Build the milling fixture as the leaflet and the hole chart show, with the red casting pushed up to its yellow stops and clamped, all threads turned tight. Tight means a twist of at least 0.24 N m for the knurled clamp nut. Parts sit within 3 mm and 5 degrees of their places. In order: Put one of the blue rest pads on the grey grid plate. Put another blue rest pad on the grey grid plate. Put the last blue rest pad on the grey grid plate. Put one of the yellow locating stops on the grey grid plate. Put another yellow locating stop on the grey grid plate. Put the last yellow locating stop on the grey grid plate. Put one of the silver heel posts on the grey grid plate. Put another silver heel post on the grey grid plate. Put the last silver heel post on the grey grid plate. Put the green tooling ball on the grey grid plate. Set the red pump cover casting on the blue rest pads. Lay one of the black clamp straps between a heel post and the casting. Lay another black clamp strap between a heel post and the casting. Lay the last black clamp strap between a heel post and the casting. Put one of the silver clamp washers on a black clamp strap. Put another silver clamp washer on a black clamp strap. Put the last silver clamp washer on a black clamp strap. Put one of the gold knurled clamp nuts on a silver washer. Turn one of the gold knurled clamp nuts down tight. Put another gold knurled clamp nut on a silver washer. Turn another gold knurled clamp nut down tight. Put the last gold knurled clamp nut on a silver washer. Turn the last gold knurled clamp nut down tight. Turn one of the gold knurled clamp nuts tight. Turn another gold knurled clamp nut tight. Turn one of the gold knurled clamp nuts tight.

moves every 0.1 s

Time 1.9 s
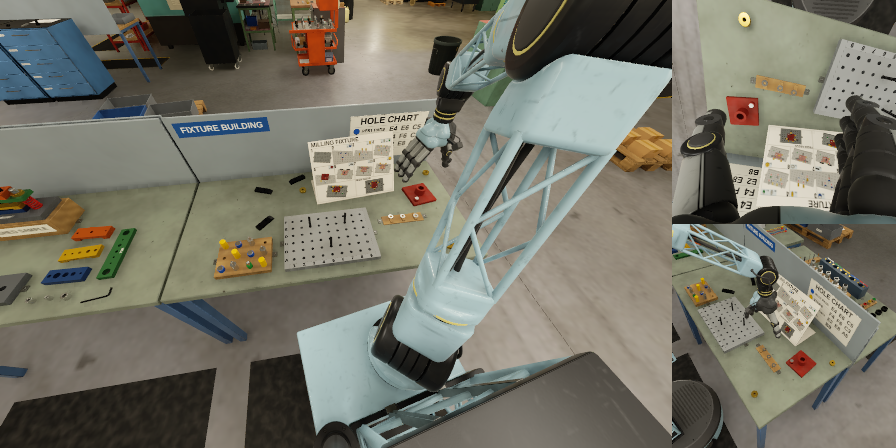C551 R578628421500600500405500467152t500408676i530590678m500590678r470590678e557510319

hold
Ri500503499r500503499
Ri500513494r500513494
Ri500520490r500520490
Ri500527483r500527483
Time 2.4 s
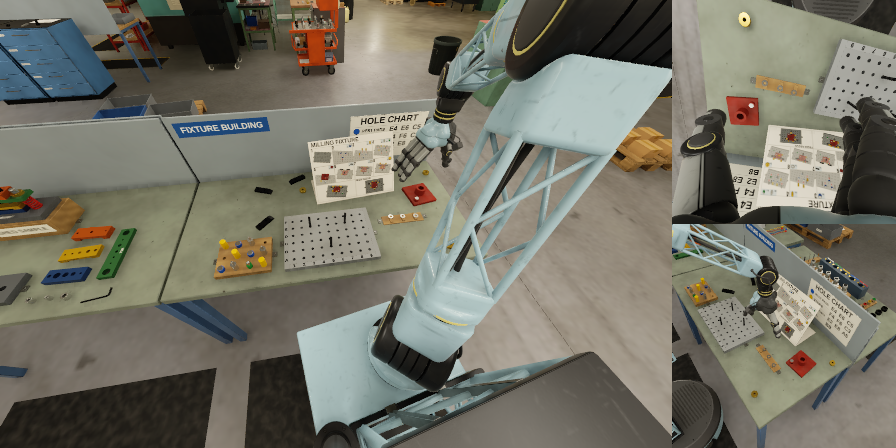C551 R578628421500600500405500467152t500408676i530602673m500590678r470602673e557510319

Ri500521485r500521485
Ri500514489r500514489
Ri500507494r500507494
hold
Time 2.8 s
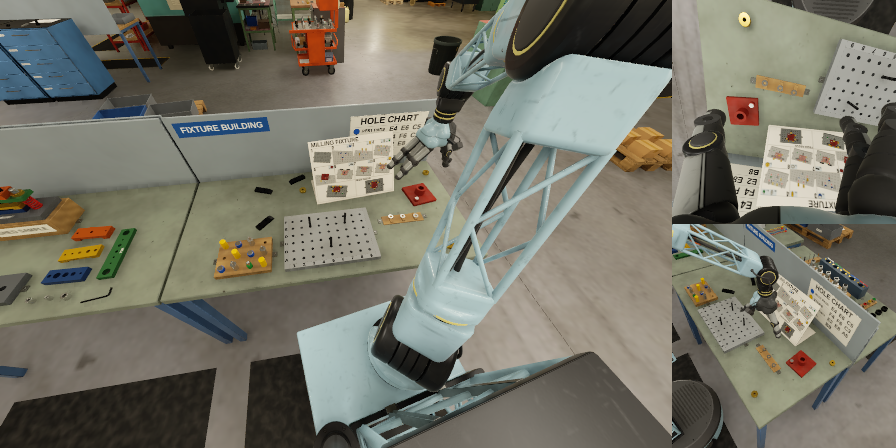C551 R578628421500600500405500468152t500407676i530624657m500590678r470624657e557510319

hold
R493502499500501500500t500504500m500497500
R482505497500502500500t500507500m500493500
R466509494500504500500t500510500m500490500
R451513491500506501500t500510499m500490499
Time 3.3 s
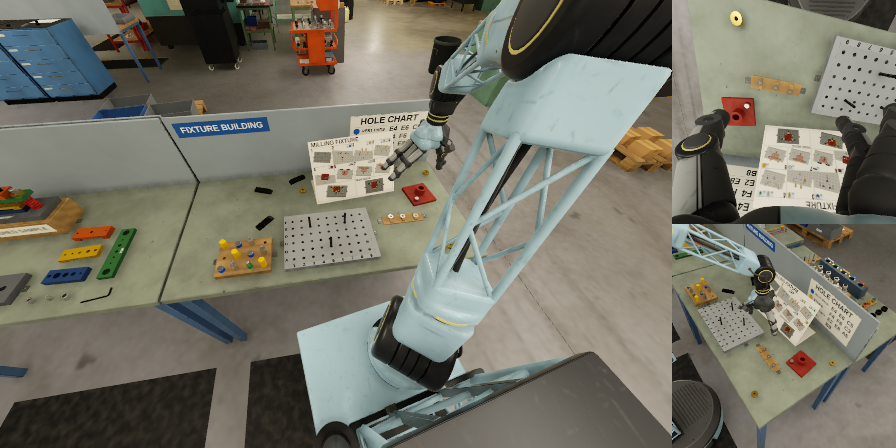C551 R570630420500600500404500471145t500414676i530625657m500582679r470625657e555510318

R441516490500508501500t500510499m500490499
R436517488500509501500t500508500m500490500
R434518488500509501500t500507500m500490500
R434518488500508501500t500506500m500490500
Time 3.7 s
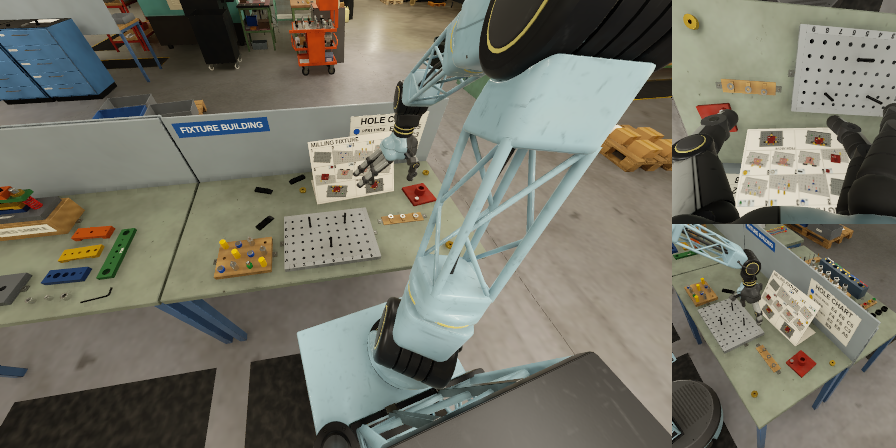C551 R545637415499600500401499483121t500425676i530625657m500570678r470625657e548508316

R434518488499508501500t500507500m500489500
R434518488499508501500t500507500m500489500
R434518489500509501500t500508500m500489500
R434519488500509502500t500508500m500489500
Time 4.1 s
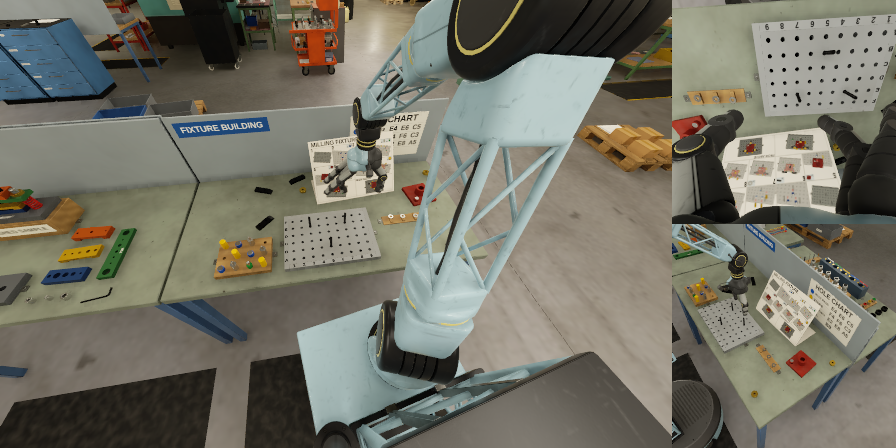C551 R517645410499600500400499496100t500433676i530625657m500556678r470625657e542509319

R434519488500508502500t500509499m500489500
R434519488500508502500t500509499m500488500
R434518488500509502500t500509500m500488500
R434518488500509501500t500509500m500488500
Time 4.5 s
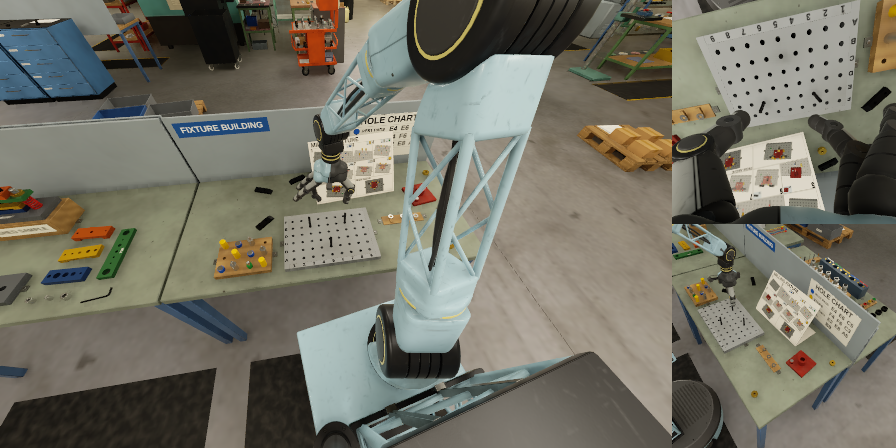C551 R490653404498600500400498508076t500442676i530625657m500542678r470625657e534511325

R434518488501508501500t500509500m500488500
R434519488501508502500t500510500m500495500
R434518488500509502500t500511500m500495500
R434518489500509501500t500512500m500497500
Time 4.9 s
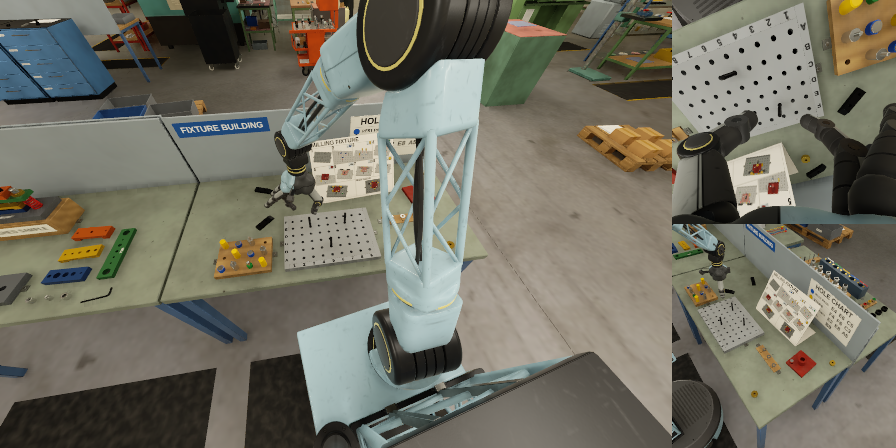C551 R462661399497600501402497521056t500453676i530625657m500532678r470625657e521516333

R434519489500508501500t500512500
R434519488501508502500t500512500
R435518488501509502500t500504499i500498502m500491498r500498502
R435518488501509501500t500501500i500501500m500499500r500501500
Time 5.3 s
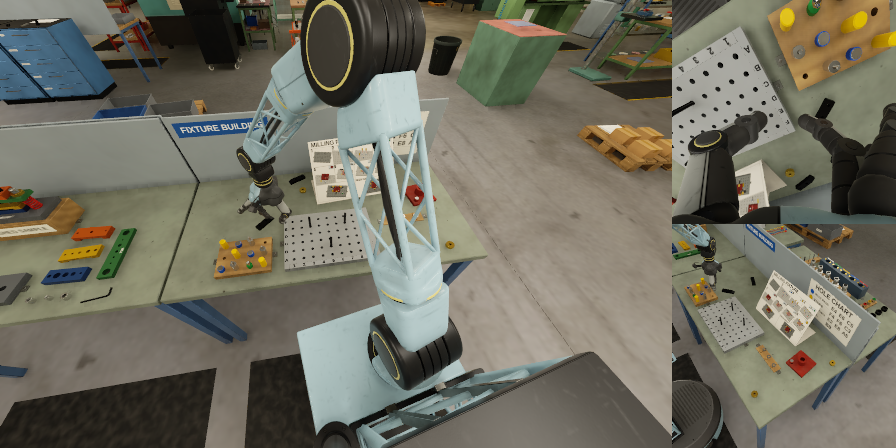C551 R434669393496600501406496534039t500465676i530624657m500528678r470624657e505523339

R434519488501508501500t500502500
R434519488501508502500t500504499i500499501m500497499r500499501
R437517488501508502500t500509498i500495504m500488496r500495504e460524507
R443516490501508501500t500502500i500500499m500502500r500500499e463524505
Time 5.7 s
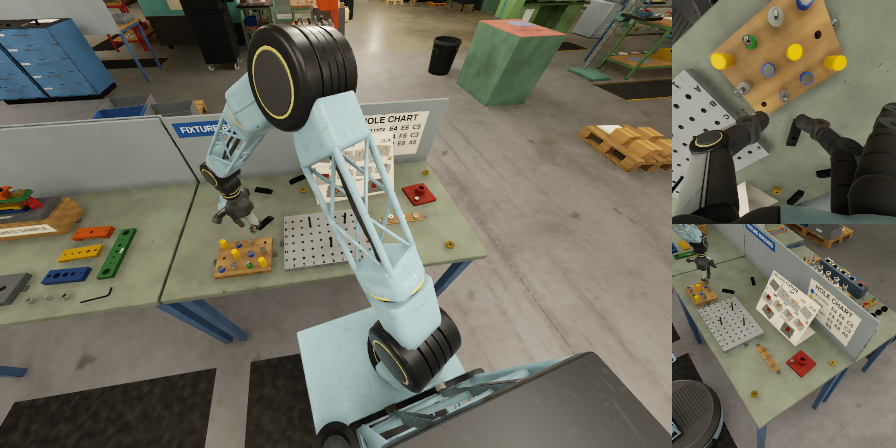C551 R407676388496600502411495545031t500469675i530622659m500523676r470622659e486533342

R456516493500506501500i500503497m500507502r500503497e469520502
R473515496500503501500i500503497r500503497e478515501
R488511498501501501500e489508501
Ri500503497r500503497e498503501
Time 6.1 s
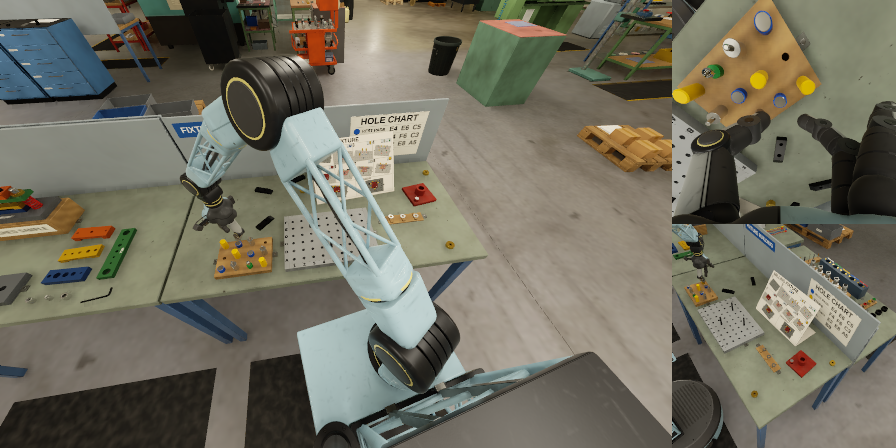C551 R394683385496600503414495550037t500469675i530618663m500529678r470618663e476540343

R500501500500500501500i500506494r500506494
hold
Ri500507494r500507494
hold
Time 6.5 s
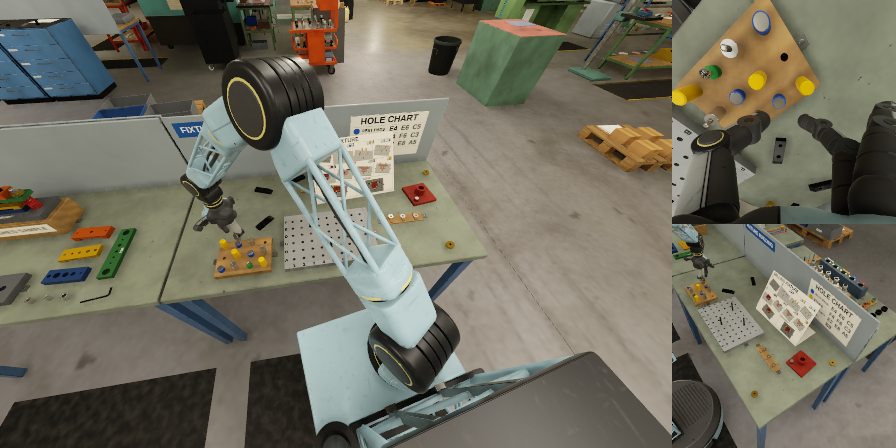C551 R393683385495600503414494550037t500469675i530620662m500529678r470620662e476540343

hold
R501501500
R502508499
R504516498501500500500
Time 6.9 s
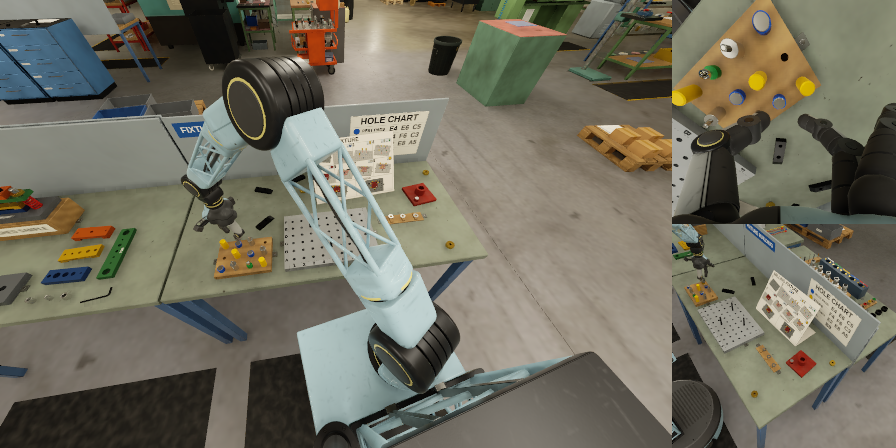C551 R394684385495600503414494550037t500469675i530624657m500529678r470624657e476541344

R503520498
R501520499
R500520500
R500520500
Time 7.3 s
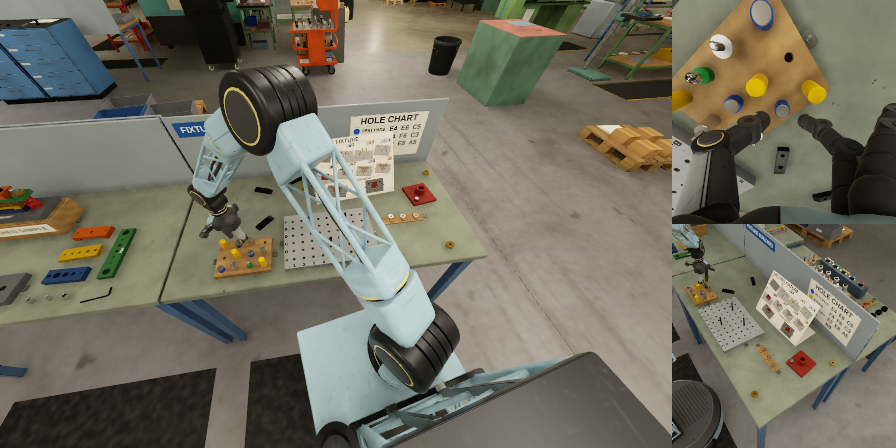C551 R394693385495600504414494550037t500469675i530624657m500529678r470624657e473544345

R500518500
R501516500
R501510500
hold
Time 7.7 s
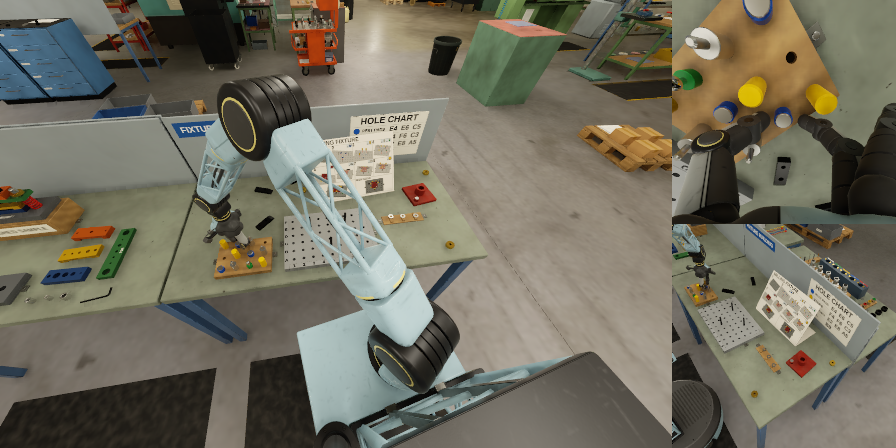C551 R394699385495600504414494550037t500469675i530624657m500529678r470624657e470548346

hold
R500500500
Rt500501500m500498500
R500501500t500504500m500495500
Rt500508500m500492500
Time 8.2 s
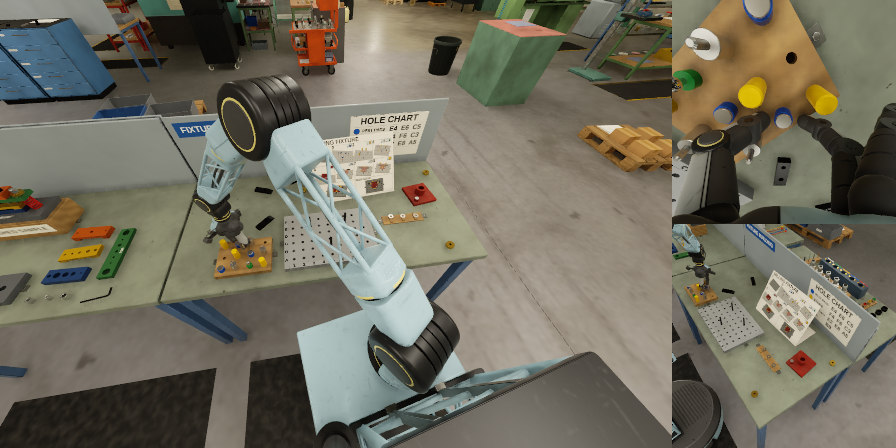C551 R394699385495600504414494550035t500469675i530624657m500528678r470624657e470548347

Rt500510500m500495500
R500502500t500504500m500495500
Rm500495500
Rt500505498i500499501m500489496r500499501
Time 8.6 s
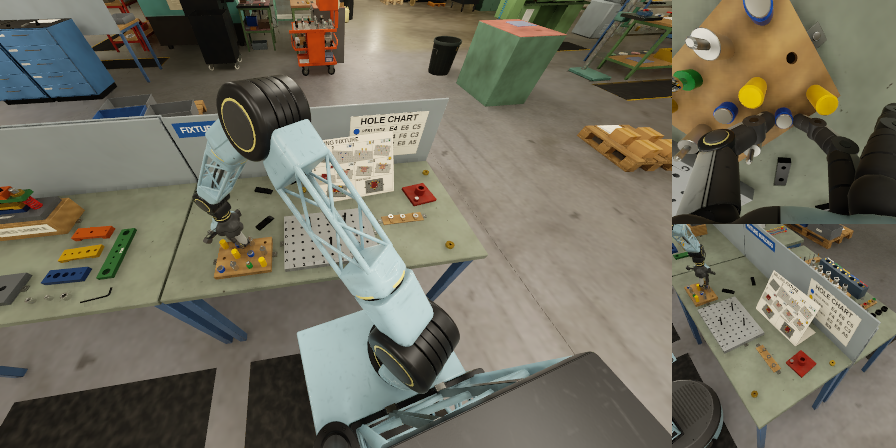C551 R394699385495600504414494550023t500476675i530624657m500521678r470624657e470548347

Rt500512496i500495504m500480492r500495504
Rt500517494i500491507m500475489r500491507
R500500500t500516494i500492506m500477490r500492506
R500490500t500517494i500492506m500477490r500492506
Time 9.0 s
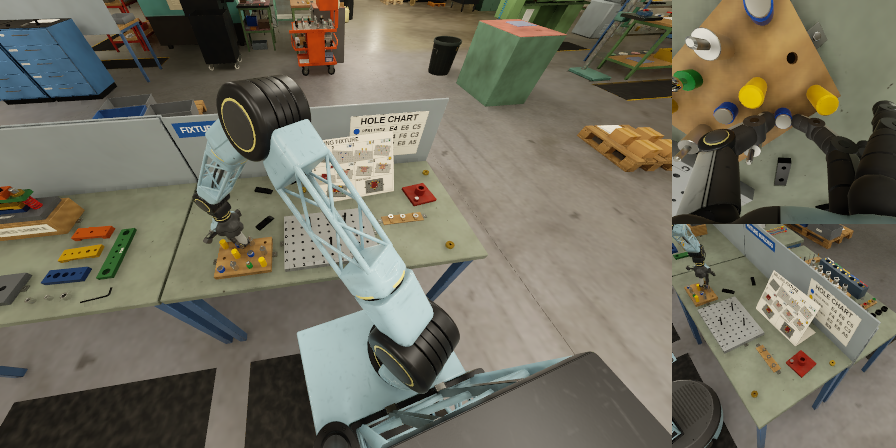C551 R394699385495600504414494550020t500477675i530616664m500519677r470616664e470548347

R500477500i500492505r500492505
R501459500i500492505m500478491r500492505
R503448501t500515495i500492505r500492505
R517447506i500492505r500492505
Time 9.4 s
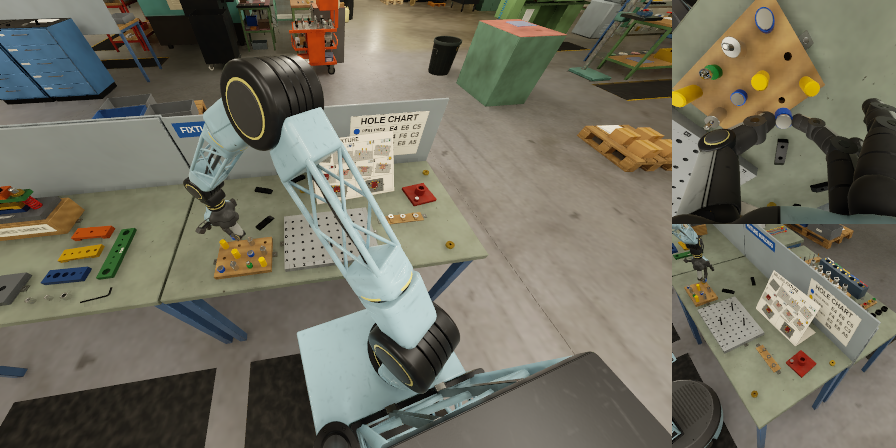C551 R395682385495600504414493550019t500477675i530606671m500520677r470606671e476540343

R534454511t500514495i500492505m500478491r500492505
R550472516i500492504m500479491r500492504
R559489519
R564499521i500496502m500480492r500496502
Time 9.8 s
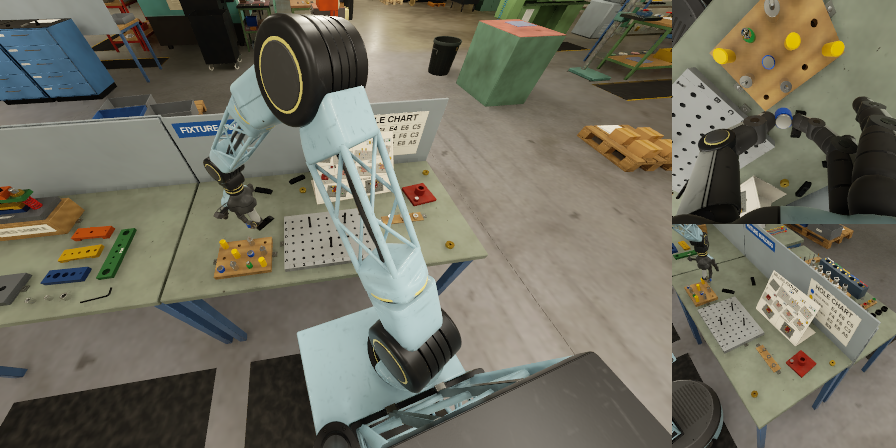C551 R416672392494600504414493550020t500477675i530597675m500520677r470597675e491529340

R565500521i500497501r500497501
R565499520
R565500520
R564500521
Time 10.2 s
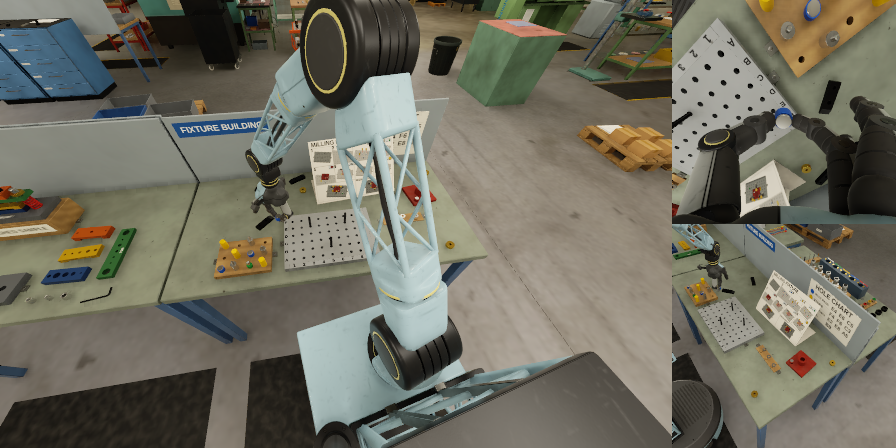C551 R443672401494600504414493550020t500477675i530594676m500520677r470594676e506524341

R564500520
R564500520
R562503519
R553514517
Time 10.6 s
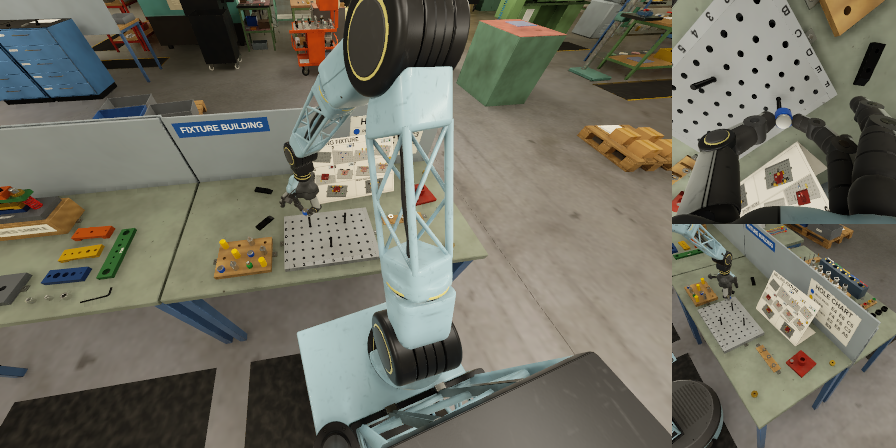C551 R469673410494600504414493550020t500477675i530594676m500520677r470594676e519521342

R541526513
R523535508
R510538503
R502533500
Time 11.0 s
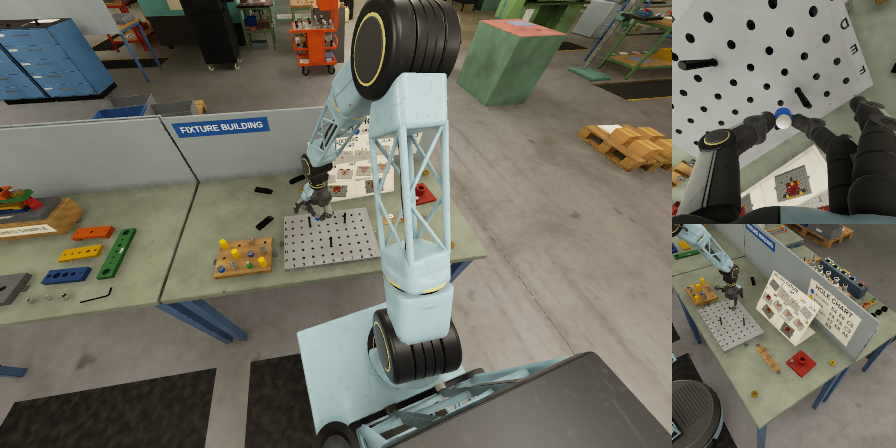C551 R478688413495600503414494550020t500477675i530594676m500520677r470594676e522526351

R500525499500500500500
R500513499
hold
hold
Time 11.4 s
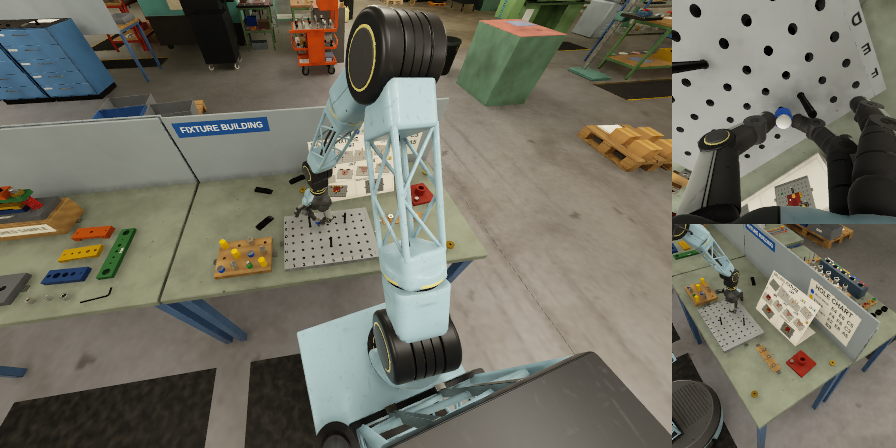C551 R478693413494600503414494550020t500477675i530594676m500520677r470594676e520530355

hold
hold
R501504501
R502508501
R502510501
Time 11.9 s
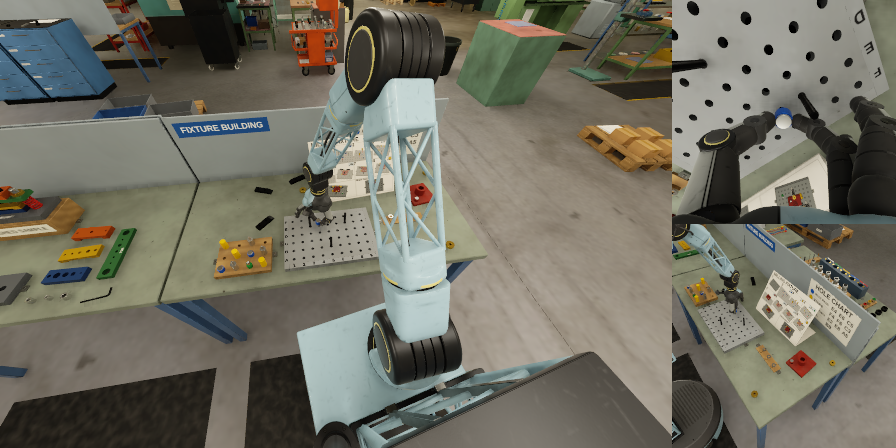C551 R478694413495600503414494550020t500477675i530595676m500520677r470594676e520531357

R501510500
R500510500
R500510500
R500506500
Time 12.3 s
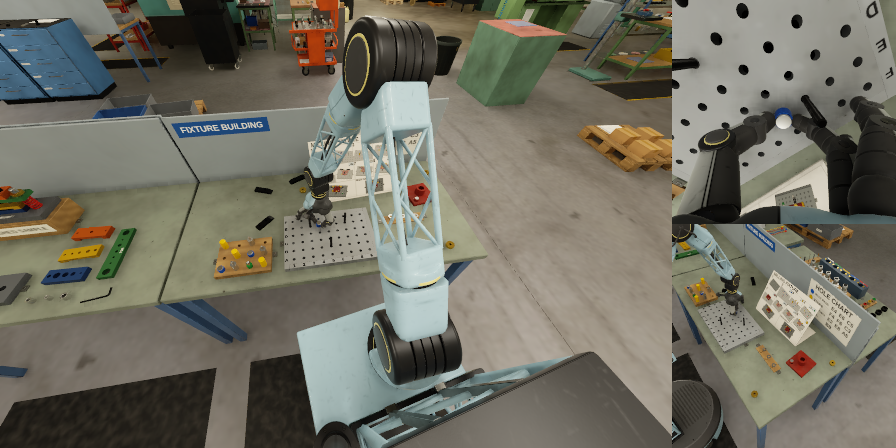C551 R479699413495600503414494550019t500477675i530595676m500520677r470594676e519533359

Rt500513496
hold
hold
R500501500500500500500t500507498m500489496
Rt500501500m500499500
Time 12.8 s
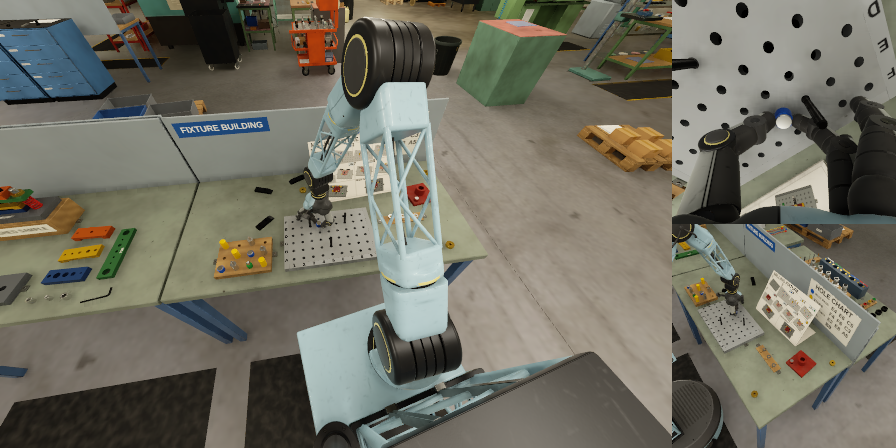C551 R479699413495600503414494550020t500477675i530595676m500520678r470594676e518533359

Rt500499500m500501500
hold
Rt500499500
Rt500498500m500500499
Rt500494500i500502499m500505500r500502499
Rt500490501i500515492m500508500r500515492
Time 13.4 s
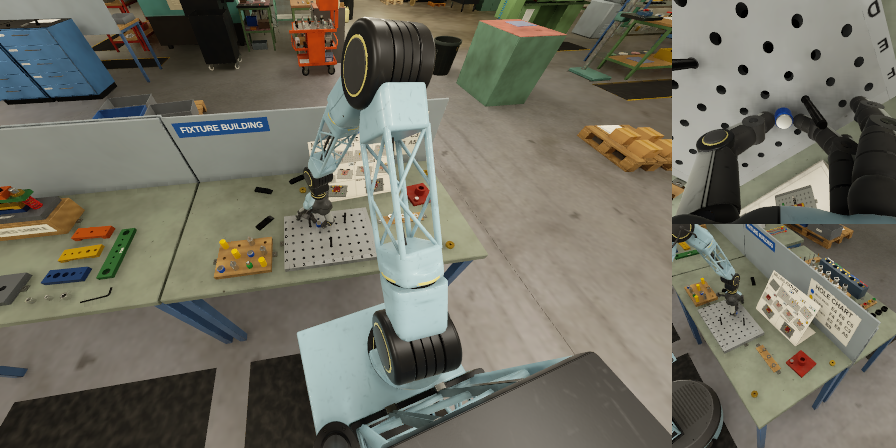C551 R479699413495600503414494550025t500475675i530595676m500523678r470595676e518533359

Rt500489501i500520489r500520489
Rt500489501i500520488m500503500r500520488
R500499499t500491501i500515489r500515489
R500490499i500510492r500510492
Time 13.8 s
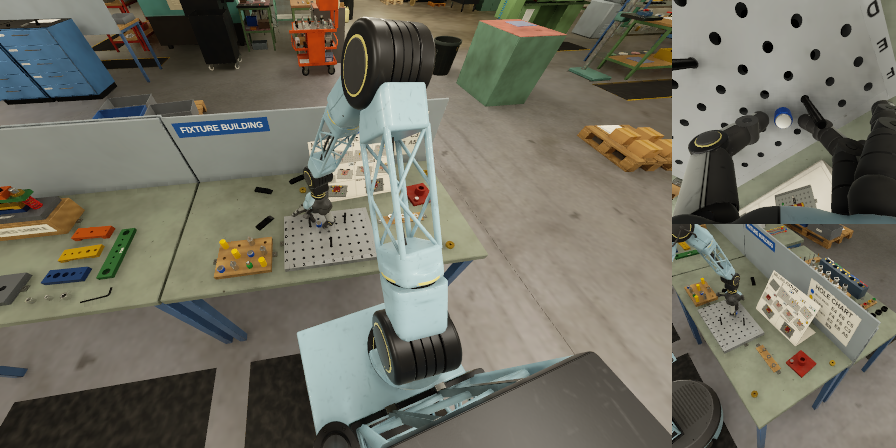C551 R479698413495600503414494550041t500466675i530618663m500530678r470618663e518533359

R500476499t500495501r500507494
R500458499t500503500i500504497
R495449497t500505500
R478457487t500506500
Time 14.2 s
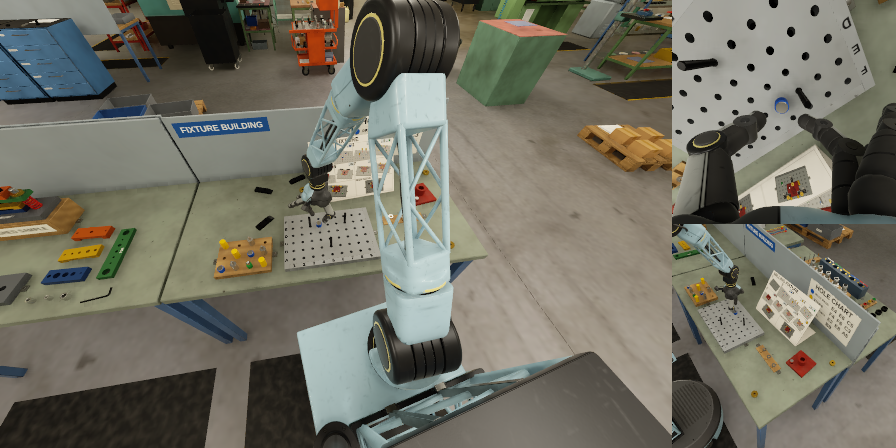C551 R478684412495600504414494550042t500464676i530625657m500530678r470624657e522525350

R458473476
R444489468
R441497465
R441500465
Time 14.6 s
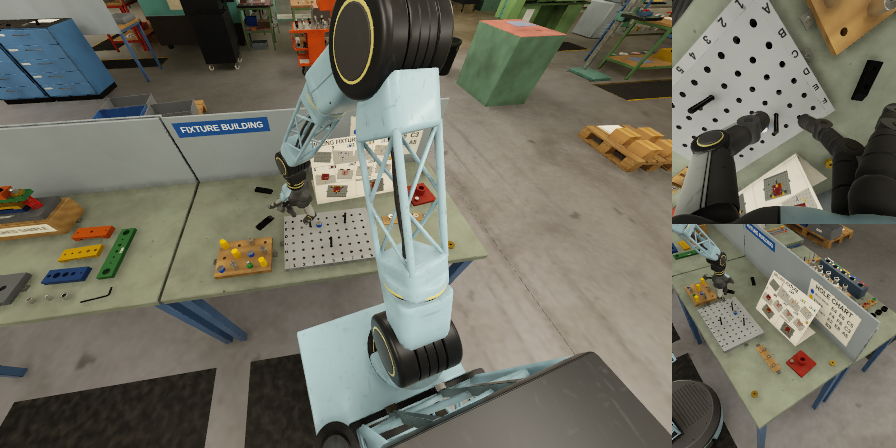C551 R458676400495600503414494550038t500468676i530625657m500530678r470624657e513522341

R441500465
R441500464
R441500464
R441500465
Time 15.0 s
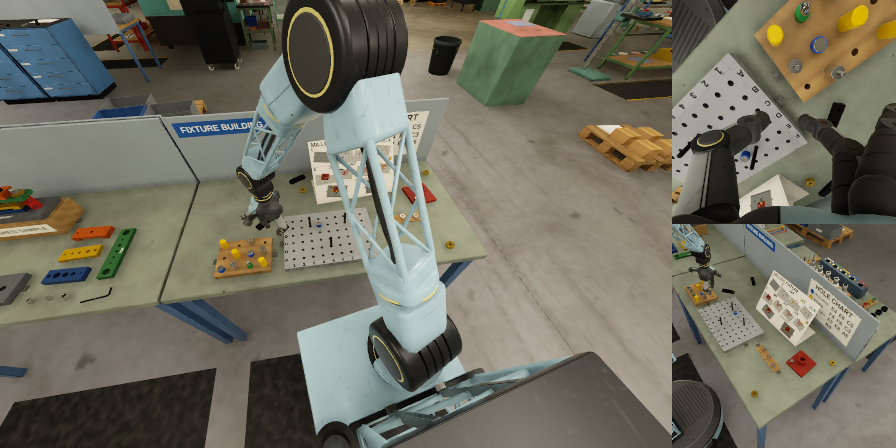C551 R433676385495600503414494550038t500468676i530625657m500530678r470624657e500523336

R441501465
R441500465
R442500465
R442500465
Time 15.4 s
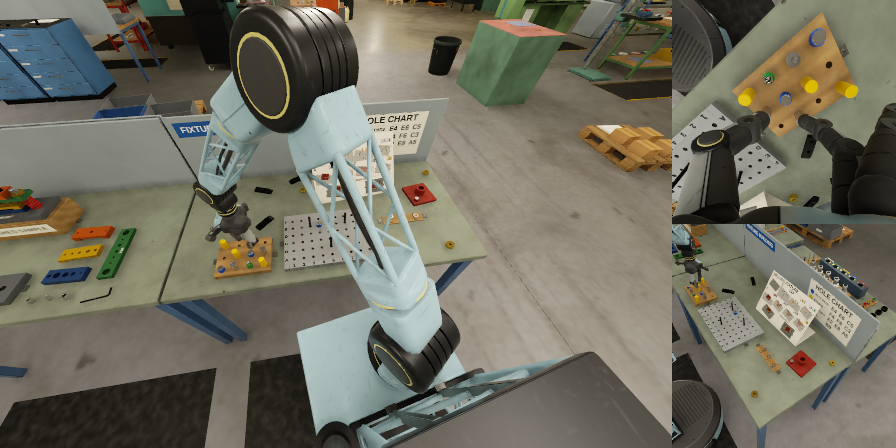C551 R409676370495600503414494550038t500468676i530625657m500530678r470624657e486527331

R443501466
R448508469
R457515474
R475520485
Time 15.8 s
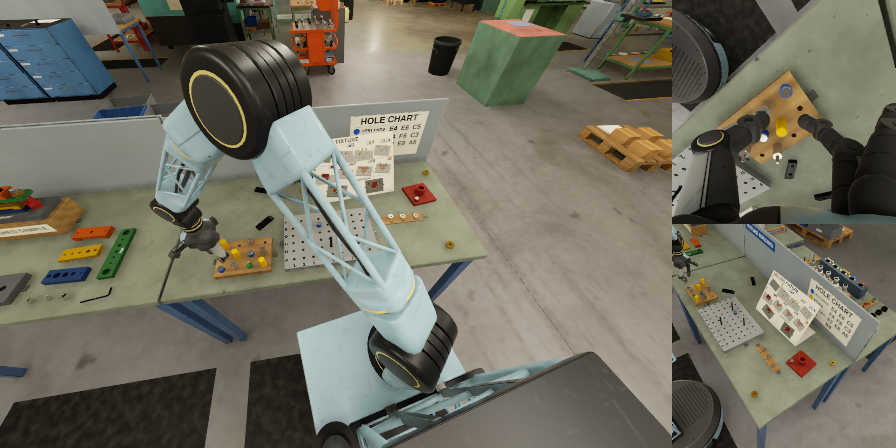C551 R387680357496600503414495550038t500468676i530625657m500530678r470624657e472534327

R491520494
R500513500
hold
hold
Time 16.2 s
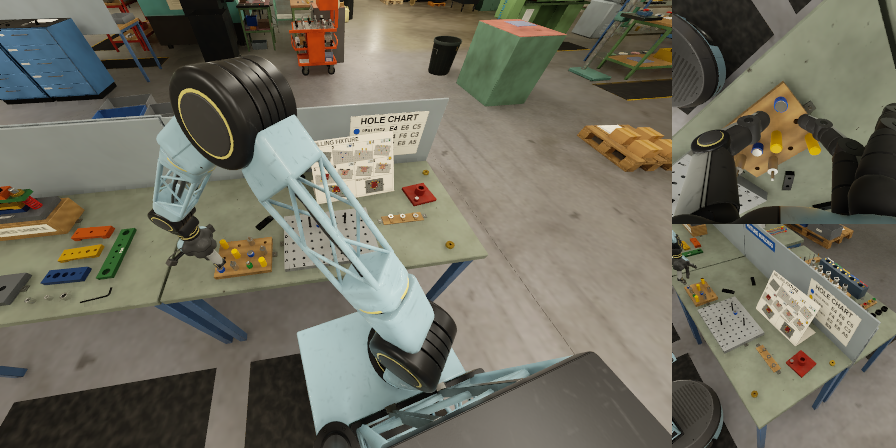C551 R385685355495600503414494550038t500468676i530625657m500530678r470624657e468537328

R501500500
hold
hold
hold
R501507501
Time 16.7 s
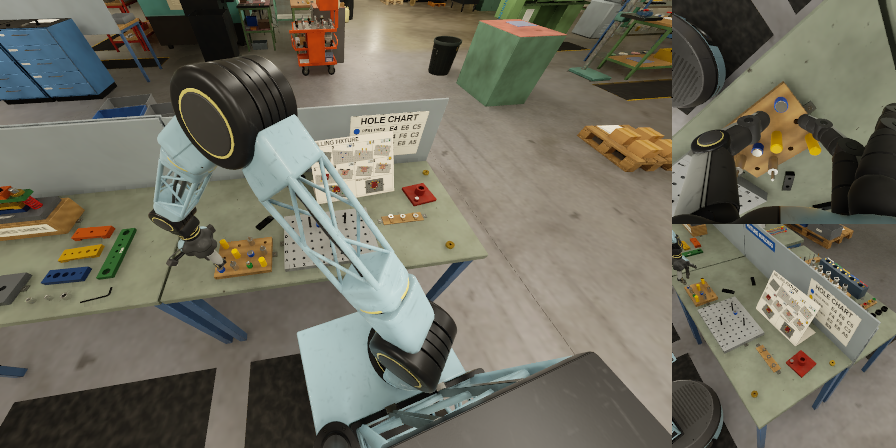C551 R385685355495600503414494550038t500468676i530625657m500530678r470624657e468537328

R502514501
R502518501
R501517501
R501517500
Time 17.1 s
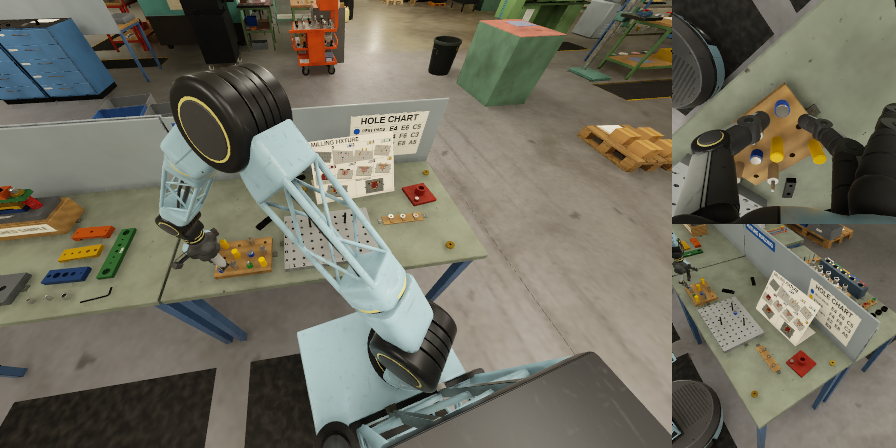C551 R385691355495600503414494550038t500468676i530625657m500530678r470624657e465540329

R500517500
R500516500
R500513500
R501508500
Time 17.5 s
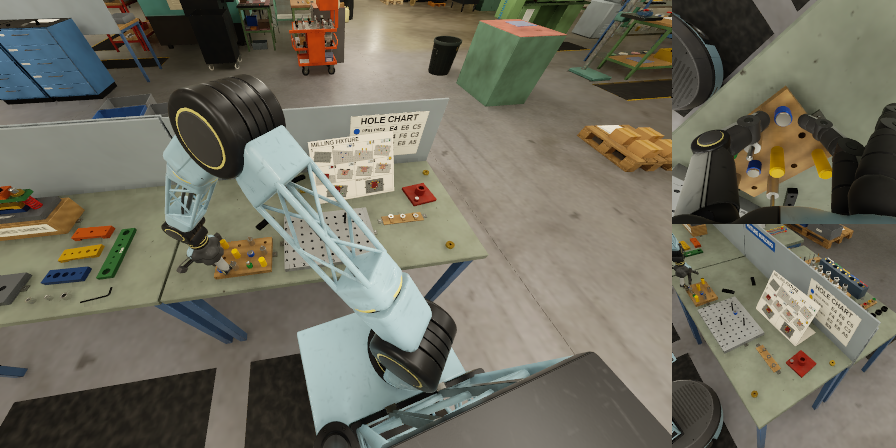C551 R385699355495600503414494550038t500468676i530625657m500530678r470624657e462543331

hold
hold
R500501500t500501500m500499500
Rt500505500m500495500
R500502500t500508500m500492500
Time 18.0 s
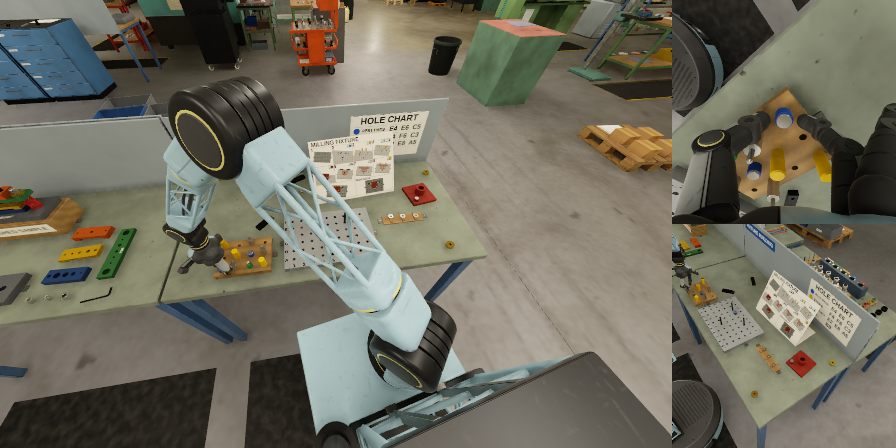C551 R385699355495600503414494550036t500469676i530625657m500528678r470624657e462544331

Rt500507500m500494500
Rt500505499i500499501m500493498r500498501
Rt500511496i500496504m500484494r500493506
Rt500518493i500492507m500474489r500492506
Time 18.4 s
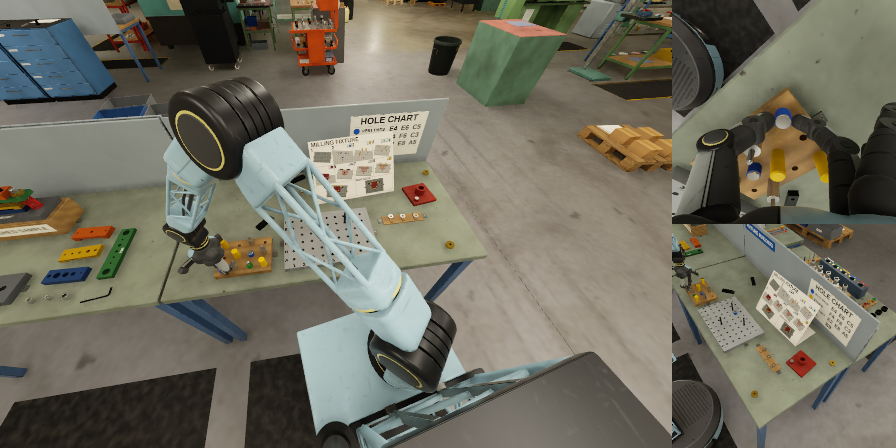C551 R385699355495600503414494550021t500476675i530622659m500520676r470620660e462544331

Rt500518493i500491507m500475489r500492506
R500499500t500517494i500492506r500492506
R500490500i500492506r500492505
R500477501i500492505r500492505
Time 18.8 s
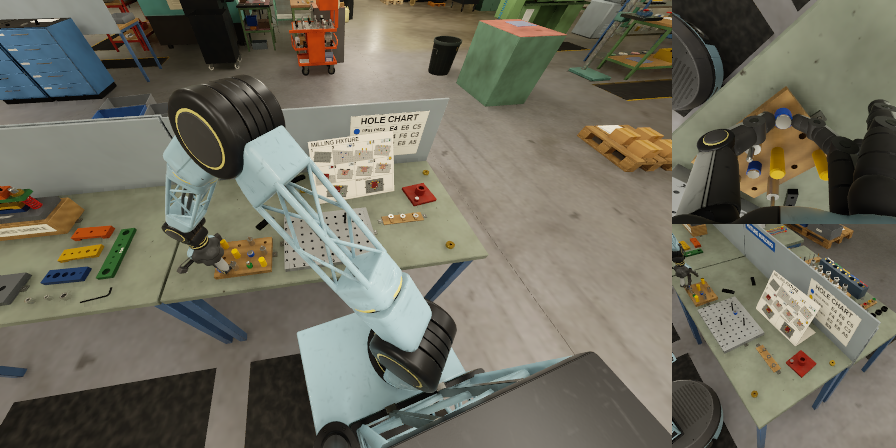C551 R386697355495600503414494550019t500477674i530612667m500519676r470610668e463543330

R503460502i500492505r500492505
R509451504r500492505
R525456513i500494504r500492504
R542469522i500494503r500492504
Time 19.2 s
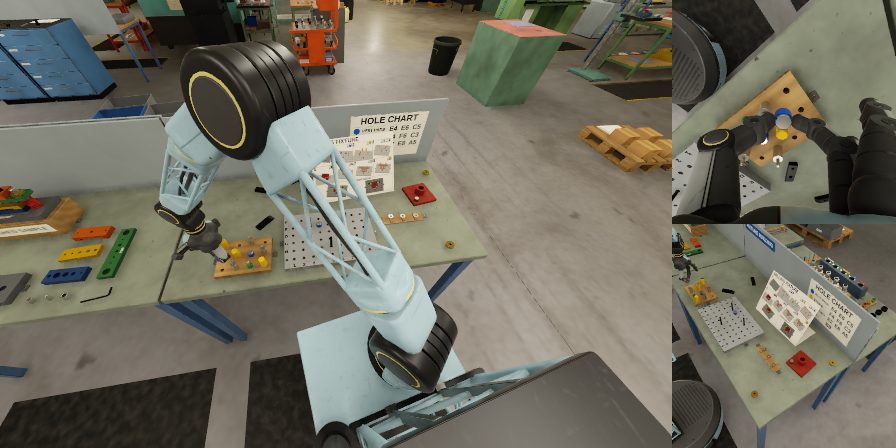C551 R392680359494600504414493550019t500477675i530604673m500519676r470600673e473533328

R554485529r500493504
R558495530
R559500530i500497501
R560500531i500496502
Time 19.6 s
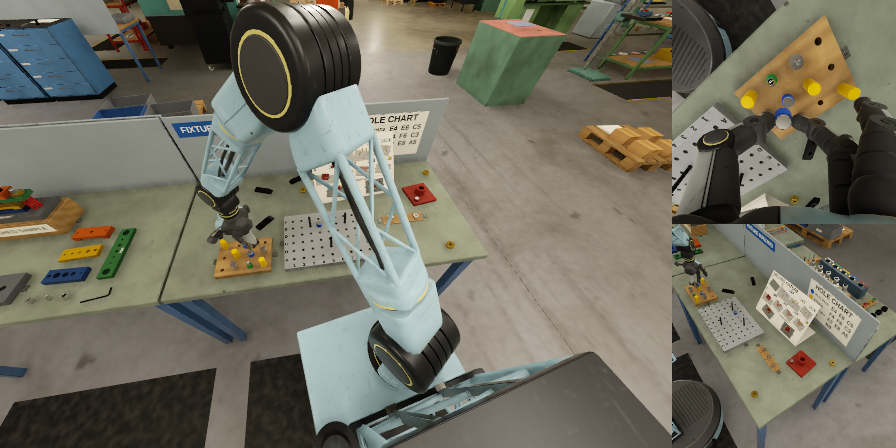C551 R416677372494600503414493550019t500477675i530598675m500519676r470595676e488526331

R560499531
R559499531
R559499531
R559500531
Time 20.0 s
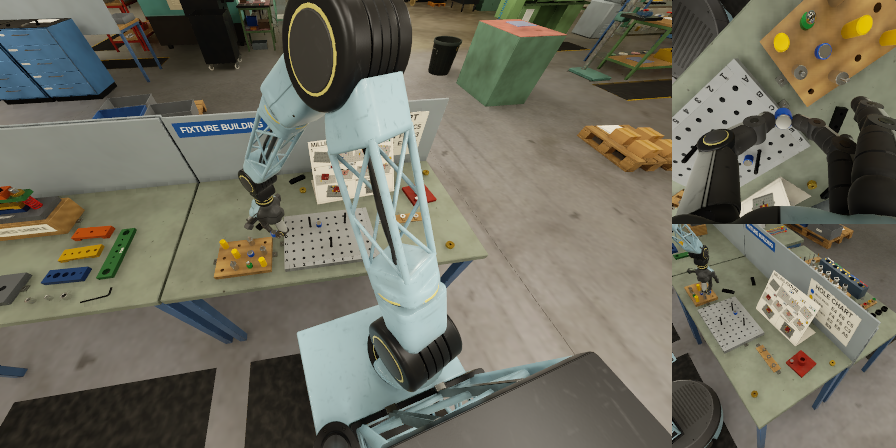C551 R441677385494600503414493550019t500477675i530596676m500519676r470595677e502522335

R559500530
R559499530
R559499530
R559500531
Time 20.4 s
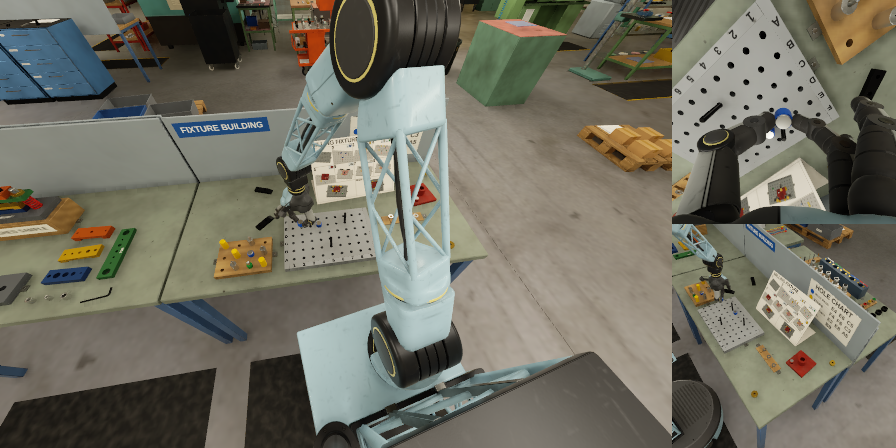C551 R465677398494600503414494550019t500477675i530596676m500519676r470595677e515520339

R559500531
R559500530
R557504529e530504513
R553510527
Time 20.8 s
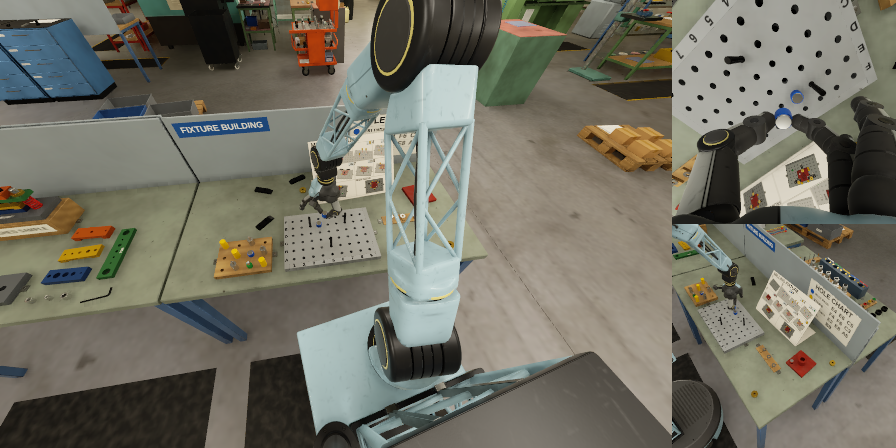C551 R489678411494600503414494550019t500477674i530596676m500519676r470595677e528521344

R540523520
R524532512
R510533505
R503525502
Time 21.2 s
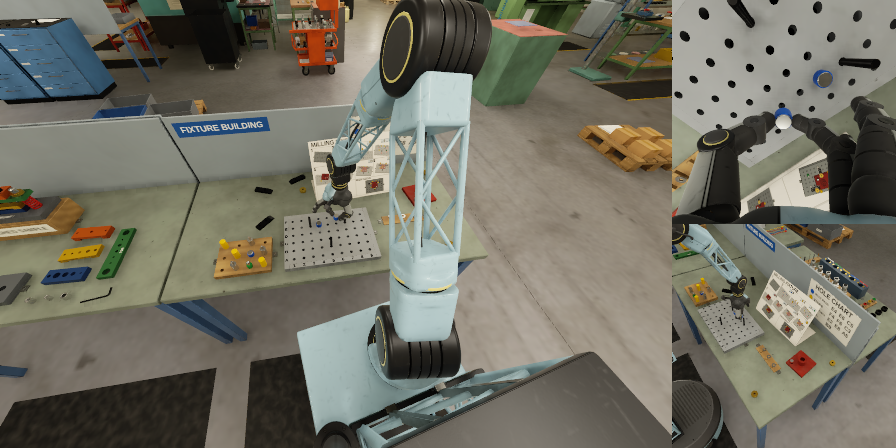C551 R498690416495600503414494550019t500477675i530596676m500519676r470595677e533527353

R500513499
hold
hold
hold
hold
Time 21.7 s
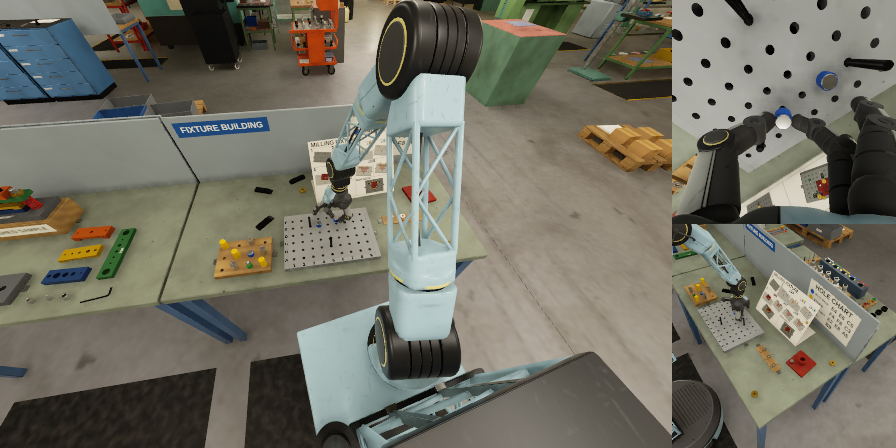C551 R498693416495600503414494550019t500477674i530596676m500519676r470595677e532528356

R500504501
R500508501
R500510501
R500510500
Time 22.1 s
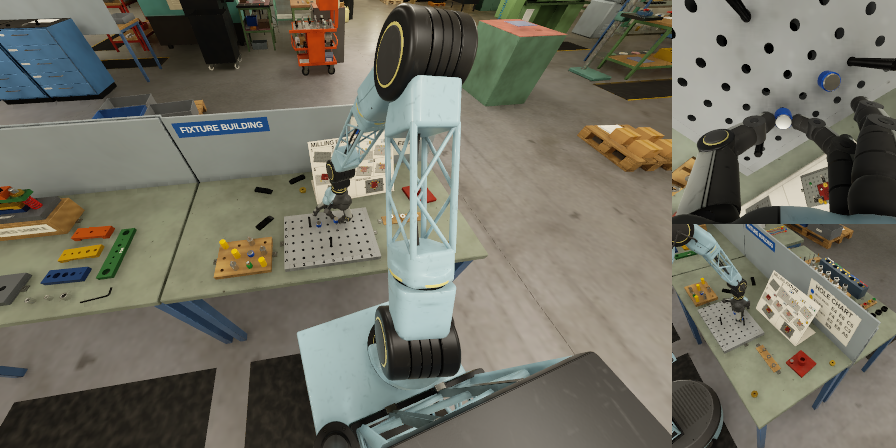C551 R498695416495600503414494550019t500477674i530596676m500519676r470595677e531530358

R500510500
R500509500
R500506500
hold
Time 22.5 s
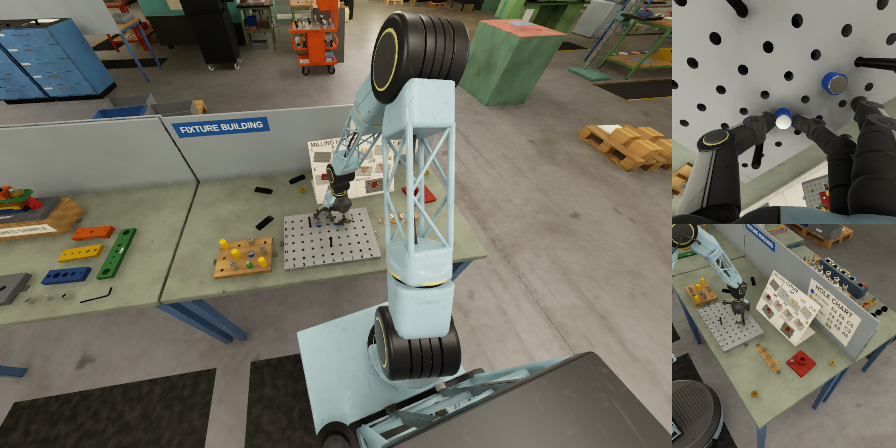C551 R498699416495600503414494550019t500477674i530596676m500519676r470595677e530532360

hold
Rt500513496i500499500m500481493
R500500500t500504499m500493498
Rt500499500i500501500m500500499
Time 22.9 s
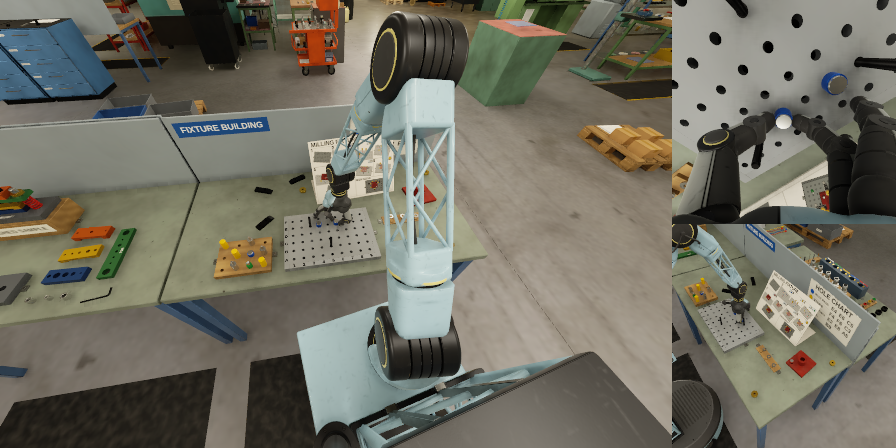C551 R498699416495600503414494550021t500476675i530595676m500520677r470595677e530532360

R500499500i500501500m500500499
Rt500499500m500500499
Rt500499500
Rt500497500m500502500
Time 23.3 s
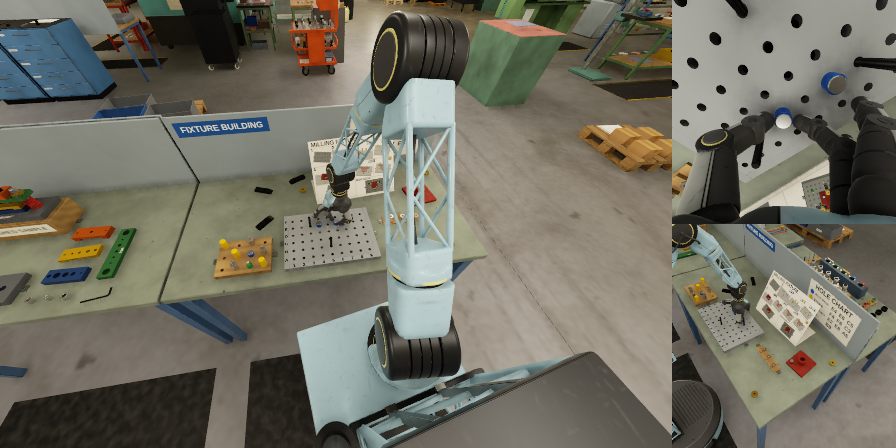C551 R498699416495600503414494550024t500474675i530596676m500522676r470595677e530532360

Rt500495500m500504500
Rt500496500
R500498499i500512494m500504501r500512493
R500489499i500517490m500503501r500517491
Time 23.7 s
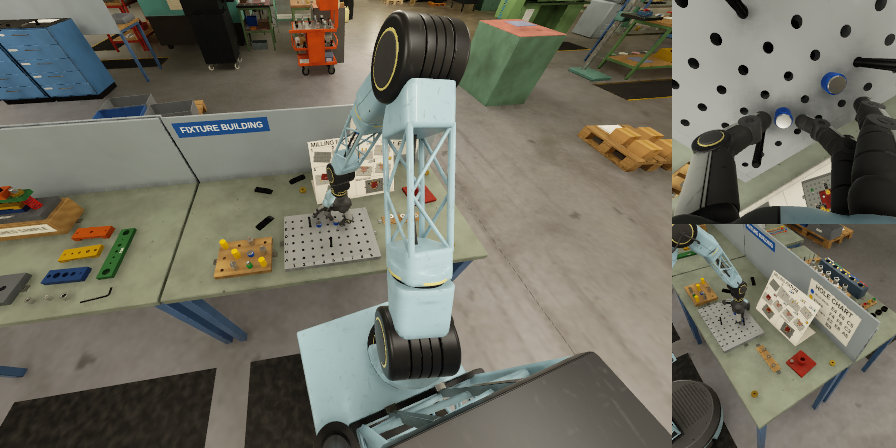C551 R498698416495600503414494550033t500470675i530603673m500526677r470601673e530532360

R499477499t500498501i500516490m500503501r500520488
R495462498i500512491r500516489
R486455494500501500500i500512490r500512490
R468463486500504500500i500510492r500509493
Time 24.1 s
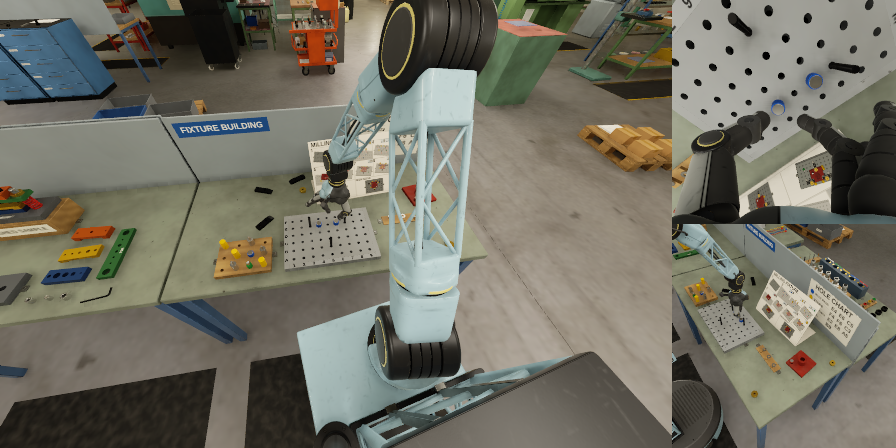C551 R496685415495600504414494551036t500469676i530617663m500528678r470619662e531524350

R451478477500506500500m500501500
R442491473499507500500i500503497
R440497472499507500500i500501499
R440500472500507500500
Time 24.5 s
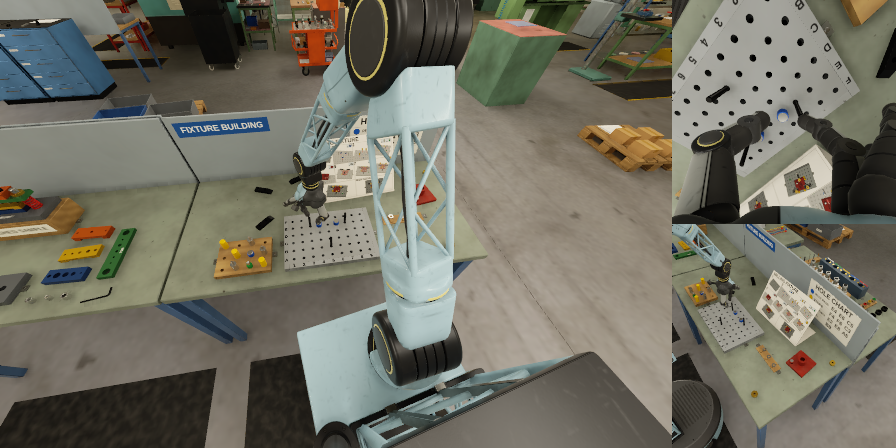C551 R471679403495600504420494560037t500469676i530624657m500529678r470624657e520521342

R439501472500507500500
R438500471500506500500
R440500472500506500500
R440500472500507501500
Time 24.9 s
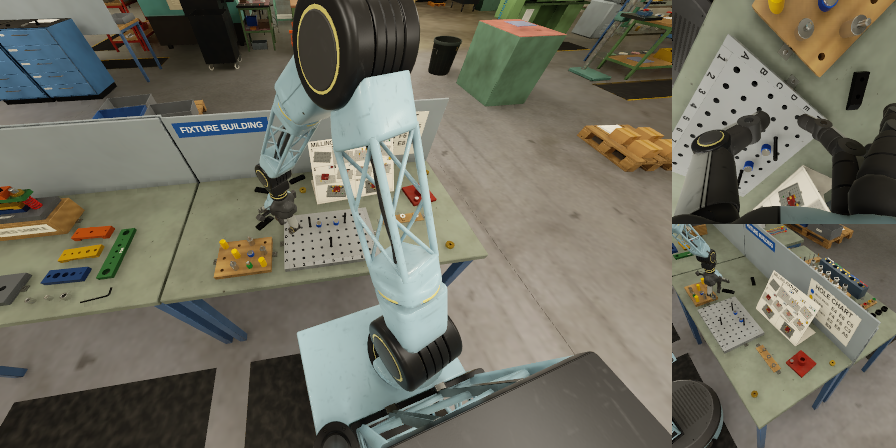C551 R449679392496600505426494566037t500469676i530625657m500529678r470624657e505522337

R440500471500507501500
R440500471500506500500
R441501472500506500500
R445504475500506501500
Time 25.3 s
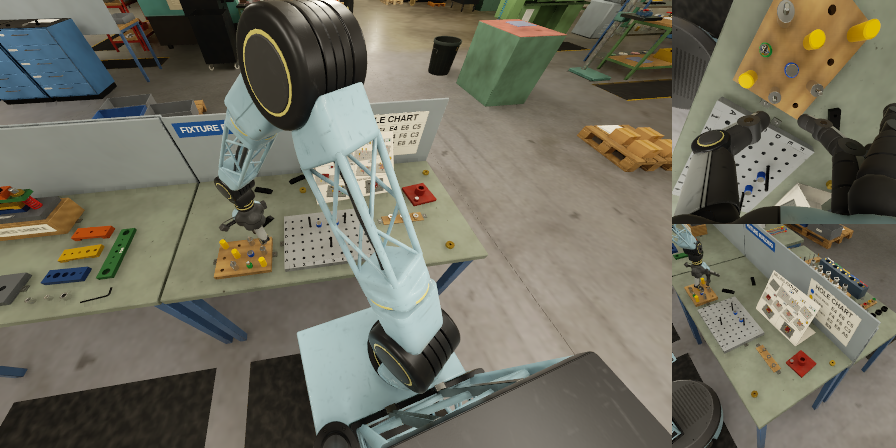C551 R421679378497600505433494574037t500469676i530625657m500529678r470624657e490525332

R454508478500505501500
R472514487500503501500
R488517494
R499512500
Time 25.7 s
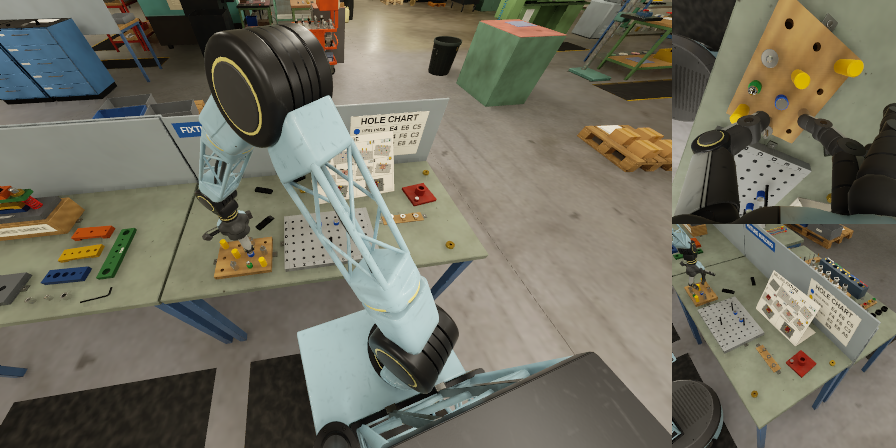C551 R410685373497600505436494577037t500469676i530625657m500529678r470624657e480530330

R501504500
hold
hold
hold
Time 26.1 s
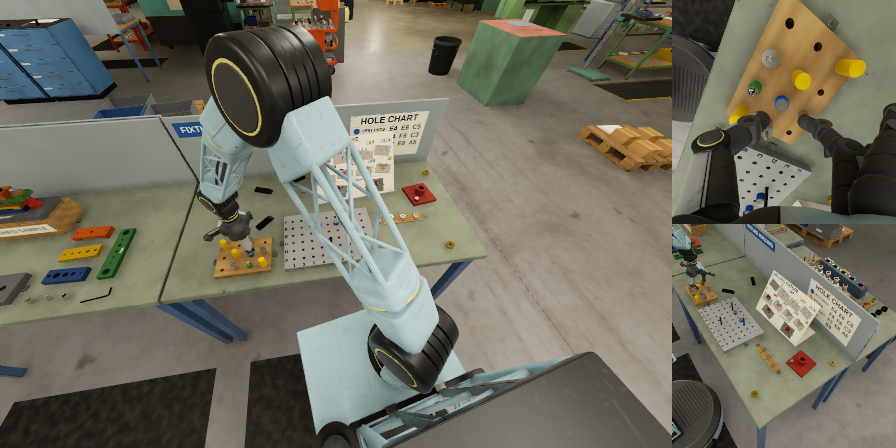C551 R410685373496600505436494577037t500469676i530625657m500529678r470624657e480530331

R500508500
R499515499
R499518499
R500517500
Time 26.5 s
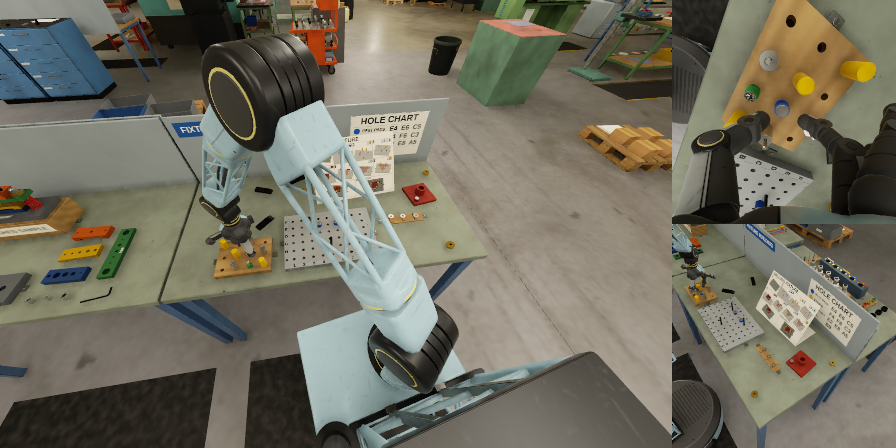C551 R410691373496600505436494577037t500469676i530625657m500529678r470624657e477533332

R501517500
R501517500
R501516500
R500513500
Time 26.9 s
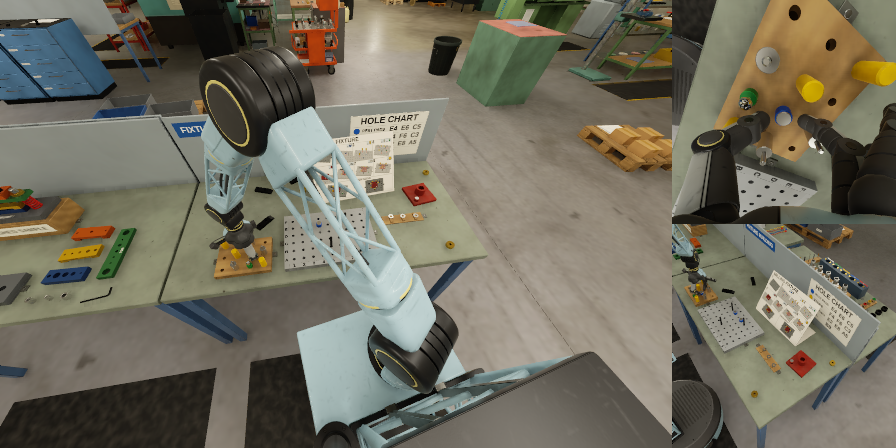C551 R410697373496600505436494577037t500469676i530625657m500529678r470624657e474536335

R500508500
hold
hold
Rt500501500m500499500
R500501500t500505500m500496500
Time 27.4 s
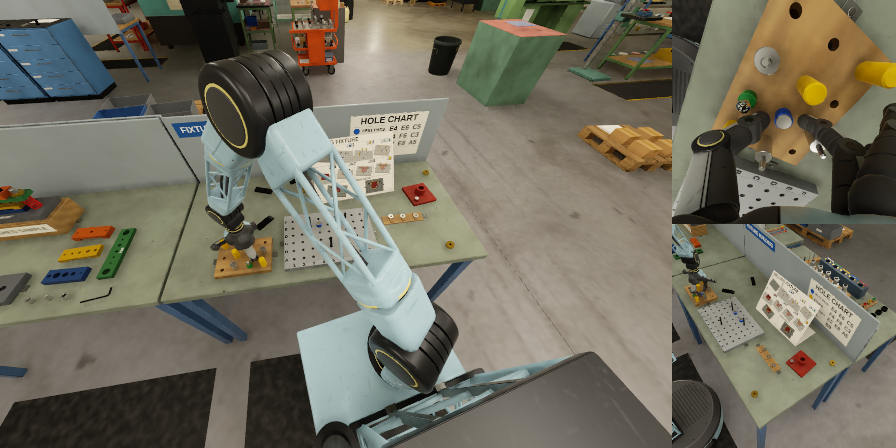C551 R410699373496600505436494577036t500469676i530625657m500529678r470624657e472538335

Rt500508500m500492500
R500502500t500507500m500494500
Rt500505499i500498502m500493498r500499501
Rt500511496i500493506m500484494r500496504
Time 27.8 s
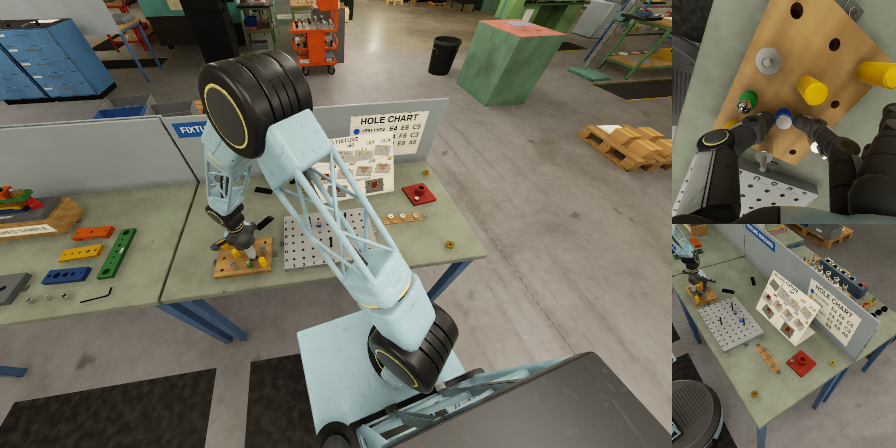C551 R410699373496600505436494577023t500475675i530624658m500521677r470624658e472538335

Rt500518493i500493506m500475489r500492506
Rt500519493i500492506m500475489r500492507
R500499501t500518494i500492506m500476490r500492506
R500490501t500517494i500492506r500492506
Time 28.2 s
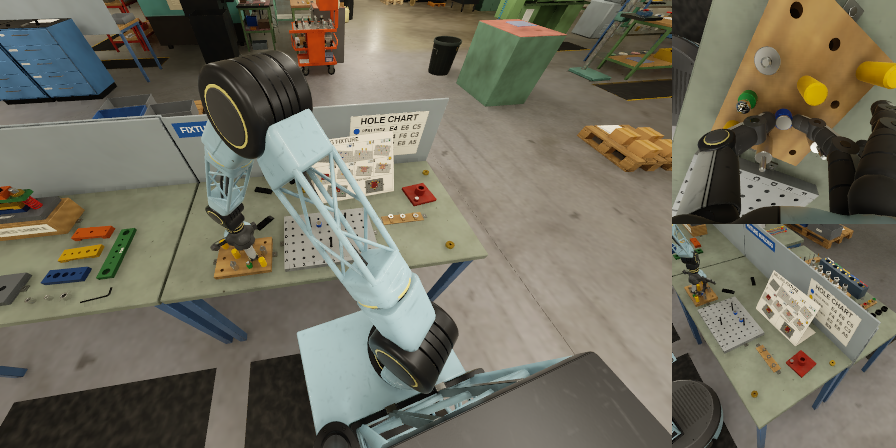C551 R410699373496600505436494577019t500477675i530615665m500520676r470616665e472538335

R500477500i500492505m500475490r500492505
R503460500i500492505r500492505
R509451502500499500500i500492505r500492505
R526456507500493500500i500492505r500492504
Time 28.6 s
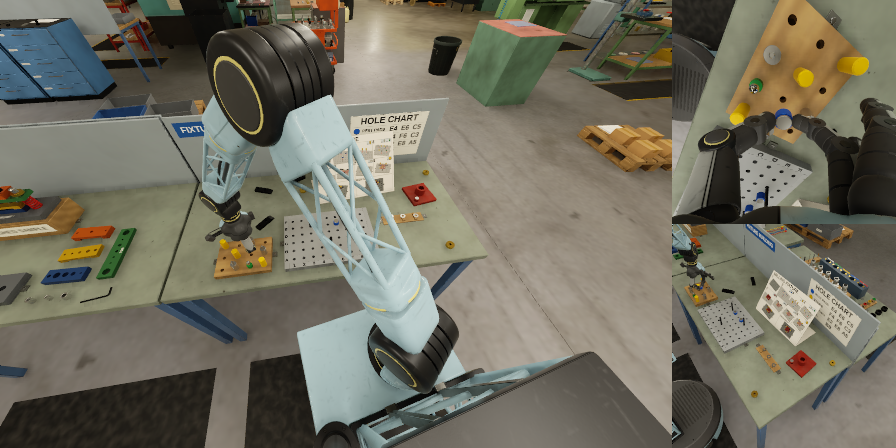C551 R413683374496600505435493576019t500477675i530604672m500520677r470604672e480530331

R544469512499486500500i500492504r500494503
R557484515499482500500
R561494515499481500500r500495502
R559499514500482499500i500497501
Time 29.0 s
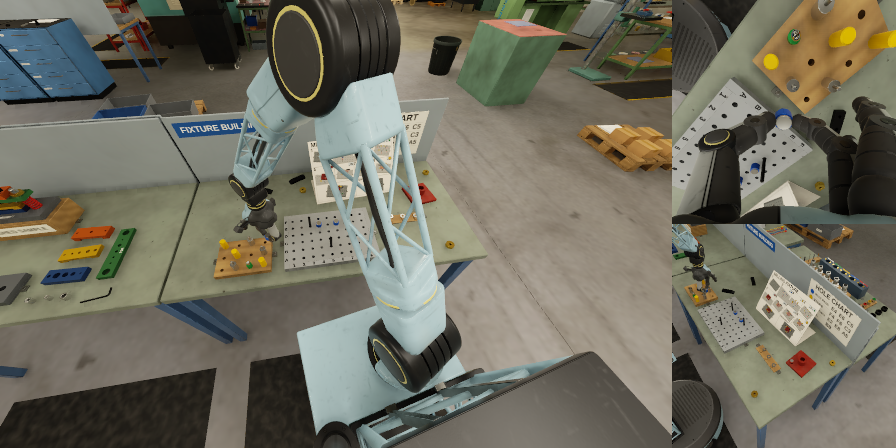C551 R436677380494600504418493557019t500477675i530597675m500520677r470598675e499521332

R557500515500483499500
R556500514500483499500
R555500514500483500500
R554500513500484500500
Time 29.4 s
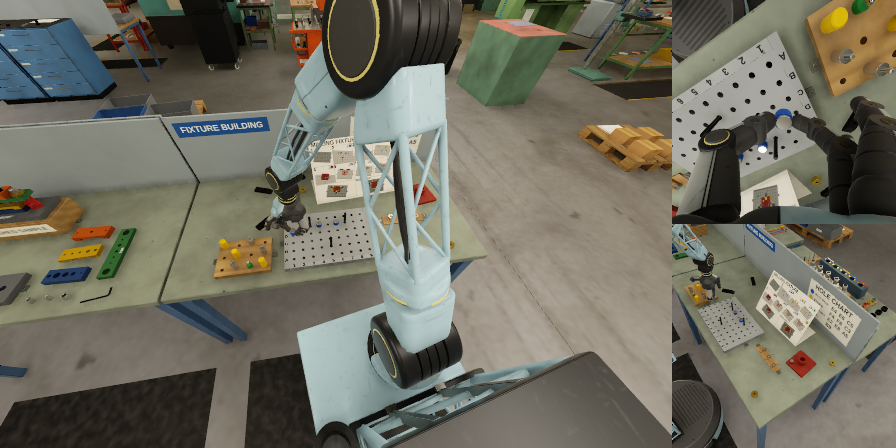C551 R459677386494600503406493534019t500477675i530595676m500520677r470596676e514518335

R554500513499484499500e529495503
R553500514500484499500e526496501
R553503514500483500500e527498504
R552508513500481500500e529502509
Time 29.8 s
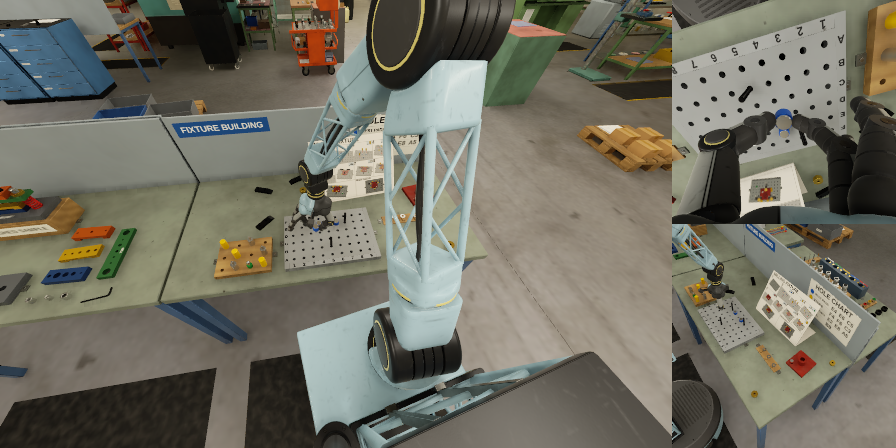C551 R481678392493600501401493511019t500477675i530595676m500520677r470596676e526517336

R542519511500485499500
R528531507
R514533503
R505527501
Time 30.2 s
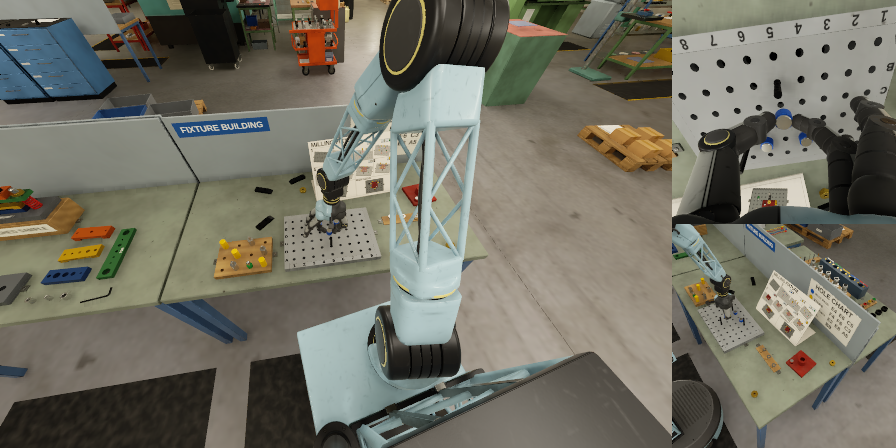C551 R492690395494600500400494501019t500477675i530595676m500520677r470596676e531521345

R501516499
hold
R500500500
hold
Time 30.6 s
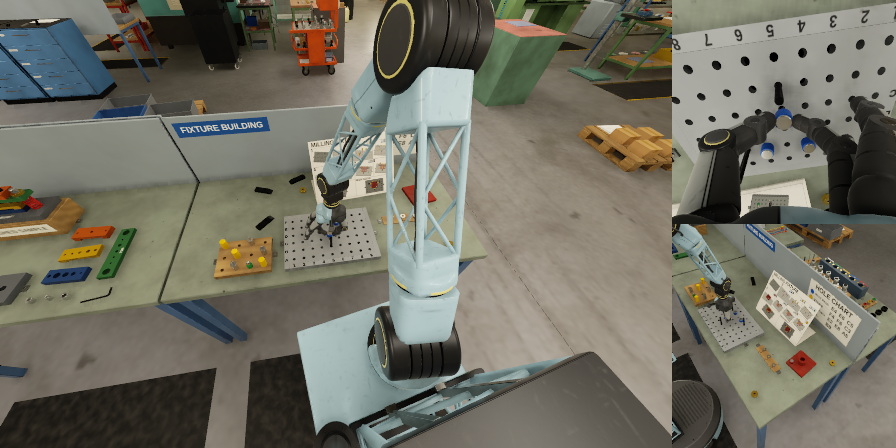C551 R492693395494600500400494501019t500477675i530595676m500520677r470596676e530523349

hold
R501504500
R501508500
R501510500
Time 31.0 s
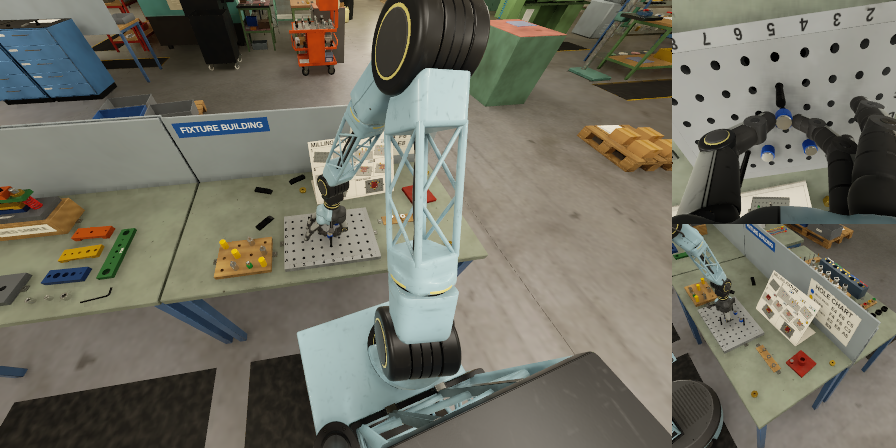C551 R492695395494600500400494501019t500477675i530595676m500520677r470596676e529524350

R500510500
R500511499
R500510500
R500506500
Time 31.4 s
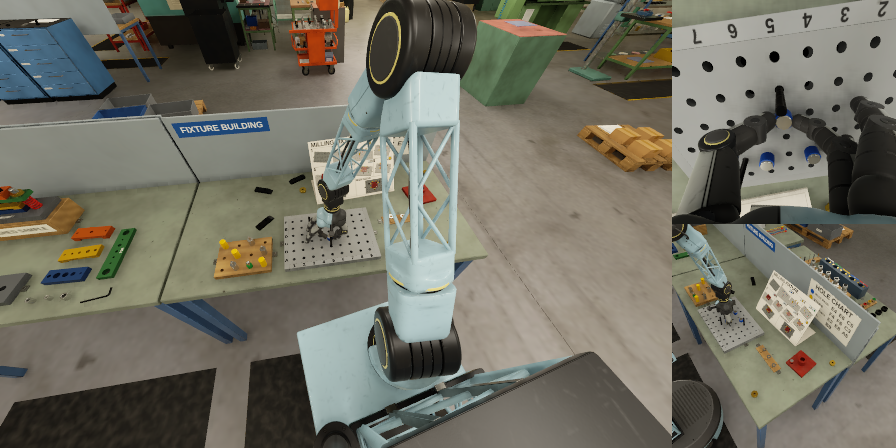C551 R492699395494600500400494501019t500478675i530595676m500520677r470596676e528527353

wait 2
Rt500508497m500487495
R500500500t500499500m500499500
Rm500501500
hold
R501500500t500499500
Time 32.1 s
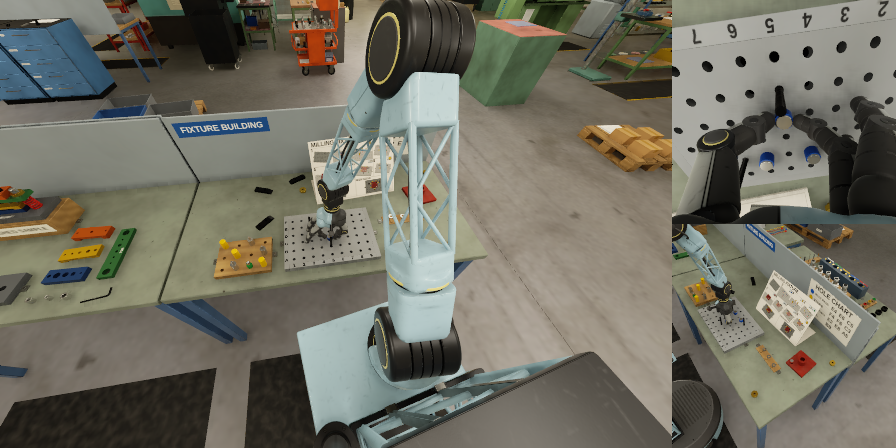C551 R492699395494600500400494501023t500476675i530595676m500522677r470596676e527527353

Rm500501500
Rt500495500i500502499m500504500r500502499
Rt500492500i500515492m500507500r500514492
Rt500491501i500517491r500517491
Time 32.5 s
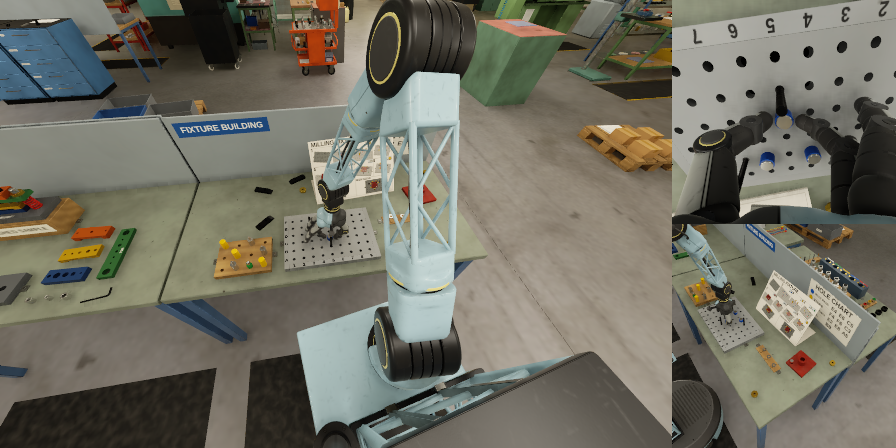C551 R492699395494600500400494501033t500471675i530603672m500527677r470603672e528527353

R500498500t500492501i500516490m500503501r500516490
R499488500t500494501i500515489m500501501r500514490
R495477499t500498501i500513490r500512491
R478472495t500502500r500509493
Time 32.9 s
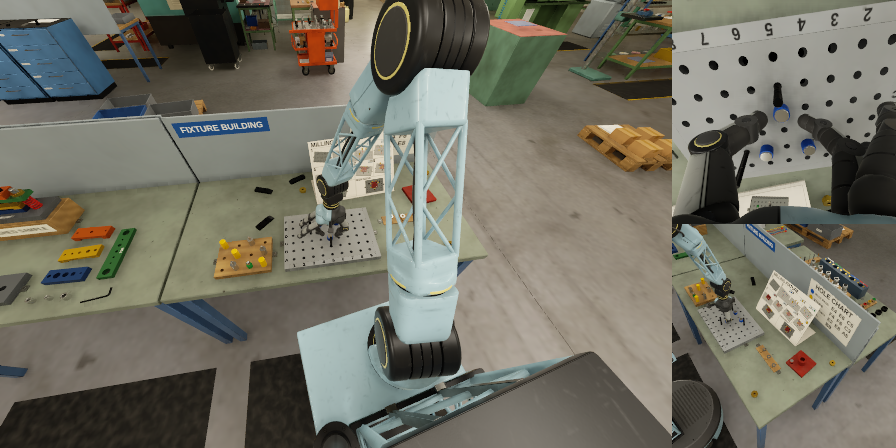C551 R490692394494600500400494501041t500465676i530622659m500529678r470622659e529524349

R459475490
R442483487r500502498
R435490485i500501499
R432494484t500501500
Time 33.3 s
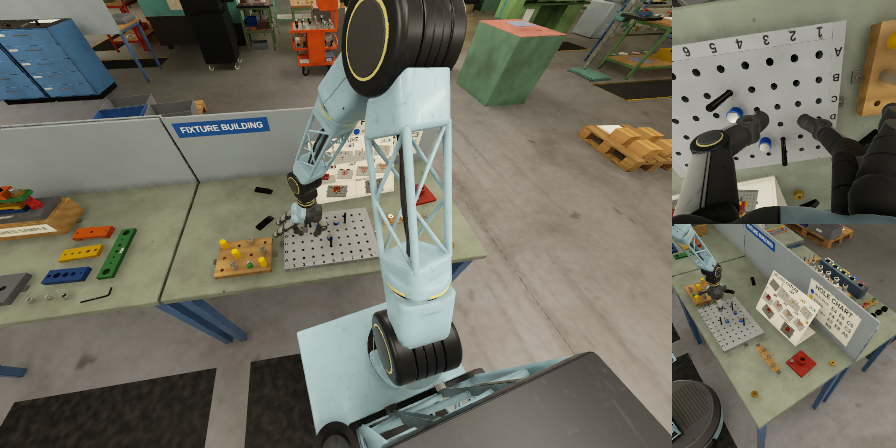C551 R470686389495600500400495501039t500467676i530624658m500529678r470624657e519522343

R431495484
R431495484
R432495484
R432494484
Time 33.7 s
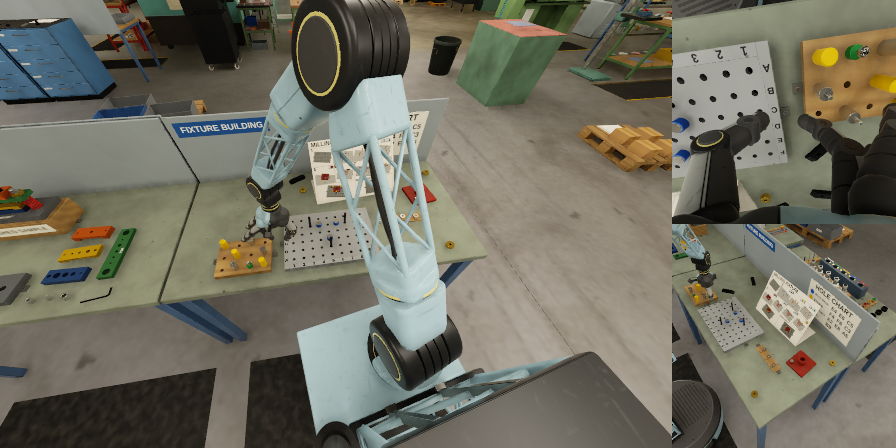C551 R438684381495600500400495501038t500468676i530624657m500529678r470625657e504524341

R433494484
R433494485
R433495485
R437496485
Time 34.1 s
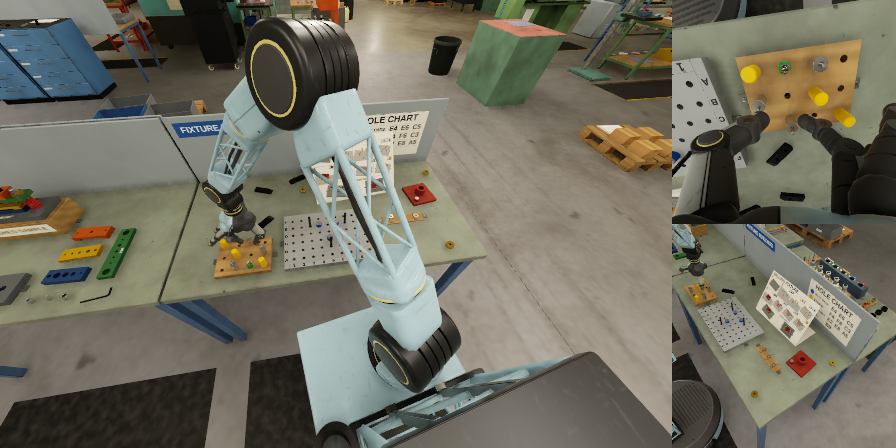C551 R410681374495600500400495501038t500468676i530624657m500529678r470625657e489530339

R445498487
R464506492
R482514496
R495513499
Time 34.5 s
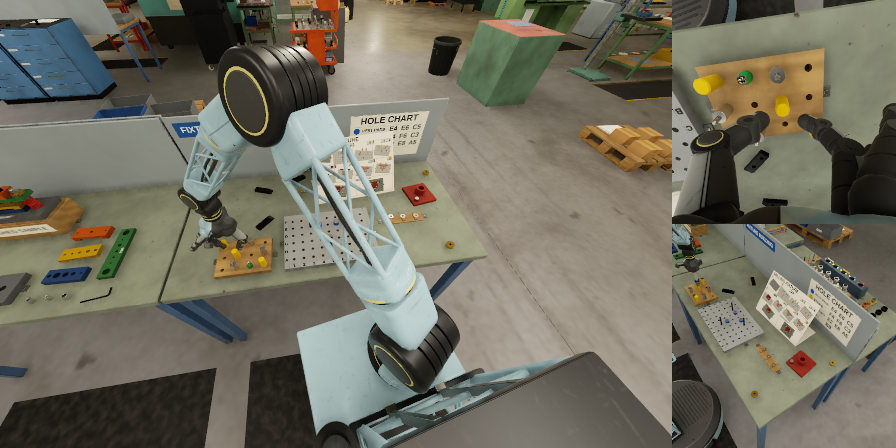C551 R396685371495600500400495501038t500468676i530624657m500529678r470625657e478536339

hold
hold
hold
hold
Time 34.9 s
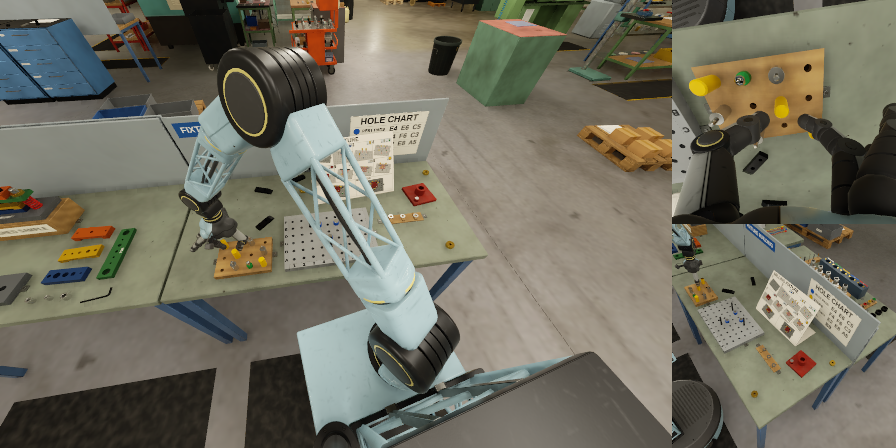C551 R396685371494600500400494501038t500468676i530624657m500529678r470625657e477537339

R501508500500500501500
R502516500
R502520500
R500518500
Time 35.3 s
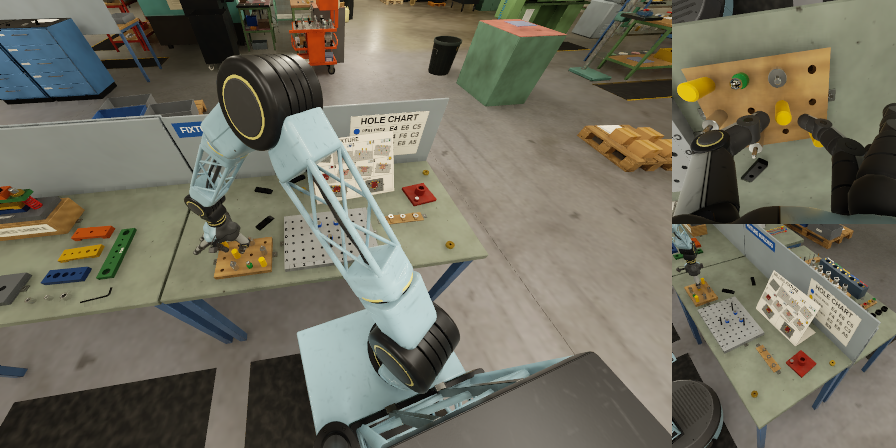C551 R397691371494600500400494501038t500468676i530624657m500529678r470625657e476539341

R500516500
R501515501
R501509501
hold
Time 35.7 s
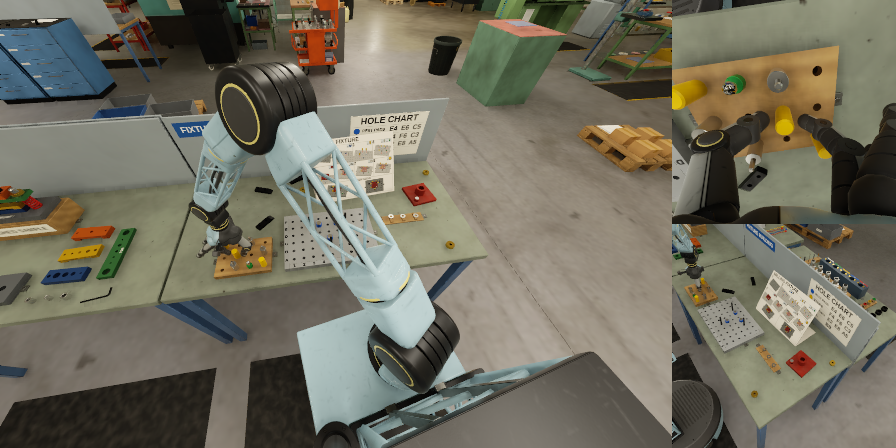C551 R397696371494600500400494501038t500468676i530624657m500529678r470625657e473542343

hold
R500500500
Rt500501500m500498500
Rt500505500m500495500
R500500500t500508500m500491500
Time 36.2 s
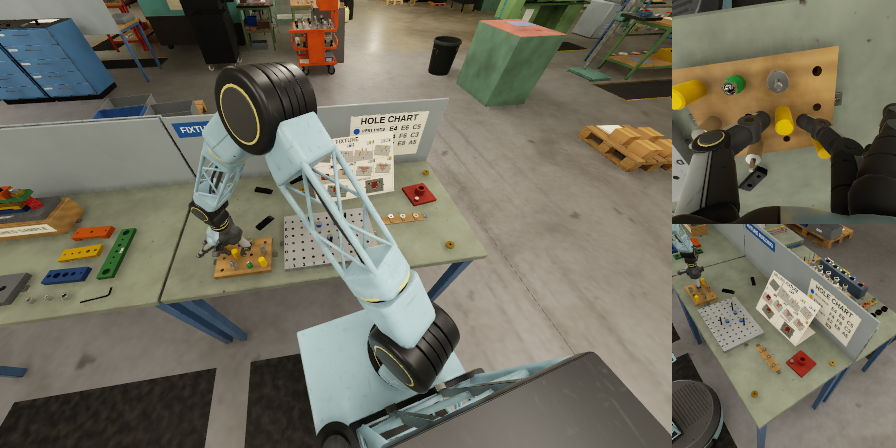C551 R397696371493600500400493501032t500470676i530624657m500526678r470625657e473542343

R500501500t500511500m500495500
Rt500505500m500495500
Rt500505500m500495500
Rt500502499m500494498r500499501
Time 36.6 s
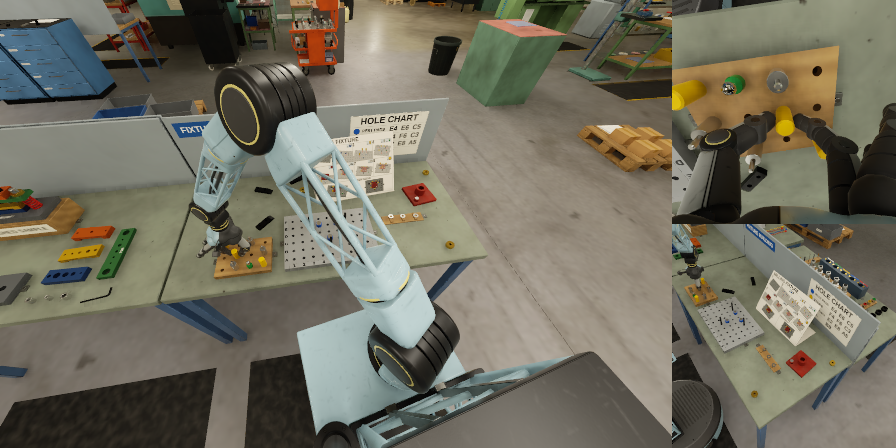C551 R397697371493600500400493501021t500477676i530624657m500521679r470625657e473542343

Rt500509497i500494505m500485494r500494505
Rt500514494i500493506m500477490r500493506
R501498500t500513495i500492506m500480492r500492506
R500489500t500514495i500492506m500480492r500492506
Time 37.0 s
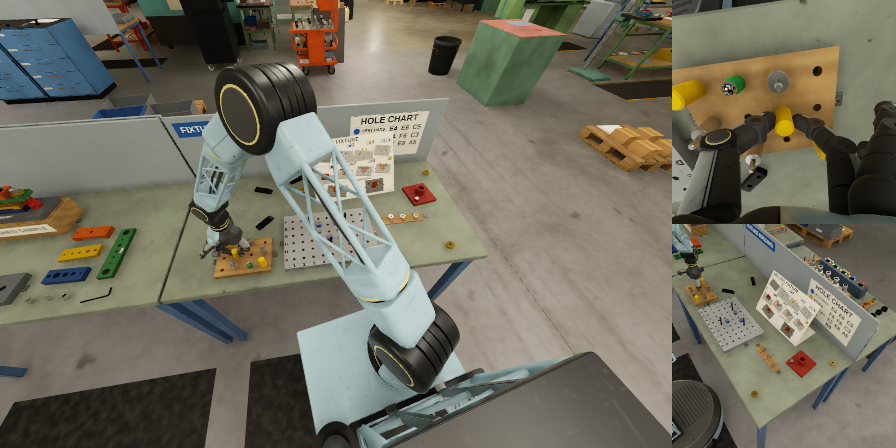C551 R397696371494600500400494501018t500478675i530617663m500519678r470617663e473542343

R501477500i500492506r500492506
R506461501t500513495i500492505r500492505
R515453504i500492505r500492505
R533460509i500492505r500492505
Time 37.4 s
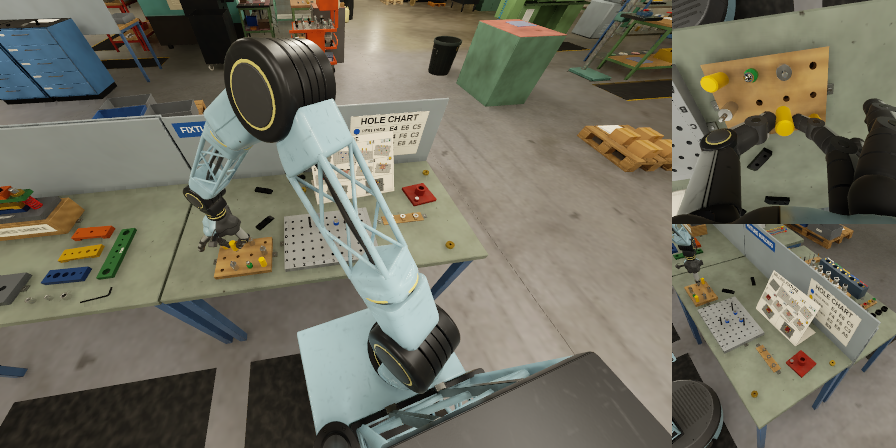C551 R401681372493600501400493501018t500478675i530607670m500519678r470607670e481534339

R551476513i500492505r500492505
R562490516i500492505r500492505
R565496516i500493504m500481492r500493503
R565499516
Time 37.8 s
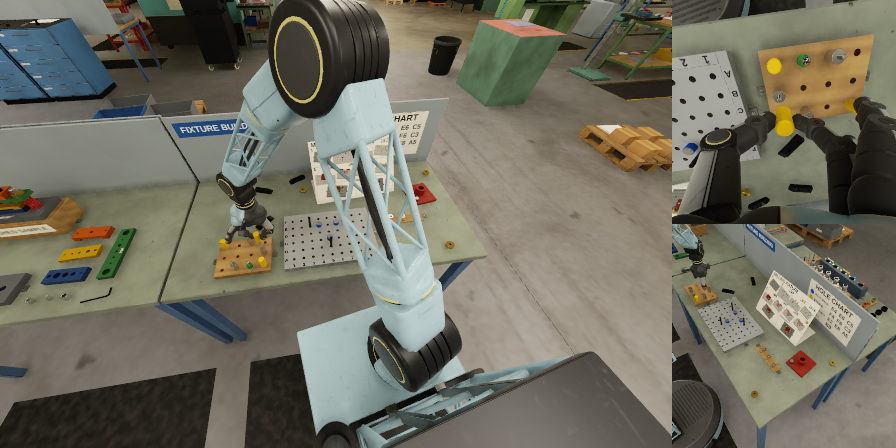C551 R426677379493600501400493501018t500478675i530598675m500519678r470597675e497525338

R565500516
R565500517i500499500r500498501
R565500516
R564500516
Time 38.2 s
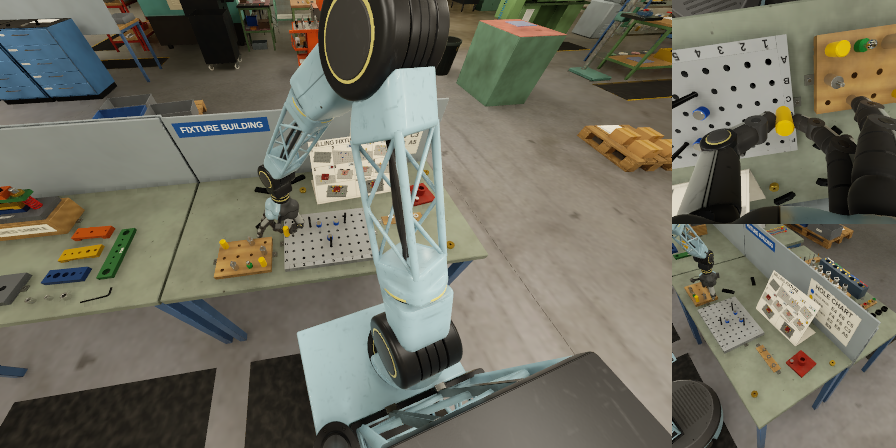C551 R450677385493600501400493501018t500478675i530596676m500519678r470595676e512520338

R561503515i500498500
R549515513
R534528509
R517531504
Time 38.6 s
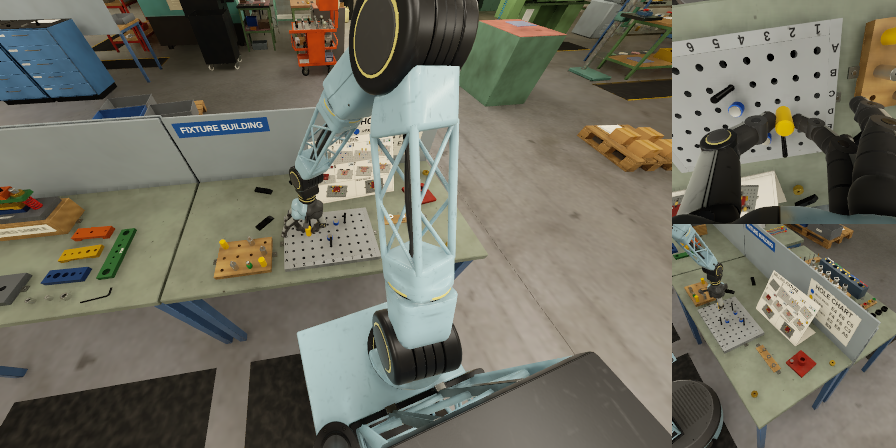C551 R471685391493600500400493501018t500478675i530594676m500519678r470595676e521520342

R505524501500500499500
R500512499
R499504499
hold
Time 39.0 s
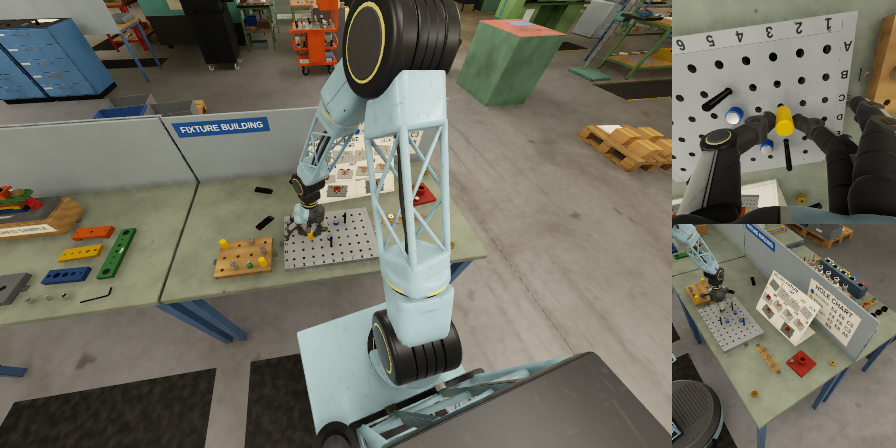C551 R472690391494600500400494501018t500478675i530594676m500519678r470595676e519524346

R501499500
hold
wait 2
R501503500500500499500
R502508501
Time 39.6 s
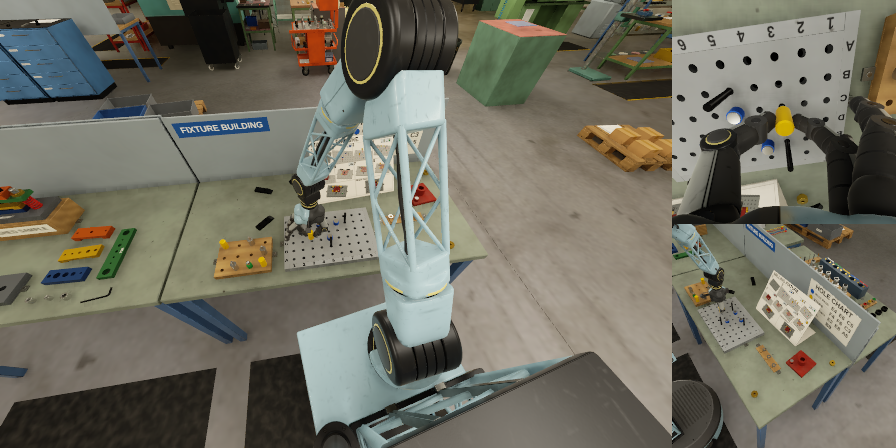C551 R472691391494600500400494501018t500478675i530594676m500519678r470595676e519524347

R501511501
R500511500
R500511500
R500510500
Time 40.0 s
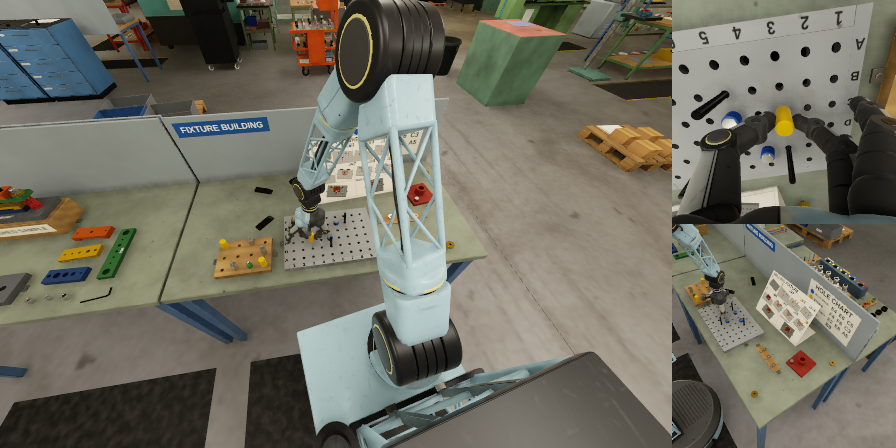C551 R472696392495600500400495501018t500478675i530594676m500519678r470595676e517526350

R501506500
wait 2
Rt500513495m500479492
R500501500t500510496m500484494
Rt500503499m500494498
Rt500499500m500501500
hold
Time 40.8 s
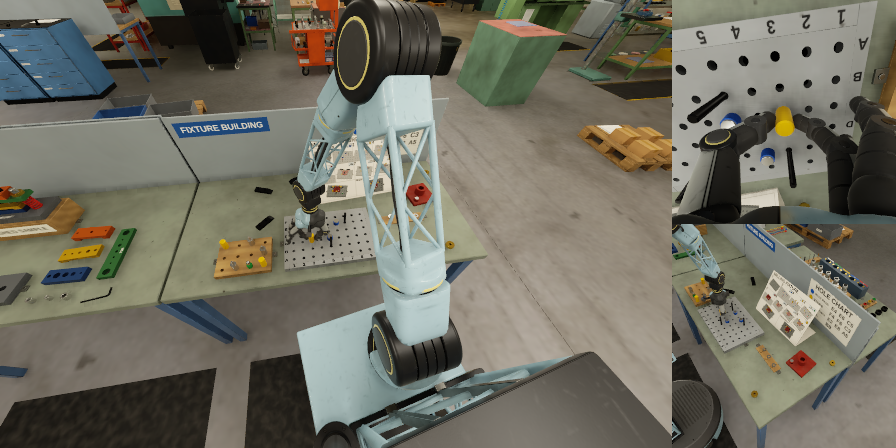C551 R472696392495600500400495501020t500478675i530594676m500521678r470595676e516527351

Rt500499500
R500500500t500499500m500501500
Rt500497500i500502499m500503500r500502499
Rt500492500i500511495m500507500r500511494
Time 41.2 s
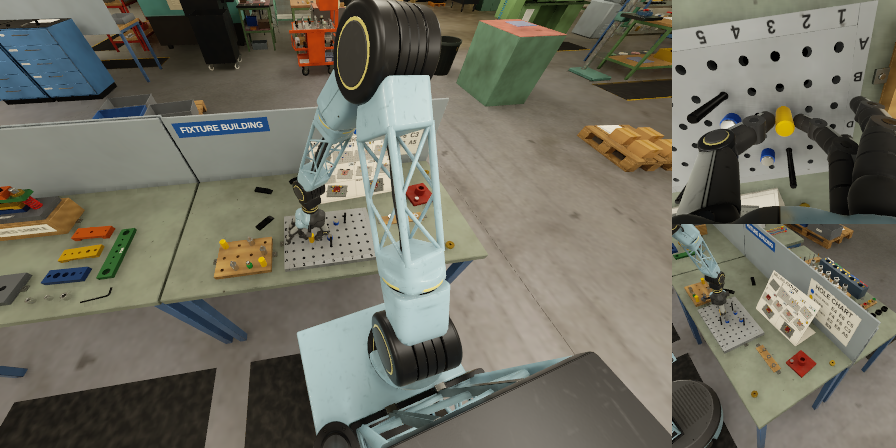C551 R472697392495600500400495501025t500475675i530595675m500523678r470596676e516527351

Rt500492500i500520489m500507500r500519489
Rr500520488
R500498500i500515490r500517488
R500489500i500511492r500511492
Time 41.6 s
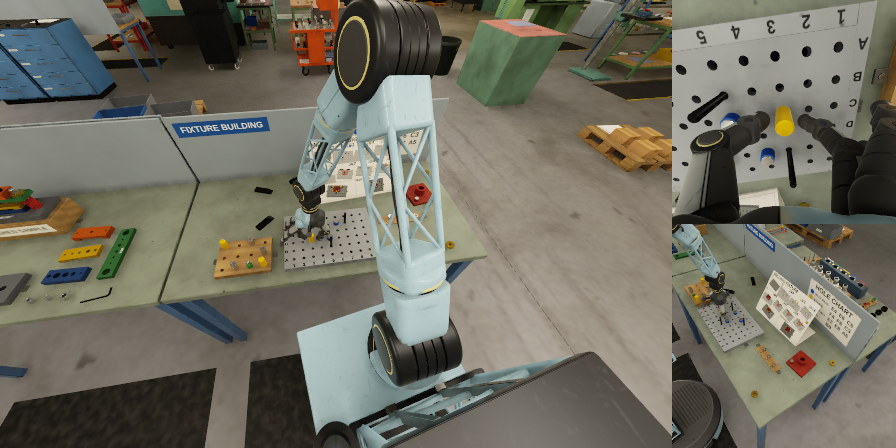C551 R472696391495600500400495501038t500468675i530616663m500529678r470618662e516527351

R499478500i500509493r500508494
R495464499i500506495
R487456499
R468462498
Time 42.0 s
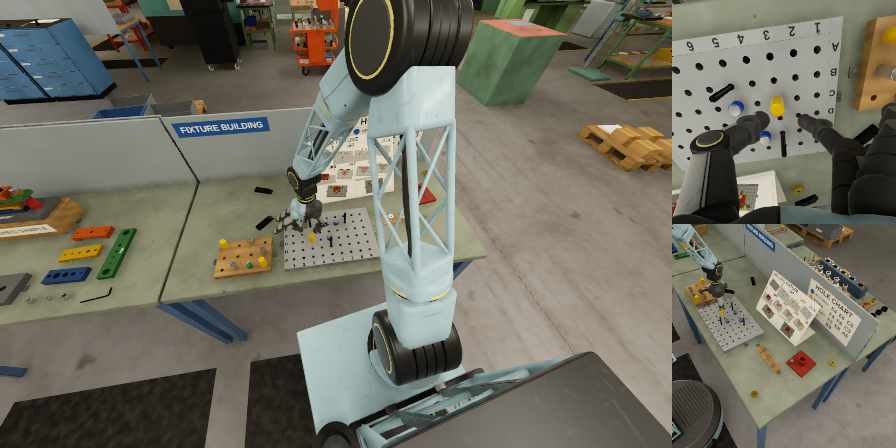C551 R468681391494600501400494501038t500468675i530624658m500529678r470624657e520521342

R450476496i500501499
R438490495
R435497494
R435500494
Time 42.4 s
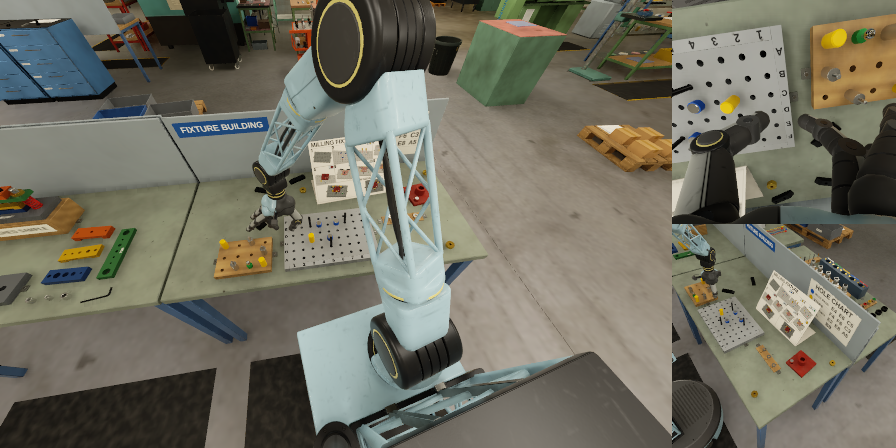C551 R443676389495600500400495501038t500468675i530624657m500530678r470624657e510522340

R435501495
R436501494
R436500494
R436500494
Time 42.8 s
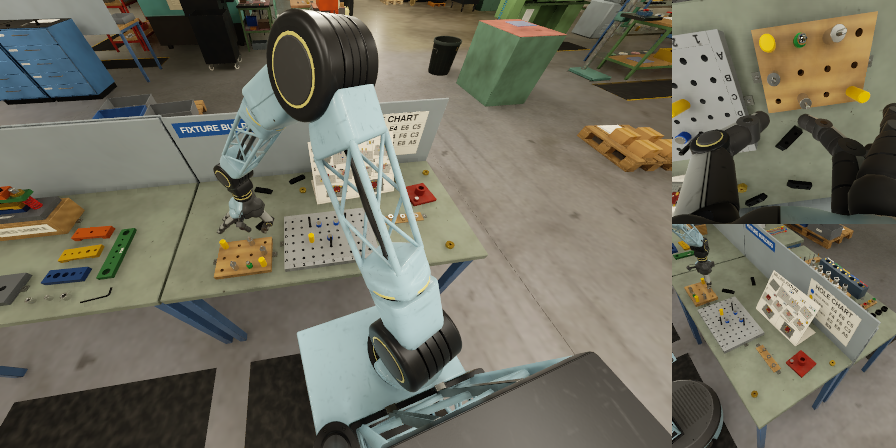C551 R416677386495600500400495501038t500468675i530624657m500530678r470624657e495529342

R435500494
R435500494
R437501495
R446508496
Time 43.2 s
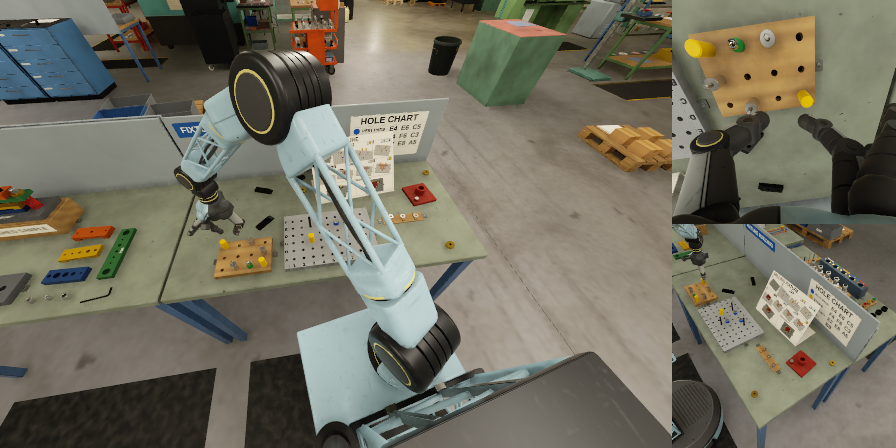C551 R389677383495600500400495501038t500468675i530624657m500530678r470624657e479538344

R457516496
R475520498
R490520499
R500512501
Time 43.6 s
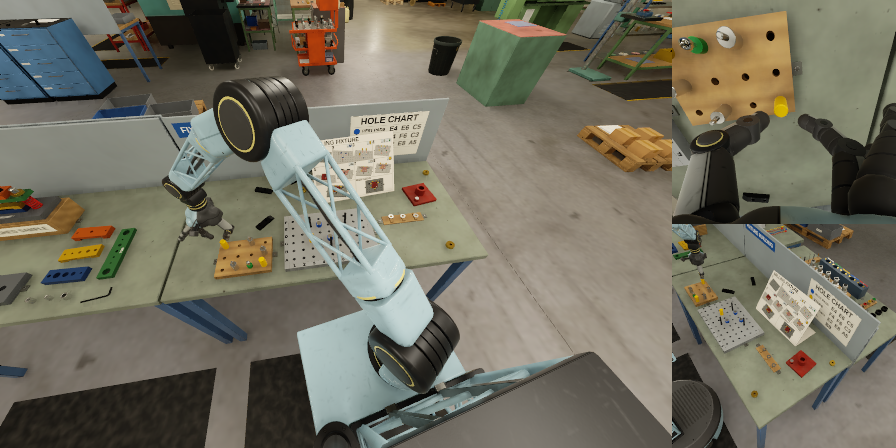C551 R380684382495600500400495501038t500468675i530624657m500530678r470624657e469547345

R502504500
hold
R501500500500500501500
hold
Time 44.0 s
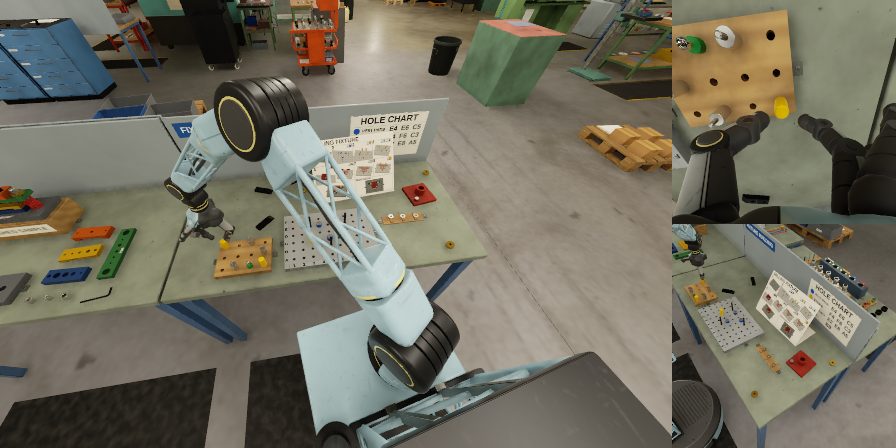C551 R380685382494600500400494501038t500468675i530624657m500530678r470624657e469547346

hold
R500499500
hold
R500501500
R501507500
R501515501
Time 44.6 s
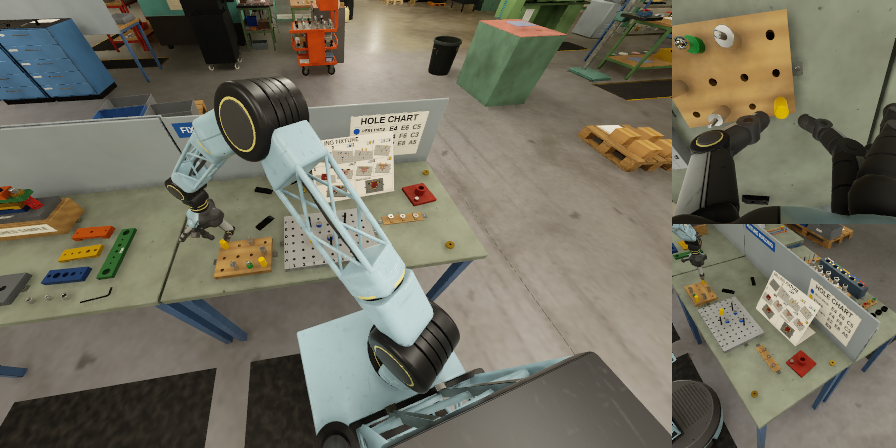C551 R380686382494600500400494501038t500468675i530624657m500530678r470624657e469548346

R501519501
R500519501
R500516500
R500514500
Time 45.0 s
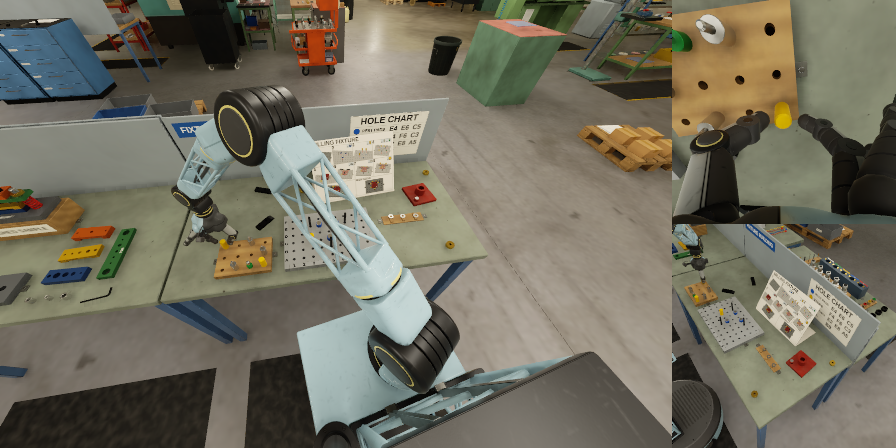C551 R380694383494600500400494501038t500468675i530624657m500530678r470624657e467552348

R501509499
hold
R500499500
hold
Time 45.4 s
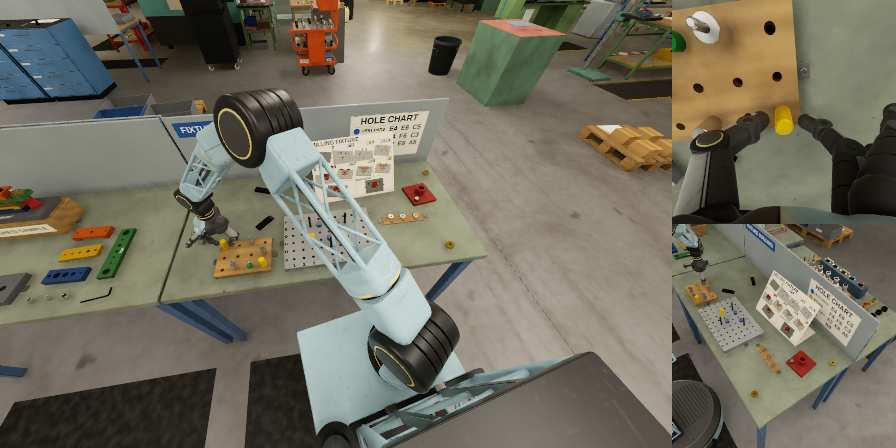C551 R380696382494600500400494501038t500468675i530624657m500530678r470624657e466553348

Rt500501500m500499500
R500500500t500504500m500495500
R501501500t500508500m500492500
Rt500510500m500490500
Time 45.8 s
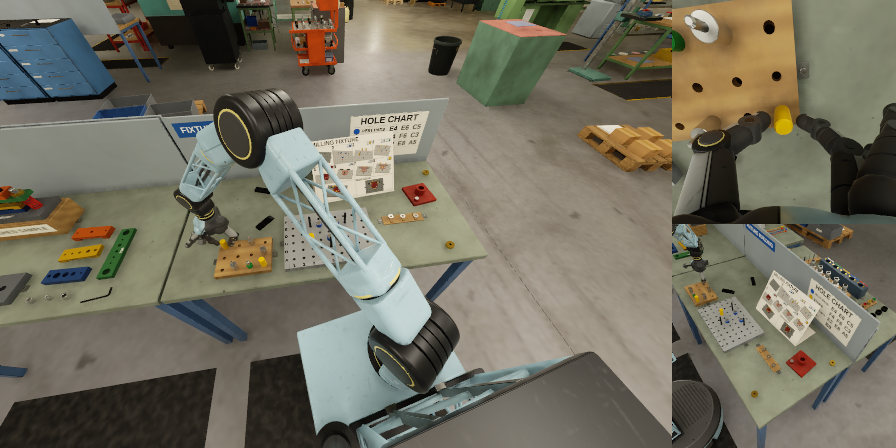C551 R380697382494600500400494501031t500471675i530624657m500525678r470624657e466553348

R500501500t500501500m500497499
R500500500t500507498i500496504m500488496r500498502
Rt500513495i500493506m500479491r500494505
Rt500518493i500493506m500473488r500491508
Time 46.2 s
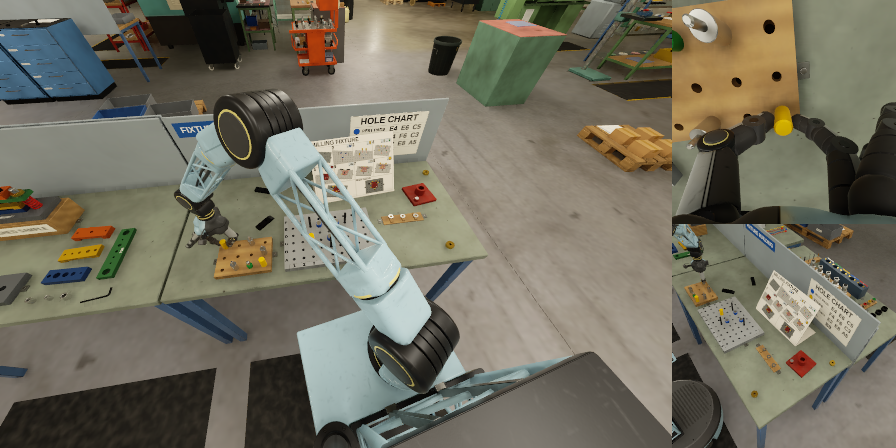C551 R380697382494600500400494501018t500476675i530621660m500518676r470622659e466553348

Ri500492506m500475489r500492507
Rt500517494i500492506r500492506
Ri500492506r500493505
Ri500492505r500495503
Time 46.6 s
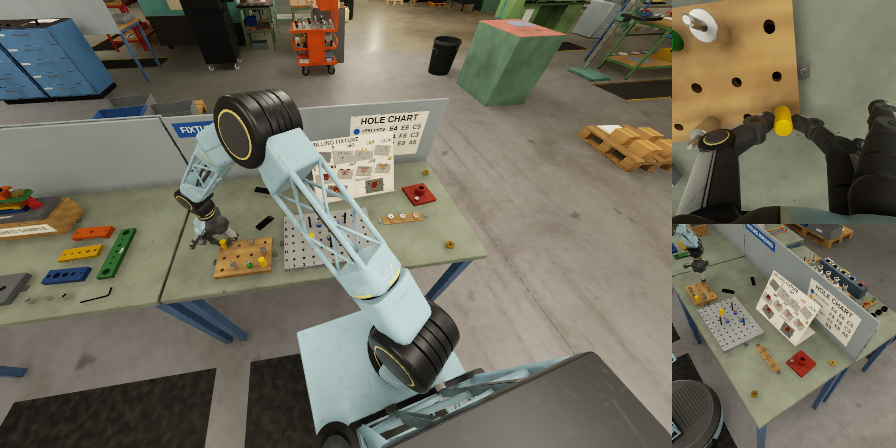C551 R380697382494600500400494501017t500477675i530612667m500518676r470609669e466553348

Ri500492505
Ri500493504r500502499
Ri500493504
hold
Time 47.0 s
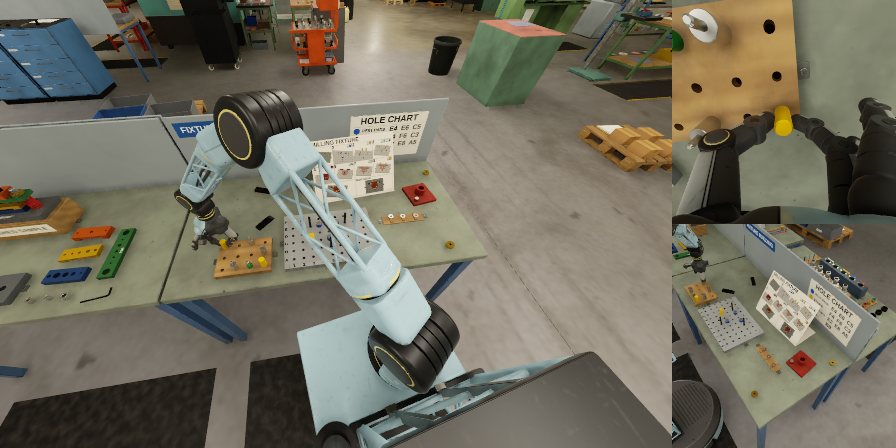C551 R380697382494600500400494501017t500477675i530603673m500518676r470605672e466553348

Ri500495502
R501492500
R501481500i500496501r500501499
R506467502i500496501
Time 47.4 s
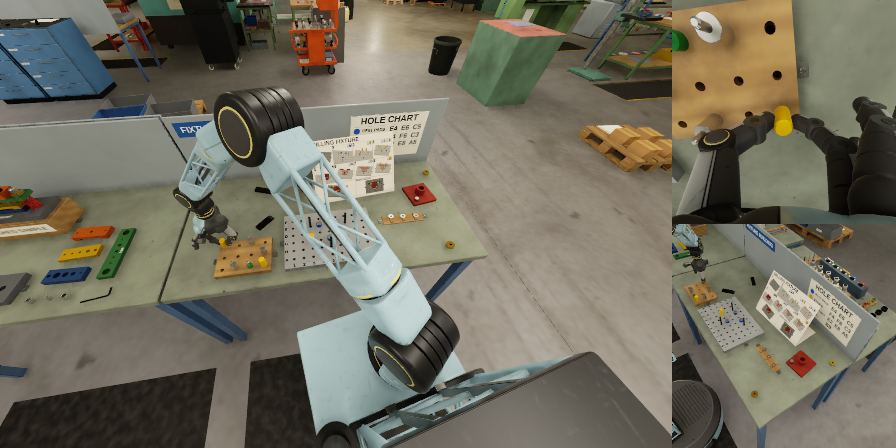C551 R381694382494600500400494501017t500477675i530597675m500518676r470607671e467551348

R517457506
R534460514
R551476521
R562492525
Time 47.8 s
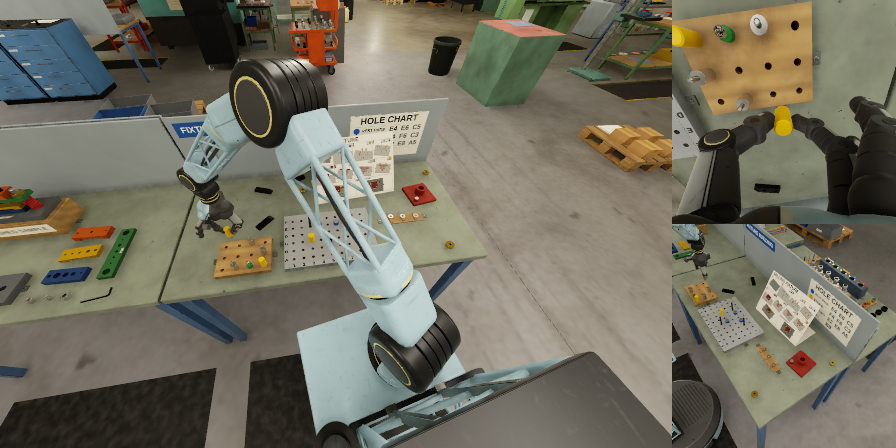C551 R393679388494600501400494501017t500477675i530594676m500518676r470603673e479540347

R566498526
R566499526
R566499526
R565499526
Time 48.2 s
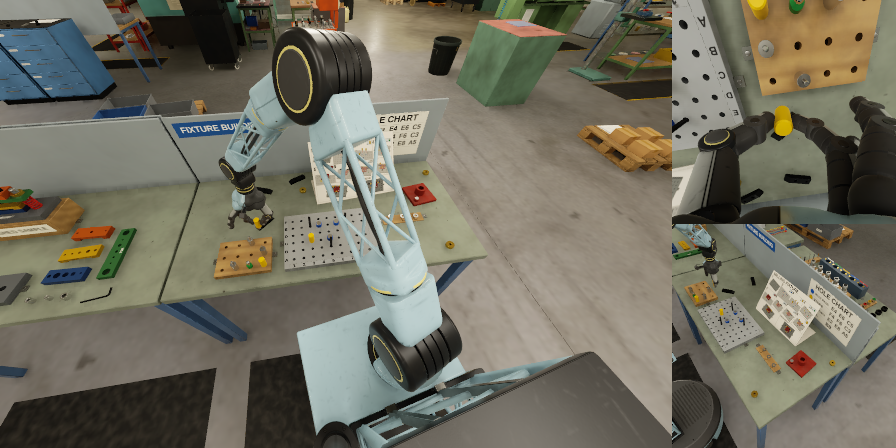C551 R420679399493600500400493501017t500477675i530594676m500518676r470603673e496533350

R565499526
R565499526
R566500526
R566499526
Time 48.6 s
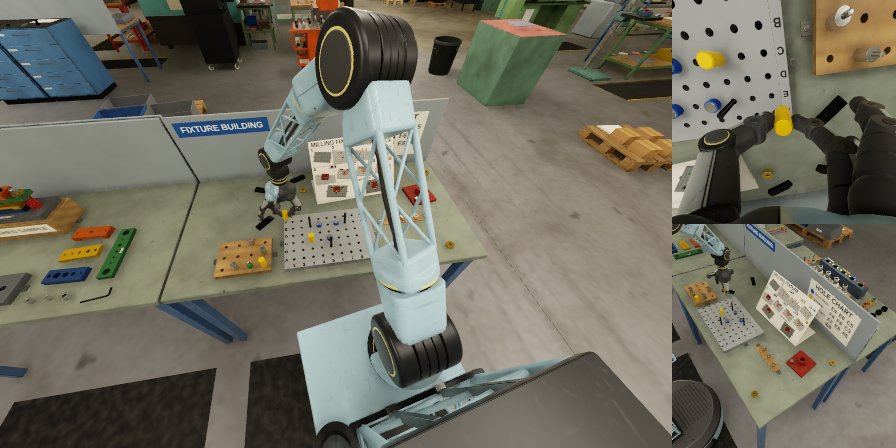C551 R448679410494600500400494501017t500477675i530594676m500518676r470603673e512530353

R566499526
R560505524
R551516521
R535523514
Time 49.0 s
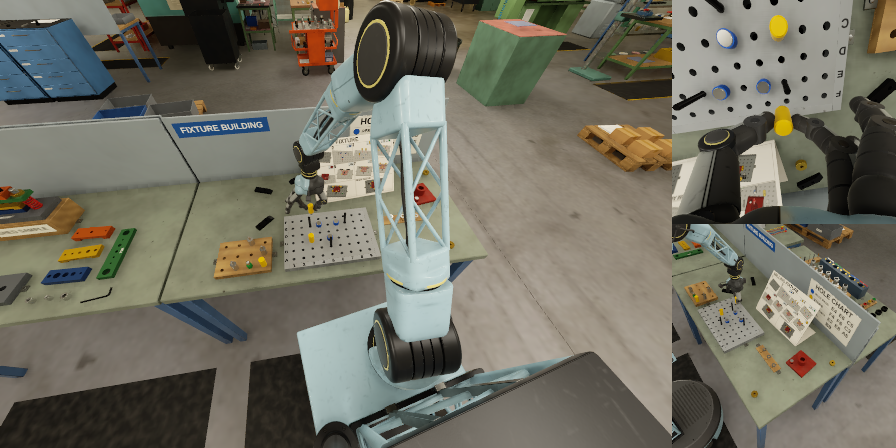C551 R472682421494600500400494501017t500477675i530594676m500518676r470603673e524530357

R517525507
R504518501
R499509499
hold
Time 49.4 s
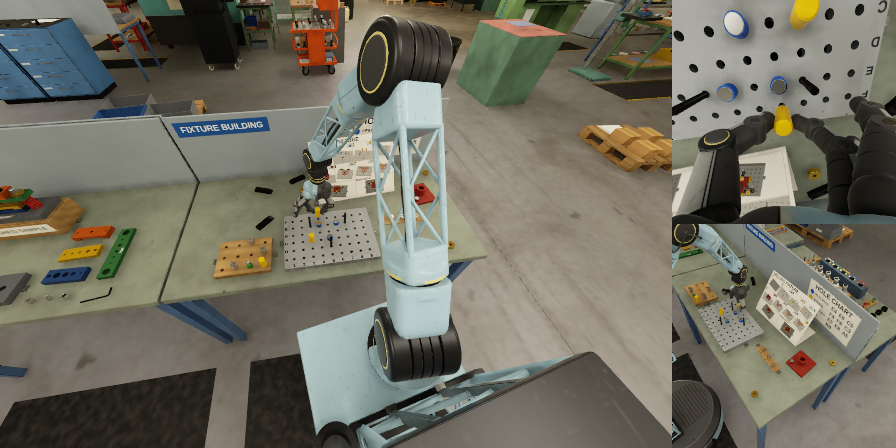C551 R477690423494600500400494501017t500477675i530594676m500518676r470603673e525534361

hold
R500499500
hold
hold
R500503500
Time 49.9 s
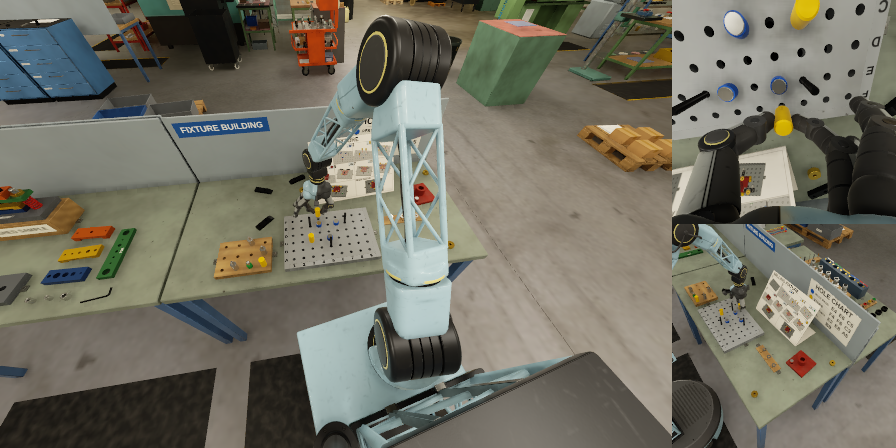C551 R477690423494600500400494501017t500477675i530594676m500518676r470603673e525534361

R499508500
R499511500
R500511500
R501511500
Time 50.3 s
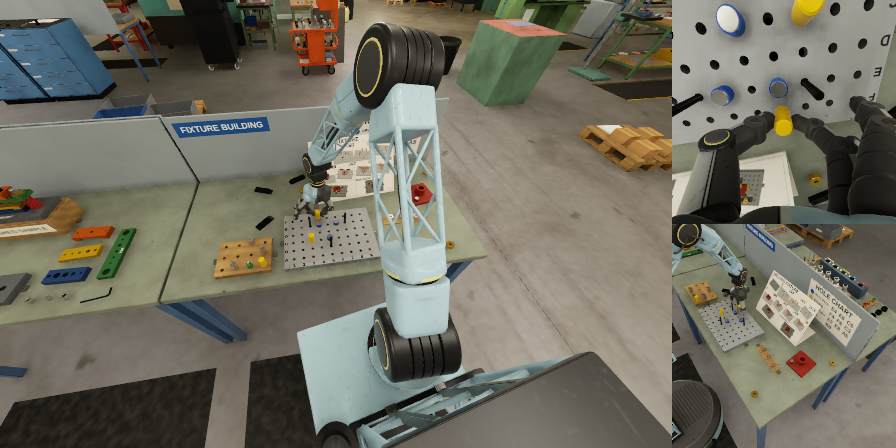C551 R477694423494600500400494501017t500477675i530594676m500518676r470603673e524536363

R500510500
R500506500
hold
hold
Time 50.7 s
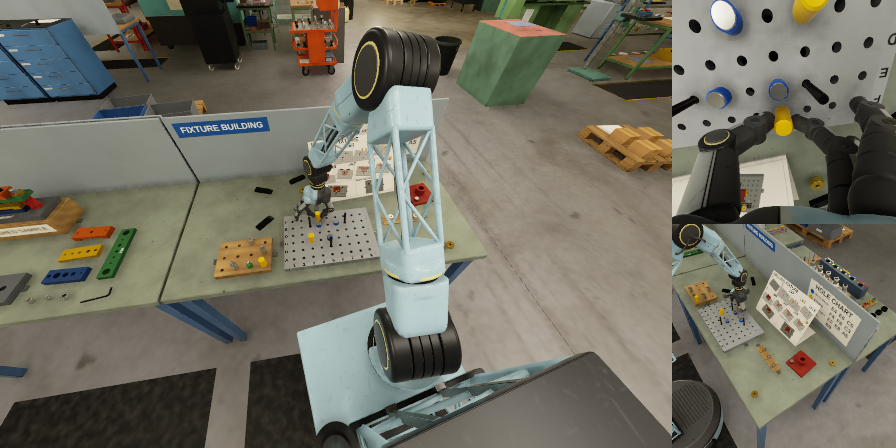C551 R476696423494600500400494501017t500477675i530594676m500518676r470603673e523537365

Rt500513495m500481492r500504498
Rt500504499m500493498r500501499
R500499500t500499500m500500501r500499500
Rm500501500r500499501
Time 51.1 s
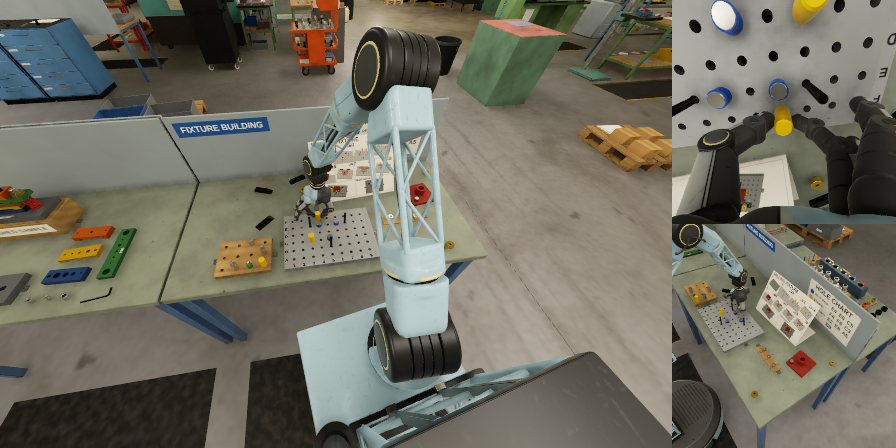C551 R476696423494600500400494501020t500476675i530594676m500519677r470603673e523537365

Rt500499500r500496502
Rm500500499
Rt500497500i500504498m500503500r500503498
Rt500493500i500512494m500509500r500512493
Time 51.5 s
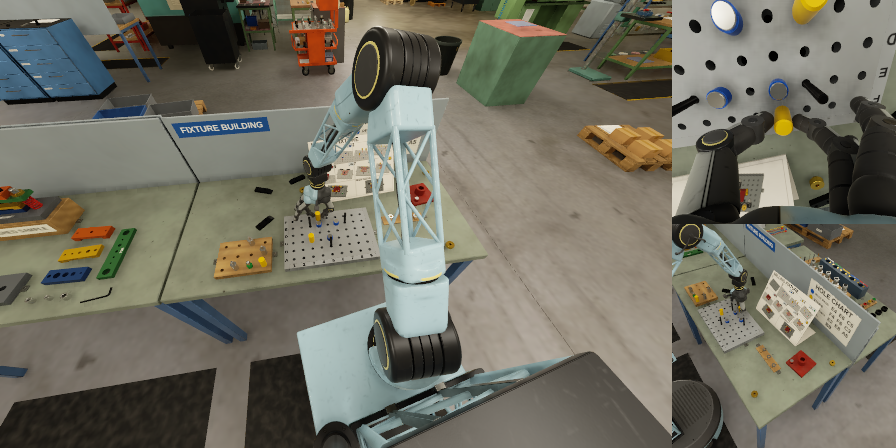C551 R476696423494600500400494501025t500474675i530596675m500522677r470603673e523537365

Rt500492500i500516492r500516489
Rt500496501i500520488m500506501r500515489
R500498500t500499500r500510492
R500488500i500512492r500509492
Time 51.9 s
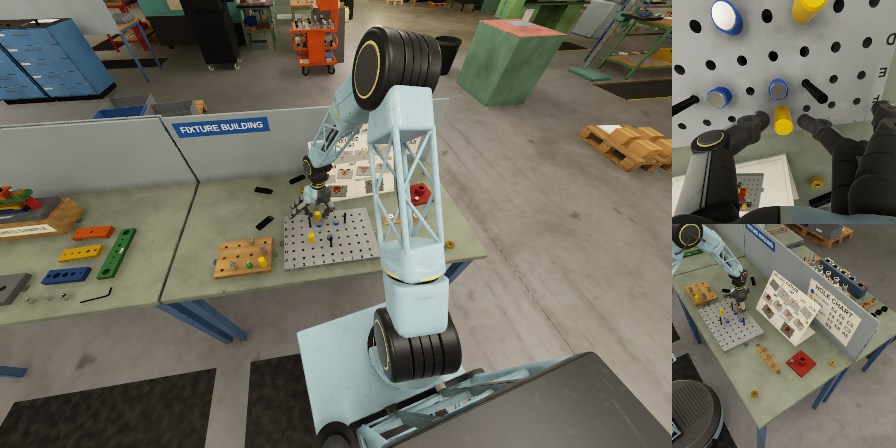C551 R476696423494600500400494501038t500468676i530617663m500529678r470618663e523537365

R500476499i500508494r500508493
R498460497i500506495r500505496
R494451493500501499500
R487457486500510499500r500504496
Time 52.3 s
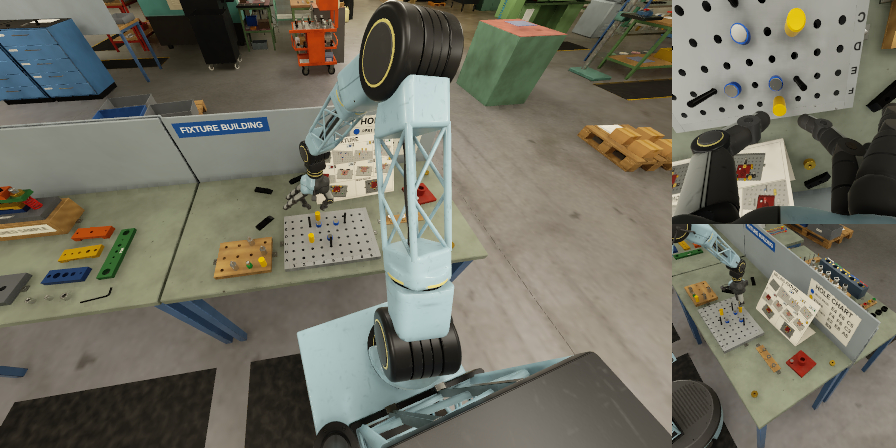C551 R475679421495600501400495503037t500469675i530624657m500529678r470623659e525529356

R481472478500521500500r500502498
R474487471500530500500
R470495465499534500500
R468499463499535500500
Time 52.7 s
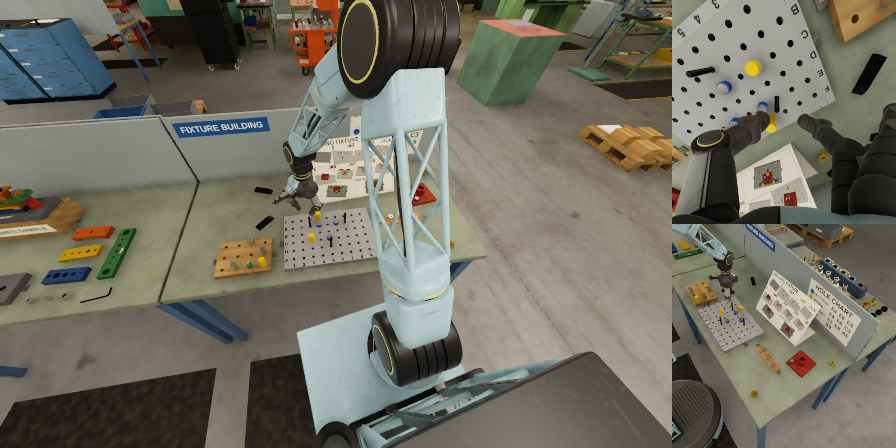C551 R464673408495600503411494545037t500469675i530625657m500529678r470624657e517522343

R468501464500534500500
R469500464500532500500
R469500465500531500500
R471500466500531500500
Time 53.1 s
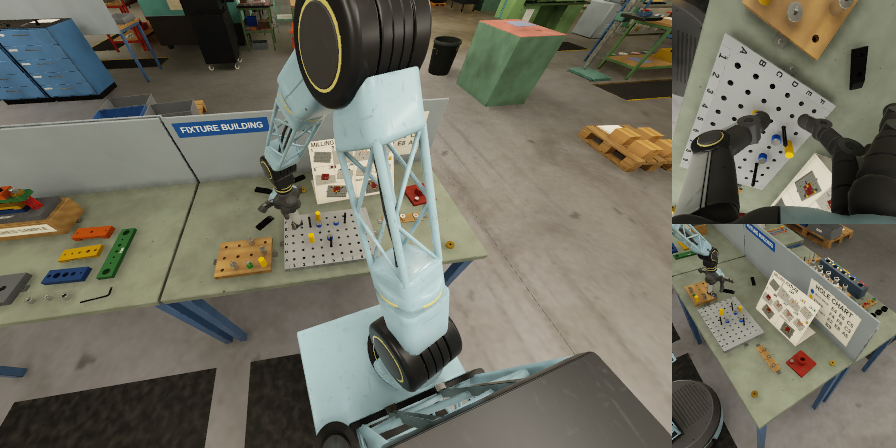C551 R452674393497600505442494581037t500469675i530625657m500529678r470624657e506519333

R471500467500531500500
R471500467500530500500
R471500467500530500500
R471500466500531500500
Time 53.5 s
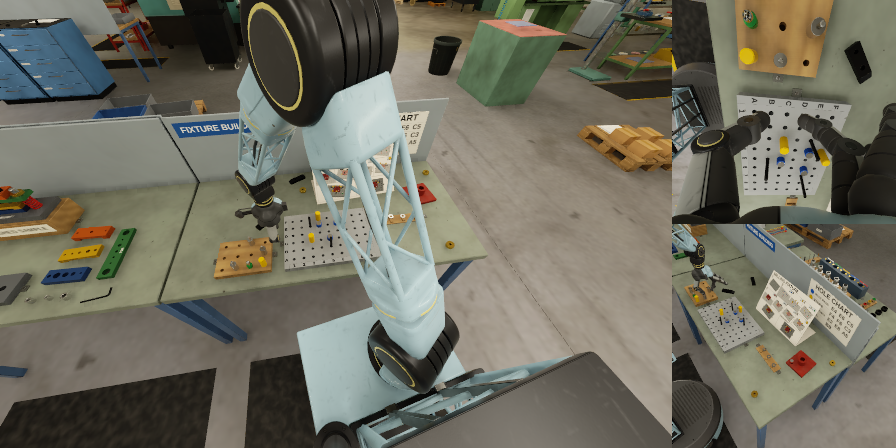C551 R440674379499600506483494598037t500469675i530625657m500529678r470624657e496518322

R471500466500532500500
R472501468500533500500
R474506471500531500500
R478516475500523500500
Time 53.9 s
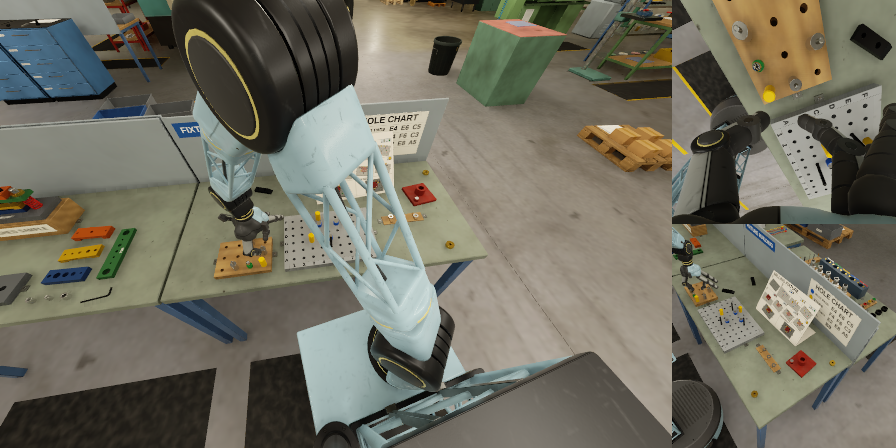C551 R430675367502600506523494597037t500469675i530625657m500529678r470624657e486519312

R484524481500513500500
R492526491500505500500
R498521497
R500511500
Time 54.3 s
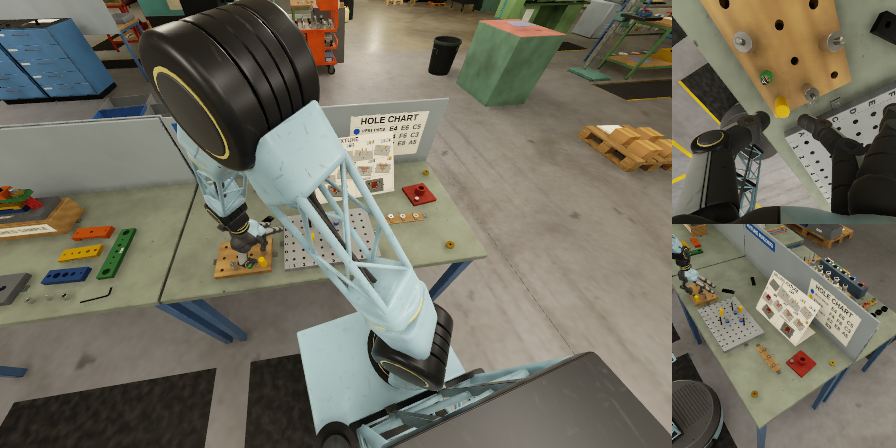C551 R426685362503600506535493593037t500469675i530625657m500529678r470624657e477524312

hold
hold
hold
R501500500
hold
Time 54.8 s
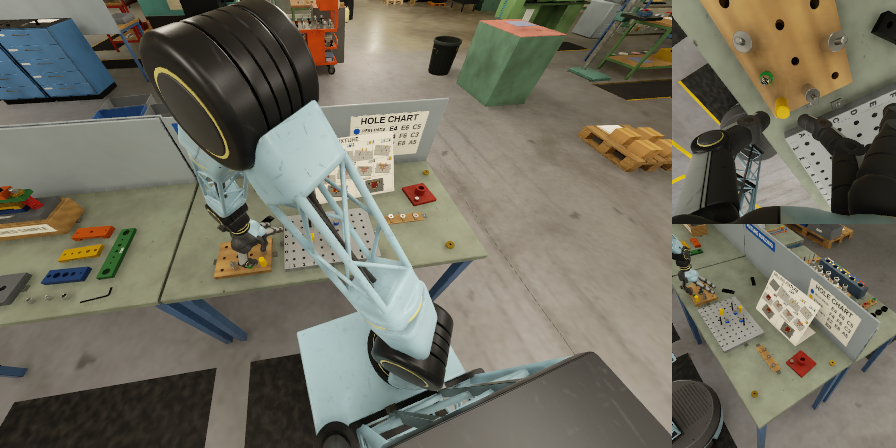C551 R426685362503600506535493594037t500469675i530625657m500529678r470624657e477524313

hold
hold
R501508500
R502516500
R502520500
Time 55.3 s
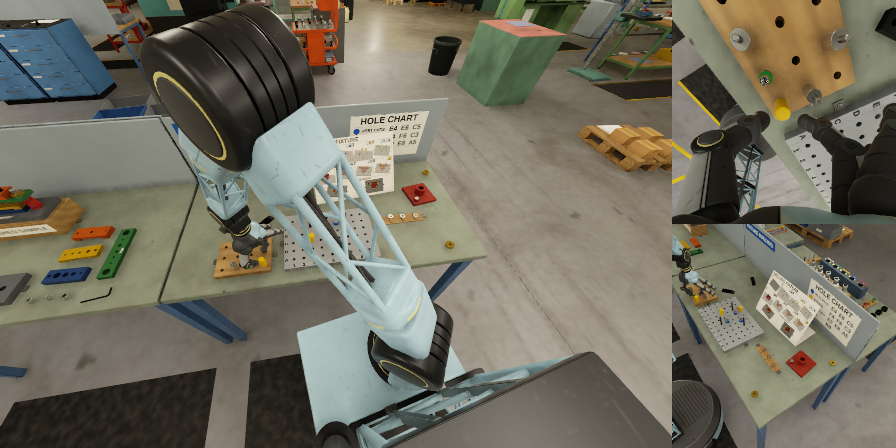C551 R426688362503600506535494594037t500469675i530625657m500529678r470624657e475526314

R501518500500500501500
R501517499
R500515500
R500509500
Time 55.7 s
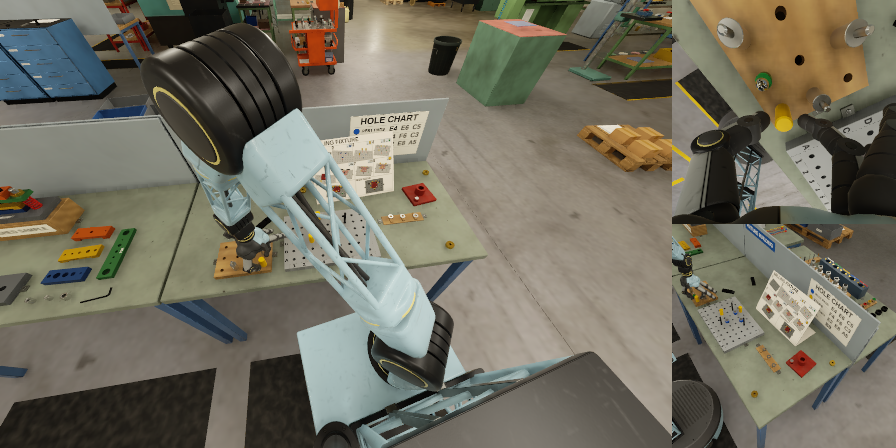C551 R426696362502600506535494594037t500469675i530625657m500529678r470624657e471529317

hold
hold
hold
R500501500t500501500m500498500
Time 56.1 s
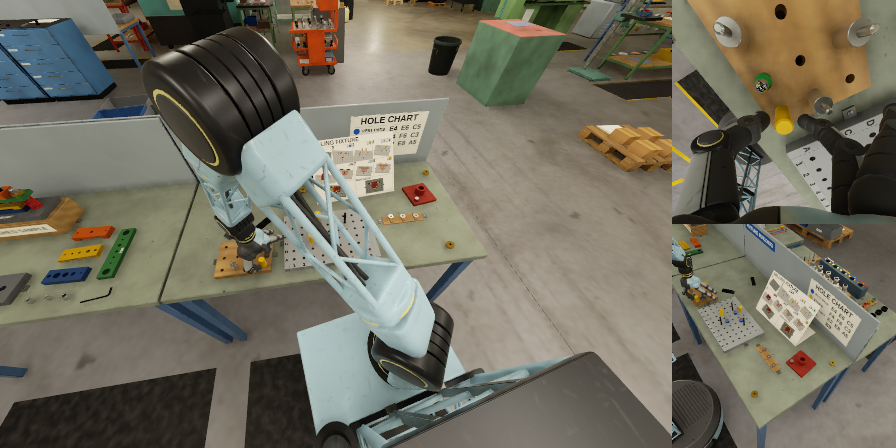C551 R426696362502600506535494594037t500469675i530625657m500529678r470624657e471530317

R500501500t500504500m500495500
R500501500t500508500m500492500
Rt500510500m500494500
Rt500504500m500495500
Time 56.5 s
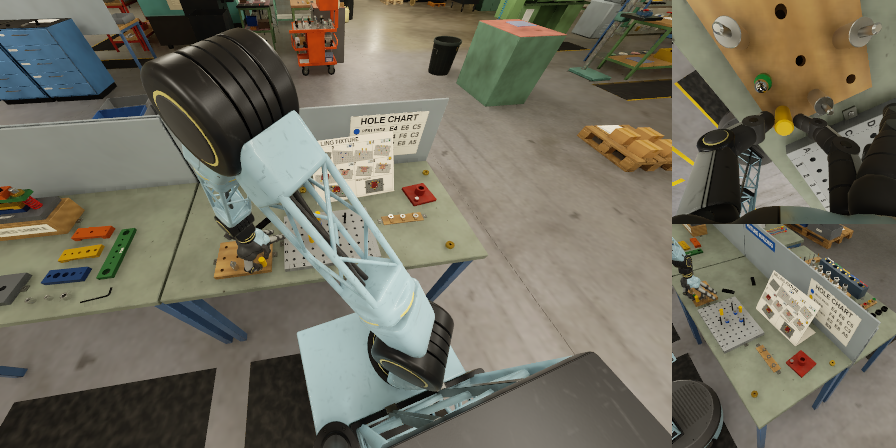C551 R426697362502600506535494594023t500476676i530625657m500522678r470624657e471530317

R500500500t500504500m500495500
Rt500503499i500499501m500493498r500499501
Rt500510496i500493506m500483493r500494505
Rt500516493m500475488r500493506
Rt500515494i500492506m500478490r500492506
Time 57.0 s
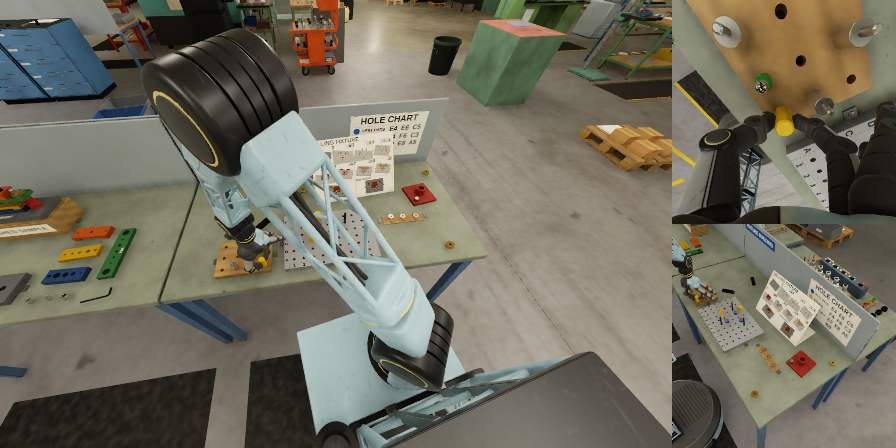C551 R426697362502600506535494594018t500478675i530619662m500519677r470619662e470530317

R500493500t500515495i500492506m500477491r500492506
R501482500t500515494i500492506m500476490r500492506
R508472506500502500500i500492505r500492505
R520467517500505500500i500492505r500492505
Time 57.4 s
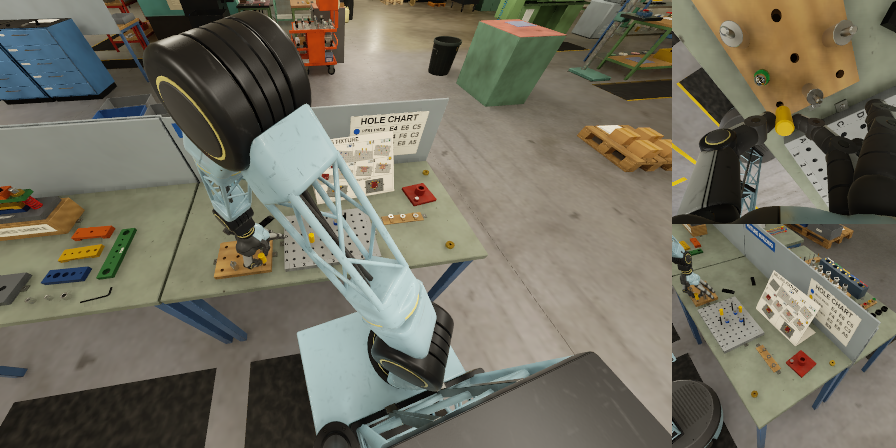C551 R428689364502600506537494593017t500478675i530609669m500519677r470609669e475527315

R534474531500507500500i500492505m500477490r500492505
R545486540500509500500t500515495i500492505r500492505
R551497545500510499500i500492504r500492504
R553500547500511499500
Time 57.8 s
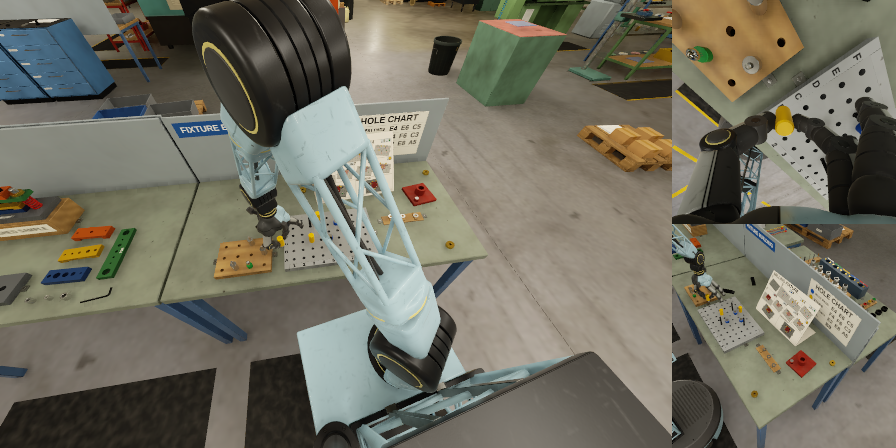C551 R447684381503600506549494587017t500478675i530599675m500519677r470599675e485522320

R553499547500511500500t500514495i500496502m500478491
R553498546500511500500i500497501r500497501
R553499546500511499500i500497501m500479492r500497501
R552500546500511499500t500513495
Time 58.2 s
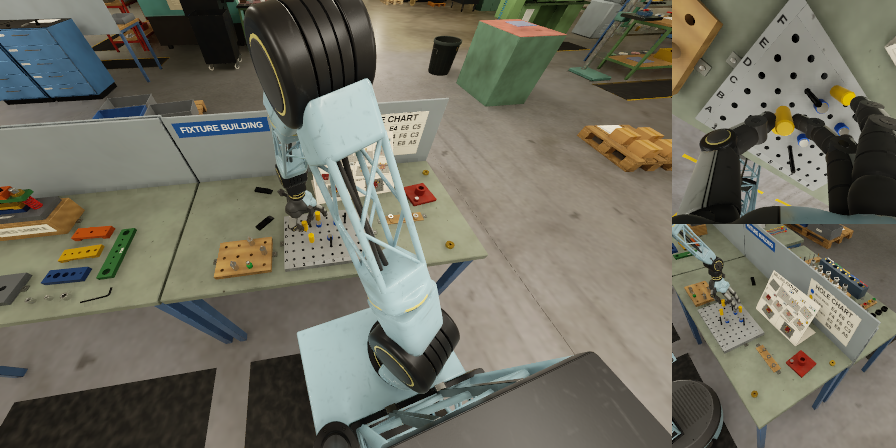C551 R468684400504600504562494578018t500478675i530595676m500519678r470595676e492523331

R552499546500511500500
R553498546501511500500m500480492
R551500544501511499500t500512495
R545503540501510499500m500481492
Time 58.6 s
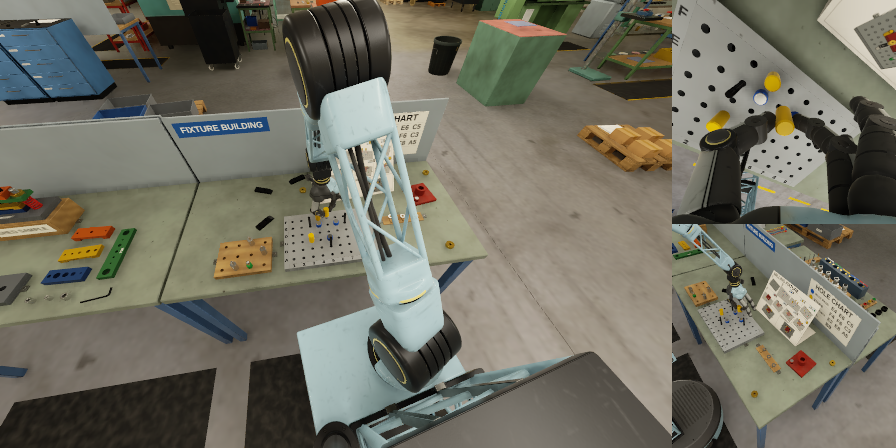C551 R487684417504600504572494569018t500478675i530594676m500519678r470595676e499527342

R534508530500508500500
R520515516
R507516506
hold
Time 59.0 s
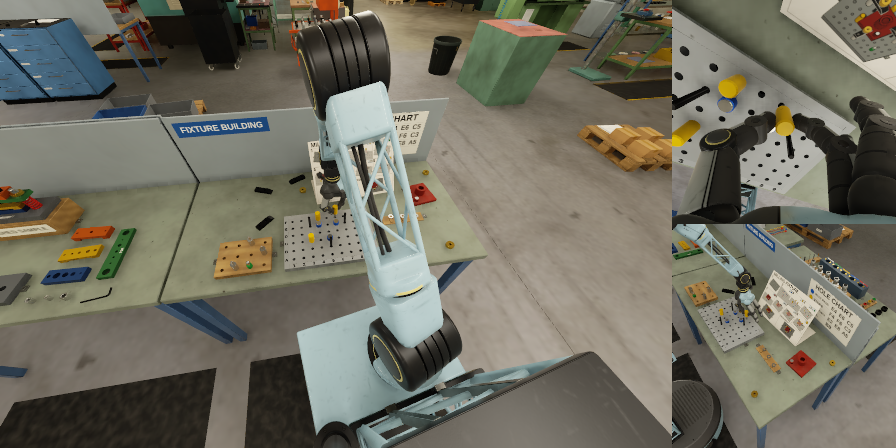C551 R497689426505600503577495563018t500478675i530594676m500519678r470595676e501532350

hold
R500499499
hold
hold
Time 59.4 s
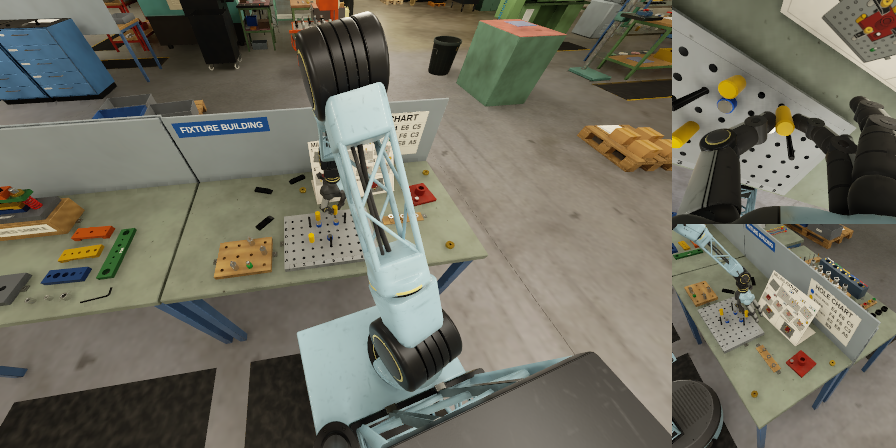C551 R497690426505600504577494564018t500478675i530594676m500519678r470595676e501532351

hold
R500503499501500500500
R499508498
R499511498501500500500
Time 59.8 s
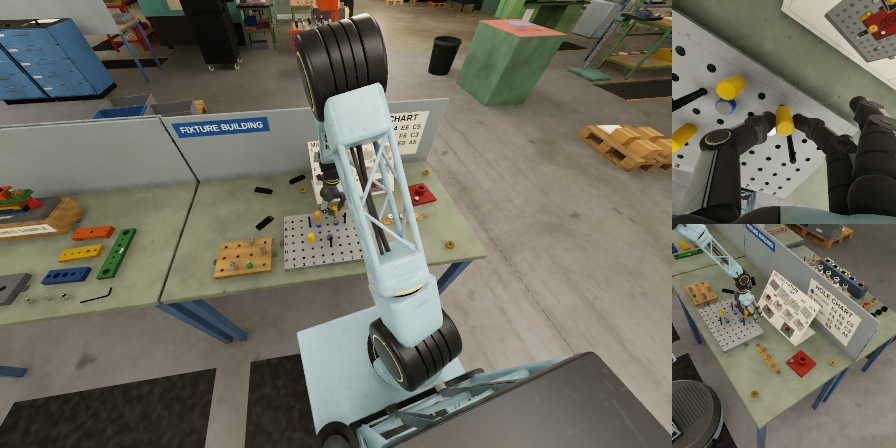C551 R496692426505600504577493563018t500478675i530594676m500519678r470595676e501532351

R500512499
R501511499
R500511499
R500506500
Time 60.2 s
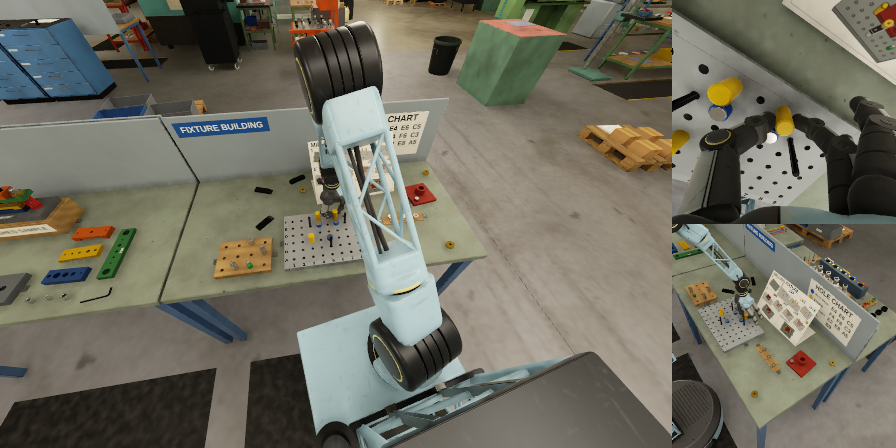C551 R496696426505600505577493563017t500479675i530594676m500519677r470594676e500535354

R500502500
Rt500513495m500478491
Rt500514495m500477491
Rt500511496m500482493
Rt500504499m500494498
R500501500t500499500m500501500
hold
Rt500499500
Rt500499500m500500499
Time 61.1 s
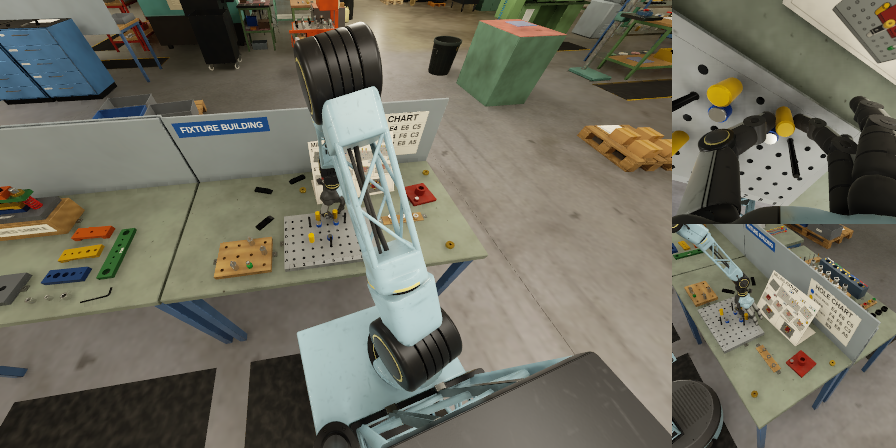C551 R496697426505600505577493563022t500477675i530594676m500522678r470595676e500535354

Rt500497500m500502500
Rt500492500i500510495m500508500r500510495
Rt500491500i500519489m500508500r500517491
Rt500495500i500520488m500505500r500517490
R500498500t500498501i500518488r500516489
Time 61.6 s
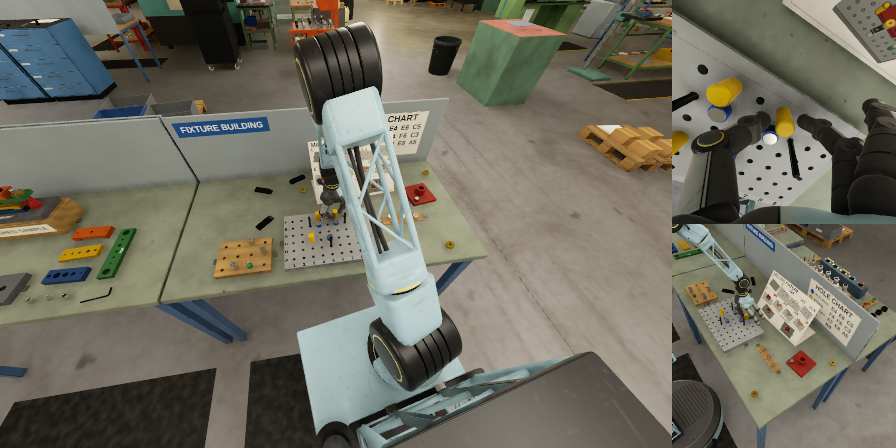C551 R496697426505600505577493563037t500469675i530610667m500529678r470609669e500535354

R500488500i500513491r500513490
R500476500i500508494
R499460499i500504497r500506495
R495451497
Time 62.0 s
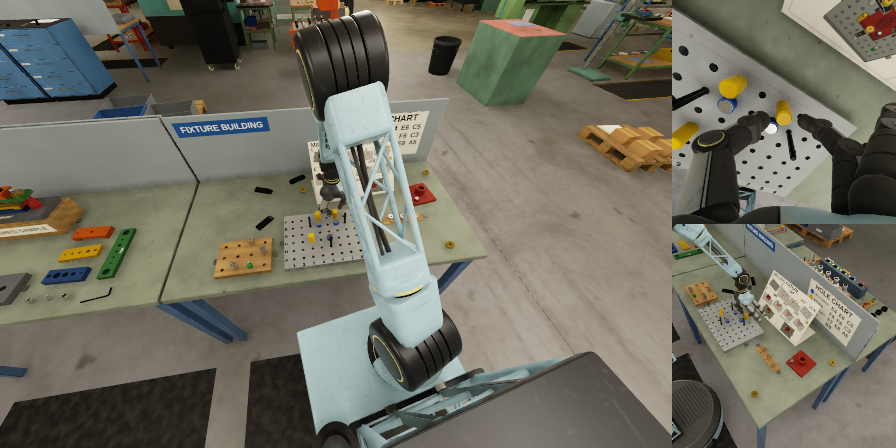C551 R496687425505600505577493563037t500469676i530624658m500529678r470622659e501530348

R480452487r500503498
R465462476i500501499
R452479468
R446493465
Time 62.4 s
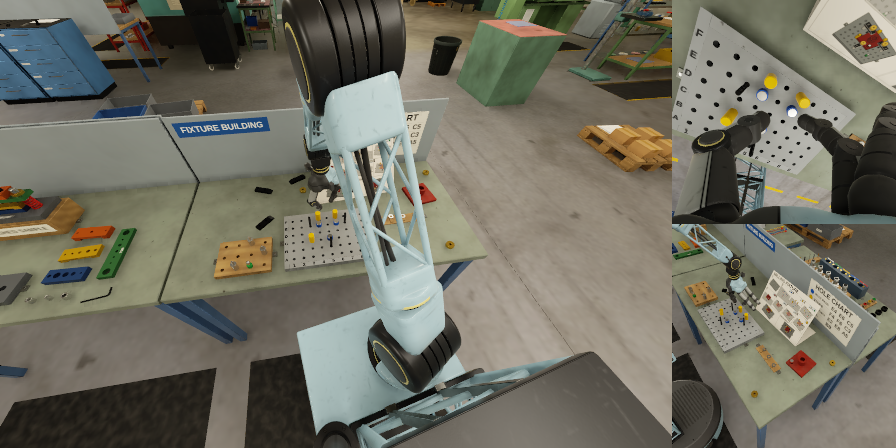C551 R487672419504600506577493563037t500469676i530623658m500529678r470625657e500522333

R443501464i500502498
R443501463
R444500462499500500500
R445500463
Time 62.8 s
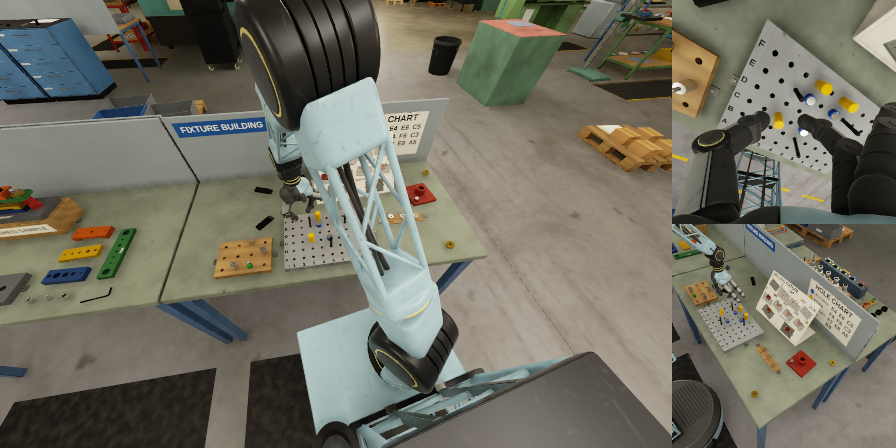C551 R460672401505600505577493563037t500469676i530623659m500529678r470625657e491521324

R444501464
R444501463
R444501463
R447504464
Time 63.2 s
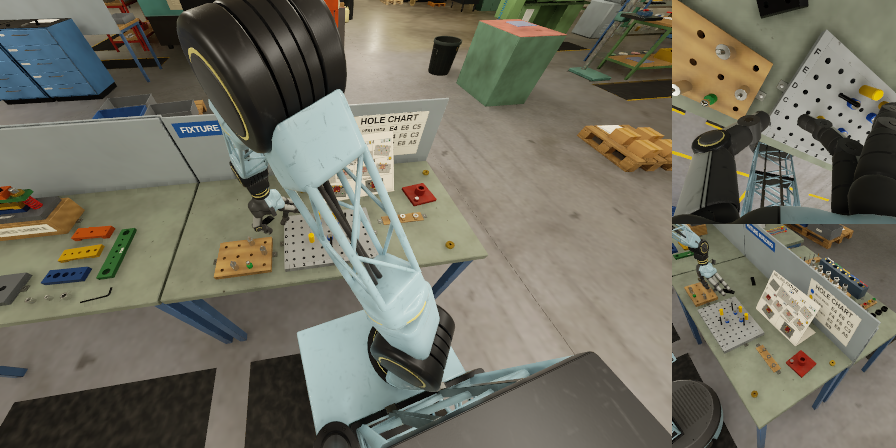C551 R437672385505600505577493563037t500469676i530623659m500529678r470625657e482522316

R457517471
R469530480
R484532491
R495525496
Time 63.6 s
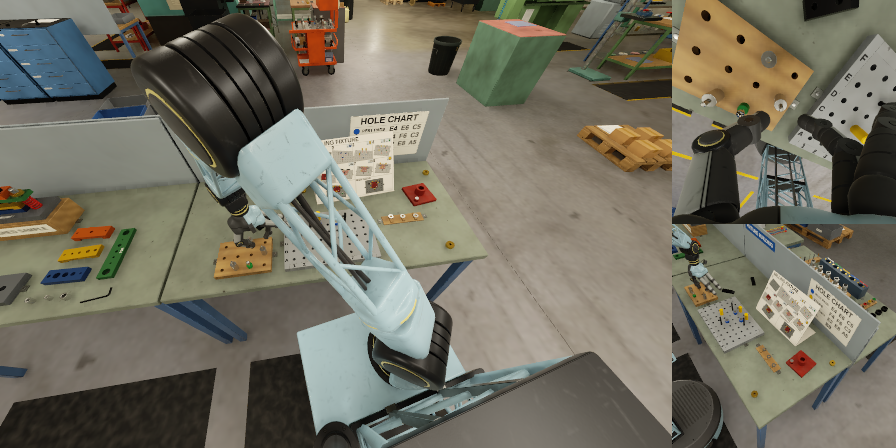C551 R424682376506600505577493563037t500469676i530623659m500529678r470625657e472528314

R501513500
hold
hold
hold
hold
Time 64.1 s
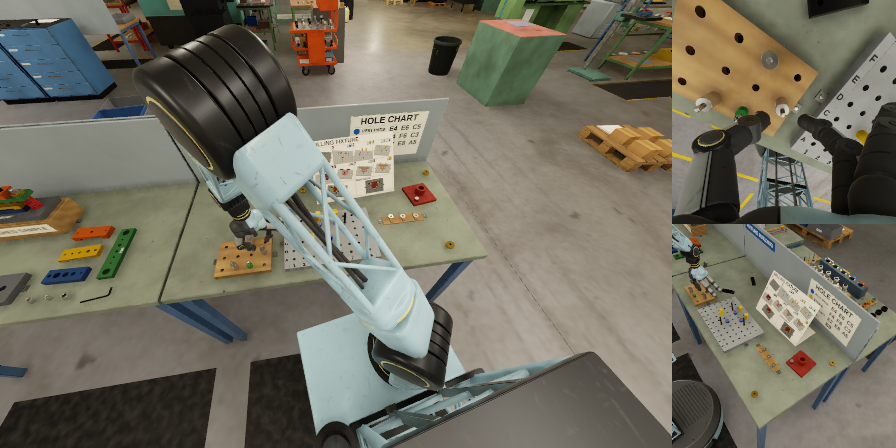C551 R423685376505600505577493563037t500469676i530623659m500529678r470625657e470530315

hold
R501508500499500500500
R502516499
R501520500
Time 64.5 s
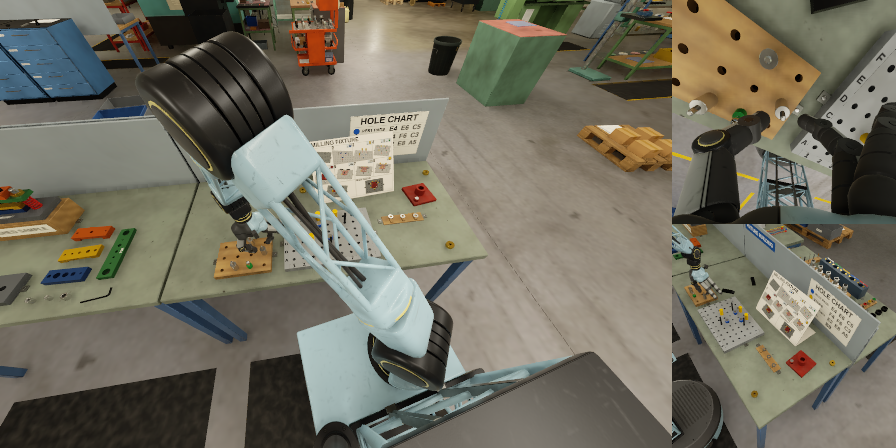C551 R424689375505600504577494563037t500469676i530623659m500529678r470625657e469531317

R500518500
R500517500
R501515500
R501509500
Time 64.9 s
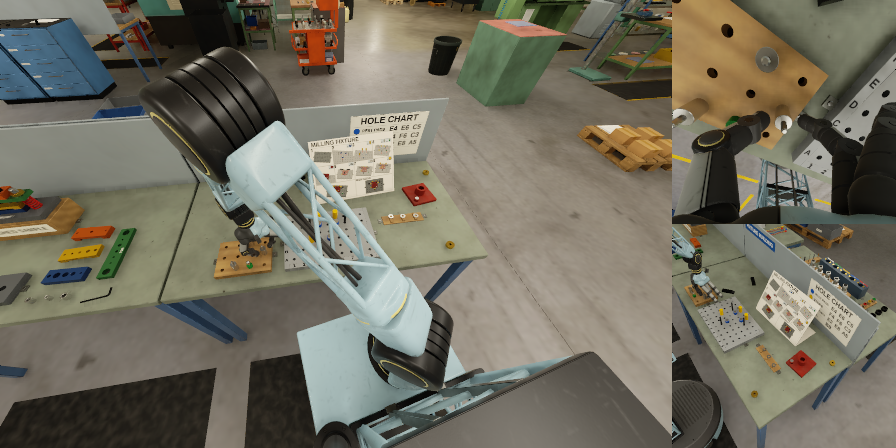C551 R424696375505600504577494563037t500469676i530623659m500529678r470625657e465535320

hold
hold
Rt500502500i500502498m500499501
R500500500t500506500m500496501
R500501500t500509500m500492500
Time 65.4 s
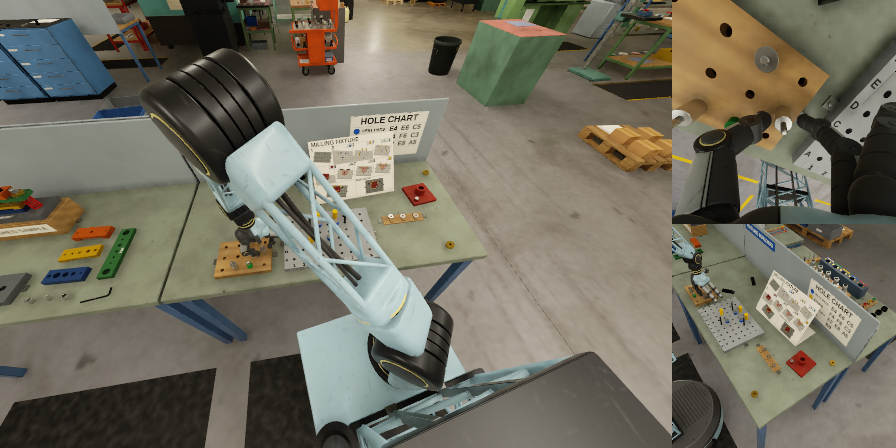C551 R424697376505600504577494563032t500472676i530622659m500527678r470625657e465535320

Rt500505500m500494500
Rt500506500m500494500
R500500500t500501500m500495500
Rt500504499i500502498m500494498r500499501
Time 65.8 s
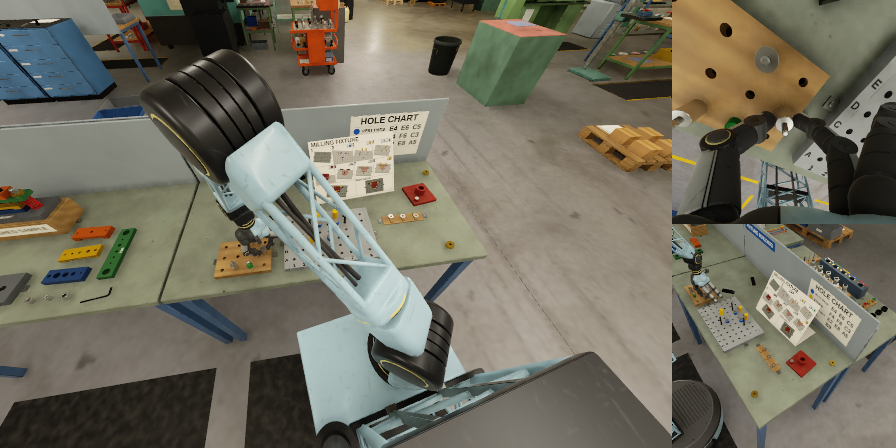C551 R424697376505600504577494563021t500476676i530622659m500521679r470625657e465536320

Rt500509496i500498501m500486494r500493506
Rt500514495i500494505m500481492
Rt500513495i500493506m500483493r500492506
R500493500t500514495i500494504m500481492r500492506
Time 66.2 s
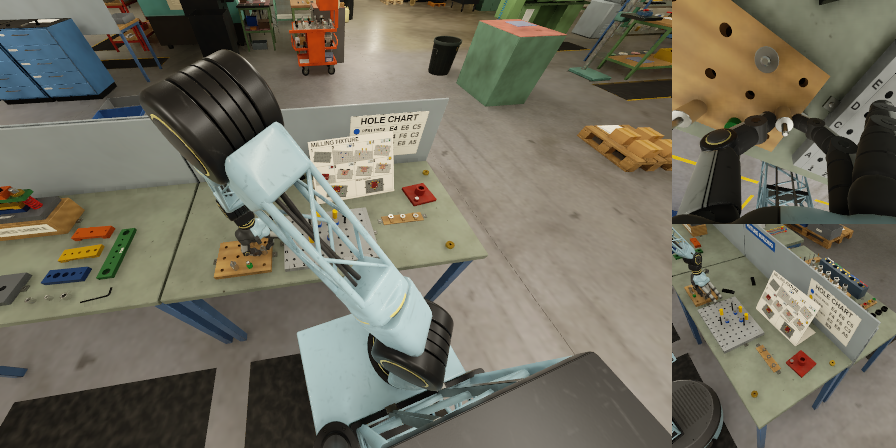C551 R424697375505600504577494563018t500478675i530615666m500519677r470618663e465536320

R500483500i500495503r500492506
R507471500i500495503r500492505
R518462500i500493505r500492505
R535466499i500492505r500492505
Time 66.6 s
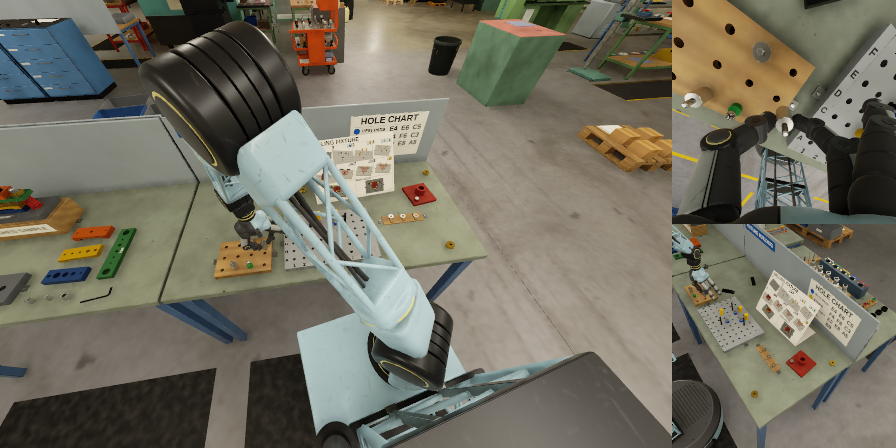C551 R429684375505600504577494564018t500478675i530607671m500519677r470607670e472529316

R552481499t500513495i500496503r500492505
R563495499i500501499m500481493r500492504
R566499499i500501499r500495502
R566499498i500503498r500497501
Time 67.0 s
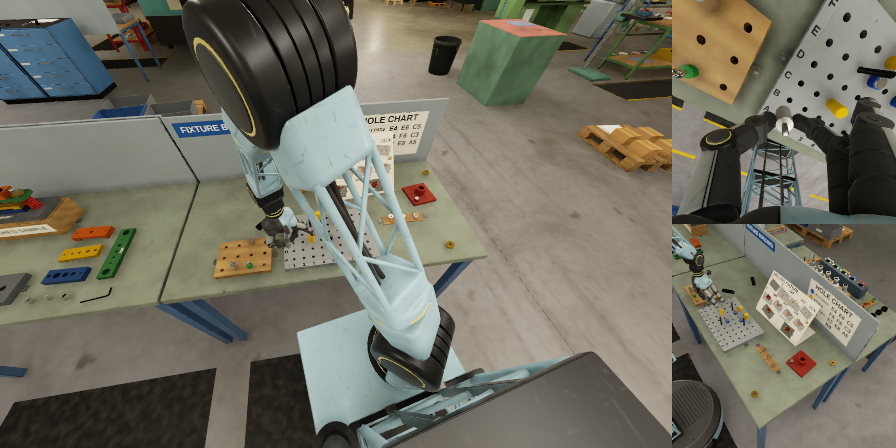C551 R454682375504600504577494563018t500478675i530601675m500520678r470598675e486520315

R566499498r500496501
R566499499
R566499499
R562503498
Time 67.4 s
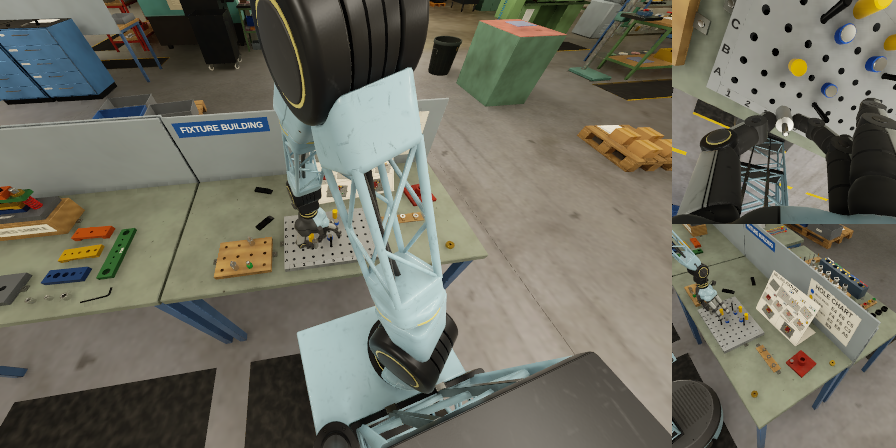C551 R482682375504600504577494563018t500478675i530606672m500520678r470594676e500515316

R553509498
R537516499
R519519500
R506516500
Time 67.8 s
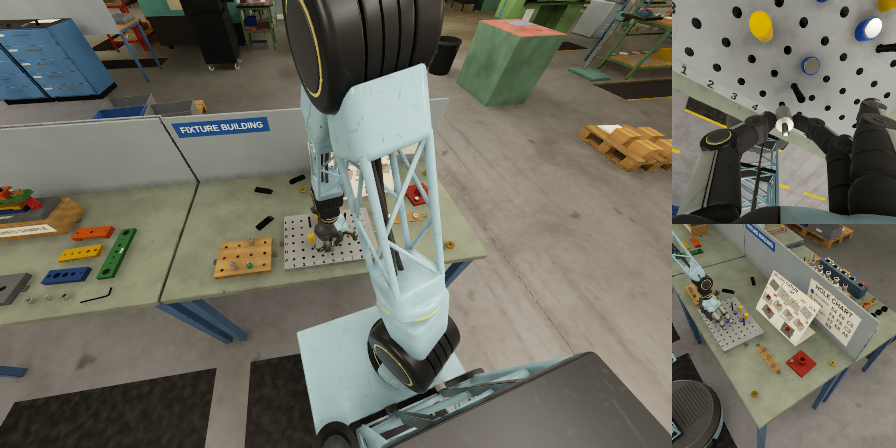C551 R495689375504600504577494563018t500478675i530606672m500520678r470594676e504515322

R500508500
hold
hold
hold
hold
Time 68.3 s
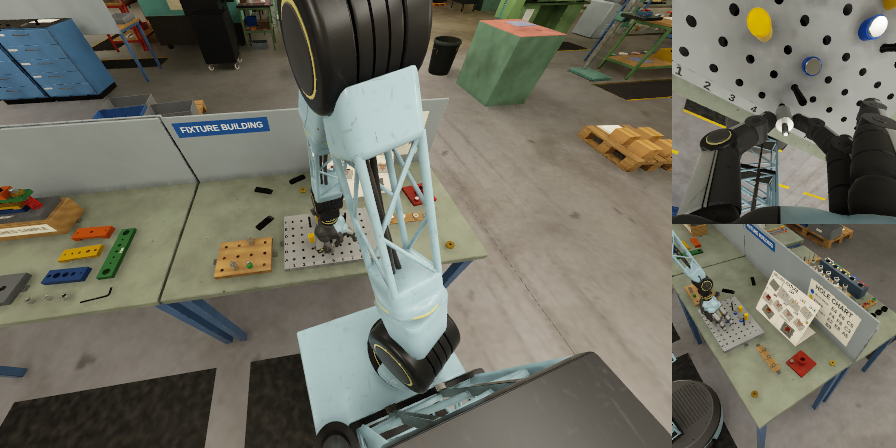C551 R495690375505600504577494563018t500478675i530606672m500520678r470594676e503516324

R501504499501500500500
R501508499
R500511499
R500511500
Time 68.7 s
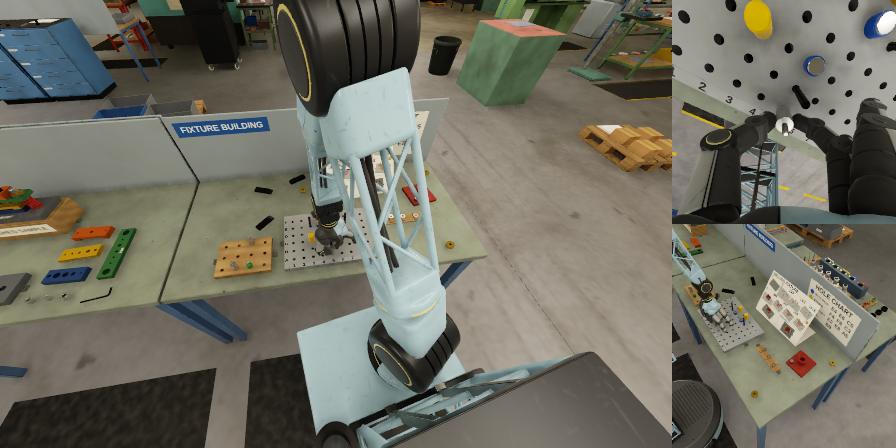C551 R495693375505600504577493563018t500478675i530606672m500520678r470594676e501518326

R500511500
R500510500
R500506500
R500502500501500501500
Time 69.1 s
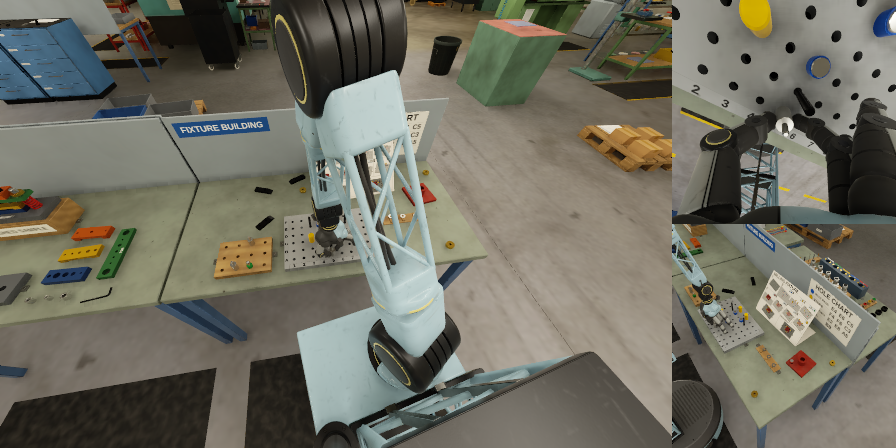C551 R495697375505600505577493563018t500479675i530606672m500520678r470594676e500520330

hold
hold
Rt500509497i500501499m500486495
R500500500t500503499i500501500m500495498
Rt500499500i500501500m500500501
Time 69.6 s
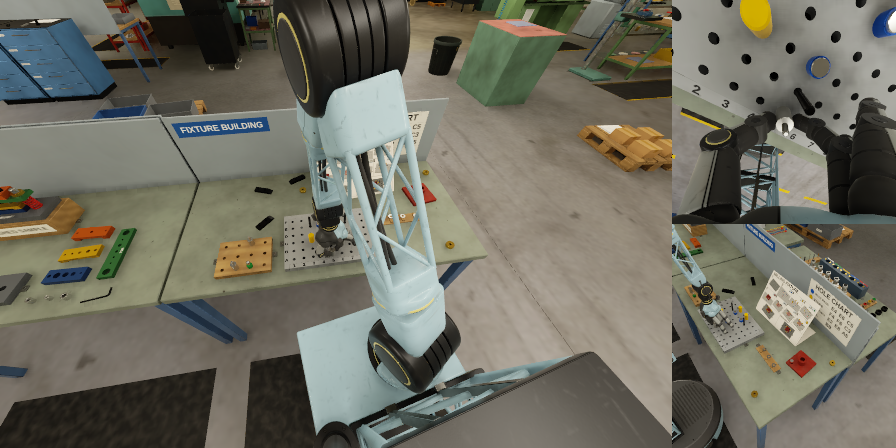C551 R495696375504600505577493563019t500478675i530605672m500520678r470594676e500520330

Rm500501500
Rt500499500
Rt500499500m500500499
Rt500497500i500503498m500503500r500504498
Rt500492500i500508494m500507500r500512494
Rt500492500i500507495m500508500r500516491
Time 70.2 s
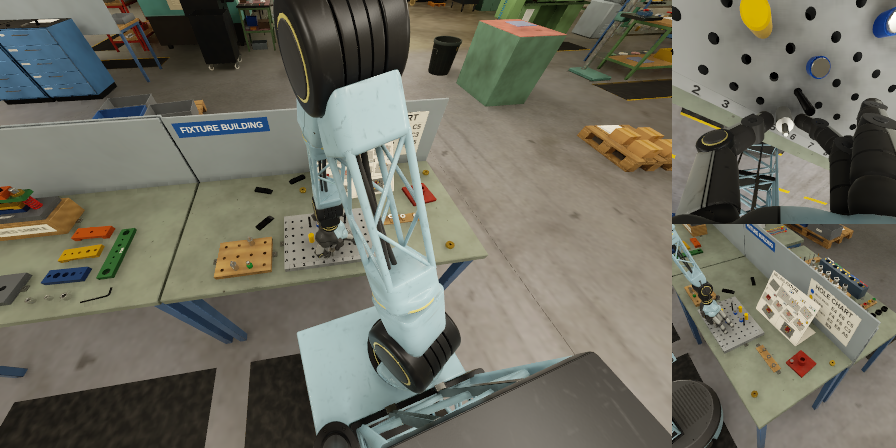C551 R495697375504600505577493563030t500472676i530607671m500526678r470601672e500520330

Ri500512491m500505500r500520488
hold
R500494500t500499500r500510493
R500483500r500508494
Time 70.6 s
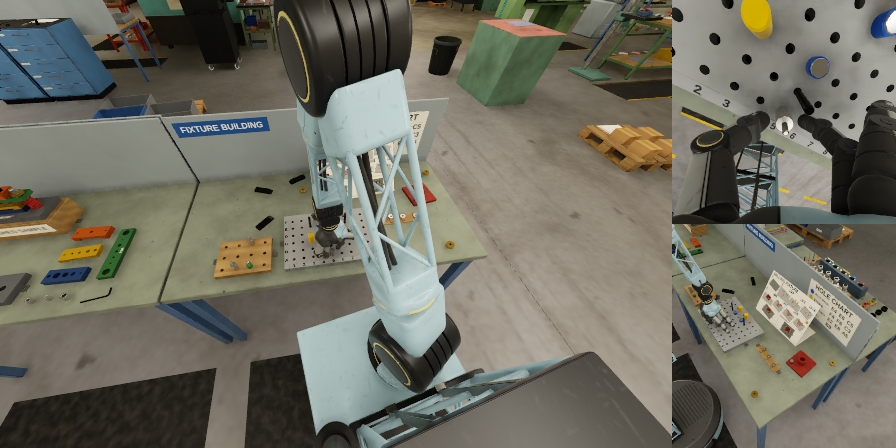C551 R495695374504600505577494563038t500468676i530615665m500529678r470619661e501520329

R495470501i500505496r500506495
R485459502i500505496r500504497
R467462505i500505496
R449477507499500499500i500505496r500501499e488498485
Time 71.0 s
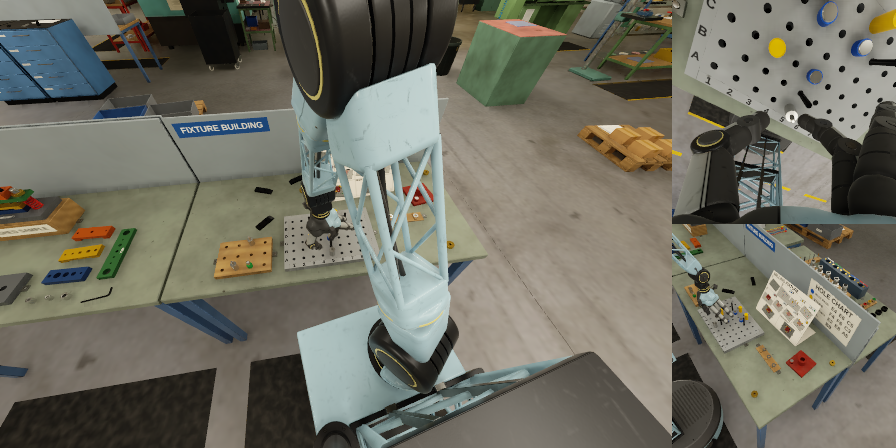C551 R485680376504600506577494563038t500468676i530620661m500529678r470625657e504513316

R437492510i500505495
R433499511
R432500510i500505496r500503497
R433500510
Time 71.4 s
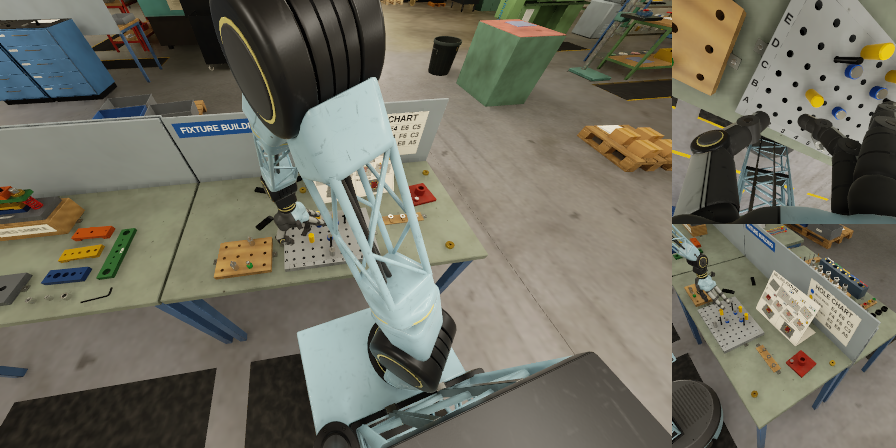C551 R458679380505600504577493563038t500468676i530621660m500529678r470622660e492518316

R433501510
R434501510i500503497
R433501510
R433500510
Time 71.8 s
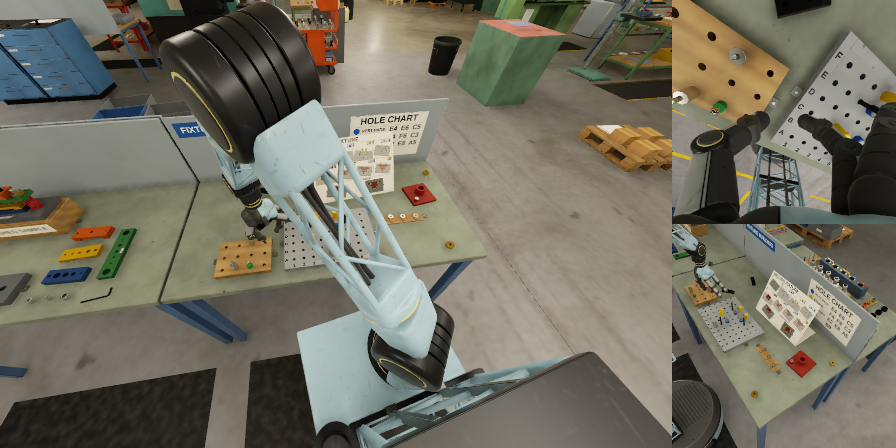C551 R430679384506600504577493563038t500468676i530622659m500529678r470622659e477526318

R437502509i500503497
R443504508
R458510507
R478516504
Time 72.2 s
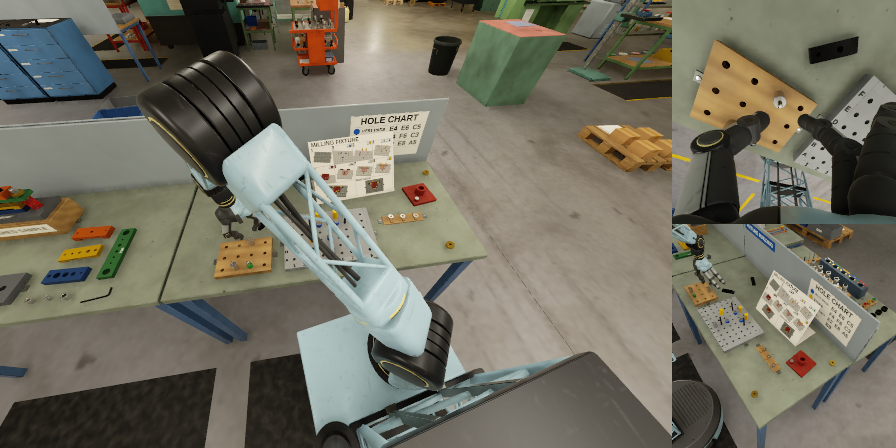C551 R409682386506600504577493563038t500468676i530622659m500529678r470622659e464536320

R494516502500500501500
R500508501
hold
hold
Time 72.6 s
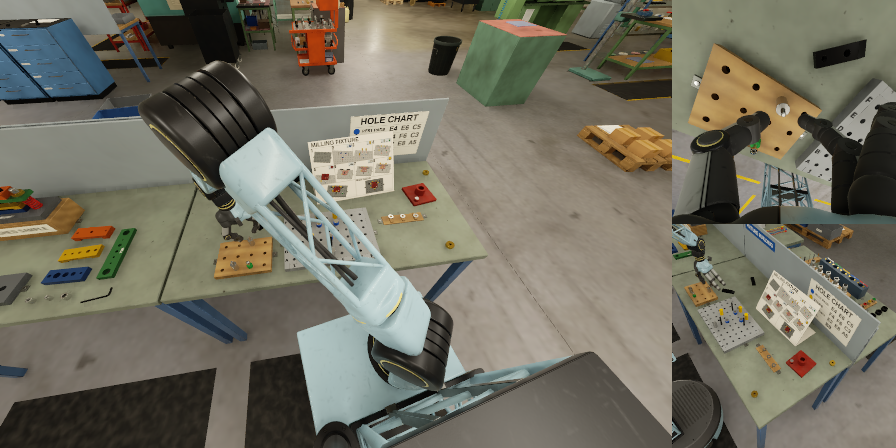C551 R408685387505600504577493563038t500468676i530622659m500529678r470622659e462539321

hold
hold
R500507500
R500515501
R500520501
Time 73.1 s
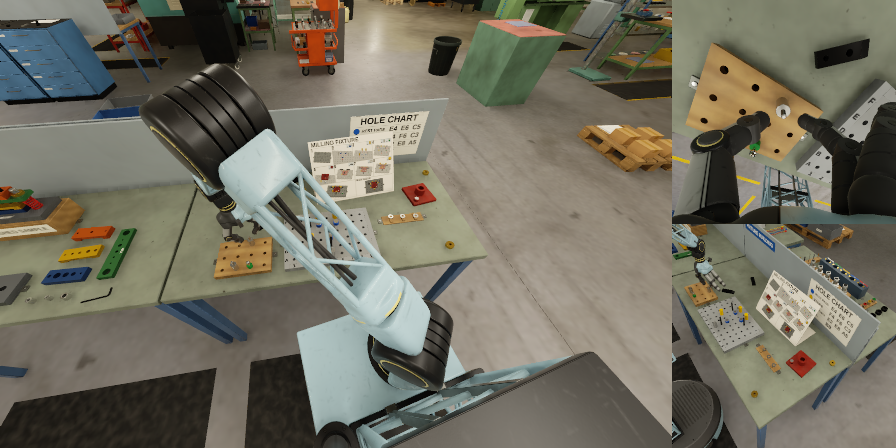C551 R408688387505600504577494563038t500468676i530622659m500529678r470622659e461540322

R501519500
R501516499
R500514500
R500509501
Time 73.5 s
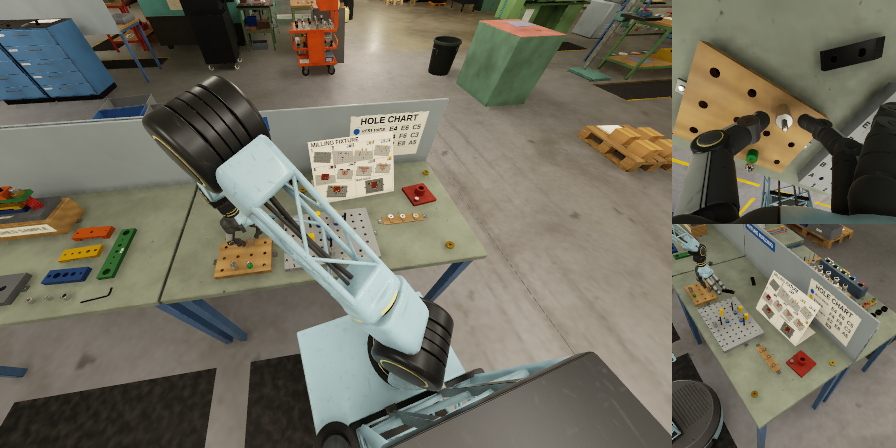C551 R408695387505600504577493564038t500468676i530622659m500529678r470622659e458544324

hold
R501499500
hold
Rt500501500i500503497m500498500r500502498
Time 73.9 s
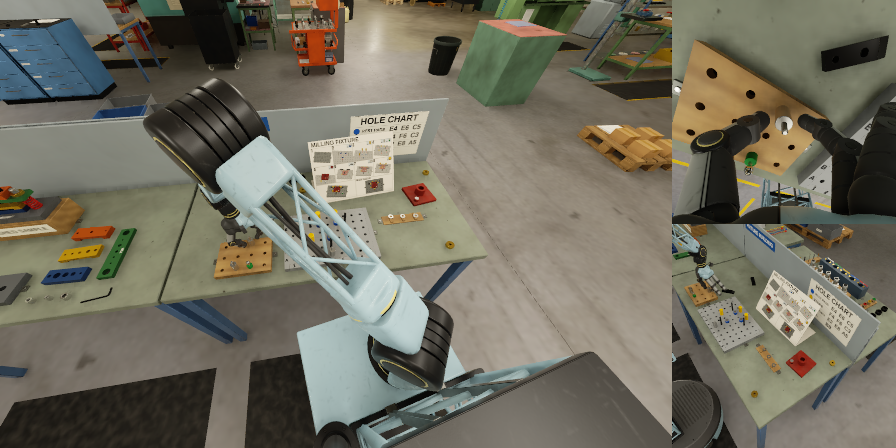C551 R408696387505600504577493563038t500468676i530622659m500529678r470622659e458544324

R500500500t500505500m500495500
R500501500t500508500m500492500
Rt500510500i500503497m500490500r500503497
R500501500t500504500m500495500
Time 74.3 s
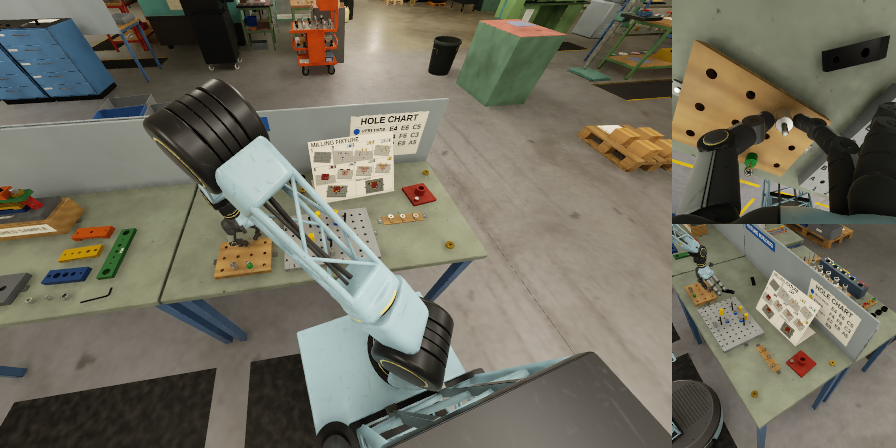C551 R408697387505600504577493563022t500476676i530621660m500521678r470621660e457544325

Rt500504500m500496500
Rt500503499i500503497m500494498
Rt500509497i500500499m500484494r500501499
Rt500515494i500496503m500476489r500497503
Ri500494505m500477490r500493505
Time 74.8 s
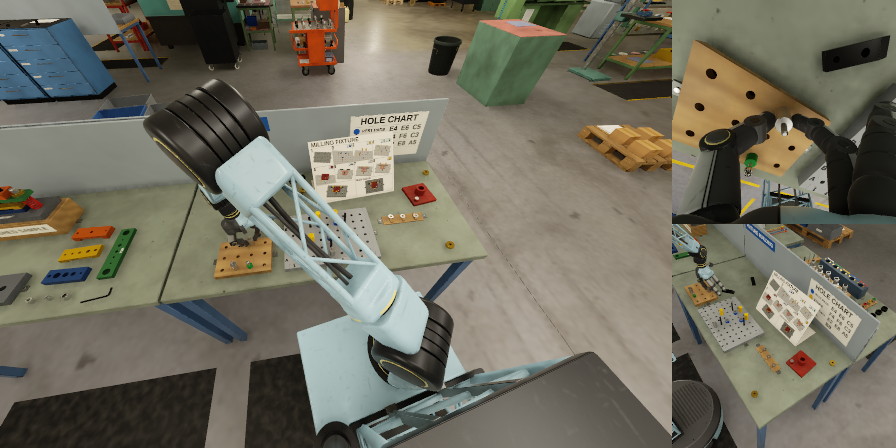C551 R408697387505600504577493563018t500477675i530616664m500519678r470619662e457544325

Ri500495504m500478491r500492506
R500494500t500514495i500496503m500479492r500492506
R500483500i500496502r500492505
R500468500i500497502r500495503
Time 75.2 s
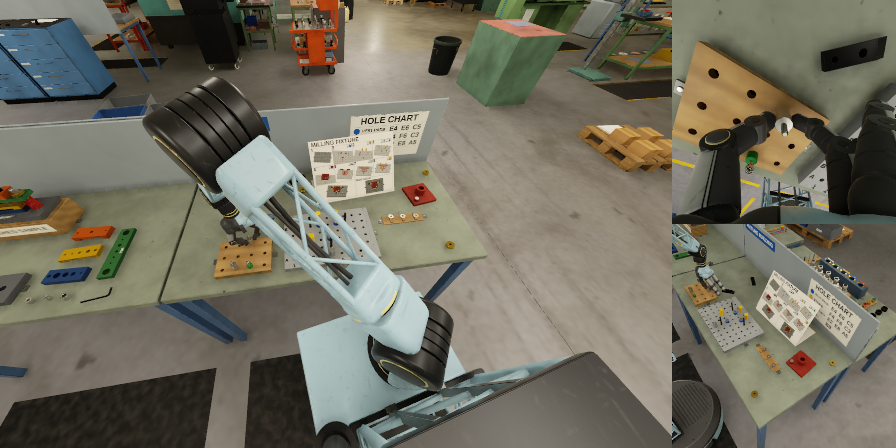C551 R408694387505600504577494563018t500478675i530610669m500519678r470609669e459543324

R501453500i500498501r500497502
R509446502500499500500t500513496i500495503m500480492r500495503
R525448506
R543462512500498499500i500496502m500481492r500498501
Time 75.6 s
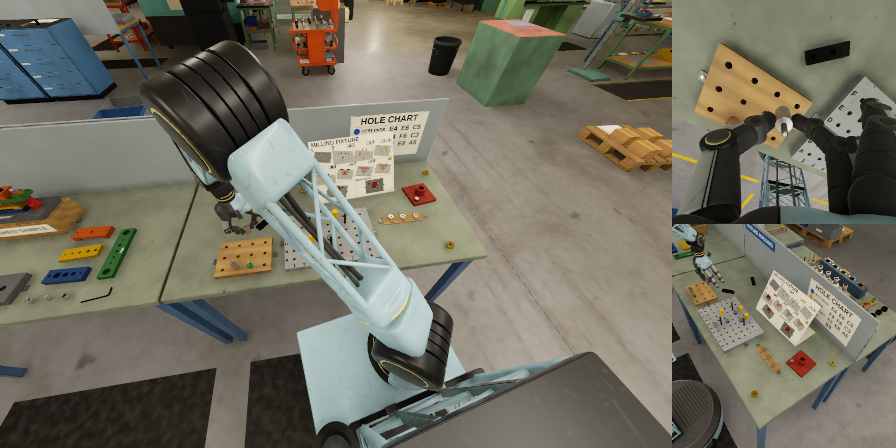C551 R412674388504600505577494564018t500478675i530605672m500519678r470603673e469532319

R556481516499497499500t500512496i500497502r500499501
R562495518499497500500i500497502m500482493r500498501
R564499519499497500500t500511496i500497501r500499500
R565499518500497499500i500499500m500483493r500501499
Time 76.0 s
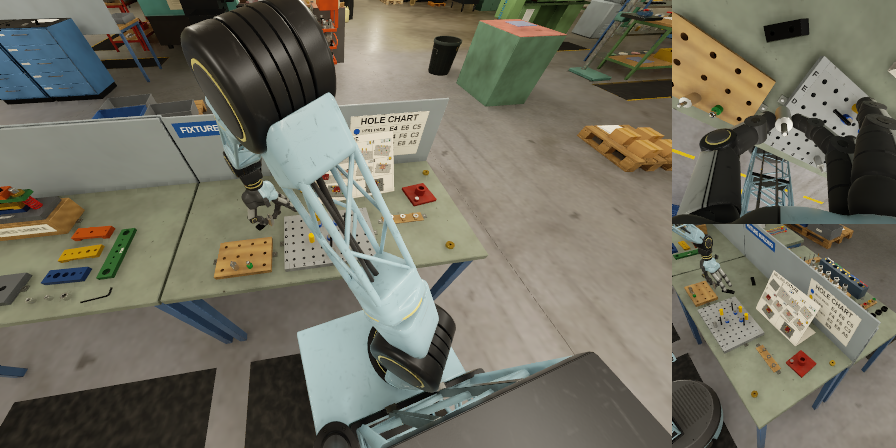C551 R437669395504600504574494567018t500478676i530601674m500519678r470601674e483524321

R564499517500498499500i500499500r500499500
R564499517500498500500i500497501r500497501
R565499518500497500500m500484494
R565499518500497499500i500496501r500496501
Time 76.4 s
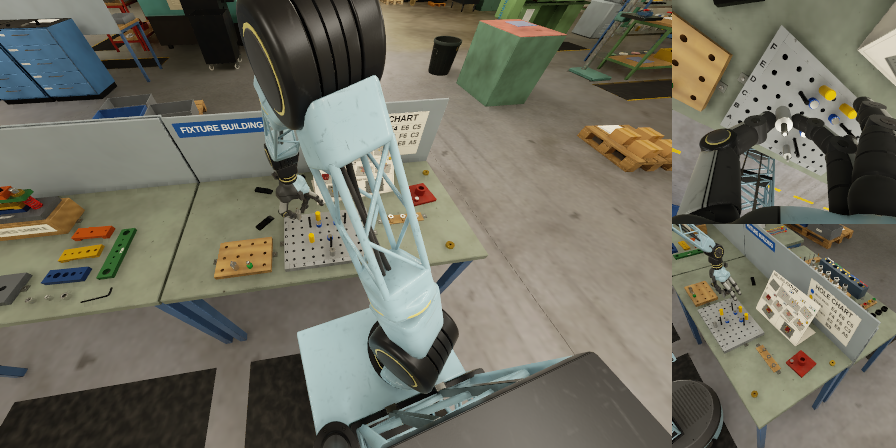C551 R463669403504600505571494570018t500478676i530598675m500519678r470599675e495520325

R564500518500497499500i500497501r500496502
R564499518500497499500
R565499518500498499500
R564499518500498500500
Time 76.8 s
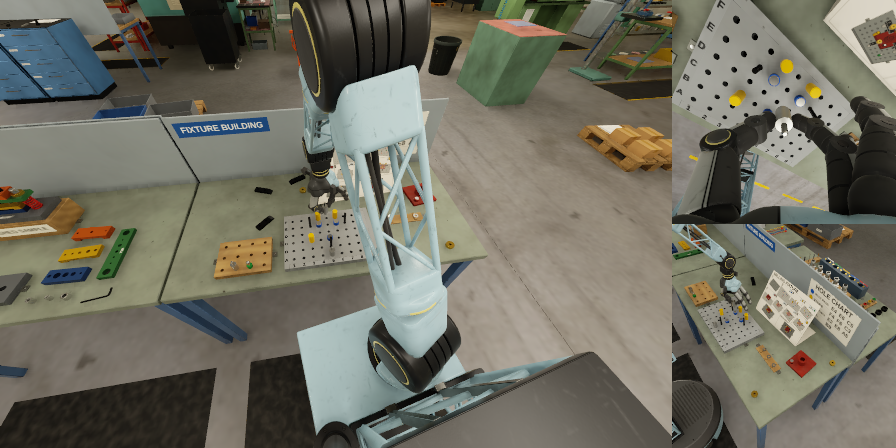C551 R490669411504600505568494573018t500478676i530595676m500519678r470595676e506518329

R563500517500497500500
R558508516500497499500
R547521513501498499500
R531532509
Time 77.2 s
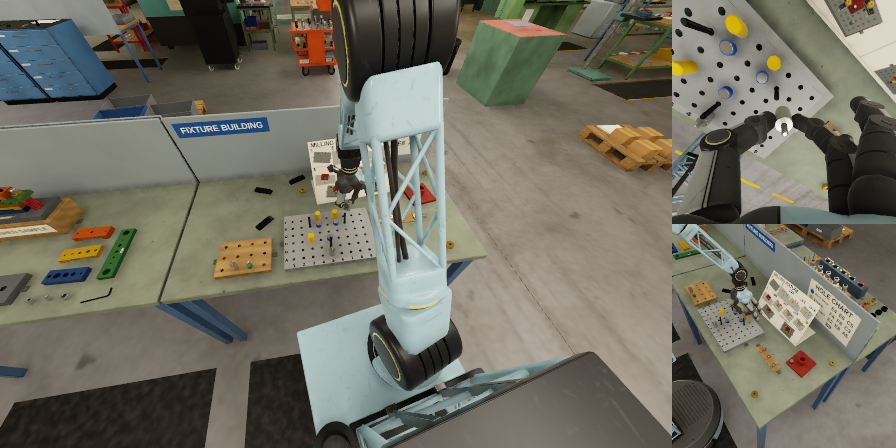C551 R514673418504600505565494576018t500478676i530595676m500519678r470595676e514519337

R515538504
R504535501500500500500
R500529500
R500518500
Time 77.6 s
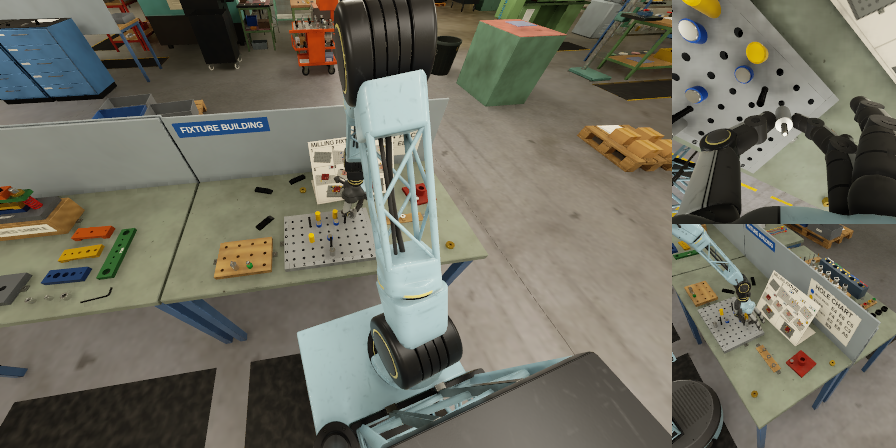C551 R518687419504600505565494576018t500478676i530595676m500519678r470595676e514526348

R500508499
hold
hold
hold
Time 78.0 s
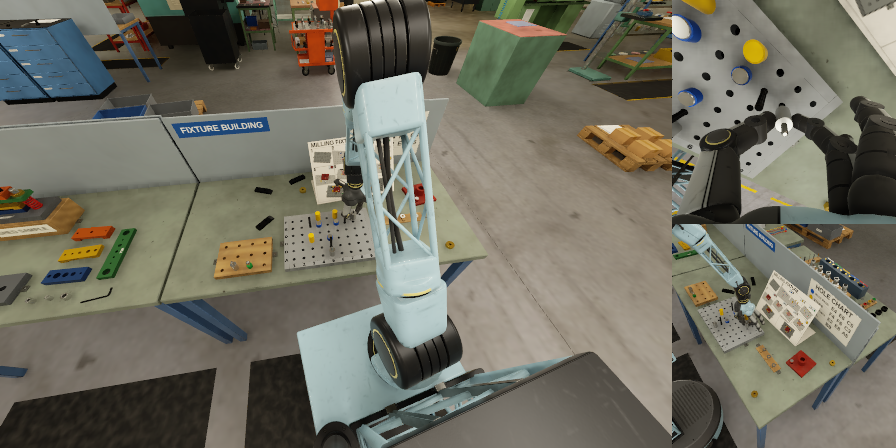C551 R518690419504600505565494576018t500478676i530595676m500519678r470595676e513527349

hold
R500504500
R500508499501500500500
R500511499
R500511499
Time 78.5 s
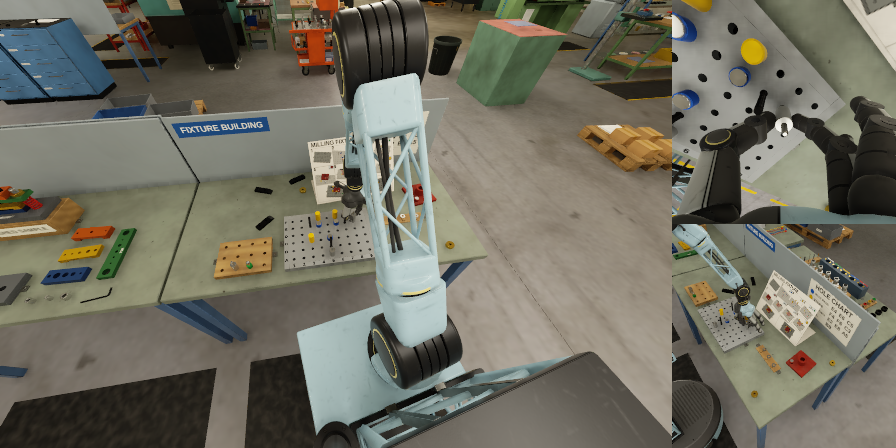C551 R518693419504600506565493576018t500478676i530595676m500519678r470595676e513528351

R500511500
R500510500
R500506500
hold
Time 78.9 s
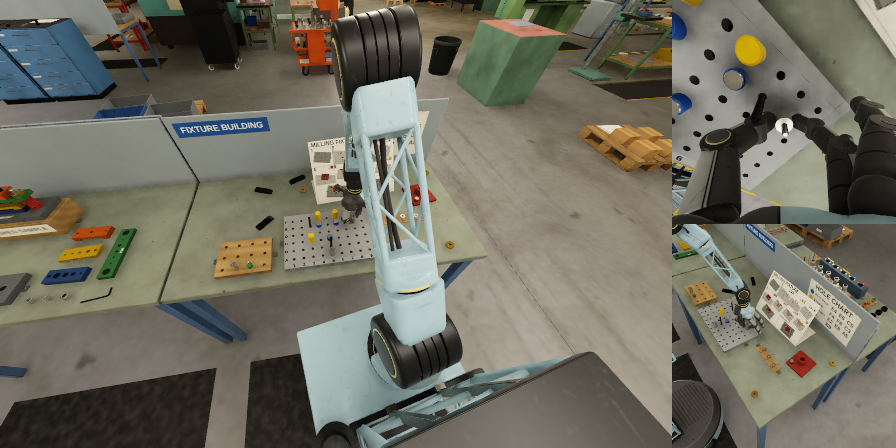C551 R518696419504600506565493576018t500478675i530595676m500519678r470595676e513530354

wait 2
Rt500505498m500491497
Rt500500499m500499500
Rt500499500m500501500
hold
Rt500499500m500501500
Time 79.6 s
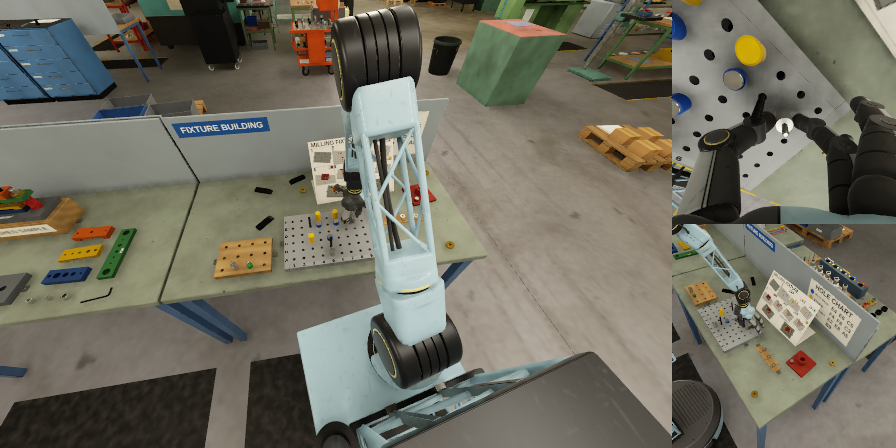C551 R518697419504600506565493576021t500476675i530595676m500521678r470595676e513530354

Rt500499500
Rt500495500i500502499m500505500r500502499
Rt500491500i500515492m500509499r500515491
Rt500493501i500520489m500507500r500517491
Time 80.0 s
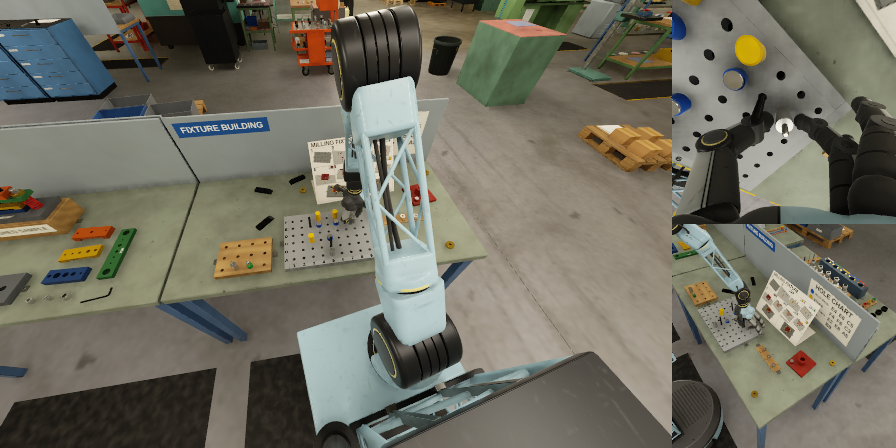C551 R518697419504600506565493576030t500472675i530599674m500526678r470599674e513530354

Rt500496500i500520488r500516490
R500493500t500499500i500514490r500515489
R500483500i500510492r500512490
R499469499r500509493
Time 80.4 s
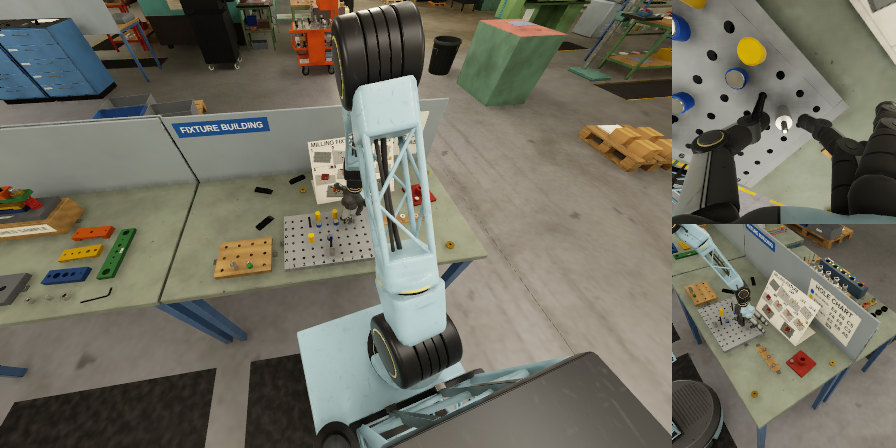C551 R518694419504600506565493576037t500469676i530620661m500529678r470619661e513528351

R496455497i500504497r500505496
R484453491i500502498
R465463482
R449479475i500501499
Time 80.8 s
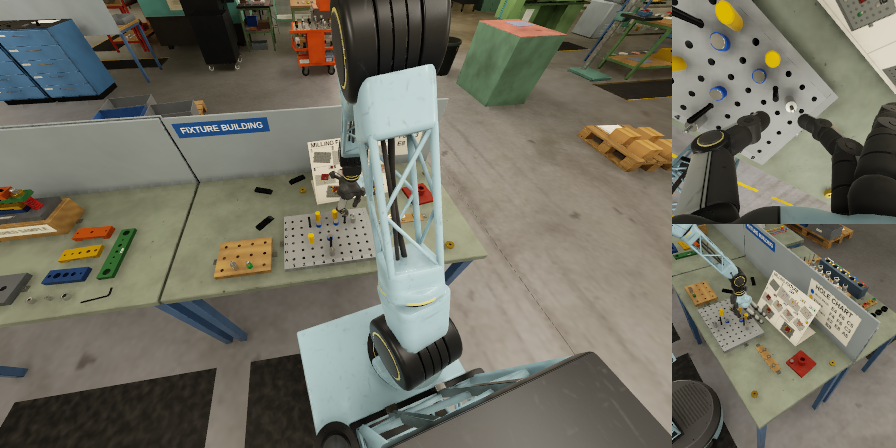C551 R511676415504600506565493576037t500469676i530622659m500529678r470624657e512519337

R441491472i500504496
R440498471i500504496
R440501470
R440501470
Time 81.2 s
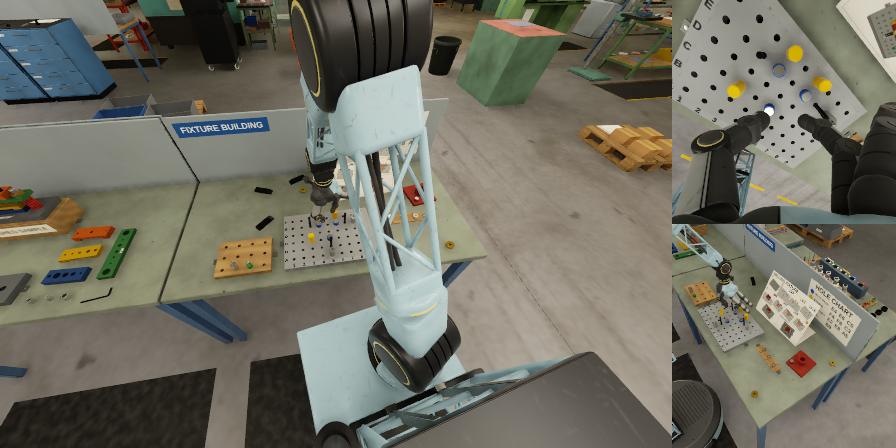C551 R486674403504600506565493576037t500469676i530622659m500529678r470624657e503517326

R440500470i500503497
R440500470i500503497
R440500470
R441501470
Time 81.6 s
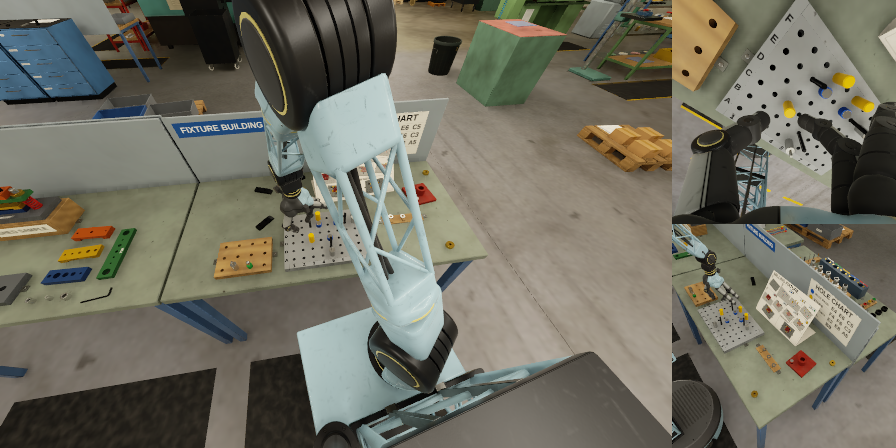C551 R461674390504600506565492576037t500469676i530621660m500529678r470624657e494518319

R441501470i500503497
R440500471
R440500470
R441500470i500503497
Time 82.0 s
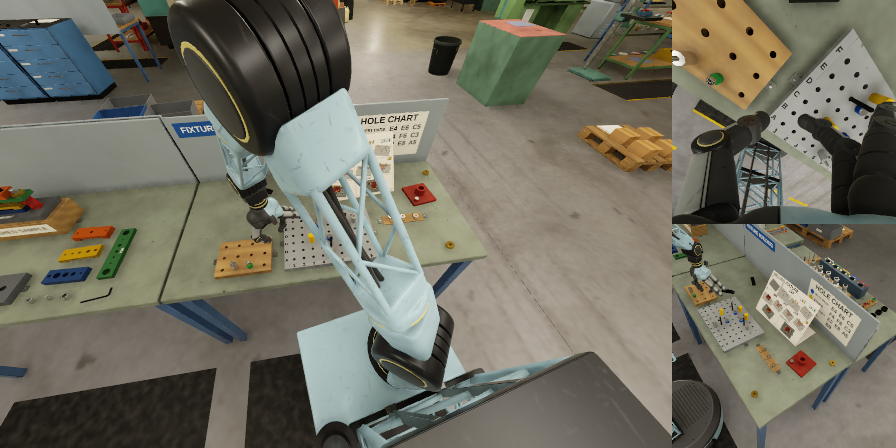C551 R437674377505600506565492576037t500469676i530620661m500529678r470624657e483521312

R441501470
R440500470499500500500i500503497
R440501470i500503497
R446507473i500503497
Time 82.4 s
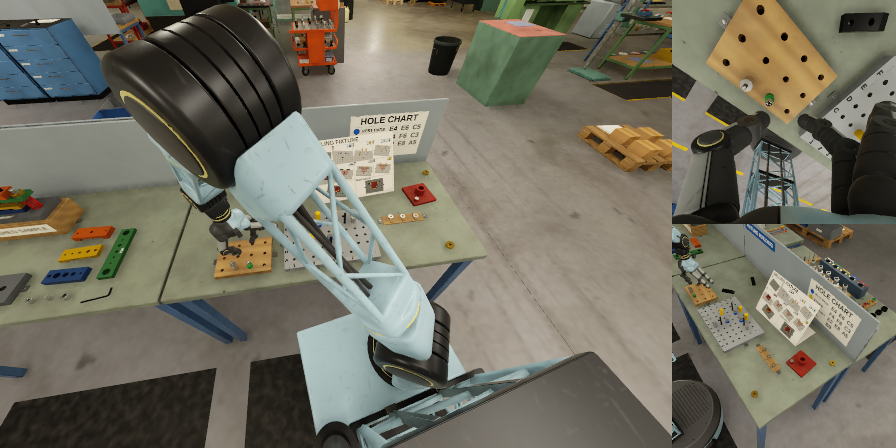C551 R412674364505600505565493576037t500469676i530618663m500529678r470624657e472526306

R457518478i500503497
R471525486
R487526494
R497518499
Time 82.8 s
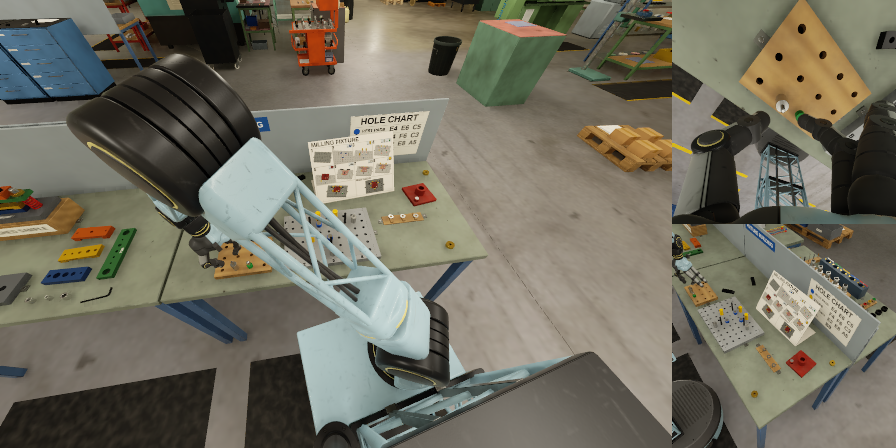C551 R399682357506600505565492576037t500469676i530616665m500529678r470624657e461533305

R501508500i500506495
hold
hold
Ri500505496
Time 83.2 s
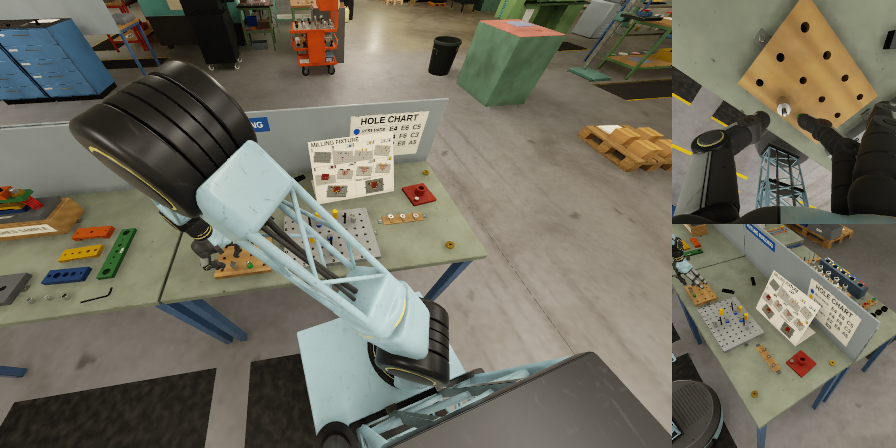C551 R399685357505600505565493576037t500469676i530618663m500529678r470624657e460534305

Ri500505496
Ri500505496
Ri500504496
hold
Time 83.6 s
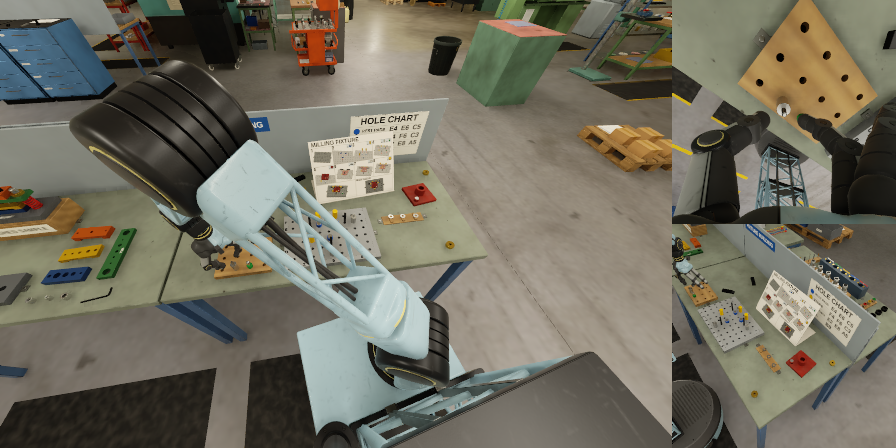C551 R399685357505600505565493576037t500469676i530623659m500529678r470624657e460534305

R501504501i500503497
R502512502i500505496
R502518502
R501519501500500501500i500502498
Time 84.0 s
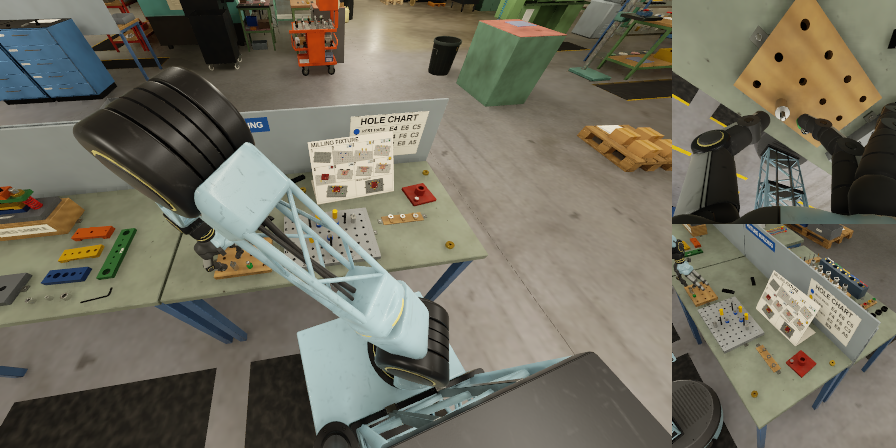C551 R399690357505600505565493576037t500469676i530625657m500529678r470624657e458536307

R500517500
R501516500
R500512500
hold
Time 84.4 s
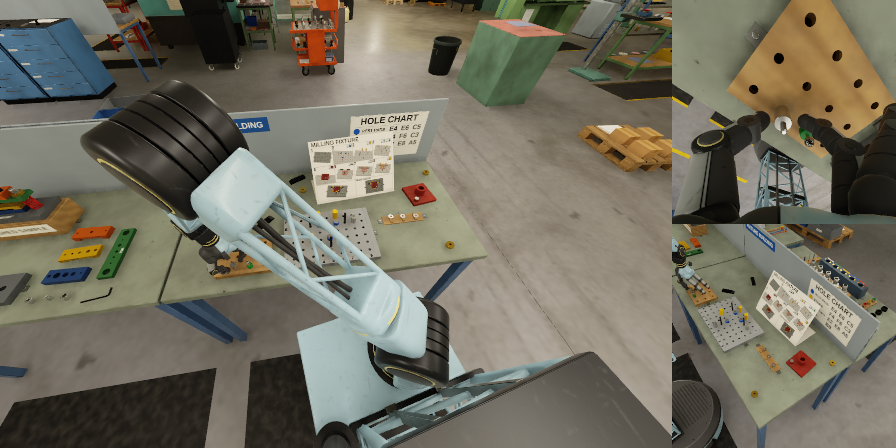C551 R399696358504600505565493576037t500469676i530625657m500529678r470624657e455539308

hold
R501500500
hold
hold
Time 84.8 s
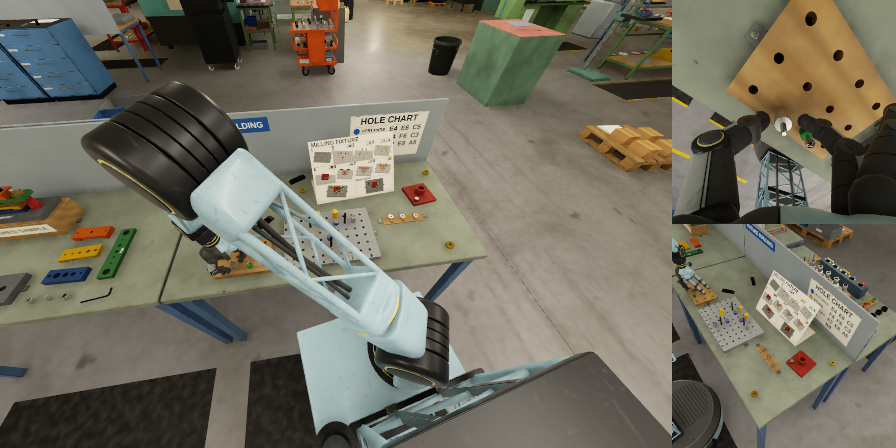C551 R399697358504600505565494576037t500469676i530625657m500529678r470624657e455540309

Rt500501500m500498500
R500500500t500505500m500494500
R500501500t500508500m500491500
Rt500510500m500495500
Rt500505500m500494500
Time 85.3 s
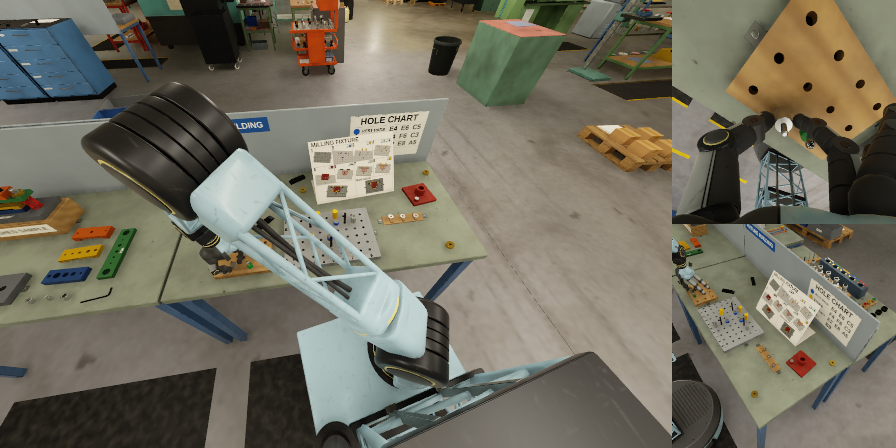C551 R399697358504600505565494576022t500476676i530625657m500522678r470624657e455540309

Rt500500499m500498500
Rt500503498i500497502m500491497r500498502
Rt500510496i500493506m500483493r500493506
R500498500t500516494i500493506m500476489
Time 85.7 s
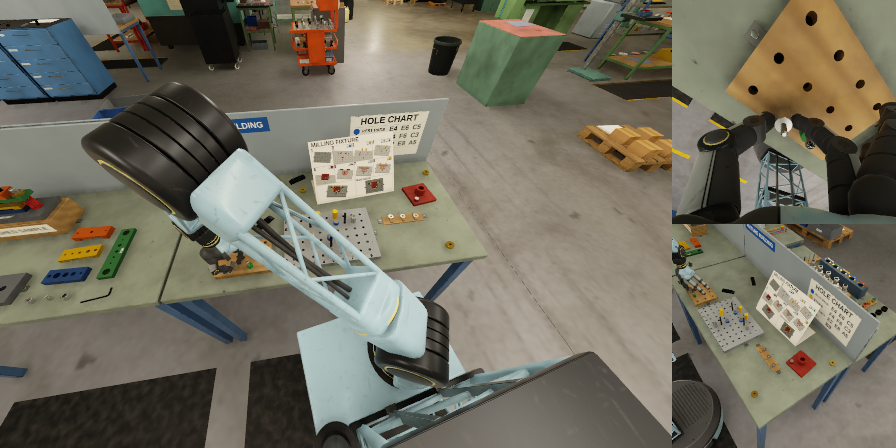C551 R399697358504600505565494576018t500477675i530620660m500518677r470620661e455540309

R500488500t500516494i500492506m500477490r500492506
R502477502500499500500t500517494i500492506m500476490r500492506
R513469510500497500500i500492506r500492506
R527469522500494500500t500516494i500492505r500492505
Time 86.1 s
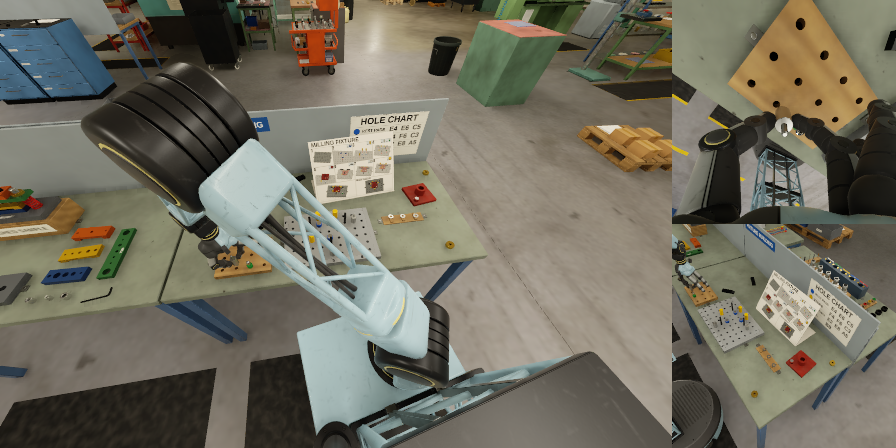C551 R403688361504600506563493578017t500478675i530611668m500519677r470611668e460535308

R541479534500490500500i500492505r500492505
R549491541499488500500t500515495i500492505m500477490r500493504
R552499544499487499500i500492505r500492504
R553499545500487499500
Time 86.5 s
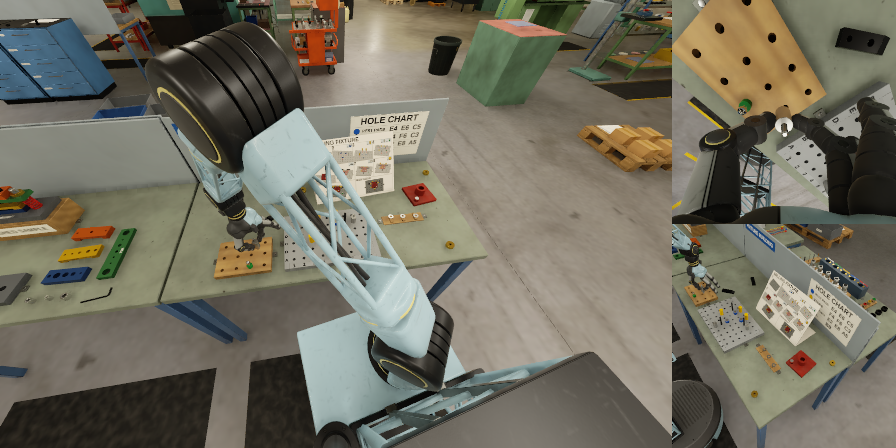C551 R422684378503600505548494588017t500478675i530601674m500519677r470601673e472529317

R553499544500487499500t500514495i500496502m500478491r500494503
R554499544500487500500r500494503
R553499545500488500500
R553499543500488500500t500513495i500498500m500479491r500497501
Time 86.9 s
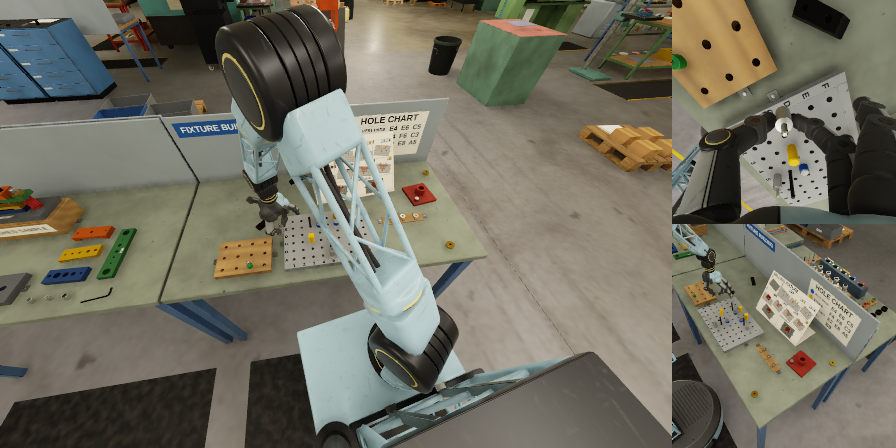C551 R441684394502600506533494594018t500478675i530598675m500519678r470596676e484527330

R549501540501488499500e530500529
R542505535501489500500i500497501m500480492e526503527
R527512523500494500500
R512517509
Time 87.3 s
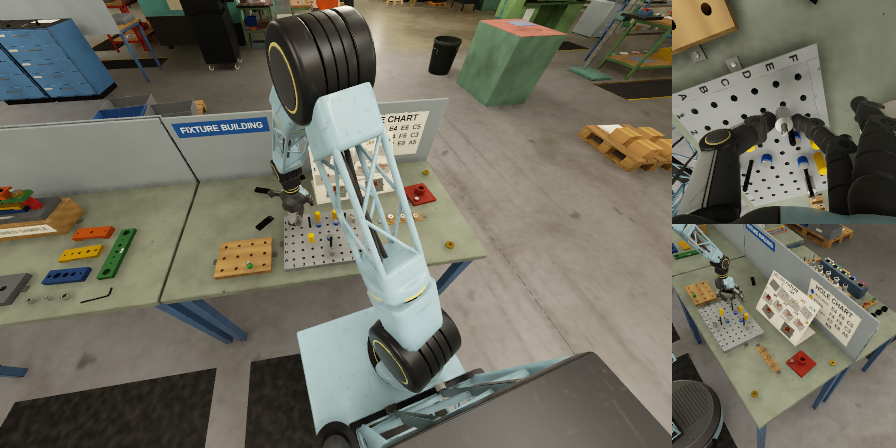C551 R458688409501600506518494598018t500478675i530595676m500519678r470594676e493529341

R501512502
R500504500
hold
R500499499
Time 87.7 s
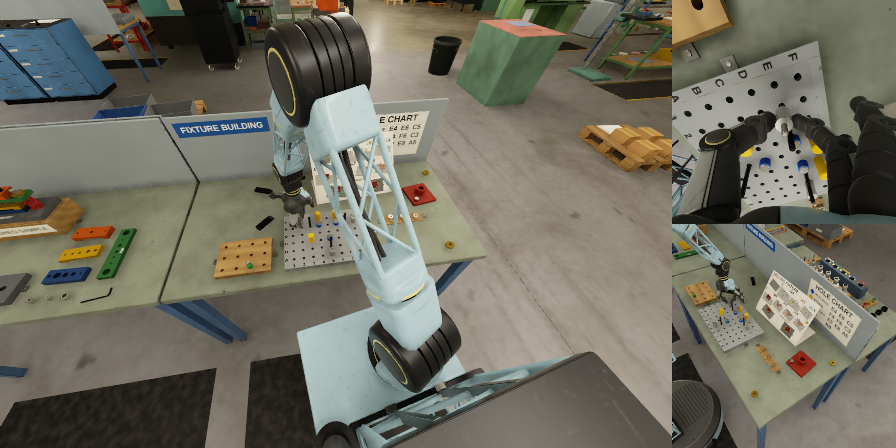C551 R459690409502600506519494598018t500478675i530595676m500519678r470594676e493530343

hold
R500500500500499500500
hold
hold
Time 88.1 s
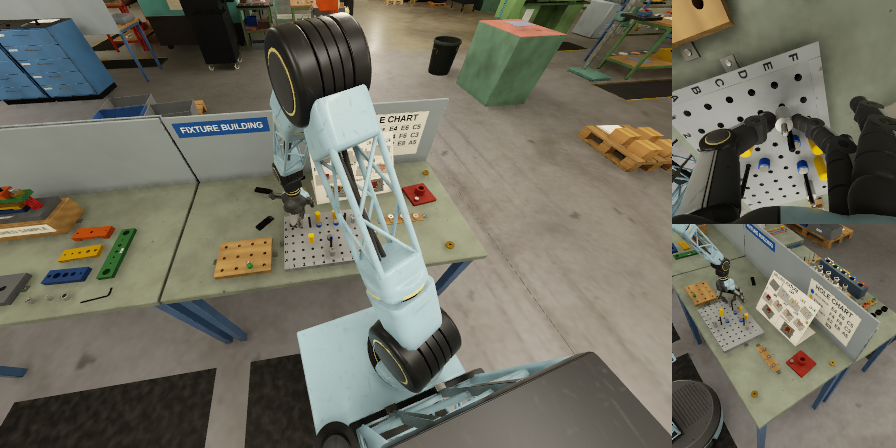C551 R459690409502600506518494598018t500478675i530595676m500519678r470594676e493530343

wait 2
R501503500
R501508500500500501500
R501511500
R501511500
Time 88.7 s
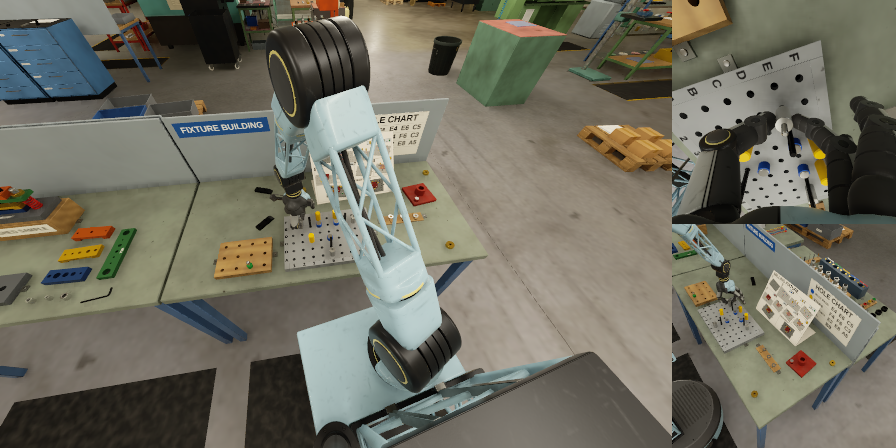C551 R459693409501600506518494598018t500478675i530595676m500519678r470594676e492532345

R500511500
R500510500
R500506500
hold
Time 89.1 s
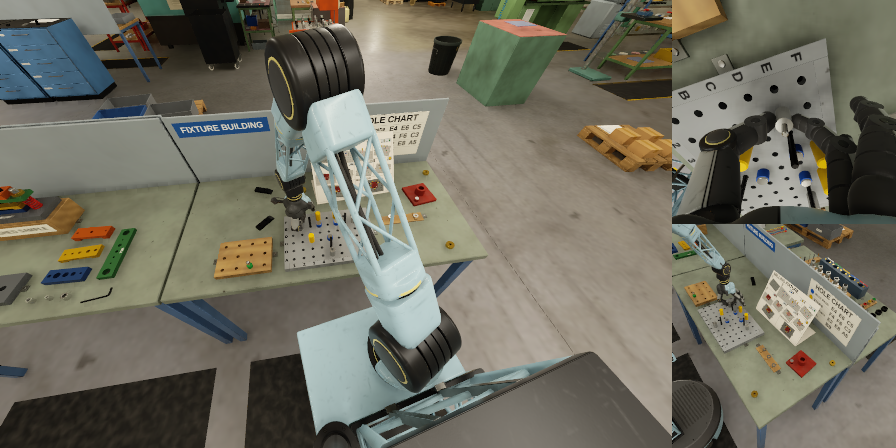C551 R459696409501600506518494598018t500478675i530595676m500519678r470594676e491534347

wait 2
Rt500506498m500489496
Rt500501500m500499500
Rt500499500m500501500
hold
Rt500499500
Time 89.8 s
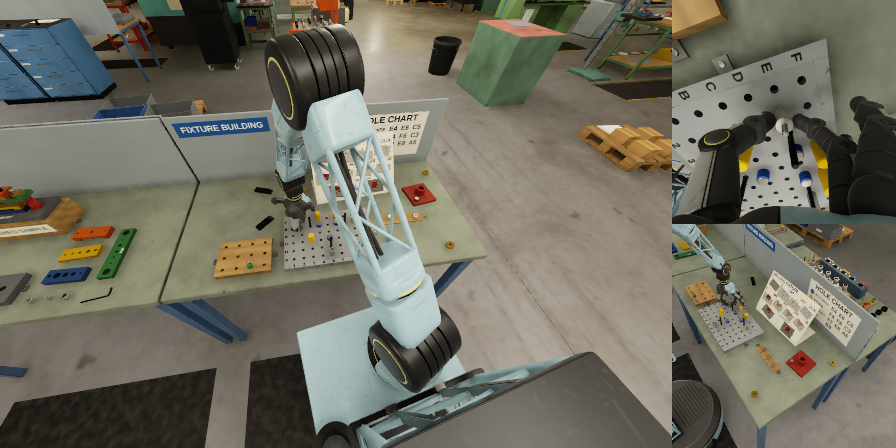C551 R459697409501600506518494598021t500476675i530595676m500521678r470594676e491534347

Rt500499500m500501500
Rt500495500i500502499m500505500r500502499
Rt500491500i500515492m500509500r500515492
Ri500520489r500517491
Rt500496500i500520488m500504500r500516490
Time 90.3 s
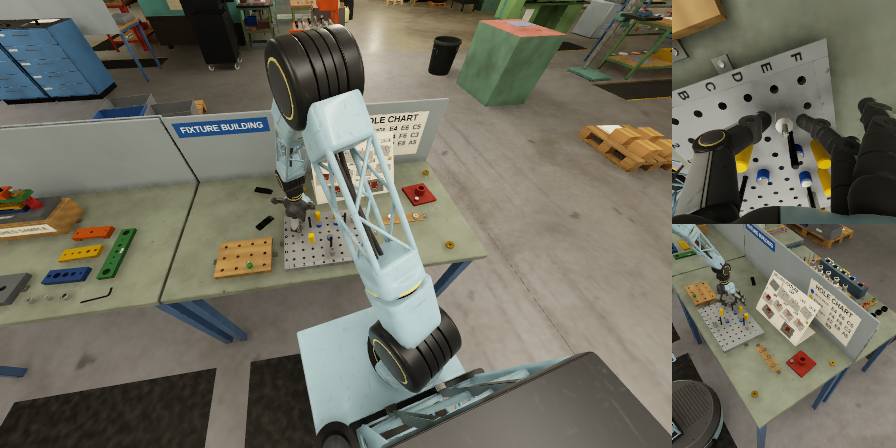C551 R459697409501600506518494598036t500469675i530607670m500529678r470606670e491534347

R500494500i500515489r500515490
R500484500i500510492r500512491
R497471497r500509493
R492460491i500505496r500505496
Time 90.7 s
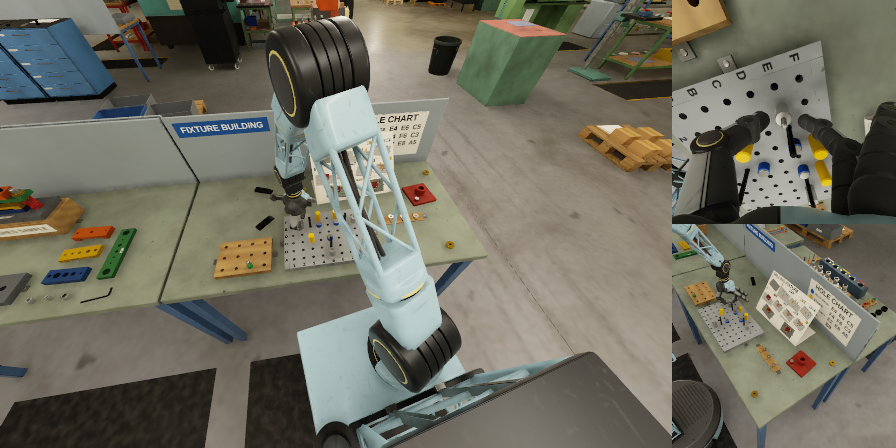C551 R459691409501600506518494598038t500468675i530622660m500530678r470621660e493530343

R480462480500501500500
R468475466500504500500r500501499
R458490457499505499500i500502498
R455497454499505499500r500501499
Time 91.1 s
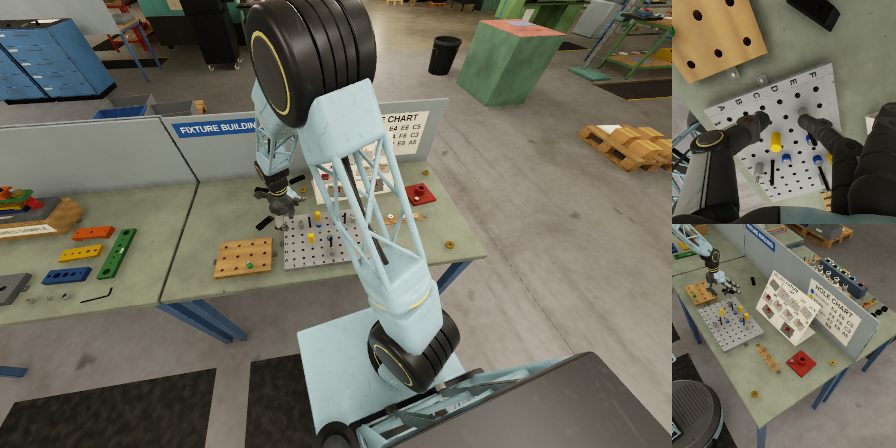C551 R447679396501600506522494597038t500468675i530623659m500530678r470623659e491524331

R455499454500505499500
R456500454500505500500i500503497r500503497
R455501454500504500500
R456501454500504500500
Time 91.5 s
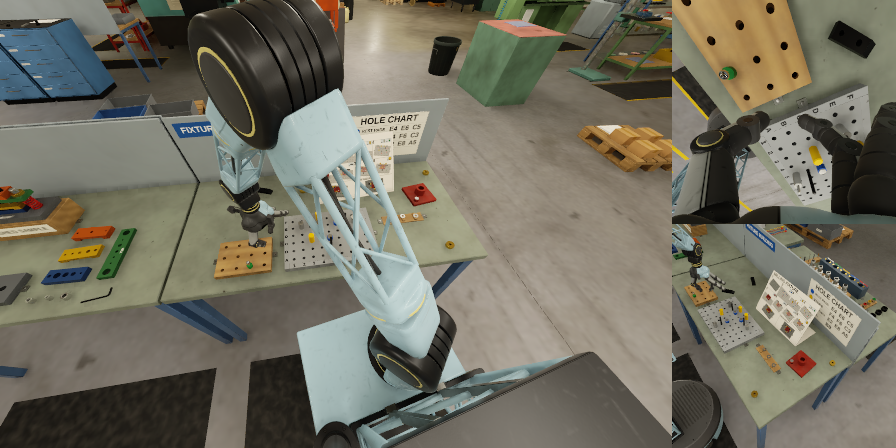C551 R428679377502600507529493595038t500468675i530623659m500530678r470623659e482524319

R458502456500504500500
R462505461499504500500
R473510472499503500500
R486516486
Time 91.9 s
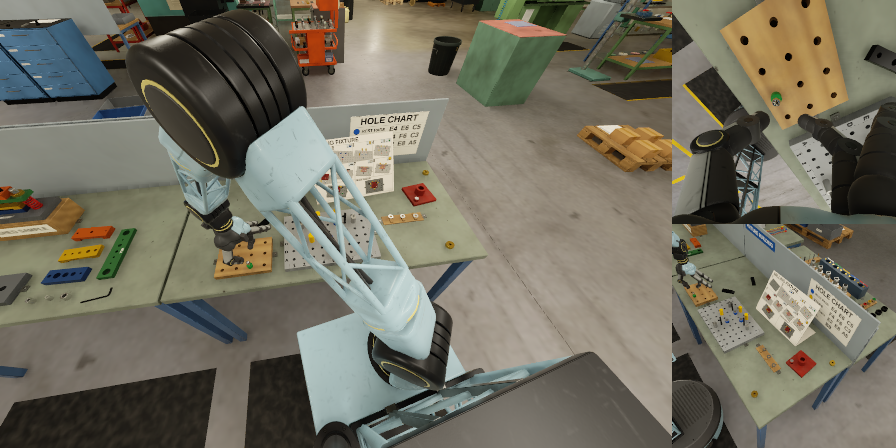C551 R413682361503600506534493594038t500468675i530622659m500530678r470623659e473526311

R496514495
R500508500
R500502500500500501500
hold
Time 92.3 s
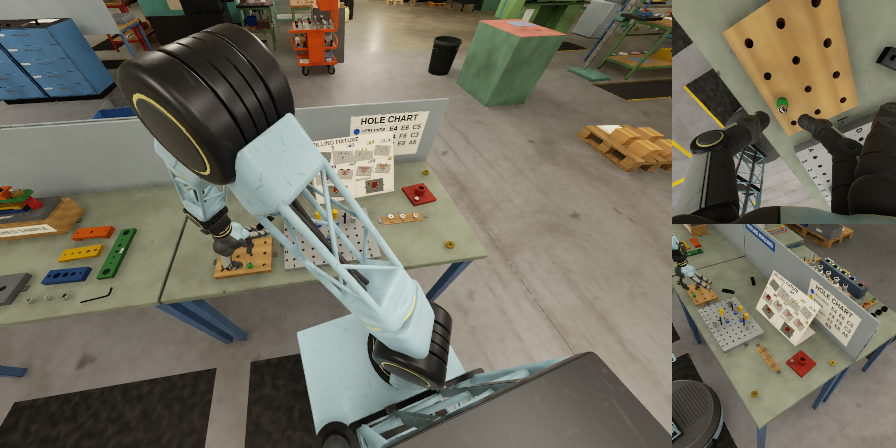C551 R412686359503600506535493594038t500468675i530622659m500530678r470622659e470528312

hold
hold
R501507501
R502514502
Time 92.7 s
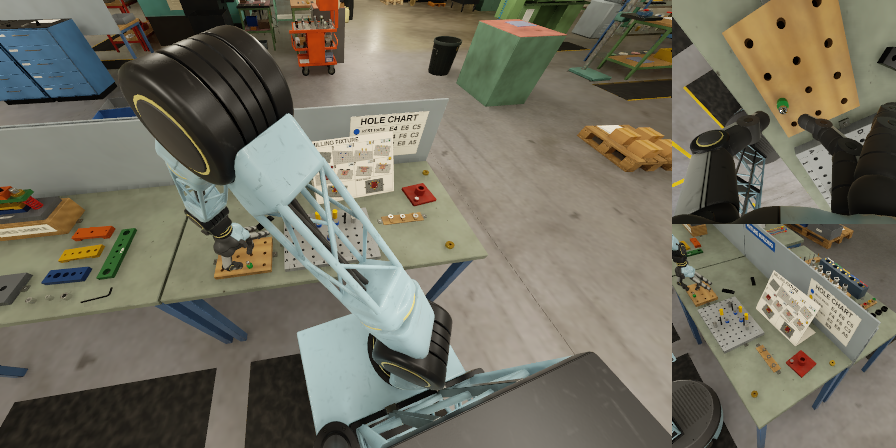C551 R412687360502600506535493594038t500468675i530622659m500530678r470622659e470529312

R501518502
R500518501
R501517500
R501517500
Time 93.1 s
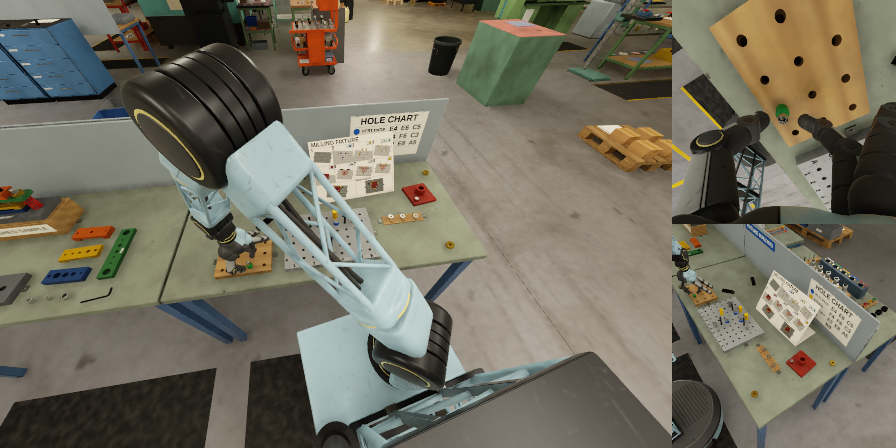C551 R412695360503600506535494594038t500468675i530622659m500530678r470622659e466533315

R501515500
R500513500
R500508500
hold
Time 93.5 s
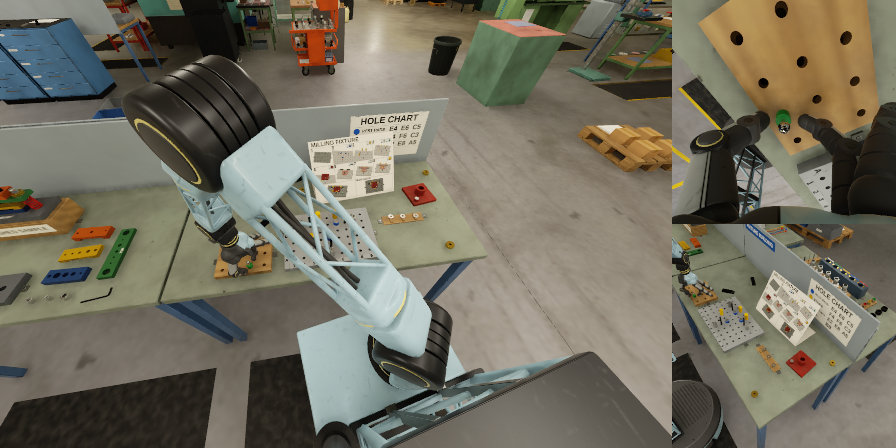C551 R412699360503600506535494594038t500468675i530622659m500530678r470622659e463536316

hold
Rt500500501
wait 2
R500501500t500502500i500502498m500497500r500502498
R500502500t500506500m500493500
Rt500509500m500490500
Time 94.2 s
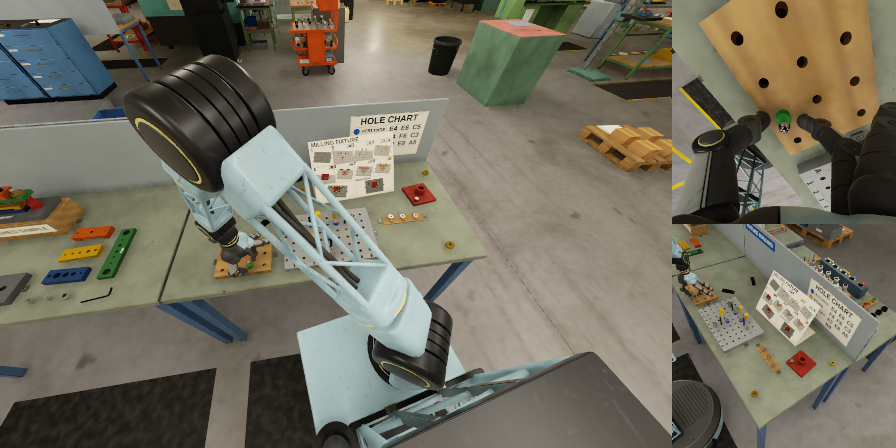C551 R412699360502600506535494594034t500470676i530622660m500527678r470622660e463535316

Rt500512500i500503497m500490500
R501502501t500505499i500502498m500493498r500502498
Rt500511496i500499501m500484494r500499501
Rt500516493i500496503m500476489r500495504
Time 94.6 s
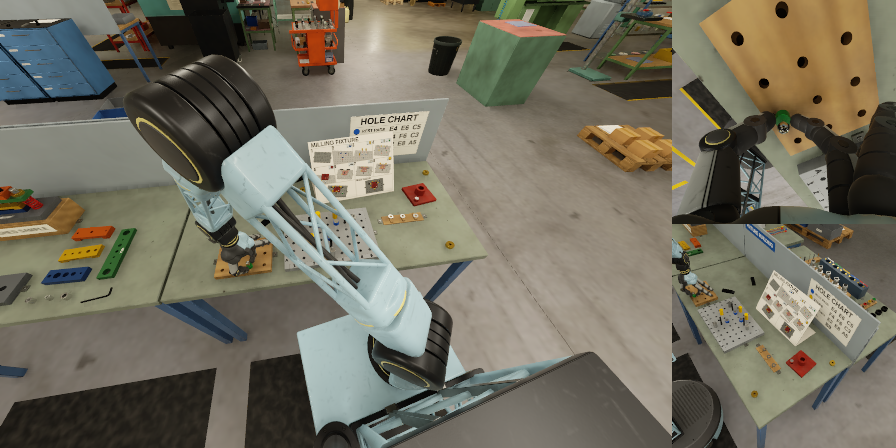C551 R412699360502600506535494594017t500477675i530620661m500518677r470620661e463536317

Rt500517493i500493505r500493506
R501499500i500492506m500476489r500492506
R500489500t500517494i500492506m500475489r500492506
R500476500i500492505r500493505
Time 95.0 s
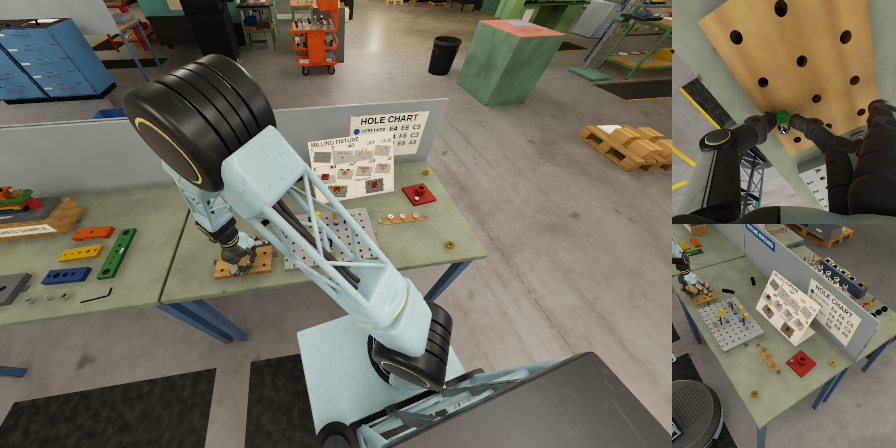C551 R413698360502600506535494594015t500479675i530612667m500517677r470612668e464535316

R502458500i500493504
R507448502i500495503r500498501
R525451507i500494503
R545464512t500516494i500494503m500476489r500499500
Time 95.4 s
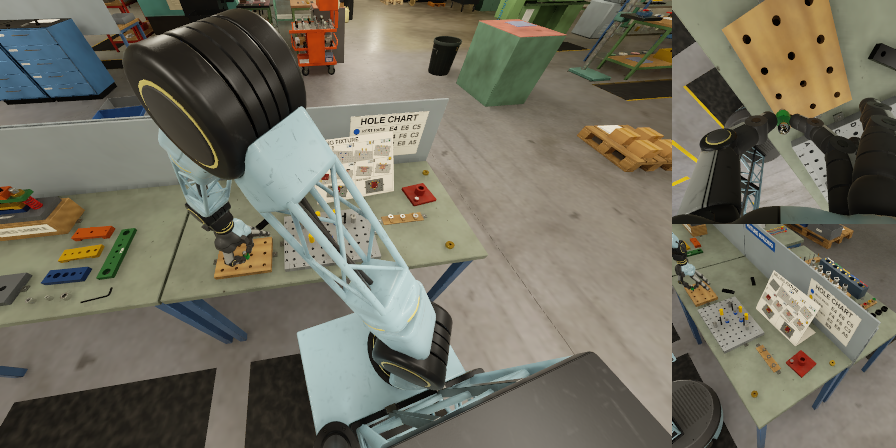C551 R417680361502600506534493594015t500479675i530604672m500517677r470607671e476524311

R560481516r500497502
R565493517t500515494i500495502m500477490r500495503
R567499517
R568500517i500496502r500498501
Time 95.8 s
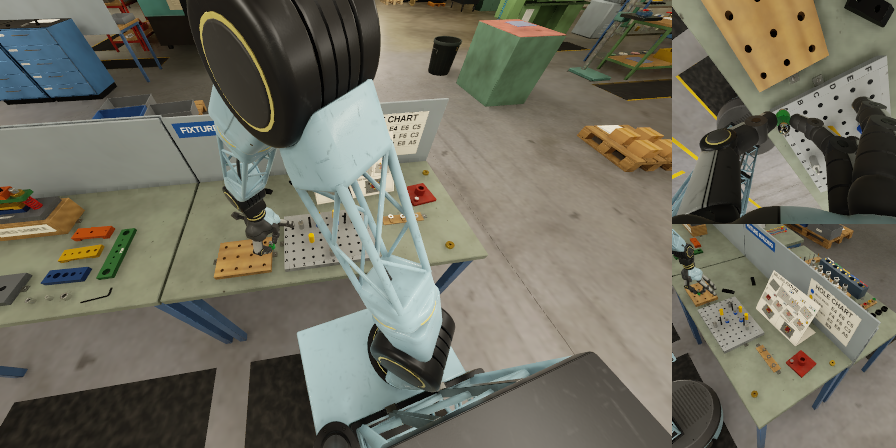C551 R443675368502600506535494594015t500479675i530597675m500517677r470603673e492516312

R568499517r500498501
R567499517
R567499517
R568500517r500498501
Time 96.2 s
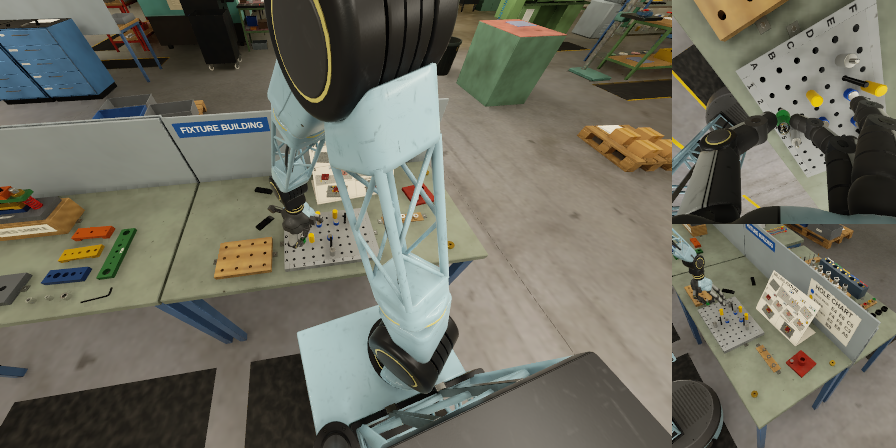C551 R471675376502600506535494594015t500479675i530595676m500517677r470601674e505512314

R568500517
R567500517
R566499518
R566500517
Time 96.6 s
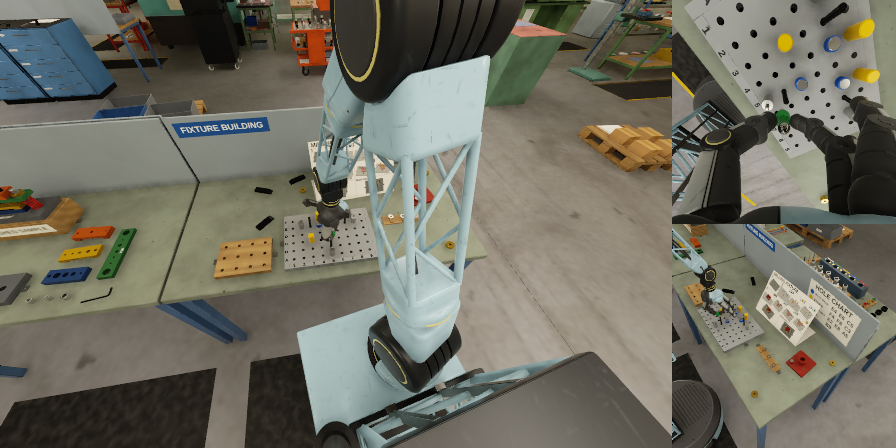C551 R499675383502600506534494594015t500479675i530595676m500517677r470600674e517510317

R563507516
R555516514
R538528510
R520537505
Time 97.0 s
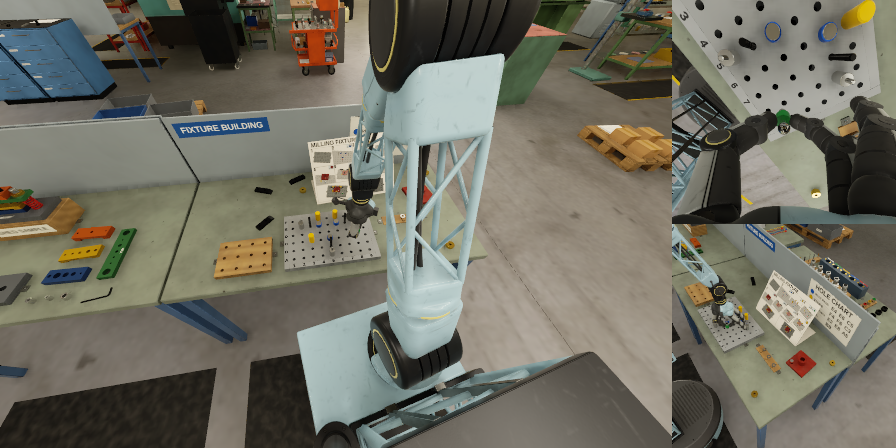C551 R521681389502600506535494594015t500479675i530595676m500517677r470600674e523513327

R507535501
R501527500
R500514500
hold
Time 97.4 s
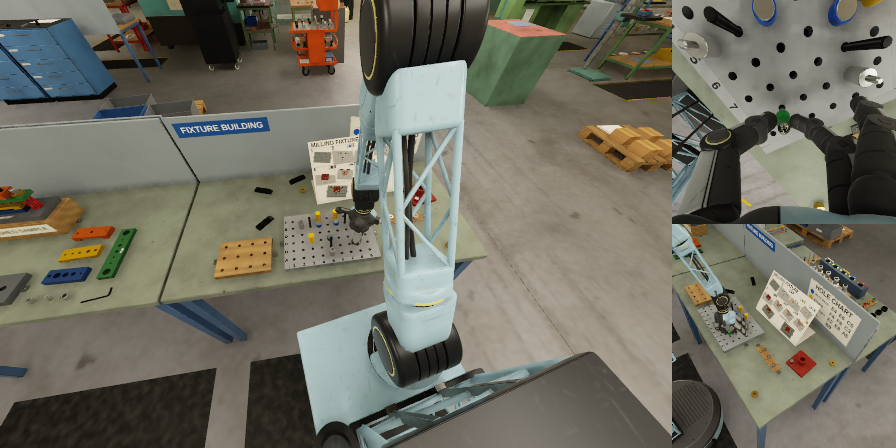C551 R523693390502600506535494594015t500479675i530595676m500517677r470600675e522518338

hold
hold
hold
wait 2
R500504499
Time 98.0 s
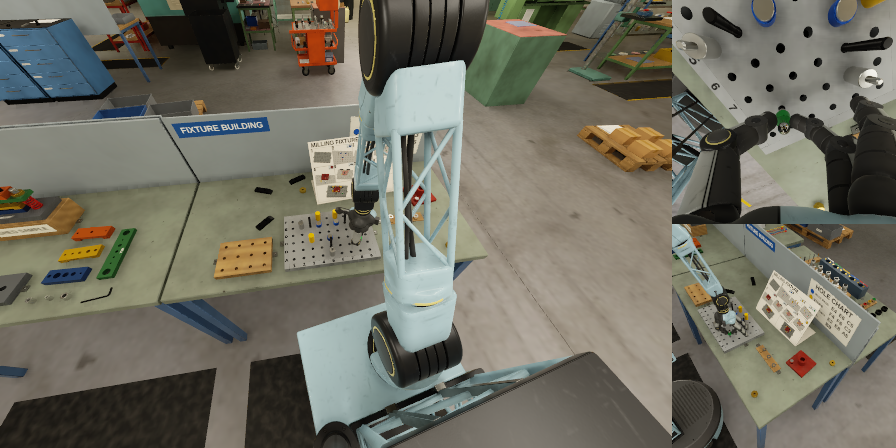C551 R523693390502600506535494594015t500479675i530595676m500517677r470600675e522518338

R499508499
R499511500
R500511501
R501511500
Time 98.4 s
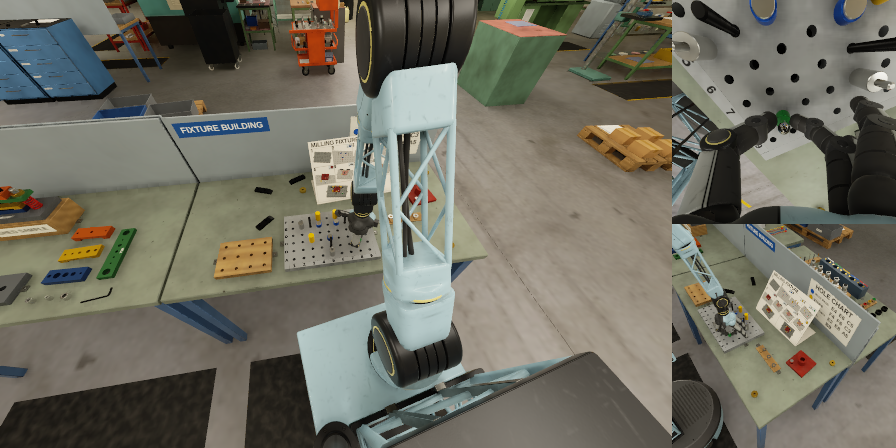C551 R523697390503600506534494594015t500479675i530595676m500517677r470600675e521521342

R500510500500501501500
R500506500
hold
hold
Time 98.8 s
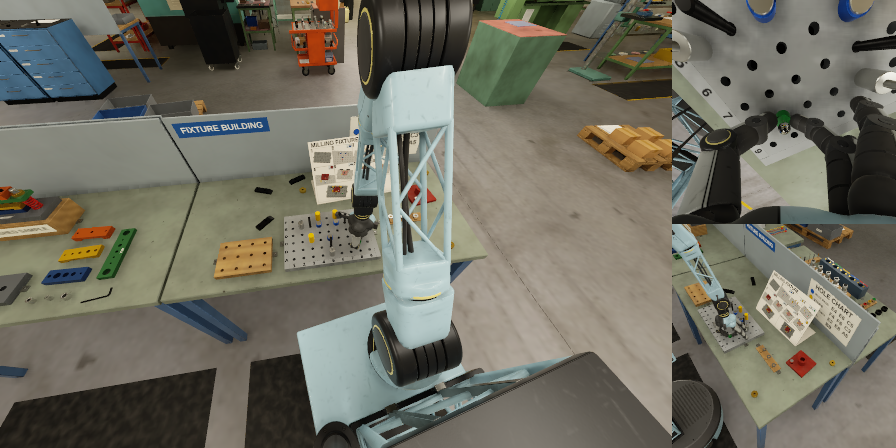C551 R523699390502600506535494593015t500479675i530595676m500518677r470600675e522522345

Rt500511496m500481493r500499500
R500501500t500504499m500493498
Rt500499500m500501500r500501500
hold
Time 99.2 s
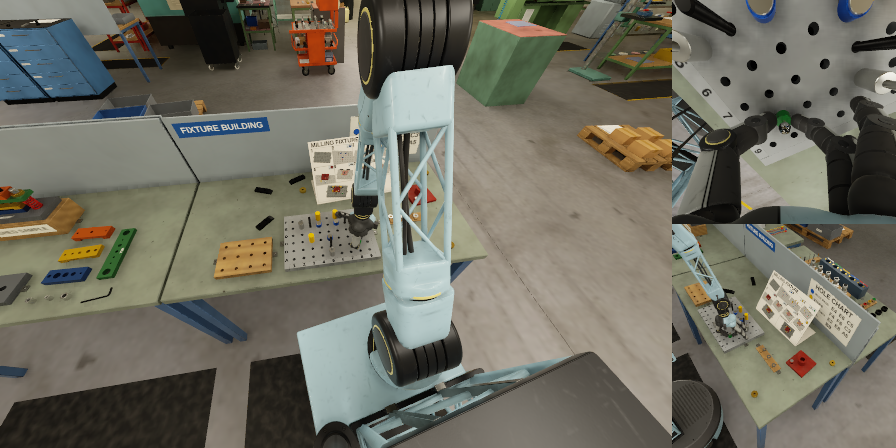C551 R523699390502600506535494593018t500478675i530595676m500520678r470600674e522522345

Rt500499500
Rt500498500m500500499r500499500
Rt500496500m500502499
Rt500491501i500510495m500508500r500508495
Rt500488501i500517491m500510500r500515491
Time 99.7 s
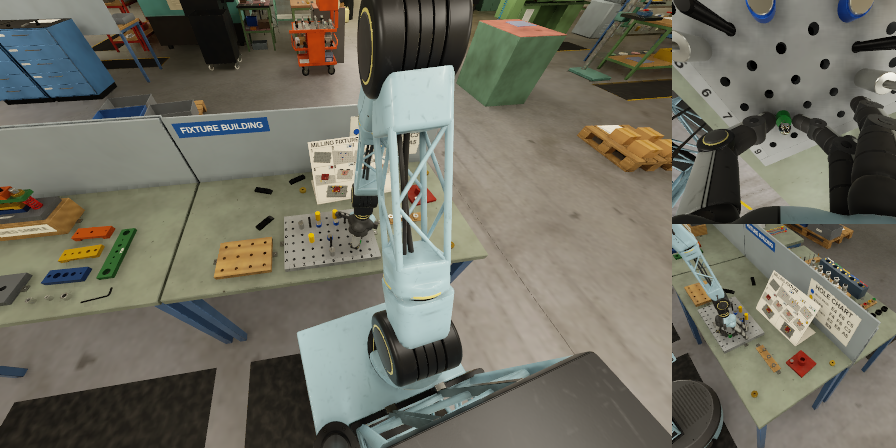C551 R523699390502600506535494593023t500476674i530597675m500523677r470601674e522522345

Rt500487502i500519489m500507501r500519487
R500499499t500489502i500515490m500502501r500512491
R500489499t500487502i500510492m500503501r500509493
R500476499t500485501i500507494m500506500r500507494
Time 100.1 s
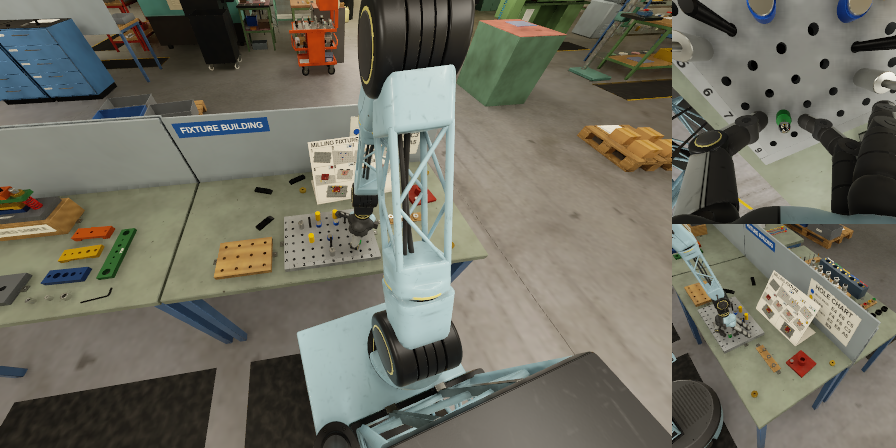C551 R523697390502600506535494593043t500464676i530618663m500530678r470619662e522521343

R500458500t500491500i500507494m500509500
R500445500t500494500m500511500
R501437501t500499500
R504436503500499499500
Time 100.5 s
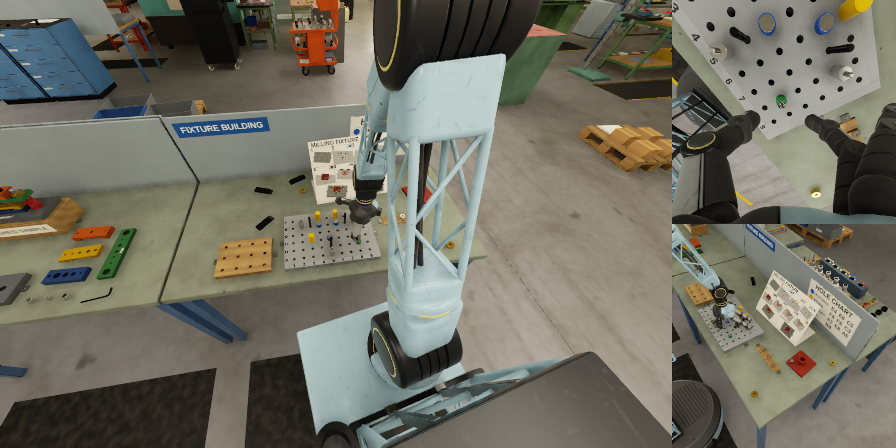C551 R523677390501600506535494593062t500455676i530625657m500541678r470624657e525511323

R518451516500493499500
R535469532499487499500
R548487544499483500500
R552496547499482500500
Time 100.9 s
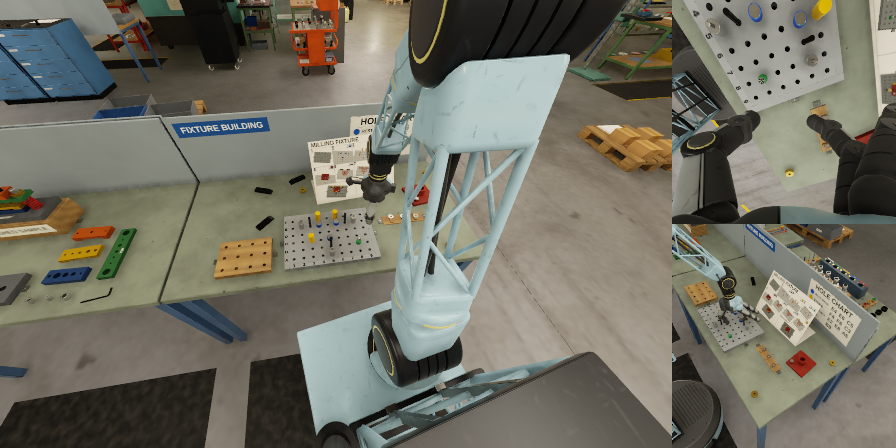C551 R535662401501600506520494598064t500455676i530625657m500542678r470624657e532509318

R553499546500482500500
R552500547500482499500
R553501547501482499500
R552500547501482500500
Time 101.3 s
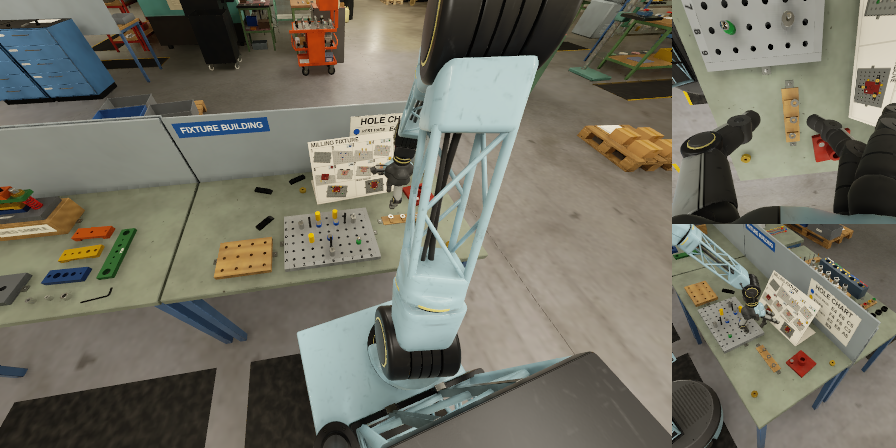C551 R556662421500600506493494600064t500455676i530625657m500542678r470624657e539515334

R552500546501482500500
R552500547501481499500
R552500547501481499500
R552500546501482500500
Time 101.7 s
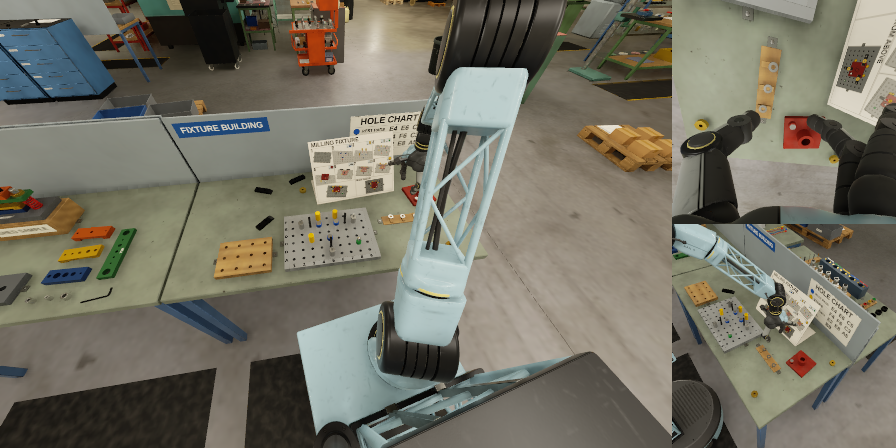C551 R578661441498600505466495594064t500455676i530625657m500542678r470624657e551524349

R552500546501482500500
R551501546501482500500
R548509544501483500500
R543520538501485500500
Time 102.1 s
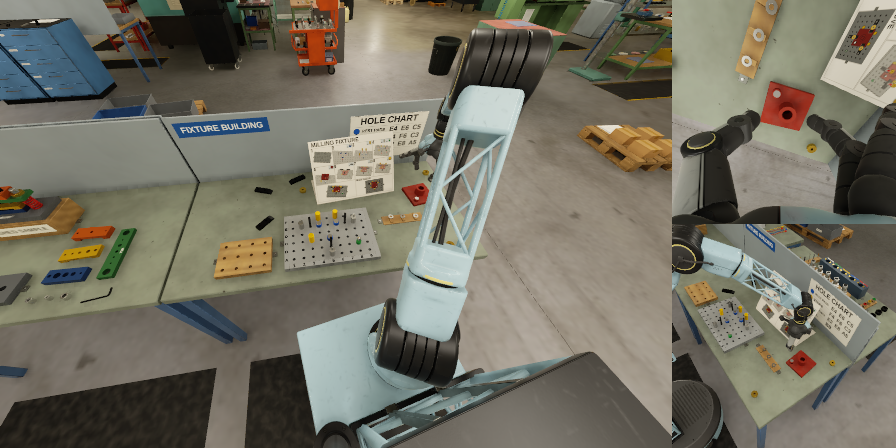C551 R598662461496600504443494582064t500455676i530625657m500542678r470624657e565538363

R528536524502491499500
R510548510
R499544501
R498532499
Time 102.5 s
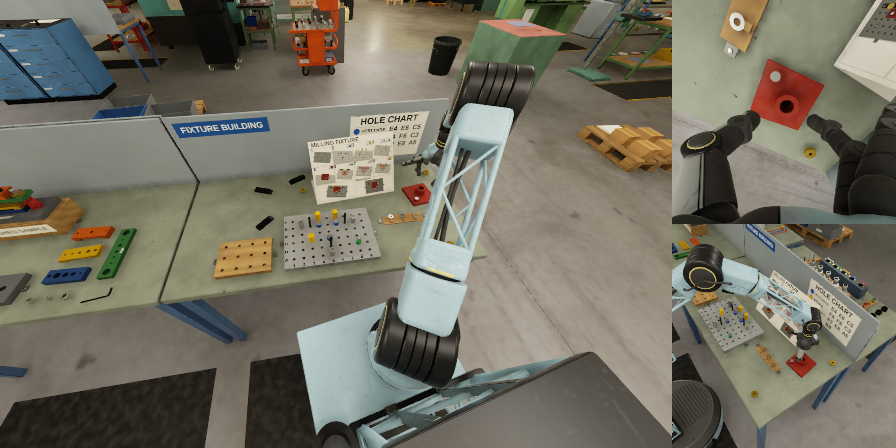C551 R606679467496600505436494577064t500455676i530625657m500542678r470624657e573550372

R499516499
R499505499500500500500
hold
hold
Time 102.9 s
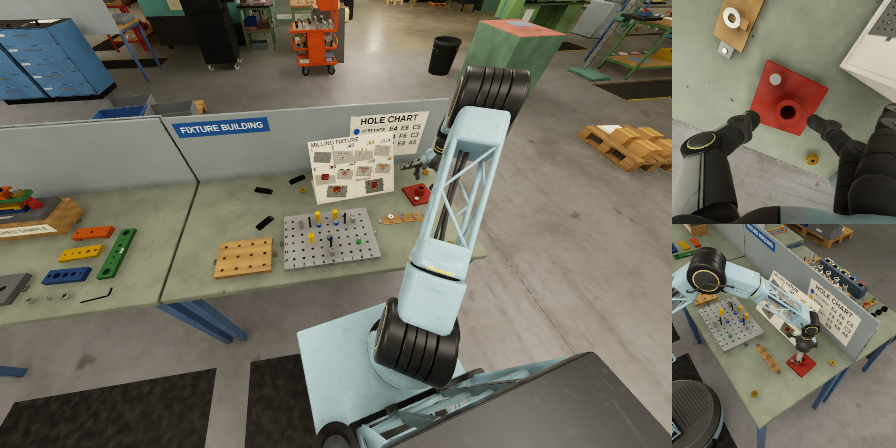C551 R606683467496600505436494577064t500455676i530625657m500542678r470624657e573552374

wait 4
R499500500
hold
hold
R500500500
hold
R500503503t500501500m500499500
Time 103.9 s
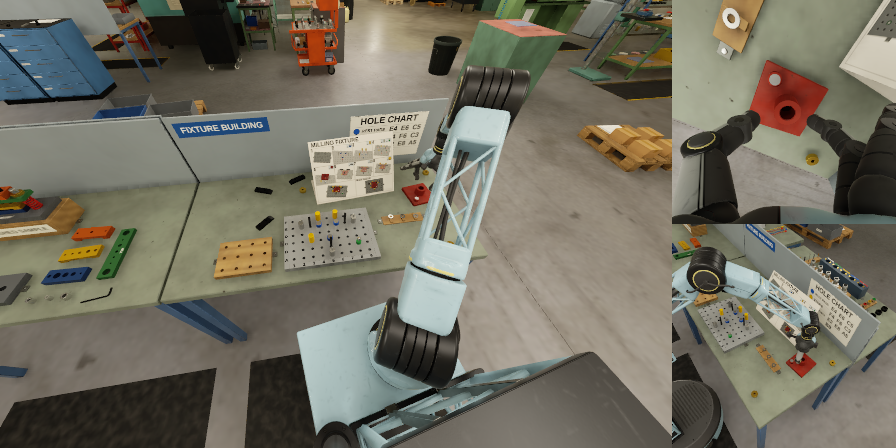C551 R605683467496600505437494577064t500455676i530625657m500542678r470624657e573552374

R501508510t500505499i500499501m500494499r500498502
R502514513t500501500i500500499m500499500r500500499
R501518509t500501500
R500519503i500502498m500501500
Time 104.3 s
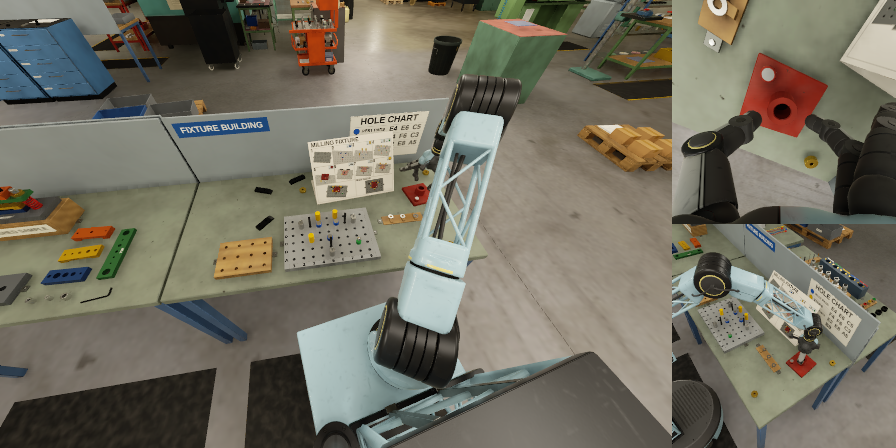C551 R606689471496600504437494577060t500457676i530622660m500540678r470623658e574557377

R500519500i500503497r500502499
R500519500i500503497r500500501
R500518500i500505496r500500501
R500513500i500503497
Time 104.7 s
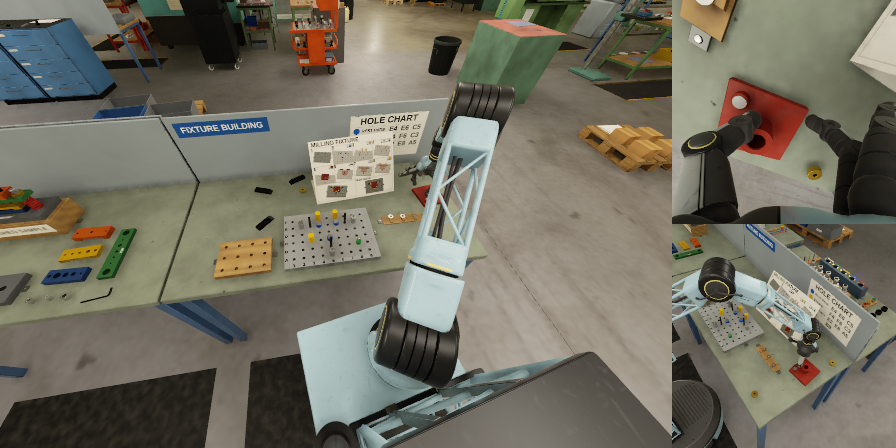C551 R606696471496600505437494577060t500457676i530621660m500540678r470625657e575561380

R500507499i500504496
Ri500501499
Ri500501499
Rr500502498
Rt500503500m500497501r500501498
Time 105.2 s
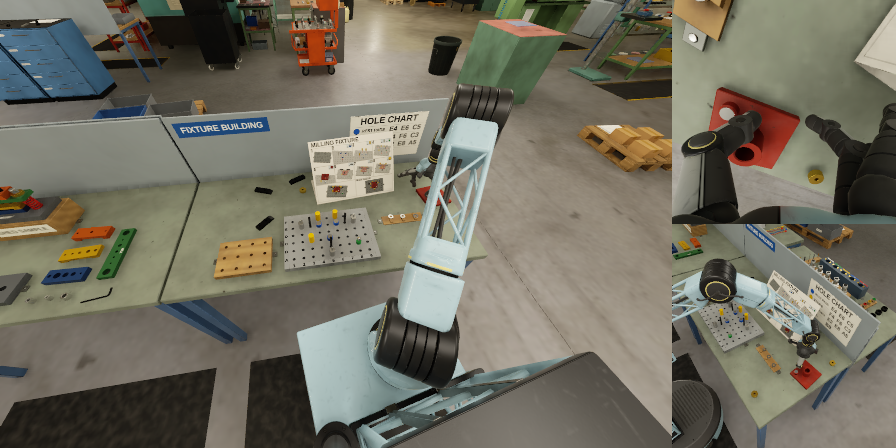C551 R606698471496600505436494577060t500457676i530624657m500540678r470623658e575562380

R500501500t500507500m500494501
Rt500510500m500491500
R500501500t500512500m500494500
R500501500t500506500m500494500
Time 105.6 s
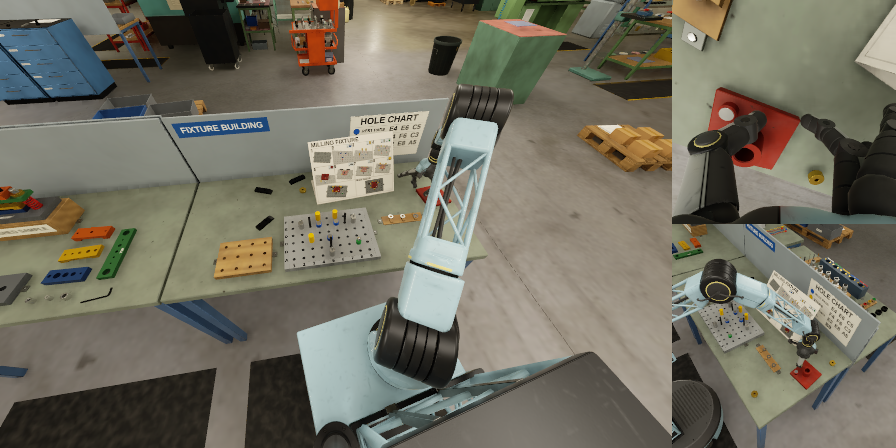C551 R606699471496600505436494577044t500466676i530625657m500533678r470619662e575562380

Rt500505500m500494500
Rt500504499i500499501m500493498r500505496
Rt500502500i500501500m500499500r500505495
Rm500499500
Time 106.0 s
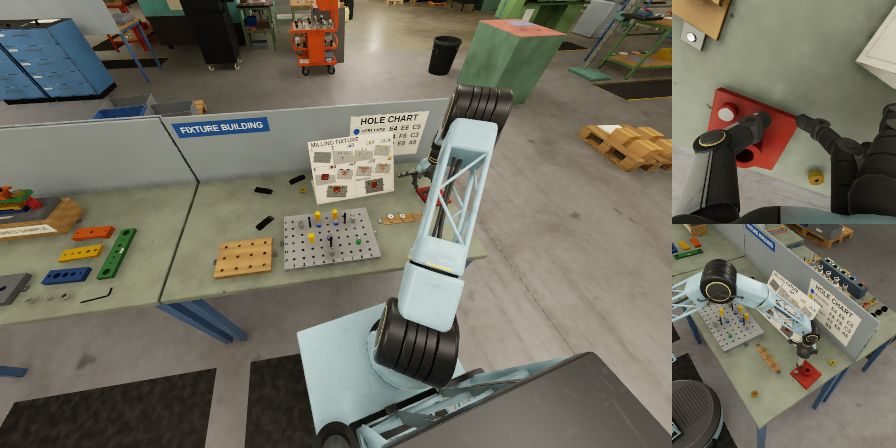C551 R606699471496600505436494577033t500470676i530624657m500526677r470620661e575563381

Rm500501501r500505496
Ri500499501r500503497
R500495500t500497500m500503500
R500485500t500493500m500506500r500505496
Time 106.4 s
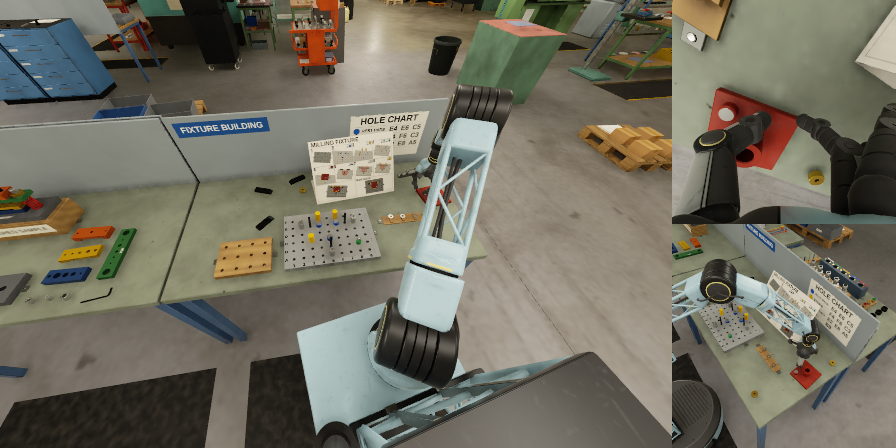C551 R606698471496600505436494577034t500470676i530624658m500528678r470620661e575562380

R506473499t500490500m500510500r500503497
R519464497t500489500m500511500
R533463495t500490500m500510500r500505496
R542469493r500505496
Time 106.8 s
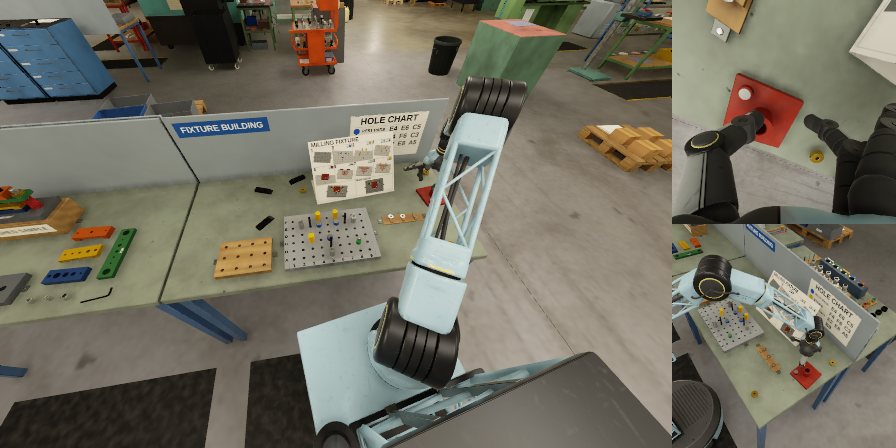C551 R613685470497600505436494577057t500459676i530624657m500540678r470619662e577557376

R538482494
R524500496r500503497
R510511498
hold
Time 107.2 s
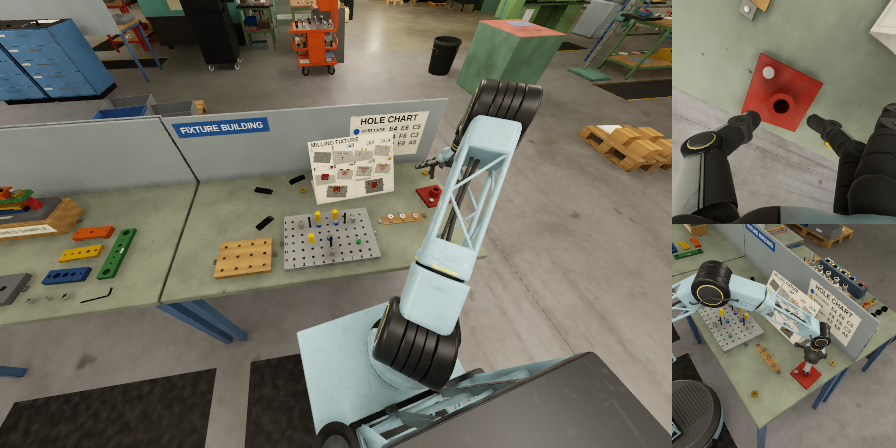C551 R624683469496600505437494577063t500456676i530624657m500542678r470624657e583558374

R501502500
hold
hold
hold
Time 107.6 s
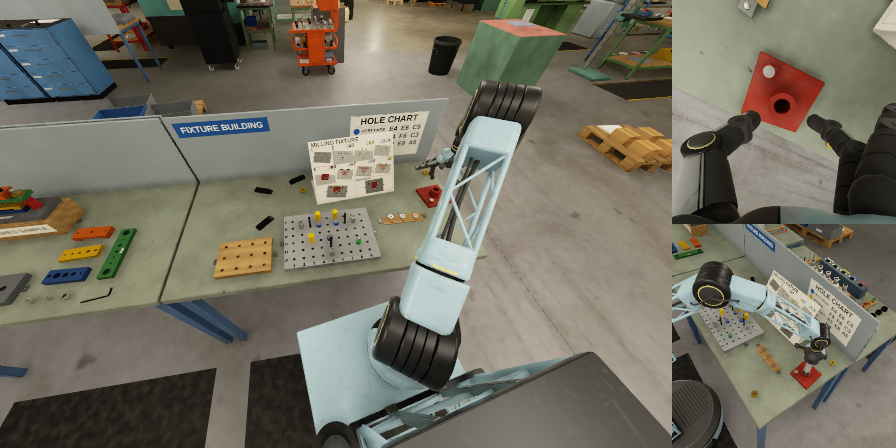C551 R625684469496600505437494577064t500456676i530624657m500542678r470625657e583559375

hold
R499507500t500501500m500498500
R499515500t500504499i500499501m500494499r500497503
R500520500t500502500i500500499m500498500r500500501
R500518500t500501500
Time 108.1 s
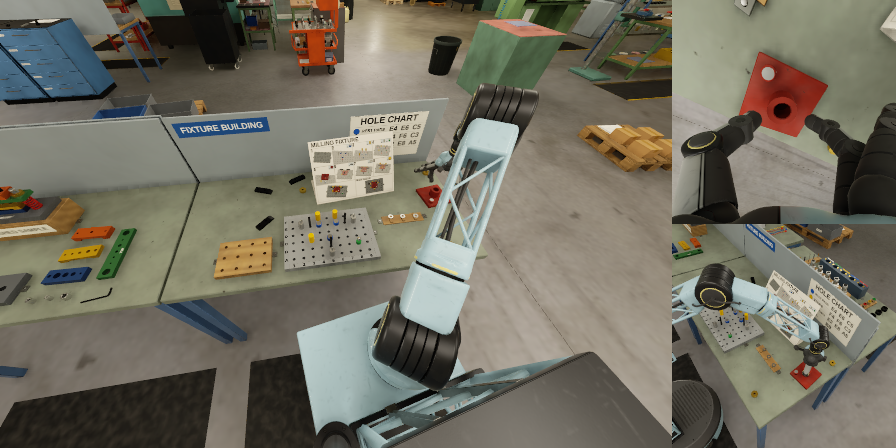C551 R624689469496600504437494577058t500458676i530623658m500539678r470624658e584561376

R500517500i500502498r500501499
R500518499i500503497
R500517500i500503497
R500514500i500505496
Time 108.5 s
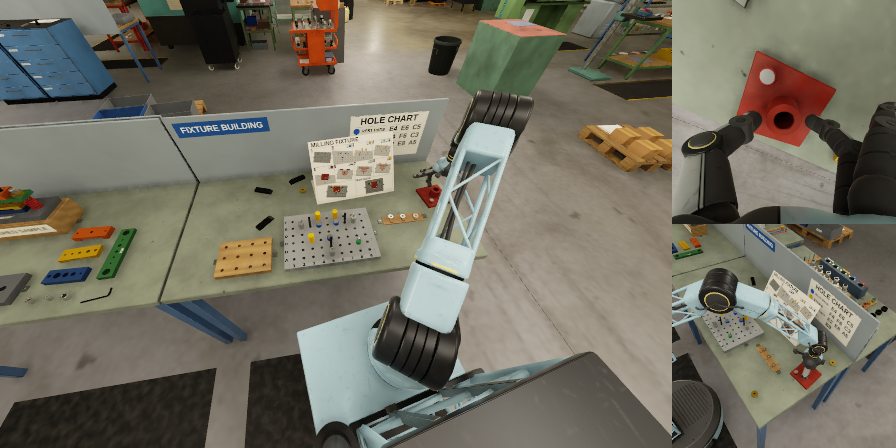C551 R624696469496600505437494577059t500457676i530620661m500540678r470623658e585565378

R500508500
R500503499i500505496
hold
hold
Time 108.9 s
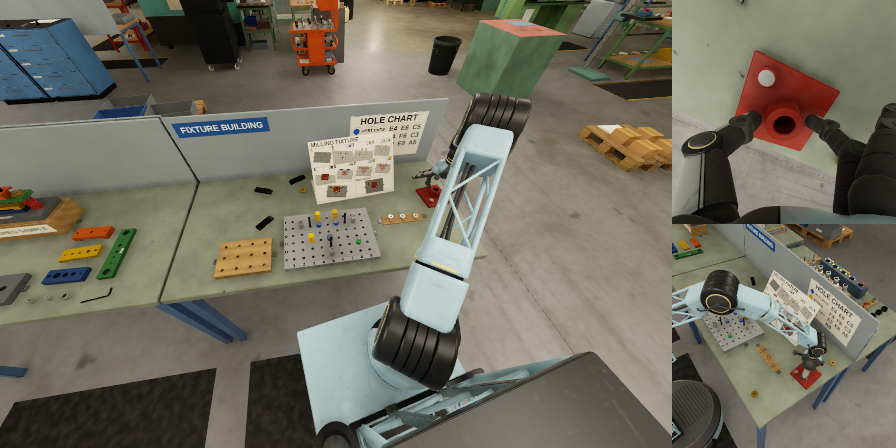C551 R624698469496600505436494577059t500457676i530624657m500540678r470623658e585566379

Rt500502500m500498500
R500501500t500505500m500495500
Rt500509500m500491500
R500501500t500511500m500489500
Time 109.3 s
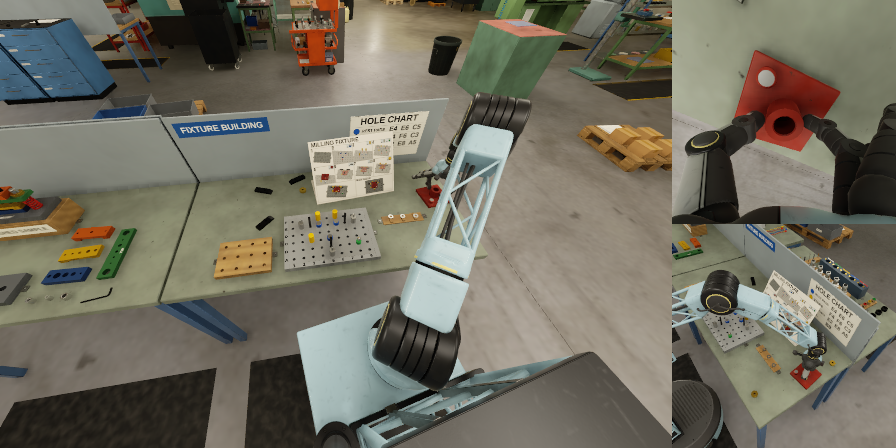C551 R625699469496600505436494577047t500463676i530625657m500534678r470623658e585566379

R500501500t500503499i500499501m500496499r500501499
Rt500508498i500496503m500487496r500499501
Rt500516495i500493506m500475491r500495504
Rt500520493i500493506m500468488r500492506
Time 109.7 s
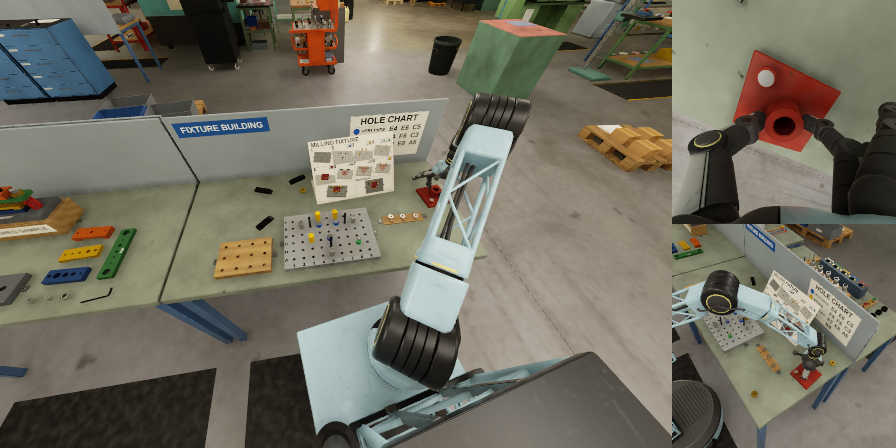C551 R625699469496600505437494577042t500466675i530620661m500531677r470620662e585566379

Rt500520494i500492506r500492507
Rt500521494i500492506m500468489r500492506
R500498500i500492506r500492505
R500489500i500492505r500492505
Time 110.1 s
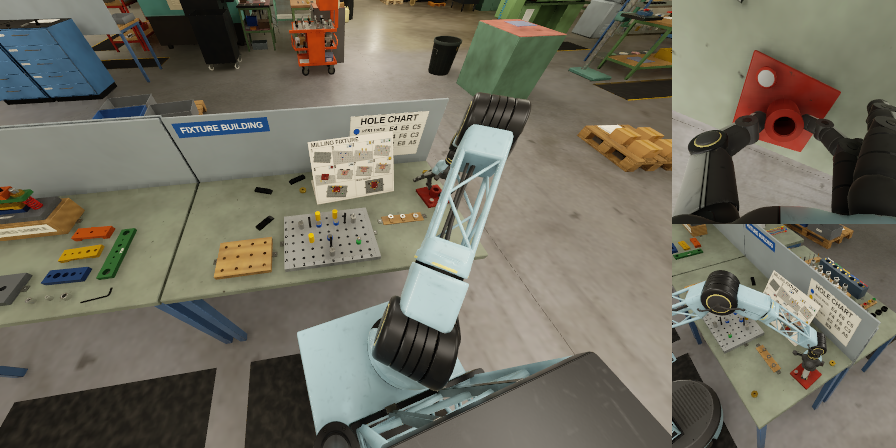C551 R624699468496600505437494577041t500466675i530611668m500531678r470609669e585566379

R500475500i500492505r500492505
R500456500i500493504r500492505e490478489
R499439499i500493504m500469488r500493504
R496431499
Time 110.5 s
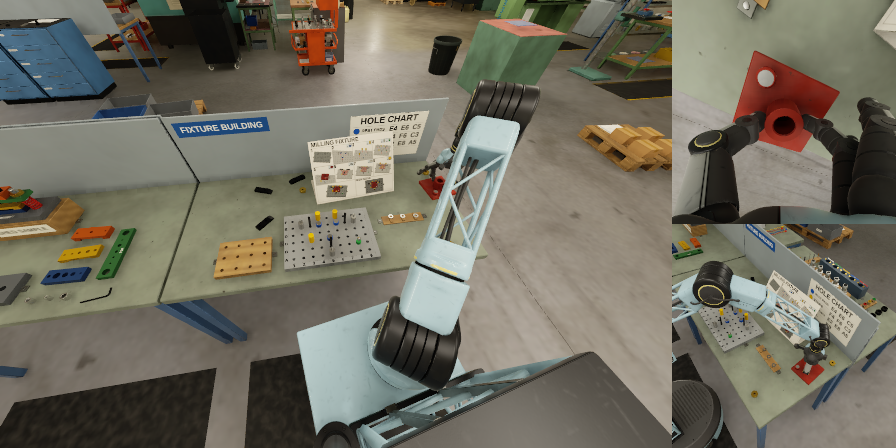C551 R624681468496600505436494577041t500466676i530602673m500530678r470600674e583558375

R492432496500499500500t500520494i500495502m500470489
R476446488500493500500
R457462480500486500500i500497501m500471489r500498500
R444480475499482500500i500497501
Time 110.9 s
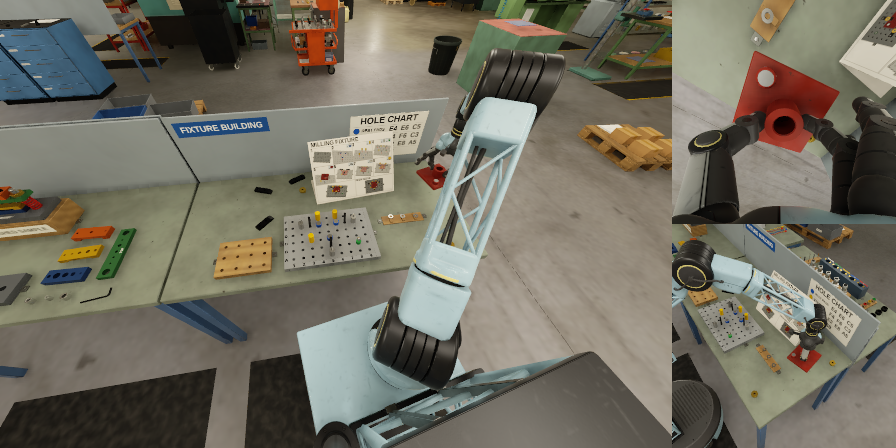C551 R612662462496600505427493568041t500466676i530597675m500531678r470597675e576544365

R439491473499481500500i500497501r500498501
R439498472499481500500r500497501
R438498471500482500500
R438497471500482501500
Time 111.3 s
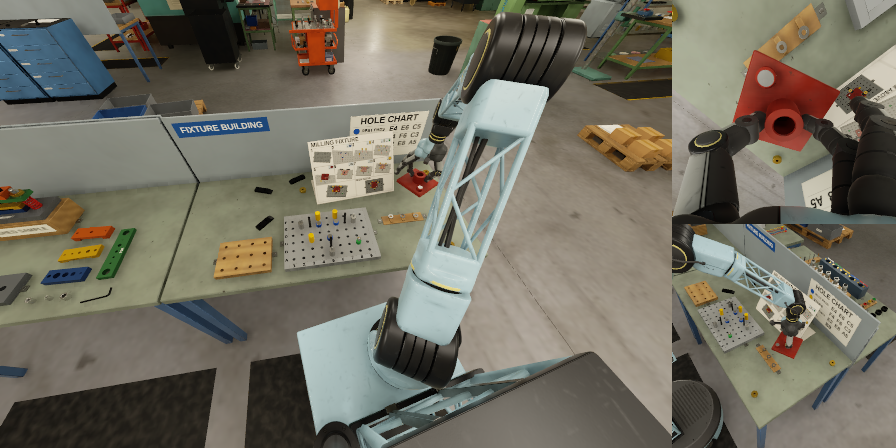C551 R586662450495600504411494546041t500466676i530595676m500531678r470594676e566531355

R438497472499481501500
R439497472499481500500
R438497472499482500500
R439496471499482501500
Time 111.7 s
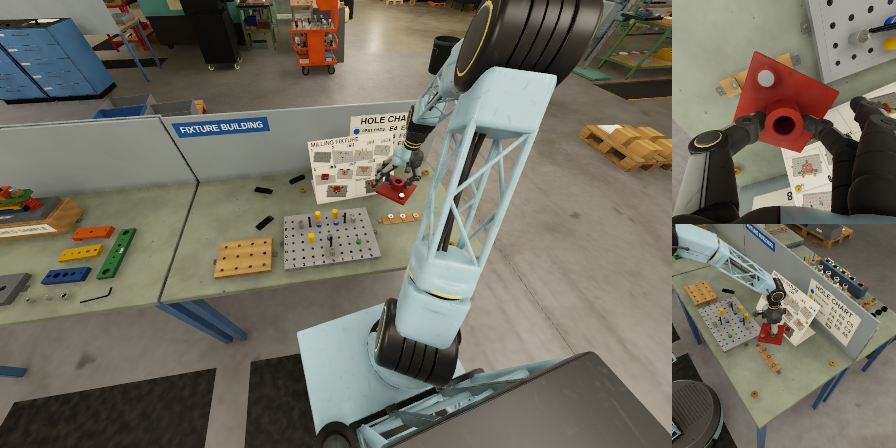C551 R561662438495600502402494520041t500466676i530595676m500531678r470594676e558523346

R439497472499481501500
R439497472499481500500
R438497472500482500500
R438497471500482501500
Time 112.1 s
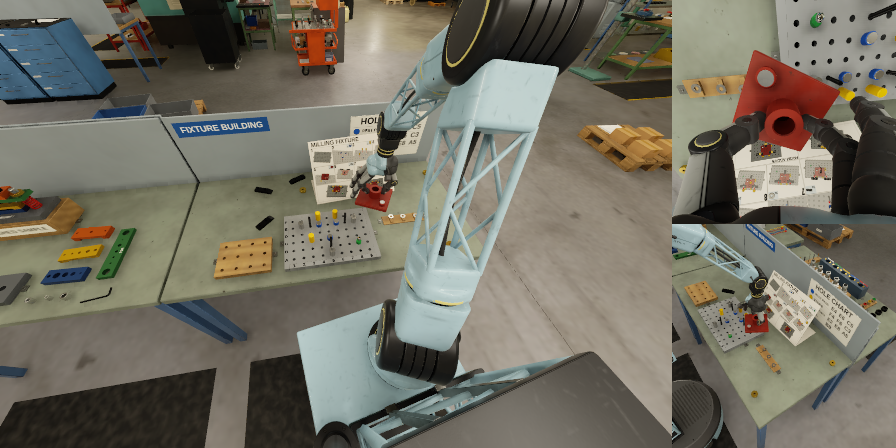C551 R535662426495600501400495493041t500466676i530595676m500531678r470594676e550518339

R439497471499482501500
R439497472499481500500
R439497472499481500500
R439497472500481501500
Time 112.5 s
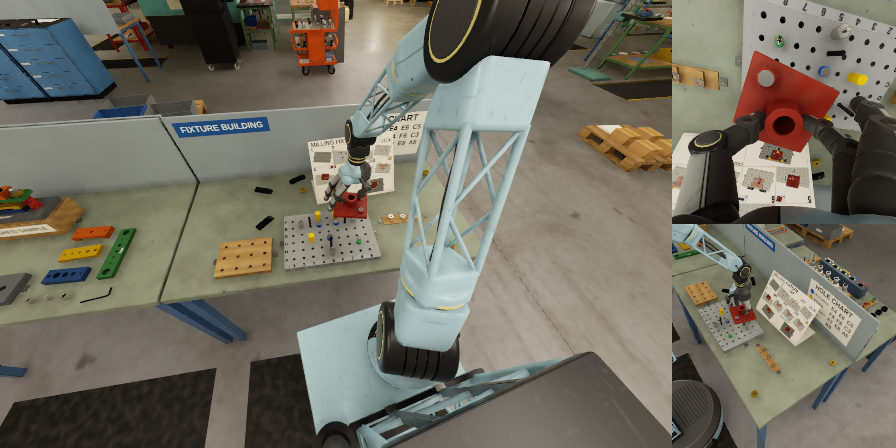C551 R510662413495600498406495466041t500466676i530595676m500531678r470594676e542515334

R441499472500482501500
R451509477499485501500
R464519483499489500500
R481523492
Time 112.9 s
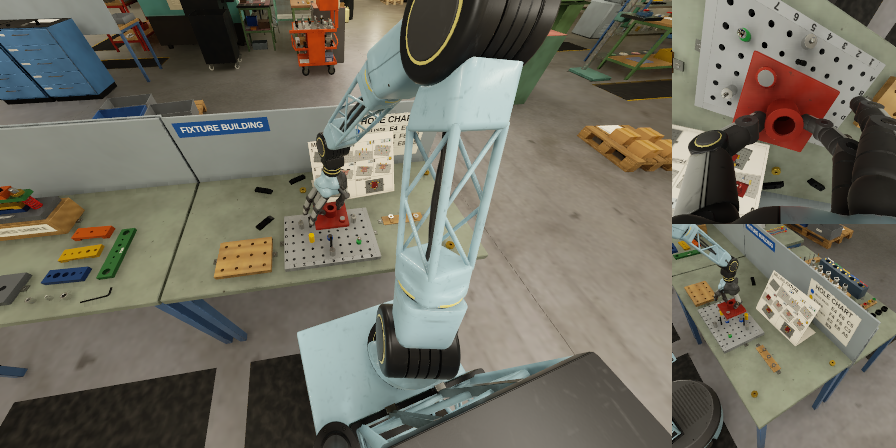C551 R491668404496600497415495448041t500466676i530595676m500531678r470594676e536516335

R493520497
R500511499500500501500
hold
hold
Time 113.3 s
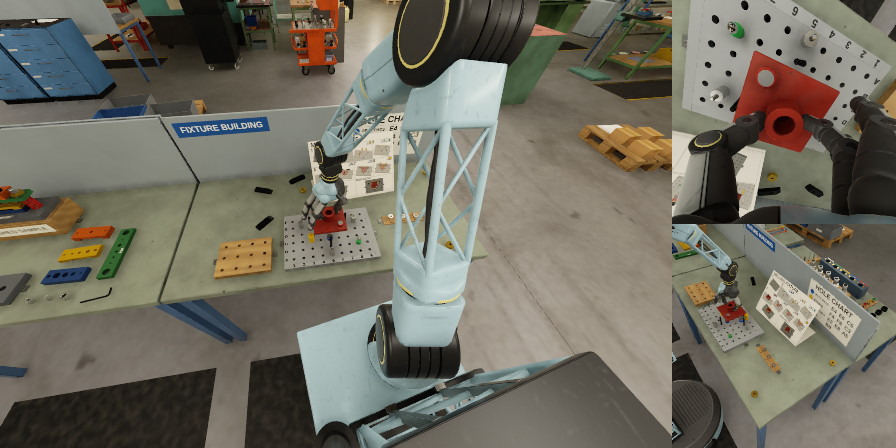C551 R490673404495600497415494448041t500466676i530595676m500531678r470594676e535518340

hold
hold
hold
hold
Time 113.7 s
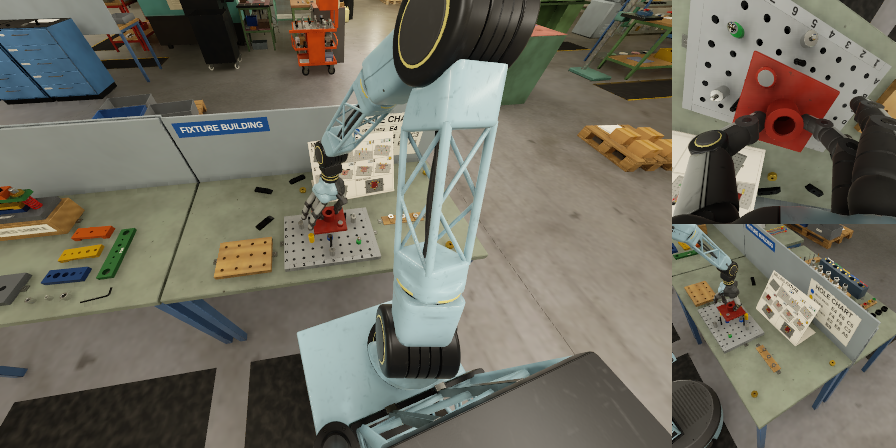C551 R491673404495600497415494448041t500466676i530595676m500531678r470594676e535518340

hold
R501497500
hold
hold
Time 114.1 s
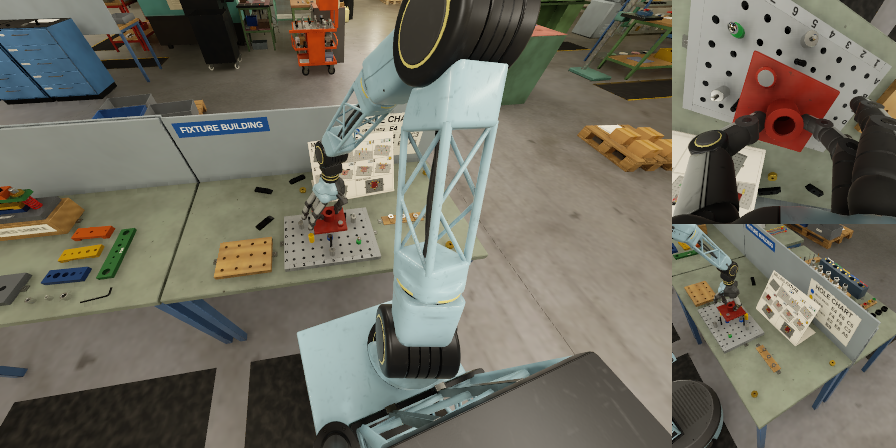C551 R491673404495600497415494448041t500466676i530595676m500531678r470594676e535518340

hold
R501504500499501499500
R502512501498501499500
R501518501
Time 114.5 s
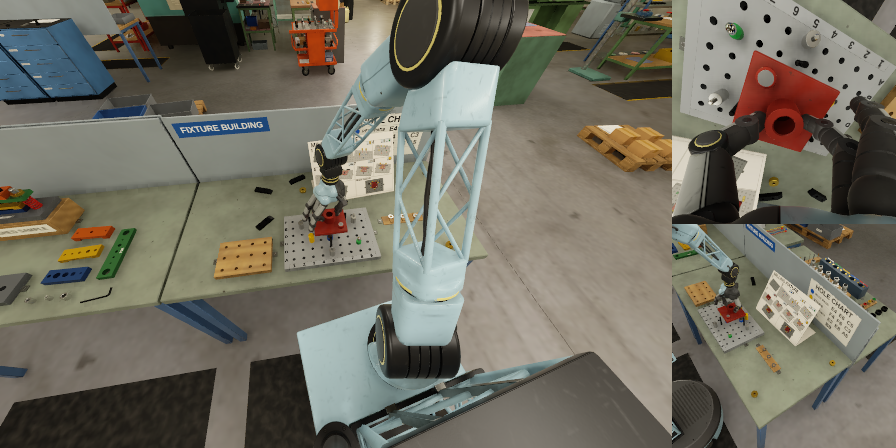C551 R491677404496600495414494449041t500466676i530595676m500531678r470594676e534520343

R501519500
R500519498
R500517499
R501513500
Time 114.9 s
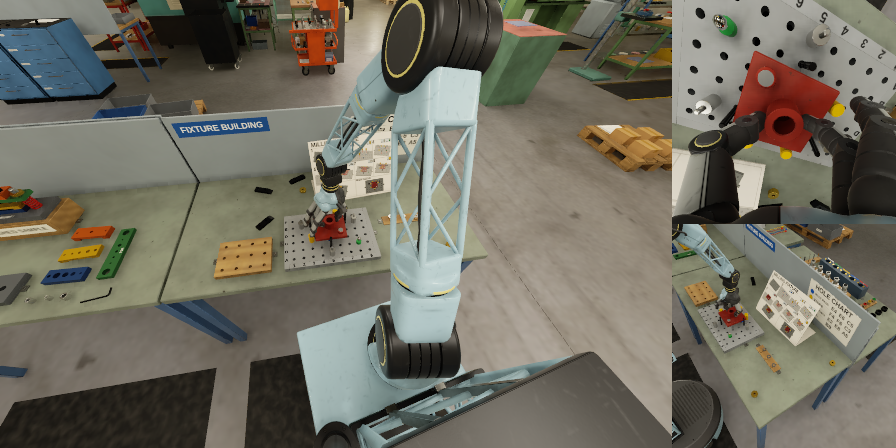C551 R491686404496600495414494449041t500466676i530595676m500531678r470594676e533524349

R501507500
R500502500
hold
hold
hold
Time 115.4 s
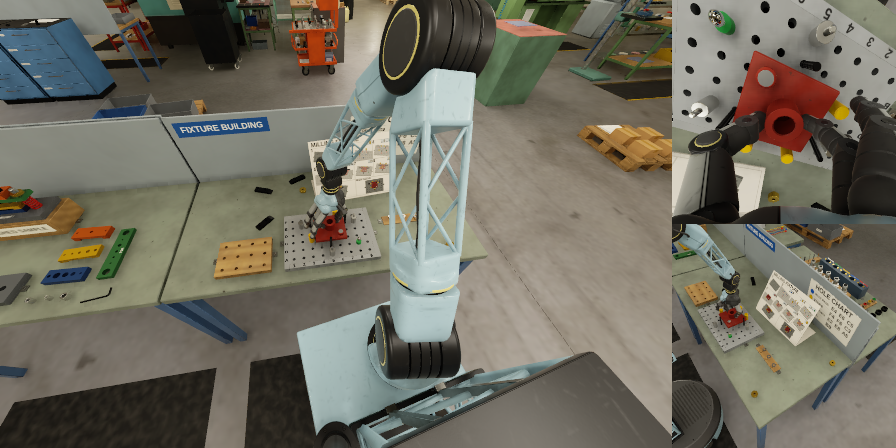C551 R491688404496600495414494449041t500466676i530595676m500531678r470594676e533525351

R499497501
R497497502
R496497503
R497497503
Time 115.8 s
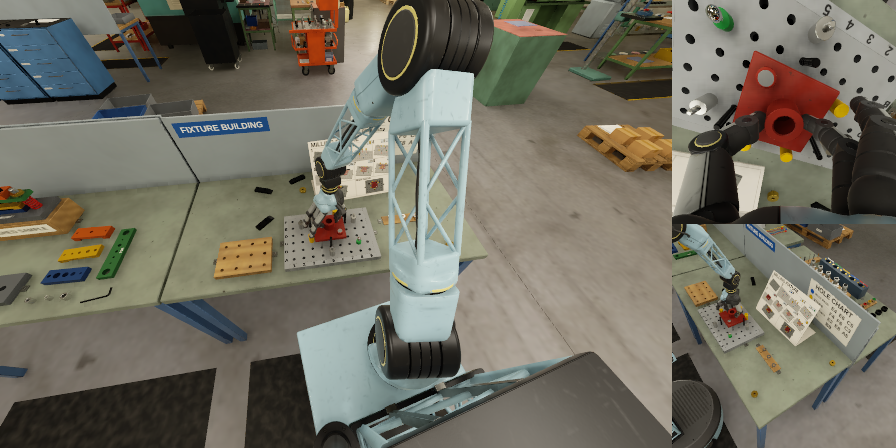C551 R490688405496600495414494449041t500466676i530595676m500531678r470594676e532526352

hold
hold
hold
R500499500t500510498m500485496
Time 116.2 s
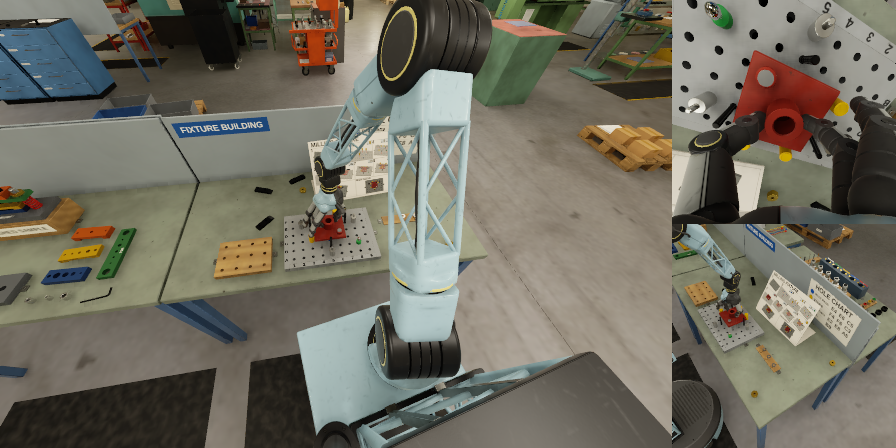C551 R490687405496600495414494449041t500466676i530595676m500531678r470594676e532526352

Rt500501500m500499500
R500498501t500499500m500501500
R500498501
Rt500499500m500500499
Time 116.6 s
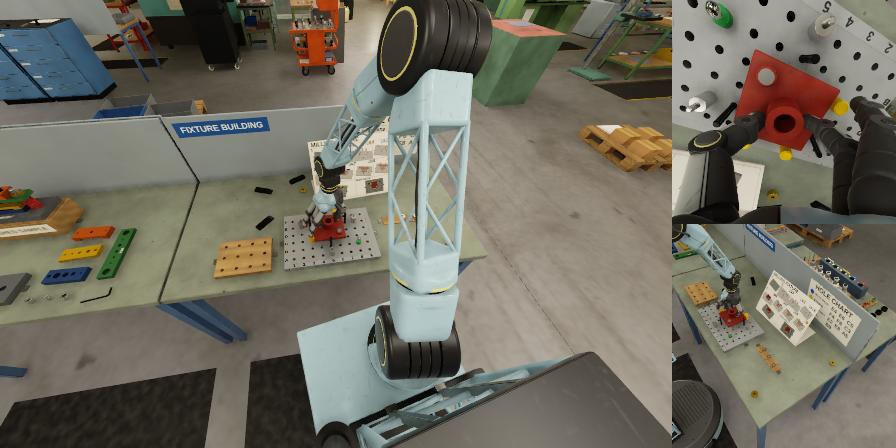C551 R490687406496600495414494449046t500464676i530595676m500533679r470594676e532526352

R500499499t500499500i500502499m500500499r500502499
Rt500495500i500504498m500504500r500504498
Rt500491500i500515492m500509500r500517491
Rt500493500i500517491m500507500r500520489
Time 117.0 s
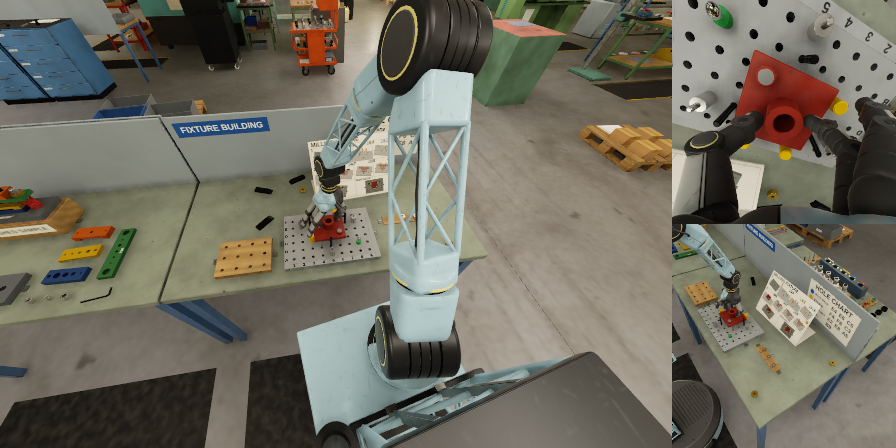C551 R490687406496600495414494449057t500459676i530604671m500539678r470605671e532526352

Rt500497500i500520487m500504500r500516490
R500498500i500515489r500513490
R500487500i500511492r500510492
R500476500i500506495
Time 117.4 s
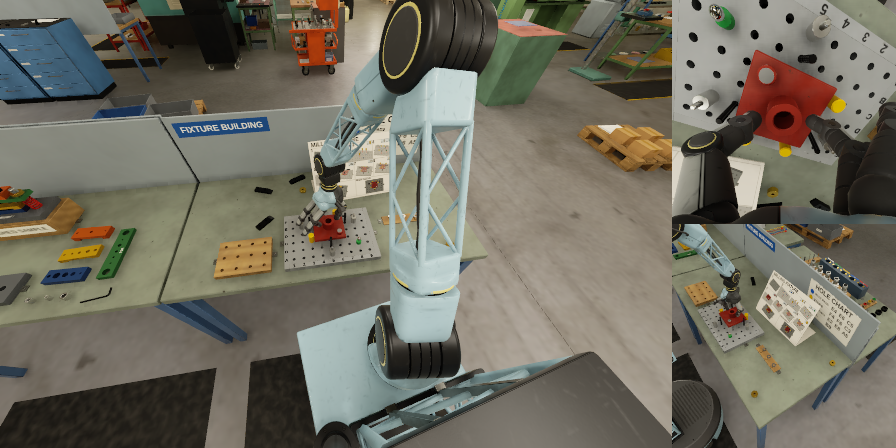C551 R490683405496600495414494449060t500457676i530623659m500541678r470621659e532525350

R500471499i500503498r500504497
R500474500r500502498
R500485500i500501499
hold
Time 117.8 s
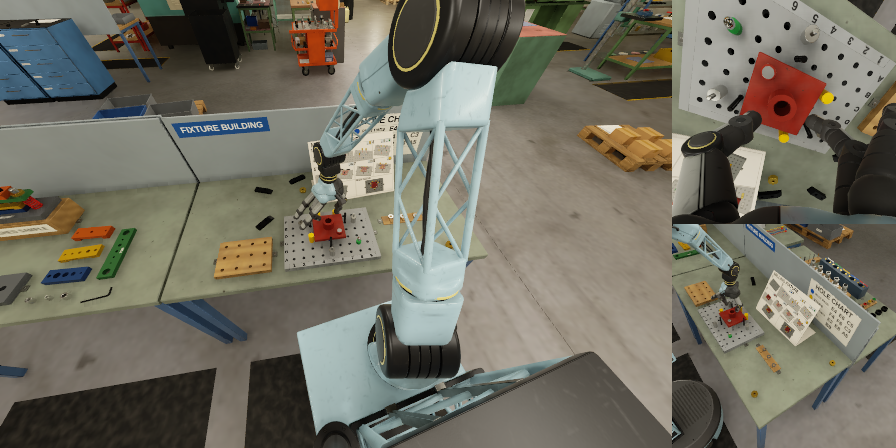C551 R490675405496600496414494449060t500457676i530624657m500541678r470624657e534520344

R500500500
hold
hold
Rt500493503i500496504m500507502r500496504
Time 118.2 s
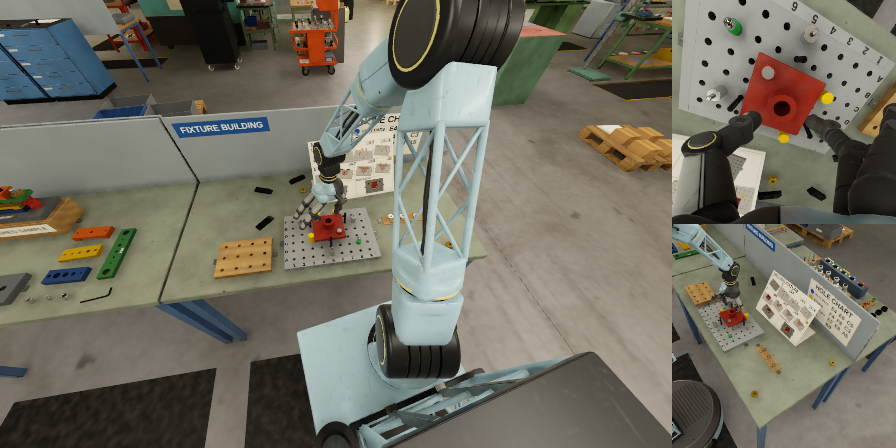C551 R490675405496600495414494449061t500457676i530624657m500541678r470624657e534520344

Rt500478505i500485512m500520504r500485512
Rt500460502i500473518m500539502r500476516
Rt500460498i500473516m500539498r500473516
Rt500470495i500481509m500524496r500480510
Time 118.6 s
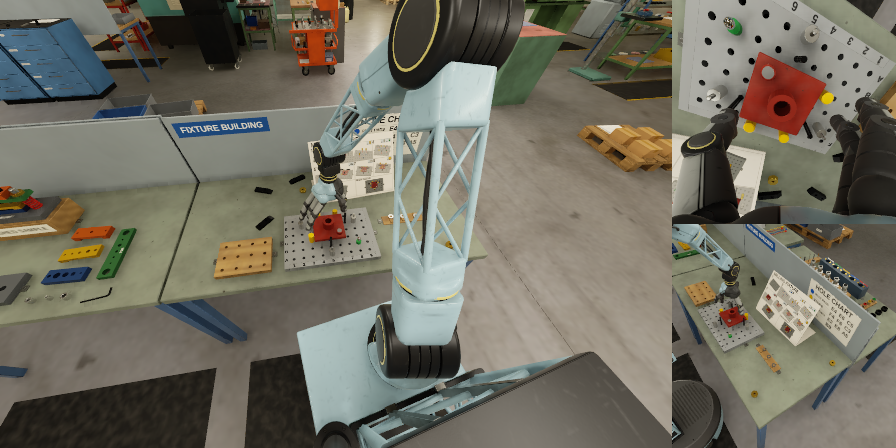C551 R490675405496600495414494449140t500418679i530597675m500582680r470598674e534520344

Rt500485496i500490504m500514496
Rt500493498
Rm500504499r500498501
Rt500500499i500497501m500498500r500496501
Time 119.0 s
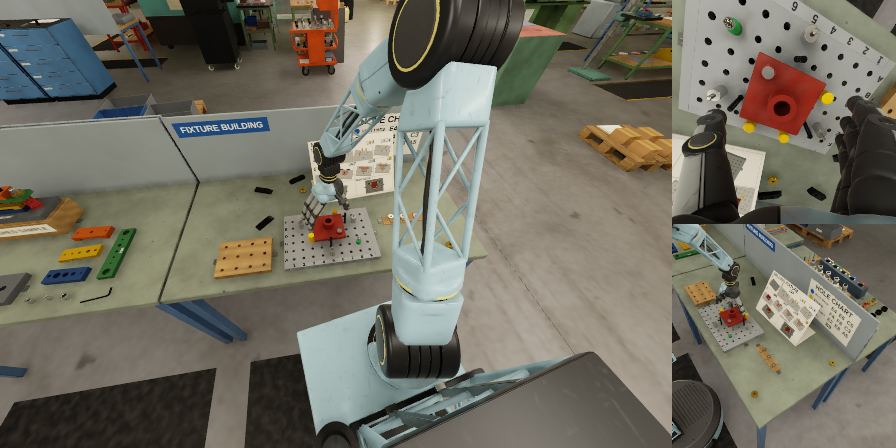C551 R490675405496600495414494449152t500408676i530591678m500590678r470591678e534520344

R500499500t500505499i500493500m500493500r500493500
R500498500t500508499i500491500m500491500r500491500
Rt500509499i500490500m500490500r500490500
Rt500510500i500490500m500490500r500490500
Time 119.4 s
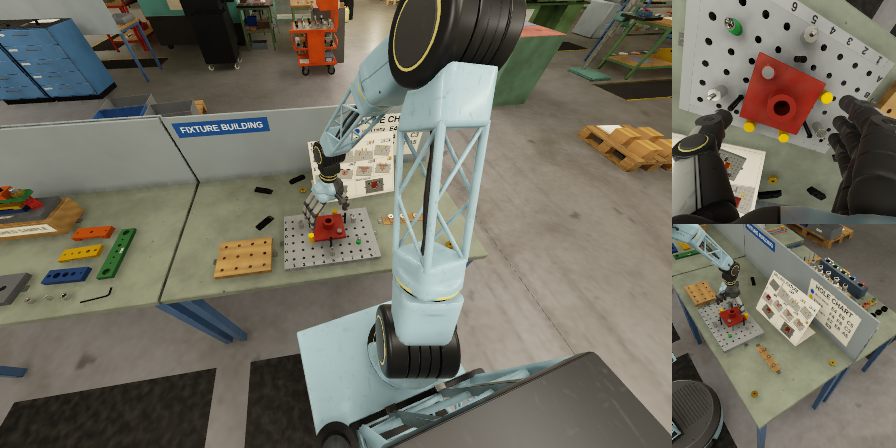C551 R490674405496600495414494449137t500418676i530579678m500578678r470579678e534520343

Rt500509500i500490500m500490500r500490500
Rt500508500i500490500m500490500r500490500
Rt500506500i500489500m500489500r500490500
Rt500507500i500489500m500489500r500489500
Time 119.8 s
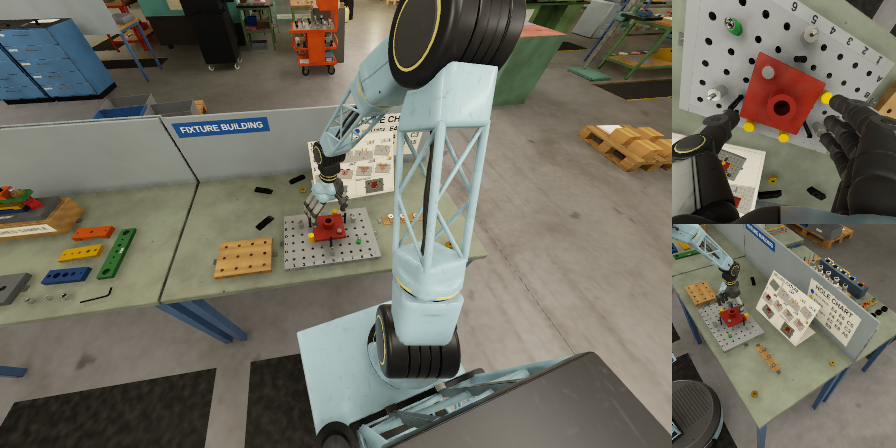C551 R490674405496600495414494449115t500427676i530566678m500565678r470566678e534520343

Rt500507500i500489500m500489500r500489500
Rt500508499i500489500m500489500r500489500
Rt500509499i500489500m500489500r500489500
Rt500509500i500489500m500488500r500488500 B501500497
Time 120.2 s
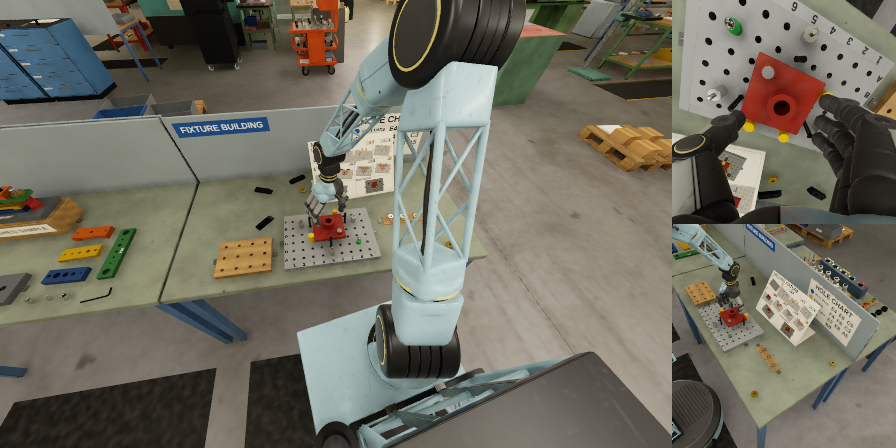C551 R490674405496600495414494449092t500436676i530552678m500552678r470552678e534520343

Rt500510500i500488500m500488500r500488500 B504500487
Rt500510500i500488500m500488500r500488500 B509500472
R502500502t500510500i500488500m500489500r500489500 B514499456
Rt500510500i500489500m500495500r500489500 B519499444
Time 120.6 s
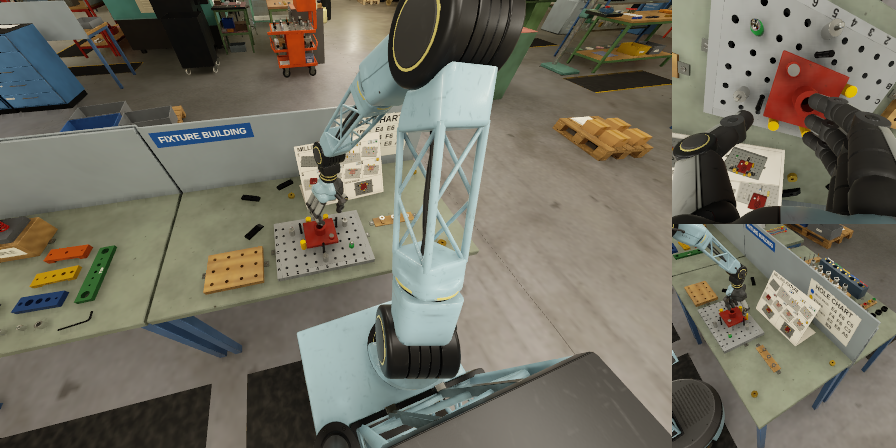C551 R490674406496600496414494449067t500447676i530538678m500538678r470538678e533520342

R502500501t500511500i500495500m500495500r500495500 B521499436
Rt500511500i500496500m500495500r500496500 B522499433
Rt500512500 B522499432
Rt500501500m500499500 B521499437
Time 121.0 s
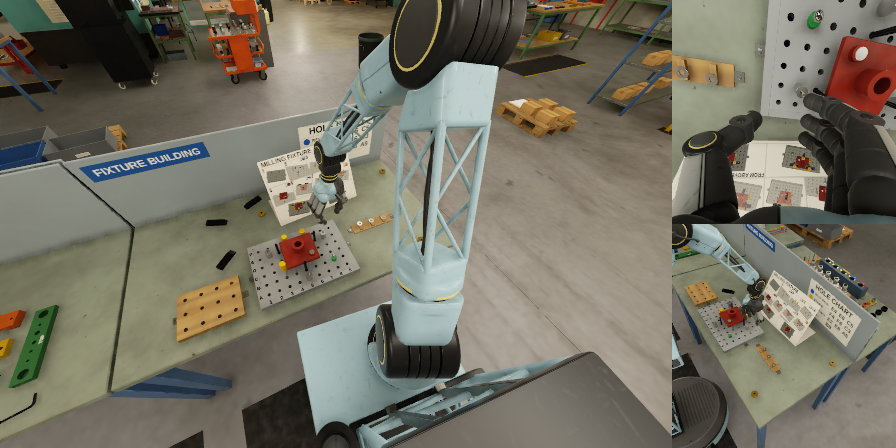C551 R490674406496600495414494449050t500459676i530533678m500533678r470533678e533520342

Rt500507499i500495499m500495499r500495499 B518499445
Rt500503500i500499500m500499500r500499500 B514499457
Rt500505500 B509500472
R499500499t500503500i500501500m500501500r500501500 B504500488
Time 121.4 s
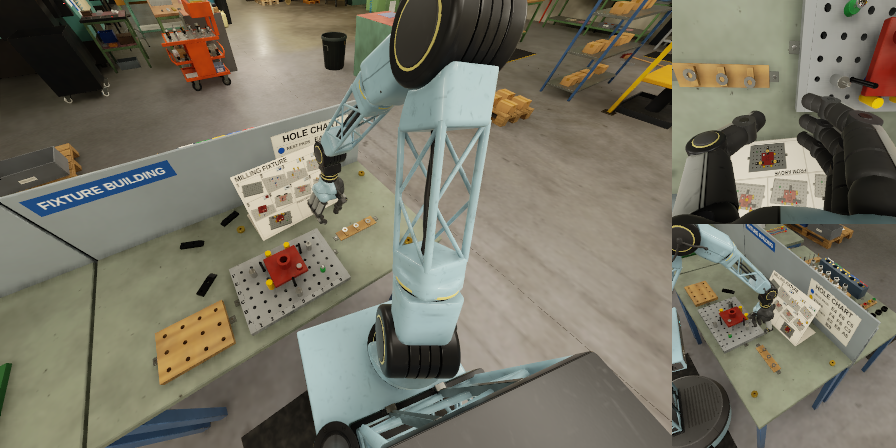C551 R490675406496600495414494449045t500463676i530531678m500531678r470531678e534520343

R498500498t500508498i500497499m500497499r500497499
Rt500502500i500501500m500501500r500501500
hold
hold
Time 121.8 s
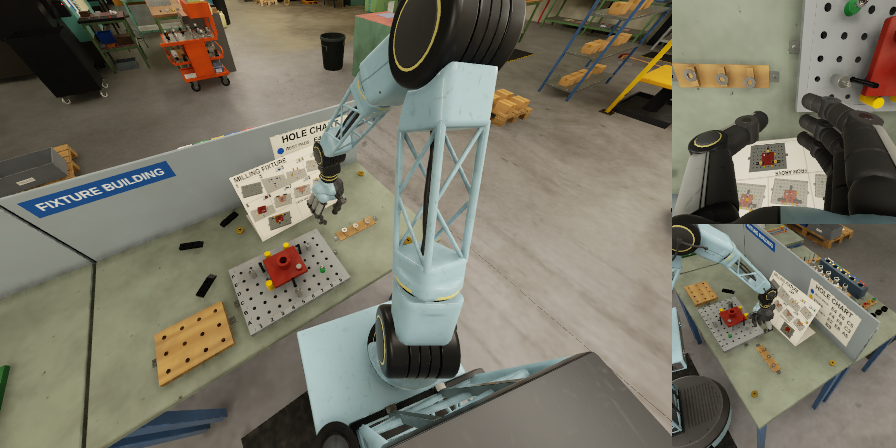C551 R490675405496600495414494449042t500466676i530532678m500532678r470532678e534520343

R490501494500502500500
R477503488500504500500
R462505480500507500500
R451506474500509499500
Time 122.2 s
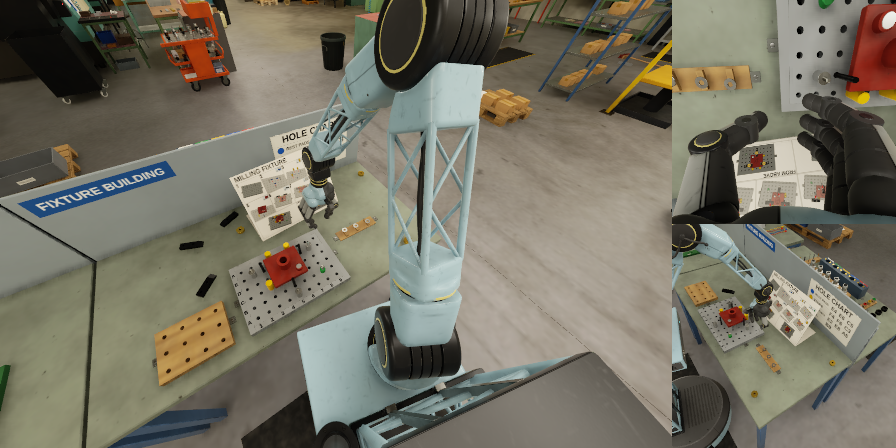C551 R479676399496600496411494455043t500465676i530532678m500532678r470532678e529520343

R444506470501510499500
R442507469501510500500
R442507469500511500500
R442507469500511500500e466506497
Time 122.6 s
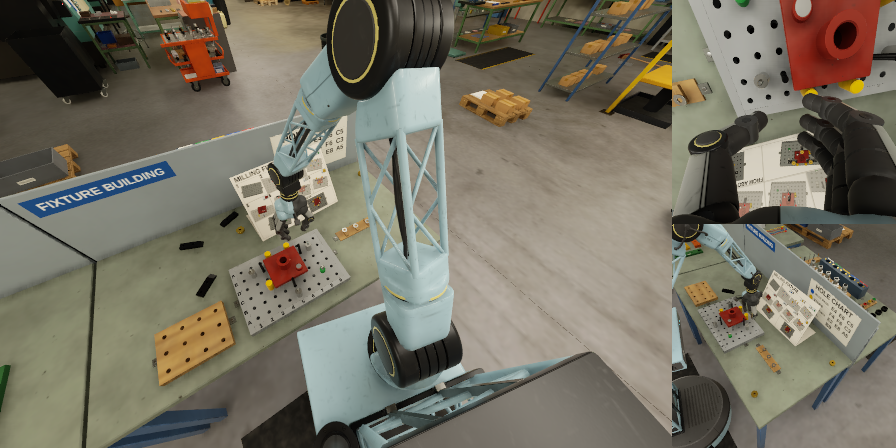C551 R454679386496600497405496470043t500465676i530532678m500532678r470532678e514521340

R441507469501511500500
R442507469501510500500
R442507469500510500500
R441508469500511500500
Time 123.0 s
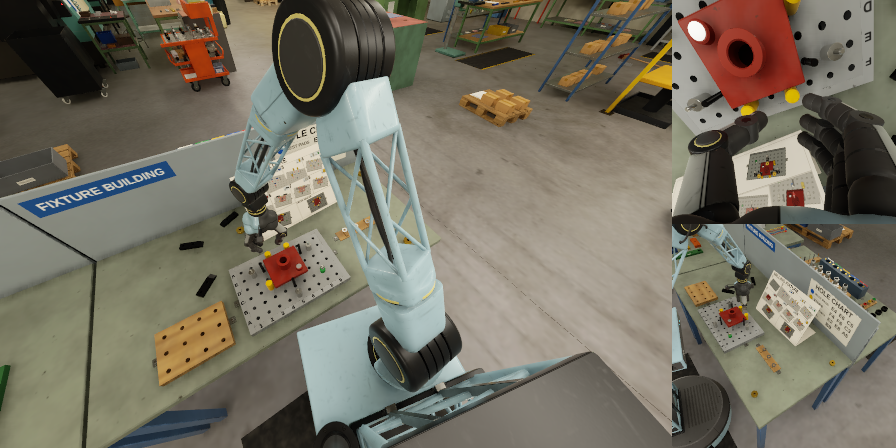C551 R430682373497600498401497485043t500465676i530532678m500532678r470532678e499524337

R441507469500511500500
R440507467500511500500
R439507468501511500500
R439508467501511500500
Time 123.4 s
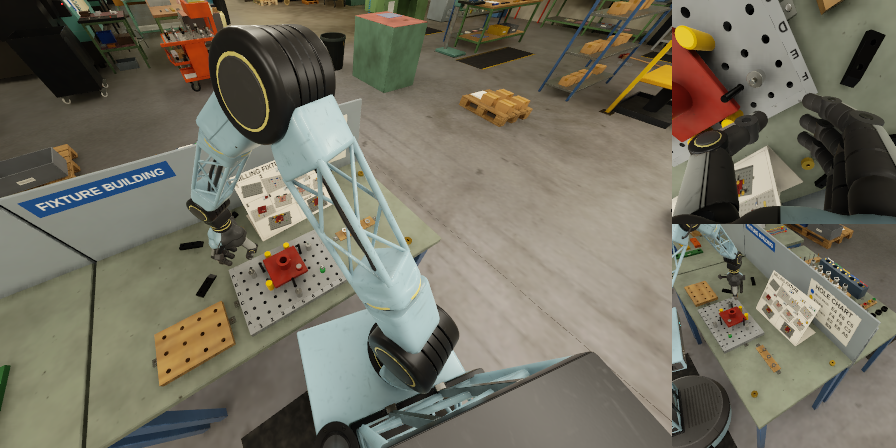C551 R405685359498600500400498501043t500465676i530532678m500532678r470532678e481530331

R439508467500511500500
R439508468500511500500
R442508470501511500500
R447508471501510500500
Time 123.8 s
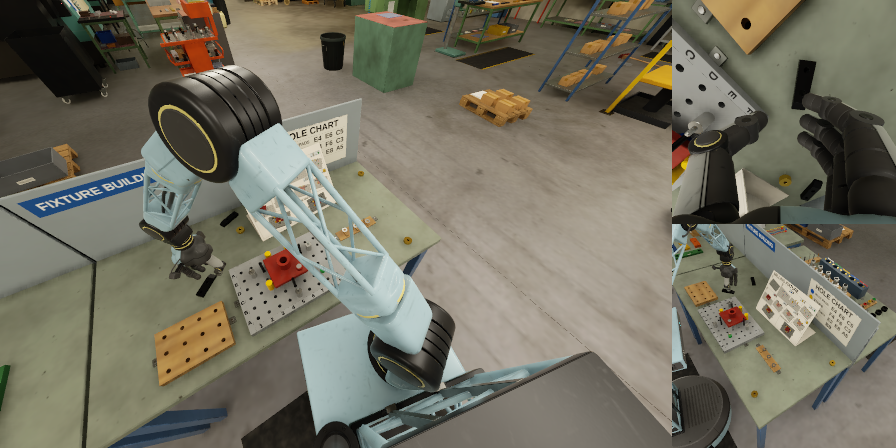C551 R380689345499600500402499517043t500465676i530532678m500532678r470532678e463539324

R461512479500508500500
R479517489
R493515497
R500507500
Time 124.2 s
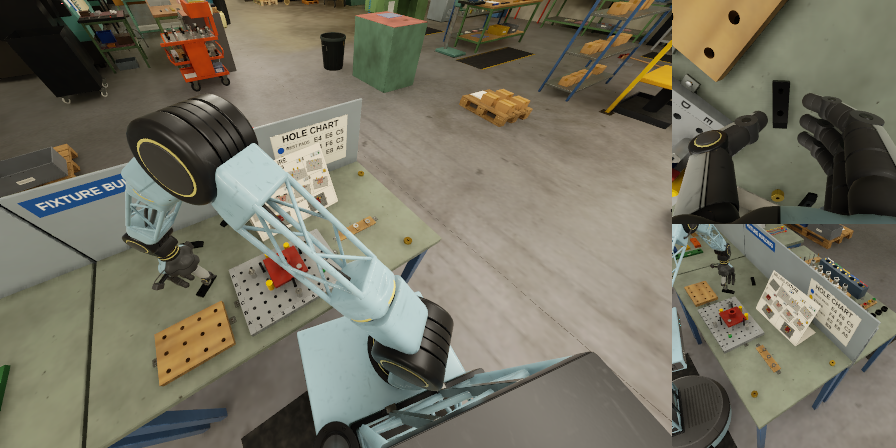C551 R372694341499600500403499523043t500465676i530532678m500532678r470532678e454546320

R501501500
hold
hold
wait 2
R501500501
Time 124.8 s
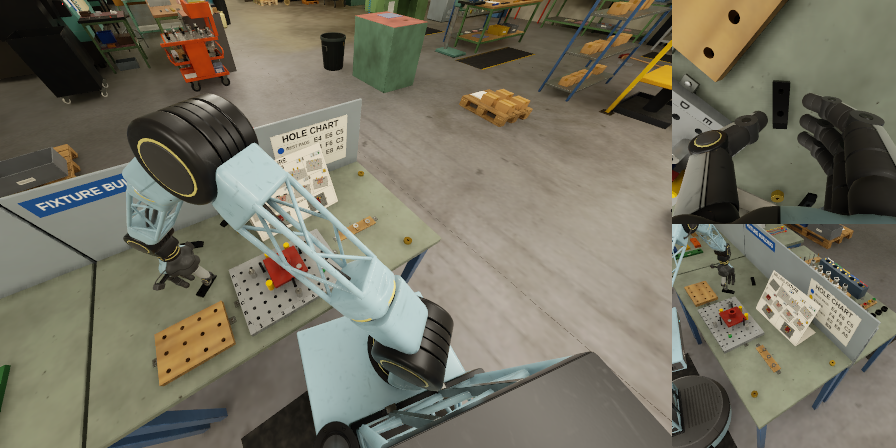C551 R372694341499600500403499522043t500465676i530532678m500532678r470532678e454546321

R501500502
hold
hold
hold
R502508500
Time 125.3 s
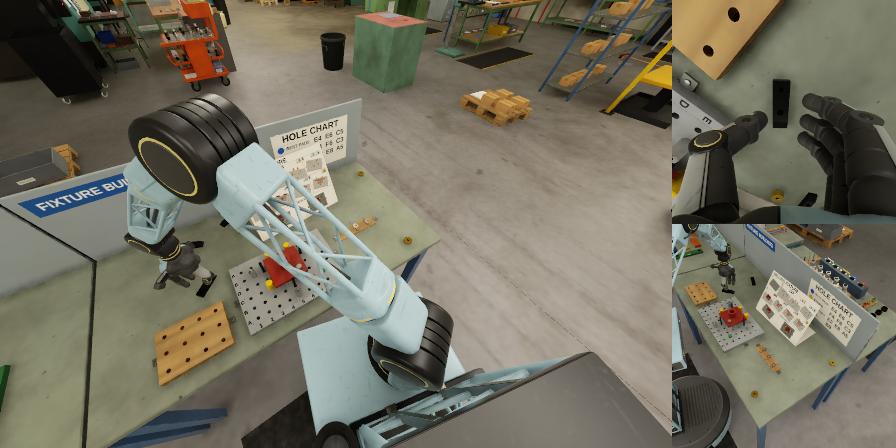C551 R372695341499600500403499522043t500465676i530532678m500532678r470532678e454546321

R504516501501500501500t500503499i500499500m500499500r500499500
R504521501t500501500
R502519500t500503500
R501517500t500500501
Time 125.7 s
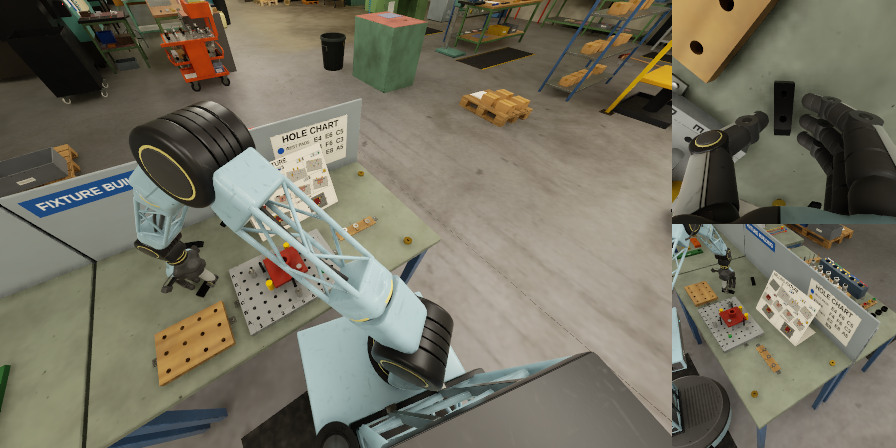C551 R373702342498600501403498522041t500467675i530531678m500531678r470531678e451549322

R500515500t500499500
R500509500t500499500
hold
hold
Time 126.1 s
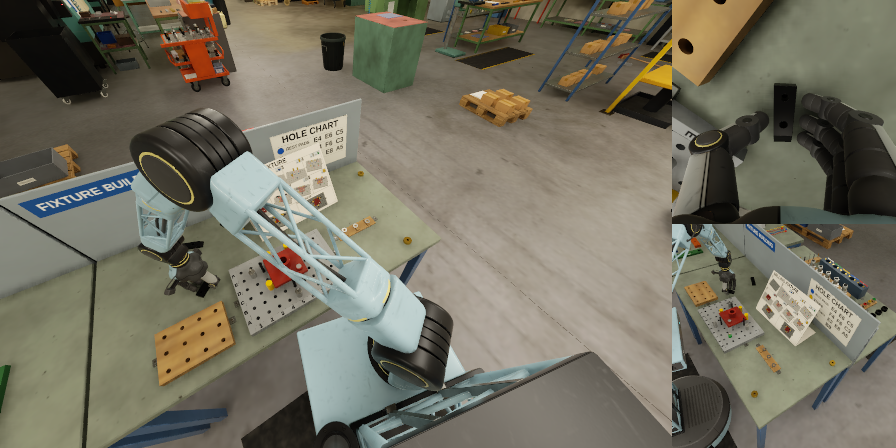C551 R373705342499600501403498522041t500467675i530531678m500531678r470531678e450551322

Rt500500501i500499500m500499500r500499500
Rt500504501i500495500m500495500r500495500
Rt500507501i500492500m500492500r500492500
Rt500510500i500490500m500490500r500490500
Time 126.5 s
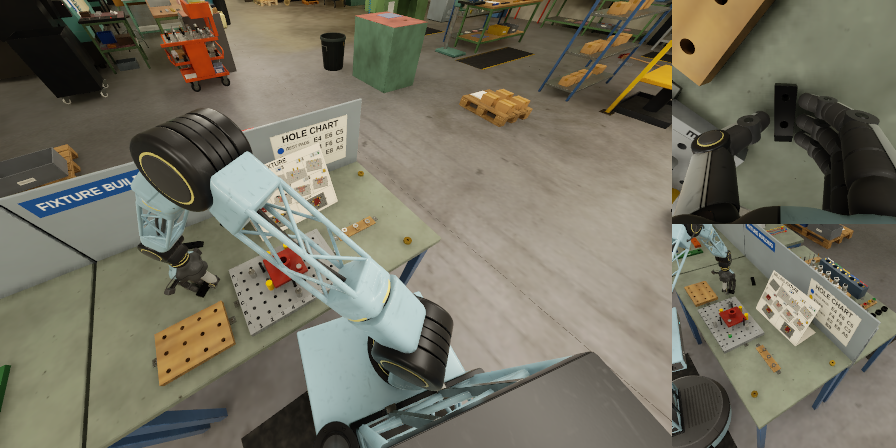C551 R373705342499600501403499522033t500469676i530526678m500526678r470526678e449551322

Rt500503499i500499500m500499500r500499500
Rt500509497i500497499m500497499r500497499
Rt500518494i500493497m500492497r500493497
Rt500522493i500489497m500489497r500489497
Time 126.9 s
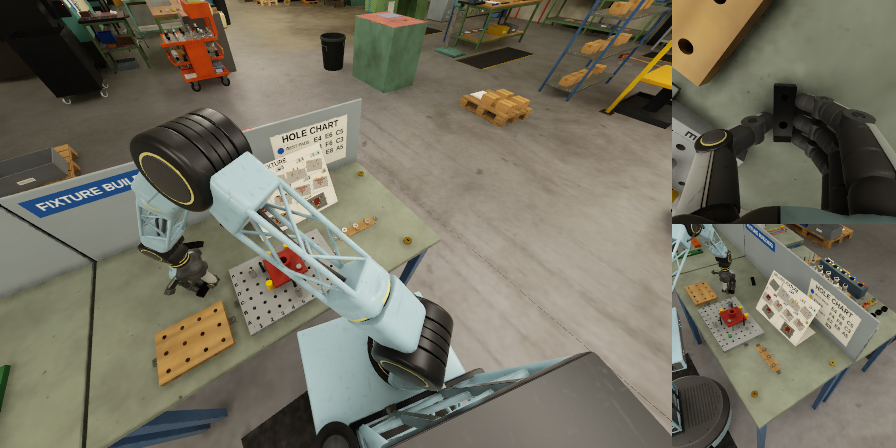C551 R373705342499600501403499522023t500476674i530522677m500522677r470522677e450551322

Rt500519494
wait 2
R500492500
R502479500
R513464499500498500500
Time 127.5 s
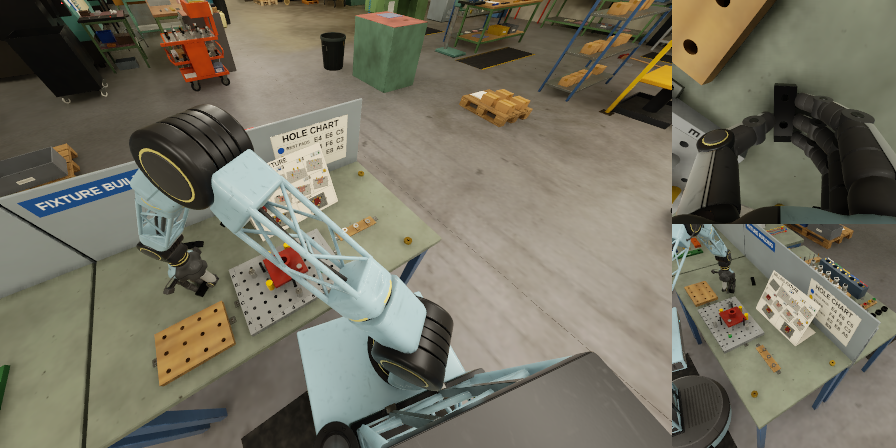C551 R374702342498600501403498522022t500476675i530522678m500522678r470522678e452549322

R528456498500496500500
R546463498500489500500t500516494
R559475498500483500500
R566483497499481500500
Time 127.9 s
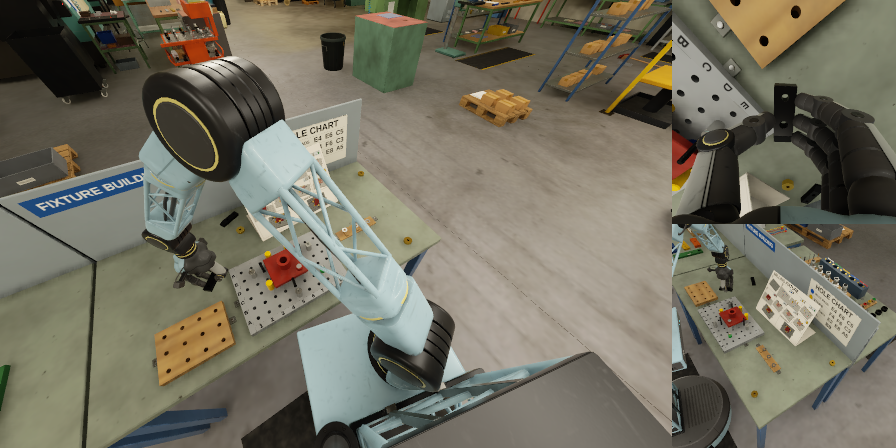C551 R391688341498600501400497508022t500476675i530522678m500522678r470522678e468534321

R568485497499482499500
R568486497500482499500
R567487497500483499500
R568486497499483499500
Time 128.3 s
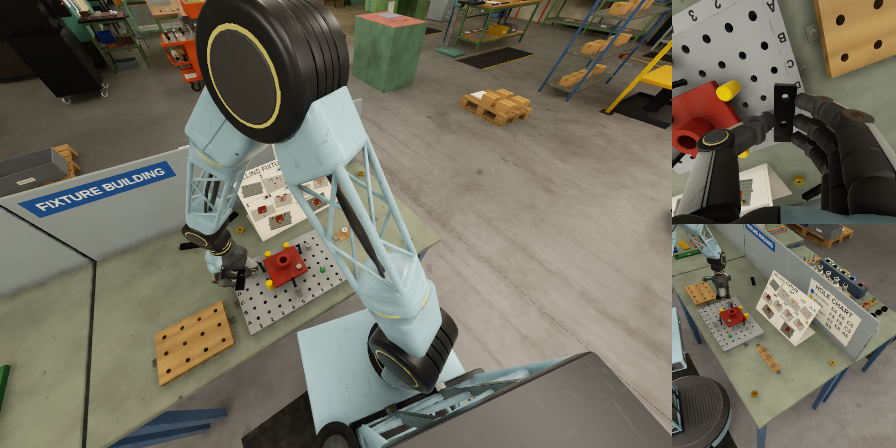C551 R419682340497600501402497482022t500476675i530522678m500522678r470522678e488521321

R568486497499483499500t500515495i500491497m500491497r500491497
R568486497500483499500
R566487497500483499500
R561490497499484499500
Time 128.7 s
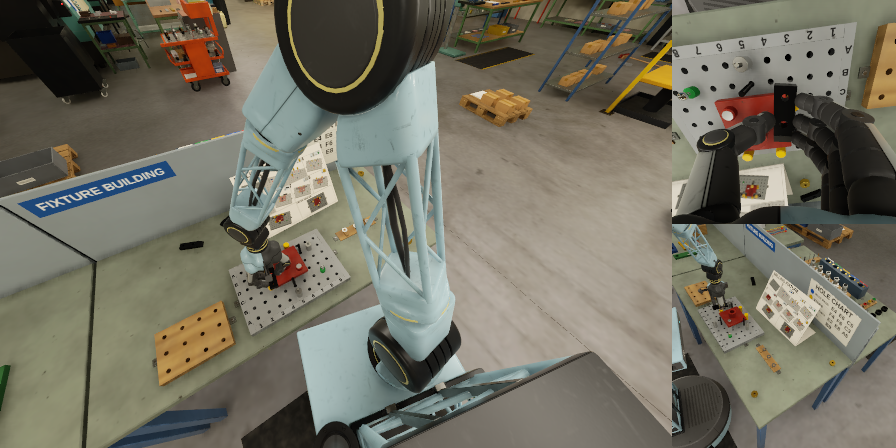C551 R447677339497600500409497458023t500476675i530522678m500522678r470522678e508512316

R553495498499486499500r500492497
R533506499500491499500i500492497
R515514499
R503512500
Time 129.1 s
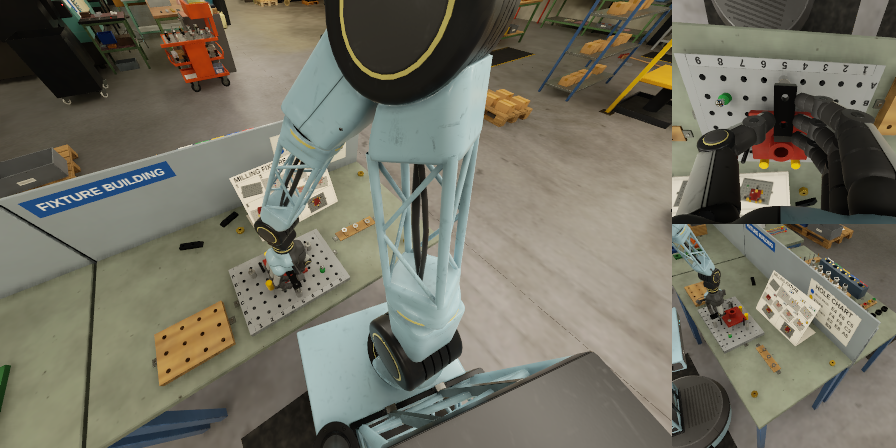C551 R462679339497600500416498446023t500476675i530522678m500522678r470522677e516510314

R501504501
R501499500
hold
hold
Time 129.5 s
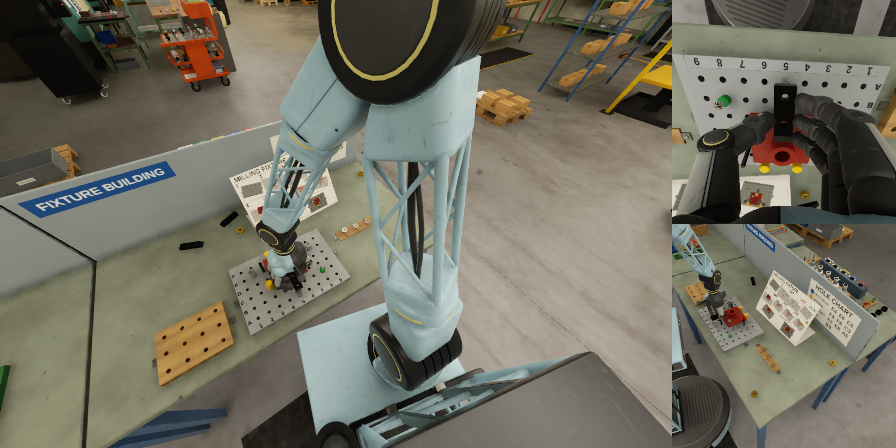C551 R462680339498600500416498446023t500476675i530522677m500522678r470522677e515510315

hold
R499503499499500499500
R498507499
R498511500
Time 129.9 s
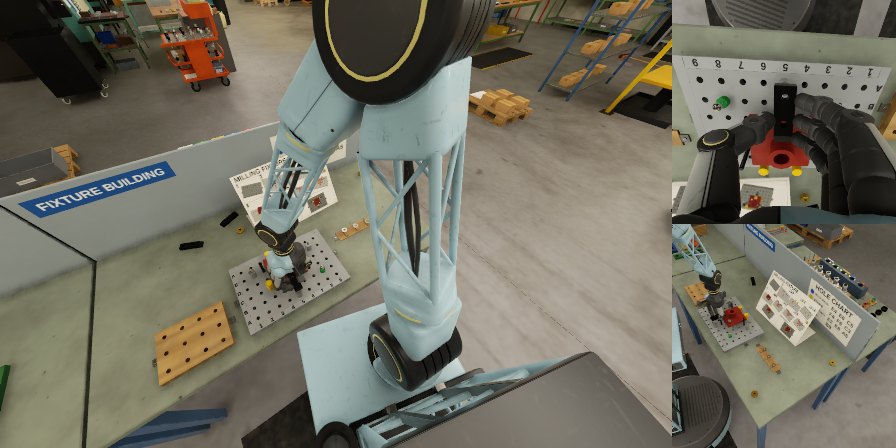C551 R462682338499600499416498446023t500476675i530522677m500522678r470522677e513511317

R500512500
R500512500
R500512500
R500512499
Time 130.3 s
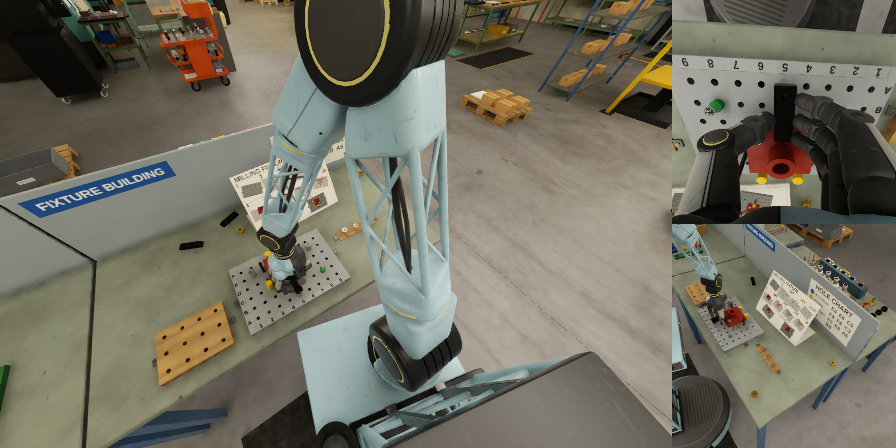C551 R462687338499600499416498446023t500476675i530522677m500522678r470522677e509514321

R501511500
R500507500
hold
hold
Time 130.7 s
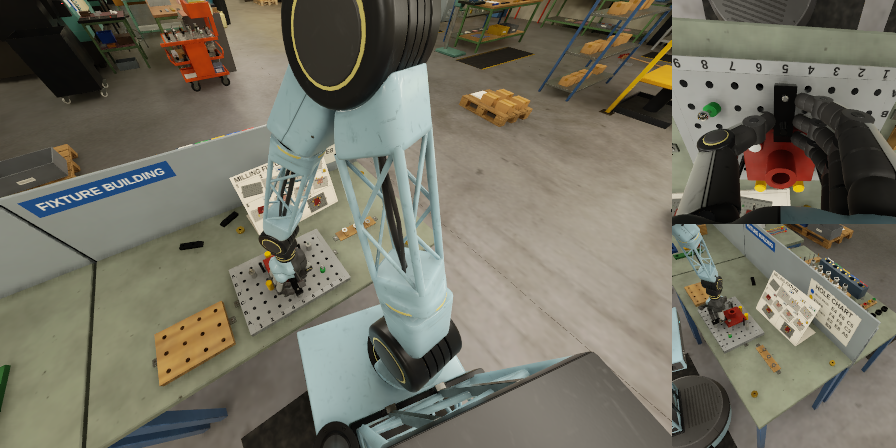C551 R462690338499600499416498446023t500476675i530522677m500522678r470522677e506515323

hold
Rt500512496i500494498m500494498r500494498
Rt500504499i500498500m500498500r500498500
R501499500t500499500i500501500m500501500r500501500
hold
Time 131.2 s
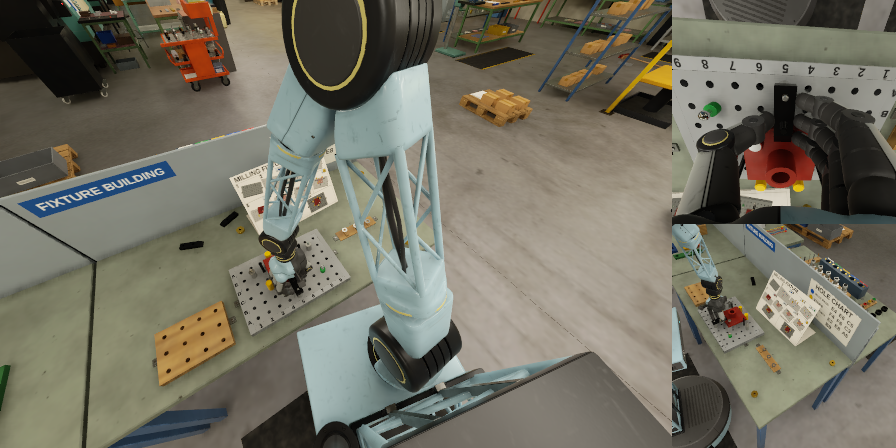C551 R462690338499600499416498446025t500475675i530523678m500523678r470524678e506515323

Rt500499500i500501500
Rt500499500m500501500r500501500
Rt500497500i500503500m500503500r500503500
Rt500493500i500507500m500507500r500507500
Rt500493500
Ri500505500m500505500
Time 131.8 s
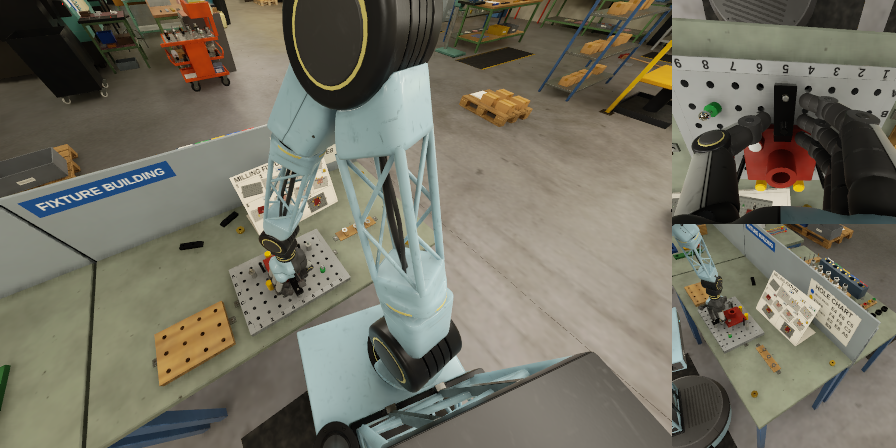C551 R462690338499600499416498446037t500469675i530529678m500529678r470529678e506515323

R500498500t500498500i500502500m500502500
R499488500t500498500i500502500m500502500r500502500
R497478501500501500500
R488470505500504500500
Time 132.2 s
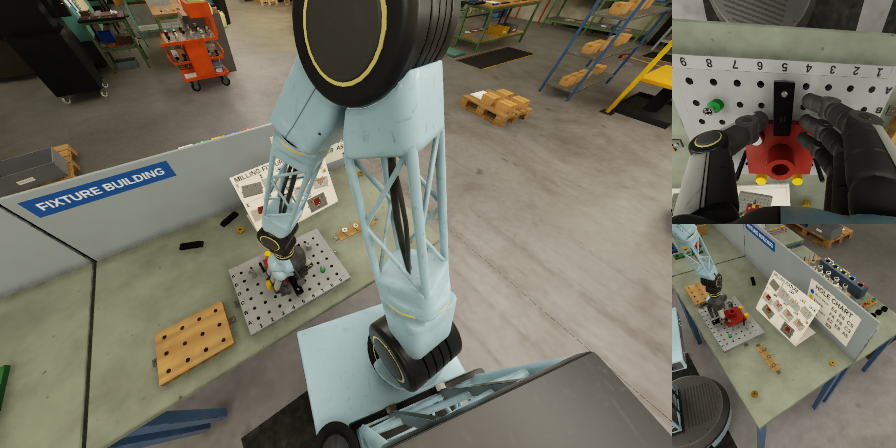C551 R461685339499600499415498447042t500466675i530532678m500532678r470532678e510513320

R475470510500508500500
R460480517500517500500
R449493521500526500500
R441500524499529500500
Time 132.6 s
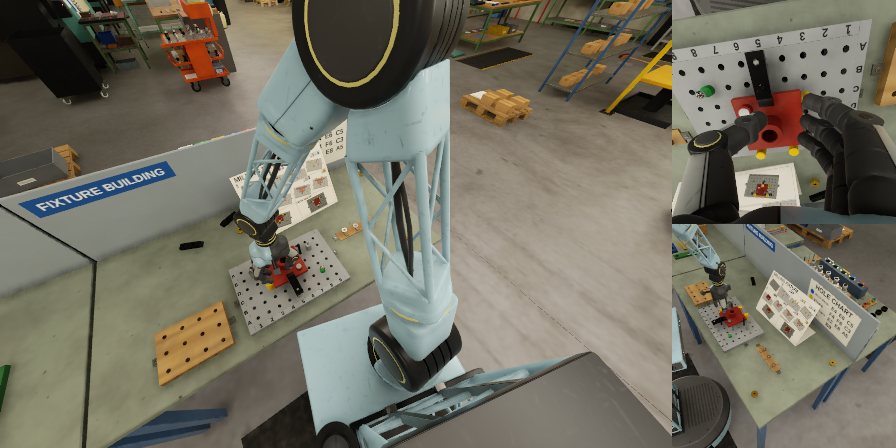C551 R446677345499600499405498468043t500466675i530532678m500532678r470532678e507513318

R439501525500529500500
R439500525500528500500e459519510
R438500525501528500500
R437500526501528501500
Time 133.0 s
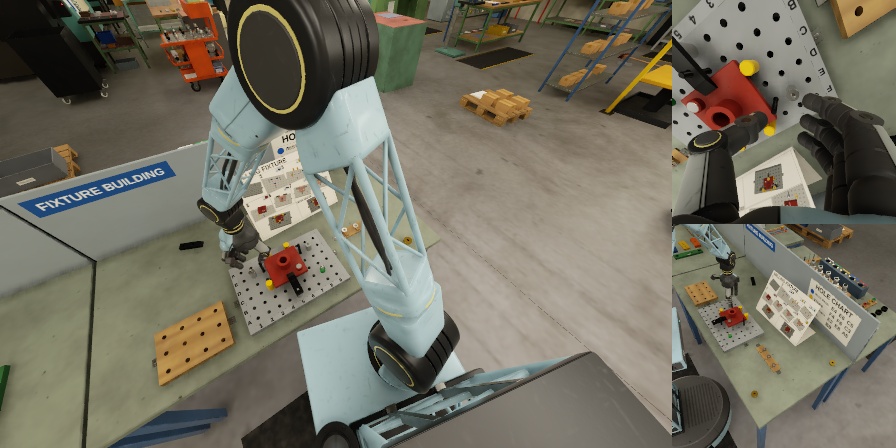C551 R420677355499600499400499509043t500466675i530532678m500532678r470532678e490521323

R438500526501528501500
R439500526501528501500
R439501526501528501500
R439501526501528501500
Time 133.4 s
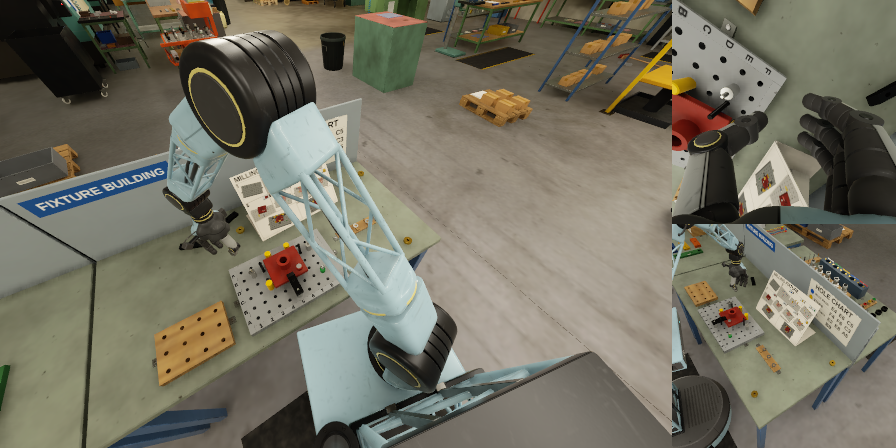C551 R394677365499600500412499548043t500466675i530532678m500532678r470532678e473532326

R439500526501528501500
R438500526501528501500
R438501525501528501500
R442501525501527501500
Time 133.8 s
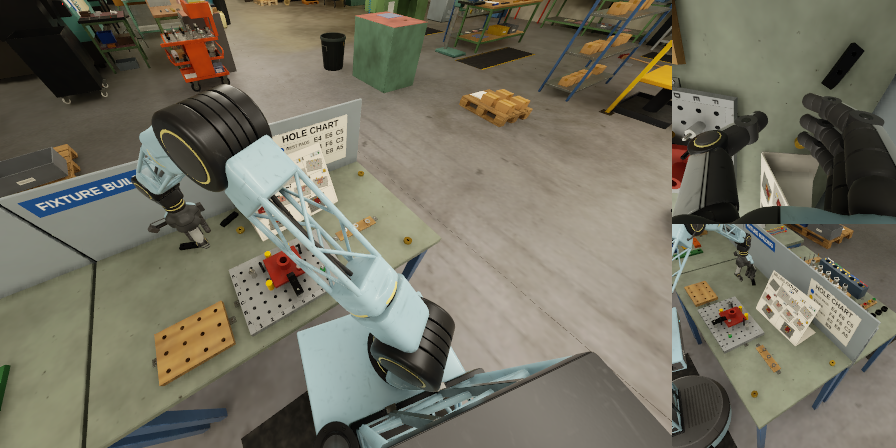C551 R368677375500600501439499579043t500466675i530532678m500532678r470532678e455548327

R445501524501525501500
R450504522501525501500
R454509520501526501500
R464521516501520501500
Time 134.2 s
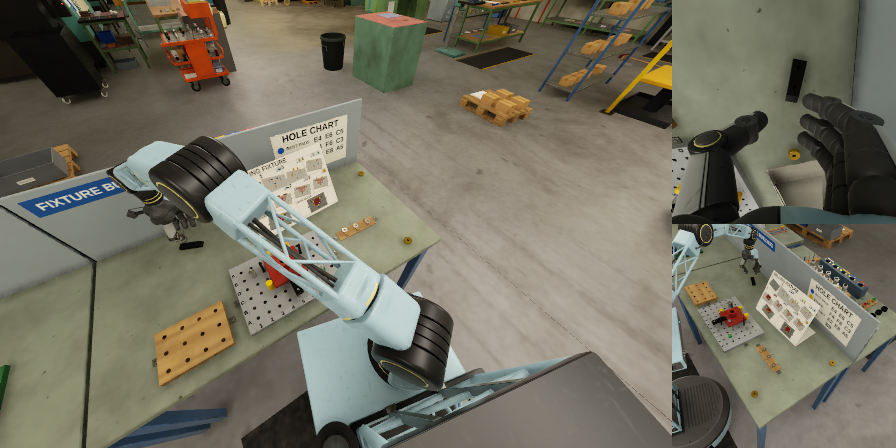C551 R346678384500600501473499596043t500466675i530532678m500532678r470532678e440570329

R475536512
R487540507
R495533504
R500518502500500501500
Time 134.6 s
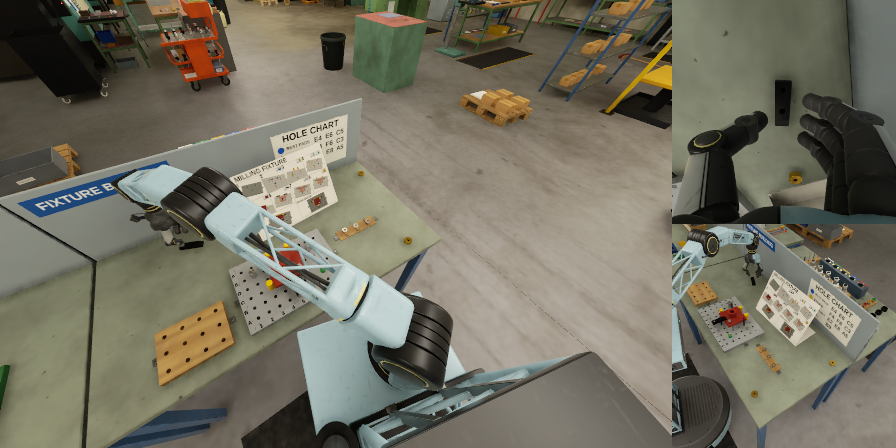C551 R339691386500600502481498598043t500466675i530532678m500532678r470532678e434586332

R502507501
hold
R501500501
hold
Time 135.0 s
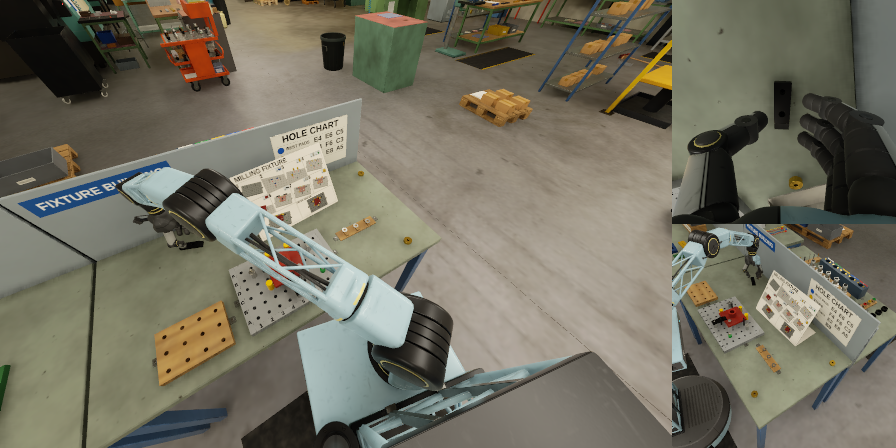C551 R339694387500600502481498598043t500466675i530532678m500532678r470532678e433586333

R500500500
hold
hold
R501501500
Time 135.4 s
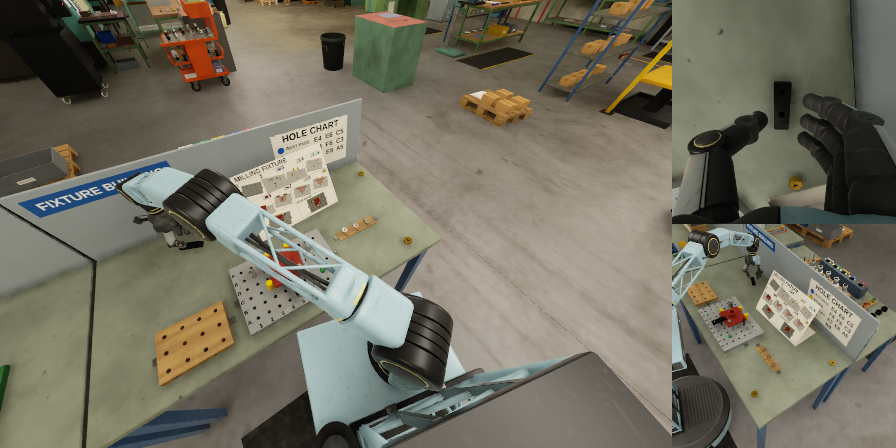C551 R338694387500600502481498598043t500466675i530532678m500532678r470532678e434586332

R500508499500499500500i500499500m500499500
R499516497t500504500i500498500m500498500r500498500
R498520498t500500501i500499500m500499500r500500501
R499519499t500503500i500498500m500498500r500498500
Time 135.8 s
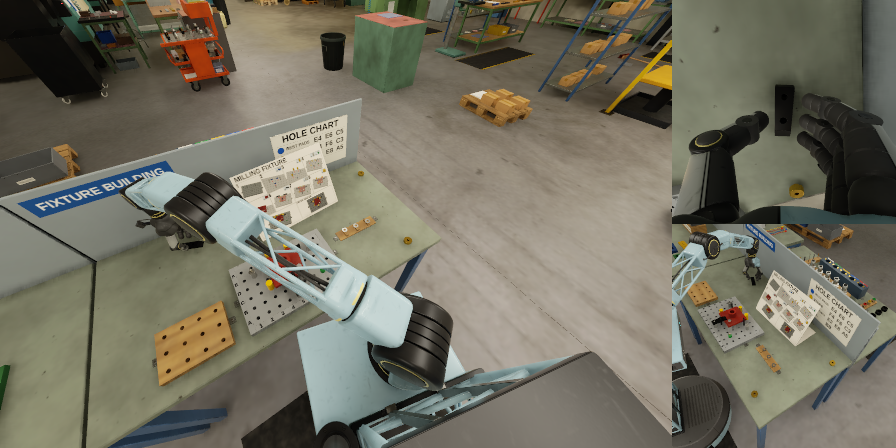C551 R338700386500600502480498598041t500467676i530531678m500531678r470531678e433589333

R501517500t500499500i500501500m500501500r500500501
R501516500i500501500m500501500r500500499
R500509500i500501500m500501500r500501500
R500505500
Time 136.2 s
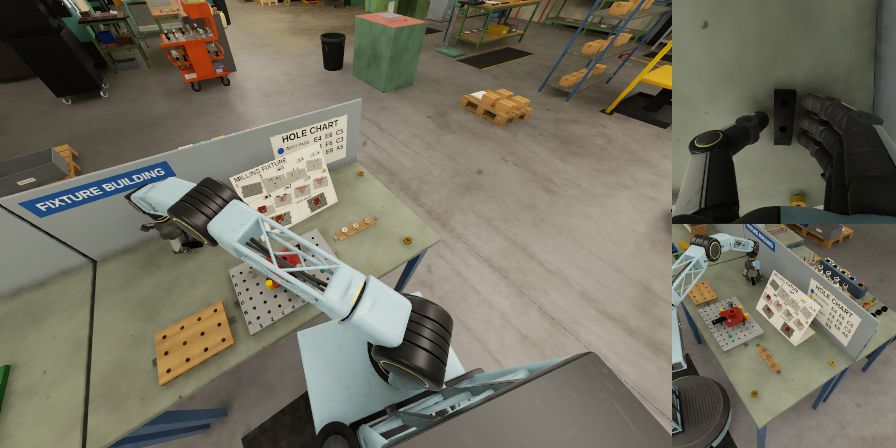C551 R338705386500600501480499598041t500467675i530532678m500532678r470531678e431593333

R500505500501500500500t500499501
hold
Rt500500501i500499500m500499500r500499500
R500504500t500503501i500495500m500495500r500495500
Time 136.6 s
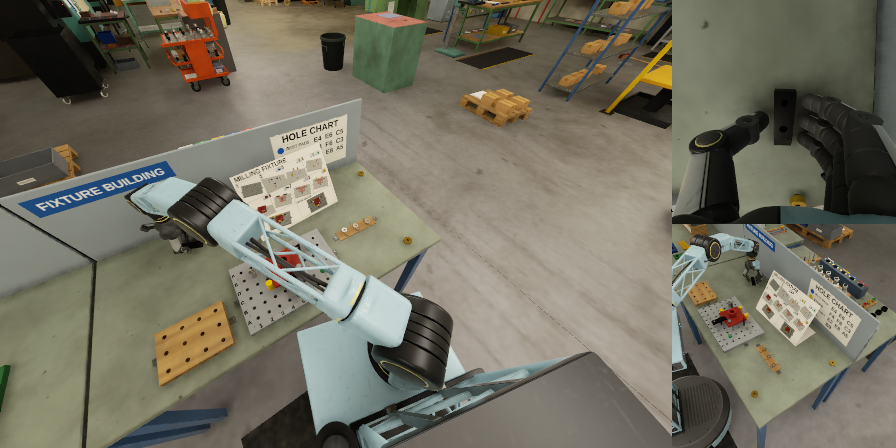C551 R338705386500600501479499598040t500467675i530531678m500531678r470531678e431593333

R500503500t500507501i500492500m500492500r500491500
Rt500510500i500489500m500489500r500489500
Rt500505499i500498500m500498500r500498500
Rt500512496i500496498m500496498r500496498
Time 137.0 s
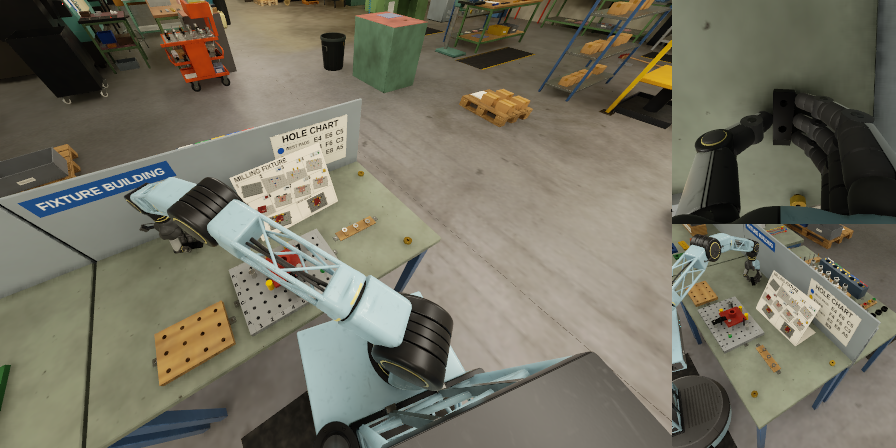C551 R338705386500600501479499598027t500473676i530523678m500523678r470523678e431592333

R501503502t500517493i500493497m500493497r500493497
Rt500518493i500492497m500492497r500492497
Rt500517494i500491497m500491497r500491497
R501500501
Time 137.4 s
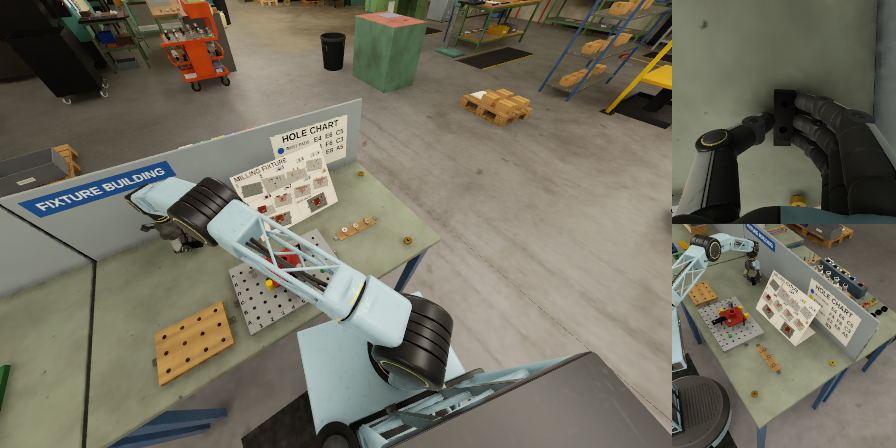C551 R338705386500600502480498598023t500476674i530522677m500522677r470522677e432592333

R502490500
R505479499
R517471492500497500500e508462485
R532472485500495500500e510448475
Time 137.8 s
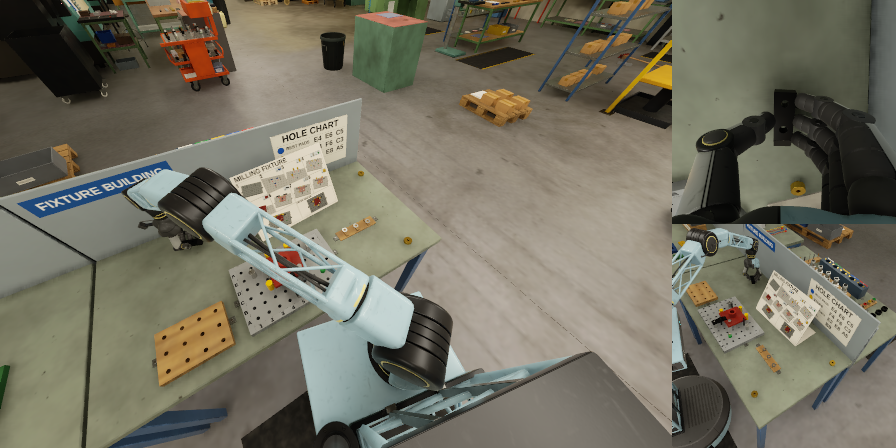C551 R343698384500600502477498597023t500476674i530522677m500522677r470522677e434584330

R542476482500495500500
R548480481500495500500
R553484480500494499500
R557483476500493499500
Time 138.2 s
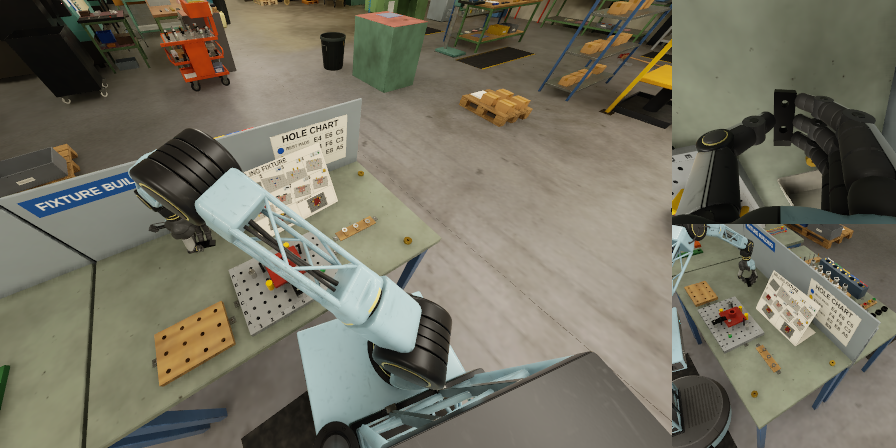C551 R364690376499600502469497595023t500476674i530522677m500522677r470522677e443560323

R560483474500493499500
R562482475500493499500
R562482475499493499500
R561482475499493499500
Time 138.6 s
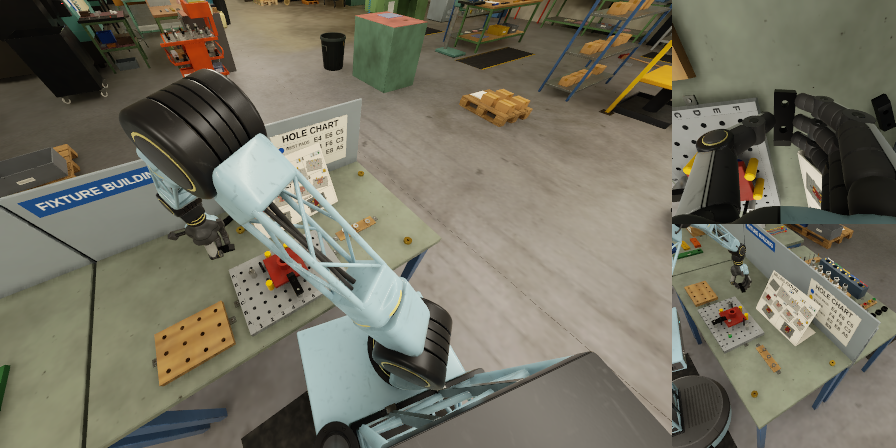C551 R390683366498600502460497591023t500476674i530522677m500522677r470522677e459539317

R561483475499493499500
R562483475500493498500
R560484476500493498500
R555487478499493499500
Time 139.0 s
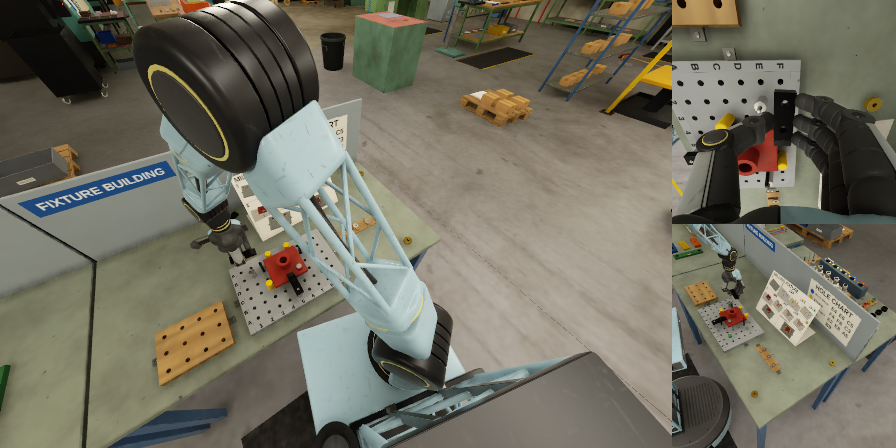C551 R415677356498600503450497587023t500476674i530522677m500522677r470522677e477524311

R545495483499494499500
R526507490
R510513495
R501510499
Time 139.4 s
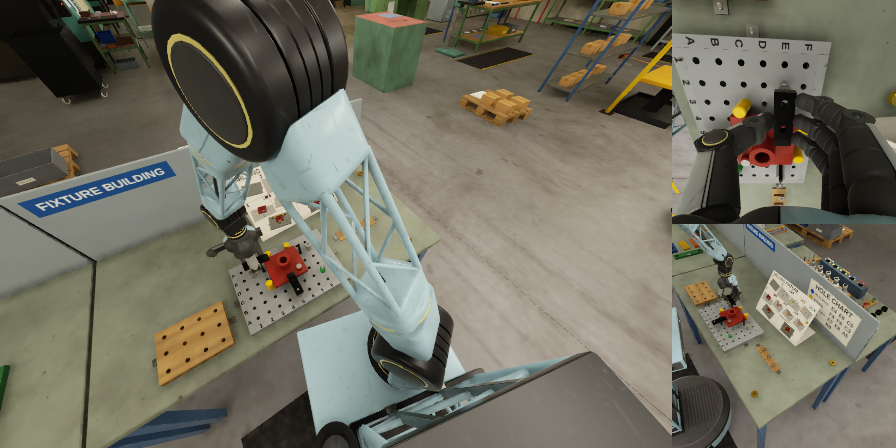C551 R426680352499600502447498585023t500476674i530522677m500522677r470522677e484519309

hold
hold
hold
hold
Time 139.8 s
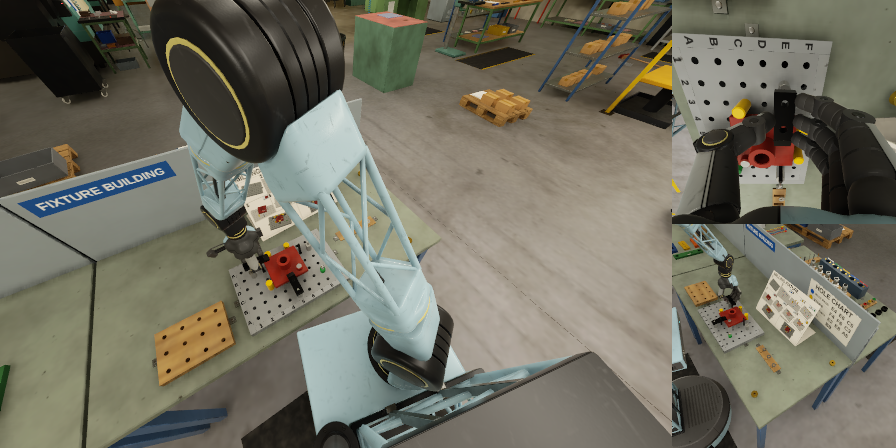C551 R425680352499600502447498585023t500476674i530522677m500522677r470522677e483520310

hold
R500503501
R499508501499499499500
R499511500
R500512500
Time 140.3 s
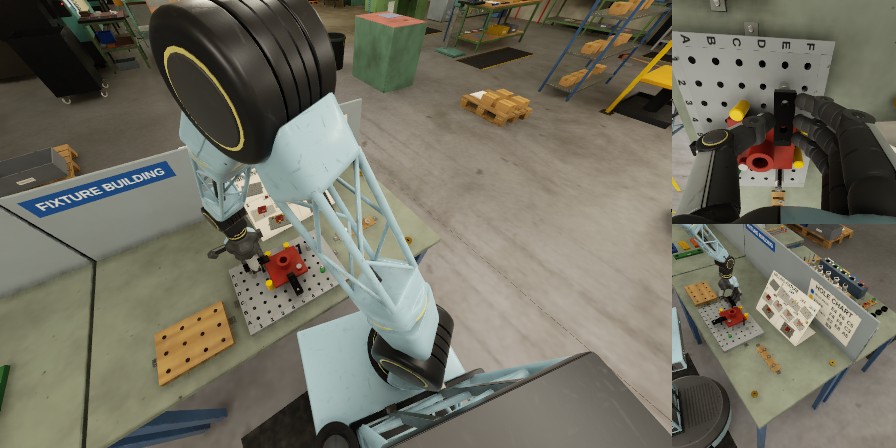C551 R425683352500600501446499584023t500476674i530522677m500522677r470522677e481522311

R501511500
R501512500
R500512500
R500510500
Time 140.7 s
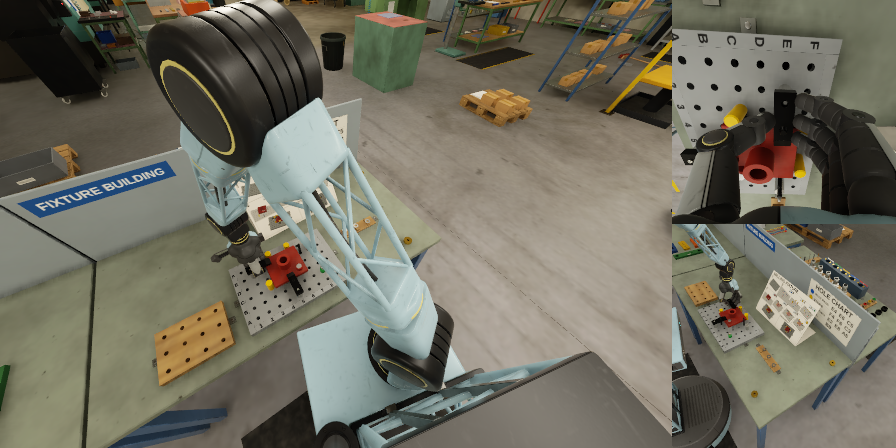C551 R425689353500600501446499584023t500476674i530522677m500522677r470522677e478524314

R500506500
hold
hold
hold
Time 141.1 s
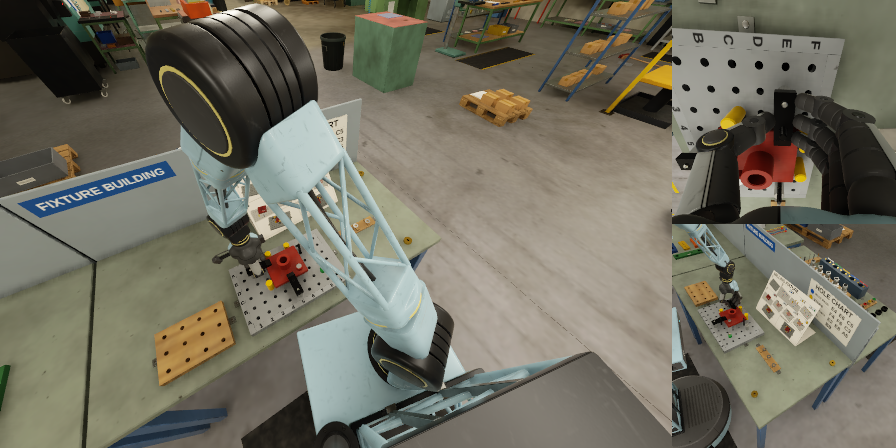C551 R425690353500600501446499584023t500476674i530522677m500522677r470522677e477525314

Rt500512496i500493498m500493498r500493498
Rt500504499i500498500m500498500r500498500
R500499500t500499500i500501500m500501500r500501500
hold
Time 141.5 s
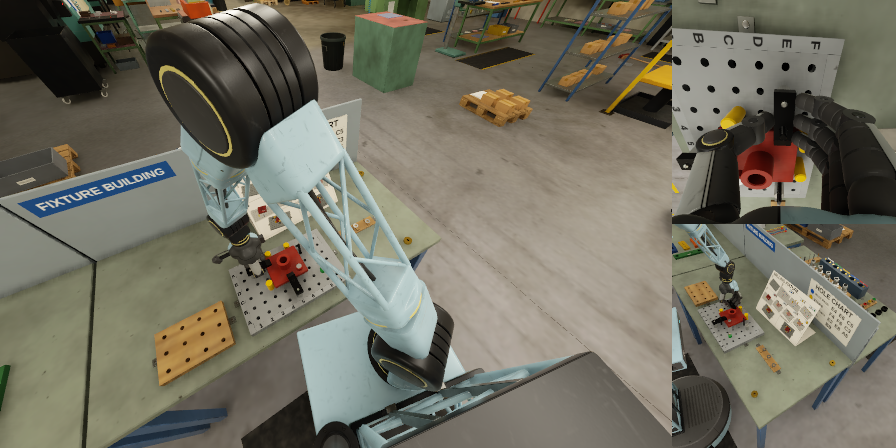C551 R425690353500600501446499584025t500474675i530523677m500523677r470523677e477525314

R500499500i500501500m500501500r500501500
Rt500500499i500501500m500501500r500501500
Rt500497500i500503500m500503500r500503500
Rt500494500i500506500m500506500r500506500
Rt500493501i500506500m500506500r500506500
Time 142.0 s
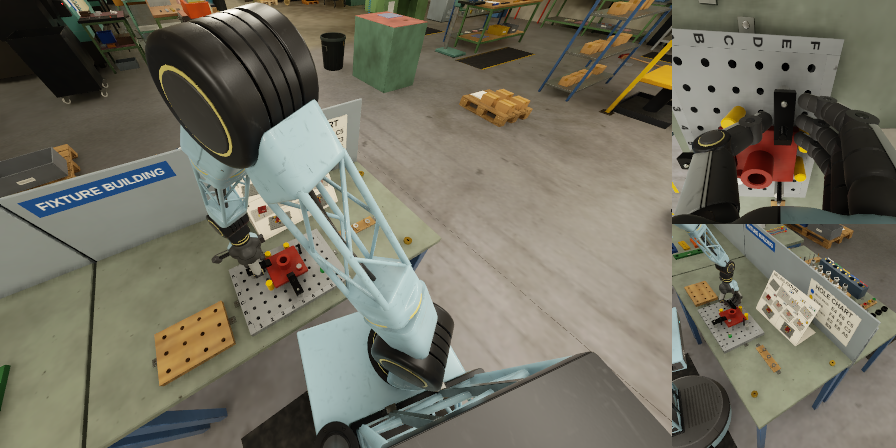C551 R425690353500600501446499584034t500471675i530528677m500528677r470528677e477525314

Rt500495501
R501498500i500503501m500503501
R500489501t500495501i500505501m500505501r500505501
R498480503t500492501i500508501m500508501r500508501
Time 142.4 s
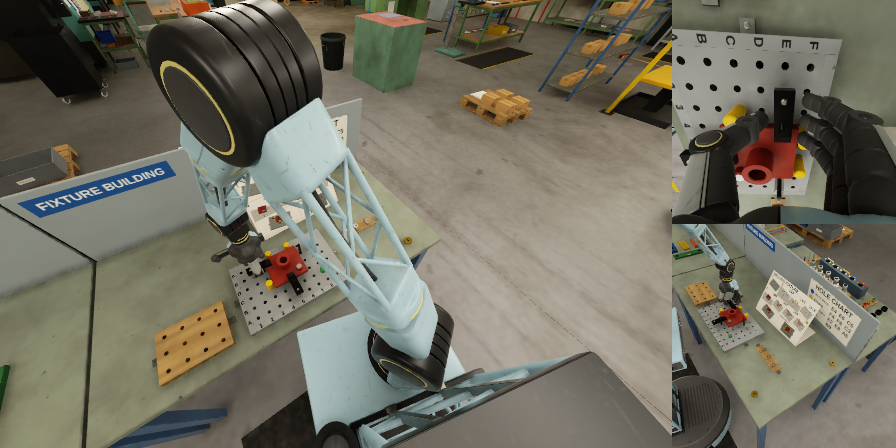C551 R425687353500600501446499584044t500466676i530533678m500533678r470533678e478524314

R489475514501497500500t500489500i500511500m500510500r500511500
R478478527500494500500t500488500i500512500m500511500r500511500
R467488539500492500500t500488500i500512500m500512500r500512500e487513516
R461498546500491500500t500491500
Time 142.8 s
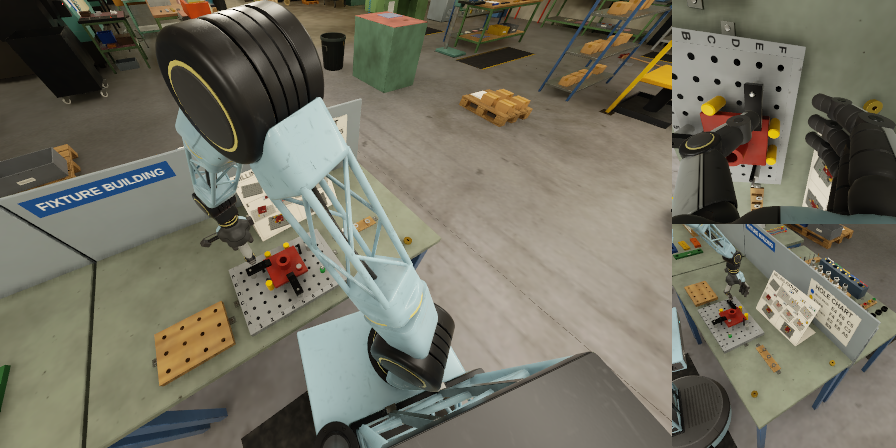C551 R416680362500600501440499580067t500454676i530545678m500544678r470545678e478525316

R458502549500491500500
R459503550500491501500
R459503550500490501500
R459503549501490501500
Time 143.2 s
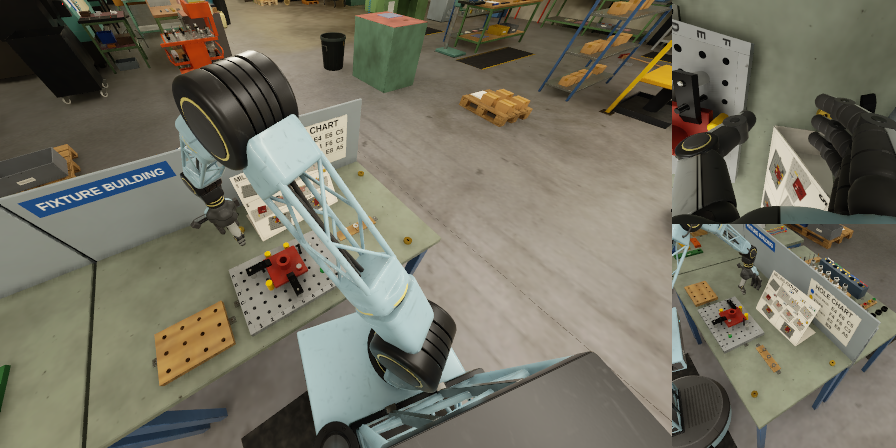C551 R396681385500600501428500570076t500449676i530549678m500549678r470549678e468537329

R459503550501490501500
R461504551501490501500
R466509553501490501500
R472515554500491502500
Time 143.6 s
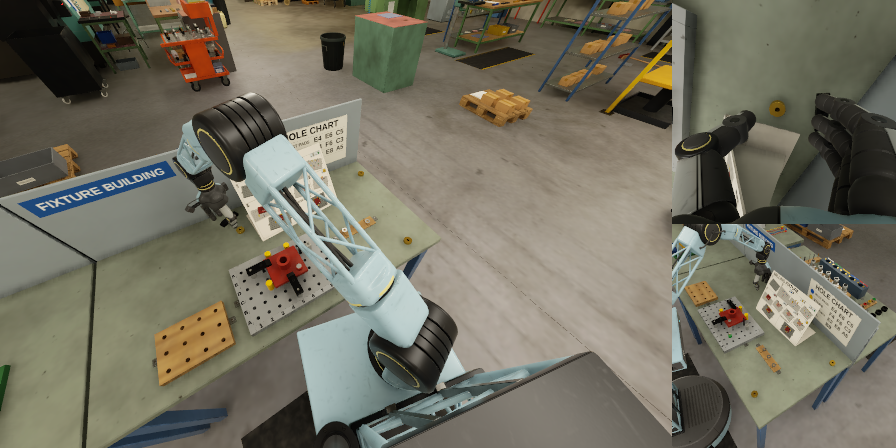C551 R380683407500600501419500559077t500449676i530549678m500549678r470549678e459554342

R480520550500492502500
R487523543501493501500
R492523526
R496520511
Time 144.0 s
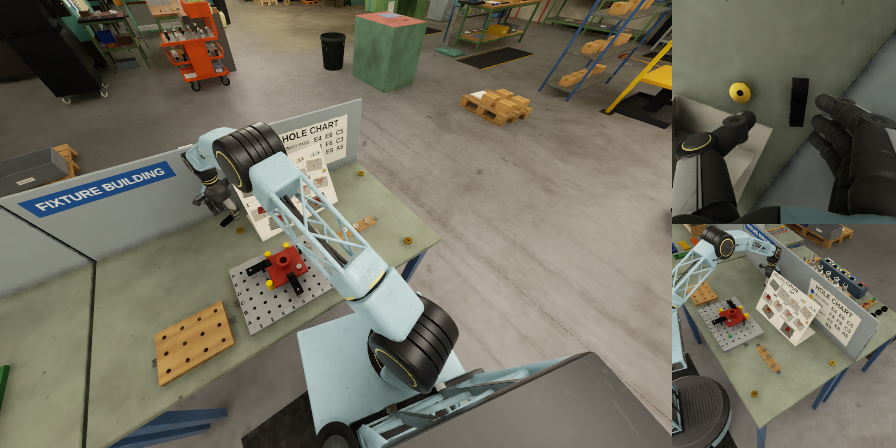C551 R375693421500600500415500552077t500449676i530549678m500549678r470549678e455572354

R500512503
hold
hold
hold
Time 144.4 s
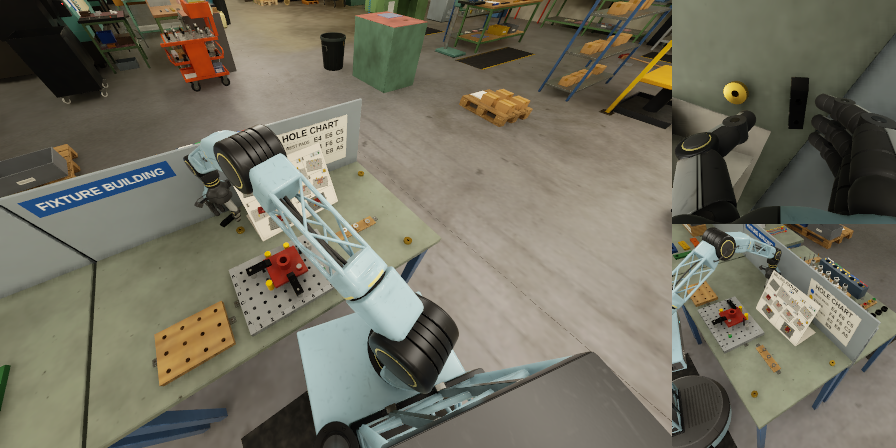C551 R375695422499600501415499552077t500449676i530549678m500549678r470549678e454574355

hold
hold
R500508500
R500516500
R500520500
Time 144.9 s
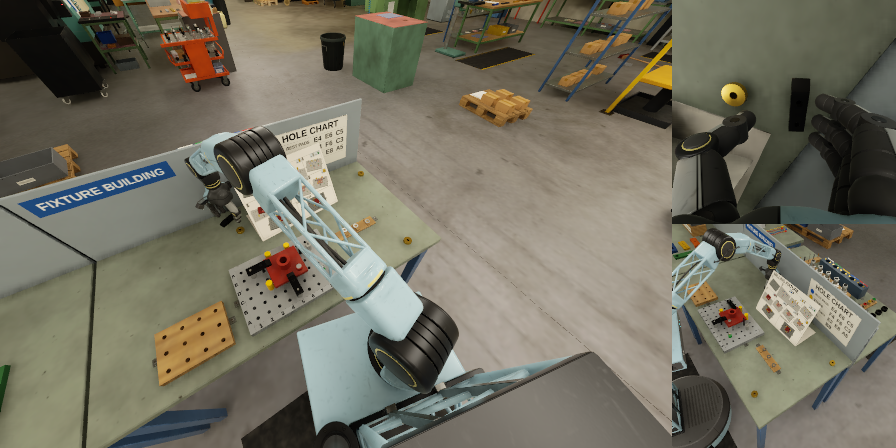C551 R375698422499600501415499552077t500449676i530549678m500549678r470549678e454576355

R500517500
R500514500
R500513500
R500509500
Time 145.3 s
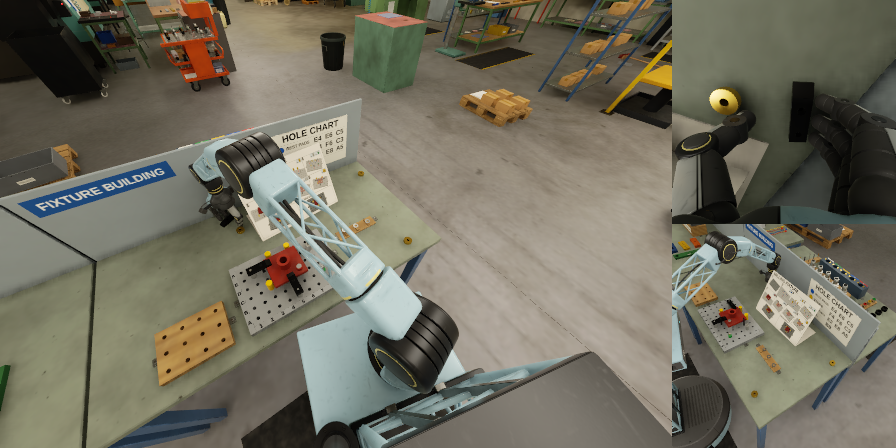C551 R375704422499600501415499552077t500449676i530549678m500549678r470549678e453579356

hold
hold
R501500499t500502500i500498500m500498500r500498500
Rt500505500i500495500m500495500r500495500
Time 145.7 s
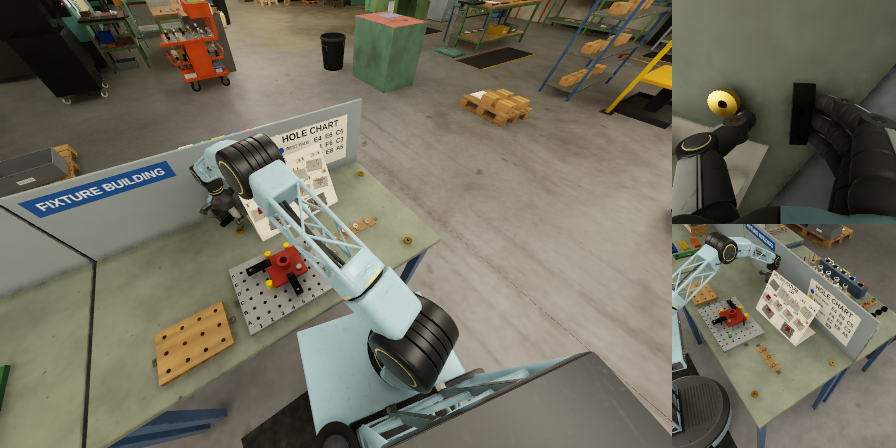C551 R375705422499600501415499552076t500450676i530548678m500548678r470549678e452580356

R502500499t500509500i500491500m500491500r500491500
Rt500511500i500489500m500489500r500489500
Rt500512500i500488500m500488500r500488500
R502500499t500512500i500488500m500488500r500488500
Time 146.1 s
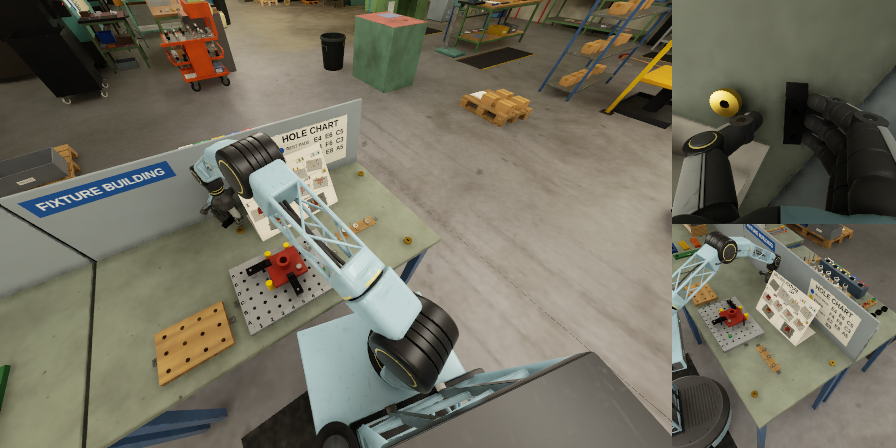C551 R375705422499600501415499552053t500460676i530537679m500537679r470537679e453579356

Rt500512500i500488500m500488500r500488500
Rt500512500i500488500m500488500r500488500
R501501500t500512500i500488500m500488500r500488500
R501502500t500507500i500494499m500494499r500494499
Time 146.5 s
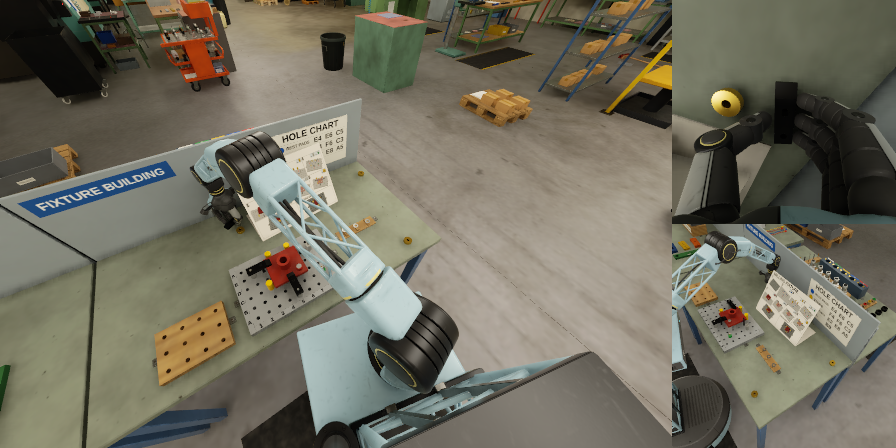C551 R376705422499600501415499552027t500473676i530523679m500523679r470523679e453579356

Rt500505500i500495499m500495499r500495499
R500503500t500502499
Rt500508498i500495499m500495499r500495499
R500503500500499501500t500513496i500493498m500493498r500493498
Rt500515495i500492498m500492498r500492498
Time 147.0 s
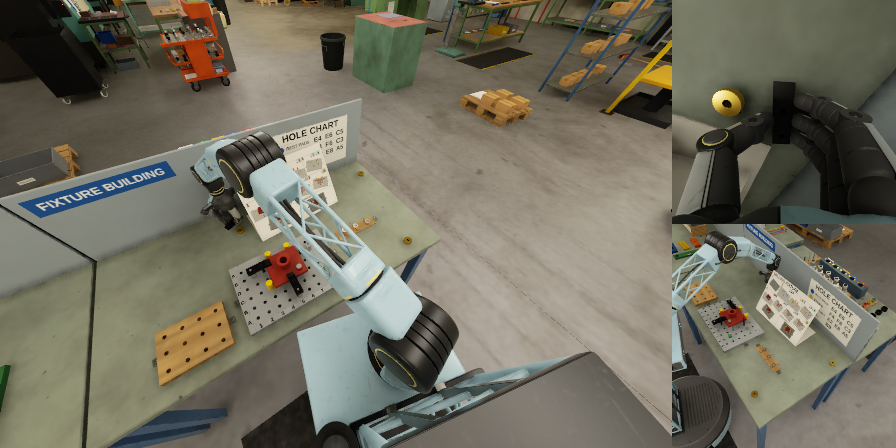C551 R376705421499600501414499552024t500474676i530521678m500521678r470521678e453579356

hold
hold
R500492500t500513496i500494498m500494498r500494498
R500480498
R502463490501501500500
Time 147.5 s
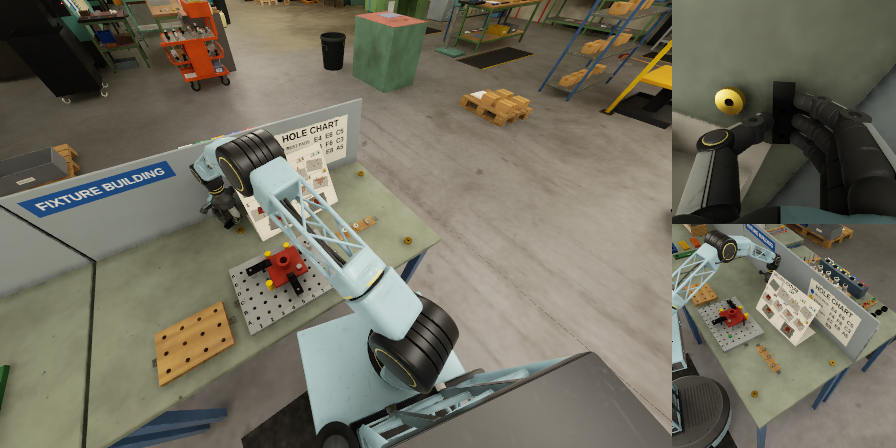C551 R376702421499600501414499551023t500474676i530521678m500520678r470520678e454576355

R504452479500502500500t500512496
R507455463500504500500
R511465450500507500500e509450463
R519472444500508500500
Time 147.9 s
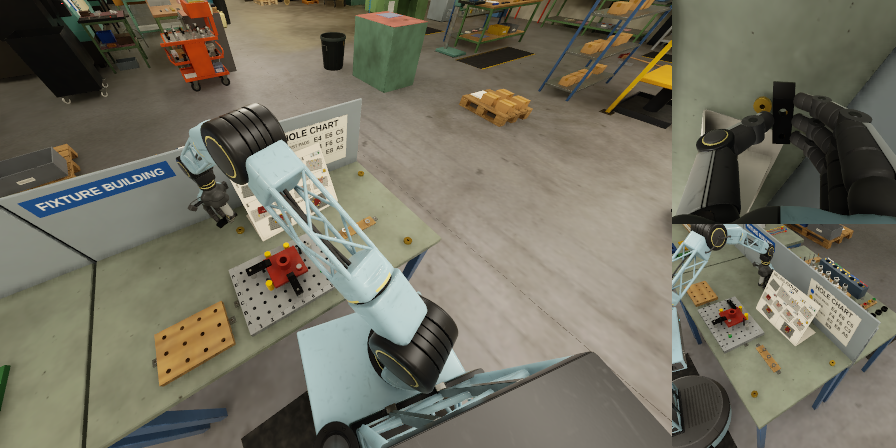C551 R379685407498600502417498556023t500474676i530521678m500521678r470520678e458557344

R528476447500507500500
R543482459499508499500
R554487469499509499500
R561492479499509499500
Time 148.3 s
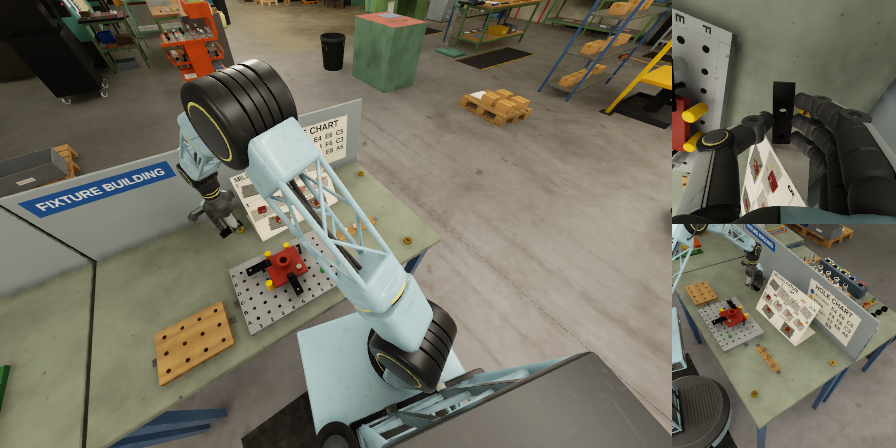C551 R396678389498600502425497566023t500474676i530521678m500521678r470520678e469538331

R564494485499508499500
R565496489499508499500
R565496490499508499500
R566496489499508499500
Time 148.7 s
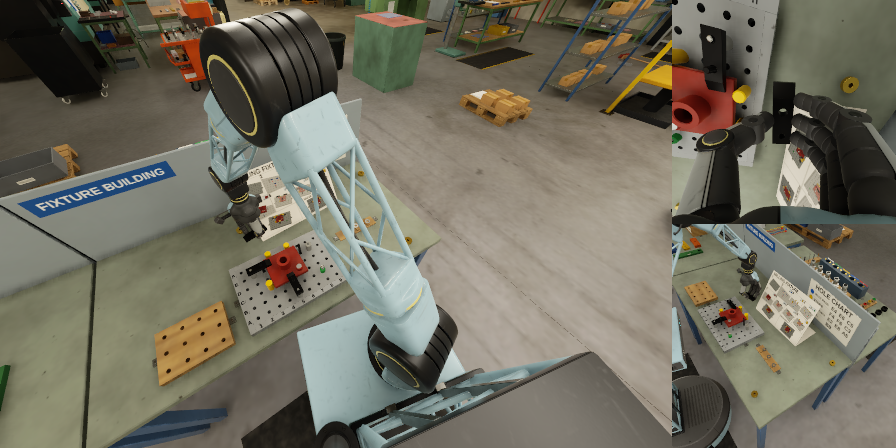C551 R423676384498600502433497574023t500474676i530521678m500521678r470520678e483526326

R566496489499508499500
R566496489500507499500
R564497490500507499500
R559499490499507500500
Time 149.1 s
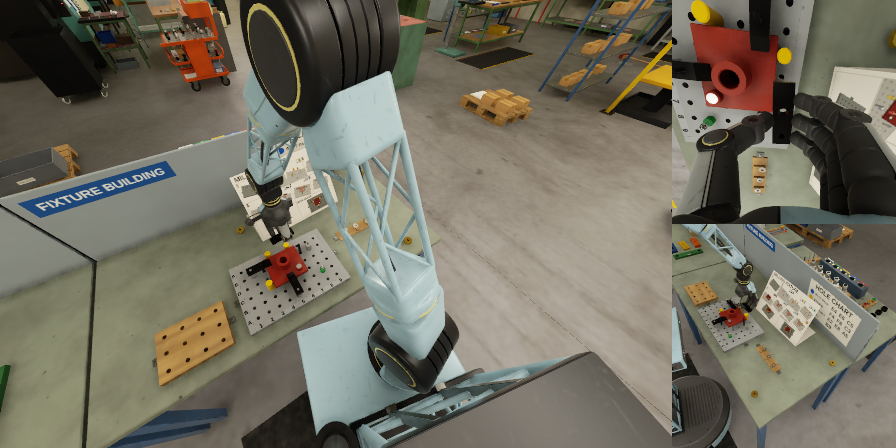C551 R450675380499600502441497581023t500474676i530521678m500520678r470520678e497517321

R550504492499507500500
R532511495
R514516498
R502512500
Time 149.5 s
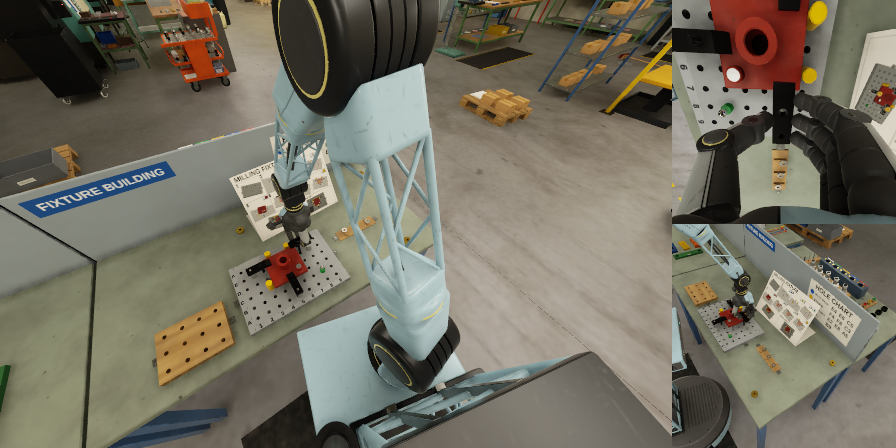C551 R464679378498600502447498584023t500474676i530521678m500521678r470520678e503516322

R500504500500500499500
R501498500
hold
R499499501
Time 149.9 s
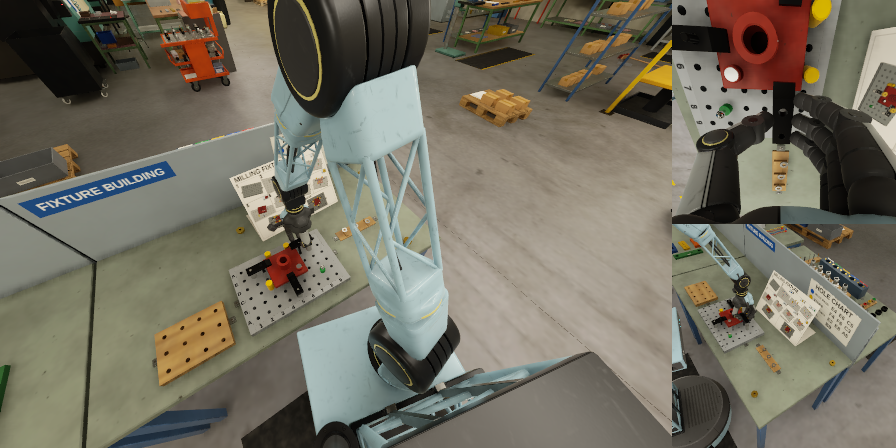C551 R465680378499600502447498585023t500474676i530521678m500520678r470520678e502516322

R499499500
hold
hold
R499503501
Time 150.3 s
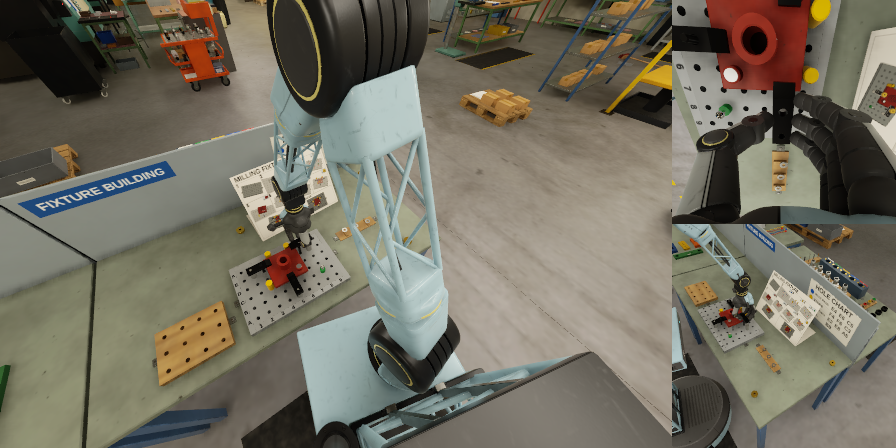C551 R464680378499600502447498585023t500474676i530521678m500521678r470520678e502516322

R498507501499499501500
R498511501
R500512501
R500512499
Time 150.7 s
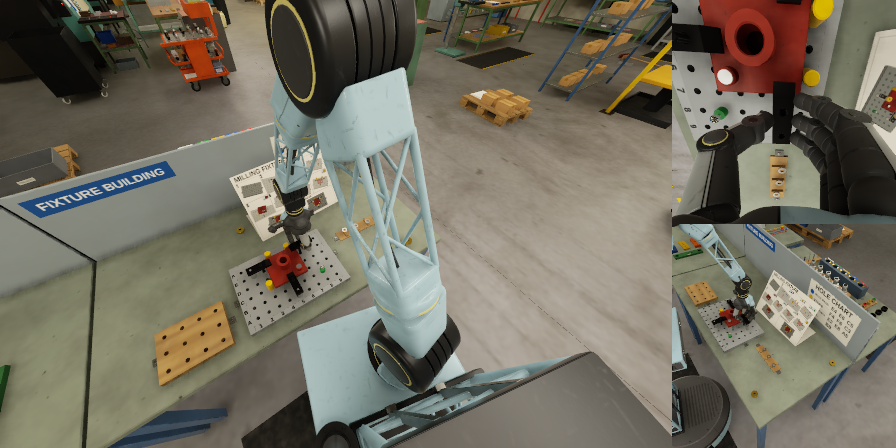C551 R464684378498600501446498584023t500474676i530521678m500521678r470520678e500518326

R500512499
R500512500
R500511500
R500506500
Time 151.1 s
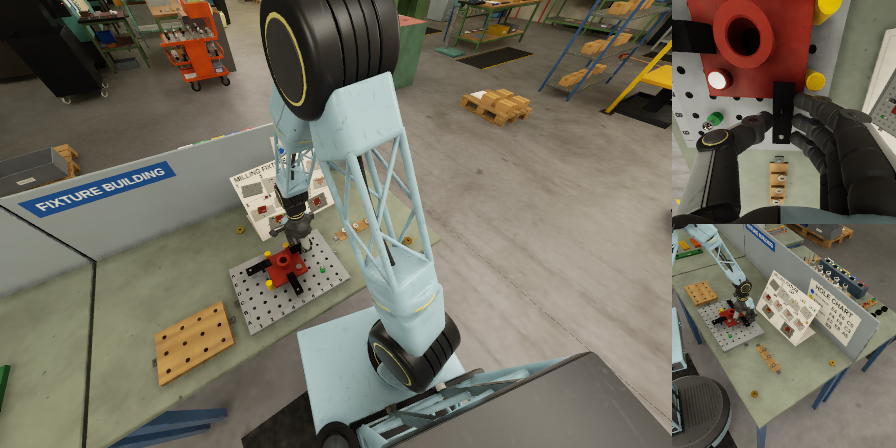C551 R464690378498600501446498584023t500474676i530521678m500521678r470520678e497521329

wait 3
R500501500t500509497i500495499m500496499r500496499
Rt500503499i500498499m500499499r500499499
R500500500t500499500i500501500m500501500r500501500
hold
Rt500499500i500501500m500501500r500501500
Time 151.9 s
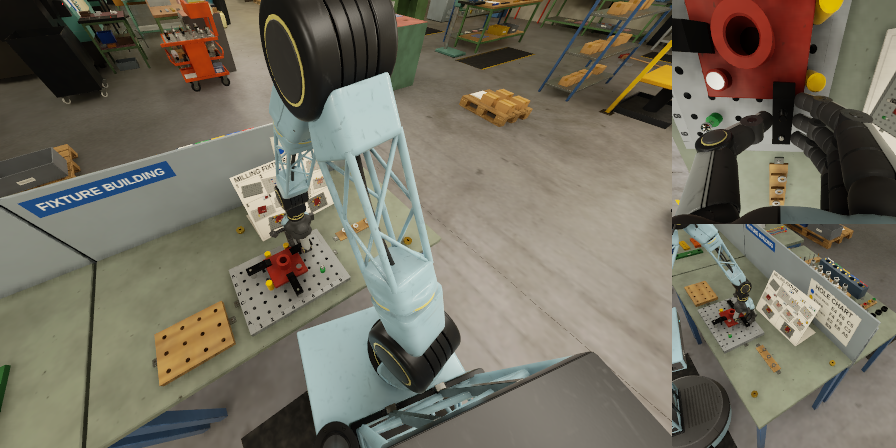C551 R464690378498600501446498584026t500472676i530522678m500522678r470522678e497521330

Rt500499500i500501500m500501500r500501500
Rt500497500i500503500m500503500r500503500
Rt500493500i500508500m500508500r500508500
Rt500493500i500509500m500509500r500509500
Rt500496500
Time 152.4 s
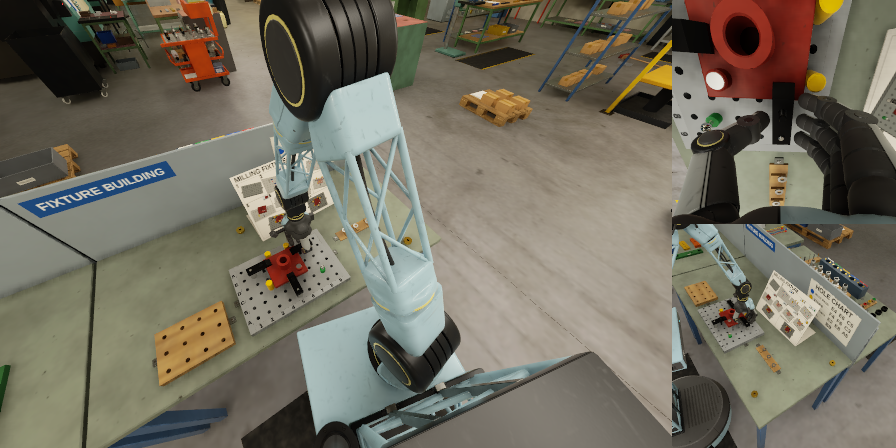C551 R464690378498600501446498584038t500467676i530529678m500529678r470528678e497521330

Rt500499500
R500496500
R500488500
R501478500
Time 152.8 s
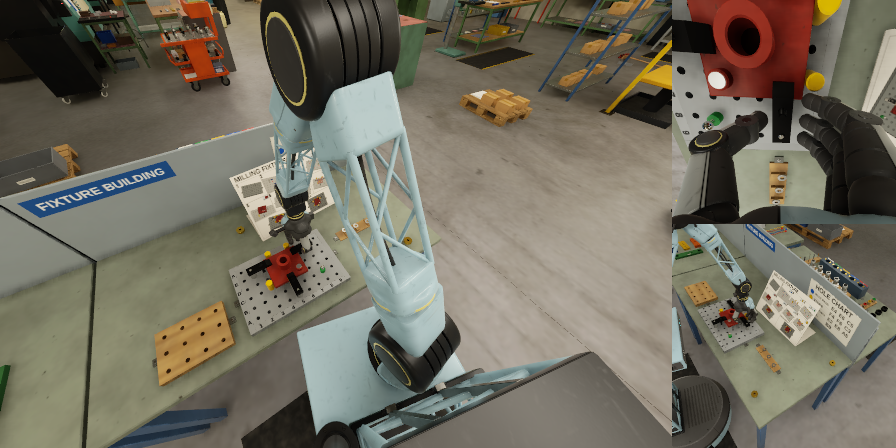C551 R464688378498600501446498584043t500466676i530532679m500532678r470532678e498520328

R501471500
R500471500e510488477
R499476500e507491481
R499485499e505495490
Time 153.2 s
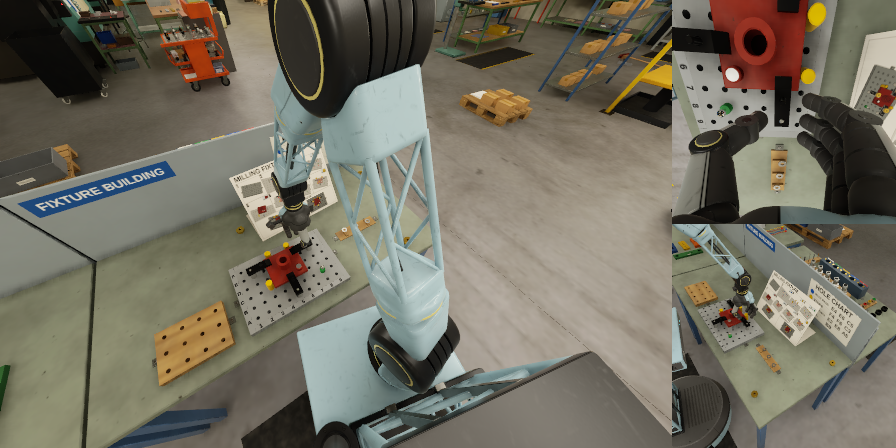C551 R464677378498600501446498584043t500466676i530532679m500532678r470532678e503515320

Re503498497
hold
hold
hold
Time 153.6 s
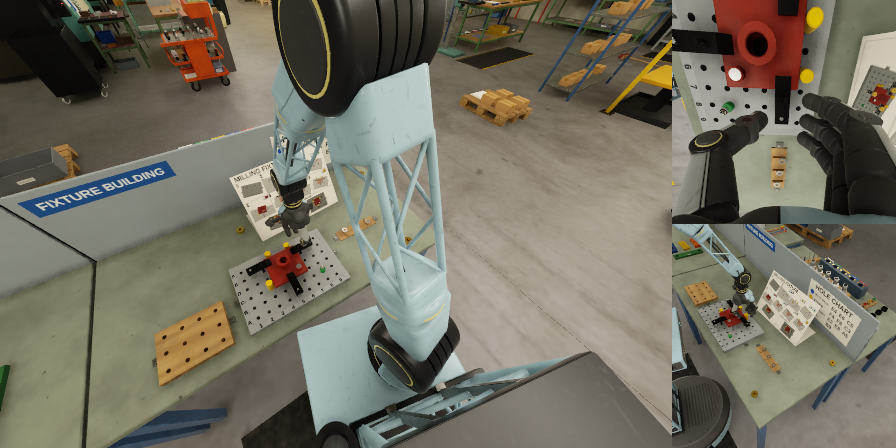C551 R464675378498600501446498584043t500466676i530532679m500532678r470532678e504514319

hold
Rr500501500
Rt500492503i500513503m500508502r500513503
Rt500473506i500539504m500527505r500540504
Rt500454503i500570492m500540503r500574490
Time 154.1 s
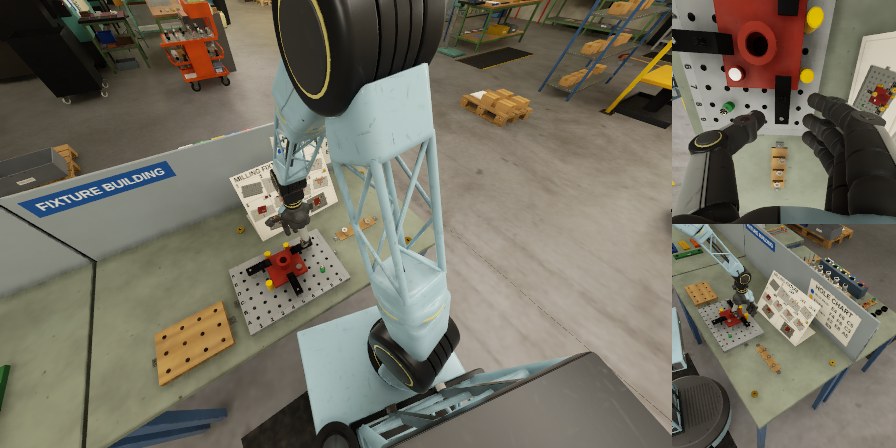C551 R464675378498600501446498584061t500457679i530547682m500542681r470548682e504514319

Rt500453498i500573478m500548497r500567483
Rt500465494i500551476r500549477
Rt500482495m500518496
Rt500491497i500510492m500506498r500512490
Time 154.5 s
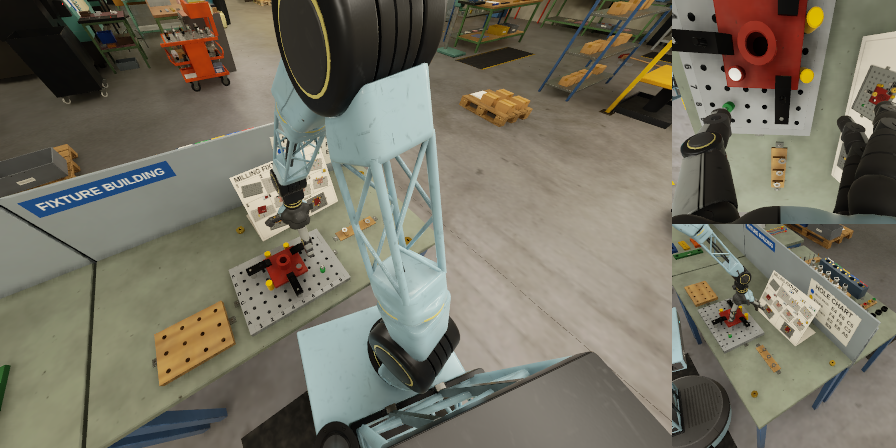C551 R464675378498600501446498584152t500412678i530620661m500588679r470619662e504514319

hold
R501500501500501500500t500499499m500499499r500503497
R506501504500503500500t500504500m500495500
R511503507500506500500t500508500i500501499m500492500
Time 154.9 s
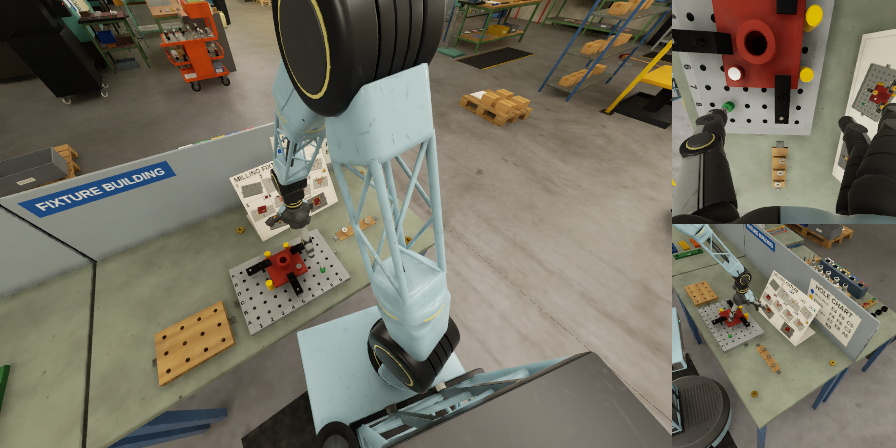C551 R465675378498600501447498585152t500410676i530624658m500587678r470624657e504514319

R516504509500508500500t500510500m500491500
R518504510501509500500t500510499m500490499
R522505512501512500500t500508499m500490500
R526506515500514500500t500507499m500490500
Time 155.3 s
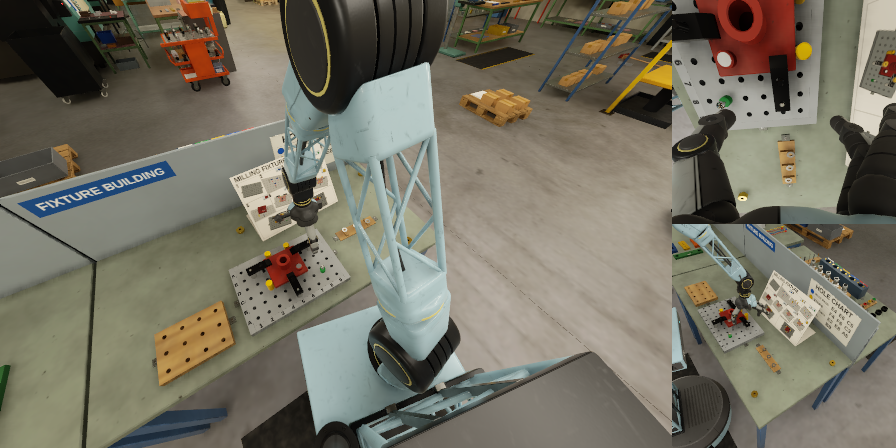C551 R472677383498600502460498592129t500422676i530625657m500574678r470624657e505515322

R529507518500515500500t500506500m500490500
R531508519501516500500t500507500m500489500
R532508518501517500500t500507500m500489500
R533508519501518499500t500508500m500489500
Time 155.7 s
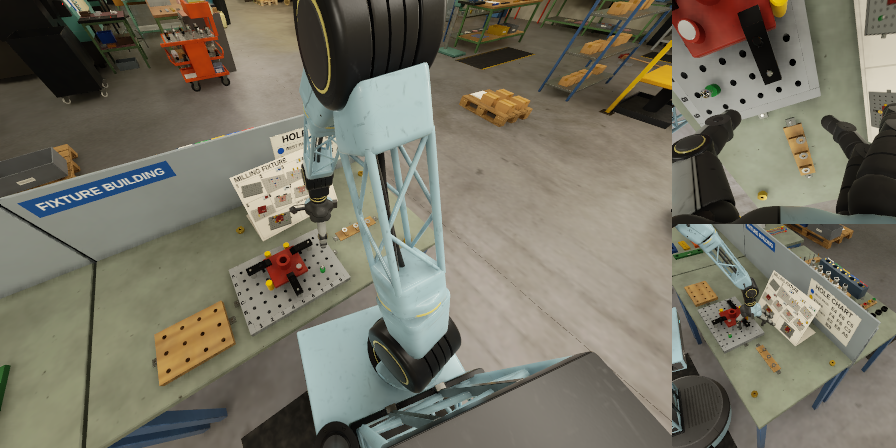C551 R484680391498600503482497598109t500429676i530625657m500561678r470624657e506516327

R533508520501518499500t500508500m500489500
R532508520501517500500t500508500m500489500
R533508519501517500500t500509499m500489495
R534508519500517499500t500509500m500488490
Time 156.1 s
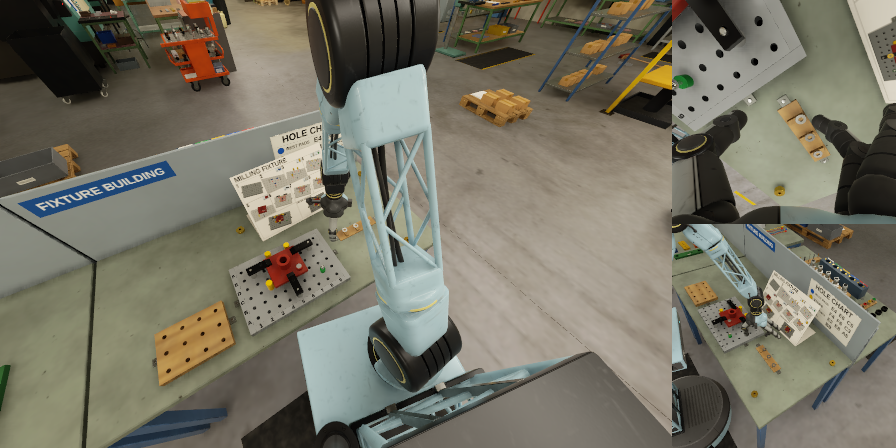C551 R496683398499600504505496600089t500437676i530625657m500550678r470624657e508519333

R533508519500518499500t500509500m500489486
R532508519501518500500t500509500m500490487
R533508519501517500500t500509498m500491492
R533508519501517499500t500510493m500497496
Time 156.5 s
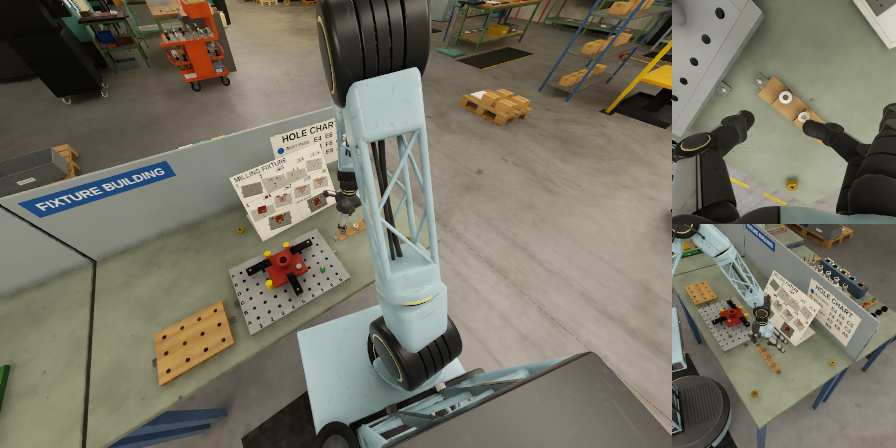C551 R512687407501600504533496594061t500448676i530625657m500533661r470624657e510522341

R532508519501517499500t500511488m500497499
R532508520501517499500t500511485m500496500
R531508518501517500500t500510488
R529508517501516499500t500509493
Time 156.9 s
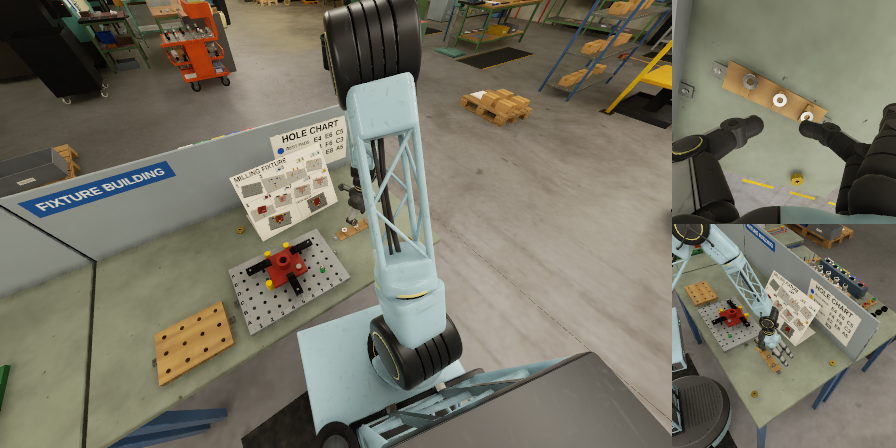C551 R525691416502600504556496583042t500463660i530625657m500529660r470624657e511527348

R526508514500515499500t500504500m500498499
R522508513500513499500t500500504i500496504m500491497r500496503
R516509510501509500500t500496500i500501500m500500499r500501500
R510510506501505500500t500500499m500502501
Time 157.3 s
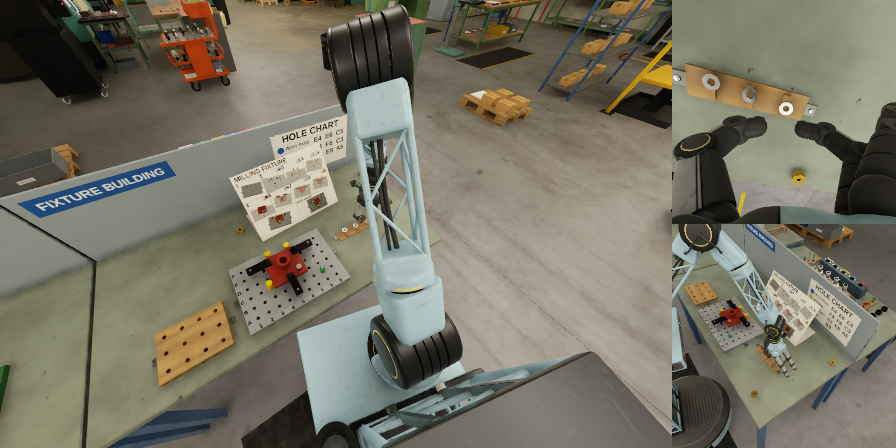C551 R534694421504600503570495571034t500466660i530624658m500523659r470623658e512531355

R506511503t500504498i500501499
R504511502t500508497i500499501m500495498r500497502
R502507501t500504499i500501499m500501500r500500501
hold
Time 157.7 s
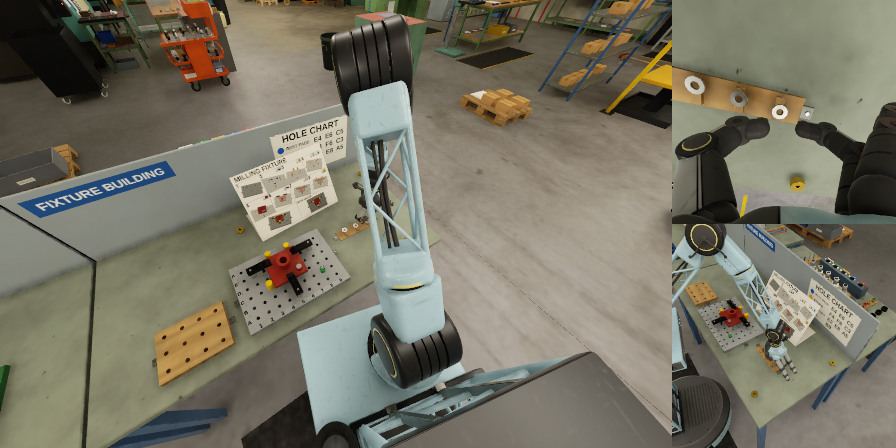C551 R536698422504600504572495570030t500471657i530623658m500524659r470623658e513534359

hold
R500500500
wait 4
R500500499
hold
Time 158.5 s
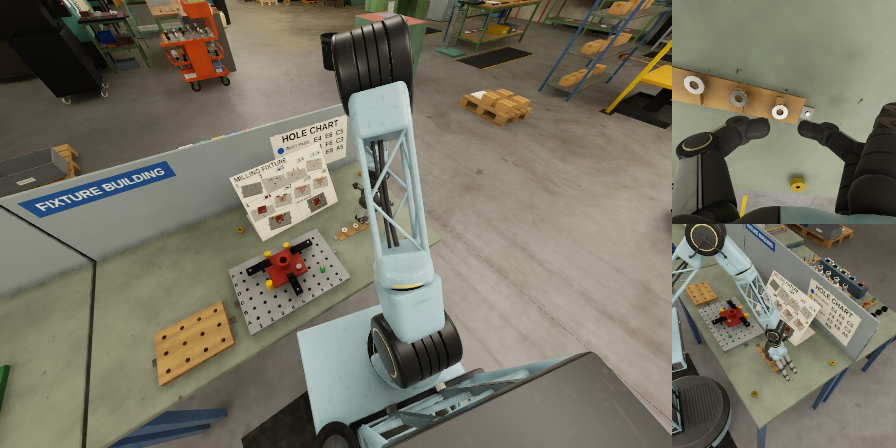C551 R536699422504600504572495570033t500471657i530623658m500527660r470624657e513534359

hold
hold
R499506499
R498513498
R499516499
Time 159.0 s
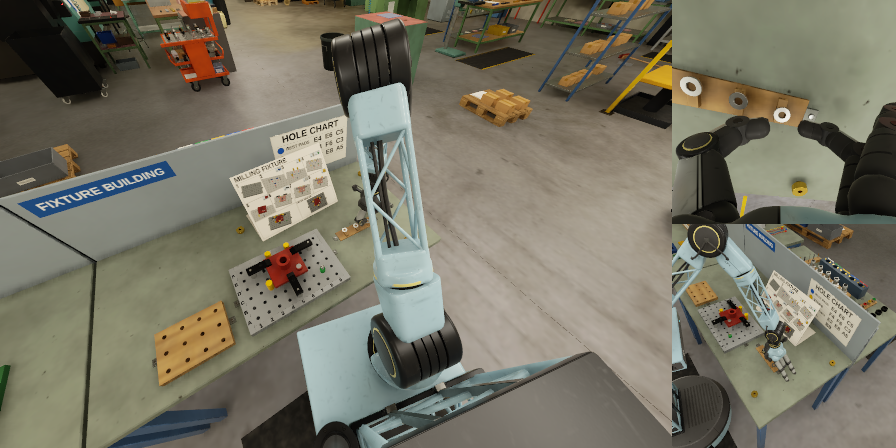C551 R536702422504600504571495570033t500471657i530623658m500527660r470624657e513535360

R499514500
R500511500
R500510500
R500506500
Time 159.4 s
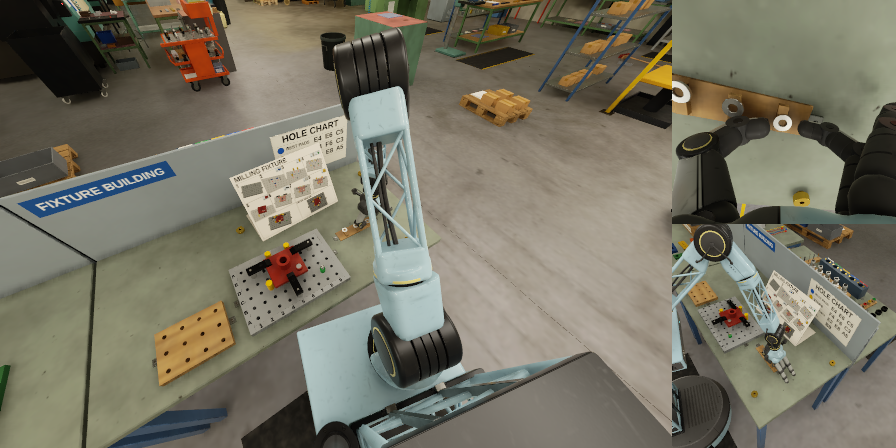C551 R536707422504600504572495570033t500471657i530623658m500527660r470624657e513538364

hold
hold
R500500500
Rm500499500
Rt500504500m500495500
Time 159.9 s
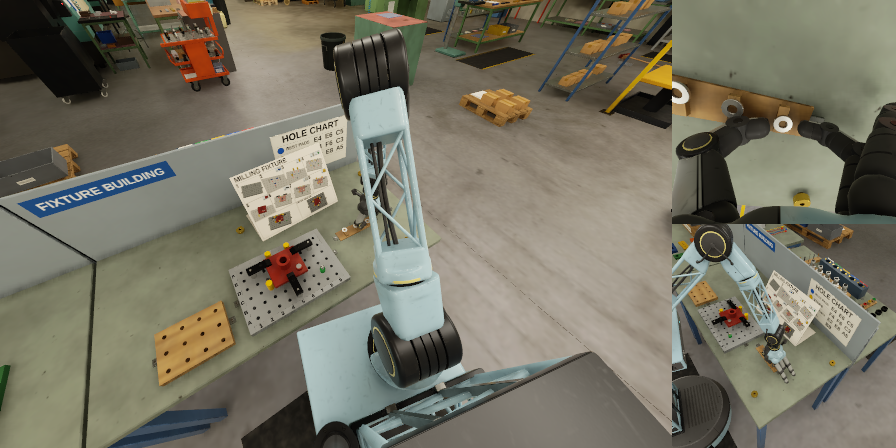C551 R535707422504600504571495570033t500471658i530623658m500527660r470624657e514539364

Rt500507500m500492500
Rt500510500m500490500
Rt500510500m500495500
Rm500495500
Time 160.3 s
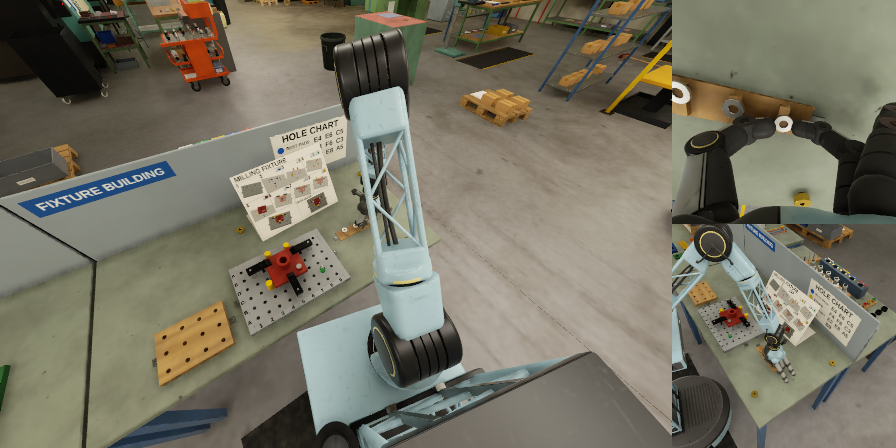C551 R535707422504600504572495570018t500478659i530623658m500519660r470624657e514539364

Rt500497499i500501499m500498499
Rt500498497i500498501m500495497r500495504
R502501500i500495505m500495497r500493506
Rt500500499i500495504m500497499r500492506
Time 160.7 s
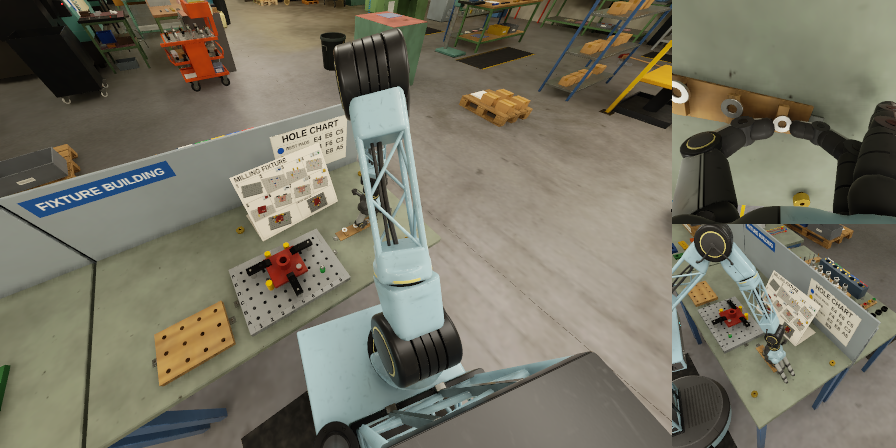C551 R536707422504600504572495570017t500476657i530618663m500517659r470619661e514539364

R500500500t500503500i500497502m500497500r500493505
R499500500t500503500i500496503r500493505
Ri500495503
Rt500503499i500495503m500496499r500496503
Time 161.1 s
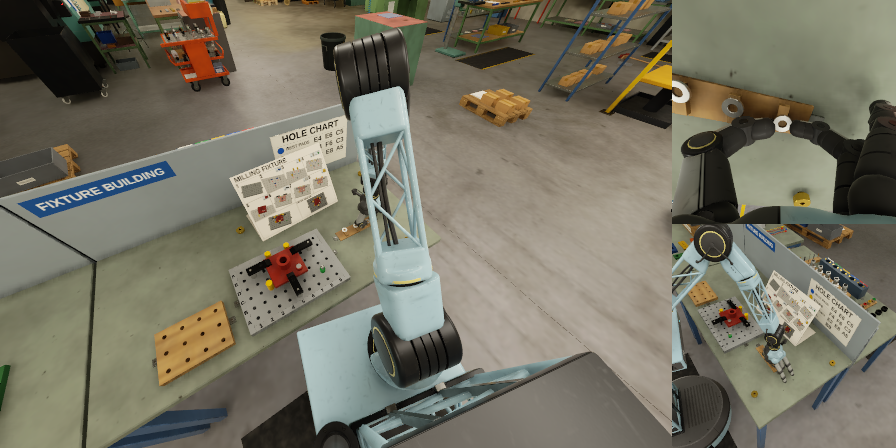C551 R536707422504600504572495570017t500477657i530614666m500517660r470612666e514538364

Ri500496503r500496503
R500499500i500496502
R499489500
R496478497
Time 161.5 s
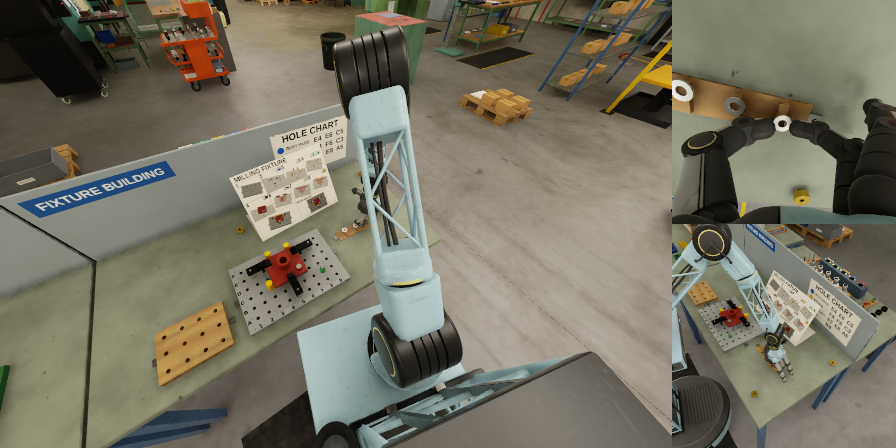C551 R535704421504600504572495570016t500477657i530608669m500517660r470609669e513538362

R485471484t500504499i500498502m500494497r500497502
R472472470i500495503m500493497r500494503
R460479458500501499500t500505498i500493504m500492496r500493504
R455485453i500493504r500493504
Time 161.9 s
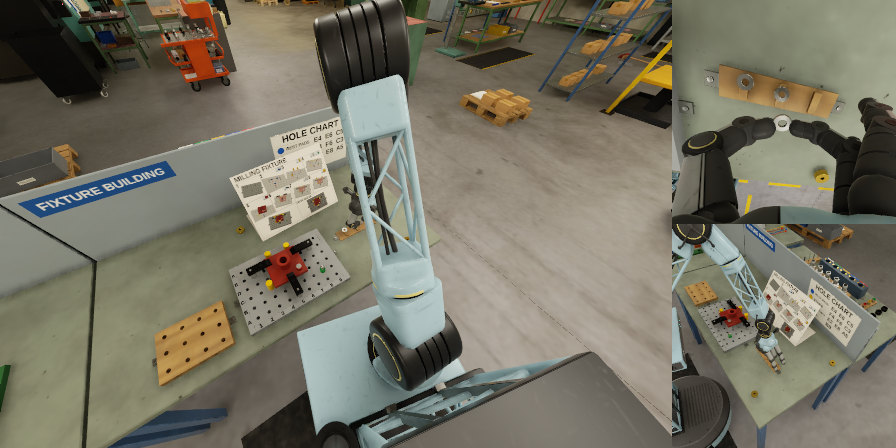C551 R523694408504600505572494569016t500477658i530602672m500517660r470603672e508528348

R454489451i500493503r500493504
R455489452499501500500i500494503r500494503e490482462
R454489451e501481464
R454489451e507482466
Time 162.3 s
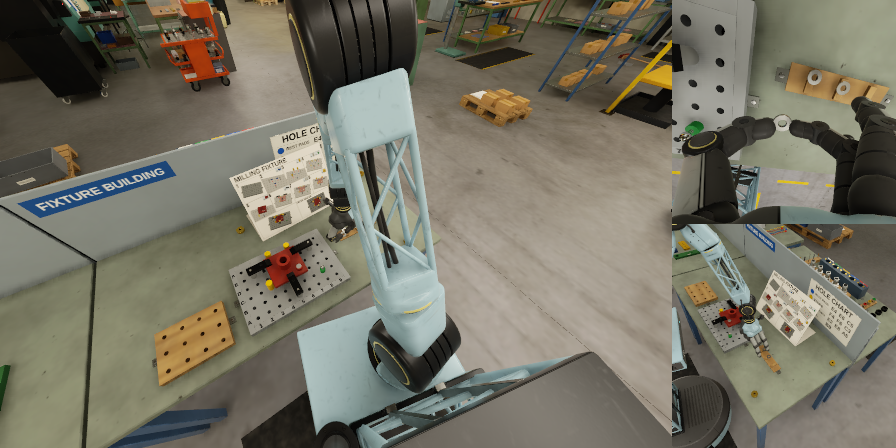C551 R504689387505600504573494568016t500477658i530596676m500517660r470596676e503520331

R452489450e507483467
R452488450e508485470
R452488450e509487472
R453489450499501501500e509490476
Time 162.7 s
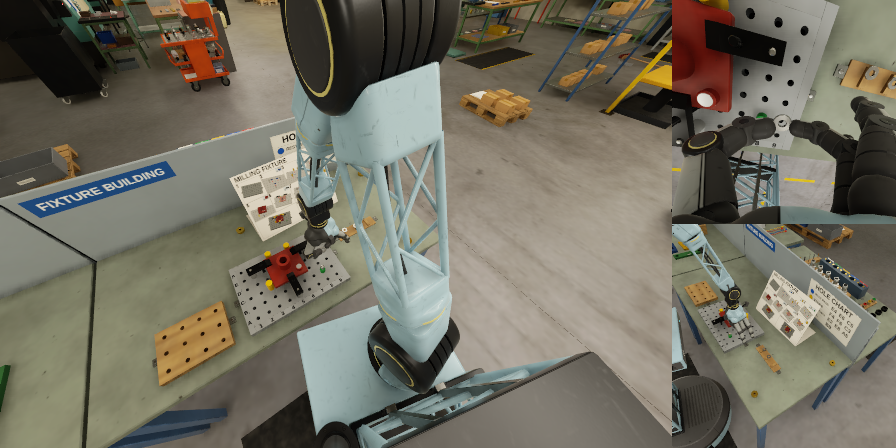C551 R485684366505600505573493568016t500477658i530596676m500517660r470596676e505513318

R453489451e509492480
R454489452e504493481
R457491455e497496481
R460495458499501501500e491498483
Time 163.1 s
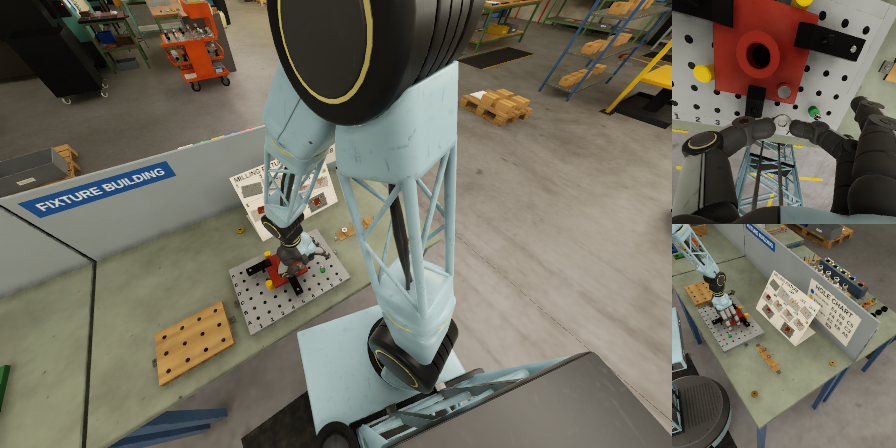C551 R467680346505600505573493568016t500477658i530596676m500517660r470596676e507510308

R471505471e486503494
R485514486e482507506
R495514497e487507510
hold
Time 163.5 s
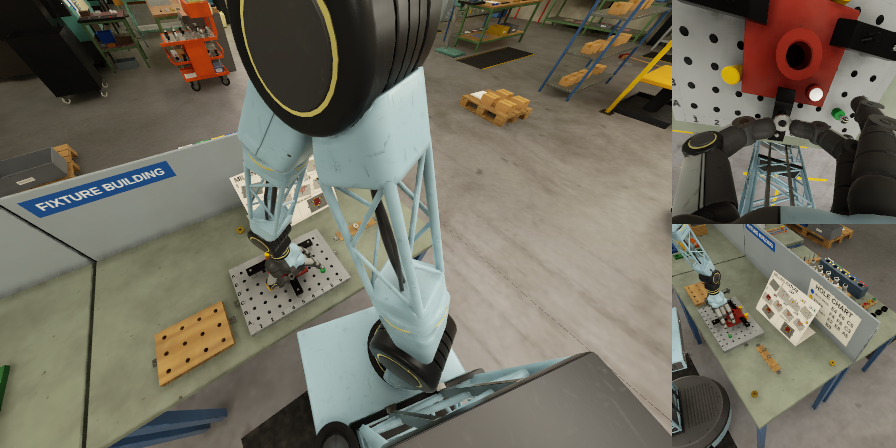C551 R461684340505600504574494567016t500477658i530596676m500517660r470596676e500512307

R501501500
hold
hold
hold
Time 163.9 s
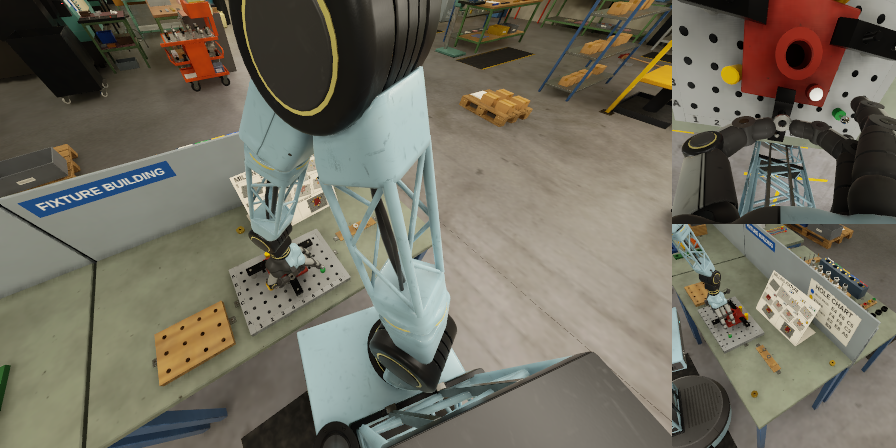C551 R461685340504600504574494567016t500477658i530596676m500517660r470596676e500512308

R501503499
R501507499501500499500
R501510499
R500511500
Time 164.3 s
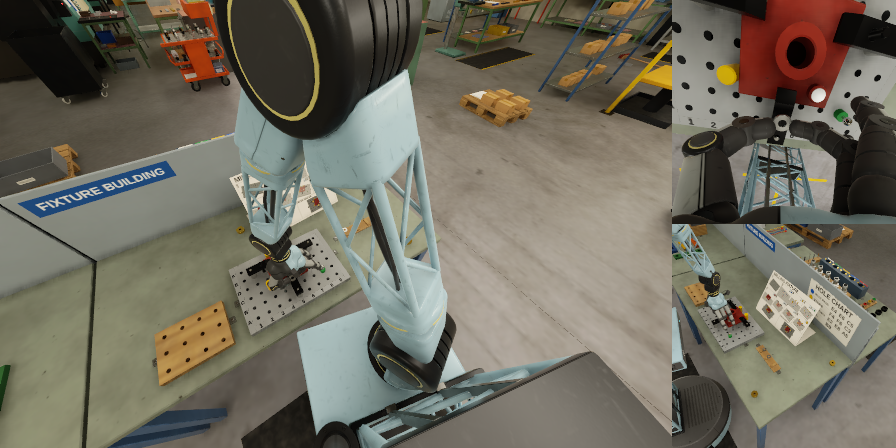C551 R462688340505600505574493567016t500477658i530596676m500517660r470596676e498513309

R501511500
R500510500
R500506500
hold
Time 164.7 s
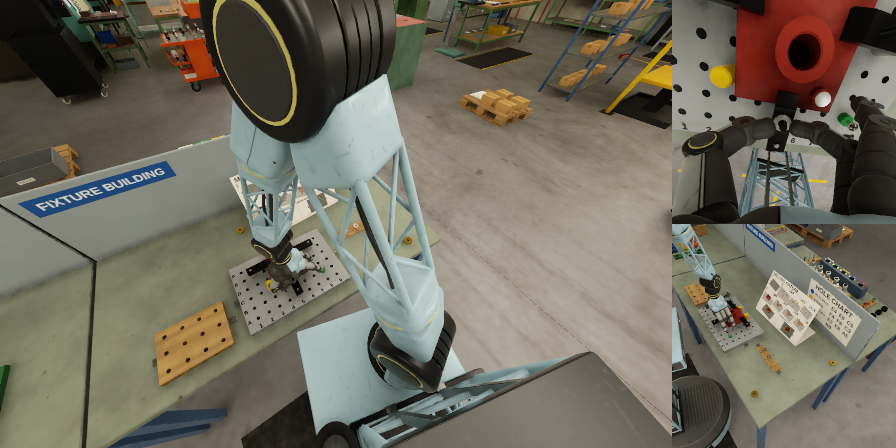C551 R461691340505600505574493567016t500477658i530596676m500517660r470596676e494515311

hold
hold
Rt500504499i500499500m500493497r500499500
R500499500t500501500m500498499
Rt500499500i500501500m500501500r500501500
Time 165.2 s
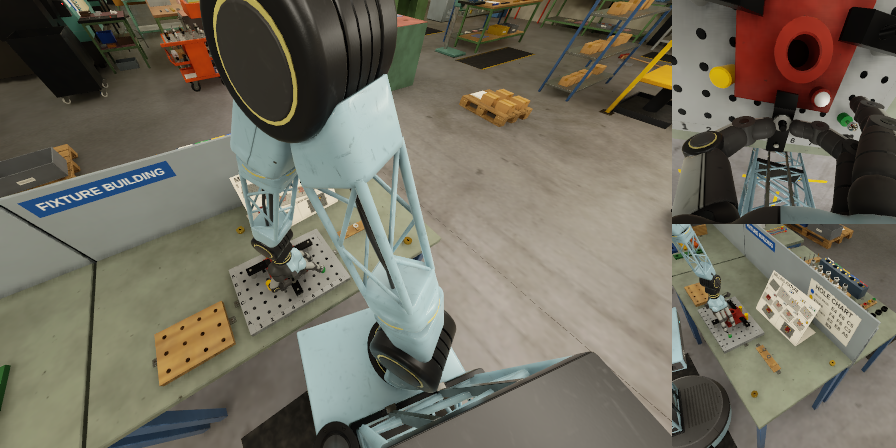C551 R461691340505600505574493567016t500477658i530594676m500517660r470595676e494515310

R500498500i500501500r500501500
Rt500498500m500502500
Rt500497500i500509495m500505500r500509495
Rt500494500i500517490m500508500r500517490
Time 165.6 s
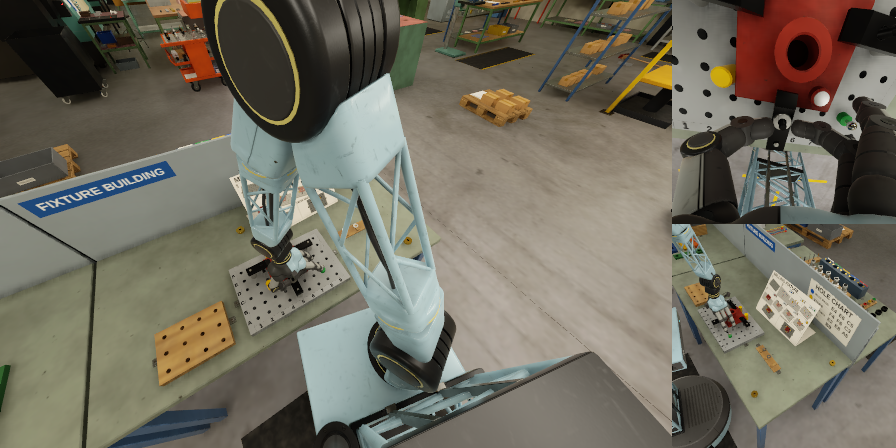C551 R461691340505600505574493567022t500475658i530600674m500520660r470601674e494515310

Rt500493500i500517490m500509500r500517490
Rt500496500i500516490r500516489
Ri500512491r500513490
Ri500509493
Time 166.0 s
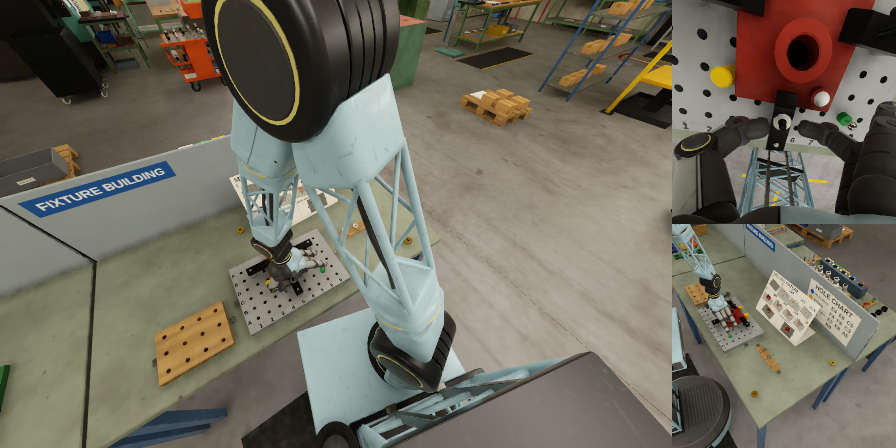C551 R461691340505600505574493567034t500470658i530620662m500528660r470620660e494515310

R500498500i500505496r500506495
R501489501
R503480503500498500500
R509482510500488500500
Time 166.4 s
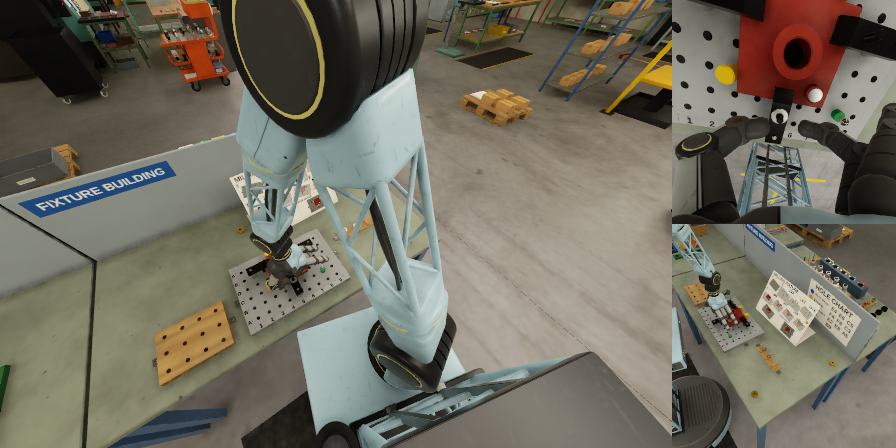C551 R462685341504600505572493569034t500470658i530624657m500528660r470624657e498513308

R515491517500478500500
R519499523500473500500
R521503525499471500500
R522504525500471500500
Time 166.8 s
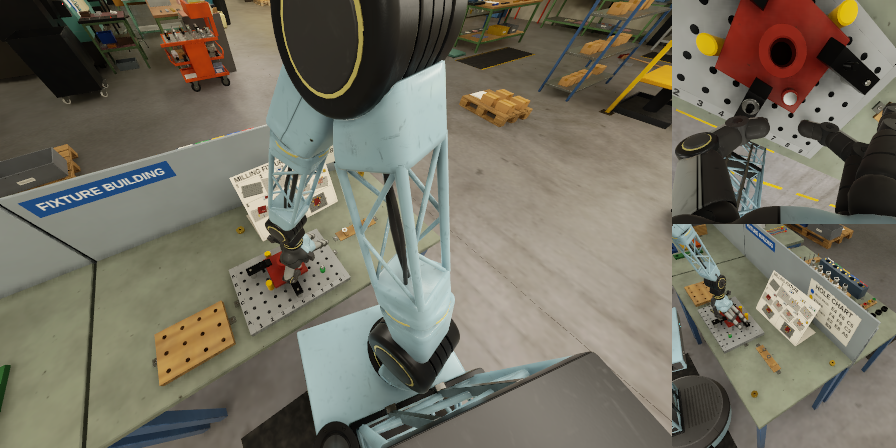C551 R470685351502600506539494592034t500470658i530624657m500528660r470624657e506512313

R521504525500472500500
R520504523500473500500
R520504523500473500500
R520504524500473500500
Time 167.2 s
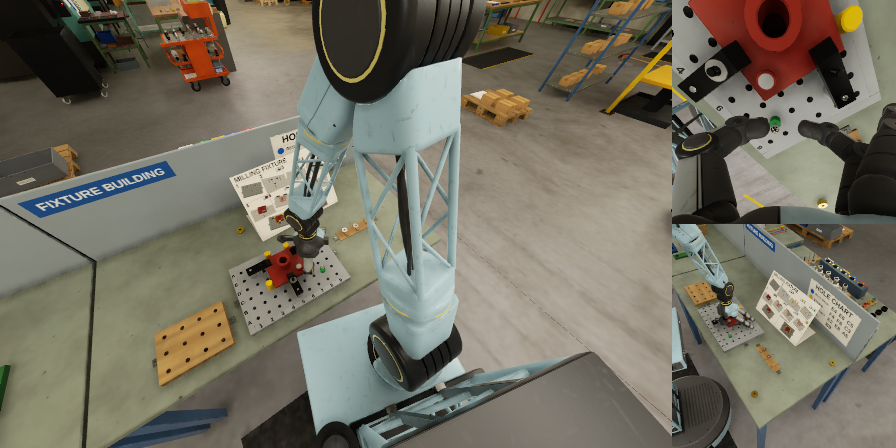C551 R478687360500600506500494600034t500470658i530624657m500528660r470624657e513513322

R520503524500473500500e515503516
R520504524500473500500e512504514
R520504523500473500500e511504514
R520504524500473500500e513504515
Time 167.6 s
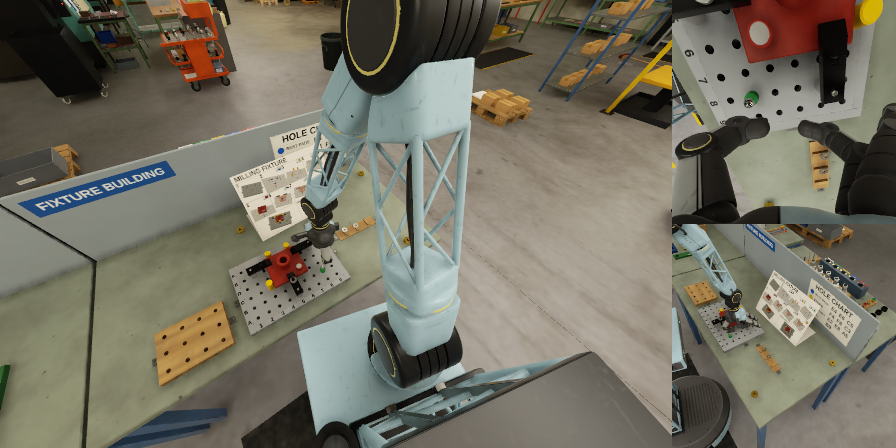C551 R486688371497600505461494592034t500470658i530624657m500528660r470624657e519515329

R521503524501473500500e513504515
R520504524501472500500e514505516
R520504525500472500500e514506516
R521504525500471500500e518507518
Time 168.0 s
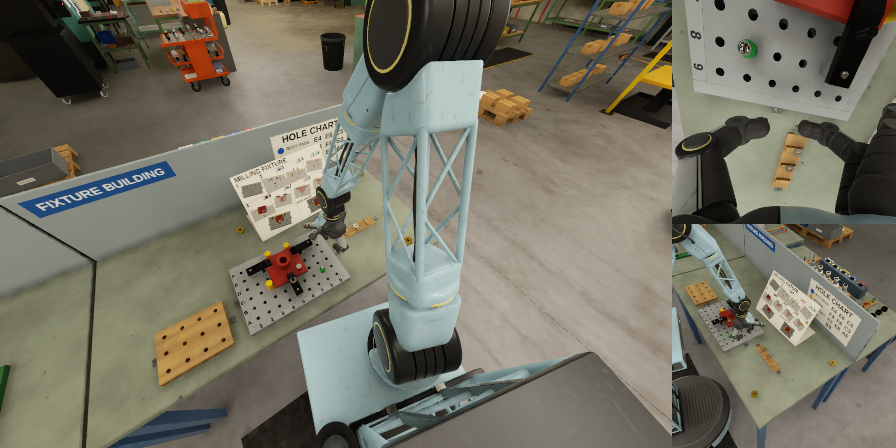C551 R494690381495600503428494569034t500470658i530624657m500528660r470624657e525517336

R521504525500471500500e524508519
R523504526500470500500e529509521
R523505528501468500500e532512521
R524505530501466500500e535513522
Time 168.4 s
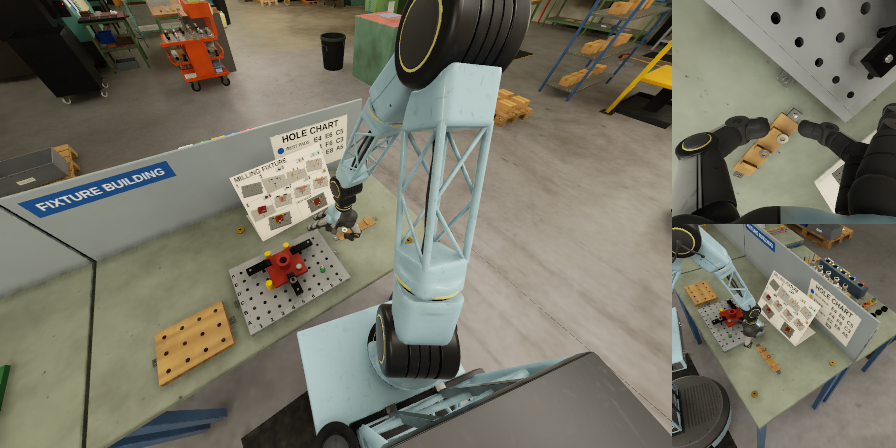C551 R503692392494600501405494530034t500470658i530624657m500528660r470624657e536521345

R526505531501465500500e538515522
R527505533500463500500
R528506533500462500500
R526506532501464500500
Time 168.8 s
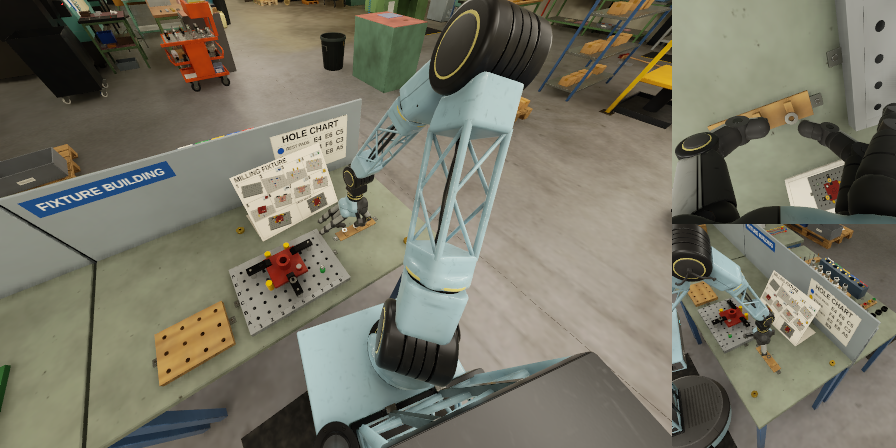C551 R515694406495600498403494476034t500470658i530624657m500528660r470624657e553528354

R523505527501466500500
R517506521501474499500
R511510514501485499500
R505511507
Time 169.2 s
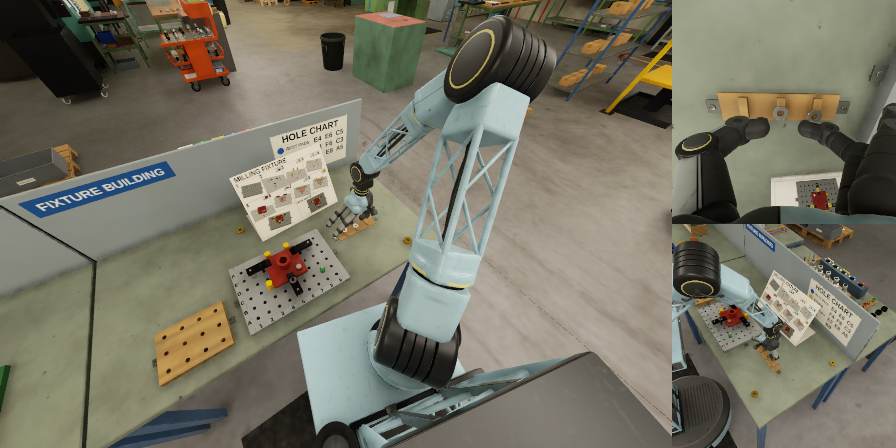C551 R521698414496600497416495447034t500470658i530624657m500528660r470624657e564535360

hold
R500501500
R499500500500500500500
R500500500
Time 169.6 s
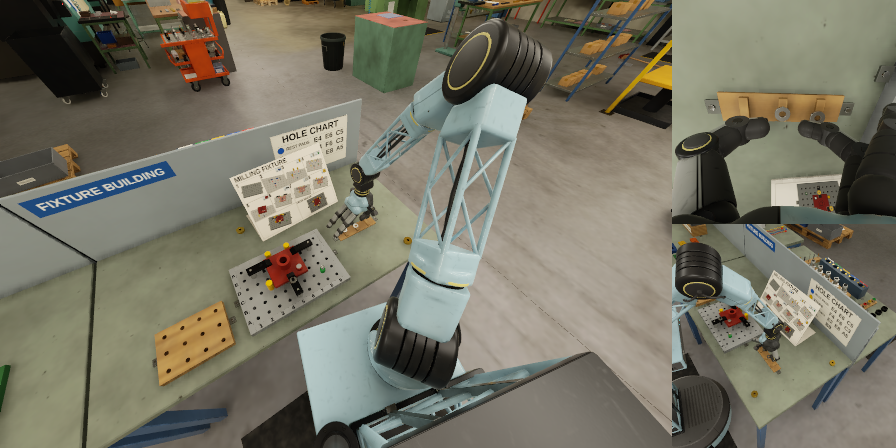C551 R521699414496600497416495447034t500470658i530624657m500528660r470624657e564536362

hold
hold
hold
hold
R498507500
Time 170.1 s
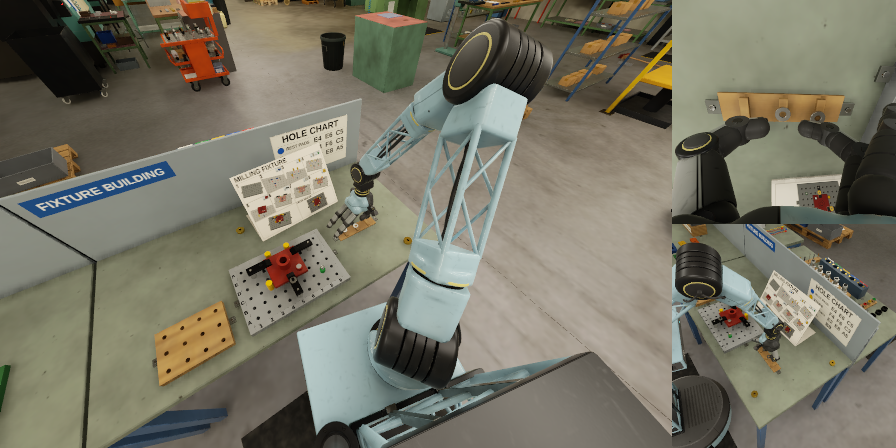C551 R521699414496600497416495447034t500470658i530624657m500528660r470624657e564536362

R497513500
R498515501
R500513501
R500512500
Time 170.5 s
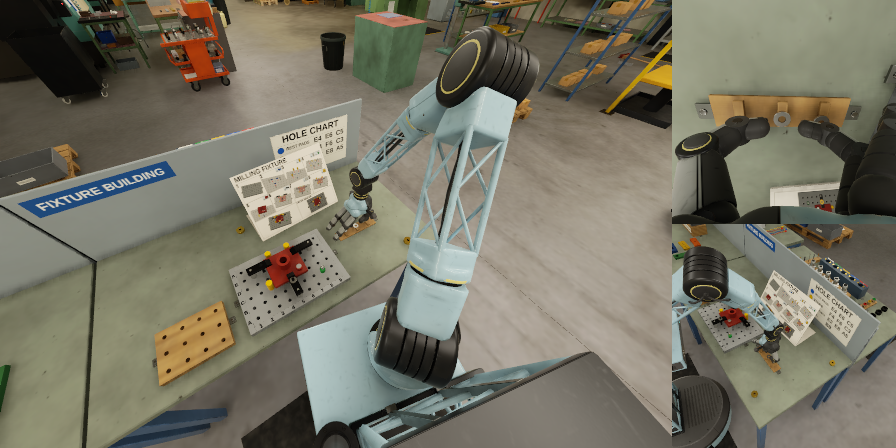C551 R520704415496600497415495447034t500470658i530624657m500528660r470624657e562539366

R500511500
R500506500
hold
hold
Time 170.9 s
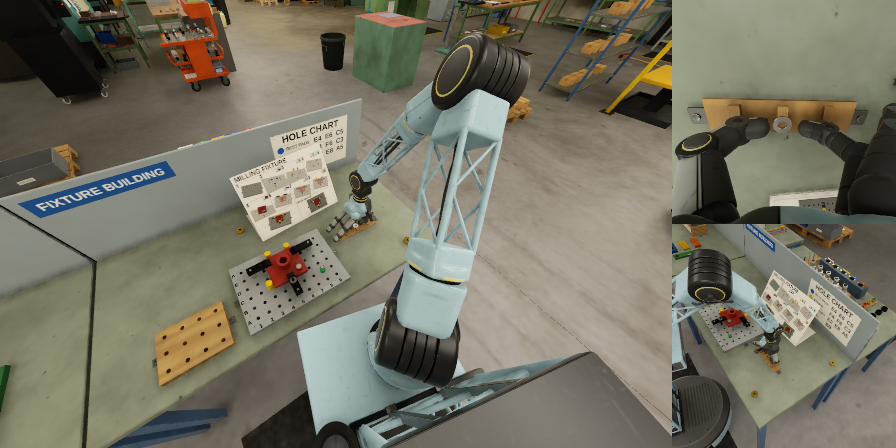C551 R520707415496600497415495447034t500470658i530624657m500528660r470624657e562541367

hold
Rt500504500m500496500
Rt500507500m500493500
Rt500510500m500490500
Rt500510500m500490500
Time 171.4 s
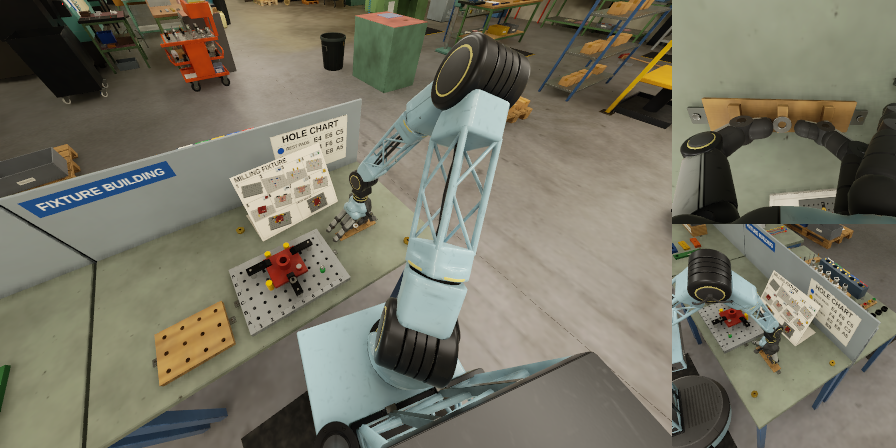C551 R520707415496600497416495447022t500476658i530624657m500522660r470624657e562541367

Rt500508500m500495500
Rt500496500m500498499
Rt500497498i500497502m500495497r500497503
Ri500494505m500494496r500493506
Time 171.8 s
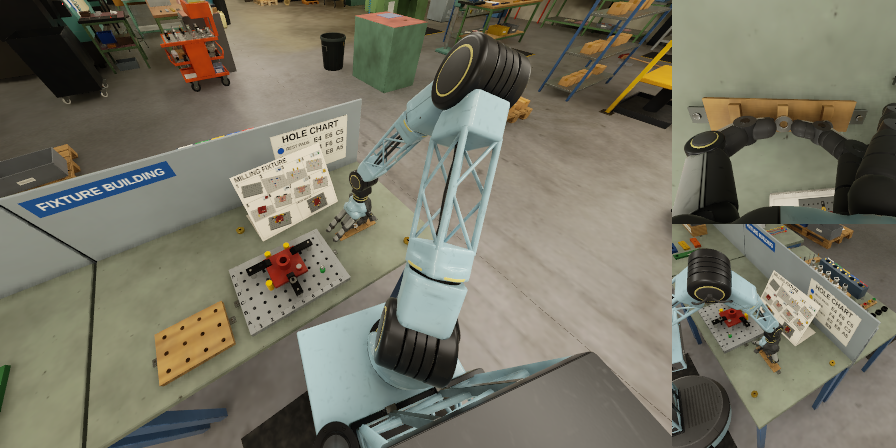C551 R520707415496600497416495447017t500478658i530624657m500519661r470624657e562541367

Rt500502498i500493506m500494498
Ri500492506m500496499r500494505
Rt500504499i500492506r500494504
Ri500493505m500495498r500494505
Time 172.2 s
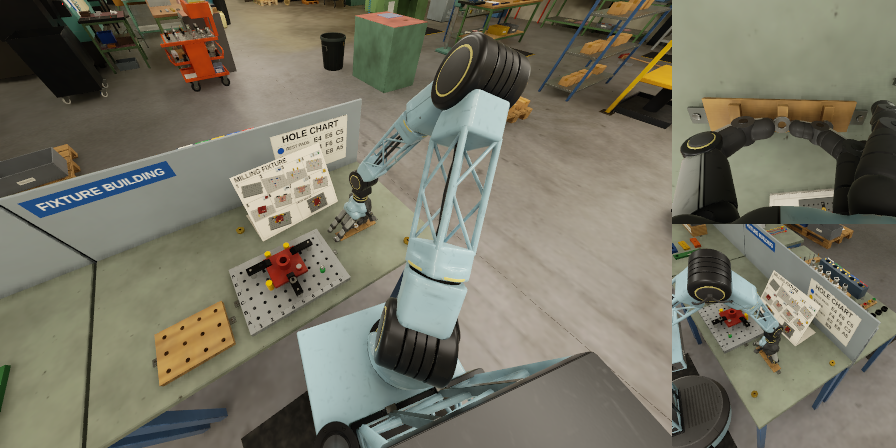C551 R520707415496600497416495447016t500477657i530614665m500516660r470616664e562541367

Rt500505499i500492505m500494498r500493505
R500494500t500505498i500492505m500493497r500493505
R500483500i500492505r500497502
R499468499t500505498i500492505m500492496r500501499
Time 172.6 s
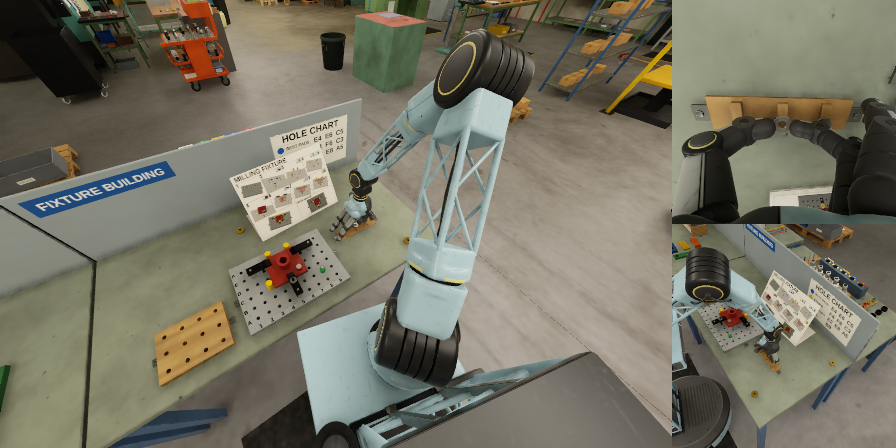C551 R520704415496600497416495447016t500477658i530605671m500517660r470605672e562539365

R498453498
R487449492500497500500
R471456481500492500500
R455471472500487500500
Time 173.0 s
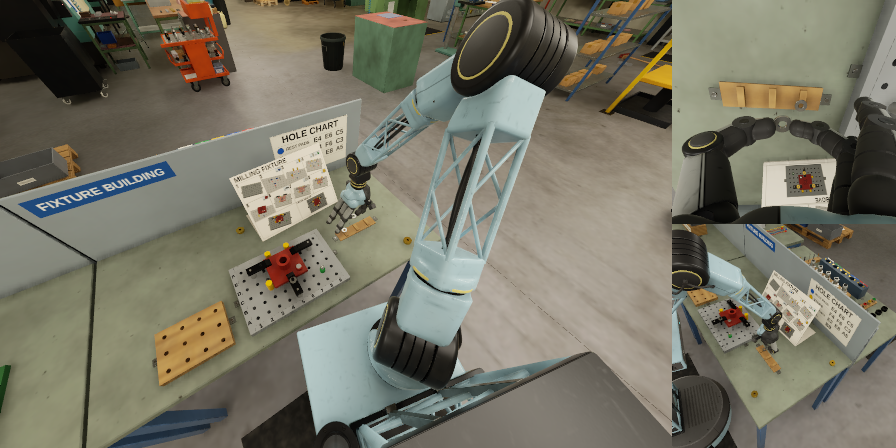C551 R514685411496600498418496443016t500478658i530599675m500517660r470604673e561528352

R446485467499485500500
R442495464499485500500
R442498464499485501500i500499500r500504497
R442498463499484501500
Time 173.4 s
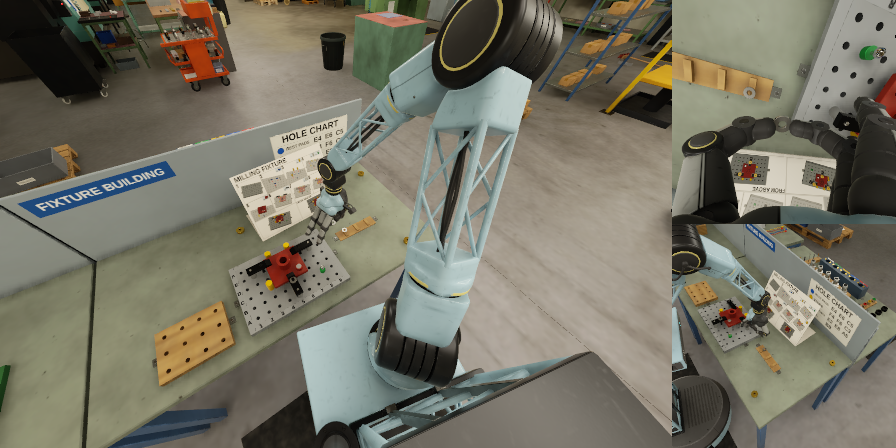C551 R492681396497600497433496426016t500478658i530599675m500517660r470603673e551524349

R442498463499484501500i500498500
R441499463500484500500i500497501
R441498463500485500500
R442498463499485501500
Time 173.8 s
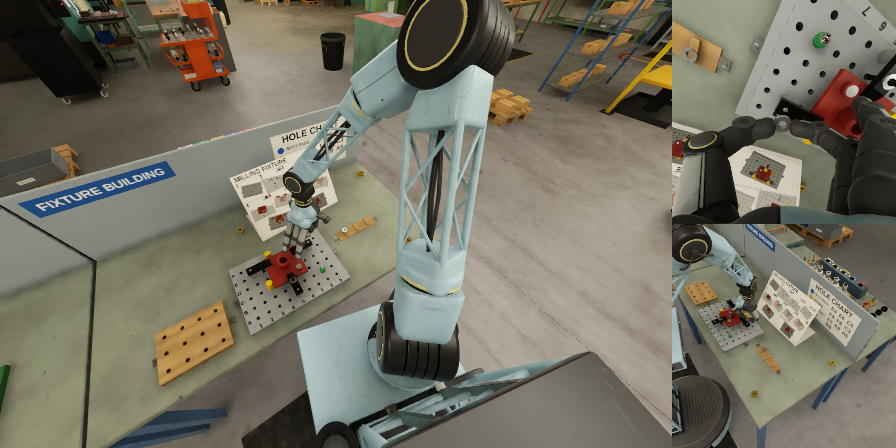C551 R468680380498600496451496413016t500478658i530596676m500517660r470602674e537524350

R442498464499485501500e472508509
R442498464499484501500
R442498463500484500500
R445499465500485500500
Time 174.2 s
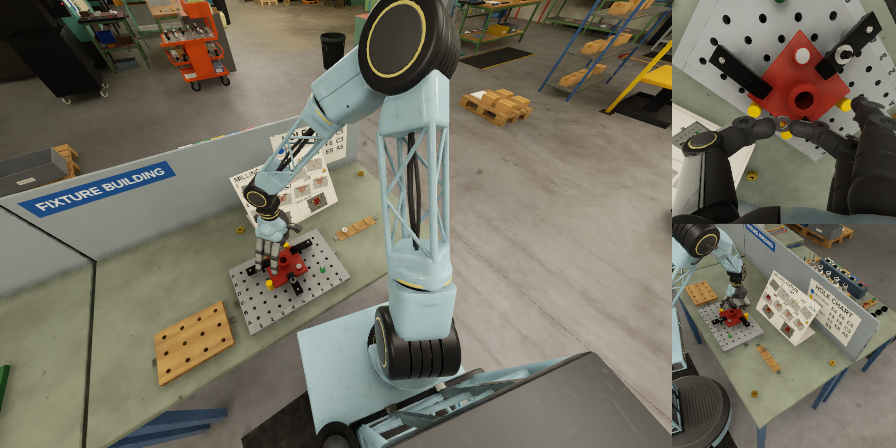C551 R444679364499600495472495404016t500478658i530596676m500517660r470602674e523527352

R451502469500486501500
R464508477499490501500
R481515488
R493515496
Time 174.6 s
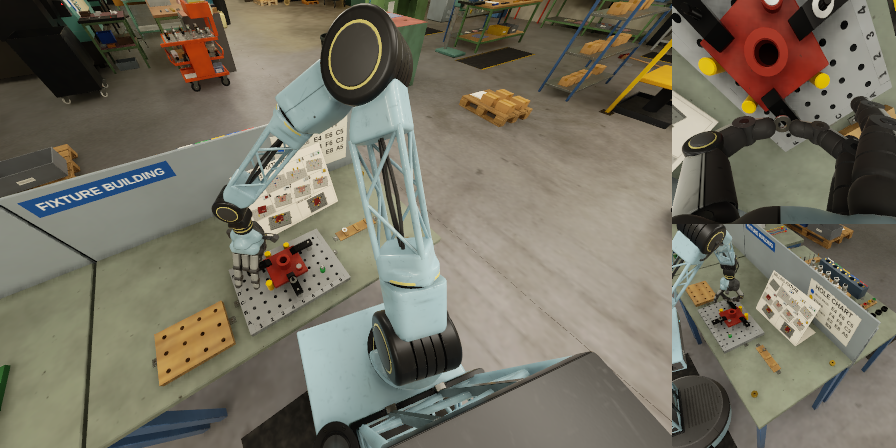C551 R428682354500600495487495401016t500478658i530595676m500517660r470602674e511532356

R499508499500500501500
R501502500
hold
hold
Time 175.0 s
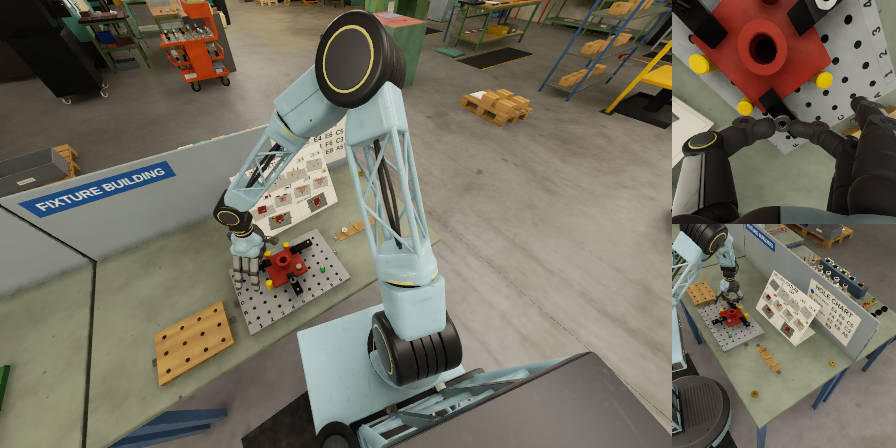C551 R428685354499600495487495401016t500478658i530595676m500517660r470602674e509533356

hold
hold
R500503500
R500507501
R500510501
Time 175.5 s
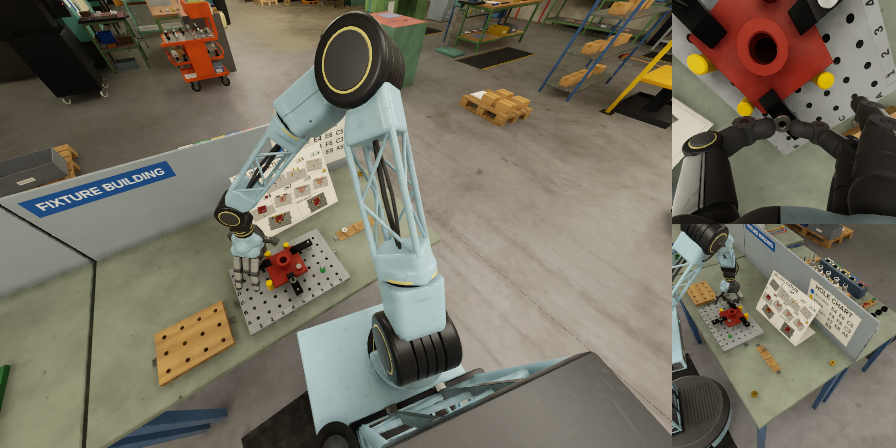C551 R428686354499600495487495401016t500478658i530595676m500517660r470602674e509534357

R500511500
R500511499
R500511500
R501507500
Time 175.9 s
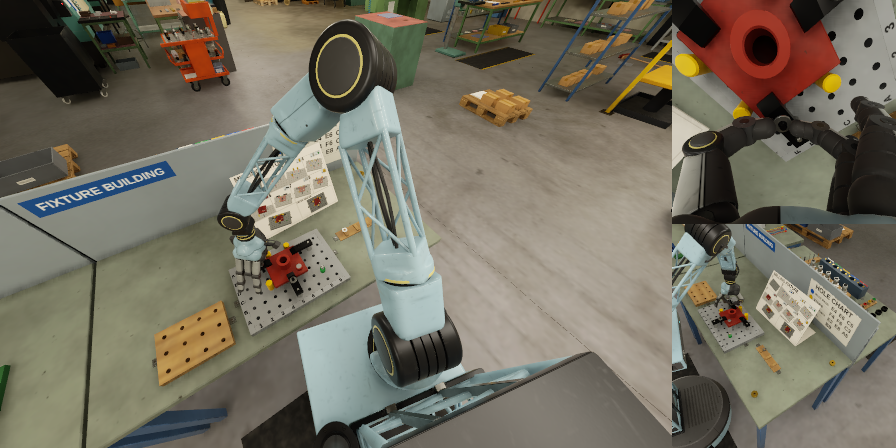C551 R428691354499600495487494401016t500478658i530595676m500517660r470602674e506536359

R500502500501500499500
R500499500
R500499500500500500500
hold
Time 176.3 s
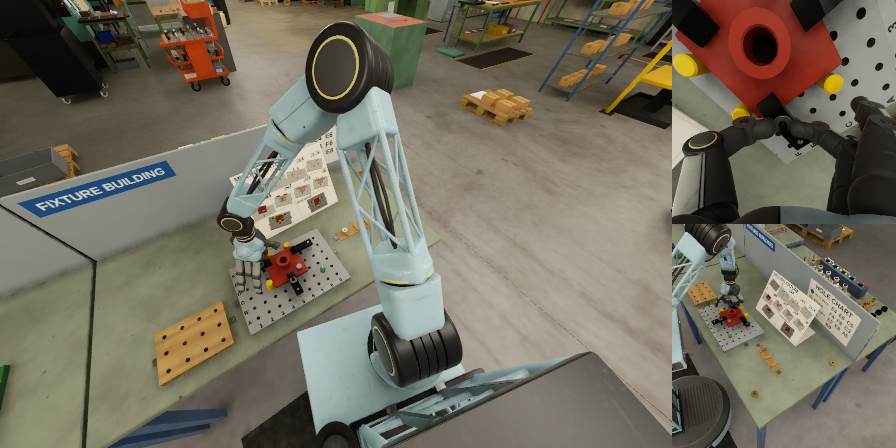C551 R428691354500600495486495401016t500478658i530595676m500517660r470602674e506536358

hold
Rt500503499m500493497r500505497
R500499500t500501499m500498499r500502499
Rt500499500m500501500r500501500
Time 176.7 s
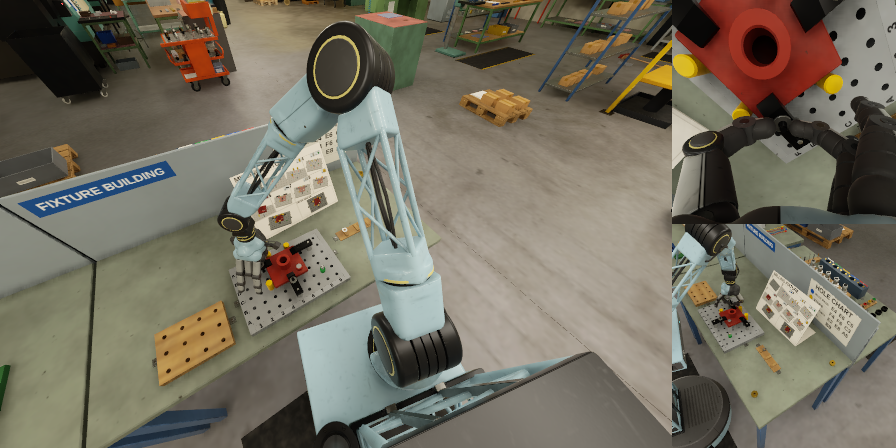C551 R428691354500600495487495401016t500478658i530595676m500517660r470602674e506536359

R500499500r500499500
R500499500t500499500m500502500
Rt500496500i500512494m500505500r500510494
Rt500493500i500517491m500508500r500516489
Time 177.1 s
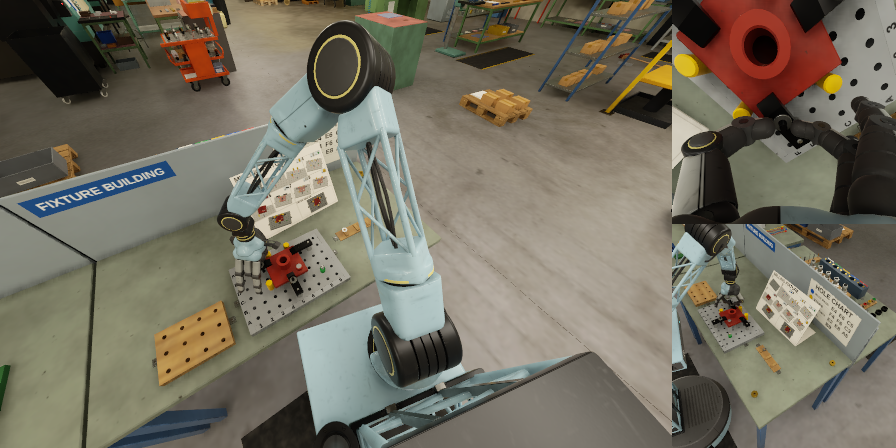C551 R428691354500600495487495401020t500476658i530598675m500519660r470604673e506536358

Rt500493500i500516490m500508500r500517488
Rt500496500i500515489r500510492
Ri500513490r500507495
Rr500505496
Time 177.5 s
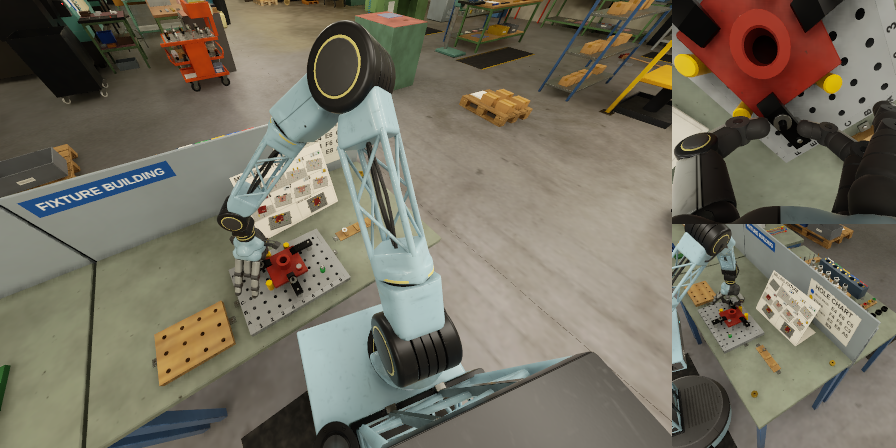C551 R428691354500600495487495401033t500470657i530619662m500527661r470618663e506536358

R500498500i500505496r500505496
R501488500i500503498r500505495
R503478501500501500500
R510476506500508500500r500504496
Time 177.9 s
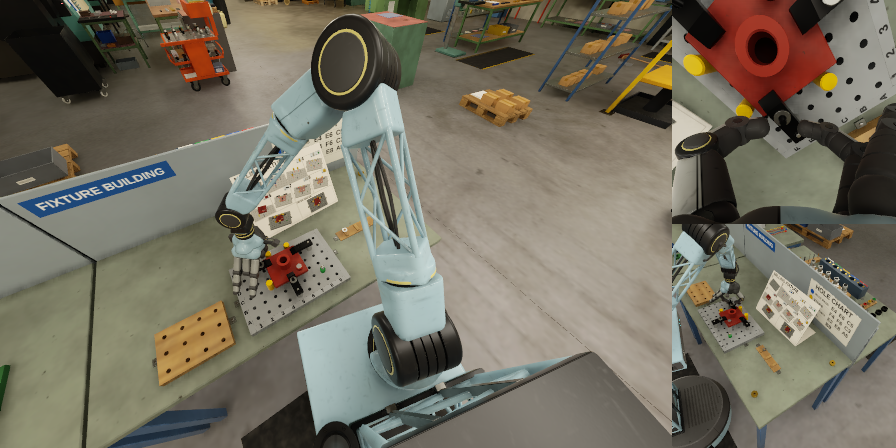C551 R428686354500600495486495401034t500470658i530625657m500527661r470620661e509534357

R516482510500516500500
R519491513500526500500r500505496
R521498513500534500500i500502498r500505496
R524503515499538500500
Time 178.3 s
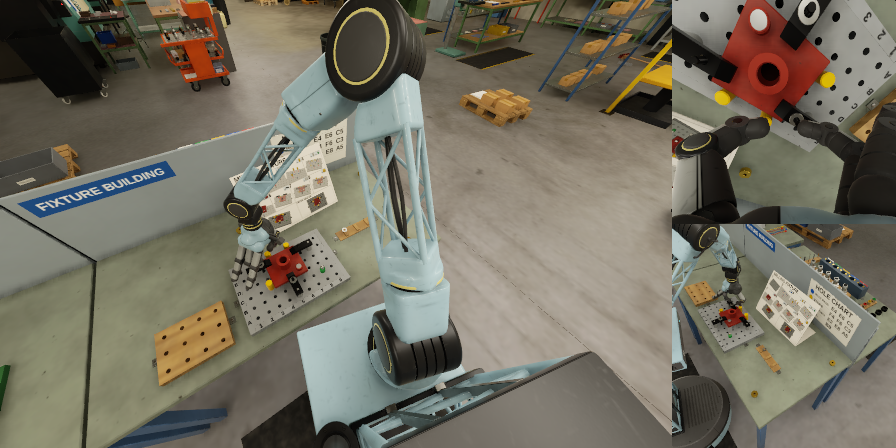C551 R435681359498600496453495412034t500470658i530623659m500527661r470624658e514527350

R526504517499539500500r500501499
R528505518500538499500r500501499
R528505517500538499500
R527504517500538500500
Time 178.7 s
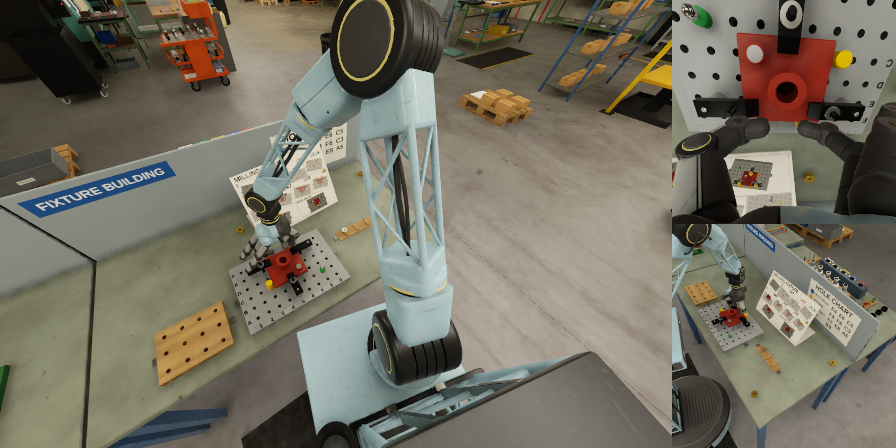C551 R446683367496600497413495451034t500470658i530623659m500527661r470623658e516523345

R528504518500538500500
R527504518500538499500
R527505517500538499500
R527504517501538499500
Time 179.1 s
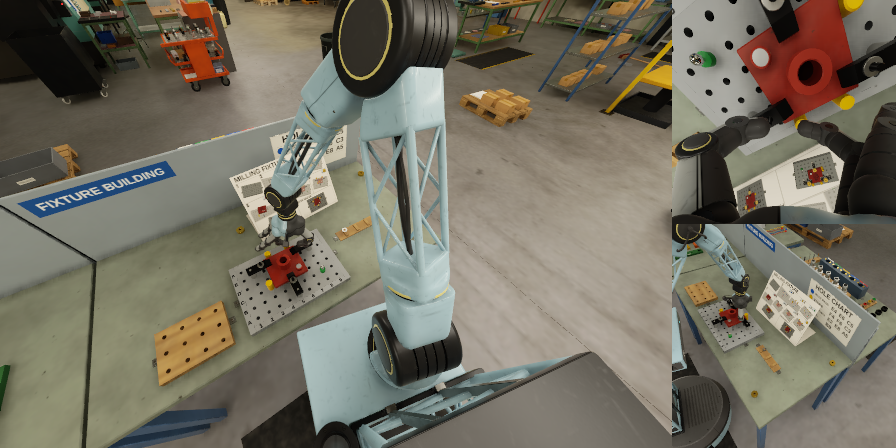C551 R456685373495600499400495499034t500470658i530623659m500527661r470623658e517521341

R528504517501538500500
R527504517501538500500
R528505518500538499500
R527504517500537499500
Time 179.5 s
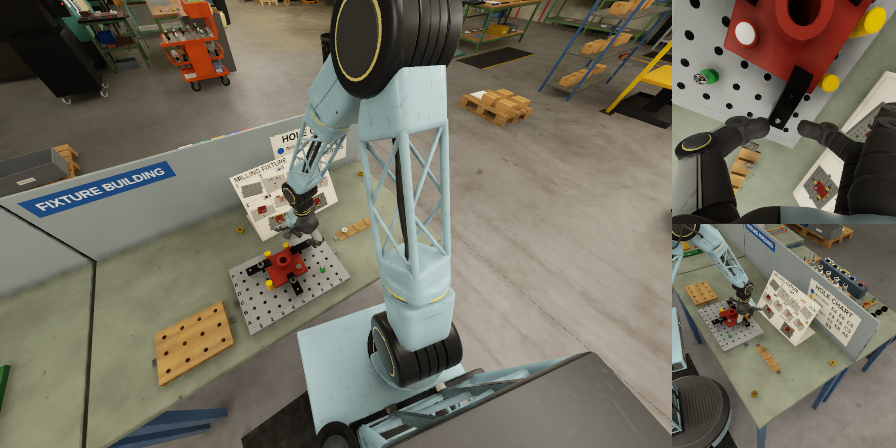C551 R469687382495600503419495558034t500470658i530623659m500527661r470623658e515520338

R527504517500537499500
R527504517500538500500
R527505518501538500500
R527505518501538499500
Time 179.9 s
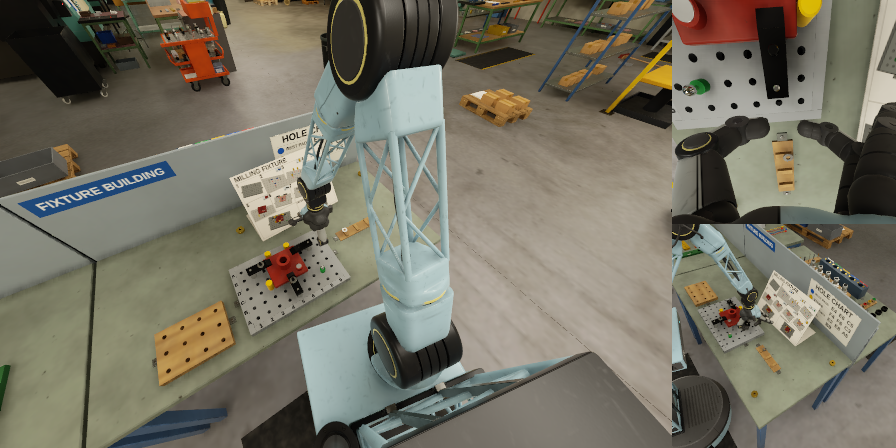C551 R480689389497600504462495593034t500470658i530623659m500527661r470623658e514520338

R527504517500538499500
R527504517500538499500e496504505
R528505518500538499500e495505507
R528505518501538499500
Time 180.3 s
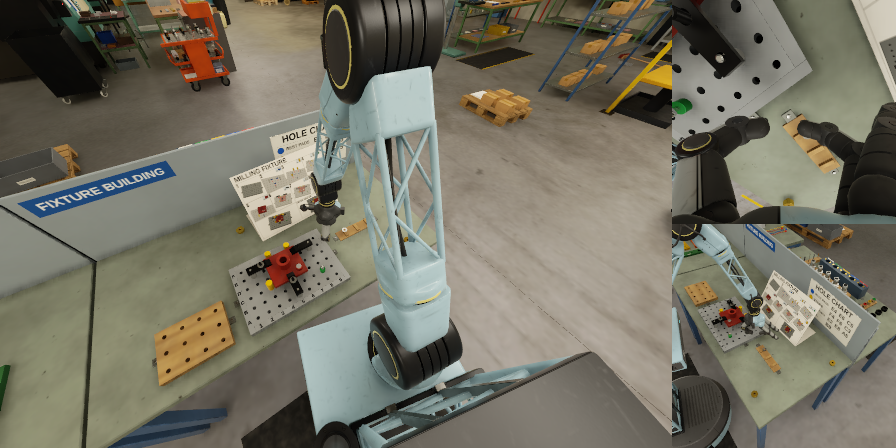C551 R492691397501600505518495598034t500470658i530623659m500527661r470623658e512522340

R526504518501537499500
R527504517500537500500
R527505517500537500500
R522505515500534499500
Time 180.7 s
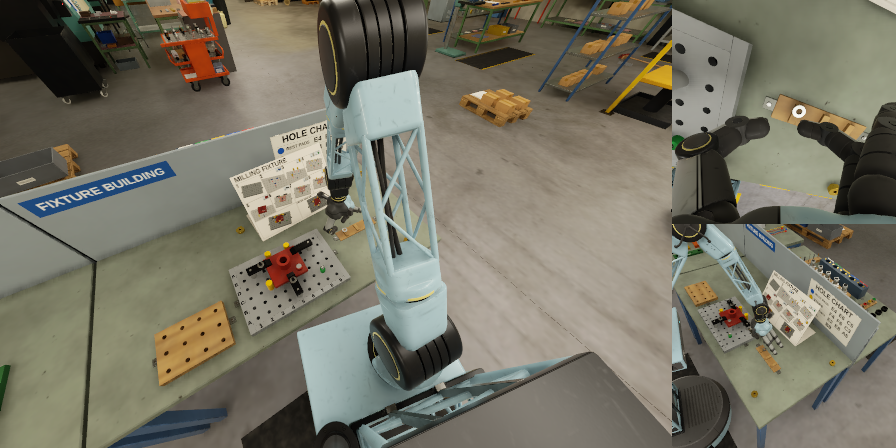C551 R503693405503600504567495574034t500470658i530623659m500527661r470623658e509525344

R516506511500528499500
R510512507501517499500
R508517505
R504513502
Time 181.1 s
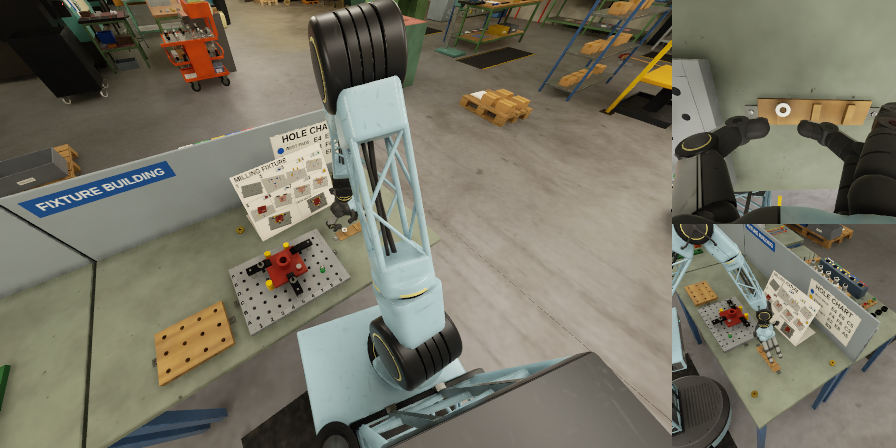C551 R508698408505600503585495553034t500470658i530623659m500527661r470623658e506529349

hold
R500500499
hold
hold
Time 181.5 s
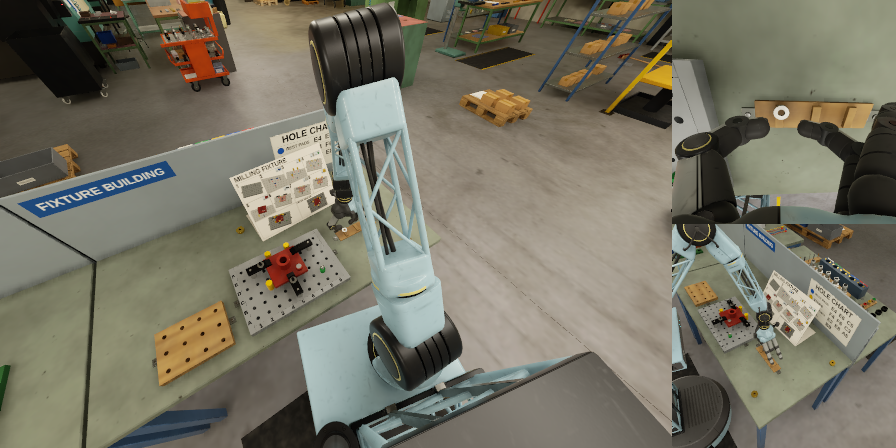C551 R508699409505600503584494553034t500470658i530623659m500527661r470623658e506529350

hold
R500509500
R500518500
R500521500
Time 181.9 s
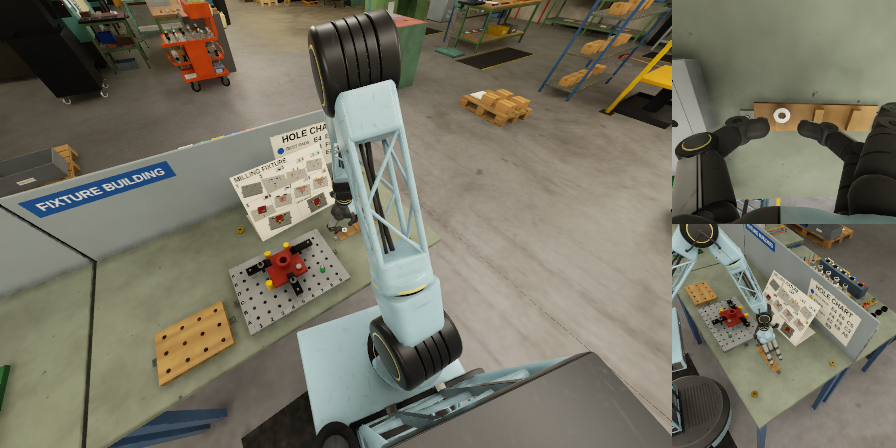C551 R508702409505600503584494554034t500470658i530623659m500527661r470623658e505532352

R500516500
R499509500
R500503500
hold
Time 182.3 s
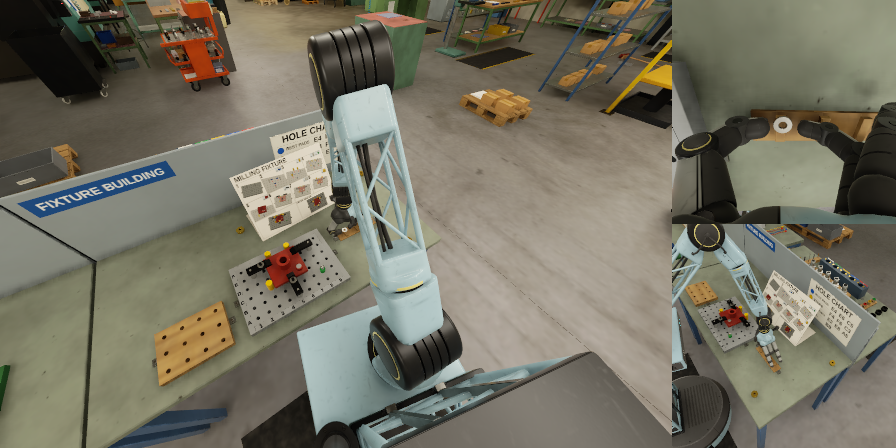C551 R508707409505600503584494554034t500470658i530623659m500527661r470623658e504534356

hold
Rt500502500i500502498m500498499
Rt500505500m500494499
Rt500509500m500491500
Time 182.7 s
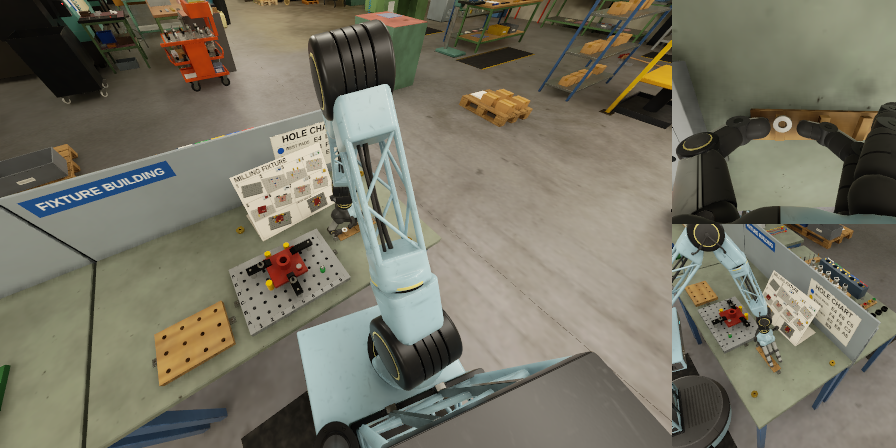C551 R508707409505600503584494554030t500472658i530622659m500525660r470623658e505534356

Rt500511500m500489500
Rt500509500m500495500
Rt500497500m500499499r500501499
R500501500t500497498i500501499m500496497r500500499
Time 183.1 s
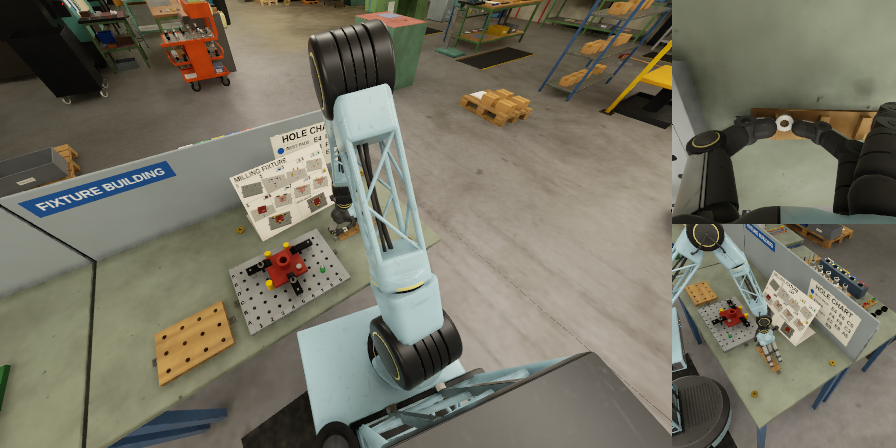C551 R508707409505600503584494554018t500479659i530622660m500520661r470623658e504534356

Rt500498498i500498501m500494497r500497502
Rt500502499i500497503r500496503
Ri500497502m500496499r500498502
Rt500504499i500498501m500495499r500499500
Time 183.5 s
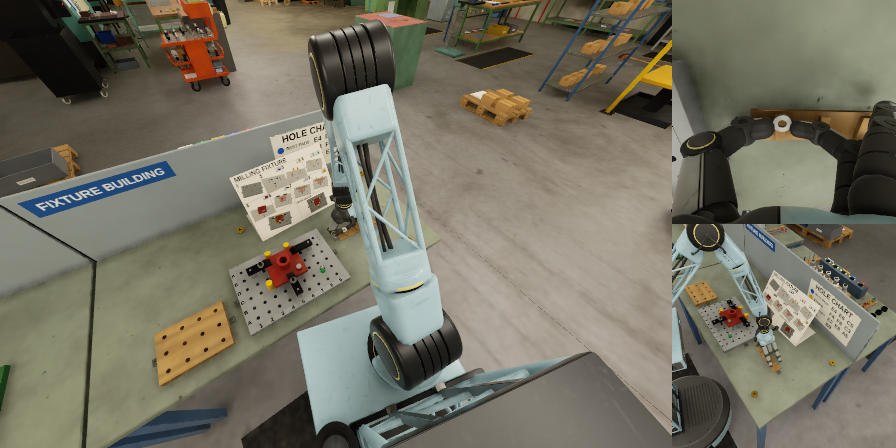C551 R508707409505600503584494554018t500476657i530617664m500517659r470615666e504534356

Ri500496503r500499500
Ri500492505m500494498r500498501
R500499500i500492505m500495498r500501499
R499490499
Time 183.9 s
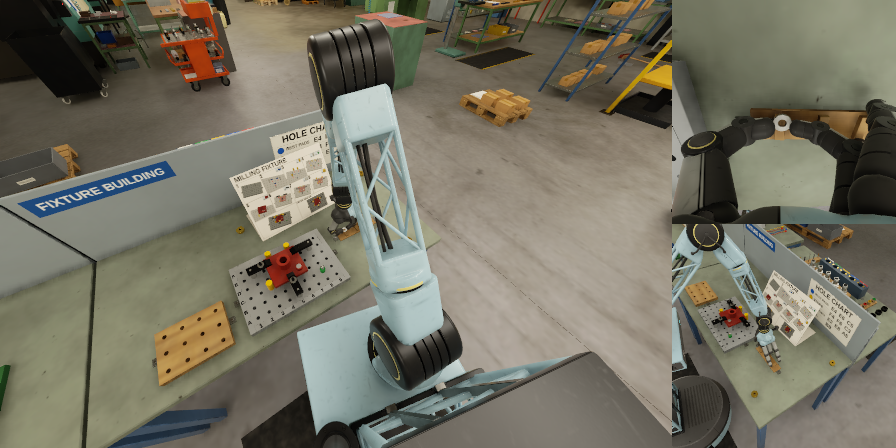C551 R508706409505600503584494554017t500477657i530609669m500517660r470611668e504534355

R496479498499499501500
R488471492500494501500r500505496
R477469485500487500500
R462472475500480500500
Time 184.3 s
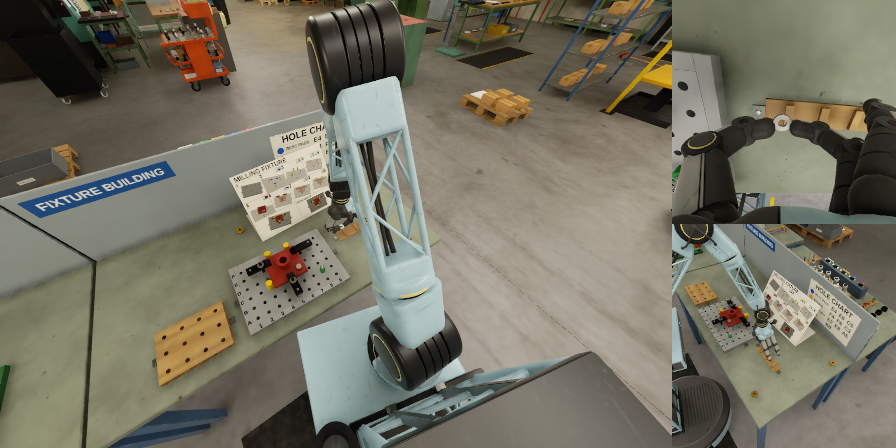C551 R503696405504600504579494561017t500477657i530608669m500517660r470609670e505527346

R452477469500475500500
R448480465499473500500
R448480465499473500500
R448480465500473500500
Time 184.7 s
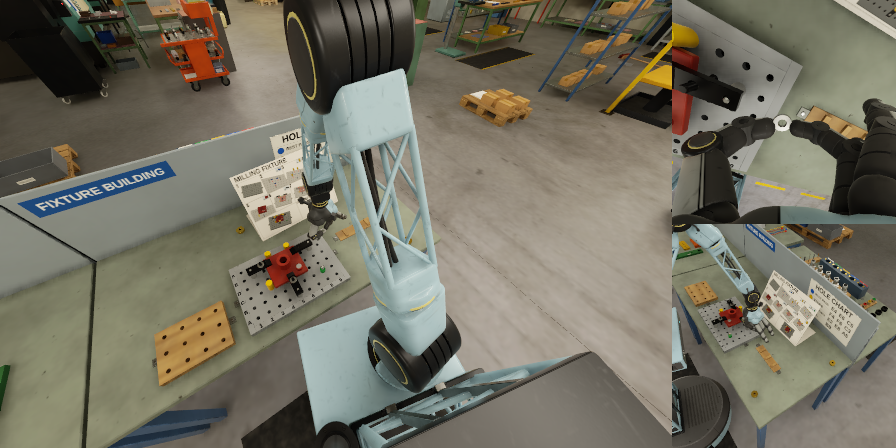C551 R486688393503600505555494583017t500477657i530608669m500517660r470609670e502520331

R449481466500473500500
R454485469499475500500
R463492475499479500500
R477504485499487500500
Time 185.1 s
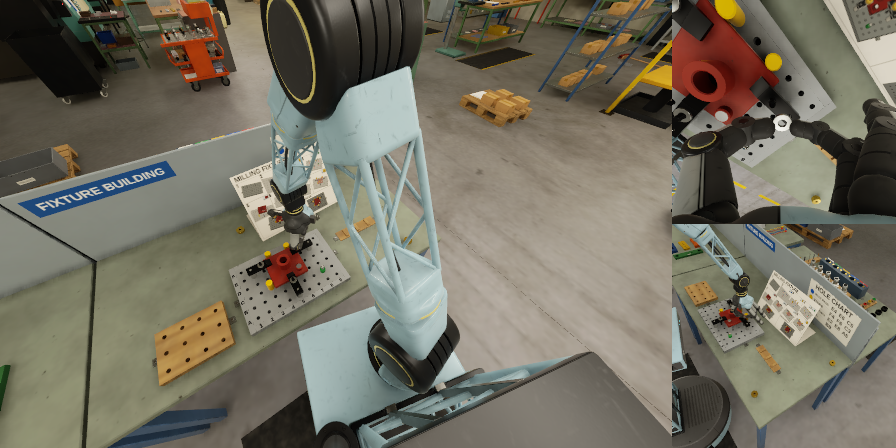C551 R464681378502600506517494598017t500477657i530608669m500517660r470609670e500516321

R490513494
R497512499
R500505500500501501500
hold
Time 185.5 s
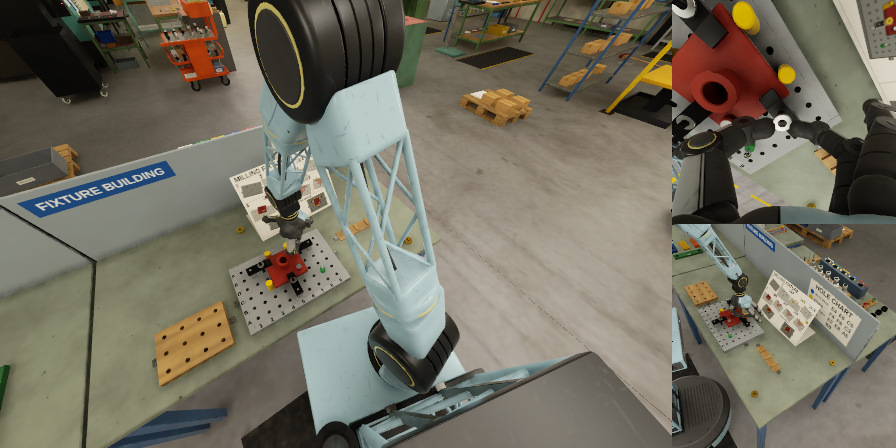C551 R461685376501600506513494599017t500477657i530608669m500517660r470609670e497518323

hold
hold
hold
hold
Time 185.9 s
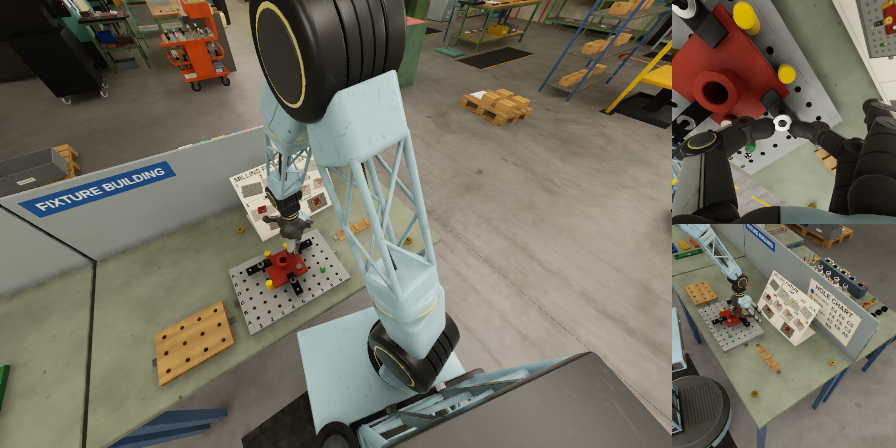C551 R461685376501600506513494599017t500477657i530608669m500517660r470609670e497518323

R501504500
R502507501500500501500
R501510501
R501510500
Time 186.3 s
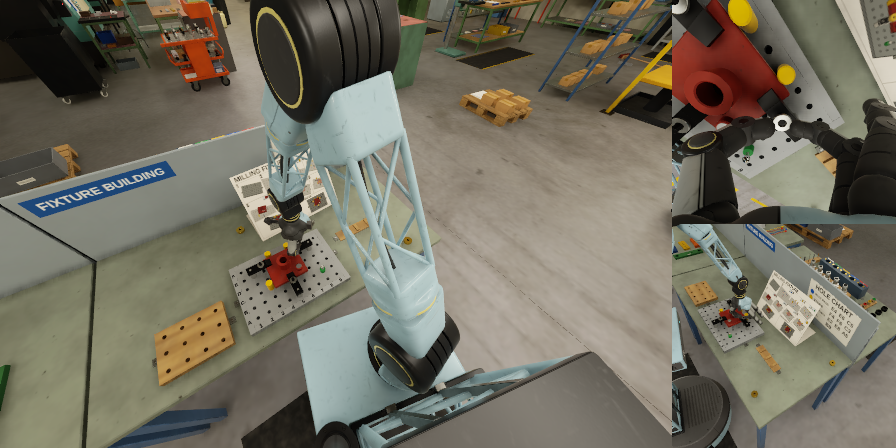C551 R462688376500600506513494599017t500477657i530608669m500517660r470609670e496519325

R500511499
R500510500
R500506500i500498501m500494497r500505496
R500502500t500504498i500495503m500492496r500504497
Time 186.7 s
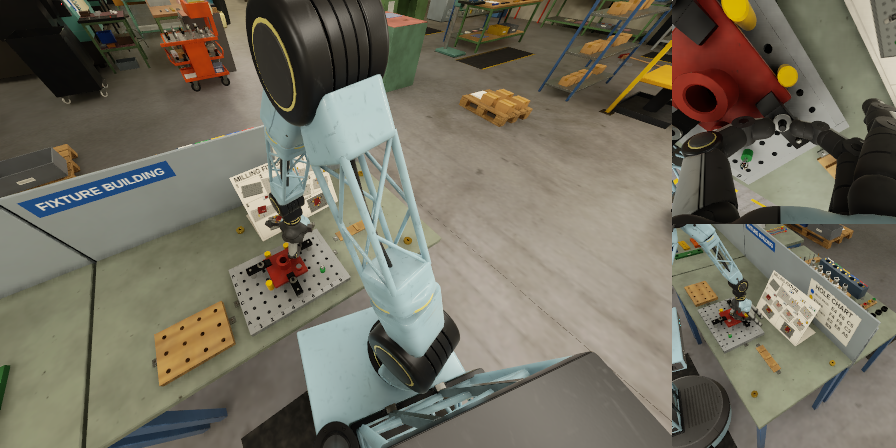C551 R462691376500600506514494599017t500477657i530607670m500517660r470608670e495521327

Rt500505498i500493504m500491496r500502498
Ri500492504r500501499
Rt500504499i500495502m500493497
Rt500501500i500502499m500498499r500503498
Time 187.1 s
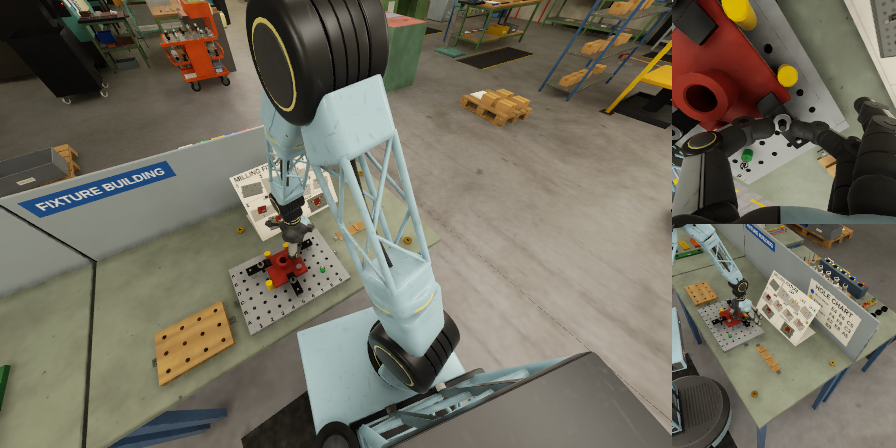C551 R462691376500600506513494599016t500477658i530599674m500517661r470604672e495521327

R500499500t500499500i500506497m500501500
hold
R500499500t500498500m500502500
R500499500i500502499m500502500r500504497
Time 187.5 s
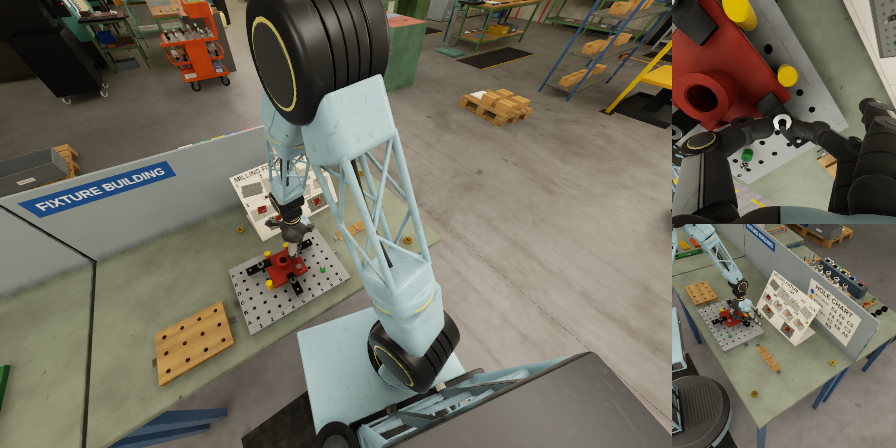C551 R462691376500600506513494599019t500476658i530604671m500518661r470605672e495521327

Rt500495500i500511493m500507500r500511492
Rt500493500i500514491m500509499r500510493
Rt500495500i500514490r500516488
Rt500498500i500510492m500504500r500512491
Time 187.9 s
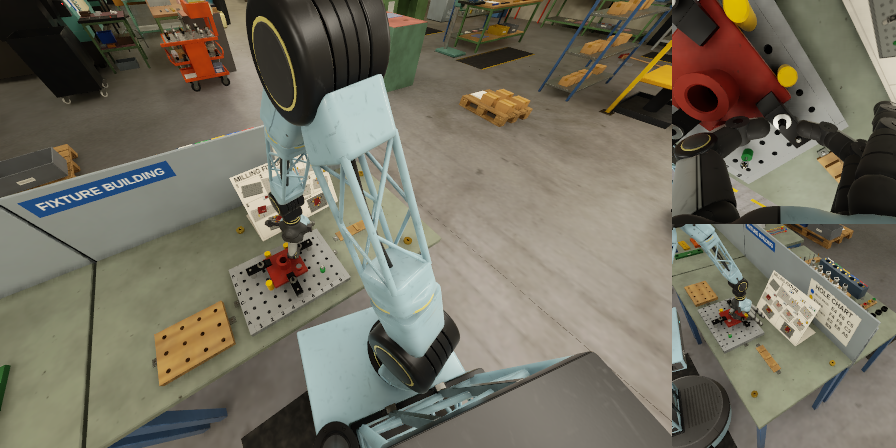C551 R462690376500600506513494599033t500470658i530619662m500527660r470617664e495521327

Ri500506495r500506495
R500499500i500504497r500506495
R500492500i500502498
R500483500i500501499
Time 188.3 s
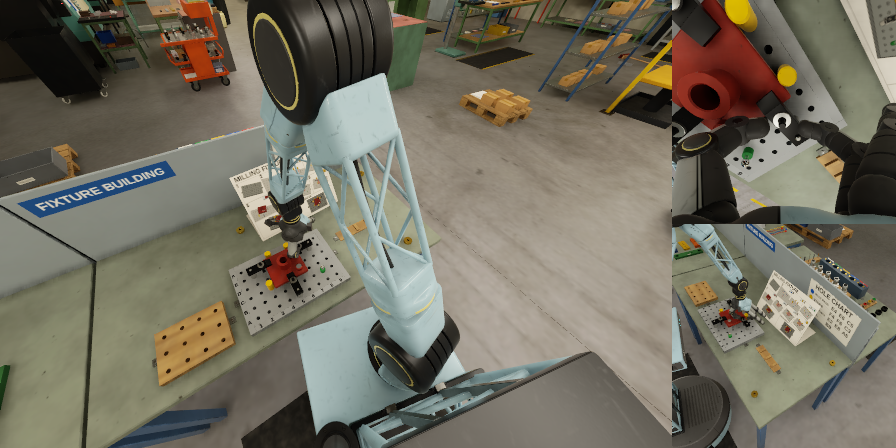C551 R462688376500600506513494599034t500470658i530624658m500527660r470624658e496520326

R500473500
R500469500
R500473500
R501480500
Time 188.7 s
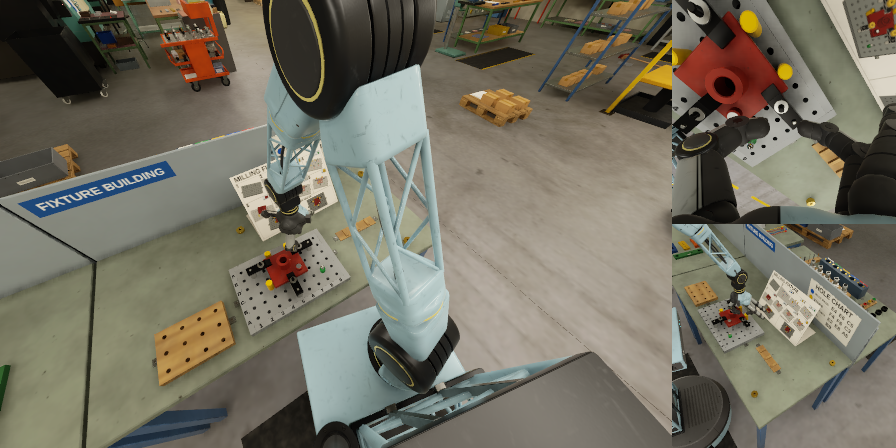C551 R462677376500600506513494599034t500470658i530625657m500527660r470624657e502515319

R500490500
hold
R500500500
hold
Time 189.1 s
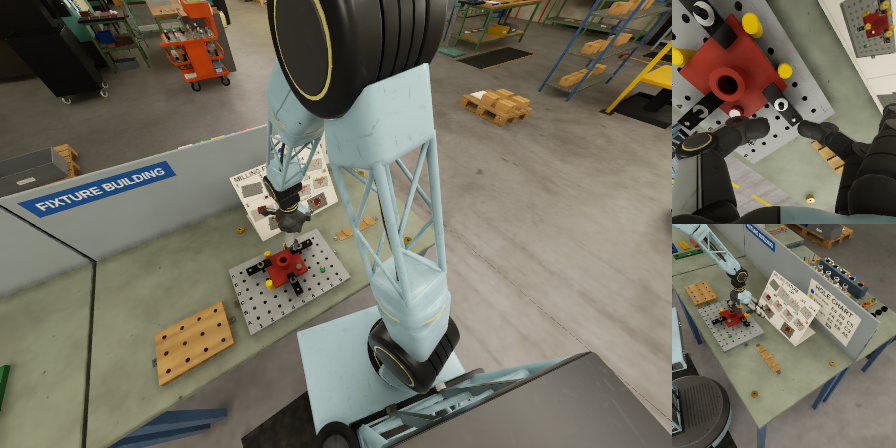C551 R462675376500600506513494599034t500470658i530625657m500527660r470624657e503514317

Rm500501500
Rt500493508i500495504m500507506r500496504
Rt500474519i500485512m500527517r500486511
Rt500451519i500475517m500548518r500474517
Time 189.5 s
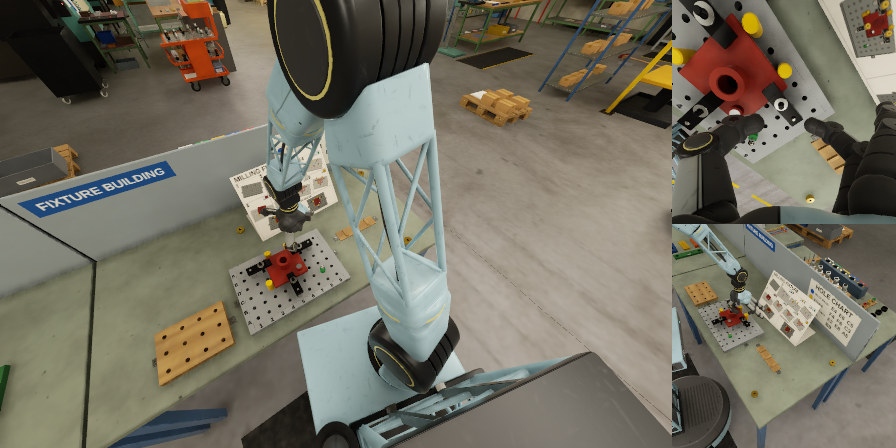C551 R462675376500600506513494599067t500455672i530615664m500545674r470614666e503514317

Rt500450510i500473516m500552510r500477514
Ri500480510r500487506
Rt500483498m500515498
Rt500490498m500505499r500503498
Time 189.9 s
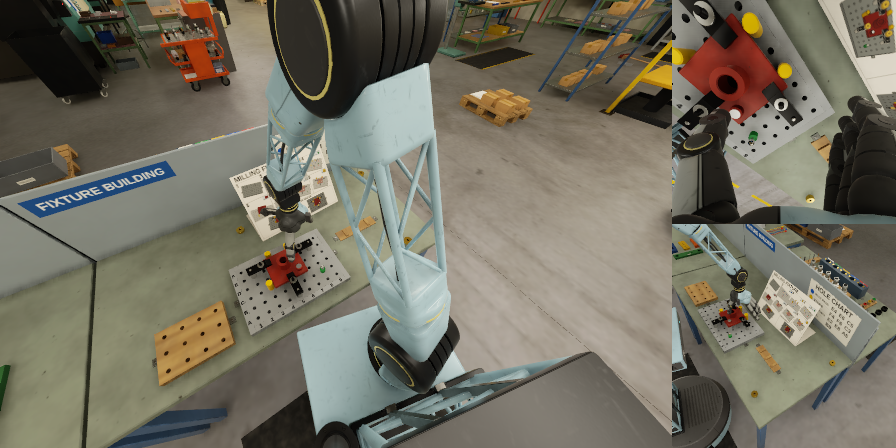C551 R462675376500600506513494599152t500412677i530592677m500589679r470590680e503514317

Rr500503498
R501500502t500500499i500497501m500499500r500499498
R507499509500498500500t500505499i500494500m500494499r500497497
R515498518500496500500t500509499i500491500m500491500r500493497
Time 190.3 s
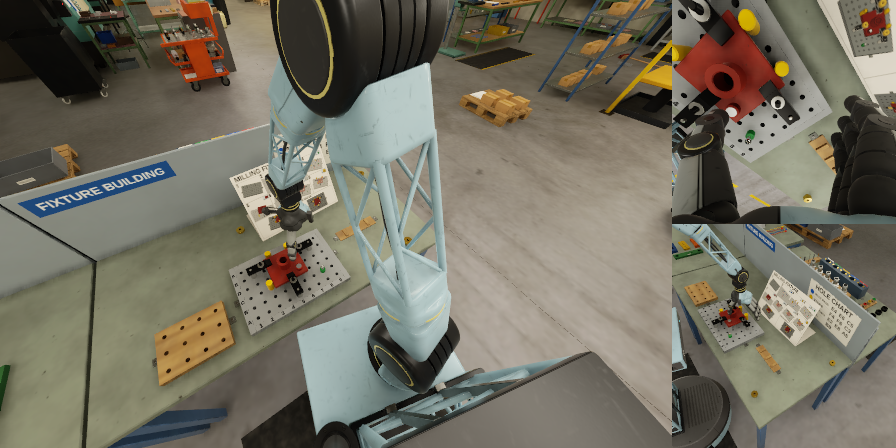C551 R464675379500600506512494599149t500413676i530586678m500585678r470584680e504514318

R526497530500494500500t500510499i500490499m500491499r500493497
R534497540500492500500t500510500i500490500m500491500r500493499
R540496547500490500500t500508500i500490500m500490500r500492500
R542496550500489500500t500507500i500490500m500490500r500491500
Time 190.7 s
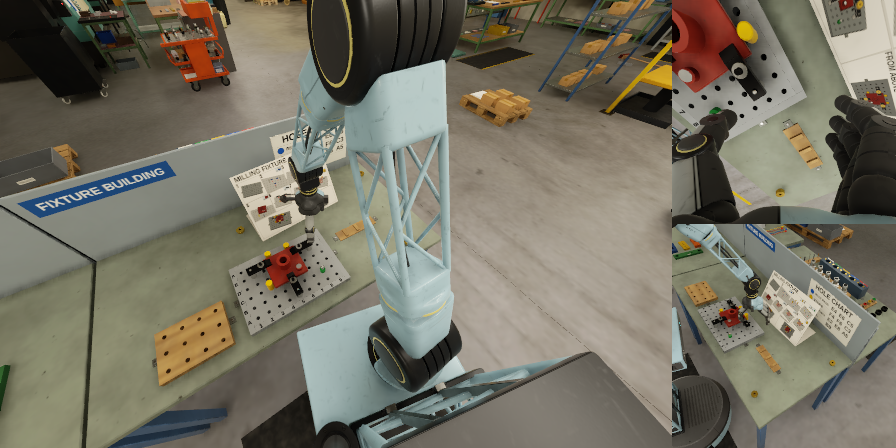C551 R478674396499600505499495600126t500424676i530573678m500573678r470575678e510515326

R544496551499489500500t500506500i500489500m500489500r500489500
R543496551500490499500t500506500i500489500m500489500r500489500
R543497552500490499500t500507499i500489500m500489500r500489500
R541498552500489500500t500507499i500489500m500489500r500489500
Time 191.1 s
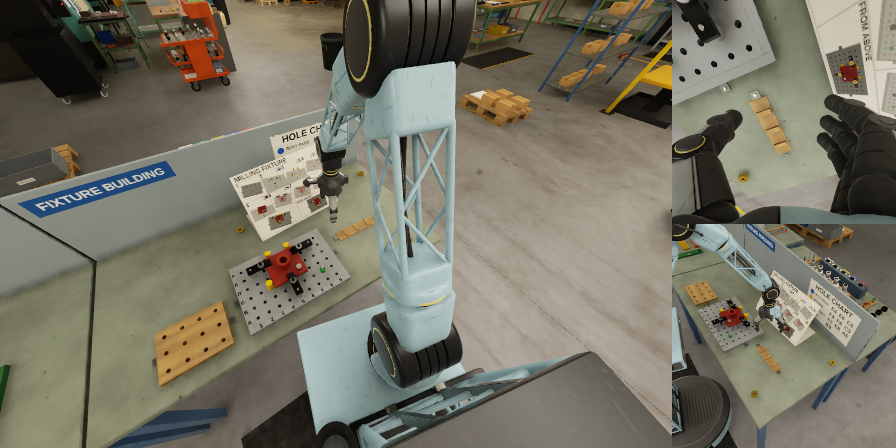C551 R495672418499600504483496599105t500431676i530560678m500560678r470561678e518519338

R540499555500489500500t500508500i500489500m500489500r500489500
R538501556500489500500t500509500i500489500m500489500r500489500
R534504557500489499500t500510500i500488500m500488500r500488500
R532506559501489499500t500510500i500488500m500488500r500488500
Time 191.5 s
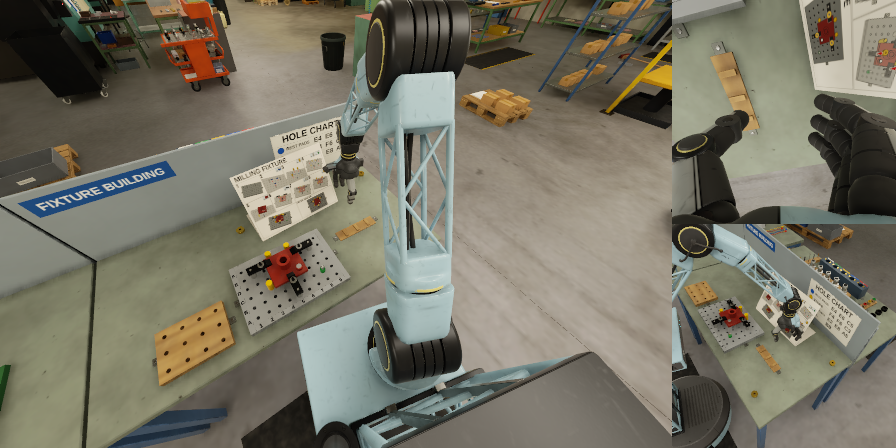C551 R510673442499600503467497594081t500441676i530546678m500546678r470547678e526527353

R528508560501490500500t500510500i500488500m500488500r500488500
R525510560501490500500t500510500i500495500m500495500r500495500
R522512561500489500500t500510500i500495500m500495500r500495500
R520513562500489500500t500511500r500496500
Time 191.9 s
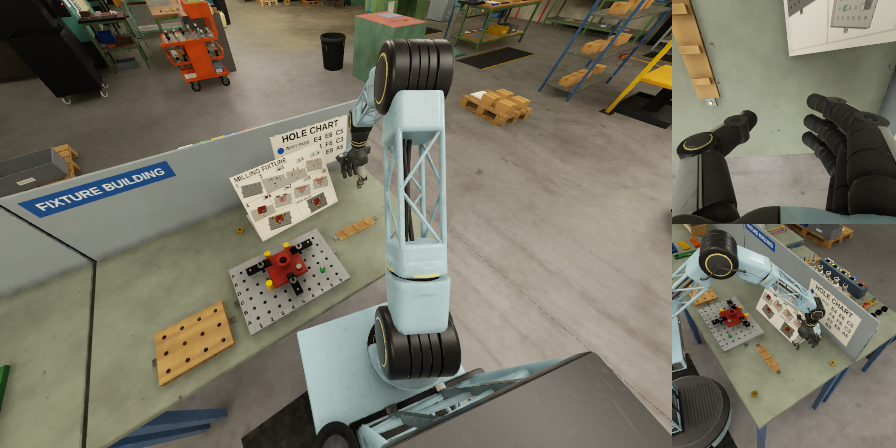C551 R520677467499600501453498588062t500452676i530537678m500537678r470538678e532541370

R519514563501490500500t500511500i500497500r500496500
R519514562501490500500t500502500m500498500
R518513558501490499500t500508498i500494499m500494499r500494499
R517513554501491499500t500503500i500499500m500499500r500499500
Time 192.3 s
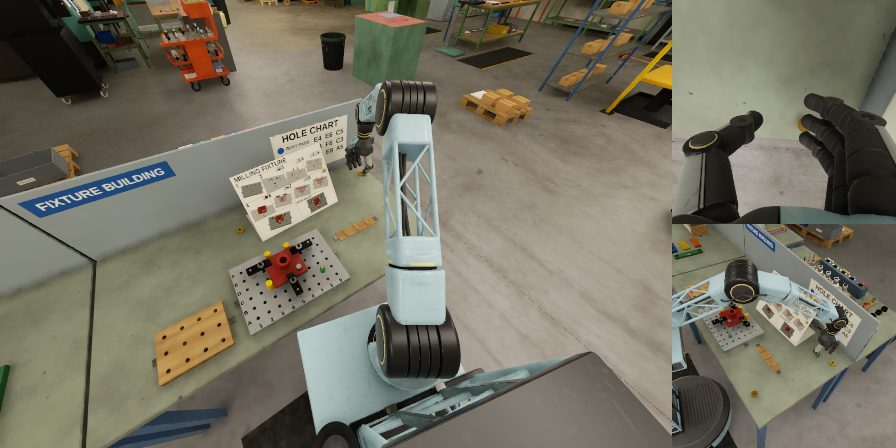C551 R528683493499600501440499580049t500460675i530533678m500533678r470533678e537562386

R514514548502492500500t500503500i500499500m500499500r500499500
R512518542502493500500t500502500i500502500m500502500r500502500
R510520533501494500500t500501500i500502500m500502500
R505522519
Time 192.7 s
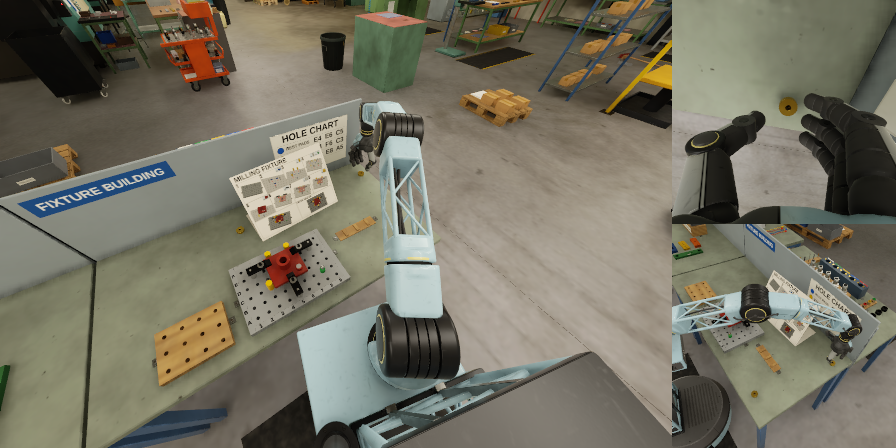C551 R532690509499600500433499574049t500462676i530535678m500535678r470535678e540585397

R502519507
R499509501
hold
R499500500
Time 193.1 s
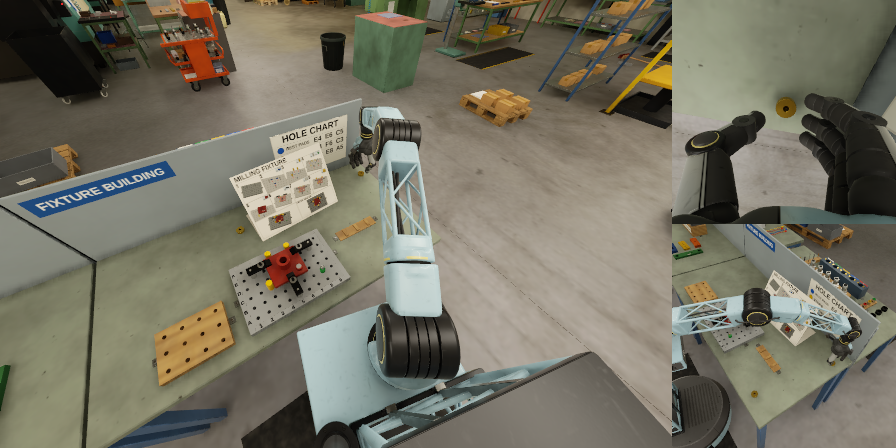C551 R532694510499600501433498574049t500462676i530535678m500535678r470535678e540589399

hold
hold
R499508501
R498516502
R498521502
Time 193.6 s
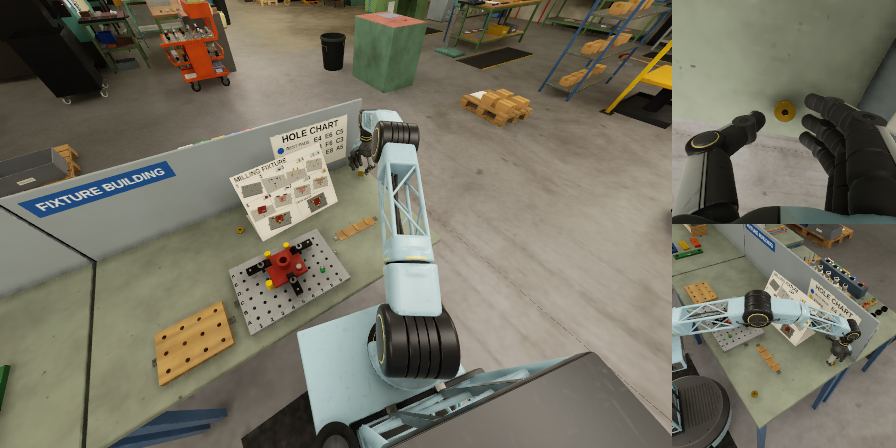C551 R532698510499600501433498574049t500462676i530535678m500535678r470535678e540592400

R499518501
R500516500
R500516499
R500510500
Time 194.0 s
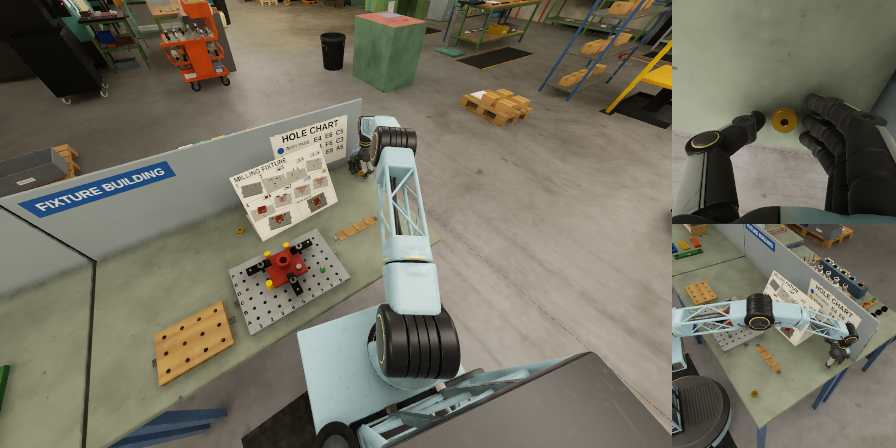C551 R532705510499600501433498574049t500462675i530535678m500535678r470535678e539596401

R500503500
R500502500
hold
Rt500501500i500499500m500498500r500498500
Rt500504500i500496500m500495500r500495500
Rt500508500i500492500m500492500r500492500
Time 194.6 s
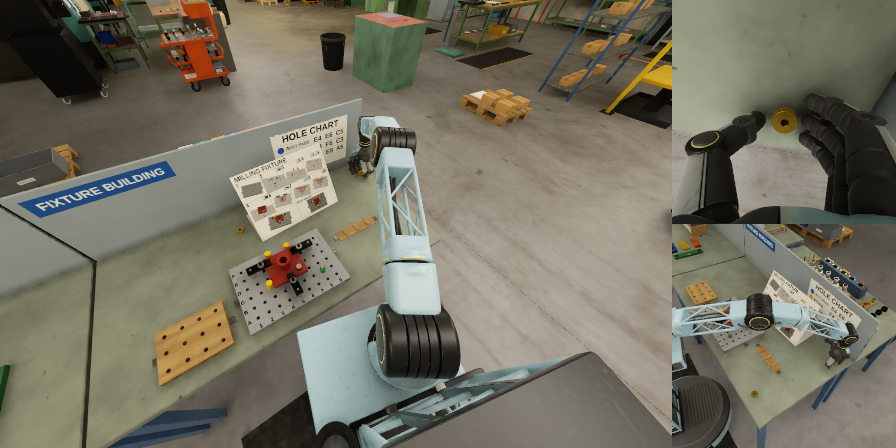C551 R532705511499600501433499574047t500463675i530534678m500533678r470533678e539597401

Rt500511500i500490500m500490500r500490500
Rt500511500i500489500m500490500r500490500
Rt500510500i500496500m500501500r500495500
Rt500499500i500496500m500503500r500496500
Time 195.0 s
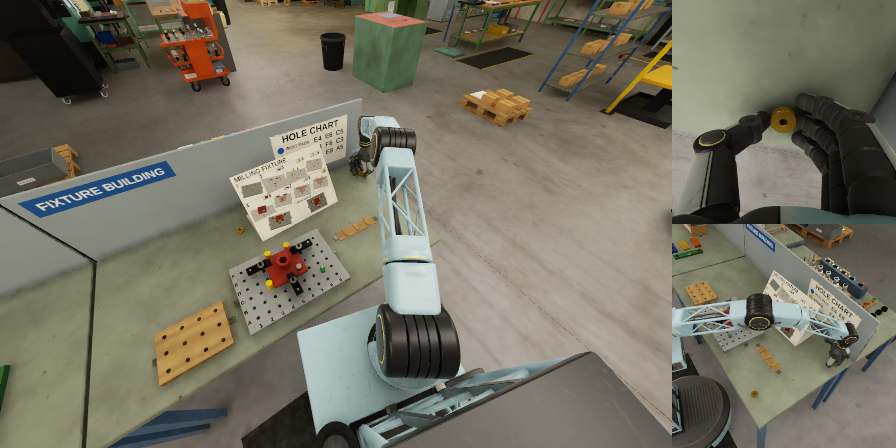C551 R532705511499600501433499574032t500471676i530523678m500526679r470522678e539597402

Rt500505498i500499499m500494498r500498499
Rt500511496i500495498m500487497r500495498
Rt500519493i500493497m500487496r500492497
Ri500494498m500488497
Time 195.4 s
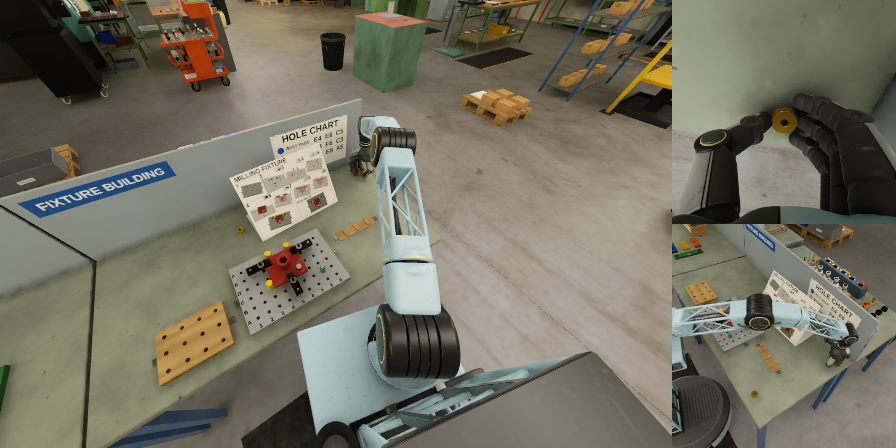C551 R532705511499600501433499574029t500474675i530518676m500526678r470517676e539597401

Ri500495499m500487497
Rt500514495m500484496
Rt500513496r500498500
Rm500484496r500499500
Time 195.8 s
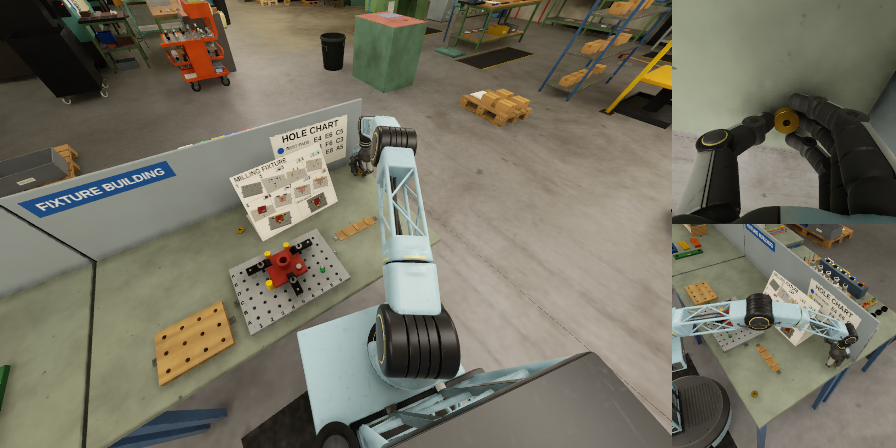C551 R532705511499600502433498574028t500476674i530514675m500528679r470513675e539596401

R500500500
R500491500t500512496m500485496
R499478500t500511497i500501501r500501501
R499459500t500510497m500482495
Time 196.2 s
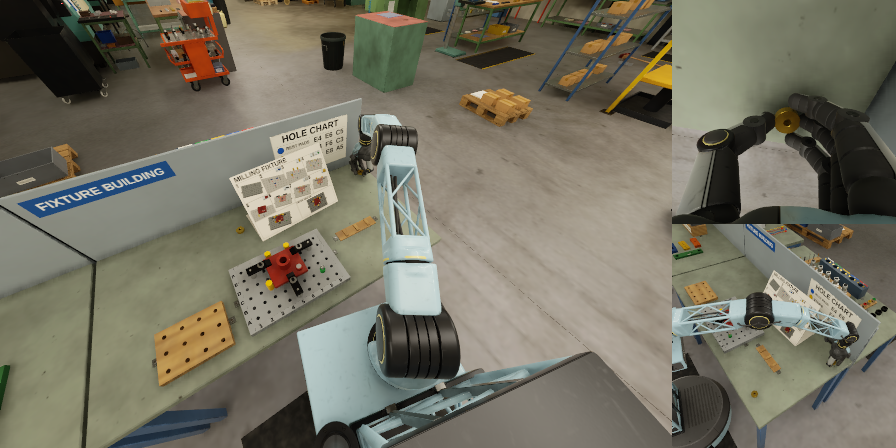C551 R532703510499600501433498574029t500477674i530514675m500529679r470513675e539594400

R500446500t500509498
R501438500t500508497
R499437496t500508498i500501500m500484496r500501500
R492446484500495500500t500507498m500486497e504458483
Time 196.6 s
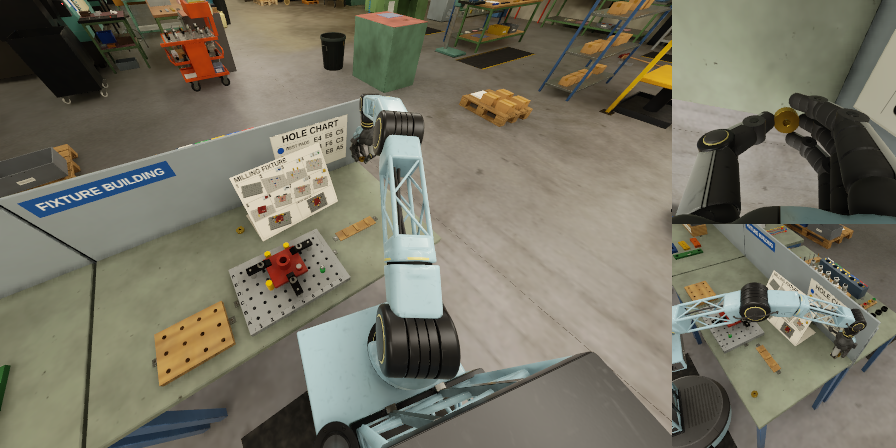C551 R532677510499600502433498574029t500476675i530515676m500529679r470514676e539582396

R484457470500491500500t500506498e504447476
R477474460499487500500i500501501m500485496r500501501
R473488455499485500500t500506498i500501501
R471499450499483500500m500486496
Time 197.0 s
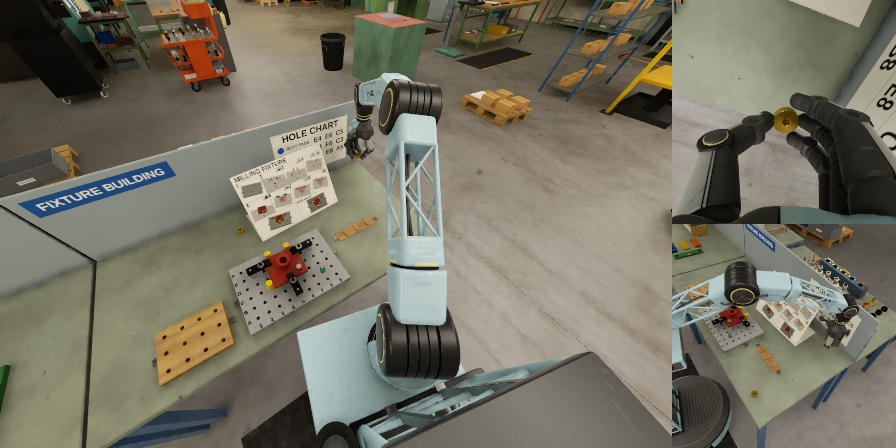C551 R523666495499600502421498561029t500475675i530516677m500528680r470515677e540560385

R471499446499482500500i500501500r500501500
R469499442499482500500t500506498
R468499442499482500500
R468500442499482500500
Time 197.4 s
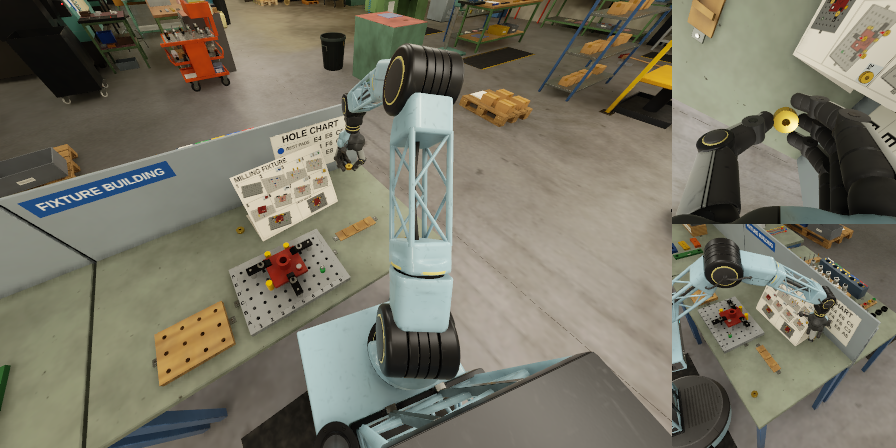C551 R511666471499600501408498539029t500475675i530517677m500528680r470516677e538542372

R468499442499481500500
R467499442499481500500
R468499442499482500500t500508498i500499500m500486496r500499500
R469499442499482500500
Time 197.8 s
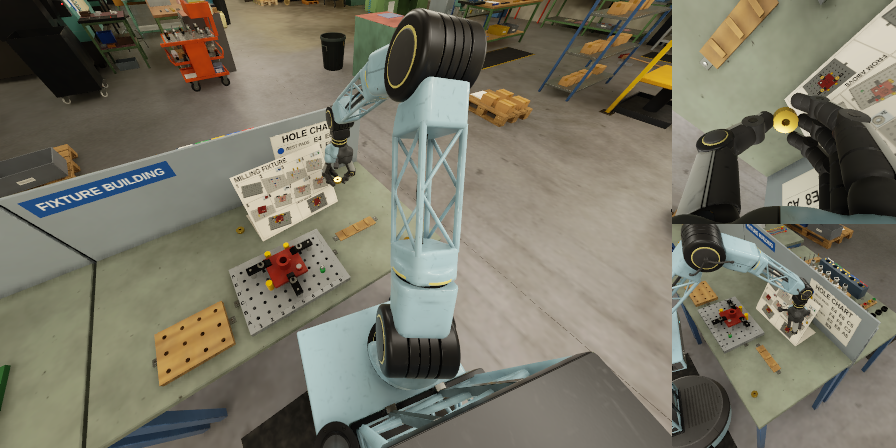C551 R498666446499600501401499512029t500475675i530517677m500527680r470516677e536530359

R469500442499481500500
R468500442499481500500
R467499442499482501500
R468499442499482501500t500507498
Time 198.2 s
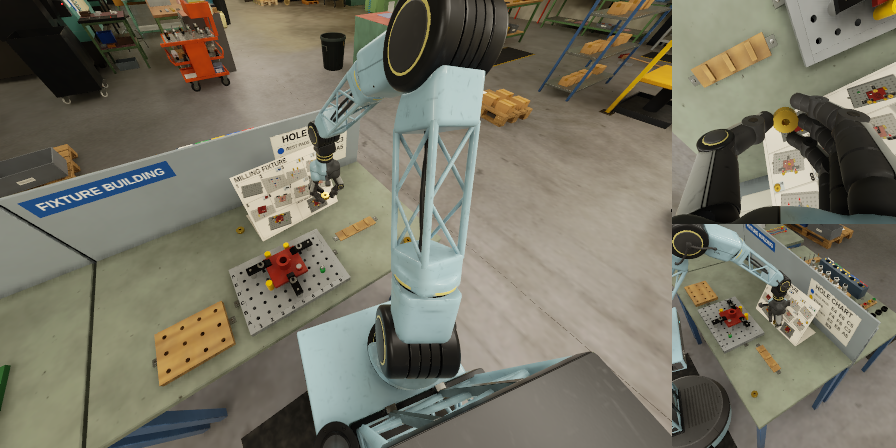C551 R485666421499600501401499485029t500475676i530516677m500527680r470515677e533522347

R469499442499482500500t500506498i500501500m500487496r500501500
R468500442499481500500
R467500442499481500500
R470501444499481500500
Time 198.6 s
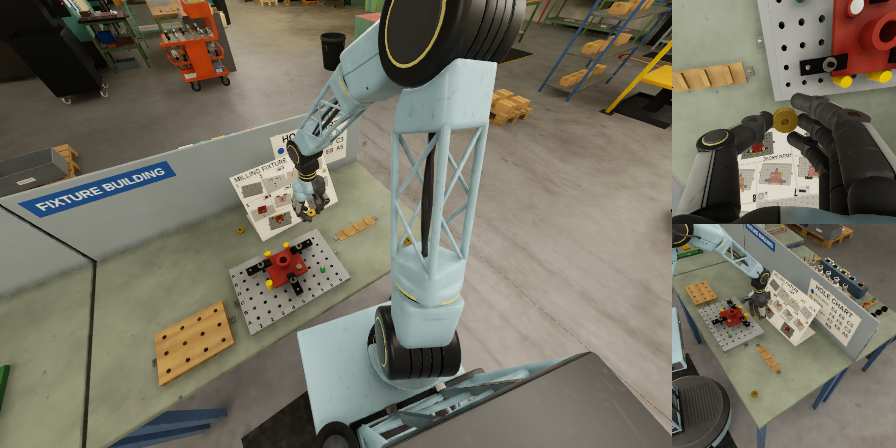C551 R473666397499600500409499459029t500474676i530517677m500527679r470516677e530516336

R471503447499480500500
R476511455499483500500
R482523469t500508498i500499500m500486496r500499500
R490530482499497501500
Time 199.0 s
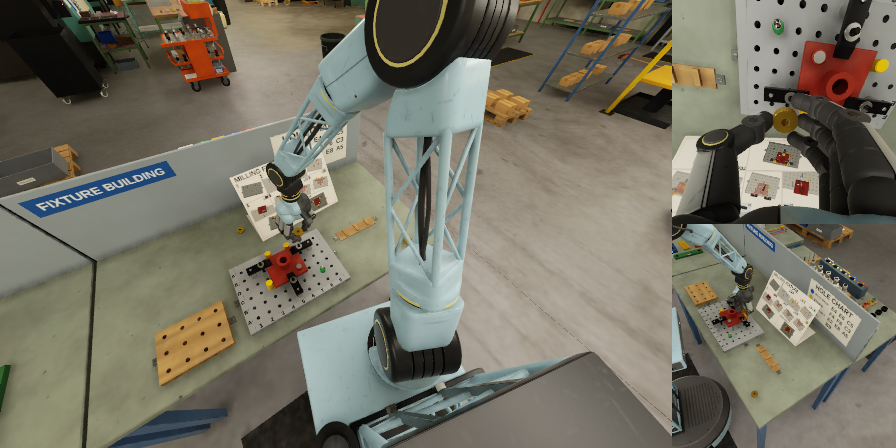C551 R463671378500600500420500440029t500474676i530517677m500527679r470516677e525515333

R496528493
R500519498
R500509500
Rt500507498i500501500m500487496r500501500
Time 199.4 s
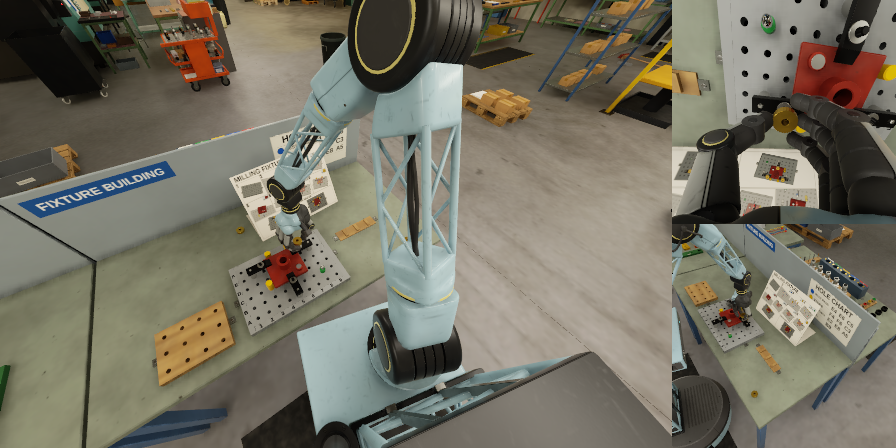C551 R462680376499600499421498439029t500474676i530516677m500527679r470515677e521519339

Rt500506498
hold
hold
R501503501500501500500
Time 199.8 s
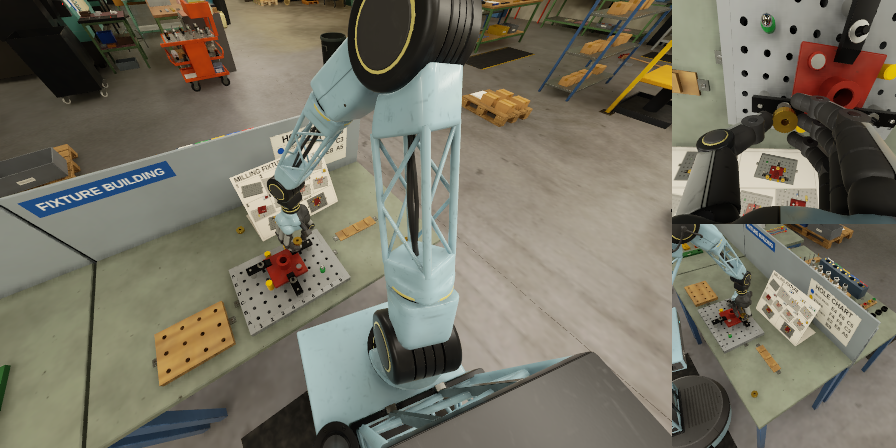C551 R462680376499600499421498439030t500474676i530517677m500527679r470516677e521519339

R501508501
R500511501t500508498i500499500r500499500
R500510500500502500500
R500506499500515499500
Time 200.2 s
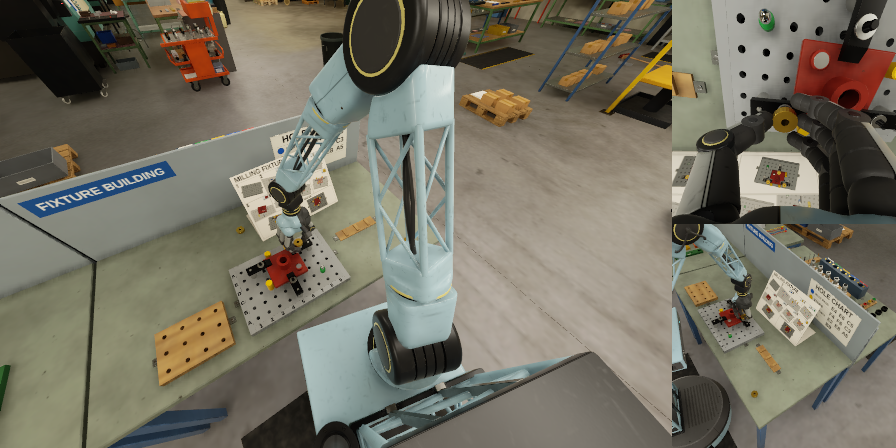C551 R462684376499600499420498441029t500474676i530517677m500527679r470516677e520520341

R501503500500530499500
R501501500500537500500
R501501500500539500500
R501501500501539500500t500506498i500501500r500501500
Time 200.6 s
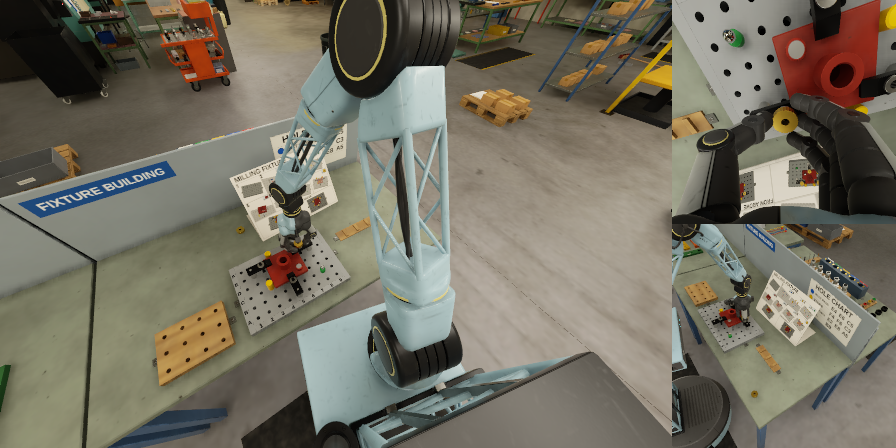C551 R462684376498600499401498484029t500474676i530516677m500527679r470515677e515519338

R501501500501539500500
R501501500500539500500
R501501500500539500500
R500501500500539500500
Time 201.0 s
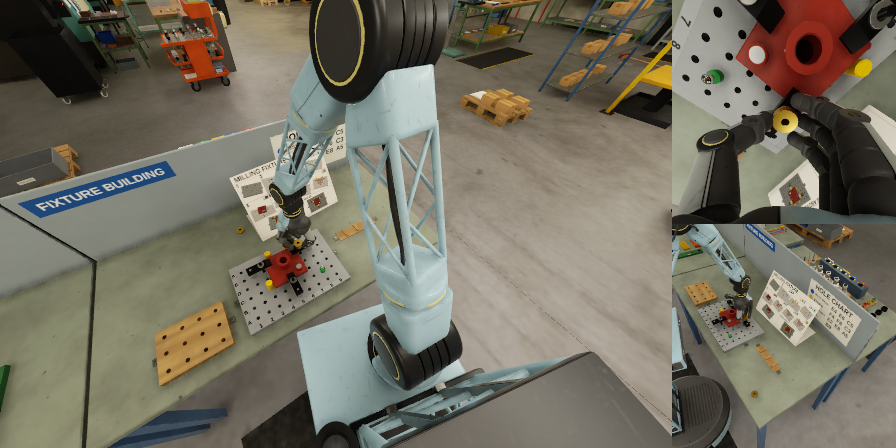C551 R462684376498600501408498539029t500474676i530517677m500527679r470516677e509518333

R500501500500536500500t500507498i500499500r500499500
R500501500500523500500t500508498m500487496
hold
hold
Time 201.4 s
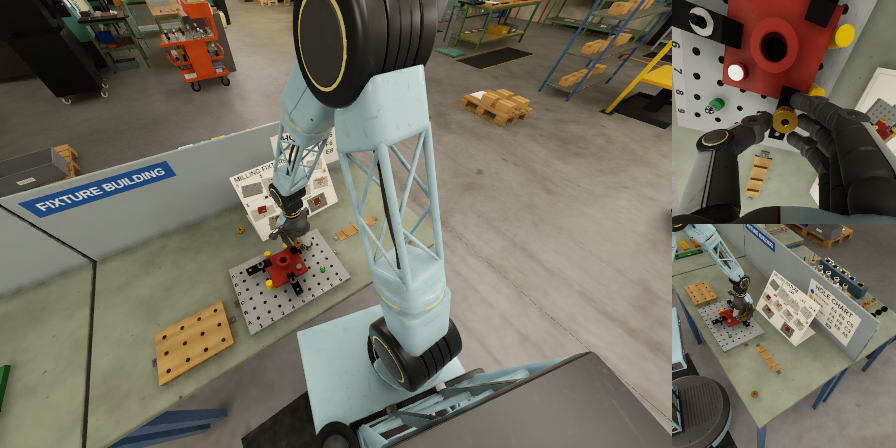C551 R462684376498600502427498568029t500474676i530516677m500526679r470515677e506518330

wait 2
Rt500504499m500493498
R500500500t500499500m500499500
Ri500501500m500501500r500501500
Rt500499500
Rt500499500i500502500m500501500r500502500
Rt500499500i500502500r500502500
Rt500495500i500506500m500505500r500506500
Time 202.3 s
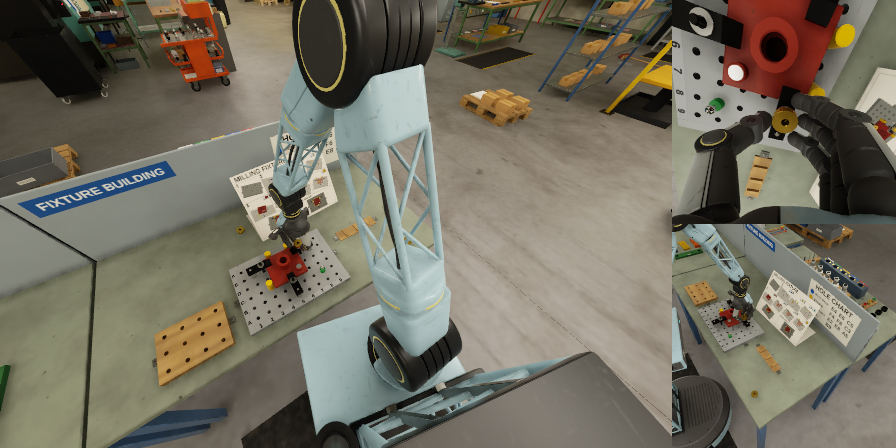C551 R462684376498600502426498568034t500471676i530518677m500529679r470517677e506518330

Rt500492500i500512501m500507499r500513501
Rt500494500i500512501m500505499r500513501
Rt500497500m500501499
R501500502500501499500i500504501m500498500
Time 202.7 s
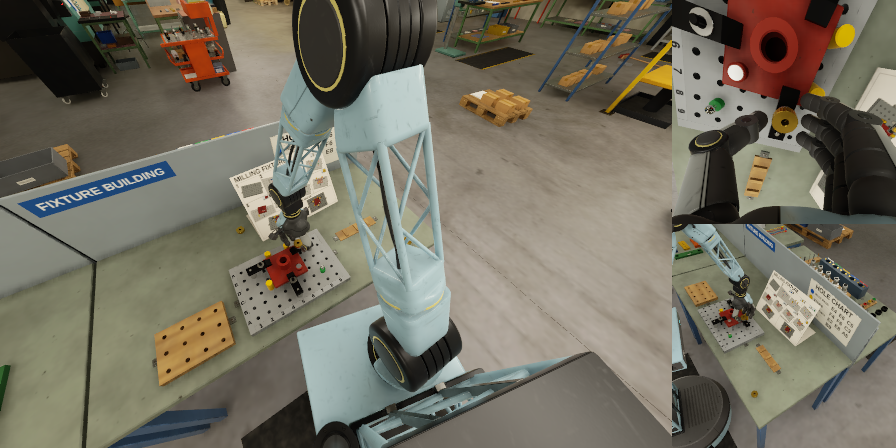C551 R462684376498600502427498568045t500465676i530530678m500534678r470531678e506518330

R502501510499502499500r500502500
R502501516499502498500i500501500
R495501510
R486501498
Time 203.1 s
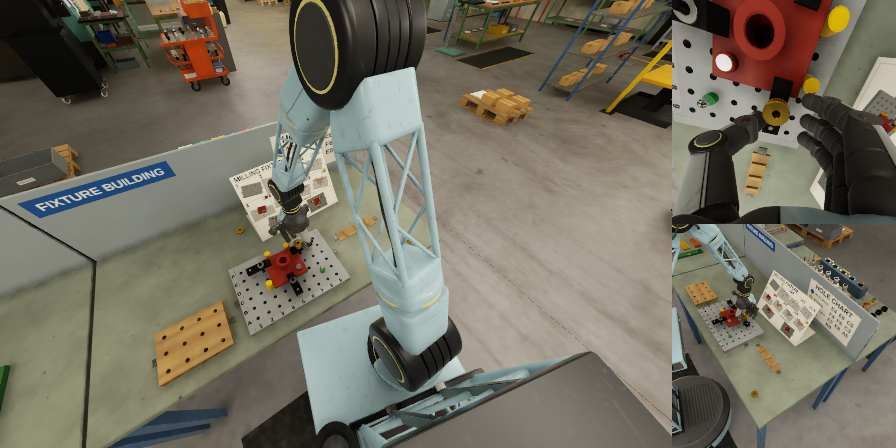C551 R461685380501600500428500569046t500463676i530531678m500532678r470532678e504520332

R478500489
R475500487t500505499
R485500484t500509499
R500500480t500510498
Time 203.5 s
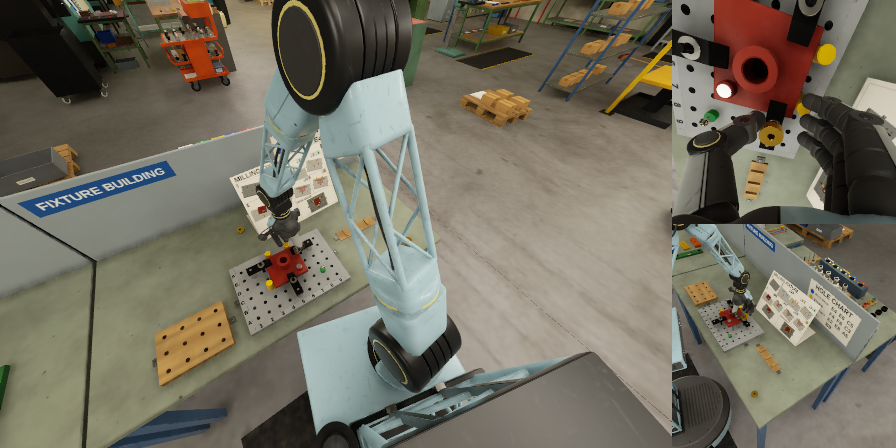C551 R455685373501600501428500569045t500464676i530532678m500532678r470532678e501520330

R515500480
R521500486t500501500
R522500501t500499500
R522500513t500498501
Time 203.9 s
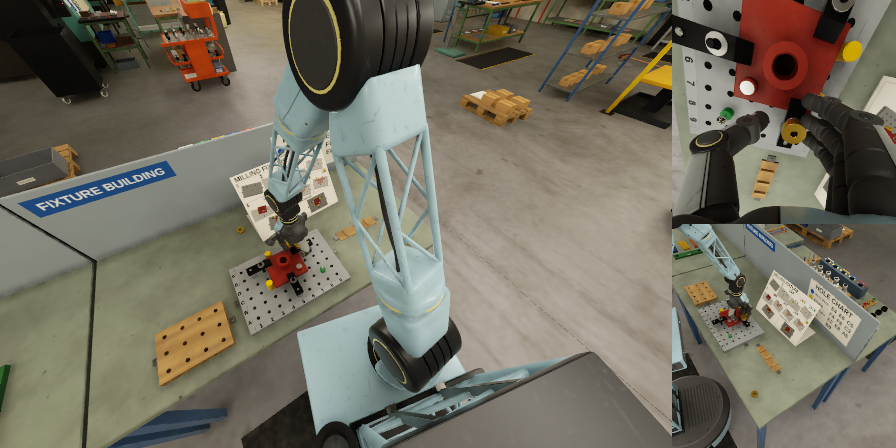C551 R462684371500600501428499569046t500467676i530532678m500537679r470536678e505517327

R523500519r500492499
R523501521m500492499r500497500
R511500522m500489498
R498500523i500496500m500491498
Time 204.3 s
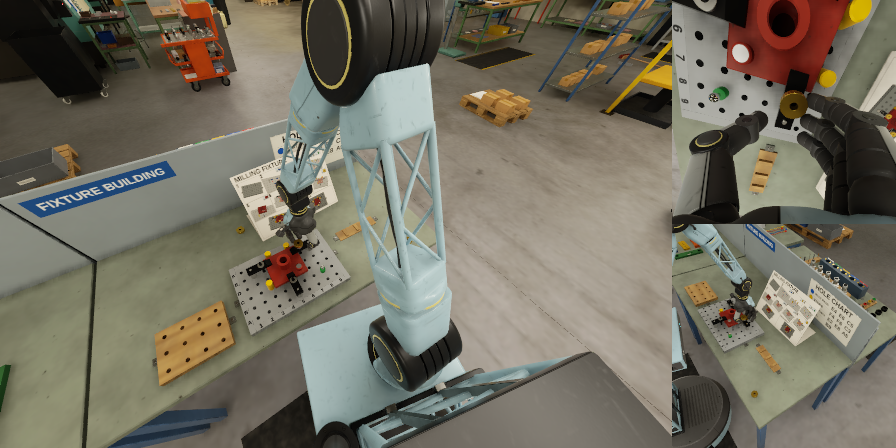C551 R467684380500600501428500569042t500466676i530535678m500531678r470532678e508518331

R486501519500501499500i500494499m500498499r500501500
R479501511i500498500m500501500
R479500495
R483500483m500502501
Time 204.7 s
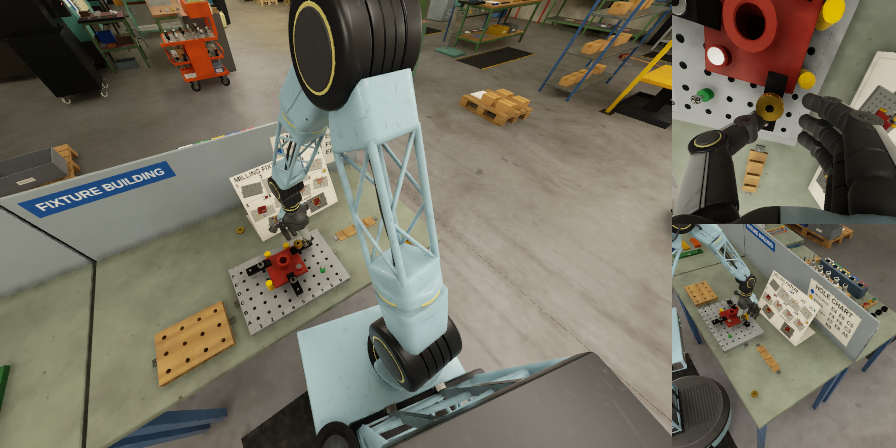C551 R461685381502600500428501570046t500461677i530532678m500531678r470532678e504520333

R479500479t500503499
R474500482
R485500483t500509498
R501500481t500510498
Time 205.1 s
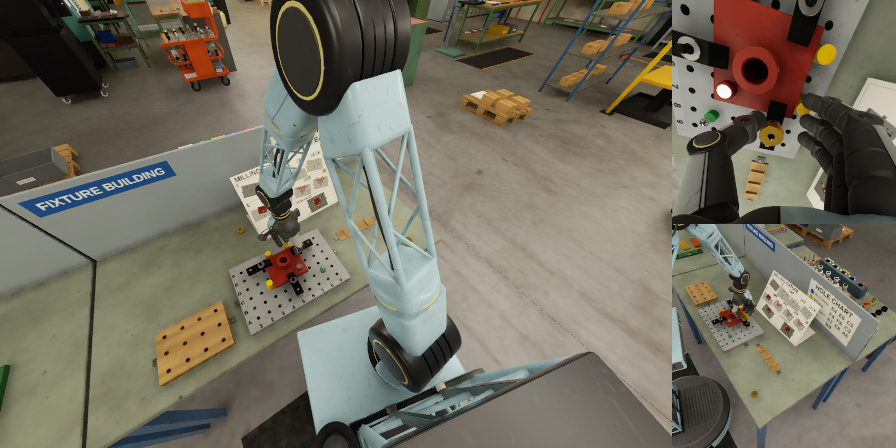C551 R455685373501600501428500570044t500465676i530532678m500532678r470532678e501520330

R515499480t500506499
R521499487t500501500
R523500502t500498501
R523500514r500495500
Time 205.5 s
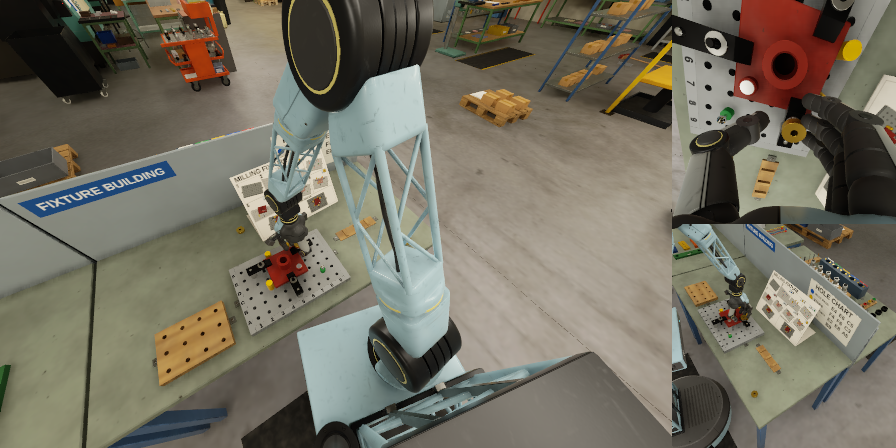C551 R462684371500600501428499569047t500467676i530532678m500537679r470536679e504517327

R523501519r500493499
R522501520t500499500m500491499
R511500521m500489498r500499500
R498500523m500491498
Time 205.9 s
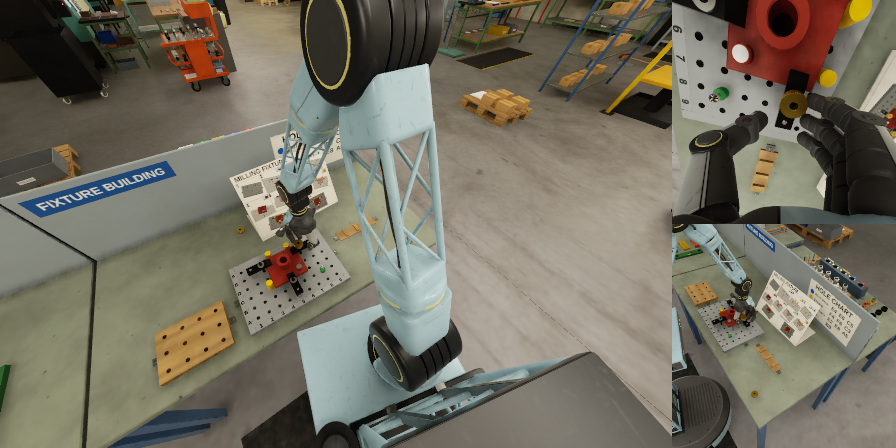C551 R468684379500600501428500570042t500466676i530535679m500531678r470531678e508518331

R486501519i500494499m500499499r500501500
R478501511m500502500
R479500495i500499500
R483500483
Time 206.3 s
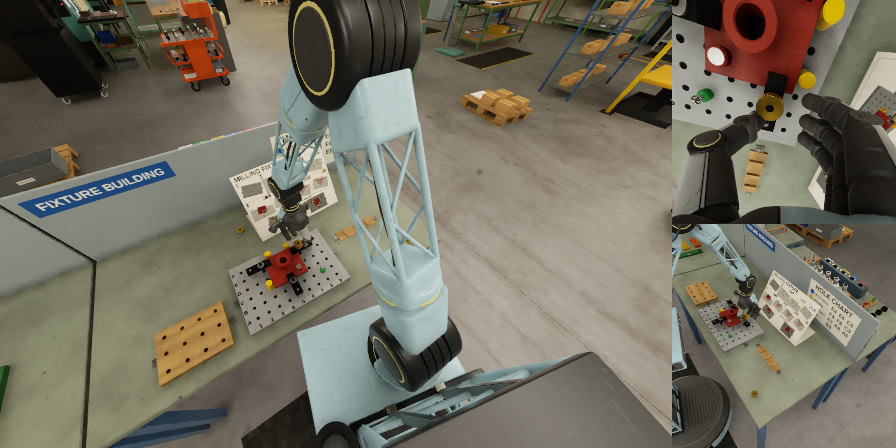C551 R461685381502600500428501570047t500461677i530531678m500531678r470532678e504520333

R479500480t500503499i500501500
R475500483t500507499
R485500483t500510498
R501500480t500511498
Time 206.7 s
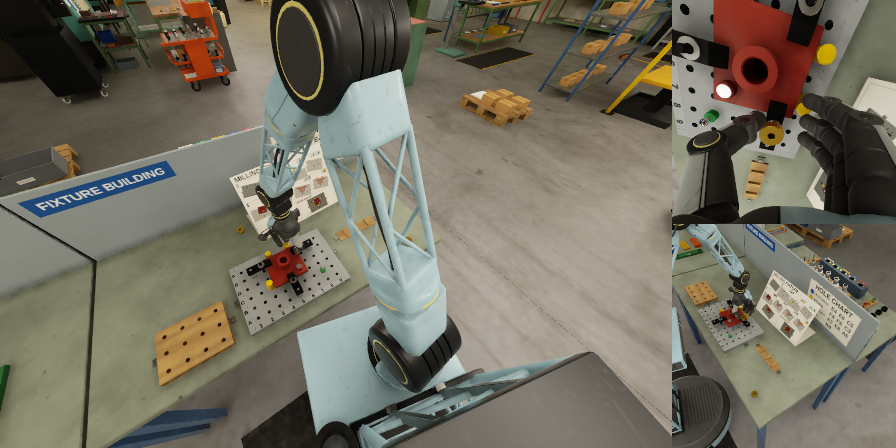C551 R455685373501600501428500570044t500465676i530532678m500532678r470532678e501520330

R515499480
R522499487t500501500
R523500502t500498501
R522500514r500495499
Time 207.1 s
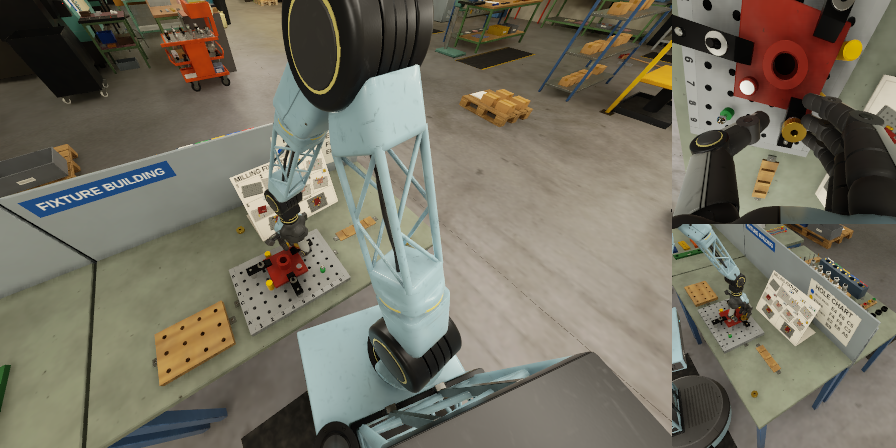C551 R462684371500600501428499569046t500467676i530532678m500537678r470536679e504517327

R522501519m500498500r500492499
R523501520m500492499r500497500
R511500522t500499500m500489499
R498500523i500495499m500491499r500501500
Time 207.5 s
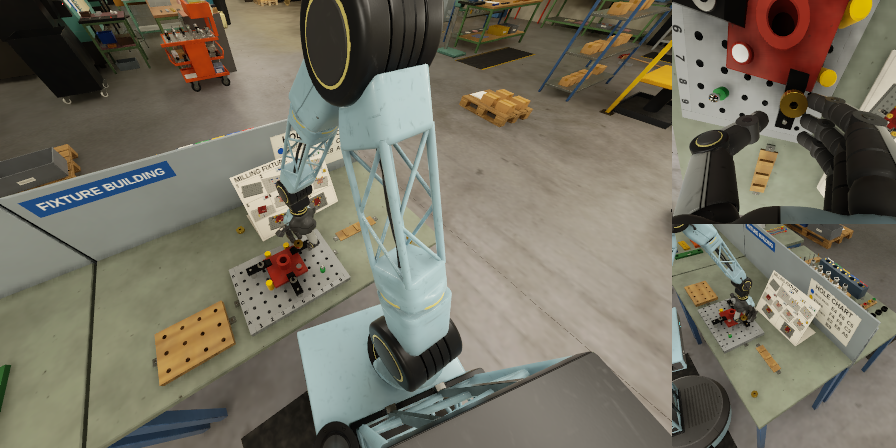C551 R468684380500600501428500570042t500466676i530535678m500531678r470531678e508518331

R485501519i500493499m500498500
R479501511i500498500m500501500
R479500496m500502500
R483500483m500502500
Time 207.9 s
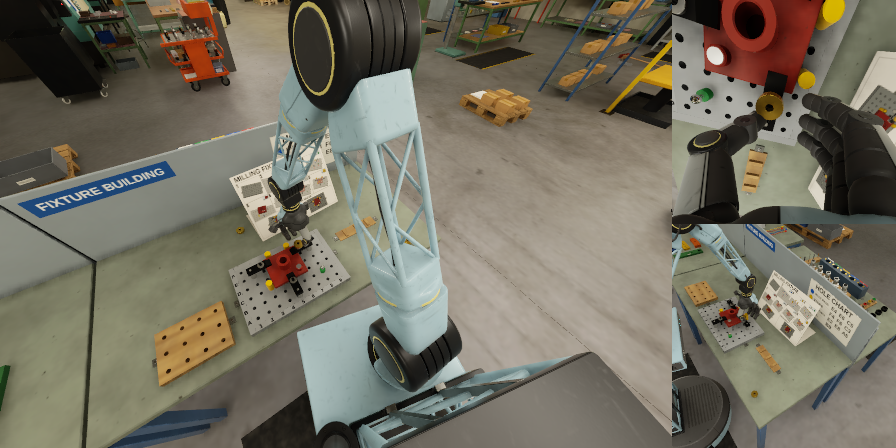C551 R461685382502600500428501570046t500461677i530532678m500531678r470532678e504521334

R479500479
R474500482t500507499
R485500483t500510499
R501500481t500511498
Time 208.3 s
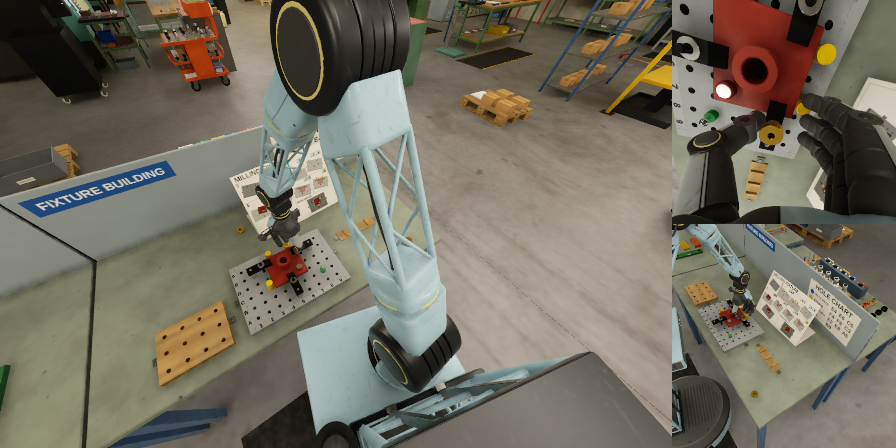C551 R455685373501600501428500570044t500465676i530532678m500532678r470532678e501520330

R515499480
R521499487t500501500
R523500502t500498500
R523500514
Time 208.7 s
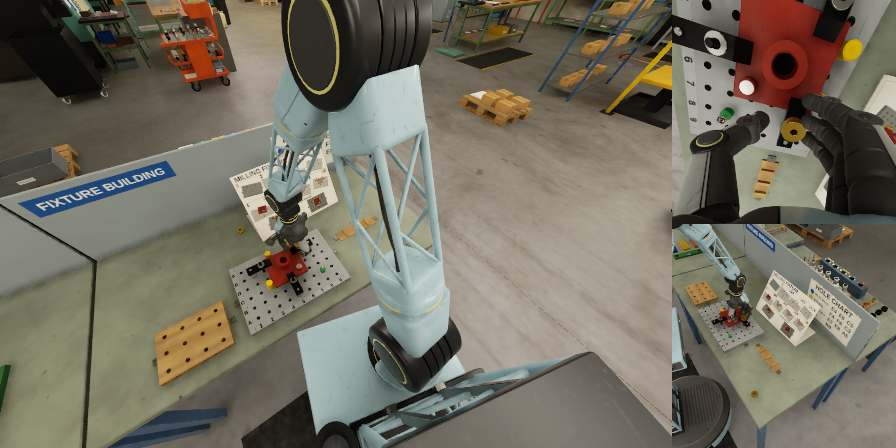C551 R462685371500600501428499569046t500467675i530532678m500537679r470536678e504517327

R523500519r500493499
R522501520m500492499r500497500
R511501521m500489498r500499500
R498500523m500492499
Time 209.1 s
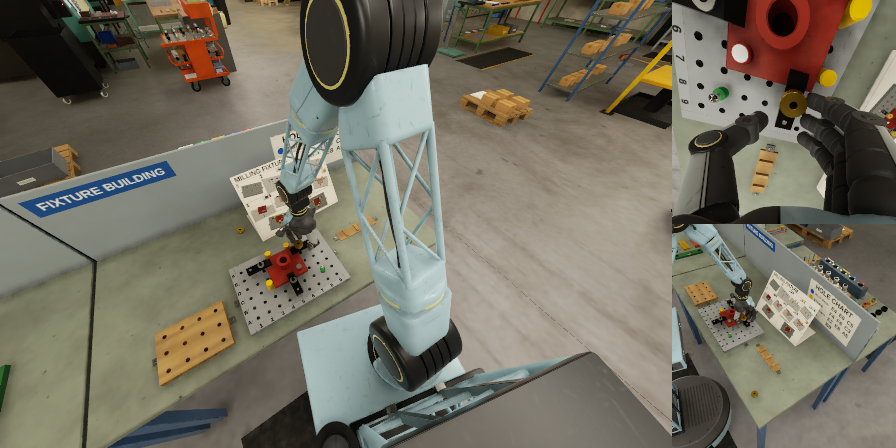C551 R468685380500600501428500570042t500466675i530535679m500531678r470532678e508518331

R486501519i500494499m500499500
R478500511
R479500496i500499500
R483500484
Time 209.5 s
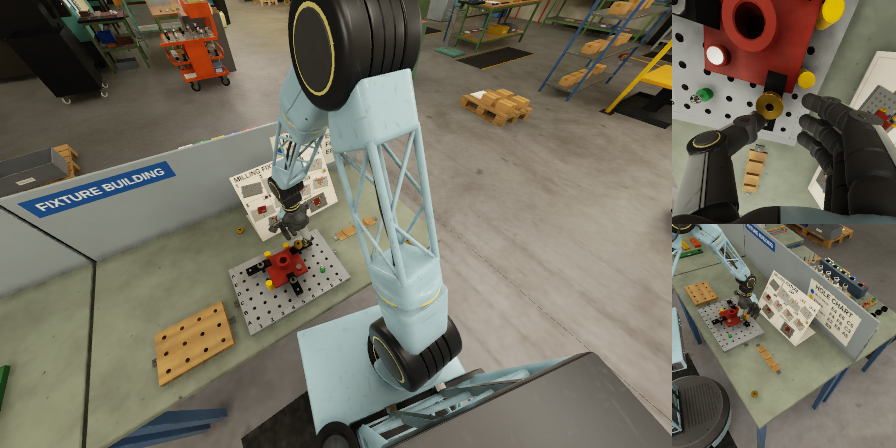C551 R461685382502600500428501570046t500462676i530531678m500531678r470532678e504521333

R479500479t500503500i500501500m500501500
R474501482
R484501483t500510499
R501500481t500511499
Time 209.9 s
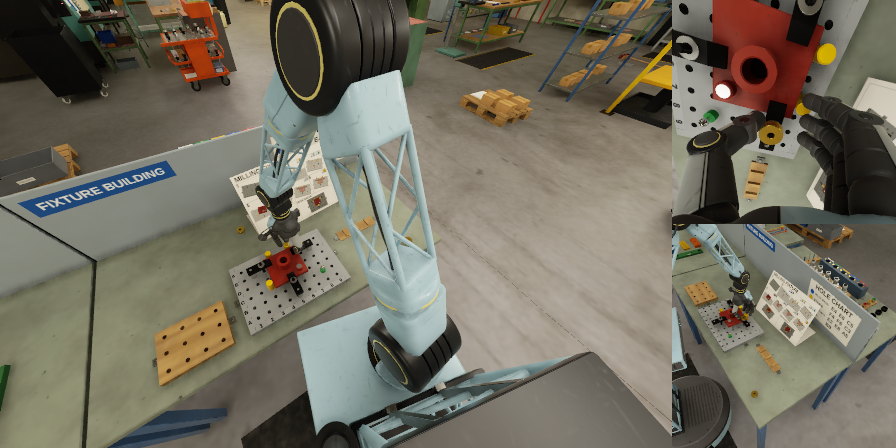C551 R455685373501600501428500570044t500464676i530532678m500532678r470532678e500520330

R515499480t500507499
R522499487t500501500
R523500502t500498500
R522500514
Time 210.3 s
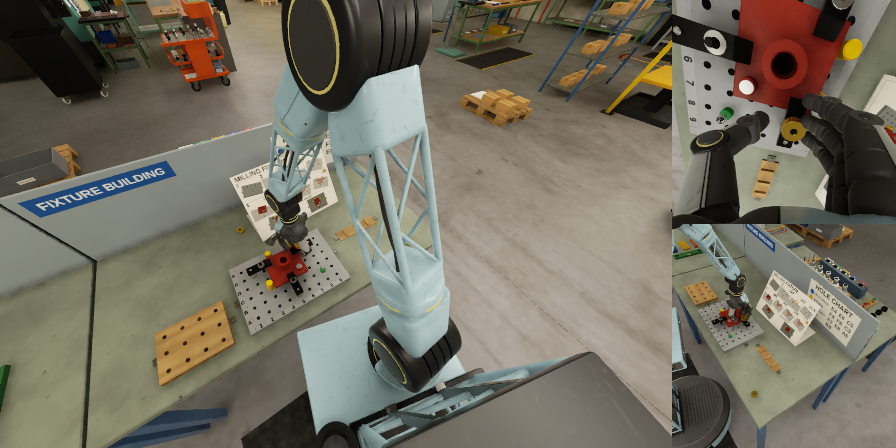C551 R462685371500600501428499569047t500467676i530532678m500537679r470535679e504517327

R522500519r500494499
R523501520m500492499
R511500521m500490499r500499500
R499500522i500495499
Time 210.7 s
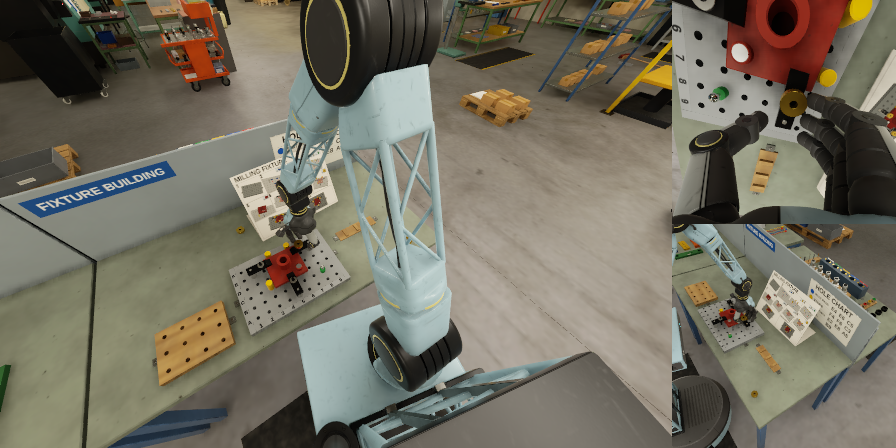C551 R468685380500600501428500570042t500466676i530535678m500531678r470532678e508518331

R495501515i500493499m500499500
R497500506i500498500m500501500r500501500
R499499500
hold
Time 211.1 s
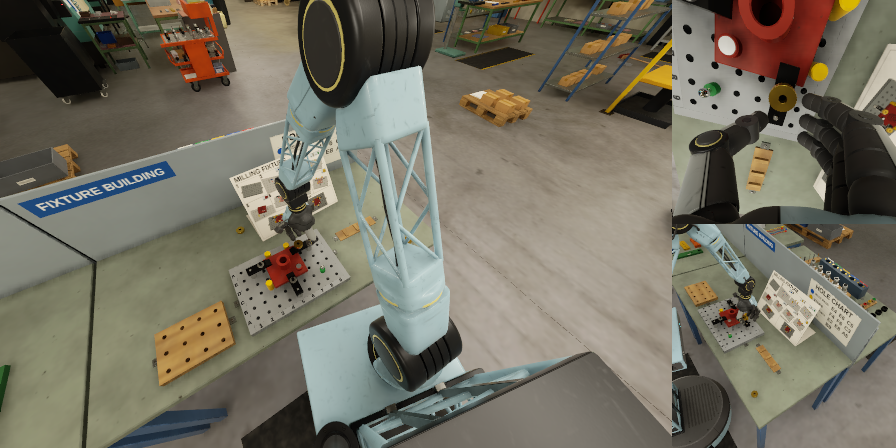C551 R466685382501600501428500570042t500466676i530532678m500531678r470532678e507519333

hold
hold
R490500504
R481500506
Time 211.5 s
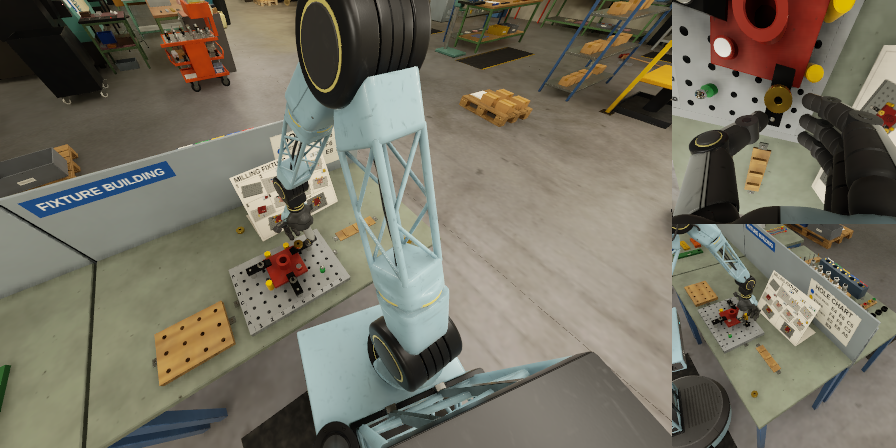C551 R463685383501600501428500570042t500466676i530532678m500532678r470532678e506520334

R480501496
R484500483
R479500479
R474501482t500507499
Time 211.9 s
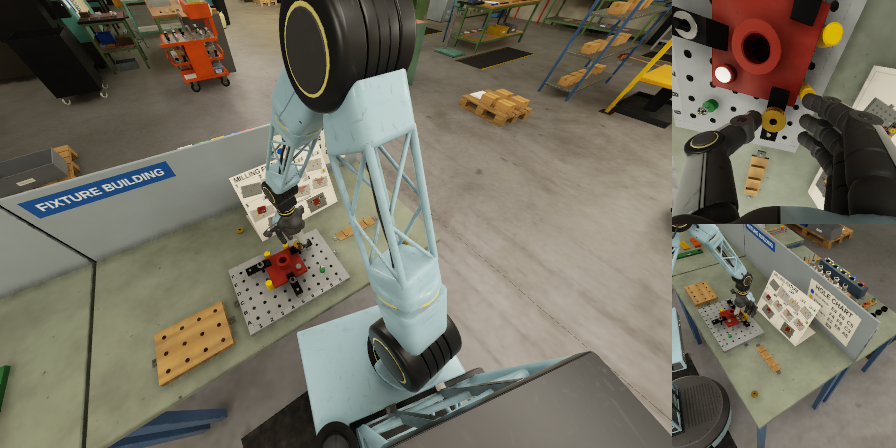C551 R457685377501600501428501569051t500458677i530532678m500532678r470532678e502520332

R485501483t500510499
R501500481t500512498
R515499480t500507499
R521499487t500501500
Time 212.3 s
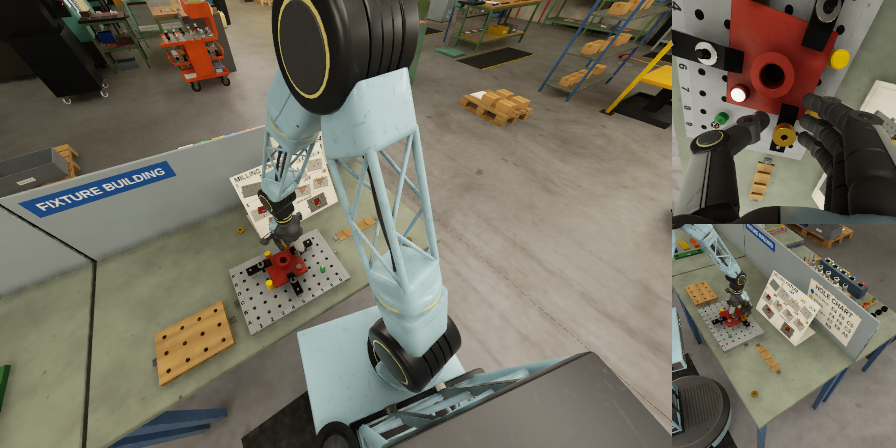C551 R458685370501600501428500570040t500468676i530532678m500532678r470533678e502518328

R523500502t500498500
R523500514r500496499
R523501519t500498500r500493499
R523501521m500492499r500497500
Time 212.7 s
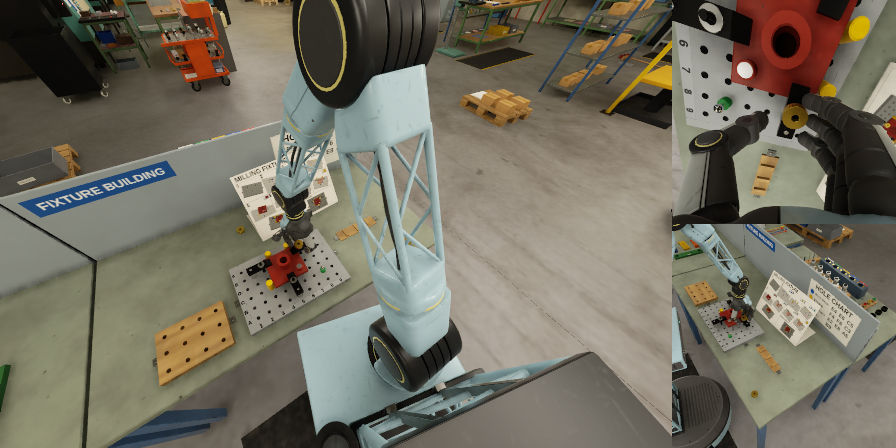C551 R466685375500600501428500569050t500466676i530533678m500539679r470532678e506517329

R511500522m500489498r500499500
R499500524m500491498
R486501520i500495499m500498500r500501500
R478500511m500501500
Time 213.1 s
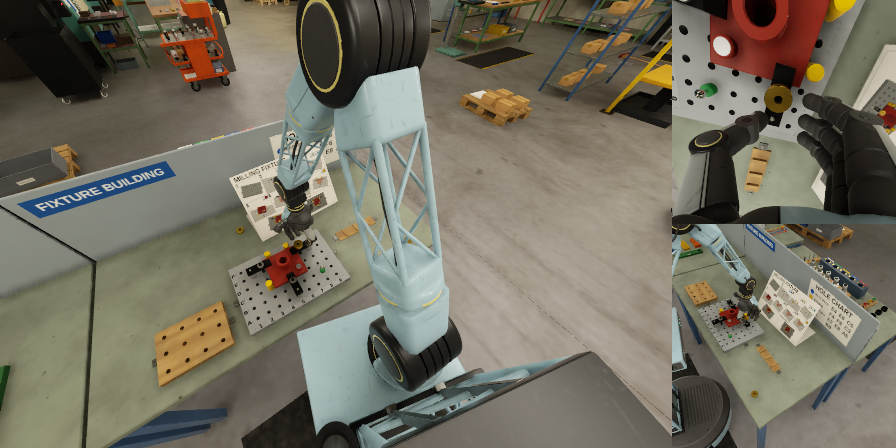C551 R464685383501600500428500570041t500466676i530532678m500530678r470532678e506520334

R479500495i500499500m500502501
R483500483
R479500479m500501500
R473500480t500505499
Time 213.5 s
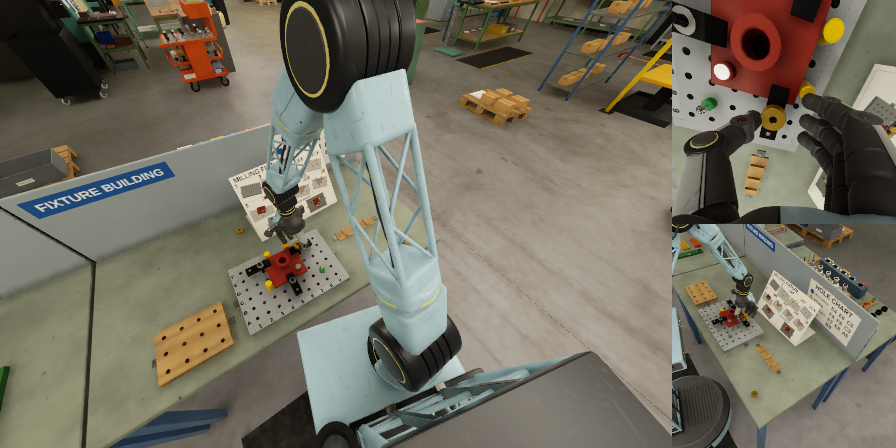C551 R457685378501600501428501569052t500457677i530532678m500532678r470532678e502520332

R483500481t500510499
R500500480t500512498
R515499481t500507499
R522499487t500501500
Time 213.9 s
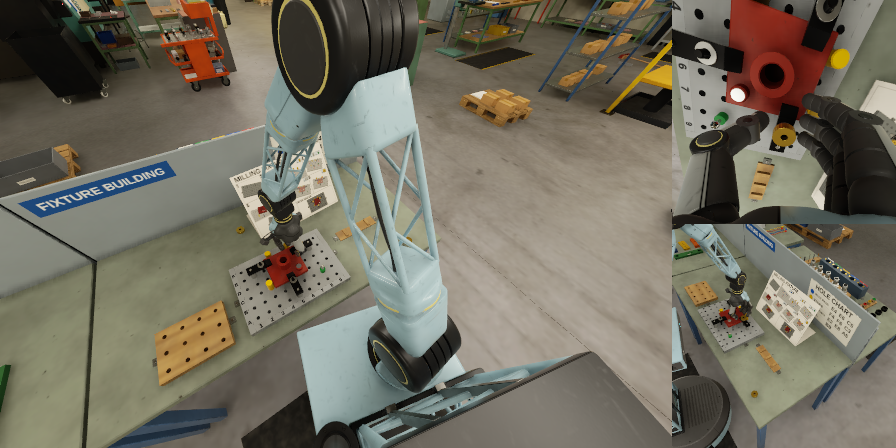C551 R458685370501600501428500570041t500468675i530532678m500532678r470533678e501518328

R523500501
R521500513t500498500
R517500518r500493499
R514500518t500499500m500492499
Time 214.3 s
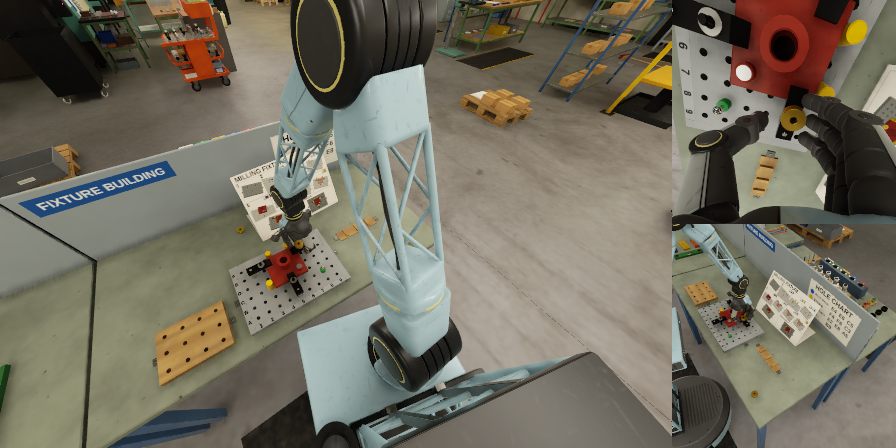C551 R465685375500600501428500569049t500466676i530532678m500538679r470532678e506518329

R500499510500500501500m500491499r500499500
R487498502501498502500m500492499
R488499499
R494500499m500500499
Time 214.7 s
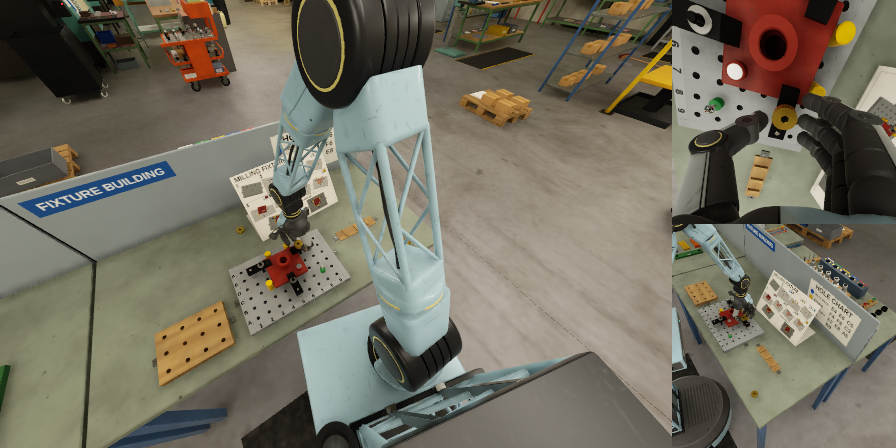C551 R462684376499600501427498568040t500466676i530532678m500529678r470532678e506518330

R499500500m500502500
hold
Rm500502501
hold
Rm500501500
hold
Rt500501500i500498500m500498500r500498500
R499501501499501499500t500505500i500494500m500494500r500495500
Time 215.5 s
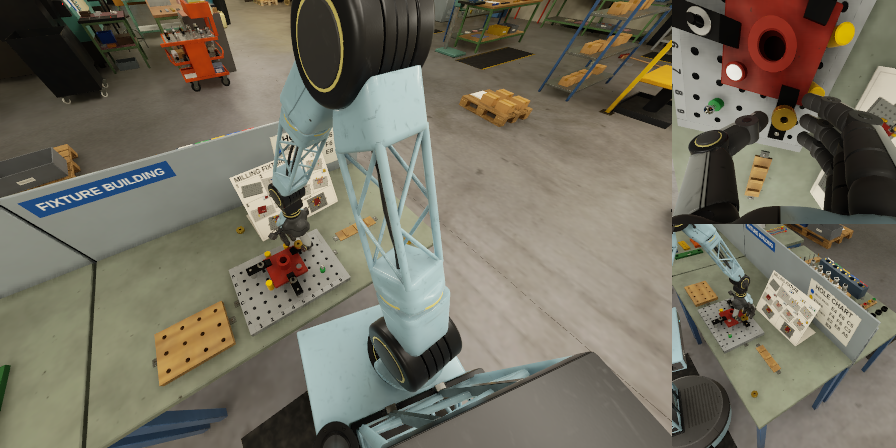C551 R462684376499600502427498568042t500466676i530531678m500532678r470531678e506518330

R499502501499502498500t500508500i500491500m500491500r500492500
Rt500510500i500489500m500489500r500490500
Rt500501500i500489500m500489500r500489500
Rt500503499i500499499m500498499r500500499
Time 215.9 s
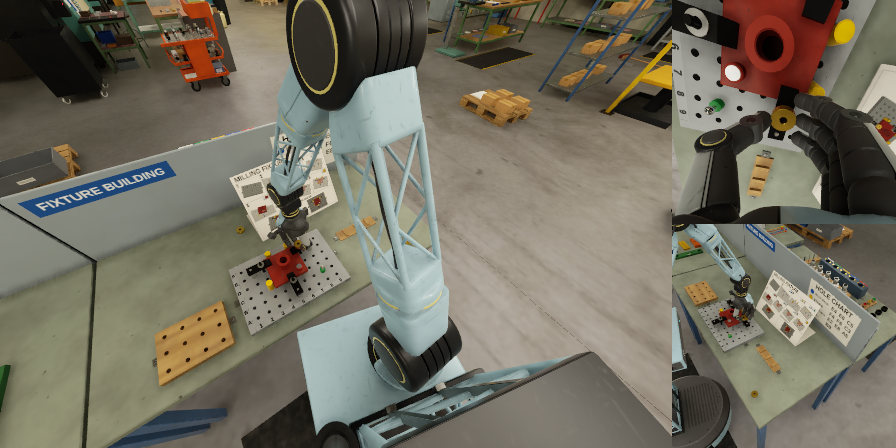C551 R462685376501600501428500570031t500471676i530522678m500525679r470522678e504519331

Rt500512496i500499498m500494497r500499498
Rt500520493i500496497m500491496r500497498
Rt500521492i500494497m500489496r500494498
Rt500520493i500493498m500485496r500493498
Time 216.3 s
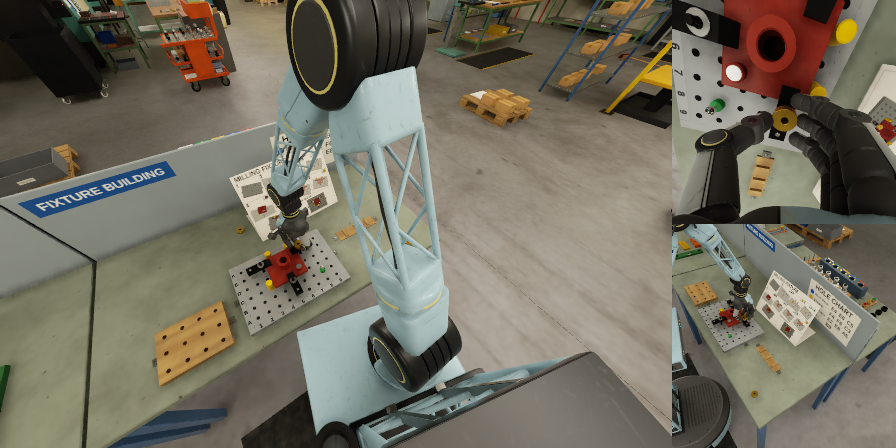C551 R462685376501600501428500569029t500474675i530516675m500527678r470518676e504519331

Rm500484495
hold
Rm500483495
R498499502500503500500
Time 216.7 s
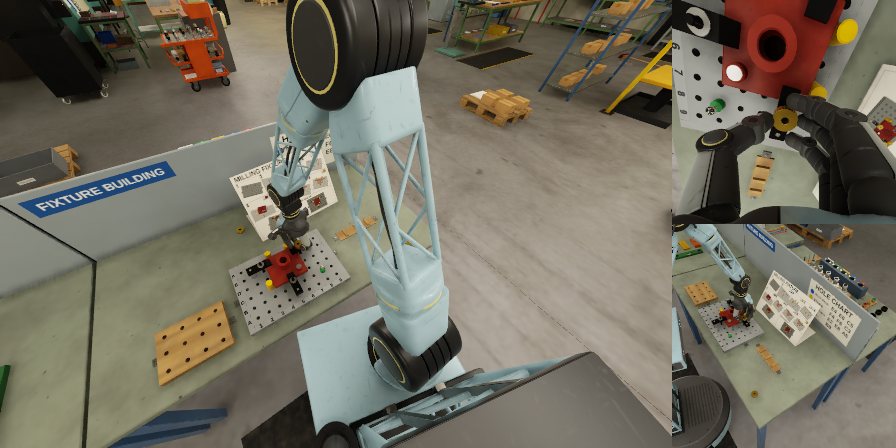C551 R462685376501600501428500570029t500475675i530512674m500527678r470513675e504519331

R498499502500517500500
R498500501500531500500
R498500501500539500500
R496499501500541500500
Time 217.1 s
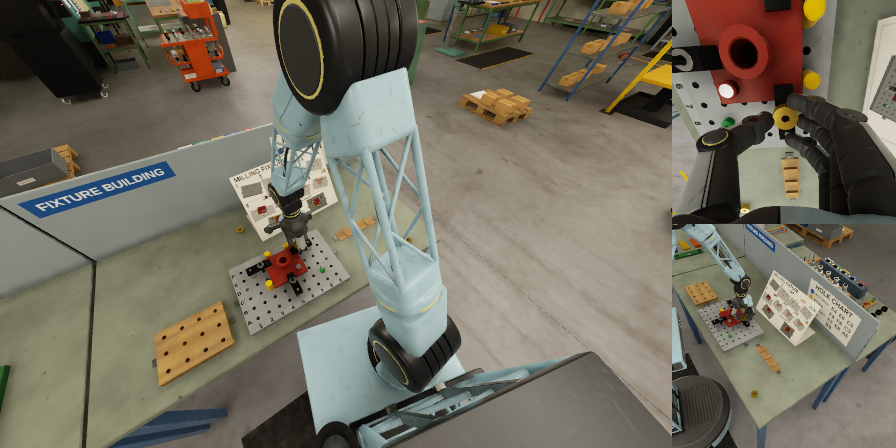C551 R463685376501600500464500593028t500475675i530512674m500526678r470513675e501519328

R495499501501542500500
R495499502501542501500
R497499503501541500500
R499500503501541500500
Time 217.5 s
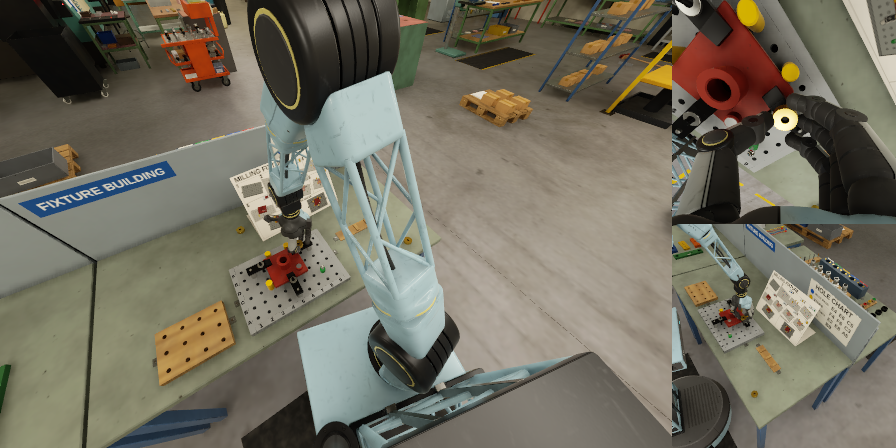C551 R462685375501600500521500598028t500475675i530511674m500526679r470513675e496519324

R498500504501542500500
R496499505501542501500
R497499506501542501500t500519493m500486496
R500499504501542500500
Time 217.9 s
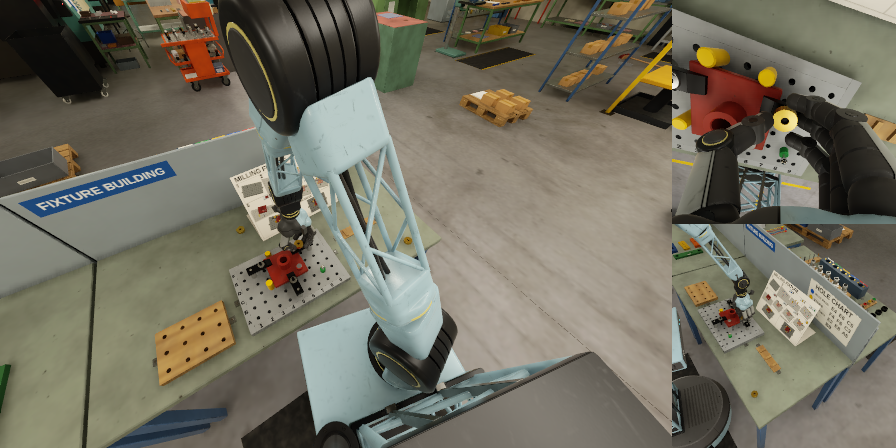C551 R462685375501600500571500570029t500474675i530511674m500527679r470513675e491519320

R501499504501542500500
R499499506501542500500
R500500507501542500500
R502500504501542500500
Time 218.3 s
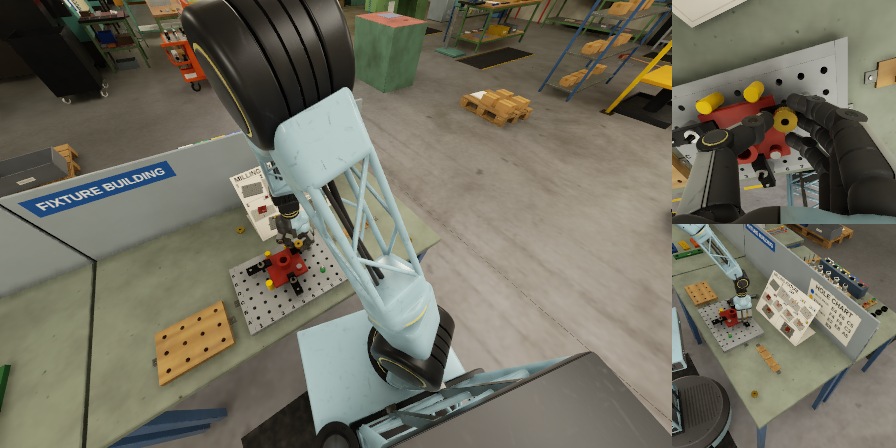C551 R461685376501600500598499519029t500475675i530511674m500527679r470513675e486521316

R503500503501542500500
R503500503501542500500m500484495
R503499504501542500500m500485495
R503500502500539500500m500484495
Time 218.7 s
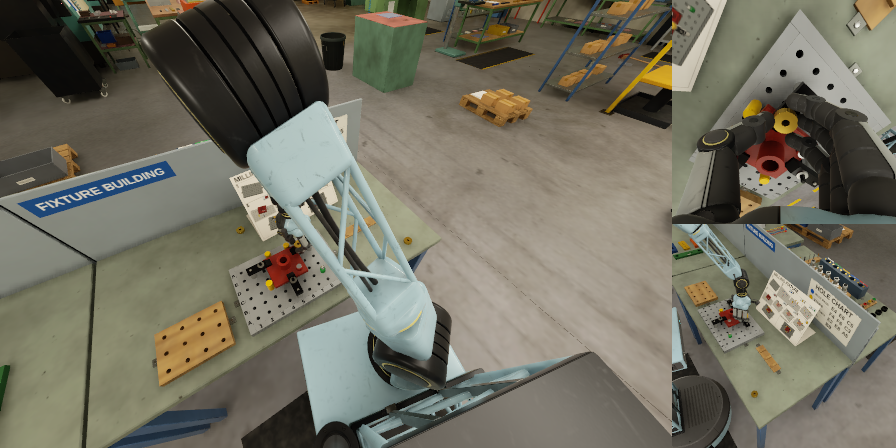C551 R461685376501600501595500468028t500476675i530511674m500527679r470513675e480522311

R503500500500525500500
R502500500
R502500499500503500500
hold
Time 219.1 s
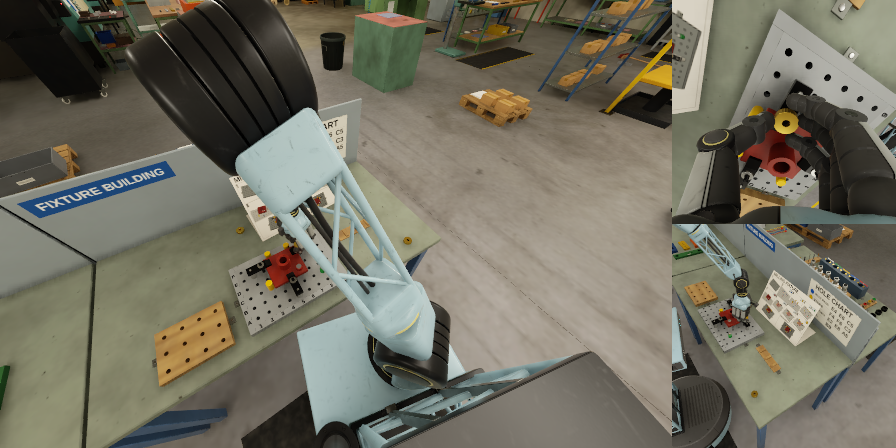C551 R461685376501600501586500449029t500476675i530511674m500528679r470513675e477523309

R502500499t500514495m500487497
R502499499t500505498m500496499
Rt500499500m500501500
R502499498i500501500r500501500
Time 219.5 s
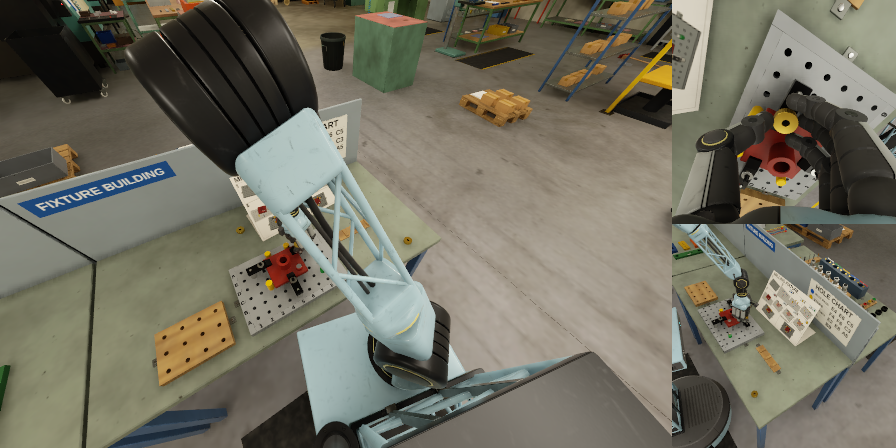C551 R461685376501600501586500449032t500473675i530511674m500529679r470513675e477523309

R502498499i500502500m500501500r500502500
Rt500500499
Rt500499499i500504500m500503499r500504500
Rt500494500i500511502m500506500r500511502
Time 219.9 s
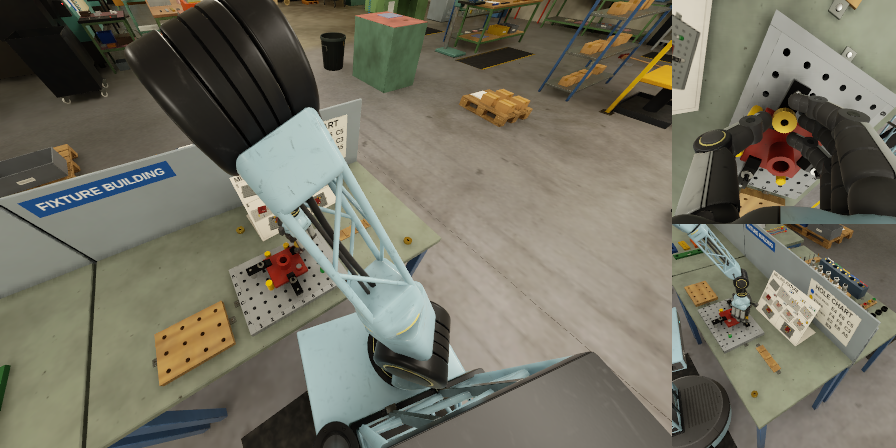C551 R462684376501600500585500448035t500471675i530514674m500530679r470515675e477523309

Rt500489500i500518503m500508500r500516503
Rt500490500i500517502m500505499r500515502
Rt500495500i500512501m500502499r500510501
R500498500t500499500i500506501m500499499r500506501
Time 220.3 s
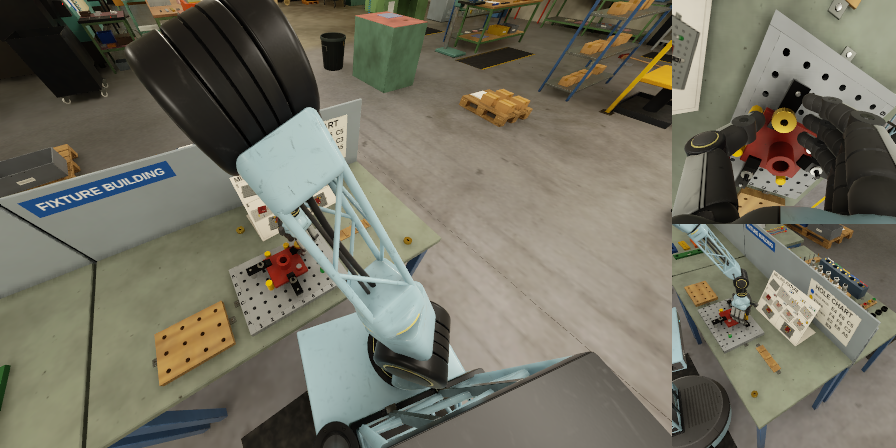C551 R462684376501600500585500448051t500462676i530533677m500536678r470533677e477523309

R500489500
R503479500500499500500
R512476501500493500500
R525481503500486500500
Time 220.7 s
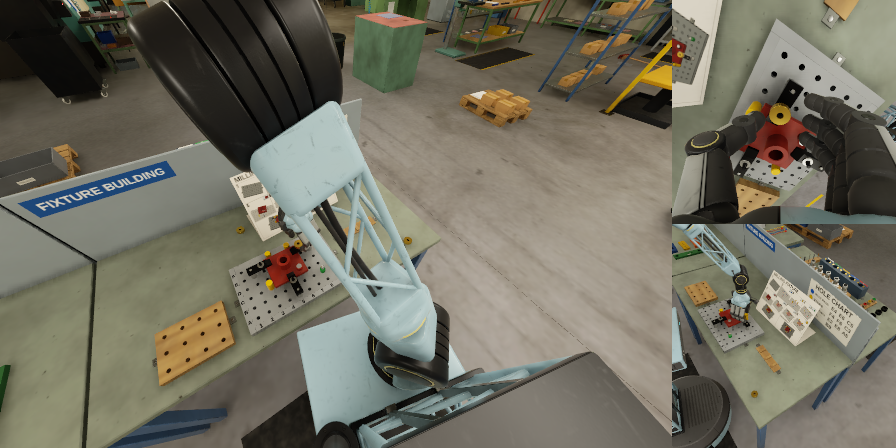C551 R465677377500600501589500454050t500462676i530535678m500536678r470534678e483519306

R538492506500477500500
R546501507500471500500
R549506506499469499500
R549506506499470499500
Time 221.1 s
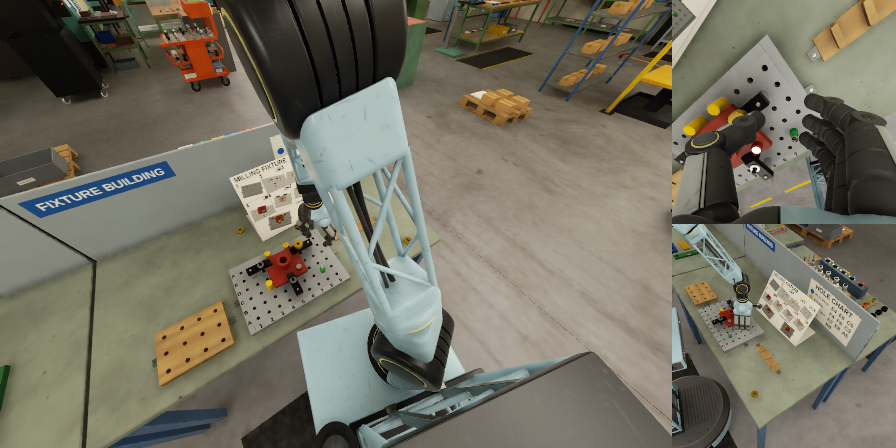C551 R484677379501600500600499493050t500462676i530535678m500536678r470535678e495515311

R547505506500471500500
R546505507500473500500
R545506506500473499500
R543506506500473499500
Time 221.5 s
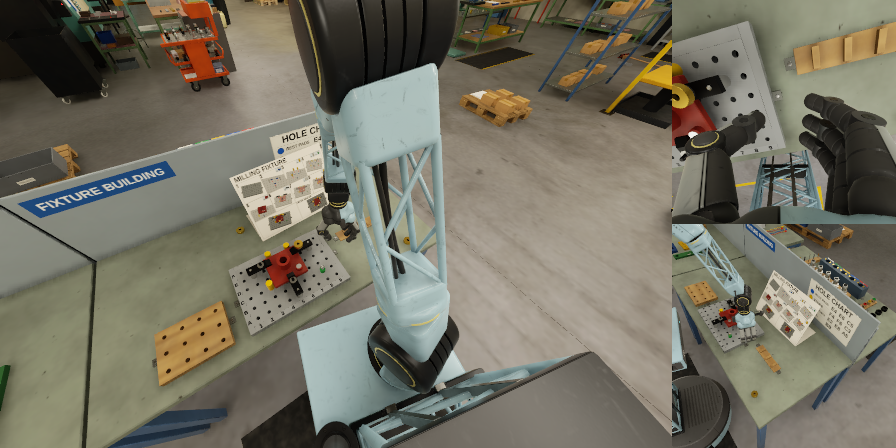C551 R503679382500600500594499533050t500462676i530535678m500536678r470535678e506514318

R543505505500474499500
R543505506500474500500
R542505505500475500500
R541506505500475499500
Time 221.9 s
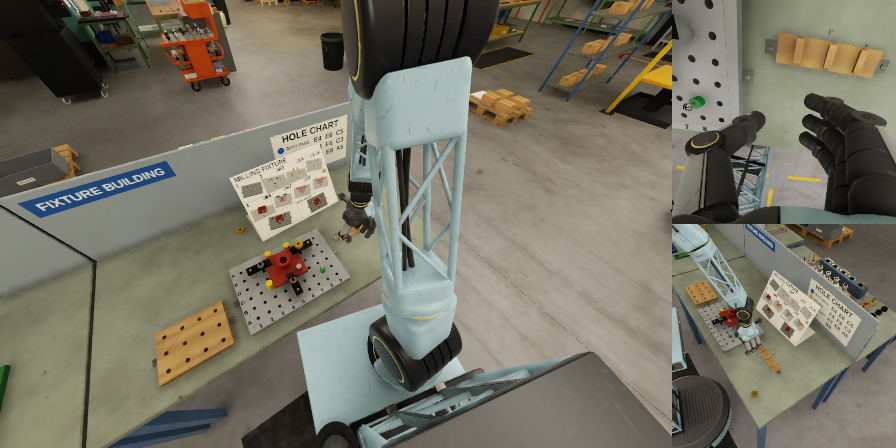C551 R520681385500600501576499565050t500462676i530535678m500536678r470535678e516513325

R541505505500475499500
R540505505500475499500
R541505506500475500500
R541505505500475500500
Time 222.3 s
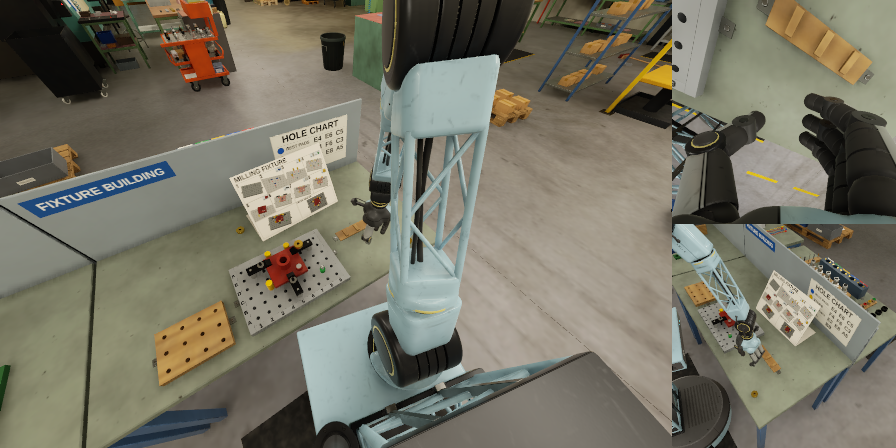C551 R537684388500600501547499588050t500462676i530535678m500536678r470535678e526514330

R541505505500475500500
R541505505501475499500
R541505506501476499500
R541505505500476500500
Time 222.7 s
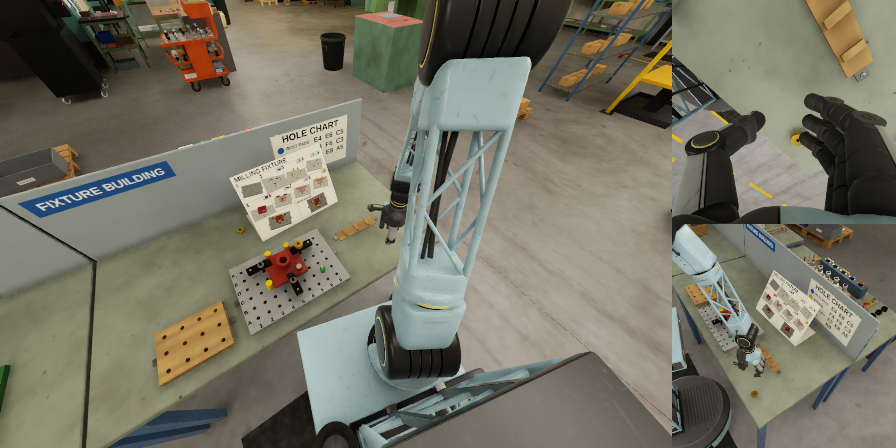C551 R554686390500600502513498599050t500462676i530535678m500536678r470535678e538515335

R541505505500475500500
R541505505500475500500
R539506505501475499500
R538507505501475499500
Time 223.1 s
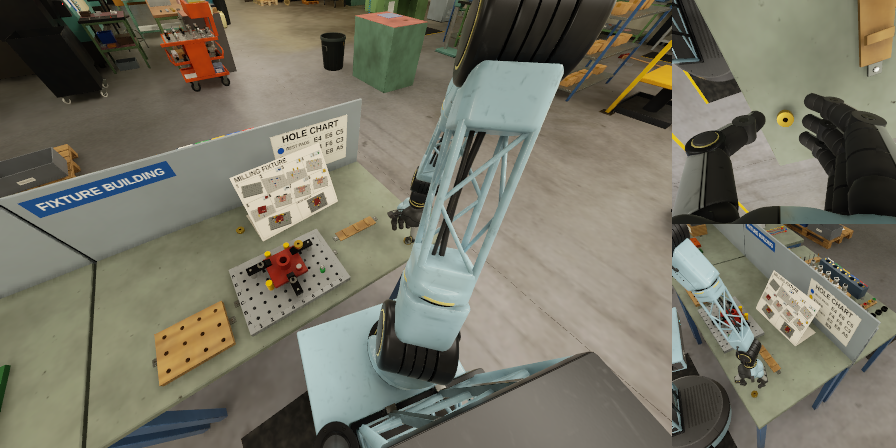C551 R571688392500600502476498597050t500462676i530535678m500536678r470535678e552518338

R531510504500479500500
R519515503500489500500
R508516501
R502509500
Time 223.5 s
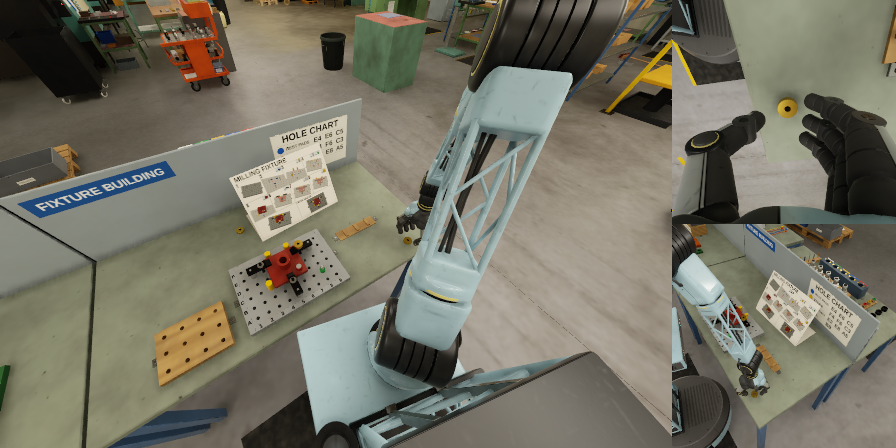C551 R578694393499600502462498593050t500462676i530535678m500536678r470535678e561522343

hold
hold
hold
hold
hold
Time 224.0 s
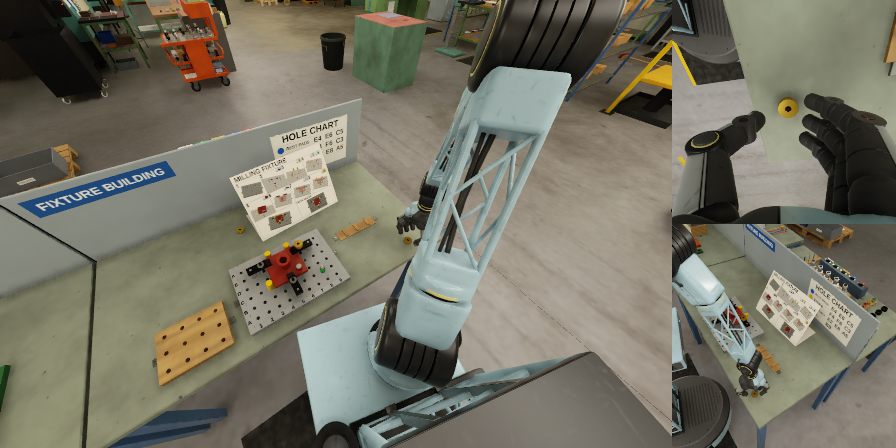C551 R578694394500600502462498593050t500462676i530535678m500536678r470535678e561522343

R499508504
R498516507
R498520506
R499519502
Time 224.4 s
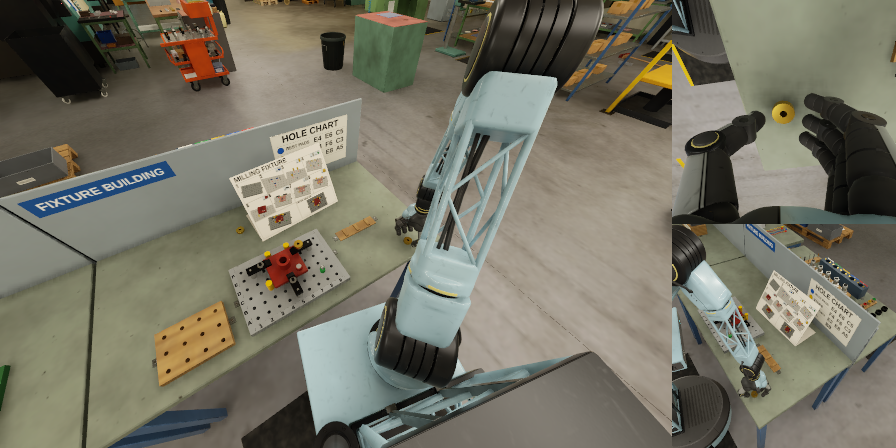C551 R578700395500600502462498593050t500462676i530535678m500536678r470535678e562525348

R499517499
R500516499
R500510499
hold
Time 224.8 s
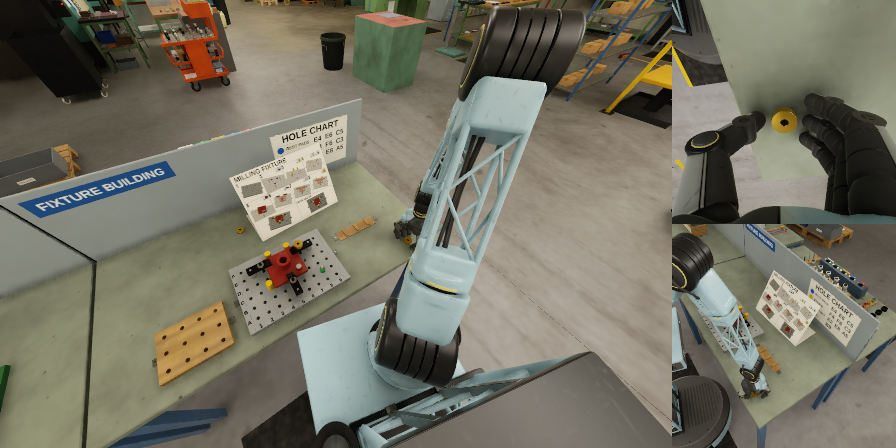C551 R578705395500600501462499593050t500462675i530535678m500536678r470535678e563529353

hold
Rt500501500i500499500m500499500r500498500
R500501500t500504500i500495500m500495500r500495500
Rt500508500i500492500m500492500r500492500
Rt500511500i500490500m500490500r500490500
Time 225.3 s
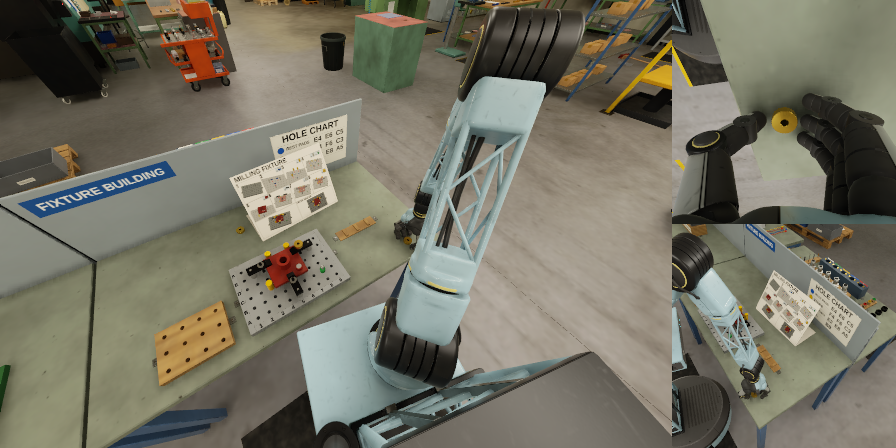C551 R578705395500600501462499593043t500465675i530530678m500532678r470530678e563529354

Rt500511500i500490500m500489500r500494500
Rt500509500i500495500m500496500r500495500
Rt500499500i500501500m500500499r500499500
Rt500505498i500499499m500496498r500497499
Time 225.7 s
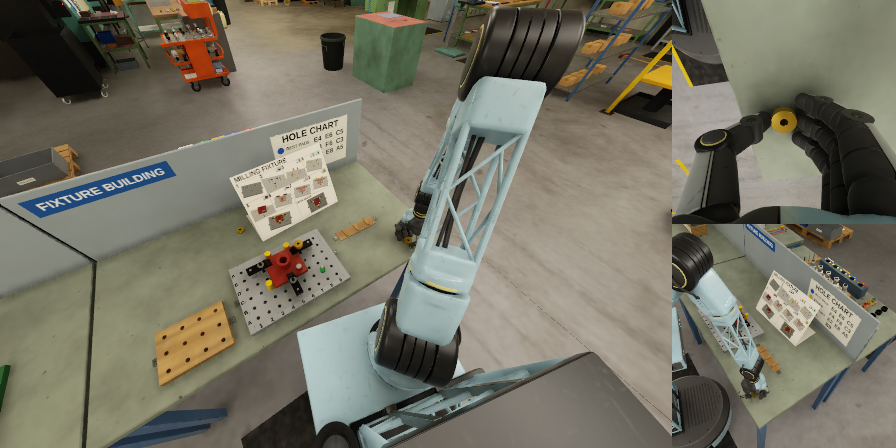C551 R578705395500600501462499593032t500472676i530523678m500527678r470523678e563529353

Rt500512496i500495498m500492498r500494498
Rt500518494i500491497m500489497r500492497
hold
Rt500515495i500495499m500485496r500495499
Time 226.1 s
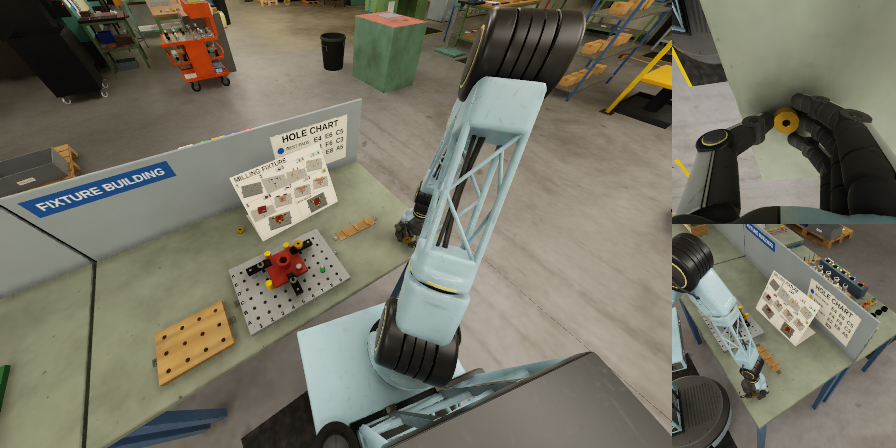C551 R578705395500600502462498593028t500476674i530516675m500528678r470516675e563529353

Ri500497500m500483496
Rt500512496r500497500
Rm500485496
R500499500t500510497m500485497r500500501
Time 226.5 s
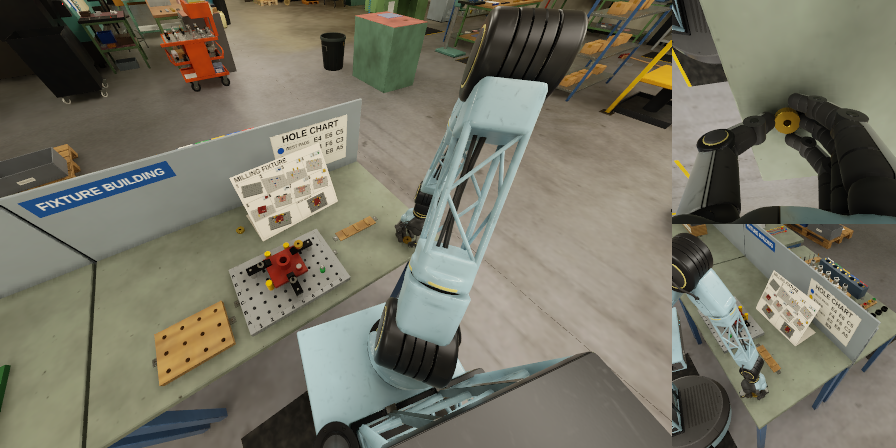C551 R578705395500600502462498593028t500477674i530513675m500529678r470513675e564529353

R499490500i500501501m500486497
R496479499500498500500t500509498m500482496
R487472496500492500500t500507498m500482495
R476472493500484500500m500485496r500501500
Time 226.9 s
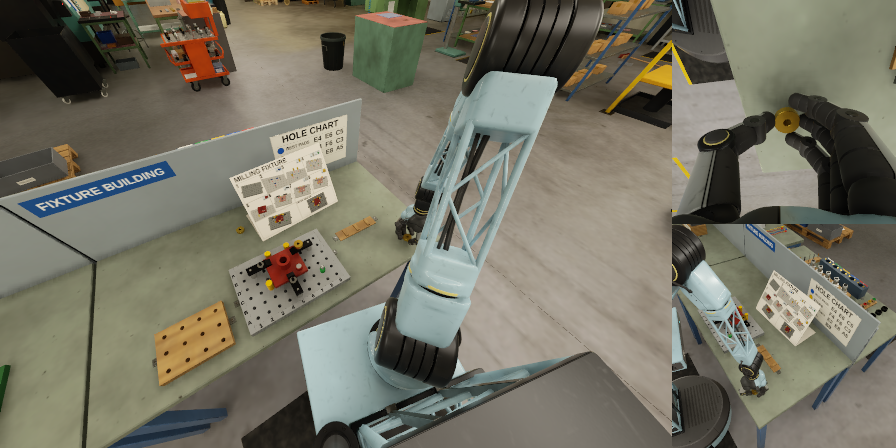C551 R575698395499600502458498591029t500477675i530514676m500529679r470514676e561524347

R460476490500474500500t500506498i500501500m500487496
R447479486500467500500t500505499m500487497r500502501
R441481484499463500500t500504499
R441482484499462500500i500501501
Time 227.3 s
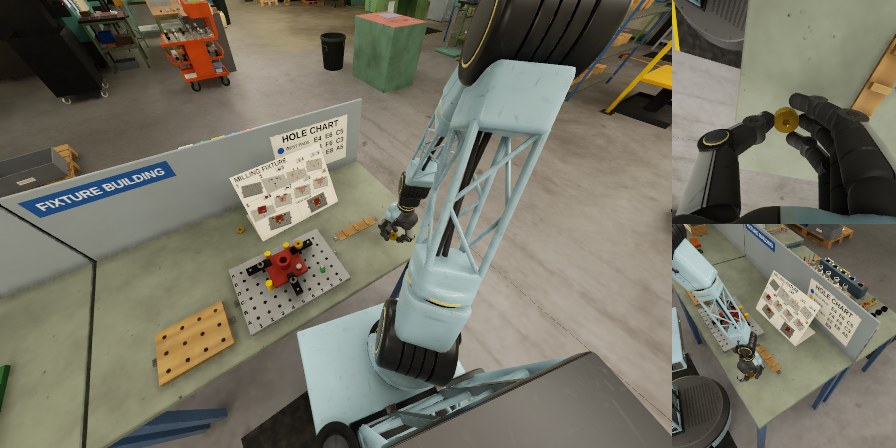C551 R559690390499600502428498569029t500476675i530515676m500528679r470515677e553517336

R441483484500462500500i500501501m500489497r500501500
R441483483500463501500r500501500
R441484481499463501500t500505499i500501500
R442485480499462501500t500504499r500501500
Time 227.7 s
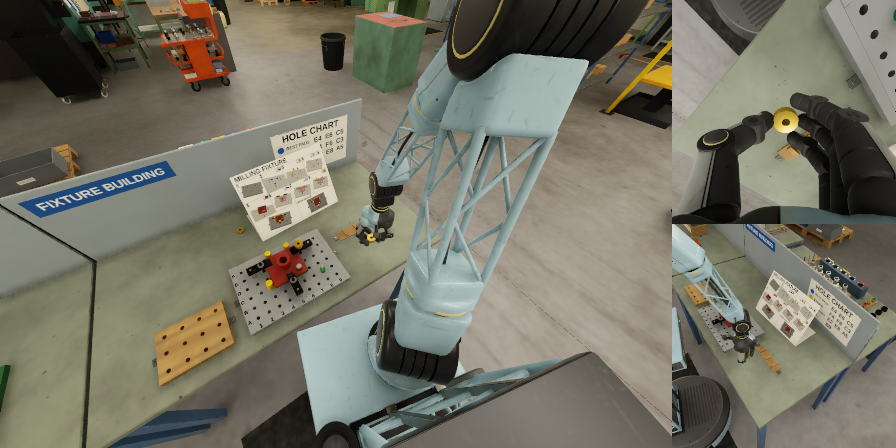C551 R531682381499600501401499515029t500475676i530516677m500528679r470516677e545512327

R442487478499462501500m500489497
R443489476499463501500m500488496
R445491475499463501500
R445492473500462501500
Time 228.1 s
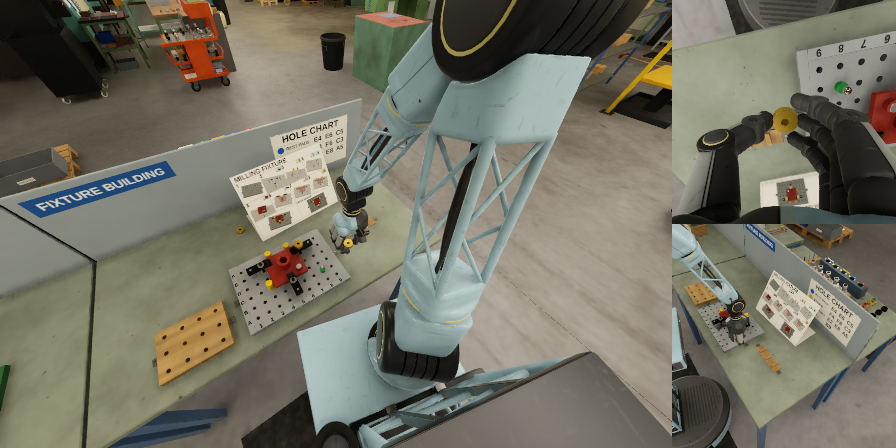C551 R508677371499600500408499461029t500474676i530517677m500527679r470517677e539509320

R446493471500462501500t500506498
R446495468499463501500t500507498
R447497468499463501500
R447497467499463501500
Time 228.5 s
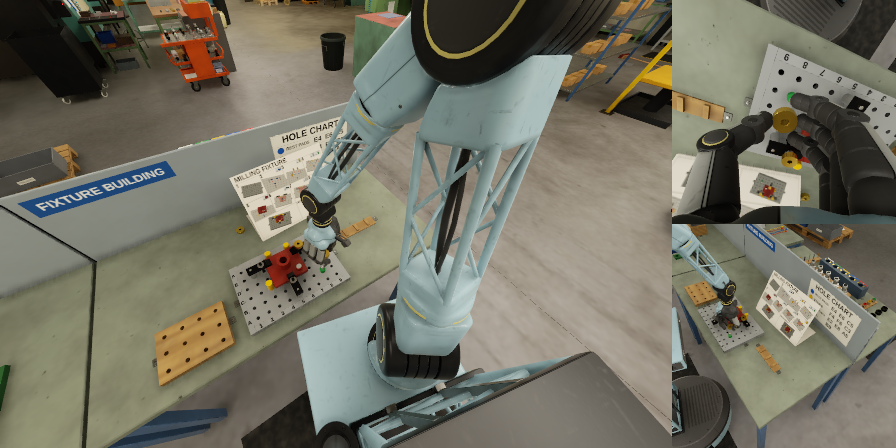C551 R486675358500600499442500419029t500474676i530517677m500526679r470517677e533509317

R447497467499462501500
R449498467499463501500
R456501472499468501500
R466504478499474501500
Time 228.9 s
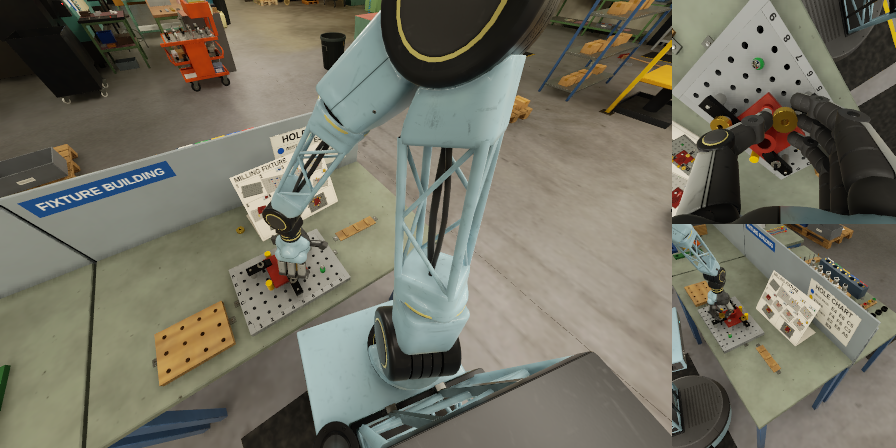C551 R466674344501600499490499400029t500474676i530517677m500526679r470517677e527510321

R479511487499485501500
R490517494
R497513499500499501500
hold
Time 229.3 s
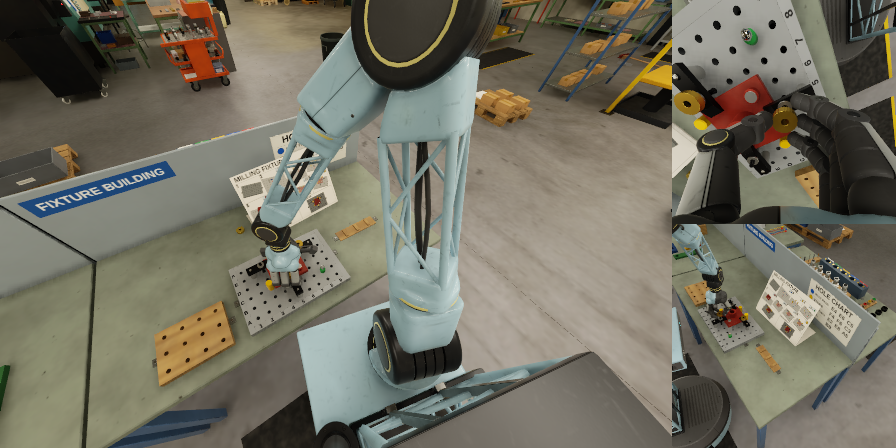C551 R460680340501600499504499400029t500474676i530517677m500526679r470517677e521514328

hold
hold
R500500500
hold
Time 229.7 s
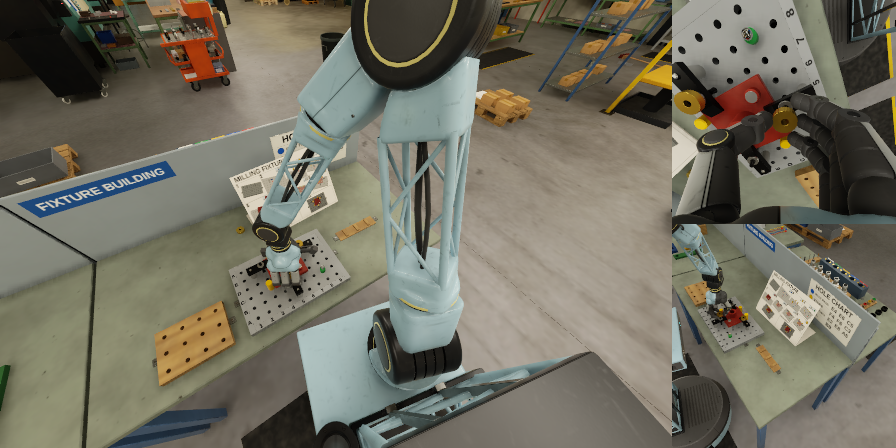C551 R460680340500600499504499400029t500474676i530517677m500526679r470517677e522513328

hold
hold
R501502500
R501505499
R501507499499501501500
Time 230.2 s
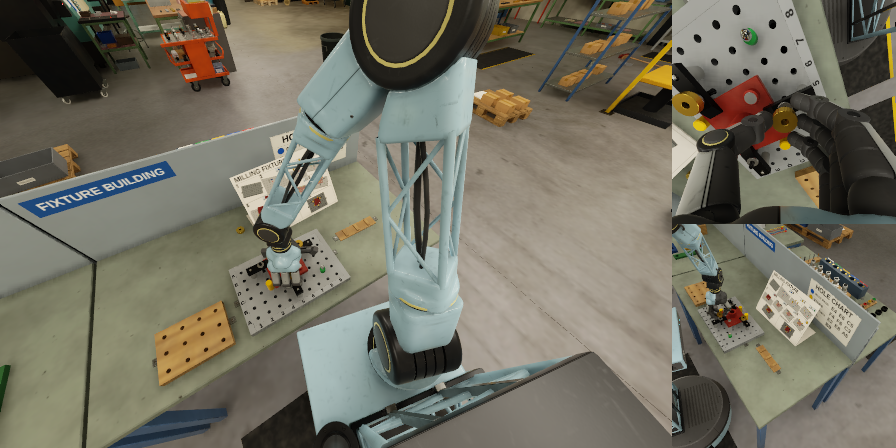C551 R461681340500600499504499400029t500474676i530517677m500526679r470517677e521514328

R500508499
R500508499500500500500
R500507500500502500500
R500504500500513500500
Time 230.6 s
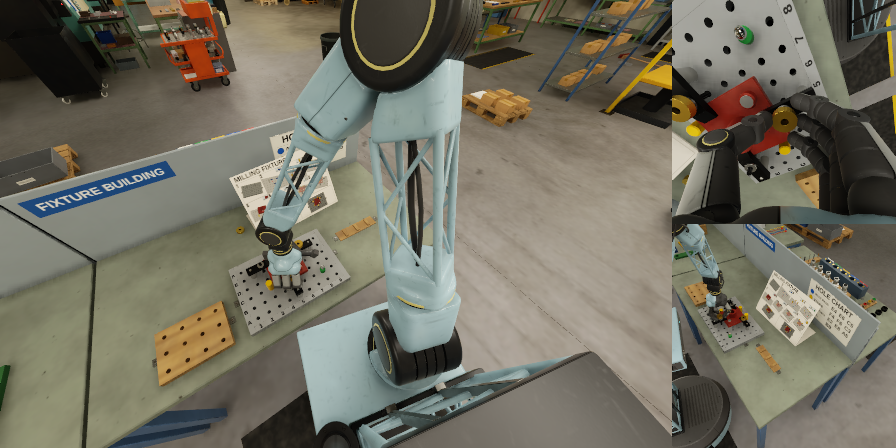C551 R461684340500600498502498400029t500474676i530517677m500526679r470517677e519515331

R500502500500524500500
R500502500500531500500
R500501500500533500500t500508498i500499500r500499500
R500501500500533500500
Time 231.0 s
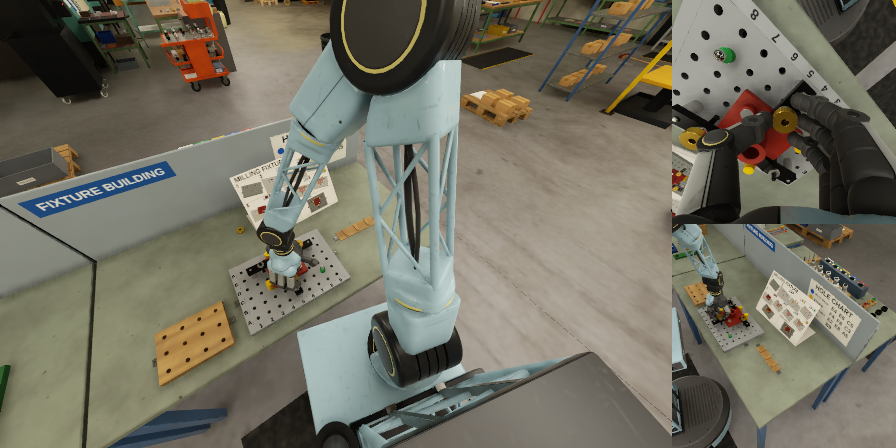C551 R461684340499600498464498407029t500474676i530517677m500526678r470517677e516514327

R500502500500530499500
R500501500500519499500
R500501500500508500500
hold
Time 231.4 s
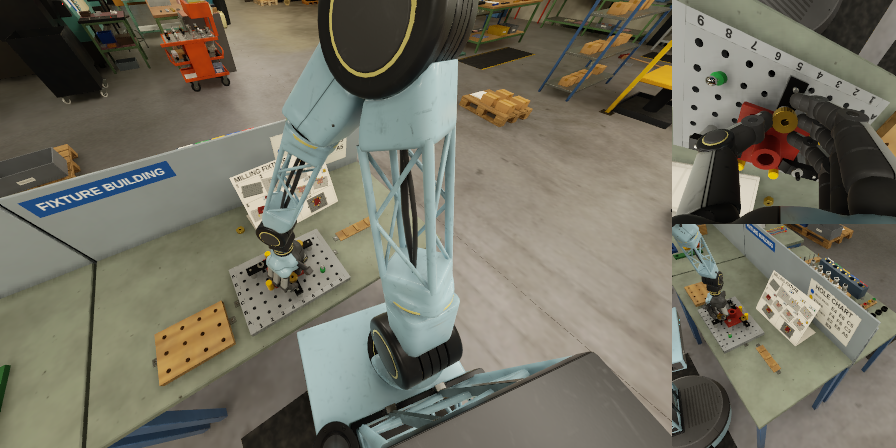C551 R461684340499600499439498421029t500474676i530516677m500526678r470516677e514514324

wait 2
Rt500504499m500495499
Rt500501500m500499500
Rt500499500i500501500m500501500r500501500
Rt500499500
R500500499t500499500i500502500m500501500r500502500
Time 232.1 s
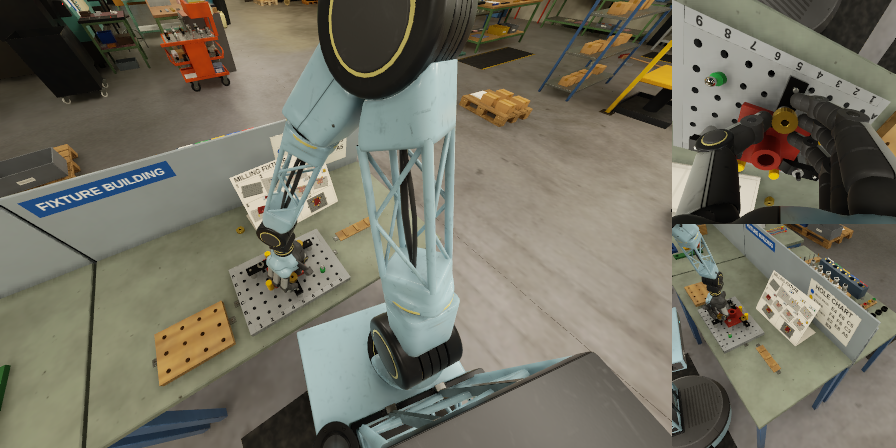C551 R461685340499600499438498421032t500472676i530517677m500528679r470517677e514514324

Rt500499500i500502500m500501500r500502500
Rt500495500i500506500m500505500r500506500
Rt500491500i500513501m500507500r500513501
Ri500512501m500505500r500512501
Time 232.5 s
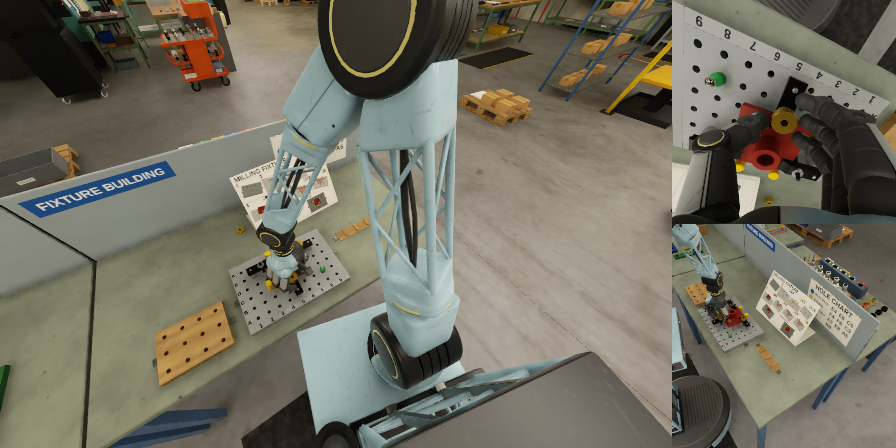C551 R461684340499600499438498421044t500466676i530526678m500533679r470525677e514514324

Rt500497500i500509501m500501500r500509501
R498500501m500499499
R490501502501501499500m500498499
R483502501502501499500t500501500
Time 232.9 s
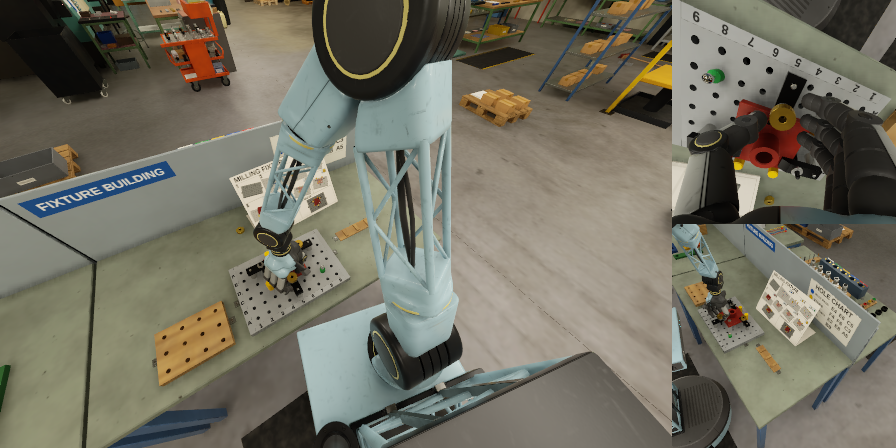C551 R458685340499600500438499422045t500465676i530531678m500533678r470531678e512514324

R490502493502501499500
R503501485
R513499479t500502499
R516500477t500507498
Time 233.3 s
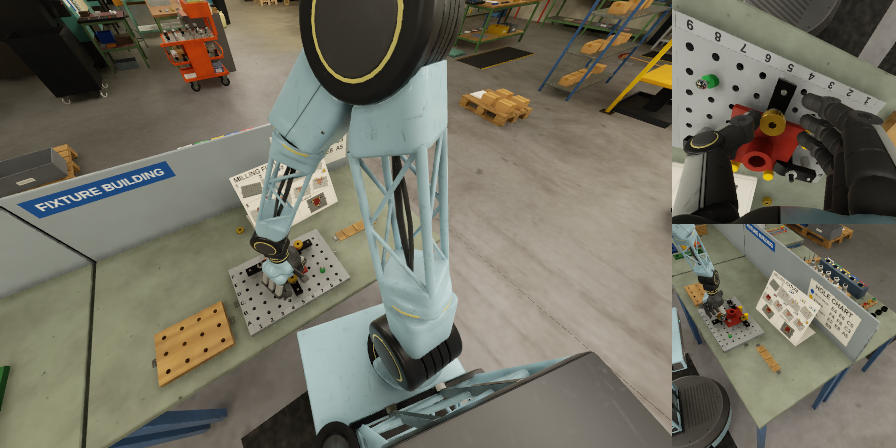C551 R460685335500600501437501422052t500457677i530531678m500532678r470531678e510513321

R518500487t500511498
R520500502t500512498
R519500517
R512500523t500501500
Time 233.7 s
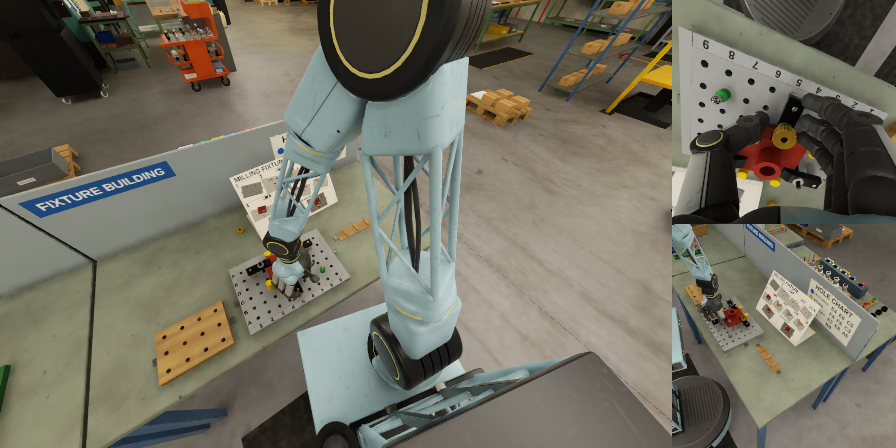C551 R467685337500600501437501422041t500469675i530531678m500532678r470533678e514512319

R497500522t500498500
R485500520t500497501
R480501520m500498500r500493499
R478501520m500492499
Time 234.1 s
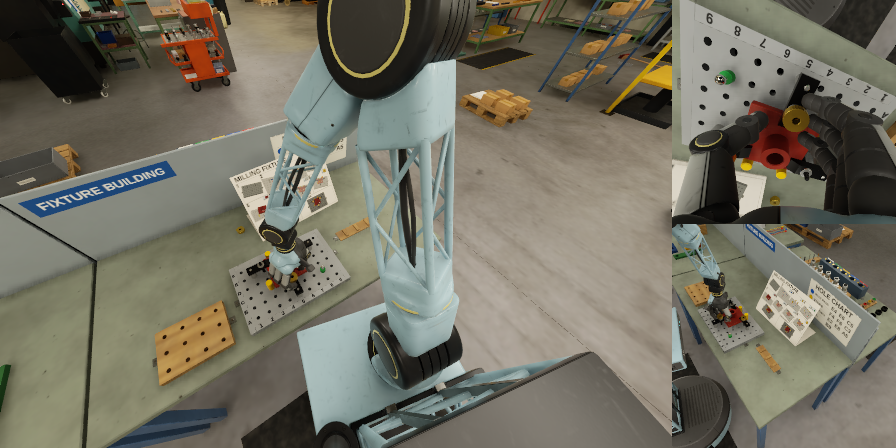C551 R461685345500600501438500422051t500466676i530533678m500540679r470532678e514514325

R478500508m500489499r500499500
R477499495m500490499
R482500483i500494499m500497500
R491500478m500501500
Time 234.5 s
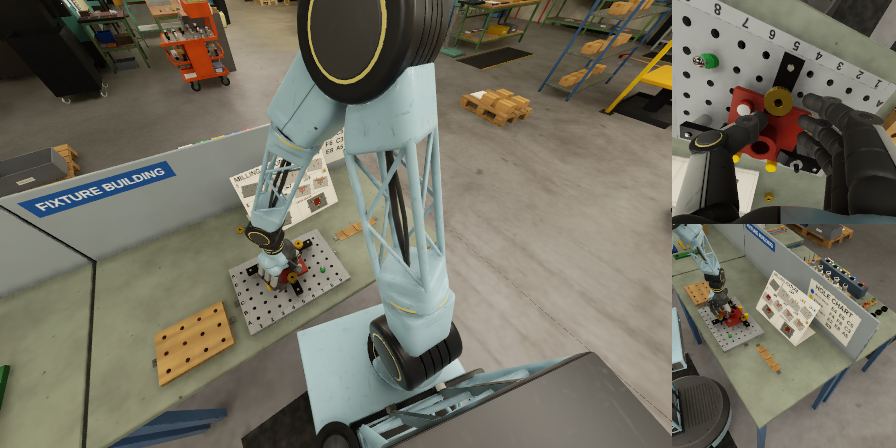C551 R454685341500600501437501422041t500466676i530532678m500530678r470532678e509515326

R506500480i500499500
R517500485m500502500
R523501481t500503499
R521500477t500508498
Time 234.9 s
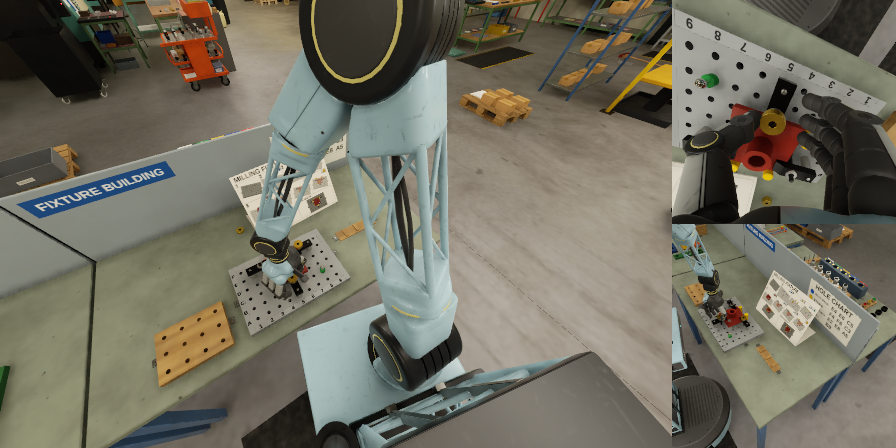C551 R460685335500600501438501422051t500458677i530532678m500532678r470532678e510513321

R519500487t500511498
R520500502t500512498
R519500516
R512500523t500501500
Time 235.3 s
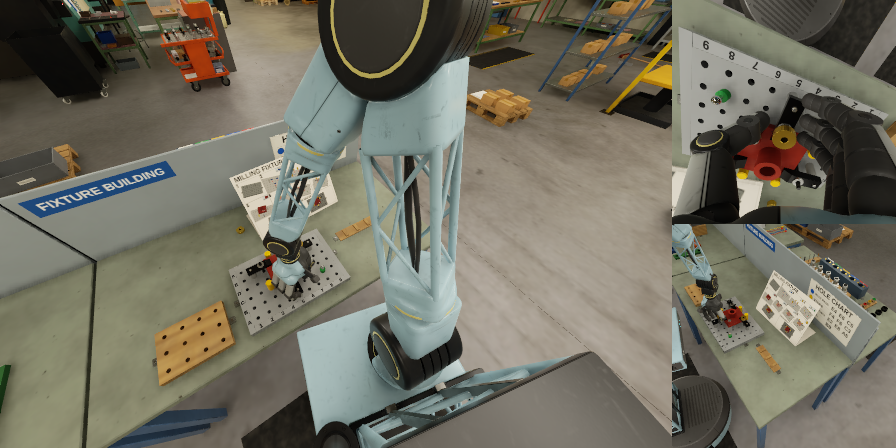C551 R467685337499600501437501422040t500469675i530532678m500532678r470533679e514512319

R497500522t500498501
R484500520t500497501
R479500520r500492499
R478501521m500492499r500496499
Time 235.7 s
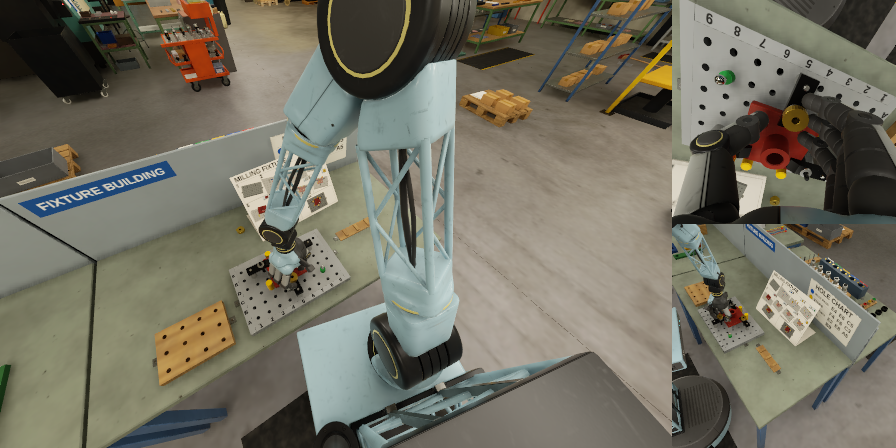C551 R461685345500600501438500422050t500467676i530533678m500540679r470532678e514514325

R478500509m500489499r500499500
R477500495m500491499r500501500
R482501483i500493499m500497500
R491500477i500498499m500501500
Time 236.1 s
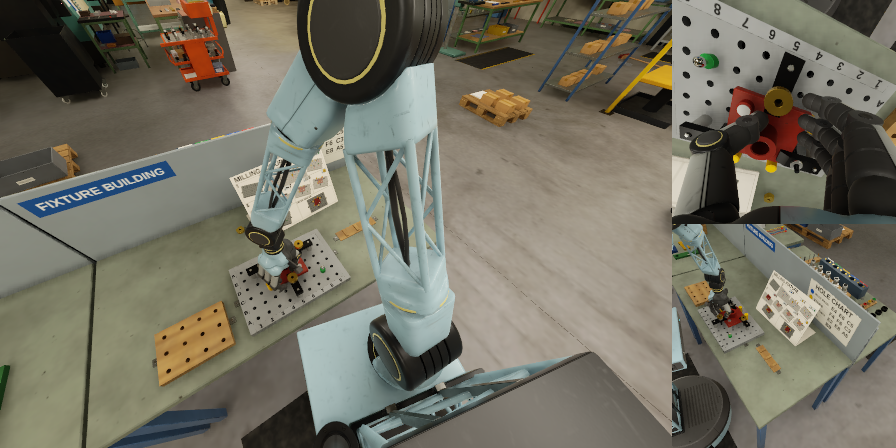C551 R454685341500600501437501422040t500466676i530532678m500530678r470532678e509516326

R506499480
R517500485m500502500
R523501481
R521500477t500508498
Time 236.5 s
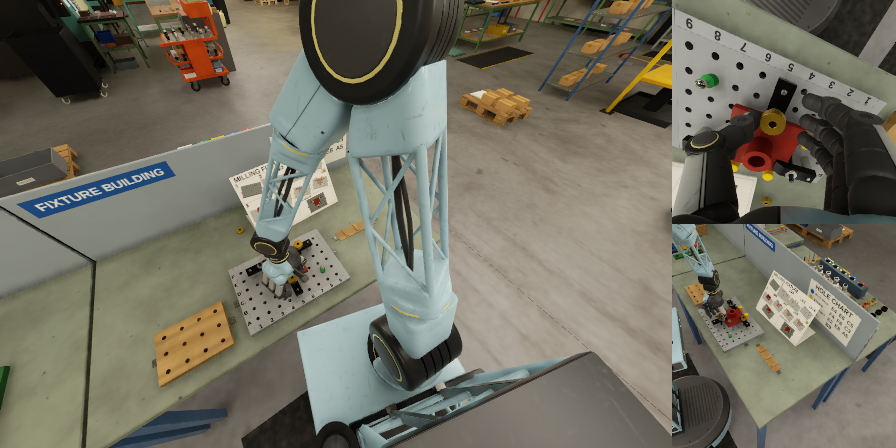C551 R459685336500600501438501422051t500458677i530532678m500532678r470532678e510513321

R518500487t500511498
R520500502t500512498
R519500516
R512500523t500501500
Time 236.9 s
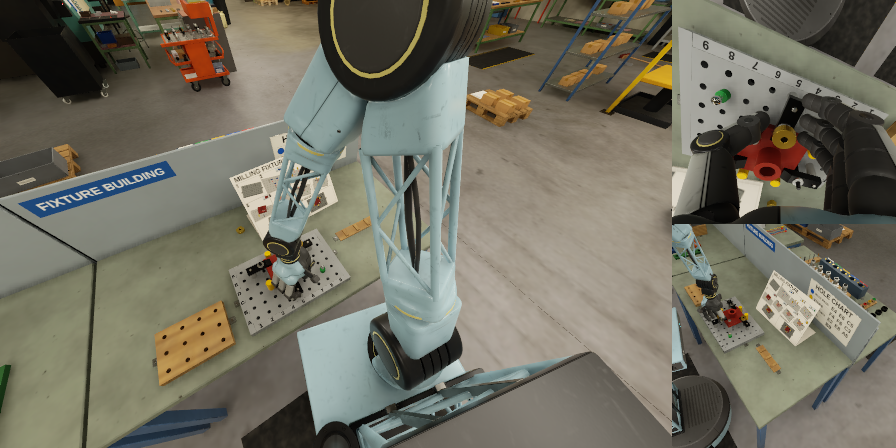C551 R467685337499600501437501422040t500469675i530532678m500532678r470533678e514512319

R497500522t500498501
R484500520t500497500
R479500520r500492499
R478500521m500492499r500496499
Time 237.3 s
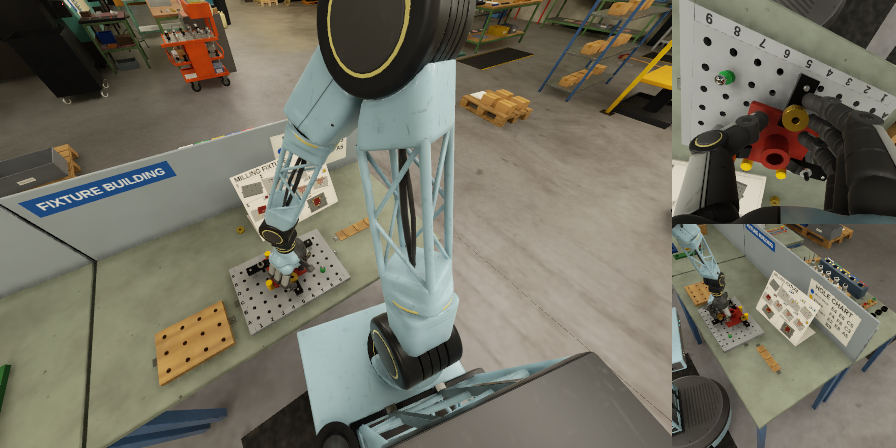C551 R461685345500600501438500422050t500466676i530533678m500540679r470532678e514514325

R478500509t500499500m500489498r500499499
R477500495m500491498r500501500
R482501483i500493499m500497499
R491500477500500500500i500498500m500501500
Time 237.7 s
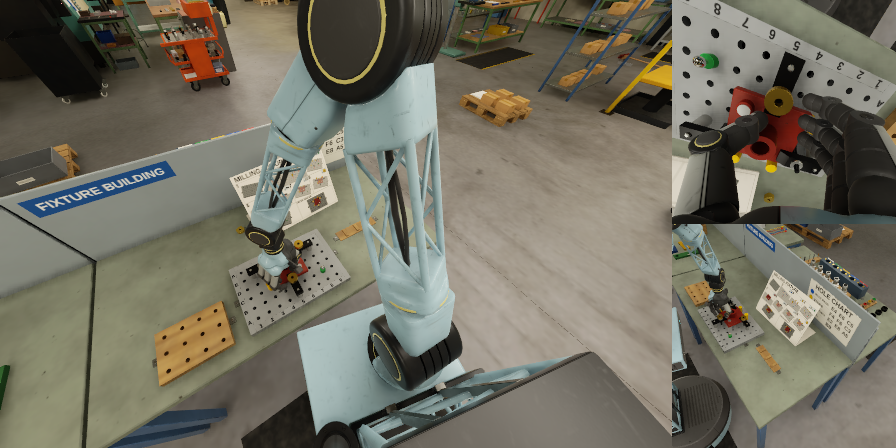C551 R454685341500600501437501422040t500466676i530532678m500530677r470532678e509516326

R506499479m500502501
R517500485
R523501481
R521500477t500508499
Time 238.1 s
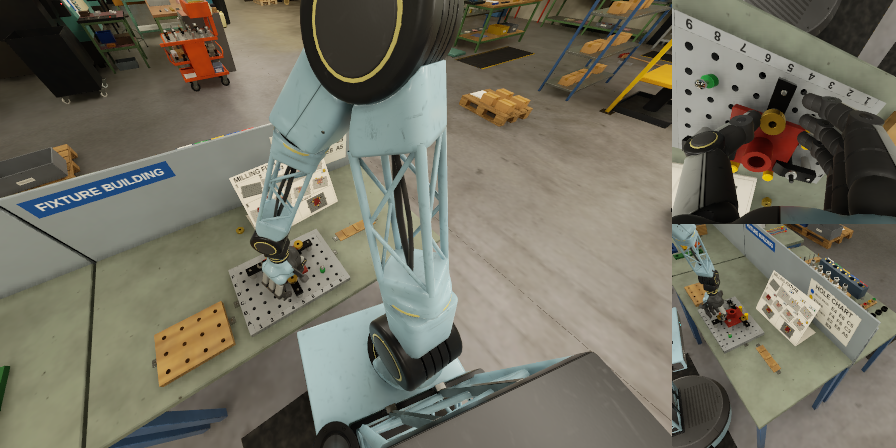C551 R460685335500600501438501422051t500458677i530532678m500532678r470532678e510514322

R518500487t500511499
R519500502t500512498
R519500516t500508499
R512500523t500501500
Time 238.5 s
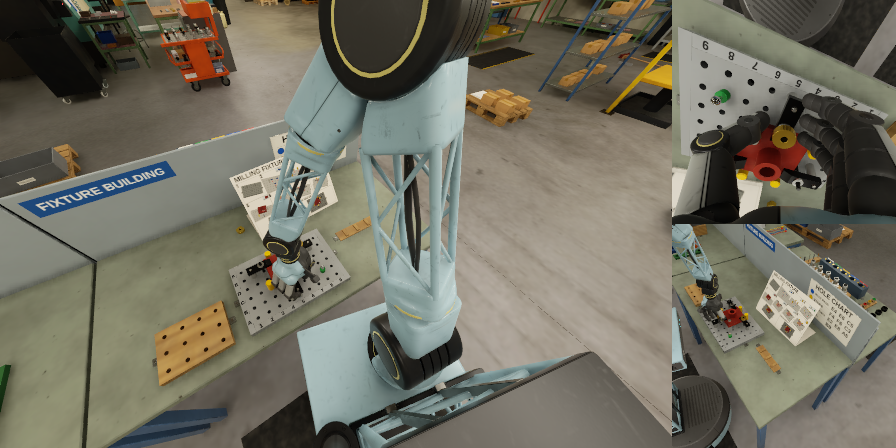C551 R467685337500600501437500422039t500469675i530532678m500532678r470533678e514512320

R497500522t500498500
R484500520t500497500r500496499
R479500520r500493499
R478500521
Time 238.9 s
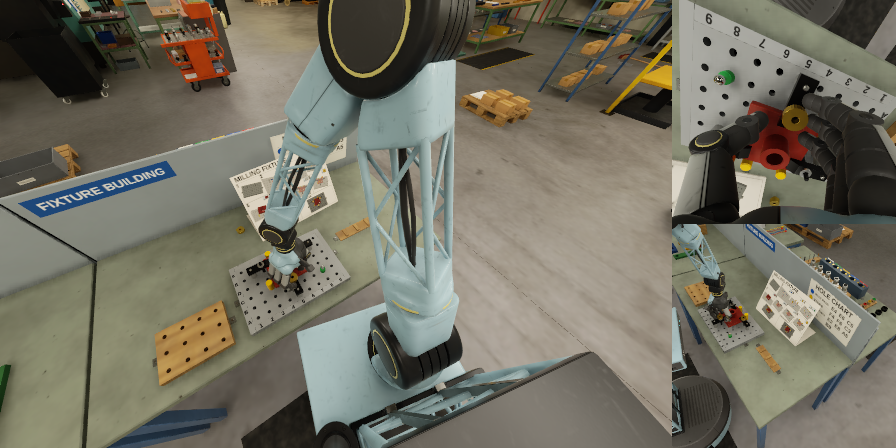C551 R461685345500600500438500422049t500466675i530533678m500539679r470532678e514514326

R478500509m500490498r500499500
R477500495m500491498
R482501483i500493499m500497499
R491500477i500498500m500501500
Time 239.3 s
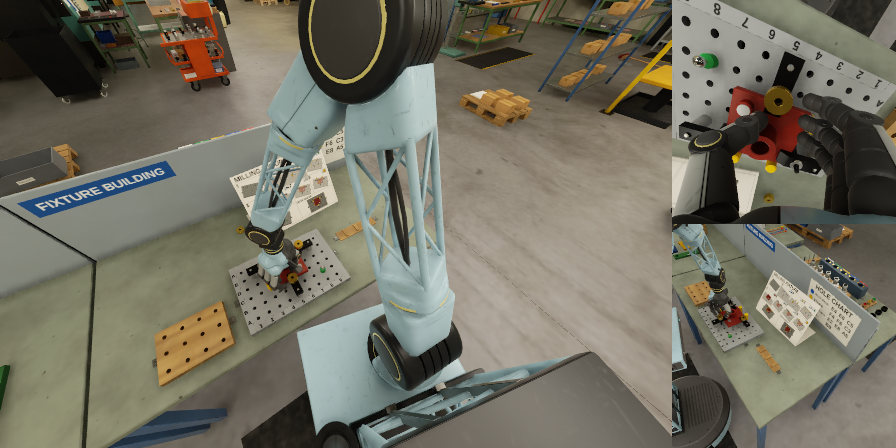C551 R454685341500600500437501422040t500466675i530532678m500530677r470532678e509516327

R506500479
R517500485
R523501481
R522500476t500508499
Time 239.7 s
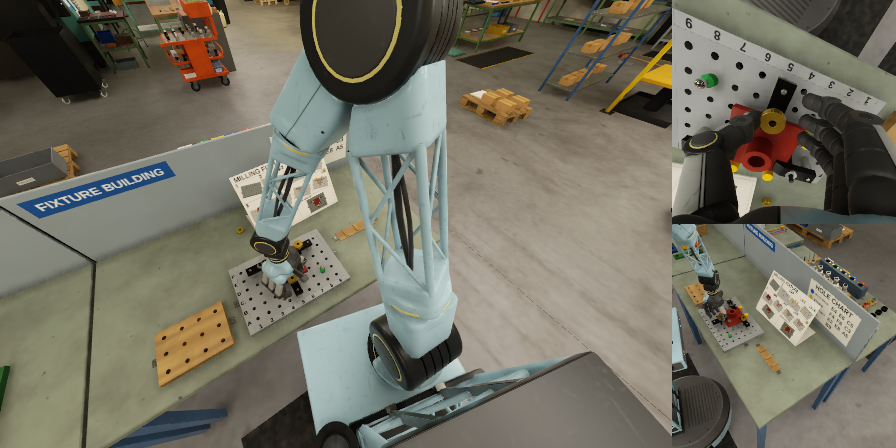C551 R460685335500600501438501422051t500457677i530532678m500531678r470532678e510514322

R519500486t500511499
R519500503t500512499
R518500517
R512500523t500501500
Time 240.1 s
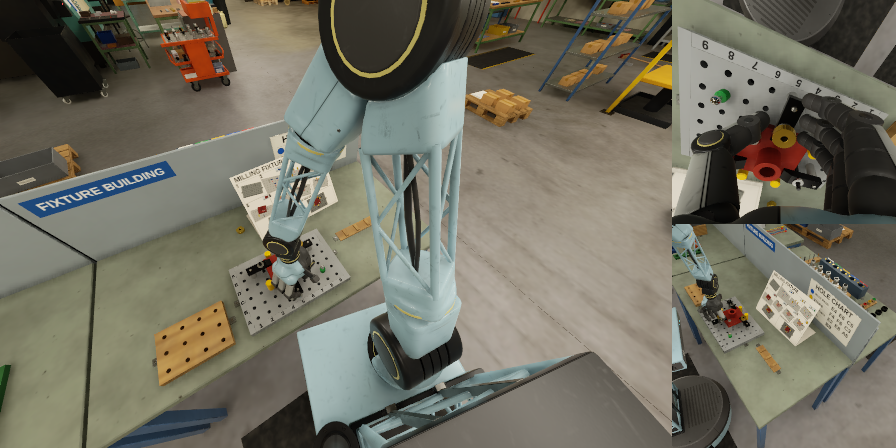C551 R467685337500600501437500422039t500469676i530532678m500531678r470533678e514512320

R498500522t500498500
R485500520t500497500
R479500520m500499500r500493499e488507510
R477500520m500492500e488507510
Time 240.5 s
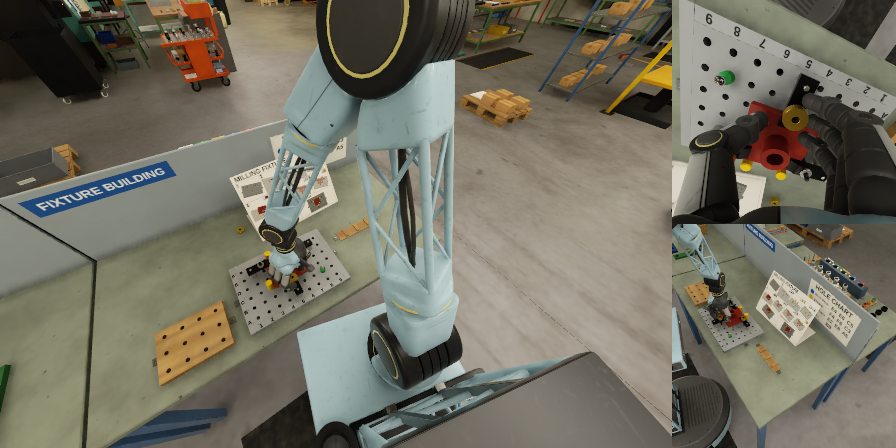C551 R461685345500600500438500422050t500466676i530533678m500539679r470532678e514514325

R478500508m500489499r500499500
R479500497m500492499
R485501494i500495499m500498499
R494500496m500501500
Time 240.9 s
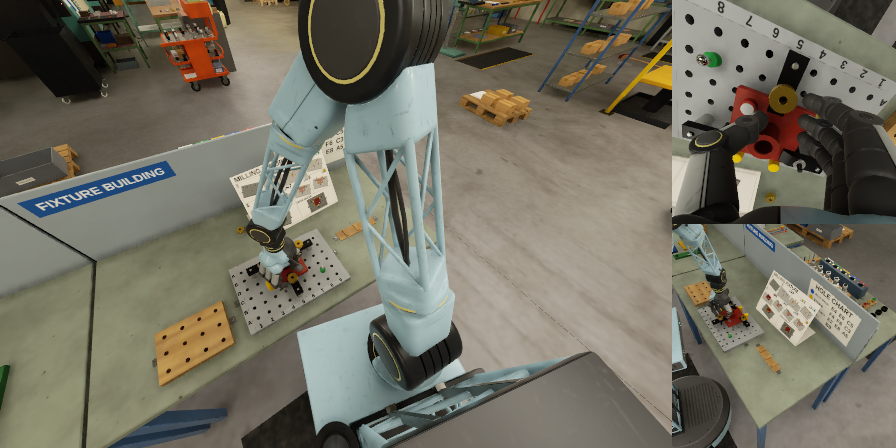C551 R454685344500600501437501422041t500466676i530532678m500530678r470532678e509516327

Rm500502500
hold
R499500498
R496500490
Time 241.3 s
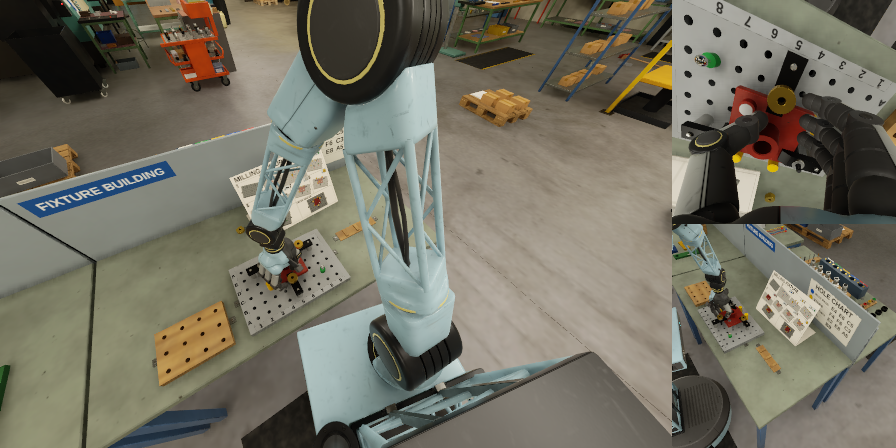C551 R454685343500600501437500422042t500466676i530532678m500532678r470532678e509516326

R496500481
R506500481
R518500485
R524501481
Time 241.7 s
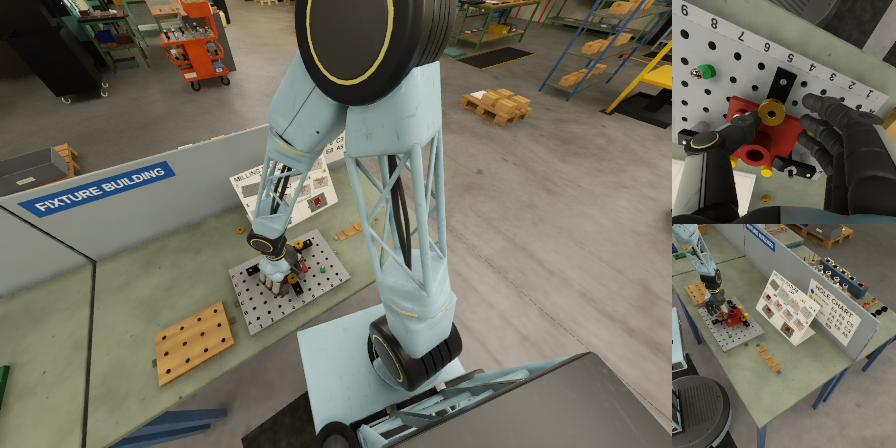C551 R458685337500600501438501422050t500458677i530532678m500532678r470532678e509514322

R521500476t500509499
R518500487t500511498
R520500503t500512498
R519500517
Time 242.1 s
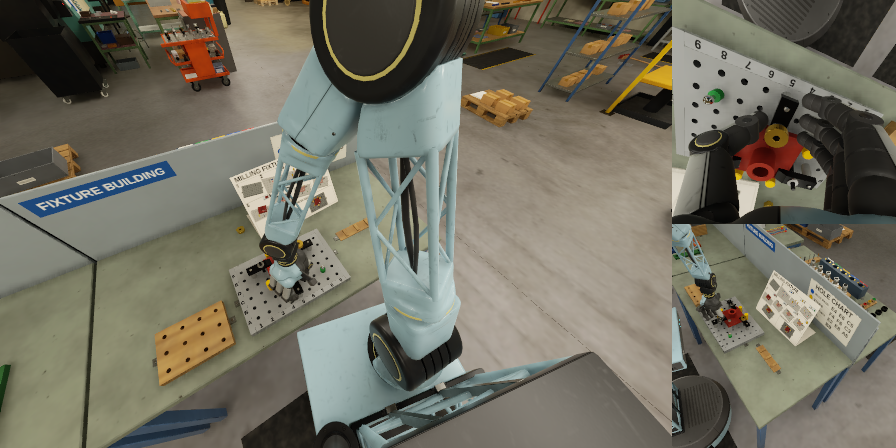C551 R466685334500600501437500422041t500467675i530532678m500532678r470532678e513512319

R512500522t500501500
R497500522t500498500
R485500521
R479500520t500498501r500493499
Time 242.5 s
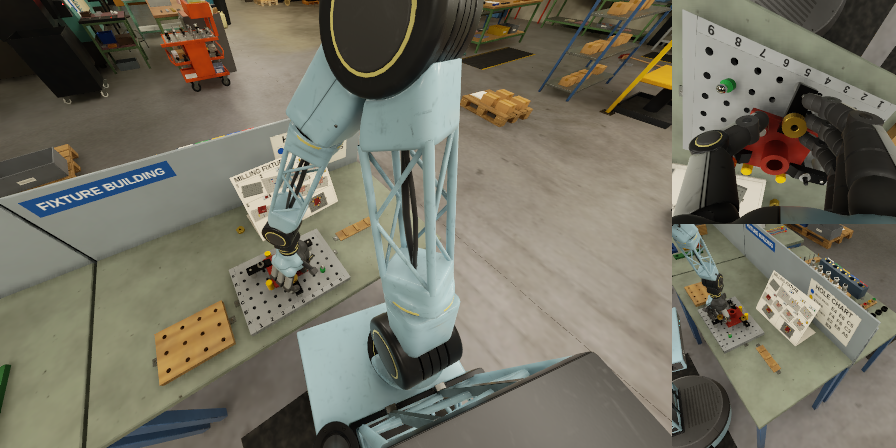C551 R464685343500600500438500422050t500467675i530532678m500540679r470533678e514513324

R477500520m500492499
R478500509m500489499r500499500
R478500495m500491499
R483501483m500498500r500501500
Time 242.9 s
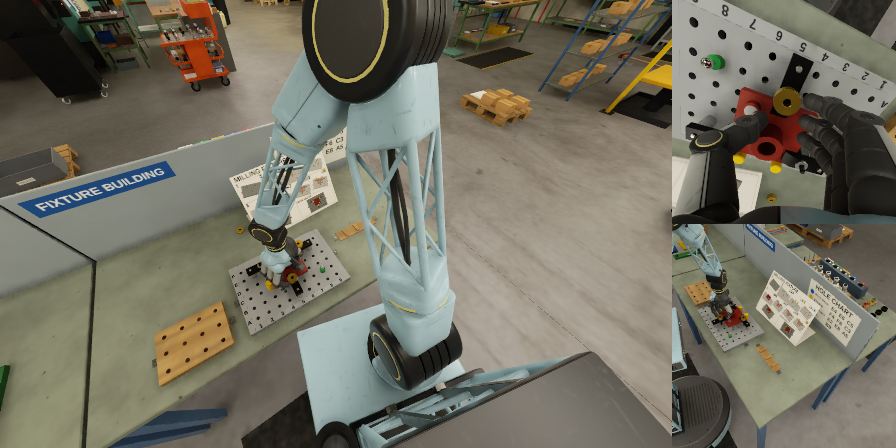C551 R456685345500600500437500422041t500466676i530533678m500530678r470531678e510516327

R491500477m500501500
R505499480m500502500
R517500485m500502500
R523501481t500504499
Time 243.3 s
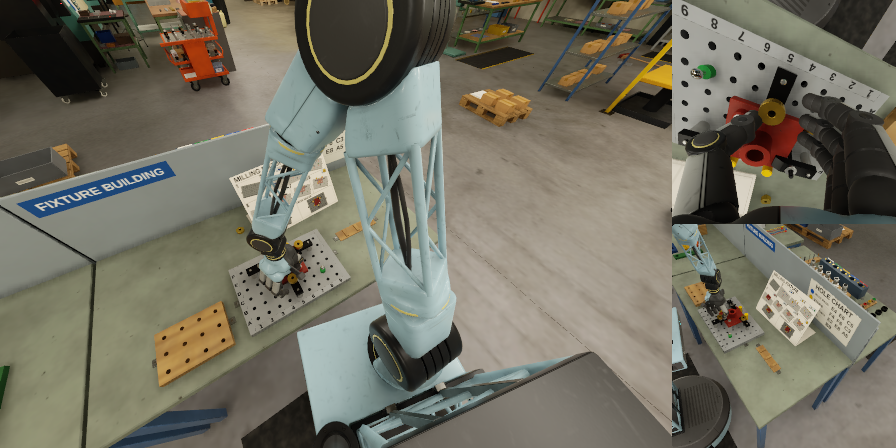C551 R458685337500600501438501422050t500458677i530532678m500532678r470532678e509514322

R521500476t500508498
R518500487t500511498
R520500502t500512497
R519500516
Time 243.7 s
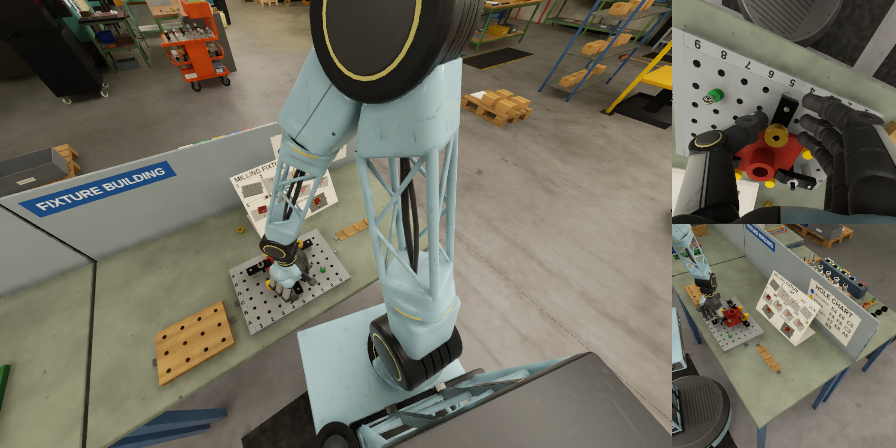C551 R466685334500600501437501422041t500467675i530532678m500532678r470532678e513512319

R512500522t500501500
R497500523t500498501
R485500520t500497501
R481500515r500493499
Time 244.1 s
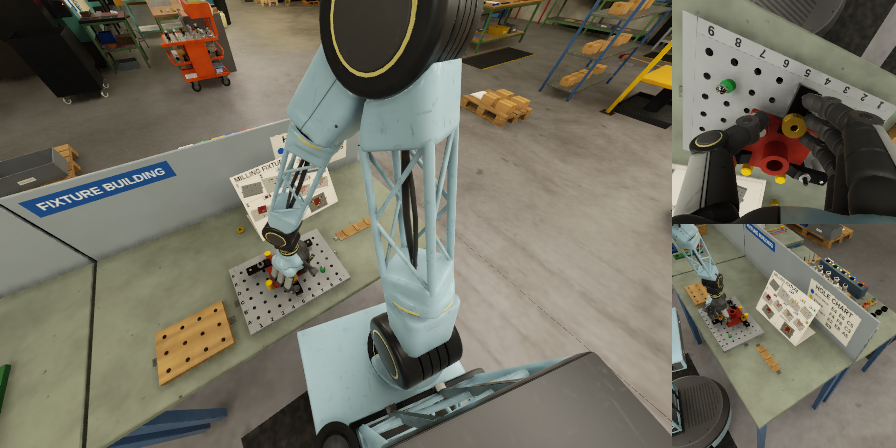C551 R464685342500600500438500422050t500467676i530532678m500540679r470534678e514513324

R482500510m500493499
R491499498500500501500m500490498r500499500
R500498487499499501500m500492499
R503498488m500494499
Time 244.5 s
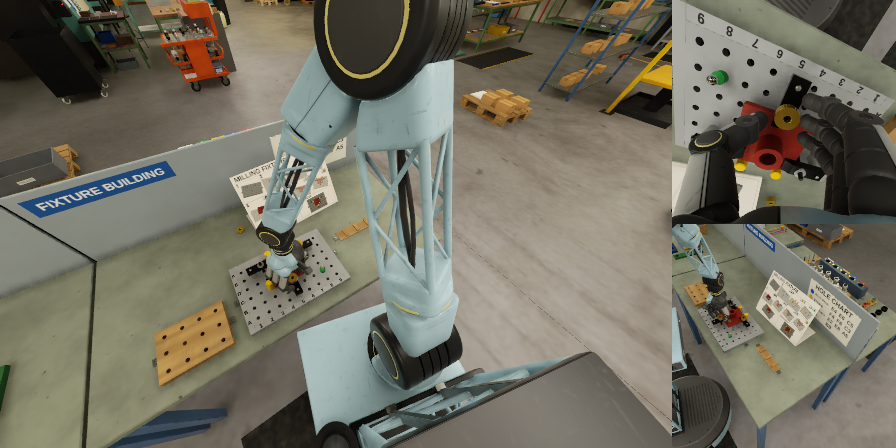C551 R461685341499600499438499421041t500466676i530532678m500531678r470532678e513514325

R501499494m500498500
R499500499m500501500
Rm500503500
hold
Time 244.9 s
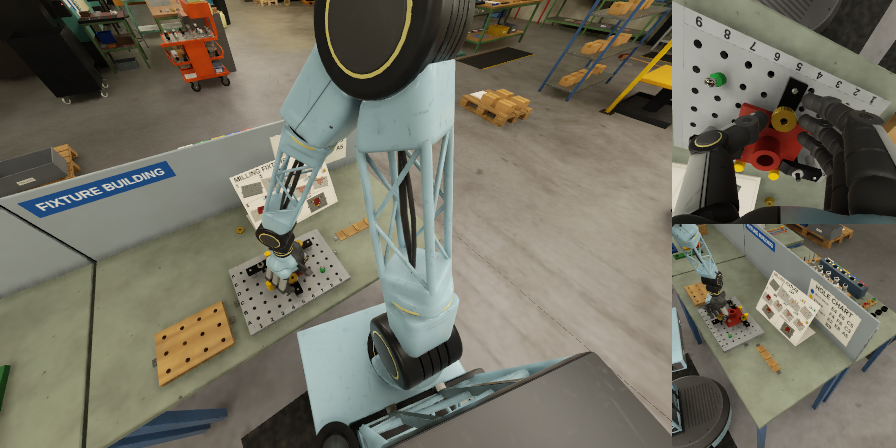C551 R461685340499600499438499421042t500466676i530532678m500531678r470532678e513514324

hold
R500501499501500500500t500503500i500497500m500497500r500497500
R499502499501501499500t500506500i500493500m500493500r500493500
R499501499501501499500t500509500i500490500m500490500r500490500
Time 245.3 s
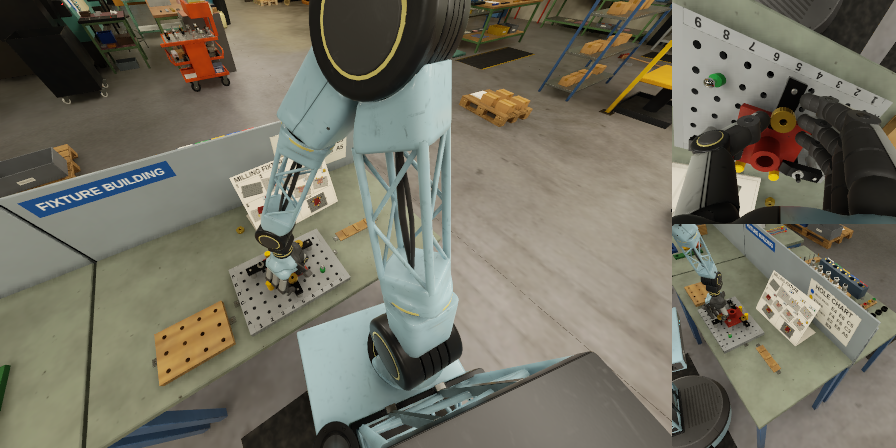C551 R461685340500600500438500422035t500469676i530527678m500528678r470527678e512514323

Rt500511500i500489500m500489500r500489500
R500500500t500501500i500493500m500497500r500493500
Rt500507497i500500499m500497498r500499499
Rt500515494i500498498m500492497r500498498
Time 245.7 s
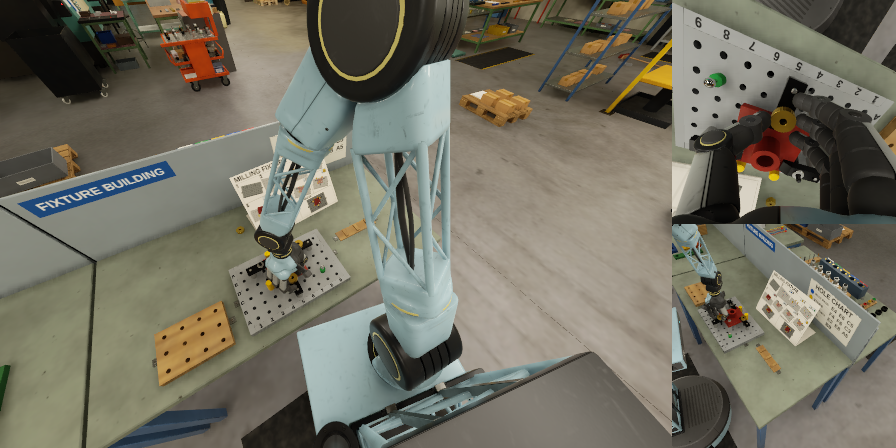C551 R461685340500600501437501422031t500471676i530520677m500526678r470520678e512514323

Rt500521492i500495497m500489496r500495497
hold
Rt500520493i500495498m500486496r500495498
hold
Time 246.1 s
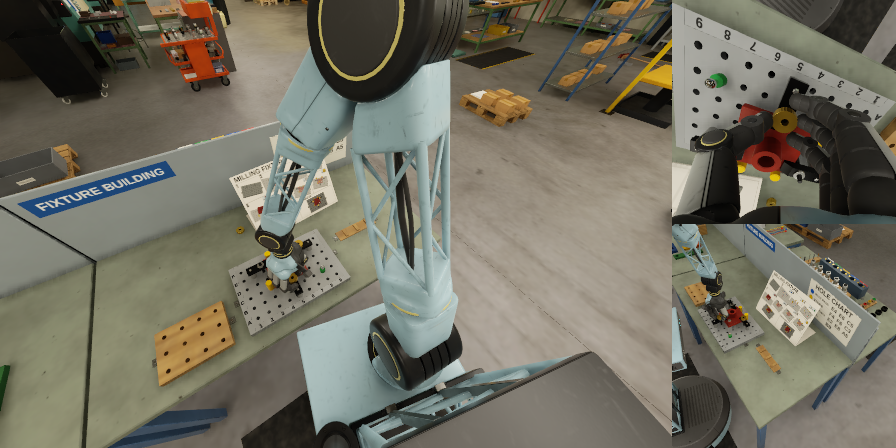C551 R461685340500600501437500422030t500474675i530514675m500527678r470514675e511514323

Ri500498500
R498499498500503500500r500499500
R499500498500517500500
R499500498500533500500
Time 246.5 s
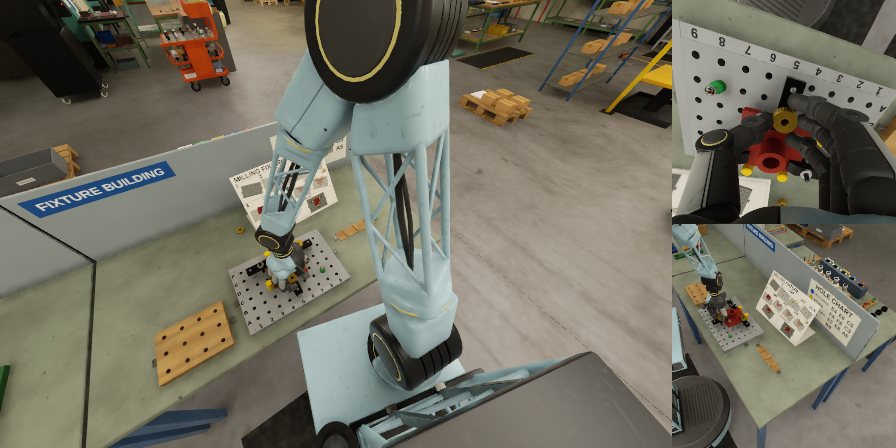C551 R461685340500600500426500433029t500474675i530513675m500527678r470513675e511514322

R498499498500541500500t500519493i500499500m500484496r500499500
R498499498500543500500
R498500499501543500500
R498500498501543500500
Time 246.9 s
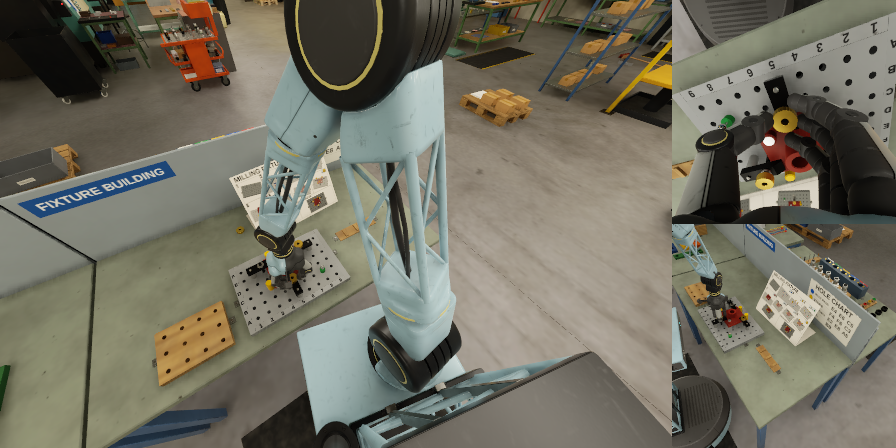C551 R461685340500600501402500480028t500475675i530513675m500526678r470512674e507513318

R498500498500544500500
R498500499500544500500
R498500500500544500500
R498500499500544500500
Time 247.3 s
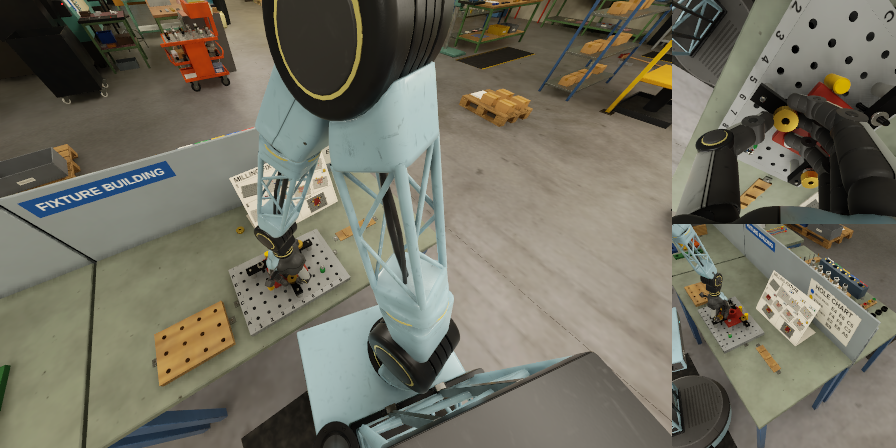C551 R461685340500600500412500547029t500475675i530512675m500527679r470512674e504512313

R497500498500545501500
R497499500501544500500t500518494i500499500m500481494r500499500
R499499502501544500500
R498500502500544500500
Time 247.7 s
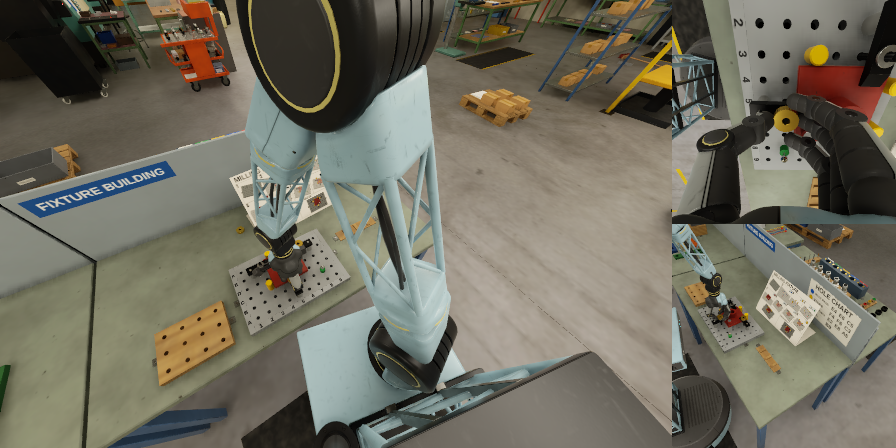C551 R461685339500600501456500590029t500475675i530512675m500528679r470512674e501512309

R497500501500545501500r500499500
R497500501500544500500
R499500502501544500500
R499500502501542500500
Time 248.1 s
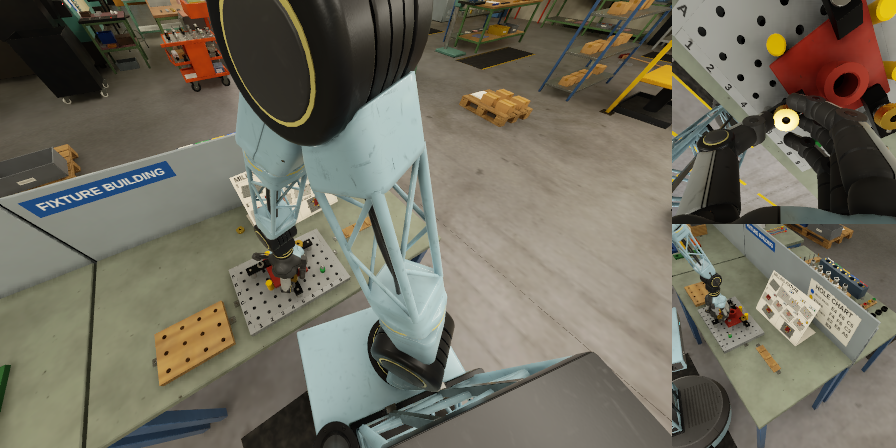C551 R461685339501600500516500599028t500476675i530512675m500527679r470511674e497512305

R497499503501527501500
R497500503500511500500
R499499503500503500500
hold
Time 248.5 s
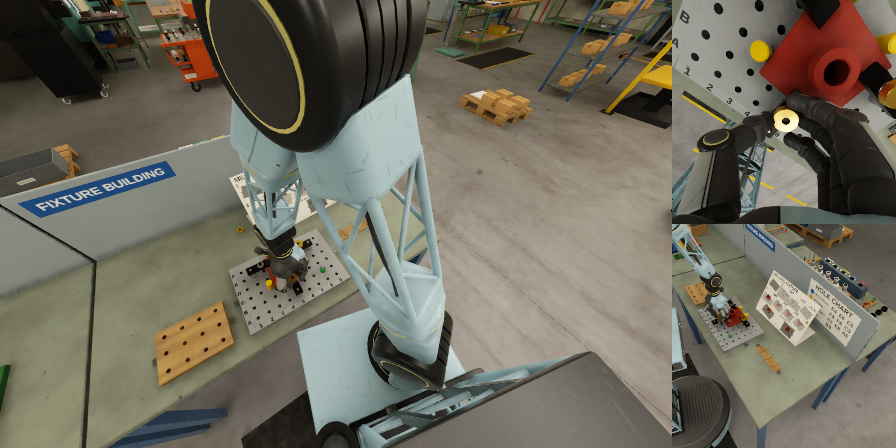C551 R461685339500600500532500595028t500476675i530512675m500527679r470511674e496513303

Rt500513496m500485496
Rt500505499m500495499
Rt500499500m500501500
R499499502i500501500r500501500
R499498502t500500499i500502500m500501500r500502500
Rt500500499m500501500
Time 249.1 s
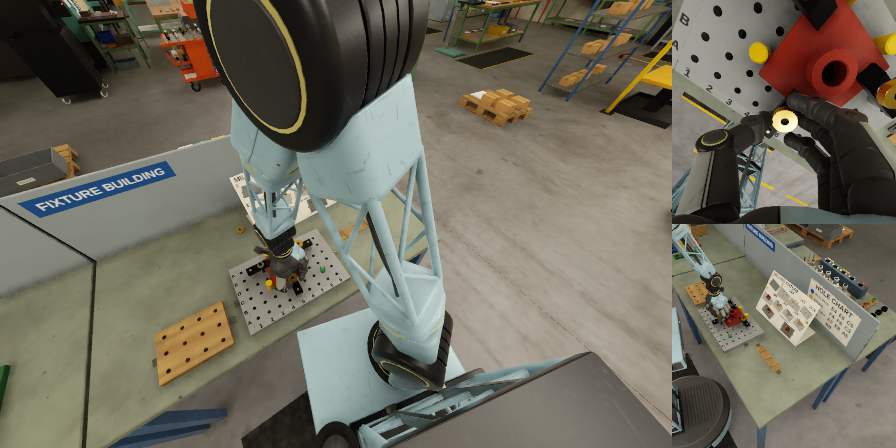C551 R461685339500600501532499595033t500473676i530512675m500529679r470512674e497512303

Rt500499499i500504500m500503500r500504500
R500500500t500495500i500511502m500506500r500511502
Rt500490500i500517503m500508499r500518503
Rt500489500i500517503r500517503
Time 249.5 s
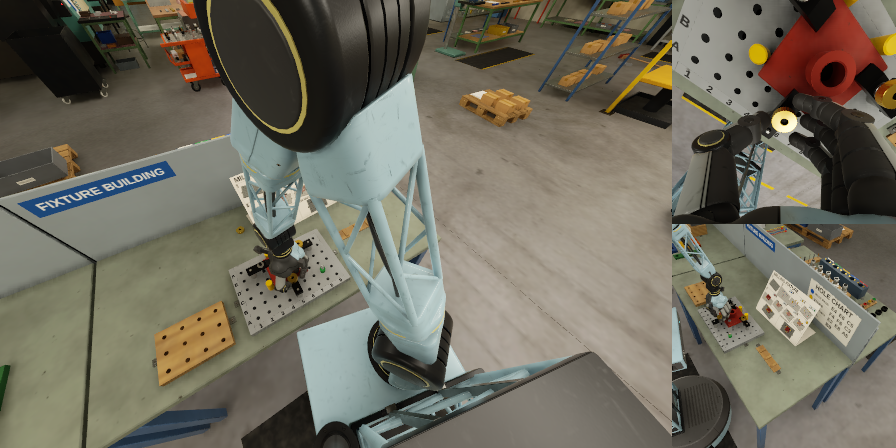C551 R461685340500600501533499595043t500468676i530523676m500534679r470522676e497512303

Rt500494500m500503499r500512501
Rt500499500i500506501m500500499r500507501
R500498500i500503500m500498500
R500489500
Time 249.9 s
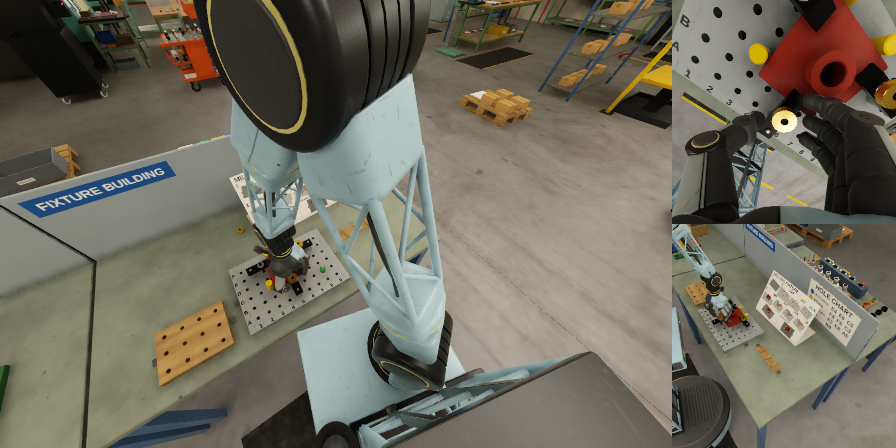C551 R461685340500600501533499595050t500462676i530534678m500536678r470534678e497512303

R497479502500499500500
R484475511500495500500
R468479521500490499500
R454490530500485498500
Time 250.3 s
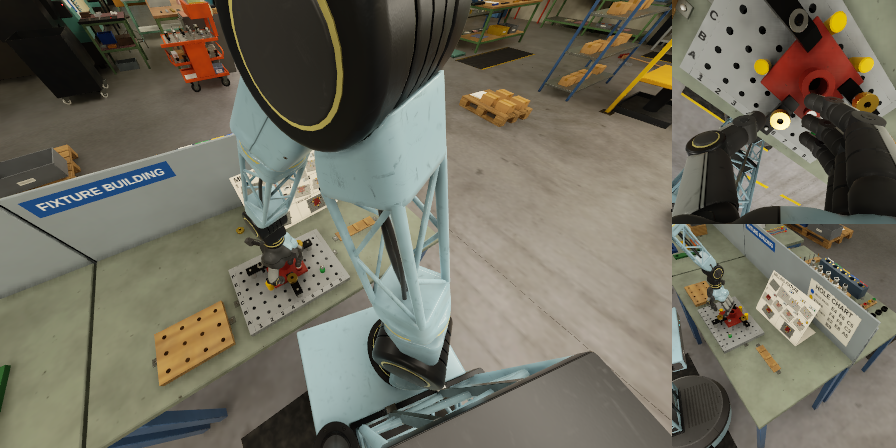C551 R454676344500600501526499597049t500463676i530535678m500535678r470535678e500511300

R447499534500483498500
R444503536500482499500
R444504536500482499500
R444504537500482499500
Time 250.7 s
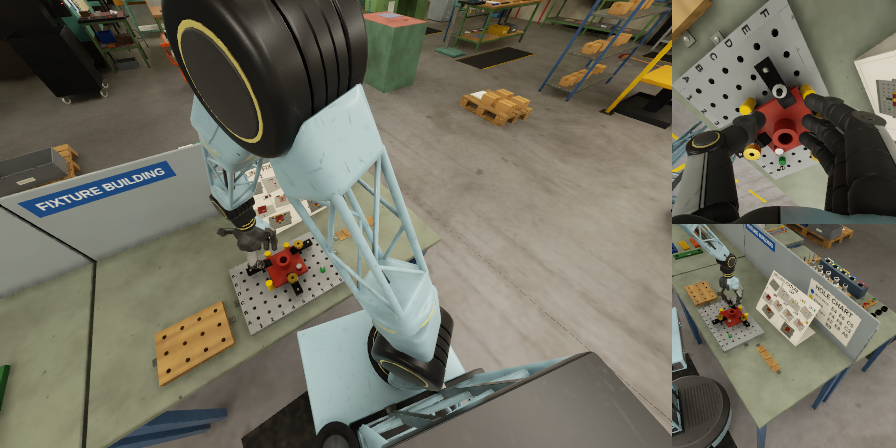C551 R431676358503600501500499600049t500463676i530535678m500535678r470535678e486519309

R444504537500482500500
R444504537501483500500
R445503537501482500500e467529522
R447506539501481500500
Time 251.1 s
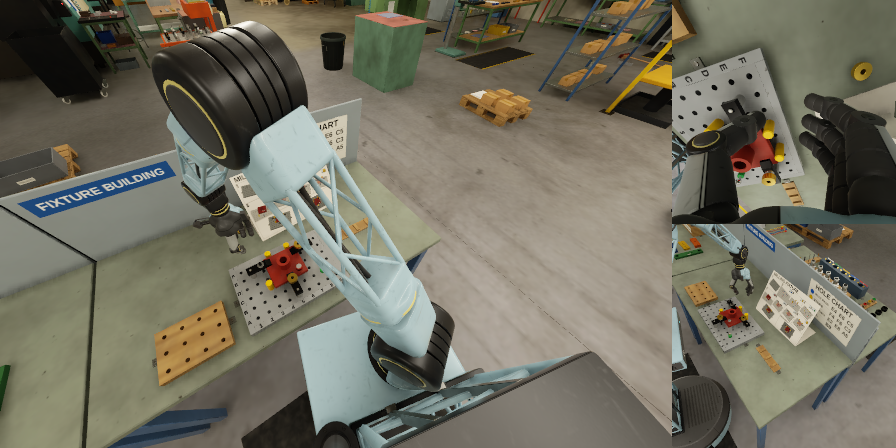C551 R407677373505600502474499597049t500463676i530535678m500535678r470535678e471531320

R452510544501480500500
R464517551501482500500
R476522555502484500500
R486526554502485500500
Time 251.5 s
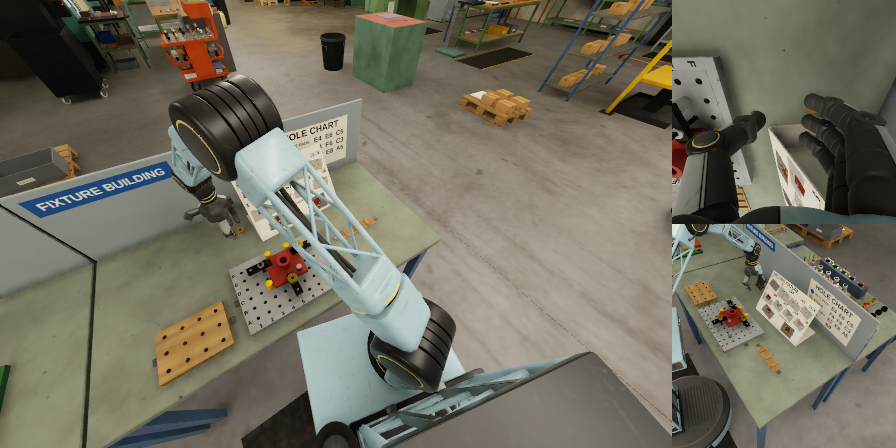C551 R391684393506600504450500587049t500463676i530535678m500535678r470535678e460547333

R492526547501487501500
R496524530501492501500
R499521514
R500512502
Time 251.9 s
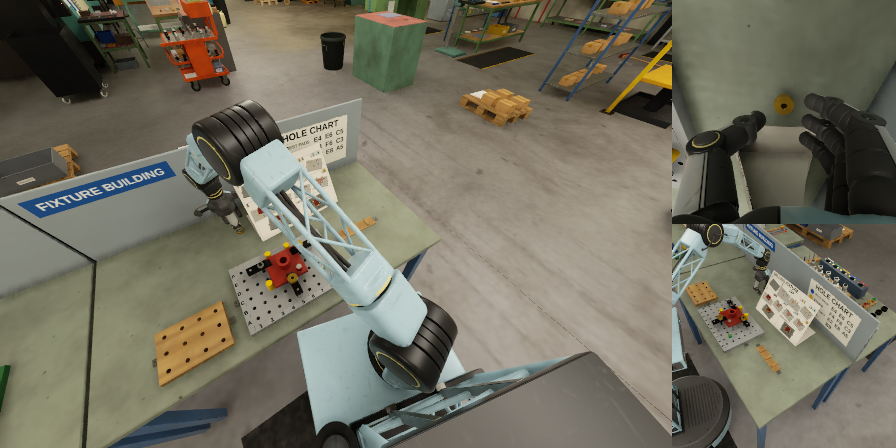C551 R388694407506600505439499579049t500463676i530535678m500535678r470535678e457558343

R501505500
R502500501
hold
hold
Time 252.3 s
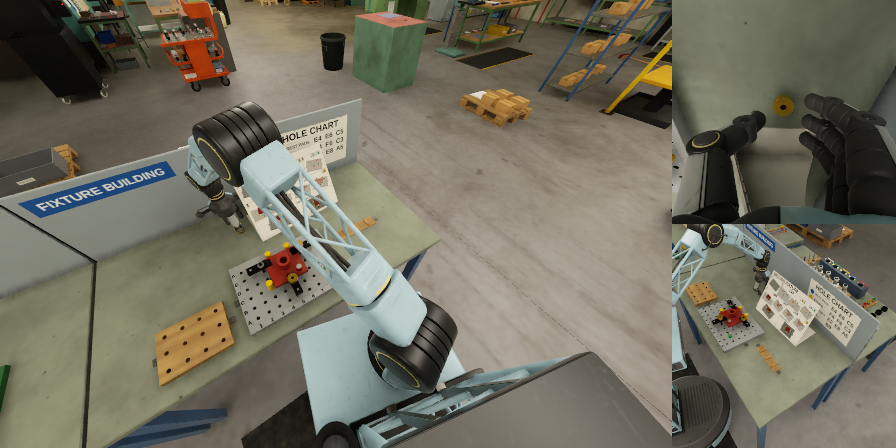C551 R388695407505600506439498580049t500463676i530535678m500535678r470535678e457558344

R500500499
hold
hold
R500507499
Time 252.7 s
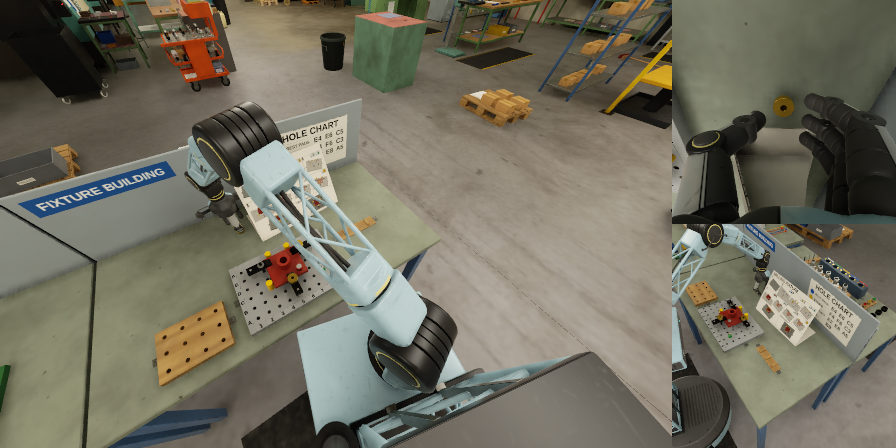C551 R388695407505600506439498580049t500463676i530535678m500535678r470535678e457558343

R501515498
R501519498
R500518500
R500516500
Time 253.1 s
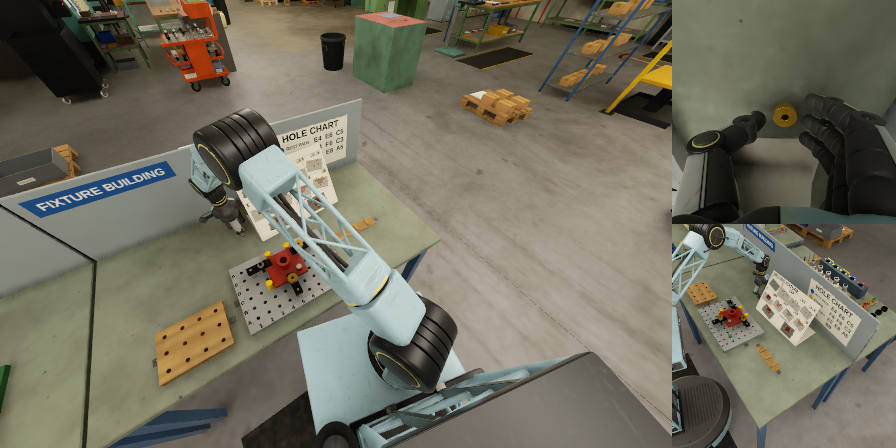C551 R388703406505600506439498580049t500463676i530535678m500535678r470535678e455562345

R500514500
R500508500
hold
Ri500501501
Ri500502501
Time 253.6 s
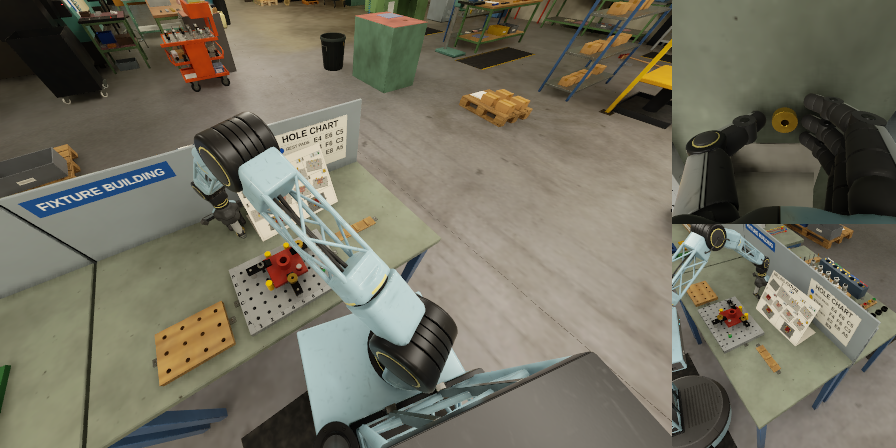C551 R388705407504600506440498580049t500463676i530534677m500535678r470535678e454564345

Rt500501500i500500501m500498500r500498500
Rt500505500i500496501m500495500r500495500
R501501500t500508500i500493501m500491500r500491500
Rt500511500i500489500m500489500r500490500
Rt500508500i500492500m500498500r500498500
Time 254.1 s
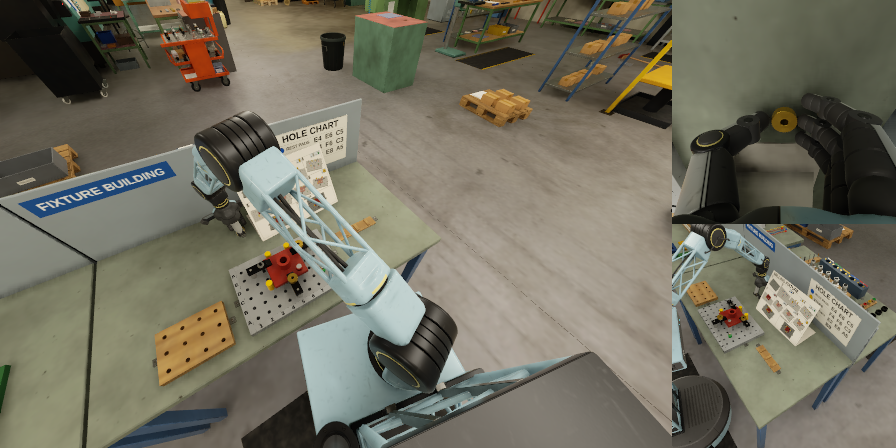C551 R388705407504600506440497580034t500470676i530529678m500527678r470527678e454563345

Rt500506498i500497499m500497499r500498499
Rt500511496i500497499m500494498r500495498
Rt500516494i500494498m500489497r500492498
Rt500514495m500489496r500493498
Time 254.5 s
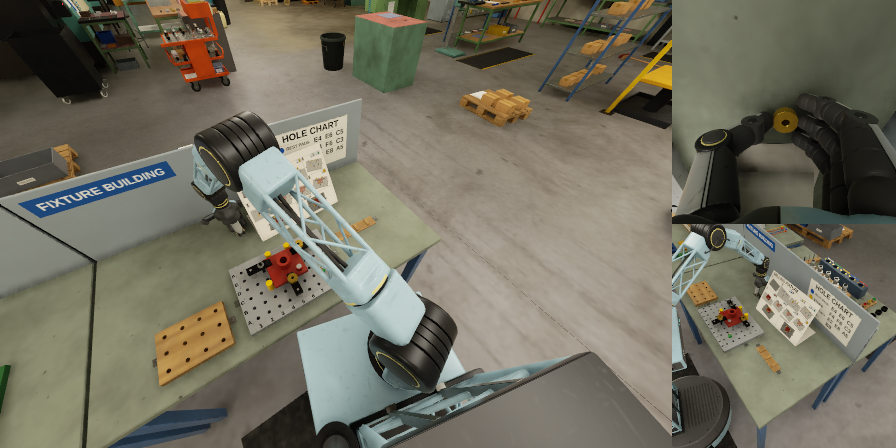C551 R388705407504600506440498580029t500474675i530525677m500527678r470523677e454563345

R500499500t500515495i500494499m500484496r500493499
R499489500t500513496i500495499r500495499
R500475500i500496499m500481495
R501456499i500497499m500479494r500498499
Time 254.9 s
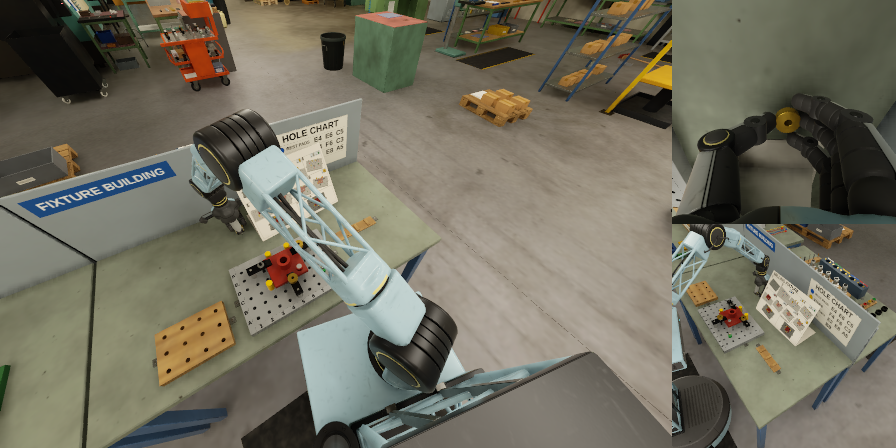C551 R388701406505600506439498580028t500478674i530517675m500530679r470515675e456561344

R503447496500498500500t500511497i500498500r500498500
R506455491500488500500t500510497r500499500
R512471484499476500500
R516486479499468500500t500510497m500482495
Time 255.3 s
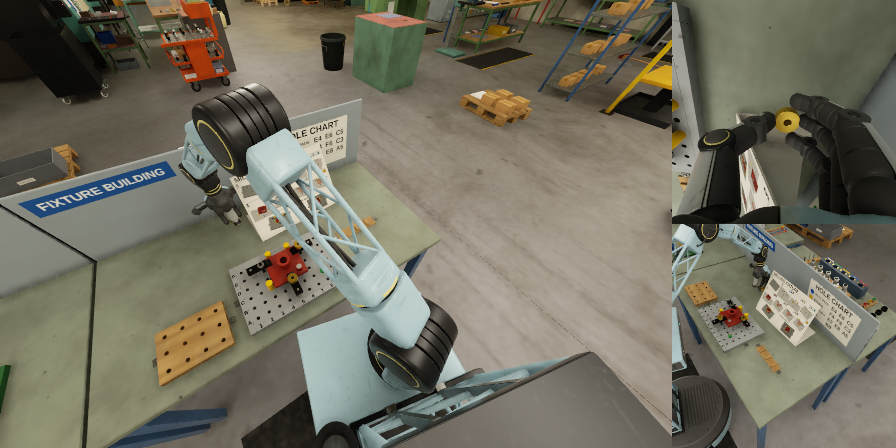C551 R391683403503600507427498568028t500477675i530516675m500529679r470514675e463549340

R518492477500464500500t500509498i500501501m500484496r500501501
R519495475500462500500t500508498
R519495475500462499500t500507498i500502501r500502501
R520496475499462499500m500486496
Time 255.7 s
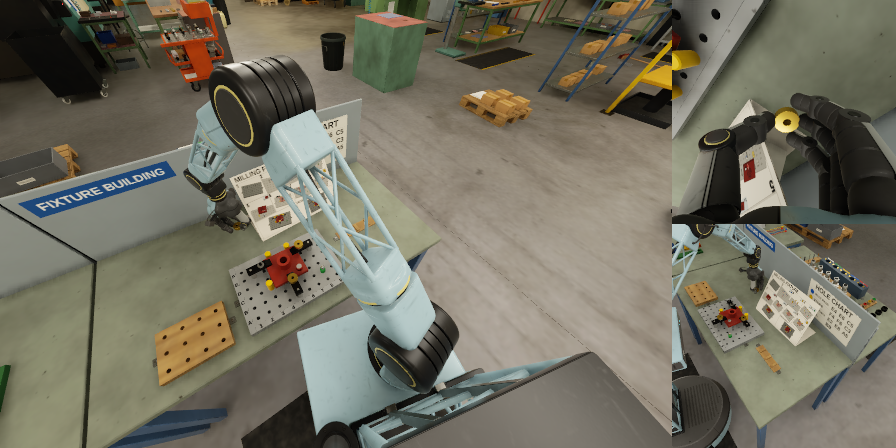C551 R399681393500600508402498520029t500477675i530517676m500529679r470515676e474539339

R519496474499461500500t500506498i500502500r500502500
R520496474499461500500t500505498m500487496
R520495474500462500500t500504499m500487497r500502501
R519496474500462500500m500485496
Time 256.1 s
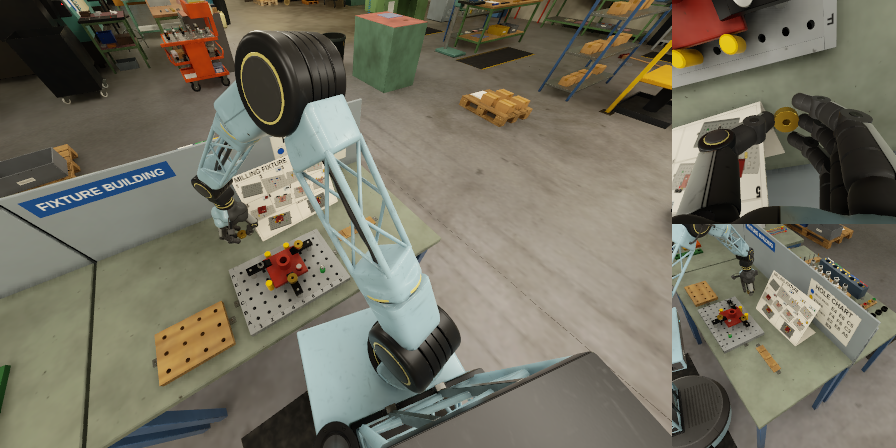C551 R407679382496600507406498465029t500476676i530518676m500528679r470517676e486532340

R519496475499462500500t500507498r500500501
R520496475499462499500r500499500
R519495475499462499500t500509497
R519496474500462500500t500508497
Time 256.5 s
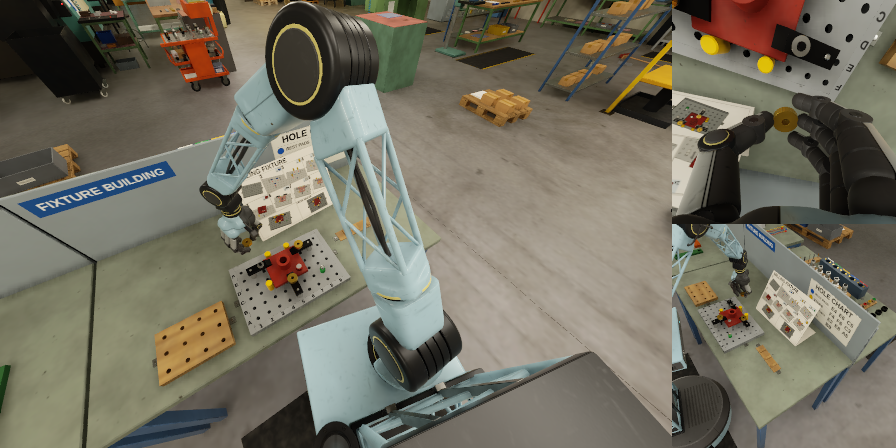C551 R415678371494600503440499420029t500475676i530519676m500527679r470517677e496527341

R519496475499462500500
R520496475499462500500t500507498m500487497
R518496476499462500500m500486496
R516497479500464500500
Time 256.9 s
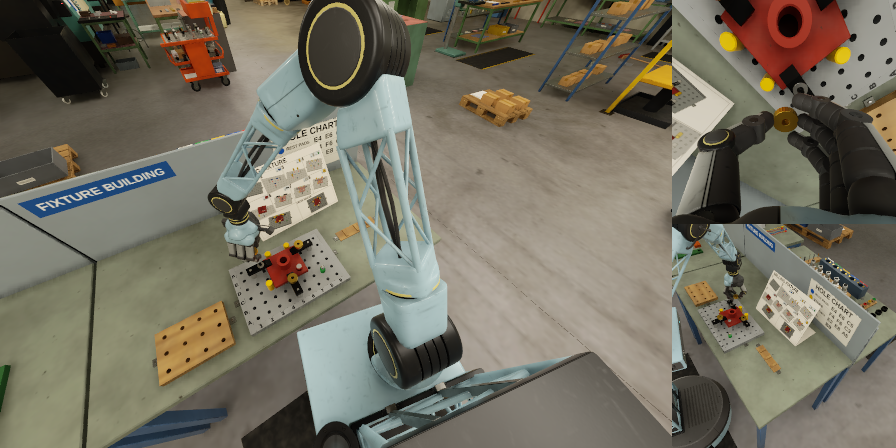C551 R422677362493600500484499401029t500475676i530519676m500527679r470517677e507525343

R512499483500469500500
R509506488499481499500
R506512492499492499500
R503510496
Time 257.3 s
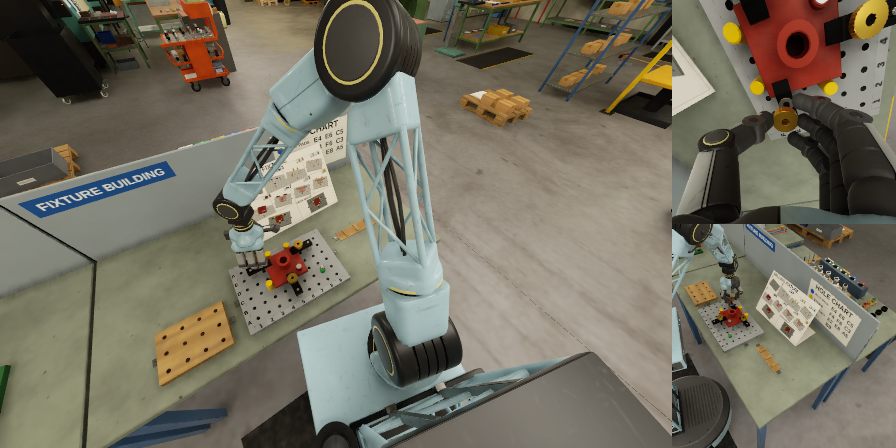C551 R427678355494600497522499402029t500475676i530519676m500527679r470517677e510525346

hold
hold
hold
hold
hold
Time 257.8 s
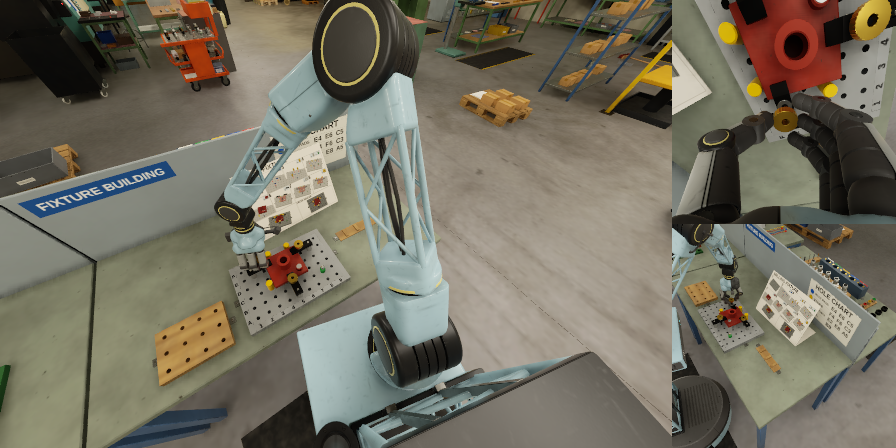C551 R428679355494600497522498402029t500475676i530519676m500527679r470517677e510526346

R500504500
R500508499500500499500
R500511499
R500511500501503499500
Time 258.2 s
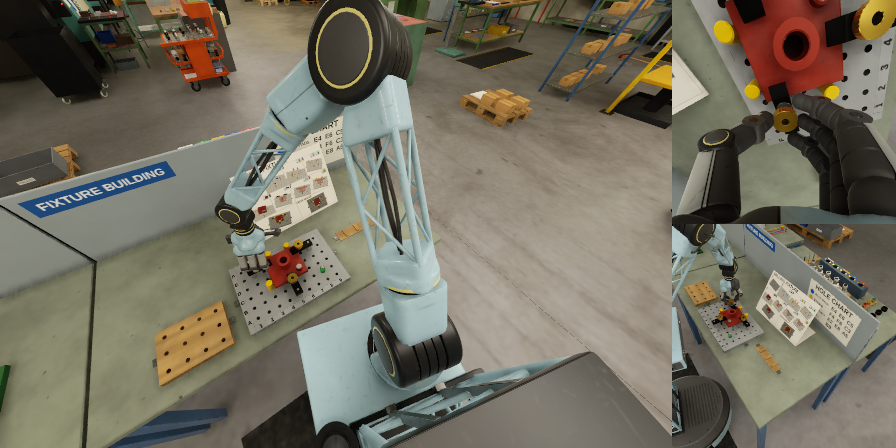C551 R428682355495600497522498402029t500475676i530519676m500527679r470517677e508527347

R501507500501513500500
R501502499500524500500
R500501499500531500500m500489497
R500501500500533500500m500488497
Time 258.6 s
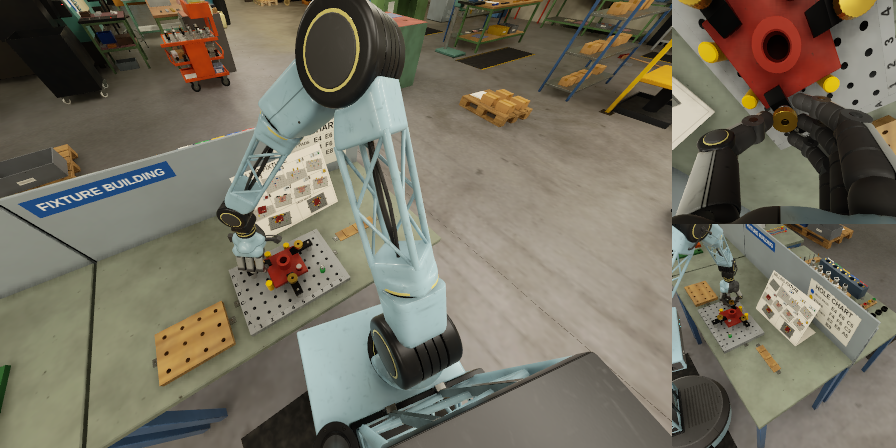C551 R428684355494600498498498400029t500474676i530519676m500526679r470517677e504526343

R500501499500532500500
R500501499500530500500
R500501499500519500500
R500501499501508500500
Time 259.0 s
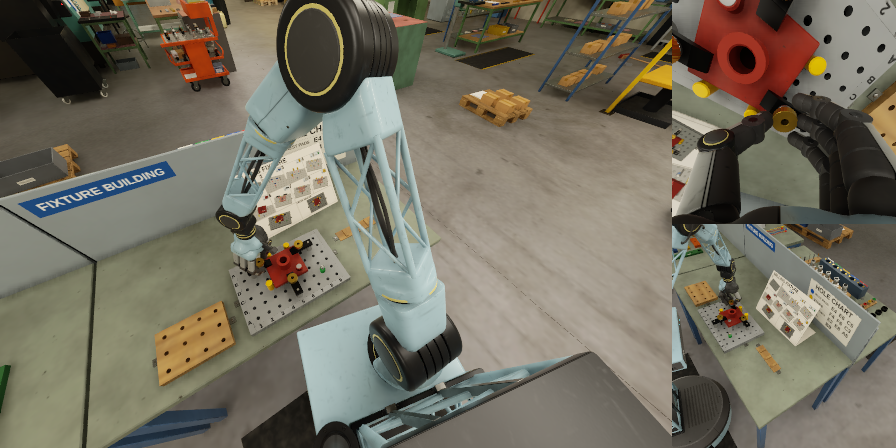C551 R428684355494600501455498411029t500474676i530519676m500526679r470517677e500523337

R500501500
R500501500500500500500
Rt500509497
hold
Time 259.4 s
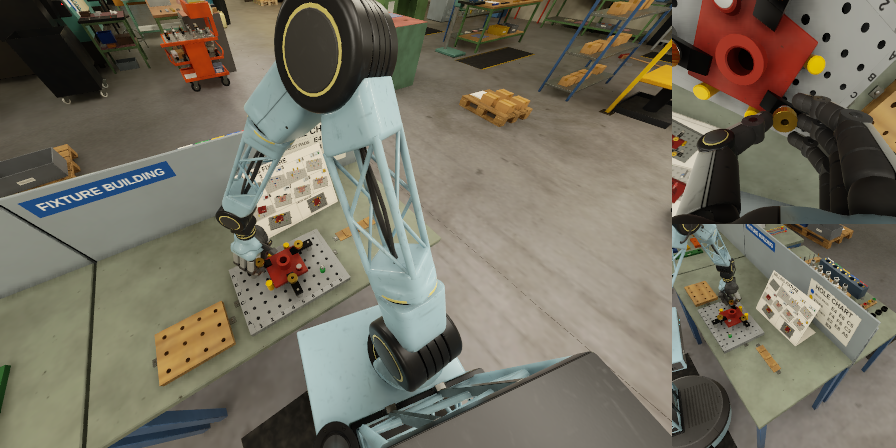C551 R428684355494600501453498412029t500474676i530519676m500526679r470517677e500523336

hold
Rt500505499m500494499
Rt500500501m500499500
Rt500499500i500501500m500501500r500501500
hold
R500500500t500499499i500502500m500501500r500502500
Ri500502500m500501500r500502500
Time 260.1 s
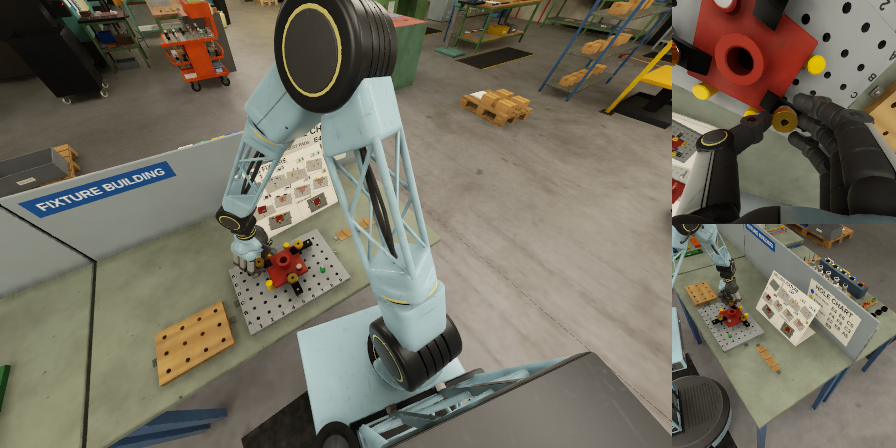C551 R428684355494600501453499412033t500472676i530520676m500528679r470518677e500523336

Rt500495499i500506500m500505499r500506500
Rt500491500i500510501m500506499r500512501
Rt500494500i500509501m500504499r500511501
Rt500497500i500506501m500501500r500508501
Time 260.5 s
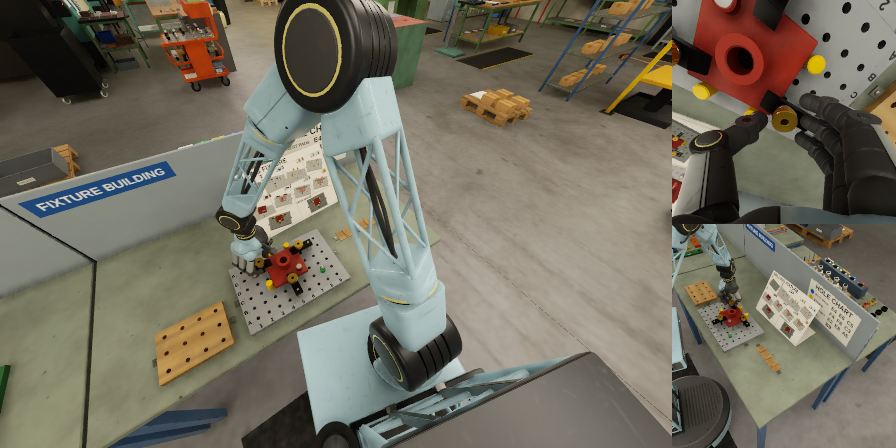C551 R428684355494600501453499411044t500466676i530528677m500533678r470528678e500523336

R494501499500500498500i500503501m500499500
R484502498499500495500i500502501r500502500
R484502495499500494500
R498502490t500501500
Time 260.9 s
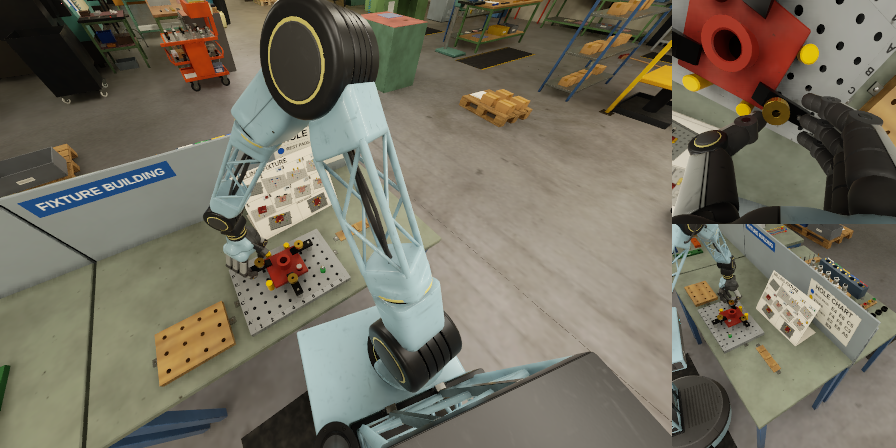C551 R424685353500600501453501411045t500464676i530531678m500532678r470532678e496526337

R513500484
R520499479
R520500484t500508499
R519500498t500511498
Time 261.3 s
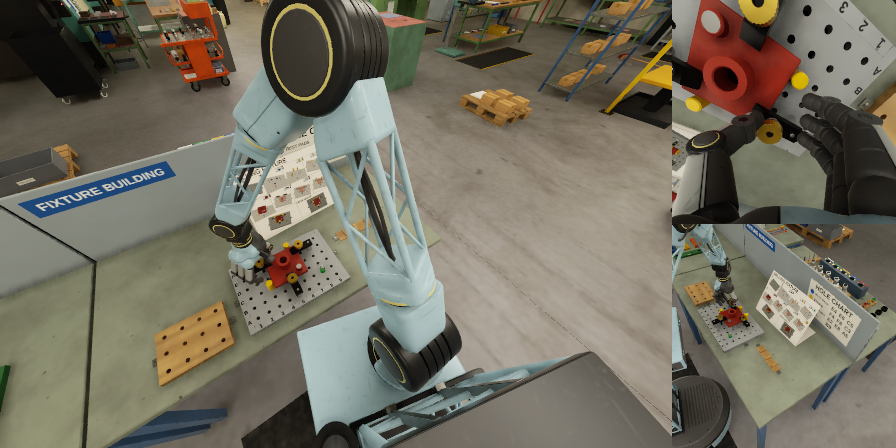C551 R431685348500600501454501411046t500462676i530532678m500532678r470532678e497523334

R517500514t500510498
R513500524499500500500t500503499
R501500523t500499500
R487500518
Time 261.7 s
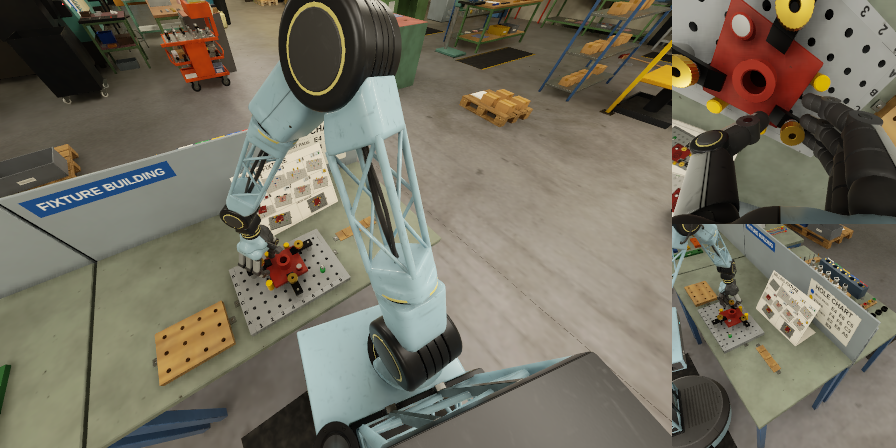C551 R433685356500600500454500411042t500467675i530532678m500533678r470538679e501523337

R478500516r500494499
R474500517r500494499
R476501511m500491499r500498500
R478500497m500490498r500500501
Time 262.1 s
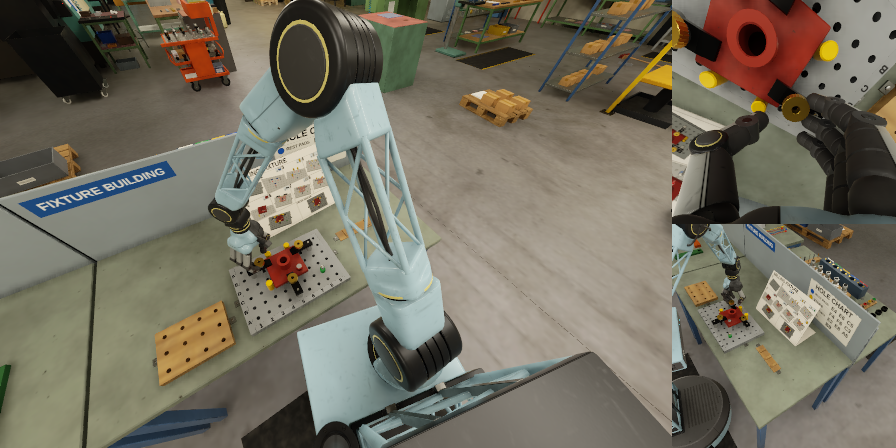C551 R424685360501600500454500411043t500467675i530537679m500533678r470531678e496527341

R482500485i500494499m500495499r500501500
R489500477m500499500
R502500477i500499500m500501501
R516499485m500502500
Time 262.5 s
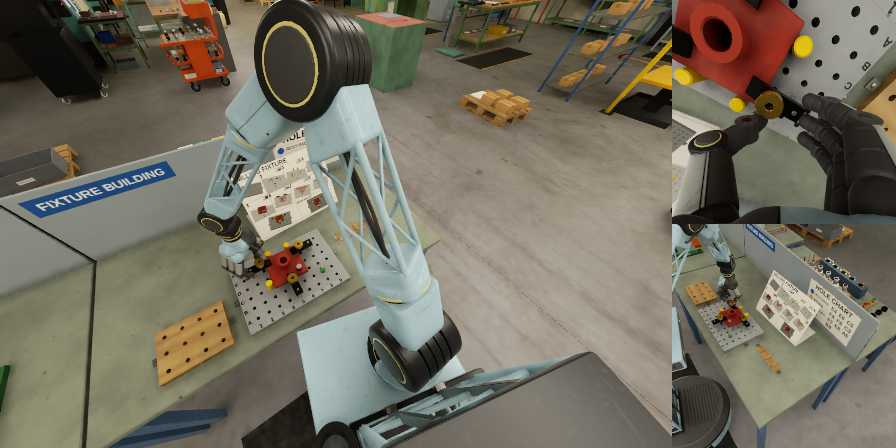C551 R421685352500600501454501411045t500463676i530532678m500531678r470532678e493527338

R524500488m500501500
R527501481
R522500484t500509499
R519500498t500511499
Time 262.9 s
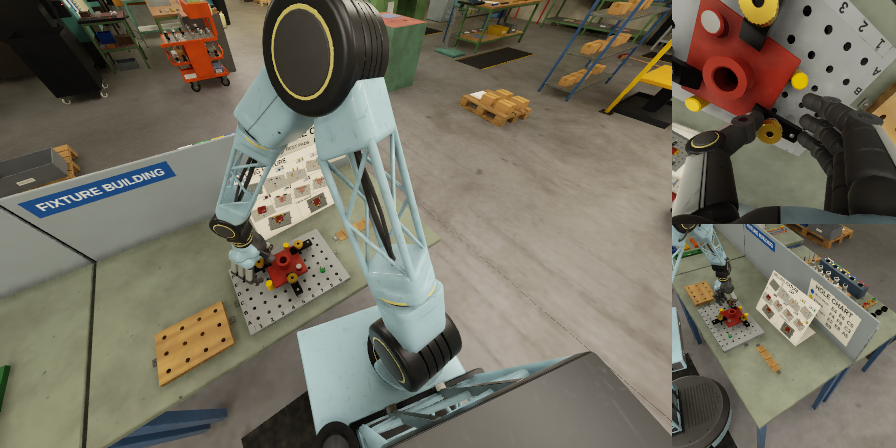C551 R431685348500600501454501411046t500462676i530532678m500532678r470532678e497523334

R517500514t500510499
R513500523t500504499e508501506
R500500523t500499500
R486500518
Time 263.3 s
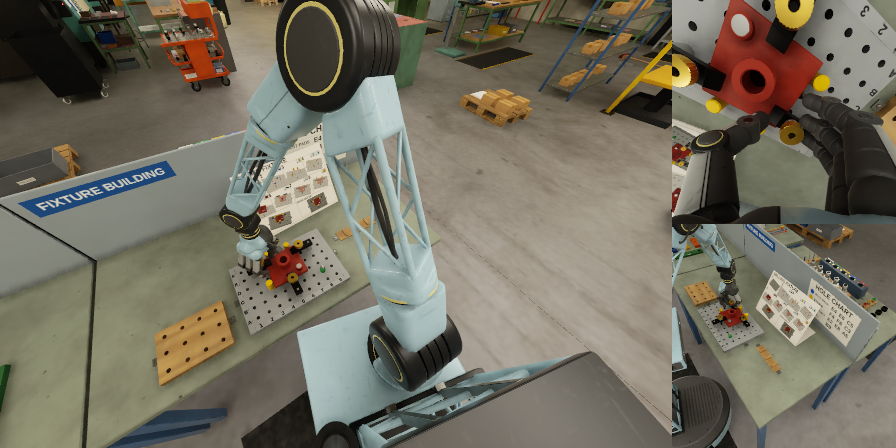C551 R433684356500600500454500411042t500468676i530532678m500533678r470537679e501523336

R478500517r500495499
R475500518r500496500
R476501511t500499500m500491499r500499500
R478501496m500490498
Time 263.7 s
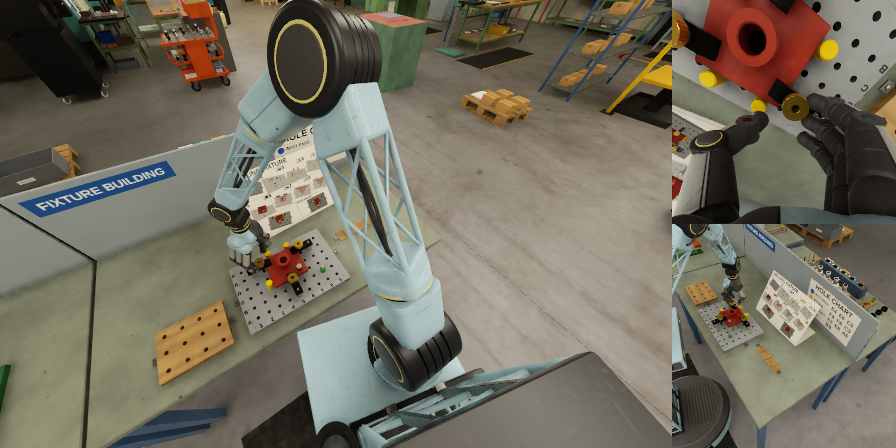C551 R425684360501600500454500411045t500467676i530537679m500535678r470532678e496527340

R483501485i500494499m500496499
R490500477i500496499m500499500
R502499478i500499499m500501500
R515499485
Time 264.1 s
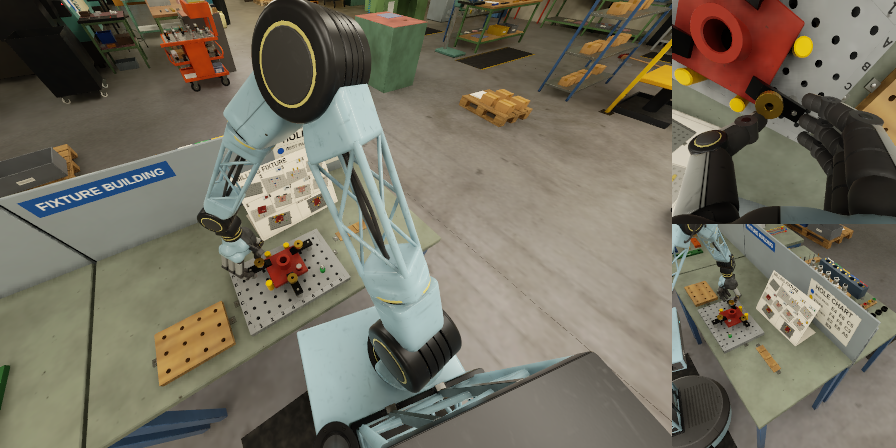C551 R421684352500600501454501411045t500463676i530531678m500531678r470532678e493526337

R524500488m500501500
R527500481
R522500484t500509499
R519500498t500511498
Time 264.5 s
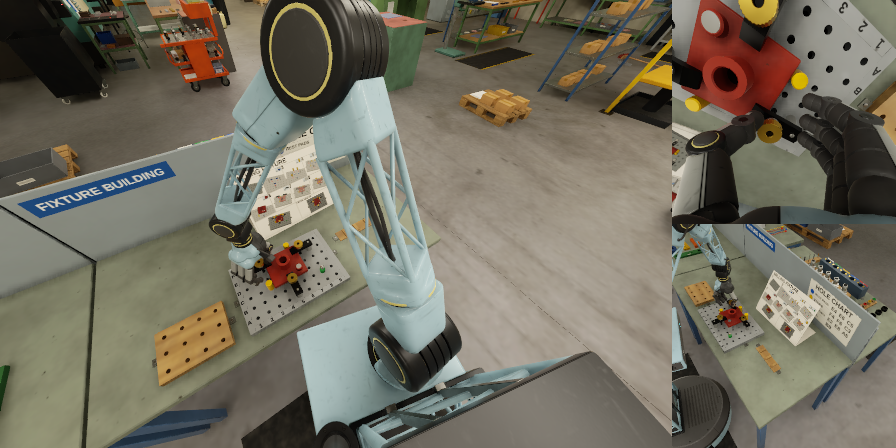C551 R431684348500600501454501411046t500462676i530532678m500532678r470532678e497523333

R517500514t500510498
R513500523t500504499
R500500523t500499500
R486500519
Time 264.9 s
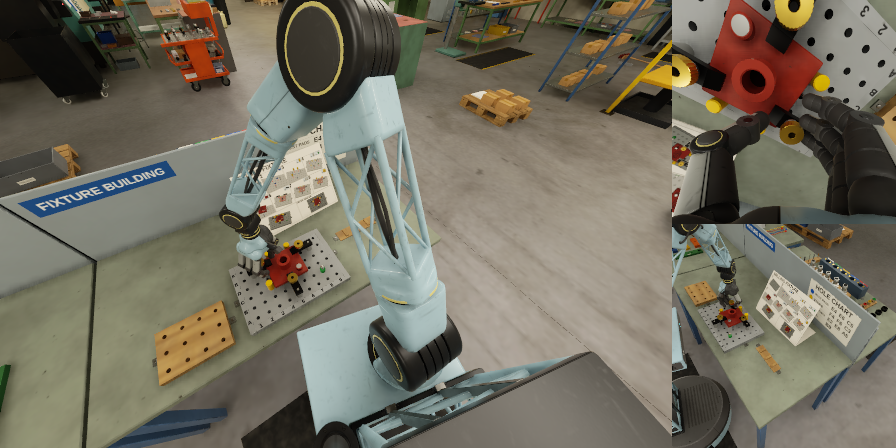C551 R433684356500600500454500411042t500468675i530532678m500533678r470537679e501523336

R478500517t500498501
R475500517m500496500r500496500
R476501511m500491499
R478500497i500499500m500490499r500499500
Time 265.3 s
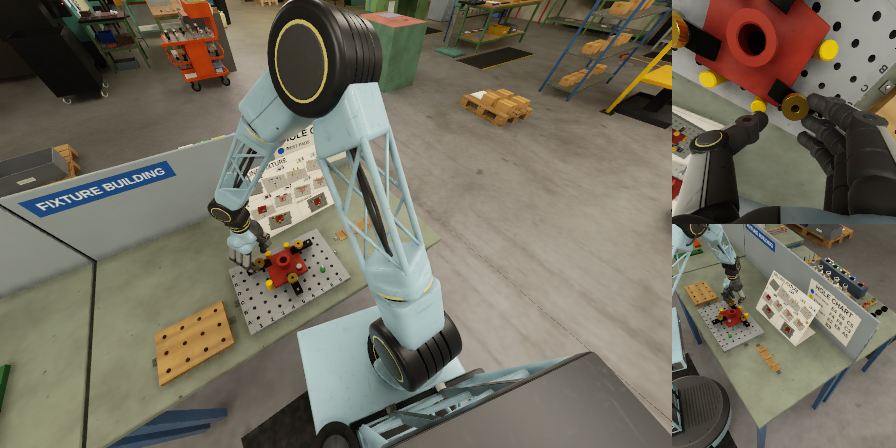C551 R424684360500600500454500411044t500466676i530537678m500533678r470532678e496527340

R482501485m500496499
R490501477i500496500m500499500
R503499478i500499500m500501500
R515499485r500501500
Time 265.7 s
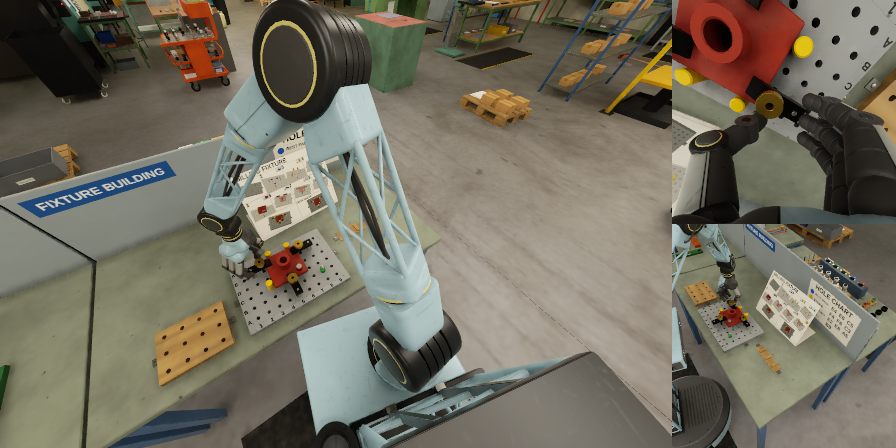C551 R421684352500600501454501411045t500463677i530532678m500531678r470531678e493526337

R523500487
R526500481m500501500
R523500484t500509498
R520500498t500512498
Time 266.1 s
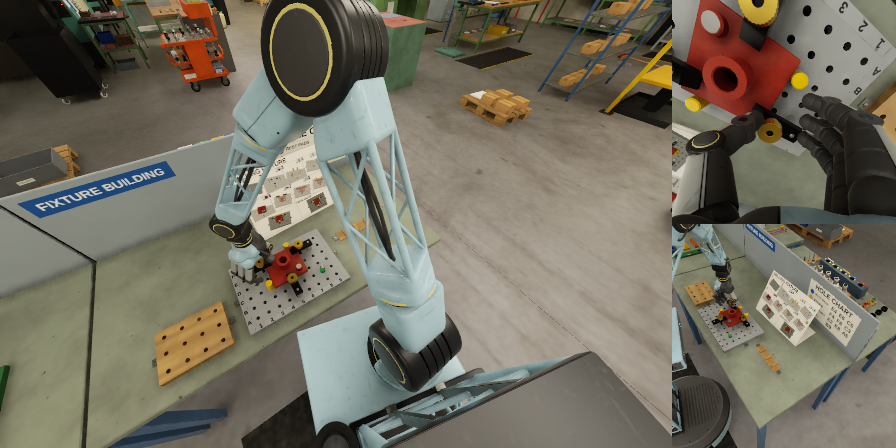C551 R431685348500600501454501411046t500462676i530532678m500532678r470532678e497523334

R517500514t500511498
R512500523t500504499
R500500523t500499500
R487500518
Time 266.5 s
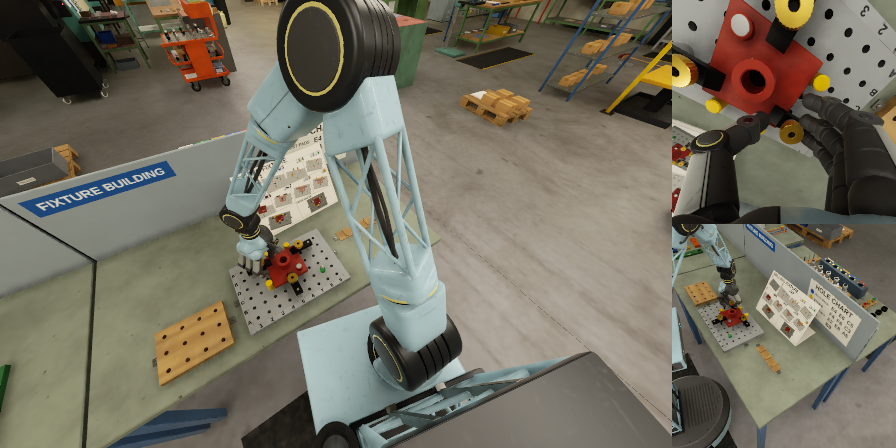C551 R433684356500600500454500411042t500468675i530532678m500533678r470537679e501523336

R478500516r500495499
R475500517r500495499
R476501511t500499500m500491499r500498500
R478500497m500490498
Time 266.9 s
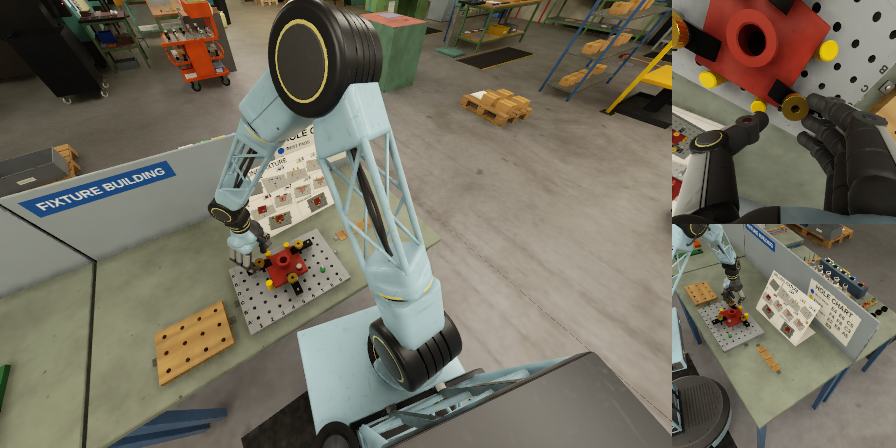C551 R424684360500600500454500411043t500467675i530537678m500533678r470532678e496527340

R482500485m500496499
R489500477i500496500m500500501r500501500
R502499478i500499500m500502501
R516499485
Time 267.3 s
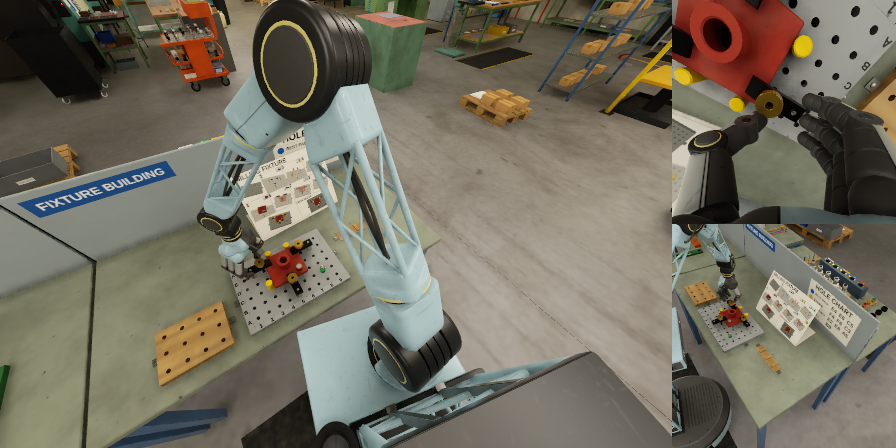C551 R421684352500600501454501411045t500463676i530532678m500532678r470532678e493527337

R524500488
R527501481
R522500484t500509499
R519500498t500511499
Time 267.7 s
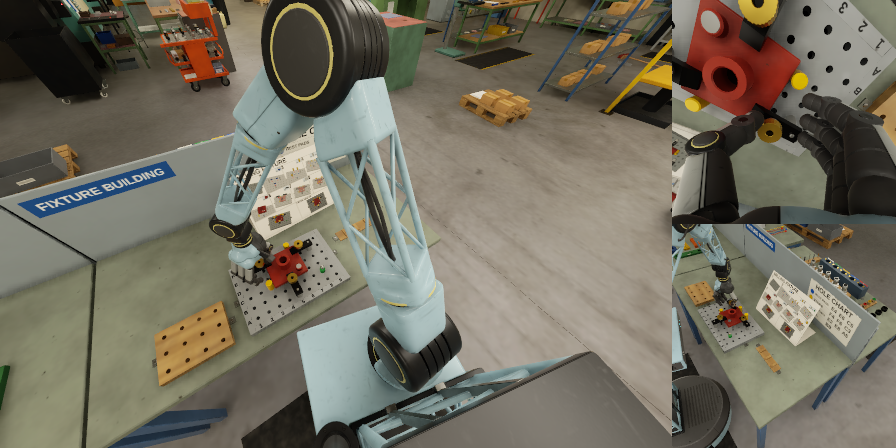C551 R431684348500600501454501411047t500462676i530532678m500532678r470532678e497523334

R517500514t500510499
R513500523t500504500
R500500523t500499500
R486500518r500499500
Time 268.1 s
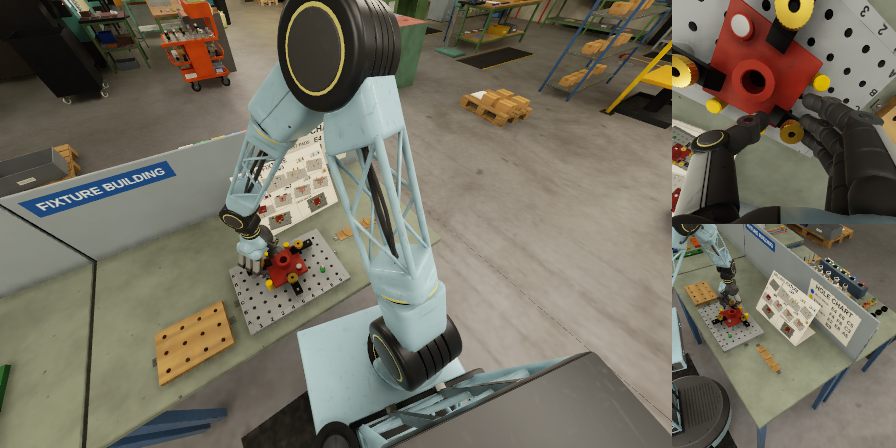C551 R433684356500600500454500411042t500468676i530532678m500533679r470537679e501523337

R478500516
R475500517m500496499r500495499
R476501511m500491499r500498500
R478500497m500490498
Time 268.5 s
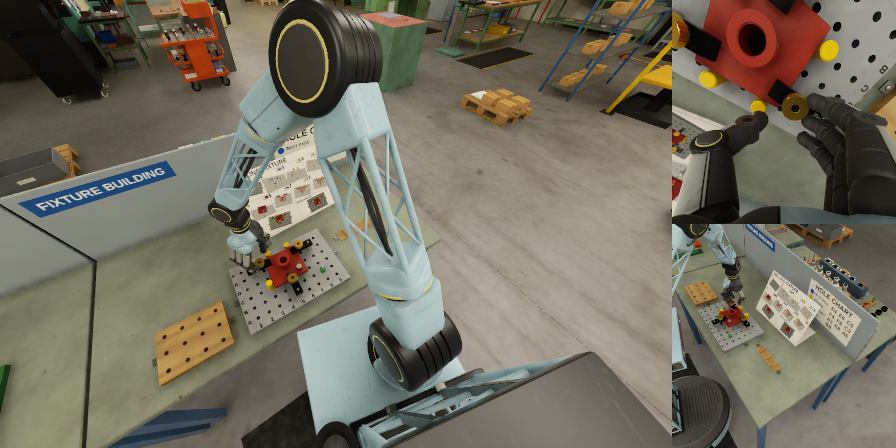C551 R424684360500600500454500411043t500466676i530537679m500533678r470531678e496527341

R482500490i500494499m500496499r500501500
Rm500500499
R498500497i500499500m500501500
hold
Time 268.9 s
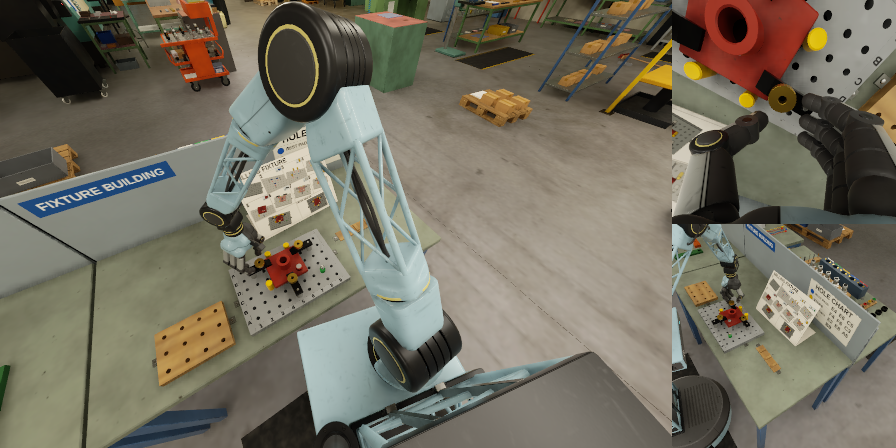C551 R420685357500600500454500411042t500466676i530532678m500531677r470532678e493528340

Rm500501501
R499500494
R499500484
R504499481
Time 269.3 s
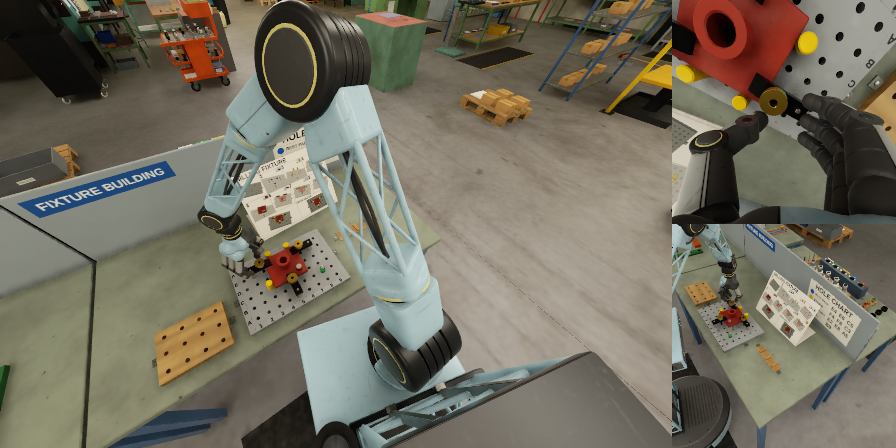C551 R420685354500600500453500411043t500466676i530532678m500532678r470532678e493527338

R515499486
R524500488
R528500481t500506499
R522500484t500510499
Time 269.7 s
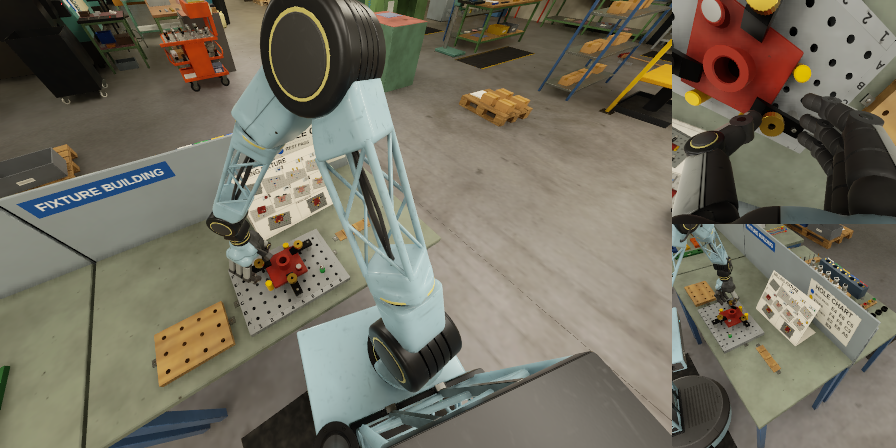C551 R429684348500600501454501411051t500458677i530532678m500532678r470532678e496524334

R519501498t500512498
R517500514t500511498
R513500523t500504499
R500500523t500499500
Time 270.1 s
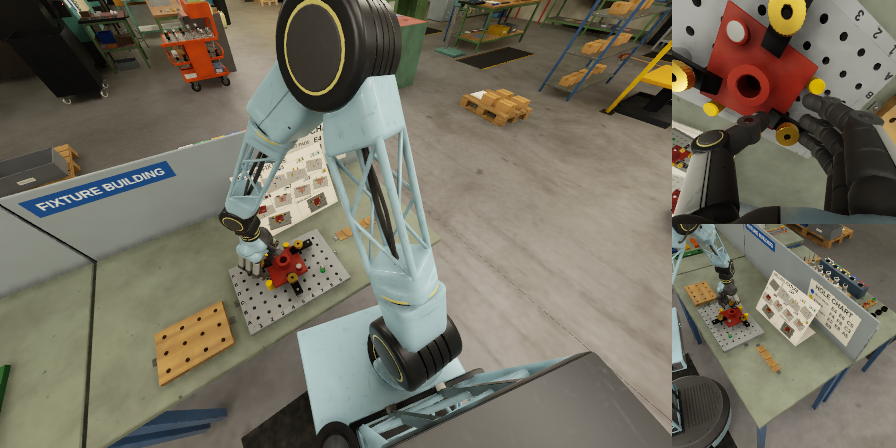C551 R434684354500600500454500411040t500469675i530532678m500532678r470536678e501522335

R486500518r500499500
R478500516t500497500
R475500517r500495499
R476501511m500491498r500499499
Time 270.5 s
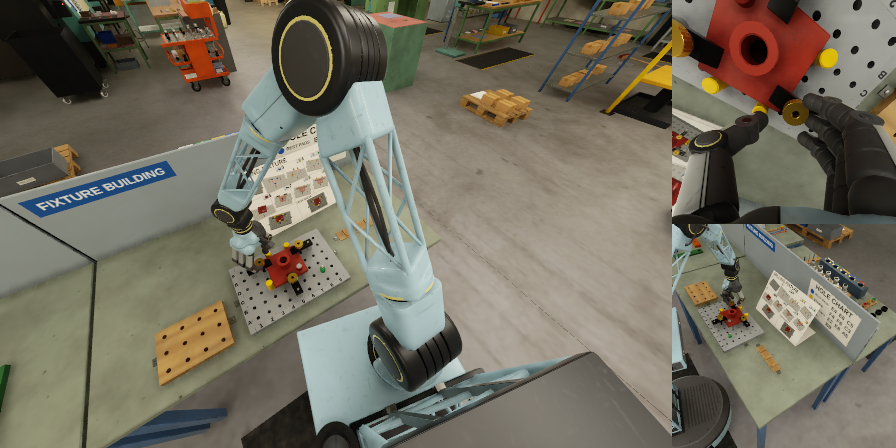C551 R426685360501600500454500411048t500466675i530536679m500537679r470532678e498526340

R478500497m500490498r500499500
R482500485i500494499m500496499r500501500
R489500477m500500501
R502500478i500499500m500501500
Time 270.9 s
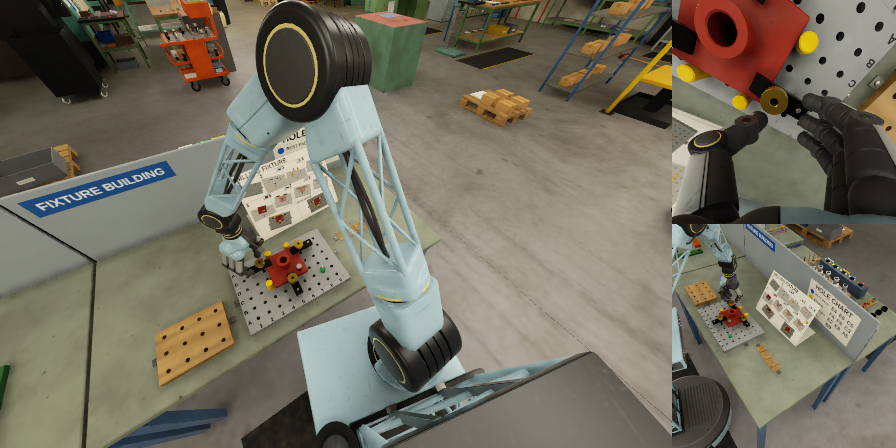C551 R420685353500600500454500411042t500466675i530532678m500531678r470532678e493527339

R516499485m500501500
R524500488t500501500
R526500481t500506500
R522500484t500510499
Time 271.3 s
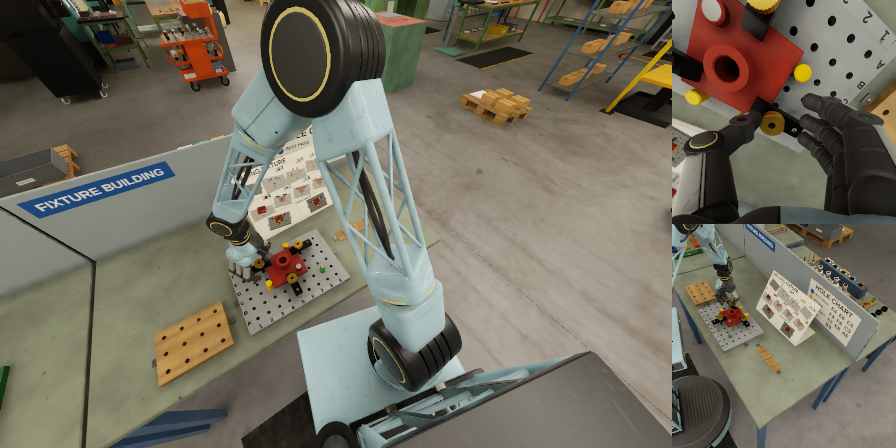C551 R429684348500600501454501411051t500457677i530532678m500532678r470532678e496524334

R519501498t500512499
R517500513t500512498
R513500523t500503499
R501500523t500499500
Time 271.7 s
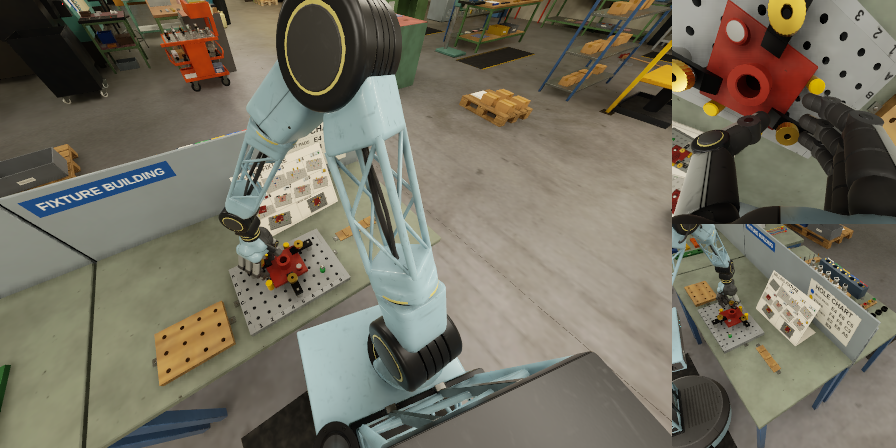C551 R435684354500600500454500411040t500469675i530532678m500532678r470536678e501522335

R486500518t500497500
R479500514r500494499
R477500511r500494500
R486500502501501502500m500492499r500498500
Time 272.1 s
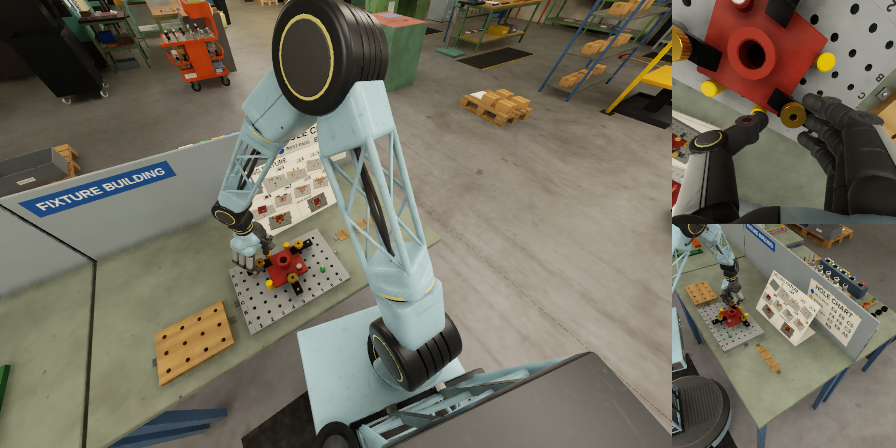C551 R427685358500600500454500411047t500466675i530532678m500537679r470532678e498526340

R499498491502501505500m500491499
R506497486502500506500m500494499
R504498491m500495499
Rm500499499
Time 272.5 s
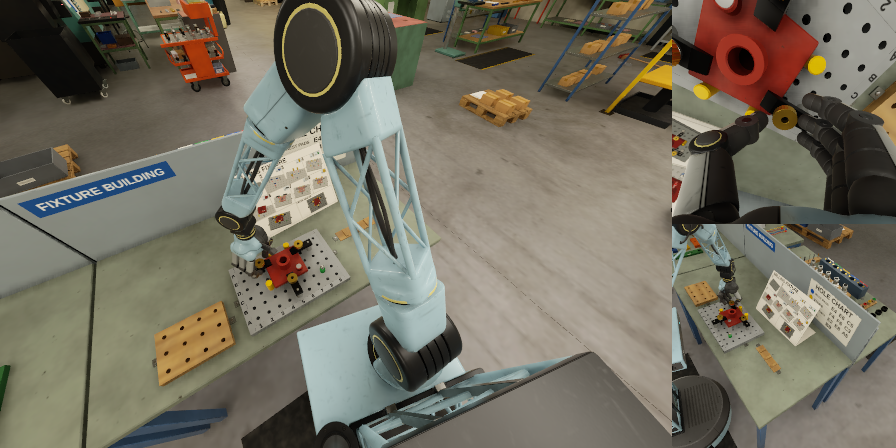C551 R428684355494600502454499411040t500466675i530532678m500529678r470532678e500523336

Rm500502500
R500499499
hold
hold
hold
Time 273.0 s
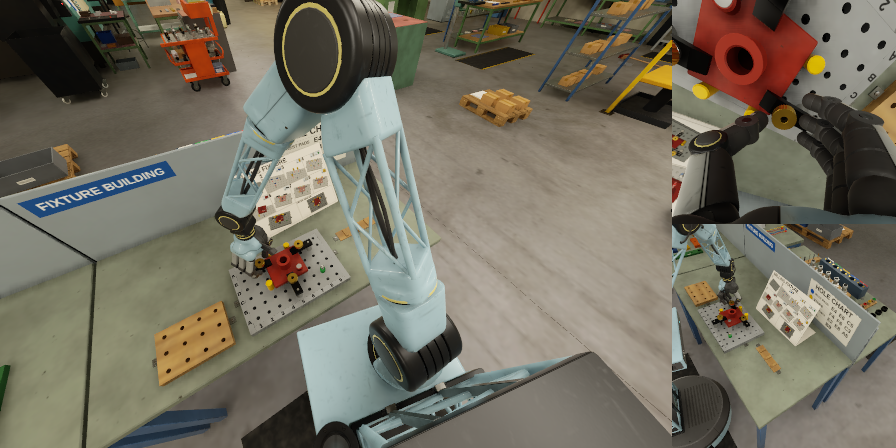C551 R428684354494600502454499411042t500466675i530532678m500531678r470532678e500523336

R499501499499500497500t500503500i500497500m500498500r500497500
R498502499499500494500t500506500i500493500m500494500r500493500
R498502499499500495500t500509500i500490500m500491500r500490500
Rt500511500i500489500m500489500r500489500
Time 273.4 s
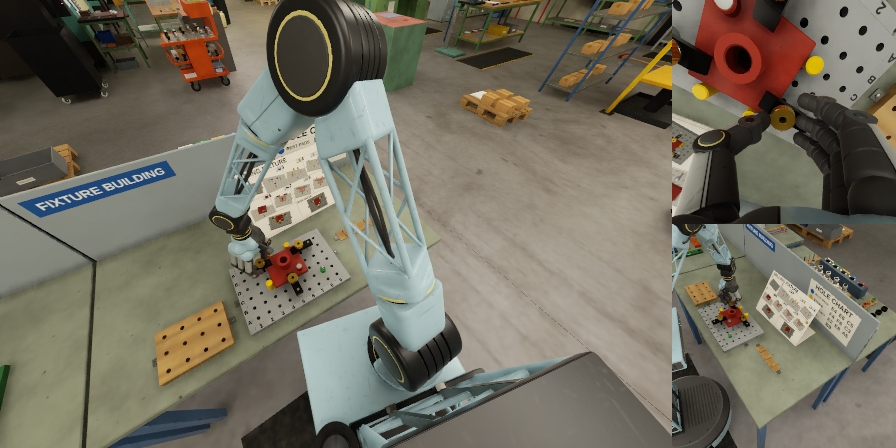C551 R428684354500600501454501411032t500470676i530524678m500525678r470524678e498525337

Rt500498500i500490500m500489500r500490500
Rt500506498i500499499m500498499r500499499
Rt500515495i500498498m500494497r500498498
Rt500523492i500496497m500492496r500496497
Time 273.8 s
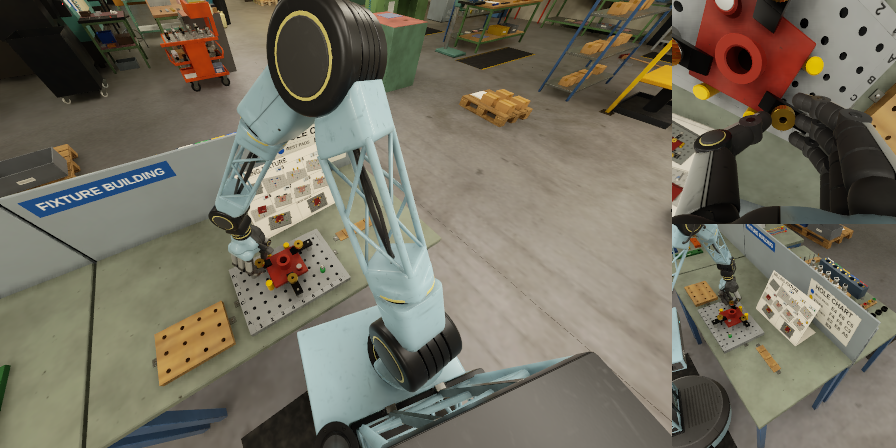C551 R427684354500600501454501411030t500472676i530518677m500525678r470518677e497525337

Rt500521493
Rt500520493i500494499m500486496r500494499
Ri500496499m500484496r500496499
hold
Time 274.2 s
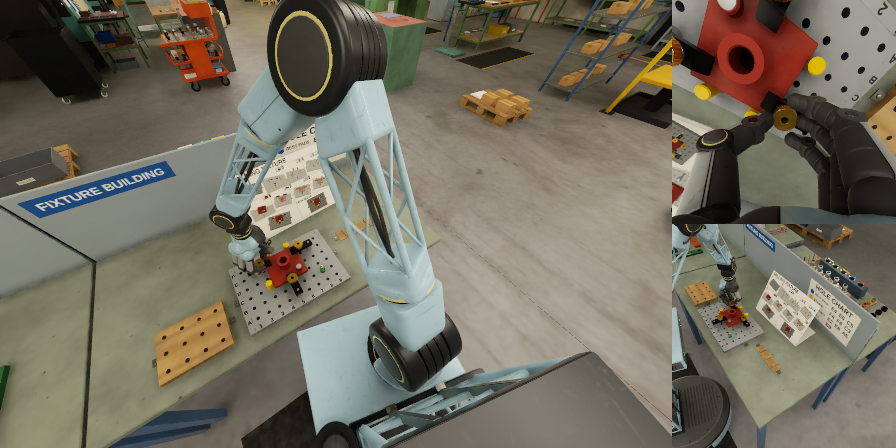C551 R428684354500600501454501411029t500474675i530512675m500527678r470512675e497525337

R499500498500503500500
R499500498500516500500
R499500498500531500500m500484495
R499501497500539500500
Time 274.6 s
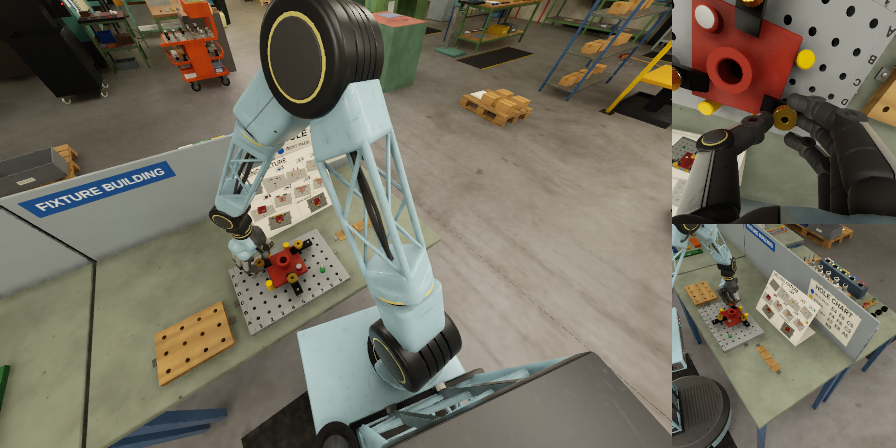C551 R428684355500600500430500428029t500474675i530512675m500527678r470512674e496524335

R499501497500541500500
R499500497500542500500
R500500495500542500500
R499500496500542500500
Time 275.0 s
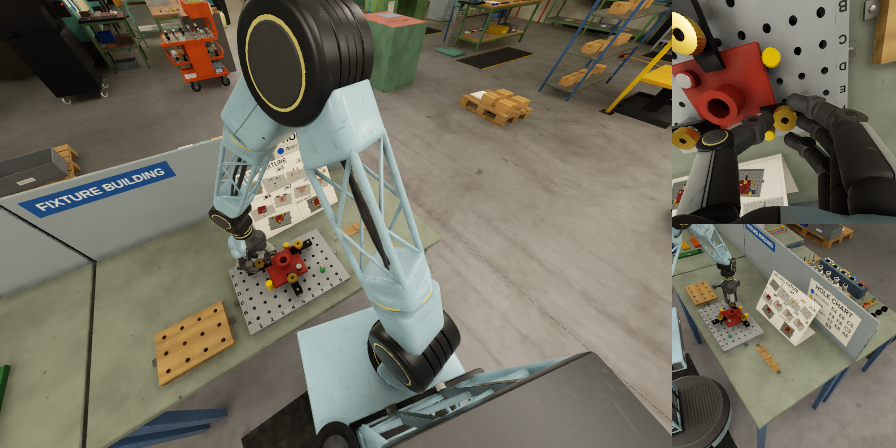C551 R428684355500600500402500479029t500475675i530512675m500527678r470512674e492523329

R498500498500541500500
R497500498500541500500
R497500498500542500500
R497500497500542500500m500483495
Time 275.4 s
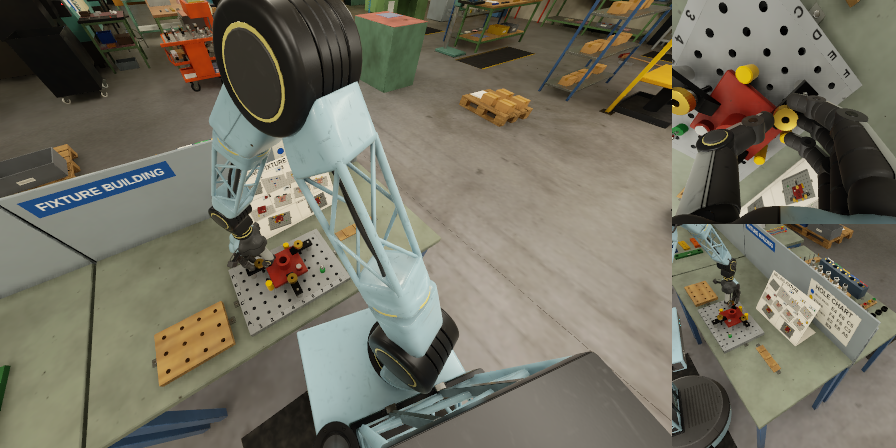C551 R428684354501600500407501536029t500475675i530512675m500527678r470512674e488522323

R496500498501542500500e487499481
R497500500501542501500t500517494e487499482
R498500501501542501500
R498501502501542500500m500482494
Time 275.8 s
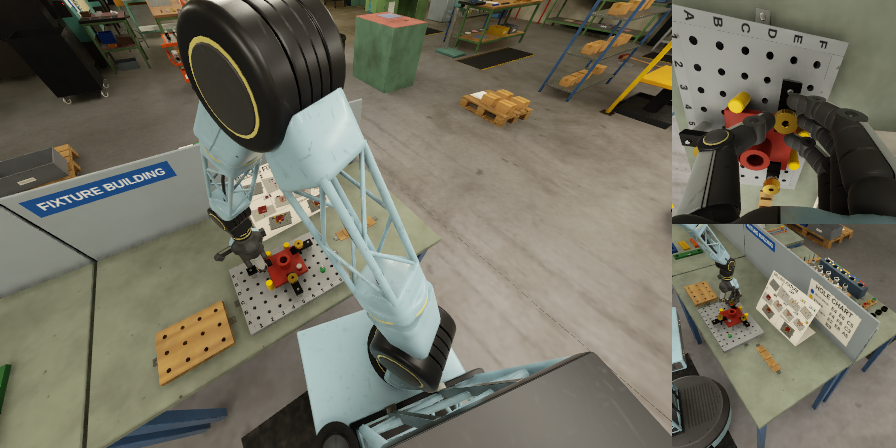C551 R427685354500600500442500581028t500476675i530512675m500528679r470512674e484522317

R501501504500542500500t500518494i500498500m500480494r500498500
R501500503500542500500
R499500503501542500500
R498501502501542500500
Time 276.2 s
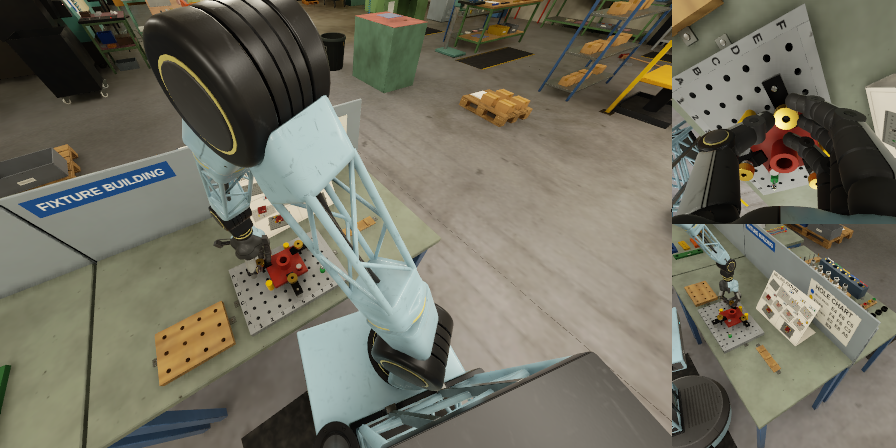C551 R428685354501600500497500600028t500476675i530510675m500528679r470510674e479522311

R496501502501542501500
R497501502501541500500
R499500502501540500500
R500500502501532500500
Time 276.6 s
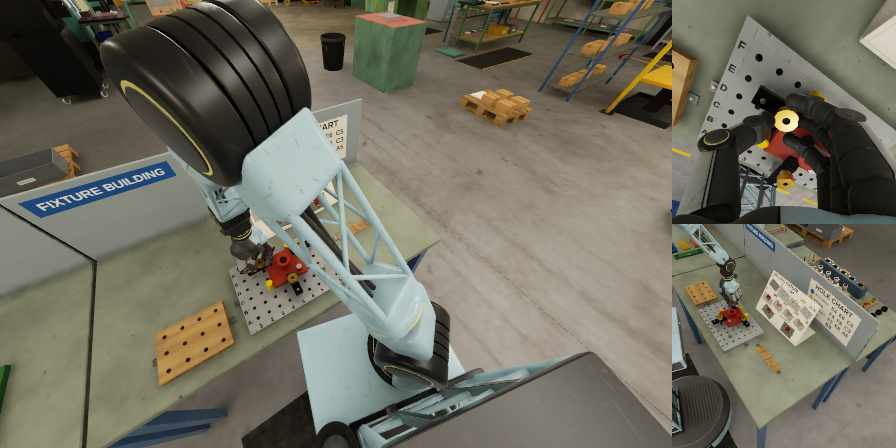C551 R428685354501600500550500587030t500476675i530510675m500529679r470510674e476523305

R500500502500524500500
R499500504500515500500
R499500504501509500500m500478493
R500500504501506501500
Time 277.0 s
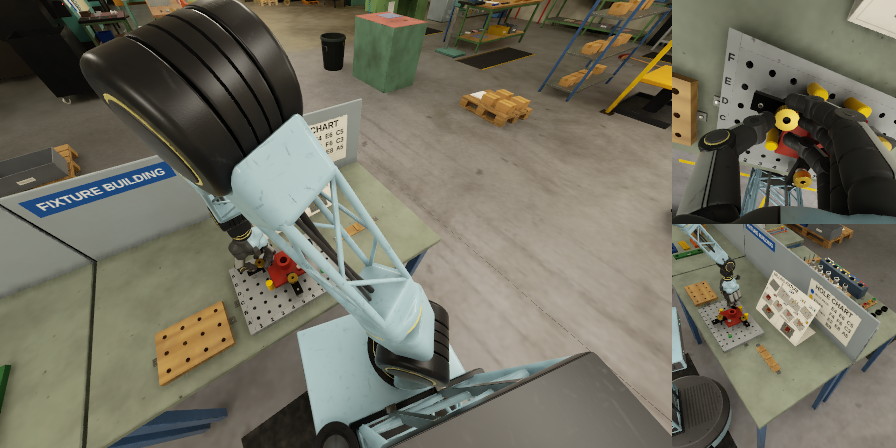C551 R428685354501600500565499576029t500476675i530510675m500528679r470510674e474523303

hold
R500500503500502500500
hold
hold
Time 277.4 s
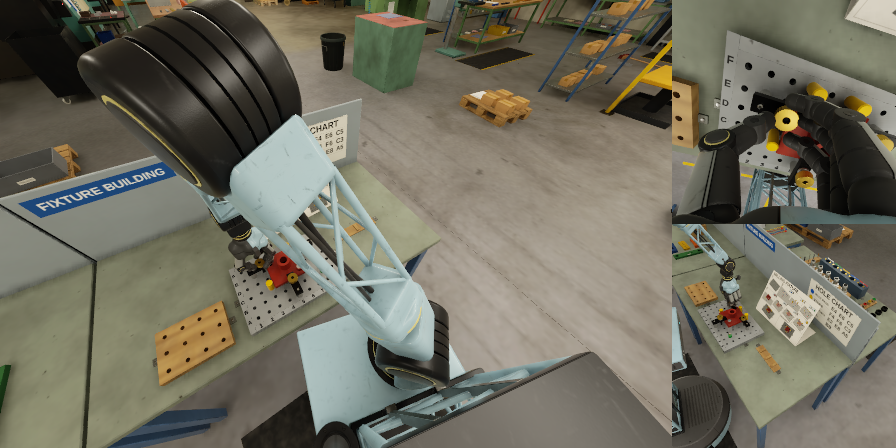C551 R427685354501600500567499575028t500476676i530510675m500528679r470510674e474524303

Rt500513495m500484495
R500499503t500504499m500494499
Rt500499500m500501500
R500498502i500501500r500501500
Ri500502500m500501500r500502500
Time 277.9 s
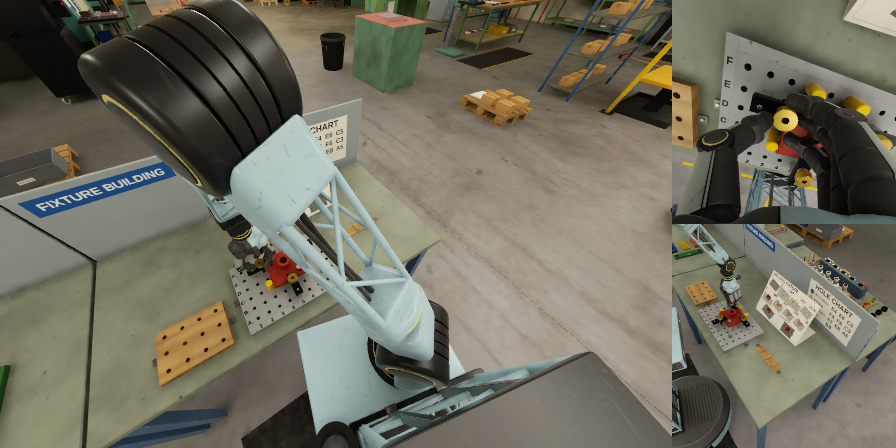C551 R427684354501600500567499574032t500473676i530510675m500529679r470510674e474523302

Rt500500499m500501500
Rt500498499i500504500m500503499r500504500
Rt500494499i500511501m500506499r500511501
Rt500490500i500517503m500507499r500518503
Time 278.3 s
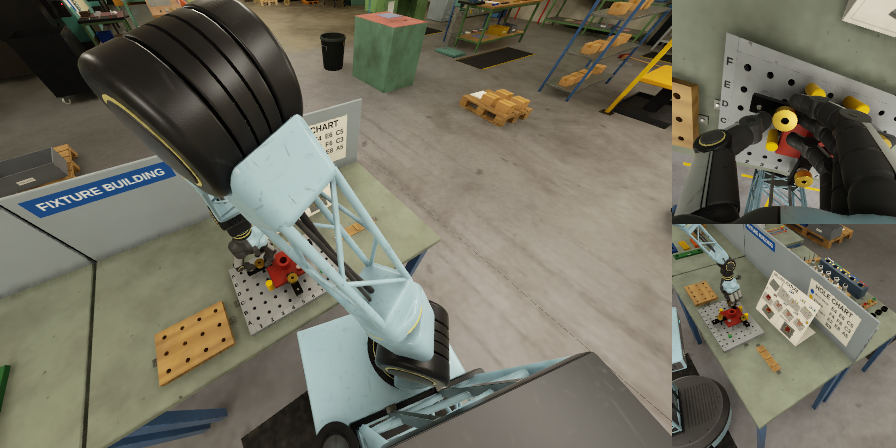C551 R427684354501600500567499574040t500470675i530518675m500533679r470518675e474523302

Rt500490500i500518503m500507499r500518503
Rt500494500i500513502m500504499r500513502
Rm500501500r500507501
R501500499t500502500i500498500m500498500r500499500
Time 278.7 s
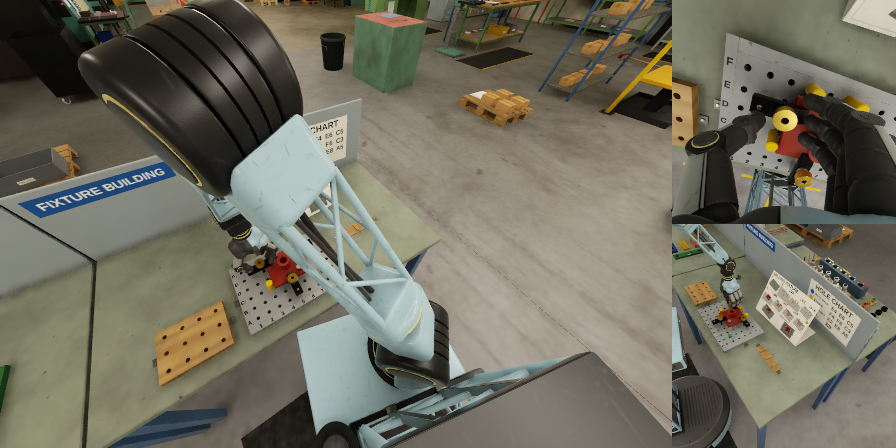C551 R427684354501600500567499574052t500463675i530533678m500538678r470533678e474523302

R504501498t500505500i500493500m500494500r500493500
R506502496t500509500i500490500m500491500r500490500
R505501497t500511500i500489500m500490500r500489500
Rt500511500i500489500m500489500r500489500
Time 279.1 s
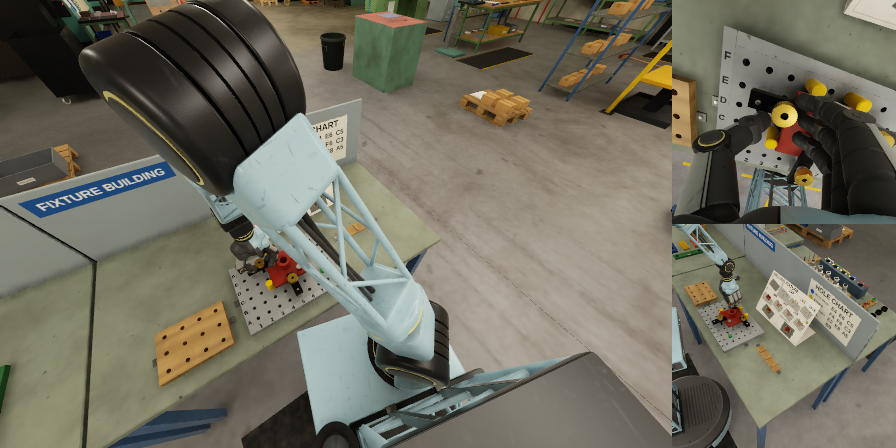C551 R429685353500600500567499574033t500472676i530522678m500528678r470522678e475523302

Rt500511500i500496500m500489500r500496500
Rt500498500i500496500m500497500r500496500
Rt500504499i500499500r500499500
Rt500512495i500495498m500493497r500495498
Rt500521492i500492497m500490496r500492497
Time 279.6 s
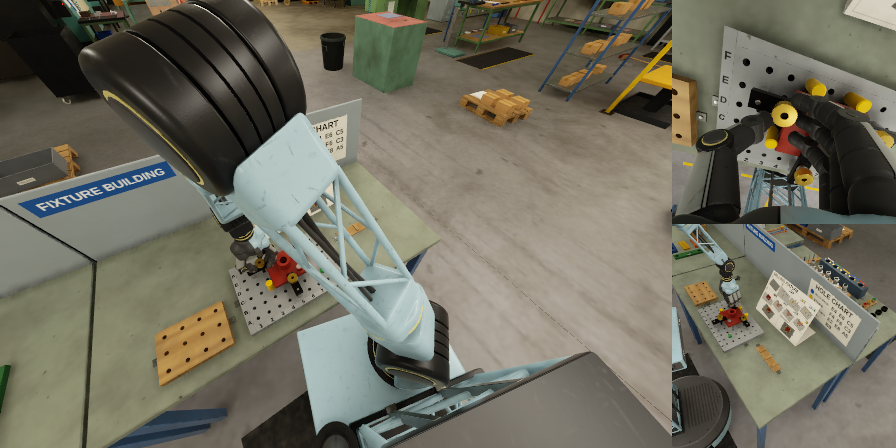C551 R429685353500600500567499574029t500473676i530517677m500526678r470517677e475523302

Rt500522492i500492497m500488496r500492497
R501500501500500501500m500487496r500494498
Ri500493498m500486496
hold
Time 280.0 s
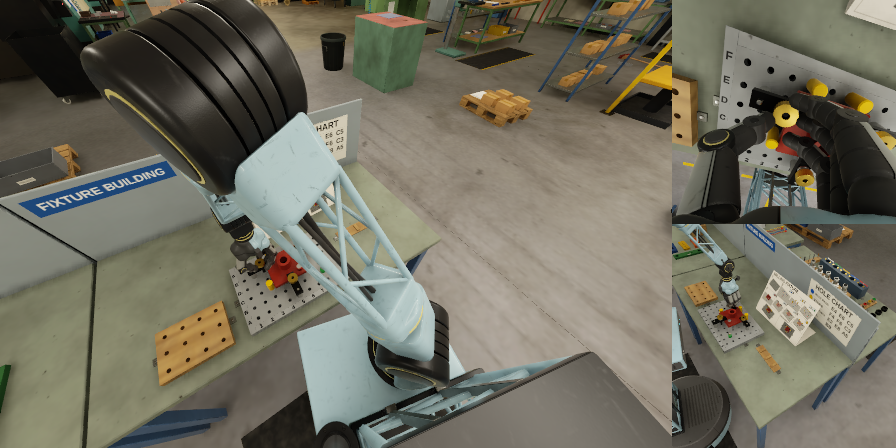C551 R429685353500600500567500575027t500476675i530515677m500526678r470509674e475523302

R501500502500503500500
R501500501500515500500
R500500501500528500500
R500500501500535500500
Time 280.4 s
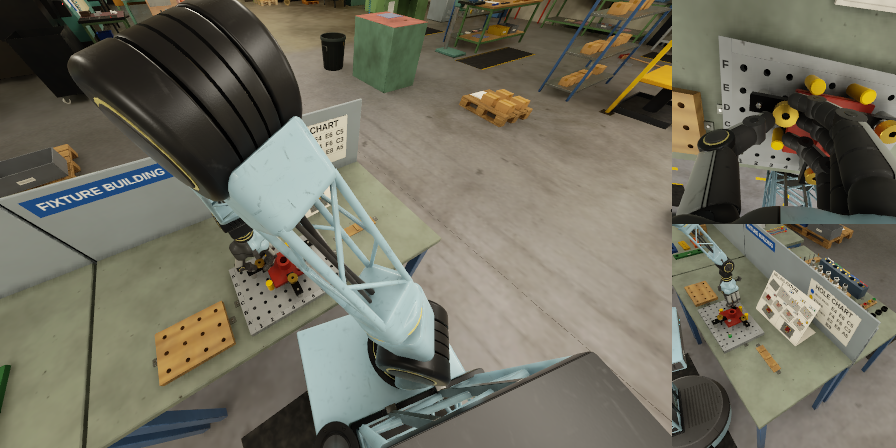C551 R429685353500600500580500560027t500476675i530513676m500527678r470508674e474523300

R500500500500537500500
R501499500500538500500i500498499m500484495
R501499500500537500500
R502499500500530500500
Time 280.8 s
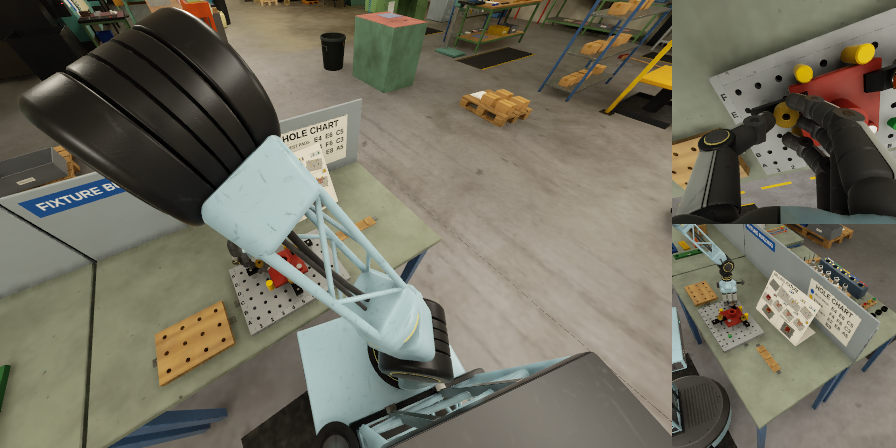C551 R427685353500600500599500514028t500476675i530510676m500527678r470508674e470525295

R502500499500522500500i500501500
R503500499500515500500
R503500499500509500500
R503500498499506500500i500505502m500481494
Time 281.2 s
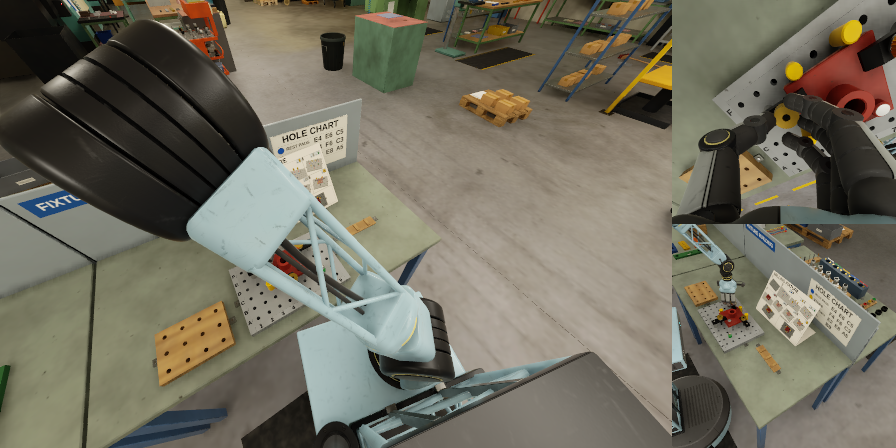C551 R427685353499600501600501492028t500477675i530508675m500528679r470508674e468526292

hold
R503500498500503499500
hold
hold
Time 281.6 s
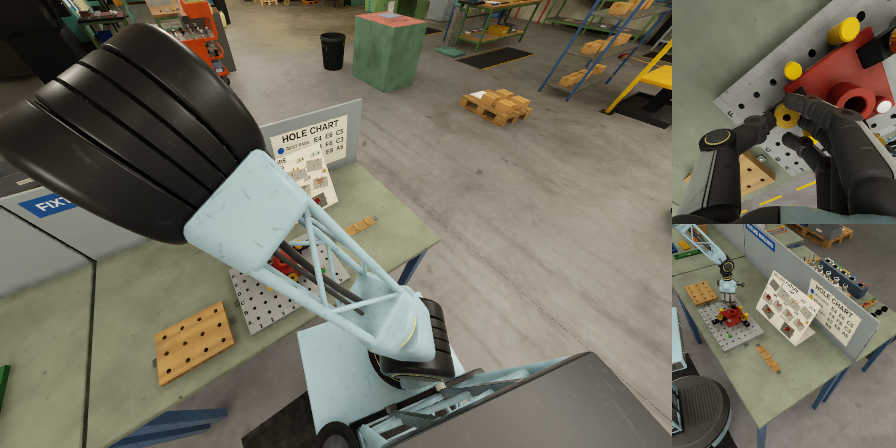C551 R427685353500600501599500489027t500477675i530508675m500528679r470508674e467526292

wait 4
Ri500507502m500480493
Rt500515494i500505502m500484495
R504499499t500506498i500502501m500494499
R504499501t500499500i500501500m500500501
R504498502m500501500r500501500
R504498503i500502500r500502500
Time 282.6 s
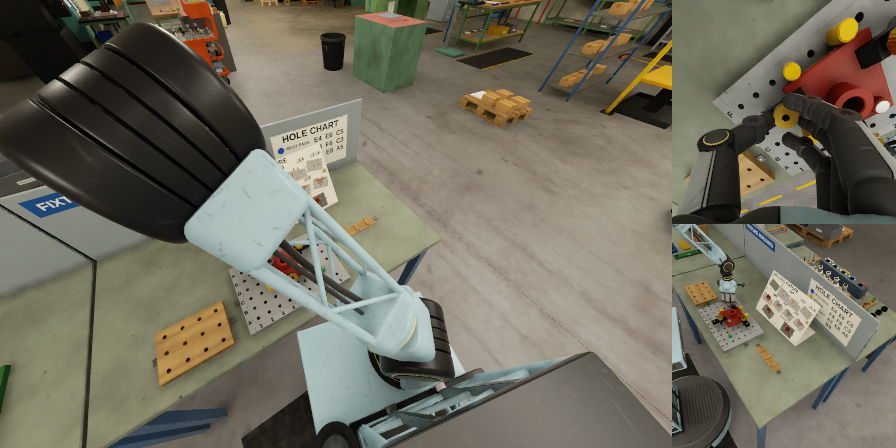C551 R427684353500600500599500489032t500474676i530507674m500529679r470508674e467526292

R503499503t500501499i500503500m500501499
R502499503t500500499i500504500m500503499r500503500
Rt500496499i500510501m500506499r500510501
Rt500491500i500518503m500508500r500518503
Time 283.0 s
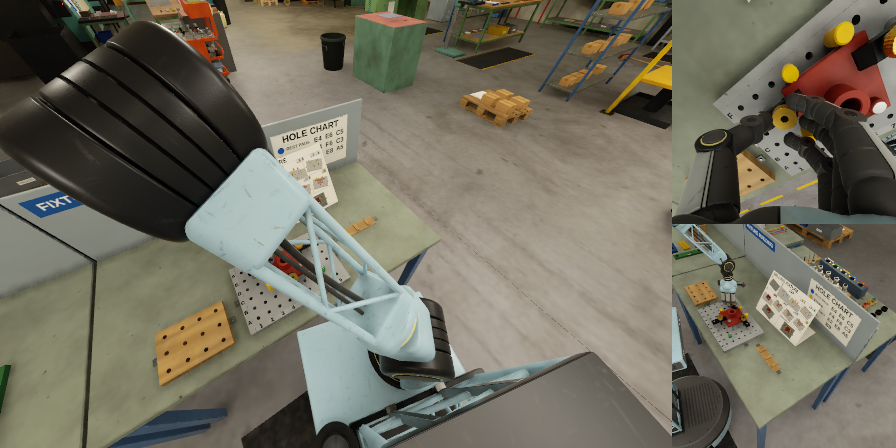C551 R428684354500600500599500488037t500472676i530513675m500532678r470513675e467526292

Rt500487500i500520503m500509500r500520503
Rt500490500i500516502m500506500r500515502
Rt500496500m500502500r500509501
R500498500t500501500m500499500
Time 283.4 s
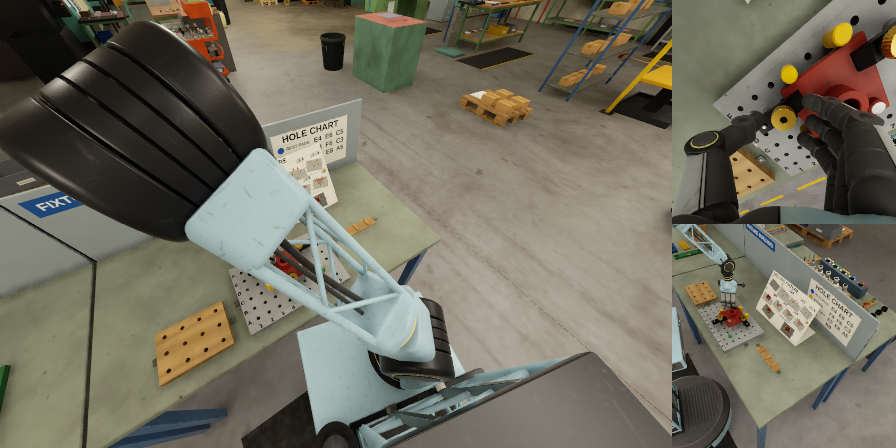C551 R428684354500600500599500488056t500461676i530533678m500540678r470533678e467526292

R500490500i500502500m500498500
R501480499500499500500m500497500
R509474495500494500500m500497500
R518475492500487500500m500497500
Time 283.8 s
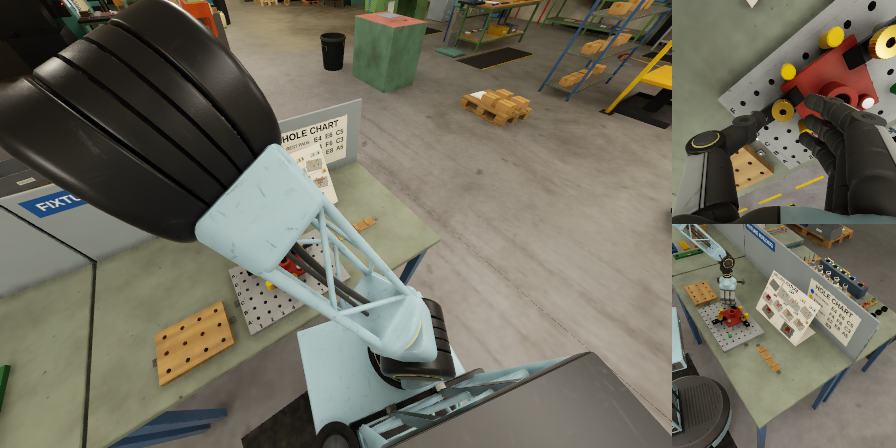C551 R429677353500600500600500491051t500462676i530534678m500537678r470534678e473522290

R528485487500476500500
R535496484500468500500
R540503481500464499500
R541504480499463499500
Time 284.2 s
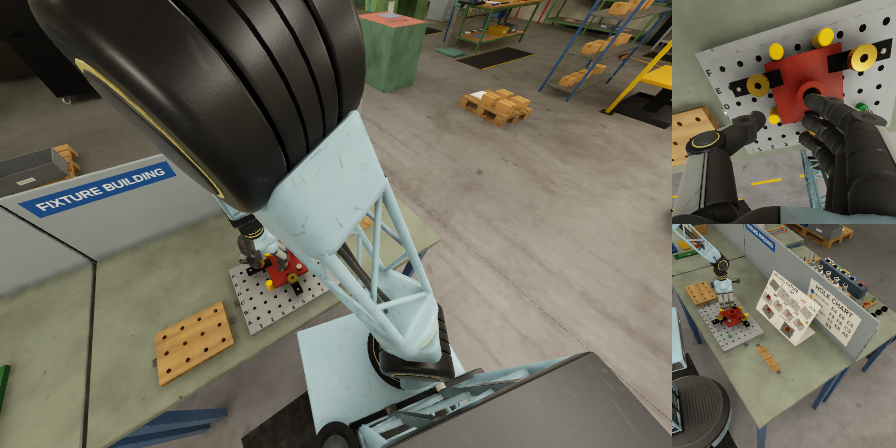C551 R443674347500600501595500533049t500463676i530534678m500535678r470534678e488514291

R541504480499463499500
R540505481500465500500
R533511484500472500500
R523517489500481499500
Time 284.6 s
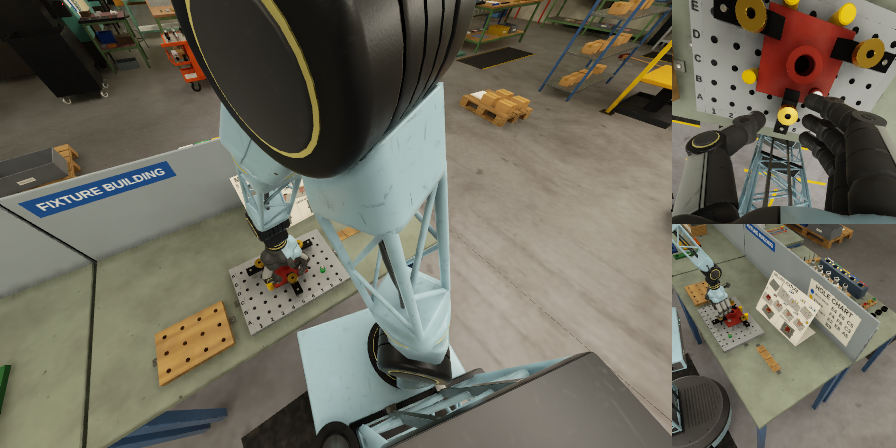C551 R459677340499600501568500574049t500463676i530534678m500535678r470534678e499510294

R511521495500490499500
R504520498
R501513500
hold
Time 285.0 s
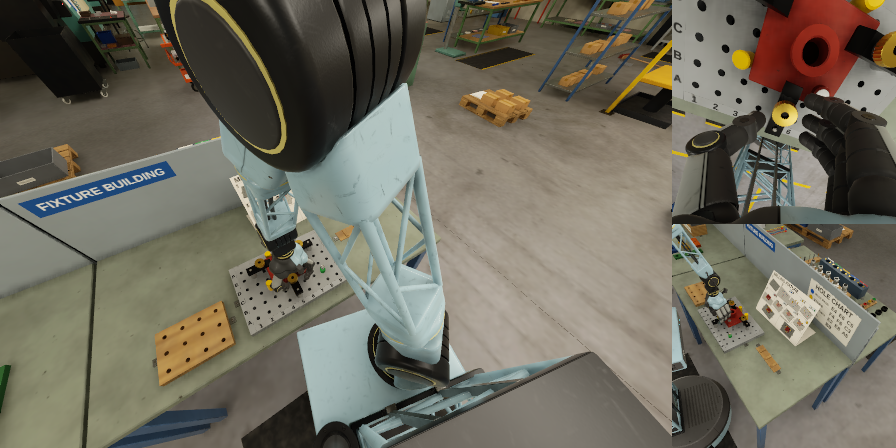C551 R462685338500600501561499579049t500463676i530534678m500535678r470534678e494512297

hold
hold
hold
R501500499499500500500t500501500i500499500m500499500r500499500
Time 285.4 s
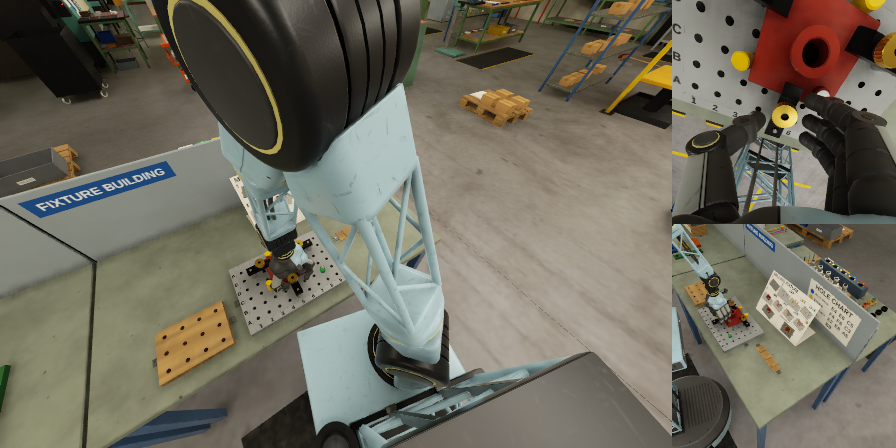C551 R462685338500600501561499579049t500463676i530534678m500535678r470534678e494512297

Rt500505500i500496500m500495500r500496500
R501500500t500508500i500492500m500492500r500492500
Rt500510500i500490500m500490500r500490500
Rt500511500i500489500m500489500r500489500
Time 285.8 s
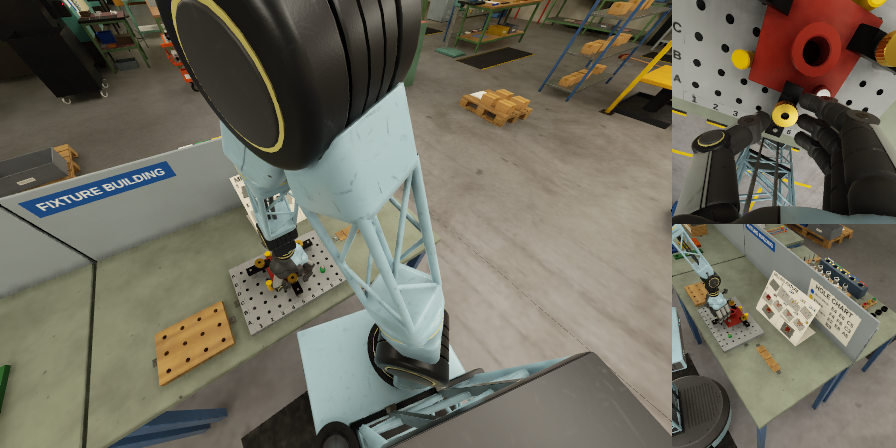C551 R462685338500600500561500579033t500471676i530526678m500527678r470526678e494512298

Rt500512500i500489500m500488500r500489500
Rt500501500i500501500m500499500r500501500
Rt500507497i500500499m500496498r500500499
Rt500514494i500497498m500491496r500497498
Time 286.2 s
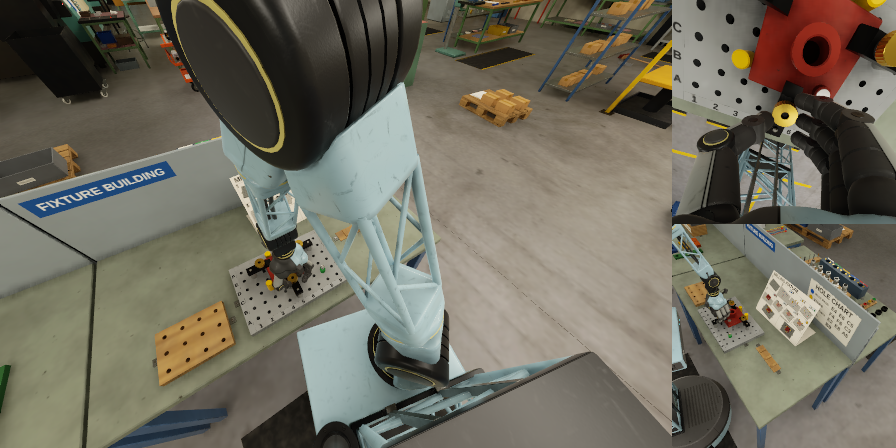C551 R462685338500600500561500579027t500475676i530522677m500526679r470521677e494512298

Rt500518492i500493497m500488495r500493497
hold
Rt500519493i500494499m500485496r500494499
R501499501500503500500t500518493
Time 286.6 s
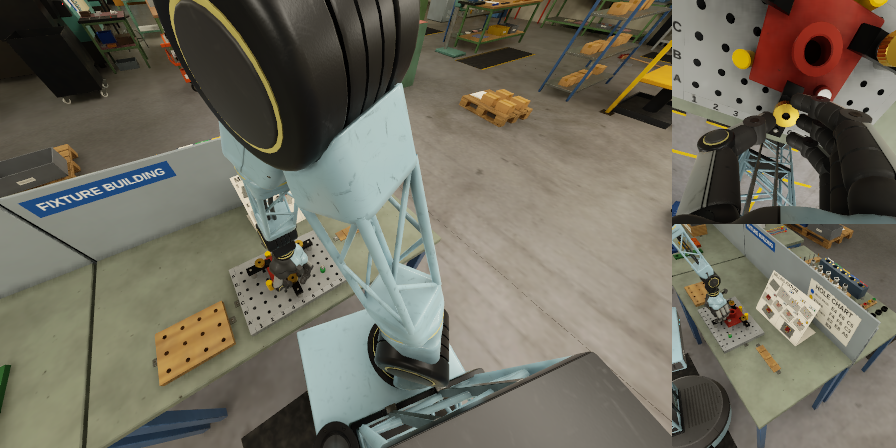C551 R462685338500600500561500579026t500477675i530517676m500526678r470514675e494513298

R500499501500515500500m500484496
R499499500500528500500i500496499
R499499500500535500500i500497499m500484495
R499500500500537500500i500498499
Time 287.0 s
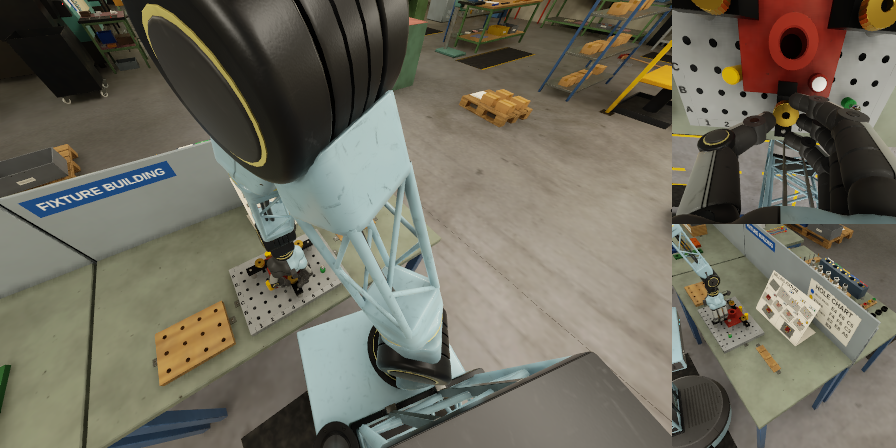C551 R462685338500600500586500551026t500477675i530515676m500526679r470512675e492513295

R499500501500538500500
R499499501500538500500e490504486
R501500500500539500500i500501500m500481494
R501500499500537500500
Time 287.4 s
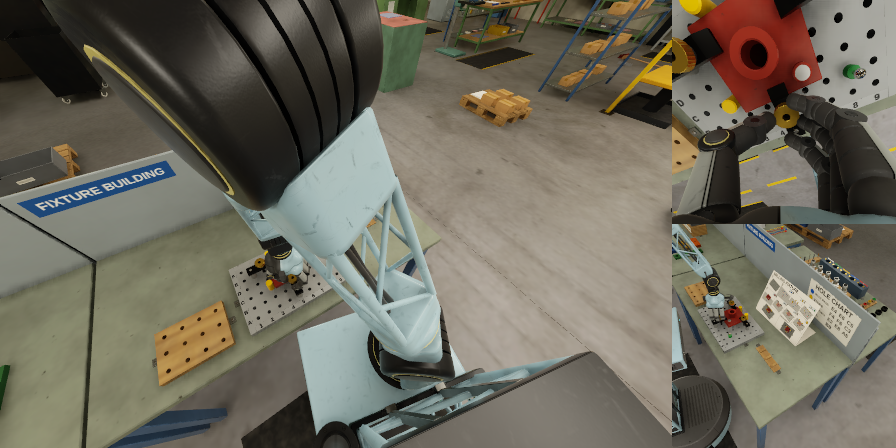C551 R460684338500600499600500501026t500477675i530513675m500527679r470512675e488514290

R501500498500530500500
R501500500500522500500
R501500499500515500500
R502501499500510499500
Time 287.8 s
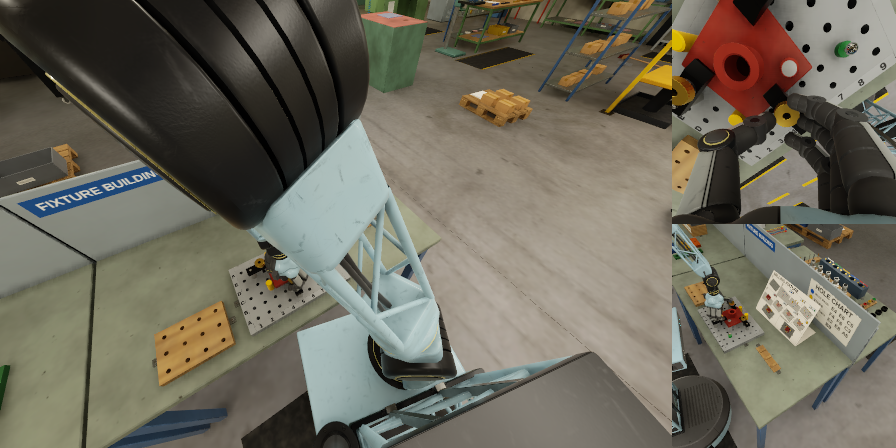C551 R460684338499600500597500476027t500477675i530512675m500528679r470512675e486515287

R502501498500507499500
R502501498500505500500i500504502m500480494
R503501498500504500500
hold
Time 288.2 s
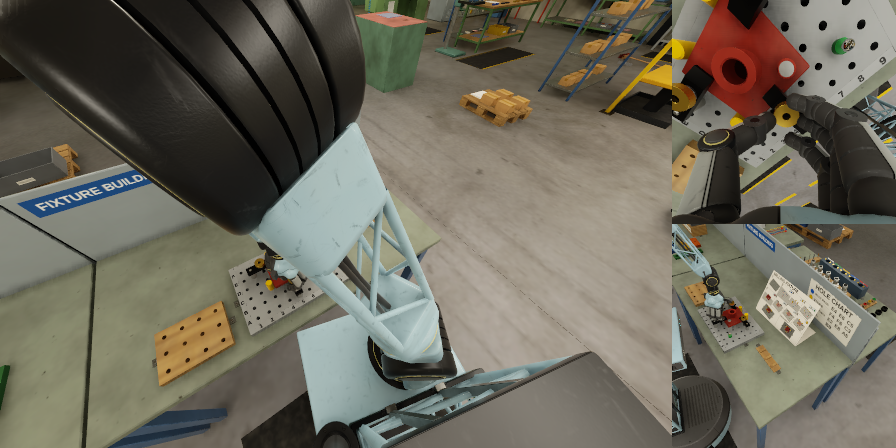C551 R460684338500600500596501471027t500477675i530512675m500528679r470512675e486515286

hold
R503500500t500513496i500503501m500484495
R503500501t500504499i500501501m500495499
R504500502t500499500i500501500m500501500
R504499503r500501500
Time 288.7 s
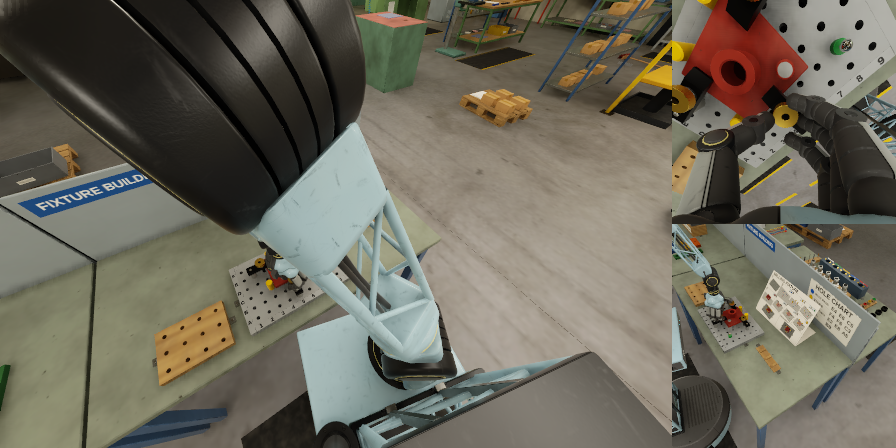C551 R460684339500600500595500470031t500474675i530512675m500529679r470512675e486515287

R503499504t500500499i500502500m500501500r500502500
R502498503t500501499i500502500m500501500
R502490502t500500499i500504500m500503500r500504500
R501482501t500495499i500511501m500506499r500511501
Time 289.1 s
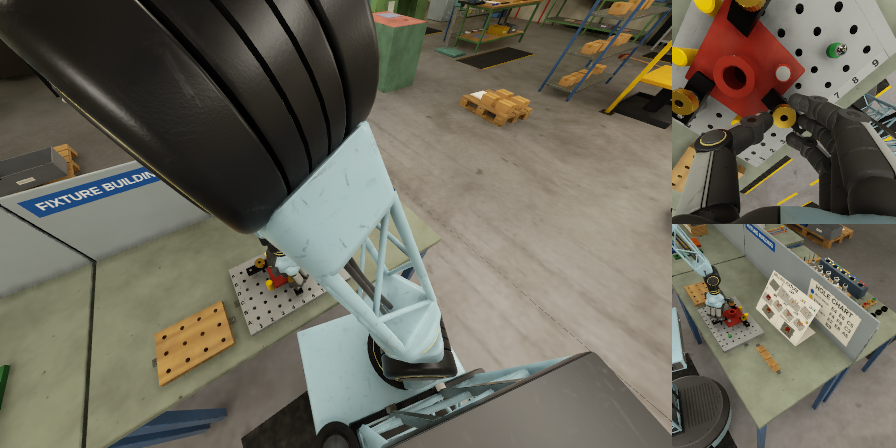C551 R461681340500600500595500470034t500473675i530515675m500531679r470515675e487514286

R500478500t500490500i500517502m500508499r500517502
R499481499t500490501i500516502r500516502
R500489499t500494501i500511502m500503500r500511502
Rt500497501i500506501m500499500r500506501
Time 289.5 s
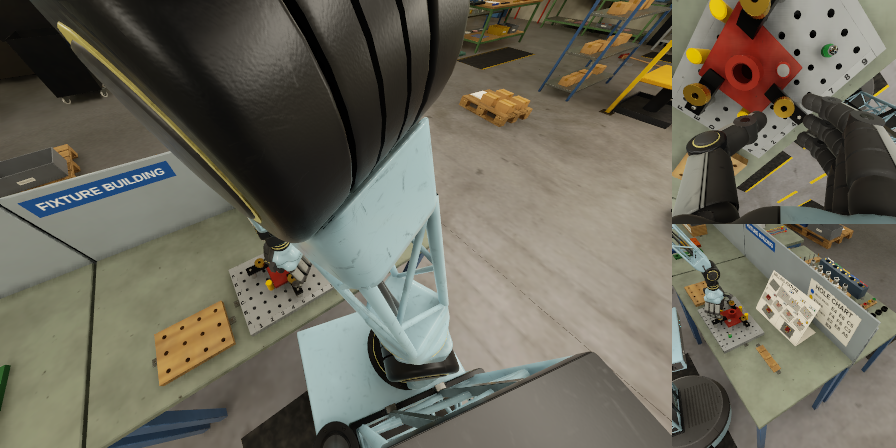C551 R461675339500600500595500470050t500464675i530532677m500537678r470533678e494511283

Ri500503501
hold
R500500500i500502501r500502501
Rt500491503i500515503m500507502r500515503
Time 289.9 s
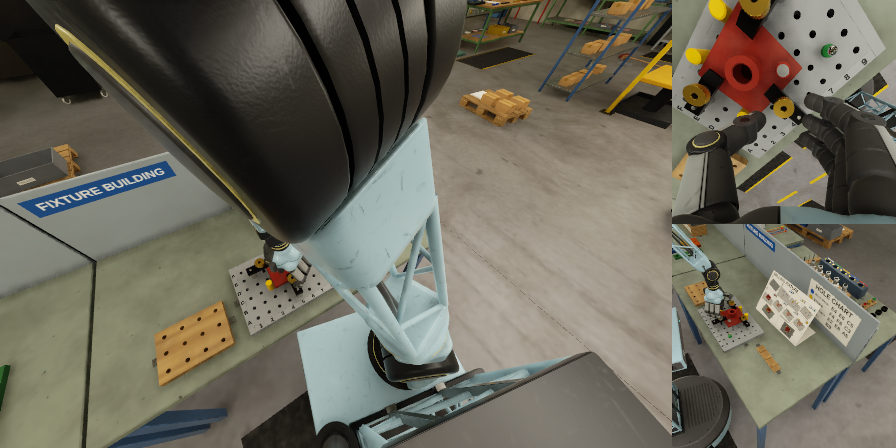C551 R461675339500600500595500470050t500463676i530535678m500536679r470536678e494511283

Rt500473506i500542502m500525504r500542502
Rt500456503i500564494m500537503r500563494
Rt500454497i500564482m500545497r500567480
Rt500471496i500547478r500541483
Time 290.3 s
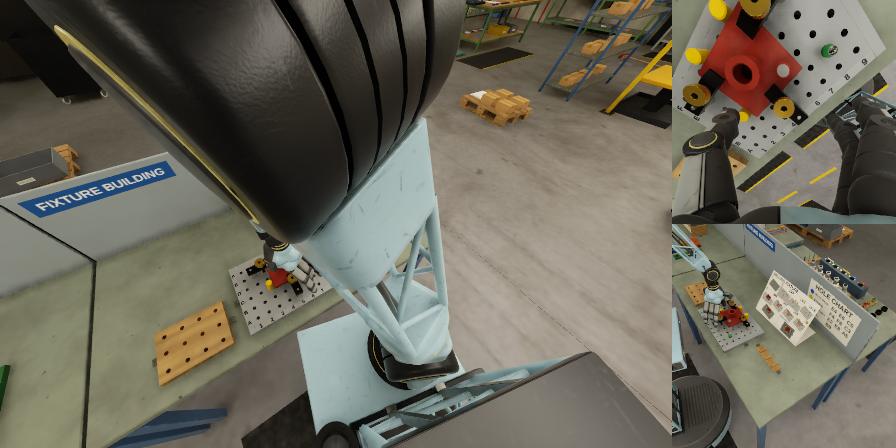C551 R461675339500600500595500470138t500419680i530605671m500580681r470606670e494511283

Rt500485496m500517496r500521487
Rt500490496i500513490r500511492
Rt500494498r500509493
R500500501500499500500t500498499m500499500r500507495
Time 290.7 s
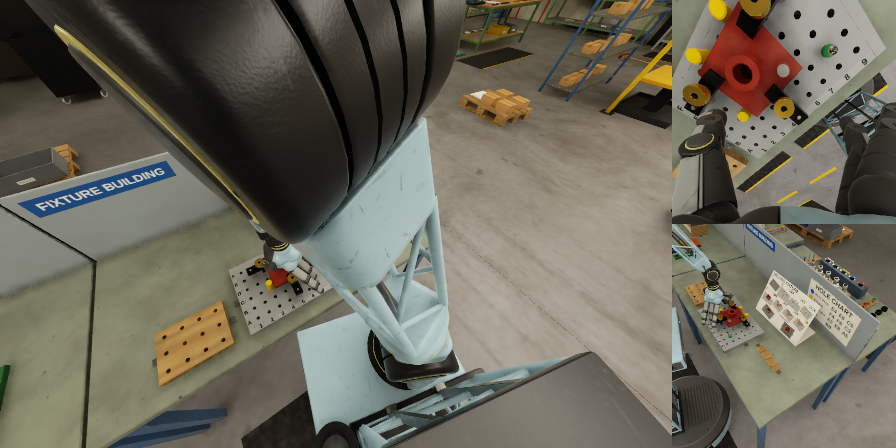C551 R461675339500600500595500470152t500408676i530624658m500590678r470623659e494511283

R500500503500493500500t500504500m500495500
R500500506500486500500t500508500m500492500
R501500511500477500500t500510499m500490499
R501500514500470499500t500510499m500490499
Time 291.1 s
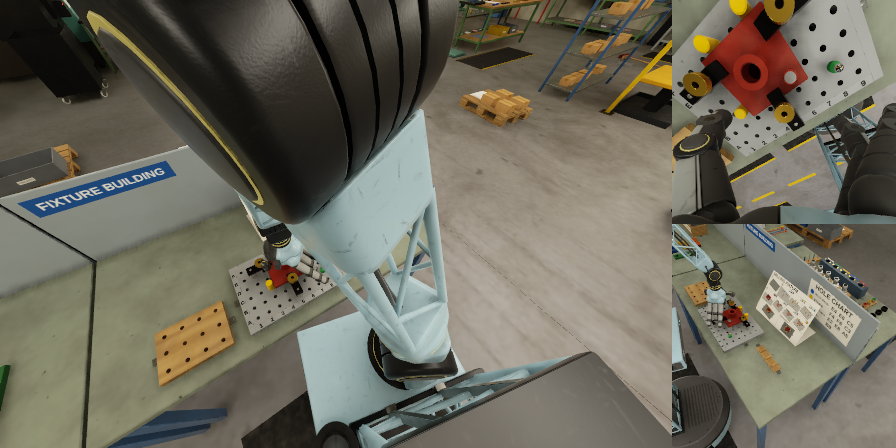C551 R461675342500600500599500489141t500416676i530625657m500581679r470623658e494511286

R500501517500466499500t500509499m500490499
R500501518500463500500t500507500m500490500
R501501518500462500500t500507500m500490500
R501500518500462500500t500507500m500489500
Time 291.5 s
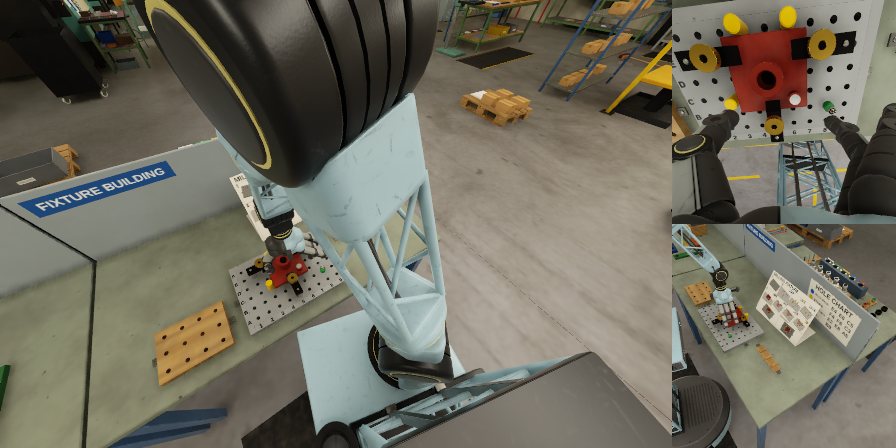C551 R461676350501600500588499547116t500427676i530625657m500566678r470623659e494512293

R501500517500462499500t500507500m500489500
R501501517500462499500t500508499m500489500
R501501518500462500500t500508499m500489500
R501500518500462500500t500508500m500489500
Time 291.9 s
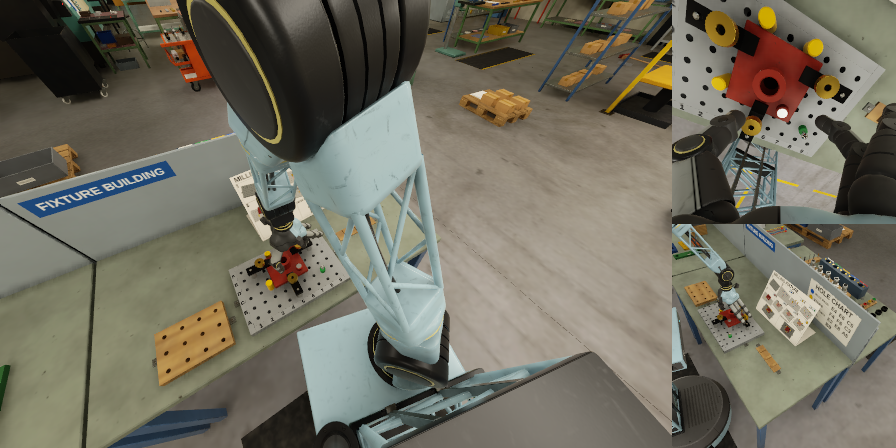C551 R461676358501600501550498587094t500436676i530625657m500553678r470623659e495512300

R501500518501462500500t500509500m500489500
R500500517501463500500t500509500m500489500
R501501517501463500500t500510500m500488500e503502514
R501501518500462500500t500509500m500495500e504502515
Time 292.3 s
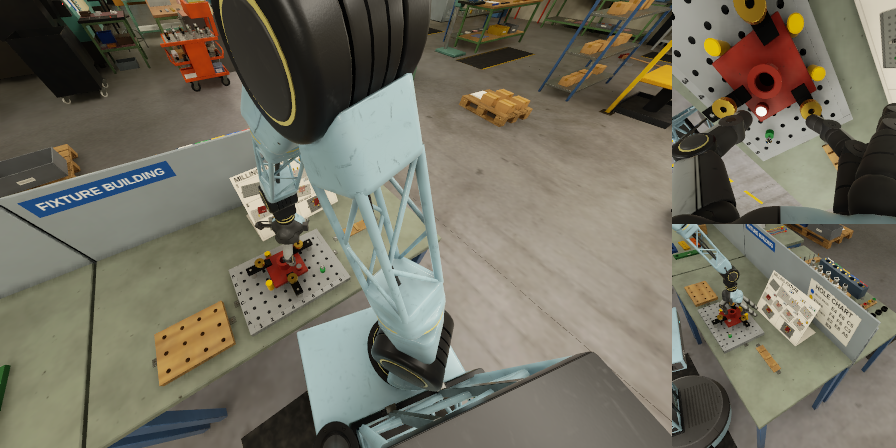C551 R461676365501600503497497600070t500445676i530625657m500539678r470623659e497513306

R501501518500462501500t500509500m500495500e506502517
R501501518500462501500t500510500m500497500
R501501515501462500500t500511500m500497500
R501503513501464500500t500501500
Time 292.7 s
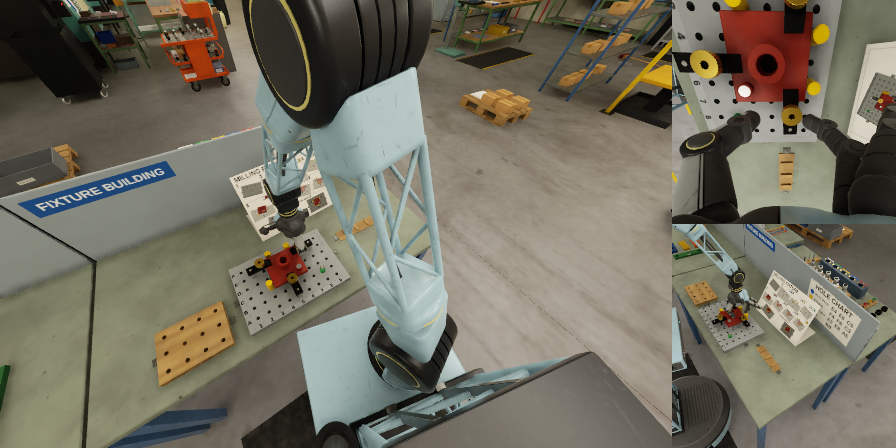C551 R461677372499600503444497583056t500456676i530625657m500536678r470623659e500514313

R501509512500472501500t500505499i500498501m500489498r500500499
R501516512500482501500t500501500i500500499m500499500r500502498
R500520508500491500500t500505500i500501499
R500520502t500505500
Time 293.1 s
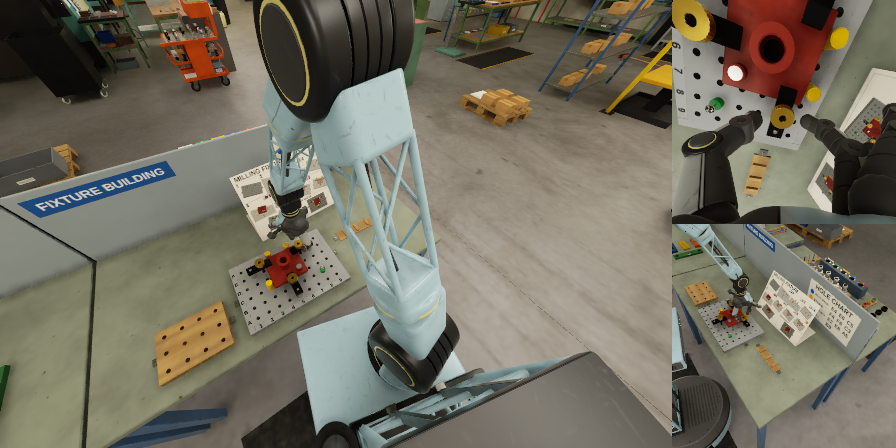C551 R461683376498600502426497567051t500459676i530625657m500533678r470622660e499517322

R501513499
Rt500505499i500497503m500492498r500501499
Rt500501500i500500501m500501500r500503497
Rt500501501r500504496
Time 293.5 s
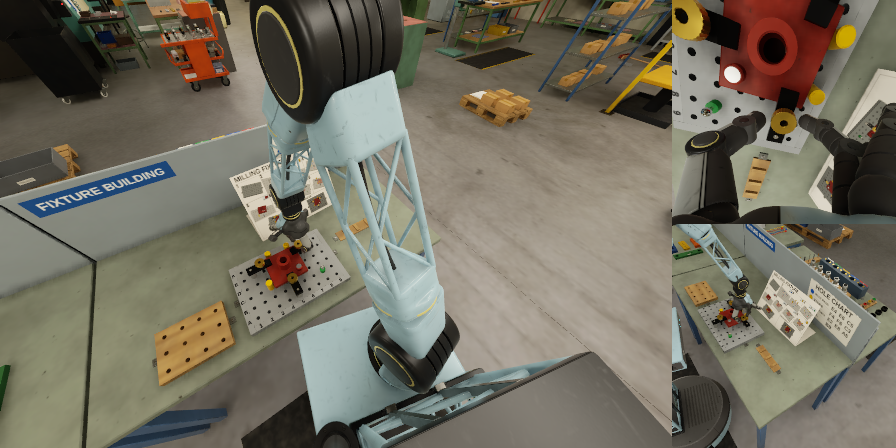C551 R461686376498600503426497567046t500463675i530625657m500532677r470621660e497518324

Rt500500501
R500500500
Ri500501499
hold
Rt500502500m500499501r500503497
R500500501t500506500m500495501
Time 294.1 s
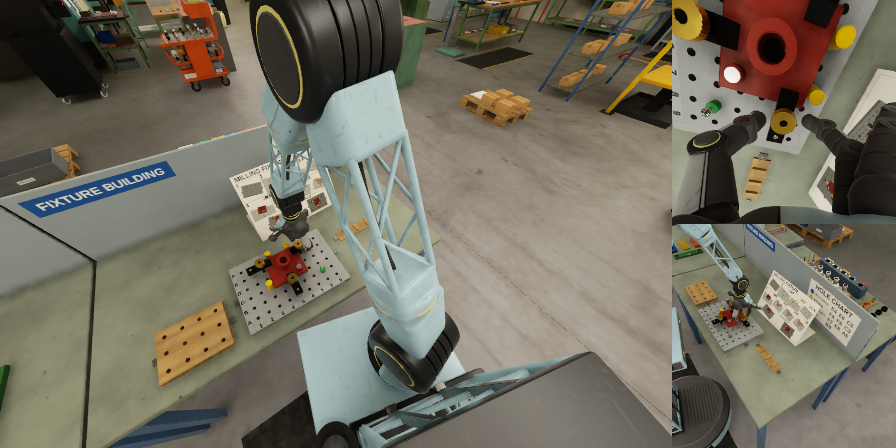C551 R461686376498600503426497568047t500464676i530623658m500534678r470621660e497518324

R501501501t500509500m500492500
Rt500511500m500490500
Rt500512500m500489500
Rt500501499m500499499
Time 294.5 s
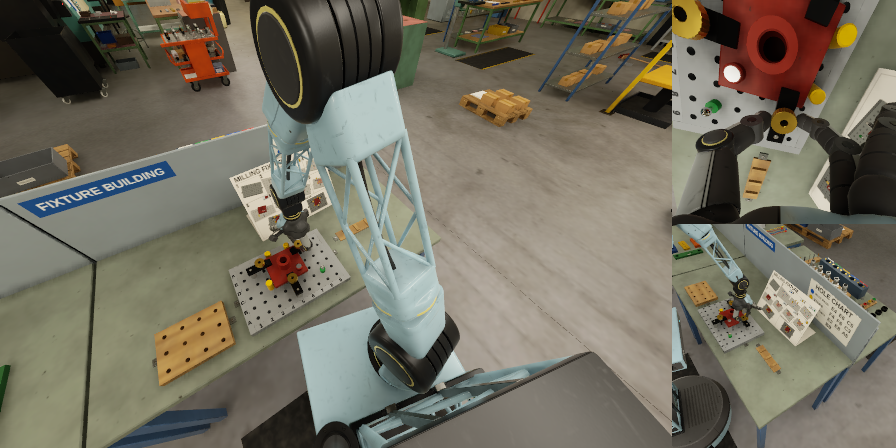C551 R461686376498600502426497568031t500472677i530623659m500526679r470621661e497519324

Rt500507497i500499500m500488495r500502498
Rt500515494i500496503m500476490r500498501
Rt500521492i500493506m500470487r500495504
Rt500518493i500493505m500474489r500494505
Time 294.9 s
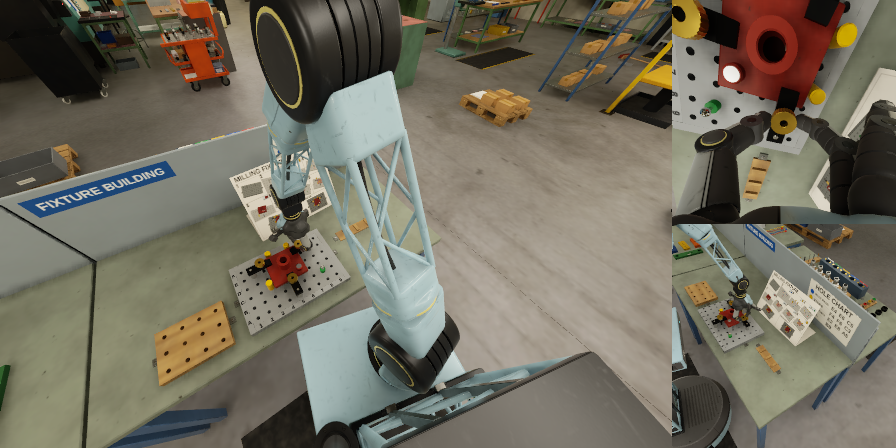C551 R461686376498600502426497568028t500473676i530615666m500524677r470614666e497519324

Rt500519493i500495504m500473489r500495503
R500498501t500520492i500495503m500471488r500496502
Ri500494504r500496502
Rr500492505
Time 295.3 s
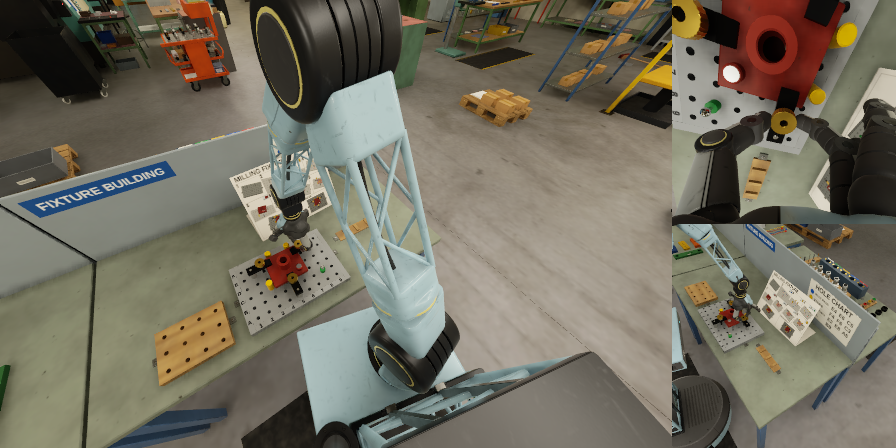C551 R461686376498600502426497568028t500473676i530608670m500524677r470608669e497519324

Ri500495503r500492505
Rr500492504
hold
R499498501501507501500i500497501r500497501
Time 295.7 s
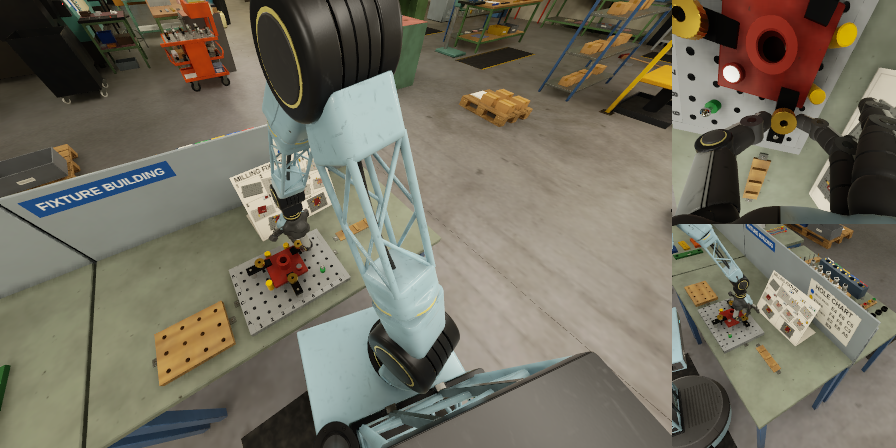C551 R461686376498600503427497568028t500473676i530604673m500524677r470599675e497519324

R499498501501521501500i500497501m500472488r500496502
R500498501500532500500i500496502r500496502
R499498500500536500500i500495502
R499499501500537500500
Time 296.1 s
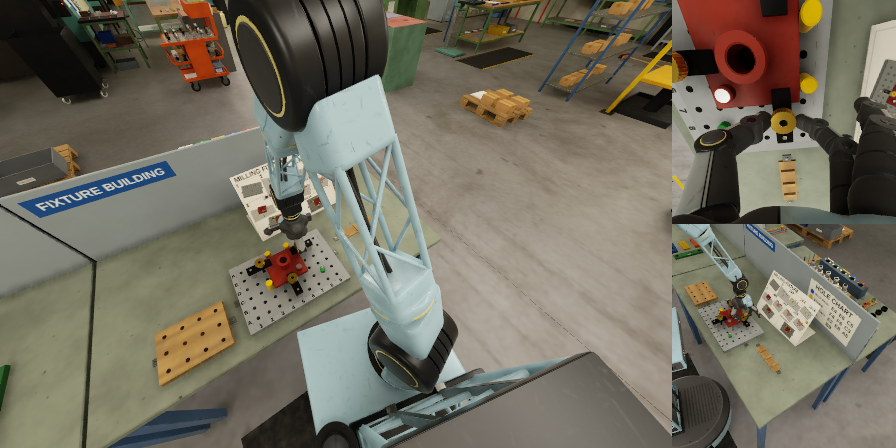C551 R461686376499600504463496593028t500472675i530598675m500524677r470595676e493519321

R500499501500538500500i500496502
R500499501500534500500
R498499500501526500500
R496499501501518500500
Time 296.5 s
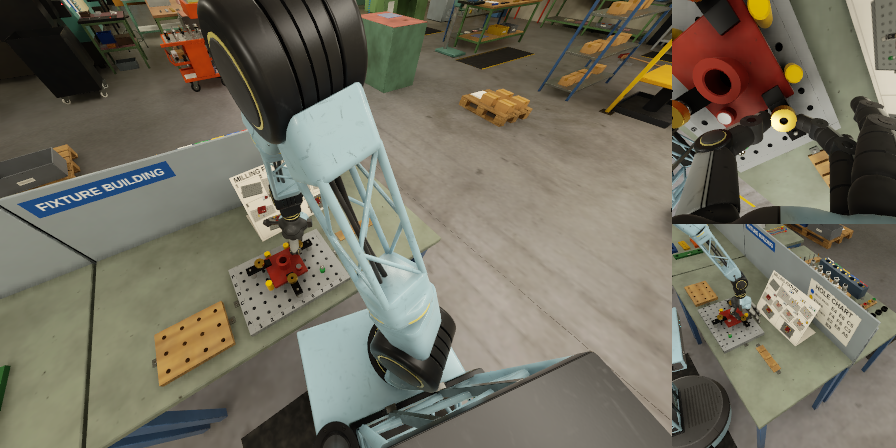C551 R462686376500600504503496600028t500472675i530595676m500524677r470595676e488520317

R496499501500511500500
R498499501500507501500
hold
R498499501501503500500
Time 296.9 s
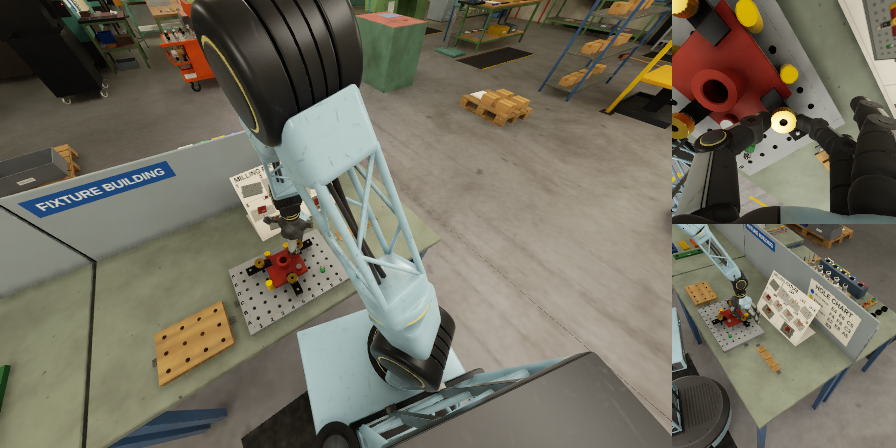C551 R462686376500600504512496599028t500472675i530595676m500524677r470595676e487520316

hold
hold
Rt500515495i500499500m500479492
R499498501t500505499i500499500m500493498
Rt500499500i500501500m500500501
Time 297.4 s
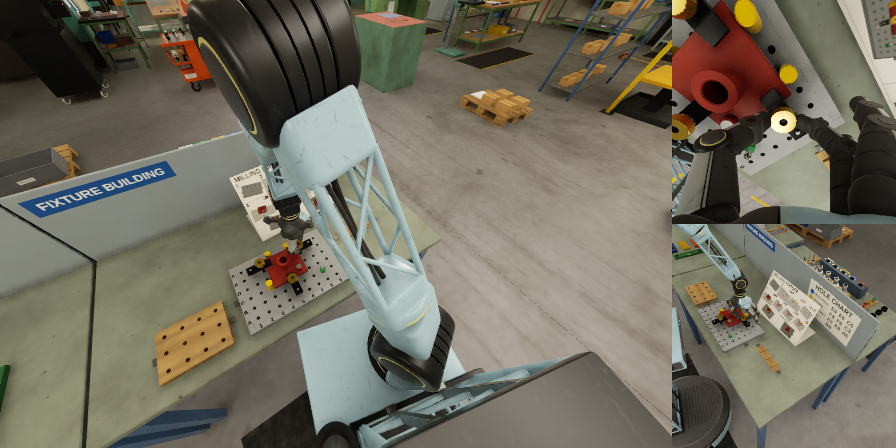C551 R462686376501600504512496599029t500472676i530594677m500524678r470595676e487520316

R499497501500498500500i500501500m500501500
R499496501500482500500
R500495501500466500500t500500499m500501499
R501494501500457500500t500498499m500502499
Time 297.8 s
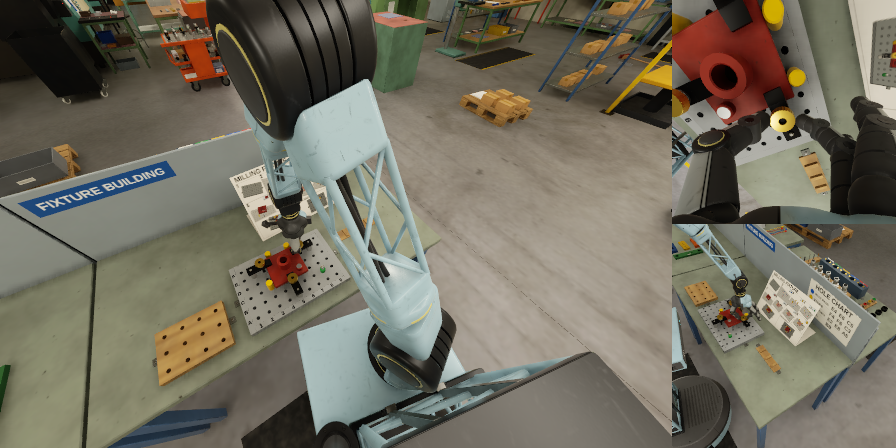C551 R461684376499600504480496598034t500469676i530596676m500526677r470595676e490519317

R501494500500455500500t500494500i500509495m500508500r500510495
R500495500500455500500t500492500i500517491r500517491e518496508
R500495500499456500500t500495501i500520487m500506501r500519489e517497508
R500495500499456500500i500517487r500515490
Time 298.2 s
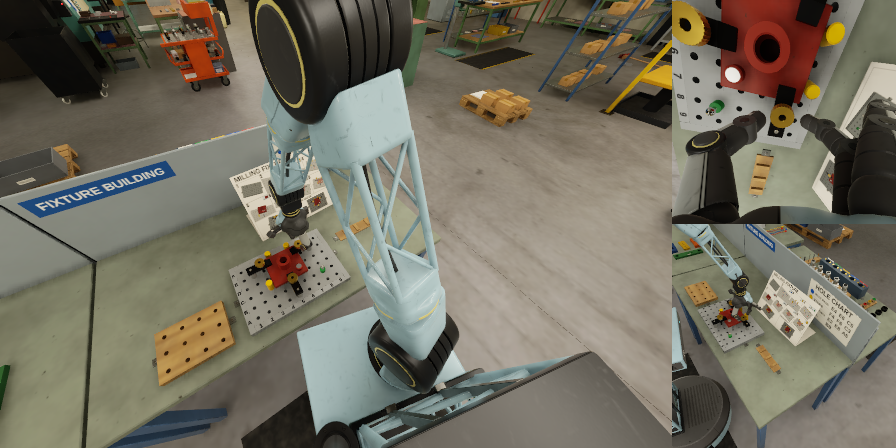C551 R461682376497600503424496565047t500463676i530613667m500534678r470613667e498517321

R500495500500458500500i500511491m500502500r500511492
R500497500500473500500i500511491m500501500r500508493
Ri500507494r500506495
Ri500504496
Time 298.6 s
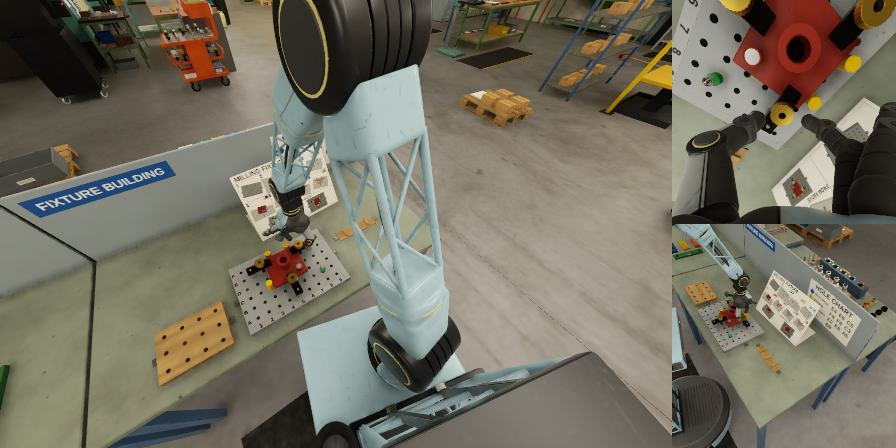C551 R461681376497600502407496538049t500462676i530622659m500535678r470621661e503516323

Ri500502498r500505496
Ri500502498
R500500500500500500500
Rt500498501i500499501m500503501r500499500
Rt500484504i500491507m500515503r500491507
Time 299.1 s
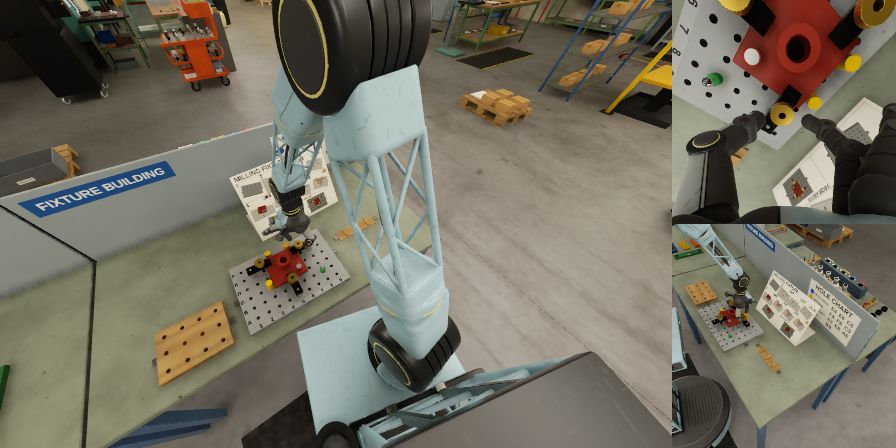C551 R461681376497600502408496538049t500462676i530624657m500535678r470624657e503516323

Rt500464505i500479515m500536504r500480514
Rt500453500i500472517m500542501r500474516
Rt500461496i500476514m500539497r500475514
Rt500478495i500485507
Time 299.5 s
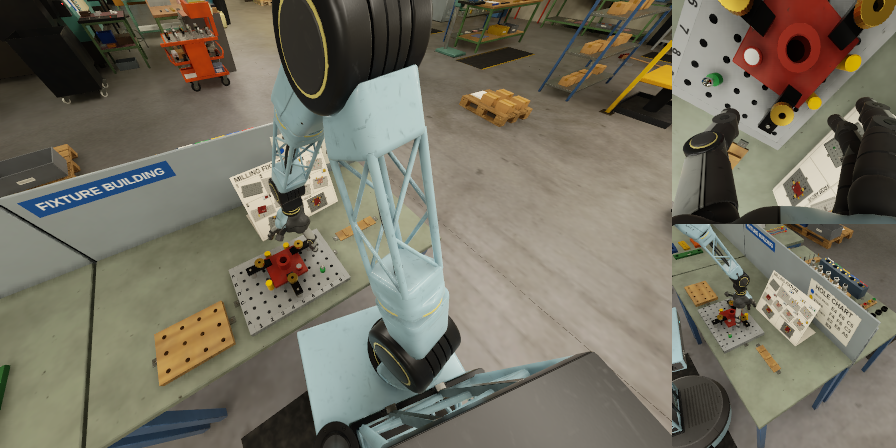C551 R461681376497600502408496538137t500419680i530597675m500579681r470598675e503516323

Rt500488496m500511497
Rt500492497
Rt500496498r500499500
Rt500502499i500496500m500497499r500496500
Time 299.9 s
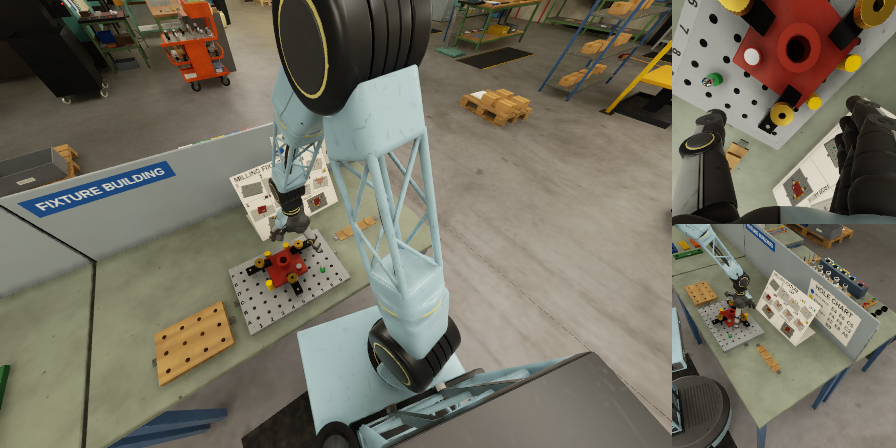C551 R461681376497600502408496538152t500408676i530590678m500590678r470590678e503516323

R501500500t500507500i500493500m500493500r500493500
R501501500t500509500i500491500m500491500r500491500
R501502501t500510500i500490500m500491500r500490500
Rt500510500i500490500m500490500r500490500
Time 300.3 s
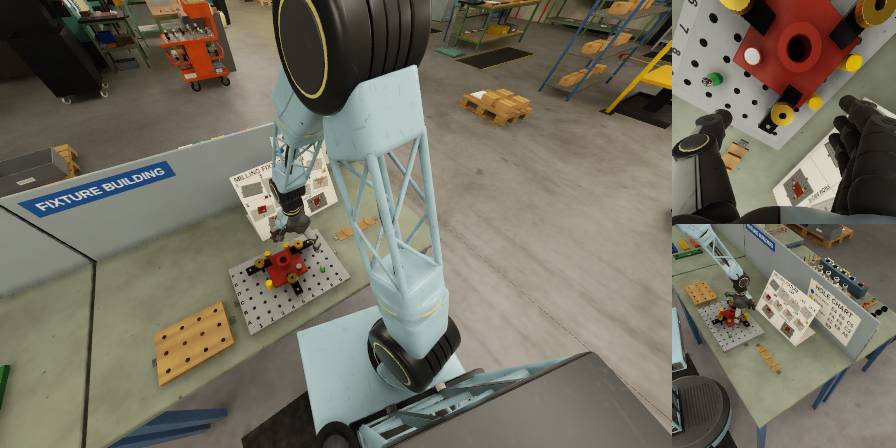C551 R461681376497600502408496538139t500417676i530579678m500580679r470579679e503516324

R500501501t500508500i500490500m500490500r500490500
R500501500500500499500t500507500i500490500m500490500r500490500
R500502500t500506500i500489500m500490500r500490500
R500502500t500506500i500489500m500489500r500489500
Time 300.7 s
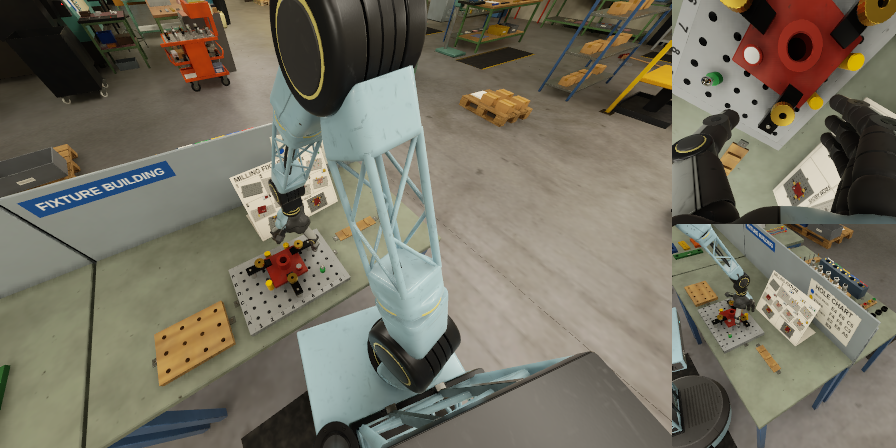C551 R461682376498600502408497538117t500427677i530566678m500567679r470567678e502517324

R501502501t500507500i500489500m500489500r500489500
Rt500508500i500489500m500489500r500489500
R501501501t500509499i500489500m500489500r500489500
R500501501499500499500t500510499i500488500m500489500r500489500
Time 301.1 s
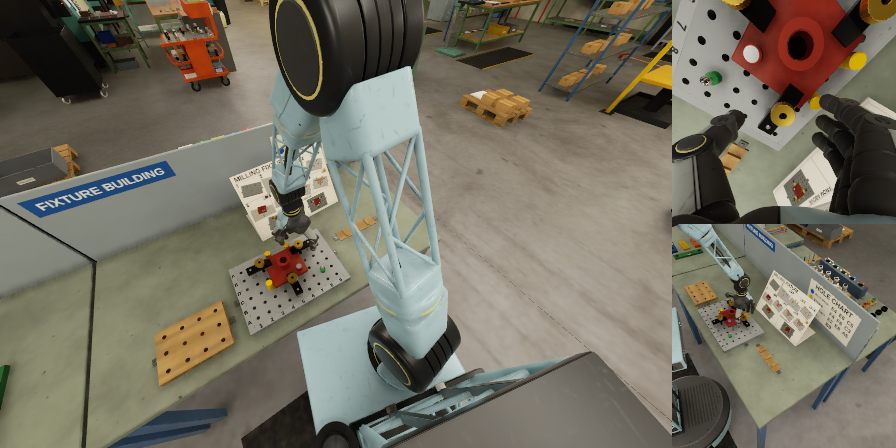C551 R462682377498600502408497538095t500435676i530553678m500554679r470553678e502517325

R501502501t500510500i500488500m500489500r500489500
Rt500510500i500488500m500489500r500489500
R501501500t500510500i500490500m500489500r500489500
R500501500t500510500i500495500m500495500r500495500
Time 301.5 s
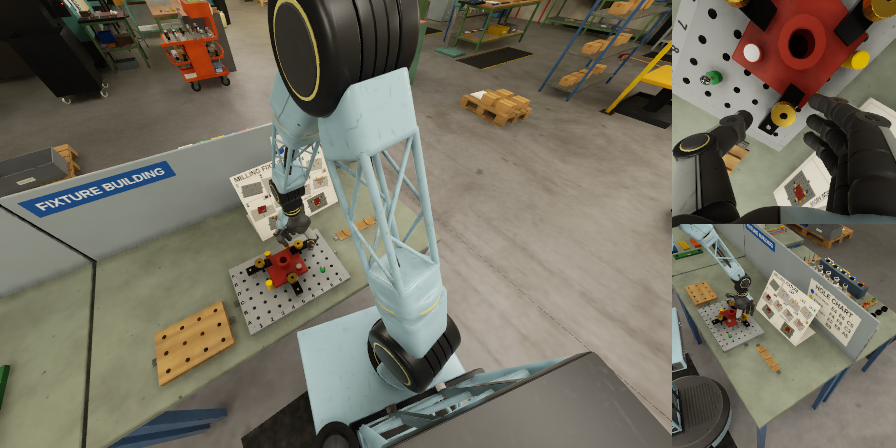C551 R462683377499600501408498538071t500446676i530539678m500540679r470540679e501518326

R500502501t500510500i500496500m500495500r500495500
Rt500511500
R501501500t500507500i500499500m500499500r500499500
R501501500500500499500t500505499i500496499m500496499r500496499
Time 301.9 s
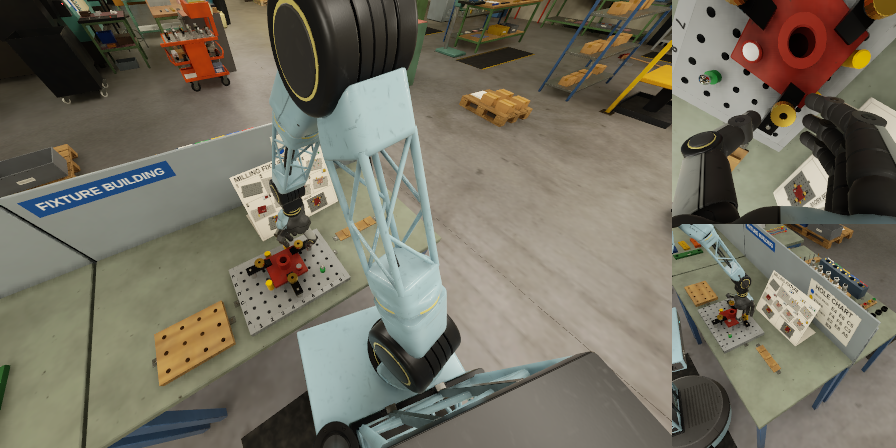C551 R462684377499600501408498538056t500457676i530535678m500536679r470536679e501518326

R500502501t500501500i500499500m500499500r500499500
R500502501t500504500
Rt500504500i500499500m500499500r500499500
R501501500t500509498i500496499m500496499r500496499
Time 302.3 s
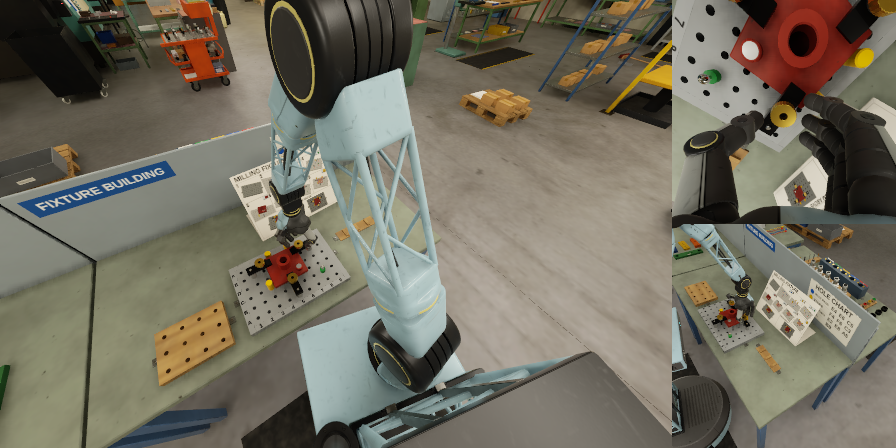C551 R462684378499600501408499538052t500460676i530534678m500535678r470535678e500519326

R501502501t500502500i500501500m500500499r500501500
Rm500501500r500502500
hold
Rr500501500
Rm500501500
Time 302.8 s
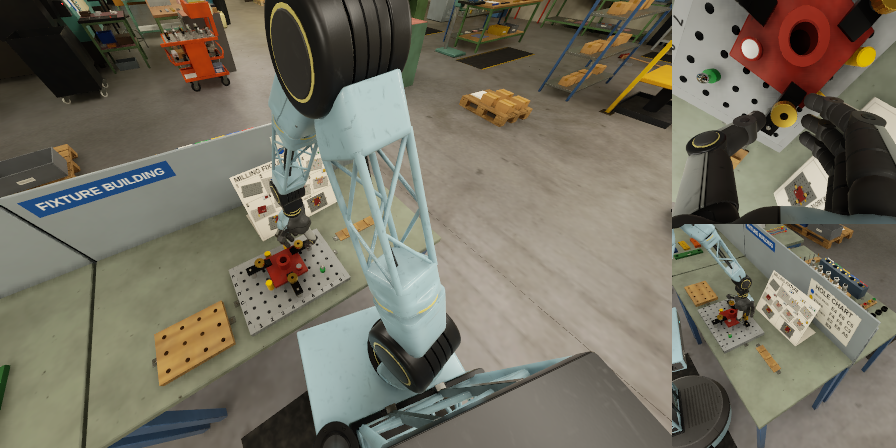C551 R462685378499600501408499538048t500463676i530535678m500535678r470535678e500519327

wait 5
R500501499
hold
hold
hold
R502499500t500503500i500497500m500497500r500496500
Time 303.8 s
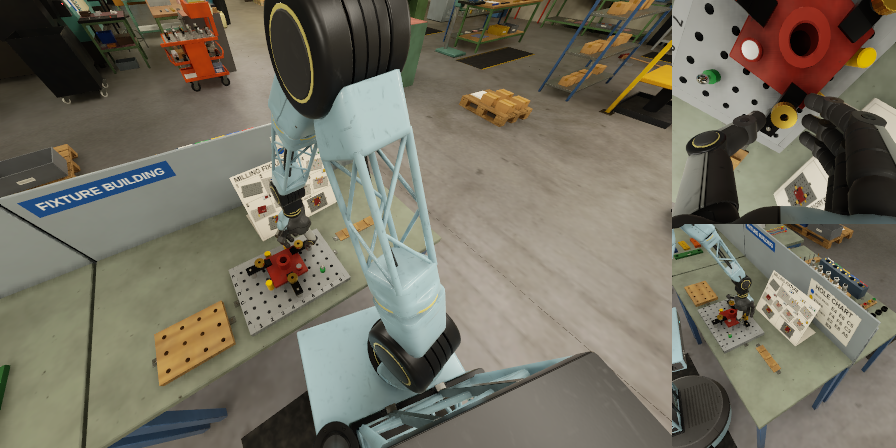C551 R462685378499600501408499538049t500463676i530535678m500535678r470535678e499519327

Rt500507500i500493500m500493500r500493500
R502500500t500510500i500490500m500490500r500490500
Rt500512500i500489500m500489500r500489500
Rt500512500i500489500m500489500r500489500
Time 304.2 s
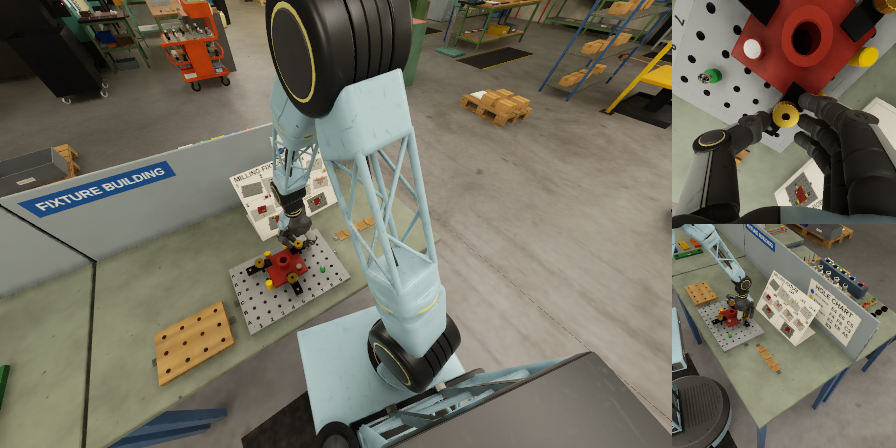C551 R463685378499600501408499538032t500472676i530525678m500527678r470525678e500519327

Rt500502500i500501500m500499500r500500499
Rt500505497i500500499m500496498r500500499
Rt500513494i500496498m500491496r500497498
Rt500518492i500491497m500487496r500492497
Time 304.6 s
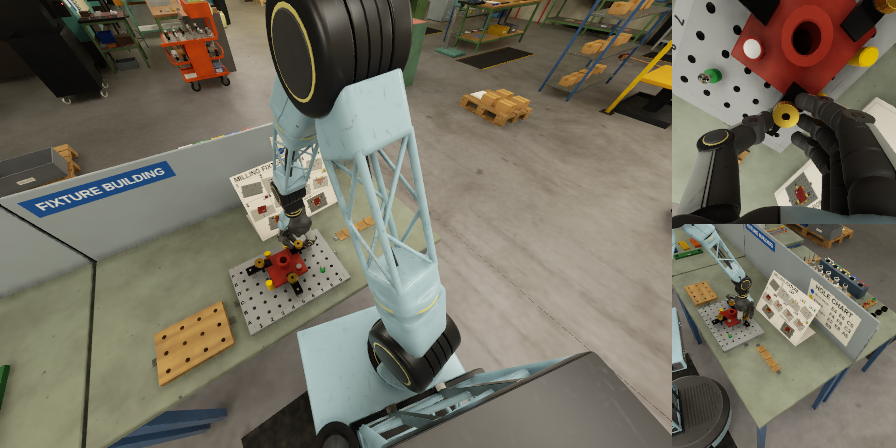C551 R463685378499600501408499538028t500475675i530522677m500527678r470522677e500519327

hold
Rt500518494i500493498m500485496r500494499
Rt500517494i500493498
R499499499499502499500m500484496
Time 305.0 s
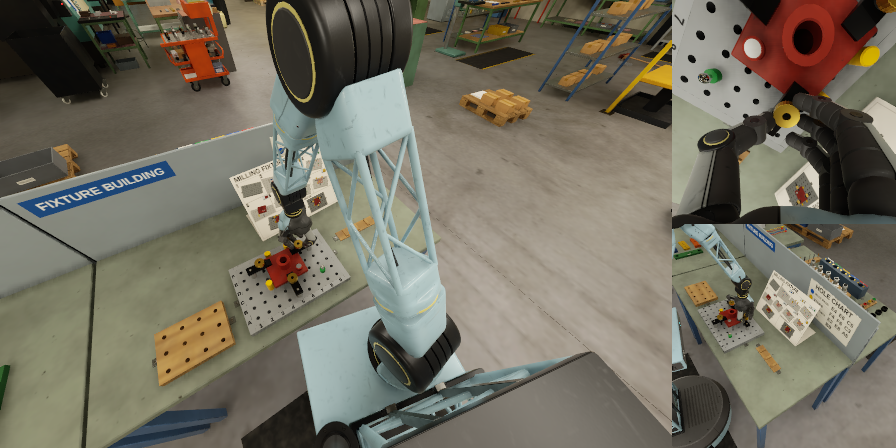C551 R463685378499600501408499538026t500477675i530520677m500527678r470514675e500519327

R500499499499516499500t500518493i500492497m500483495r500498499
R501499499500531500500
R501499498501539500500
R501499498500541500500
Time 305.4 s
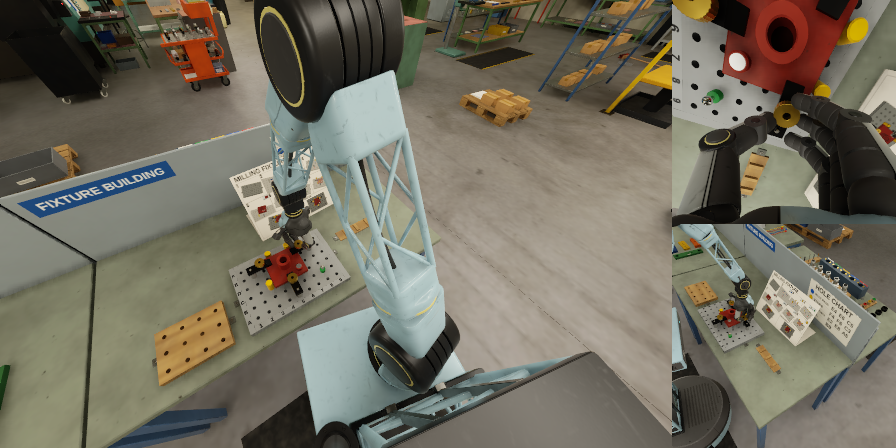C551 R464685377500600501427499568025t500478675i530517676m500526678r470512674e497519325

R501499499500541500500
R502499500500540500500i500498500m500481495
R502499501500533500500
R503499503500524500500
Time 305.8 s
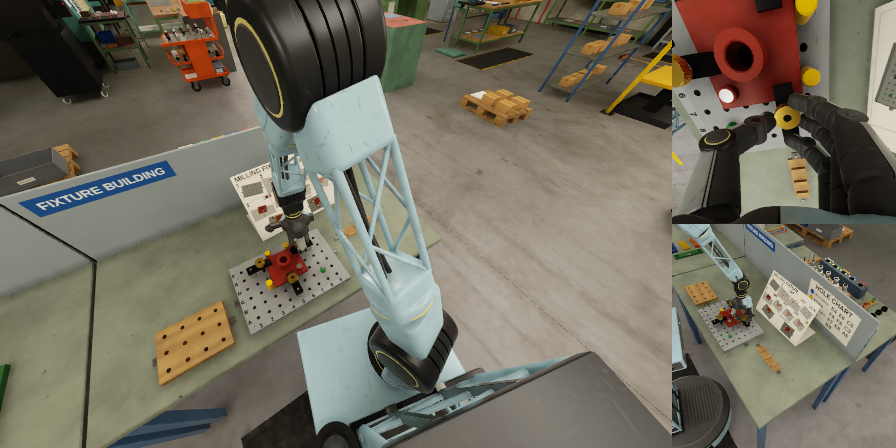C551 R464685376500600500470500595027t500478675i530512675m500529679r470512674e493519321

R504499504500516500500i500503500m500479493
R504499504501510500500i500501500m500484496
R505499504501507500500
R505498505
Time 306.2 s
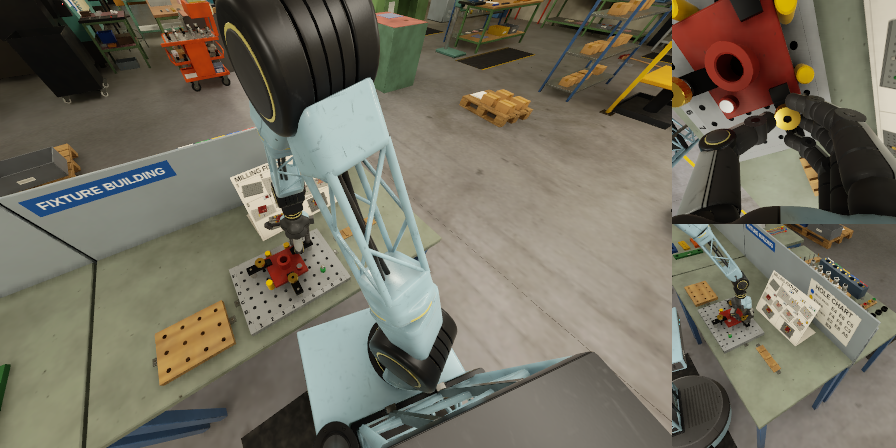C551 R464685375500600501484499599027t500478675i530510675m500529679r470512674e491519320

R505498505500504500500
hold
hold
R502498504t500513495i500501500m500487496
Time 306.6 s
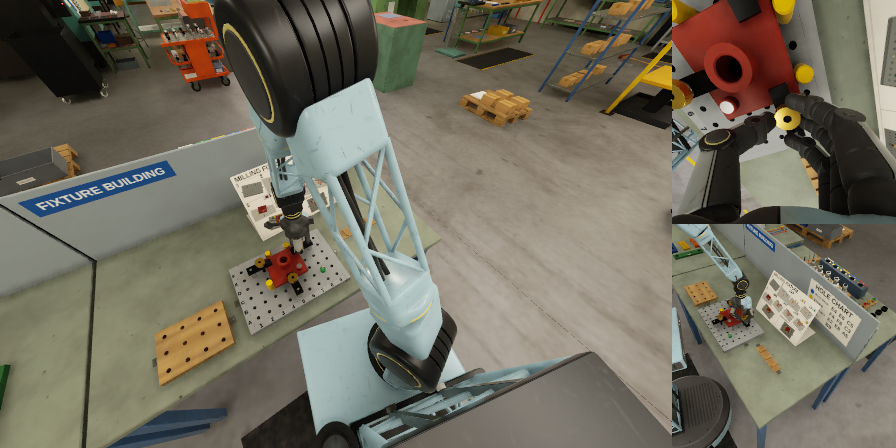C551 R464685375501600500485500599027t500478675i530510675m500529679r470512674e491519319

R500497504t500505498m500496499
R498496504t500499500m500501500
R497496503r500501500
R497496503i500502500m500501500r500502500
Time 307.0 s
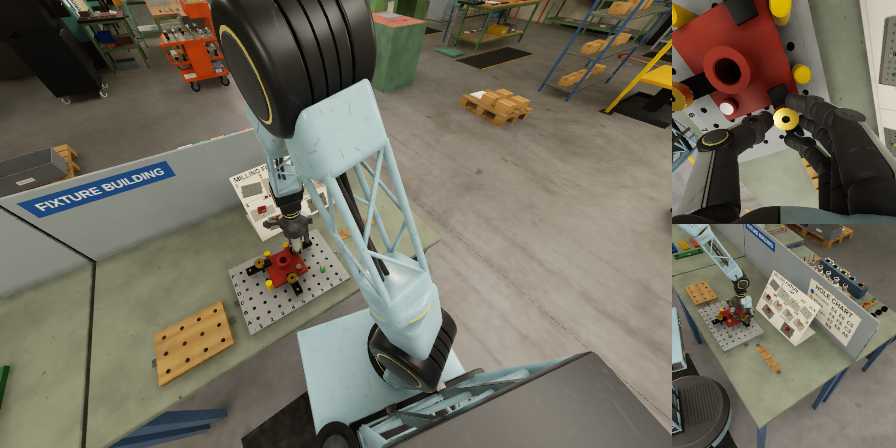C551 R462685375501600500486500599032t500474676i530510675m500530679r470512674e490519319

R497496502t500501499i500502500m500501500
Rt500500499i500504500m500503500r500504500
Rt500496499i500511501m500505499r500511501
Rt500491500i500518503m500507499r500516503
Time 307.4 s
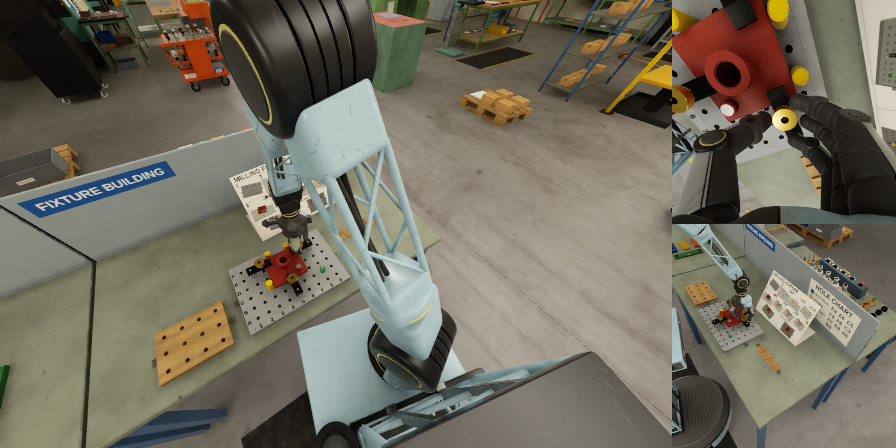C551 R462684376500600501487499599039t500471675i530518675m500533679r470520675e490519318

Rt500488500i500518503m500506499r500516503
Rt500491500i500513502m500503499r500511502
Rt500497500i500507501m500500499r500507501
R500498500m500498500
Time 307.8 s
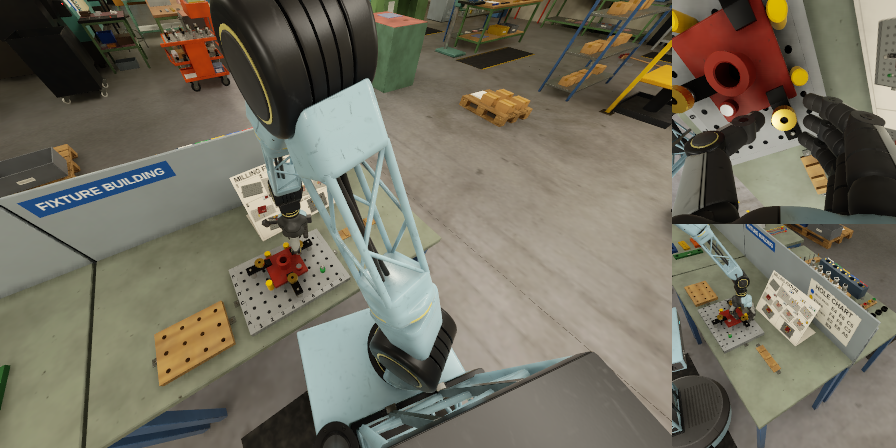C551 R462684376500600501487499599052t500462675i530533678m500537678r470534677e491519318

R500490500i500502500
R500480497
R500474486500504500500
R500474472500510500500
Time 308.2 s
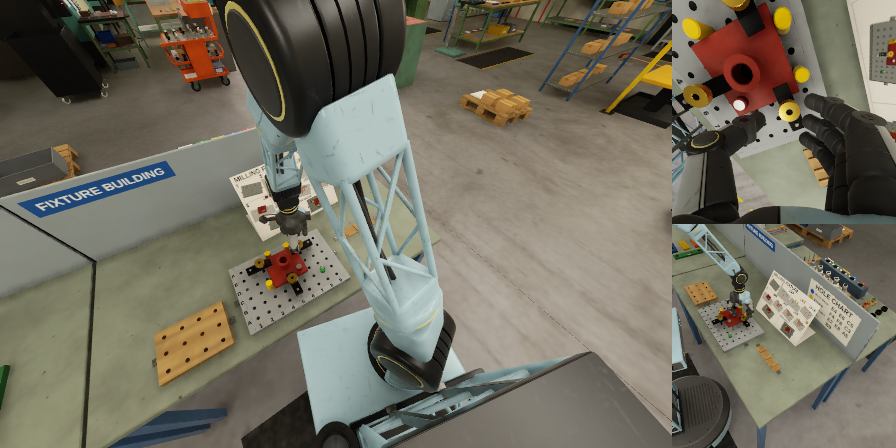C551 R462676372500600501491499600050t500462675i530535678m500536678r470535678e495515313

R500485456500515500500
R501497444499519500500
R501504439499521500500
R500507442500521500500e505493471
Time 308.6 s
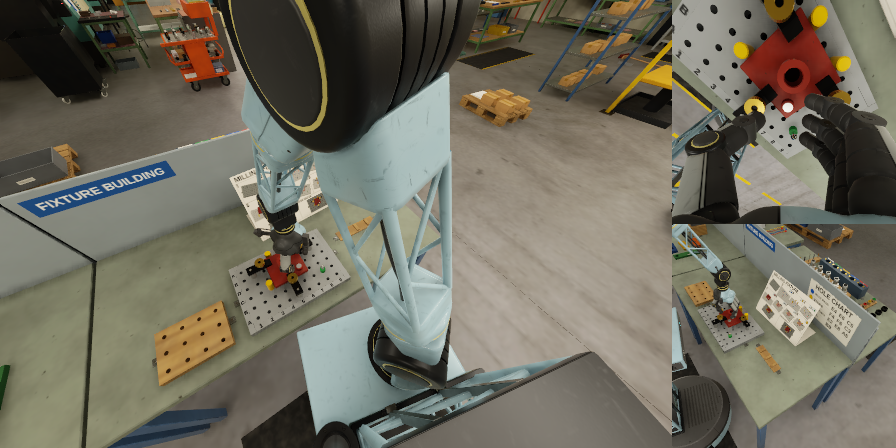C551 R462674349500600500519500598050t500462675i530535678m500535678r470535678e502510299

R500514456500515500500
R500523472499509500500
R501525488
R500520496
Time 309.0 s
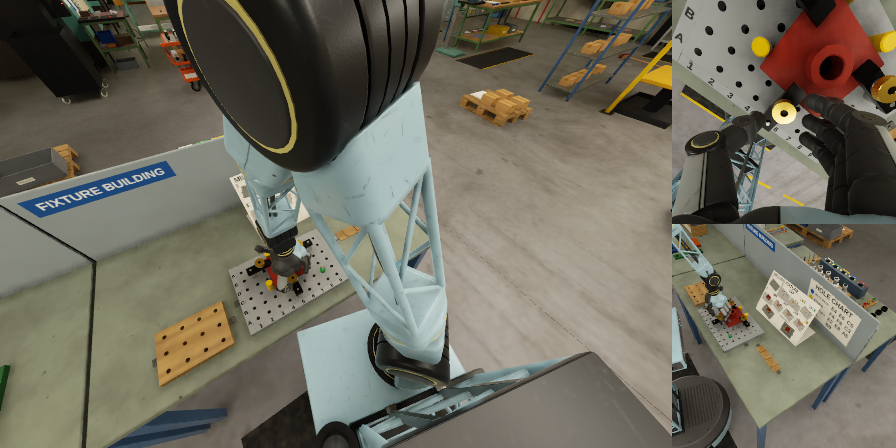C551 R463682339500600500530500595050t500462675i530535678m500535678r470535678e497511296

R500511499500500500500
hold
hold
hold
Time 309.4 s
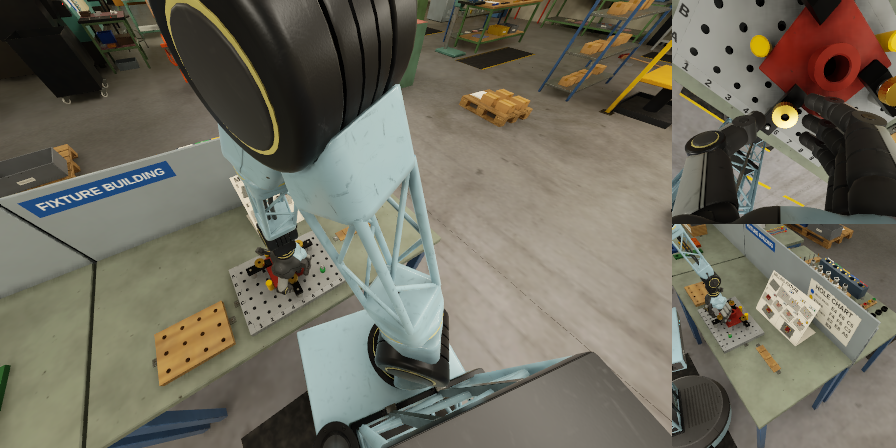C551 R462685339500600501530499595050t500462675i530535678m500535678r470535678e493513298

hold
R502500500t500501500i500499500m500498500r500499500
R503500501t500504500i500495500m500495500r500496500
Rt500508500i500492500m500492500r500492500
Rt500510500i500490500m500490500r500490500
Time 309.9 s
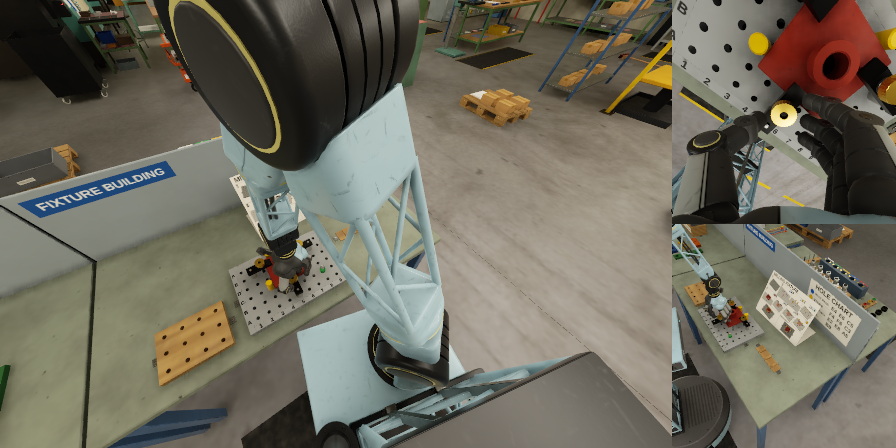C551 R463685339500600500530500595042t500466675i530531678m500531678r470531678e494513298

Rt500511500i500489500m500489500r500489500
Rt500511500i500488500m500488500r500489500
Rt500504500i500495500m500500499r500495500
Rt500498500i500495500m500501499r500496500
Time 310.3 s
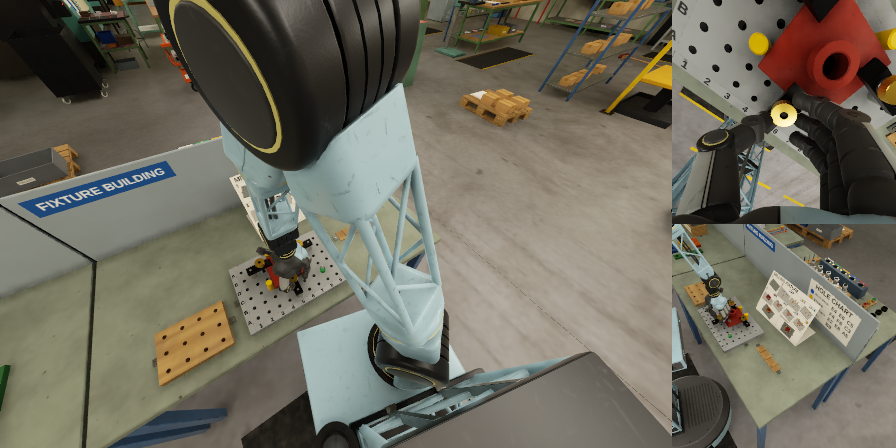C551 R463685339500600500530500595027t500473676i530519678m500524679r470520678e494513298

R500501500t500504499i500499500m500495499r500499500
Rt500513496i500495498m500489498r500496499
Rt500520493i500492497m500486497r500493498
Rt500516495i500494498m500489497r500495498
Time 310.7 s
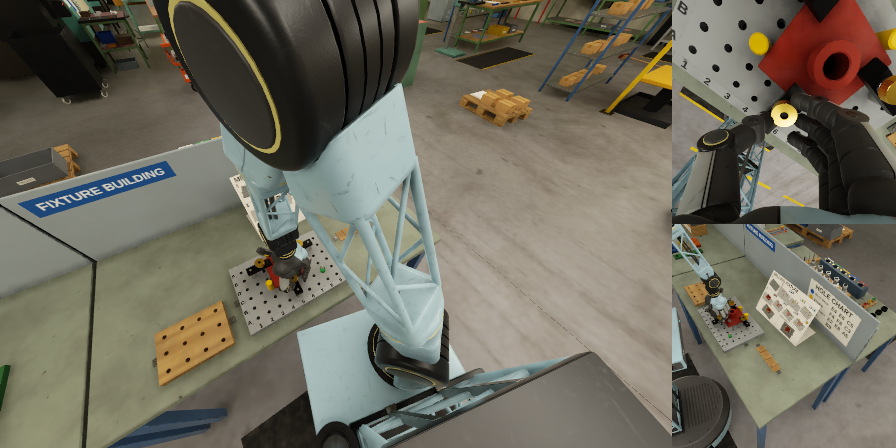C551 R463685339500600500530500595026t500475676i530517677m500524679r470515677e494513298

R500500500499503500500t500517494i500494498m500487496r500496498
R500500500499516500500t500519493i500493498m500486496r500497499
R499500499500531500500t500520492i500491497m500484495r500497499
R498500498501539500500i500492497
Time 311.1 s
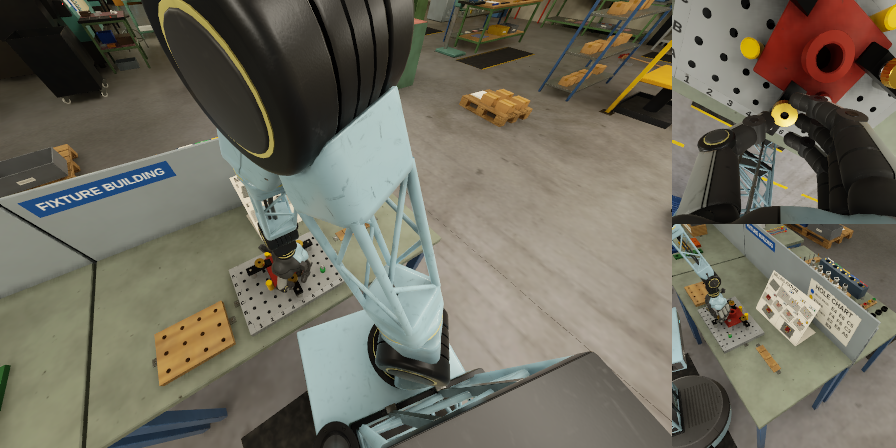C551 R463685338500600500549500587025t500476676i530516677m500524679r470511675e493513296

R498500499500541500500
R496500501500542501500i500489496m500487496
R497500500500541500500
R499500500500533500500i500494497m500484495
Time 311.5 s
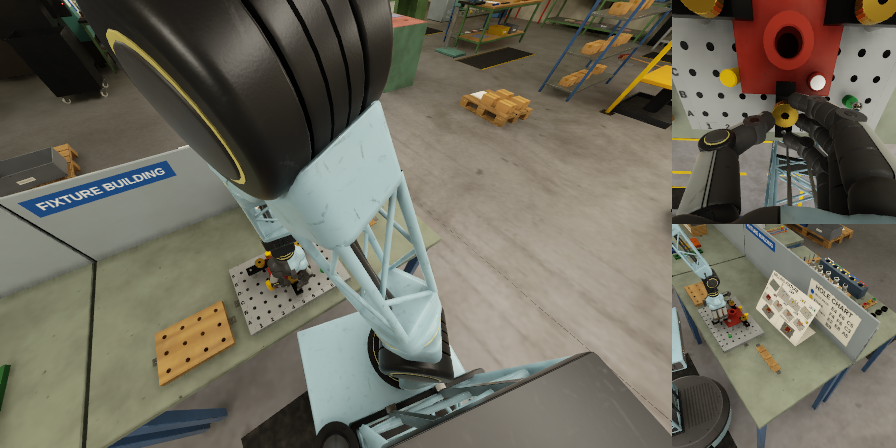C551 R462685338500600500588500547026t500476675i530514677m500525679r470510675e489514291

R500500500500524500500
R502500500500515500500i500496498m500480493
R503499499500509500500
R503499499500506500500i500499499
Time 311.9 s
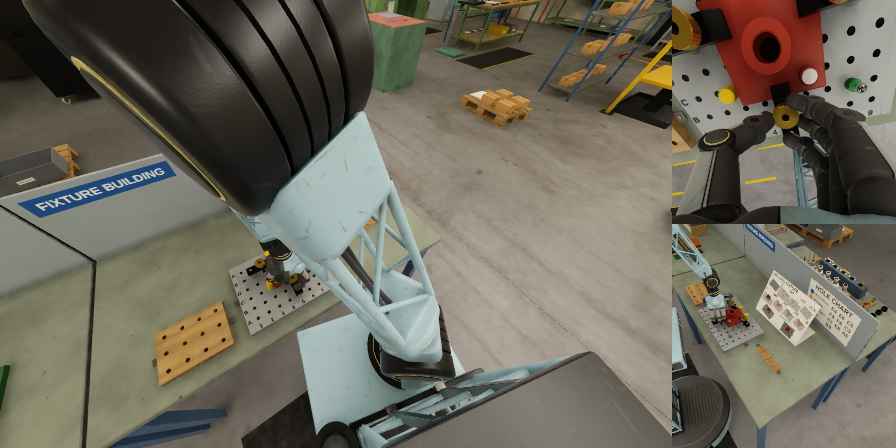C551 R461685338500600500597500526027t500476675i530511676m500526679r470510675e487515289

R503499498500505500500
hold
hold
R503499497501504500500
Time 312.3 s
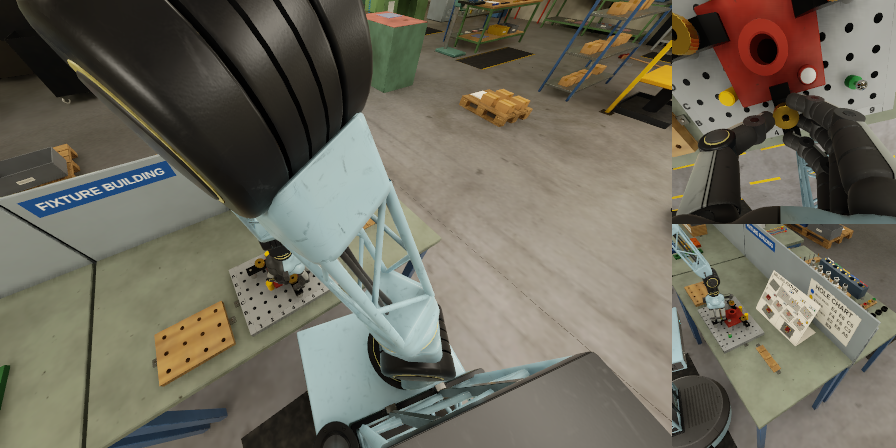C551 R461685338500600499597500523027t500476675i530511676m500526679r470510675e487515289

R503499497501508500500
R502499496500512500500
R502499495500514500500i500501500m500479493
R501499495500516500500
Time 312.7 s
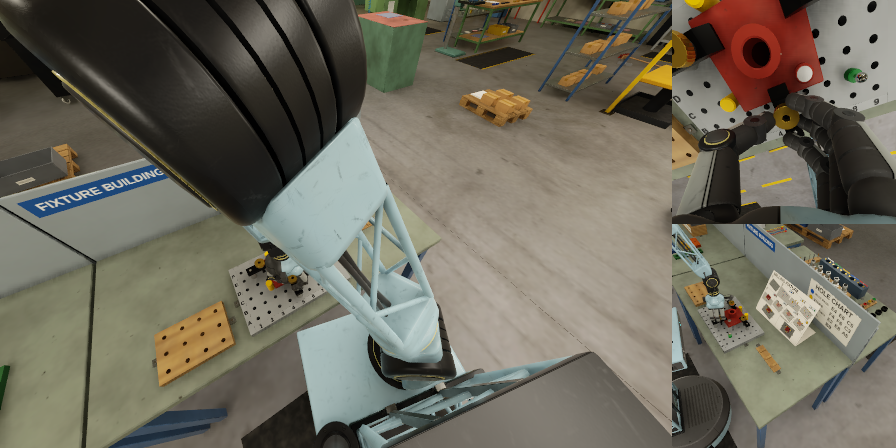C551 R460685337500600500599500510026t500477675i530510676m500527679r470510675e486515287

R501498494500516500500
R502499494500512500500i500498499m500482495
R502499494500509500500
R502499494499507499500
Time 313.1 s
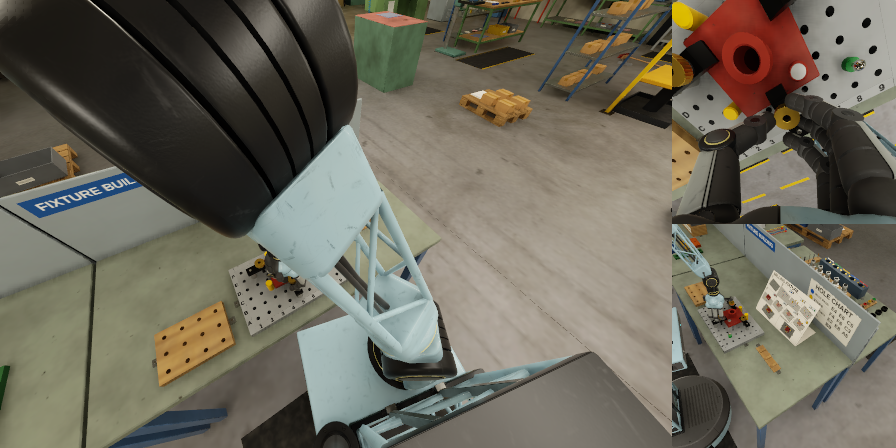C551 R460685338499600501600501495027t500477675i530510676m500528680r470510675e484516286

R503499494499505499500
hold
hold
R503498496500503500500t500510497i500499499m500490498
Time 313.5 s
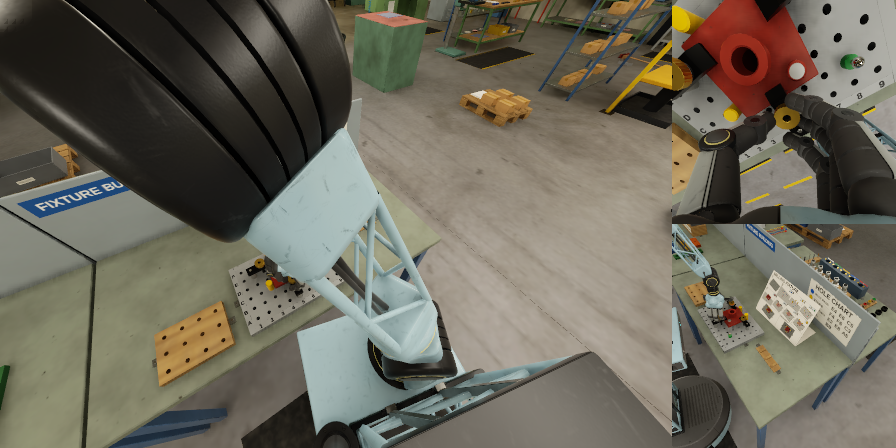C551 R460685338500600500600500493027t500477675i530510676m500528680r470510675e484516285

R504498499t500501500i500500499m500500501
R504497501t500499500i500501500m500501500r500501500
R503497502i500501500
R502497504t500501499i500501500m500502499r500502500
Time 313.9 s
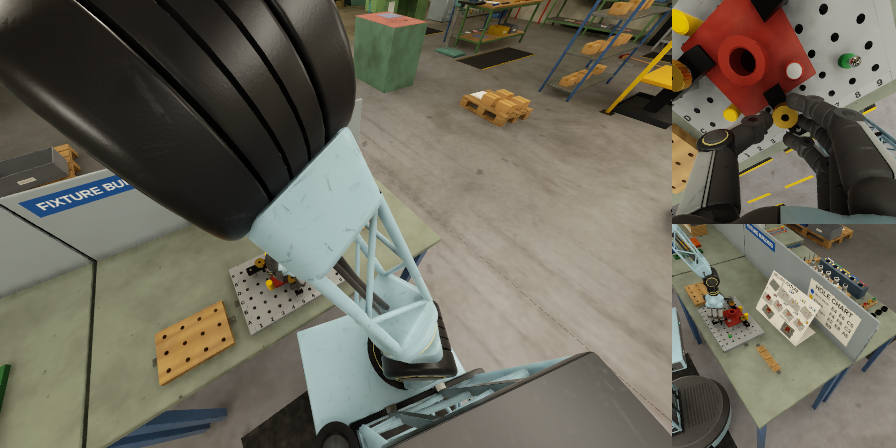C551 R460685338500600500600500492032t500473676i530511676m500528680r470510675e484516286

R502497504i500501500r500502500
R502498503t500499498i500505500m500505499r500506500
Rt500494499i500514501m500506499r500515502
Rt500489499i500518502m500507499r500519503
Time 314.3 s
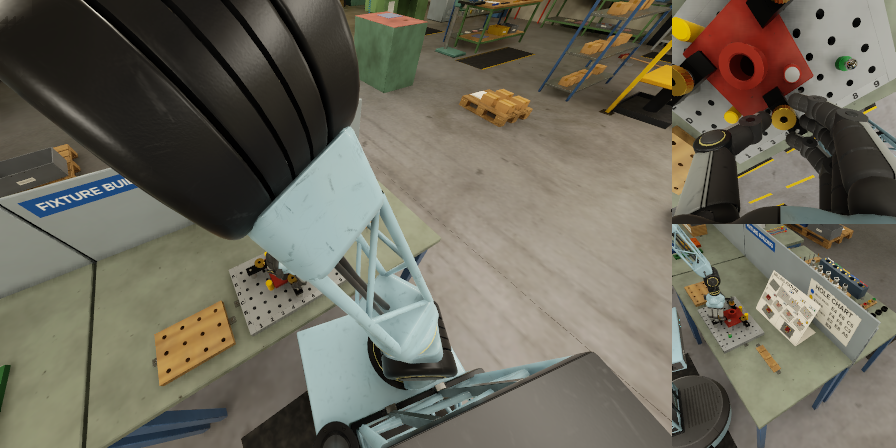C551 R461684340500600500600500491039t500470675i530516676m500533679r470517675e485515286

Rt500488500i500518502r500517503
Rt500494500m500502499
R500498500t500499500m500499499
R500489500t500498501i500506500m500502500r500505500
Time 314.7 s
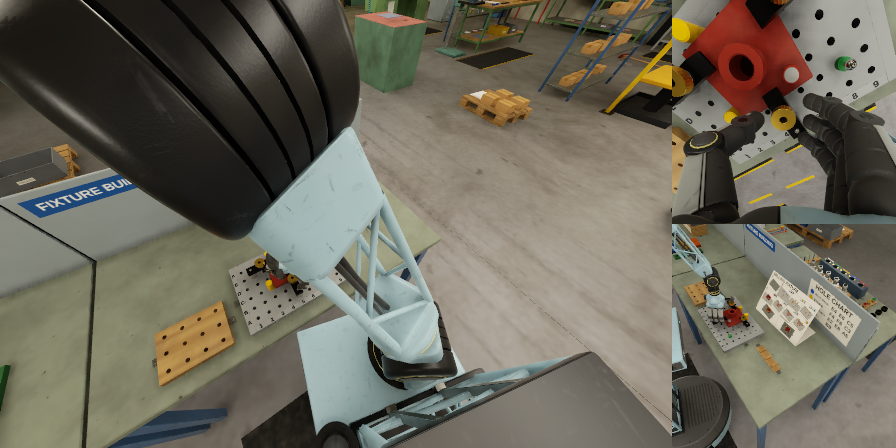C551 R461684340500600500600500490052t500461675i530533678m500536678r470533678e485515286

R499477501t500495500i500508500m500506500r500508500
R496462505500497500500t500491500i500510500m500510500r500511500
R493453512500493500500t500489500i500511500m500511500r500511500
R486450524500486500500t500490500i500510500m500510500r500510500
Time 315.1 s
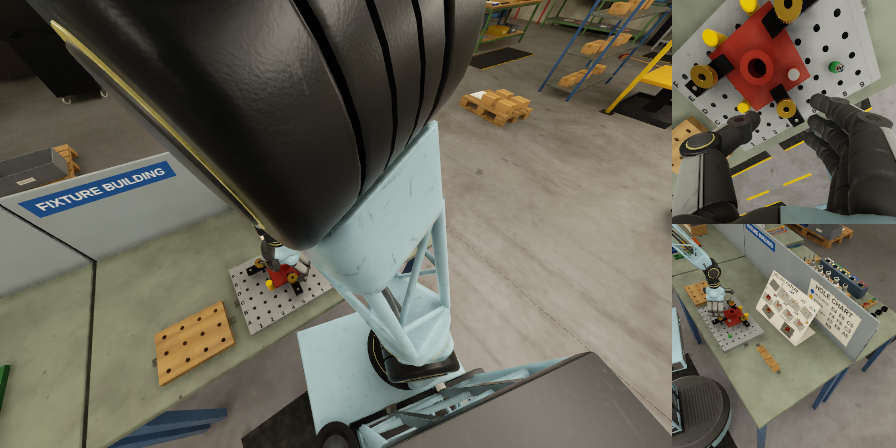C551 R459670342500600500600500495068t500454676i530544678m500545678r470544678e498510282

R480452535500479500500m500505500
R476453542500476499500e504499507
R476455542500475499500
R478459538500476500500
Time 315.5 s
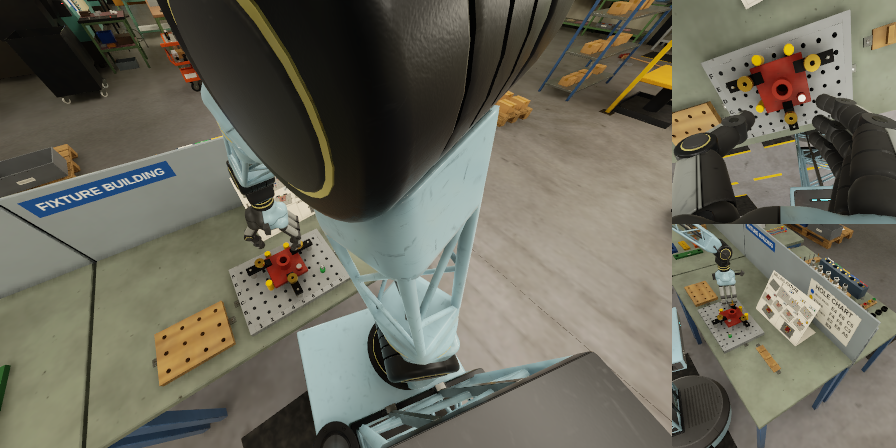C551 R450650357500600500596500527079t500448676i530550678m500550678r470550678e502508284

R482467533500479500500
R488486522500487500500
R492504512
R496509505500499500500
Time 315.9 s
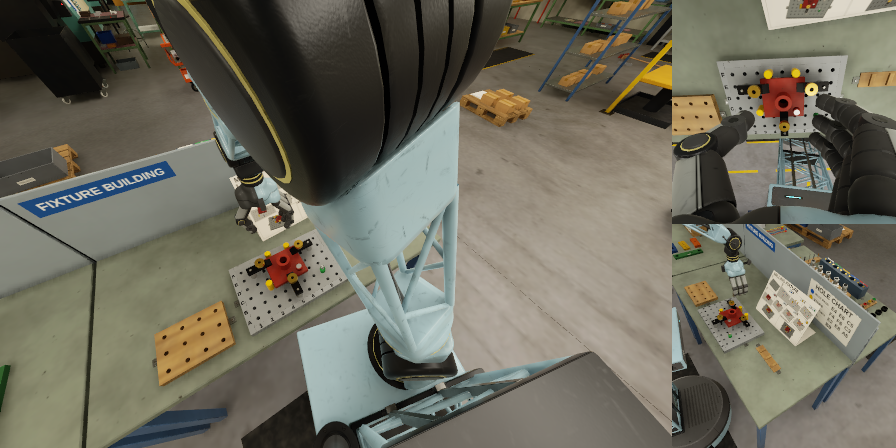C551 R445642366500600500589500546079t500447676i530550678m500550678r470550678e498510287

hold
hold
hold
R500500500
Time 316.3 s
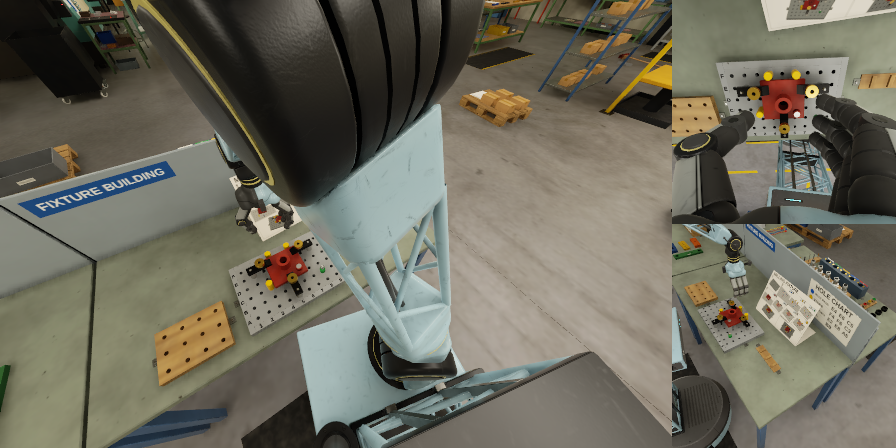C551 R444644367500600500589500546079t500447676i530550678m500550678r470550678e497510288

hold
hold
hold
hold
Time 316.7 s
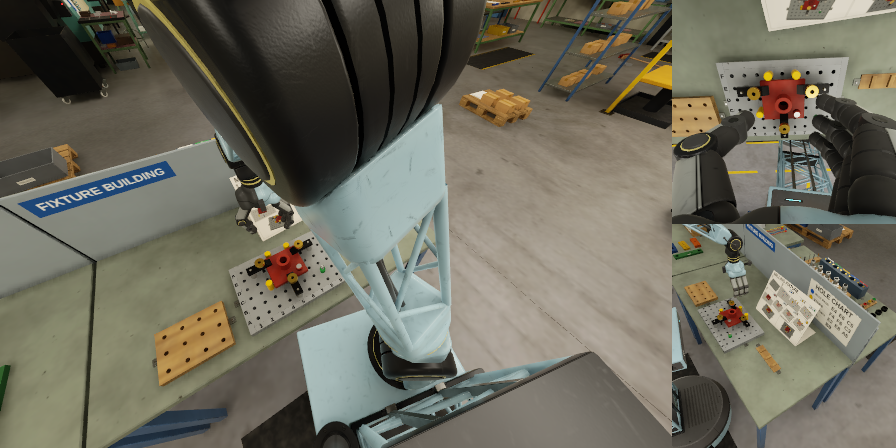C551 R444644367500600500589500546079t500447676i530550678m500550678r470550678e497510288

hold
hold
hold
hold
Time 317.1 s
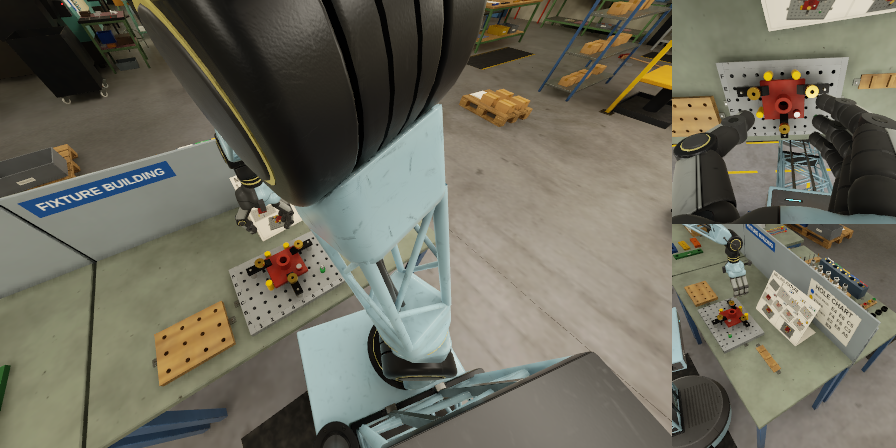C551 R444644367500600500589500546079t500447676i530550678m500550678r470550678e497510288

done
